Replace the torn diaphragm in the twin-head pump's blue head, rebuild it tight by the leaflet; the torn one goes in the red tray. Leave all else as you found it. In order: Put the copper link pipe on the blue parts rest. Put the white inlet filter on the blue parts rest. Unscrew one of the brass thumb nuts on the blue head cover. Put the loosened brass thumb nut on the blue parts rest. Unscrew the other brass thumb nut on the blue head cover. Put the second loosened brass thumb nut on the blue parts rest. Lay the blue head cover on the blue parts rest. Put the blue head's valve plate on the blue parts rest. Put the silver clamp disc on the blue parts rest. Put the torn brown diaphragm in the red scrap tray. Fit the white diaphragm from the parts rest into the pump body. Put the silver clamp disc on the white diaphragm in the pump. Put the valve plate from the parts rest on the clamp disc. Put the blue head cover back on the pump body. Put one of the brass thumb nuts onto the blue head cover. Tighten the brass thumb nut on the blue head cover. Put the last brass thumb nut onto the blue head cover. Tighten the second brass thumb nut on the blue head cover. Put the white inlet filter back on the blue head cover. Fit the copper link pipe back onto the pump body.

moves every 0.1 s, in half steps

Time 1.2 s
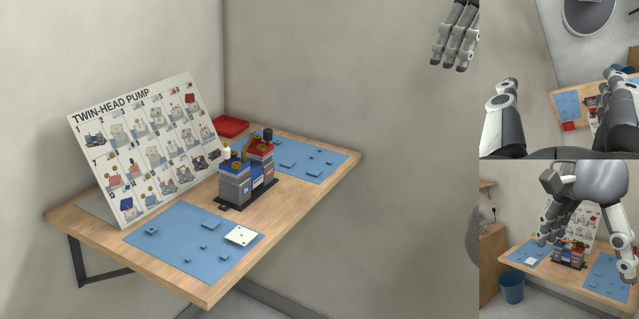C529 R626578509500600500422500438152t500408676i530590678m500590678r470590678e636477416

hold
R500502500
R500508500e500508500
R500522500e500522500
R500534500e500534500
R500544500e500540500
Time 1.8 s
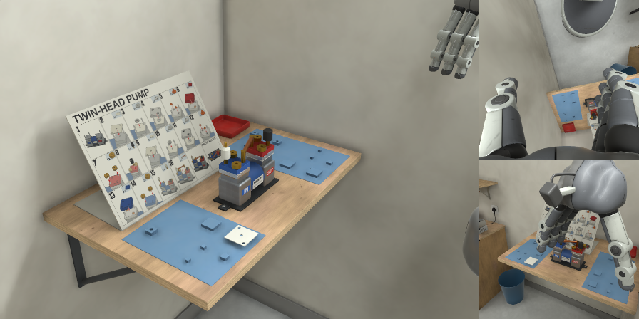C529 R626583510500600500422500438152t500408676i530590678m500590678r470590678e636481417

R500552500e502542504
R500546500e502540501
R500540500e500540500
R498538499e498540499
R498538499e498540499
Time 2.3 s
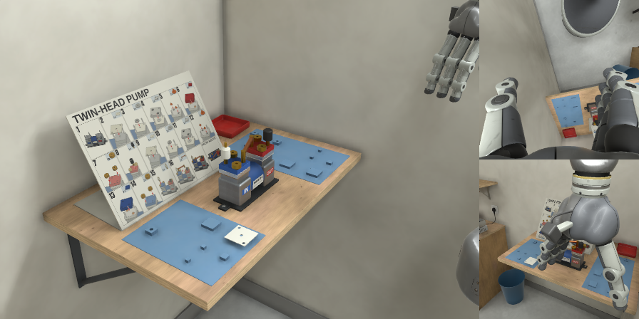C529 R626596509500600500422500438152t500408676i530590678m500590678r470590678e636493417

R500538500e500540500
R502538501e500540500
R500540500e500540500
R500540500e500540500
R500538500e500540500
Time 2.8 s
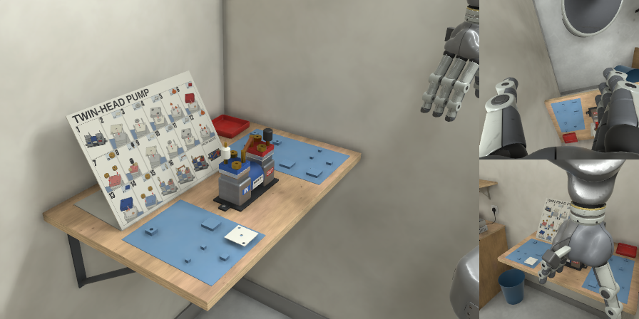C529 R626607509500600500422500438152t500408676i530590678m500590678r470590678e636504417

R500536500e500540500
R500534500e499540497
R500526500e496536495
R500512500e498520496
hold
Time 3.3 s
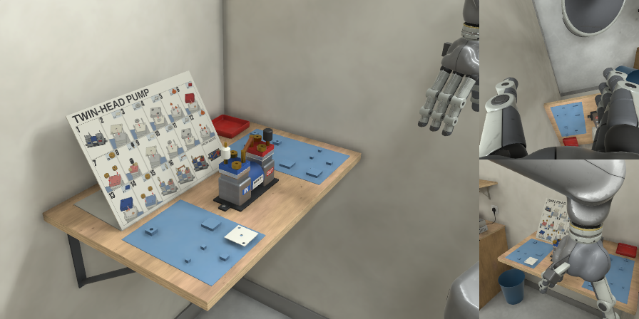C529 R626614510500600500422500438152t500408676i530590678m500590678r470590678e636513416

hold
hold
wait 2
Ri500504499r500504499
Ri500514494r500514494
Ri500522488r500522488
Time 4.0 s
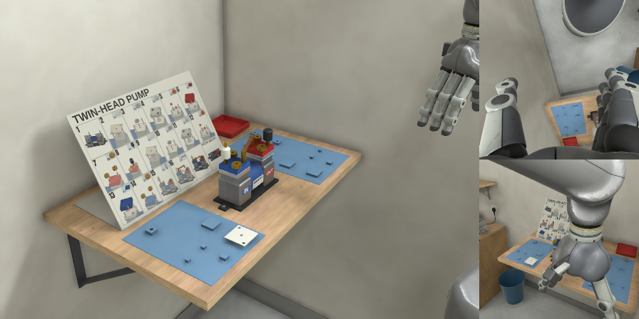C529 R626614510500600500422500438152t500408676i530596676m500590678r470596676e636513416

Ri500520488r500520488
Ri500516489r500516489
Ri500514489r500514489
Ri500510492r500510492
hold
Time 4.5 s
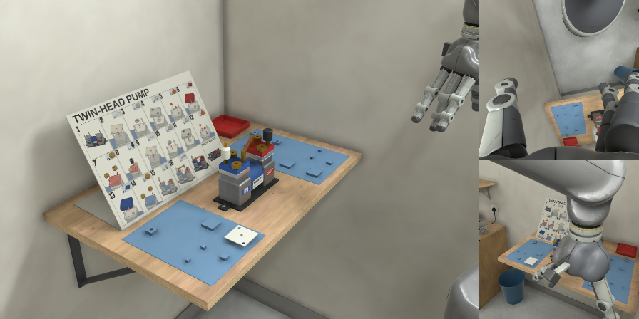C529 R626614510500600500422500438152t500407676i530622659m500590678r470622659e636513417

Rt500502500m500499500
R489494491500506500500t500510500m500490500
R474486477500516500500t500512500m500488500
R456484461500526500500t500511499m500489499
R439486447500536500500t500509499m500490499
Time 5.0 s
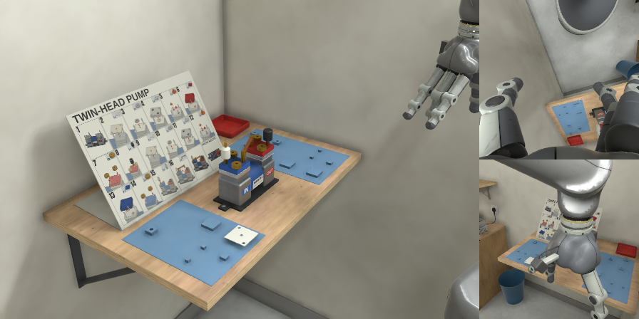C529 R620612505500600500415500448136t500419676i530624657m500578678r470625657e631512411

R427490435500544500500t500507500m500489500
R420492428500550500500t500506500m500488500
R416494426499552502500t500507500m500488500
R416498426499552502500t500507500m500488500
R419502430497550501500t500508500m500488500e457502440
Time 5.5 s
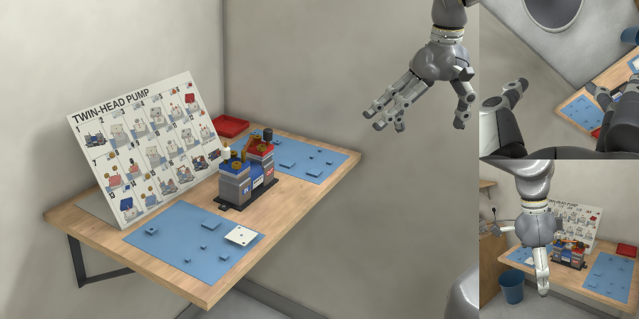C529 R598610485500600501400500493108t500429676i530624657m500560678r470624657e617510393

R422504432497548501500t500508500m500488500
R431506440499542502500t500509500m500488497
R440506448499534502500t500509499m500488491e487504464
R454510460499528502500t500510499m500487485e505500484
R468514473499520502500t500510500m500488486e512500496
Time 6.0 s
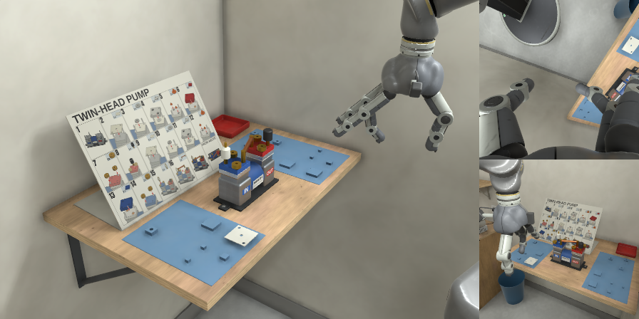C529 R580612469501600501405500531075t500441676i530624657m500539669r470624657e611511381

R482512487499512502500t500510500m500489491
R494504494t500511494m500490496
Rt500512490m500490499
R500500500t500512485m500489499
Rt500513487m500495500
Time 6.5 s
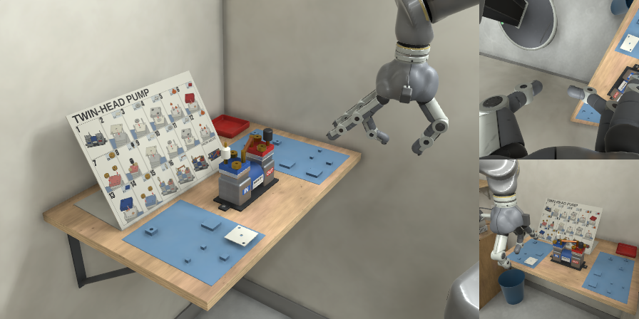C529 R578614467500600500407500536041t500459667i530624657m500523660r470624657e612511381

Rt500510491m500495500
Rt500507496 B505500498
Rt500505499m500498500 B514500495
Rt500505501 B525500490
Rt500507501 B536500486
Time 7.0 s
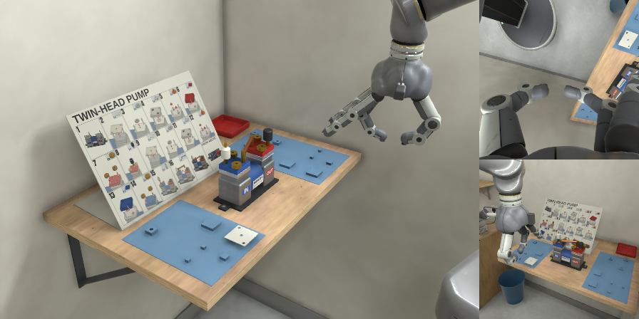C529 R575614472500600500407500537025t500471657i530624657m500519660r470624657e608511385

B546499482
Rt500506500 B553499479
Rt500500499m500499500 B558499479
Rt500502499i500499501m500495498r500499501 B562499477
R502500501t500500499i500500499m500499500r500500499 B564499476
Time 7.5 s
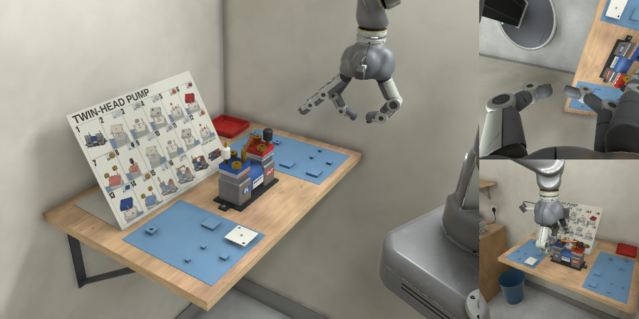C529 R565614501500600500410500544018t500476657i530624657m500517660r470624657e591511412

Rt500504499i500498501m500496498r500498501 B563499476
Rt500503501i500502498m500503501r500502498 B560499477
Rt500502501i500503497r500503497 B554499479
Ri500503497m500503501r500503497 B547499482
Ri500505496r500505496 B539499485
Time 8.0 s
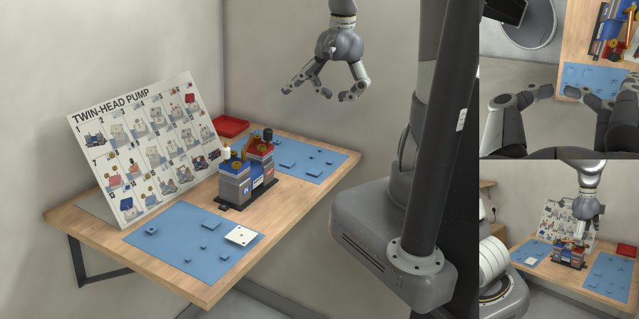C529 R557614533500600500414500552016t500479658i530620661m500518660r470620661e575511441

Ri500505496r500505496 B530499489
B519500494
B507500500
R500498496 B500500510
B499500526
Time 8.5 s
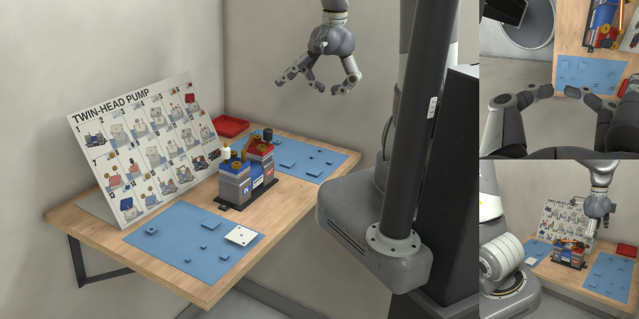C529 R554614541500600500415500553016t500479658i530624657m500518660r470624657e571511450

B500500543
B500500555
R498500499 B500500561
R499500497500498500500 B500500562
R500500500 B500500557
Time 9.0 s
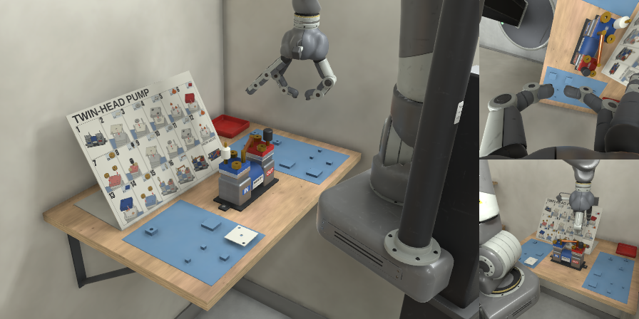C529 R534614531500600500406500534016t500479658i530625657m500518660r470625657e570511445

B500500546
B500500531
R502500501 B500500513
R503500502500502500500
hold
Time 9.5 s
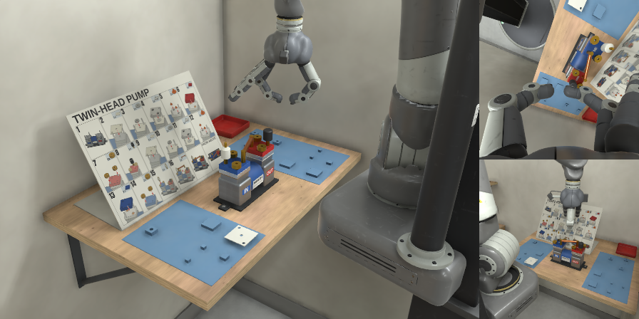C529 R526614525500600500403500524016t500479658i530625657m500518660r470625657e570511443

R500500500
hold
hold
R486500502500500503500
R469502501501500506500
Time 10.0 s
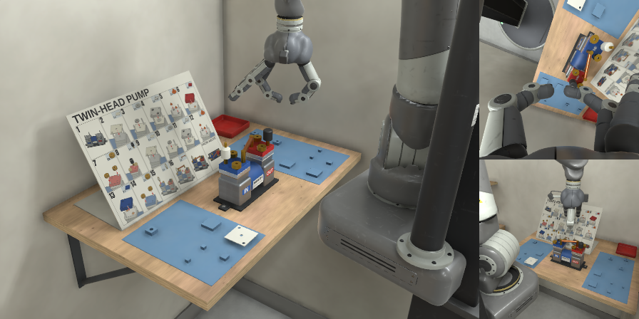C529 R525614525499600500403499525016t500479658i530625657m500518660r470625657e571511443

R449520500503500510500
R435538502504500511500
R431548503503500512500
R433552503503500512500
R446550503503500512500
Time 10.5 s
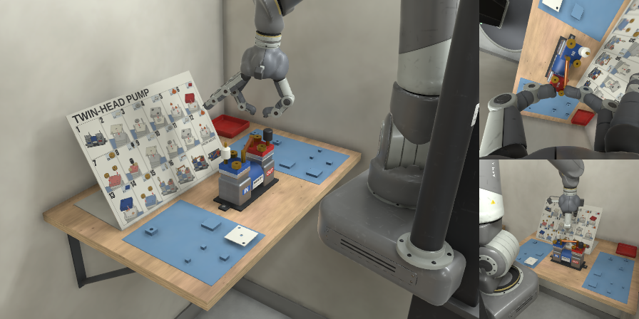C529 R508624525490599502404490525016t500479658i530625657m500518660r470625657e574510459

R460542502503500510500
R476530498502500507500
R487522500
R494512501
R499504502502500501500
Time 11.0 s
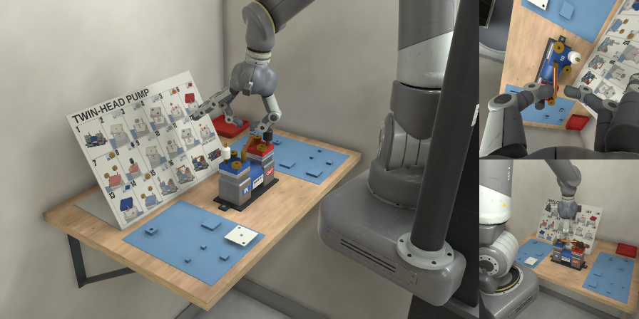C529 R502632525485599503404485525016t500479658i530625657m500518660r470625657e576511469

hold
R501500498
hold
hold
hold
R503518510
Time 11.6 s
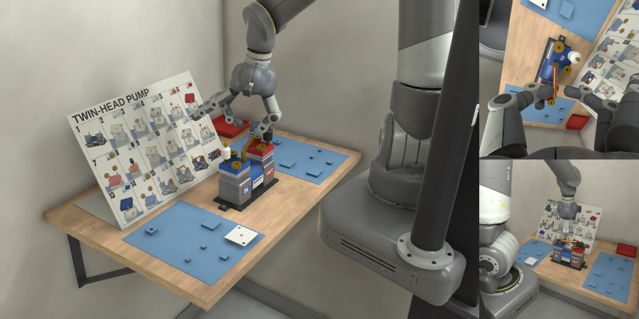C529 R502632525485599504404485525016t500479658i530625657m500518660r470625657e576511469

R505538519
R504546521
R502542514
R502534504
R502528501
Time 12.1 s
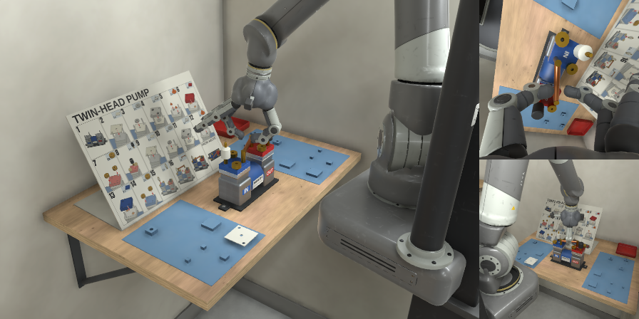C529 R503643529485599503404485525016t500479658i530625657m500518660r470625657e577514482

R500522500
R500518500
R500514500
R500508500e504504514
R500504500e505502509
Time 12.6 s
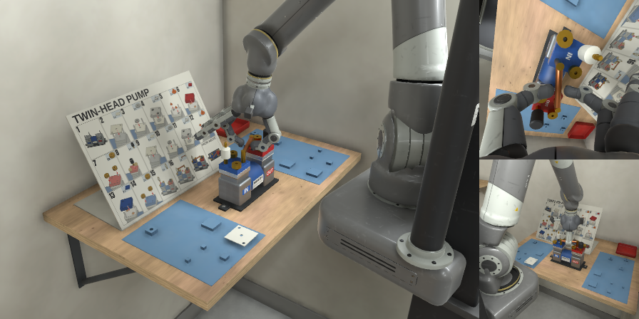C529 R503647529485599504404485525016t500479658i530625657m500518660r470625657e577515487

hold
hold
Rt500504500m500496500
Rt500505500m500495500
Rt500505500
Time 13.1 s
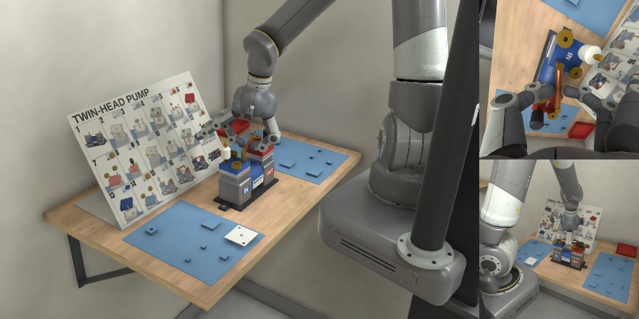C529 R503648529485599504404485525011t500482658i530625657m500516660r470625657e577515487

Rt500504500m500495500
Rt500500499m500499500
Rt500506495i500498502m500488493r500498502
Rt500513491i500494505m500478485r500494505
Rt500518488i500492506m500471479r500492506
Ri500492506m500473481r500492506
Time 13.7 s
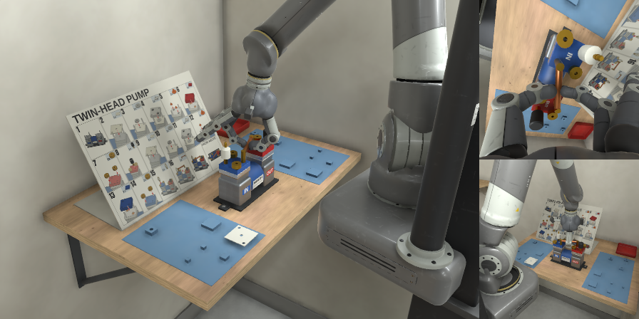C529 R503648529485599504404485525004t500484657i530619662m500511659r470619662e577515487

Rt500519489i500492506m500472481r500492506
Ri500492505r500492505
Ri500492505r500492505
Rt500518488i500492505m500472480r500492505
Ri500492505r500492505
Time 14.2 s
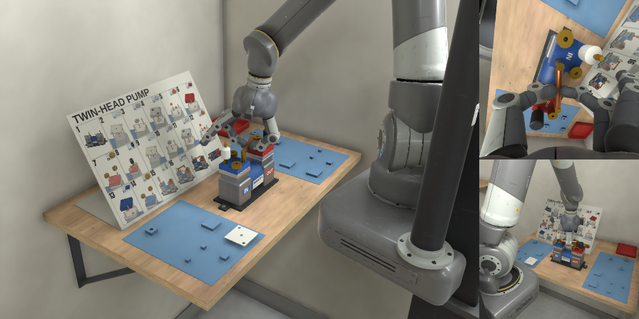C529 R503648529485599504404485525003t500485657i530607670m500512659r470607670e577515487

Ri500492505r500492505
Ri500491504r500491504
hold
Ri500495502r500495502
hold
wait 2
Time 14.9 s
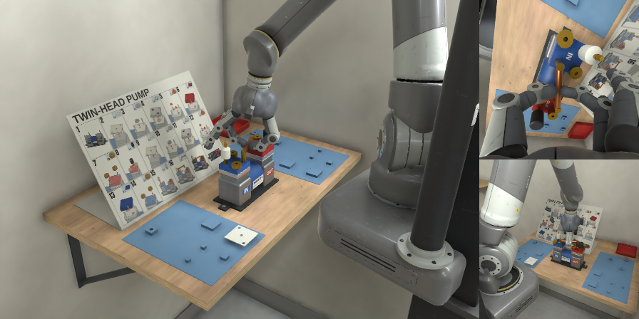C529 R503648529485599504404485525003t500485657i530595676m500512659r470595676e577515487

R500498500
R500496500
R500494500
R500490500
R500488500
R501488498t500520488m500470479
R500494500
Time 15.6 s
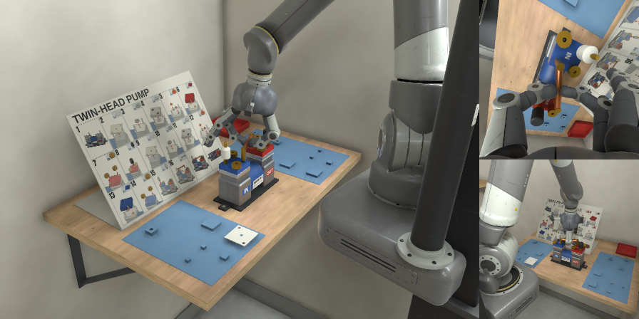C529 R503645529485599504404485525003t500485657i530595676m500512659r470595676e577514485

hold
R502496501
hold
R500496500
R500496500
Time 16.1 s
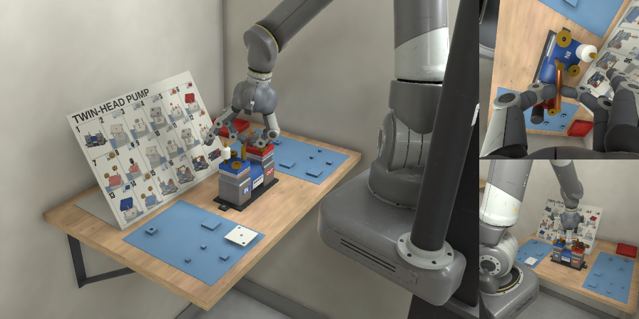C529 R503645529485599504404485525003t500486658i530595676m500512660r470595676e577514485

R500496500
R500496500
R500494500
R500494500
R500494500
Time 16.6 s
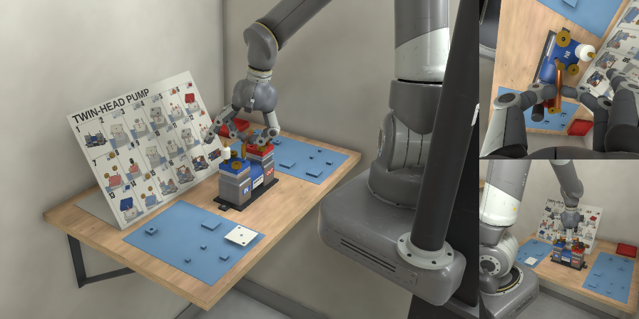C529 R503643529485599504404485525003t500486658i530595676m500512660r470595676e577514484

R500490500
R500488500
hold
hold
hold
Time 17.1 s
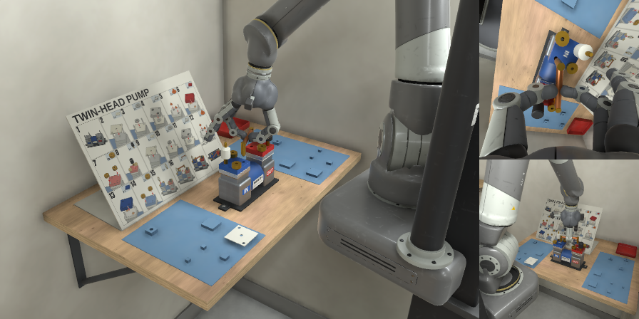C529 R503642529485599504404485525003t500486658i530595676m500512660r470595676e578513482

R500486500
R501472506
R508468529
R515474558
R522486584
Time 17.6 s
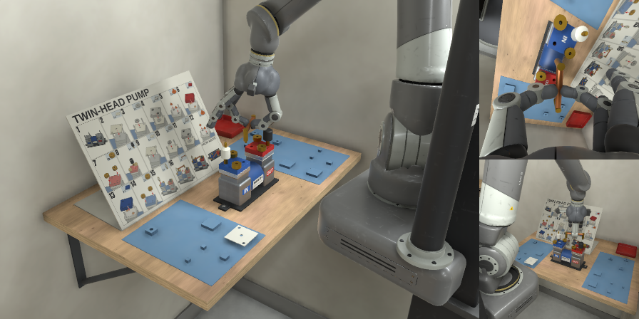C529 R505635538485599504404485525003t500486658i530595676m500512660r470595676e579513481

R527498601
R526508608
R525518610500500500500
R521526609
R513532608e511550586
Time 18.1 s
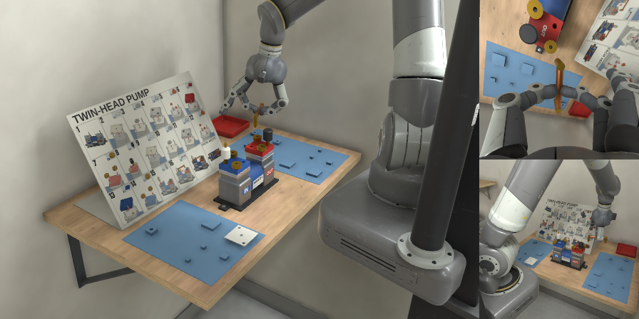C529 R512640569485599503404485525003t500486658i530595676m500512660r470595676e583522503

R505538606
R497544603
R490550599
R485556593
R483562579
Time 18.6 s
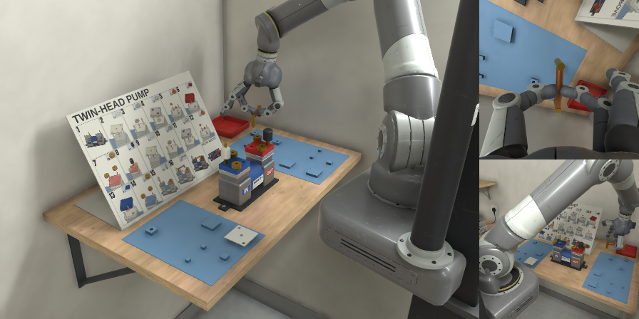C529 R510654596486599502404485525003t500486658i530595676m500512660r470595676e580541526

R484564564
R487558546
R489552527
R493540512t500519488m500469477
R496528502
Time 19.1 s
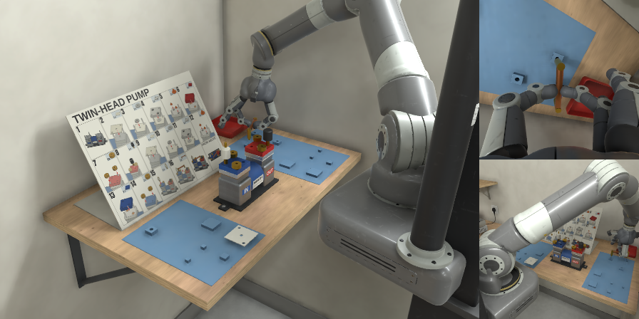C529 R507668605485599503404485525003t500486658i530595676m500512660r470595676e575554537

R499512502
hold
hold
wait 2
R498502499
R498506499502500501500
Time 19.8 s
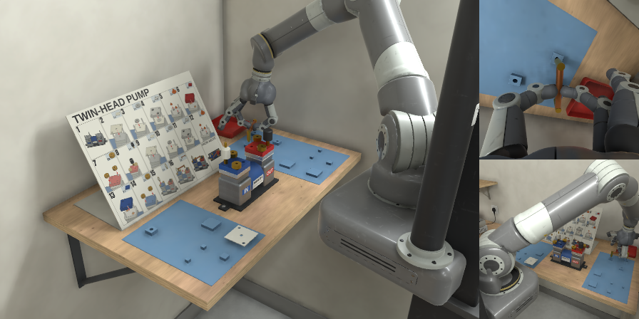C529 R507670605485599504404485525003t500486658i530595676m500512660r470595676e575555537

R498510499
R501508498
R501508498
R500506500
R500506500
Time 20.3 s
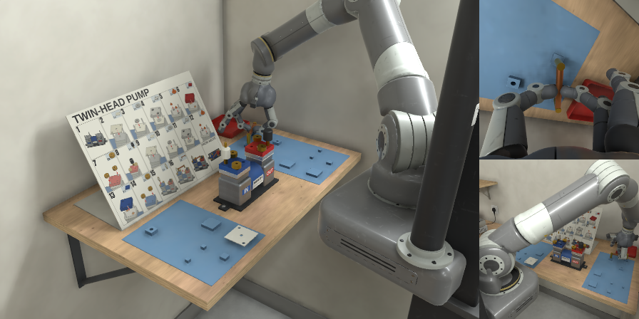C529 R507672605485599504404484525003t500486658i530595676m500512660r470595676e575556537

R500504500
hold
hold
R500502500t500514491m500476484
R500506500499500502500t500505497m500491495
Rt500499500m500500501
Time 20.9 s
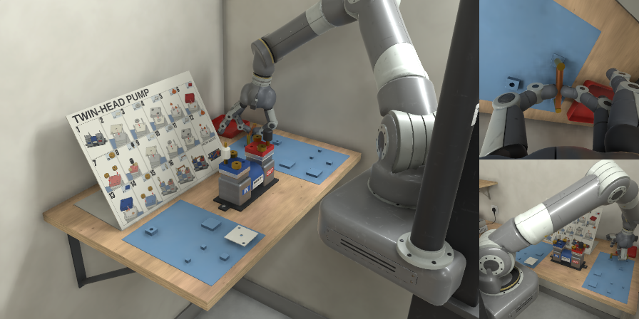C529 R507673605484599504404484525005t500485658i530595676m500513660r470595676e575557538

R500502500500498500500t500498500m500501500
R500502500t500497500m500502500
Rt500496500m500503500
Rt500495500i500514493m500505500r500514493
Ri500517491m500505500r500517491
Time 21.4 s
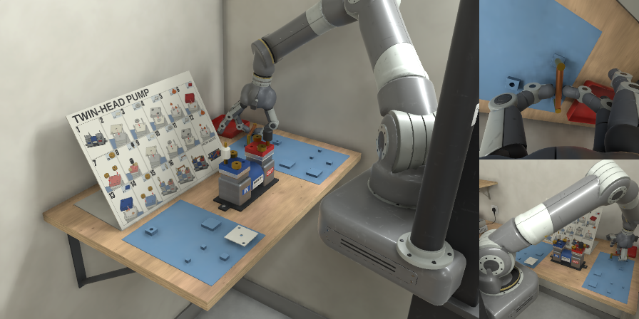C529 R507673605484599504404484524015t500480658i530602673m500517660r470602673e575557538

Rt500499500i500517490m500503500r500517490
Ri500516489m500501500r500516489
Ri500513490r500513490
R500494500i500509492r500509492
R500488500i500505496r500505496
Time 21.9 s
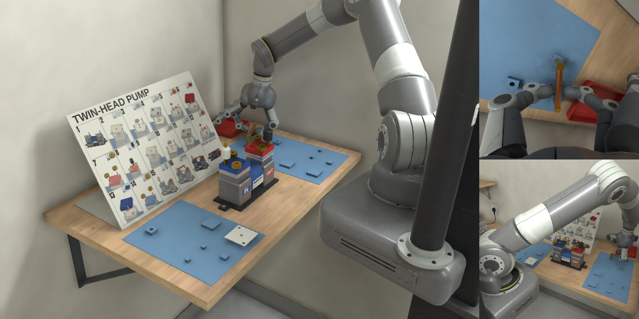C529 R507673605484599504404484524017t500479658i530622659m500519660r470622659e575556538

R500480500
R500472500i500501499r500501499
R501466498
R501462498i500501499r500501499e509486492
R500468500i500503497r500503497
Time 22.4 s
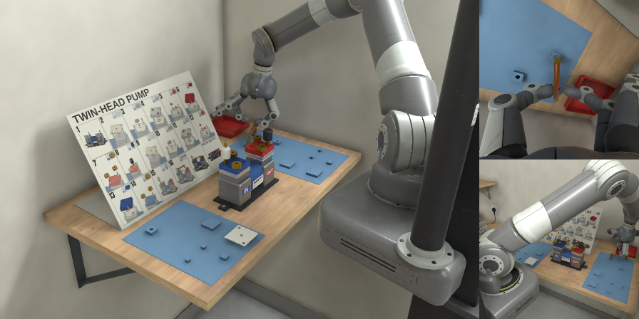C529 R507664605484599504404484524017t500479658i530622660m500519660r470622660e576553536

R500478500i500503497r500503497
R499488502i500504496r500504496
R500496500
Ri500503497r500503497
Ri500503497r500503497
Ri500505496r500505496
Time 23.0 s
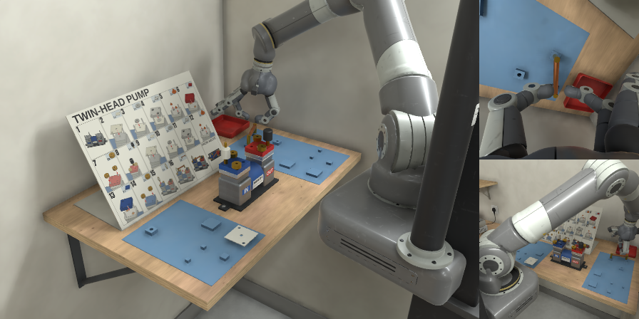C529 R507662605484599504404484524017t500479658i530620661m500519660r470621661e577552535

Rt500492508i500505496m500508507r500505496
Rt500473518m500530518
Rt500447520m500548519
Rt500440511m500555510
Rm500538501
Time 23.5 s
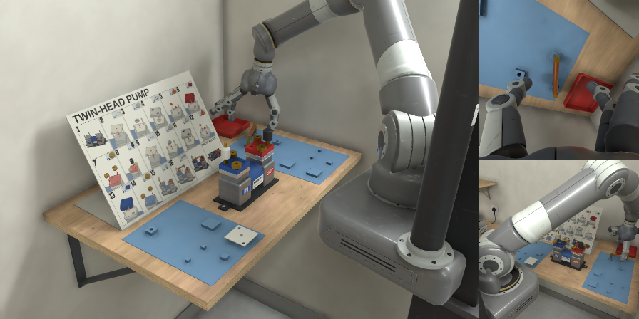C529 R507662605484599504404484524125t500425680i530624658m500574681r470624658e576552535

Rm500525497
Rt500488497
Rt500494498
Rt500501499i500501499m500496500r500501499
R500494500t500511499m500488500
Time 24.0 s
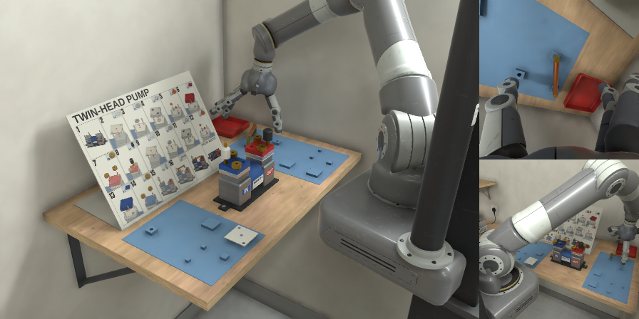C529 R507662605484599504404484524152t500411677i530623659m500587679r470623659e576552535

R500488500t500510499
R500482497t500509499i500502498m500490499
R502478494t500507499m500490499
R503474490t500507500m500489500
R505474484t500507500m500488500
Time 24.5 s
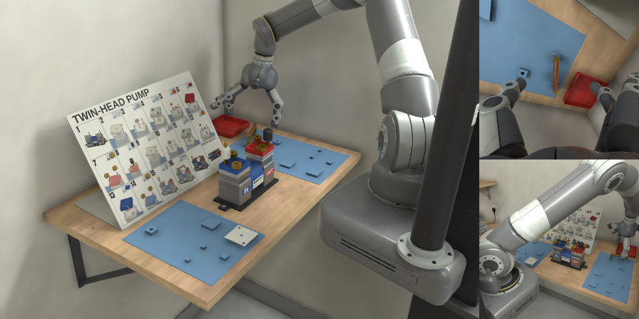C529 R508656604484599504404484524121t500425676i530622659m500569678r470623659e577548533

R509472479t500507500m500488500
R510468475t500507500m500488500
R511468468500500497500t500507499m500488500
R513470462t500508499m500488500
R511472458498500499500t500509500m500488500
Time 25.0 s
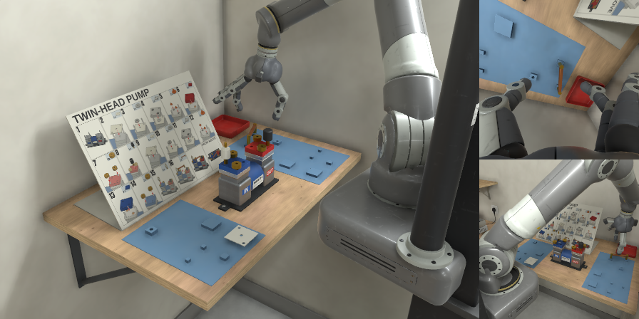C529 R511648595485599504404485524092t500435676i530622659m500550678r470623659e580539525

R512474456498500499500t500509500m500488500
R511476455t500510500m500488500
R509476453497500498500t500510500m500488500
R509478451t500509500m500488500
R509480451t500511500m500489500
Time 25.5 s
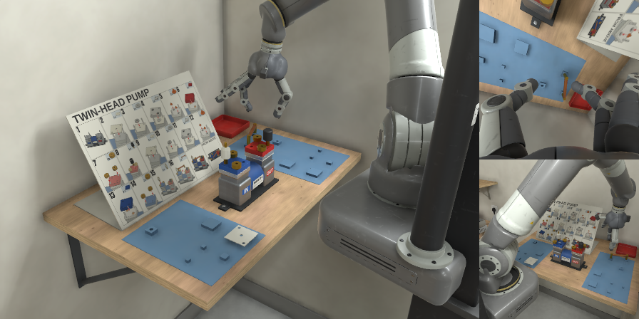C529 R514641582486599503404486524061t500448676i530622659m500532678r470623659e583530515

R506480451500500497500t500512500m500495500
R502482450498500496500t500512500m500496500
R500484449t500512500e503480467
R502484450498500496500t500512500
R499484450t500503499i500502498m500495499
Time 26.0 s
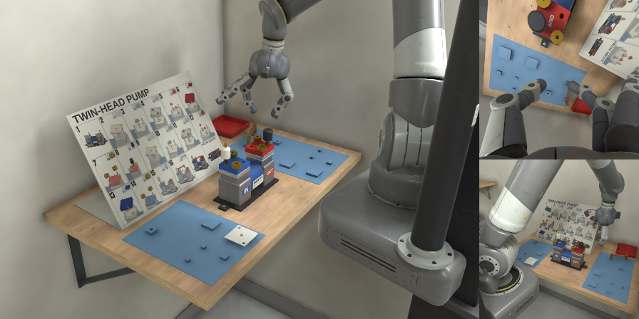C529 R515636568489599503404489524039t500465676i530622659m500527678r470623659e583523504

R493484448t500511497i500499500m500481494r500499500
R490486448497500498500t500503500i500503497m500499500r500502498
R489486450498500496500t500510498i500502498m500491497r500501499
R486488450t500501501i500503497m500511503r500505496
R483488451500500497500i500503497
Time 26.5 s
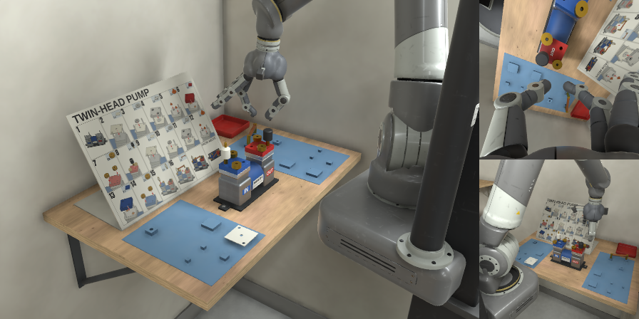C529 R511632553491600503403491524026t500472675i530618662m500521677r470622660e581517492

R480490451498502496500i500503497r500504496
R478490454i500503497
R475492454497500498500i500503497m500501500
R473490453
R471492453500500497500i500505496
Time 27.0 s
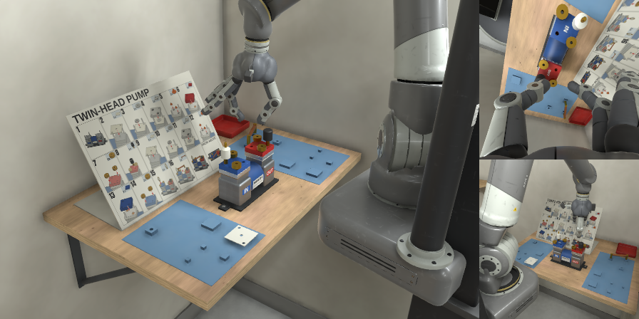C529 R505630540494600501403494525033t500471676i530616665m500527678r470625657e577514485

R471494456498500496500
R470496458498500496500
R470496461i500505496
R472496462498500499500i500505496e493500502
R473498463498500499500
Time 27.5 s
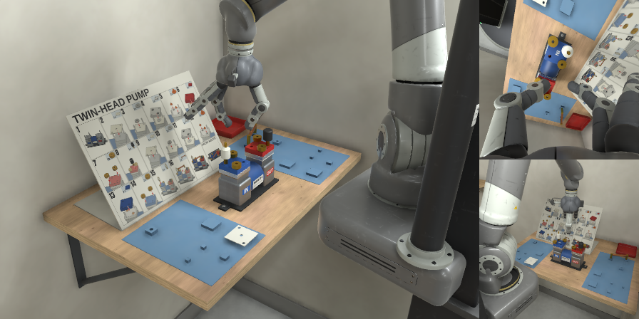C529 R496628528497600501403497525033t500471676i530623658m500527678r470625657e574514483

R477500468500500497500
R477500468i500502498
R480500471498500499500
R484502475
R488504480498500499500
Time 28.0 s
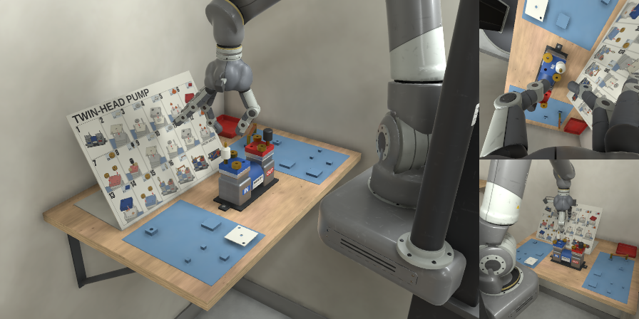C529 R491629520499600500403499525033t500471676i530623659m500527678r470625657e572514483

R489504481
R491502483
R494504485
R497504490
R499504494
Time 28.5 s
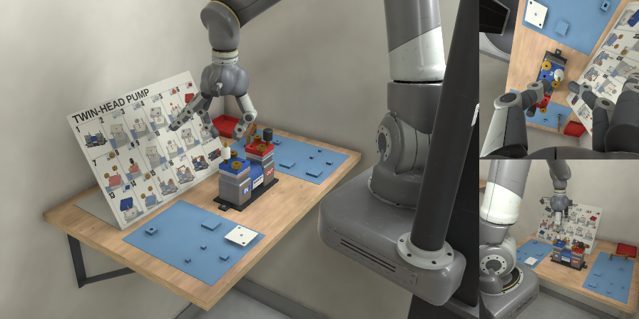C529 R489630517499600500403499525033t500471676i530623659m500527678r470625657e570514483

R500502497
hold
hold
R499514502501500498500
R499528502
R498536499
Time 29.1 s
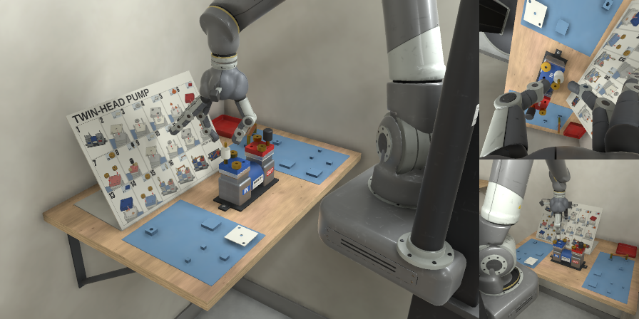C529 R489633516500600500403500525033t500471676i530623659m500527678r470625657e569515486

R501536498
R501532498
R500526500t500504500i500502498m500496500
R500516500m500495500
R500508500t500504500m500495500
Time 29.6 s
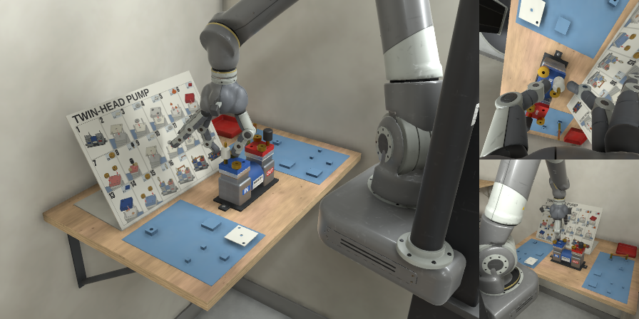C529 R489641516500600500403500525028t500473676i530622659m500524678r470625657e567517490

Rt500504500m500495500
Rt500504500m500495500
Rt500504500m500495500
Rt500504499i500502498m500493498r500499501
Rt500514495i500499501m500477490r500495505
Rt500524489i500496504m500463480r500493506
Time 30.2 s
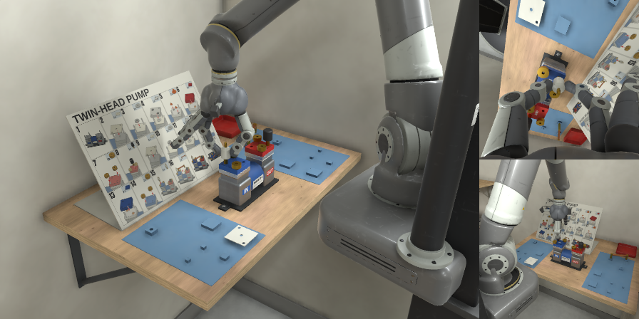C529 R489642516500600500403500525019t500477676i530621660m500519678r470624658e567517490

Rt500527487i500493506m500460477r500493506
Rt500528487i500491506m500460477r500492506
Rt500527488i500492506r500492506
Ri500492505r500492506
Ri500492505r500492505
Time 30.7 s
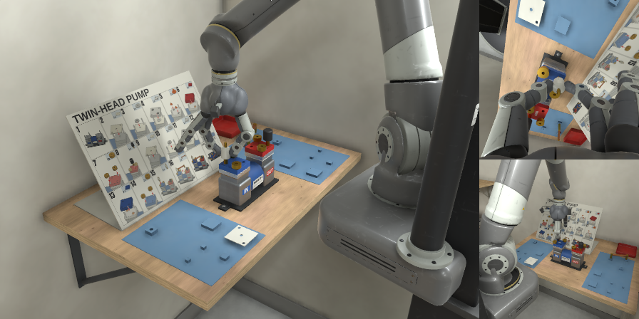C529 R489642516500600500403500525017t500478675i530610669m500518677r470612667e567517490

Rr500492505
Ri500494504r500494504
R500496500i500494503r500494504
hold
R502496501i500499500r500499500
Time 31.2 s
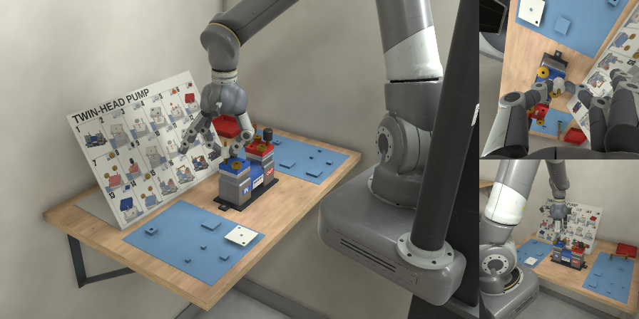C529 R489641516500600500403500525017t500478675i530599675m500518677r470602674e567517490

R502496501i500497501
R500496500
R500496500i500496502r500497501
R500496500
R500496500i500498501r500496502
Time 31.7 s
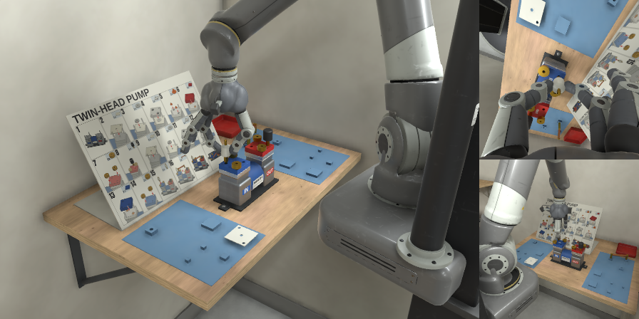C529 R489640516500600500403500525017t500478675i530596676m500518677r470599674e567517489

R500496500r500495502
R500496500
R500496500
R500496500
R500496500
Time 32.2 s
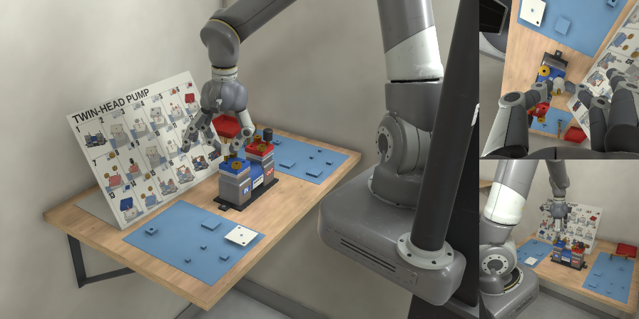C529 R489639516500600500403500525017t500478675i530595676m500518677r470595676e568517489

R500494500
R500494500
R500494500
R500490500
R500488500
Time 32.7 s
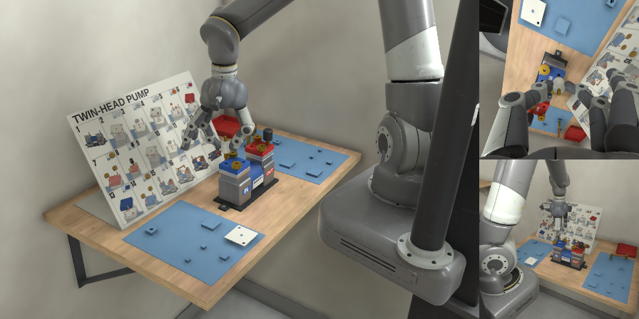C529 R489637516500600500403500525017t500478675i530595676m500518677r470595676e568516488

hold
R500498500
hold
hold
R494498495500492500500
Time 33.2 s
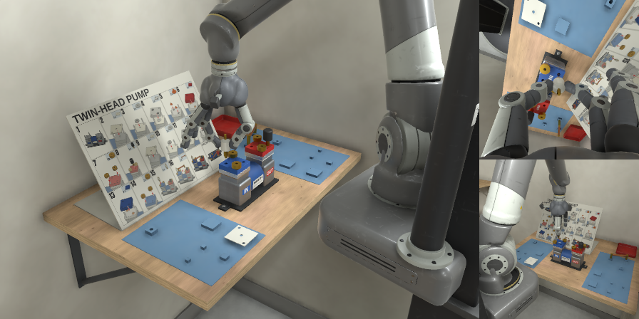C529 R489636516500600500403500525017t500478675i530595676m500518677r470595676e568516487

R484498488500480500500e499506514
R473504479500464500500
R464512471500450500500
R453522460500434500500
R443528452500422500500
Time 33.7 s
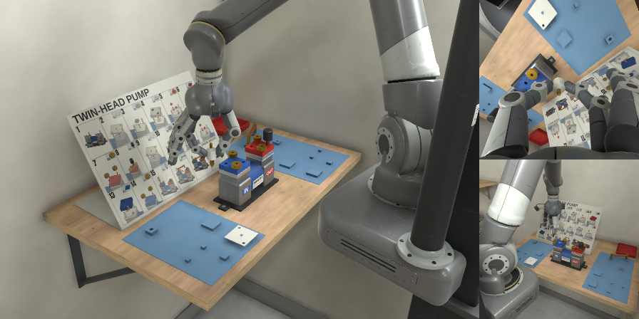C529 R479640508500600500403500477017t500478675i530595676m500518677r470595676e564519494

R439532451500418500500
R439534451500418500500
R440536450500416500500
R440538450499416502500e442548541
R439540451500418503500e440552537
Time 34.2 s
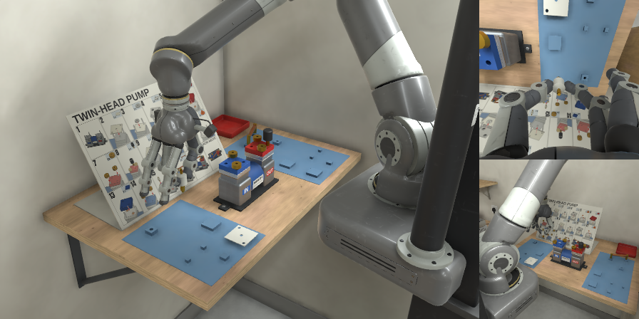C529 R462650494501600500450500413017t500478675i530595676m500518677r470595676e549531507

R441540453500420503500
R445538456499424502500
R452536461502432501500
R459532468502444501500
R467528474499454502500
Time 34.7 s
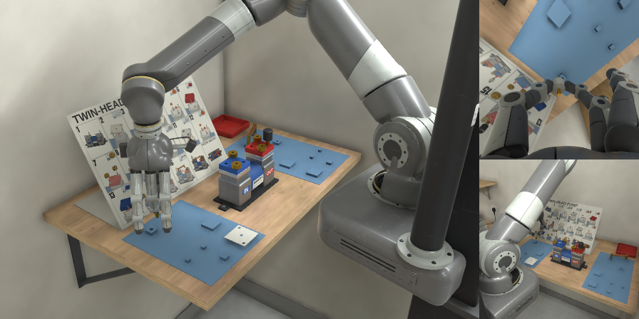C529 R448660483501600500513500401017t500478675i530595676m500518677r470595676e532544510

R478524483499468502500
R488520490500482503500
R494510495502492501500
hold
hold
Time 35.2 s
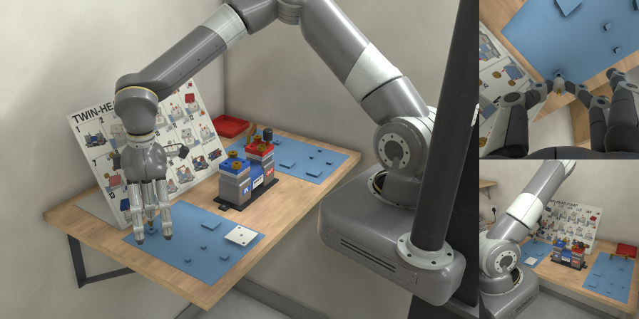C529 R445664481500600501526500403017t500478675i530595676m500518677r470595676e527548510

R502500501499500502500
hold
hold
R500502500498500499500
R500506500497500498500
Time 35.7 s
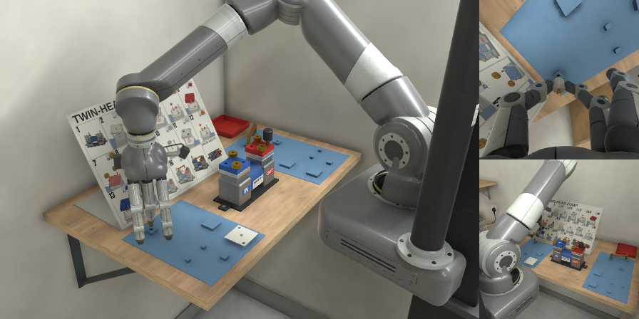C529 R446664481500600499526499404017t500478675i530595676m500518677r470595676e528548511

R500508503
R499508502
R500508500
R500508500
hold
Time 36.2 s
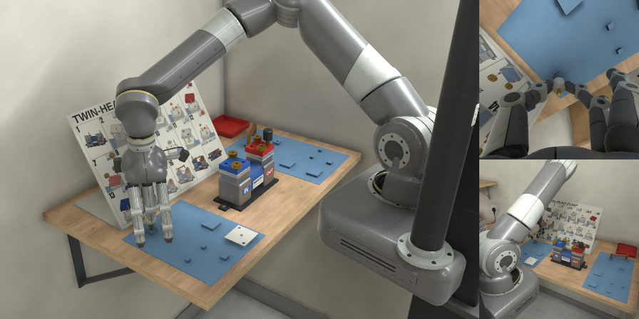C529 R445667481501600499526498404017t500478675i530595676m500518677r470595676e527550512

R500502500
R501502498
hold
R500500500
hold
Rt500520492m500468485
R500502500t500507498m500489496
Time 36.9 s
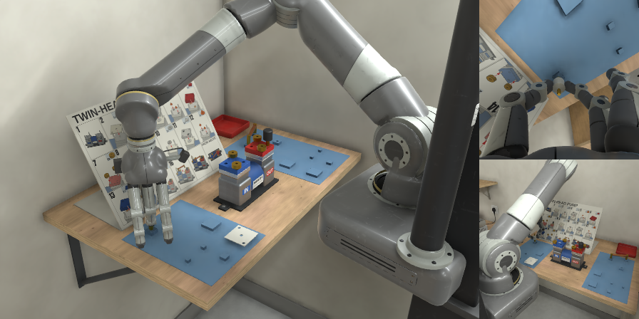C529 R445667481501600499526499404017t500478675i530595676m500518678r470595676e526550512

R502504501499502502500t500499500m500501500
Rt500498500m500502500
R500500500500498500500t500497500m500502500
Rt500496500m500503500
Rt500493500i500514492m500507500r500514492
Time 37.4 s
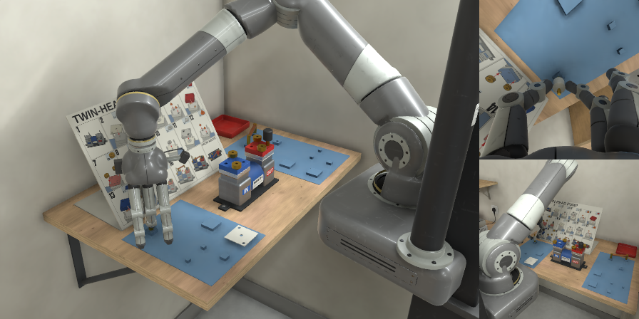C529 R445668481500600498526498404024t500475675i530595676m500522678r470595676e527550512

Rt500495500i500517491m500506500r500520489
Rt500498500i500517490r500520488
R500498500i500516489m500501500r500516489
R500484500i500512490r500511491
R502464501i500510492m500499499r500508493e513488500
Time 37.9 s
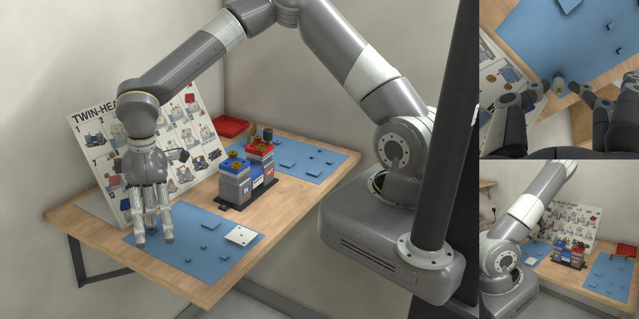C529 R445666481500600498526498404034t500470676i530620661m500528678r470620661e527550512

R502442501m500499500
R503428502500504500500
R517436508501532498500i500503497
R530452517500560497500
R541468522500576497500
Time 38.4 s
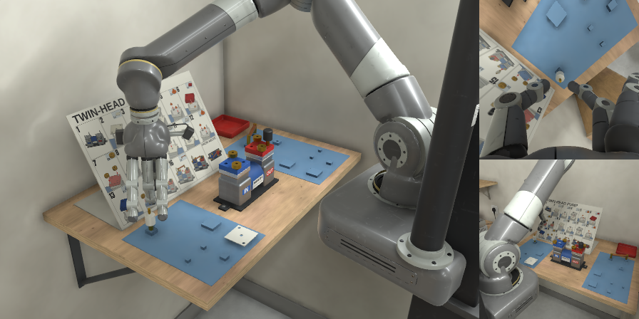C529 R449650483500600499503499400033t500470675i530623659m500527678r470625657e536540509

R542478524501582498500i500503497e543462488
R542482524501584498500
R544484525498584499500
R544484525498584499500
R544486525501584498500
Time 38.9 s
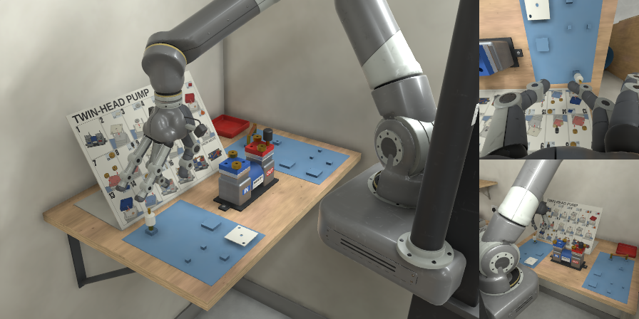C529 R461645490500600498429499430033t500470676i530622660m500527678r470625657e548529503

R541488525501582498500
R542486524500582497500
R544486525500584497500
R544488525501584498500e533476465
R544488525501582498500
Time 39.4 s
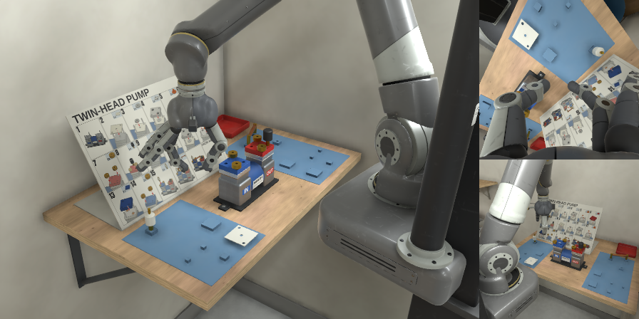C529 R473641497500600499400500504033t500470675i530622660m500527678r470625657e557520492

R543490527500582500500
R543490527500584500500
R544490525498584499500
R542492524501582498500
R542494524501582498500
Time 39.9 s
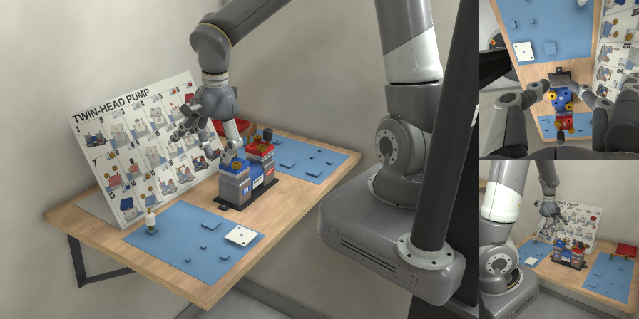C529 R485639504500600500435500576033t500470675i530622660m500527678r470625657e564515481

R539494521500576500500
R536496519500566500500
R530498517501554498500
R524500514501544498500
R515504510500532500500
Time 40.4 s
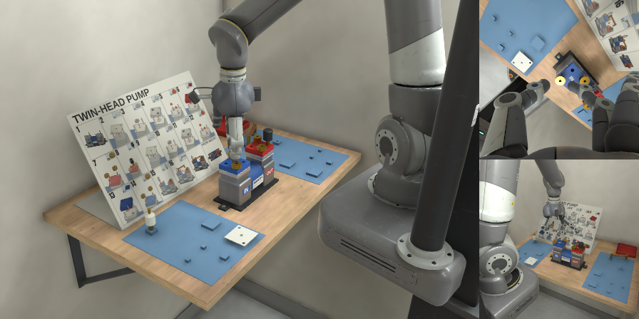C529 R495638509500600500490500600033t500470675i530622660m500527678r470625657e568512474

R511506506500520500500
R507504503500510500500
R502502501
hold
hold
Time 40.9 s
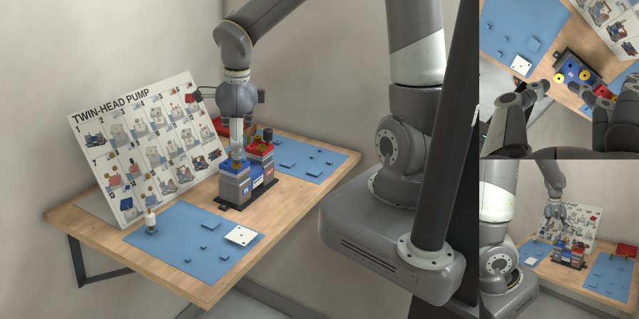C529 R496639510499600500500500600033t500470675i530622660m500527678r470625657e568512473

R500518500
R500534500
R500534500
R500526500500500500500t500503500i500503497m500496500e493506525
R501516498t500504500m500495500
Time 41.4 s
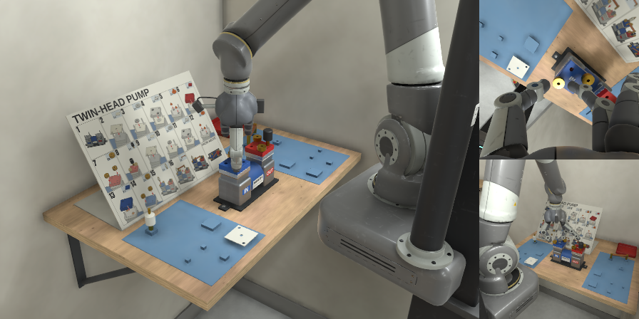C529 R496646510500600500500500600032t500471675i530622660m500526678r470625657e566514479

R500508500t500504500m500495500
R500502500t500504500m500495500
Rt500504500m500495500
Rt500504501m500495500
Rt500502499m500495498r500500501
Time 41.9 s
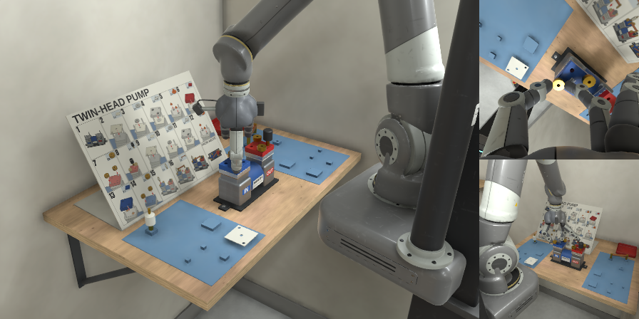C529 R496647510500600500500500600021t500476676i530621660m500520679r470625657e566514480

R500500500500494500500t500508497i500501499m500485494r500497503
R500502500500458500500t500516493i500497502m500474488r500493506
R500500500500420500500t500521491i500494505m500467483r500493506
R500500497500402500500i500493505r500492506
R501500498500398500500t500521492i500495504m500467484r500492506
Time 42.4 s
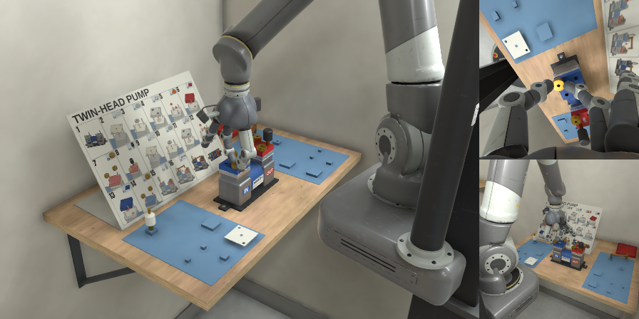C529 R496647510500600500442500581017t500478675i530613667m500518677r470616664e567514482

R501500498500398500500i500496503r500492506e512504520
R501500498500396500500i500494504r500492505
R501500498500396500500i500497502r500492505
R501500498500398500500r500492505
R501500498500398500500i500498501r500492505
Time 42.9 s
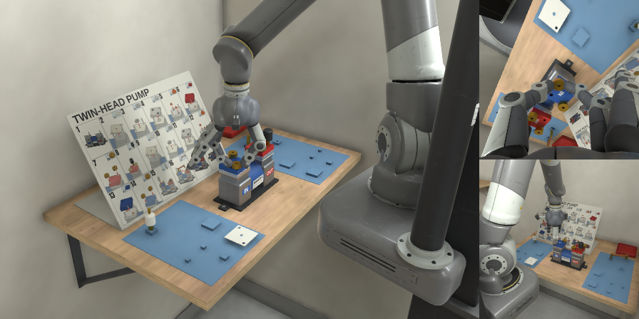C529 R496647510500600500400500495017t500478675i530608670m500518678r470604672e570515487

R501500498500398500500m500466483r500492504e515510530
R501500498500396500500
R501500498500394500500i500497502
R501500498500392500500i500497502r500497501
R503500500500392500500e522518543
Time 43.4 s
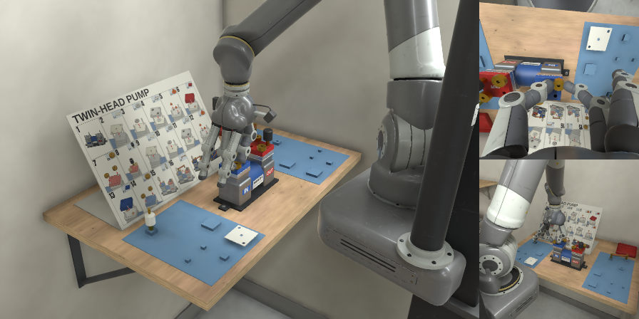C529 R496647510500600500454500411017t500478675i530603673m500518678r470596676e574518495

R503500500500394500500t500520491i500500499m500467483r500498501
R503500500500394500500
R502500501500394500500i500499500
R502500501500396500500i500495502
R502500501500414500500t500512495i500496502m500479491
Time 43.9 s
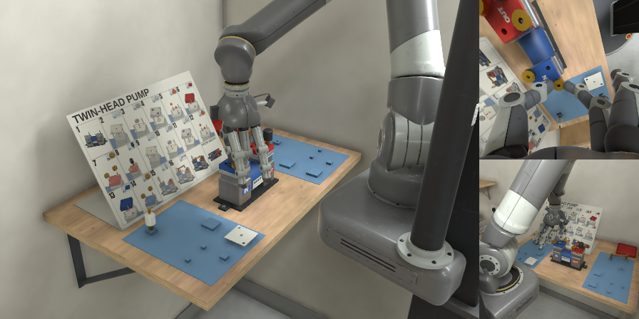C529 R496647510500600500551500414017t500478675i530600674m500518678r470595676e580525507

R502500501501456498500t500502499i500501500m500496499
R500498500501508498500t500499500i500503498m500501500
R500492500500562500500t500498500m500502500
R500486500500598500500t500497500i500501499m500503500e491476460
R500484500500608500500t500496500m500503500
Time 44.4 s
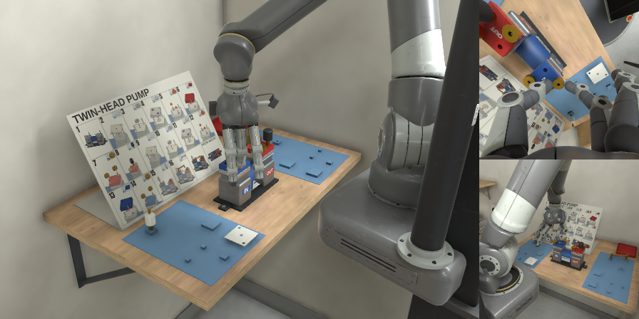C529 R496645510500600500511500401023t500475675i530602672m500521678r470595676e579523504

R499488502500608500500t500498500i500507496m500505500r500509496
R500494500500606500500t500498501i500514491r500517491
R498498499500606500500i500517489r500517490
R499500502500606500500i500514490r500515490
R499500502500608500500t500499500i500508493r500513490
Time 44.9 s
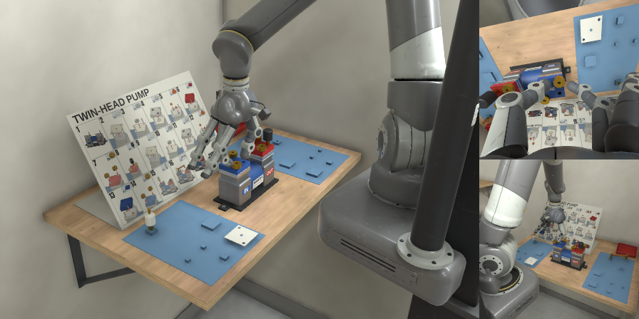C529 R496644510500600500420500440030t500472676i530621660m500526678r470615665e574517491

R500498500500606500500i500504497r500511491
R500498500500604500500i500505496e488492473
R500500500502604501500
R500500500500602500500i500502498r500502498
R500500500500600500500r500501499
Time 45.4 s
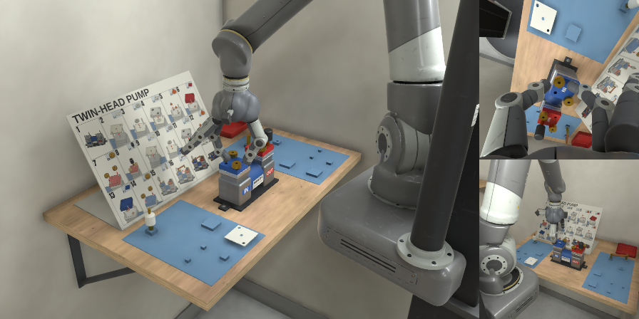C529 R496643510500600500407500537031t500472676i530623658m500526678r470624657e570514483

R499500502500602500500i500502498
R500500500500602500500
R502502501500600500500e496498492
R502506501500596500500
R502512501500594500500t500502500i500502498m500498500
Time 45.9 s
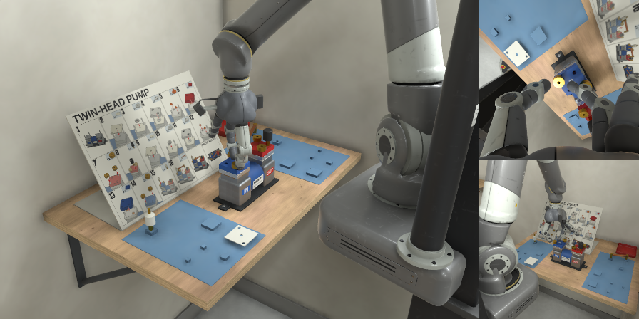C529 R496644510500600500478500598031t500472676i530623659m500526678r470624657e567514480

R498514499502566501500t500505500m500495500
R500512497502528501500m500495500
R503508500t500505500m500495500
R502504501500500500500t500505500m500495500
Rt500505498i500502498m500492497r500499501
Rt500513495i500499501m500479491r500495504
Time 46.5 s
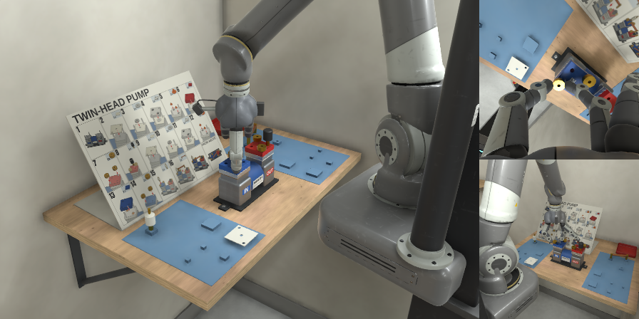C529 R496647510500600500500500600021t500476676i530622660m500521678r470624657e566514480

R500500500500498500500t500521491i500495504m500468484r500493506
R500500500500470500500t500519492i500492506m500472487r500492506
R500500500500428500500t500518493i500491506m500474488r500492506
R500500500500406500500t500516494i500492506m500475489r500492506e508504519
R500500500500398500500t500515494i500492505m500476490r500492505
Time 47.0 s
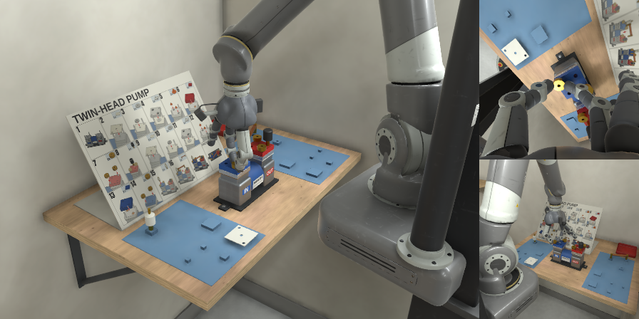C529 R496647510500600500456500590018t500478675i530611667m500519677r470613666e567515482

R500500500500396500500t500514495i500492505m500477491r500492505
R500500500500398500500i500495503m500478491r500492505
R500500500500398500500i500494503r500492505e513506523
R500500500500398500500m500478491r500492504
R501500498500396500500i500496502r500491504
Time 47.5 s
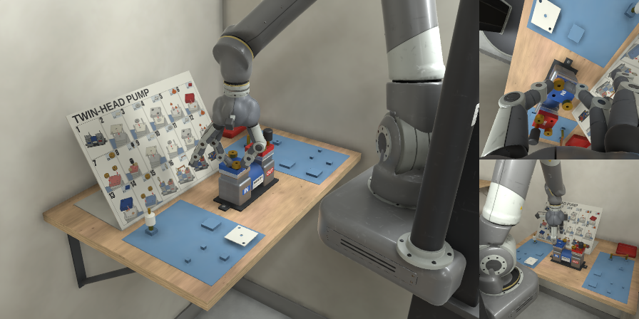C529 R496647510500600500401500511018t500478675i530601674m500519678r470601673e570516488

R501500498500394500500t500513495i500495502e516510531
R501500498500392500500m500479491r500496502
R501500498500392500500i500496502
R501500498501392498500
R501500498501394498500e521520545
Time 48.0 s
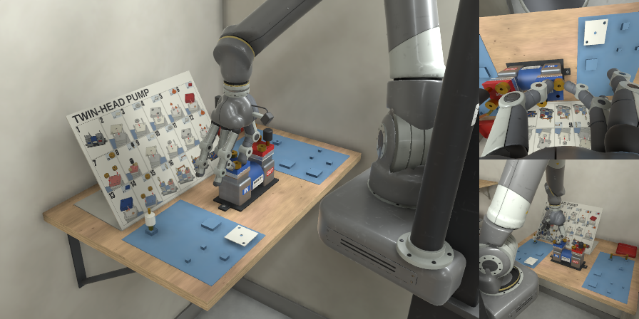C529 R496647510500600500441500419018t500478675i530596676m500519678r470595676e575519496

R503500500500394500500
R502500501498392499500
R502500501498392499500
R502500501500396500500
R503500500500408500500t500510497i500499500m500485495
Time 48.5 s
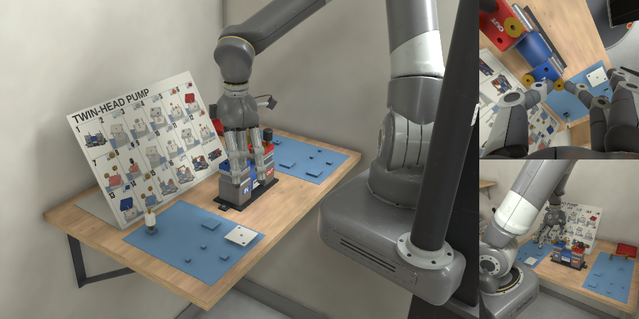C529 R496646510500600500540500408018t500478675i530595676m500519678r470594676e581526509

R500500500500448500500t500503499i500499500m500495499
R500498500500498500500t500499500i500501500m500501500
R501494498500552500500t500498500i500501500m500502500
R501488498500592500500t500497500m500503500
R500486500500606500500t500497500m500503500
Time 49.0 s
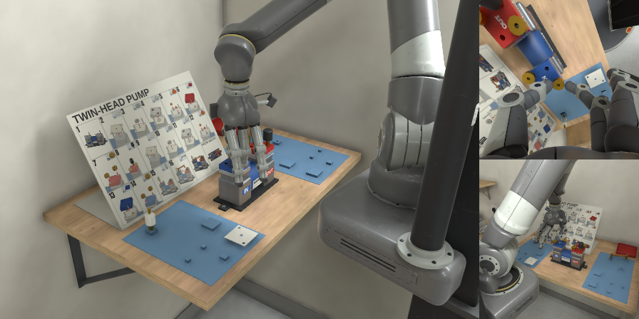C529 R496645510500600500526500403023t500475675i530596676m500522678r470594676e581524506

R500486500500606500500i500508496m500504500r500509496
R497492500500606500500t500498500i500516491r500519490
R497498500500608500500i500521487r500520488e480482461
R500500500500608500500t500499500i500519487m500501500r500516489
R502498501500606500500t500499500i500512491r500513490
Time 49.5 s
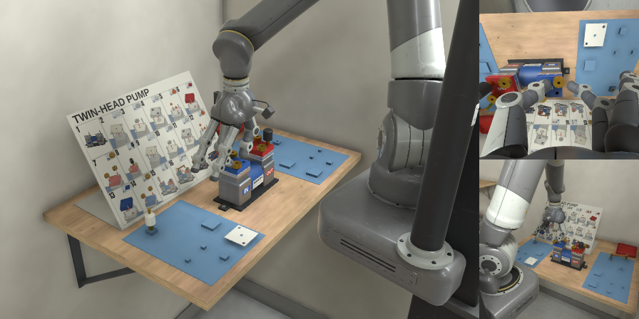C529 R496643510500600500429500430030t500473676i530616664m500525678r470615665e575518493

R500498500500606500500i500507494r500509493
R499500502500606500500i500504496
R499500502500604500500r500503498
R500500500500602500500i500504496e491494480
R500500500500602500500
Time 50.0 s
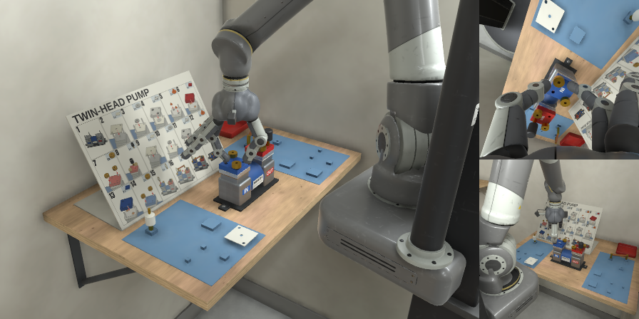C529 R496643510500600500403500524030t500472676i530620661m500526678r470625657e571515485

R502500501500602500500i500505496
R502500501500600500500r500502498
R501500498500600500500
R500506500500598500500
R500512500502594501500
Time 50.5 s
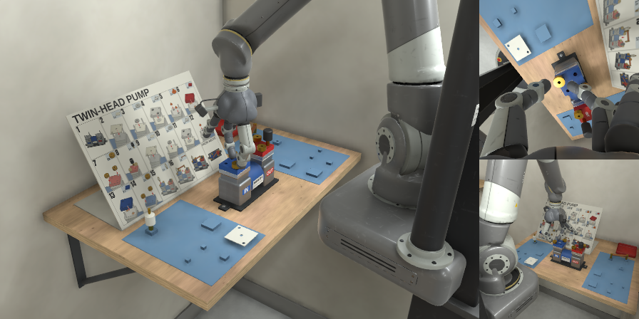C529 R496644510500600500466501594030t500472676i530625657m500526678r470623659e568514480

R500514500502572501500t500504500m500495500r500502498
R500512500500536500500e497504510
R500508500500510500500t500504500m500495500e500504513
Rt500504500m500495500r500502498
Rt500499500m500495500
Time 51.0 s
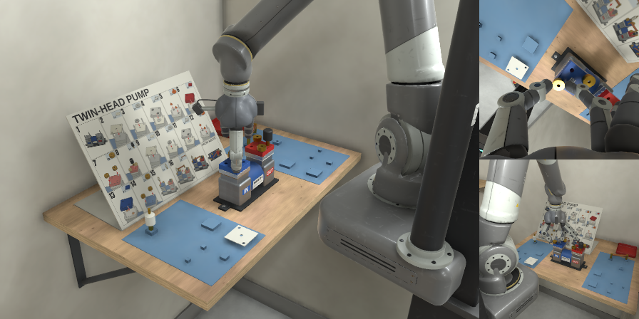C529 R496646510500600500500500600022t500475676i530625657m500521678r470622659e567514481

R500502500t500502499i500499501m500495498
Rt500508497i500496504m500487494r500499500
R501502498500476500500t500514495i500493506m500480491r500496504
R501500498500434500500t500514495i500491508m500479491r500493506
R500500500500406500500i500490507r500493505
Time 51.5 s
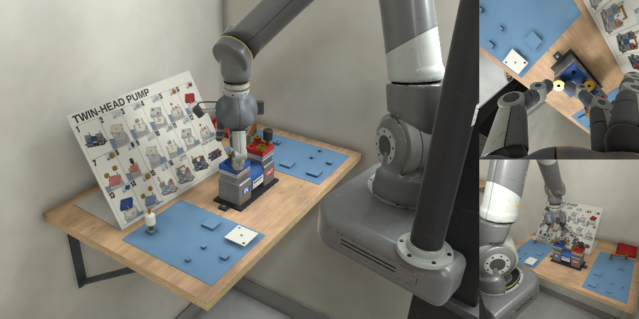C529 R496647510500600500476500597019t500477675i530617664m500519678r470617664e567514482

R500500500500398500500i500493505r500493505
R501500498500396500500i500493505r500493505
R501500498500396500500i500492505r500493504e513506526
R501500498500398500500
R501500498500398500500i500497502r500497502
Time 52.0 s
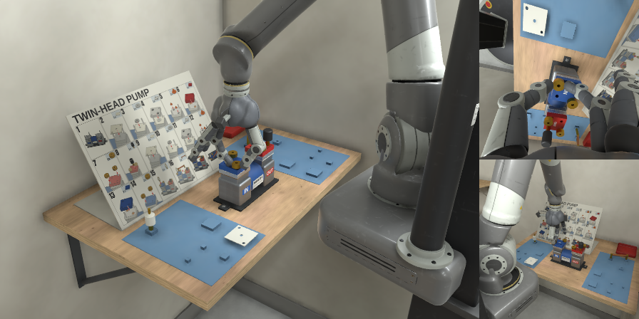C529 R496647510500600500405500532019t500477675i530605672m500519678r470605671e570516487

R501500498501396498500i500497502r500494503
R501500498501394498500e517512534
R501500498498394499500i500499500r500497502
R502500501498394499500r500497501
R503500500500392500500i500499500
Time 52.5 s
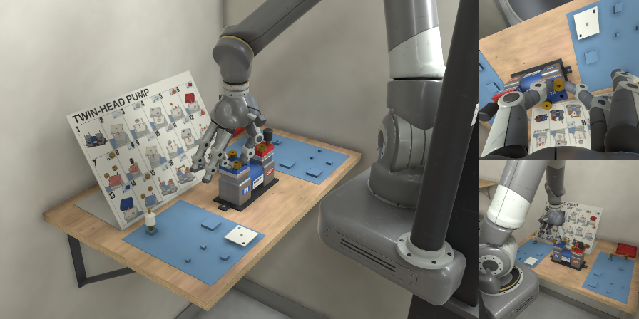C529 R496647510500600500424500435019t500477675i530602673m500519678r470600674e575519497

R503500500500392500500i500497502r500499500
R502500501500394500500i500496502r500497501e522524546
R502500501500396500500
R502500501500396500500
R500500500500396500500i500498500r500498501
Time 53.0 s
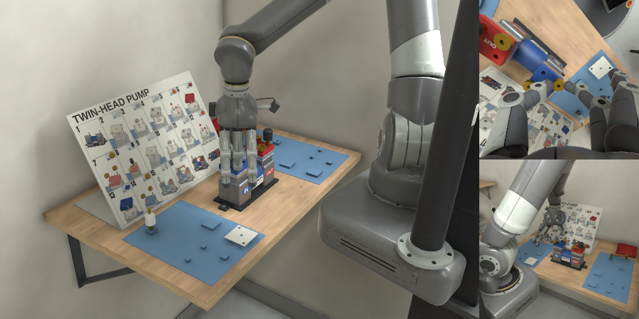C529 R496646510500600500517500401019t500477675i530598675m500519678r470596676e580525508

R500500500500402500500t500510497m500483494
R502500501500440500500t500504499i500501500m500493498r500501500
R500500500500488500500t500499500m500501500
R500494500500542500500t500498500i500501500m500502500
R500488500500586500500t500497500m500503500
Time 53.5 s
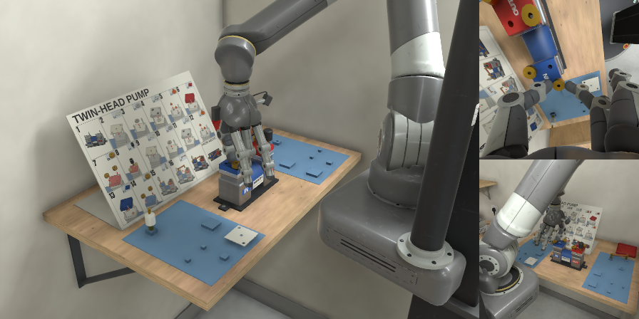C529 R496646510500600500548500412023t500475675i530599675m500521678r470596676e582527511

R500486500500604500500t500497500r500499500e488472457
R498486499500608500500t500499500i500505497m500503500r500505497e488472454
R500492500500608500500t500499500i500515491m500503500r500516491
R500496500500606500500t500499500i500516490r500517490
R500498500500606500500i500516489r500516489
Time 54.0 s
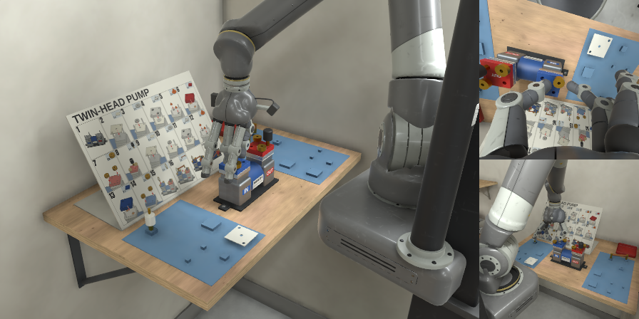C529 R496643510500600500449500414029t500473675i530610668m500525678r470609669e578519498

R499500502500606500500i500513490r500514490
R500500500500606500500r500511492
R500500500500606500500i500506495r500507495e484490469
R500500500500608500500
R499500502499608502500r500501499
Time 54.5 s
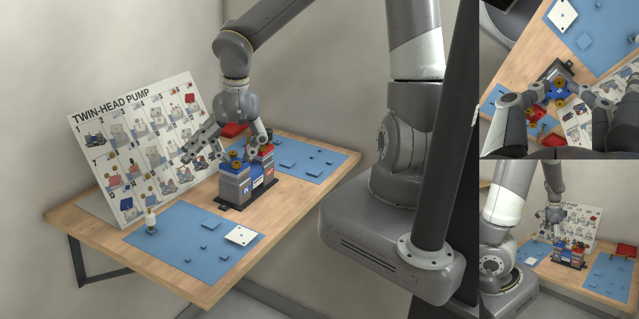C529 R496643510500600500400500501030t500472675i530624658m500526678r470623658e572516487

R500498500500604500500
R500498500500602500500r500502498
R500500500500602500500
R502502501500600500500e494496488
R500506500500598500500r500503497
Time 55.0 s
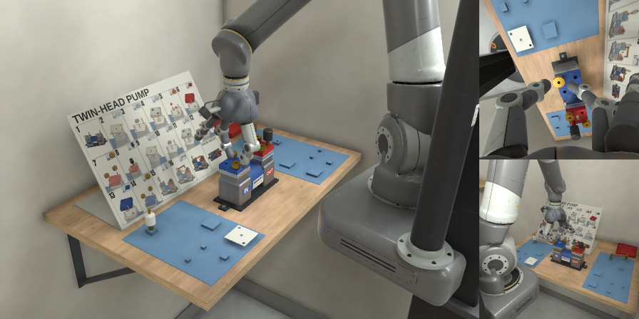C529 R496643510500600500447500585030t500472675i530625657m500526678r470623659e569514481

R500510500500596500500
R500514500502574501500t500504500m500495500r500502498
R501514498502538501500
R501508498500512500500m500495500
R500504500t500504500m500495500
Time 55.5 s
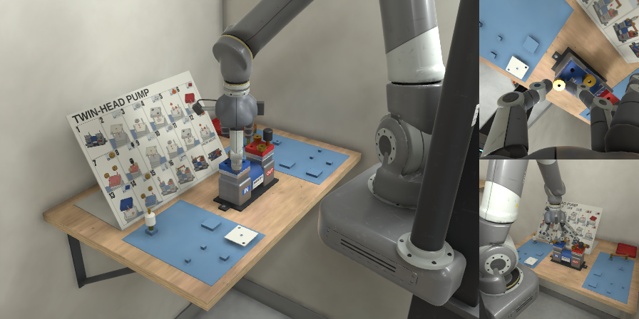C529 R496646510500600500500500600023t500476675i530625657m500521678r470622660e567514481

Rt500504501m500499500
Rt500501500m500496499
Rt500506497i500496503m500487495r500499500
R500502500500480500500t500511495i500493506m500479491r500496503
R500500500500438500500t500513495i500493506m500478491r500493505
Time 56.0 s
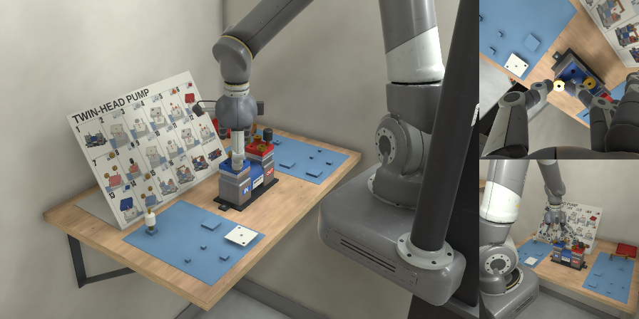C529 R496647510500600500487500599018t500478675i530620661m500519677r470615665e567514481

R500500500500408500500t500513495i500492506r500494504e511504519
R500500500500398500500i500492506r500497502
R500500500500396500500i500492506r500499500
R500500500500396500500i500492505
R500500500500398500500i500492505r500502498e516508528
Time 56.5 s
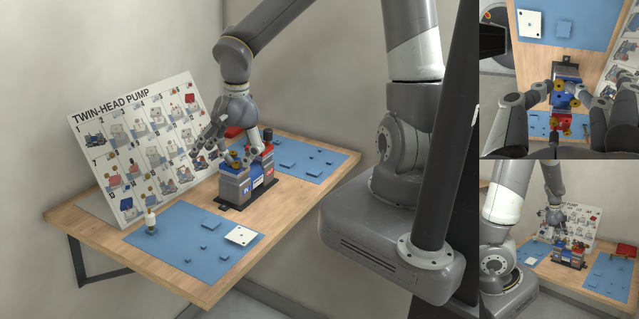C529 R496647510500600500410500543018t500478675i530608670m500519677r470603673e569515486

R501500498500396500500
R501500498500394500500i500493504
R501500498500392500500
R501500498498392499500e519516541
R501500498500392497500i500497501
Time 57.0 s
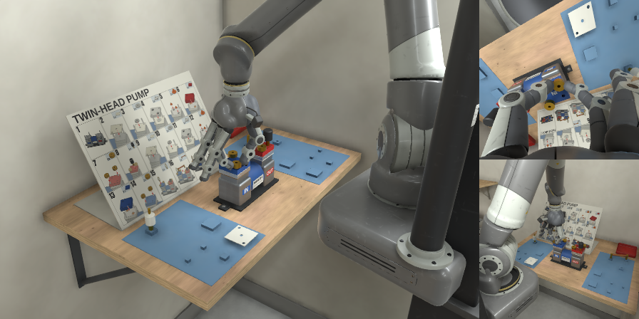C529 R496647510500600500417500444018t500478675i530600674m500519677r470602674e574519495

R501500498500392500500
R501500498500392500500i500497501e523522544
R503500500500392500500i500496501
R502500501500396500500
R503500500500396500500
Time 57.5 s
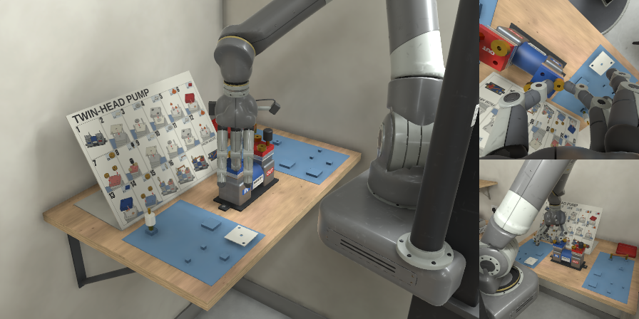C529 R496646510500600500507500400018t500478675i530594676m500519677r470602674e580525507

R502500501500398500500
R502500501500404500500t500510497m500483494r500506497
R500500500500440500500t500504499m500493498r500502499
R500500500500486500500t500499500m500501500r500499500
R500494500501542498500t500498500m500502500e496488486
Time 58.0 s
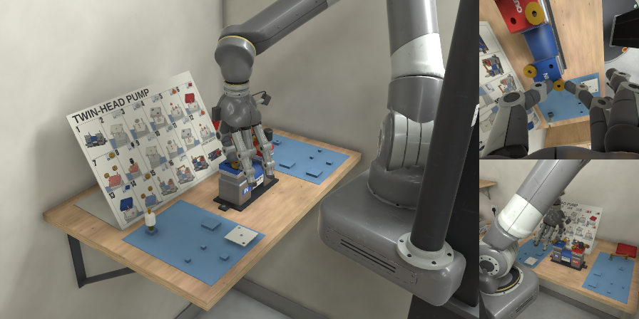C529 R496646510500600500555500416021t500477675i530594676m500520678r470603673e583530514

R501488498501586498500t500497500m500503500r500498501
R501486498500604500500t500497500
R500486500500608500500t500497500i500507497m500503500r500506497
R499490502500608500500t500498500i500515492m500503500r500514491
R497496500500606500500i500521488m500503500r500513491
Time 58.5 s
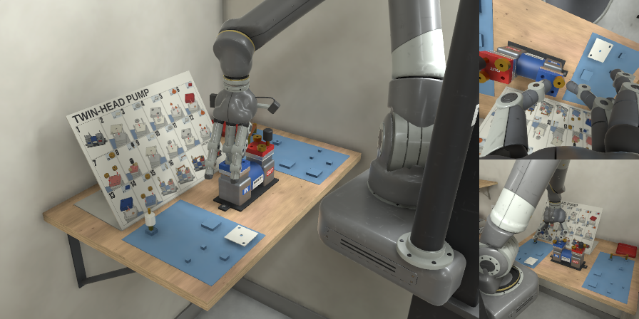C529 R496643510500600500458500409028t500473675i530604671m500524678r470611668e579522502

R498500499500606500500t500499500i500519488r500510493e481480459
R500500500500606500500i500515489r500509493
R502500501500606500500i500509493r500508494
R500498500500606500500i500506495
R500500500500606500500r500504496e485488468
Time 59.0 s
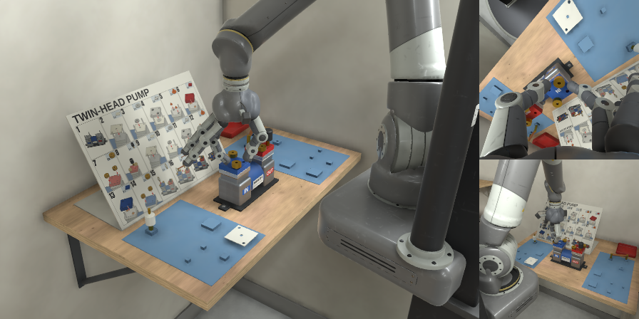C529 R496643510500600500400500490030t500472676i530623658m500526678r470622659e574516490

R499500502502606501500r500503497
R500500503500604500500
R500500500500602500500
R500500500500602500500e491494483
R501500498500602500500
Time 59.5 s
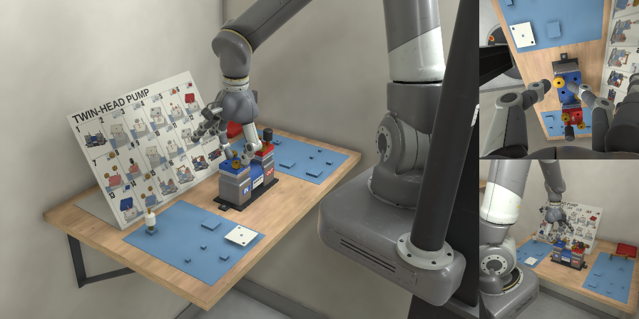C529 R496643510500600500439500579030t500472676i530624657m500526678r470624657e570514483

R502504501500598500500
R500510500502594501500
R500514500502576501500t500504500m500495500
R500514500500540500500
R500510500t500504500m500495500
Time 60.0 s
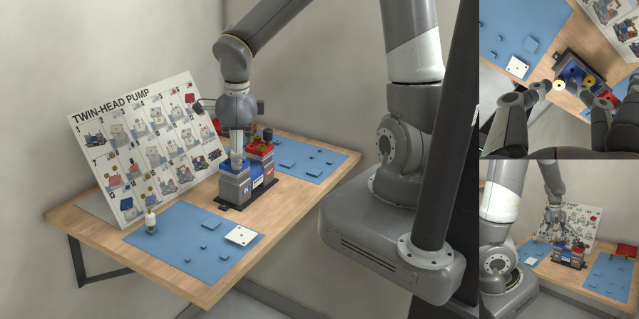C529 R496646510500600500500500600024t500475675i530624657m500522678r470624657e567514481

R500504500500500500500t500504500m500495500
Rt500499500m500495500
Rt500501500m500497499
Rt500506498i500496503m500489496r500496504
R500500500500480500500t500512496i500493506m500482492r500493506
R500500500500438500500t500514495i500492506m500479491r500493506e509504515
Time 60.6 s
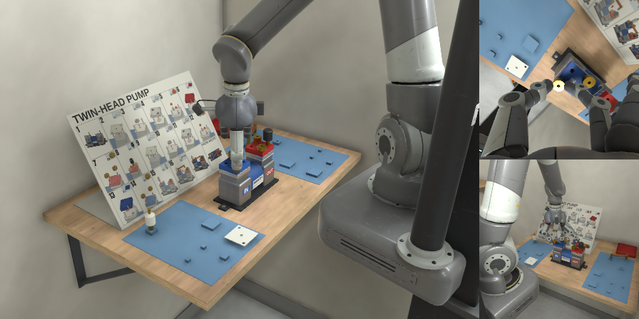C529 R496647510500600500493500600019t500477675i530621660m500519678r470621660e567514482

R500500500500408500500t500514495i500492506m500478491r500492506
R500500500500398500500i500492506m500479491r500492506
R501500498500396500500i500492505r500492506
R501500498500396500500i500492505r500492505e514506527
R501500498500398500500i500492505r500492505
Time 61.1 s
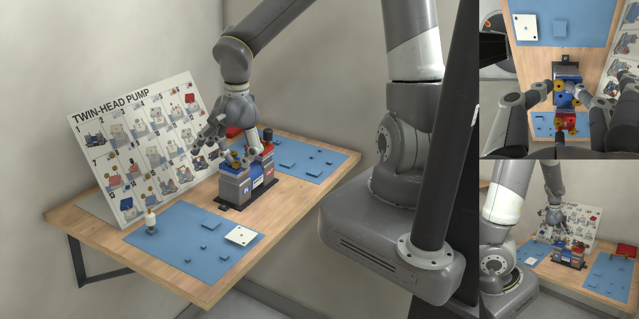C529 R496647510500600500414500552017t500478675i530608669m500518678r470610669e570516488

R501500498498396499500i500492505r500492505
R501500498498394499500i500492504r500492505
R501500498500392500500i500491504e520514536
R501500498500392500500
R503500500500392500500
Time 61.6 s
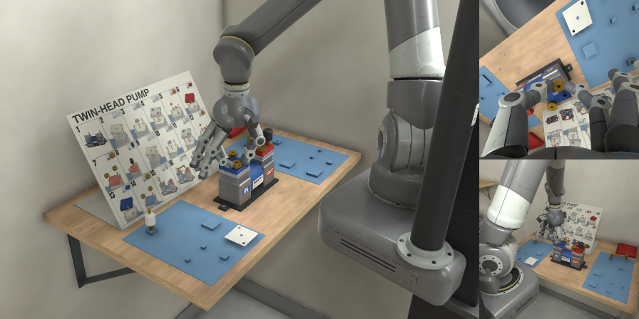C529 R496647510500600500412500452017t500478675i530596675m500518678r470599675e575519497

R503500500500392500500
R501500498500392500500e519526546
R500500500500394500500
R502500501500396500500
R502500501501396498500
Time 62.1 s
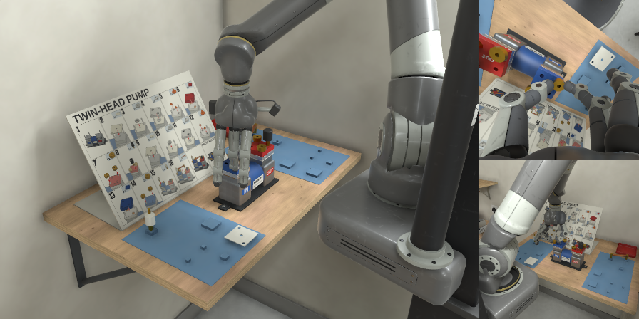C529 R496646510500600500497500400017t500478675i530595675m500519678r470599675e581526509

R502500501501396498500
R502500501500404500500t500510496i500499501m500483493e514528537
R500500500500440500500t500504499i500500501m500493498
R500498500500486500500t500499500i500500499m500501500
R500494500500542500500t500498500i500500499m500502500
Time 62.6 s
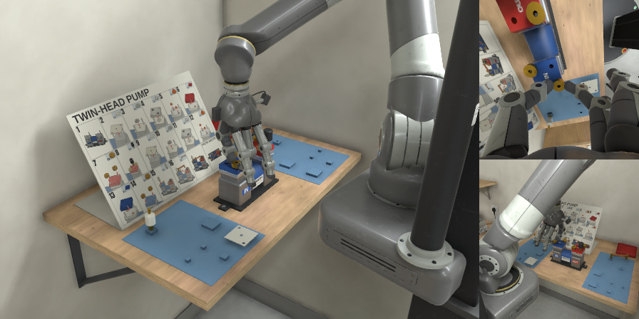C529 R496646510500600500559500419020t500477675i530595676m500520678r470599675e583531516

R501488498500586500500t500497500m500503500
R501484498500604500500t500496500i500501500m500503500
R498486499500608500500i500502499m500504500r500502499
R497492500500608500500t500498500i500512494r500513492
R499496502500606500500i500522488r500515491e484478459
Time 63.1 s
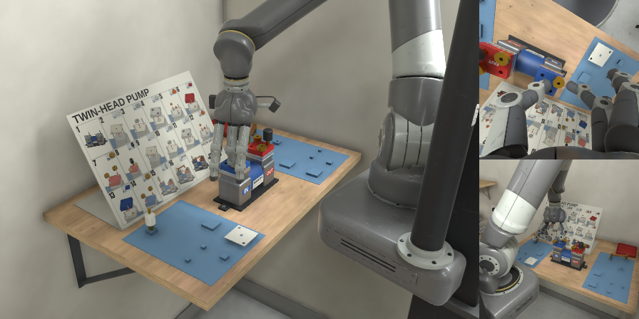C529 R496643510500600500468500405029t500473676i530598674m500525678r470603673e580522503

R500498500500606500500t500499500i500519489m500501500r500514490
R500500500500606500500i500514491m500501500r500511491
R500500500500606500500i500509493r500505496
R500500500500608500500i500507494r500507495
R502500501500606500500r500507495e483488466
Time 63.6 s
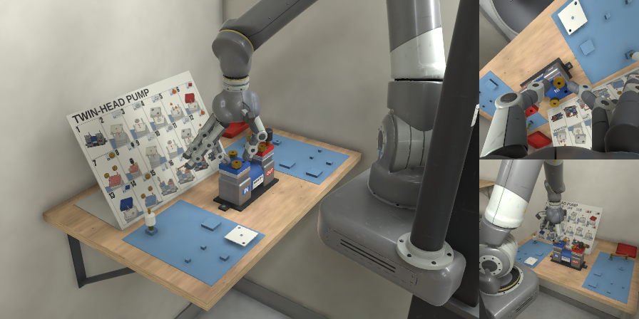C529 R496643510500600500402500481031t500472676i530623659m500526678r470617664e574517491

R499500502500606500500r500505495
R500500500500604500500i500504496r500505495
R500498500500602500500r500505496
R502500501502602501500r500505496e491494480
R502500501502600501500r500505496
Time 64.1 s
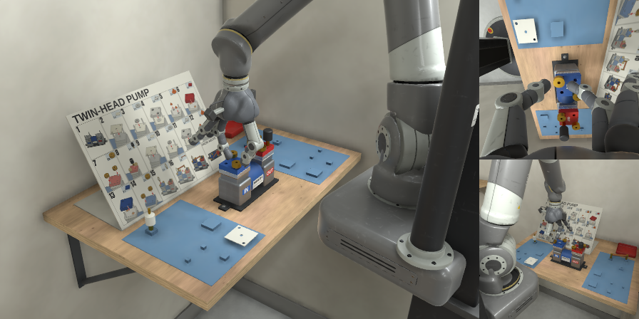C529 R496643510500600500432500573031t500472676i530622660m500526678r470623659e570515484

R502504501500598500500
R498510499500596500500
R498514499500576500500t500504500i500503497m500495500
R500514500500538500500
R502510501500512500500t500504500m500495500
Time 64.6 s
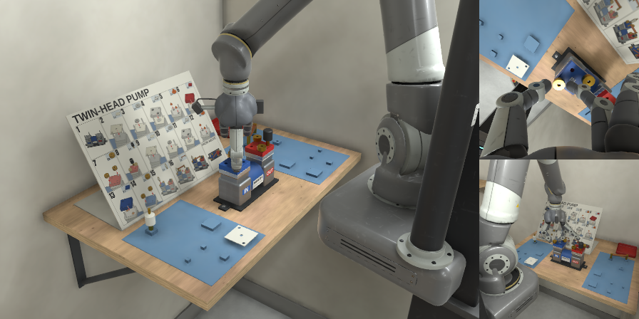C529 R496646510501600500499500600025t500474676i530621660m500523678r470625657e567514482

Rt500504500m500495500
R500500500t500499500m500495500
Rt500501500m500497499
Rt500507498i500501499m500489496r500496503
R500500500500480500500t500513496i500497502m500482492r500493506
R501500498500438500500t500515495i500494505m500479491r500493506
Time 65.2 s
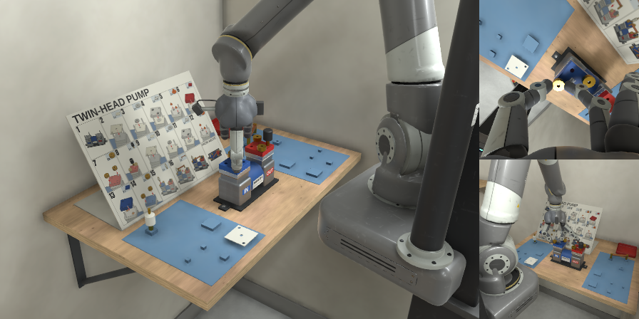C529 R496646510501600500494500600019t500477676i530618662m500519678r470621660e567515483

R500500500500406500500i500493505m500478491r500492506e512504520
R500500500500398500500t500514495i500495503r500492506
R500500500499398502500i500496503r500492506
R501500498500396500500i500493504r500492505
R501500498500396500500i500493504r500492505e516510531
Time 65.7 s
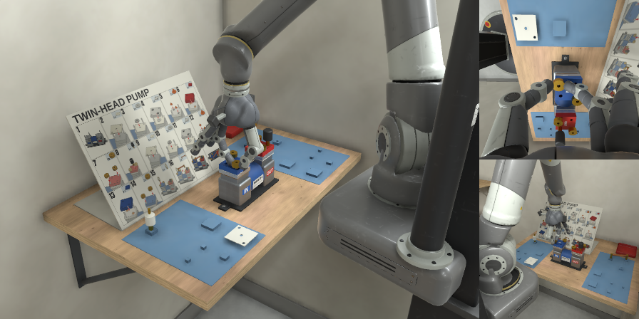C529 R496646510500600500414500552018t500478675i530609669m500519678r470610669e570516488

R501500498498396499500i500496502r500492505
R501500498498394499500i500495503r500492504
R501500498500392500500i500494503
R501500498500392500500e520518542
R501500498500392500500r500496502
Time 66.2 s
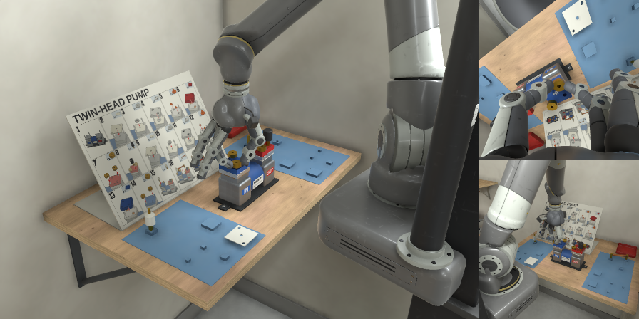C529 R496646510500600500412500453018t500478675i530599675m500519678r470599674e576520498

R501500498500392500500i500497501r500496502
R501500498500392500500
R503500500500394500500i500497501e519528546
R503500500501396498500
R503500500501396498500
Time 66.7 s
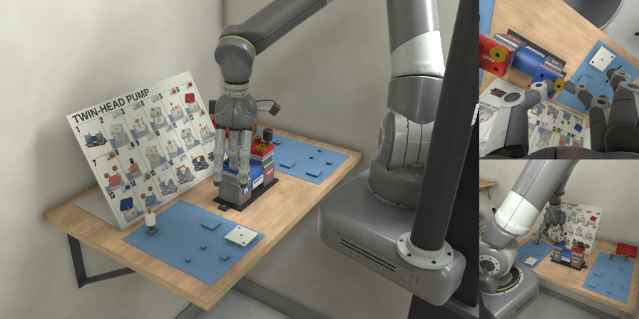C529 R496646510500600500496500400018t500478675i530595676m500519678r470595676e581526510

R502500501500396500500
R502500501500402500500t500511496m500482493
R502500501500440500500t500504499m500493498
R500500500500488500500t500499500m500501500
R500494500500542500500t500498500m500502500e497490488
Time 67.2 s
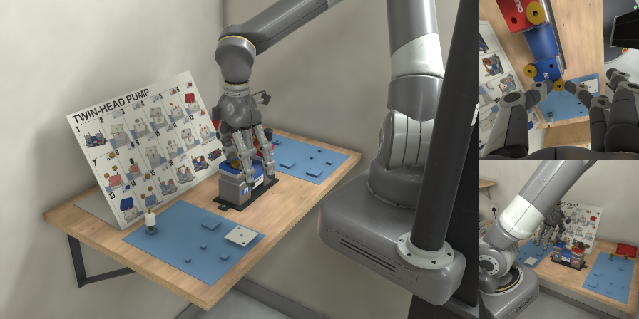C529 R496646510500600500558500419020t500477676i530595676m500520678r470595676e584531516

R500488500500586500500t500497500m500503500
R500486500501604498500t500496500m500504500
R500486500500608500500i500514493m500505500r500513493
R498490499500608500500i500520489r500517491
R500496500500606500500i500522486m500502500r500517490e484476459
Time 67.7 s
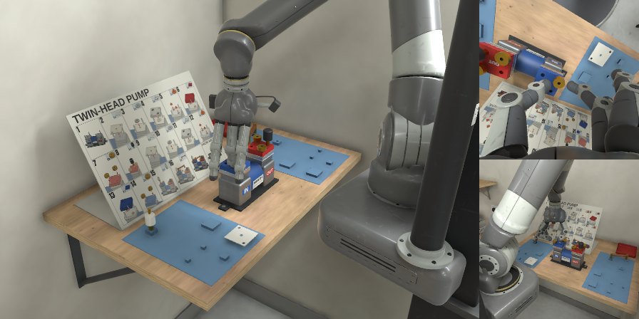C529 R496643510500600500468500405030t500472676i530606671m500526678r470605671e581523505

R500500500500606500500i500515489r500516489
R500500500500606500500i500510492r500512490
R499500502500606500500i500507495r500509492
R500500500500606500500r500504496
R500500500500608500500r500503497e484486462
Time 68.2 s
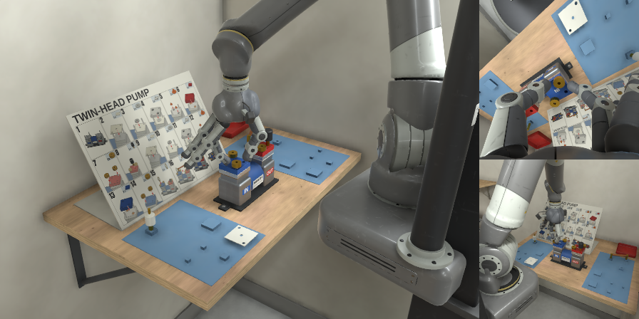C529 R496643510501600500402501480031t500472676i530624657m500526678r470619662e575517493

R500498500500606500500r500503497
R499500502502606501500i500501499
R500500500502606501500r500503497
R500500500500604500500i500502498r500504497e491494480
R502500501500602500500
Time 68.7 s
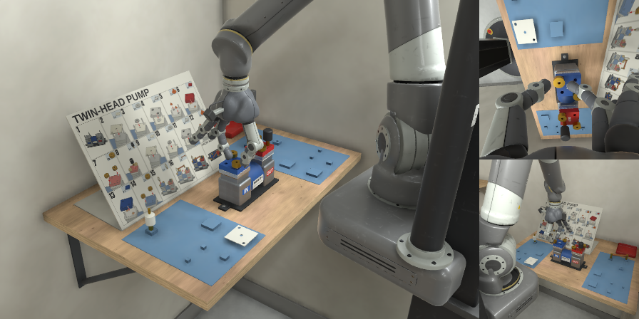C529 R496643510500600500433500574031t500472676i530623659m500526678r470617664e570515484

R502506501499598502500
R500512500500594500500r500505496
R500514500500572500500t500505500i500502498m500494500r500505495
R500512500502534501500
R501508498502510501500t500505500m500494500
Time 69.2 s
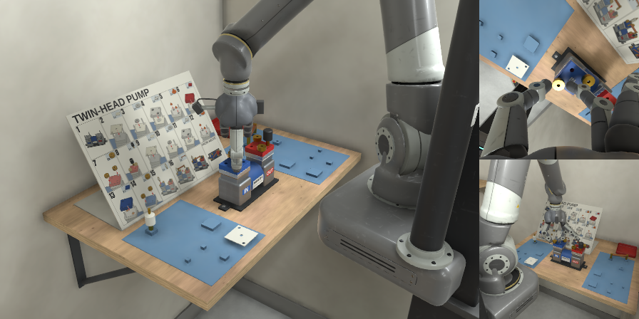C529 R496646510500600500499500600024t500475676i530622659m500522678r470623658e568515482

Rt500499500m500494500
Rt500503499m500495498
R500502500t500508497i500499500m500487495r500496504
Rt500514495i500496504m500480491r500493506
R500500500498476499500t500515495i500493506m500479491r500493506
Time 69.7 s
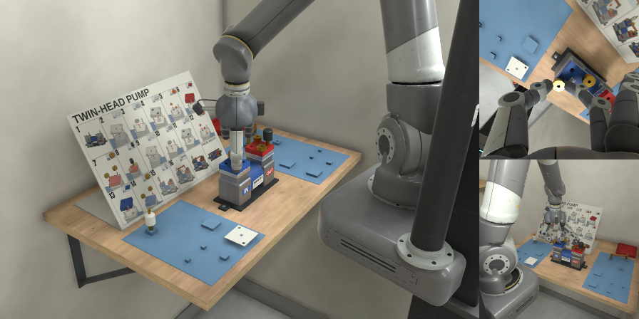C529 R496646510500600500500500600020t500477675i530618663m500519678r470622660e568515482

R500500500498434499500i500493505m500479491r500492506e508504519
R500500500500406500500i500493505r500492506
R500500500500396500500i500493505r500492506
R498500499500396500500i500493505r500492505e513506528
R500500500500394500500r500492505
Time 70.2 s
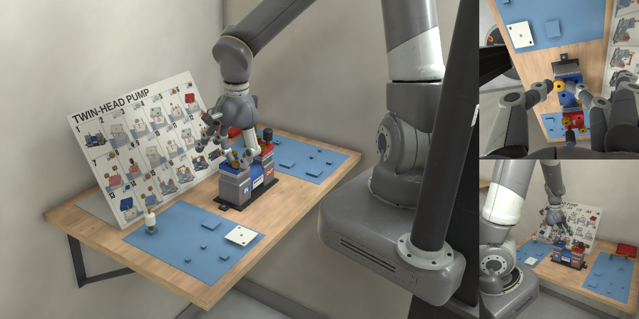C529 R496646510500600500425500566019t500477675i530609670m500519678r470610668e570516488

R500500500500392500500i500499501r500492505
R500500497500392500500i500501499r500492505e518514535
R501500498498394499500r500493504
R501500498498394499500
R501500498500392500500
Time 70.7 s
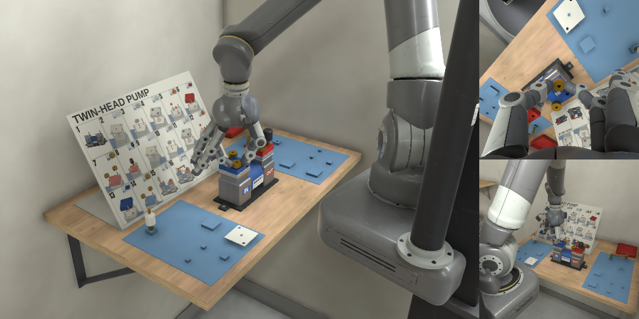C529 R496646510500600500405500468019t500478675i530603673m500519678r470599675e575519497

R501498498500392500500e522522543
R501498498500394500500
R501498498500396500500
R501498498500396500500
R502500501500398500500
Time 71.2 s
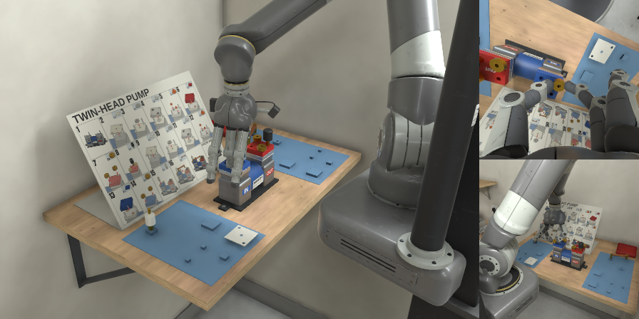C529 R496646510500600500479500402019t500478675i530603673m500519678r470598675e581526509

R502500501501398498500e514528540
R501500498501400498500
R500500500500406500500
R502498501500440500500
R501498498500480500500
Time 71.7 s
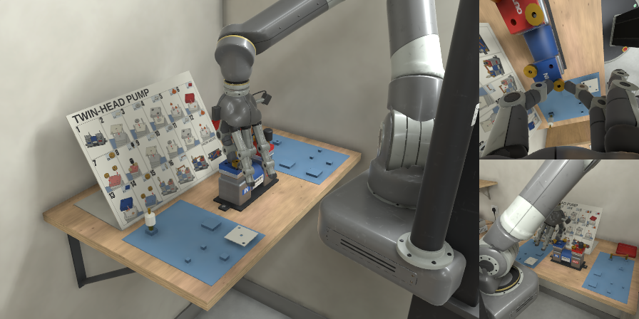C529 R496646510500600500560500420019t500478675i530603673m500519678r470598675e584532517

hold
R500500500
Rt500511496i500504497m500483493r500499500
R500500500500502500500t500504499i500502499m500493498
R500500500500508500500t500499500i500501500m500501500r500501500
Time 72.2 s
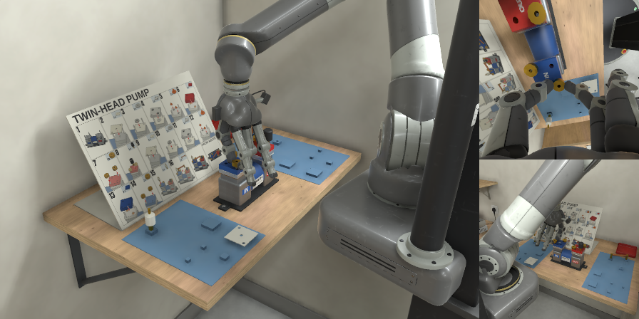C529 R496646510500600500560500420019t500477675i530602674m500520678r470597675e584532517

R500494500500544500500t500498500m500502500r500501500
R500488500500584500500t500497500m500503500
R501486498500602500500t500496500i500499500m500503500
R500486500500606500500t500497500i500505497m500503500r500506497e491472460
R499490502500606500500i500514491m500503500r500514491
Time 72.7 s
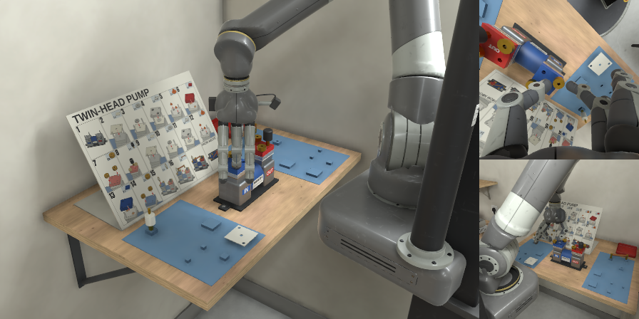C529 R496643510500600500489500401028t500473676i530603673m500524678r470600675e582526509

R500496500500604500500i500514490r500519488
R498500499500606500500r500517488
R500502500500608500500i500510492r500512490
R499500502500610500500i500508493r500507494e481480459
R500500500500610500500i500506495
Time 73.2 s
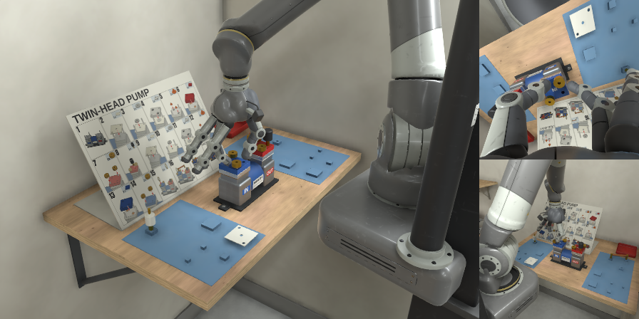C529 R496643510500600500408500460030t500472676i530622659m500526678r470622659e577519496

R500506500500606500500i500502498r500503498
R500512500500602500500i500504496r500501499
R500514503502582501500t500505500i500503497m500495500
R502514501502542501500
R501510498499490502500t500505500m500495500e503506515
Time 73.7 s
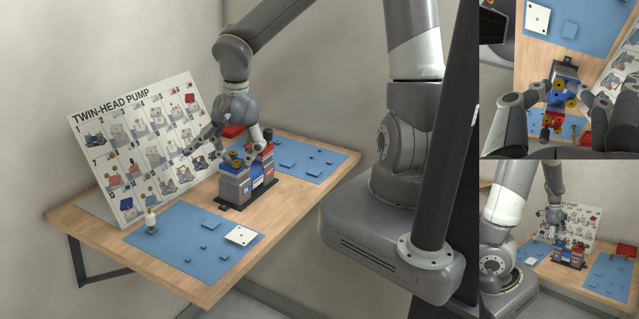C529 R496646510500600500408500538024t500475676i530621660m500523678r470622660e571516489

R500504500500436500500t500505500m500495500e513510531
R502500501500404500500t500502500m500497499
R501500498500394500500t500510496i500501499m500484493r500501499
R500500500500392500500t500518492i500497502m500472487r500497502
R500500500500394500500t500522490i500493505m500467484r500493505e521522545
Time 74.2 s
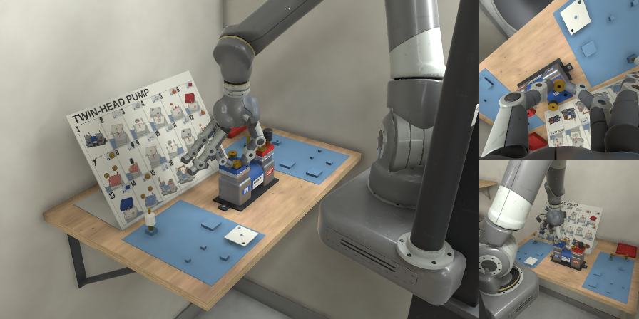C529 R496646510500600500410500456018t500478675i530619662m500519677r470619662e576520499

R500500500500394500500i500493505r500493505
R500500500500394500500i500496503r500496503
R500498500500394500500i500499501r500499501
R501498498500396500500
R501500498501398498500e514528540
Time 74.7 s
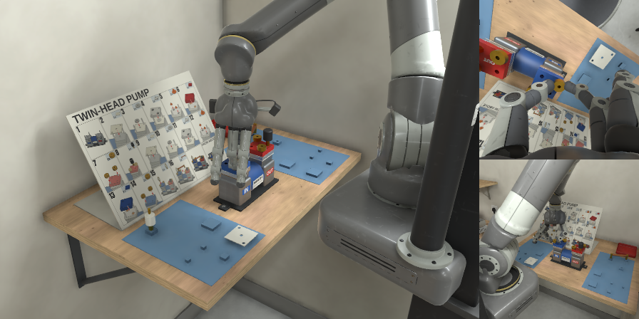C529 R496646510500600500492500400017t500479675i530608670m500519677r470608670e582527510

R500500500501398498500
R500498500500400500500i500499500r500499500
R500498500500426500500
R500500500500468500500
Ri500495503r500495503
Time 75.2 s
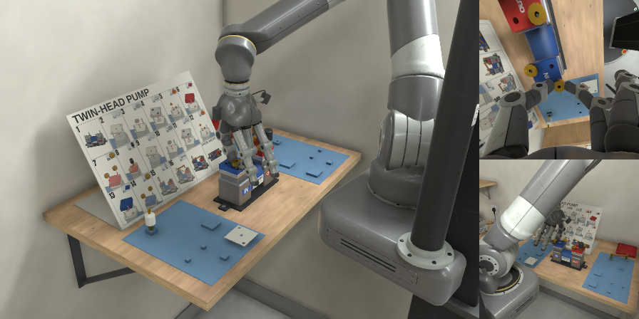C529 R496646510500600500561500421017t500479675i530607670m500519677r470607670e584532518

Ri500493504r500493504
hold
R500496500
R500492500i500497501r500497501
R501484498
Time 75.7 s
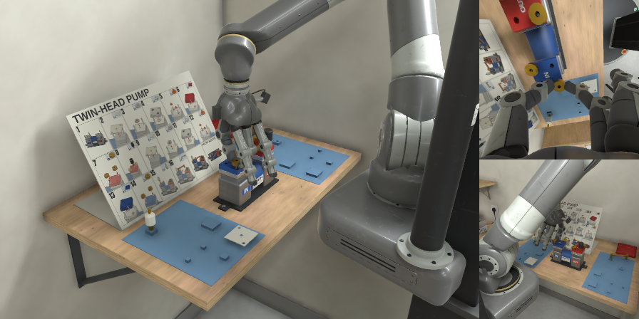C529 R496645510500600500561500421017t500479675i530600674m500519677r470600674e585532517

R500474497i500497501r500497501
R489476478i500496501r500496501
R476490450
R462510426500498500500
R456528411500496500500e428508504
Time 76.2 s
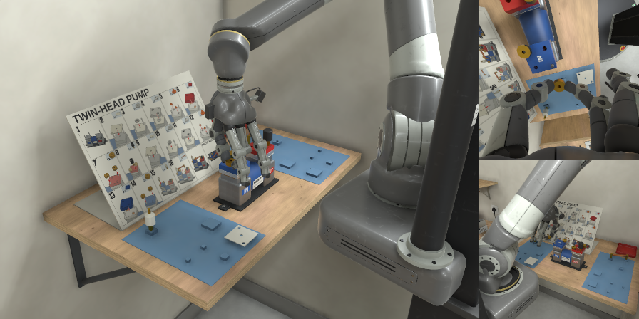C529 R491642500500600500561500421017t500479675i530595676m500519677r470595676e579530515

R455542405e415514507
R455548405500498500500e406516502
R455550405
R454552407499496502500
R458552415
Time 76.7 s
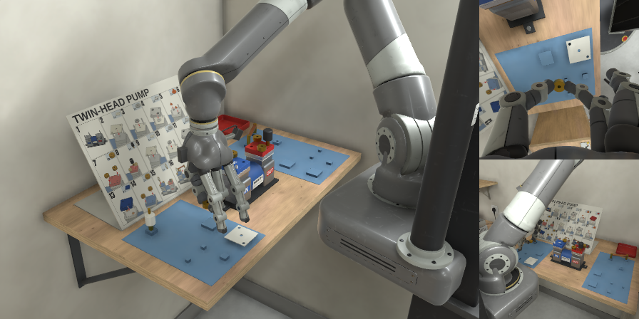C529 R479656474501600501563500422017t500479675i530595676m500519677r470595676e552535514

R463552424499498502500
R469546437499498502500
R476540447
R483532463e458528495
R490524477
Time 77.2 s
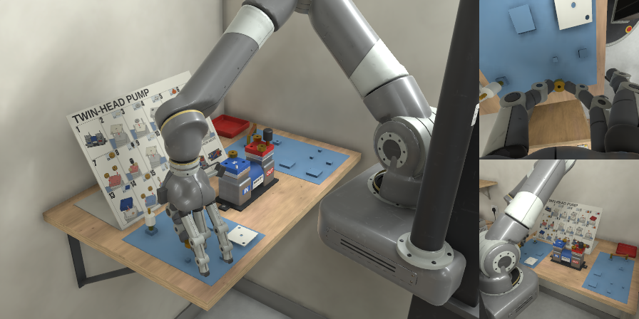C529 R471668457501600501564500423017t500479675i530595676m500519677r470595676e533543509

R496514489
hold
R500500500
hold
hold
R500500500
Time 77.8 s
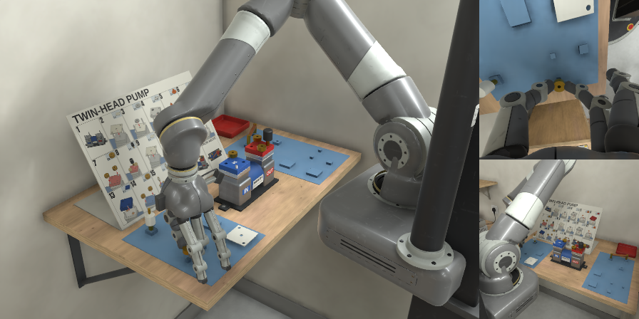C529 R470670455500600500564500423017t500479675i530595676m500519677r470595676e531544509

R500502500
R499508502
R499514502
R500514500
R500512500t500520492m500469486
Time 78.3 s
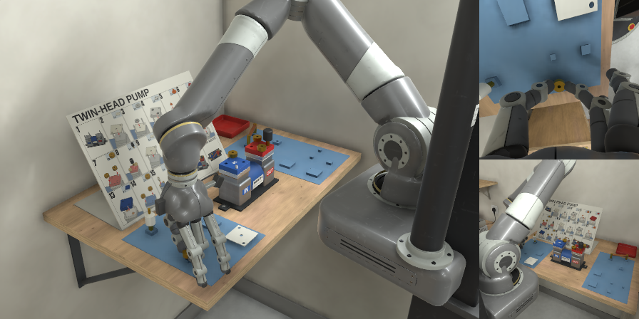C529 R470673455500600500564500423017t500479675i530595676m500519677r470595676e529546509

R500510500t500510497m500485495
R500506500t500499500m500499500
Rt500498500m500501500
R500502500500498500500t500497500m500502500
R500502500t500497500m500503500
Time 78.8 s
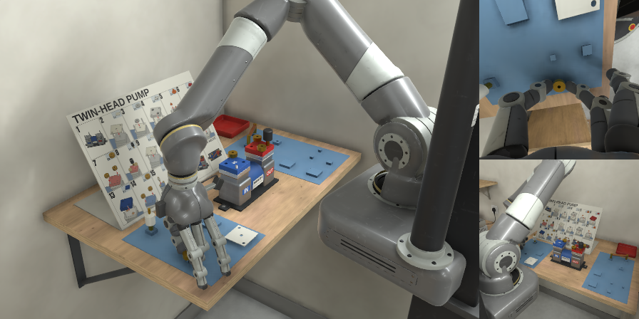C529 R470674456500600500565500424023t500476675i530595676m500522678r470595676e529546509

Rt500495500i500510495m500505500r500510495
Ri500520489r500520489
hold
Ri500514491r500514491
R500488500i500511492m500501500r500511492
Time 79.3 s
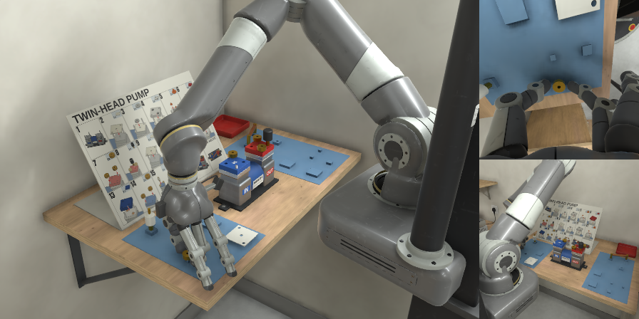C529 R470674455500600500565500424031t500472675i530616664m500526678r470616664e529547510

R500472500t500499500i500510493r500510493
R502454504500504500500i500507494r500507494
R504440508500512500500
R508444522500536500500i500502498r500502498
R514460540500564500500i500503497r500503497e547468502
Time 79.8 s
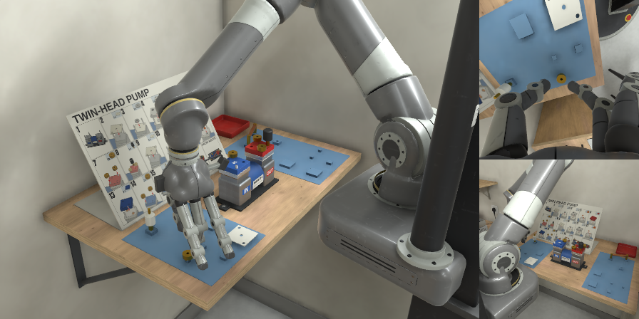C529 R471661459499600500548500412033t500471675i530621661m500527678r470621661e537539508

R518470551498580499500i500503497r500503497e549472503
R519474553498584499500i500505496r500505496e548470495
R517476552501582498500i500503497r500503497e546470488
R517478552501582498500
R517480552500584500500i500505496r500505496
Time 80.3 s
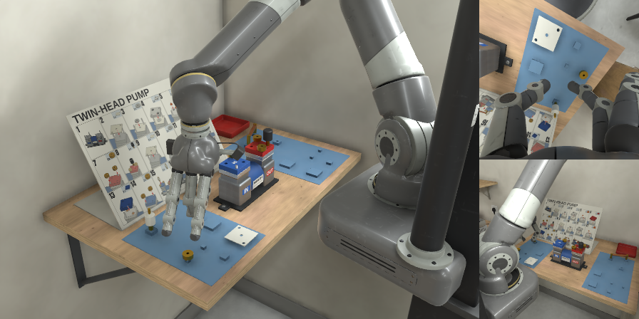C529 R476654474500600500469500405033t500471675i530619662m500527678r470619662e551530506

R517480552500584500500i500503497r500503497
R517478552500582500500
R517480552500582500500i500505496r500505496
R519480553501584498500i500505496r500505496e529478477
R517480555501582498500
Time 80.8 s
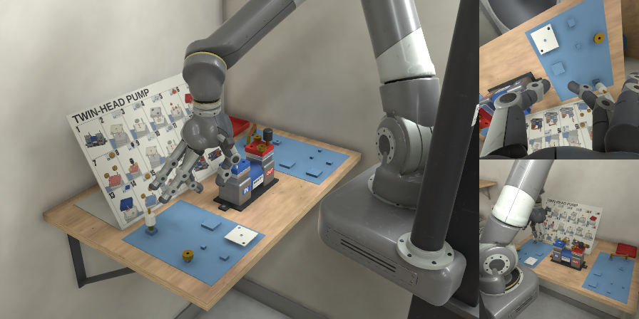C529 R481648489500600500409500458033t500471675i530623659m500527678r470623659e561523499

R516482554500582500500i500503497r500503497
R517482552500584500500
R520482552500584500500
R520484552500582500500
R519484553500582500500
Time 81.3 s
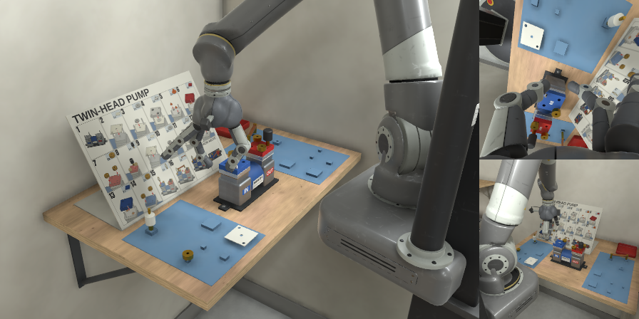C529 R486643504500600500407500538033t500471675i530625657m500527678r470625657e566518491

R517484552500582500500e508494486
R517484552501582498500
R519486553501582498500
R517488549500578500500
R516490544500570500500
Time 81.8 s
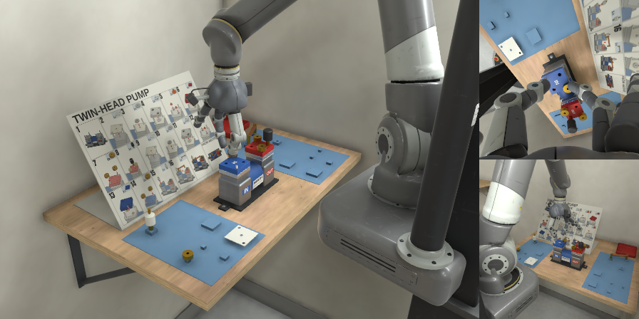C529 R491639518500600500462500592033t500471675i530625657m500527678r470625657e568516487

R514492537500560500500
R511494532500548500500
R507500523501536498500
R506504515501526498500
R504504508500514500500
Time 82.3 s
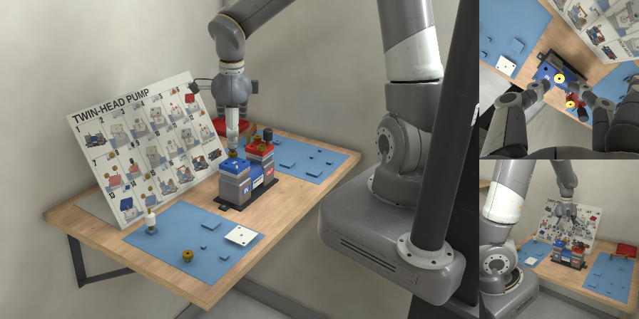C529 R493639525500600500499500600033t500471675i530625657m500527678r470625657e567516487

hold
hold
R500504500
R500518500
R500532500
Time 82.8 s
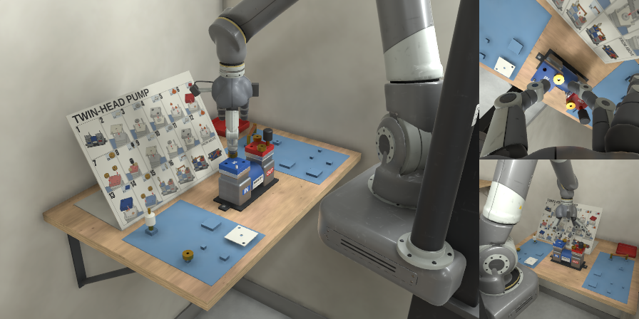C529 R494641525500600500499500600033t500471675i530625657m500527678r470625657e567516488

R500532500e497510523
R500526500502500501500t500503500m500496500
R501516498t500504500m500495500
R500508500
Rt500504500m500495500
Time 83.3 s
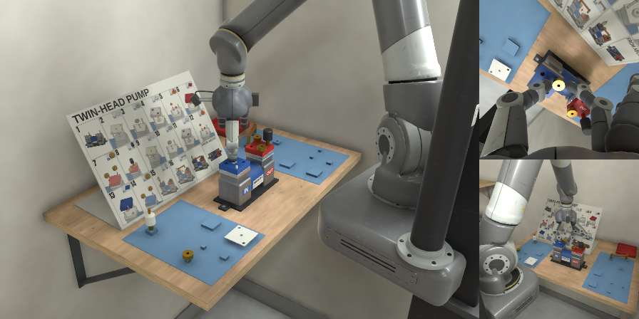C529 R493647525500600500500500600025t500474675i530625657m500522678r470625657e566518492

Rt500504500m500495500
Rt500499500m500495500
Rt500500501m500499500
R500500500500494500500t500507498i500497503m500489496r500497503
R501500498500456500500t500516494i500493506m500478490r500493506
R501500498500416500500t500523490i500493506m500467483r500493506
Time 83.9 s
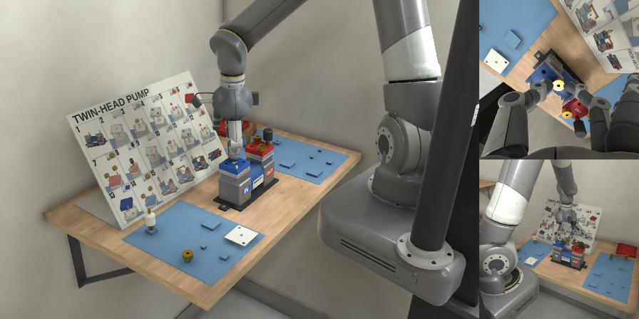C529 R493647525500600500476500597018t500477675i530621661m500519678r470621661e566518493

R500500500500400500500t500521491i500492506r500492506
R500500500500398500500t500521492i500492506m500467484r500492506e516510528
R500500500500396500500i500492506r500492506
R500500500500396500500i500492505r500492505
R500500500500396500500i500492505r500492505e517514529
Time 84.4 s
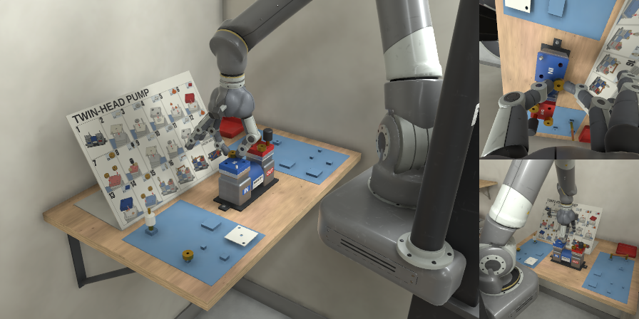C529 R493647525500600500405500532017t500478675i530609669m500518677r470609669e570521499

R500500500500394500500i500492505r500492505
R500500500500394500500i500492505r500492505
R501500498500396500500e519518533
R501500498500398500500
R500500500500398500500
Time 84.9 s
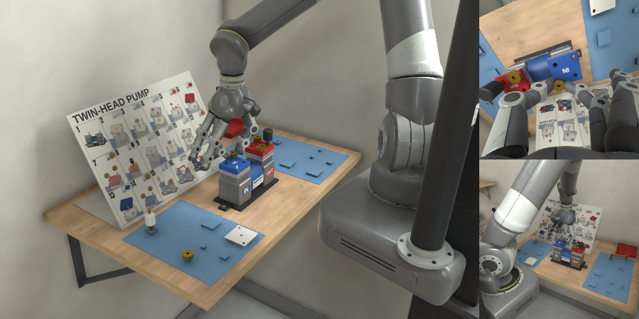C529 R493647525500600500423500436017t500478675i530600675m500518677r470600675e576525508

R500500500500398500500
R501500498500398500500e519524533
R501500498500396500500
R500500500500396500500
R500500500500398500500
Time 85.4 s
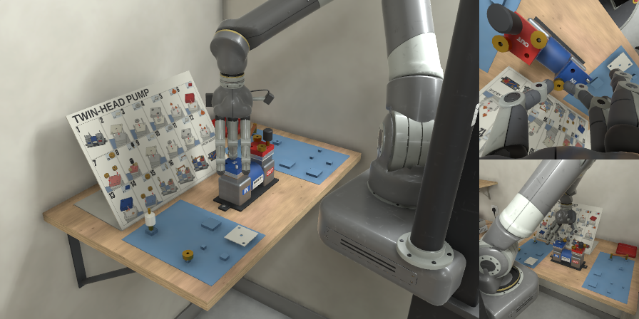C529 R494647525500600500513500401017t500478675i530600675m500518677r470600675e581531516

R502500501500402500500e514524527
R502500501500412500500t500515494i500499500m500476489
R500500500500450500500t500504499i500499500m500493498
R500498500500498500500t500499500i500501500m500501500
R500494500500550500500t500498500i500501500m500502500
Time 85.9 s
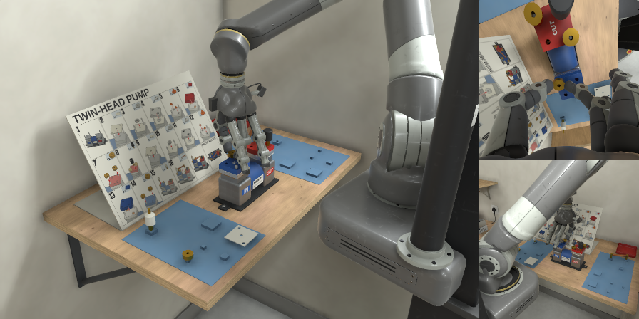C529 R494646525500600500553500415021t500477675i530600675m500520678r470600675e583535520

R500488500500588500500t500497500m500503500e492478475
R498486499500600500500t500496500m500503500e491474470
R500486500500602500500t500497500i500504497m500504500r500505497e488472467
R500492500500602500500i500513492r500514491e486474466
R500496500500602500500t500499500i500519487r500515490e484478469
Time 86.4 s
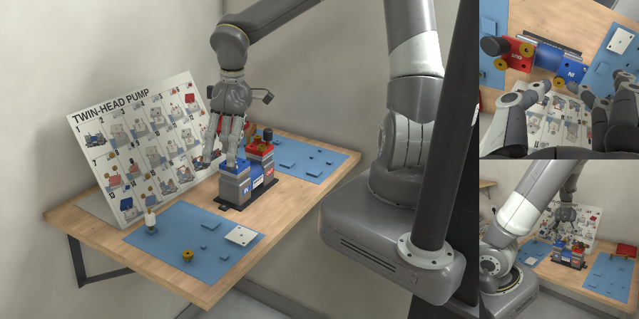C529 R494644525500600500459500409029t500473675i530608670m500525678r470608670e580528512

R500500500500602500500t500499500m500501500r500515489
R499500502500602500500i500512491m500501500r500512490
R500500500500602500500i500508494r500509493
R500498500500604500500r500506495
R500498500500606500500i500502498e484486472
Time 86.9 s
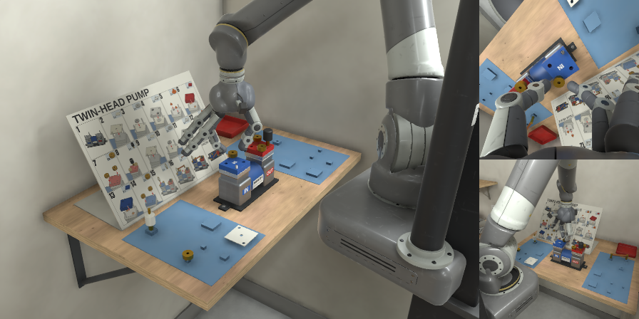C529 R493643525500600500401500486030t500472676i530623659m500526678r470624658e574522502

R499500502500606500500
R500500503500606500500i500503497
R500500500500608500500
R501500498500604500500
R502500501502602501500e489492478
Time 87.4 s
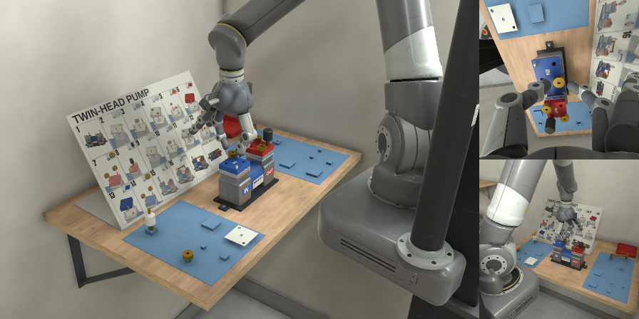C529 R493643525500600500437500578030t500472676i530622659m500526678r470624657e569519495

R502504501502600501500
R503510500499598502500
R498514499499578502500t500504500i500503498m500495500
R500514500500540500500
R500510500500512500500t500504500m500495500
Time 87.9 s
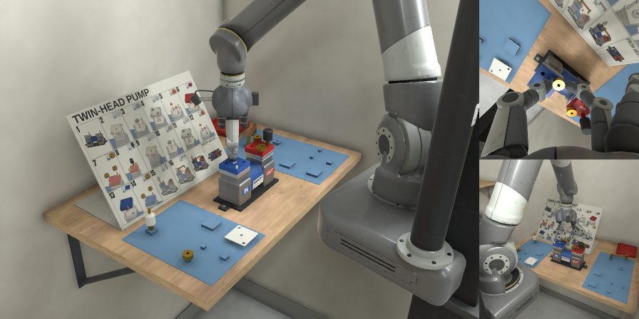C529 R494647525500600500499500600024t500475676i530624658m500522678r470624657e566518492

Rt500504500m500495500
Rt500499500m500499500
Rt500507498i500498502m500488496r500498502
Rt500515494i500493506m500476489r500495505
R500500500500480500500t500520492i500493506m500470486r500493506
R500500500500438500500t500518493i500492506m500474488r500492506
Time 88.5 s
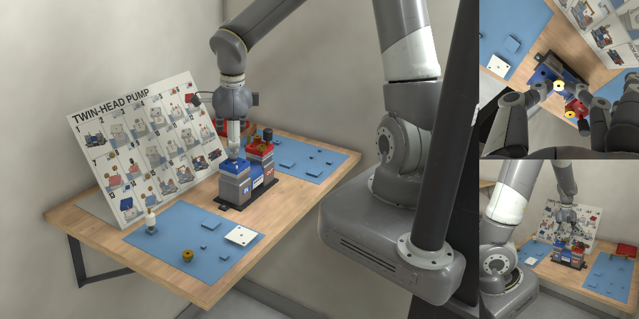C529 R493647525500600500486500599018t500477675i530618662m500519677r470619662e566518492

R500500500500408500500t500516494i500492506m500475489r500492506e515508522
R500500500500398500500t500515495i500492506m500477490r500492506
R500500500500398500500t500514495i500492505m500478491r500492505
R500500500500396500500i500492505r500492505e517510527
R500500500500396500500i500492505r500492505
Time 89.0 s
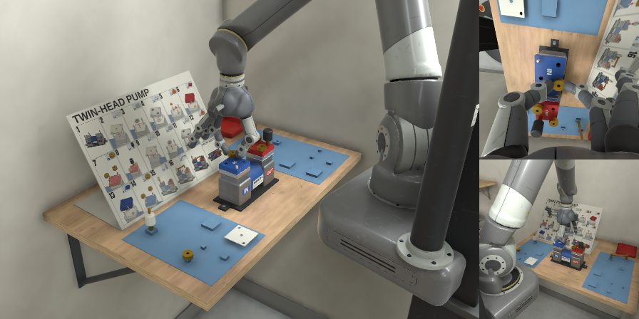C529 R493647525500600500410500543018t500477675i530606670m500519678r470607670e570521499

R500500500500396500500t500513495i500492505m500479491r500492505
R501500498500394500500i500492504r500492504e521516532
R500500500500394500500i500495502
R500500500500396500500i500497501r500496501
R501500498500398500500i500496501r500496501e521518532
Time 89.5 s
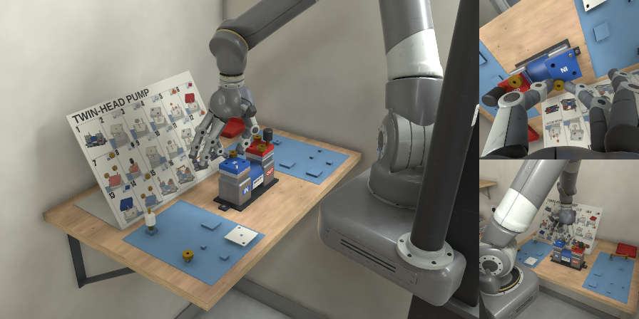C529 R493647525500600500416500445018t500477675i530597675m500519677r470597675e575525507

R501500498500398500500
R500500500500398500500
R500500500500398500500
R500500500500400500500e518524532
R502500501500400500500
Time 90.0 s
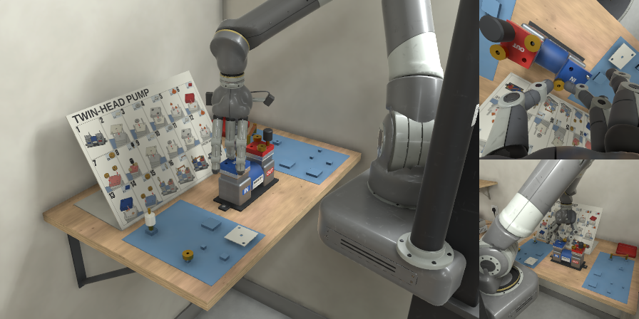C529 R493647525500600500500500400019t500477675i530594676m500519678r470594676e580531516

R500500500500402500500
R500500500500402500500
R502500501500422500500t500507498m500488496
R500500500500464500500t500501500m500499500
R500498500500514500500t500499500m500501500e500500500
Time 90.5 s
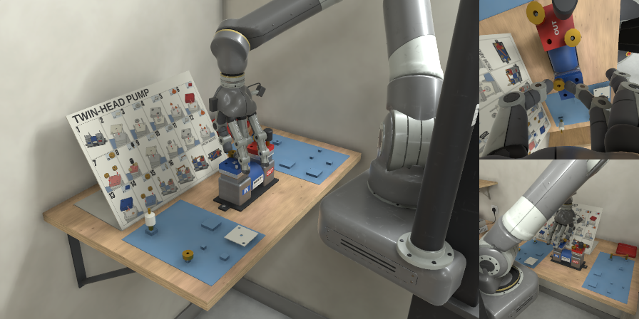C529 R494646525500600500558500419021t500477675i530594676m500521678r470594676e583535521

R500492500500564500500t500497500m500502500
R500488500500594500500t500496500m500503500
R498486499500602500500t500497500
R498488499500602500500i500512494m500503500r500512494e489476468
R500492500500602500500t500499500i500517491r500517491e487480472
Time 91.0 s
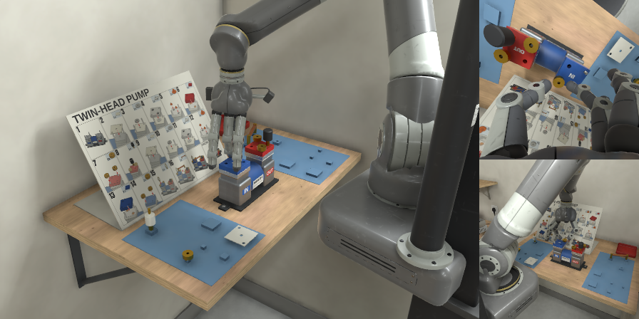C529 R493644525500600500472500404028t500473675i530600673m500524678r470600673e581529514

R500496500500602500500t500499500i500521488m500502500r500521488
R500500500500600500500i500515491r500514491
R500500500500600500500i500512492r500512492
R500500503500604500500i500508493r500509493
R500500500500606500500i500505495e484484472
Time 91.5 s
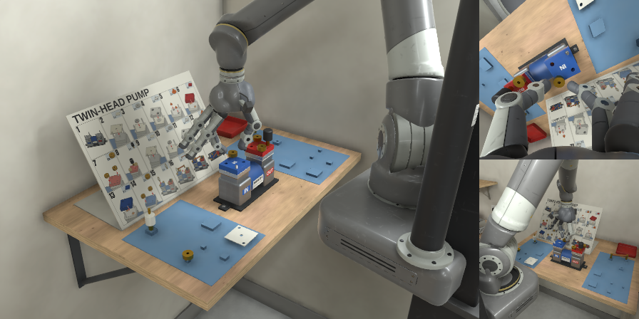C529 R493643525500600500404500472030t500472675i530622660m500526678r470622659e575523504

R500500500499606502500r500503497
R502500501499606502500i500502498
R502498501500606500500
R500498500500606500500e483490473
R500500500500604500500i500501500
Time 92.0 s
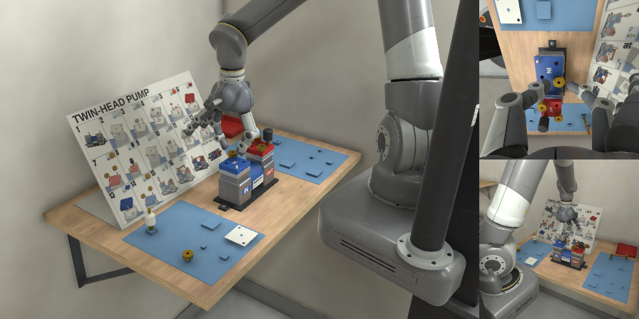C529 R493643525500600500427500568030t500472675i530624657m500526678r470624657e570519496

R502502501500602500500
R500506500500600500500
R498512499500598500500t500501501m500498500e486498492
R500514500500568500500t500504501m500495500
R502512501500528500500t500504500m500495500
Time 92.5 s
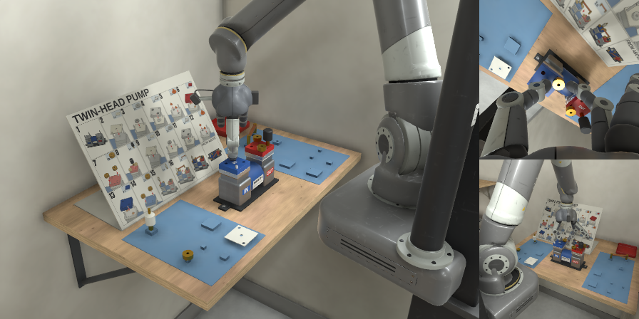C529 R494646525500600500499500600026t500474676i530625657m500523678r470624657e566518492

R500508500502506501500t500506500m500495500
Rt500501500m500495500
R500500500500500500500t500502499m500497499
Rt500507497i500498502m500489496r500496503
R500502500500498500500t500513495i500494505m500482492r500493506
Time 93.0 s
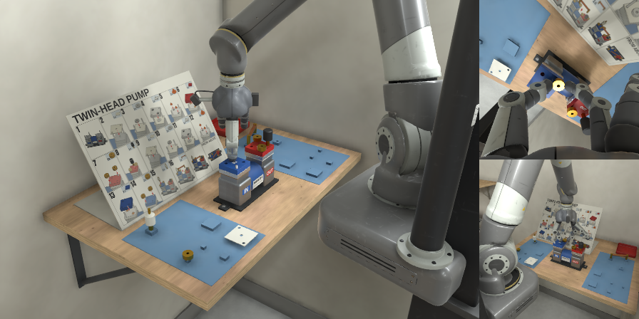C529 R493647525500600500500500600021t500476676i530624658m500520678r470622659e566518492

R500500500500468500500t500515495i500491507m500478491r500492506
R500500500500426500500i500492506m500479491r500492506
R500500500500402500500t500514495i500492506r500492506
R500500500500396500500i500492505r500492505e517508527
R500500500500396500500i500492505r500492505
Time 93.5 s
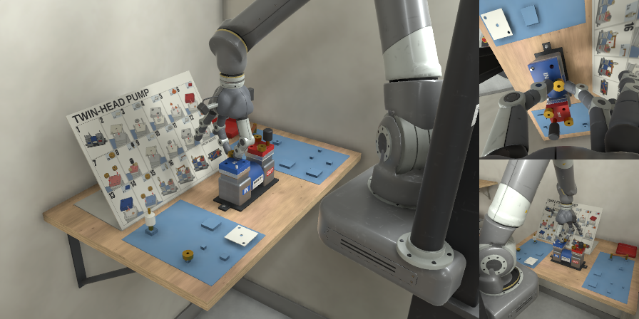C529 R493647525500600500429500571019t500477675i530610668m500519678r470610668e569520497

R500500500500398500500i500492505r500492505
R500500500500398500500i500492505r500492504e520514529
R500500500500394500500i500492505r500492504
R500500500500394500500i500492504r500493504
R500500500500396500500e519518533
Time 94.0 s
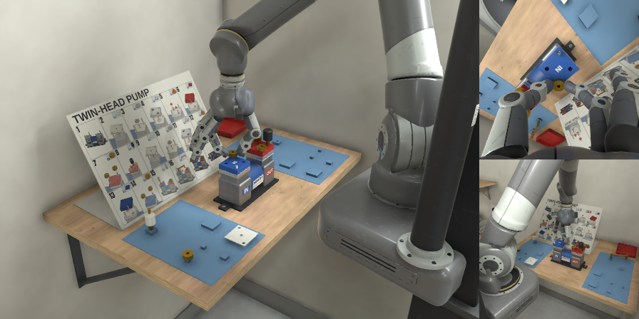C529 R493647525500600500403500477019t500477675i530598675m500519678r470599674e574523504

R500500500500396500500r500495503
R500500500500398500500i500497501
R500500500501398498500
R500500500500398500500e518524535
R500500500500398500500
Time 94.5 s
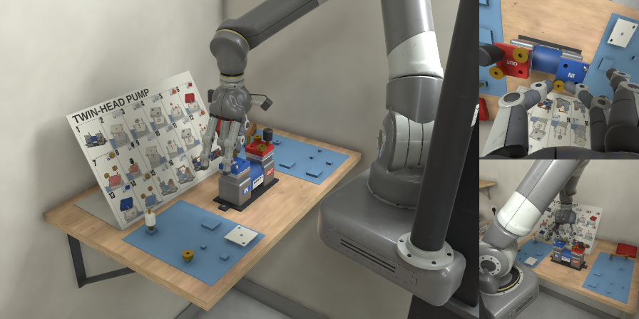C529 R493647525500600500467500406019t500477675i530595676m500519678r470595676e579529513

R500500500500398500500
R500500500500400500500
R500500500500402500500e514524527
R500500500500404500500t500512496m500481493
R500500500500434500500t500506498m500491497
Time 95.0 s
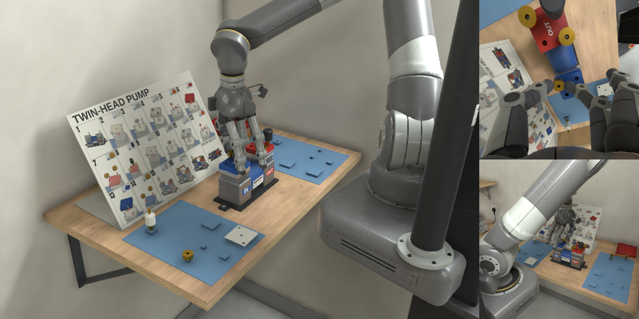C529 R494647525500600500556500417019t500477675i530595676m500519678r470595676e583535521

R500500500500478500500t500499500m500501500
R501496498500530500500t500498500m500501500
R501490498500576500500t500497500m500502500e493480479
R498486499500598500500t500497500m500503500e491476473
R499486502500602500500t500497500e489474468
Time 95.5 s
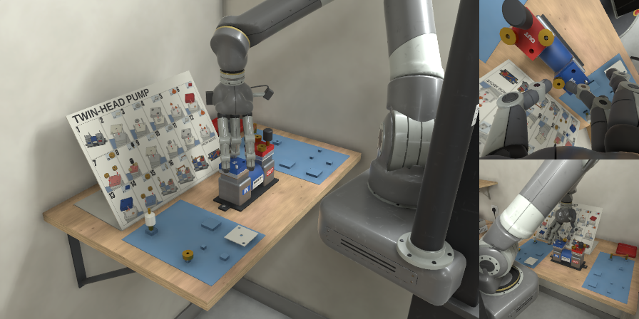C529 R494644525500600500506500400026t500474676i530595676m500523678r470595676e582532517

R500490500500602500500t500498500i500514493m500503500r500515492e488474467
R500494500500602500500i500520489m500502500r500517491e485476468
R500498500500602500500i500520488r500519488
R499500502500602500500i500516489m500501500r500516489
R500500500500602500500i500511491r500513490
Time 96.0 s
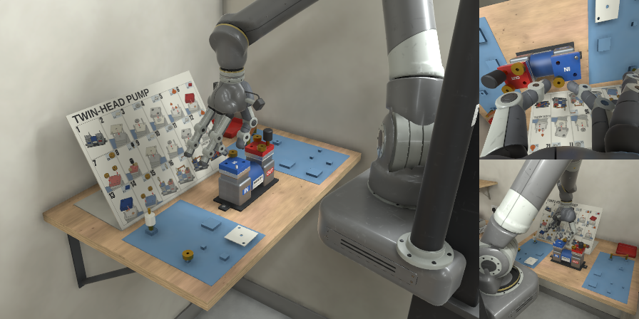C529 R493643525500600500419500441030t500472676i530619662m500526678r470619662e578525508

R500500500500604500500i500507494e483482471
R500500500500606500500t500499500r500503497
R500500503500606500500i500502498r500503497
R502498501500606500500
R500498500499606502500r500504496e486488473
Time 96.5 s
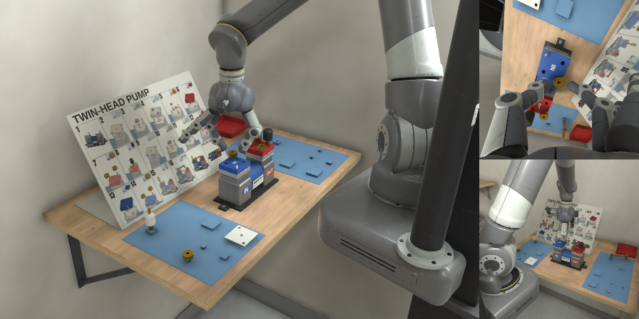C529 R493643525500600500408500539031t500472676i530624657m500526678r470622660e572520499

R500500500499606502500
R502500501500604500500
R501502498500602500500e486492479
R501508498500598500500r500505496
R502514501500590500500t500504500m500495500r500503497
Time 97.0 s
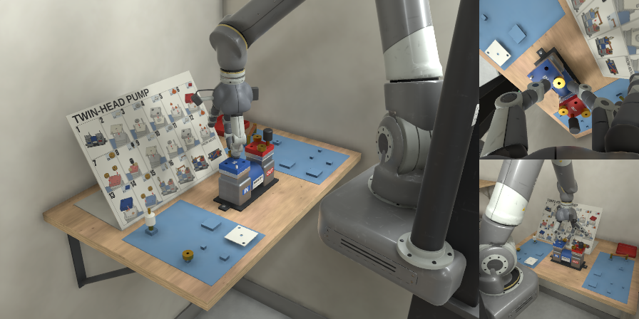C529 R494645525500600500482500598031t500472676i530624657m500526678r470624658e568518493

R499514502500556500500t500505500
R498510499500520500500m500495500
R500506500502504501500t500505500m500495500
Rt500505500m500495500
Rt500501500m500499500
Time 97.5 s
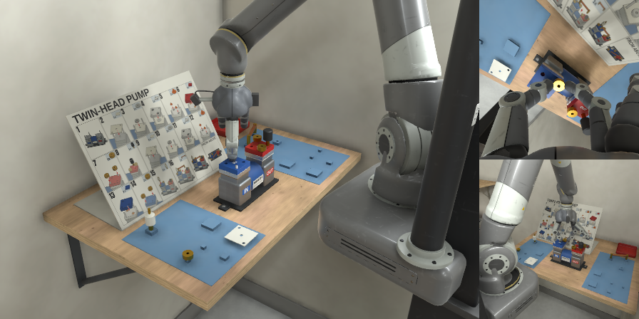C529 R493646525499600500500500600020t500477676i530624657m500520679r470625657e566518492

Rt500505498i500498502m500491496r500497502
R502502501500492500500t500510496i500494505m500483493r500493506
R500500500500456500500t500514494i500493506m500478490r500492506
R500500500500416500500i500492506m500479491r500492506e514508524
R500500500500400500500t500514495i500492506m500478491r500492506
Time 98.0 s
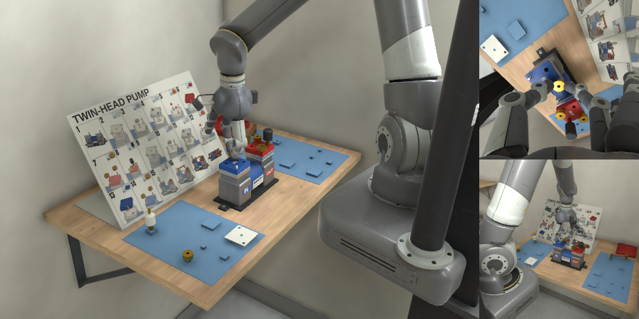C529 R493647525499600500457500590017t500478675i530616664m500519678r470615664e567519495

R500500500500398500500i500492506r500492505
R500500500501398498500i500492505r500492505
R500500500501396498500i500492505r500492505e517514529
R500500500500394500500i500492505r500492504
R500500500500394500500i500492505r500493504
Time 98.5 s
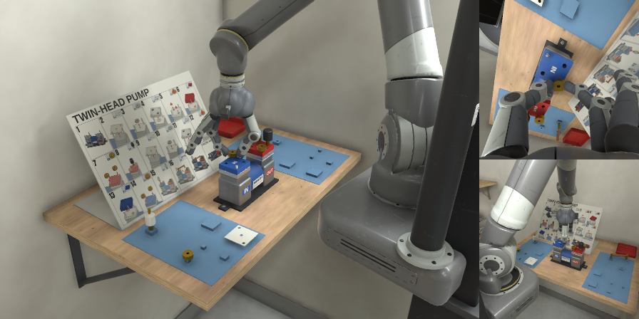C529 R493647525499600500401499511017t500478675i530604672m500518678r470603672e572522502

R500500500500394500500i500492504r500493504
R500500500498396499500e520520536
R500500500498398499500i500495502m500479491r500494503
R500500500500398500500
R500500500502398501500e519522531
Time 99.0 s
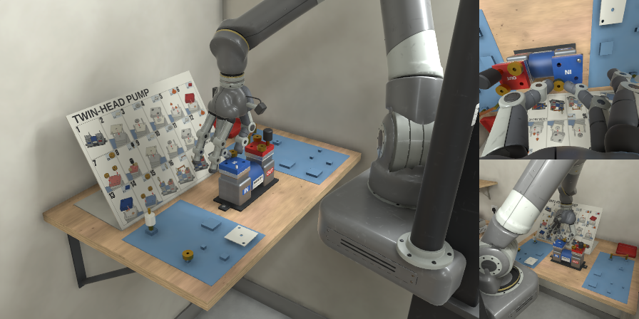C529 R493647525500600500438500422017t500478675i530596675m500518678r470595676e577527511

R500500500500398500500
R500500500500398500500
R500500500500400500500
R500500500501402498500e513524528
R500500500501402498500
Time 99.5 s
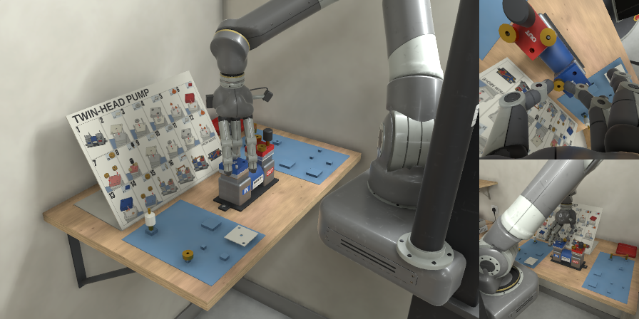C529 R494647525500600500530500405017t500478675i530596676m500518678r470595676e582534519

R500500500500410500500t500510497i500499501m500484494
R500500500500446500500t500503499i500499500m500494498
R500498500500492500500t500499500i500500499m500501500
R500494500500544500500t500498500i500501500m500502500
R500488500500586500500t500497500i500501500m500503500e495478478
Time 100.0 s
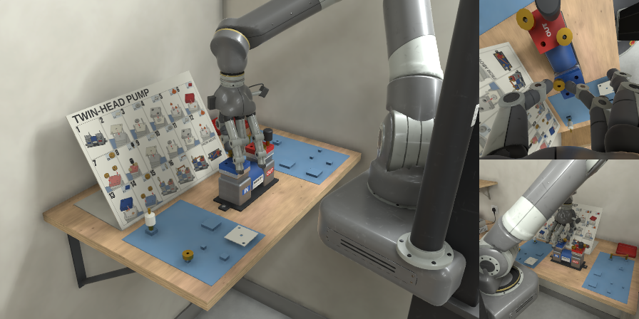C529 R494646525500600500539500408023t500476676i530596675m500522678r470595676e583535520

R500486497500602500500t500496500m500503500e494474472
R500486500500602500500e491472467
R500490500500602500500i500514492m500503500r500514493e488474467
R500496500500602500500i500519489r500517491e484478469
R499500502500602500500i500520488m500502500r500520488
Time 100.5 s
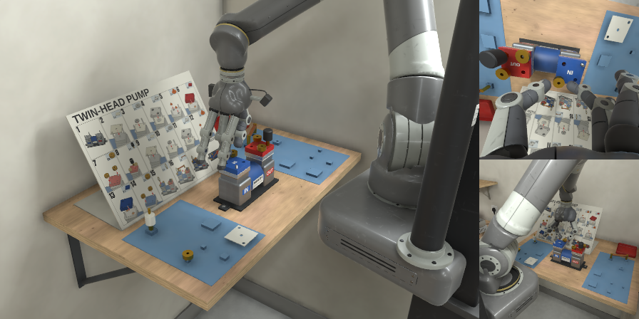C529 R494643525500600500443500418030t500472676i530610668m500525678r470608669e580528512

R499500502500602500500i500516489r500516489
R500500500500602500500i500510492r500513490
R500500500500604500500e484482472
R500500500500606500500i500503497r500504496
R502500501500606500500r500502498
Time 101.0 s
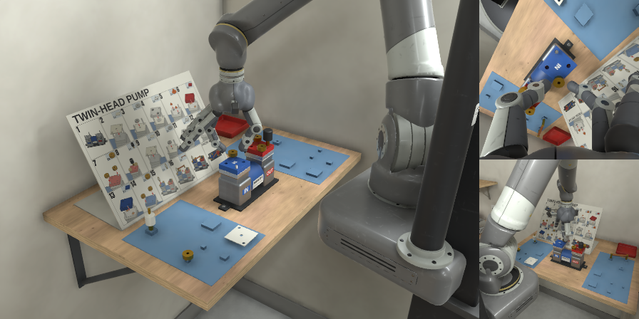C529 R493643525500600500400500505030t500472676i530623658m500526678r470623658e574522503

R500498500500606500500
R500498500502606501500e486488473
R502500501500604500500
R502502501499604502500
R500504500502600501500
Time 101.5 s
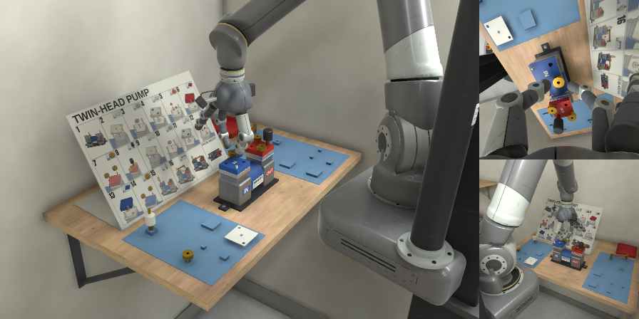C529 R494644525500600500453500588030t500472676i530624657m500526678r470624657e569519495

R501510498500598500500
R500514500500582500500t500505500m500495500
R500512500500544500500
R500508500500514500500m500495500
R500504500t500505500m500495500
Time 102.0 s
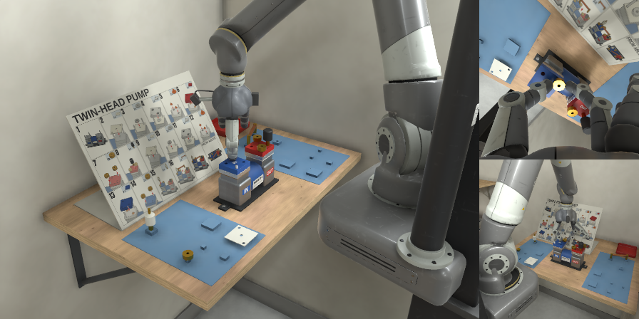C529 R494646525500600500500500600022t500476676i530624657m500521678r470624657e566518492

Rt500499500m500495500
R500502500t500502500m500497499
Rt500507497i500496504m500489495r500496504
R500502500500484500500t500513495i500493506m500482492r500493506e507504508
R500500500500442500500t500515494i500493506m500479491r500493506
R500500500500408500500i500492506r500492506
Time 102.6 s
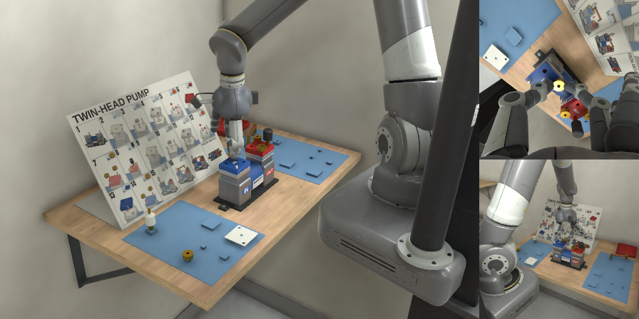C529 R493647525500600500470500595018t500478675i530618663m500519677r470618663e567519494

R500500500500398500500t500514495i500492506r500492506e516508525
R500500500500398500500i500492506r500492506
R500500500500398500500i500492505r500492505
R500500500500398500500i500492505r500492505e520514529
R500500500500394500500i500493504r500492505
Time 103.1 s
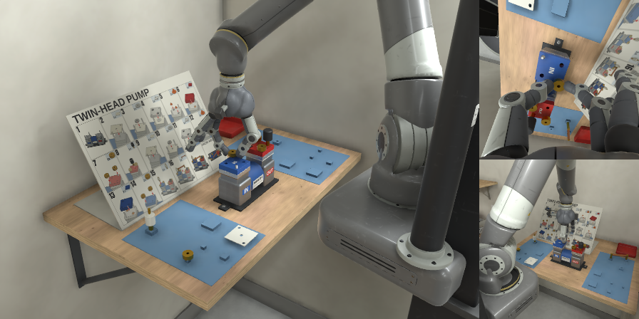C529 R493647525500600500403500526018t500478675i530606671m500519677r470606671e572522501

R500500500500394500500i500493504r500492504
R500500500500396500500
R500500500500396500500e520520536
R500500500501396498500i500497501r500495502
R501500498501398498500
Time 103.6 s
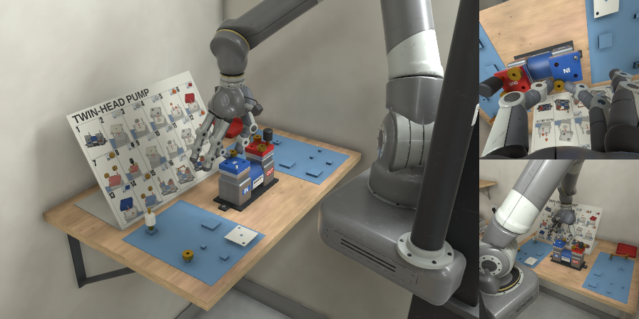C529 R493647525500600500427500431018t500478675i530599675m500519677r470597675e577526510

R501500498498398499500i500497501e517524534
R500500500498396499500i500496501
R500500500500398500500
R501500498502402501500e514522527
R501500498500402500500
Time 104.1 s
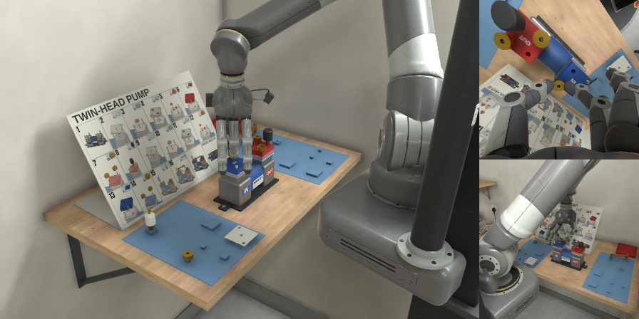C529 R494646525500600500517500401018t500478675i530594676m500519677r470595676e582533518

R502500501500402500500
R500500500500420500500t500508497m500487495
R500500500500460500500t500501500m500498500
R500498500501508498500t500499500m500501500
R500492500501558498500t500497500m500502500e497488485
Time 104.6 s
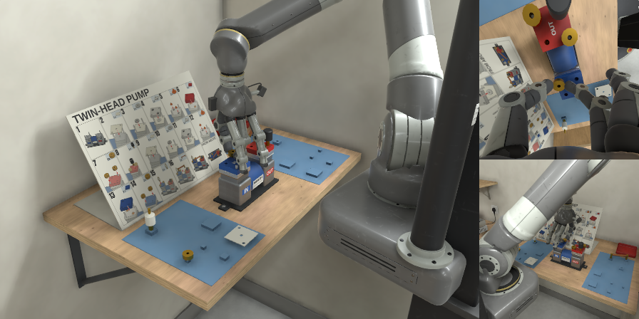C529 R494646525500600500550500413021t500476676i530594676m500521678r470595676e583535521

R500488500500592500500t500496500m500503500e496480476
R500486500500602500500m500503500e494472469
R500486500500602500500i500502499m500503500r500502499e491472467
R498492499500602500500i500516492m500503500r500515492e488474467
R500498500500602500500t500499500i500520489r500517491e485476470
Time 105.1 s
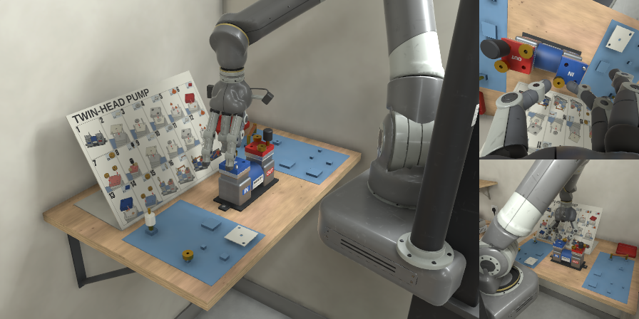C529 R493643524500600500456500410029t500473676i530603672m500525678r470603672e581529513

R499500502500602500500t500499500r500516490
R500500500500602500500i500515489r500515489
R500500500500604500500i500511492r500513490
R500500500500604500500i500509493e484484469
R500498500500606500500r500505496
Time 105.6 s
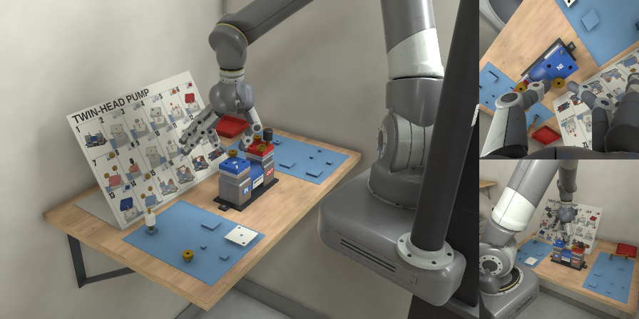C529 R493643525500600500400500490030t500472676i530623658m500526678r470623658e575523504

R500498500500606500500i500502498
R500500500500606500500e484486472
R502500501502606501500
R502500501500604500500
R500500500500602500500
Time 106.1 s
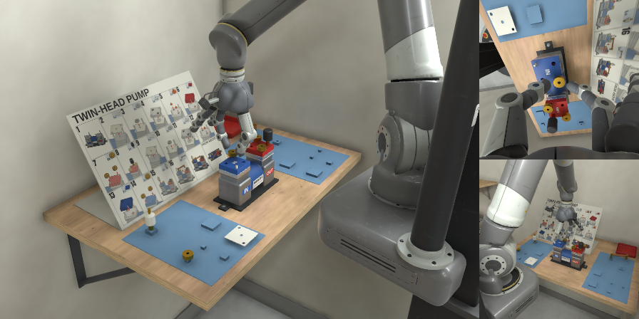C529 R494643525500600500441500580030t500472676i530624657m500526678r470624657e570519495

R500506500500600500500e487494484
R500512500500598500500t500501500m500499500
R500514500502572501500t500505500m500495500
R500512500502532501500
R501508498500508500500t500505500m500495500
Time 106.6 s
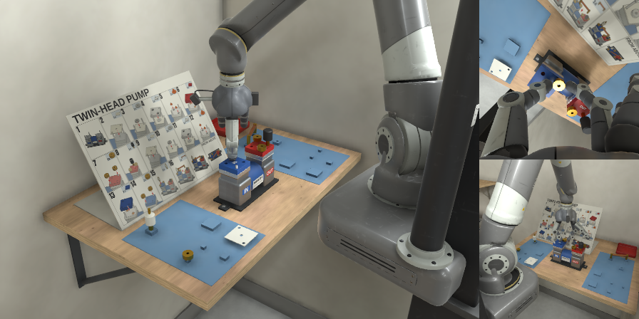C529 R494646525500600500500500600023t500476676i530624657m500522678r470624657e566518492

Rt500501500m500495500
Rt500503499m500495498
Rt500508497i500495504m500488495r500495505
Rt500513495i500493506m500480492r500493506
R500500500500472500500t500514495i500492506m500479492r500493506
R500500500500428500500t500514495i500492506r500492506e513506518
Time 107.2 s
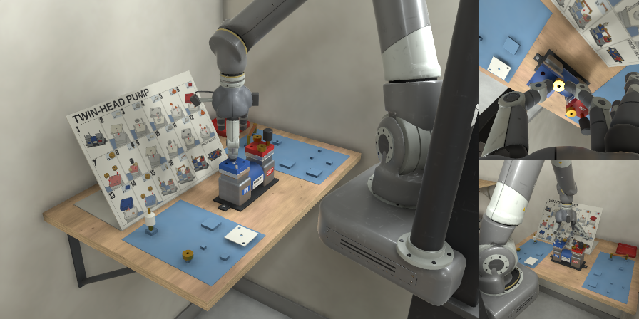C529 R494647525500600500491500600019t500477675i530618662m500519677r470619662e566519493

R500500500500404500500i500492506m500480492r500492506
R500500500500398500500i500492505r500492506
R500500500500398500500i500492505r500492505
R500500500500396500500i500492505r500492505e521514532
R500500500500396500500i500492505
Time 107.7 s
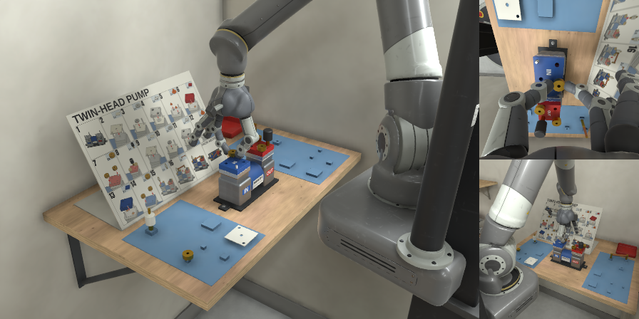C529 R493646525500600500412500548018t500478675i530606670m500519678r470606671e571521500

R500500500498394499500i500492504r500494503
R500500500498394499500i500491504
R500500500500396500500i500493503r500496502e519518533
R501500498500398500500r500495502
R500500500500398500500
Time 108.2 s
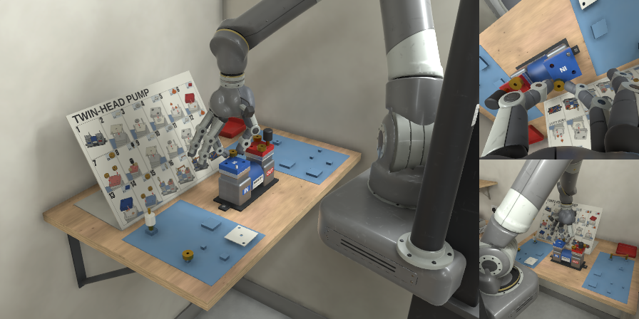C529 R493646525500600500413500451018t500478675i530595675m500519678r470599674e577526509

R500500500500398500500
R501500498500396500500r500497501e518524532
R501500498500396500500
R501500498500400500500
R501500498501402498500e513522528
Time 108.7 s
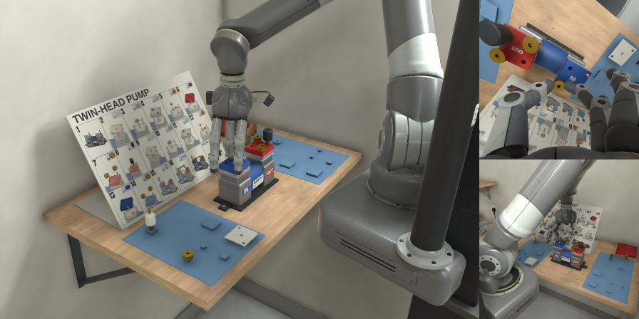C529 R494646525500600500494500400018t500478675i530595676m500519678r470594676e581532517

R500500500501402498500
R500500500500402500500m500481492
R501500498500430500500t500506498m500490497
Rt500499500m500500501
R500496500500524500500t500498500m500502500
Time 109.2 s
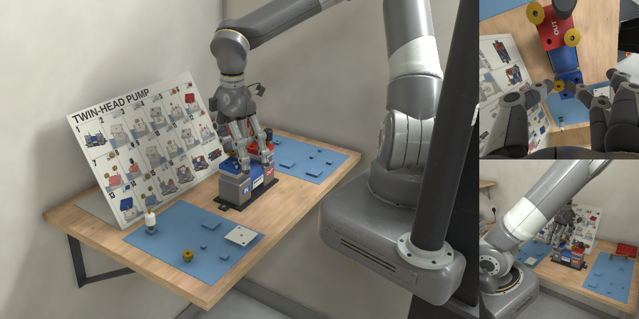C529 R494646525500600500560500420020t500477675i530595676m500520678r470594676e583536522

R500490500500572500500t500498500m500503500
R500488500500596500500t500497500m500504499e494478475
R500486500500602500500i500502499r500502499e494476472
R499488502500604500500i500514493m500503500r500515492e491474467
R498494499500602500500t500498500i500517491r500520489e487476469
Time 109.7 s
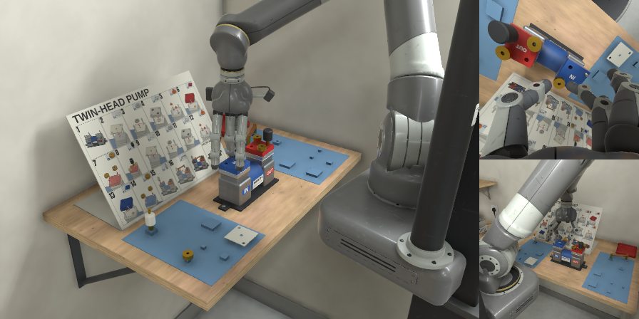C529 R494643525500600500478500402028t500473676i530599674m500524678r470598674e581530515

R498498499500602500500i500520488r500517490
R500500500500602500500i500517488m500501500r500514490
R502500501500602500500i500512491r500512491
R502500501500604500500i500507494e485482470
R499498502500606500500r500505496
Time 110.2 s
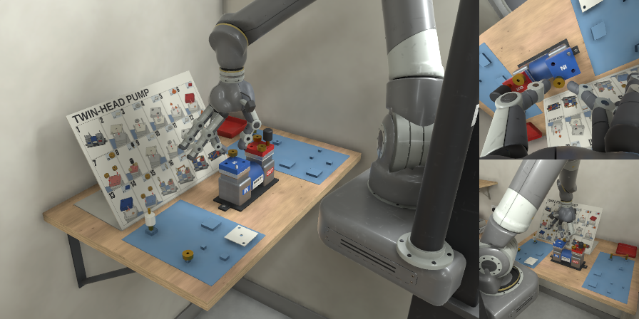C529 R493643525500600500406500466030t500472676i530623659m500526678r470623658e576524506

R499500502500606500500i500502498
R500500500502606501500
R501500498500606500500e487486472
R500500500500606500500
R500500503500604500500
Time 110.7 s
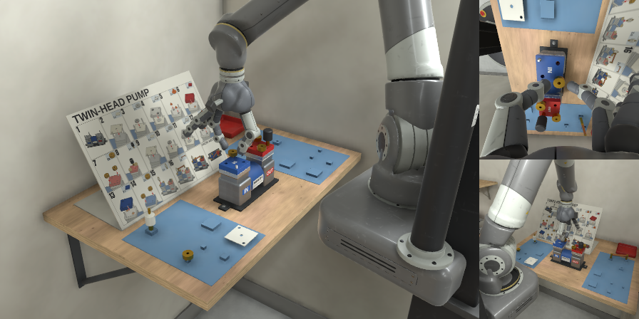C529 R493643525500600500424500564030t500472676i530624657m500526678r470625657e571520497

R500500500502600501500
R501506498502598501500e487494484
R501514498500592500500t500503500m500497500
R500516500499562502500t500504500m500496500
R500512500500524500500t500504500m500496500
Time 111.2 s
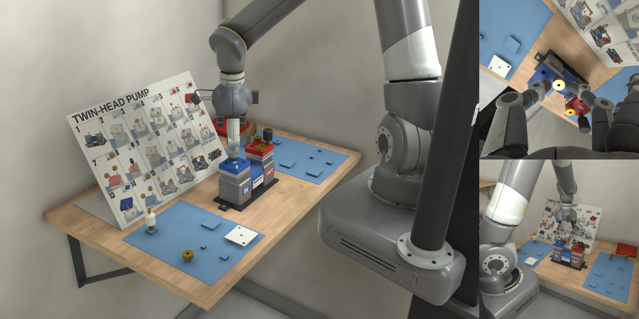C529 R493646525500600500498500600027t500474676i530624657m500524678r470625657e567518493

Rt500504500m500496500
Rt500504500m500496500
Rt500502499m500497499
Rt500507497i500496504m500489496r500497502
R500502500500494500500t500512495i500493506m500482492r500493506
R500502500500460500500t500513495i500493506m500480492r500493506
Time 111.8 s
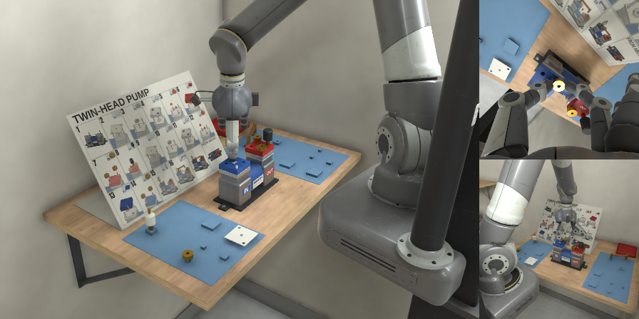C529 R494647525500600500498500600020t500477675i530622660m500520677r470621660e566519493

R500500500500420500500t500513495i500492506m500480492r500492506
R500500500500400500500i500492506r500492506e518508525
R500500500500398500500i500492506r500492506
R500500500500398500500i500492505r500492505
R498498499500396500500i500492505r500492505
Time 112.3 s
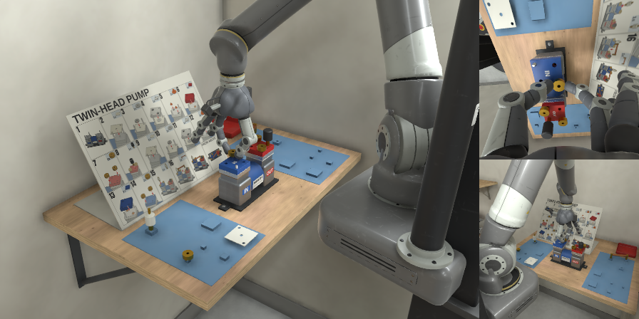C529 R494647525500600501420500560019t500477675i530610669m500520677r470610669e570521499

R500498500498396499500i500492505r500493504e519516533
R500500500498398499500i500492505r500493504
R500500500500398500500
R500498497500398500500e521518532
R501498498500398500500r500497501
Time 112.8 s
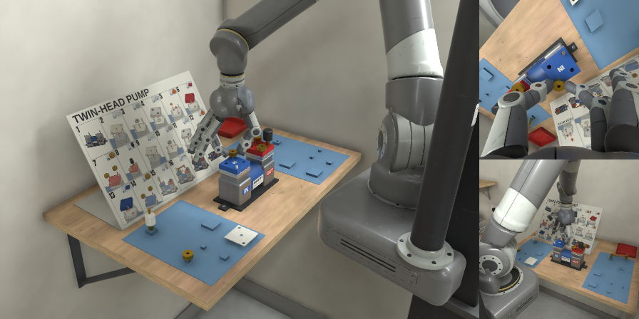C529 R493646525500600500406500465019t500477675i530600675m500520677r470600674e576525508

R500498500500398500500
R501498498500398500500r500497501
R501498498500398500500r500496501e518524532
R501498498500398500500
R501498498501400498500
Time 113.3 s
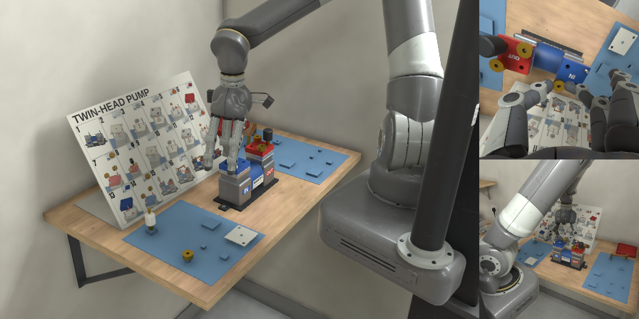C529 R494646525499600500479500402019t500477675i530599675m500520677r470594676e581531516

R500500500501402498500
R500500500500402500500e514524527
R502498501500404500500
R502500501500436500500
hold
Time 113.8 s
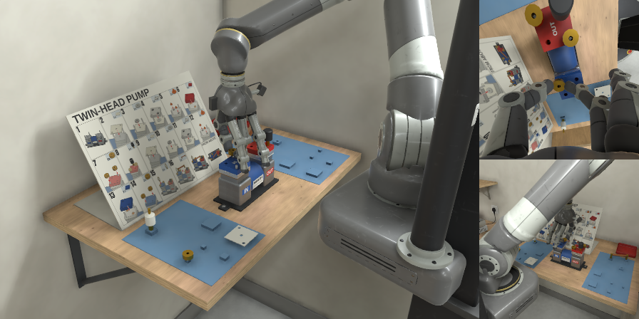C529 R494646525500600500557500418019t500477675i530599675m500520677r470594676e584536522

R500500500500498500500
hold
Rt500511497m500483494
R500500500500502500500t500505499m500493498
R500498500500506500500t500499500m500501500
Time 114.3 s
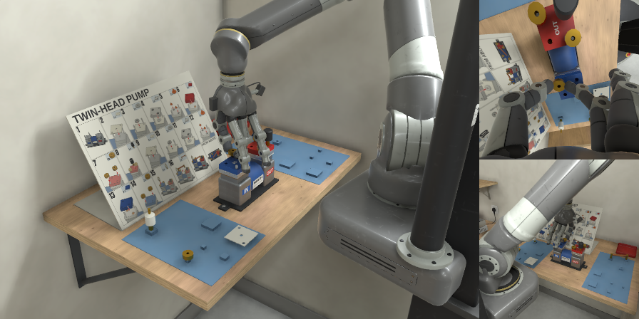C529 R494646525500600500560500420020t500477675i530599675m500520677r470594676e584536522

R500494500500538500500t500498500m500502500
R501490498500578500500t500497500m500502500e495482481
R501486498500598500500e493478474
R500486500500602500500i500505497m500502500r500506498e489474468
R497490500500604500500t500498500i500514491m500502500r500518491e487474469
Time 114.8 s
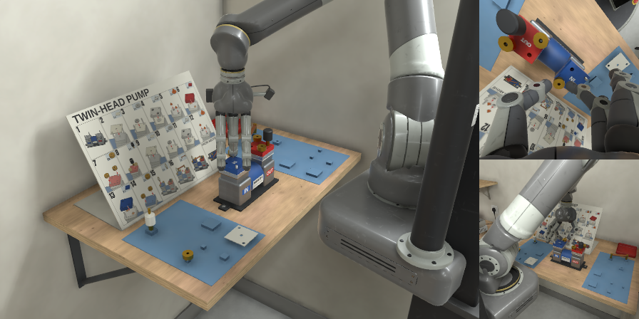C529 R494643525500600500494500400026t500474675i530600675m500523678r470596676e582531516

R498496499500602500500i500519487m500502500r500520489
R500498500500602500500i500515489m500502500r500518489
R500500500500602500500i500512491r500514490
R500500500499604502500t500499500i500508494r500509492
R499500502499606502500i500505496r500505495e484484472
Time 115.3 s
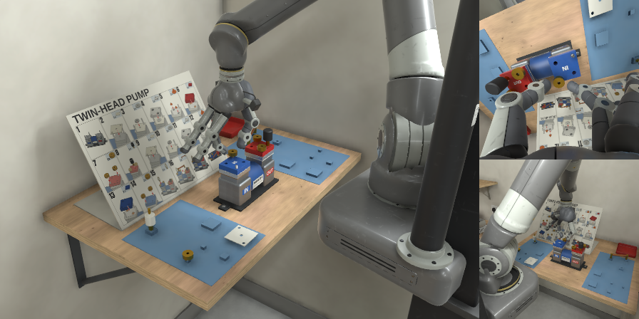C529 R493643525500600500412500452030t500472675i530623659m500526678r470621660e577524507

R500502500500604500500i500502498r500504496
R502510501500602500500r500503497
R500514500500596500500t500503500m500497500r500505495
R500514500500562500500t500504500m500496500
R500512500500518500500m500496500e499504507
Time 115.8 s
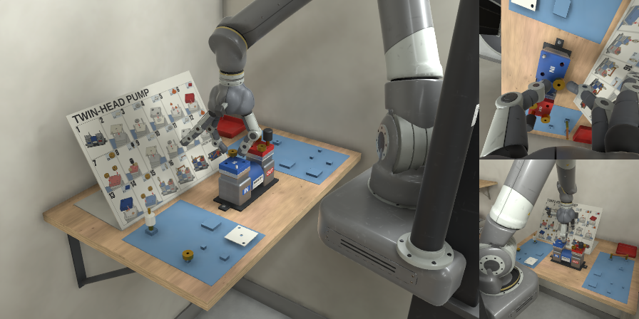C529 R493646525500600500407500537027t500474675i530621660m500524678r470619662e572521500

R500506500500462500500t500504500m500496500e511510522
R500502500500416500500t500504500m500496500
R500500500500396500500t500504500m500496500
R501500498500394500500t500505498i500503498m500491497r500505496
R500500500500394500500t500513495i500499501m500478491r500501499e522522536
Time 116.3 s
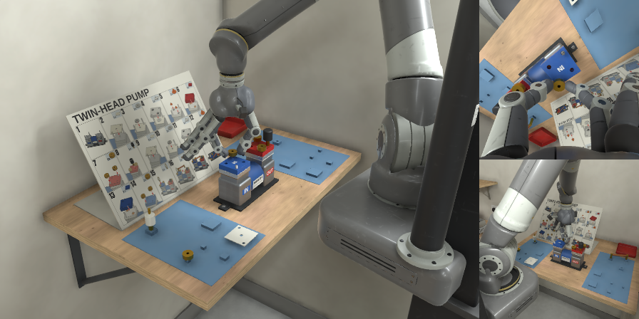C529 R493646525500600500406500466020t500477676i530622660m500520678r470619662e575525507

R500500500500396500500t500521491i500495504m500467484r500497503
R500500500500400500500i500492506r500493506
R501500498500400500500t500522491i500492506m500468484r500493505
R500498500500400500500i500492506r500493505
R500498500500402500500i500492505r500496503e516524531
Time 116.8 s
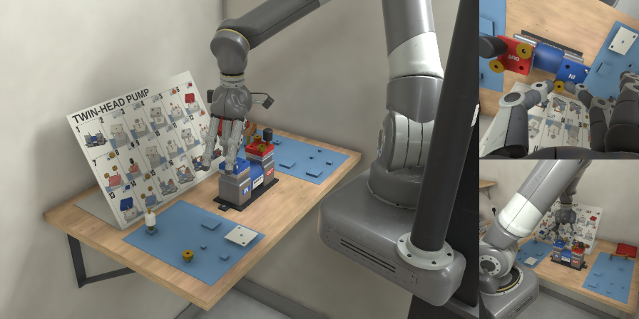C529 R494646525500600500477500403017t500479675i530613667m500519677r470609670e581531516

R500500500500402500500i500492505m500467484
R503500500500402500500i500493504r500501499
R501498498500404500500i500493504
R500498500501434498500
R500500500501474498500i500495503r500497502
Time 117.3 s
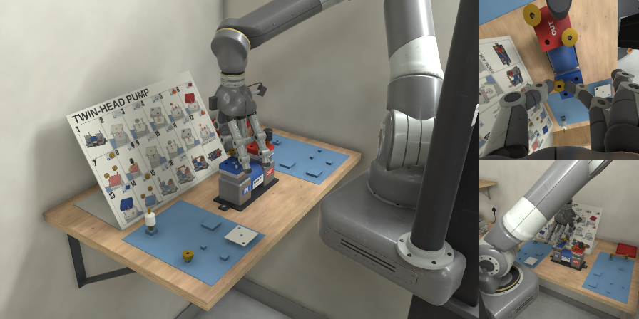C529 R494646525500600500559500419017t500479675i530602673m500519677r470608670e584536522

R498500499500496500500i500496502r500495503
R500500500
hold
R500496500
R500492500i500498500r500498501
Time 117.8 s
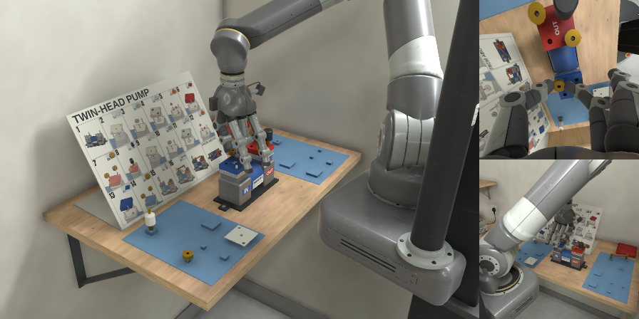C529 R494646525500600500561500420017t500479675i530597675m500519677r470603673e584536522

R501482498e507498498
R500474497i500498501
R493476477
R484484446500498500500
R477502417
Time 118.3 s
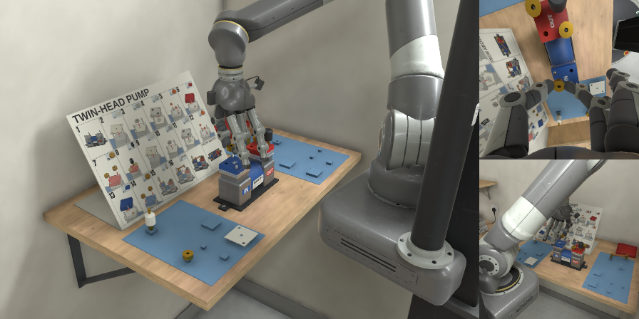C529 R492640519500600500561500421017t500479675i530595676m500519677r470602674e583534519

R473522399500498500500
R470534394500496500500
R470542394e433510503
R473550396
R473554399497496500500
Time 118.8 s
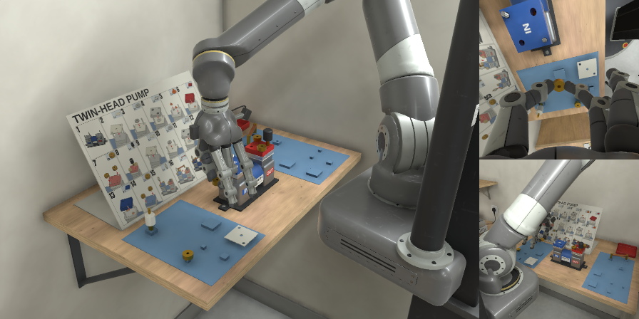C529 R484651490500600501562500422017t500479675i530595677m500519677r470602674e566534518

R473554406
R475554416499498502500
R482552432
R487546449499498502500r500498501
R492538468e459524500
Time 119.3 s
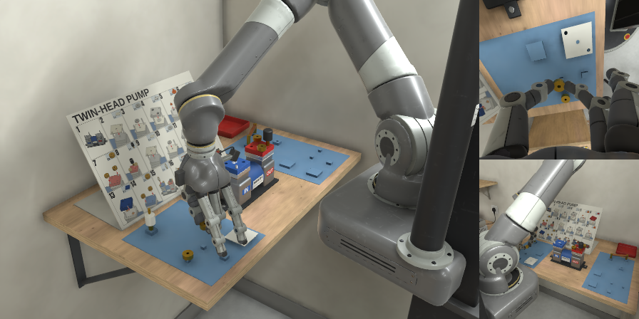C529 R478665469500600500564500423017t500479675i530595677m500519677r470601674e545540515

R495530483e473520504
R498518493e488512503
Re496504502
hold
hold
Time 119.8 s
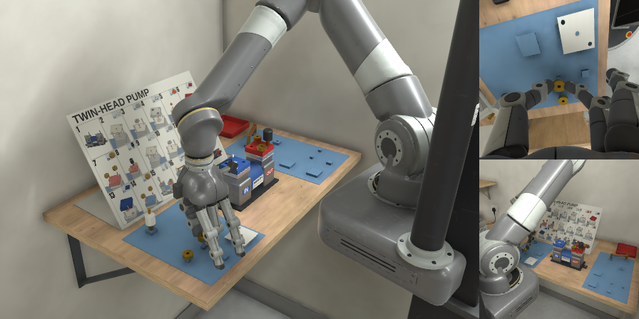C529 R477670466500600500564500423017t500479675i530595677m500519677r470600675e541543516

R502502501
R502506501
R500510500
R500514500
R500514500
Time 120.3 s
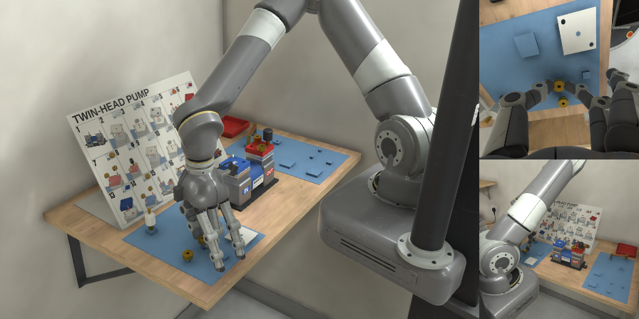C529 R478672466500600500564500423017t500479675i530595677m500519677r470600675e539544516

R502512501t500516494m500475489r500499500
Rt500505498m500491497
R500504500t500499500m500501500r500501500
Rt500498500m500502500
R500500500500498500500t500497500m500503500
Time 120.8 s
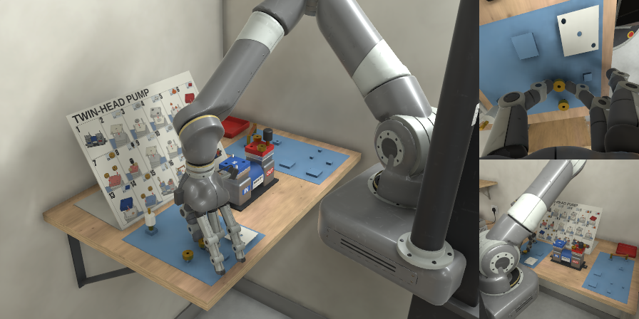C529 R478674466500600500564500423021t500477675i530595677m500521678r470601674e539545516

R500500500t500496500m500503500r500499500
Rt500494500i500515492m500505500r500510494
Rt500496500i500520488r500516489
Ri500521487r500517488
R500498500i500515489r500509493
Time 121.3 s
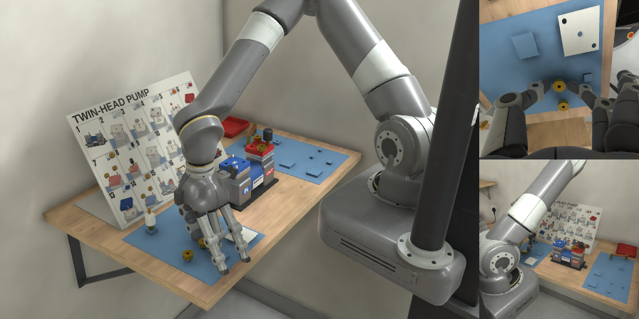C529 R478674466500600500565500424032t500471675i530613666m500526678r470612668e539545516

R500484500i500510492r500508494
R502464501500502500500t500495501i500505495m500505500r500507494
R503442505500510500500t500487501m500513500r500505496
R504428514500522500500t500484500i500503497m500516500r500505496e547466492
R509430530500546500500t500487500r500508493e559464491
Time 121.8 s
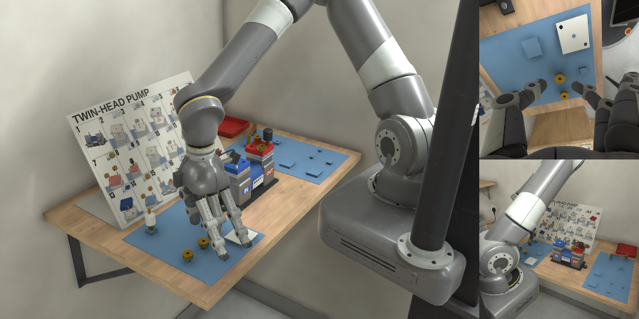C529 R478662468499600500558500419052t500462676i530618662m500537678r470619662e546538515

R515440545500572500500i500503497r500505496e562460483
R518454551498584499500i500503497r500503497e557462479
R517464552498586499500e550468479
R517470552501584498500e543472475
R517474552501584498500r500501499
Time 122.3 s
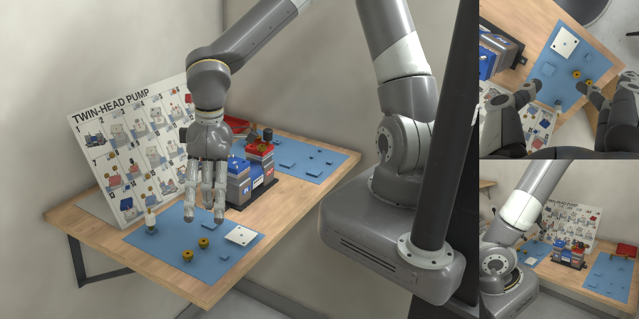C529 R483649481500600500485500401065t500455676i530616665m500543678r470624657e562528509

R517478552500584500500i500506495
R517482552500582500500
R517484552498582499500
R516484551500584500500i500505496
R517486552501584498500i500505496
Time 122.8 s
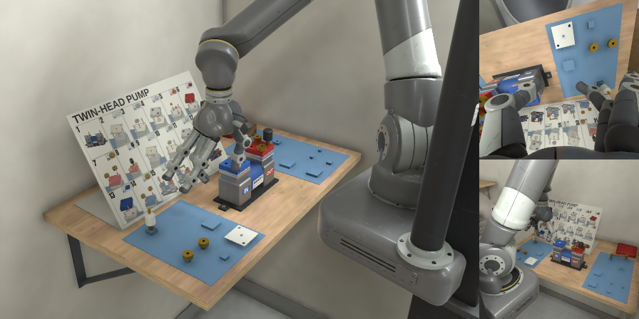C529 R487644496499600500417499444066t500455676i530619662m500543678r470625657e571521500

R517488552501582498500i500505496e512486476
R517492552500582500500i500504496
R519494553500582500500
R517494547500576500500
R513496541500566500500
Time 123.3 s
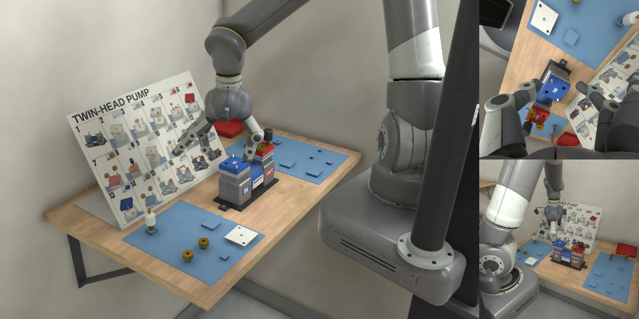C529 R492641510500600500402500520066t500455676i530624657m500543678r470625657e573518493

R513500536500556500500
R510502529500546500500
R507506521501532498500
R506508512501520498500
hold
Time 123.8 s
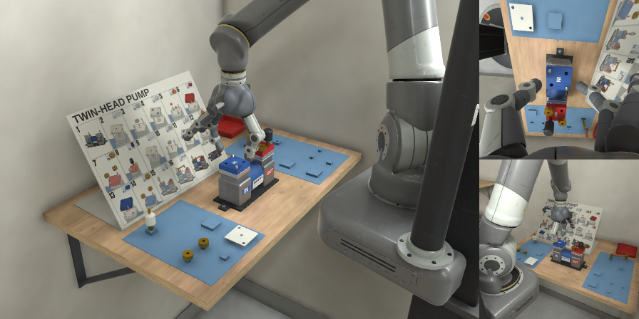C529 R494643517500600500418500557066t500455676i530624657m500543678r470625657e572517492

R502500501
hold
hold
R500504500
R500510500
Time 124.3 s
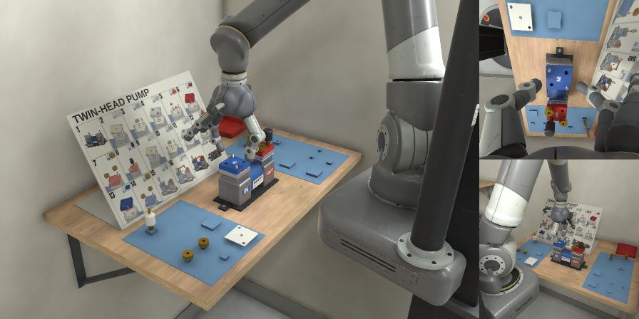C529 R495643518500600500418500557066t500455676i530624657m500543678r470625657e572517492

R500524500
R500534500e494514526
R500532500e494514526
R500526500t500504500m500496500
R500516500t500505500m500495500
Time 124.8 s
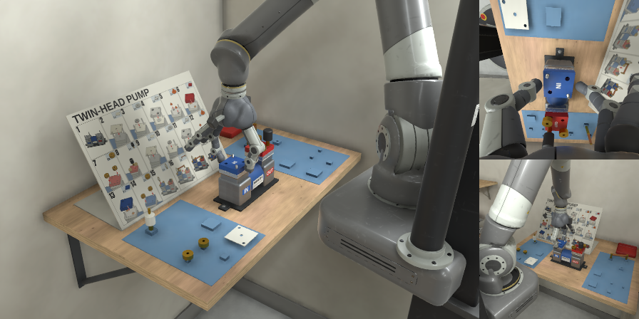C529 R495651518500600500418501557063t500456676i530624657m500542678r470625657e570520498

R500508500t500505500m500495500
R500504500t500505500m500495500
Rt500499500m500495500
Rt500501500m500499500
Rt500507499i500497503m500490498r500497503
Rt500515497i500493506m500480495r500493506
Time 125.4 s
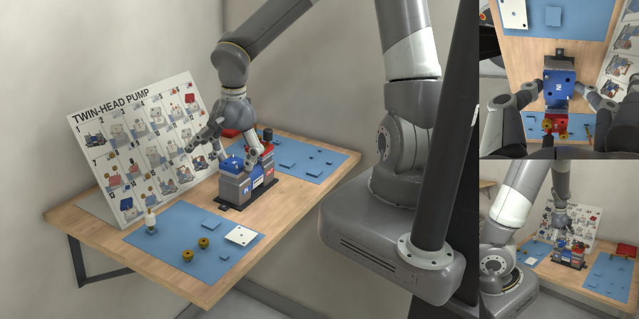C529 R495652518500600500418500557054t500460676i530623658m500537678r470624658e569521499

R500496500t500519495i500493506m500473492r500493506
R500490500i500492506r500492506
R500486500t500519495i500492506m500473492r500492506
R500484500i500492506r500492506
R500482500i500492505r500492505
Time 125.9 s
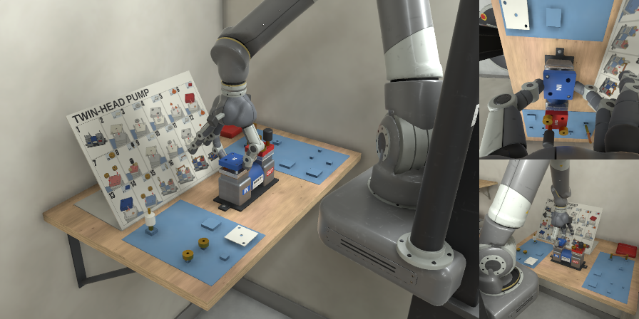C529 R495649518500600500418500557052t500461675i530611668m500536678r470611668e570520497

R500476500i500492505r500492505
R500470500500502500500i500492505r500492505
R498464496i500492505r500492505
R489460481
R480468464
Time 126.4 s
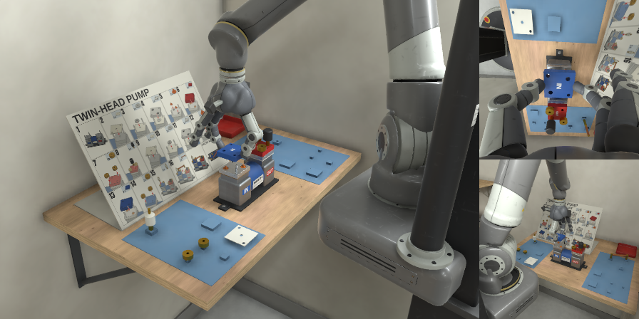C529 R493640515500600500418500557051t500462675i530600674m500536678r470600675e572517490

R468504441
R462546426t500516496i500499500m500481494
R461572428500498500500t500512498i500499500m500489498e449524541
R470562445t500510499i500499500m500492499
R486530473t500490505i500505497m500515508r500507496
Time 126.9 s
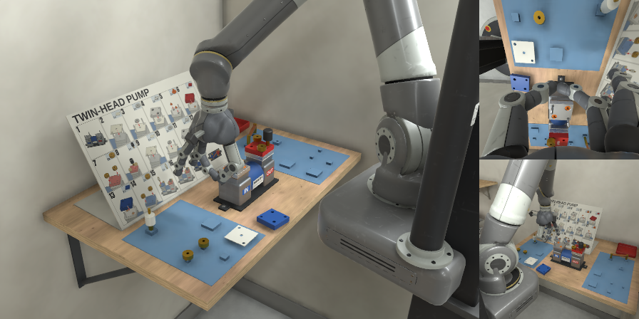C529 R484652498501600500418501557000t500485671i530598675m500505671r470599675e561520495

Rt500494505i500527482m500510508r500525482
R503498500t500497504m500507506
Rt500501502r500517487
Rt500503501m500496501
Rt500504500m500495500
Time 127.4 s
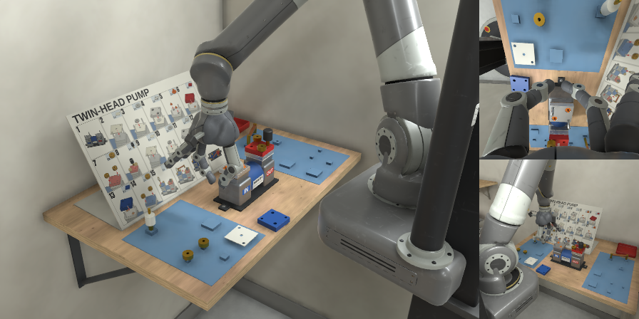C529 R484652498500600500418500557010t500480676i530624657m500514678r470625657e561521495

Rt500505500m500495500
R500500500t500505500m500494500
Rt500505500
R501496498501496498500t500496500m500509500
R504486498502488497500t500486500m500519500
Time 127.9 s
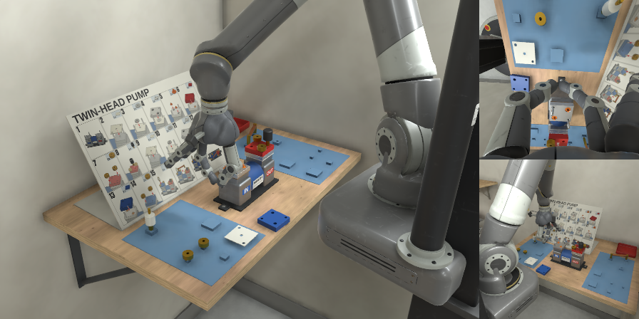C529 R484651498501600501416500555006t500483676i530625657m500512678r470625657e561520495

R510478497507476495500t500478500m500526500
R515480497512458489500t500473500m500528500
R521486493512442482500t500479500
R525492492513430474500
R529496490514422470500
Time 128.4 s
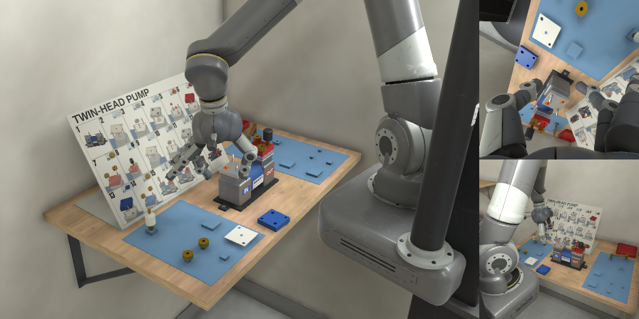C529 R490647496513598515401512506065t500455676i530625657m500543678r470625657e560519490

R532500489511420468500m500502500e473508502
R530504491507422462500
R529508492505424458500
R529510490502424456500
R532512489499426453500
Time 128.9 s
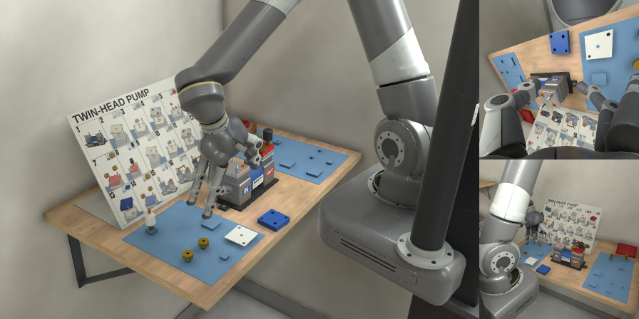C529 R499649494530589536435546440067t500454676i530625657m500544678r470625657e551522491

R533514491497428449500
R532518492495432445500
R530520491494436444500e438534507
R530522491489438440500e435538504
R532524492486440438500e431542496
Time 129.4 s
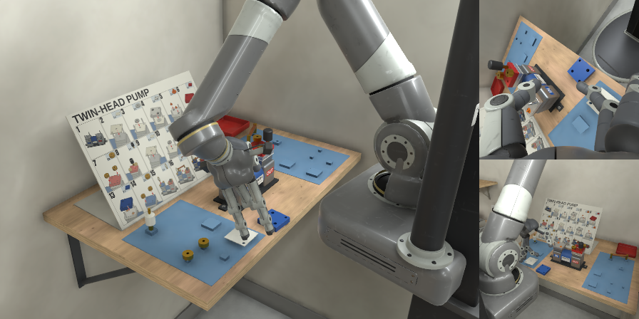C529 R508654492545571554513554417068t500454676i530625657m500544678r470625657e535530492

R532528492484444436500e429546492
R532534492484448436500e426552490
R528536494485456439500
R525540494484464443500
R521544493486472453500
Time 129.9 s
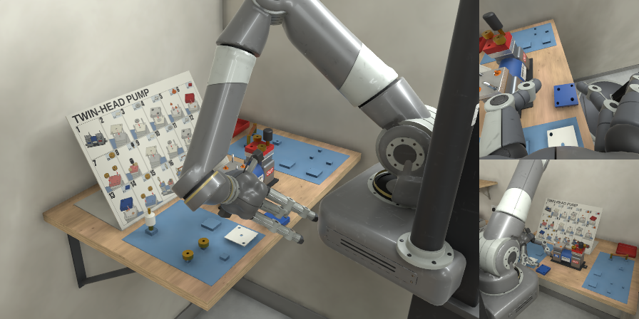C529 R516663491554552566570516430068t500454676i530625657m500544678r470625657e515544489

R515544497491480467500
R510536498494490482500
R504524498496496492500
R500512500
hold
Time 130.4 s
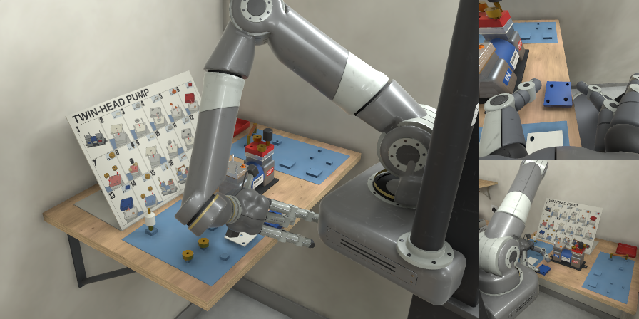C529 R518670491556547568576503435068t500454676i530625657m500544678r470625657e507554487

hold
R502506501
R500514500498500499500
R500520500e491520511
R500524500498500499500
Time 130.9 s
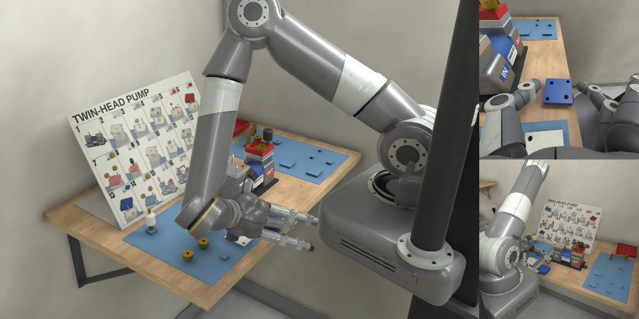C529 R518674491556547568576502435068t500454676i530625657m500544678r470625657e505556488

R500524500
R500520500
R500512500
R500508500
hold
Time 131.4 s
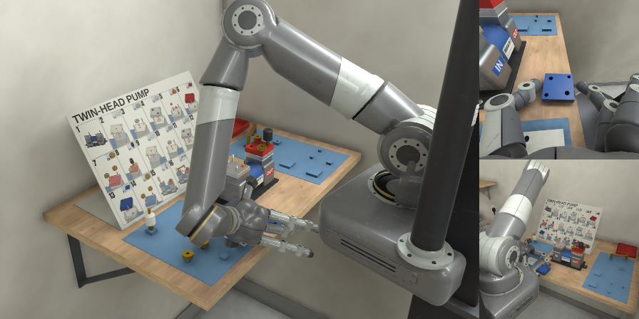C529 R518678490556547568576503435068t500453676i530625657m500544678r470625657e503560488

hold
hold
Rt500504500m500495500
Rt500505500
Rm500495500
Rt500505500m500494500
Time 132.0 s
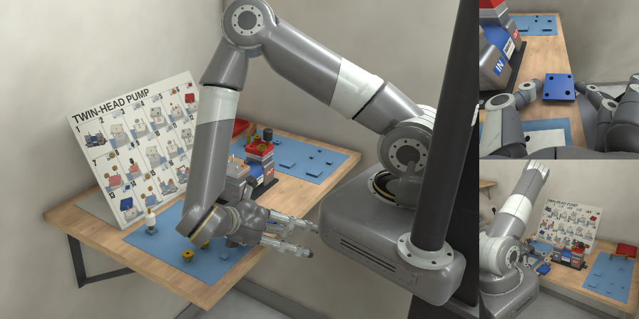C529 R518678491556547568576503435062t500455676i530625657m500540678r470625657e503560488

Rt500505500m500494500
Rt500505500m500494500
Rt500505500m500500499
Rt500506500
Rt500504499i500499500m500493498
Rt500511498i500496503m500482496r500496503
Rt500517496i500493506m500474493r500493506
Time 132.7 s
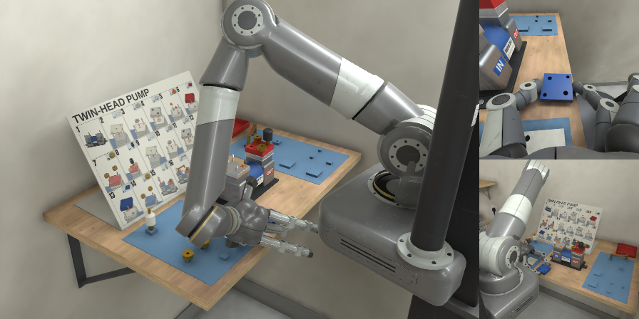C529 R518678491556547568576503435054t500457676i530622659m500533677r470622659e503560488

Rt500520495i500492506m500474492r500493506
R502502501i500492506m500474492r500492506
R502500501i500492506r500492506
R502496501t500518496i500492505m500473492r500492506
R500490500i500492505r500492505
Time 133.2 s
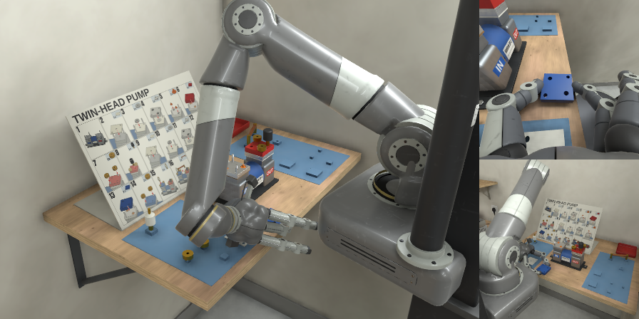C529 R518677491556547568576502435052t500458676i530609668m500533677r470611668e503560488

R500484500i500492505r500492505
R500478500i500492505
R500474500i500492505r500494504
R501476498i500492504r500495503
R500482500
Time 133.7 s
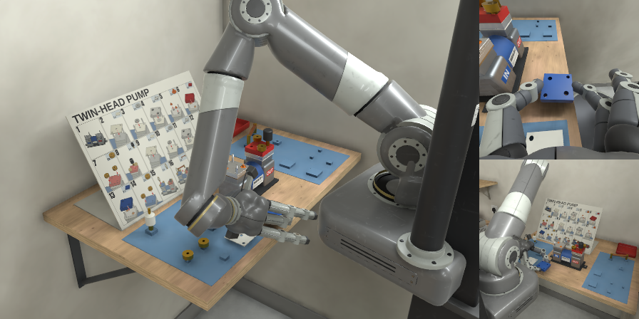C529 R518671490556547568576502435052t500458676i530598675m500533677r470601674e506555487

R502490501i500496502r500499500
hold
Rr500499500
Ri500499500r500497501
R498498499
R495486496496500502500r500496502
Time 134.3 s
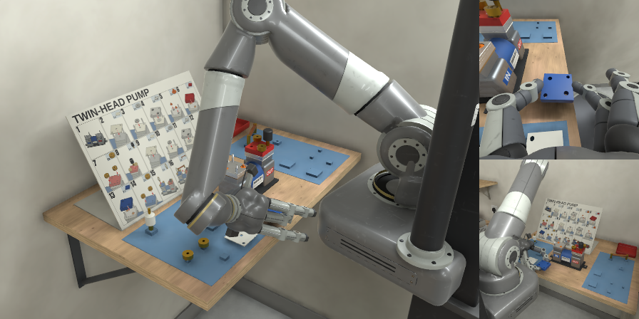C529 R518670490556547568576502435052t500458676i530594676m500533677r470597675e507553487

R492472494493500505500e525470510
R486466489488498508500
R477468484481498511500
R473470479476498511500
R470472476473498514500
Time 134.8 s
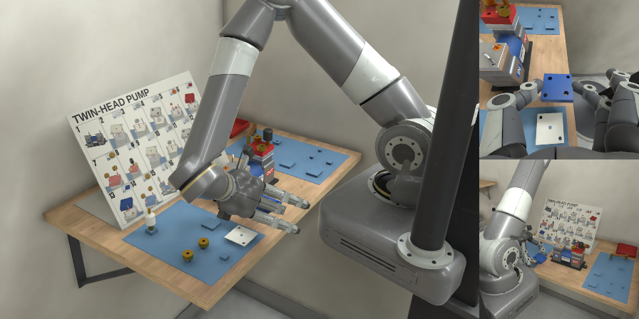C529 R512662486550563559577498437052t500458676i530594676m500533677r470595676e518542490

R470476476472498516500
R470482473472498516500
R470484473472498516500
R473486473472498516500e550482527
R476490473472498516500
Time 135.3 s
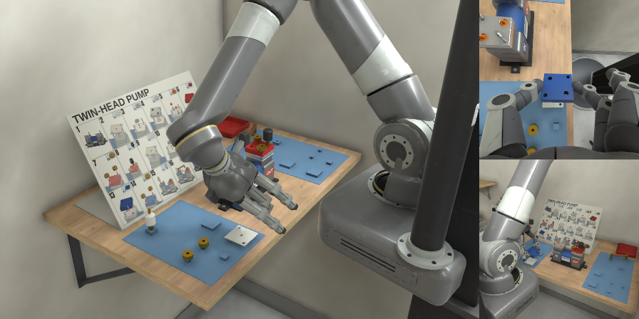C529 R504657478537584540579494440052t500458676i530594676m500533678r470595676e533533496

R476492473472498516500
R474492472473498517500
R477494471473496517500
R478496470471496517500
R478496470471498517500
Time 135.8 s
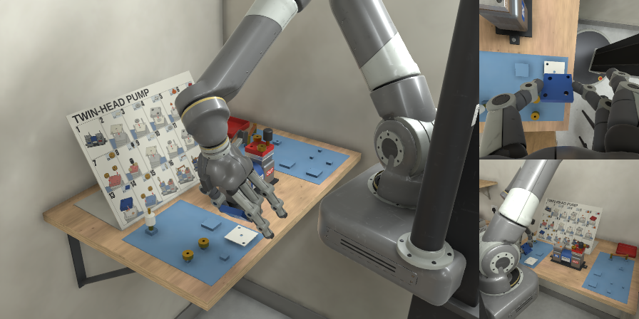C529 R496656469522596518583492444052t500458676i530594676m500533678r470595676e544531503

R481498469472496519500
R482500468472496519500e537518547
R483502466473496517500e531524551
R483504466472496519500
R485508465472496519500
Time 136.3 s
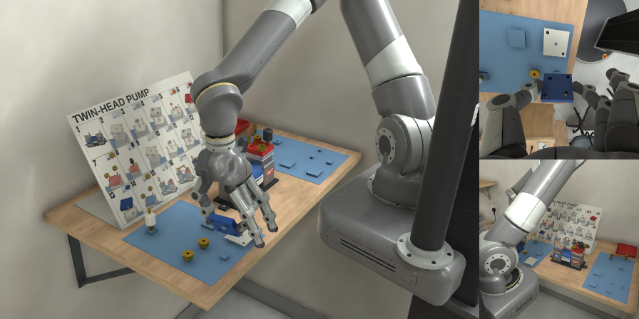C529 R491657459504600493586493450052t500458676i530594676m500533678r470595676e554536515

R485508465474498520500
R486512463474498520500
R489514463474496520500
R490518464475496518500
R491522467476496517500
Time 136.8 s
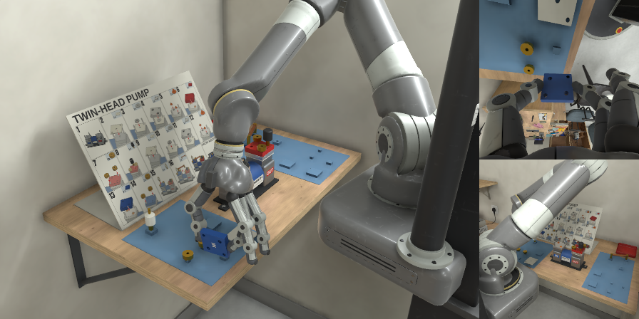C529 R487660448487594470589497454052t500458676i530594676m500533678r470595676e559545527

R491528470480496515500
R494530475484498513500
R498530483488498508500
R499526492493500505500
R500516497
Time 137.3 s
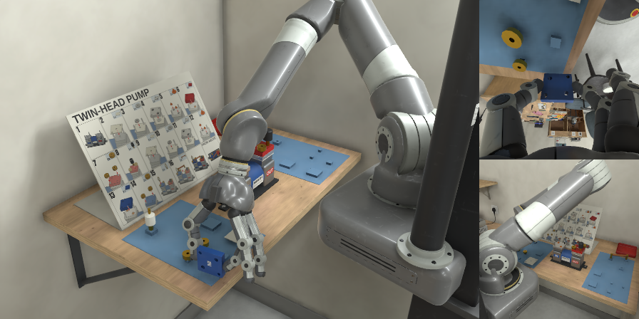C529 R485668443479589459589500455052t500458676i530594676m500533678r470595676e557553532

hold
hold
hold
R502506501497498500500
R502514501496498502500
R500514503
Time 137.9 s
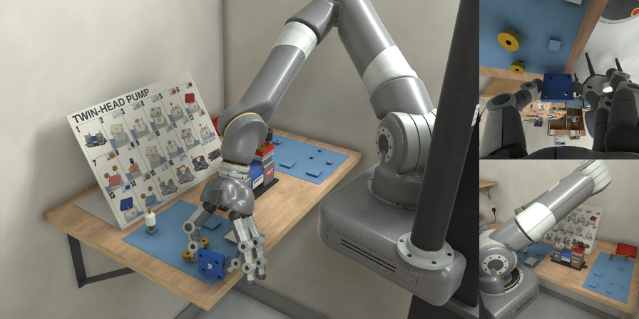C529 R485670443479588458590500456052t500458676i530594676m500533678r470595676e556555533

R500510500
R500506500498500499500
R500504500
hold
R500502500t500513498m500479494
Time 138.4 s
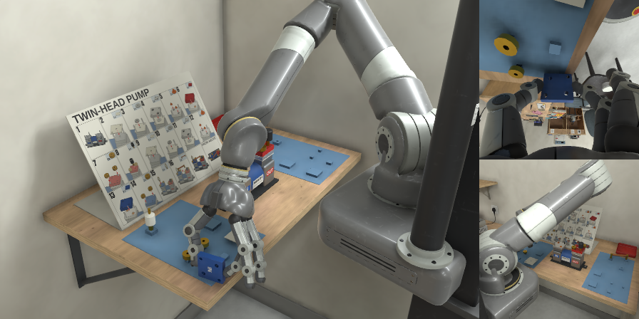C529 R485671443479588457590499456052t500458676i530594676m500533678r470595676e555556534

Rt500504499m500493498
R500500500502498501500t500499500m500501500
R500500500502500501500t500498500m500502500
Rt500497500m500503500
Rt500496500m500504500
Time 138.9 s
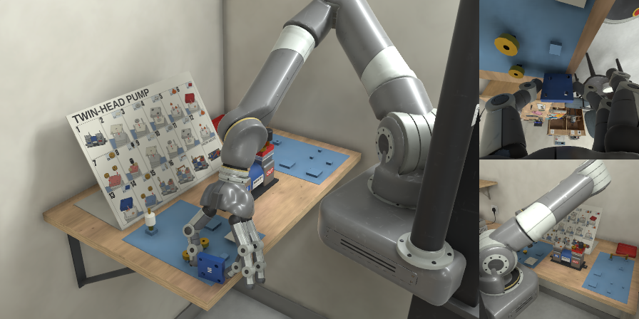C529 R485672443479588457590500456057t500456676i530594676m500536678r470595676e555556533

R500500500498500499500t500493500i500514493m500509500r500514492
Rt500496500i500520489r500520488
Rt500499500i500522486r500520487
R500496500i500516489r500515489
R501484498i500511491r500511492
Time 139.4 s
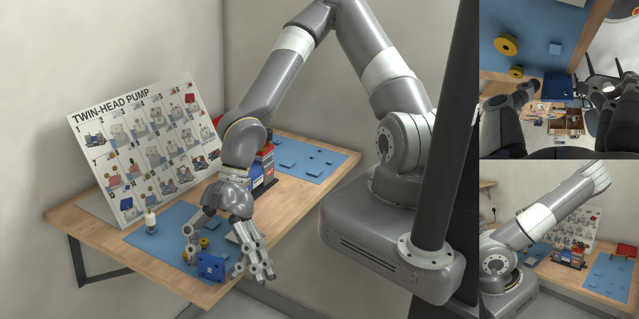C529 R485671443479588457590499456070t500451676i530618663m500545678r470616663e555556534

R501468498i500506495
R498460496507500498500i500502498r500504497
R496460492515500494500
R493470489522500489500i500505496r500501499
R493480489526500487500e455454444
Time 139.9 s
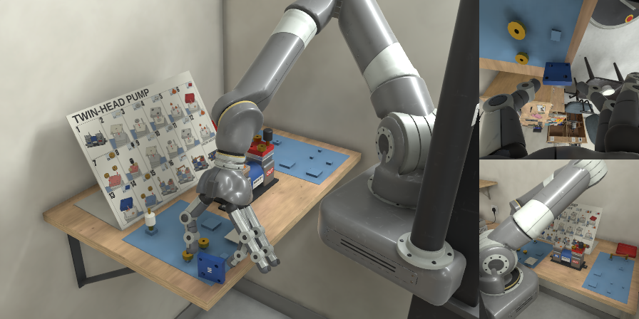C529 R485662442484593466590500455070t500452676i530622660m500545678r470624657e554547527

R495486491527500488500i500503497
R495488491528500487500
R495490491528500487500
R495492491528498487500r500502498
R496494492528498487500
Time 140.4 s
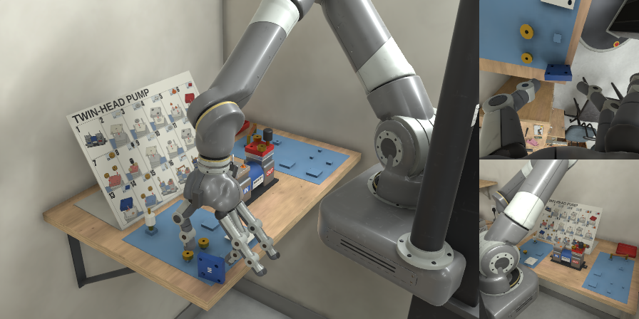C529 R484659440496600492590500456070t500452676i530625657m500545678r470623658e541537508

R496496492528500487500
R496496492528500487500
R496496492528500487500
R496498492527500488500
R495500491527500488500
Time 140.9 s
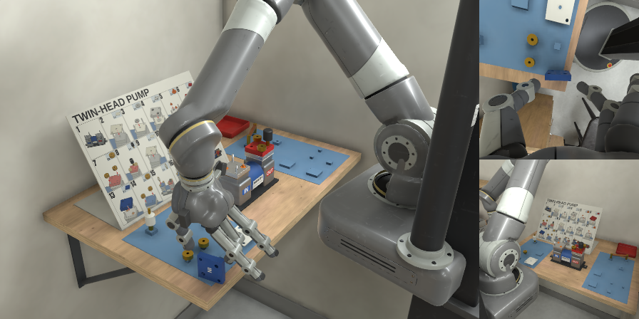C529 R483658438508598518590501456070t500452676i530625657m500545678r470623659e527534490

R495500493528500487500
R496500492528500487500
R496502492528500487500
R496502492528500487500
R496504492528500487500
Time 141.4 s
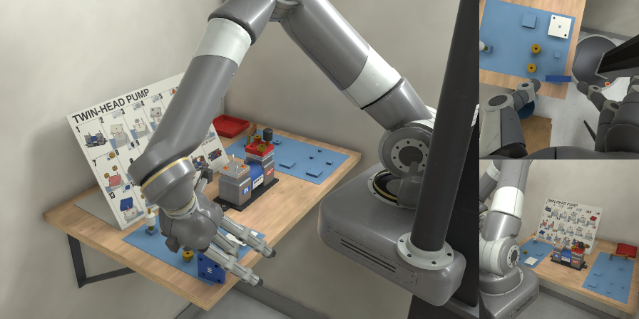C529 R482658437520588543590501457070t500452676i530625657m500545678r470623659e514539472

R498504493528500487500
R498504493527500488500
R498506493527498488500
R497508495528498487500
R497508495528500487500
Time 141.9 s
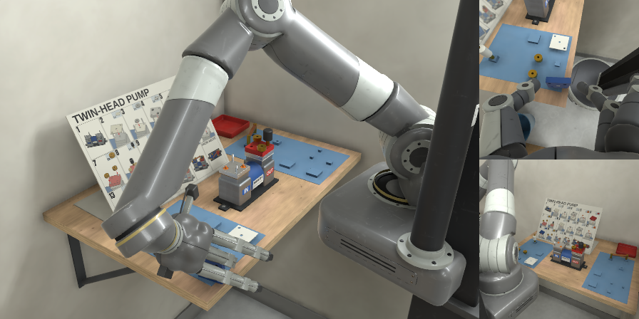C529 R481659435530570565590501457070t500452676i530625657m500545678r470623659e504548454

R497508495528500487500
R497508495528500487500
R498510493528500487500e479548437
R499512494528498487500
R500514497528498487500
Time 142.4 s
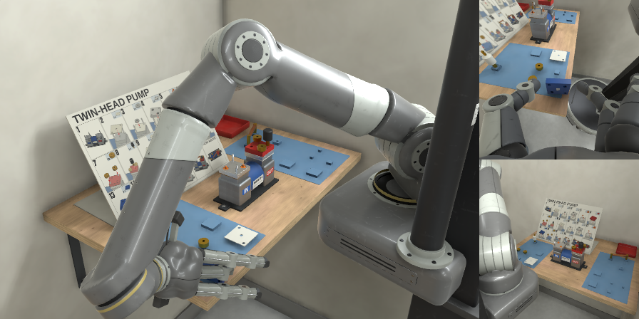C529 R480661434538546580590501457070t500452676i530625657m500545678r470623659e498561435

R498514496527500488500
R498514496524500489500
R500516497522498489500
R501518498519498492500
R500518500516500493500
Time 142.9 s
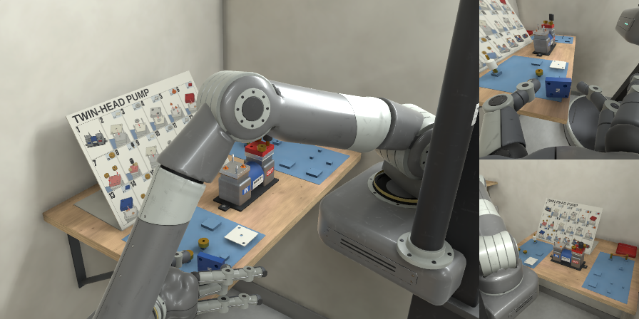C529 R480665433541523588591501458070t500452676i530625657m500545678r470623659e498575418

R499522502509500495500e506534464
R502522501e503522477
R502514501
R502504501
R502500501500500500500
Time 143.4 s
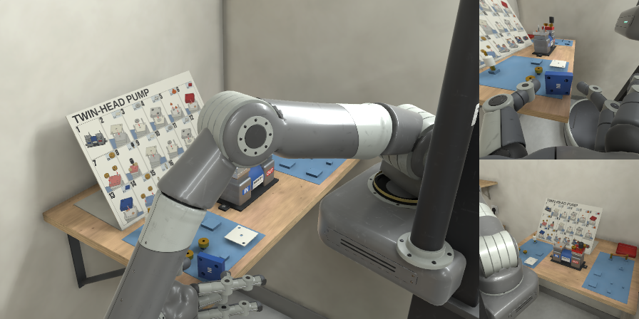C529 R480669434542518589591500457070t500452676i530625657m500545678r470623659e498580413

hold
R500500503r500502498
R504508511t500504500i500498502m500494500r500501499
R509516517t500503500i500500501m500499500r500502498
R509518520t500506499i500498502m500492499r500501499
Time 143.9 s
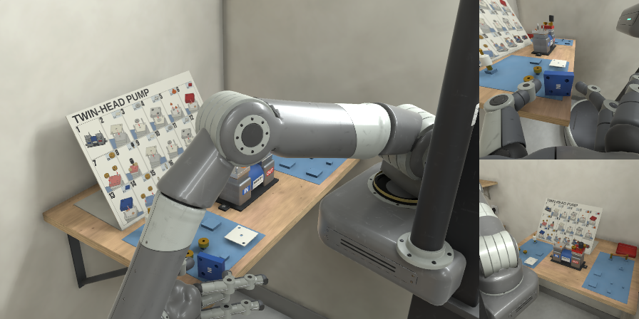C529 R481672436542518589591500457065t500454676i530625657m500542678r470622660e497581414

R509514517t500501500i500500499m500501500r500504496
R507508513r500504496
R504504508i500503497
R502502504i500503497
Ri500503497
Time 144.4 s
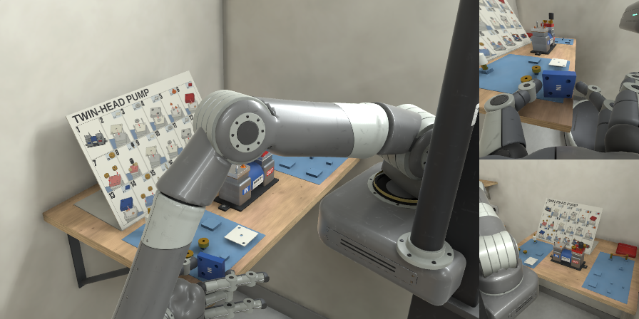C529 R483673439542518589590500457065t500455676i530620661m500543678r470622660e496581417

Ri500503497r500505496
Rt500504500i500505495m500496500r500503497
Rt500505500
Rm500495500
Rt500505500m500495500
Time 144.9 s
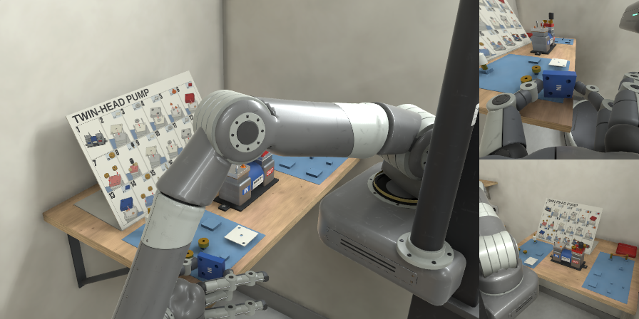C529 R483674439542518589590500457057t500459676i530619662m500539678r470624657e496581417

Rt500499500
Rt500502500i500505495
Rt500509498i500503498m500487497r500495504
Rt500517496i500499501m500477494r500493506
Rt500518496i500495504m500474493r500492506
Rt500519496i500491507m500474493r500492506
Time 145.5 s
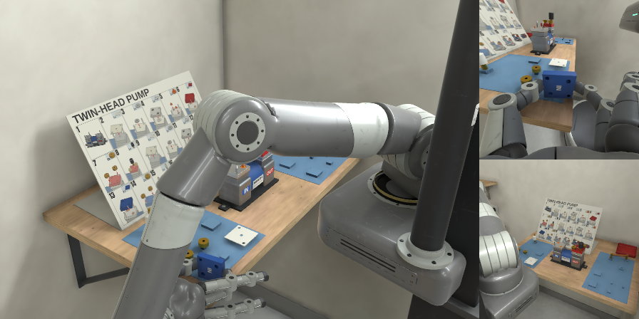C529 R483674439542518589590500457052t500461675i530617664m500536677r470617663e496581417

Ri500492506r500492506
Ri500494504r500492505
Ri500496503m500473492r500492505
Ri500495503r500492505
R502494501r500492505
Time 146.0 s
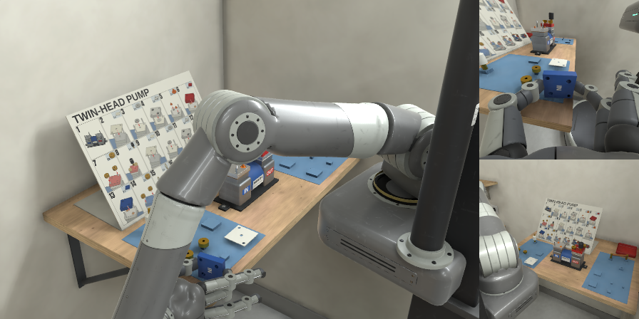C529 R483673439542518589590500457052t500461675i530607671m500536678r470605671e496581417

R502486501i500498501r500492505
R500474503i500497502r500491504
R499464504499500502500i500496502
R499460507493500509500
R500460510488500518500e506434553
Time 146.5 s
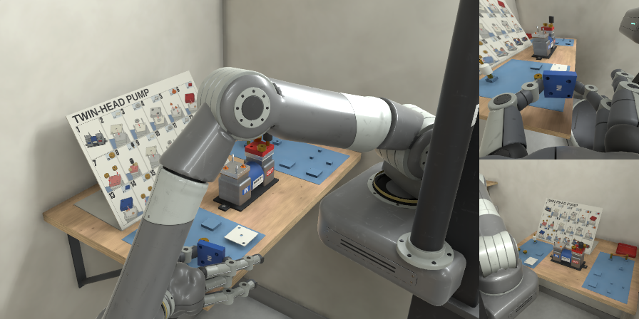C529 R483665440541523588591503458052t500461675i530602673m500536678r470595676e498573420

R502458514490504541500i500497501r500499501
R502456517495508560500
R502456520498514567500i500496502
R501458524498518570500i500496502
R499462527498522567500
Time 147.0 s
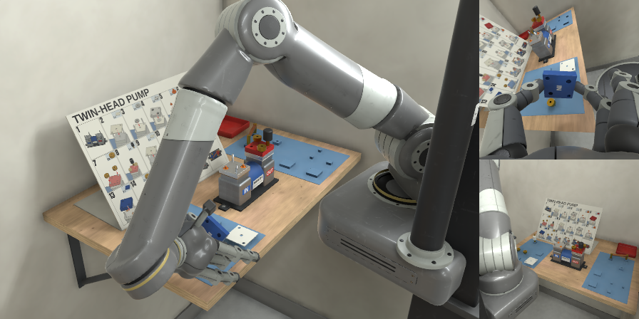C529 R482654446528548583569550448052t500461675i530597676m500536678r470594677e504550438

R499466530498524567500
R499470533496528566500e544442561
R501472534496532563500
R498476537495536560500
R498480537494538559500
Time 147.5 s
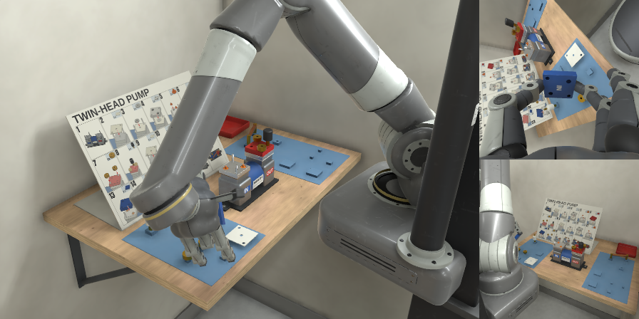C529 R482647455516565574510574433052t500461675i530596676m500536678r470594677e517534454

R500482538492540558500
R499486540492544558500
R499490540490548554500
R497494539488548550500
R498496542488552547500
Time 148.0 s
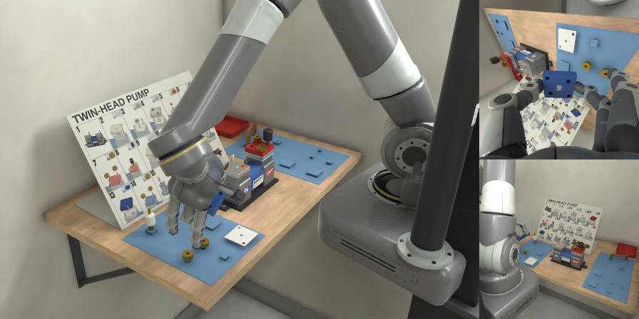C529 R481645466509578562445556438052t500461675i530596676m500536678r470594677e532523463

R498500542488554544500
R498504542485554542500
R499508540484556539500e537486527
R499512540483560535500
R497516539481560533500
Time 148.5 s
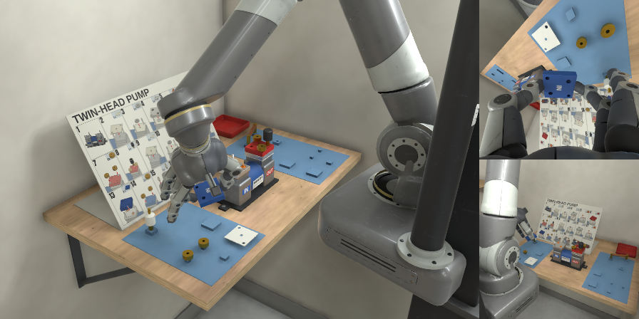C529 R480648477508589545405520477052t500461675i530596676m500536678r470594677e542519470

R497520536479560529500
R499524533477562525500
R498528534477562522500
R498532532477564520500
R500536526482564513500
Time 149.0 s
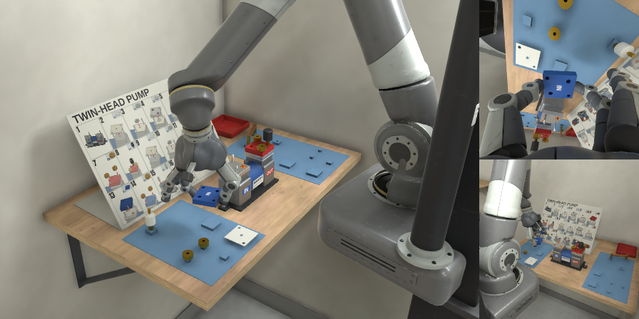C529 R480656485507598520407500536052t500461675i530596676m500536678r470594677e546519478

R498542522489560507500
R498552516496538502500
R498556512499514502500
R499546507
R502530501e483516515
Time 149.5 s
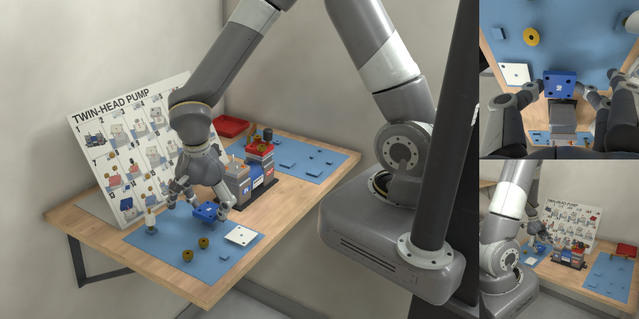C529 R479669489510598515418500557052t500461675i530596676m500536678r470594677e537526485

R501514498
hold
hold
R500508500
R502518501
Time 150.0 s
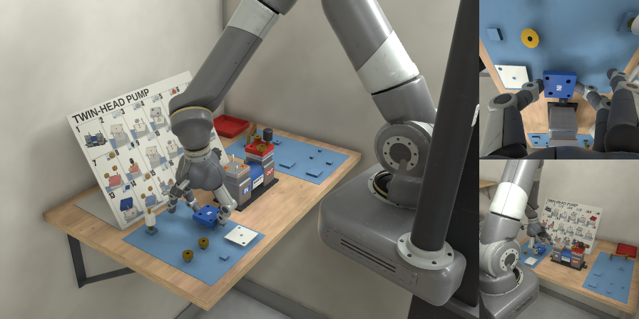C529 R480672489510598515418499557052t500461675i530596676m500536678r470594677e536527487

R500518500
R500512500t500513497i500499500m500479495
R500506500t500504499m500493499
R500504500t500499500i500501500m500501500
Rt500498500i500501500m500502500
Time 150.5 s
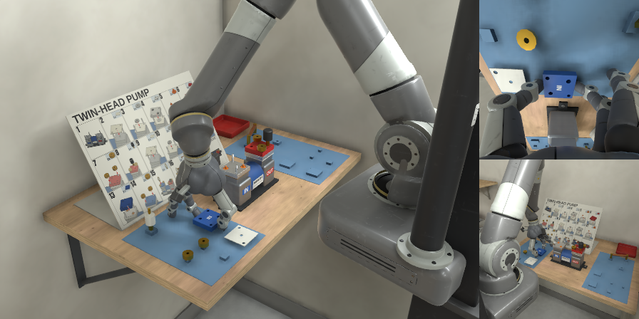C529 R479675489510598515418499557055t500460675i530596676m500538678r470594677e533529488

R500500500500498500500t500497500m500503500
Rt500496500m500503500
Rt500494500i500514492m500505500r500515492
Rt500496500i500517490r500517491
Ri500516490r500520488
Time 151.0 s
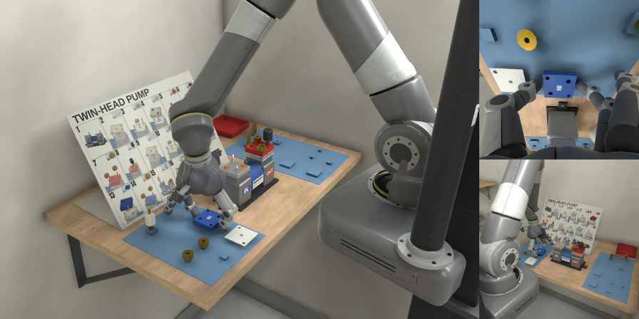C529 R479675489509598515417499556066t500455675i530609669m500543678r470608669e533529488

R502496501i500515489r500516489
R502482501i500512490r500513490
R501462498i500509493m500499500r500508493
R503436502498496499500i500505496r500505496
R505420509498486499500
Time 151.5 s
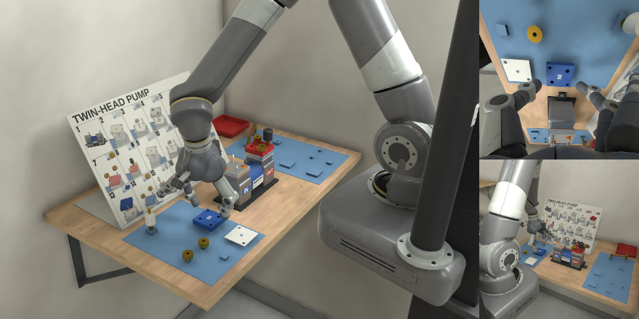C529 R480664489509598515416500554066t500454675i530624658m500543678r470624657e539525485

R511416522494470498500
R516420531491454495500
R520432536491444495500
R520450539490440497500
R522462540488438496500
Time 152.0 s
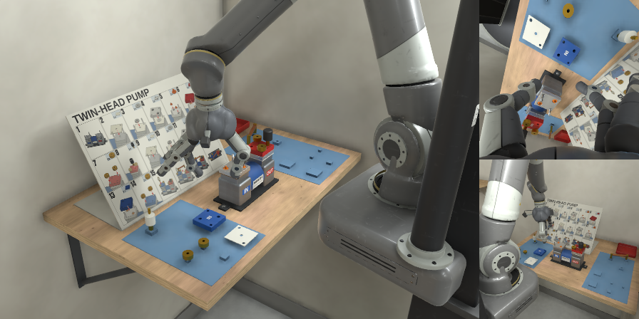C529 R485645498505599510400504507066t500454675i530624657m500543678r470625657e557516481

R522472543490436497500
R522480543491434498500e534496512
R523486544491432498500
R524492547491430498500
R522496546492430501500
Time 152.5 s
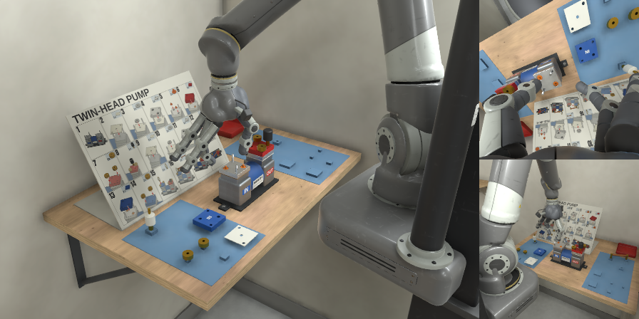C529 R491641510502600504417503444066t500454675i530624657m500543678r470625657e566515483

R520502539493438502500
R518508532496450502500
R512512523497466500500
R507512513497478500500
R502508507500488500500
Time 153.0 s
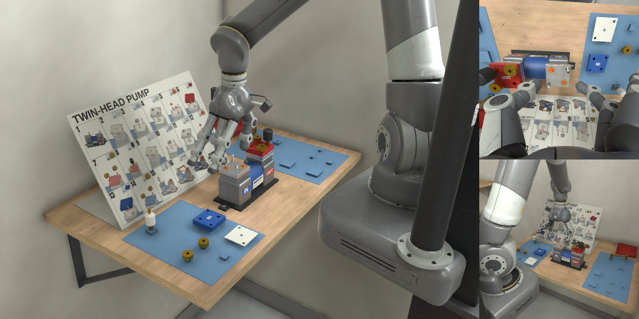C529 R494643517500600500443499418066t500454675i530624657m500543678r470625657e570517490

hold
R501500498
hold
hold
hold
R500512500
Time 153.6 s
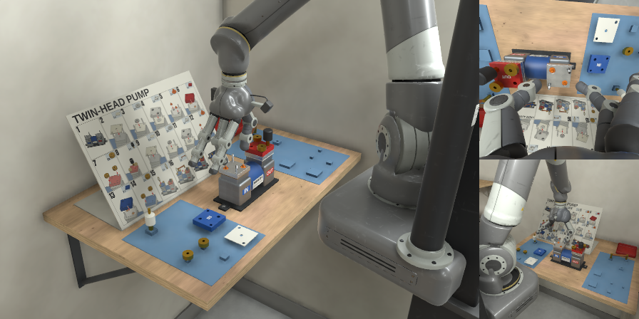C529 R495644517500600500443500418066t500454675i530624657m500543678r470625657e570517490

R500526500
R500536500
R500538500500502500500
R500532500
R500524500t500504500m500496500
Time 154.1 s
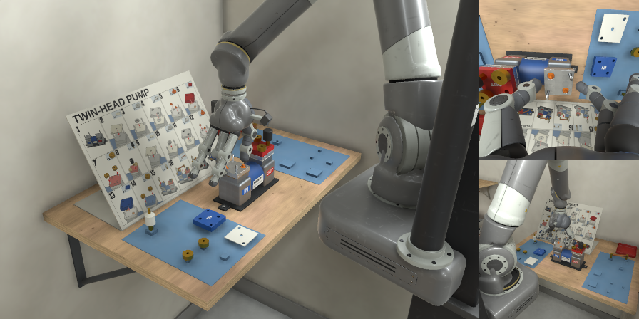C529 R495652517500600500443500418066t500454675i530624657m500543678r470625657e567520496

R500516500t500505500m500495500
R501510498m500495500
Rt500505500m500495500
R500500500t500504500m500495500
Rt500500501m500499500
Rt500506499i500498502m500490498r500498501
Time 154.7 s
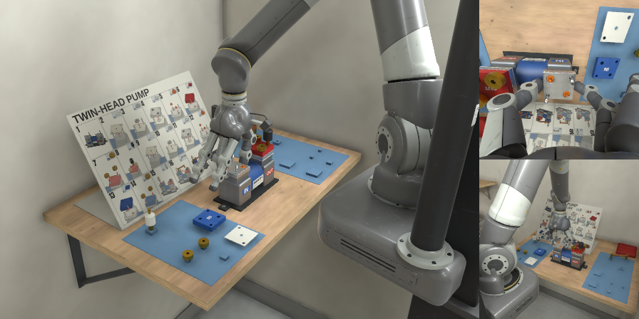C529 R495655517500600500443500418056t500459676i530624657m500538678r470625657e566520497

R500498500t500513498i500493506m500480495r500495504
R500494500t500518496m500473492r500493506
R500490500i500492506r500492506
R500488500t500519495i500492506m500472492r500492506
R500486500i500492506r500492506
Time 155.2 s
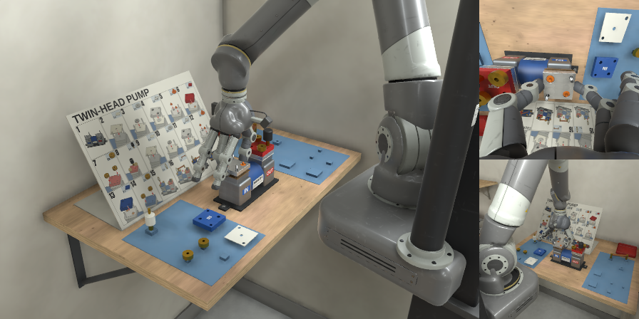C529 R495653517500600500443500418052t500461676i530613666m500536678r470614666e567520496

R500480500i500492505r500492505
R500476500i500492505r500492505
R500474500i500493504r500492505
R500468500i500492504r500492505
R502456501r500492504
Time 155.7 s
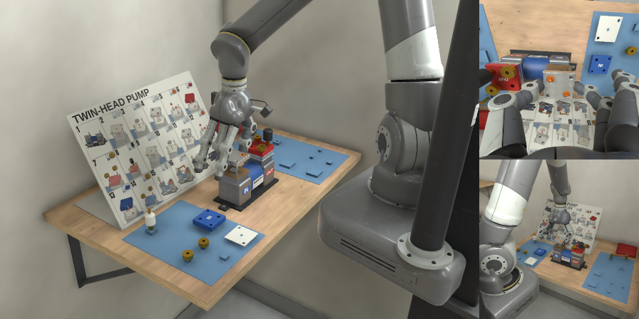C529 R495645517500600500443500418052t500461676i530601673m500536678r470602673e569517491

R506444502i500494503
R527436517i500494503
R553438532r500496501
R578456547
R592478555
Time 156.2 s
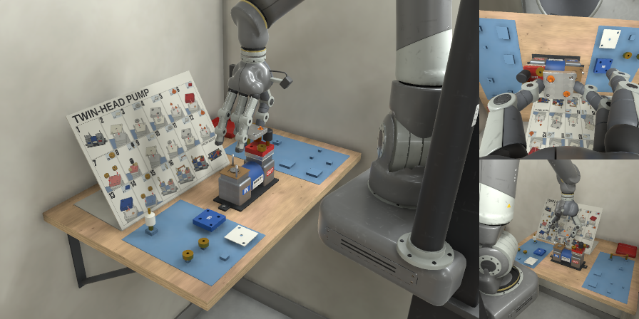C529 R508630525499600501443500418052t500461676i530595676m500536678r470594676e576512474

R596496559498500499500
R597510557
R596522556
R593532557e524504527
R588546553e532508543
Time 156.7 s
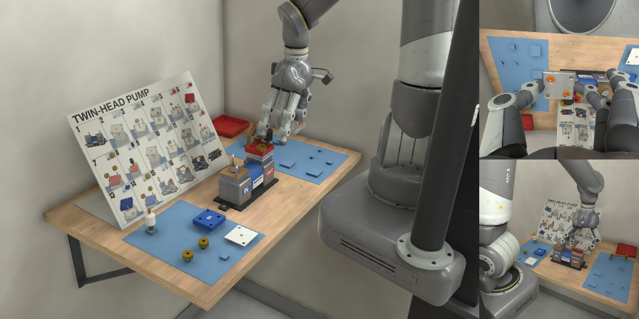C529 R535636542499600500443499418052t500461676i530595676m500536678r470594676e580511473

R584556552e533512555
R573570543e536518567
R559582535
R540588524
R520586513
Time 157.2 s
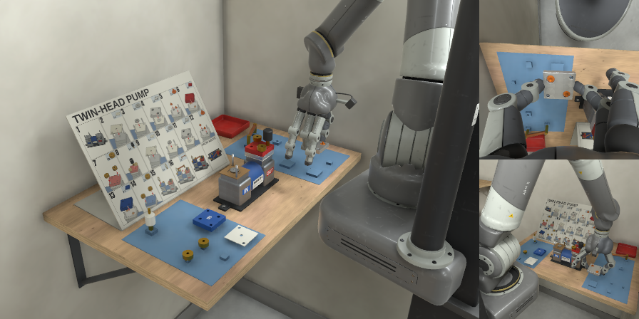C529 R551658551499600499443499418052t500461676i530595677m500536678r470594676e590517492

R506574505
R498560499
R497544498
R498530499
R498514499
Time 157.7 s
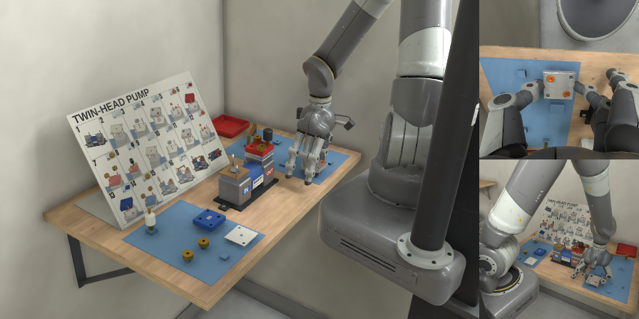C529 R552671552500600500443500418052t500461676i530595677m500536678r470594676e590524505

hold
hold
hold
R502508501
R503518500
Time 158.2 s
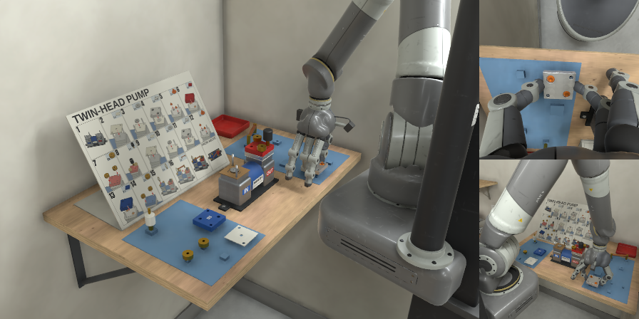C529 R552673552500600500443500418052t500461676i530595677m500536678r470594676e590524506

R502518501
R500512500t500514497m500479495
R500506500t500505499m500493499
R500502500t500499500m500501500
R500502500t500498500m500502500
R500502500500498500500t500497500m500502500
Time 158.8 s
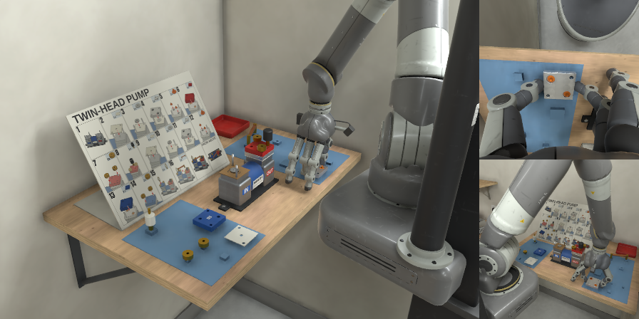C529 R552675552500600500443500418056t500459676i530595677m500538678r470594676e589526508

Rt500496500m500503500
Rt500494500i500515492m500507500r500514493
Rt500496500i500519489m500507500r500517491
Ri500519489m500507500r500521488
Ri500516489m500505500r500514491
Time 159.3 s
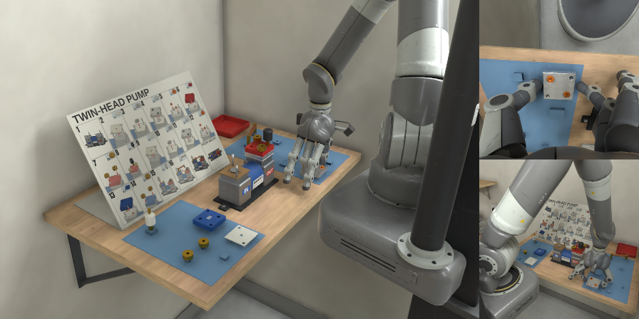C529 R552675552500600500444500417067t500454676i530612667m500544678r470611667e589526508

R500494500i500511491m500504500r500512491
R500488500i500507494m500501500r500508493
R500480500i500505496m500498500r500506495
R500474500m500497500
R500466500
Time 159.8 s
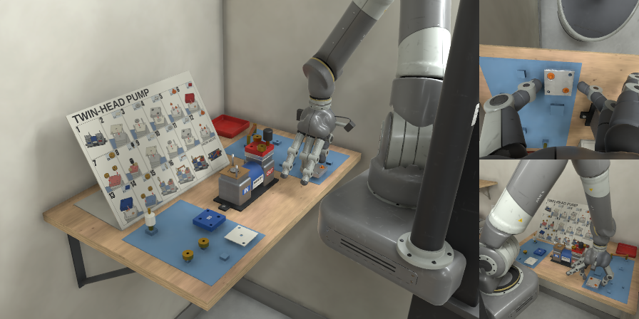C529 R552671552500600500444500417068t500454676i530623659m500546678r470624657e590524505

R500462500
R500468500
R500478500
R500490500
hold
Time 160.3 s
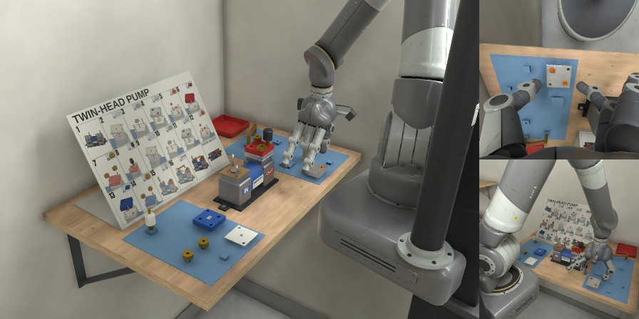C529 R552664552500600500444500417067t500454676i530623659m500544678r470624657e590520499

R500500500
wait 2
Rt500493503m500506502
Rt500477505m500521504
Rt500463502m500533502
Rt500462498m500536498
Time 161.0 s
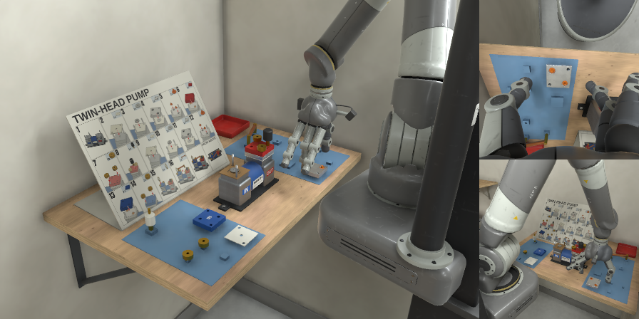C529 R552664552500600500444500417119t500428680i530623659m500570682r470624657e590520499

Rm500526496
hold
Rt500494498
hold
Rt500502499m500496500
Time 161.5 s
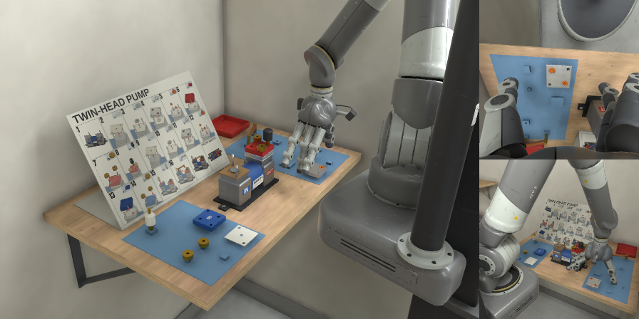C529 R552664552500600500444500417152t500408676i530623659m500590678r470624657e590520499

R500496500t500511499m500488500
R500492500m500488500
R500488500t500510499m500489499
R500486500t500508500m500489500
R498484499t500507500m500488500
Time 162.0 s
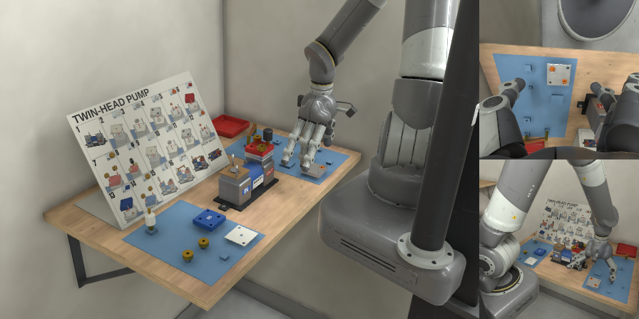C529 R552661552500600500444500417124t500423676i530623659m500571678r470624657e590519497

R497482498500502500500t500507500m500488500
R494478498t500507500m500488500
R493476497500502500500t500507500m500488500
R492474494500504500500t500508500m500488500
R489474491499506502500t500509500m500488499
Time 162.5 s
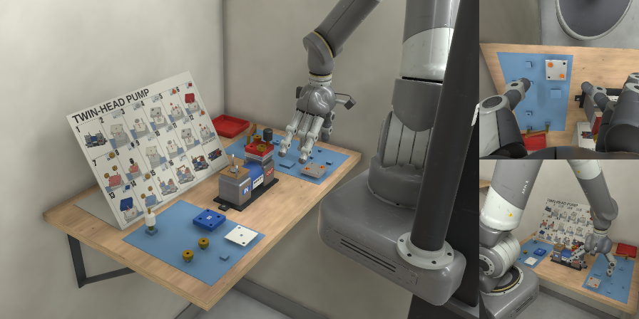C529 R550654550500600500441500419096t500433676i530623659m500552678r470624657e589517491

R485474490499506502500t500510499m500488493
R480474489500506500500t500510500m500488488
R477474487500508500500t500510500m500487484
R474476484499510502500t500510500m500489489
R473478483499512502500t500509499m500490494
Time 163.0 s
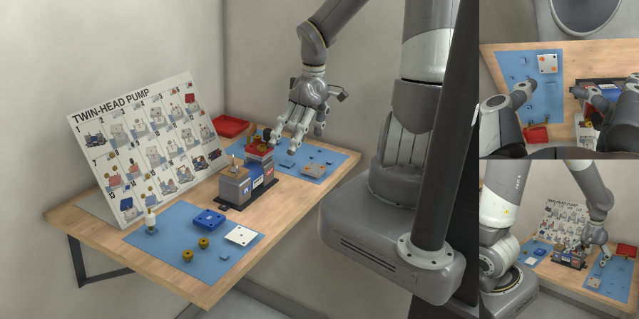C529 R544647547499600500435499424062t500447676i530623659m500532661r470624657e586514484

R471480482500512500500t500511491m500491498
R468484482500512500500t500512487m500494499
R467486481499512502500t500512484m500495500
R468488482499512502500t500512489m500496500
R469490481500514500500t500509494
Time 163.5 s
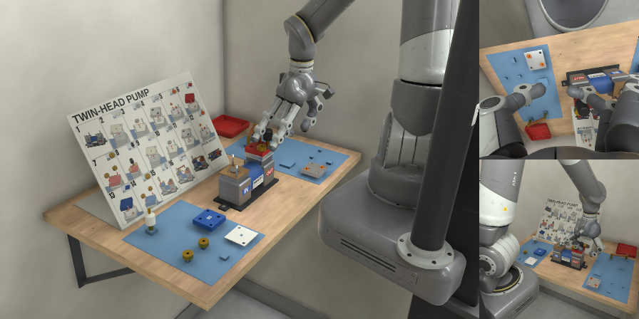C529 R535643541498600500426499433034t500466659i530623659m500523660r470624657e582512479

R467492481500514500500t500507498
R465492480499512502500t500505500
R467494481499512502500t500505501
R468496479499514502500t500503500m500498499
R465498480499514502500t500505498i500499501m500493497r500496504
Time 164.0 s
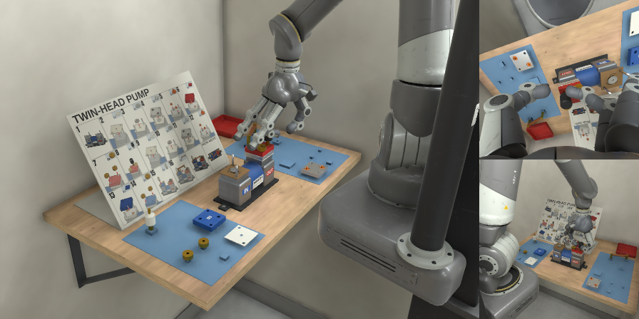C529 R525641536498600500417498444025t500473658i530623659m500521660r470624657e579512477

R465498480499512502500t500501499i500502498m500498499r500501500
R467500481500512500500t500504499i500499500m500494498r500496503
R467500481500514500500t500502501i500503497m500504502r500502498
R465502480499514502500i500505496r500503497
R465504480499512502500i500505496r500505496
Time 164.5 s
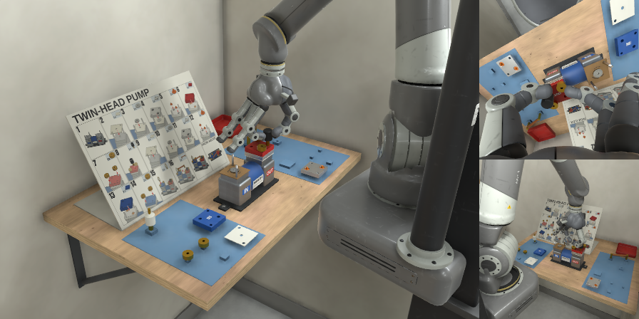C529 R516642530497600500411498455021t500476658i530623659m500520660r470621660e577512478

R467504481499512502500i500504497r500505496
R467504481499514502500r500503497
R468506479500514500500
R469508481500512500500r500502498
R471508482499510502500
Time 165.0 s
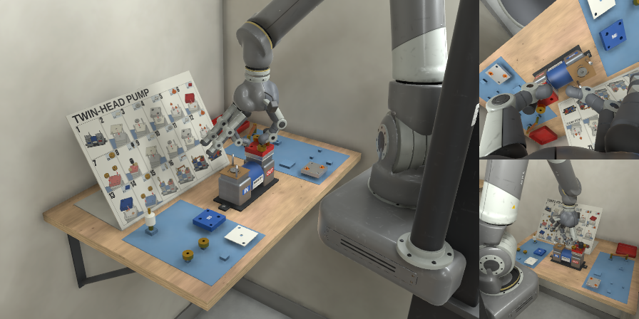C529 R507643525497600500406497466022t500476658i530625657m500521660r470622659e574513481

R473508483499510502500e495506519
R473508486499510502500
R474510487499510502500
R477510487500508500500
R480510487500506500500
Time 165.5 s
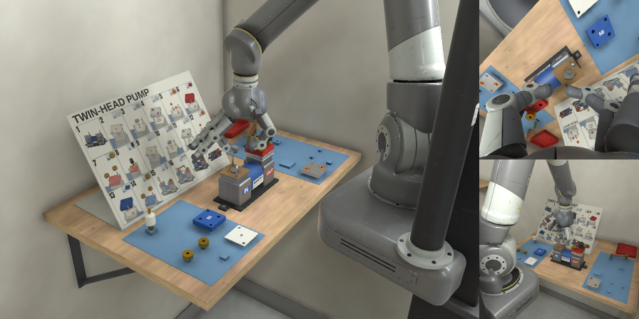C529 R499646520497600499403497475022t500476658i530625657m500521660r470623659e571515486

R483510489502506501500
R485510490502508501500
R486510492499506502500
R488510493499504502500
R491510495500504500500
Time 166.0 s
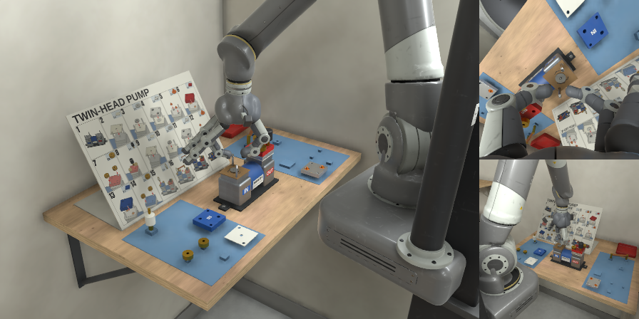C529 R496649518496600499402496481022t500476658i530625657m500521660r470623659e568516489

R494510495
R495510496500502500500
R497510498
R498508499
hold
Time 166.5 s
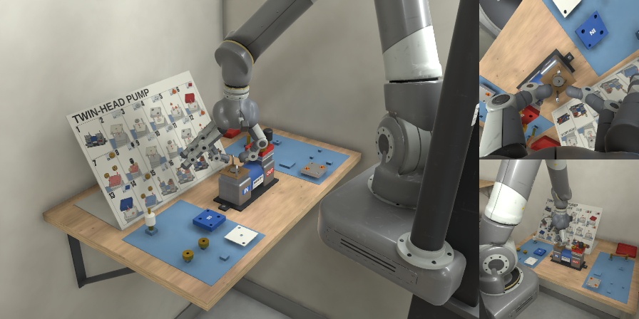C529 R494651517496600499402496482022t500476658i530625657m500521660r470623659e567518491

R500502500
hold
hold
hold
R500512500
R500522500
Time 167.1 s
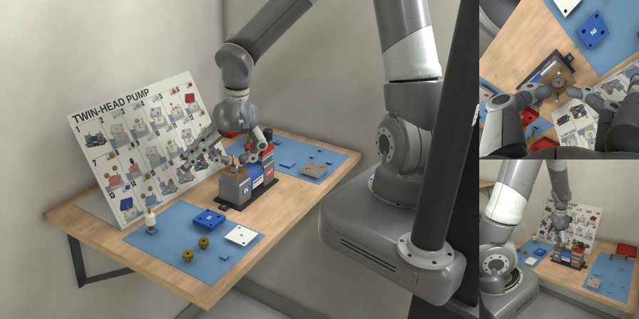C529 R494653517496600499402496482022t500476658i530625657m500521660r470623659e566518492

R499524502
R500518500
R500512500
R500508500
R500506500
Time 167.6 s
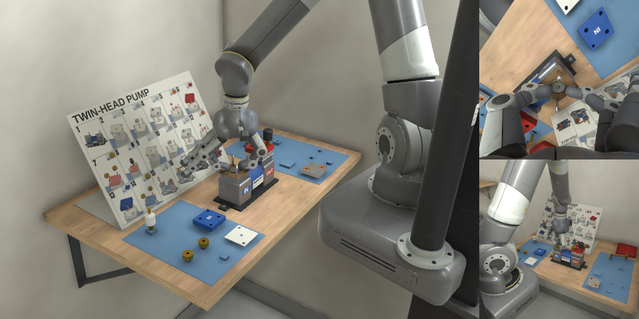C529 R494658517496600499402496482022t500476658i530625657m500521660r470623659e564520495

R500502500
hold
Rt500504500m500496500r500502498
Rt500505500m500495500
Rm500495500
Rt500499500m500495500
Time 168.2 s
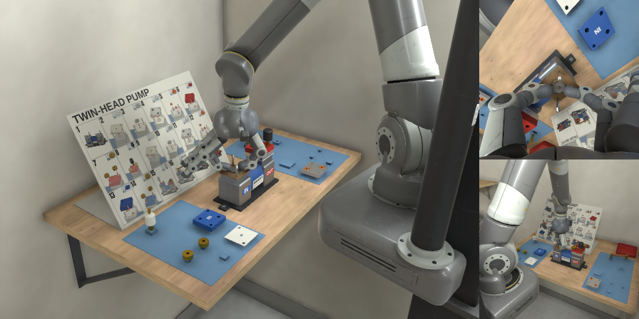C529 R494658517496600499402496482016t500479658i530625657m500518661r470622659e564520495

Rt500500499i500499501m500498499r500502498
Rt500503498i500495505m500495497r500499500
Ri500493506r500495504
Rt500505498i500493506m500494497r500492506
Ri500492506r500494505
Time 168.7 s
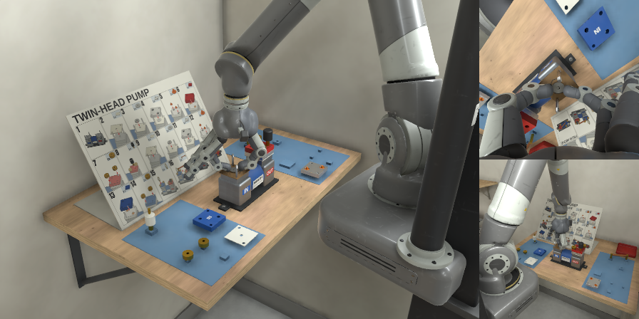C529 R494658517496600499402496482016t500478658i530618663m500517660r470612668e564520495

Ri500492506r500496503
Ri500492506r500499501
Ri500492505r500498501
R500496500i500492505
R500492500
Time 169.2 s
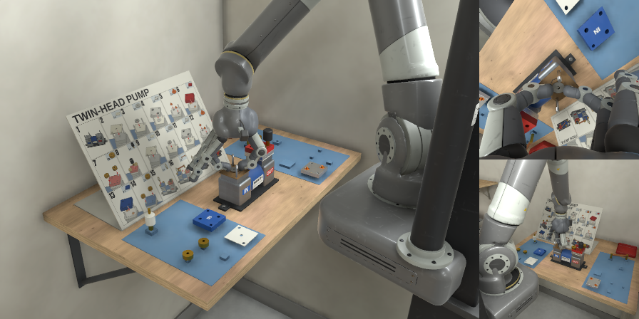C529 R494657517496600499402496482016t500478658i530606671m500517660r470605672e564520495

R500488500i500493504
R500484500
R500480500
R500478500
R500474500i500498501
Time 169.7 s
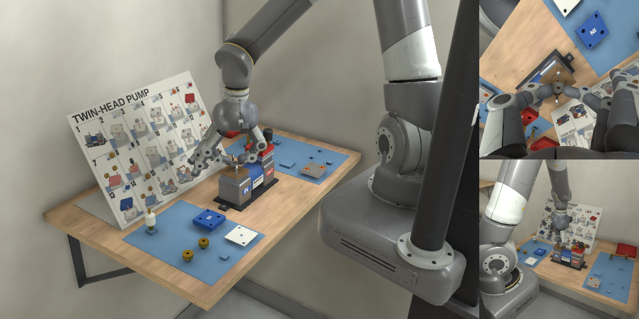C529 R494652517496600499402496482016t500478658i530600674m500517660r470603673e566518492

R500468500
R501456498
R499450492500494500500
R497470459500468500500
R493498423500440500500
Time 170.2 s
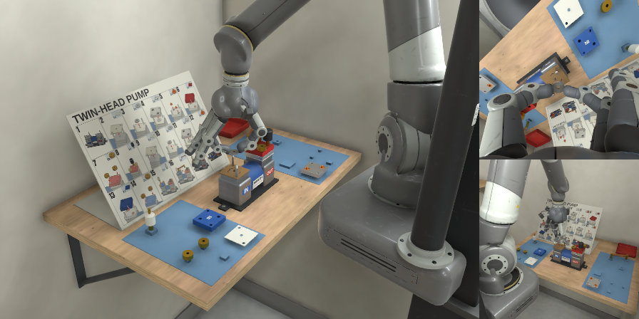C529 R494642511496600499406496465016t500478658i530599675m500517660r470603673e569514483

R491524403500424500500
R493542397500418500500e489506517
R493552397498418499500e479514532
R492554398498420499500e468518536
R492556401500422500500e456522539
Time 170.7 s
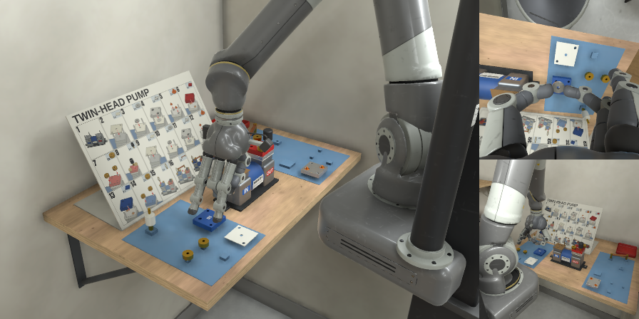C529 R492655482499600497458497409016t500478658i530599675m500517660r470603673e564516486

R492556404499424502500
R493556413499430502500
R494552424499440502500
R496544438500452500500
R497536452500462500500
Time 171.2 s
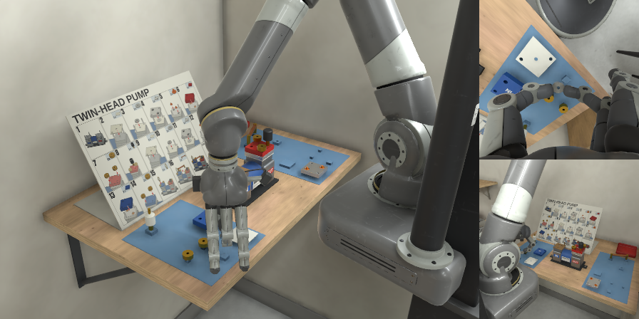C529 R490669461501600497516497401016t500478658i530599675m500517660r470603673e547524493

R498530468499474502500
R499522482499486502500
R501510493
R500502497500498500500
R500500500
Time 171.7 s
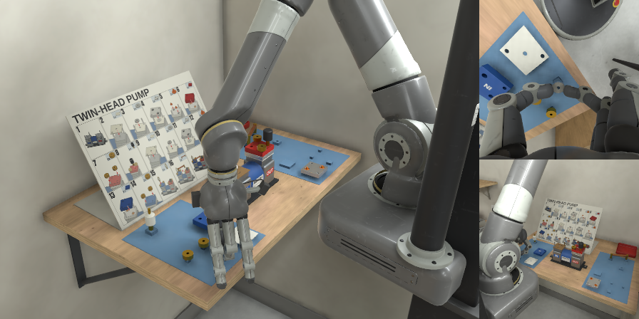C529 R490673457501600497527497404016t500478658i530599675m500517660r470603673e541527494

hold
R502502501
R502510501500502500500
R500516500
R500516500
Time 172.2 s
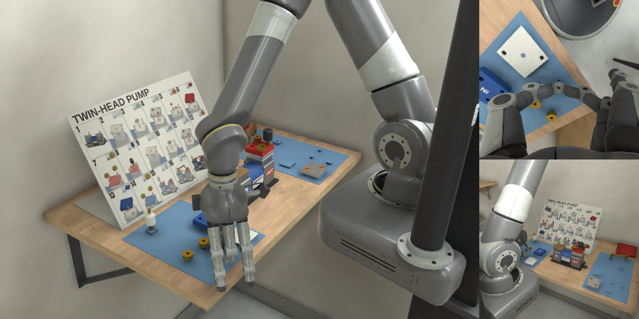C529 R490676457501600497526497403016t500478658i530599675m500517660r470603673e539528494

R500512500t500504498i500499500m500495497r500503498
R500508500t500501499m500498499r500501499
Rt500499500i500501500m500501500r500501500
R500500500t500498500i500501500m500502500
R500500500500498500500t500496500m500504500
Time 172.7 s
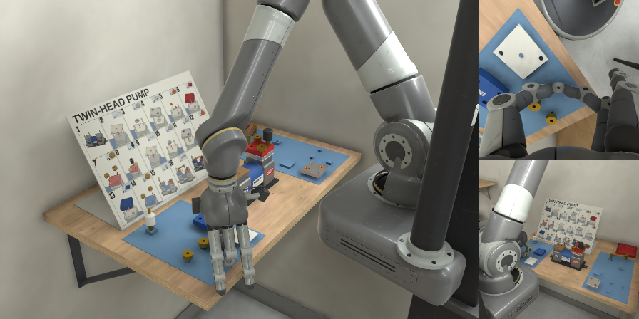C529 R490678457501600497526497403018t500477658i530599675m500519660r470603674e538529494

Rt500498500i500509494m500504500r500509494
Ri500514491r500513491
Ri500516490r500516488
Rt500501500i500515489
R502496501t500497500i500512491m500504500r500509492
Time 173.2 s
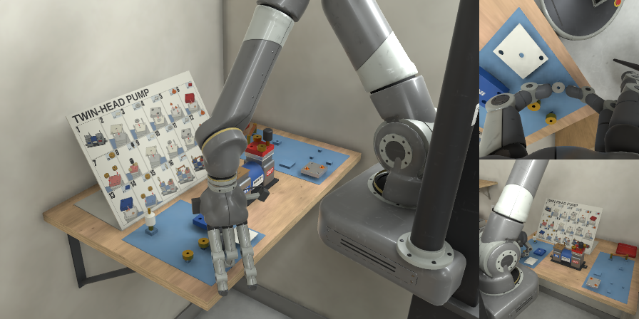C529 R490678457501600497527497404023t500476658i530617663m500522660r470620661e537529494

R502482501t500488501i500508493m500512500
R502464504500502500500t500486502i500505496m500514502r500504497
R503444522502510504500t500489502
R504434547502518507500i500504496
R506436566502526510500i500502498
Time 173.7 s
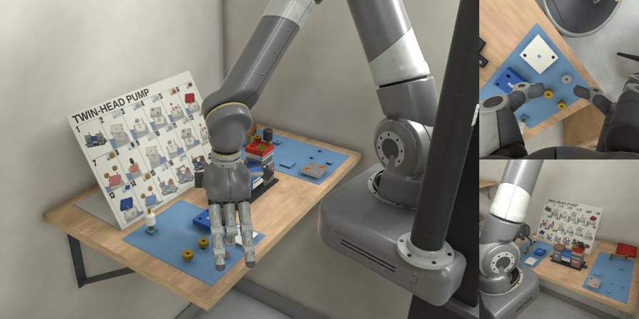C529 R490664465496600498517499401051t500462660i530623658m500536662r470625657e551522491

R506442579504532511500
R507446587506536512500i500503497e576458428
R508448596506540512500i500503497e560460399
R509450604504544514500e545472405
R507454613505546517500e532482434
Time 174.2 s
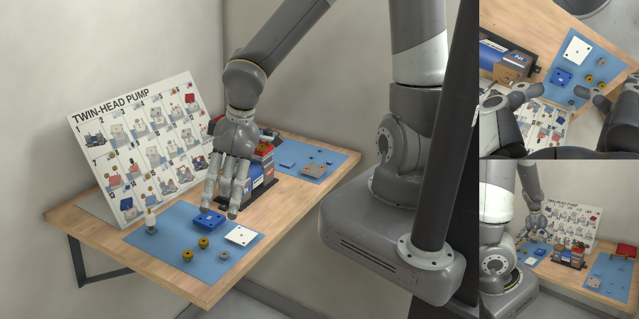C529 R492649491484599506478503402051t500462660i530622659m500536662r470625657e570512471

R508466612503546515500e519492467
R509480604502544514500e510498498
R507498590500538513500
R508516570500530510500
R505528545501520506500
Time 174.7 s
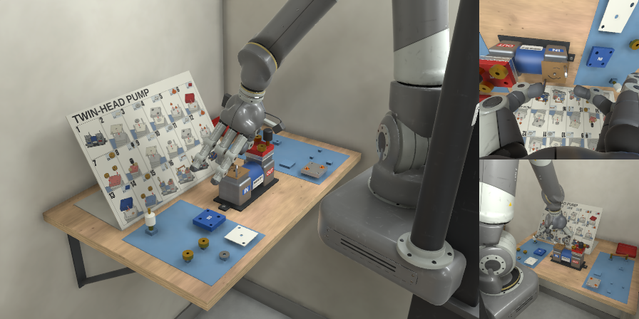C529 R494648516476596513445498416052t500462660i530622659m500536662r470625657e573511473

R501530521502510501500
R499522504
hold
hold
hold
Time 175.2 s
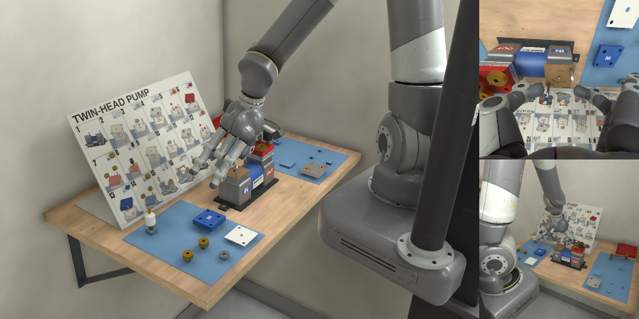C529 R494652518477596514443498418052t500462660i530622659m500536662r470625657e571513479

R500500500
R500506500
R500518500
R500524500
R498522499
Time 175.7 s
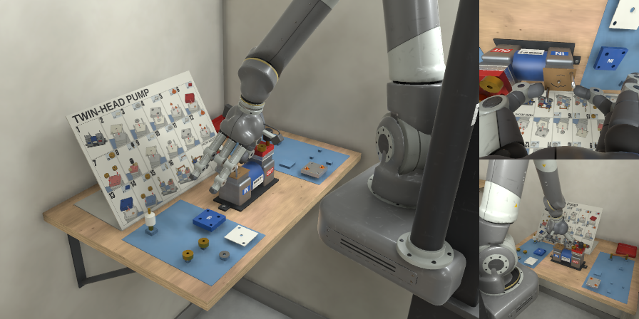C529 R494656518477596514443498418052t500462660i530622659m500536662r470625657e569514481

R500516500
R500510500
R500506500
hold
hold
Rt500504498i500503498m500496498
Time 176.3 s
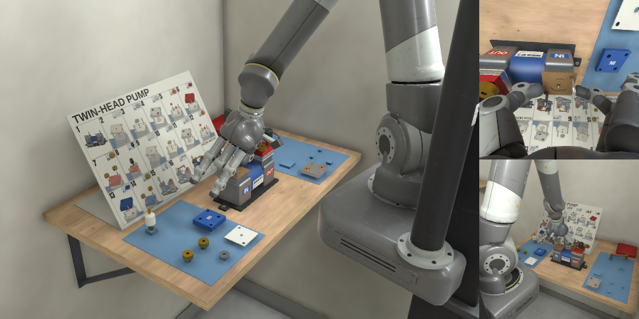C529 R494658518477596514443498418052t500462660i530622659m500536662r470625657e567515483

Rt500502499i500502498m500497499
Rt500504499i500499501m500494499r500497503
Rt500499500i500501499m500501500r500500499
Rt500501500i500499501m500497499r500499500
Rt500504499i500496503m500494498r500497502
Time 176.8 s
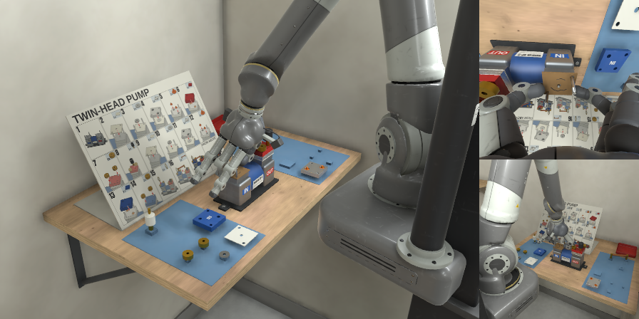C529 R494658518477596514443498418048t500463659i530622659m500534661r470621661e567515483

Rt500505499i500493506m500493497r500495504
Ri500492507r500494504
Rt500505498i500493505r500495503
Ri500494504r500497502
Ri500494504
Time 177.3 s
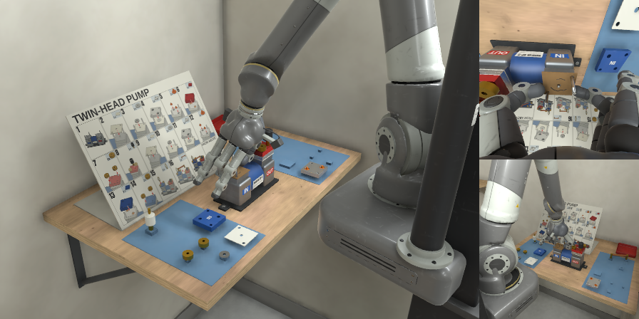C529 R494658518477596514443498418048t500463660i530611668m500534661r470606672e567515483

Ri500494504r500502498
R500496500
R500490500
R500486500
R500482497
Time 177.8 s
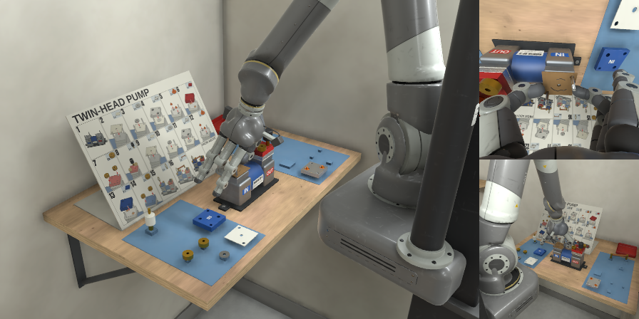C529 R494656518477596514443498418048t500463660i530605672m500534661r470602674e569514482

R500474500
R500462500
R500442500
R500422503
R500404516499500502500
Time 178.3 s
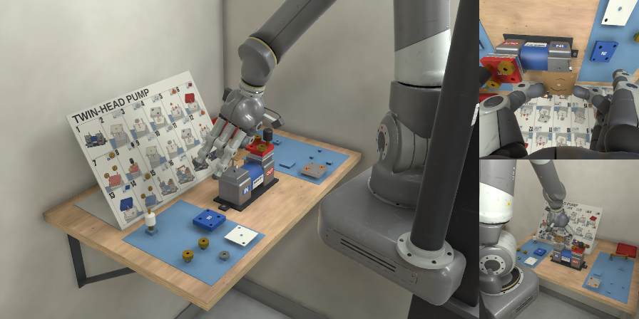C529 R494642518476596515443499418048t500463660i530605672m500534661r470602674e574511469

R497396533
R494406562498502503500
R493426589498504503500
R495452612498504503500
R497474618498504506500
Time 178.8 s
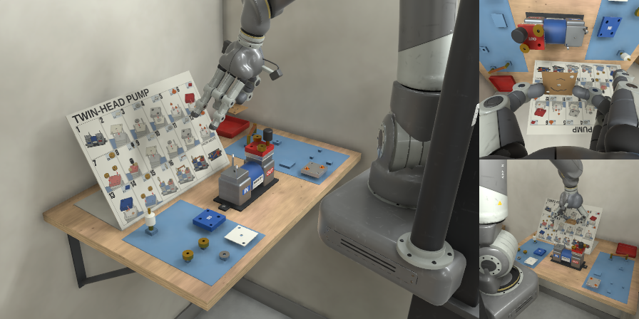C529 R492620537474596514442496419048t500463660i530605672m500534661r470602674e575510467

R503492621498504506500
R512506620498504506500
R523522616499506507500e521530596
R535534610501506506500e525534587
R543542603501504506500
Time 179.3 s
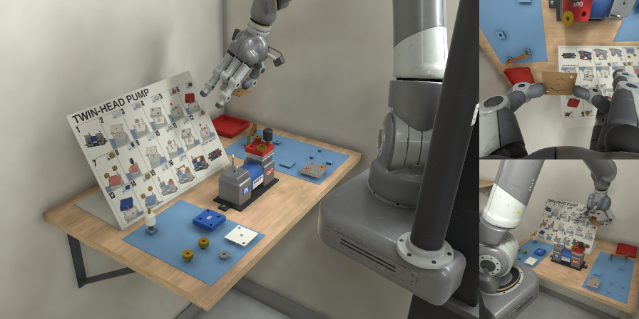C529 R497623570469594512439490422048t500463660i530605672m500534661r470602674e580518495

R544550599499504507500
R532558597499506507500
R515562599501504506500
R491562601500504503500
R471560597500504503500
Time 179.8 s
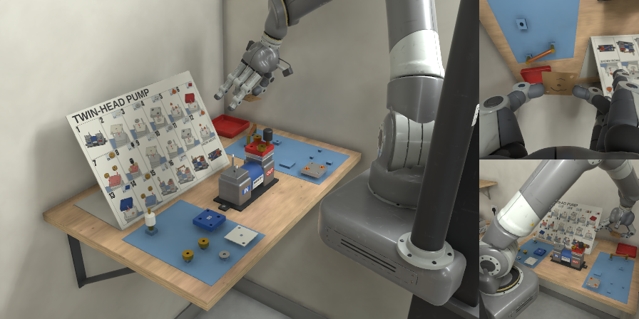C529 R503639598465593511436485424048t500463660i530605672m500534661r470602674e583534519

R453558593500502503500
R444554589502502504500
R442552579
R445548569502502501500
R452546554
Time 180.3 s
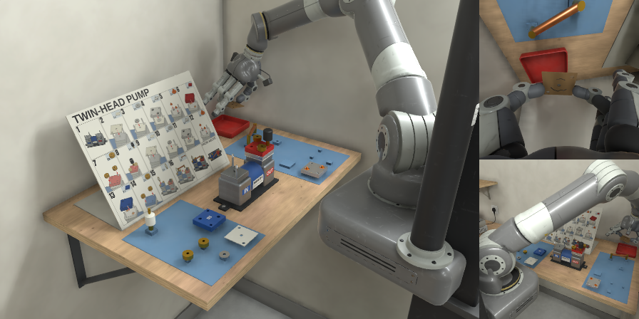C529 R490654621463593510436483425048t500463660i530605672m500534661r470602674e570558538

R462542538503502502500
R477534522
R488524511
R492512504
R497502500
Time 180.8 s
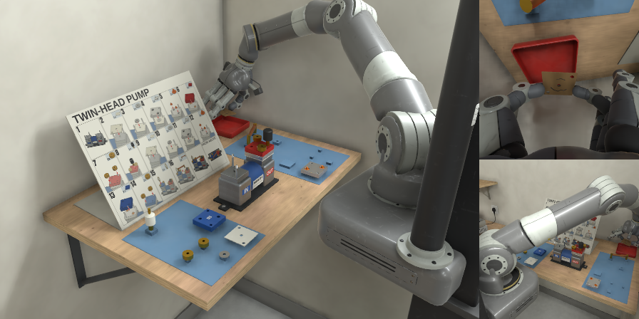C529 R484663628463592512435483426048t500463660i530605672m500534661r470602674e564569543

hold
hold
R497512498
R495528496
R496534499
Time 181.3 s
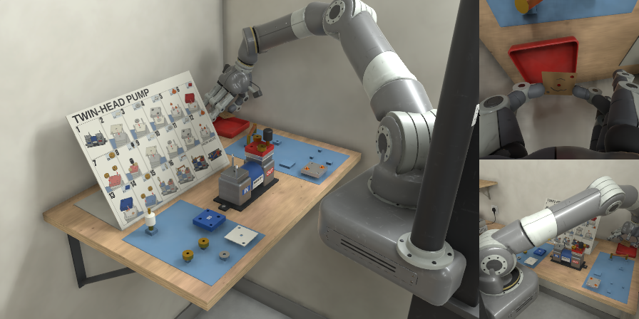C529 R483666627463592512435483426048t500463660i530605672m500534661r470602674e564570543

R496532499
R498528499
R500526497
R501522498
R500516500t500504498i500499500m500495499r500505497
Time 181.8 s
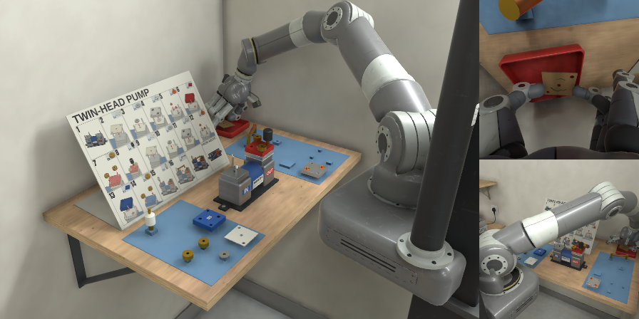C529 R483674627463592512435483426048t500463660i530605672m500534661r470602674e563574544

R500510500t500501499m500498499r500502499
R500506500500498500500t500499501i500501500m500501501r500501500
Rt500498503m500502504r500499501
R500500500500500500500t500497504
R500500500i500504497m500502503r500505497
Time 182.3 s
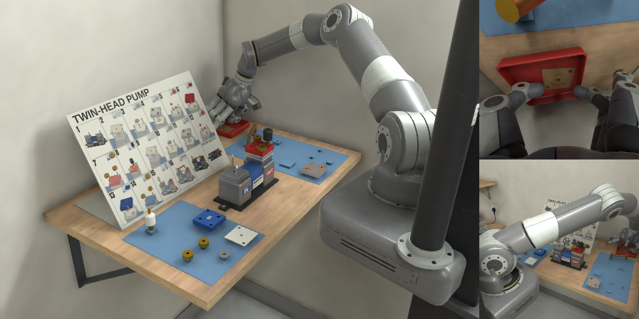C529 R483675627463592512436483425052t500461662i530606672m500536664r470602674e563575545

hold
hold
R500482500i500502499
R500462500t500502497i500516487m500500498r500517487
R502438497500502500500t500504497i500514489m500498499
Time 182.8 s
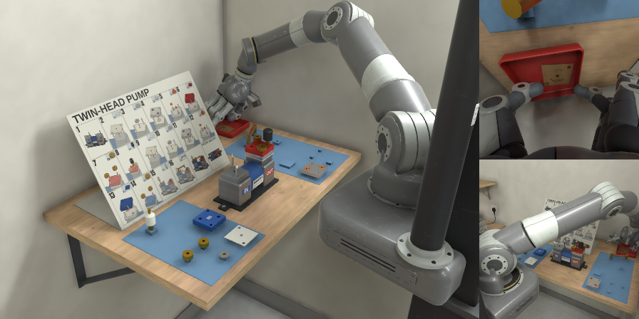C529 R483671627462592512436483425053t500460663i530614666m500537665r470611668e563573544

R511424493500504500500t500505497i500507494m500494499r500510492
R541428474498512499500t500500501i500506494m500499500r500506494
R574444452495522496500t500501500i500503497m500497499r500502498
R587454436495530496500t500503500i500499501m500495498r500499501
R583460428494536495500t500499499i500508493m500503499r500505496
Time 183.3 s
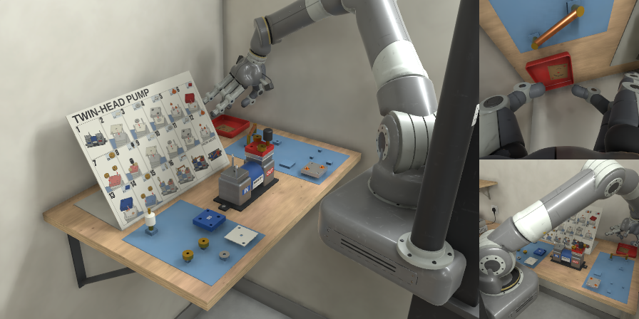C529 R497654618466593516424483437045t500464661i530618663m500532663r470618663e573550533

R573464418491542495500i500508493r500505496
R562466409491548495500i500505495r500505496
R544466400492556494500t500498500i500501499r500503497
R522466392491560493500r500502498
R498468391491562493500r500503497
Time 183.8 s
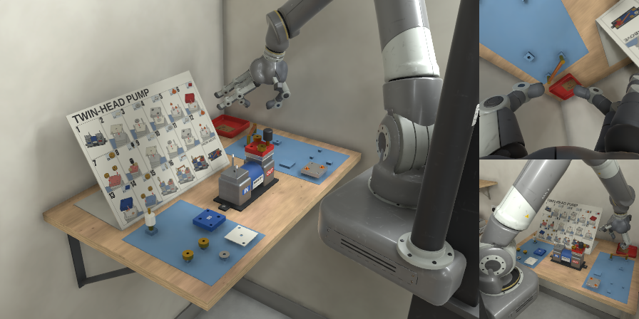C529 R512644592480595524403484482051t500462661i530625657m500536663r470622660e572525507

R484472392491564493500
R473476393492562491500
R466478396492562491500
R461480395492564494500
R459482391492566494500
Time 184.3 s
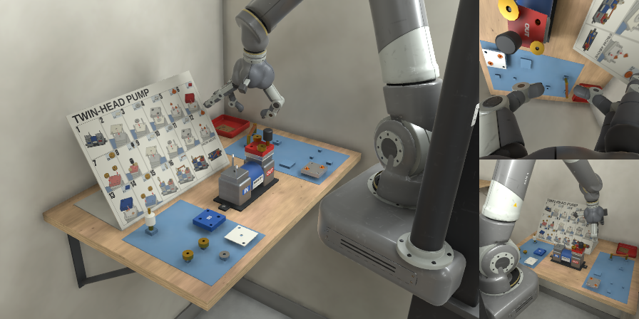C529 R506638562500597523410490542051t500462661i530625657m500536663r470622659e562516485

R462484388493566492500
R466488386493566492500
R473494384495568493500
R478496383495568493500
R486500383495568493500
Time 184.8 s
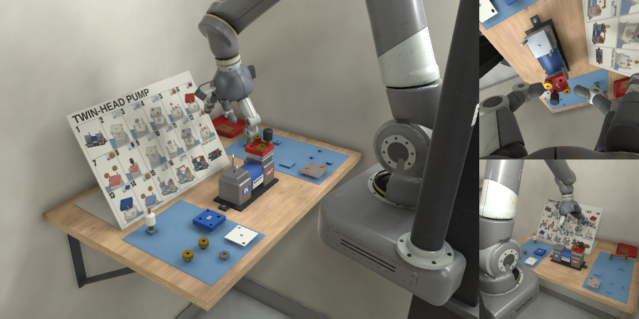C529 R498635530517598513454496589051t500462661i530625657m500536663r470622659e557515476

R491504383495568493500
R497512382497568495500
R502518382497566495500
R506528384495564496500
R506538390497562498500
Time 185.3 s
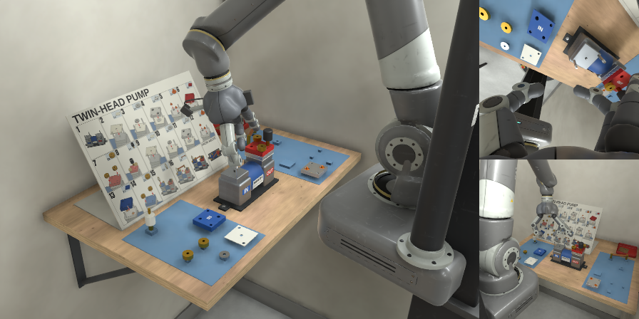C529 R498639497525597497518499598051t500462661i530625657m500536663r470622659e556514470

R507554398498558496500
R507570411500550497500
R504582437498536499500
R503588461497522500500e452522528
R501582483499510502500
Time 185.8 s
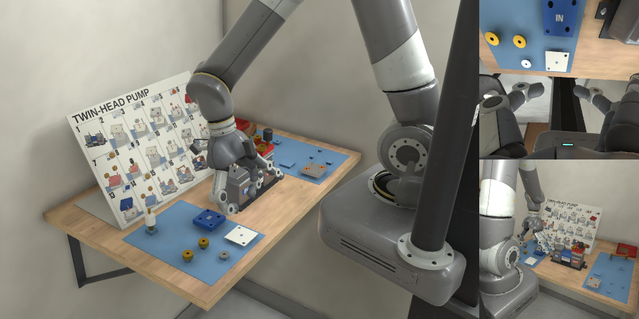C529 R500659476524596486556498583051t500462661i530625657m500536663r470622659e547518471

R498568496
R500550500
R500534500
R500518500
hold
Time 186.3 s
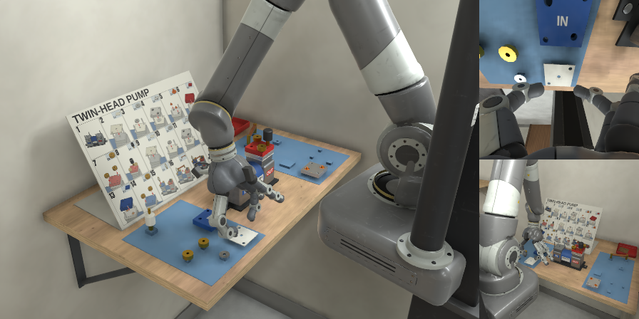C529 R500671475524596486556498582051t500462661i530625657m500536663r470622659e538523476

hold
hold
R500512500
R500522500
R500522500
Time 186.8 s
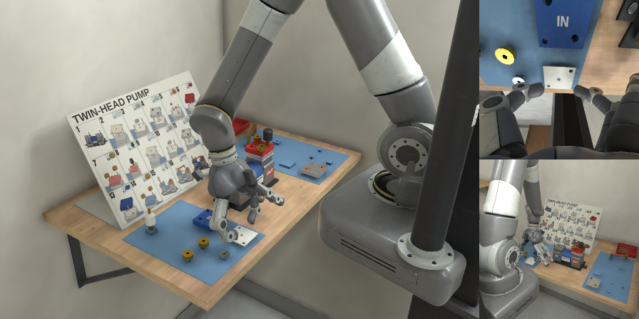C529 R500674475524596486556498583051t500462661i530625657m500536663r470622659e536524477

R500518500
R500514500
R500510500
hold
hold
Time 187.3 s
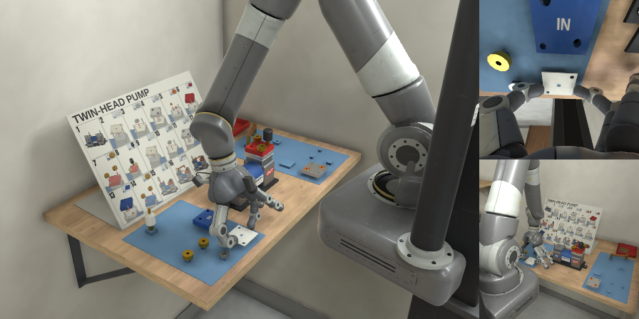C529 R500677475523596486556498583051t500462661i530625657m500536663r470622659e533526478

Rt500505497m500496497r500503498
Rt500502499i500499501m500498499r500502498
Rt500504499i500496503m500495499r500499501
Rt500499501i500499500m500499500r500501499
Rt500501500i500498501m500496499r500498502
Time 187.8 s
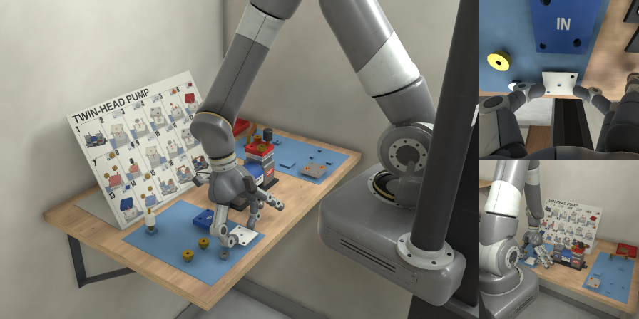C529 R500677475523596486556498583048t500463660i530621659m500534662r470624658e533525478

Rt500504499i500494505m500493497r500495504
Ri500493506m500493497r500492507
Rt500505498i500492506r500492507
Ri500492506r500492506
Ri500492505r500493505
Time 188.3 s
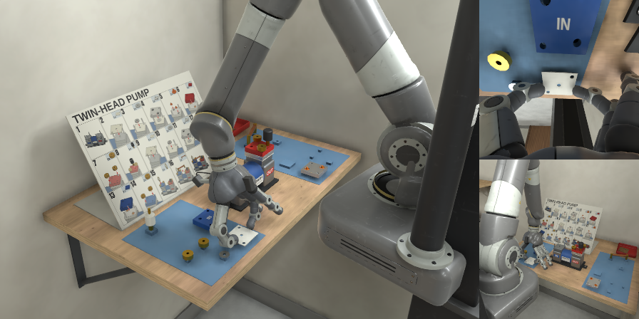C529 R500677475523596486556498583048t500463660i530613666m500534661r470613667e533525478

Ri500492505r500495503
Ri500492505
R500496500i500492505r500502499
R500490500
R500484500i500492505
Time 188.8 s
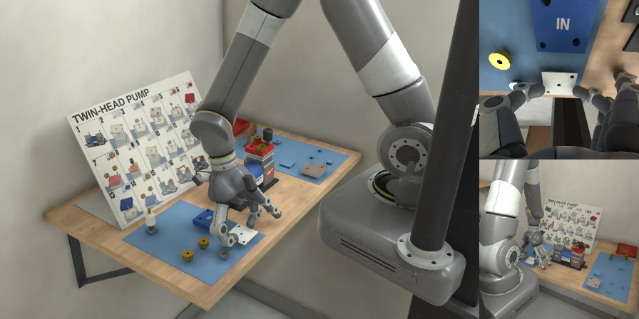C529 R500676475523596486556498583048t500463660i530604672m500534661r470605672e534525477

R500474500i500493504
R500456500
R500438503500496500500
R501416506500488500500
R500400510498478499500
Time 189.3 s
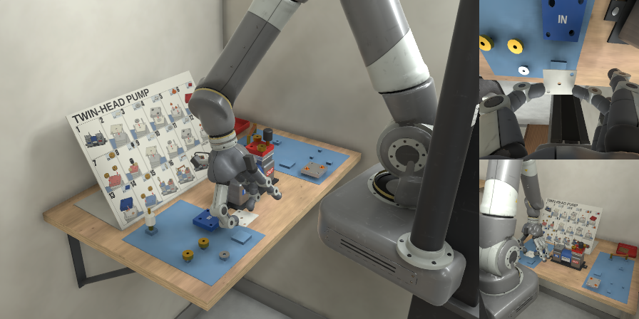C529 R500661476523596487553498585042t500465659i530597676m500530660r470607671e545518472

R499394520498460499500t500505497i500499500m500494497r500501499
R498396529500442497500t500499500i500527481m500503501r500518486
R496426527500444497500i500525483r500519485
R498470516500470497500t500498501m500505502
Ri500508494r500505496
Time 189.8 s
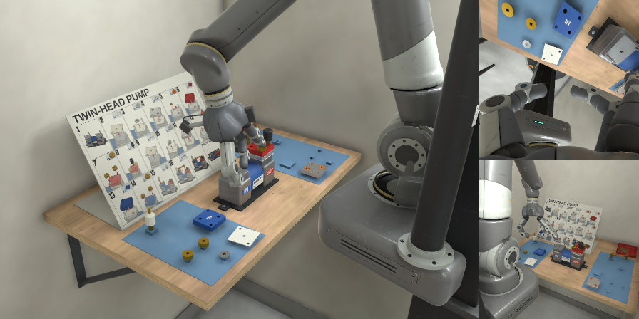C529 R500640482527596497516499599041t500467658i530620660m500530660r470623658e558513466

R500502500i500504497r500502498
Ri500503498
R501502498500502500500t500496501m500505503r500501499
R502510494500510500500t500495503
R506526487500520500500t500496502
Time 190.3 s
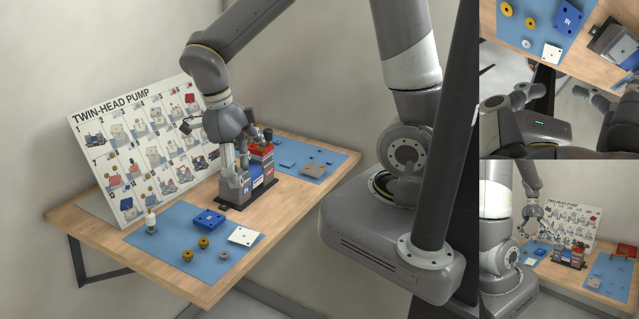C529 R500641481527596496519499598048t500464659i530625656m500535662r470625657e557513466

R507552478500528500500
R509574476500530500500
R506586479500528500500
R505586484500522503500
R503574490500512503500
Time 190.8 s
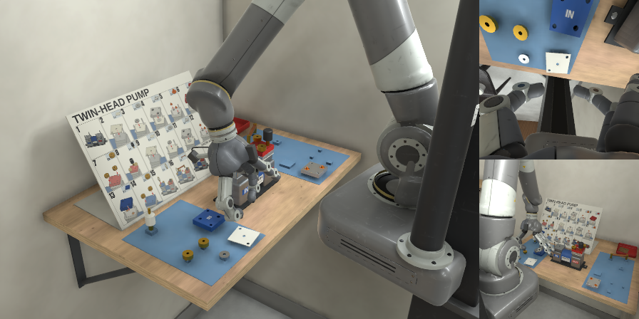C529 R502661475526596489543498590051t500462660i530625657m500536663r470625657e545518471

R502558497
R500540500
R500526500
R502512501
hold
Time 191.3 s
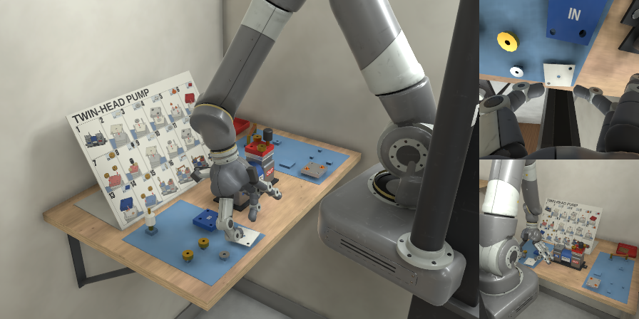C529 R502672475525596489545499590051t500462660i530625657m500536663r470625657e538522474

hold
hold
R498510499
R498522499
R498524499
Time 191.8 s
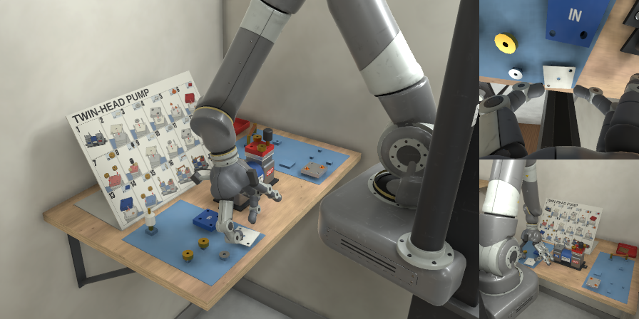C529 R502674475525596489545499589051t500462660i530625657m500536663r470625657e536523475

R500518500
R500512500
R500510500
hold
hold
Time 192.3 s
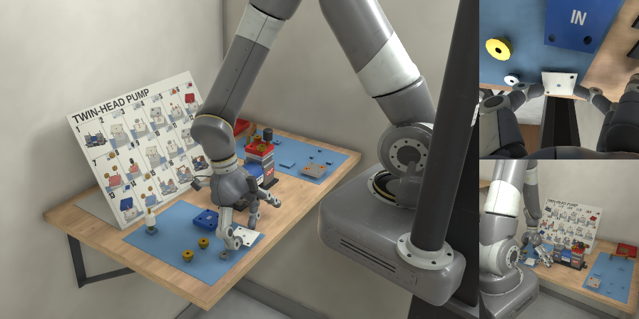C529 R502677475525596489545499590051t500462660i530625657m500536663r470625657e533525476

Rt500504498m500496497
Rt500502498i500499501m500498499r500499501
Rt500504498i500496503m500495499r500495504
Rt500500499i500499500m500499500r500499500
Rt500502499i500499501m500496498r500498502
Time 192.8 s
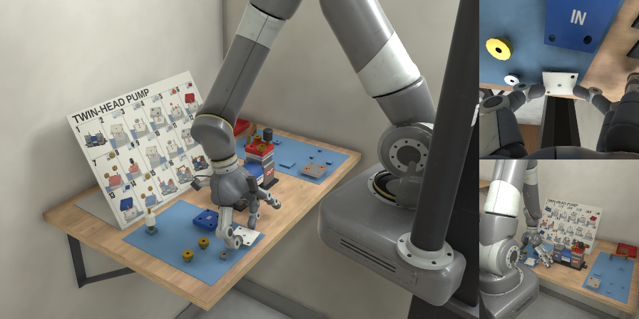C529 R502677475525596489545499589048t500464659i530622659m500535662r470621660e533525476

Rt500504499i500493506m500492497r500493505
Ri500492506r500492506
Ri500492506r500492506
Ri500492506r500492505
Ri500492505r500492505
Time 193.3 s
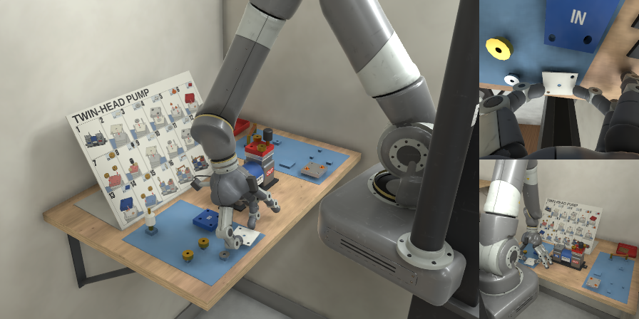C529 R502677475525596489545499589048t500463659i530614666m500534662r470613666e533525476

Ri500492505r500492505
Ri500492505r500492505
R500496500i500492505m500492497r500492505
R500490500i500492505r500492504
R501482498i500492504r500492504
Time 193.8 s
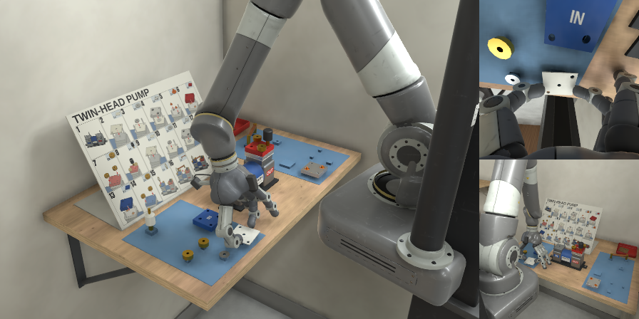C529 R502676475525596489545498589048t500463659i530604672m500534661r470600674e534524475

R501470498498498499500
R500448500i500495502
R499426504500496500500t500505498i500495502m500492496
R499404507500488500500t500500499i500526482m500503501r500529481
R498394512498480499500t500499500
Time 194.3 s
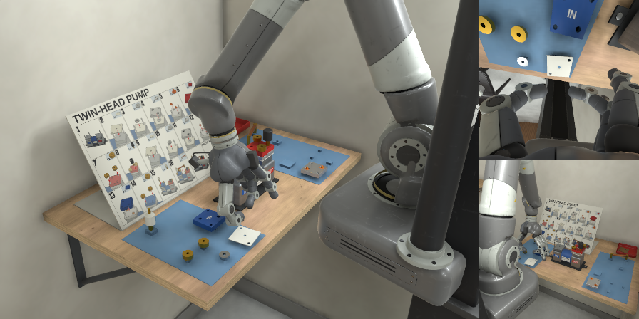C529 R502659475525596491540498592036t500467657i530602673m500527658r470601673e547517470

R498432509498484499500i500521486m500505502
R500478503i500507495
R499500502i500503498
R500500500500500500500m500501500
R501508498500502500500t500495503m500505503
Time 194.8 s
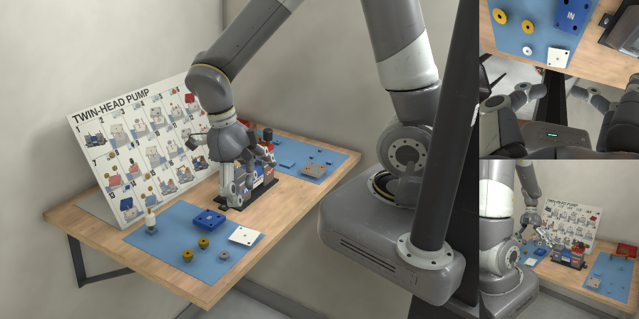C529 R502650476526596492534499594042t500466658i530625657m500531660r470624657e553515467

R501520496500506500500
R500542497500510500500
R501564496500512500500
R501570496500512500500
R501564496500510500500
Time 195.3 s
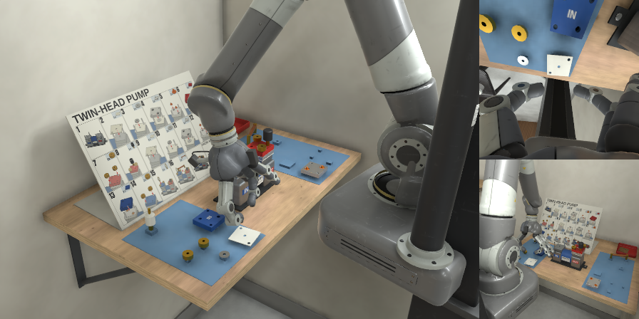C529 R502663475526596489542499591051t500462660i530625657m500536663r470624657e544519472

R501548496
R501534498502502501500
R500518500
R500506500
hold
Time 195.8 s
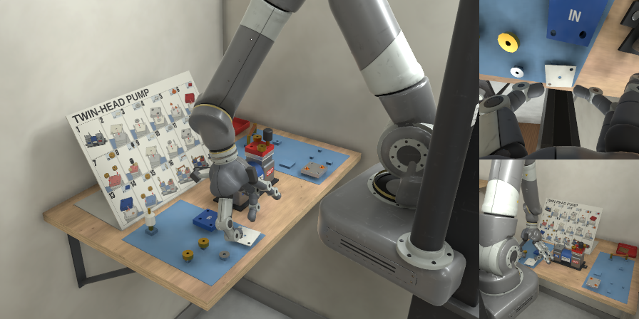C529 R502672475526596489544498590051t500462660i530625657m500536663r470624657e537522474

hold
R502510501
R503522502
R502522501
R500518500
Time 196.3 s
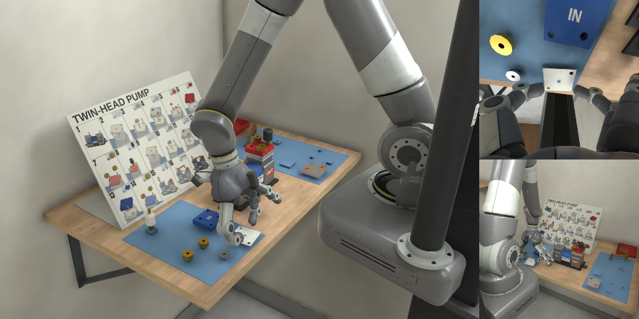C529 R502675475526596489544498590051t500462660i530625657m500536663r470624657e535524475

R500514500
R499510502
hold
hold
Rt500505497m500496497
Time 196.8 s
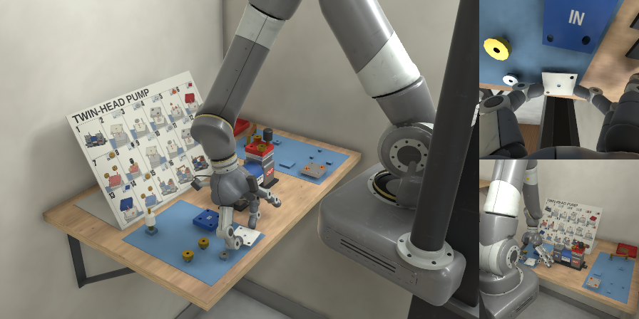C529 R502677475525596489544498590051t500462660i530625657m500536663r470624657e533525476

Rt500503498i500499500m500498499r500500501
Rt500504498i500496504m500496499r500495505
Rt500499500i500500499m500499500r500500501
Rt500501499i500497503m500495498r500497503
Rt500502500i500492506r500495504
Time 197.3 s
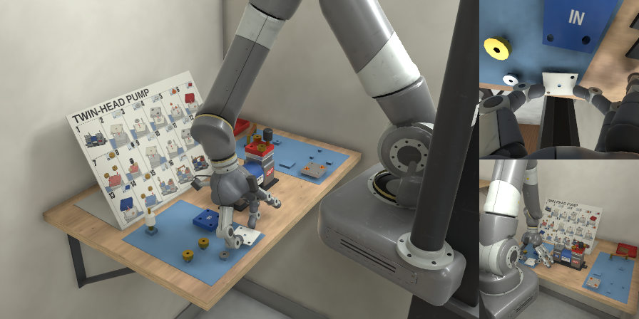C529 R502677475525596489544498590048t500463659i530623659m500534662r470622659e533525476

Ri500492506r500493506
Rt500503499i500492506r500493506
R502496501i500492505r500493505
R502494501i500492505r500495503
R501492498i500492505
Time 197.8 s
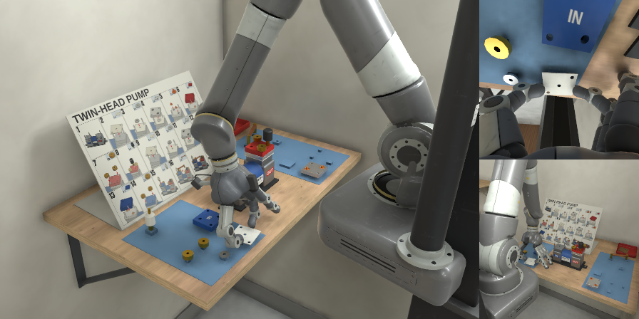C529 R502677475525596489544498590048t500463659i530609668m500534661r470609670e534525475

R501488498i500493504r500502498
R500486500i500493504
R500486500
R500488500
R500492500
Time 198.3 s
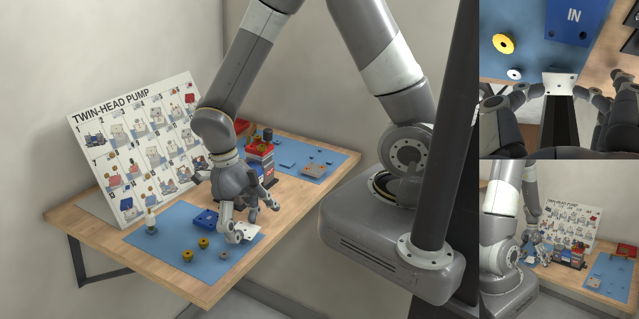C529 R502673475525596489544498590048t500463659i530601673m500534661r470605672e536523474

hold
hold
hold
R500496500
R500490500
R500484500
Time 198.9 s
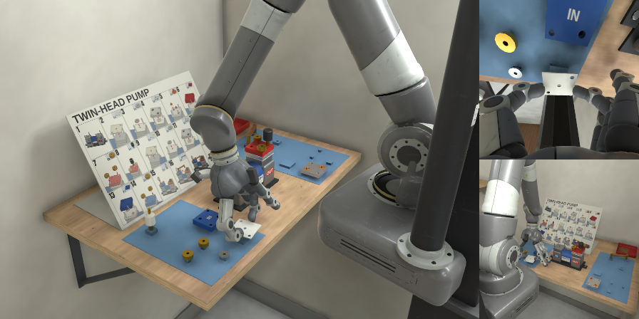C529 R502672475525596489544498590048t500463659i530601673m500534661r470605672e537522474

R502476501
R500458503
R500440503500496500500
R498418506500486500500
R498400512498476499500
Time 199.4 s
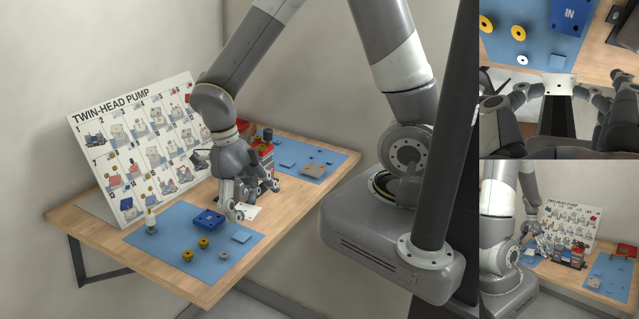C529 R502658476525596491540498592048t500463659i530601673m500534661r470605672e548517469

R498392522498456499500
R495396532501436498500
R493414538501422498500
R493438543500414497500
R494462546500412497500
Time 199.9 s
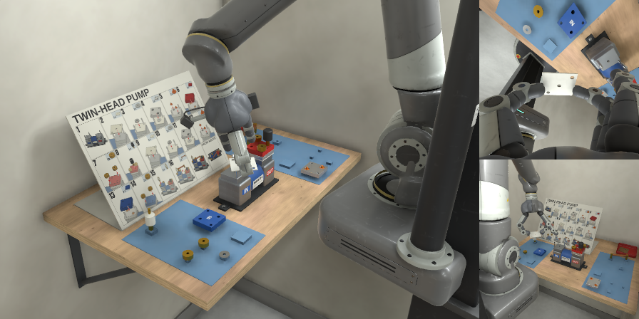C529 R501632485526596507479498598048t500463659i530601673m500534661r470605672e564511462

R492478545501412498500
R493490543501412498500
R495498542500412500500
R493506543500412500500
R493512543502412501500
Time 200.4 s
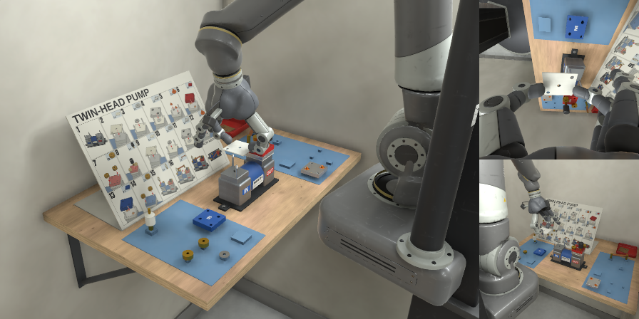C529 R498630498512596524412499547048t500463659i530601673m500534661r470605672e570510459

R493518543502412501500
R495522542502412501500
R494524539502420501500
R495524535500428500500
R495526532500434500500
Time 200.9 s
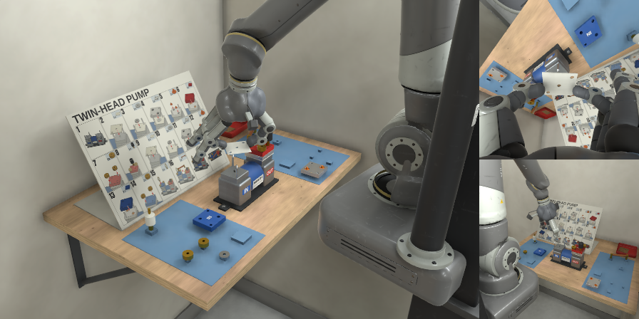C529 R496636509490596525405498470048t500463659i530601673m500534661r470605672e574510458

R496526530502440501500
R498526529502444501500
R497526526500448500500
R497528523499452502500
R496526517499462502500
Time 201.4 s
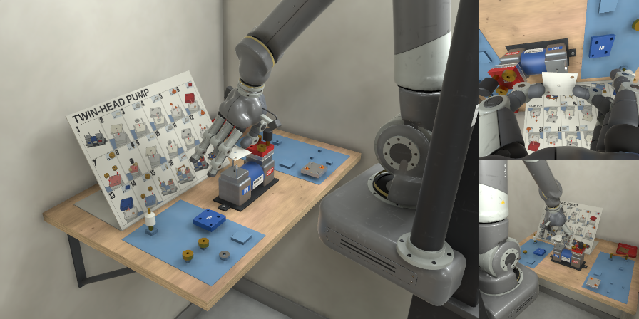C529 R494644516478596517434498425048t500463659i530601673m500534661r470605672e570511464

R500522510500476500500
R501512506502488501500
hold
hold
hold
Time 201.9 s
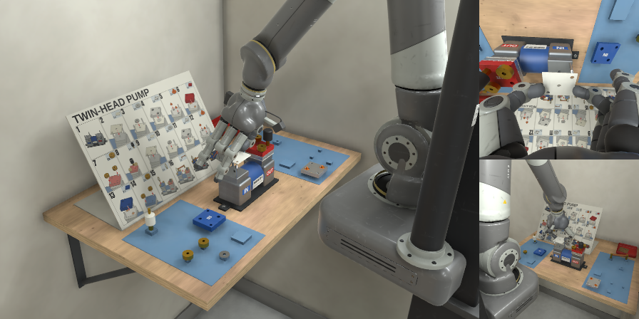C529 R495647518476596514443498418048t500463659i530601673m500534661r470605672e568511466

R498506499
R498512499498498499500
R500510500
R499508502
R500506500
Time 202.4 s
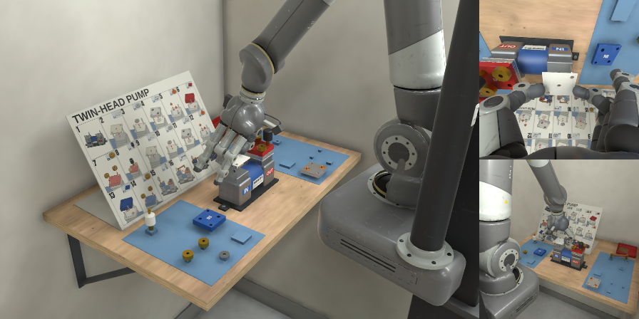C529 R494649518476596513443498418048t500463659i530601673m500534661r470605672e566512468

R500504500
hold
hold
hold
R500508500
R500518500
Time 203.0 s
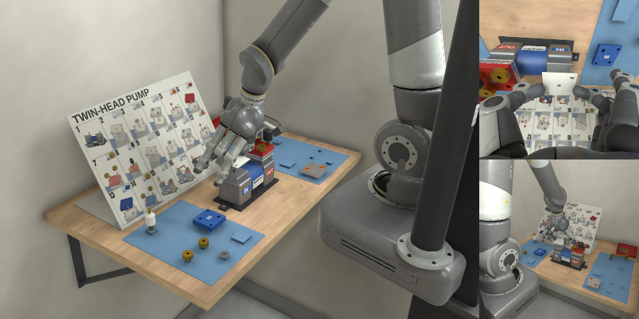C529 R494650518476596513443498418048t500463659i530601673m500534661r470605672e565512469

R500522500499502502500
R500520500
R501518498
R500518500
R500516500
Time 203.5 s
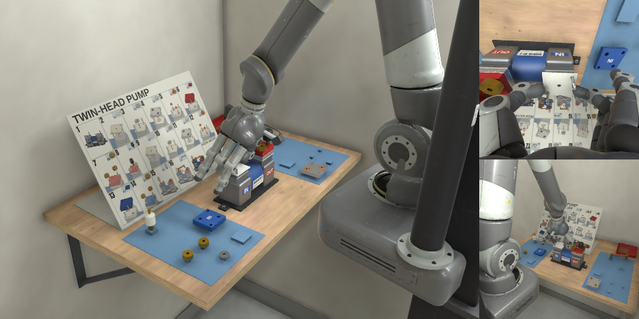C529 R494656518476596513443497418048t500463659i530601673m500534661r470605672e562513472

R500512500t500502500m500497499r500505497
R500506500t500501500m500499500r500502499
Rt500499501m500501501r500499500
R500502500500498500500t500498503m500502504r500498501
Ri500502499r500501500
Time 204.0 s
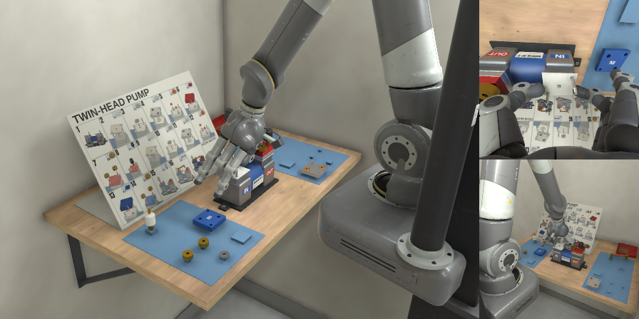C529 R494658518476596513443497418050t500462660i530601673m500535663r470604672e560514473

Ri500509495m500502502r500507496
Rm500501501r500507495
hold
Rt500500499r500503498
R500498500r500501500
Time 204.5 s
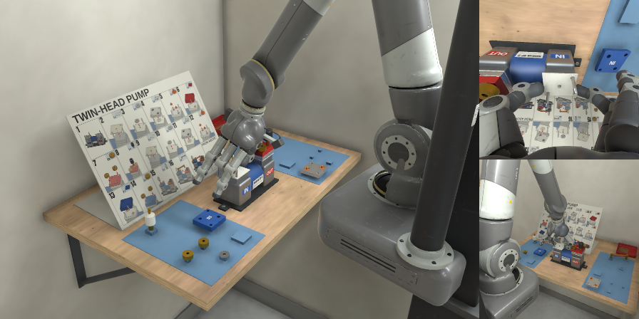C529 R494658518476596513443497418053t500461663i530609669m500537665r470612667e560514474

R500482500t500499500
R500464500t500502498i500516488m500497495r500512490
R500440500t500511496m500489495
R501422498501498498500t500511496m500489496
R501408486500494497500m500491498
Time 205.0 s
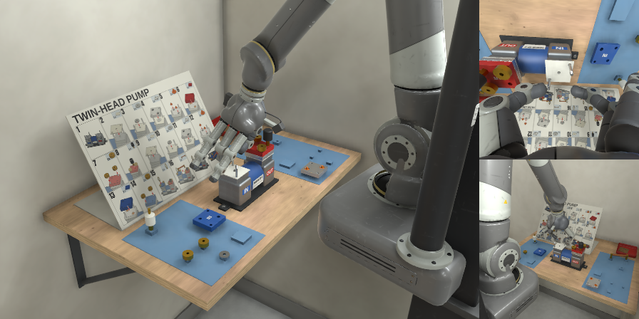C529 R494645518476596513444497417038t500468659i530624658m500529661r470623658e569511466

R498410468499486494500i500501499m500494499
R491448434500474487500t500503500m500495500
R489496404499462482500t500504500m500499499
R488532396498458483500t500505499i500498502m500498498r500498502
R492552398497458485500t500499500i500500499m500499500r500500499
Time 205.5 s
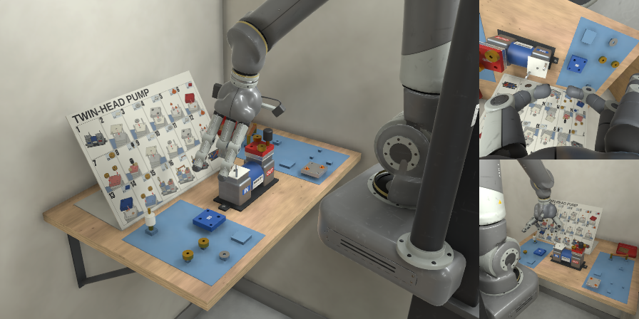C529 R493636498484598508468502405025t500474658i530625657m500523659r470624657e575510457

R492564404496460486500t500499499i500499501m500496499r500499501
R491568408496462486500t500501500i500501499m500500501r500501499
R493570410496464489500i500502498m500499500r500502498
R495572414495464491500i500502498m500501501r500503497
R494570424493468492500i500503497r500503497
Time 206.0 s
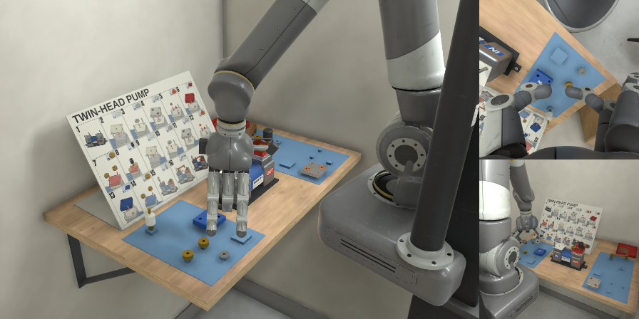C529 R491656472495600501505501400022t500475657i530622660m500521659r470622660e560512464

R493564435495472493500r500504496
R494554447495478493500
R497544459495484496500r500504496
R498534473497490498500r500503497
R500524484498492499500
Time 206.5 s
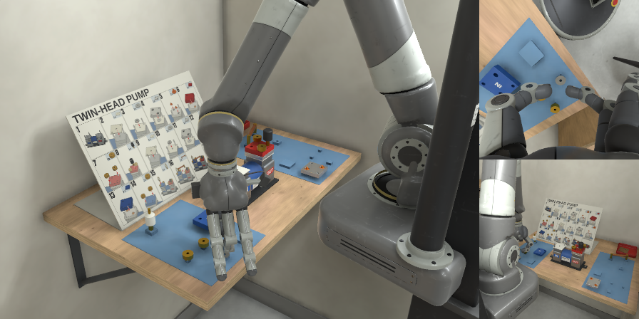C529 R490670458501600497524497403022t500476658i530622659m500521660r470622660e543518467

R501514493
hold
hold
Rr500503497
hold
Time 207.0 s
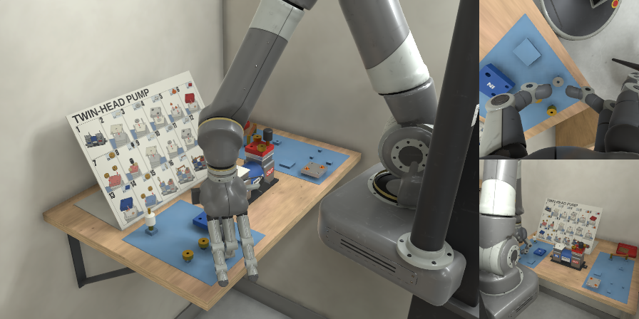C529 R490672457501600497526497404022t500476658i530622659m500521660r470621661e542519468

R500510500
R500522500r500503497
R500524500
R500518500r500503497
R500512500r500503497
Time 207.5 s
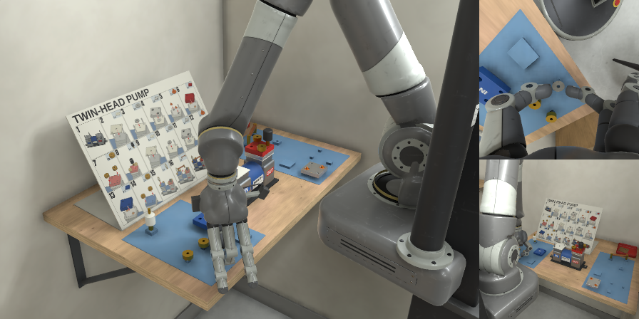C529 R490677457501600497526496404022t500476658i530622659m500521660r470619662e537521469

R500510500r500503497
Rr500507494
hold
Rr500508493
Rt500505500i500503498m500495500r500503497
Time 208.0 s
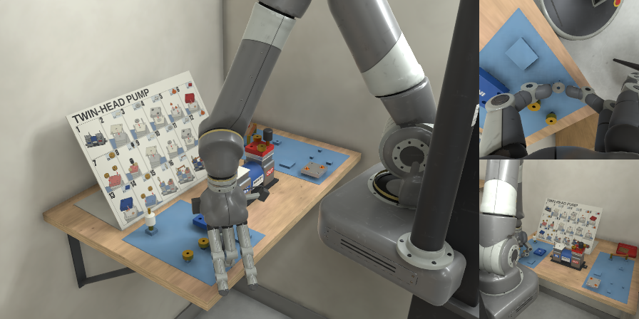C529 R490678457501600497526497404022t500476658i530622659m500521660r470625657e536522469

hold
Rm500495500
Rt500499500m500499500
Rt500501499i500498501m500496498r500498502
Rt500502498i500493506m500494496r500493506
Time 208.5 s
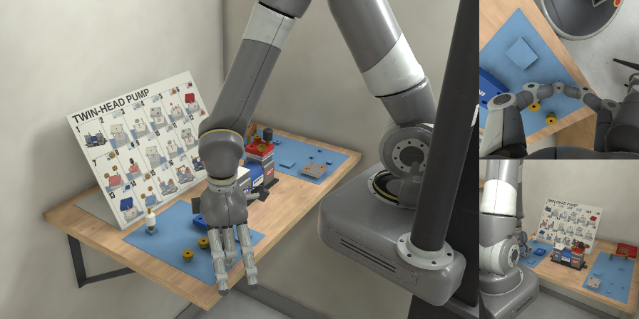C529 R490678457501600497526497404016t500478658i530623658m500518660r470624658e536522469

Ri500492506
Rt500504498i500492506m500494497r500492506
Ri500492506r500492506
Ri500492505r500492506
Ri500492505r500492505
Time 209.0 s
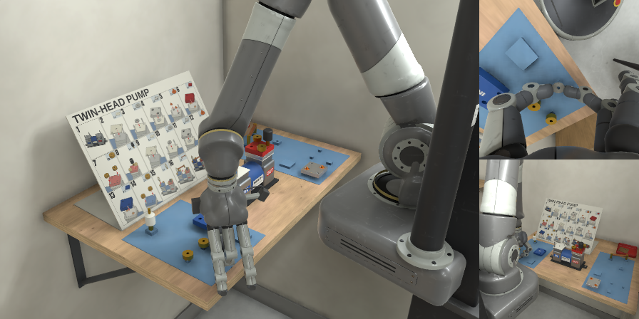C529 R490678457501600497526497404016t500478658i530610667m500518660r470612667e536522469

R500498500i500492505r500492505
R500494500i500493504r500492505
R502486501i500493504r500492505
R502478501i500493504r500492504
R501468508500508500500
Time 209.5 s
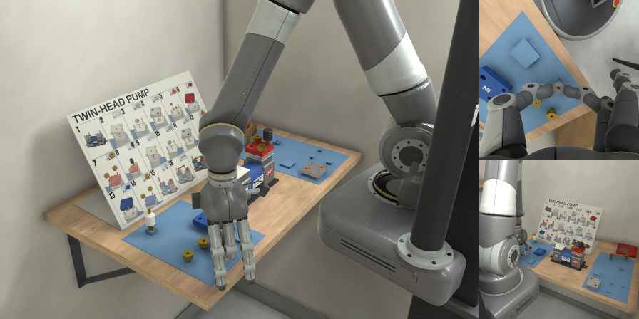C529 R490674458501600497525497403016t500478658i530600674m500518660r470599674e539520468

R503454522500518500500i500494503m500494498r500496502
R503438541500532500500r500496501
R503426557498544499500
R504420565498552499500
R505416573500556500500
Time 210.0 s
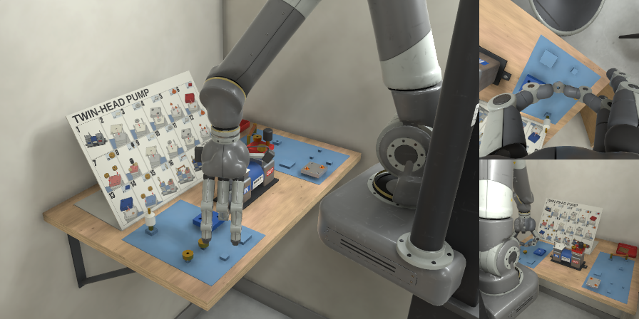C529 R491654472499600496487496401016t500478658i530595676m500518660r470594676e556514466

R506416576500560500500
R508420580500564497500
R505426586500566497500
R506430589501570498500
R508438593501574498500
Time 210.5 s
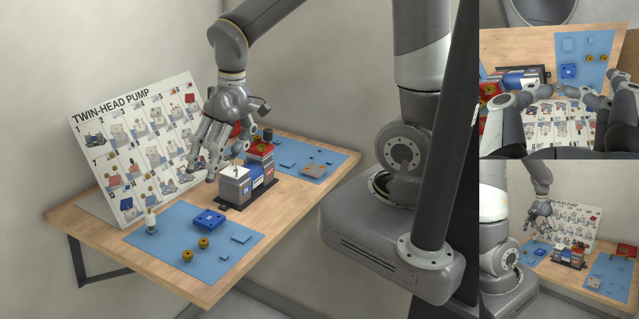C529 R493633495497600497430496429016t500478658i530595676m500518660r470594676e569510461

R508452599501578498500
R507486597501574498500
R507534585500566500500
R505568561500548500500
R502584532501524498500
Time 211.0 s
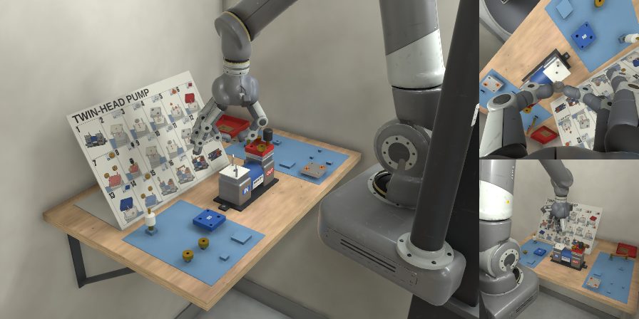C529 R494639517496600498402496481016t500478658i530595676m500518660r470594676e564512470

R500582510503508500500
R498570499
R501554496
R500538497
R500522500
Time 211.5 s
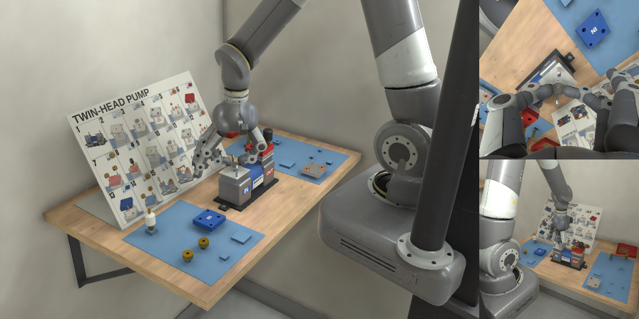C529 R494654518497600499402497483016t500478658i530595676m500518660r470594676e555516477

R501508498
R501502498
hold
hold
R501504498
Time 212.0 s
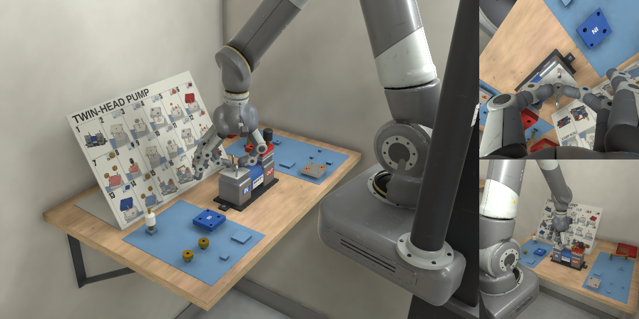C529 R494655518496600499402496483016t500478658i530595676m500518660r470594676e555516478

R501510498
R500512500
R500512500t500503499m500495498
R500508500t500501499m500498499
R500504500t500499500m500501500
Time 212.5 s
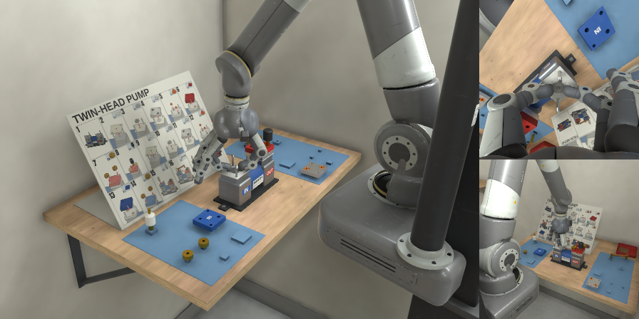C529 R494658517496600499402496483016t500478658i530595676m500518660r470594676e553517479

Rt500498500m500502500
Rt500497500m500503500
Rt500498500i500507497m500504500r500507497
Rt500499500i500512494r500512494
Rr500511494
Ri500514491r500513492
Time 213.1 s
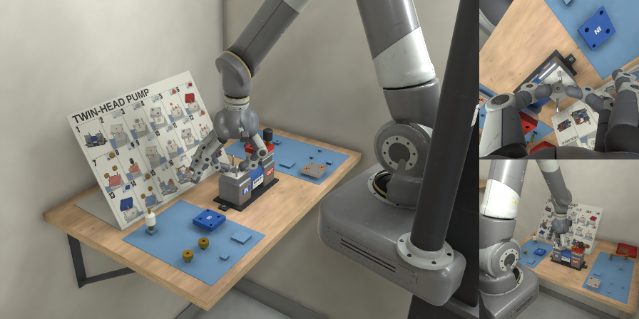C529 R494658517496600499402496483023t500476658i530605671m500522660r470604671e553517479

R500498500i500515490r500516490
R500492500i500513490r500514490
R500486500t500501500i500510492r500511492
R500474500i500506495
R500462500i500504497r500504497
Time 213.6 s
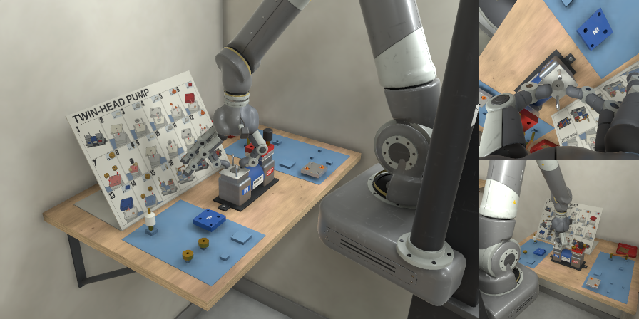C529 R494655517496600499402496483023t500476658i530622659m500522661r470623658e555516478

R502452501i500502498
R502448501500498500500r500501499
R500458500
R500472500
R500486500i500501500
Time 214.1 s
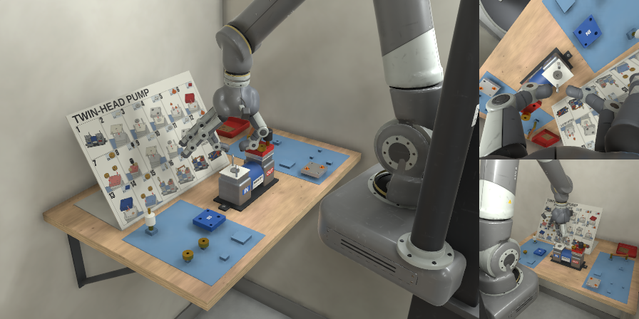C529 R495643518496600500402496482023t500476658i530624657m500522661r470625657e561513472

hold
hold
hold
Rt500497503m500502502
R500500500t500483514m500517512
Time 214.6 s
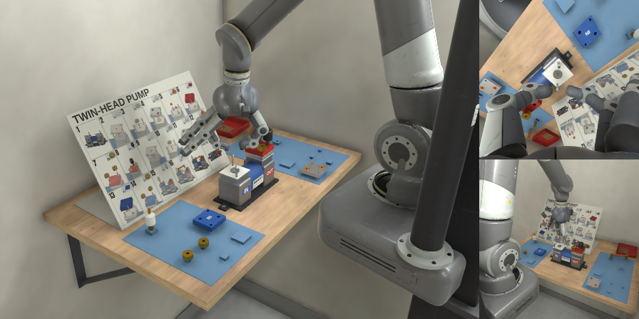C529 R495642518496600500402496482023t500476658i530625657m500522661r470625657e561513472

Rt500461521m500542520
Rt500445516m500556515
Rt500447505m500549504
Rt500468499m500529498
Rt500482496
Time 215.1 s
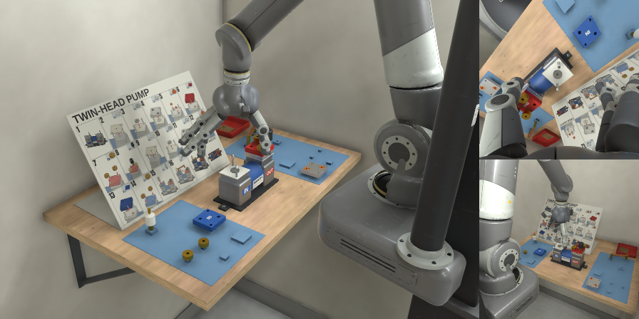C529 R495642518496600500402496482149t500414678i530625657m500587679r470625657e561513472

Rm500504499
hold
R502498501t500507499m500492499
R505494504500498500500t500511500m500488500
R511490506500496500500t500510499m500489499
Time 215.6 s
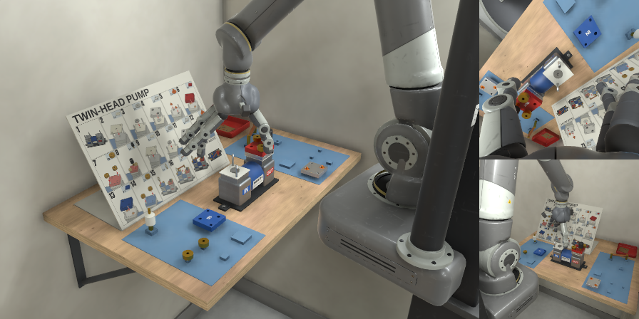C529 R495642518496600500402496481144t500415677i530625657m500582678r470625657e562513472

R518490509500494500500t500509499m500489500
R523492513500492500500t500508499m500489500
R527492517500490500500t500507500m500488500
R532492521501488498500t500506500m500488500
R538492523501486498500t500507500m500488500
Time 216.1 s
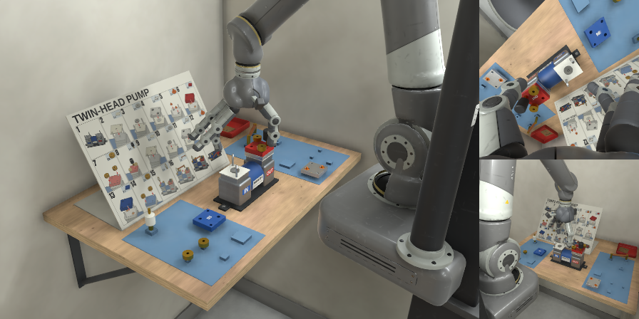C529 R502639522496600500404496472115t500427676i530625657m500565678r470625657e565512470

R542494524501484498500t500508500m500488500
R547496527501482498500t500508500m500488500
R549498529501480498500t500509500m500488500
R550500530501480498500t500509500m500490500
R550502530500482497500t500510500m500495500
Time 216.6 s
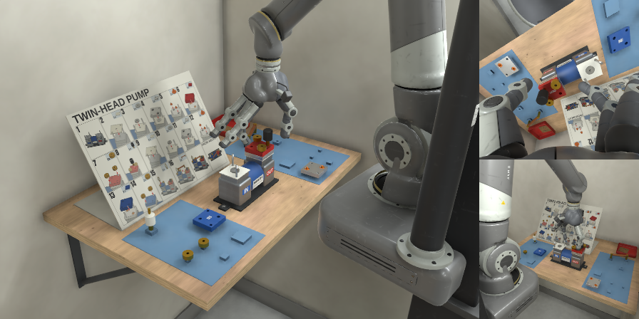C529 R515638530497600500411497455086t500438676i530625657m500547678r470625657e570511469

R549504529500482497500t500510500m500497500
R549506529501480498500t500510500m500498500
R549506529501480498500t500509500
R549508529501482498500t500500499m500497500
R547512530500482500500t500502499i500498502m500492499r500496504
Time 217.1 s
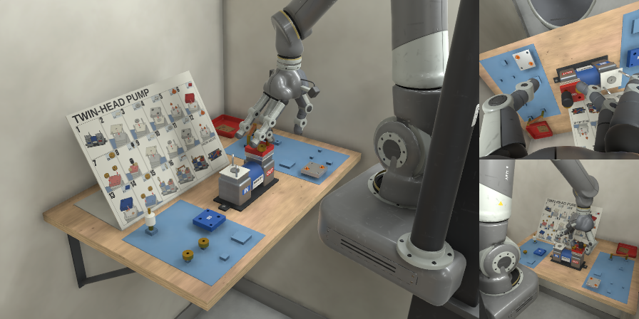C529 R529640538498600500421498439071t500449676i530625657m500543678r470625657e572511471

R547514530500482500500t500500499i500500499m500499500r500499500
R547516527501482498500t500505500i500499501m500497500r500499501
R546522526501482498500t500505500i500502498m500504500r500502498
R544526525501484498500
R542528524501484498500
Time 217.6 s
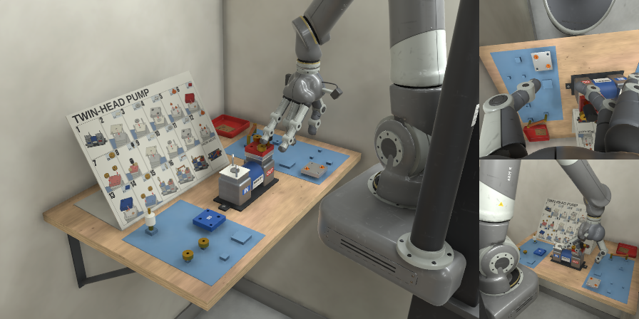C529 R542646546499600500432499426066t500453676i530623659m500542678r470624657e572512476

R537530522501486498500
R532532518501490498500
R526534516501490498500
R518532512500492500500
R514532508500494500500
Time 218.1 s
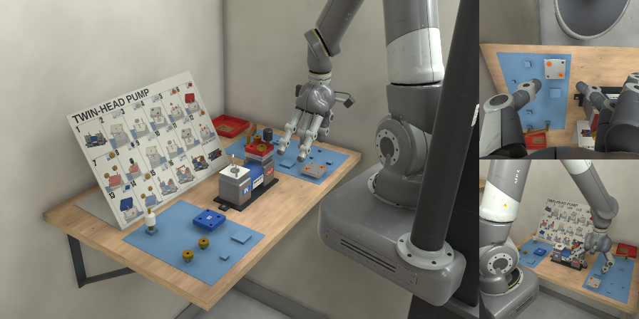C529 R550655550499600499441499419066t500454676i530623659m500543678r470624657e570515485

R511530506501496498500
R507528503
R504524501
R502520501500498500500
R500514500
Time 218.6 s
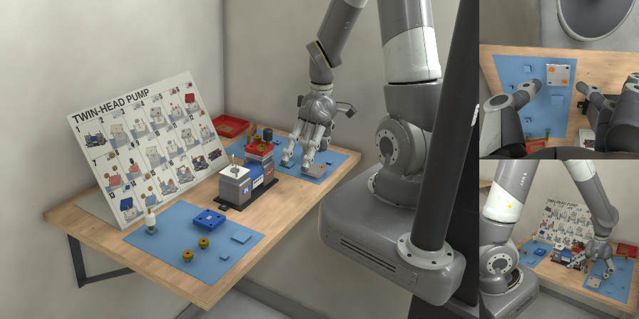C529 R552662551500600500443500418066t500454676i530623659m500543678r470624657e569517491

R500512500
R500508500
hold
hold
R500512500
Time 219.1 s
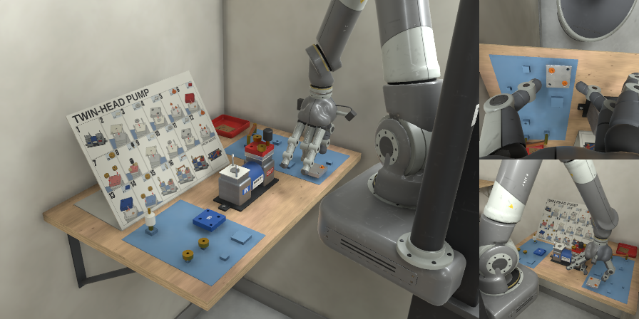C529 R552664551500600500443500418066t500454676i530623659m500543678r470624657e568518492

R500526500
R500534500
R500536500
R501532498
R502526501t500504500i500502498m500496500
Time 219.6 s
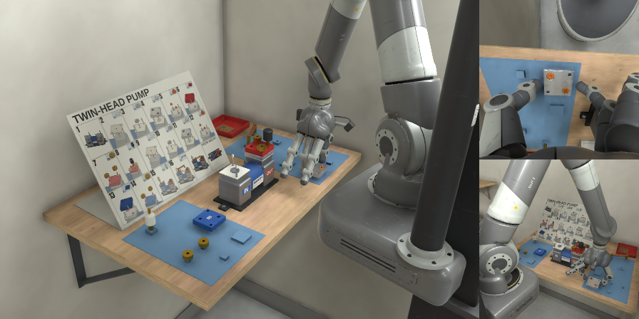C529 R552673551500600500443500418066t500454676i530623659m500543678r470624657e566521499

R500516500t500505500m500495500
R500508500t500505500
Rt500505500m500495500
Rt500505500m500495500
Rt500501500m500500501
Rt500505499i500501499m500491498r500498502
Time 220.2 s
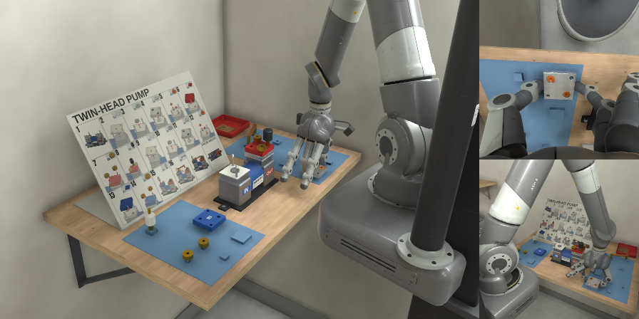C529 R552675552500600500443500418056t500460676i530622660m500538678r470624657e566522501

Rt500512498i500498502m500480495r500493506
R500496500t500518496i500494505m500472492r500493506
R500490500i500492506m500474493r500492506
R500480500t500519495i500492506m500473492r500492506
R500468500i500494504r500492506
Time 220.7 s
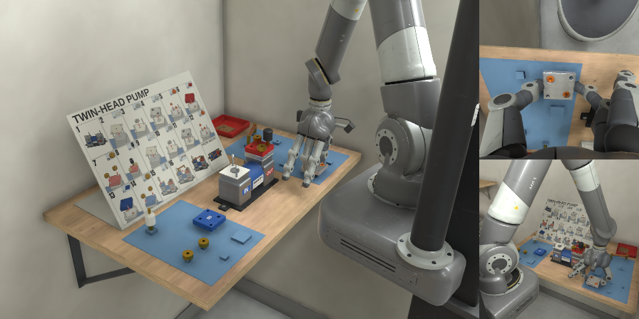C529 R552672552500600500443500418052t500461676i530610669m500536678r470614666e566521499

R498446499i500498501r500492505
R495426496r500492505
R485406490i500502498r500492505
R471394485r500492505
R454396474r500493504
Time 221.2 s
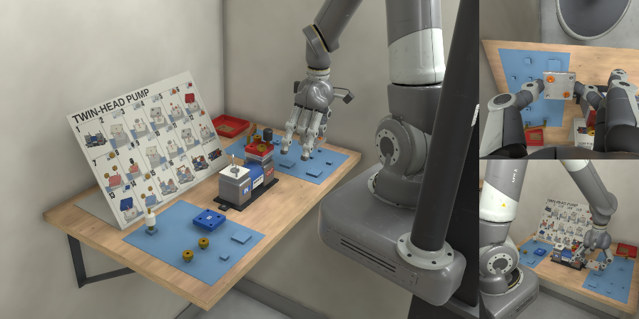C529 R547648549500600500443500418052t500461676i530602674m500536678r470602674e572514481

R438408463
R421424455
R412440447
R405458442r500498501
R399474440
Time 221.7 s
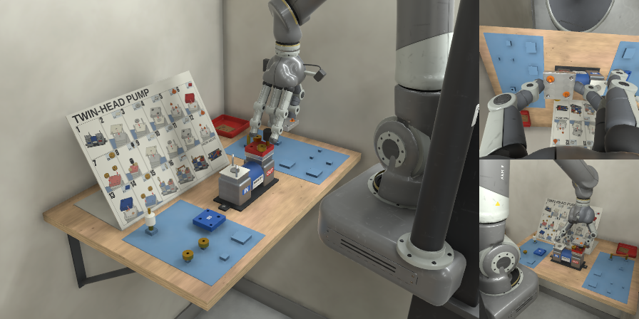C529 R524631535500600500443500418052t500461676i530602674m500536678r470598675e574510467

R397494440
R399510440
R408524445499502502500
R421536452
R441546465
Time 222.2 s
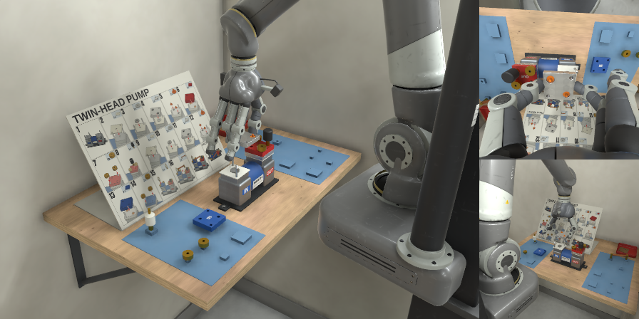C529 R499636520501600500442500418052t500461676i530602674m500536678r470597676e566512470

R461548479
R480540489
R492530494
R498516499
hold
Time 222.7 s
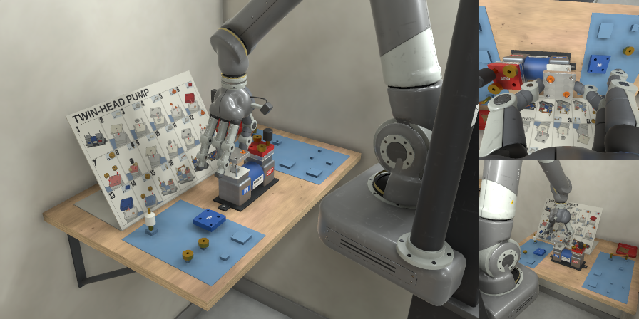C529 R495645517500600500442500418052t500461676i530602674m500536678r470597676e560514475

hold
hold
R500506500
R500512500
R500510500
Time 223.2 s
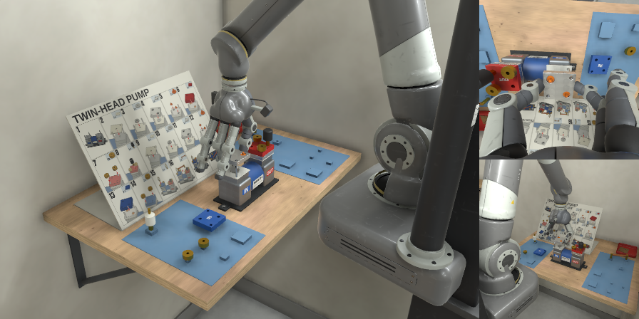C529 R495646517500600500442500418052t500461676i530602674m500536678r470597676e559514476

R502506501
R502506501
R500506500
hold
hold
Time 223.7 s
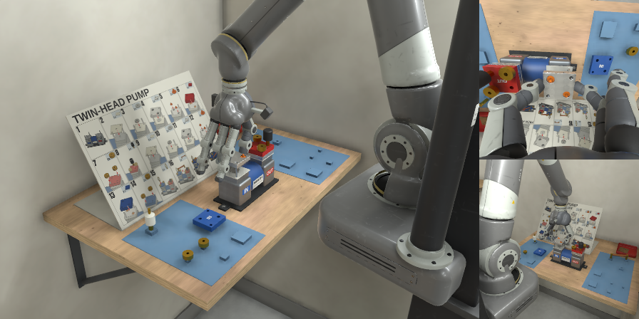C529 R495648517500600500442500418052t500461675i530602674m500536678r470597676e558515476

hold
R500506500498500499500
R500512500
R500518500
R500520500
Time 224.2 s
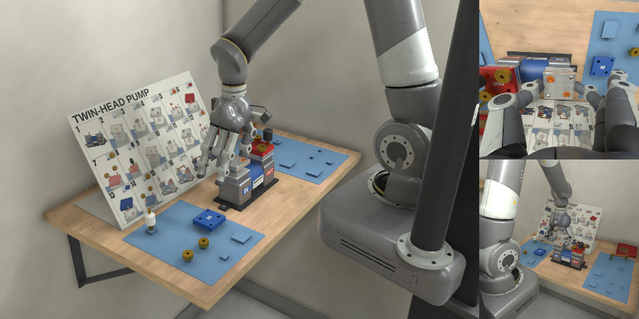C529 R495651517500600499442499418052t500461675i530602674m500536678r470597676e557516478

R500518500
R502518501
R502514501
R500510500t500514497i500505497m500479495
R500506500t500505499i500502499m500493499
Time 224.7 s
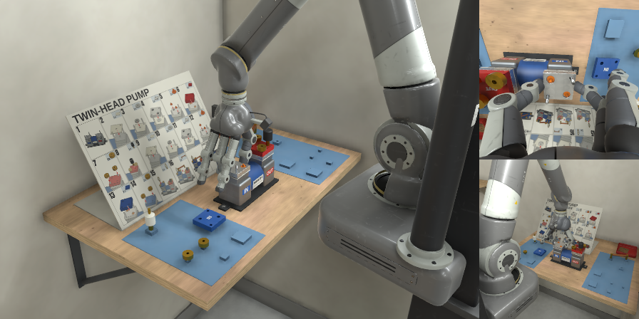C529 R495655517500600499442499418052t500461676i530603674m500536678r470597676e555517480

R500504500t500499500i500501500m500501500
Rt500498500m500502500
R500502500498498499500t500497500m500502500
Rt500496500i500498501m500503500
R500500500t500494500i500511493m500506500r500513492
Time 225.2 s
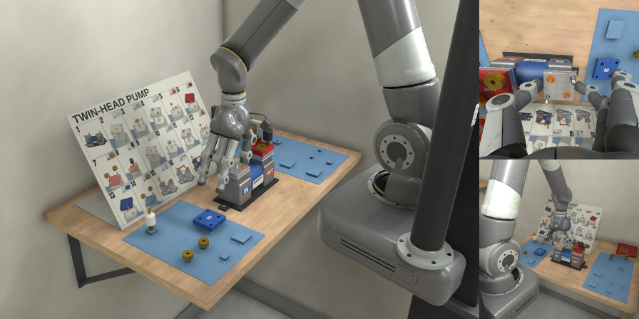C529 R495655517501600498443499418060t500457676i530602674m500540678r470597676e554517481

Rt500496500i500514491m500505500r500517490
Rm500503500r500516490
R500498500i500507495r500515489
R500484500i500505496r500511491
R500464500i500505496r500509493
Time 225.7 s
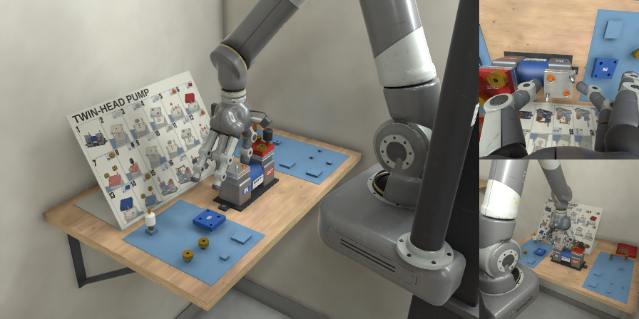C529 R495653517501600498443499418066t500454675i530617664m500544678r470621660e555517480

R500442500i500507494
R500428497500504500500i500507494
R493424487500522500500
R484432475500542500500
R479468463501558498500
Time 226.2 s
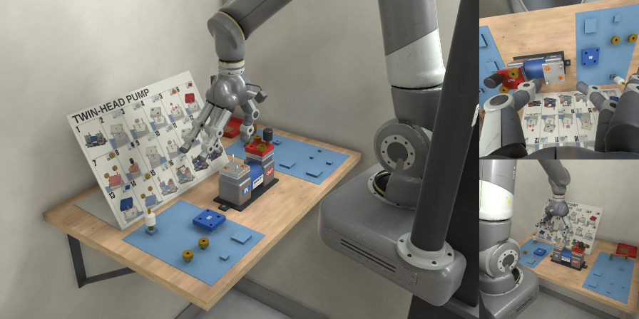C529 R493635513500600499426499433066t500454675i530624658m500544678r470624657e563513471

R475506457501570498500
R475530454498574499500
R473540453500574500500
R475546454500572500500
R477552456500570500500
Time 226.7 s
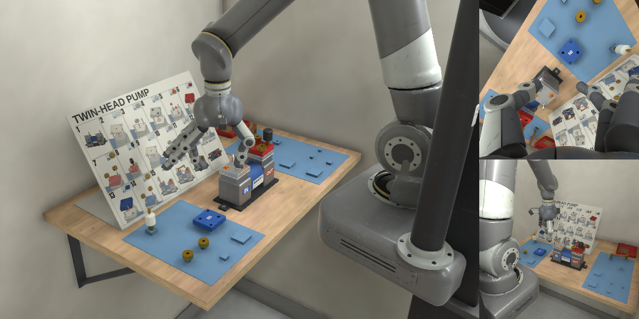C529 R485644500501600499400501497066t500454675i530624658m500544678r470624657e557514470

R475556457502570501500
R477560458500568503500e454514497
R480562461499562502500
R484558469500548500500
R489550478502534501500
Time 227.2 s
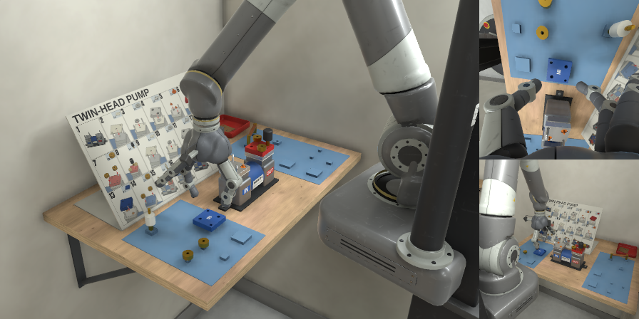C529 R480661490501600500414501551067t500454675i530624657m500544678r470624657e544518470

R494536488500520503500
R499524494500508503500
R501512498
R500502500500500500500
hold
hold
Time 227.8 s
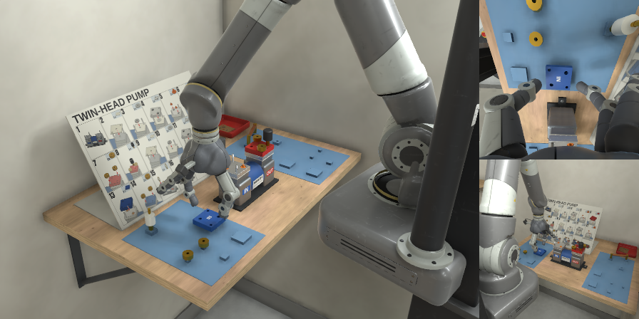C529 R479666489500600500418500557067t500454675i530624657m500544678r470624657e540520471

R500504500
R500508500
R500522500
R500534500
R500534500
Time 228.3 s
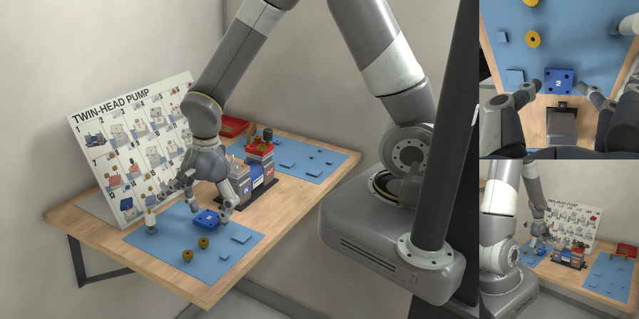C529 R479671489500600500418500557067t500454675i530624657m500544678r470624657e536522472

R502526501t500504500m500496500
R502516501t500505500m500495500
R500508500m500495500
Rt500505500m500495500
Rt500499500m500495500
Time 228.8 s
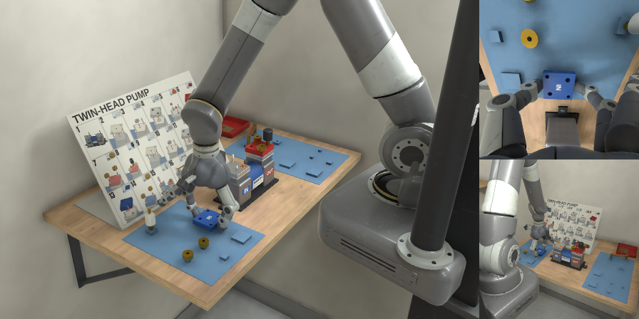C529 R479674489500600500418500557056t500459676i530624657m500538678r470624657e533524473

Rt500499500m500495500
Rt500503500m500495499
Rt500512498i500497503m500486496r500497503
R500496500t500519496i500493506m500477493r500493506
R500490500t500519496i500491508m500475493r500491507
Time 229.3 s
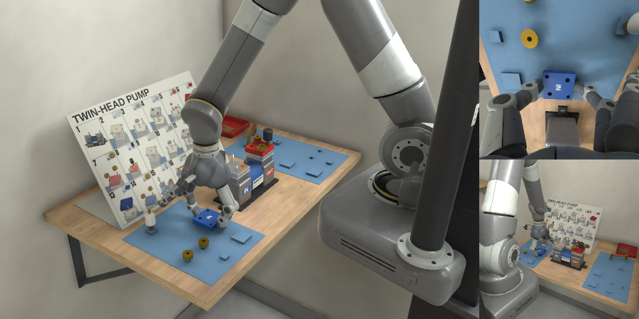C529 R479674489500600500418500557052t500460676i530620661m500536678r470619662e534524473

R500480500t500519495i500492506m500474492r500490508
R502472501t500519496i500491506m500473492r500493505
R500454503i500494504r500497502
R502434504r500498501
R509414515i500502499r500497502
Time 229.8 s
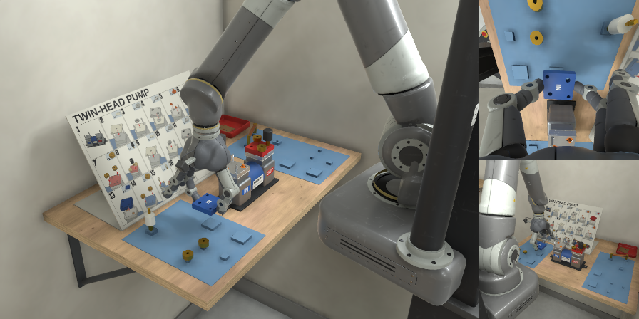C529 R480661490500600500418500557052t500461676i530604672m500536678r470609670e542519470

R516406528r500496503
R527412550
R536426570r500499501
R540450578r500501499
R541474577
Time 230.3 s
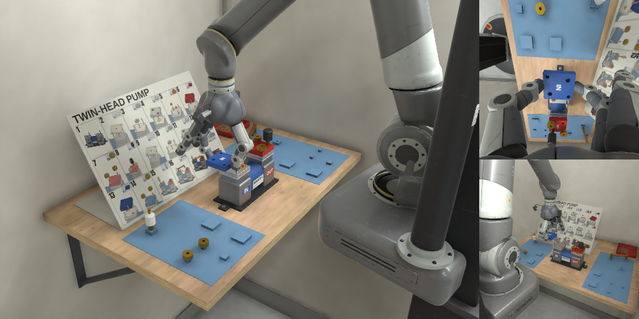C529 R489641507499600500418500557052t500461676i530607671m500536678r470605672e558513468

R536494567
R529508554
R520514536
R509514520
R504510508
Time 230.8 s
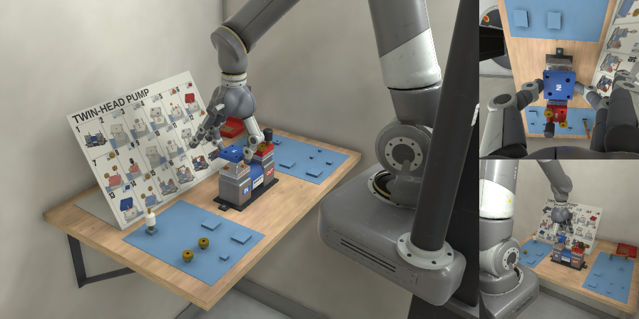C529 R495644518500600500418500557052t500461676i530607671m500536678r470602674e558514472

hold
hold
hold
R500504500
R501510498
R501512498
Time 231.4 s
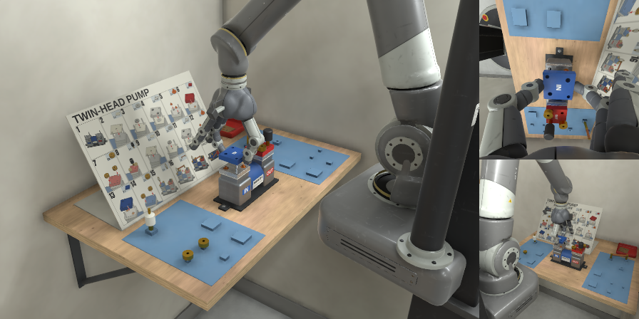C529 R495645518500600500418500557052t500461676i530607671m500536678r470602674e557514472

R500508500
R500504500
R500504500
hold
hold
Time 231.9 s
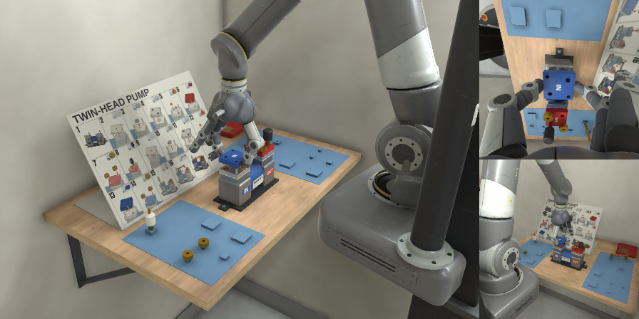C529 R495647518500600500418500557052t500461676i530607671m500536678r470602674e556515473

hold
R500504500
R500510500500502500500
R500514500
R500516500
R500514500
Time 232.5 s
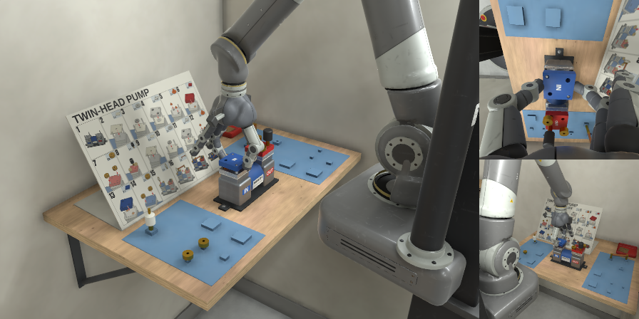C529 R495650518500600500418500557052t500461676i530607671m500536678r470602674e554515474

R500510500t500514497m500480495r500504497
R500506500t500505499m500493499r500502499
R500504500t500499500m500501500r500501500
Rt500498500m500502500
R500502500500498500500t500497500m500503500
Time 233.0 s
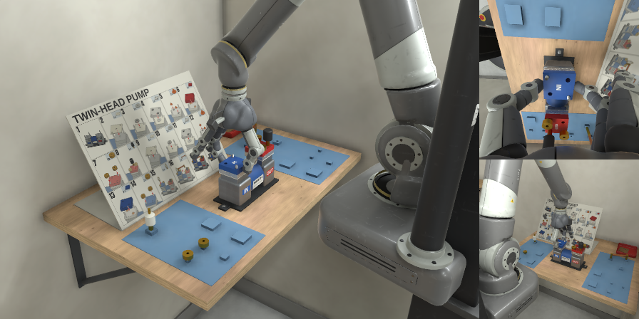C529 R495652518500600500418500557056t500459676i530607671m500538678r470602674e553516475

Rt500496500m500503500r500499500
Rt500494500i500508494m500506500r500511493
Rt500496500i500507495m500505500r500514491
Rt500498500i500513490m500503500r500513491
R500496500r500508494
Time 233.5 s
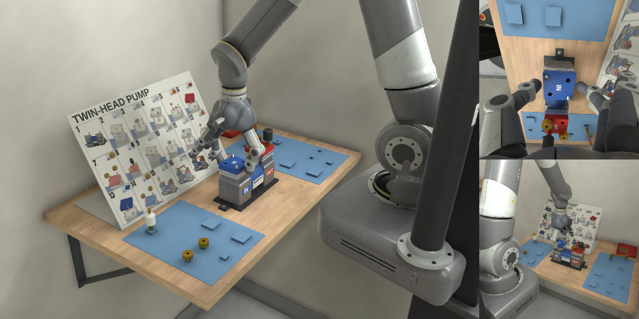C529 R495652518500600500418500557067t500454676i530613667m500544678r470614666e553516475

R500482500i500506495
R500464500t500504500i500507494m500496500r500510491
R500444497500496500500t500512500m500488500r500508493
R499436492500488500500m500488500
R492462475500458500500t500512500m500488500
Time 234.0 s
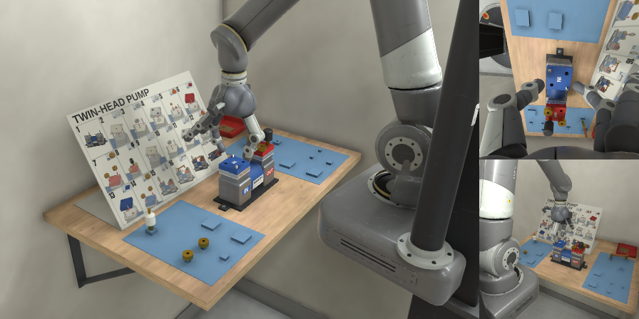C529 R494641517500600500415500553050t500462676i530624658m500535678r470622660e560513470

R484496456498430499500t500502500m500497499
R480516448498416499500t500508498i500498502m500488497r500499501
R481522447500414500500t500502500i500500499m500499500r500501498
R484524446500416500500t500506499i500499501m500491498r500499500
R484524446500416500500t500501501i500502498m500502502r500502498
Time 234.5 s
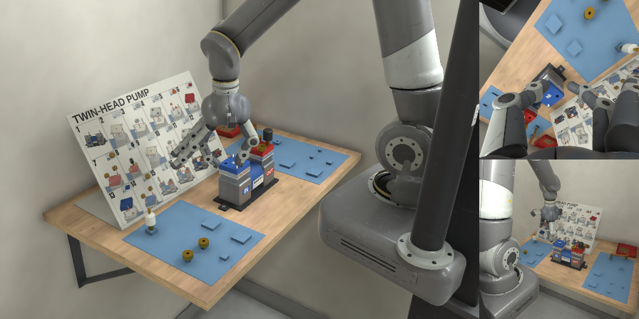C529 R490644503500600500402500479033t500469675i530622660m500525677r470620661e559513469

R483526448500416500500t500503499i500502498m500495499
R483526448500416500500t500510498i500498501m500487496r500501499
R483526448499414502500t500500501i500504497m500503501r500505496
R483526448499416502500i500505496
R483528448500416500500i500508493r500505496
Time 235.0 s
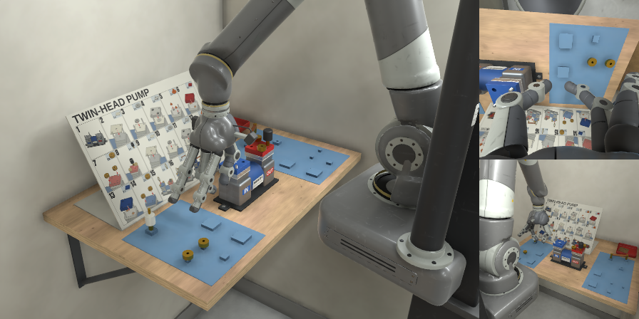C529 R485651488500600500450500413027t500473675i530622660m500523677r470621660e555514470

R484530446500416500500i500503497r500504496
R483530448499416502500t500499500m500501500
R484530449499418502500
R485530452500424500500r500501499
R485528458500432500500
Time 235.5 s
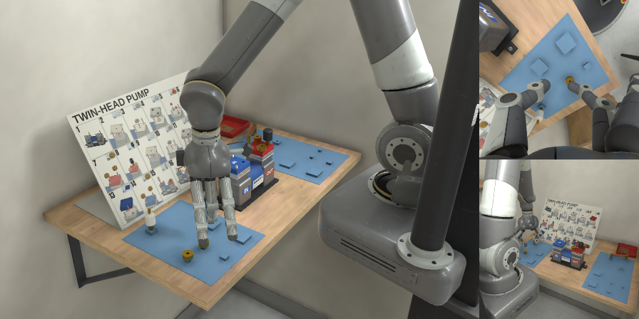C529 R480660474500600500528500404033t500471676i530625657m500527678r470625657e547518472

R487524464499442502500
R491522473499454502500
R495520481499468502500
R496516486500480500500
R498508493500490500500
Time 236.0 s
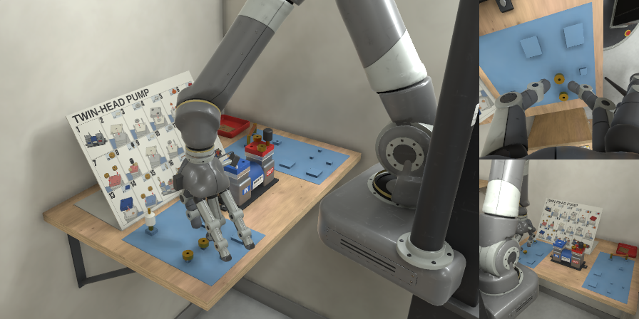C529 R478666466500600500563500423033t500471676i530625657m500527678r470625657e541521475

hold
hold
hold
hold
R500518500e487506497
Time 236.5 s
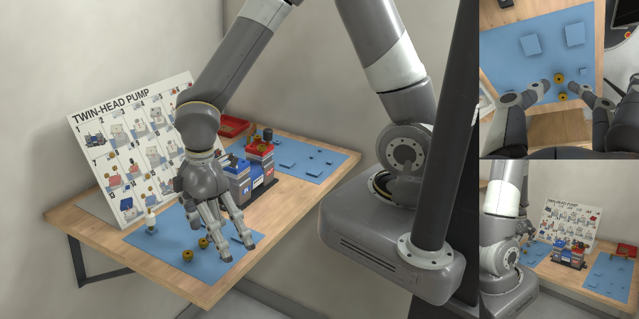C529 R478666466500600500564500423033t500471676i530625657m500527678r470625657e541521475

R502534501
R500534500
R500526500t500504500m500496500
R500516500t500505500m500495500
R500508500t500505500m500495500
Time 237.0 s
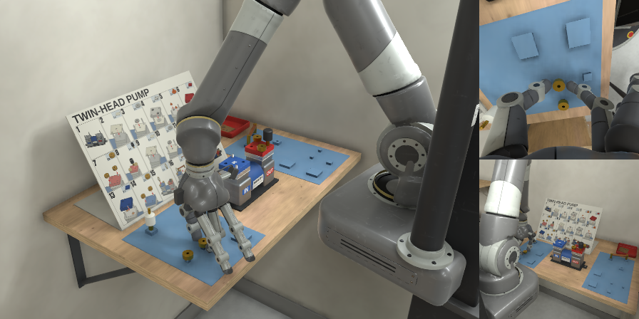C529 R478674466500600500564500423026t500474676i530625657m500523678r470625657e535524476

Rt500505500m500495500
R502500501t500505500m500495500
Rt500505500m500495500
Rt500503499i500499501m500494498r500499501
Rt500509496i500494505m500484493r500494505
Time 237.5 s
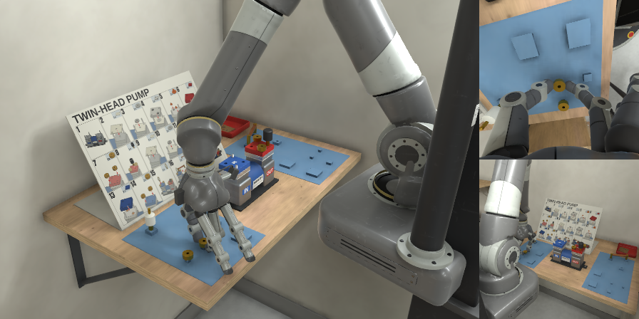C529 R478674466500600500564500423020t500478676i530624657m500520678r470624657e535524476

R500496500t500515493i500493506m500475488r500493506
R500492500t500516493i500492506m500475489r500492506
R500484500t500517493i500492506m500475489r500492506
R500476503t500516494i500492506r500492506
R505466517i500492505r500492505
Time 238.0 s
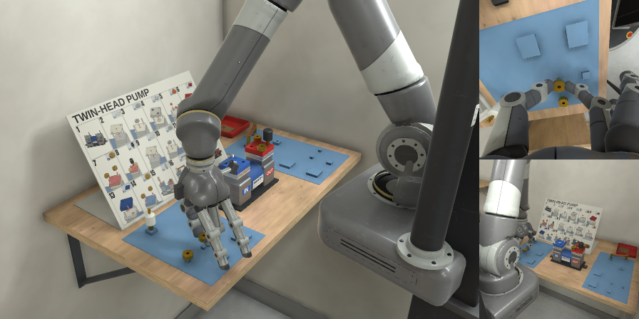C529 R478670467500600500564500424017t500479675i530612667m500519677r470612667e537523475

R510456536i500492505r500492505
R516448557i500492505r500492505
R521442570i500492505r500492505
R522438582i500492505r500492505
R523438587i500493503r500492504
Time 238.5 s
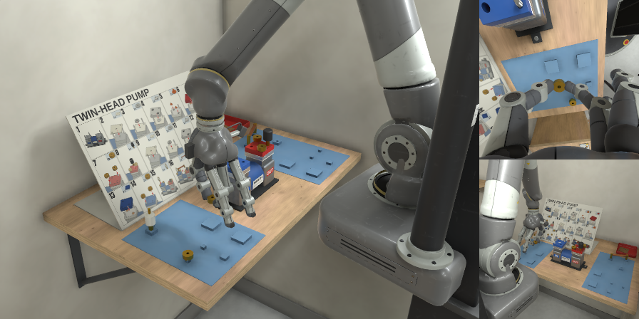C529 R483654485499600500564500424017t500479675i530600674m500519677r470600674e552516476

R526444590
R527448591501498498500
R526450592i500498501r500498501
R524456591
R519472572
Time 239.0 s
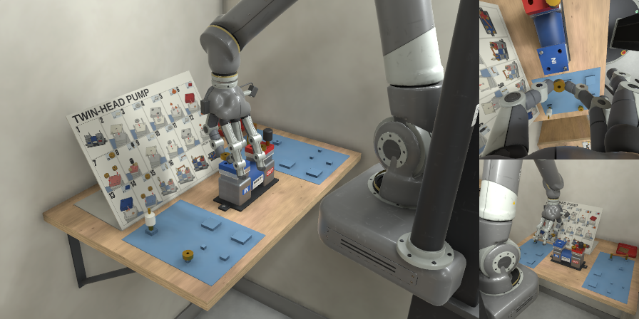C529 R490640511500600500565500424017t500479675i530595676m500519677r470595676e562514475

R514486550e509502517
R510490539e513504528
R510494542e517506537
R512508543e512510540
R512520540e504512539
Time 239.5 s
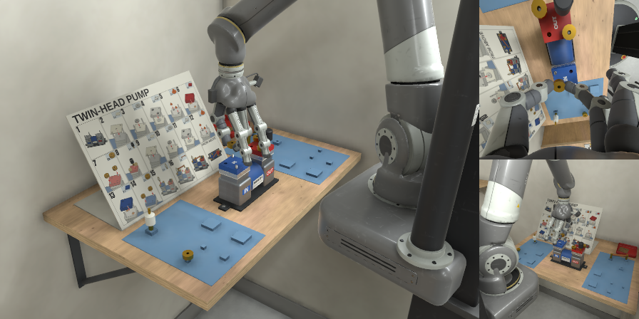C529 R493640522500600500565500424017t500479675i530595676m500519677r470595676e566515484

R506524525e502512532
R501522508e500508523
R502512501
hold
hold
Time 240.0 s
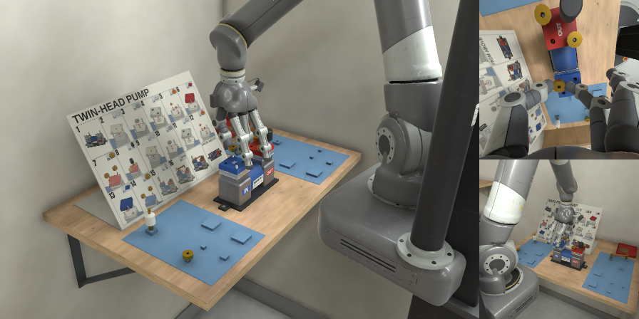C529 R494644525500600500565500424017t500479675i530595676m500519677r470595676e566517489

hold
R500502500
R499504502
R499506502498500499500
R499508502
R500508500
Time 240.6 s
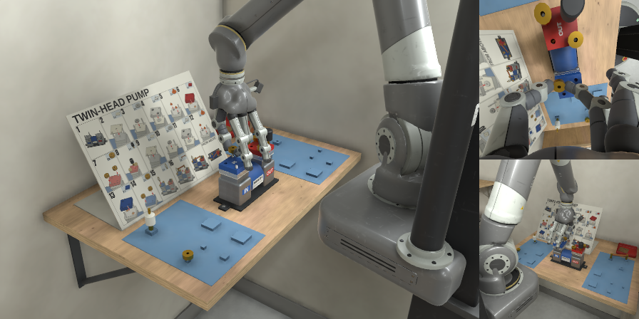C529 R494645525501600500565499424017t500479675i530595676m500519677r470595676e565518490

R500508500
R500506500
R500504500
R500502500
hold
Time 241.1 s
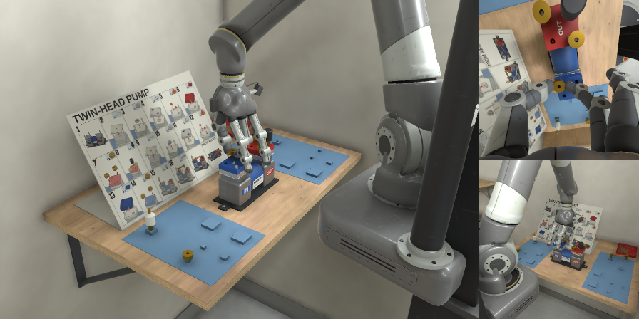C529 R494647525501600500565499424017t500479675i530595676m500519677r470595676e565518491

hold
hold
R502502501
R502504501500506503500t500515494m500477490
R500504500502542501500t500514495
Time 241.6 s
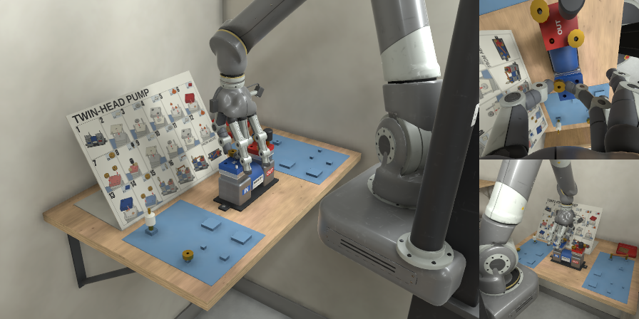C529 R494647525500600500560500420017t500479675i530595676m500519677r470595676e565518491

R501500498500582500500m500478491
R500500500500598500500
R500500500500600500500
R500500500500600500500
R500500500500600500500
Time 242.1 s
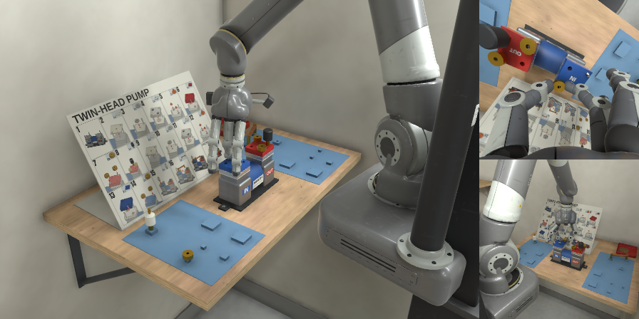C529 R493647525500600500470500404017t500478675i530595676m500519677r470595676e562517487

R500500500500600500500
R500500500500598500500
R500500500500598500500
R500500500500600500500
R500500500500600500500
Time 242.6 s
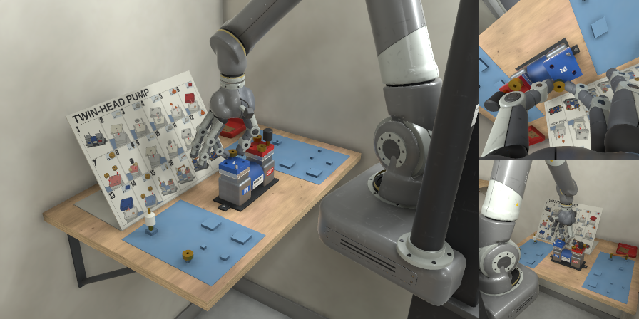C529 R493647525500600500404500470017t500478675i530595676m500519677r470595676e559516483

R500500500500600500500
R500500500500598500500
R500500500500598500500
R499502494497600500500
R494502488497602500500
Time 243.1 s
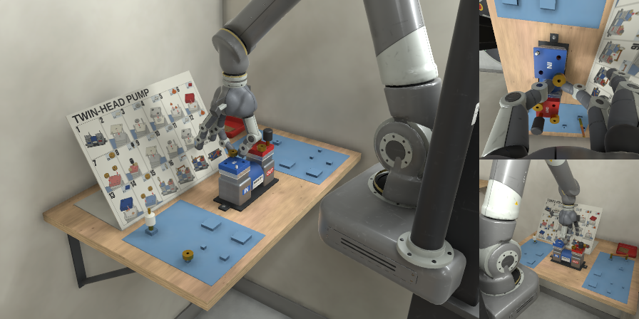C529 R496647528501600501421500561008t500480675i530595676m500511675r470595676e557516481

R488500480499602502500
R479498475499602502500t500512495m500488495
R477498477500602503500
R474500484500588503500t500507498m500493498
R470500489500546503500t500502499m500498499
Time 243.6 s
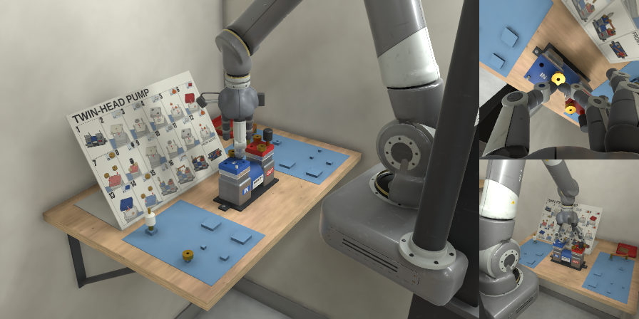C529 R497647525501600500498500600001t500484674i530595676m500509674r470595676e555516478

R468498495500496503500t500499500m500500499
R471494498500446503500t500497500m500499499
R476488498500412503500t500497500m500498498
R478484495500400503500t500496499i500504498m500500498r500504498
R484484495499398502500t500493500i500516492m500504499r500516491
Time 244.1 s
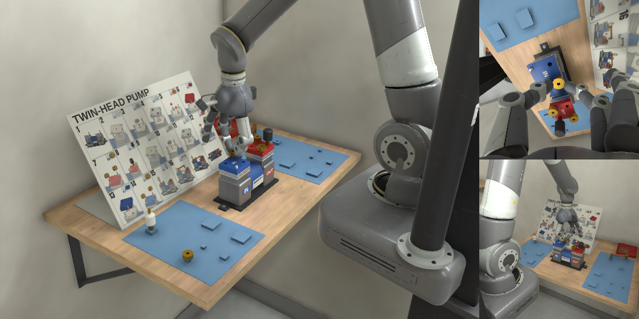C529 R493645525500600500439500579019t500477675i530597675m500519676r470597675e557516478

R494488495500398500500t500493500i500517491m500506500r500517491
R502496501500398500500t500495501i500516490m500508502r500516490
R502500501500400500500t500498501i500512491m500505502r500515489
R500500500500402500500i500512491r500512491
R500498500500402500500i500509493r500508493
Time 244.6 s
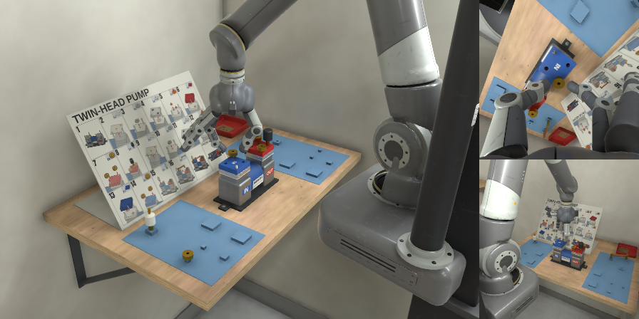C529 R493644525500600500400500493031t500471676i530621660m500526678r470623659e559516480

R500498500500402500500r500503497
R498500499500402500500i500502498r500503497
R500500497500402500500
R501500498500402500500i500502498
R502500501500402500500
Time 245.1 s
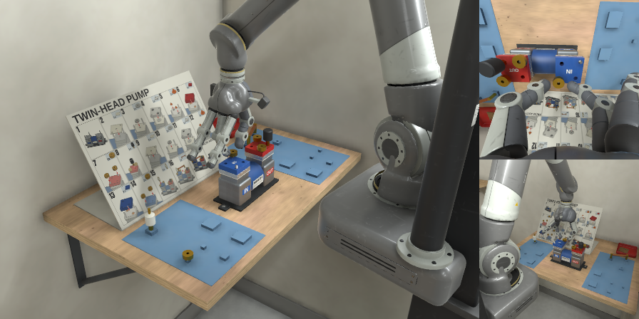C529 R494644525500600500448500414031t500471676i530622659m500526678r470622659e561516482

R502500501500400500500
R500500500500400500500
R500498500500402500500
R500502500500402500500i500503497e512504520
R502510501500398500500
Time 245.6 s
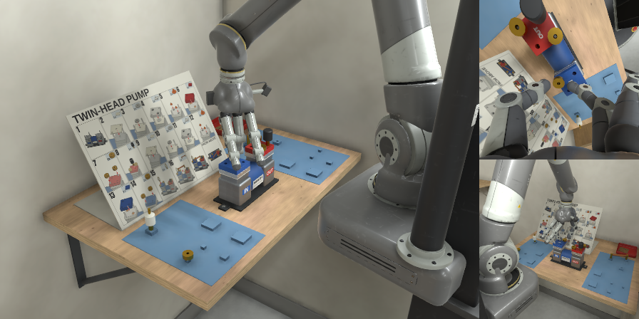C529 R494644525500600500542500409031t500471676i530622659m500526678r470622659e564516486

R502514501500420500500t500505500i500502498m500496500r500502498
R500514500500462500500
R500510500500490500500t500505500m500496500
Rt500505500m500496500
Rt500505500m500496500
Rt500501500m500500501
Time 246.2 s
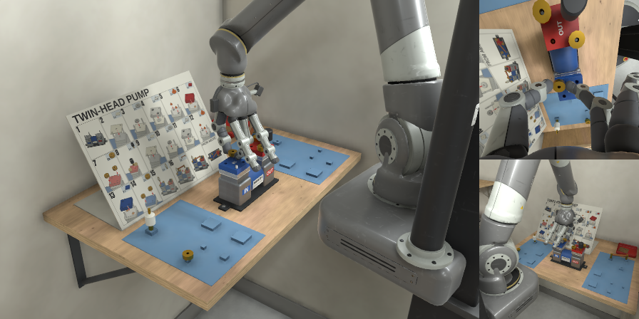C529 R494647525500600500565500424021t500477676i530622660m500521678r470621660e564518490

Rt500505498i500502498m500492497r500502498
R501500498500524500500t500510496i500498502m500484494r500498501
R501500498500564500500t500514494i500494505m500478491r500494505
R498500499500592500500i500492506m500480492r500493505
R498498499500600500500t500515495i500492506m500479492r500495504
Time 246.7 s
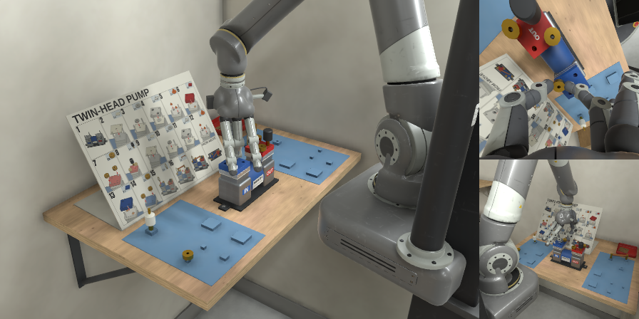C529 R494647525500600499518500402018t500478675i530614666m500519678r470612668e563517488

R500498500500600500500i500493505r500496503
R500498500500598500500i500493505r500499501
R498498499500600500500i500494504m500479491
R497500500500600500500
R499500502500600500500i500499500r500499500
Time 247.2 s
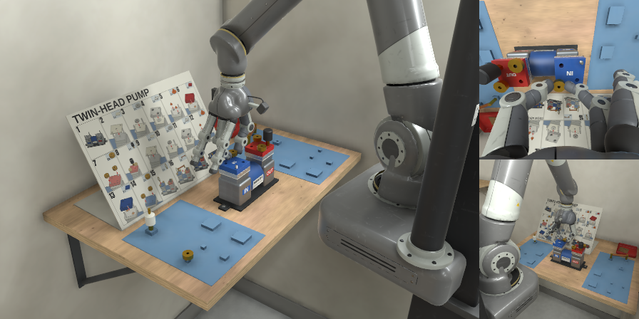C529 R494647525500600500429499430018t500478676i530606672m500519678r470609670e560517484

R499498502500600500500i500499500
R499498502500598500500i500498501r500498501
R499500502500598500500i500495503r500494503
R499500502500600500500
R499498502500600500500r500494503
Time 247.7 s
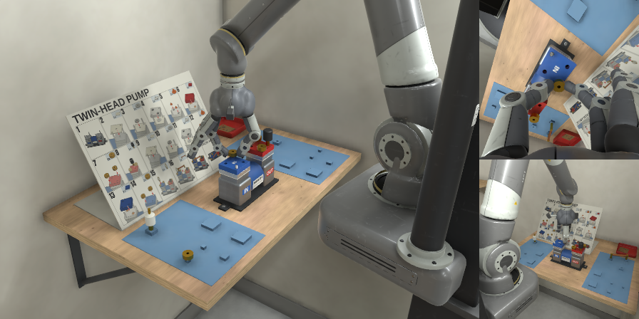C529 R493647525500600500402500519018t500478676i530601674m500519678r470602673e558516481

R500500503500600500500r500494503
R500500503500600500500
R500500503500600500500r500496502
R500500503500600500500
R502500501500600500500r500497501
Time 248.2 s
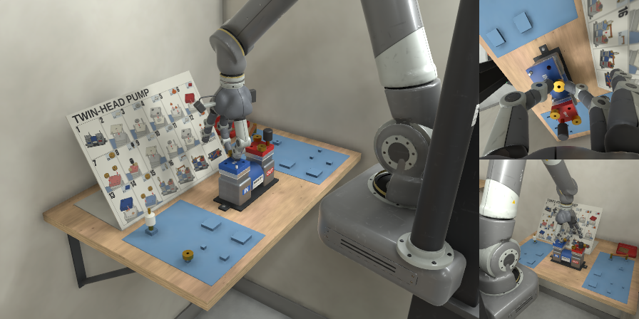C529 R493647525500600500460500592018t500478676i530601674m500519678r470597676e555516478

R502500501500598500500t500513495m500481492
R502500501500568500500t500506498m500491497r500499500
R502500501500524500500t500499500m500501500r500502499
R502496501500472500500t500498500m500502500
R502490501500426500500t500497500m500503500
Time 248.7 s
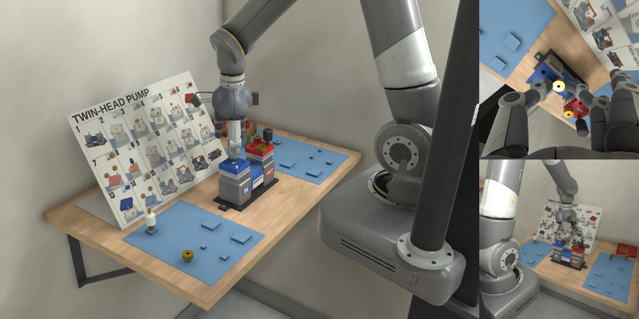C529 R494646525500600500481500598022t500476676i530601674m500521678r470596676e554516477

R500486500500404500500t500497500m500504500
R500486500500400500500t500496500i500509495m500504500r500511494
R500488500500400500500i500514491m500503500r500519489
R500494500500402500500i500516489m500502500r500520488
R500498500500402500500i500510492r500516489
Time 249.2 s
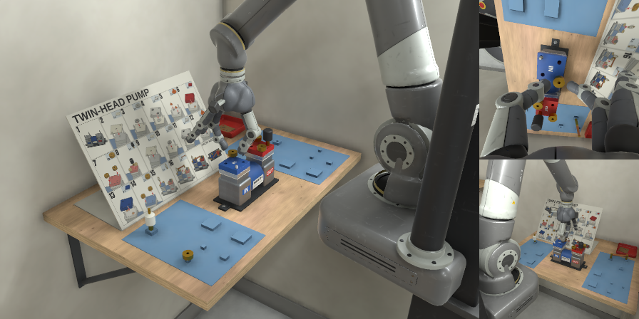C529 R494643525500600500409500540031t500472676i530614666m500525678r470616664e558515478

R498500499500402500500i500508494r500510492
R498500499500402500500i500505496r500506495
R500500500500402500500i500505496r500504497
R500500500500402500500i500505496r500502498
R500500500500400500500i500505495
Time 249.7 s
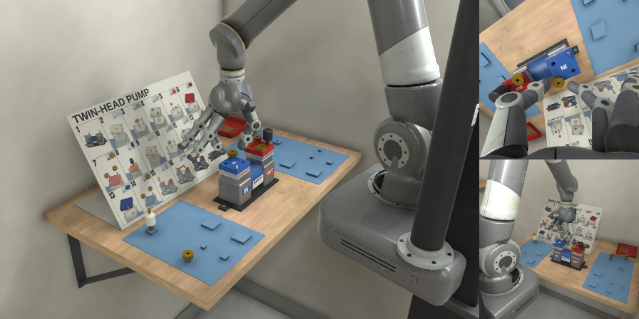C529 R493643525500600500415500448031t500471676i530621661m500526678r470623659e559516480

R501500498500400500500r500502498
R501500498500402500500i500505496r500504496
R500500500500402500500
R502500501500402500500i500505496
R502500501500402500500
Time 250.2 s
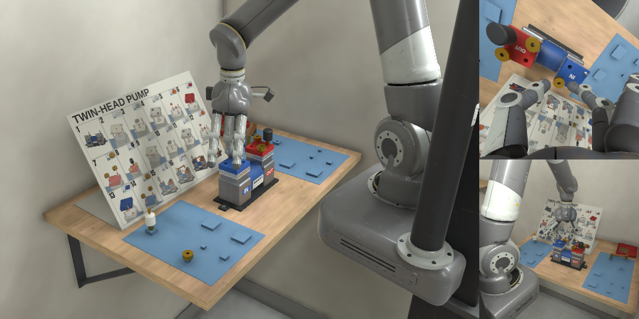C529 R494643525500600500494500400031t500471676i530624658m500526678r470622659e562516483

R500502500500402500500r500503497
R500508500500400500500
R500514500500404500500t500505500m500496500
R502514501502440501500t500506500m500495500r500503497
R500512500500478500500t500506500m500495500
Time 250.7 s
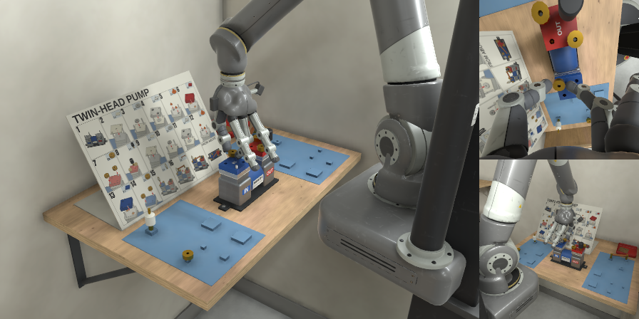C529 R494646525500600500565500424024t500475676i530625657m500522678r470621660e563517487

R500506500500496500500t500506500m500495500
R500502500t500501500m500495500
Rt500504498i500499501m500495498
Rt500509496i500496504m500487494r500500499
R500500500500508500500t500515494i500493506m500480491r500496503
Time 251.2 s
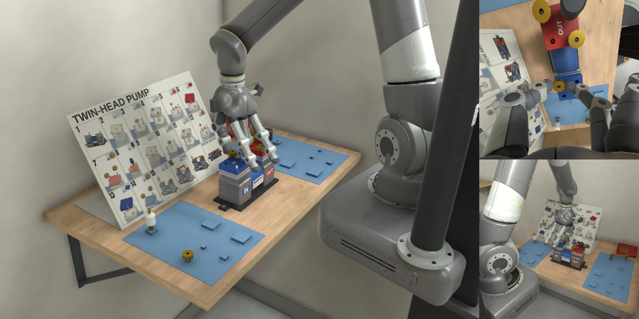C529 R494647525500600500565500424019t500477676i530623659m500520677r470618663e563517488

R500500500500544500500t500515494i500492507m500479491r500494505
R500500500500580500500i500492506r500495504
R500498500500596500500i500492506m500480492r500496503
R500498500500600500500i500492506r500496502
R500498500500600500500i500492505r500497502
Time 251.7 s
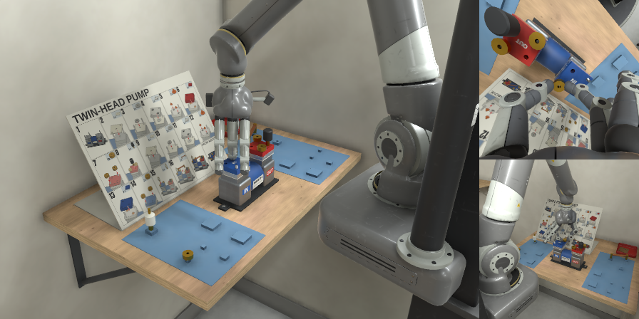C529 R494647525500600500490500401018t500478675i530611668m500519677r470609670e561517485

R500498500500600500500
R500498500500600500500i500497502r500495503
R500498500500600500500i500495503r500496502
R499498502500600500500
R499498502500600500500i500498501r500497502
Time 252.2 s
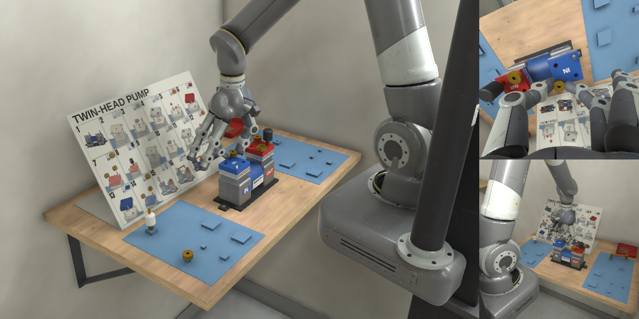C529 R493647525500600500412500453018t500478675i530602673m500519677r470605672e558516482

R499498502500600500500i500499500r500495503
R499498502500600500500
R499498502500598500500i500497501r500499500
R499498502500600500500i500496502r500499500
R499498502500600500500
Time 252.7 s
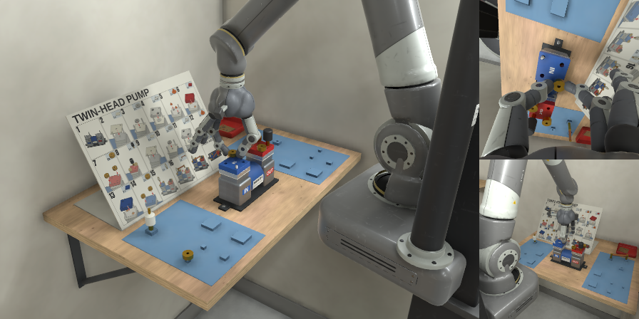C529 R493647525500600500411500546018t500478675i530599675m500519677r470600674e556516479

R500498503500600500500i500496502r500497501
R502498501500600500500
R502498501500600500500r500496501
R502498501500600500500
R502498501500586500500t500509497i500499500m500487495
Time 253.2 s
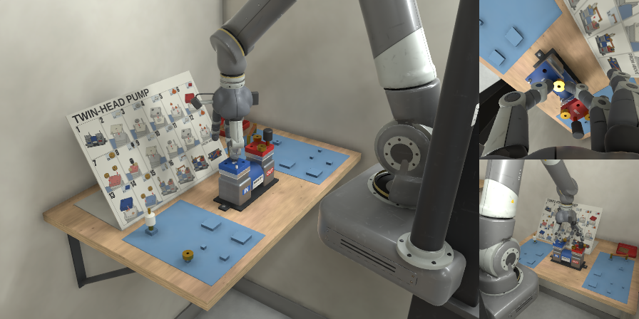C529 R493647525500600500487500599018t500478675i530596676m500519677r470595676e554516476

R502498501500544500500t500502499i500500499m500497499r500502500
R502498501500496500500t500499500i500501500m500501500
R500492500500448500500t500498500m500502500
R500488500500414500500t500497500m500503500
R500486500500402500500m500503500
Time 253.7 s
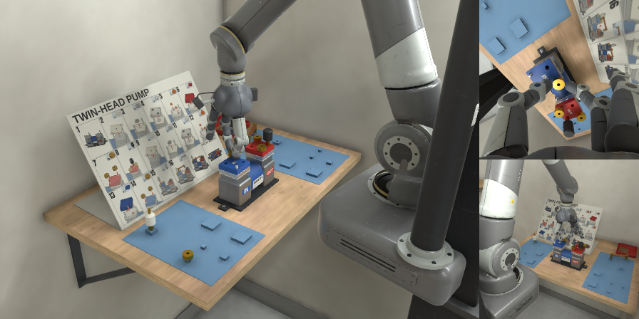C529 R494645525500600500454500589024t500475676i530597676m500522677r470598675e555516476

R500488500500400500500i500501499m500503500r500502499
R500492500500400500500t500498500i500514492m500503500r500514492
R500496500500402500500i500520487r500520487
R500498500500402500500i500520486r500519487
R500500500500402500500t500499500i500514490r500513490
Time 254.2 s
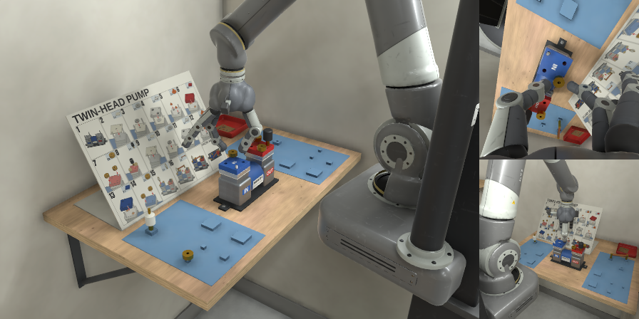C529 R493643525500600500401500513030t500472676i530617663m500525678r470617663e558515478

R500500500500400500500i500509493r500508493
R498500499500402500500i500505496r500505496
R498500499500402500500r500503497
R501500498500402500500i500503497
R503500500500402500500
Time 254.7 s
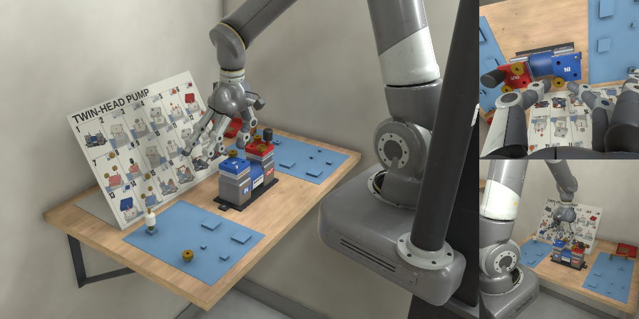C529 R493644525500600500433500426030t500472676i530622659m500525678r470624657e559516480

R502500501500402500500r500501499
R500500500500402500500i500504497
R500500500500402500500
R500500500500402500500i500502498
R500504500502400501500
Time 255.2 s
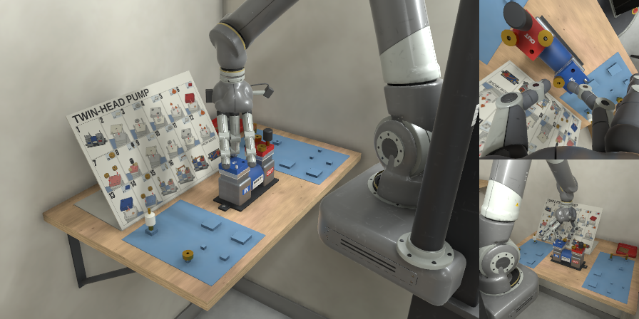C529 R494644525500600500523500403030t500472676i530625657m500525678r470625657e561516483

R500512500502398501500
R502514501500420500500t500505500m500496501
R500512500500462500500
R500510500500490500500t500505500m500496500
R501504498500498500500t500505500m500494500
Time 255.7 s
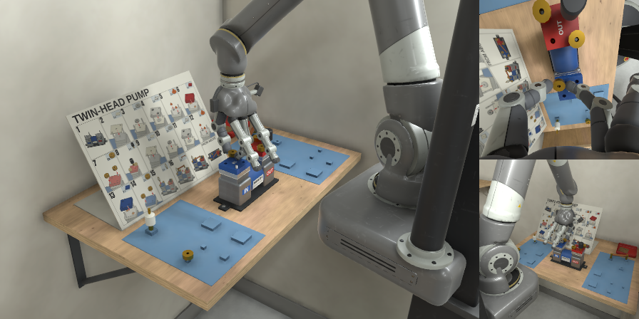C529 R494647525500600500566500424023t500476676i530625657m500522678r470625657e562517486

Rt500501500m500494500
Rt500503499m500495498r500500501
Rt500509497i500495505m500488495r500496503
R500502500500524500500t500514494i500493506m500481491r500493506
R500500500500566500500t500515494i500493506m500479491r500493506
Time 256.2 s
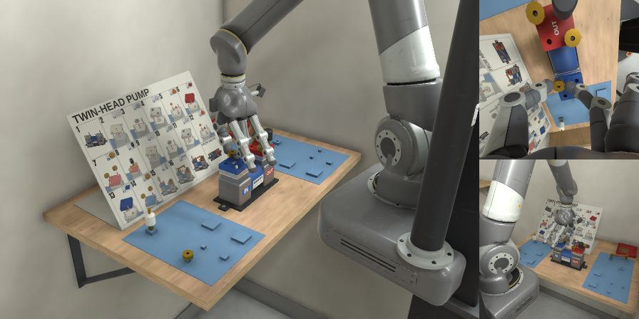C529 R494647525500600500554500416019t500478676i530620661m500519678r470620661e562517486

R500500500500592500500t500515494i500492506m500479491r500492506
R500500500500598500500i500492506r500492506
R500498500500600500500i500492506r500492506
R500498500500600500500i500492505r500492505
R500498500500600500500i500492505r500492505
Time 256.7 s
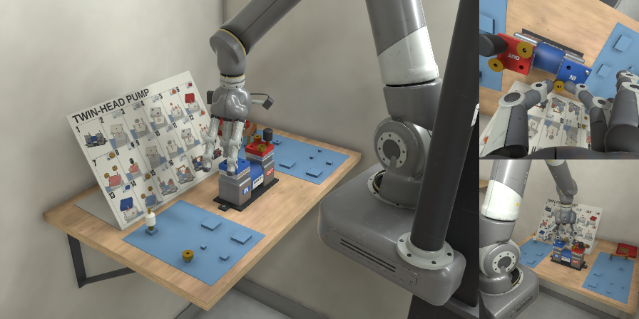C529 R494647525500600500462500408018t500478675i530608670m500519678r470608669e559516483

R500498500500600500500i500494504r500492505
R499498502500600500500i500493504r500492505
R499498502500600500500i500496502r500492504
R500498500500600500500
R500498500500598500500i500498501
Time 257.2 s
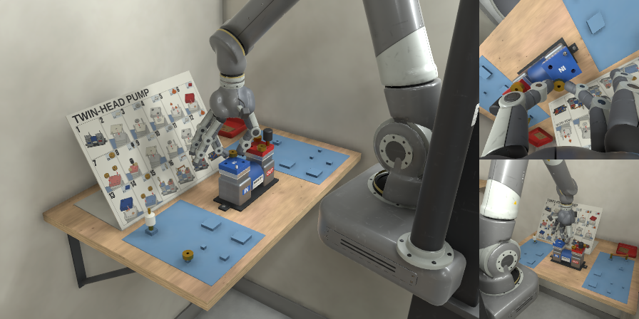C529 R493647525500600500402500480018t500478675i530601674m500519678r470597675e557516480

R499498502500598500500i500497501r500497501
R499498502500600500500
R500498503500600500500
R502498501500600500500i500497501
R502498501500600500500
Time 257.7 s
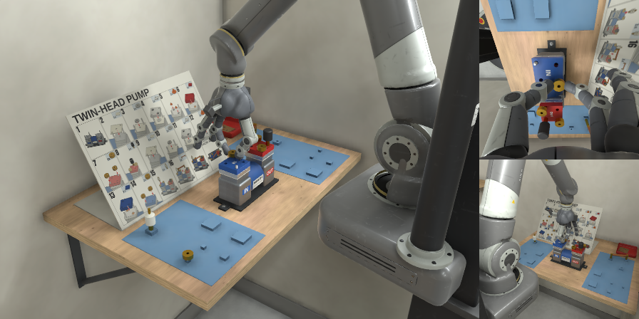C529 R493647525500600500428500570018t500478675i530596676m500519678r470595676e555516478

R502500501500600500500
R502500501500600500500
R502498501500598500500t500513496m500481493
R502498501500568500500t500506498m500491497
R502498501500522500500t500499500m500501500
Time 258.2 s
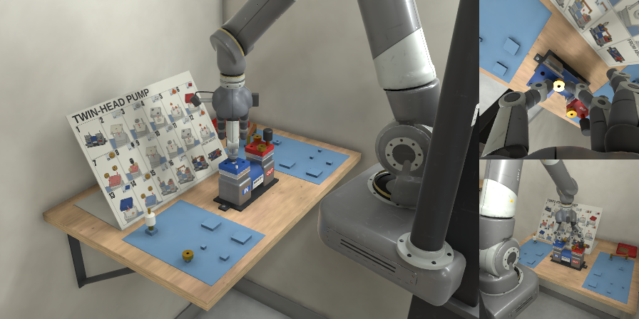C529 R494647525500600500499500600019t500477676i530595676m500520678r470595676e553516475

R502496501500470500500t500498500m500502500
R500490500500426500500t500498500m500503500
R500486500500406500500t500497500m500504500
R500486500500402500500
R498490499500400500500i500514493m500503500r500514493
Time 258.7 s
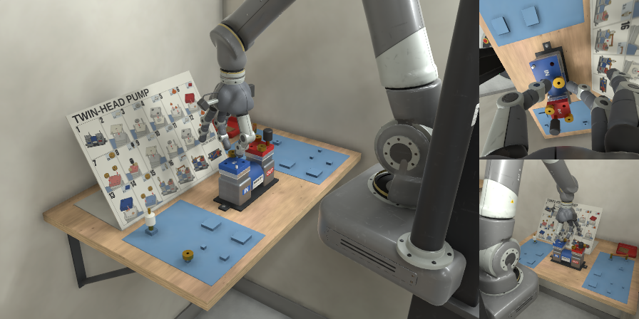C529 R494644525500600500431500572028t500473676i530596676m500524678r470595676e555515476

R498494499500400500500t500498500i500520489r500520489
R500498500500402500500i500522486r500520488
R500500500500402500500i500514490m500501500r500516489
R500500500500402500500i500510492r500511491
R500500500500402500500i500506495r500507494
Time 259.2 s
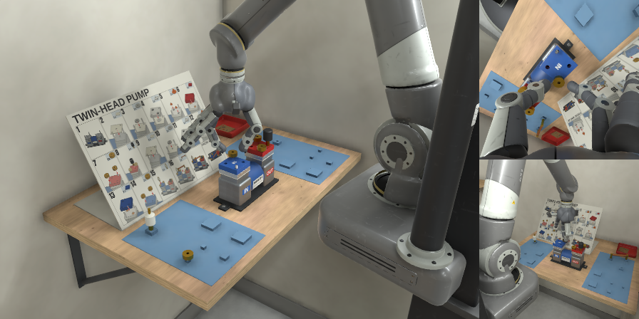C529 R493644525500600500401500484031t500472676i530622660m500526678r470622660e558515478

R500500500500400500500
R500500500500402500500i500502498r500502498
R501500498500402500500
R501500498500402500500
R500500500500402500500
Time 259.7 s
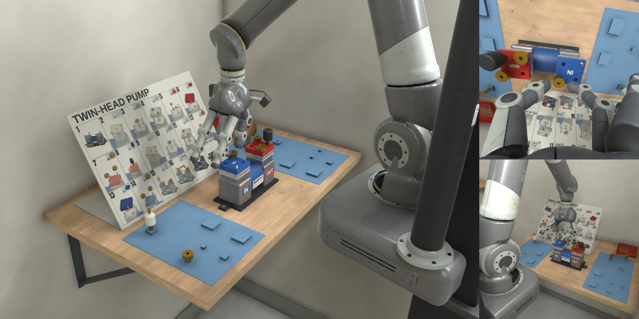C529 R494644525500600500457500410031t500472676i530624657m500526678r470624657e559515480

R500500500500402500500
R500500500500402500500
R500500500500404500500
R502506501500414500500
R502510501500424500500
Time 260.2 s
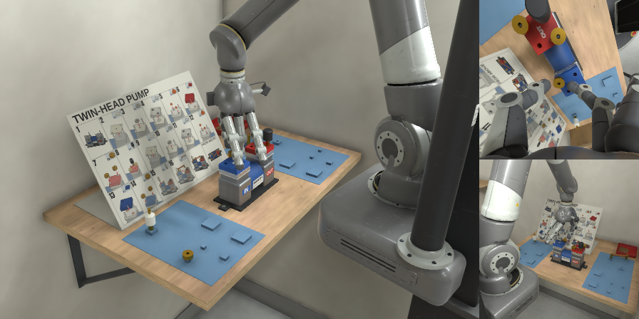C529 R494644525500600500544500410031t500472676i530624657m500526678r470624657e561516483

R500512500500434500500t500505500m500495500e509506520
R500510500500460500500e509506520
R502510501500486500500t500505500m500495500e503502512
Rt500505500m500495500e501500506
Rt500501500m500499500
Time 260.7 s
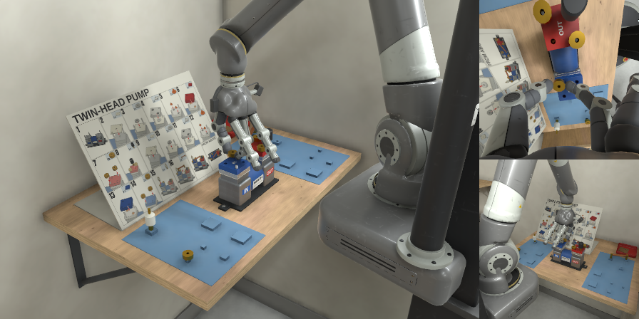C529 R494647525500600500566500425022t500476676i530624657m500521678r470624657e562517487

Rt500506498i500498502m500491497r500498502
Rt500511495i500493506m500483493r500494505
R498502499500510500500t500515494m500478491r500493506
R498500499500548500500i500492506r500492506
R498500499500584500500i500492506r500492506
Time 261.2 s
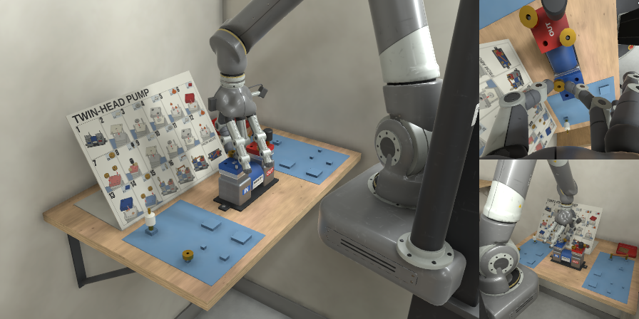C529 R494647525500600500544500410019t500478675i530616664m500520678r470616664e562517487

R498500499500598500500i500492506r500492506
R498498499500600500500i500492505r500492505
R498500499500600500500i500492505r500492505
R497500500500600500500i500492505r500492505
R497498500500600500500i500492505r500492505
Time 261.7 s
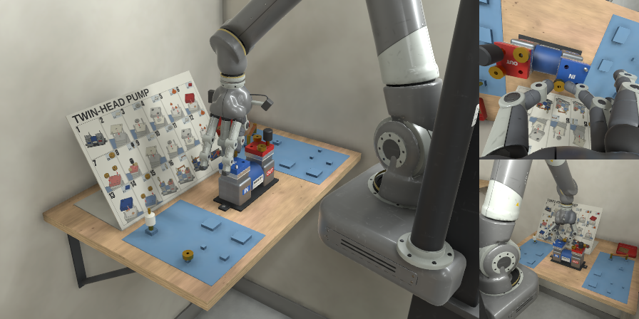C529 R494647525500600499451499413019t500478675i530604672m500519677r470604672e559517483

R499500502500600500500i500493504r500492504
R499500502500600500500
R499498502500598500500r500495502
R499500502500600500500
R499500502500600500500
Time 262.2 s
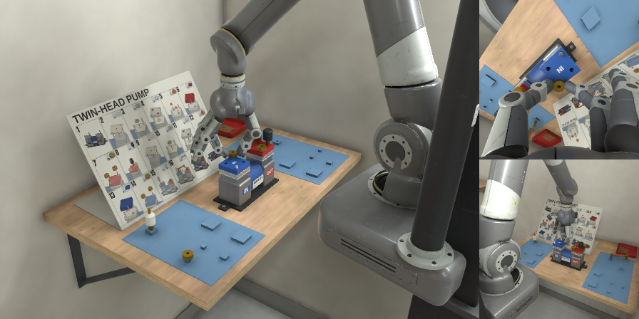C529 R493647524500600500400499492019t500478675i530599675m500519677r470596675e557516480

R500498503500598500500
R500500503500600500500
R500500503500600500500
R500500503500600500500
R500500503500600500500
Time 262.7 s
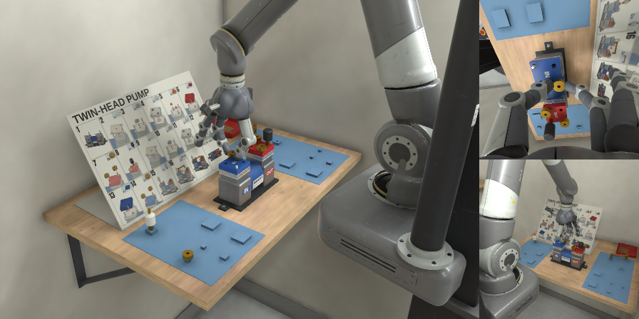C529 R493647525499600500437500578019t500478675i530599675m500519677r470596676e555516478

R500500503498600499500
R503500502498600499500
R503500502500582500500t500509497i500499500m500487495
R502500501500540500500t500502500i500499500m500498500
R502496501500492500500t500499500i500501500m500501500
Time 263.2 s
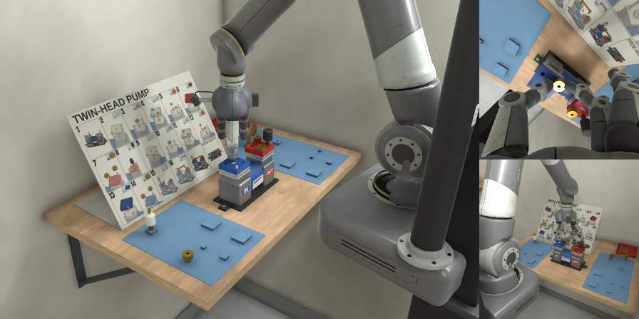C529 R493647525500600499497501600021t500477676i530598675m500520678r470596676e553516476

R502492501500444500500t500498500i500501500m500502500
R502488501500412500500t500497499m500503499
R500486500500402500500m500504500
R500488500500400500500i500509494m500504500r500511495
R498492499500400500500t500498500i500514491r500517491
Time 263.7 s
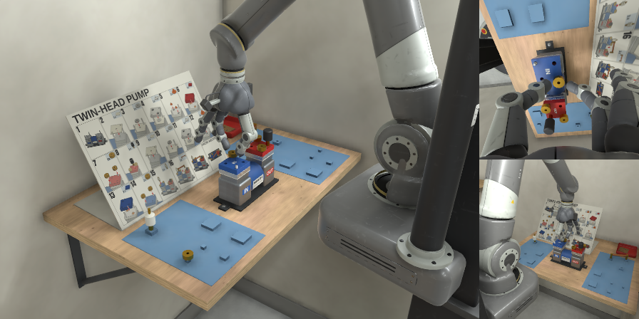C529 R493644525500600500422500563028t500473675i530603672m500525678r470602673e556516477

R498496499500402500500i500516490r500516490
R500500500500402500500i500515489r500514490
R500500500500402500500i500512491r500513490
R501500498500402500500i500508493r500510492
R501500498500402500500i500505496r500506495
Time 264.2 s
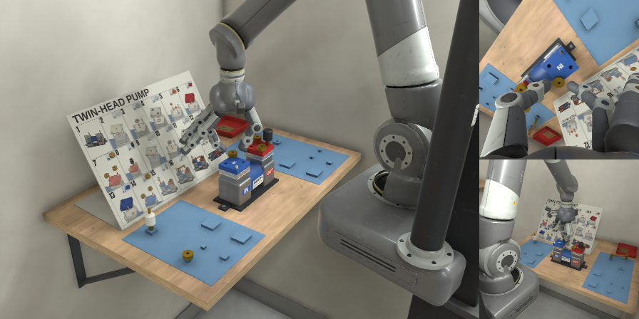C529 R493644525500600500404500473030t500472675i530623659m500525678r470623659e558516479

R500500500500400500500
R500500500500400500500i500504497
R500500500500402500500i500502498
R500500500500402500500
R502500501500402500500
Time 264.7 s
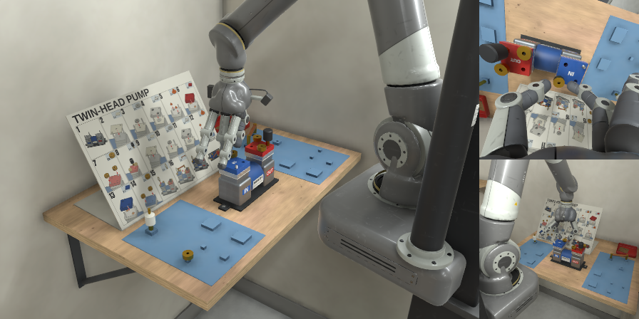C529 R493644525500600500468500405030t500472675i530623659m500525678r470624657e560516481

R500500500500402500500i500502498
R500500500500402500500
R500504500500410500500i500503497
R500508500499422502500
R500510500499428502500t500500501i500502498m500499500
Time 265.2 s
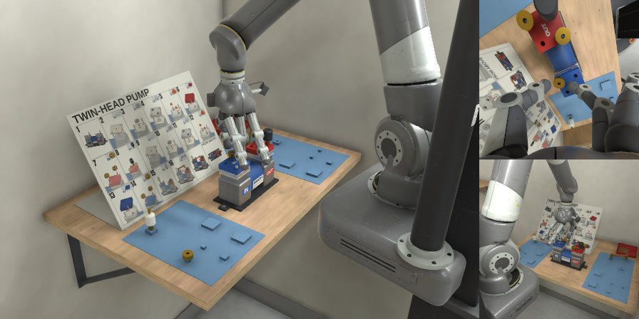C529 R494645525500600499551500414030t500472675i530622659m500525678r470624657e562516484

R502512501500448500500t500504500m500496500
R501512498500478500500t500504500e503504515
R501508498500494500500t500505500m500496500e504502511
Rt500504500m500496500e502502504
R500500500t500499500m500496500
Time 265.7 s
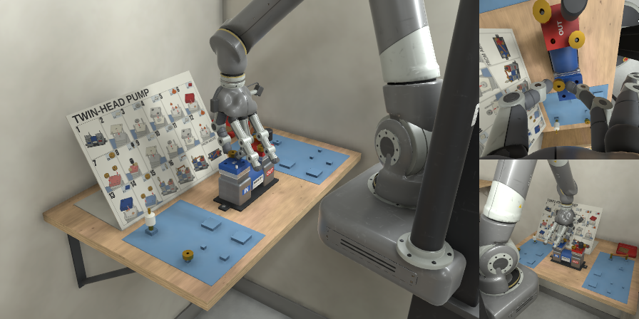C529 R494647525500600500566500425022t500476676i530622660m500521678r470624657e562517487

Rt500503499m500495499r500499501
R500500500500502500500t500509497i500499501m500487495r500494505
R500500500500532500500t500515495i500495504m500480492r500493506
R500500500500574500500i500492506m500480492r500492506
R498500499500594500500t500515495i500491507m500479492r500492506
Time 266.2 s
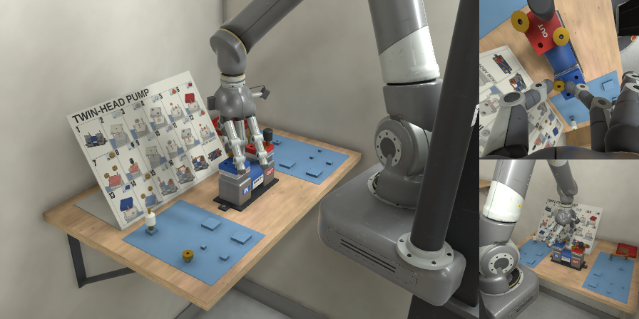C529 R494647525500600500534500406019t500477676i530615665m500520678r470616664e562517486

R498500499500598500500i500492506r500492506
R498500499500600500500t500514495i500492505r500492505
R498500499500600500500i500496503r500492505
R500500500500600500500i500497502m500479491r500492505
R499500502500600500500i500496502r500492505
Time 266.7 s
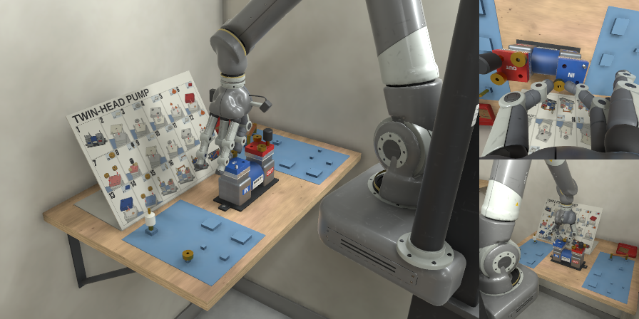C529 R494647525500600500441500419019t500478676i530607671m500520678r470605672e559516483

R499500502500600500500i500499500r500492504
R499500502500600500500
R499500502500600500500r500496502
R499500502500598500500r500496502
R499500502500598500500
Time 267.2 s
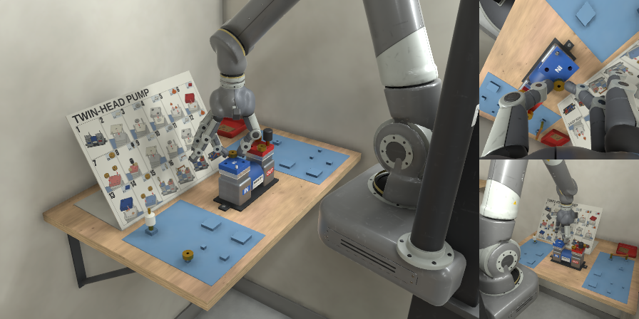C529 R493647525500600500400500503019t500478676i530601674m500520677r470596676e557516480

R500500503500600500500
R500500503500600500500
R500500503500600500500
R500500503500600500500
R500500503500600500500
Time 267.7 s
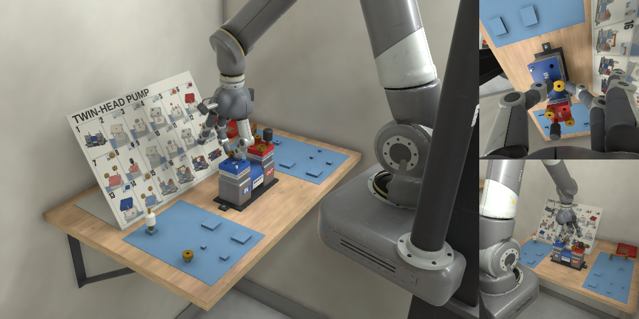C529 R493647525500600500446500584019t500477676i530601674m500520677r470595677e554516477

R502500501500600500500
R502500501500594500500t500511496i500506497m500483494
R502500501500558500500t500504499i500502499m500493498
R502500501500514500500t500499500i500499500m500501500
R502494501500462500500t500498500m500502500
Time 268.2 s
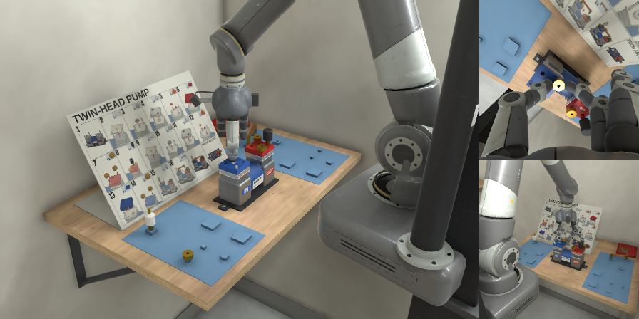C529 R493647525500600500493500600022t500476676i530602674m500521678r470595677e553516476

R502490501500420500500t500497500i500498501m500503500
R500486500500404500500t500497500m500503500
R500486500500400500500i500507496m500503500r500509496
R500490500500400500500i500514490m500503500r500517491
R500496500500402500500t500499500i500513491r500517490
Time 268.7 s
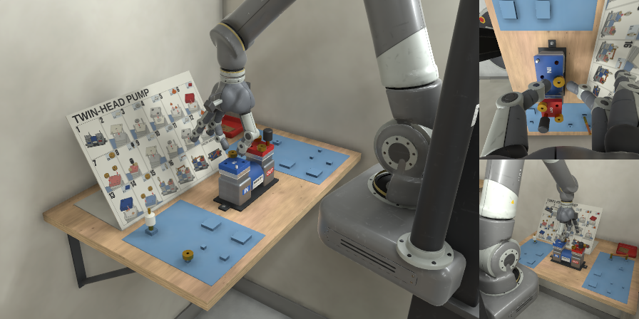C529 R494644525500600500416500554029t500473676i530610669m500525678r470606671e557515477

R498500499500402500500i500512491r500514490
R498500499500402500500i500511491r500512491
R500500500500402500500i500509493r500511491
R500500500500402500500r500508493
R500500500500402500500
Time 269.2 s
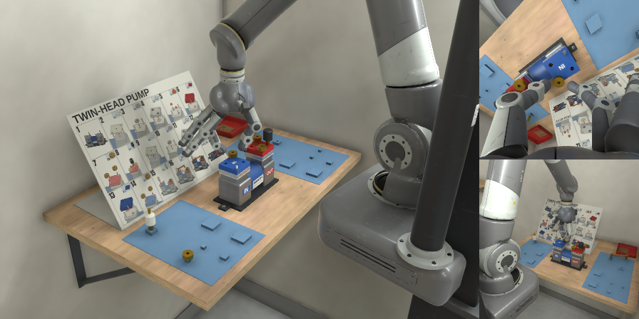C529 R493644525500600500408500462030t500472676i530624657m500526678r470623658e558516479

R500500500500402500500i500501499
R501500498500400500500
R501500498500402500500r500501500
R500500500500402500500
R502500501500402500500
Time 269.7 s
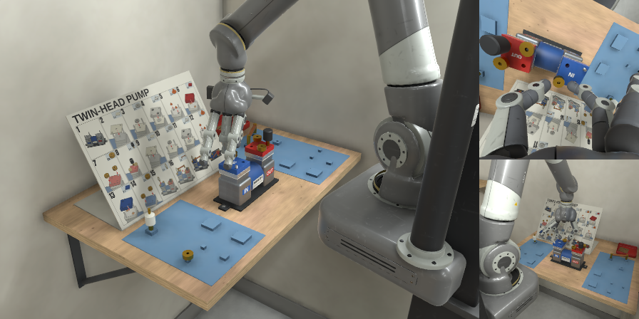C529 R493644525500600500479500402030t500472676i530625657m500526678r470625656e560516481

R502500501500402500500
R500502500500404500500
R500506500500414500500
R500512500500420500500
R500512500502440501500t500506500m500495500
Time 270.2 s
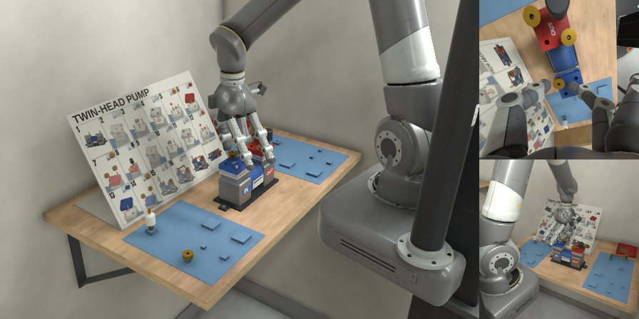C529 R494646525500600500559500420030t500472676i530625657m500526678r470625657e562517485

R500512500502470501500e506504515
R501508498500492500500m500495500
R502504501t500501500m500495500
Rt500503499i500499501m500496499
Rt500509497i500495505m500488496r500497503
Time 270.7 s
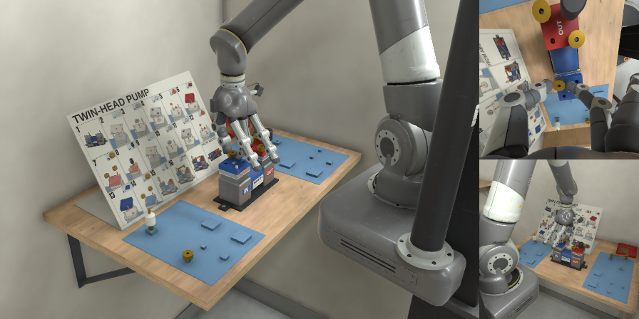C529 R494647525500600500565500424022t500476676i530624657m500521678r470625657e562517487

Rt500514495i500493506m500481492r500493506
R500502500500524500500t500521492i500493506m500472487r500492507
R500500500500564500500t500522490i500492506m500468484r500492506
R500500500500590500500t500523490i500492506m500467484r500492506
R501500498500598500500i500492506r500492506
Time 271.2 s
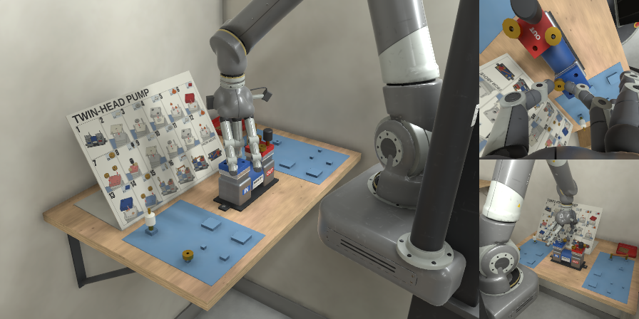C529 R494647525500600500519500402017t500479675i530613667m500520677r470613666e561517486

R501500498500600500500i500492505r500492505
R498500499498600499500i500493504r500493504
R498500499498600499500
R498500499500600500500i500494503r500494503
R498500499500600500500i500493503r500493504
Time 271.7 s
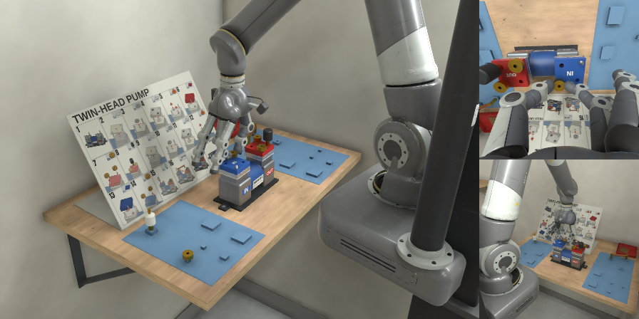C529 R494647525500600500429500429017t500479675i530603673m500519677r470603672e558517482

R499500502500600500500
R499500502500600500500i500494503r500495502
R499500502500598500500
R499500502500598500500
R499500502500600500500i500498501r500498501
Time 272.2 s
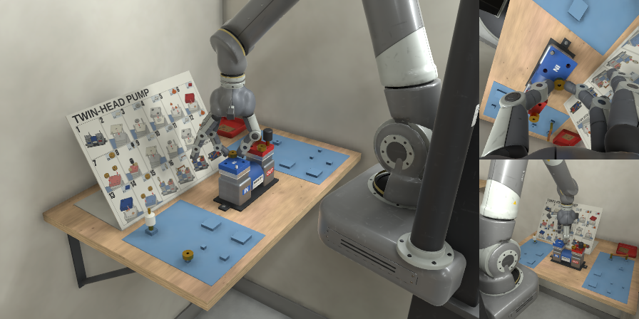C529 R494647526500600500402500518017t500478675i530595676m500519677r470597675e556516480

R498500499500600500500
R496500489500600500500
R494500488500600500500
R492500491499602502500
R489500491499600502500
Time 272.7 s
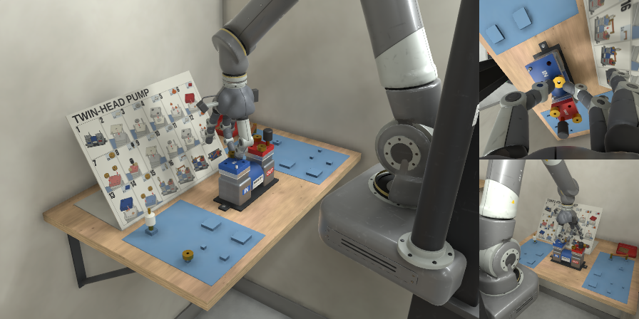C529 R495647526500600500460500592014t500480675i530595676m500517677r470595676e554516477

R488500493500598500500
R487500497502570501500
R486500499500528503500
hold
R484500500502500501500
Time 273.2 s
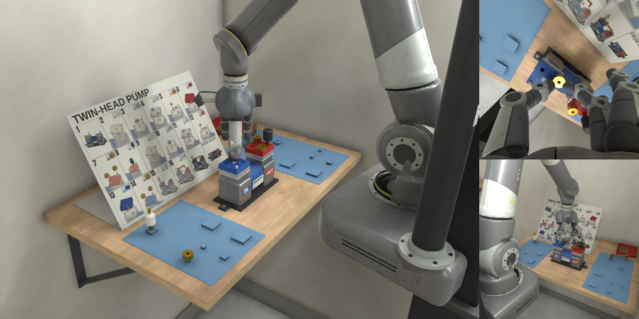C529 R496647525500600499500501600014t500480675i530595676m500517677r470595676e553516476

hold
hold
R484500500500498503500t500519492m500472487
R484500500500496503500t500509497m500487495
Rt500499500m500500501
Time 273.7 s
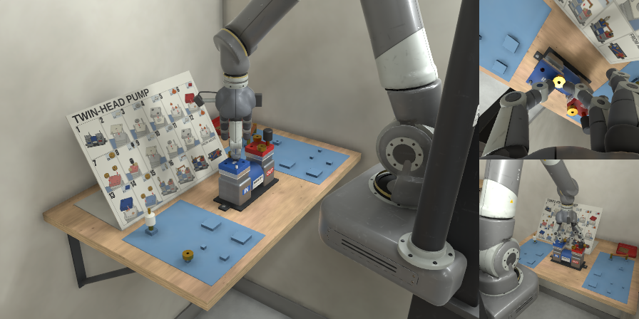C529 R495647525500600499498501600015t500480675i530595676m500517677r470595676e554516475

R484494500t500498500m500501500
R486480502t500498500m500502500
R493464499500498500500t500498499m500502499
R498450490500486500500t500495500i500511494m500506500r500511494
R493446479500468500500i500519490r500519490
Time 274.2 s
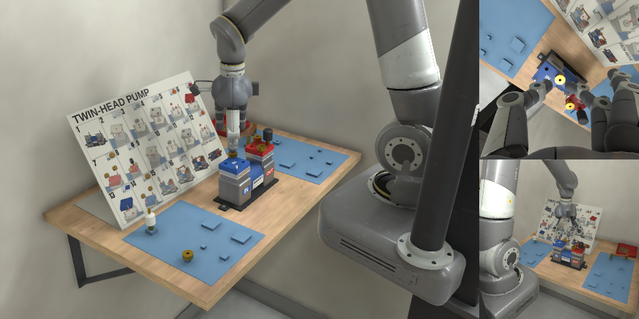C529 R493638523499600500490500600025t500474675i530600674m500523677r470600674e557514473

R488468464501442498500i500520488m500505501r500520488
R483494451501420498500t500497500i500515489r500515489
R481510444498412499500i500506495r500510492
R479516443498412499500i500507495m500501500r500511490
R480520445500410500500r500509492
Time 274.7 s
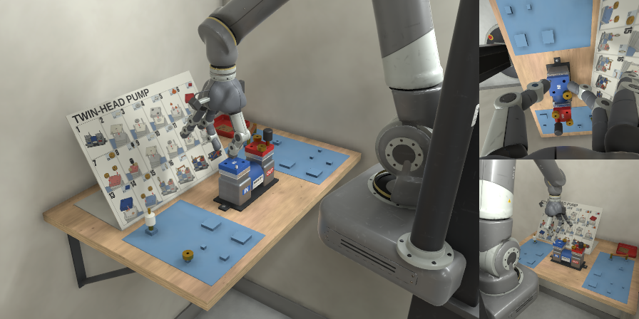C529 R488638509500600500423500564032t500471675i530617664m500526678r470620661e559513469

R481520444500412500500r500505496
R481520444499412502500i500506494r500505496
R481522444499412502500i500505495r500505496
R481524444500412500500r500502498
R481524444500412500500
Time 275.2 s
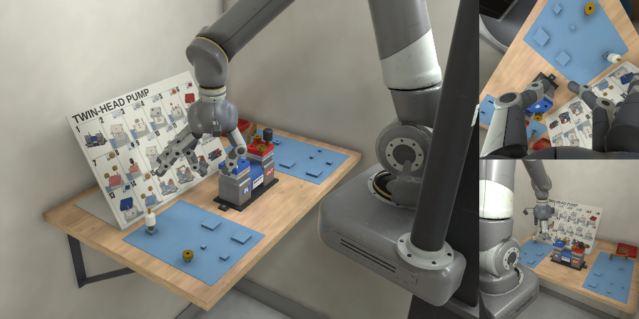C529 R483644493500600500402500482033t500471675i530624657m500527678r470624657e557514469

R481524444500412500500
R481526444500412500500
R481528444500410500500
R481528444499410502500
R481528444499412502500
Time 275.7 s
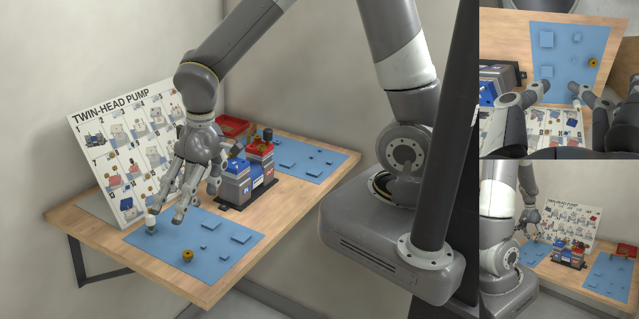C529 R477652477500600500451500413033t500471675i530624657m500527678r470625657e551516470

R483528445500412500500
R481530444500412500500
R481530444499414502500
R483530448499420502500
R485528455500426500500
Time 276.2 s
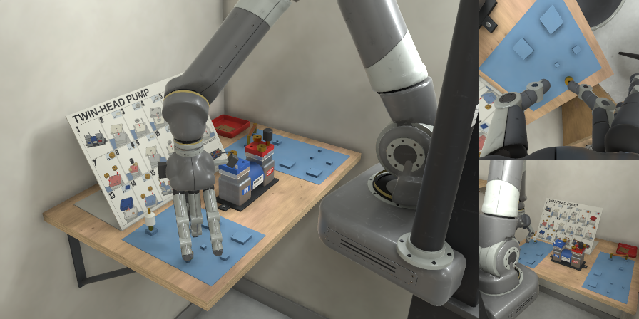C529 R472660462500600500531500405033t500471675i530624657m500527678r470625657e542520474

R487526462500438500500
R489524468499450502500
R493520477499464502500
R496514486500478500500
R498508493500490500500
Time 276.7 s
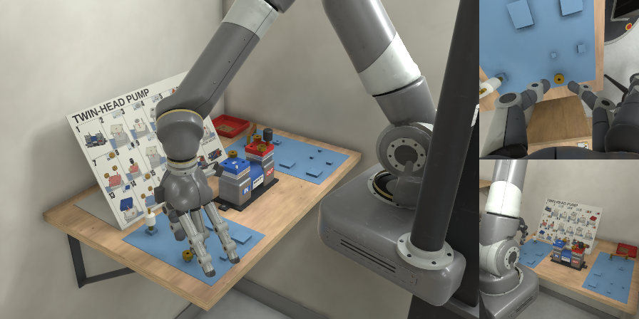C529 R470666455500600500564500423033t500471675i530624657m500527678r470625657e535524476

hold
hold
R502500501500500500500
R500504500
R500518500
R500530500
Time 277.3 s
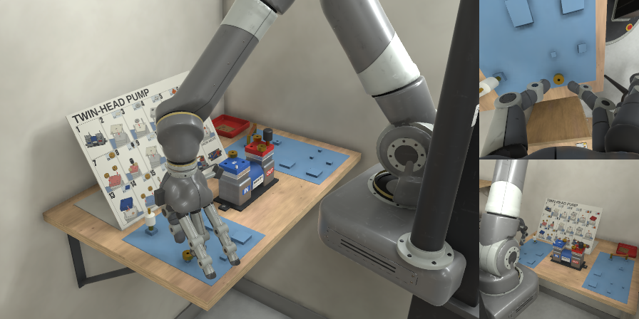C529 R470667455500600500564500424033t500471675i530624657m500527678r470625657e533525476

R500532500
R500526500t500503500m500496500
R502516501t500504500m500495500
R502508501m500495500
R500504500t500504500m500495500
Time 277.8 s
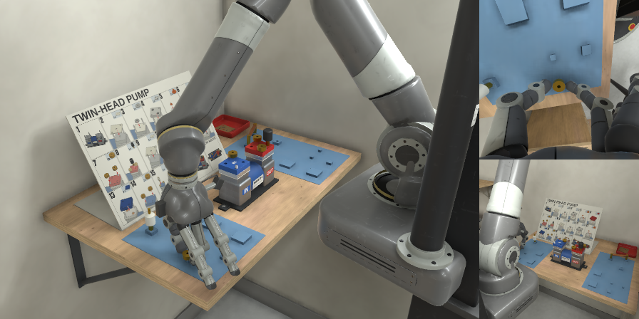C529 R470674455500600500564500423026t500474675i530624657m500522678r470625657e529528477

Rt500504500m500495500
Rm500495500
Rt500501500m500496499
R500498500t500508497i500497503m500487494r500495504
R500494500t500514495i500494505m500478490r500493506
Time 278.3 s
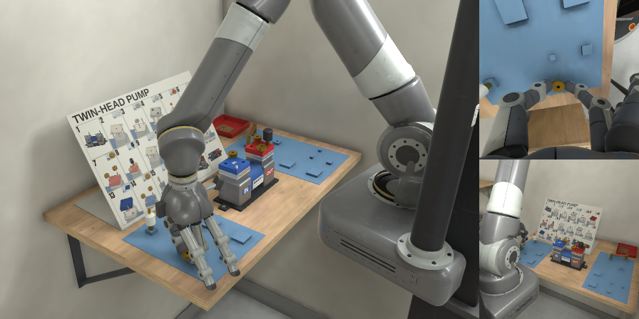C529 R470674455500600500564500423019t500476676i530624657m500518678r470624658e529528477

R500490500t500516494i500493506m500476489r500493506
R502482501t500517494i500492506m500476490r500492506
R503474505i500492506r500492506
R511466524i500492506r500492506
R522458546i500492505m500475489r500492505
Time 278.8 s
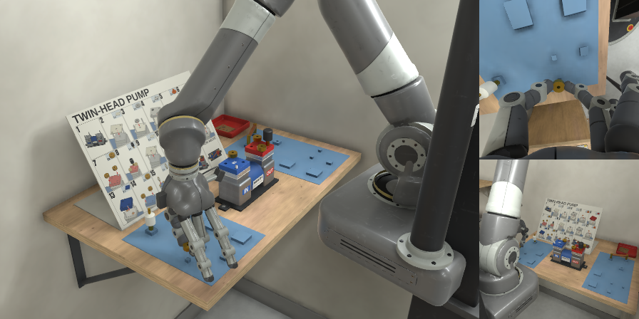C529 R471668458500600500564500423017t500478675i530612666m500518678r470612667e534525477

R533452567t500515494i500492505r500492505
R540450581i500492505r500492505
R544450592i500492505r500492504
R545452595500498500500i500492504
R546454596i500493503r500496502
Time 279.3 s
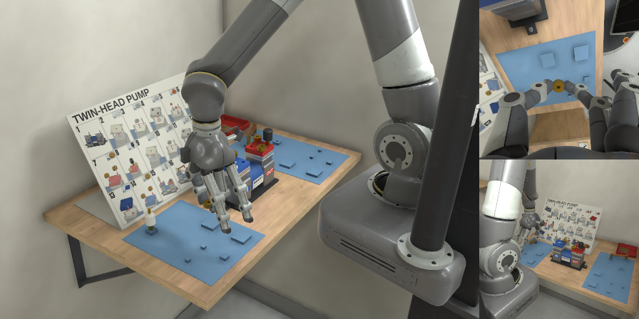C529 R482654481499600500565500424017t500478675i530600674m500518678r470599674e554517478

R546456593i500495502r500496502
R543462588
R537468581
R532474569
R526482554
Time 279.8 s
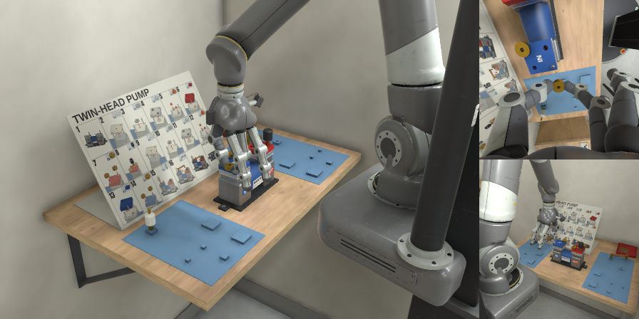C529 R493644504499600499565500424017t500478675i530596676m500518678r470596676e565513476

R518494538
R513502526501500498500
R506502512
R502500504
hold
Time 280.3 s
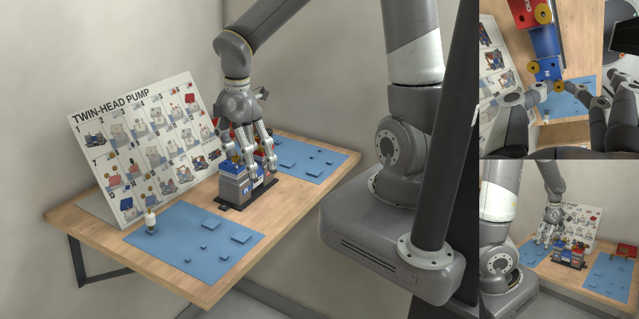C529 R496644510500600500565500424017t500478675i530596676m500518678r470596676e566513477

hold
R500502500499500502500
R500504500
R500508500496500502500
R500510500
R502508501
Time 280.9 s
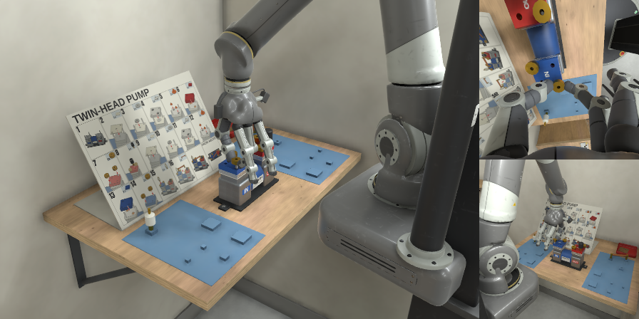C529 R496645510498600498565499424017t500478675i530596676m500518678r470596676e566514478

R501506498
R501506498
R500506500
R500502500
hold
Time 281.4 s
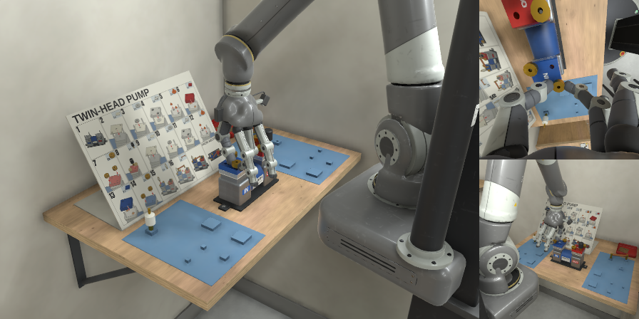C529 R496647510499600498565499424017t500478675i530596676m500518678r470596676e566514479

hold
R500500500503500500500i500499501m500476490r500499500
R498502499504506498500
R498502499502542497500t500513495m500478491
R500502500500582497500
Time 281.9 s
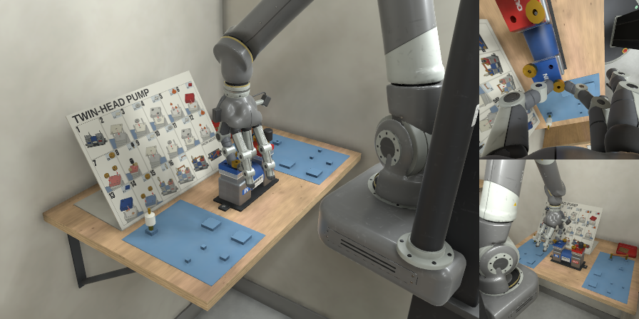C529 R496647510500600500554500416017t500478675i530595676m500518678r470595676e565514478

R500502500500598500500
R500502500500600500500
R499502502500600500500
R499502502500600500500
R499502502500600500500
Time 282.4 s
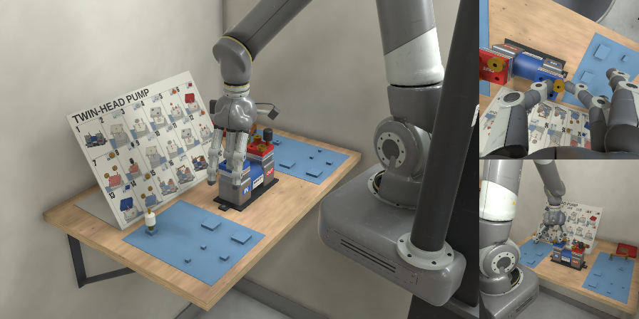C529 R496647510500600500462500408017t500478675i530595676m500518678r470595676e563514476

R499502502498600499500
R499502502498600499500
R502502501500598500500
R502502501500596500500
R502502501500596500500m500479491
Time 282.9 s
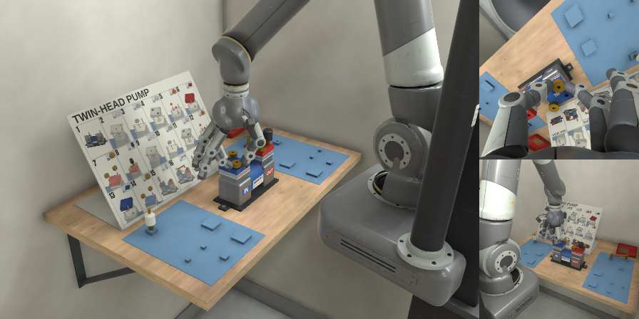C529 R496647510500600500402500478017t500478675i530595676m500518678r470595676e562514474

R500502503500596500500
R501502508502596501500
R503502512503596500500
R506500518501598498500
R512500523501600498500m500479491
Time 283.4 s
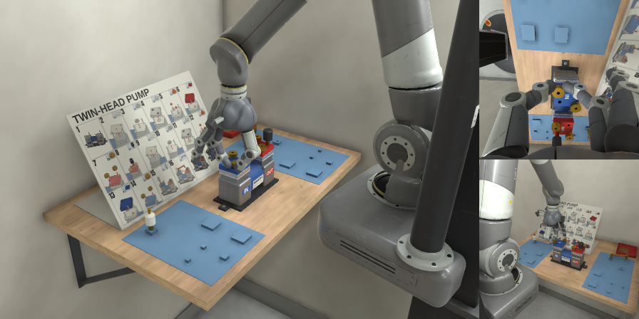C529 R494647507499600499423500564009t500482673i530595676m500514677r470595676e560514472

R520500523501600498500t500509497m500481492
R520500516501598498500
R523500513500596497500t500509497m500484493
R524500509500566497500t500504498m500493497
Rt500500499m500501500
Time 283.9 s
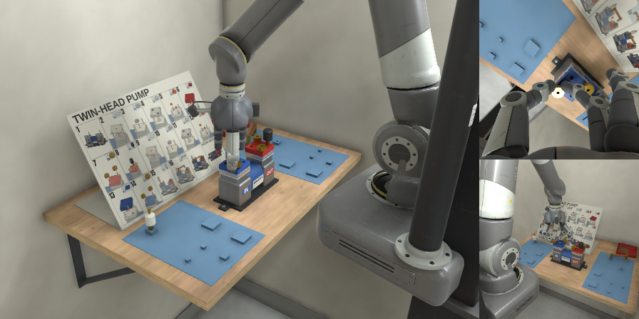C529 R493647510499600500496500600009t500481674i530595677m500513676r470595676e559514471

R524496502500474497500t500499500m500502500
R523492500500430497500t500498500m500503500
R517488501500408497500t500499499m500502499
R508486503501404498500t500497499i500511494m500505499r500511494
R500486500500402500500t500495500i500517491m500505500r500517491
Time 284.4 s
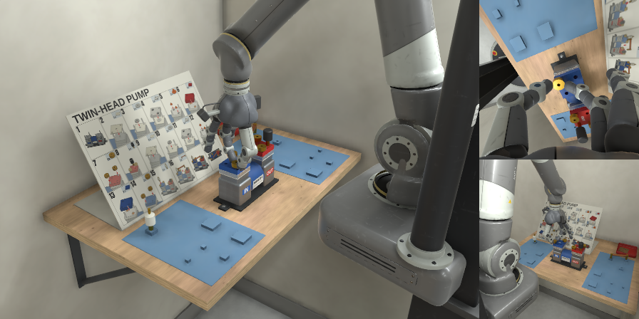C529 R496645511500600500440500580021t500476674i530597676m500520677r470597675e562513471

R500492497500404500500t500494501i500519489m500506501r500517490
R500498500500406500500t500498501i500516489m500503501r500516490
R500500500500406500500i500511491r500513490
R500500500500406500500i500509492r500510492
R500500500500406500500i500506495
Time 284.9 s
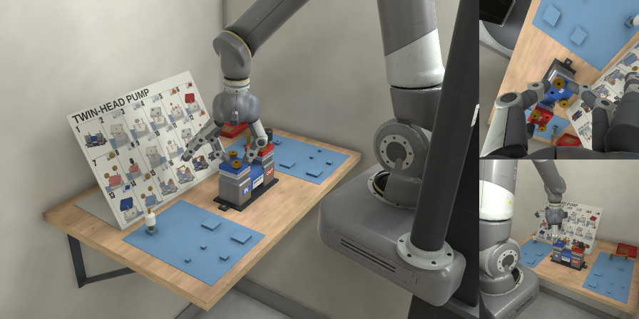C529 R496644510499600500400499500031t500472675i530620660m500526678r470619662e563513471

R500498500501406498500i500504497
R502498501501406498500r500505496
R500500500500406500500
R500500500500406500500
R500500500500406500500
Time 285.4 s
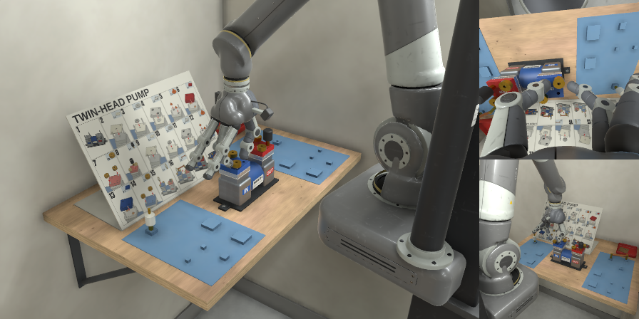C529 R496644510500600500439500420030t500472675i530625657m500526678r470624658e564513473

R500498500500406500500
R500498500500406500500
R500498500500406500500
R500502500500404500500
R500508500500404500500
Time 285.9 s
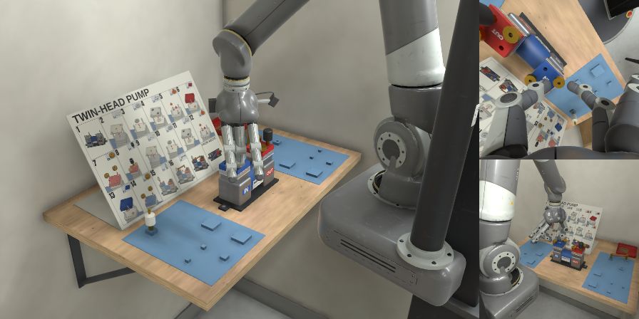C529 R496644510500600500528500404030t500472675i530625657m500526678r470625657e565513474

R502514501500412500500t500504500m500496500
R502514501500446500500
R501510498500482500500t500504500m500496500
R501504498500498500500t500504500m500496500
R500502500t500504500m500496500
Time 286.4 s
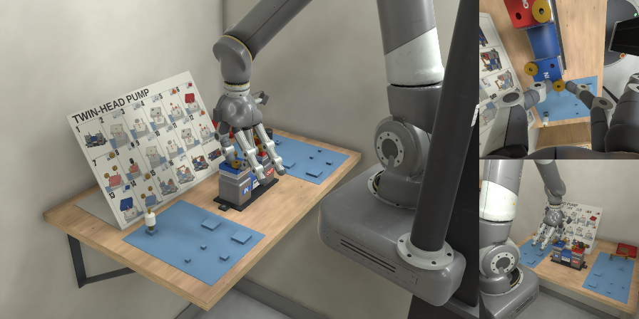C529 R496647510500600500566500424021t500476676i530625657m500521678r470625657e564514476

Rt500499500m500496500
Rt500502499m500495498r500499500
R500500500500510500500t500507497i500497503m500487495r500496503
R500500500500546500500t500513495i500493506m500480492r500493506
R500500500500582500500t500514495i500491508m500480492r500492506
R500500500500596500500i500492506r500492506
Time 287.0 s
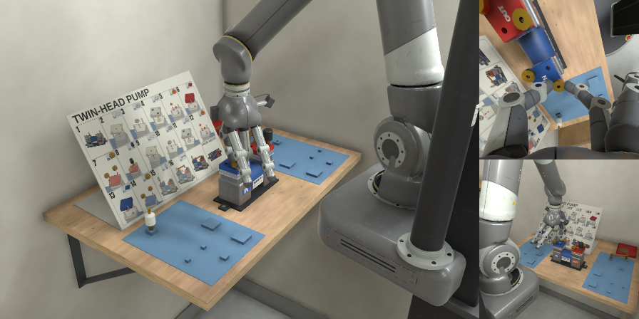C529 R496647510500600500536500407018t500478675i530619662m500518677r470618662e563514476

R499498502500598500500i500492506r500492506
R499498502500596500500i500494505m500480492r500492505
R500500500500596500500r500492505
R500500500500596500500i500499500r500492505
R499498502500594500500i500498501r500492505
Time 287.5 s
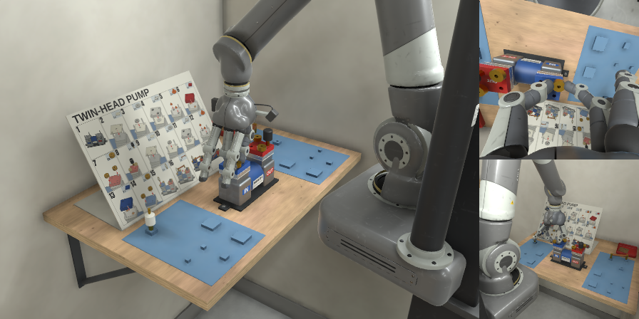C529 R496647510500600500446500416017t500478675i530608670m500519677r470606670e562513474

R499498502500594500500i500495503r500492505
R500500500500596500500i500494503r500492504
R500500500500596500500
R499498502500596500500i500496502
R500498503500596500500i500495502r500498501
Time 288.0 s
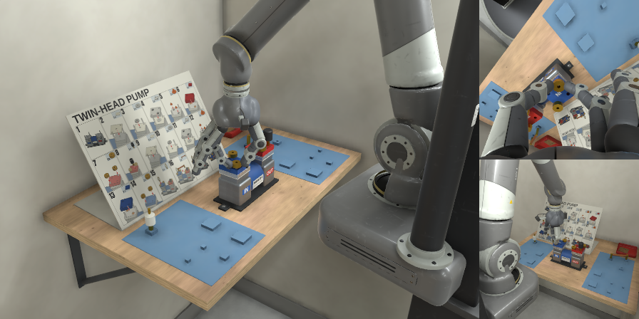C529 R496647510500600500400500493018t500478675i530601673m500519677r470596676e561513472

R502500501500594500500
R502500501500594500500i500496502
R502498501500596500500i500497501
R500498500500596500500
R502500501500596500500
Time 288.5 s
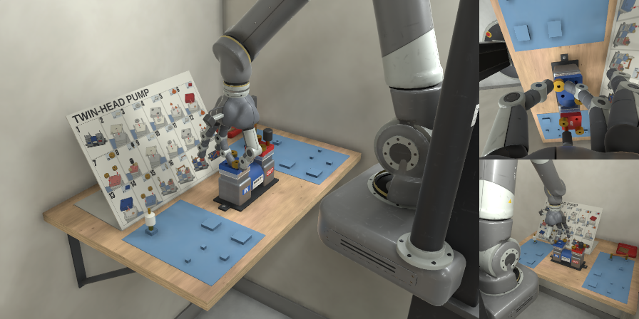C529 R496647510500600500435500576018t500478675i530595676m500519677r470595676e560513471

R502500501500596500500
R500498500500594500500
R500498500500570500500t500507498m500490496
R502500501500532500500t500499500m500499500
R500496500500482500500t500499500m500501500
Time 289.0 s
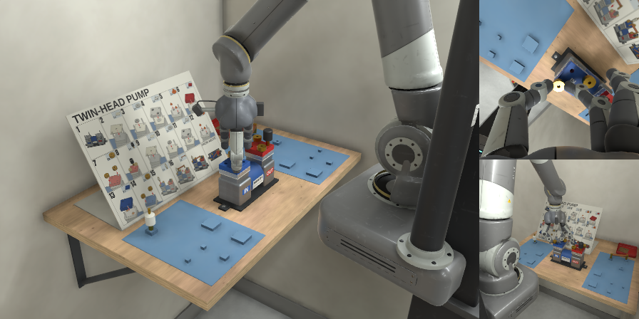C529 R496647510500600500499500600019t500477675i530595676m500519678r470595676e559513470

R500492500500436500500t500498500m500503500
R500488500500412500500t500497500m500503500
R500486500500406500500
R500488500498406499500i500502499m500503500r500502499
R500492500498406499500i500514492m500503500r500515492
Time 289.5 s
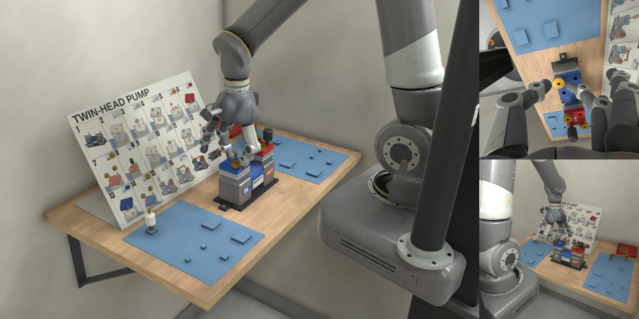C529 R496644510500600500429500570026t500473676i530595676m500523678r470595676e562513470

R500496500500404500500t500499500i500520489r500517491
R500500500500404500500i500518489m500502500r500516490
R500500500500406500500t500499500i500513491r500514490
R498500499500406500500i500511492r500512490
R500500500500406500500r500510492
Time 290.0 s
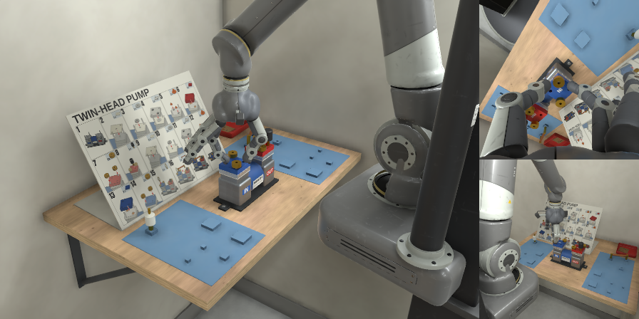C529 R496644510500600500401500485030t500472676i530619661m500526678r470619662e563513471

R500500500500406500500i500505496
R500500500500406500500
R502500501500406500500
R501500498500406500500i500502498
R500500500500406500500i500503497
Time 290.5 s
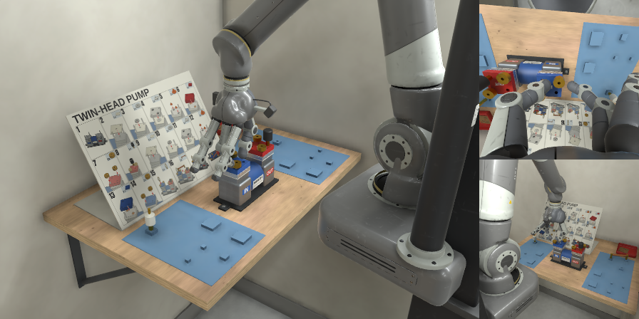C529 R496644510500600500452500412031t500472676i530622659m500526678r470625657e563513472

R500500500500406500500
R500500500500406500500
R502500501500406500500
R500506500500404500500
R500514500500406500500t500503500i500502498m500497500
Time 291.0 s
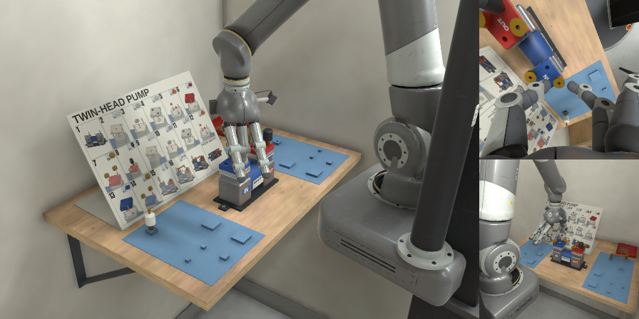C529 R496644510500600500542500409031t500472676i530622659m500526678r470625657e564513473

R500516500500438500500t500504500m500495500
R500512500500476500500t500504500
R501506498t500504500i500503497m500495500
Rt500504500m500495500
Rt500499500m500495500
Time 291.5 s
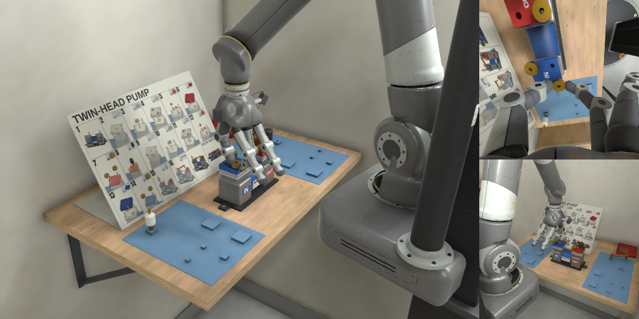C529 R496647510500600500566500425021t500477676i530621661m500520678r470625657e563514476

Rt500504499i500503497m500494498r500499501
R500500500500506500500t500509497i500499500m500486494r500496504
R500500500500538500500t500515495i500496503m500479491r500492507
R500500500500574500500i500494505m500480491r500491507
R500500500500592500500t500515494i500495504m500479491r500492507
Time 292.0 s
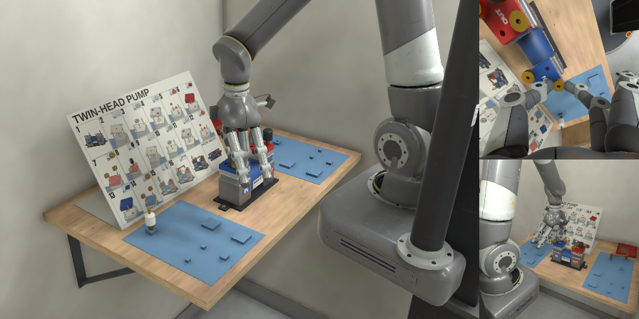C529 R496647510500600500532500405018t500478676i530612667m500518678r470616664e563514475

R500500500500596500500i500496502r500492506
R500498500500596500500t500514495i500497502r500492505
R500498500500596500500i500498501r500492505
R500500500500596500500i500494503r500494504
R500498500500594500500i500495503r500493504
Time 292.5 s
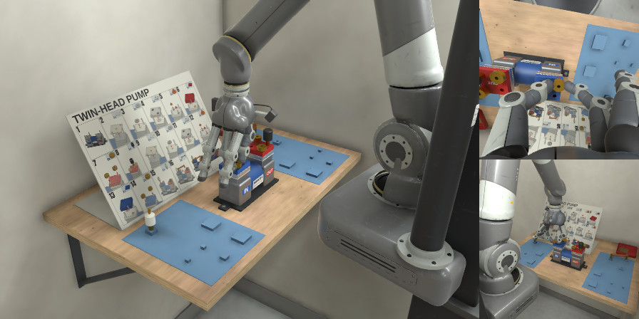C529 R496647510500600500443500418017t500478675i530605671m500518678r470606671e562513473

R500498500500594500500i500494503r500495503
R500500500500596500500i500494503r500497501
R500500500500596500500r500498501
R500498500500596500500i500495502r500497501
R500498500500596500500
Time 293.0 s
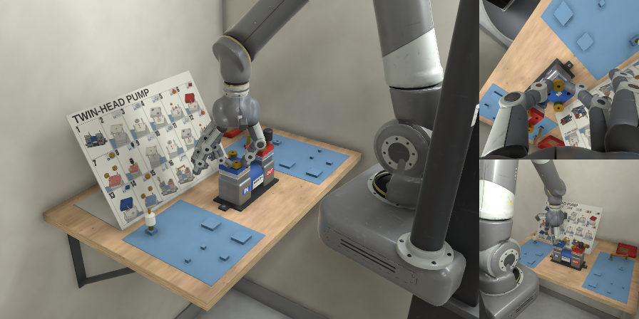C529 R496647510500600500400500497018t500478675i530598675m500519678r470599674e561513472

R502500501500596500500i500496502r500497501
R502500501500594500500r500496501
R500498500500594500500
R500498500500596500500
R500500500500596500500
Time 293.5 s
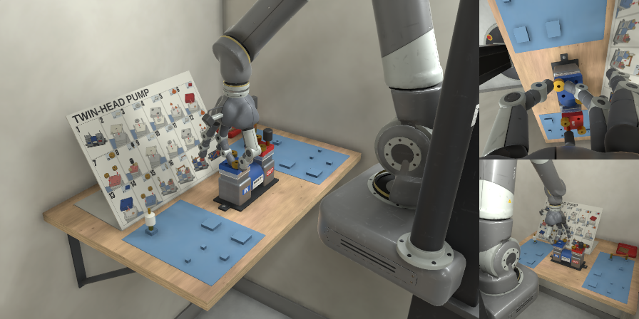C529 R496647510500600500438500578017t500478675i530595676m500518678r470595676e560513470

R500498500500594500500
R502498501500594500500
R500500500500582500500t500509497m500486495
R500498500500544500500t500502499m500497499
R500498500500498500500t500499500m500501500
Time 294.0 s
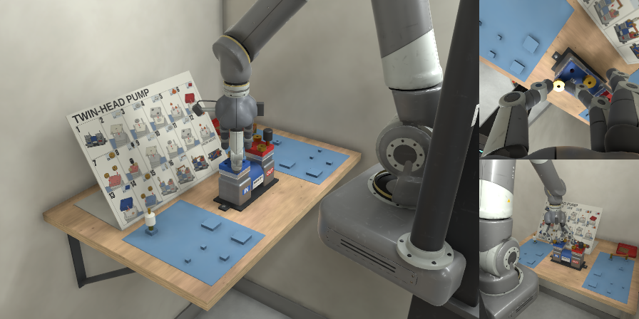C529 R496647510500600500498500600019t500477676i530595677m500519678r470595676e559513469

R500494500500450500500t500498500m500502500
R500488500500416500500t500497500m500503500
R500486500500406500500t500496500m500503500
R500486500500406500500t500496500i500502499m500504500r500502499
R500490500500406500500t500498500i500515492r500513493
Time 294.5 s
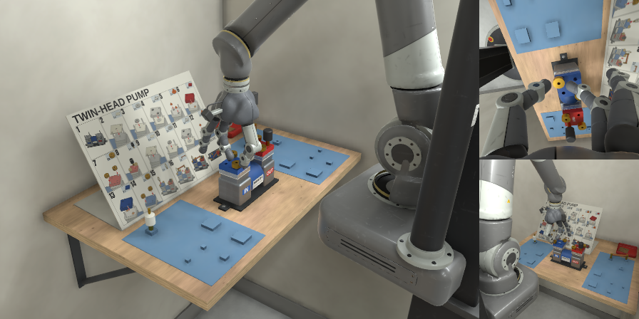C529 R496644510500600500426500568029t500472676i530596676m500524678r470596675e561513469

R500496500500406500500i500520488r500520489
R500500500500404500500i500520487m500501500r500518490
R499500502500404500500i500515489r500516489
R500500500500406500500i500511492r500511492
R500500500500406500500i500507495r500508494
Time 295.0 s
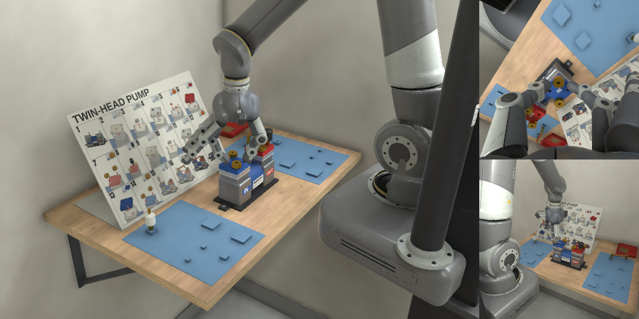C529 R496644510499600500402499482030t500472676i530622659m500526678r470622659e562513470

R500500500501406498500
R500500500501406498500i500501499r500501499
R500500500500406500500r500501499
R501500498500406500500r500502498
R501500498500406500500i500503497
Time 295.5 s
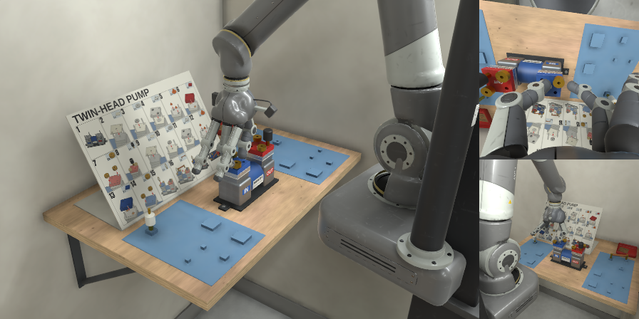C529 R496644510500600500455500411030t500472676i530623659m500526678r470623659e563513471

R500500500500406500500
R500500500500406500500r500503497
R502500501500406500500
R502504501500404500500
R500512500500404500500t500501500i500502498m500499500r500502498
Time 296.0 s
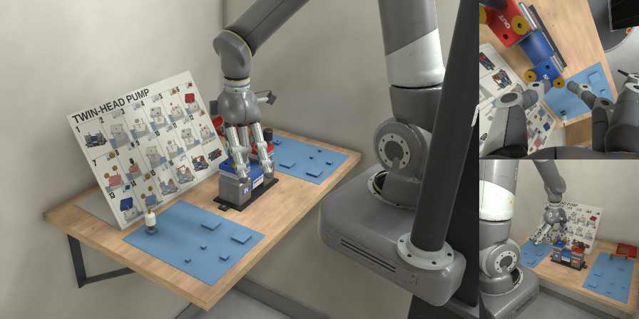C529 R496644510500600500545500411030t500472676i530623659m500526678r470623659e564513472

R500514500500428500500t500505500m500495500
R500514500500466500500
R501508498t500505500m500495500
R501502498500500500500t500505500m500495500
R500500500t500501500m500498500
Rt500506498i500501499m500490497r500501499
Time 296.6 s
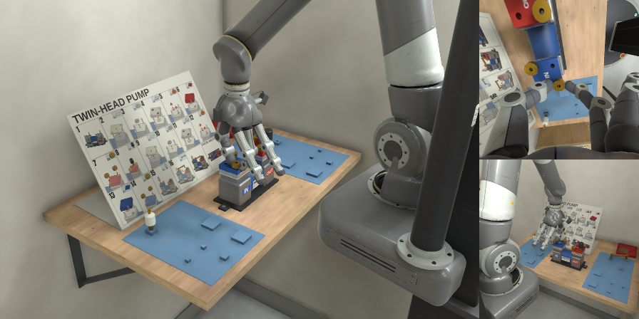C529 R496647510500600500565500424021t500477676i530622660m500521679r470622660e563513474

Rt500511495i500497502m500483492r500497502
R500500500500526500500t500514494i500494505m500478490r500494505
R500500500500566500500i500493506r500493506
R500500500500590500500t500514495i500495504m500479491r500495504
R500498500500596500500i500495503r500495503
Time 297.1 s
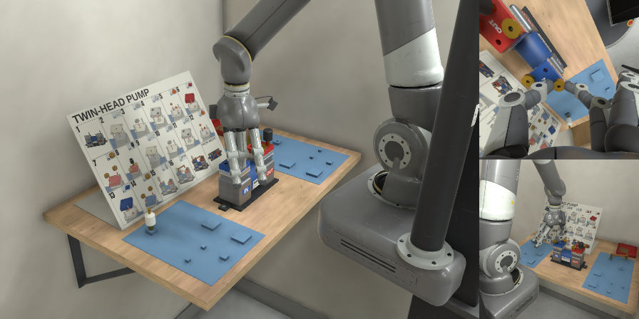C529 R496647510500600500519500402018t500478675i530612667m500519678r470612667e562513474

R500498500500596500500i500496503r500496503
R500500500500596500500
R500498500500594500500
R500498500500594500500
R500500500500596500500
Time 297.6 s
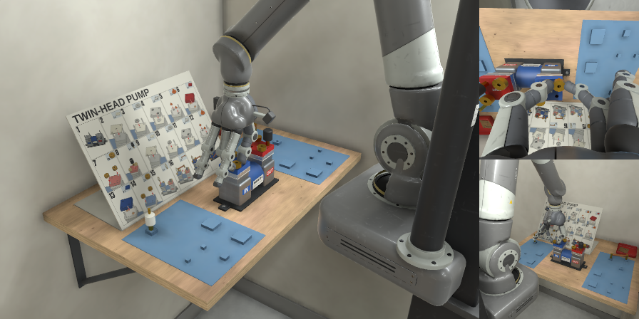C529 R496647510500600500433500426018t500478675i530608670m500519678r470608670e561513472

R500500500500596500500
R499498502500594500500
R499498502500596500500
R500500500500596500500
R500498500500594500500
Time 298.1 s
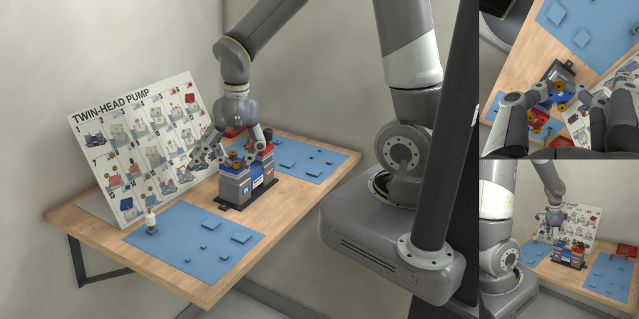C529 R496647510500600500400500510018t500478675i530608670m500519678r470608670e560513471

R499498502500596500500
R499500502500596500500
R502498501500594500500
R502498501500594500500
R500500500500596500500
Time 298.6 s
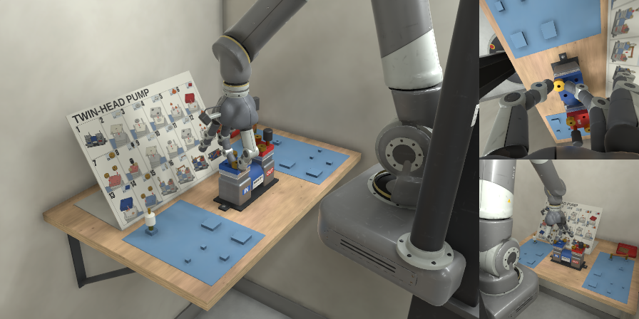C529 R496647510500600500448500586018t500478675i530608670m500519678r470608670e559513470

R502500501500596500500
R502498501500590500500t500511496m500483493r500499500
R500498500500556500500t500504499m500493498r500499500
R500498500500512500500t500499500m500501500r500501500
R500494500500464500500t500498500m500502500
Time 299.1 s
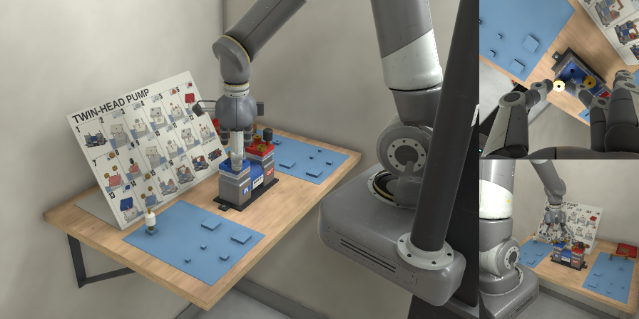C529 R496647510500600500493500600021t500476676i530608670m500520678r470605672e559513469

R500490500500424500500t500497500m500503500
R500488500500408500500t500496500m500504500
R500488500500406500500i500501499
R500488500500404500500i500508494m500503500r500509494
R500494500500404500500i500507495r500512491
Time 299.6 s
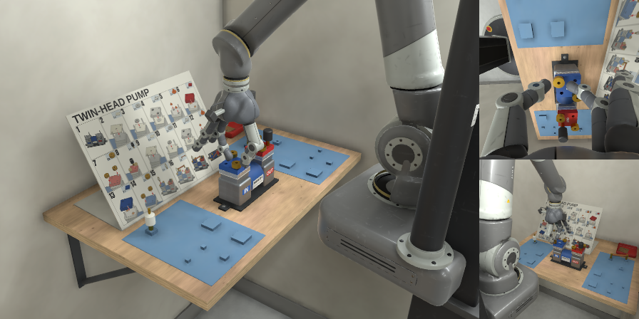C529 R496644510500600500418500557029t500472676i530610669m500525678r470613667e561513469

R500498500500406500500i500514489r500511491
R500500500500406500500m500501500r500505496
R500500500500406500500i500509493r500509492
R500500500500406500500i500508493
R500500500500406500500i500505496r500505496
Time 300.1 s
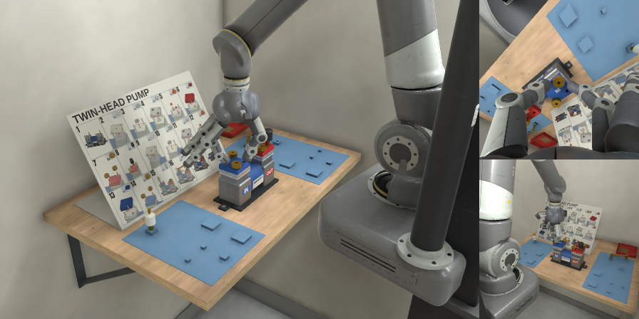C529 R496644510499600500405500469031t500472676i530623659m500526678r470622660e562513470

R500500500500406500500i500503497r500504496
R500500500500406500500r500503497
R500500500500406500500i500502498
R500500500501406498500
R501500498501406498500
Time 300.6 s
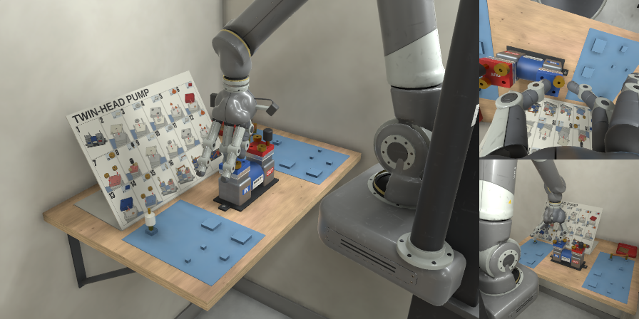C529 R496644510500600500467500406031t500472676i530623659m500526678r470625657e563513471

R500500500500406500500
R502500501500406500500
R502502501500406500500
R500510500500404500500
R500514500500416500500t500505500i500502498m500495500
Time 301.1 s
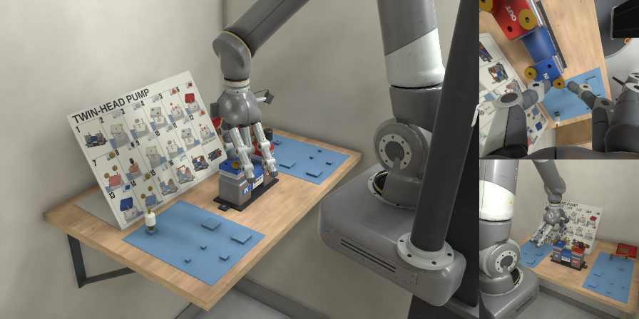C529 R496645510500600500555500417031t500472676i530623659m500526678r470625657e563513472

R500514500500454500500
R501510498500486500500t500505500m500495500
Rt500505500m500495500
Rt500501500m500499500
Rt500505498i500502498m500493497r500498502
Rt500510496i500498502m500484494r500493506
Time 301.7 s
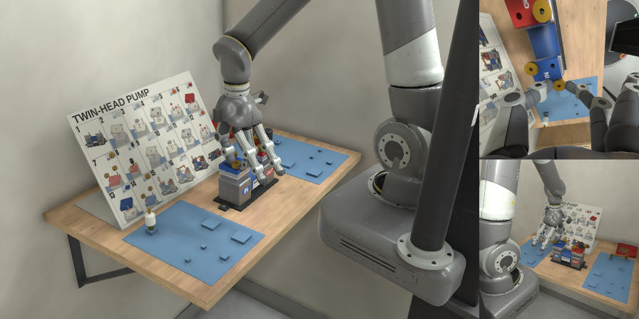C529 R496647510500600500566500425021t500477676i530622660m500521678r470625657e562513474

R500502500500516500500t500515494i500494505m500478491
R500500500500554500500i500492506r500492506
R500500500500584500500i500492506r500492506
R500500500500594500500t500514495i500494504r500492506
R500500500500596500500i500498501r500492505
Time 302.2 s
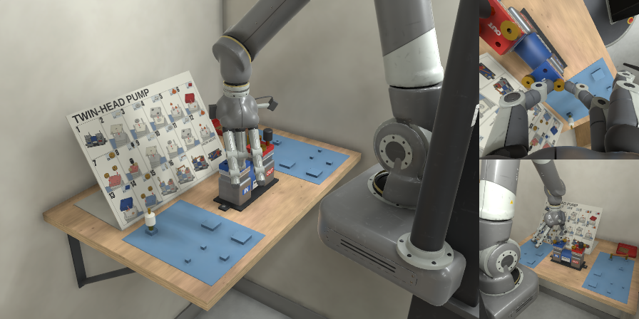C529 R496647510500600500516500401018t500478675i530608670m500519678r470613666e562513473

R500500500500596500500r500492505
R500498500500596500500i500503498r500492505
R500500500500596500500r500492505
R500500500500594500500i500504497r500492505
R500498500500594500500
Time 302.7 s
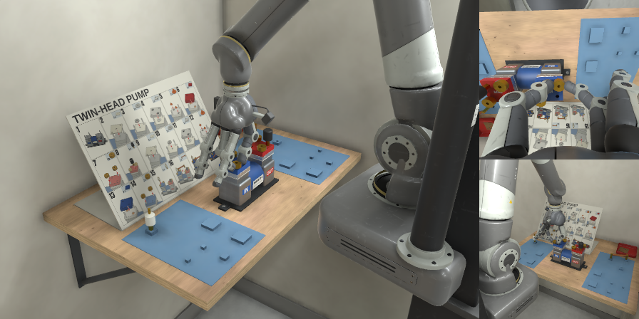C529 R496647510500600500430500428018t500478675i530605672m500519678r470601674e561513472

R500500500500596500500
R499500502500596500500
R499500502500596500500
R500500500500596500500
R500498500500594500500
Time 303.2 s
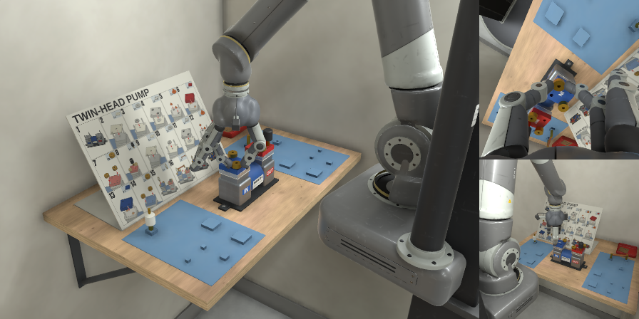C529 R496647510500600500401500514018t500478675i530602674m500519678r470598676e560513470

R500500500500594500500
R499500502500596500500
R500498503500596500500
R502500501500594500500
R500500500500594500500
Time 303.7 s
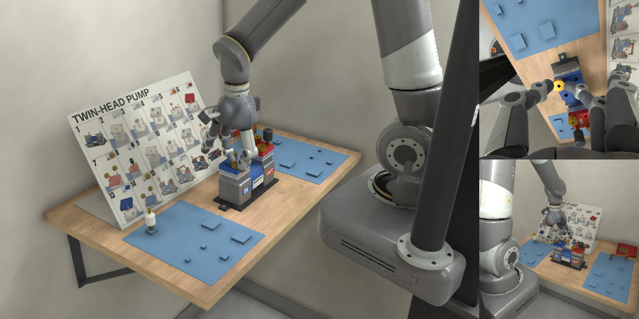C529 R496647510500600500451500587018t500478675i530602674m500519677r470598676e559513469

R500498500500596500500i500506497m500481492r500501499
R502500501500570500500t500507498i500503498m500490497
Rt500499500i500499500m500500501r500500501
R500496500500476500500t500498500i500496503m500502500r500500501
R500492500500432500500t500497500i500499501m500503500r500499501
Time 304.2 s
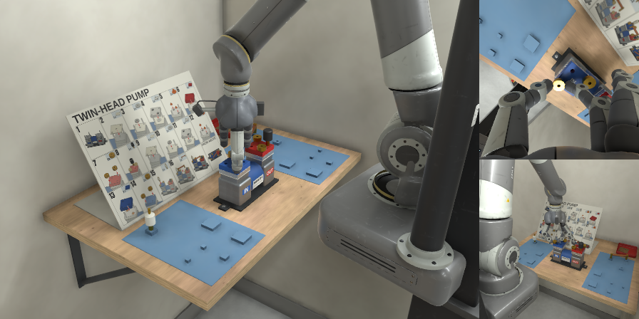C529 R496647510500600500490500600022t500476676i530603673m500521678r470600675e559513468

R500488500500410500500t500497499m500503499r500502499
R500486500500406500500t500497500i500502499m500504500r500505497
R500488500500406500500i500511493r500515490
R500492500500404500500i500516489r500515490
R500498500500404500500t500499500i500512491r500521485
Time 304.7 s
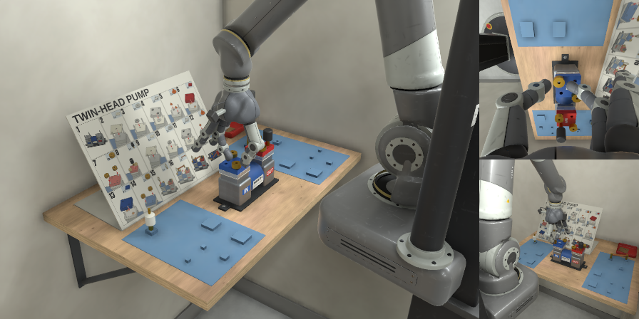C529 R496644510500600500416500554029t500473676i530611668m500525678r470605672e561513468

R500500500500406500500t500499500i500506495m500501500r500518487
R500500500500406500500i500508493r500511492
R500500500500406500500i500508493r500505496
R498500499500406500500r500505496
R500500500500406500500
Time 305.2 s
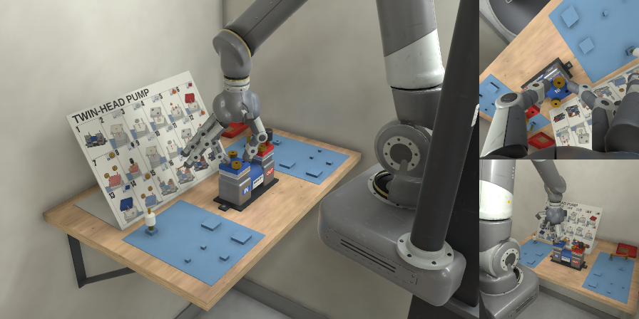C529 R496644510500600500406500466030t500472676i530623658m500526678r470622659e562513470

R500500500500406500500
R500500500500406500500r500502498
R500500500500406500500
R500500500500406500500
R502500501500406500500r500503497
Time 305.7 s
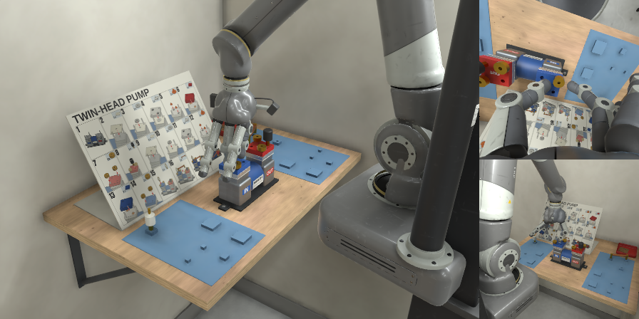C529 R496644510500600500470500404030t500472676i530624657m500526678r470622659e562513471

R500498500500406500500
R501500498500406500500
R502508501502408501500
R500514500502412501500t500502500m500498500r500502498
R500514500500440500500t500505500m500495500
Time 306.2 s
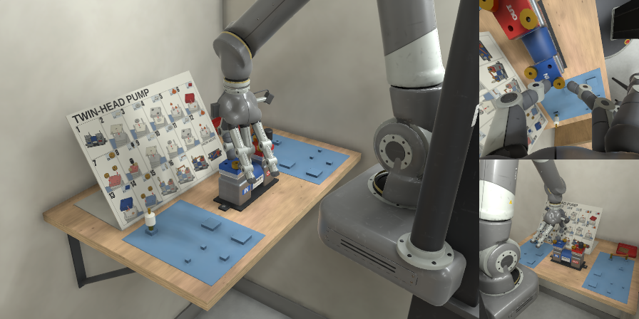C529 R496645510500600500557500418030t500472676i530624657m500525678r470622659e563513472

R501512498500476500500
R501506498500494500500t500505500m500495500r500503497
R500502500t500499500m500495500
Rt500502499m500497499
Rt500507498i500496504m500490496r500501499
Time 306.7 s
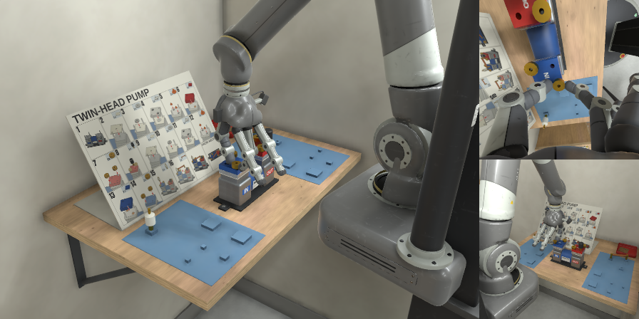C529 R496647510500600500566500425022t500476676i530624657m500521678r470621661e562513474

R500500500500504500500t500513496i500493506m500482493r500497502
R500500500500534500500t500515495i500493506m500479492r500494505
R500500500500572500500i500492506m500479492r500493505
R500500500500592500500t500514495i500492506r500495503
R500500500500596500500i500492506r500496503
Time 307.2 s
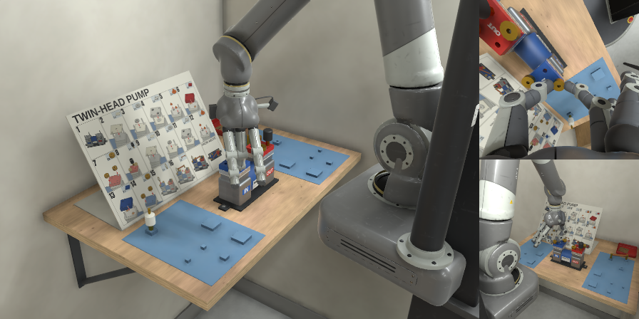C529 R496647510500600500515500401018t500478675i530613666m500519678r470610668e562513473

R500500500500596500500i500492505r500493504
R500500500500594500500i500492505
R500500500500594500500i500493504r500496502
R499500502500596500500i500492504r500495502
R499500502500596500500r500495503
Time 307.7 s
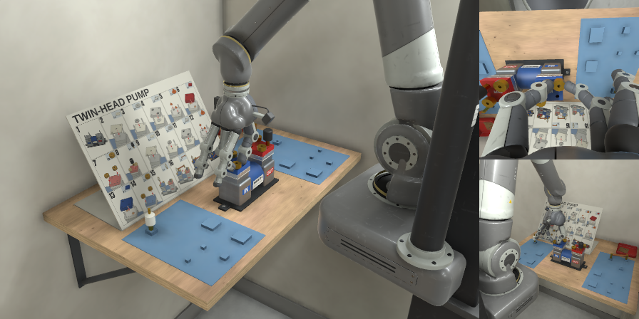C529 R496647510500600500430500429018t500478675i530601673m500519678r470602673e561513471

R500500500500596500500i500494503m500479491r500494503
R499500502500594500500i500494502r500495502
R499500502500594500500
R500500500500596500500r500497501
R500500500500596500500
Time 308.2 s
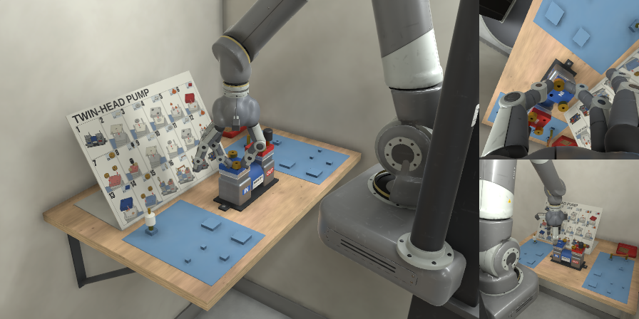C529 R496647510500600500401500514018t500478675i530594676m500519678r470596676e559513470

R499500502500596500500
R500500503500596500500
R502500501500594500500
R502500501500594500500
R502500501500596500500
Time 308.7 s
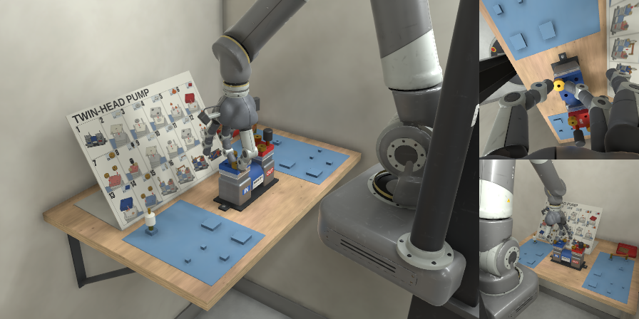C529 R496647510500600500452500588018t500478675i530594676m500519677r470595676e558513469

R500500500500596500500
R500500500500584500500t500510497m500485495
R502500501500548500500t500503499m500496499
R500498500500502500500t500499500m500501500
R500494500500454500500t500498500m500502500
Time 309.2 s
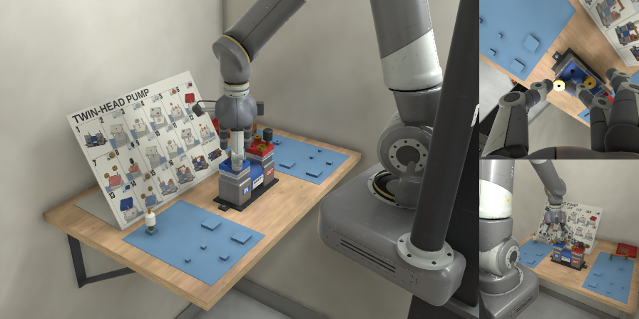C529 R496647510500600500490500600021t500476676i530594676m500521678r470595676e558513468

R500490500500420500500t500497500m500503500
R500486500500406500500t500496500m500503500
R500486500500404500500t500497500i500511495m500504500r500511494
R500490500500406500500i500520489r500519489
R500496500500406500500t500499500i500517490r500520488
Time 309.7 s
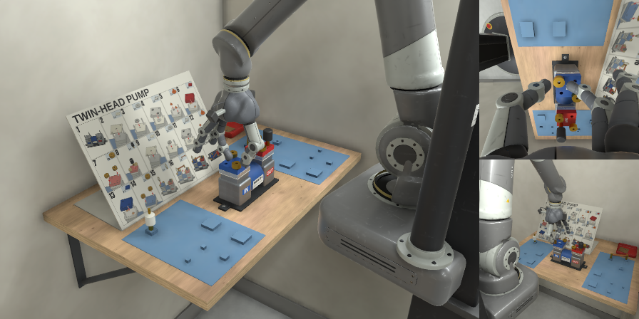C529 R496644510500600500416500554029t500473676i530608669m500525678r470608669e561513468

R500500500500404500500i500518488m500501500r500518488
R500500500500406500500i500513491
R500500500500406500500r500507494
R500500500500406500500i500504497r500504497
R500500500500406500500
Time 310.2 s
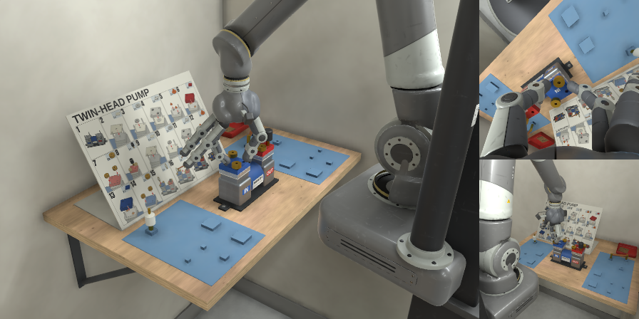C529 R496644510500600500406500466030t500472676i530624658m500526678r470624658e562513469

R500500500500406500500i500501499
R500500500500406500500
R500500500500406500500i500502498
R500500500500406500500
R500500500500406500500
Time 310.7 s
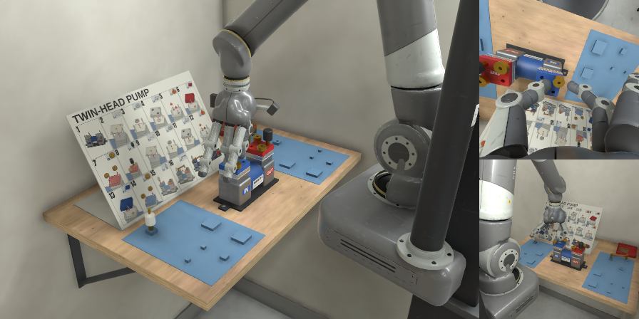C529 R496644510500600500471500404030t500472676i530623659m500526678r470625657e562513470

R500500500500406500500
R500500500500406500500
R502504501500406500500
R501510498500402500500i500503497
R500514500500424500500t500505500i500502498m500495500
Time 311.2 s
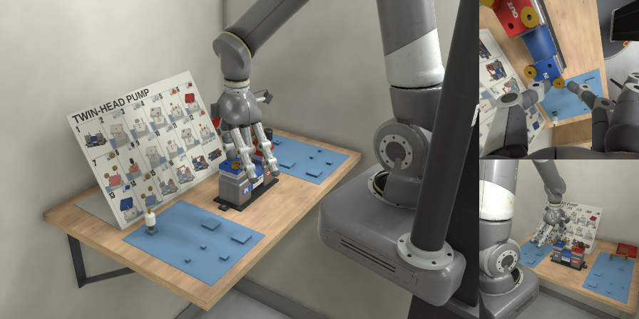C529 R496645510500600500558500418030t500472676i530623659m500526678r470625657e563513472

R502514501500462500500
R501510498t500505500m500495500
Rt500505500m500495500
Rt500502499m500497499
Rt500508497i500500499m500489496r500496503
Rt500513495i500496503m500481492r500493506
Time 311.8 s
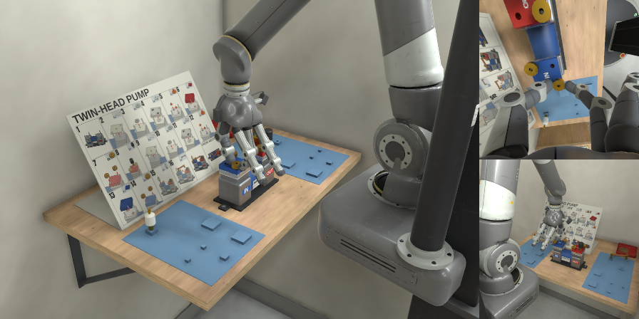C529 R496647510500600500565500424021t500476676i530621660m500520678r470623658e562513473

R500502500500522500500t500519492i500494505m500472487r500493506
R500500500500562500500t500522491i500494504m500468485r500492506
R500500500500588500500t500522491i500496503m500468485r500492506
R500500500500594500500i500496502r500492506
R500500500500596500500i500499501r500492505
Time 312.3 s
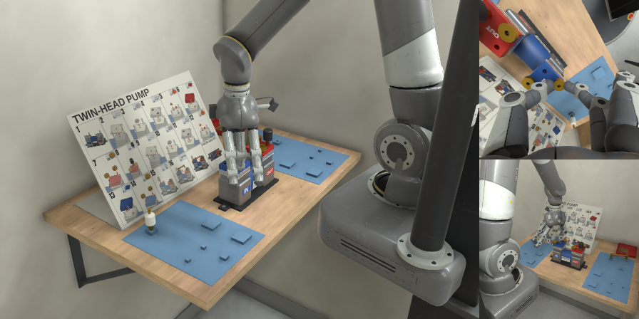C529 R496647510500600500512500401018t500478675i530609670m500519677r470612667e561513472

R500500500500596500500r500492505
R500500500500596500500
R500500500500596500500i500502499m500468484r500493504
R499500502498596499500
R499500502498594499500
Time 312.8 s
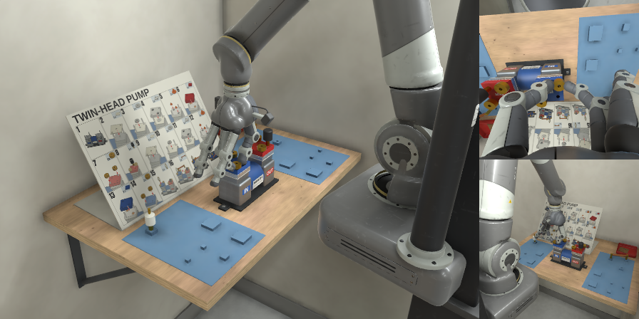C529 R496647510500600500427500432017t500478675i530608671m500519677r470601674e560513471

R500500500500594500500r500497501
R500500500502596501500
R499500502500596500500r500497501
R499500502500596500500r500496501
R499500502500596500500
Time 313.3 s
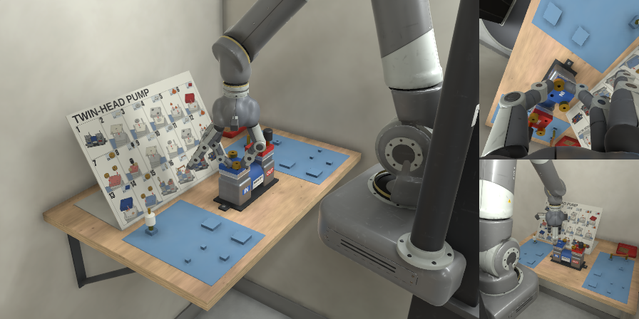C529 R496647510500600500402500517017t500478675i530608670m500519677r470596676e559513470

R500500503500594500500
R500500503500594500500
R502500501500596500500
R502500501500596500500
R502500501500596500500
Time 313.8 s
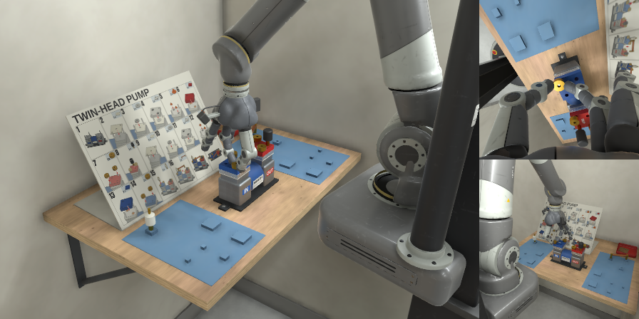C529 R496647510500600500455500589018t500478675i530608670m500519677r470594676e558513469

R502500501500592500500
R502500501500562500500
R502500501500524500500
hold
hold
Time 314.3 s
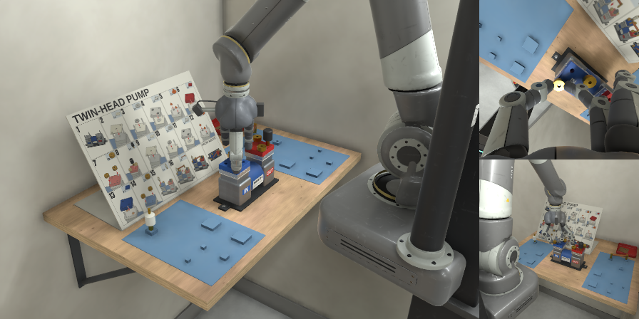C529 R496647510500600500500500600018t500478675i530608670m500519677r470594676e558513468

R502500501500496500500t500513495m500480492
Rt500502499m500496499
R502498501500498500500t500499500m500501500
R500496500t500498500m500502500
R500482500t500497500m500503500
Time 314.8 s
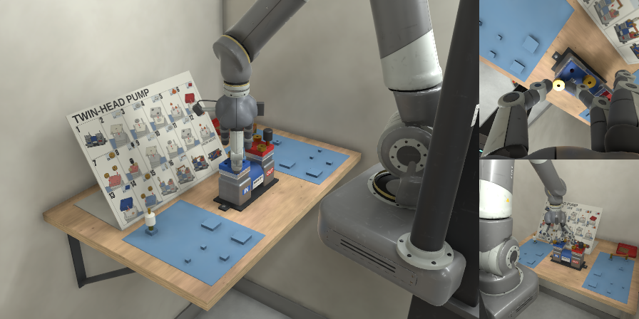C529 R496647510500600500498500600023t500475676i530608670m500521678r470594676e558513468

R498464499500496500500t500496500i500503498m500505500r500506498
R494454495500486500500i500509493m500505500r500518491
R485454490500470500500i500512491r500520489
R470474483500444500500r500518489
R458498479500422500500t500499500r500514490
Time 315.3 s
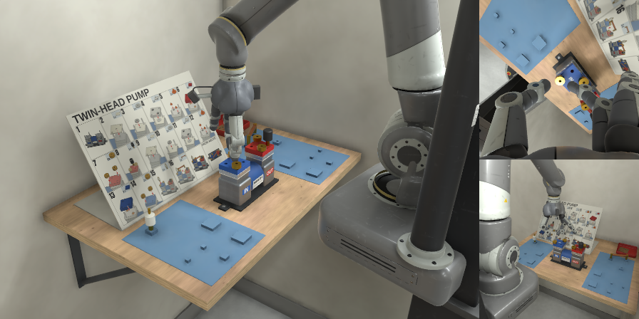C529 R493637508499600500473500596031t500472676i530617663m500526678r470614665e562512465

R453510475501414498500i500505495r500509492
R453512473500414500500i500505495r500505495
R456512472500414500500r500504496
R456514475500414500500i500503497r500503497
R453516475500412500500r500503497
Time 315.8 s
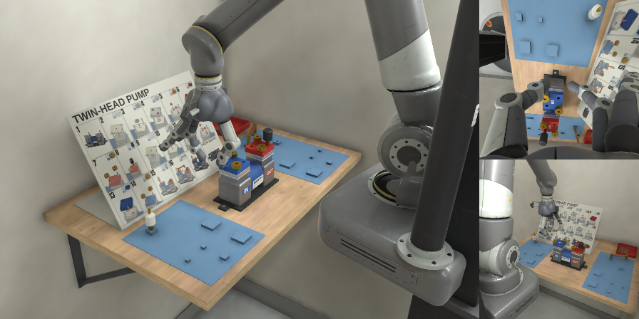C529 R480640501500600500410500544032t500471676i530619662m500526678r470620661e554515468

R453516475499412502500i500503497
R454516474499414502500i500503497r500503497
R456516475500414500500r500503497
R454516474500414500500
R456518472499414502500i500506495
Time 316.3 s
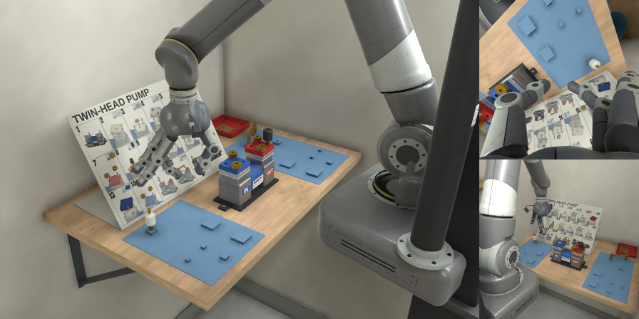C529 R466645493501600500408501461032t500471676i530615665m500526678r470616665e544519472

R457518473499414502500i500506495r500506495
R456518475502412501500
R454520474502412501500i500505496
R456522475499416502500i500505496r500505496
R459520478499422502500i500505496r500505496
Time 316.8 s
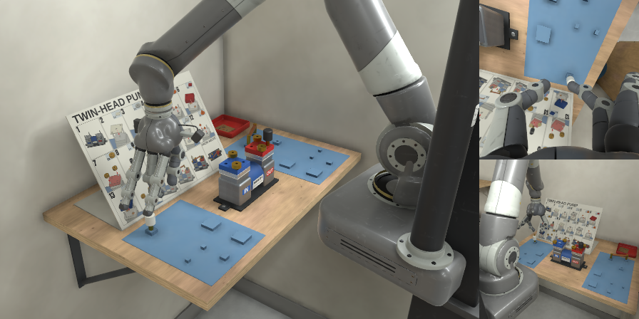C529 R454650486500600500468500405032t500471676i530621661m500526678r470619662e535525478

R462520480500428500500i500504496r500505496
R469518481500440500500r500504496
R477518484499452502500i500503497
R485516490500466503500i500505496r500503497
R489514494502478501500
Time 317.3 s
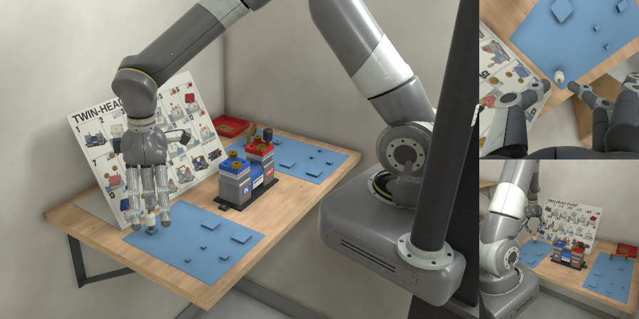C529 R446655482500600500521500402032t500471676i530622659m500526678r470621660e528531482

R494506495500490500500i500503497
R498502499r500504496
hold
hold
R500512500r500503498
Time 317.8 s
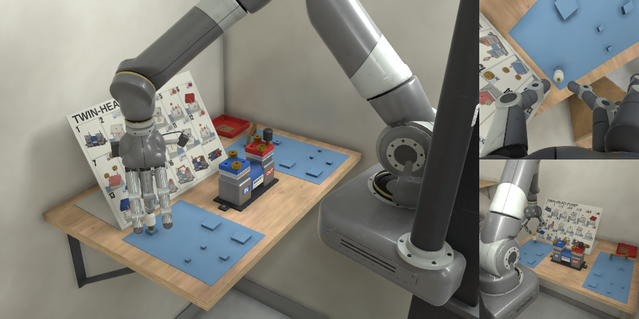C529 R445656481500600500526500403032t500471676i530625656m500526678r470622659e527532483

R500524500
R499534502
R500538500
R500534500
R500524500t500504500m500497500
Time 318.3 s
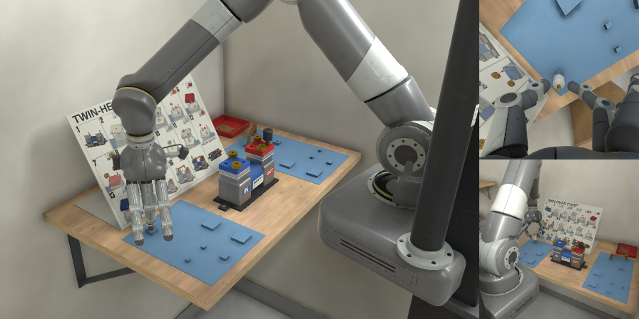C529 R445665481500600500526500403032t500471676i530625656m500526678r470624657e523535484

R502516501t500505500m500496500
R502508501t500505500m500496500
Rt500505500m500496500
Rt500505500m500496500
R500500500t500505500m500496500
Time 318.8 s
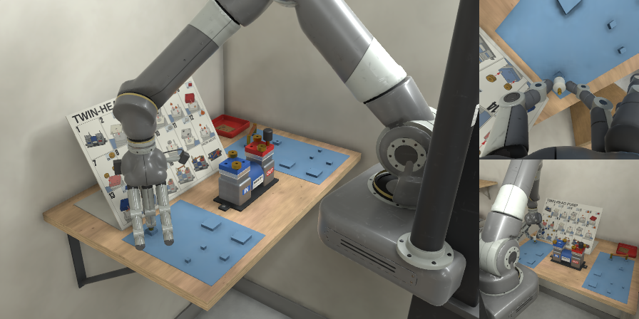C529 R445667481500600500526500403022t500477676i530625656m500522678r470625657e522536485

Rt500505498i500498502m500492497r500499501
Rt500515494i500493506m500476490r500494505
R500496500t500524488i500493506m500463480r500493506
R500490500t500526487i500492506m500460478r500492506
R502482501t500526487i500492506m500460478r500492506
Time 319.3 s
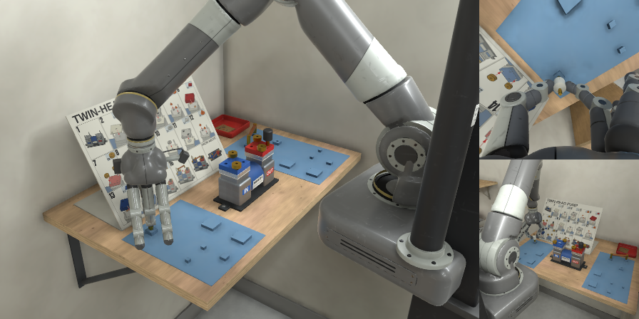C529 R445667481500600500526500403017t500480675i530618662m500520677r470618662e522536484

R502476501t500526488i500492506r500492506
R503460502500504500500i500492505r500492505
R509444507500512500500i500492505r500492505
R529440521500538500500i500492505r500492505
R548446536500564500500i500492505r500492505
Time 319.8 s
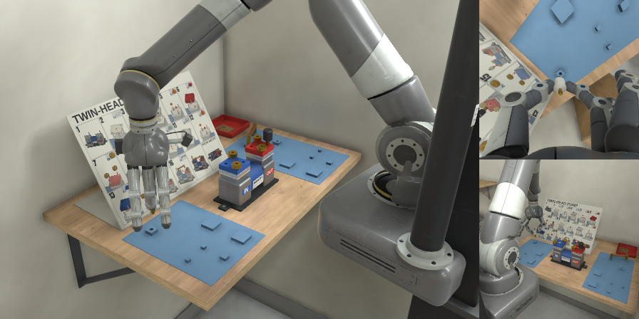C529 R448655483500600500511500401017t500480675i530606671m500520677r470606670e530529482

R555454547500576500500i500492505r500492505
R558462549498580499500i500494503r500493504
R560468550498582499500
R560470550498582499500
R559474547498582499500t500525488i500498501r500499500
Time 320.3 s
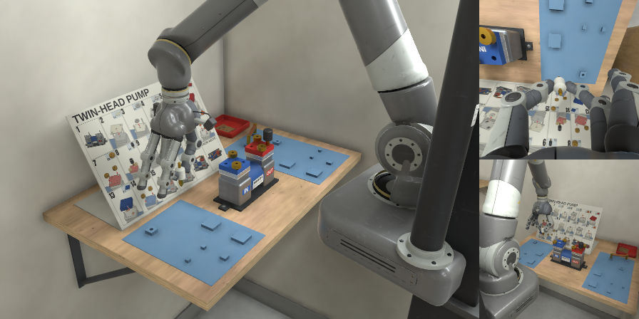C529 R465644497499600500438499421017t500480675i530597675m500520677r470597676e545520477

R559476547501582498500
R559478547501582498500
R559482547498580499500i500498500r500498500
R555486544498572499500
R547490540500564497500
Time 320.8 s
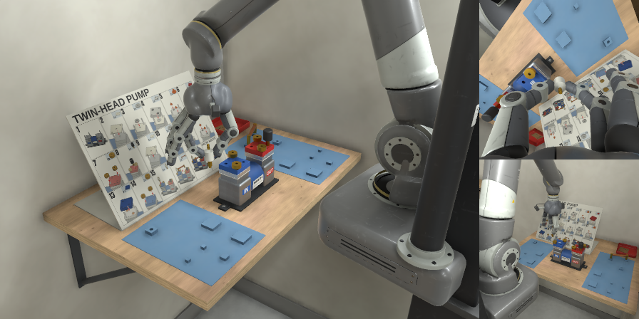C529 R481638510499600500401499487017t500480675i530594676m500520677r470594676e555515473

R539494531501554498500
R531498525501542498500
R523502519500530500500
R514506511500520500500
R506504505
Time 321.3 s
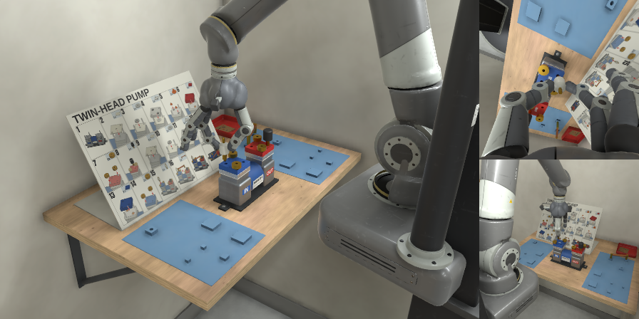C529 R489638517499600500403499525017t500480675i530594676m500520677r470594676e558514472

hold
R500500500
hold
R500500500500500500500
R503506500498500506500
R506510499497500510500
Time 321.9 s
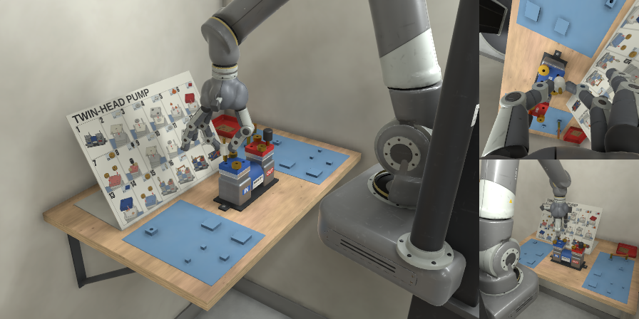C529 R489639517498600499403498525017t500480675i530594676m500520677r470594676e559514472

R507510501499500507500
R503508500500500503500
R500506500
R500504500
hold
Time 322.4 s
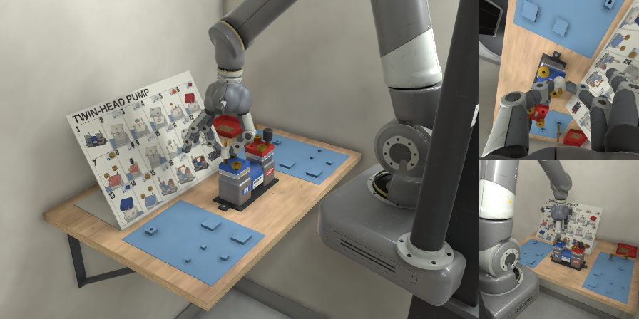C529 R490641517494600499403495525017t500480675i530594676m500520677r470594676e559514472

hold
R500506500
R502508501
R502512501
R500518500
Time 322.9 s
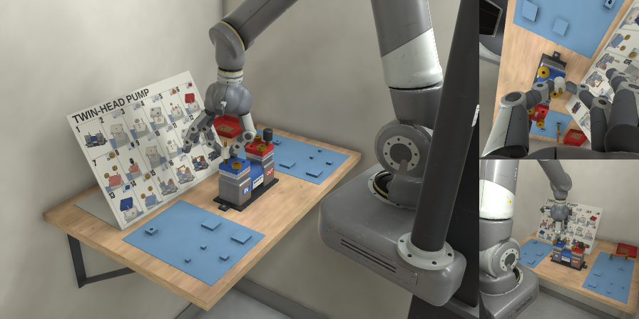C529 R490641517494600499403495525017t500480674i530594676m500520677r470594676e559514472

R500522500
R500526500
R500528500
R502530501
R500532503
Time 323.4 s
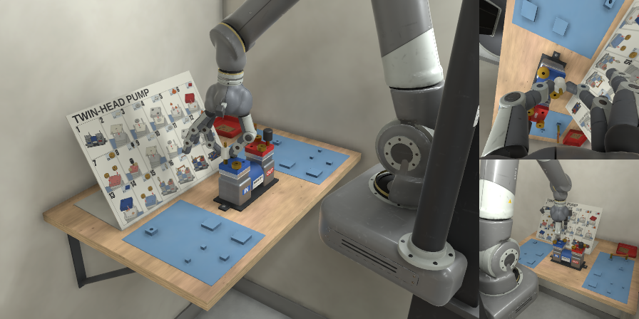C529 R490642516494600499403494525016t500481673i530594676m500520676r470594676e559514473

hold
R500524503
R500516503
R500508503
R502502501
R502498501
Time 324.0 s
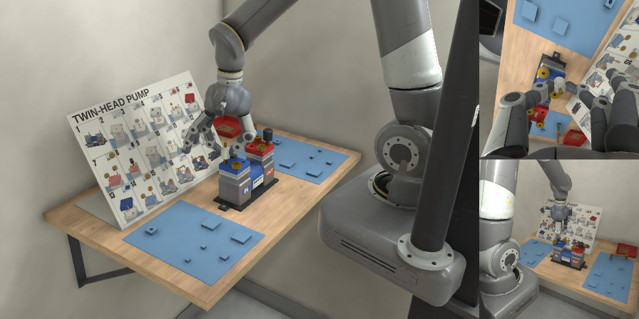C529 R490642516494600499403495525017t500480674i530594676m500520676r470594676e559514472

R502496501
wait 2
R500498503t500513495m500479492
R500500503t500500499m500499500
Rt500499500m500501500
Rt500498500m500502500
R502500501t500497500m500503500
R502496501t500496500i500502499r500502499
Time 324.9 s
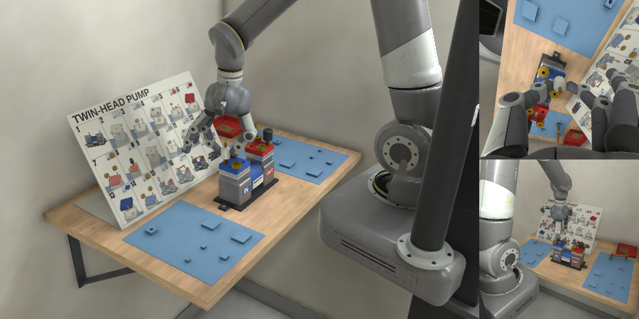C529 R490641517494600499403495525023t500477675i530594676m500523677r470594676e559514472

R500480500m500502500
R500462500t500501501i500530481m500498501r500530481
R500438500m500497501
R502420504
R511412522t500502500i500507494m500496499r500507494
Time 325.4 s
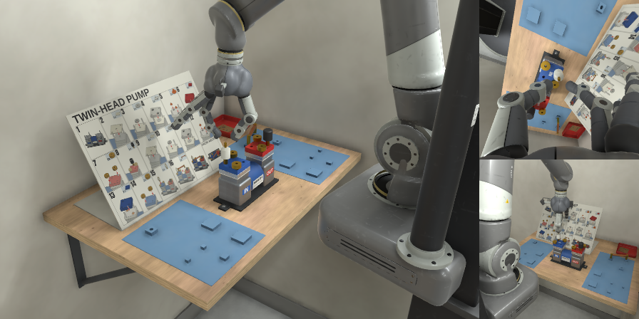C529 R490628517494600499403495525023t500476675i530622659m500522678r470622659e565512468

R522418546t500508497i500497503m500486495r500497503
R542458572500500497500t500502500i500501500m500496499r500501500
R560502589t500506498i500496504m500491497r500496504
R565530595500500497500t500497502i500502498m500507503r500502498
R563542594500500497500r500502498
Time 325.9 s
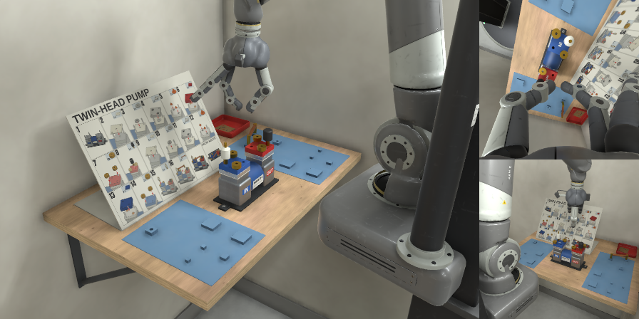C529 R502620537495600499403496525009t500481674i530621660m500513676r470622660e567512471

R554552592501500496500
R546556593i500504496
R535558597m500501500
R525560600
R514560601502500497500i500504496
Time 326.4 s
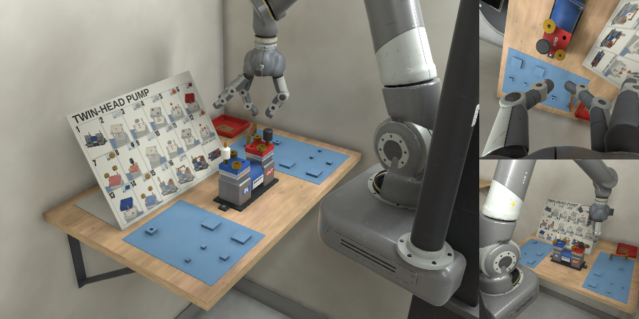C529 R514636563497600498403498525020t500478676i530622660m500521678r470624657e559519489

R503560602
R493558602
R486556601503498500500
R481552595e462566570
R477546584503500500500
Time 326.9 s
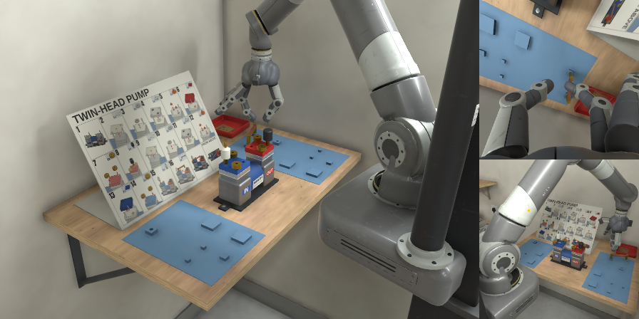C529 R512652592500600498403500524020t500478676i530622660m500521678r470624657e548536513

R476538568
R479532555
R483524537
R488518521
R494508511
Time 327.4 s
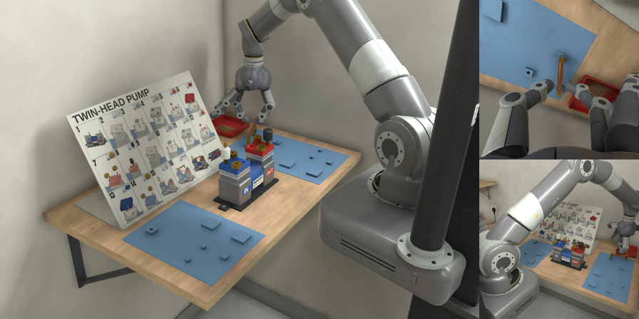C529 R508660605500600499403500524020t500478676i530622660m500521678r470624657e543549523

R498502503
hold
hold
hold
hold
R500504500
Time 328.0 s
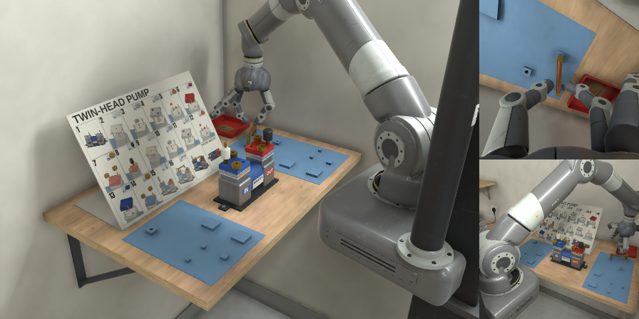C529 R508660605499600500403500524020t500478676i530622660m500521678r470624657e543549523

R500510500
R500522500
R500532500501500498500
R500532500
R498526499t500505500i500503497m500496500
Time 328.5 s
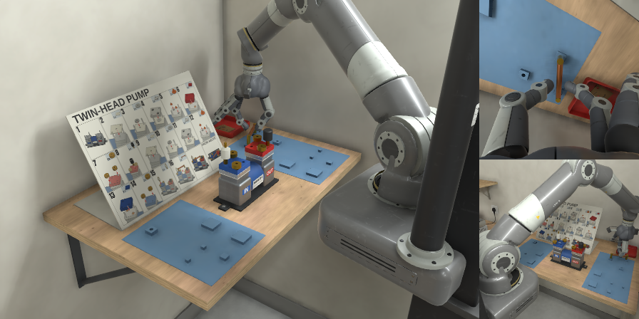C529 R508667605500600500403500524020t500478676i530622660m500521678r470624657e542552525

R500516500m500495500
R500508500t500505500m500495500
R500504500t500505500m500495500
Rt500505500m500495500
Rt500501499m500499499
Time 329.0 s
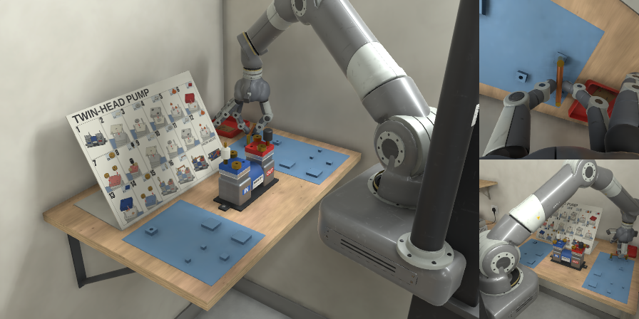C529 R507669605500600500403500524008t500484676i530621660m500515679r470624657e542553526

Rt500508496i500502498m500486494r500497503
R500500500t500516492i500498501m500474487r500493506
R500494500t500522489i500495504m500467482
R500488500i500494505r500492506
R500480500i500495504r500492506
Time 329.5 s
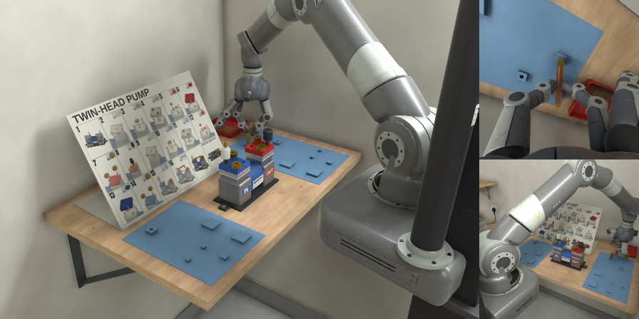C529 R507668605500600500403500524005t500485675i530613667m500513677r470616664e542553525

R500468500i500496503r500492506
R501446496r500492505
R503428487i500498501r500492505
R510416462i500498501r500492505
R517416434r500492505
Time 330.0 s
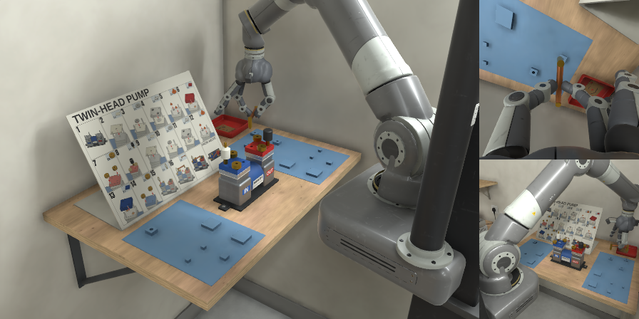C529 R509650600500600501403500524005t500485675i530608670m500513677r470604672e545543518

R517426411i500496502r500494503
R516440397
R511454391i500495503
R504462386i500495503r500497501
R494470383
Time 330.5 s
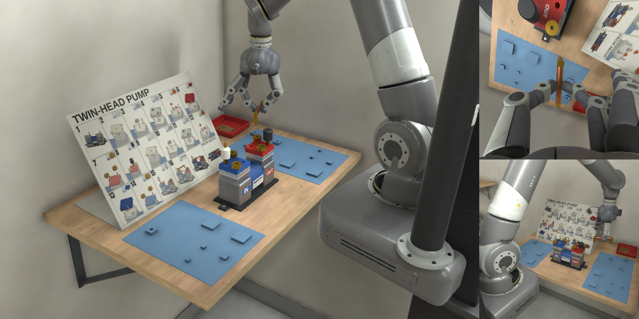C529 R512635570500600501403499524005t500485675i530601674m500513677r470597675e554523495

R487476382i500498501r500496501
R480486381
R473492383
R472498391
R473506402i500499500
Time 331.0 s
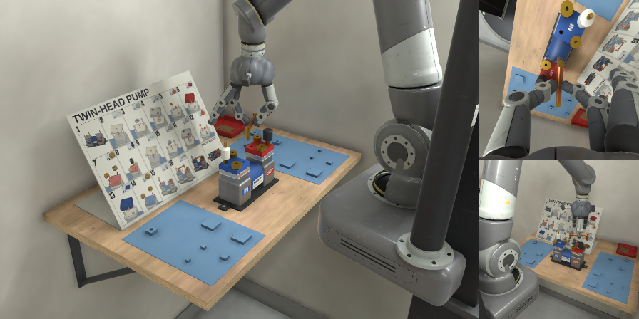C529 R505633539500600501403500524005t500485675i530600674m500513677r470594676e562514476

R482518427
R489528453i500498501
R496532476i500497501
R498528493
R500516500
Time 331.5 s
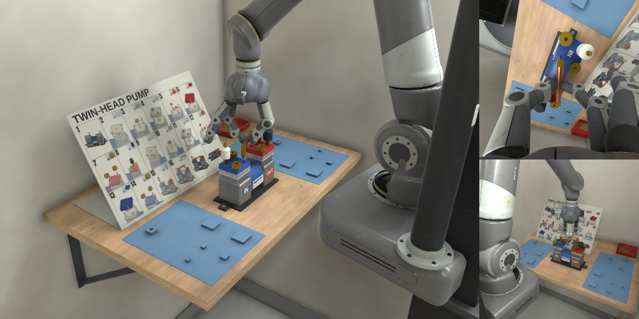C529 R503640529500600500403500524005t500485675i530596676m500513677r470594676e561513473

Ri500498501m500468482
hold
hold
R500502500499500504500
R500504500499500507500
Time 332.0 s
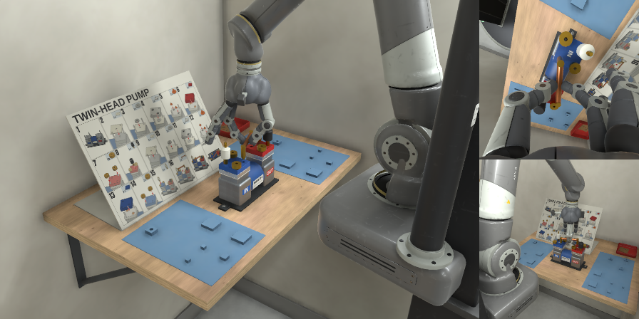C529 R503640529498600500403498524005t500485675i530594677m500513677r470594676e561513474

R503506500501500506500
R503508500501500506500
R500508500
R500508500
R500508500
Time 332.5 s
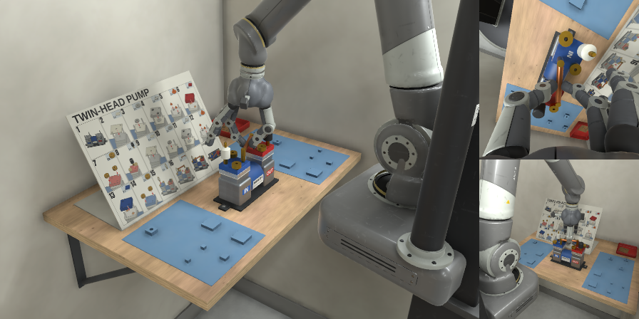C529 R503643529495600500403495524005t500485675i530594677m500513677r470594676e562513474

hold
hold
R500500500
hold
hold
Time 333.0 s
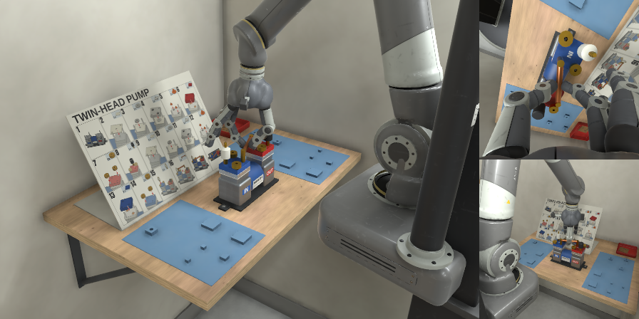C529 R503643529495600500403495524005t500485675i530594677m500513677r470594676e562514474

R501504498t500524488m500463478r500501500
R501508498t500528485m500457472
R502510501t500529484m500456471
R502514501m500455471
R500518500t500528485
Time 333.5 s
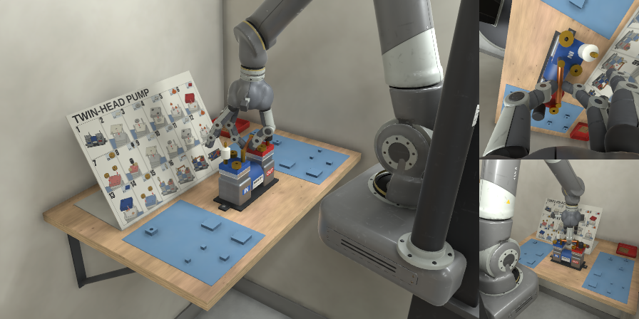C529 R503644529495600500403495524004t500486674i530594677m500514677r470595676e561514474

R500522500
R500526500
R500530500
R500530500
R500530500
hold
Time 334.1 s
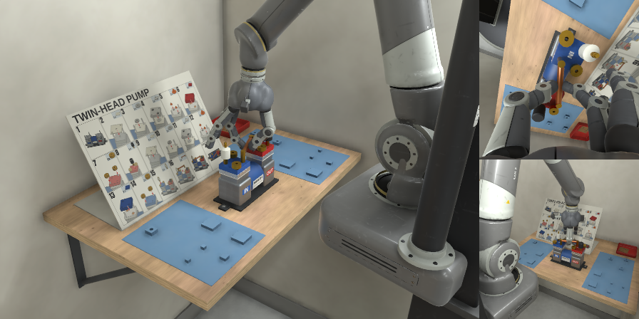C529 R503645529494600501403494524004t500487674i530594677m500514677r470595676e561514475

hold
R500520500t500525487m500459475r500499500
R500512500t500524489m500461478
R500504500t500522489m500463479
R500498500t500522490m500464480
R500496500t500521490m500465481
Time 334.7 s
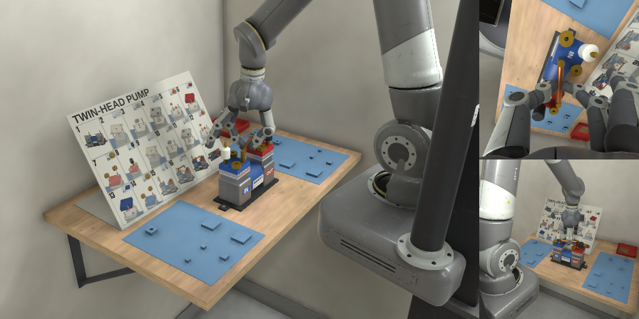C529 R503644529495600500403495524005t500486674i530594677m500514677r470594676e561514474

R500494500m500466481
R500494500m500466482
Rt500521490m500467482
hold
hold
R500496500
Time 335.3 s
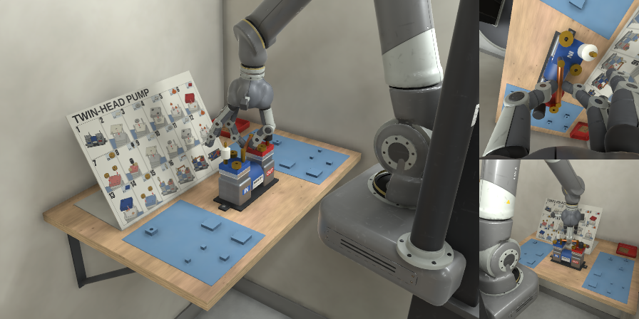C529 R503643529495600500403495524005t500486674i530594677m500514677r470594676e562513474

R500492500
R500490500
R500488500
R500490500
hold
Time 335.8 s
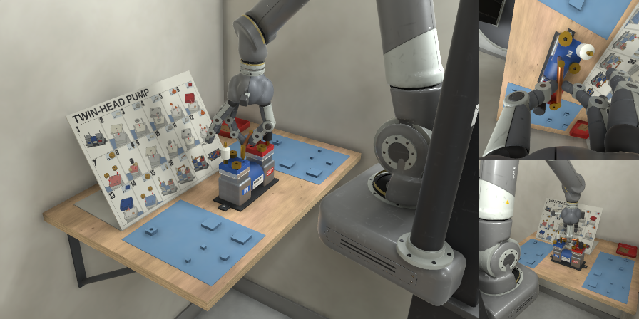C529 R503640529495600500403495524005t500486674i530594677m500514677r470594676e563513473

R500502500
R500504500
R500506500m500468483
R500508500
R500508500
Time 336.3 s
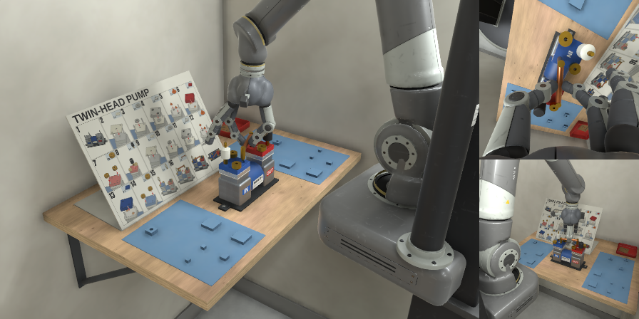C529 R503642529495600500403495524005t500486674i530594677m500514677r470594676e562513473

R500506500
R500506500
R500506500
hold
hold
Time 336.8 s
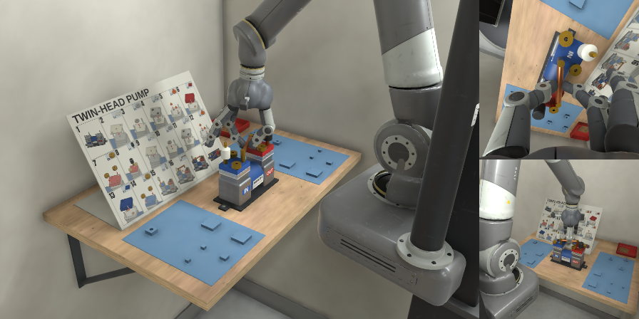C529 R503643529495600500403495524005t500486674i530594677m500514677r470594676e562514474

hold
hold
R500504500t500527485m500458474r500501500
R500508500t500529484m500456472
R500510500
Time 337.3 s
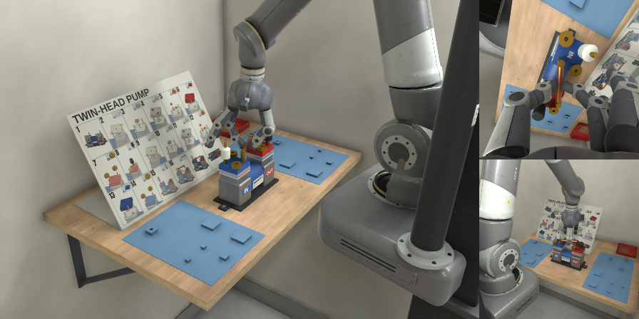C529 R503644529495600500403495524004t500486674i530594677m500514677r470595676e561514474

R500512500
R500516500
R500522500
R500524500
R500528500
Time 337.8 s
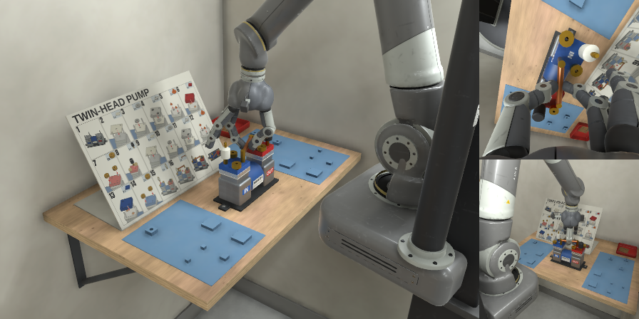C529 R503644529494600501403494524004t500487673i530594677m500514677r470595676e561514475

R500530500
R500530500
R499532502
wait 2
R497522500t500525487m500456473r500499500
R497512500t500523489m500459476
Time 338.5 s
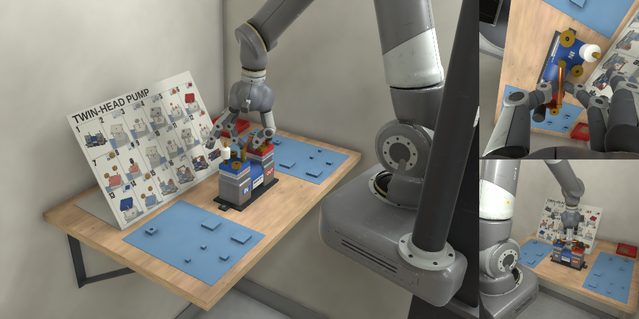C529 R504645529494600501403494524004t500488673i530594677m500515677r470595676e561514475

R497504500t500522490m500461478
R500498500t500521490m500463479
R500496500t500521490m500464480
R500494500m500465481
Rt500520491
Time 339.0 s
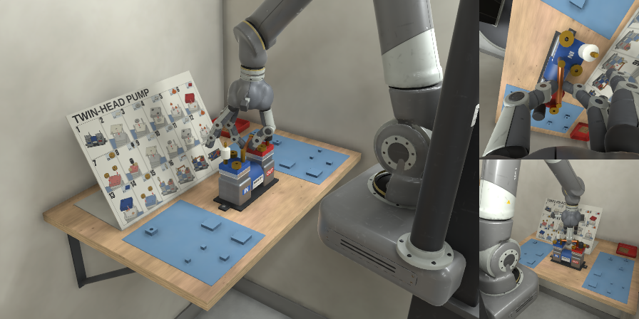C529 R503644529495600500403495524005t500487674i530594677m500514677r470594676e562514474

Rm500466482
hold
hold
R499496502
R500492500
R500488500
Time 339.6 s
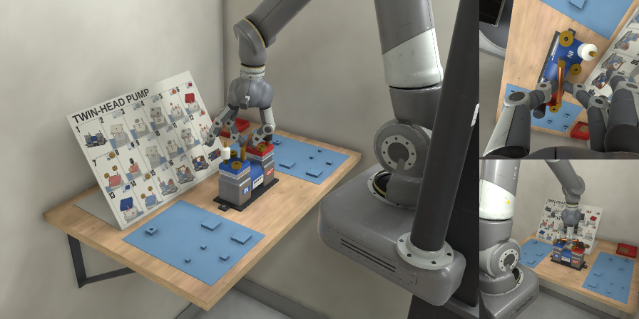C529 R503642529495600500403495524005t500487674i530594677m500515678r470594676e562513474

R501488498
R500492500
R500496500
R500502500
R500506500
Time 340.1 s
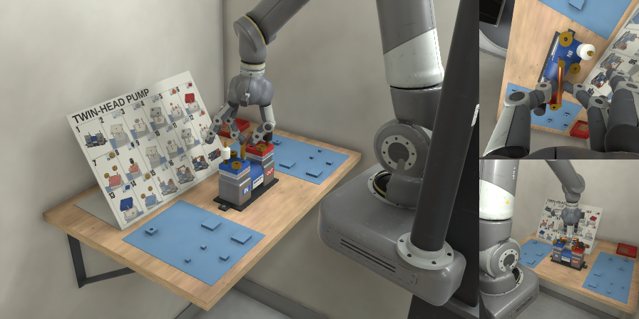C529 R503641529495600500403495524005t500487674i530594677m500515678r470594676e563513473

R500508500
R500508500
R501508498
R501506498
R500506500
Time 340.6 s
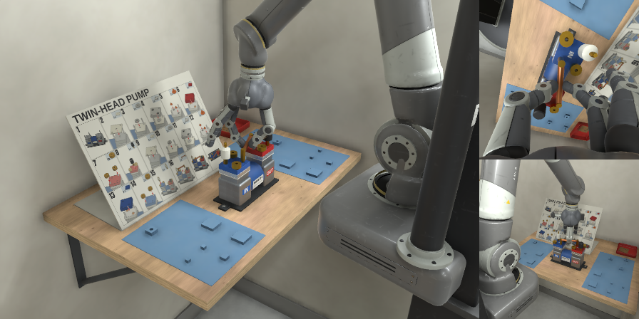C529 R503643529495600500403495524005t500487674i530594677m500515678r470594676e562513474

R500506500
R500504500
R500502500m500467483
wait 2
Rt500510496m500482493
Rt500499500m500499500
Rt500498500m500501500
Rt500497500m500502500
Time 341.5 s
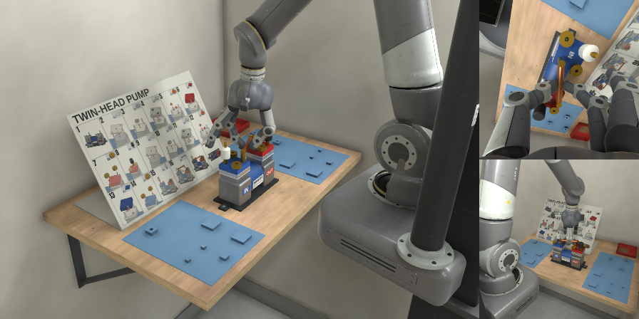C529 R503644529495600500403495524009t500485674i530594677m500517678r470594676e562514474

Rt500497500m500503499
Rt500496500i500502499m500503499r500502499
hold
Rt500496500i500516492m500502500r500516492
R500494500t500496501i500517491r500520489
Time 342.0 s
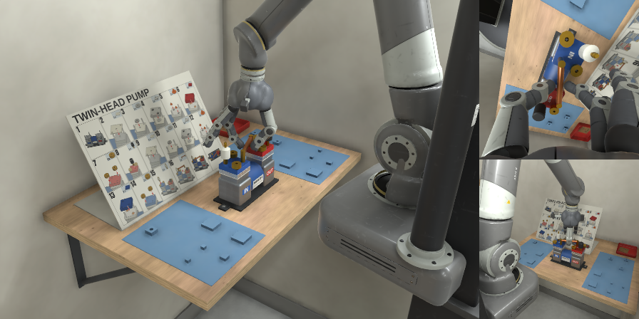C529 R503644529495600500403495524017t500480675i530604672m500520678r470603672e561514474

R499484502i500521486
R499478502i500514489r500514490
R498478499r500511492
R497484500500500497500t500503501i500507494m500496501r500509493
R499492502499500492500
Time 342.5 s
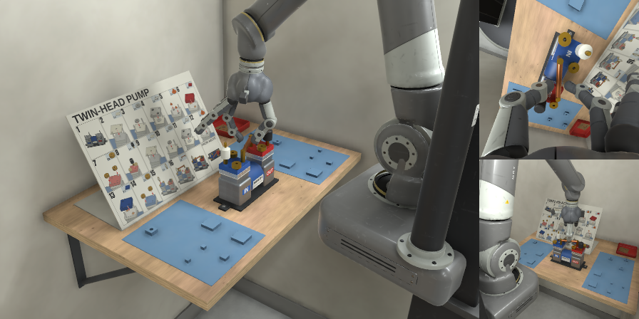C529 R503639529497600500403497524017t500479676i530623659m500519678r470624658e563513472

R499496502500500490500t500504500m500495500
Rt500505500m500494500
R500504500t500505500m500494500
R500510500t500505500m500494500r500501499
R500512500t500505500m500494500
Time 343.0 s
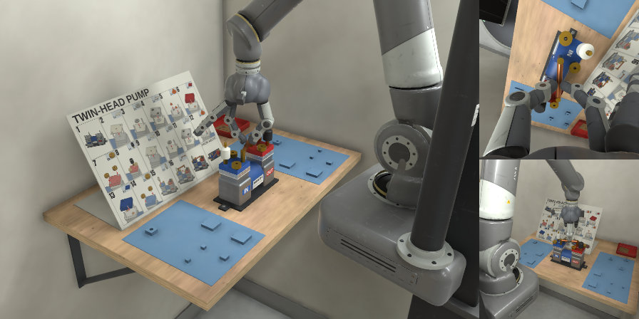C529 R503640530500600500403500524002t500485676i530624657m500511678r470624658e561514474

R500512500t500505500m500495500
R500512500t500505500m500499500
R501516498t500504498i500499501m500492496r500500499
R501522498i500497503r500499501
R501528498i500495504
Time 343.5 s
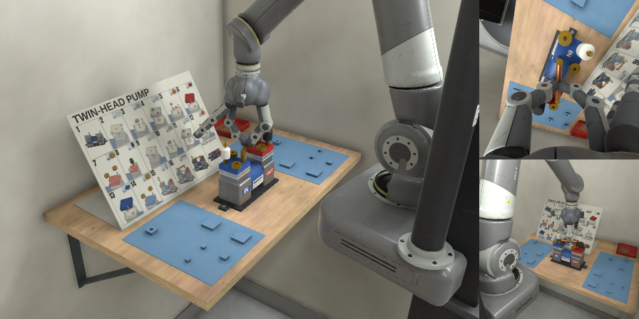C529 R503641530499600501403499524000t500487675i530623659m500508677r470620661e560514474

R501530498i500497503m500493498r500501499
R502534497
R504534498i500498502r500499500
R504534498i500499500r500498501
Rr500497502
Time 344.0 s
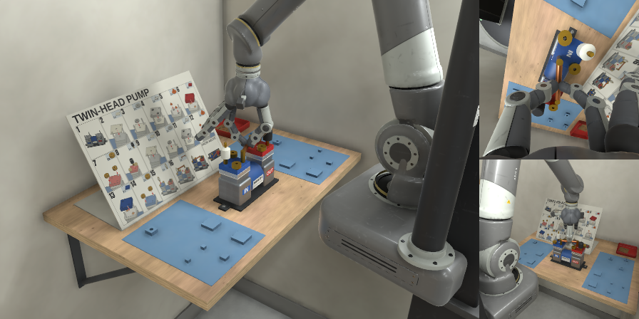C529 R503642530499600501403499524000t500487674i530618663m500509676r470619661e560514475

R501534498
hold
hold
R504538498
R504542498
R504544498
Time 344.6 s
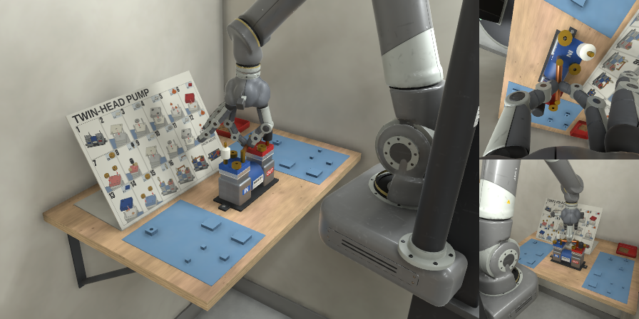C529 R503642530499600501403499524000t500487674i530614666m500509675r470618662e560514475

R504544498
R504546498
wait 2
R504534498
R504522498i500506495r500499501
R504512498
R504502498
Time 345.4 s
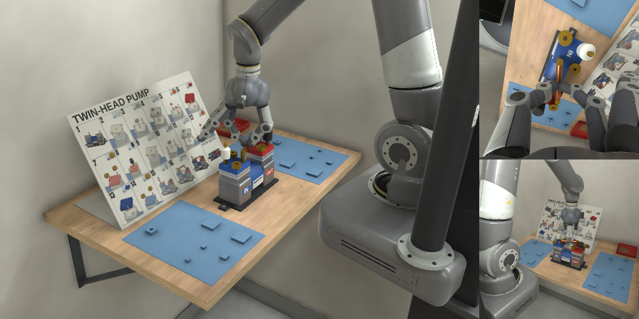C529 R503642530499600501403499524000t500487675i530615665m500509676r470618663e560514474

R504494498r500499501
R504490498t500503499i500503497m500494498
R501488498t500500499i500501499m500498499
R500488500t500494501i500504497m500506500r500503497
R499492502t500490501m500511501r500506495
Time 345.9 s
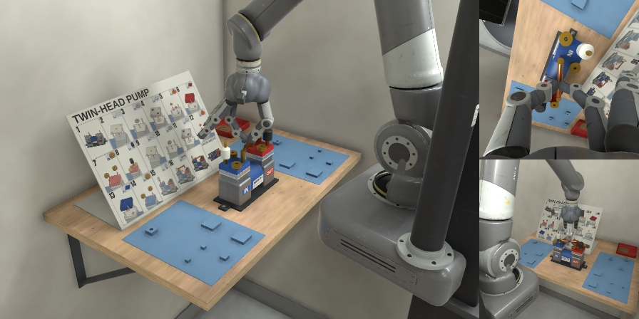C529 R503639529500600500403500524000t500487675i530614666m500509677r470617663e562513473

Rt500491501m500511501r500506495
R500500500i500506495r500505496
Rt500497500i500505495
Rt500498500i500505496
hold
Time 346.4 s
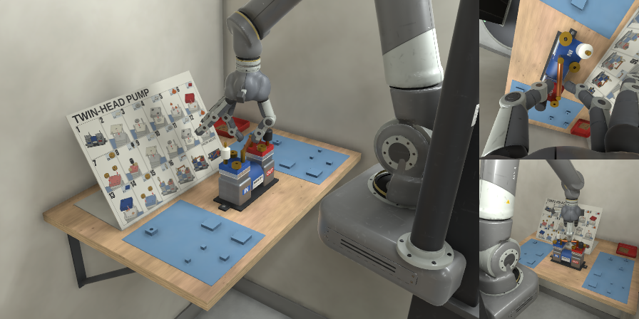C529 R503638529500600500403500524019t500478676i530621660m500520678r470624657e562513473

R500502500i500505496
R500510500
R500518500i500502498
R500520500
R500518500
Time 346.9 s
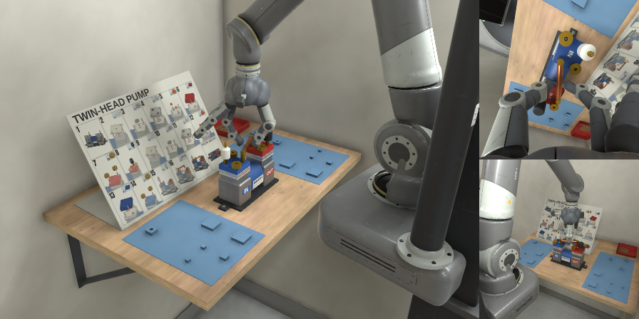C529 R503642530500600500403500524020t500477676i530625657m500520678r470624657e561514474

R500514500
R500508500
hold
hold
Rt500505500m500495500
hold
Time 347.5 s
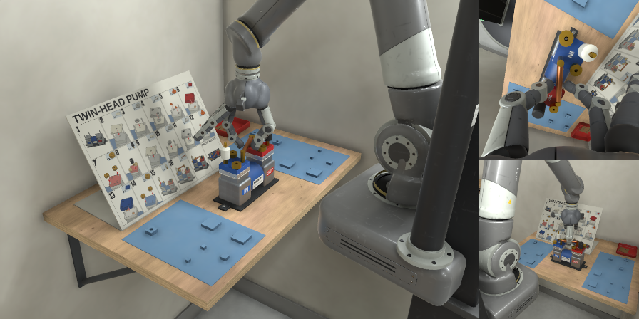C529 R503643530500600500403500524016t500479676i530625657m500518678r470624657e560514475

Rt500505500m500495500
Rt500505500m500494500
Rt500505500m500498500
Rt500502500m500500499
Rt500506497i500498502m500489495r500498502
Rt500512495i500493506m500479491r500493506
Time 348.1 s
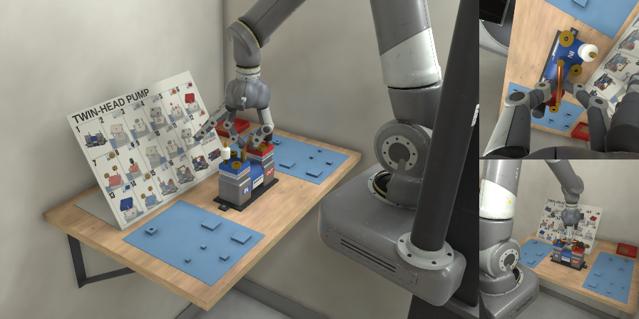C529 R503643530500600500403500524008t500484676i530624657m500515678r470624658e560514475

Rt500516492m500472487
Ri500492506r500492506
Rt500516493i500492506r500492506
R500500500t500516493i500492506r500492506
Ri500492505r500492505
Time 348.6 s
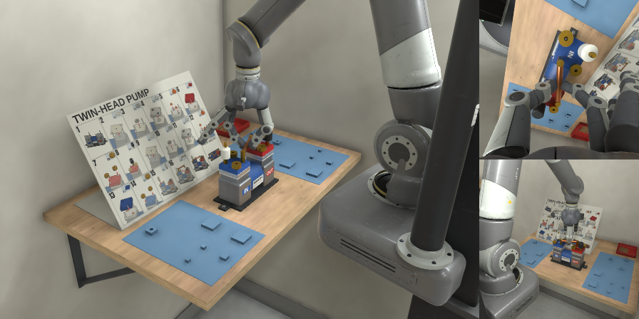C529 R503643530500600500403500524005t500485675i530613667m500513678r470612667e560514475

Ri500492505r500492505
R500498500i500492505r500492505
Ri500492505r500492505
hold
hold
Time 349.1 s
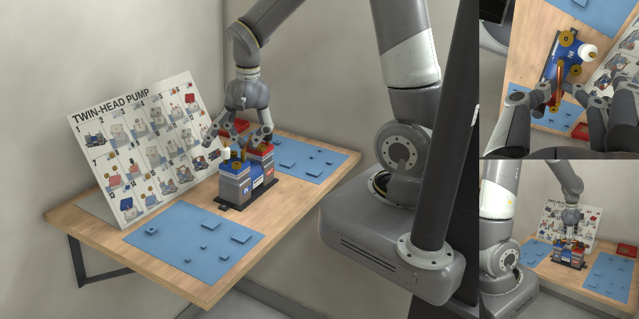C529 R503643530500600500403500524005t500485675i530601674m500513678r470600674e560514475

Rt500508497i500500499m500487495r500501499
R500500500t500501500i500503498m500499500r500503498
Rt500499500m500501500
Rt500497500i500502499m500502500
R500500500t500496499m500503499
R500496500t500501499m500499499
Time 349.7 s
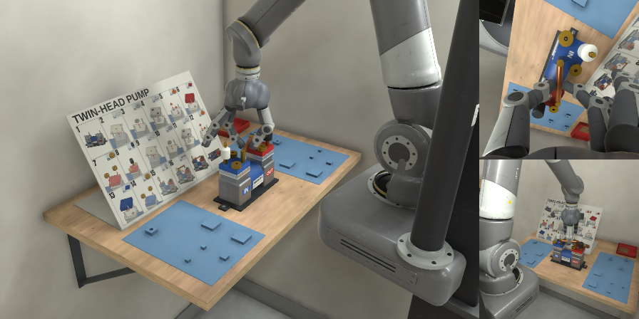C529 R503643530500600500403500524011t500482676i530602673m500516678r470602673e560514475

R500484500t500493500i500507496m500507500r500506496
R501470498t500485500i500514491m500515500r500514491
R500452497t500482500i500516489m500518500r500516489
R497434498t500486500i500514490r500514490
R492426494i500509493m500507500r500509492
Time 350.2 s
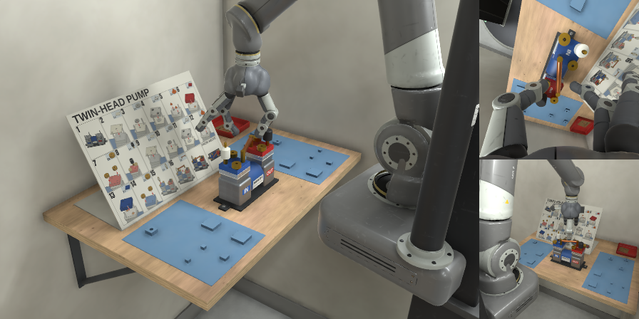C529 R503633529500600501403500524043t500466676i530618662m500533678r470618662e564512471

R487424487i500506495r500506495
R486434486
R488448490
R492462494
R495474496
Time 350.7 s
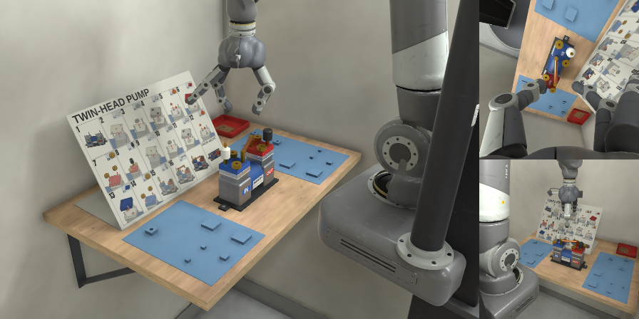C529 R499616526500600501403500524049t500462676i530624658m500535678r470624657e569511466

R498488499
Rr500500499
hold
Rr500501499
hold
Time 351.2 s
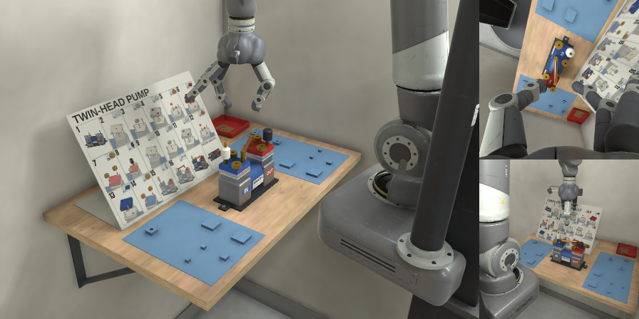C529 R499614526500600500403500524049t500462676i530624658m500535678r470624657e569511465

hold
hold
hold
hold
hold
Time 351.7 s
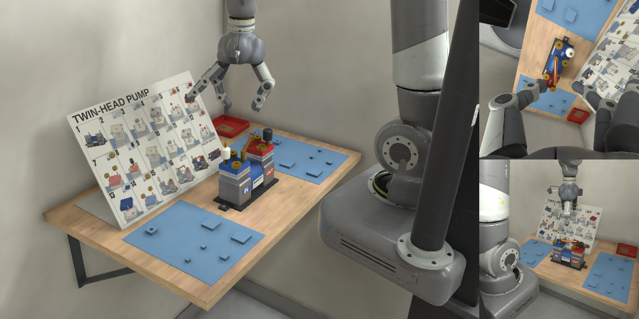C529 R499614526500600500403500524049t500462676i530624658m500535678r470625657e569511465

hold
hold
hold
hold
hold
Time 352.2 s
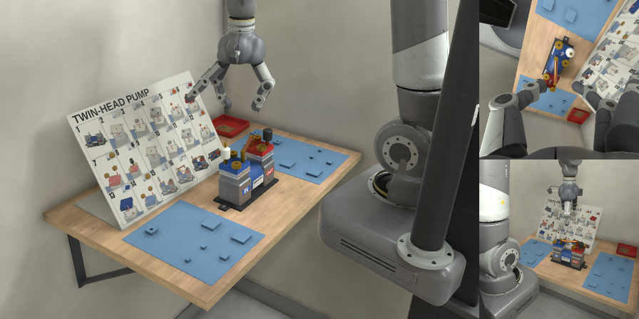C529 R499614526500600500403500524049t500462676i530624658m500535678r470625657e569511465

done
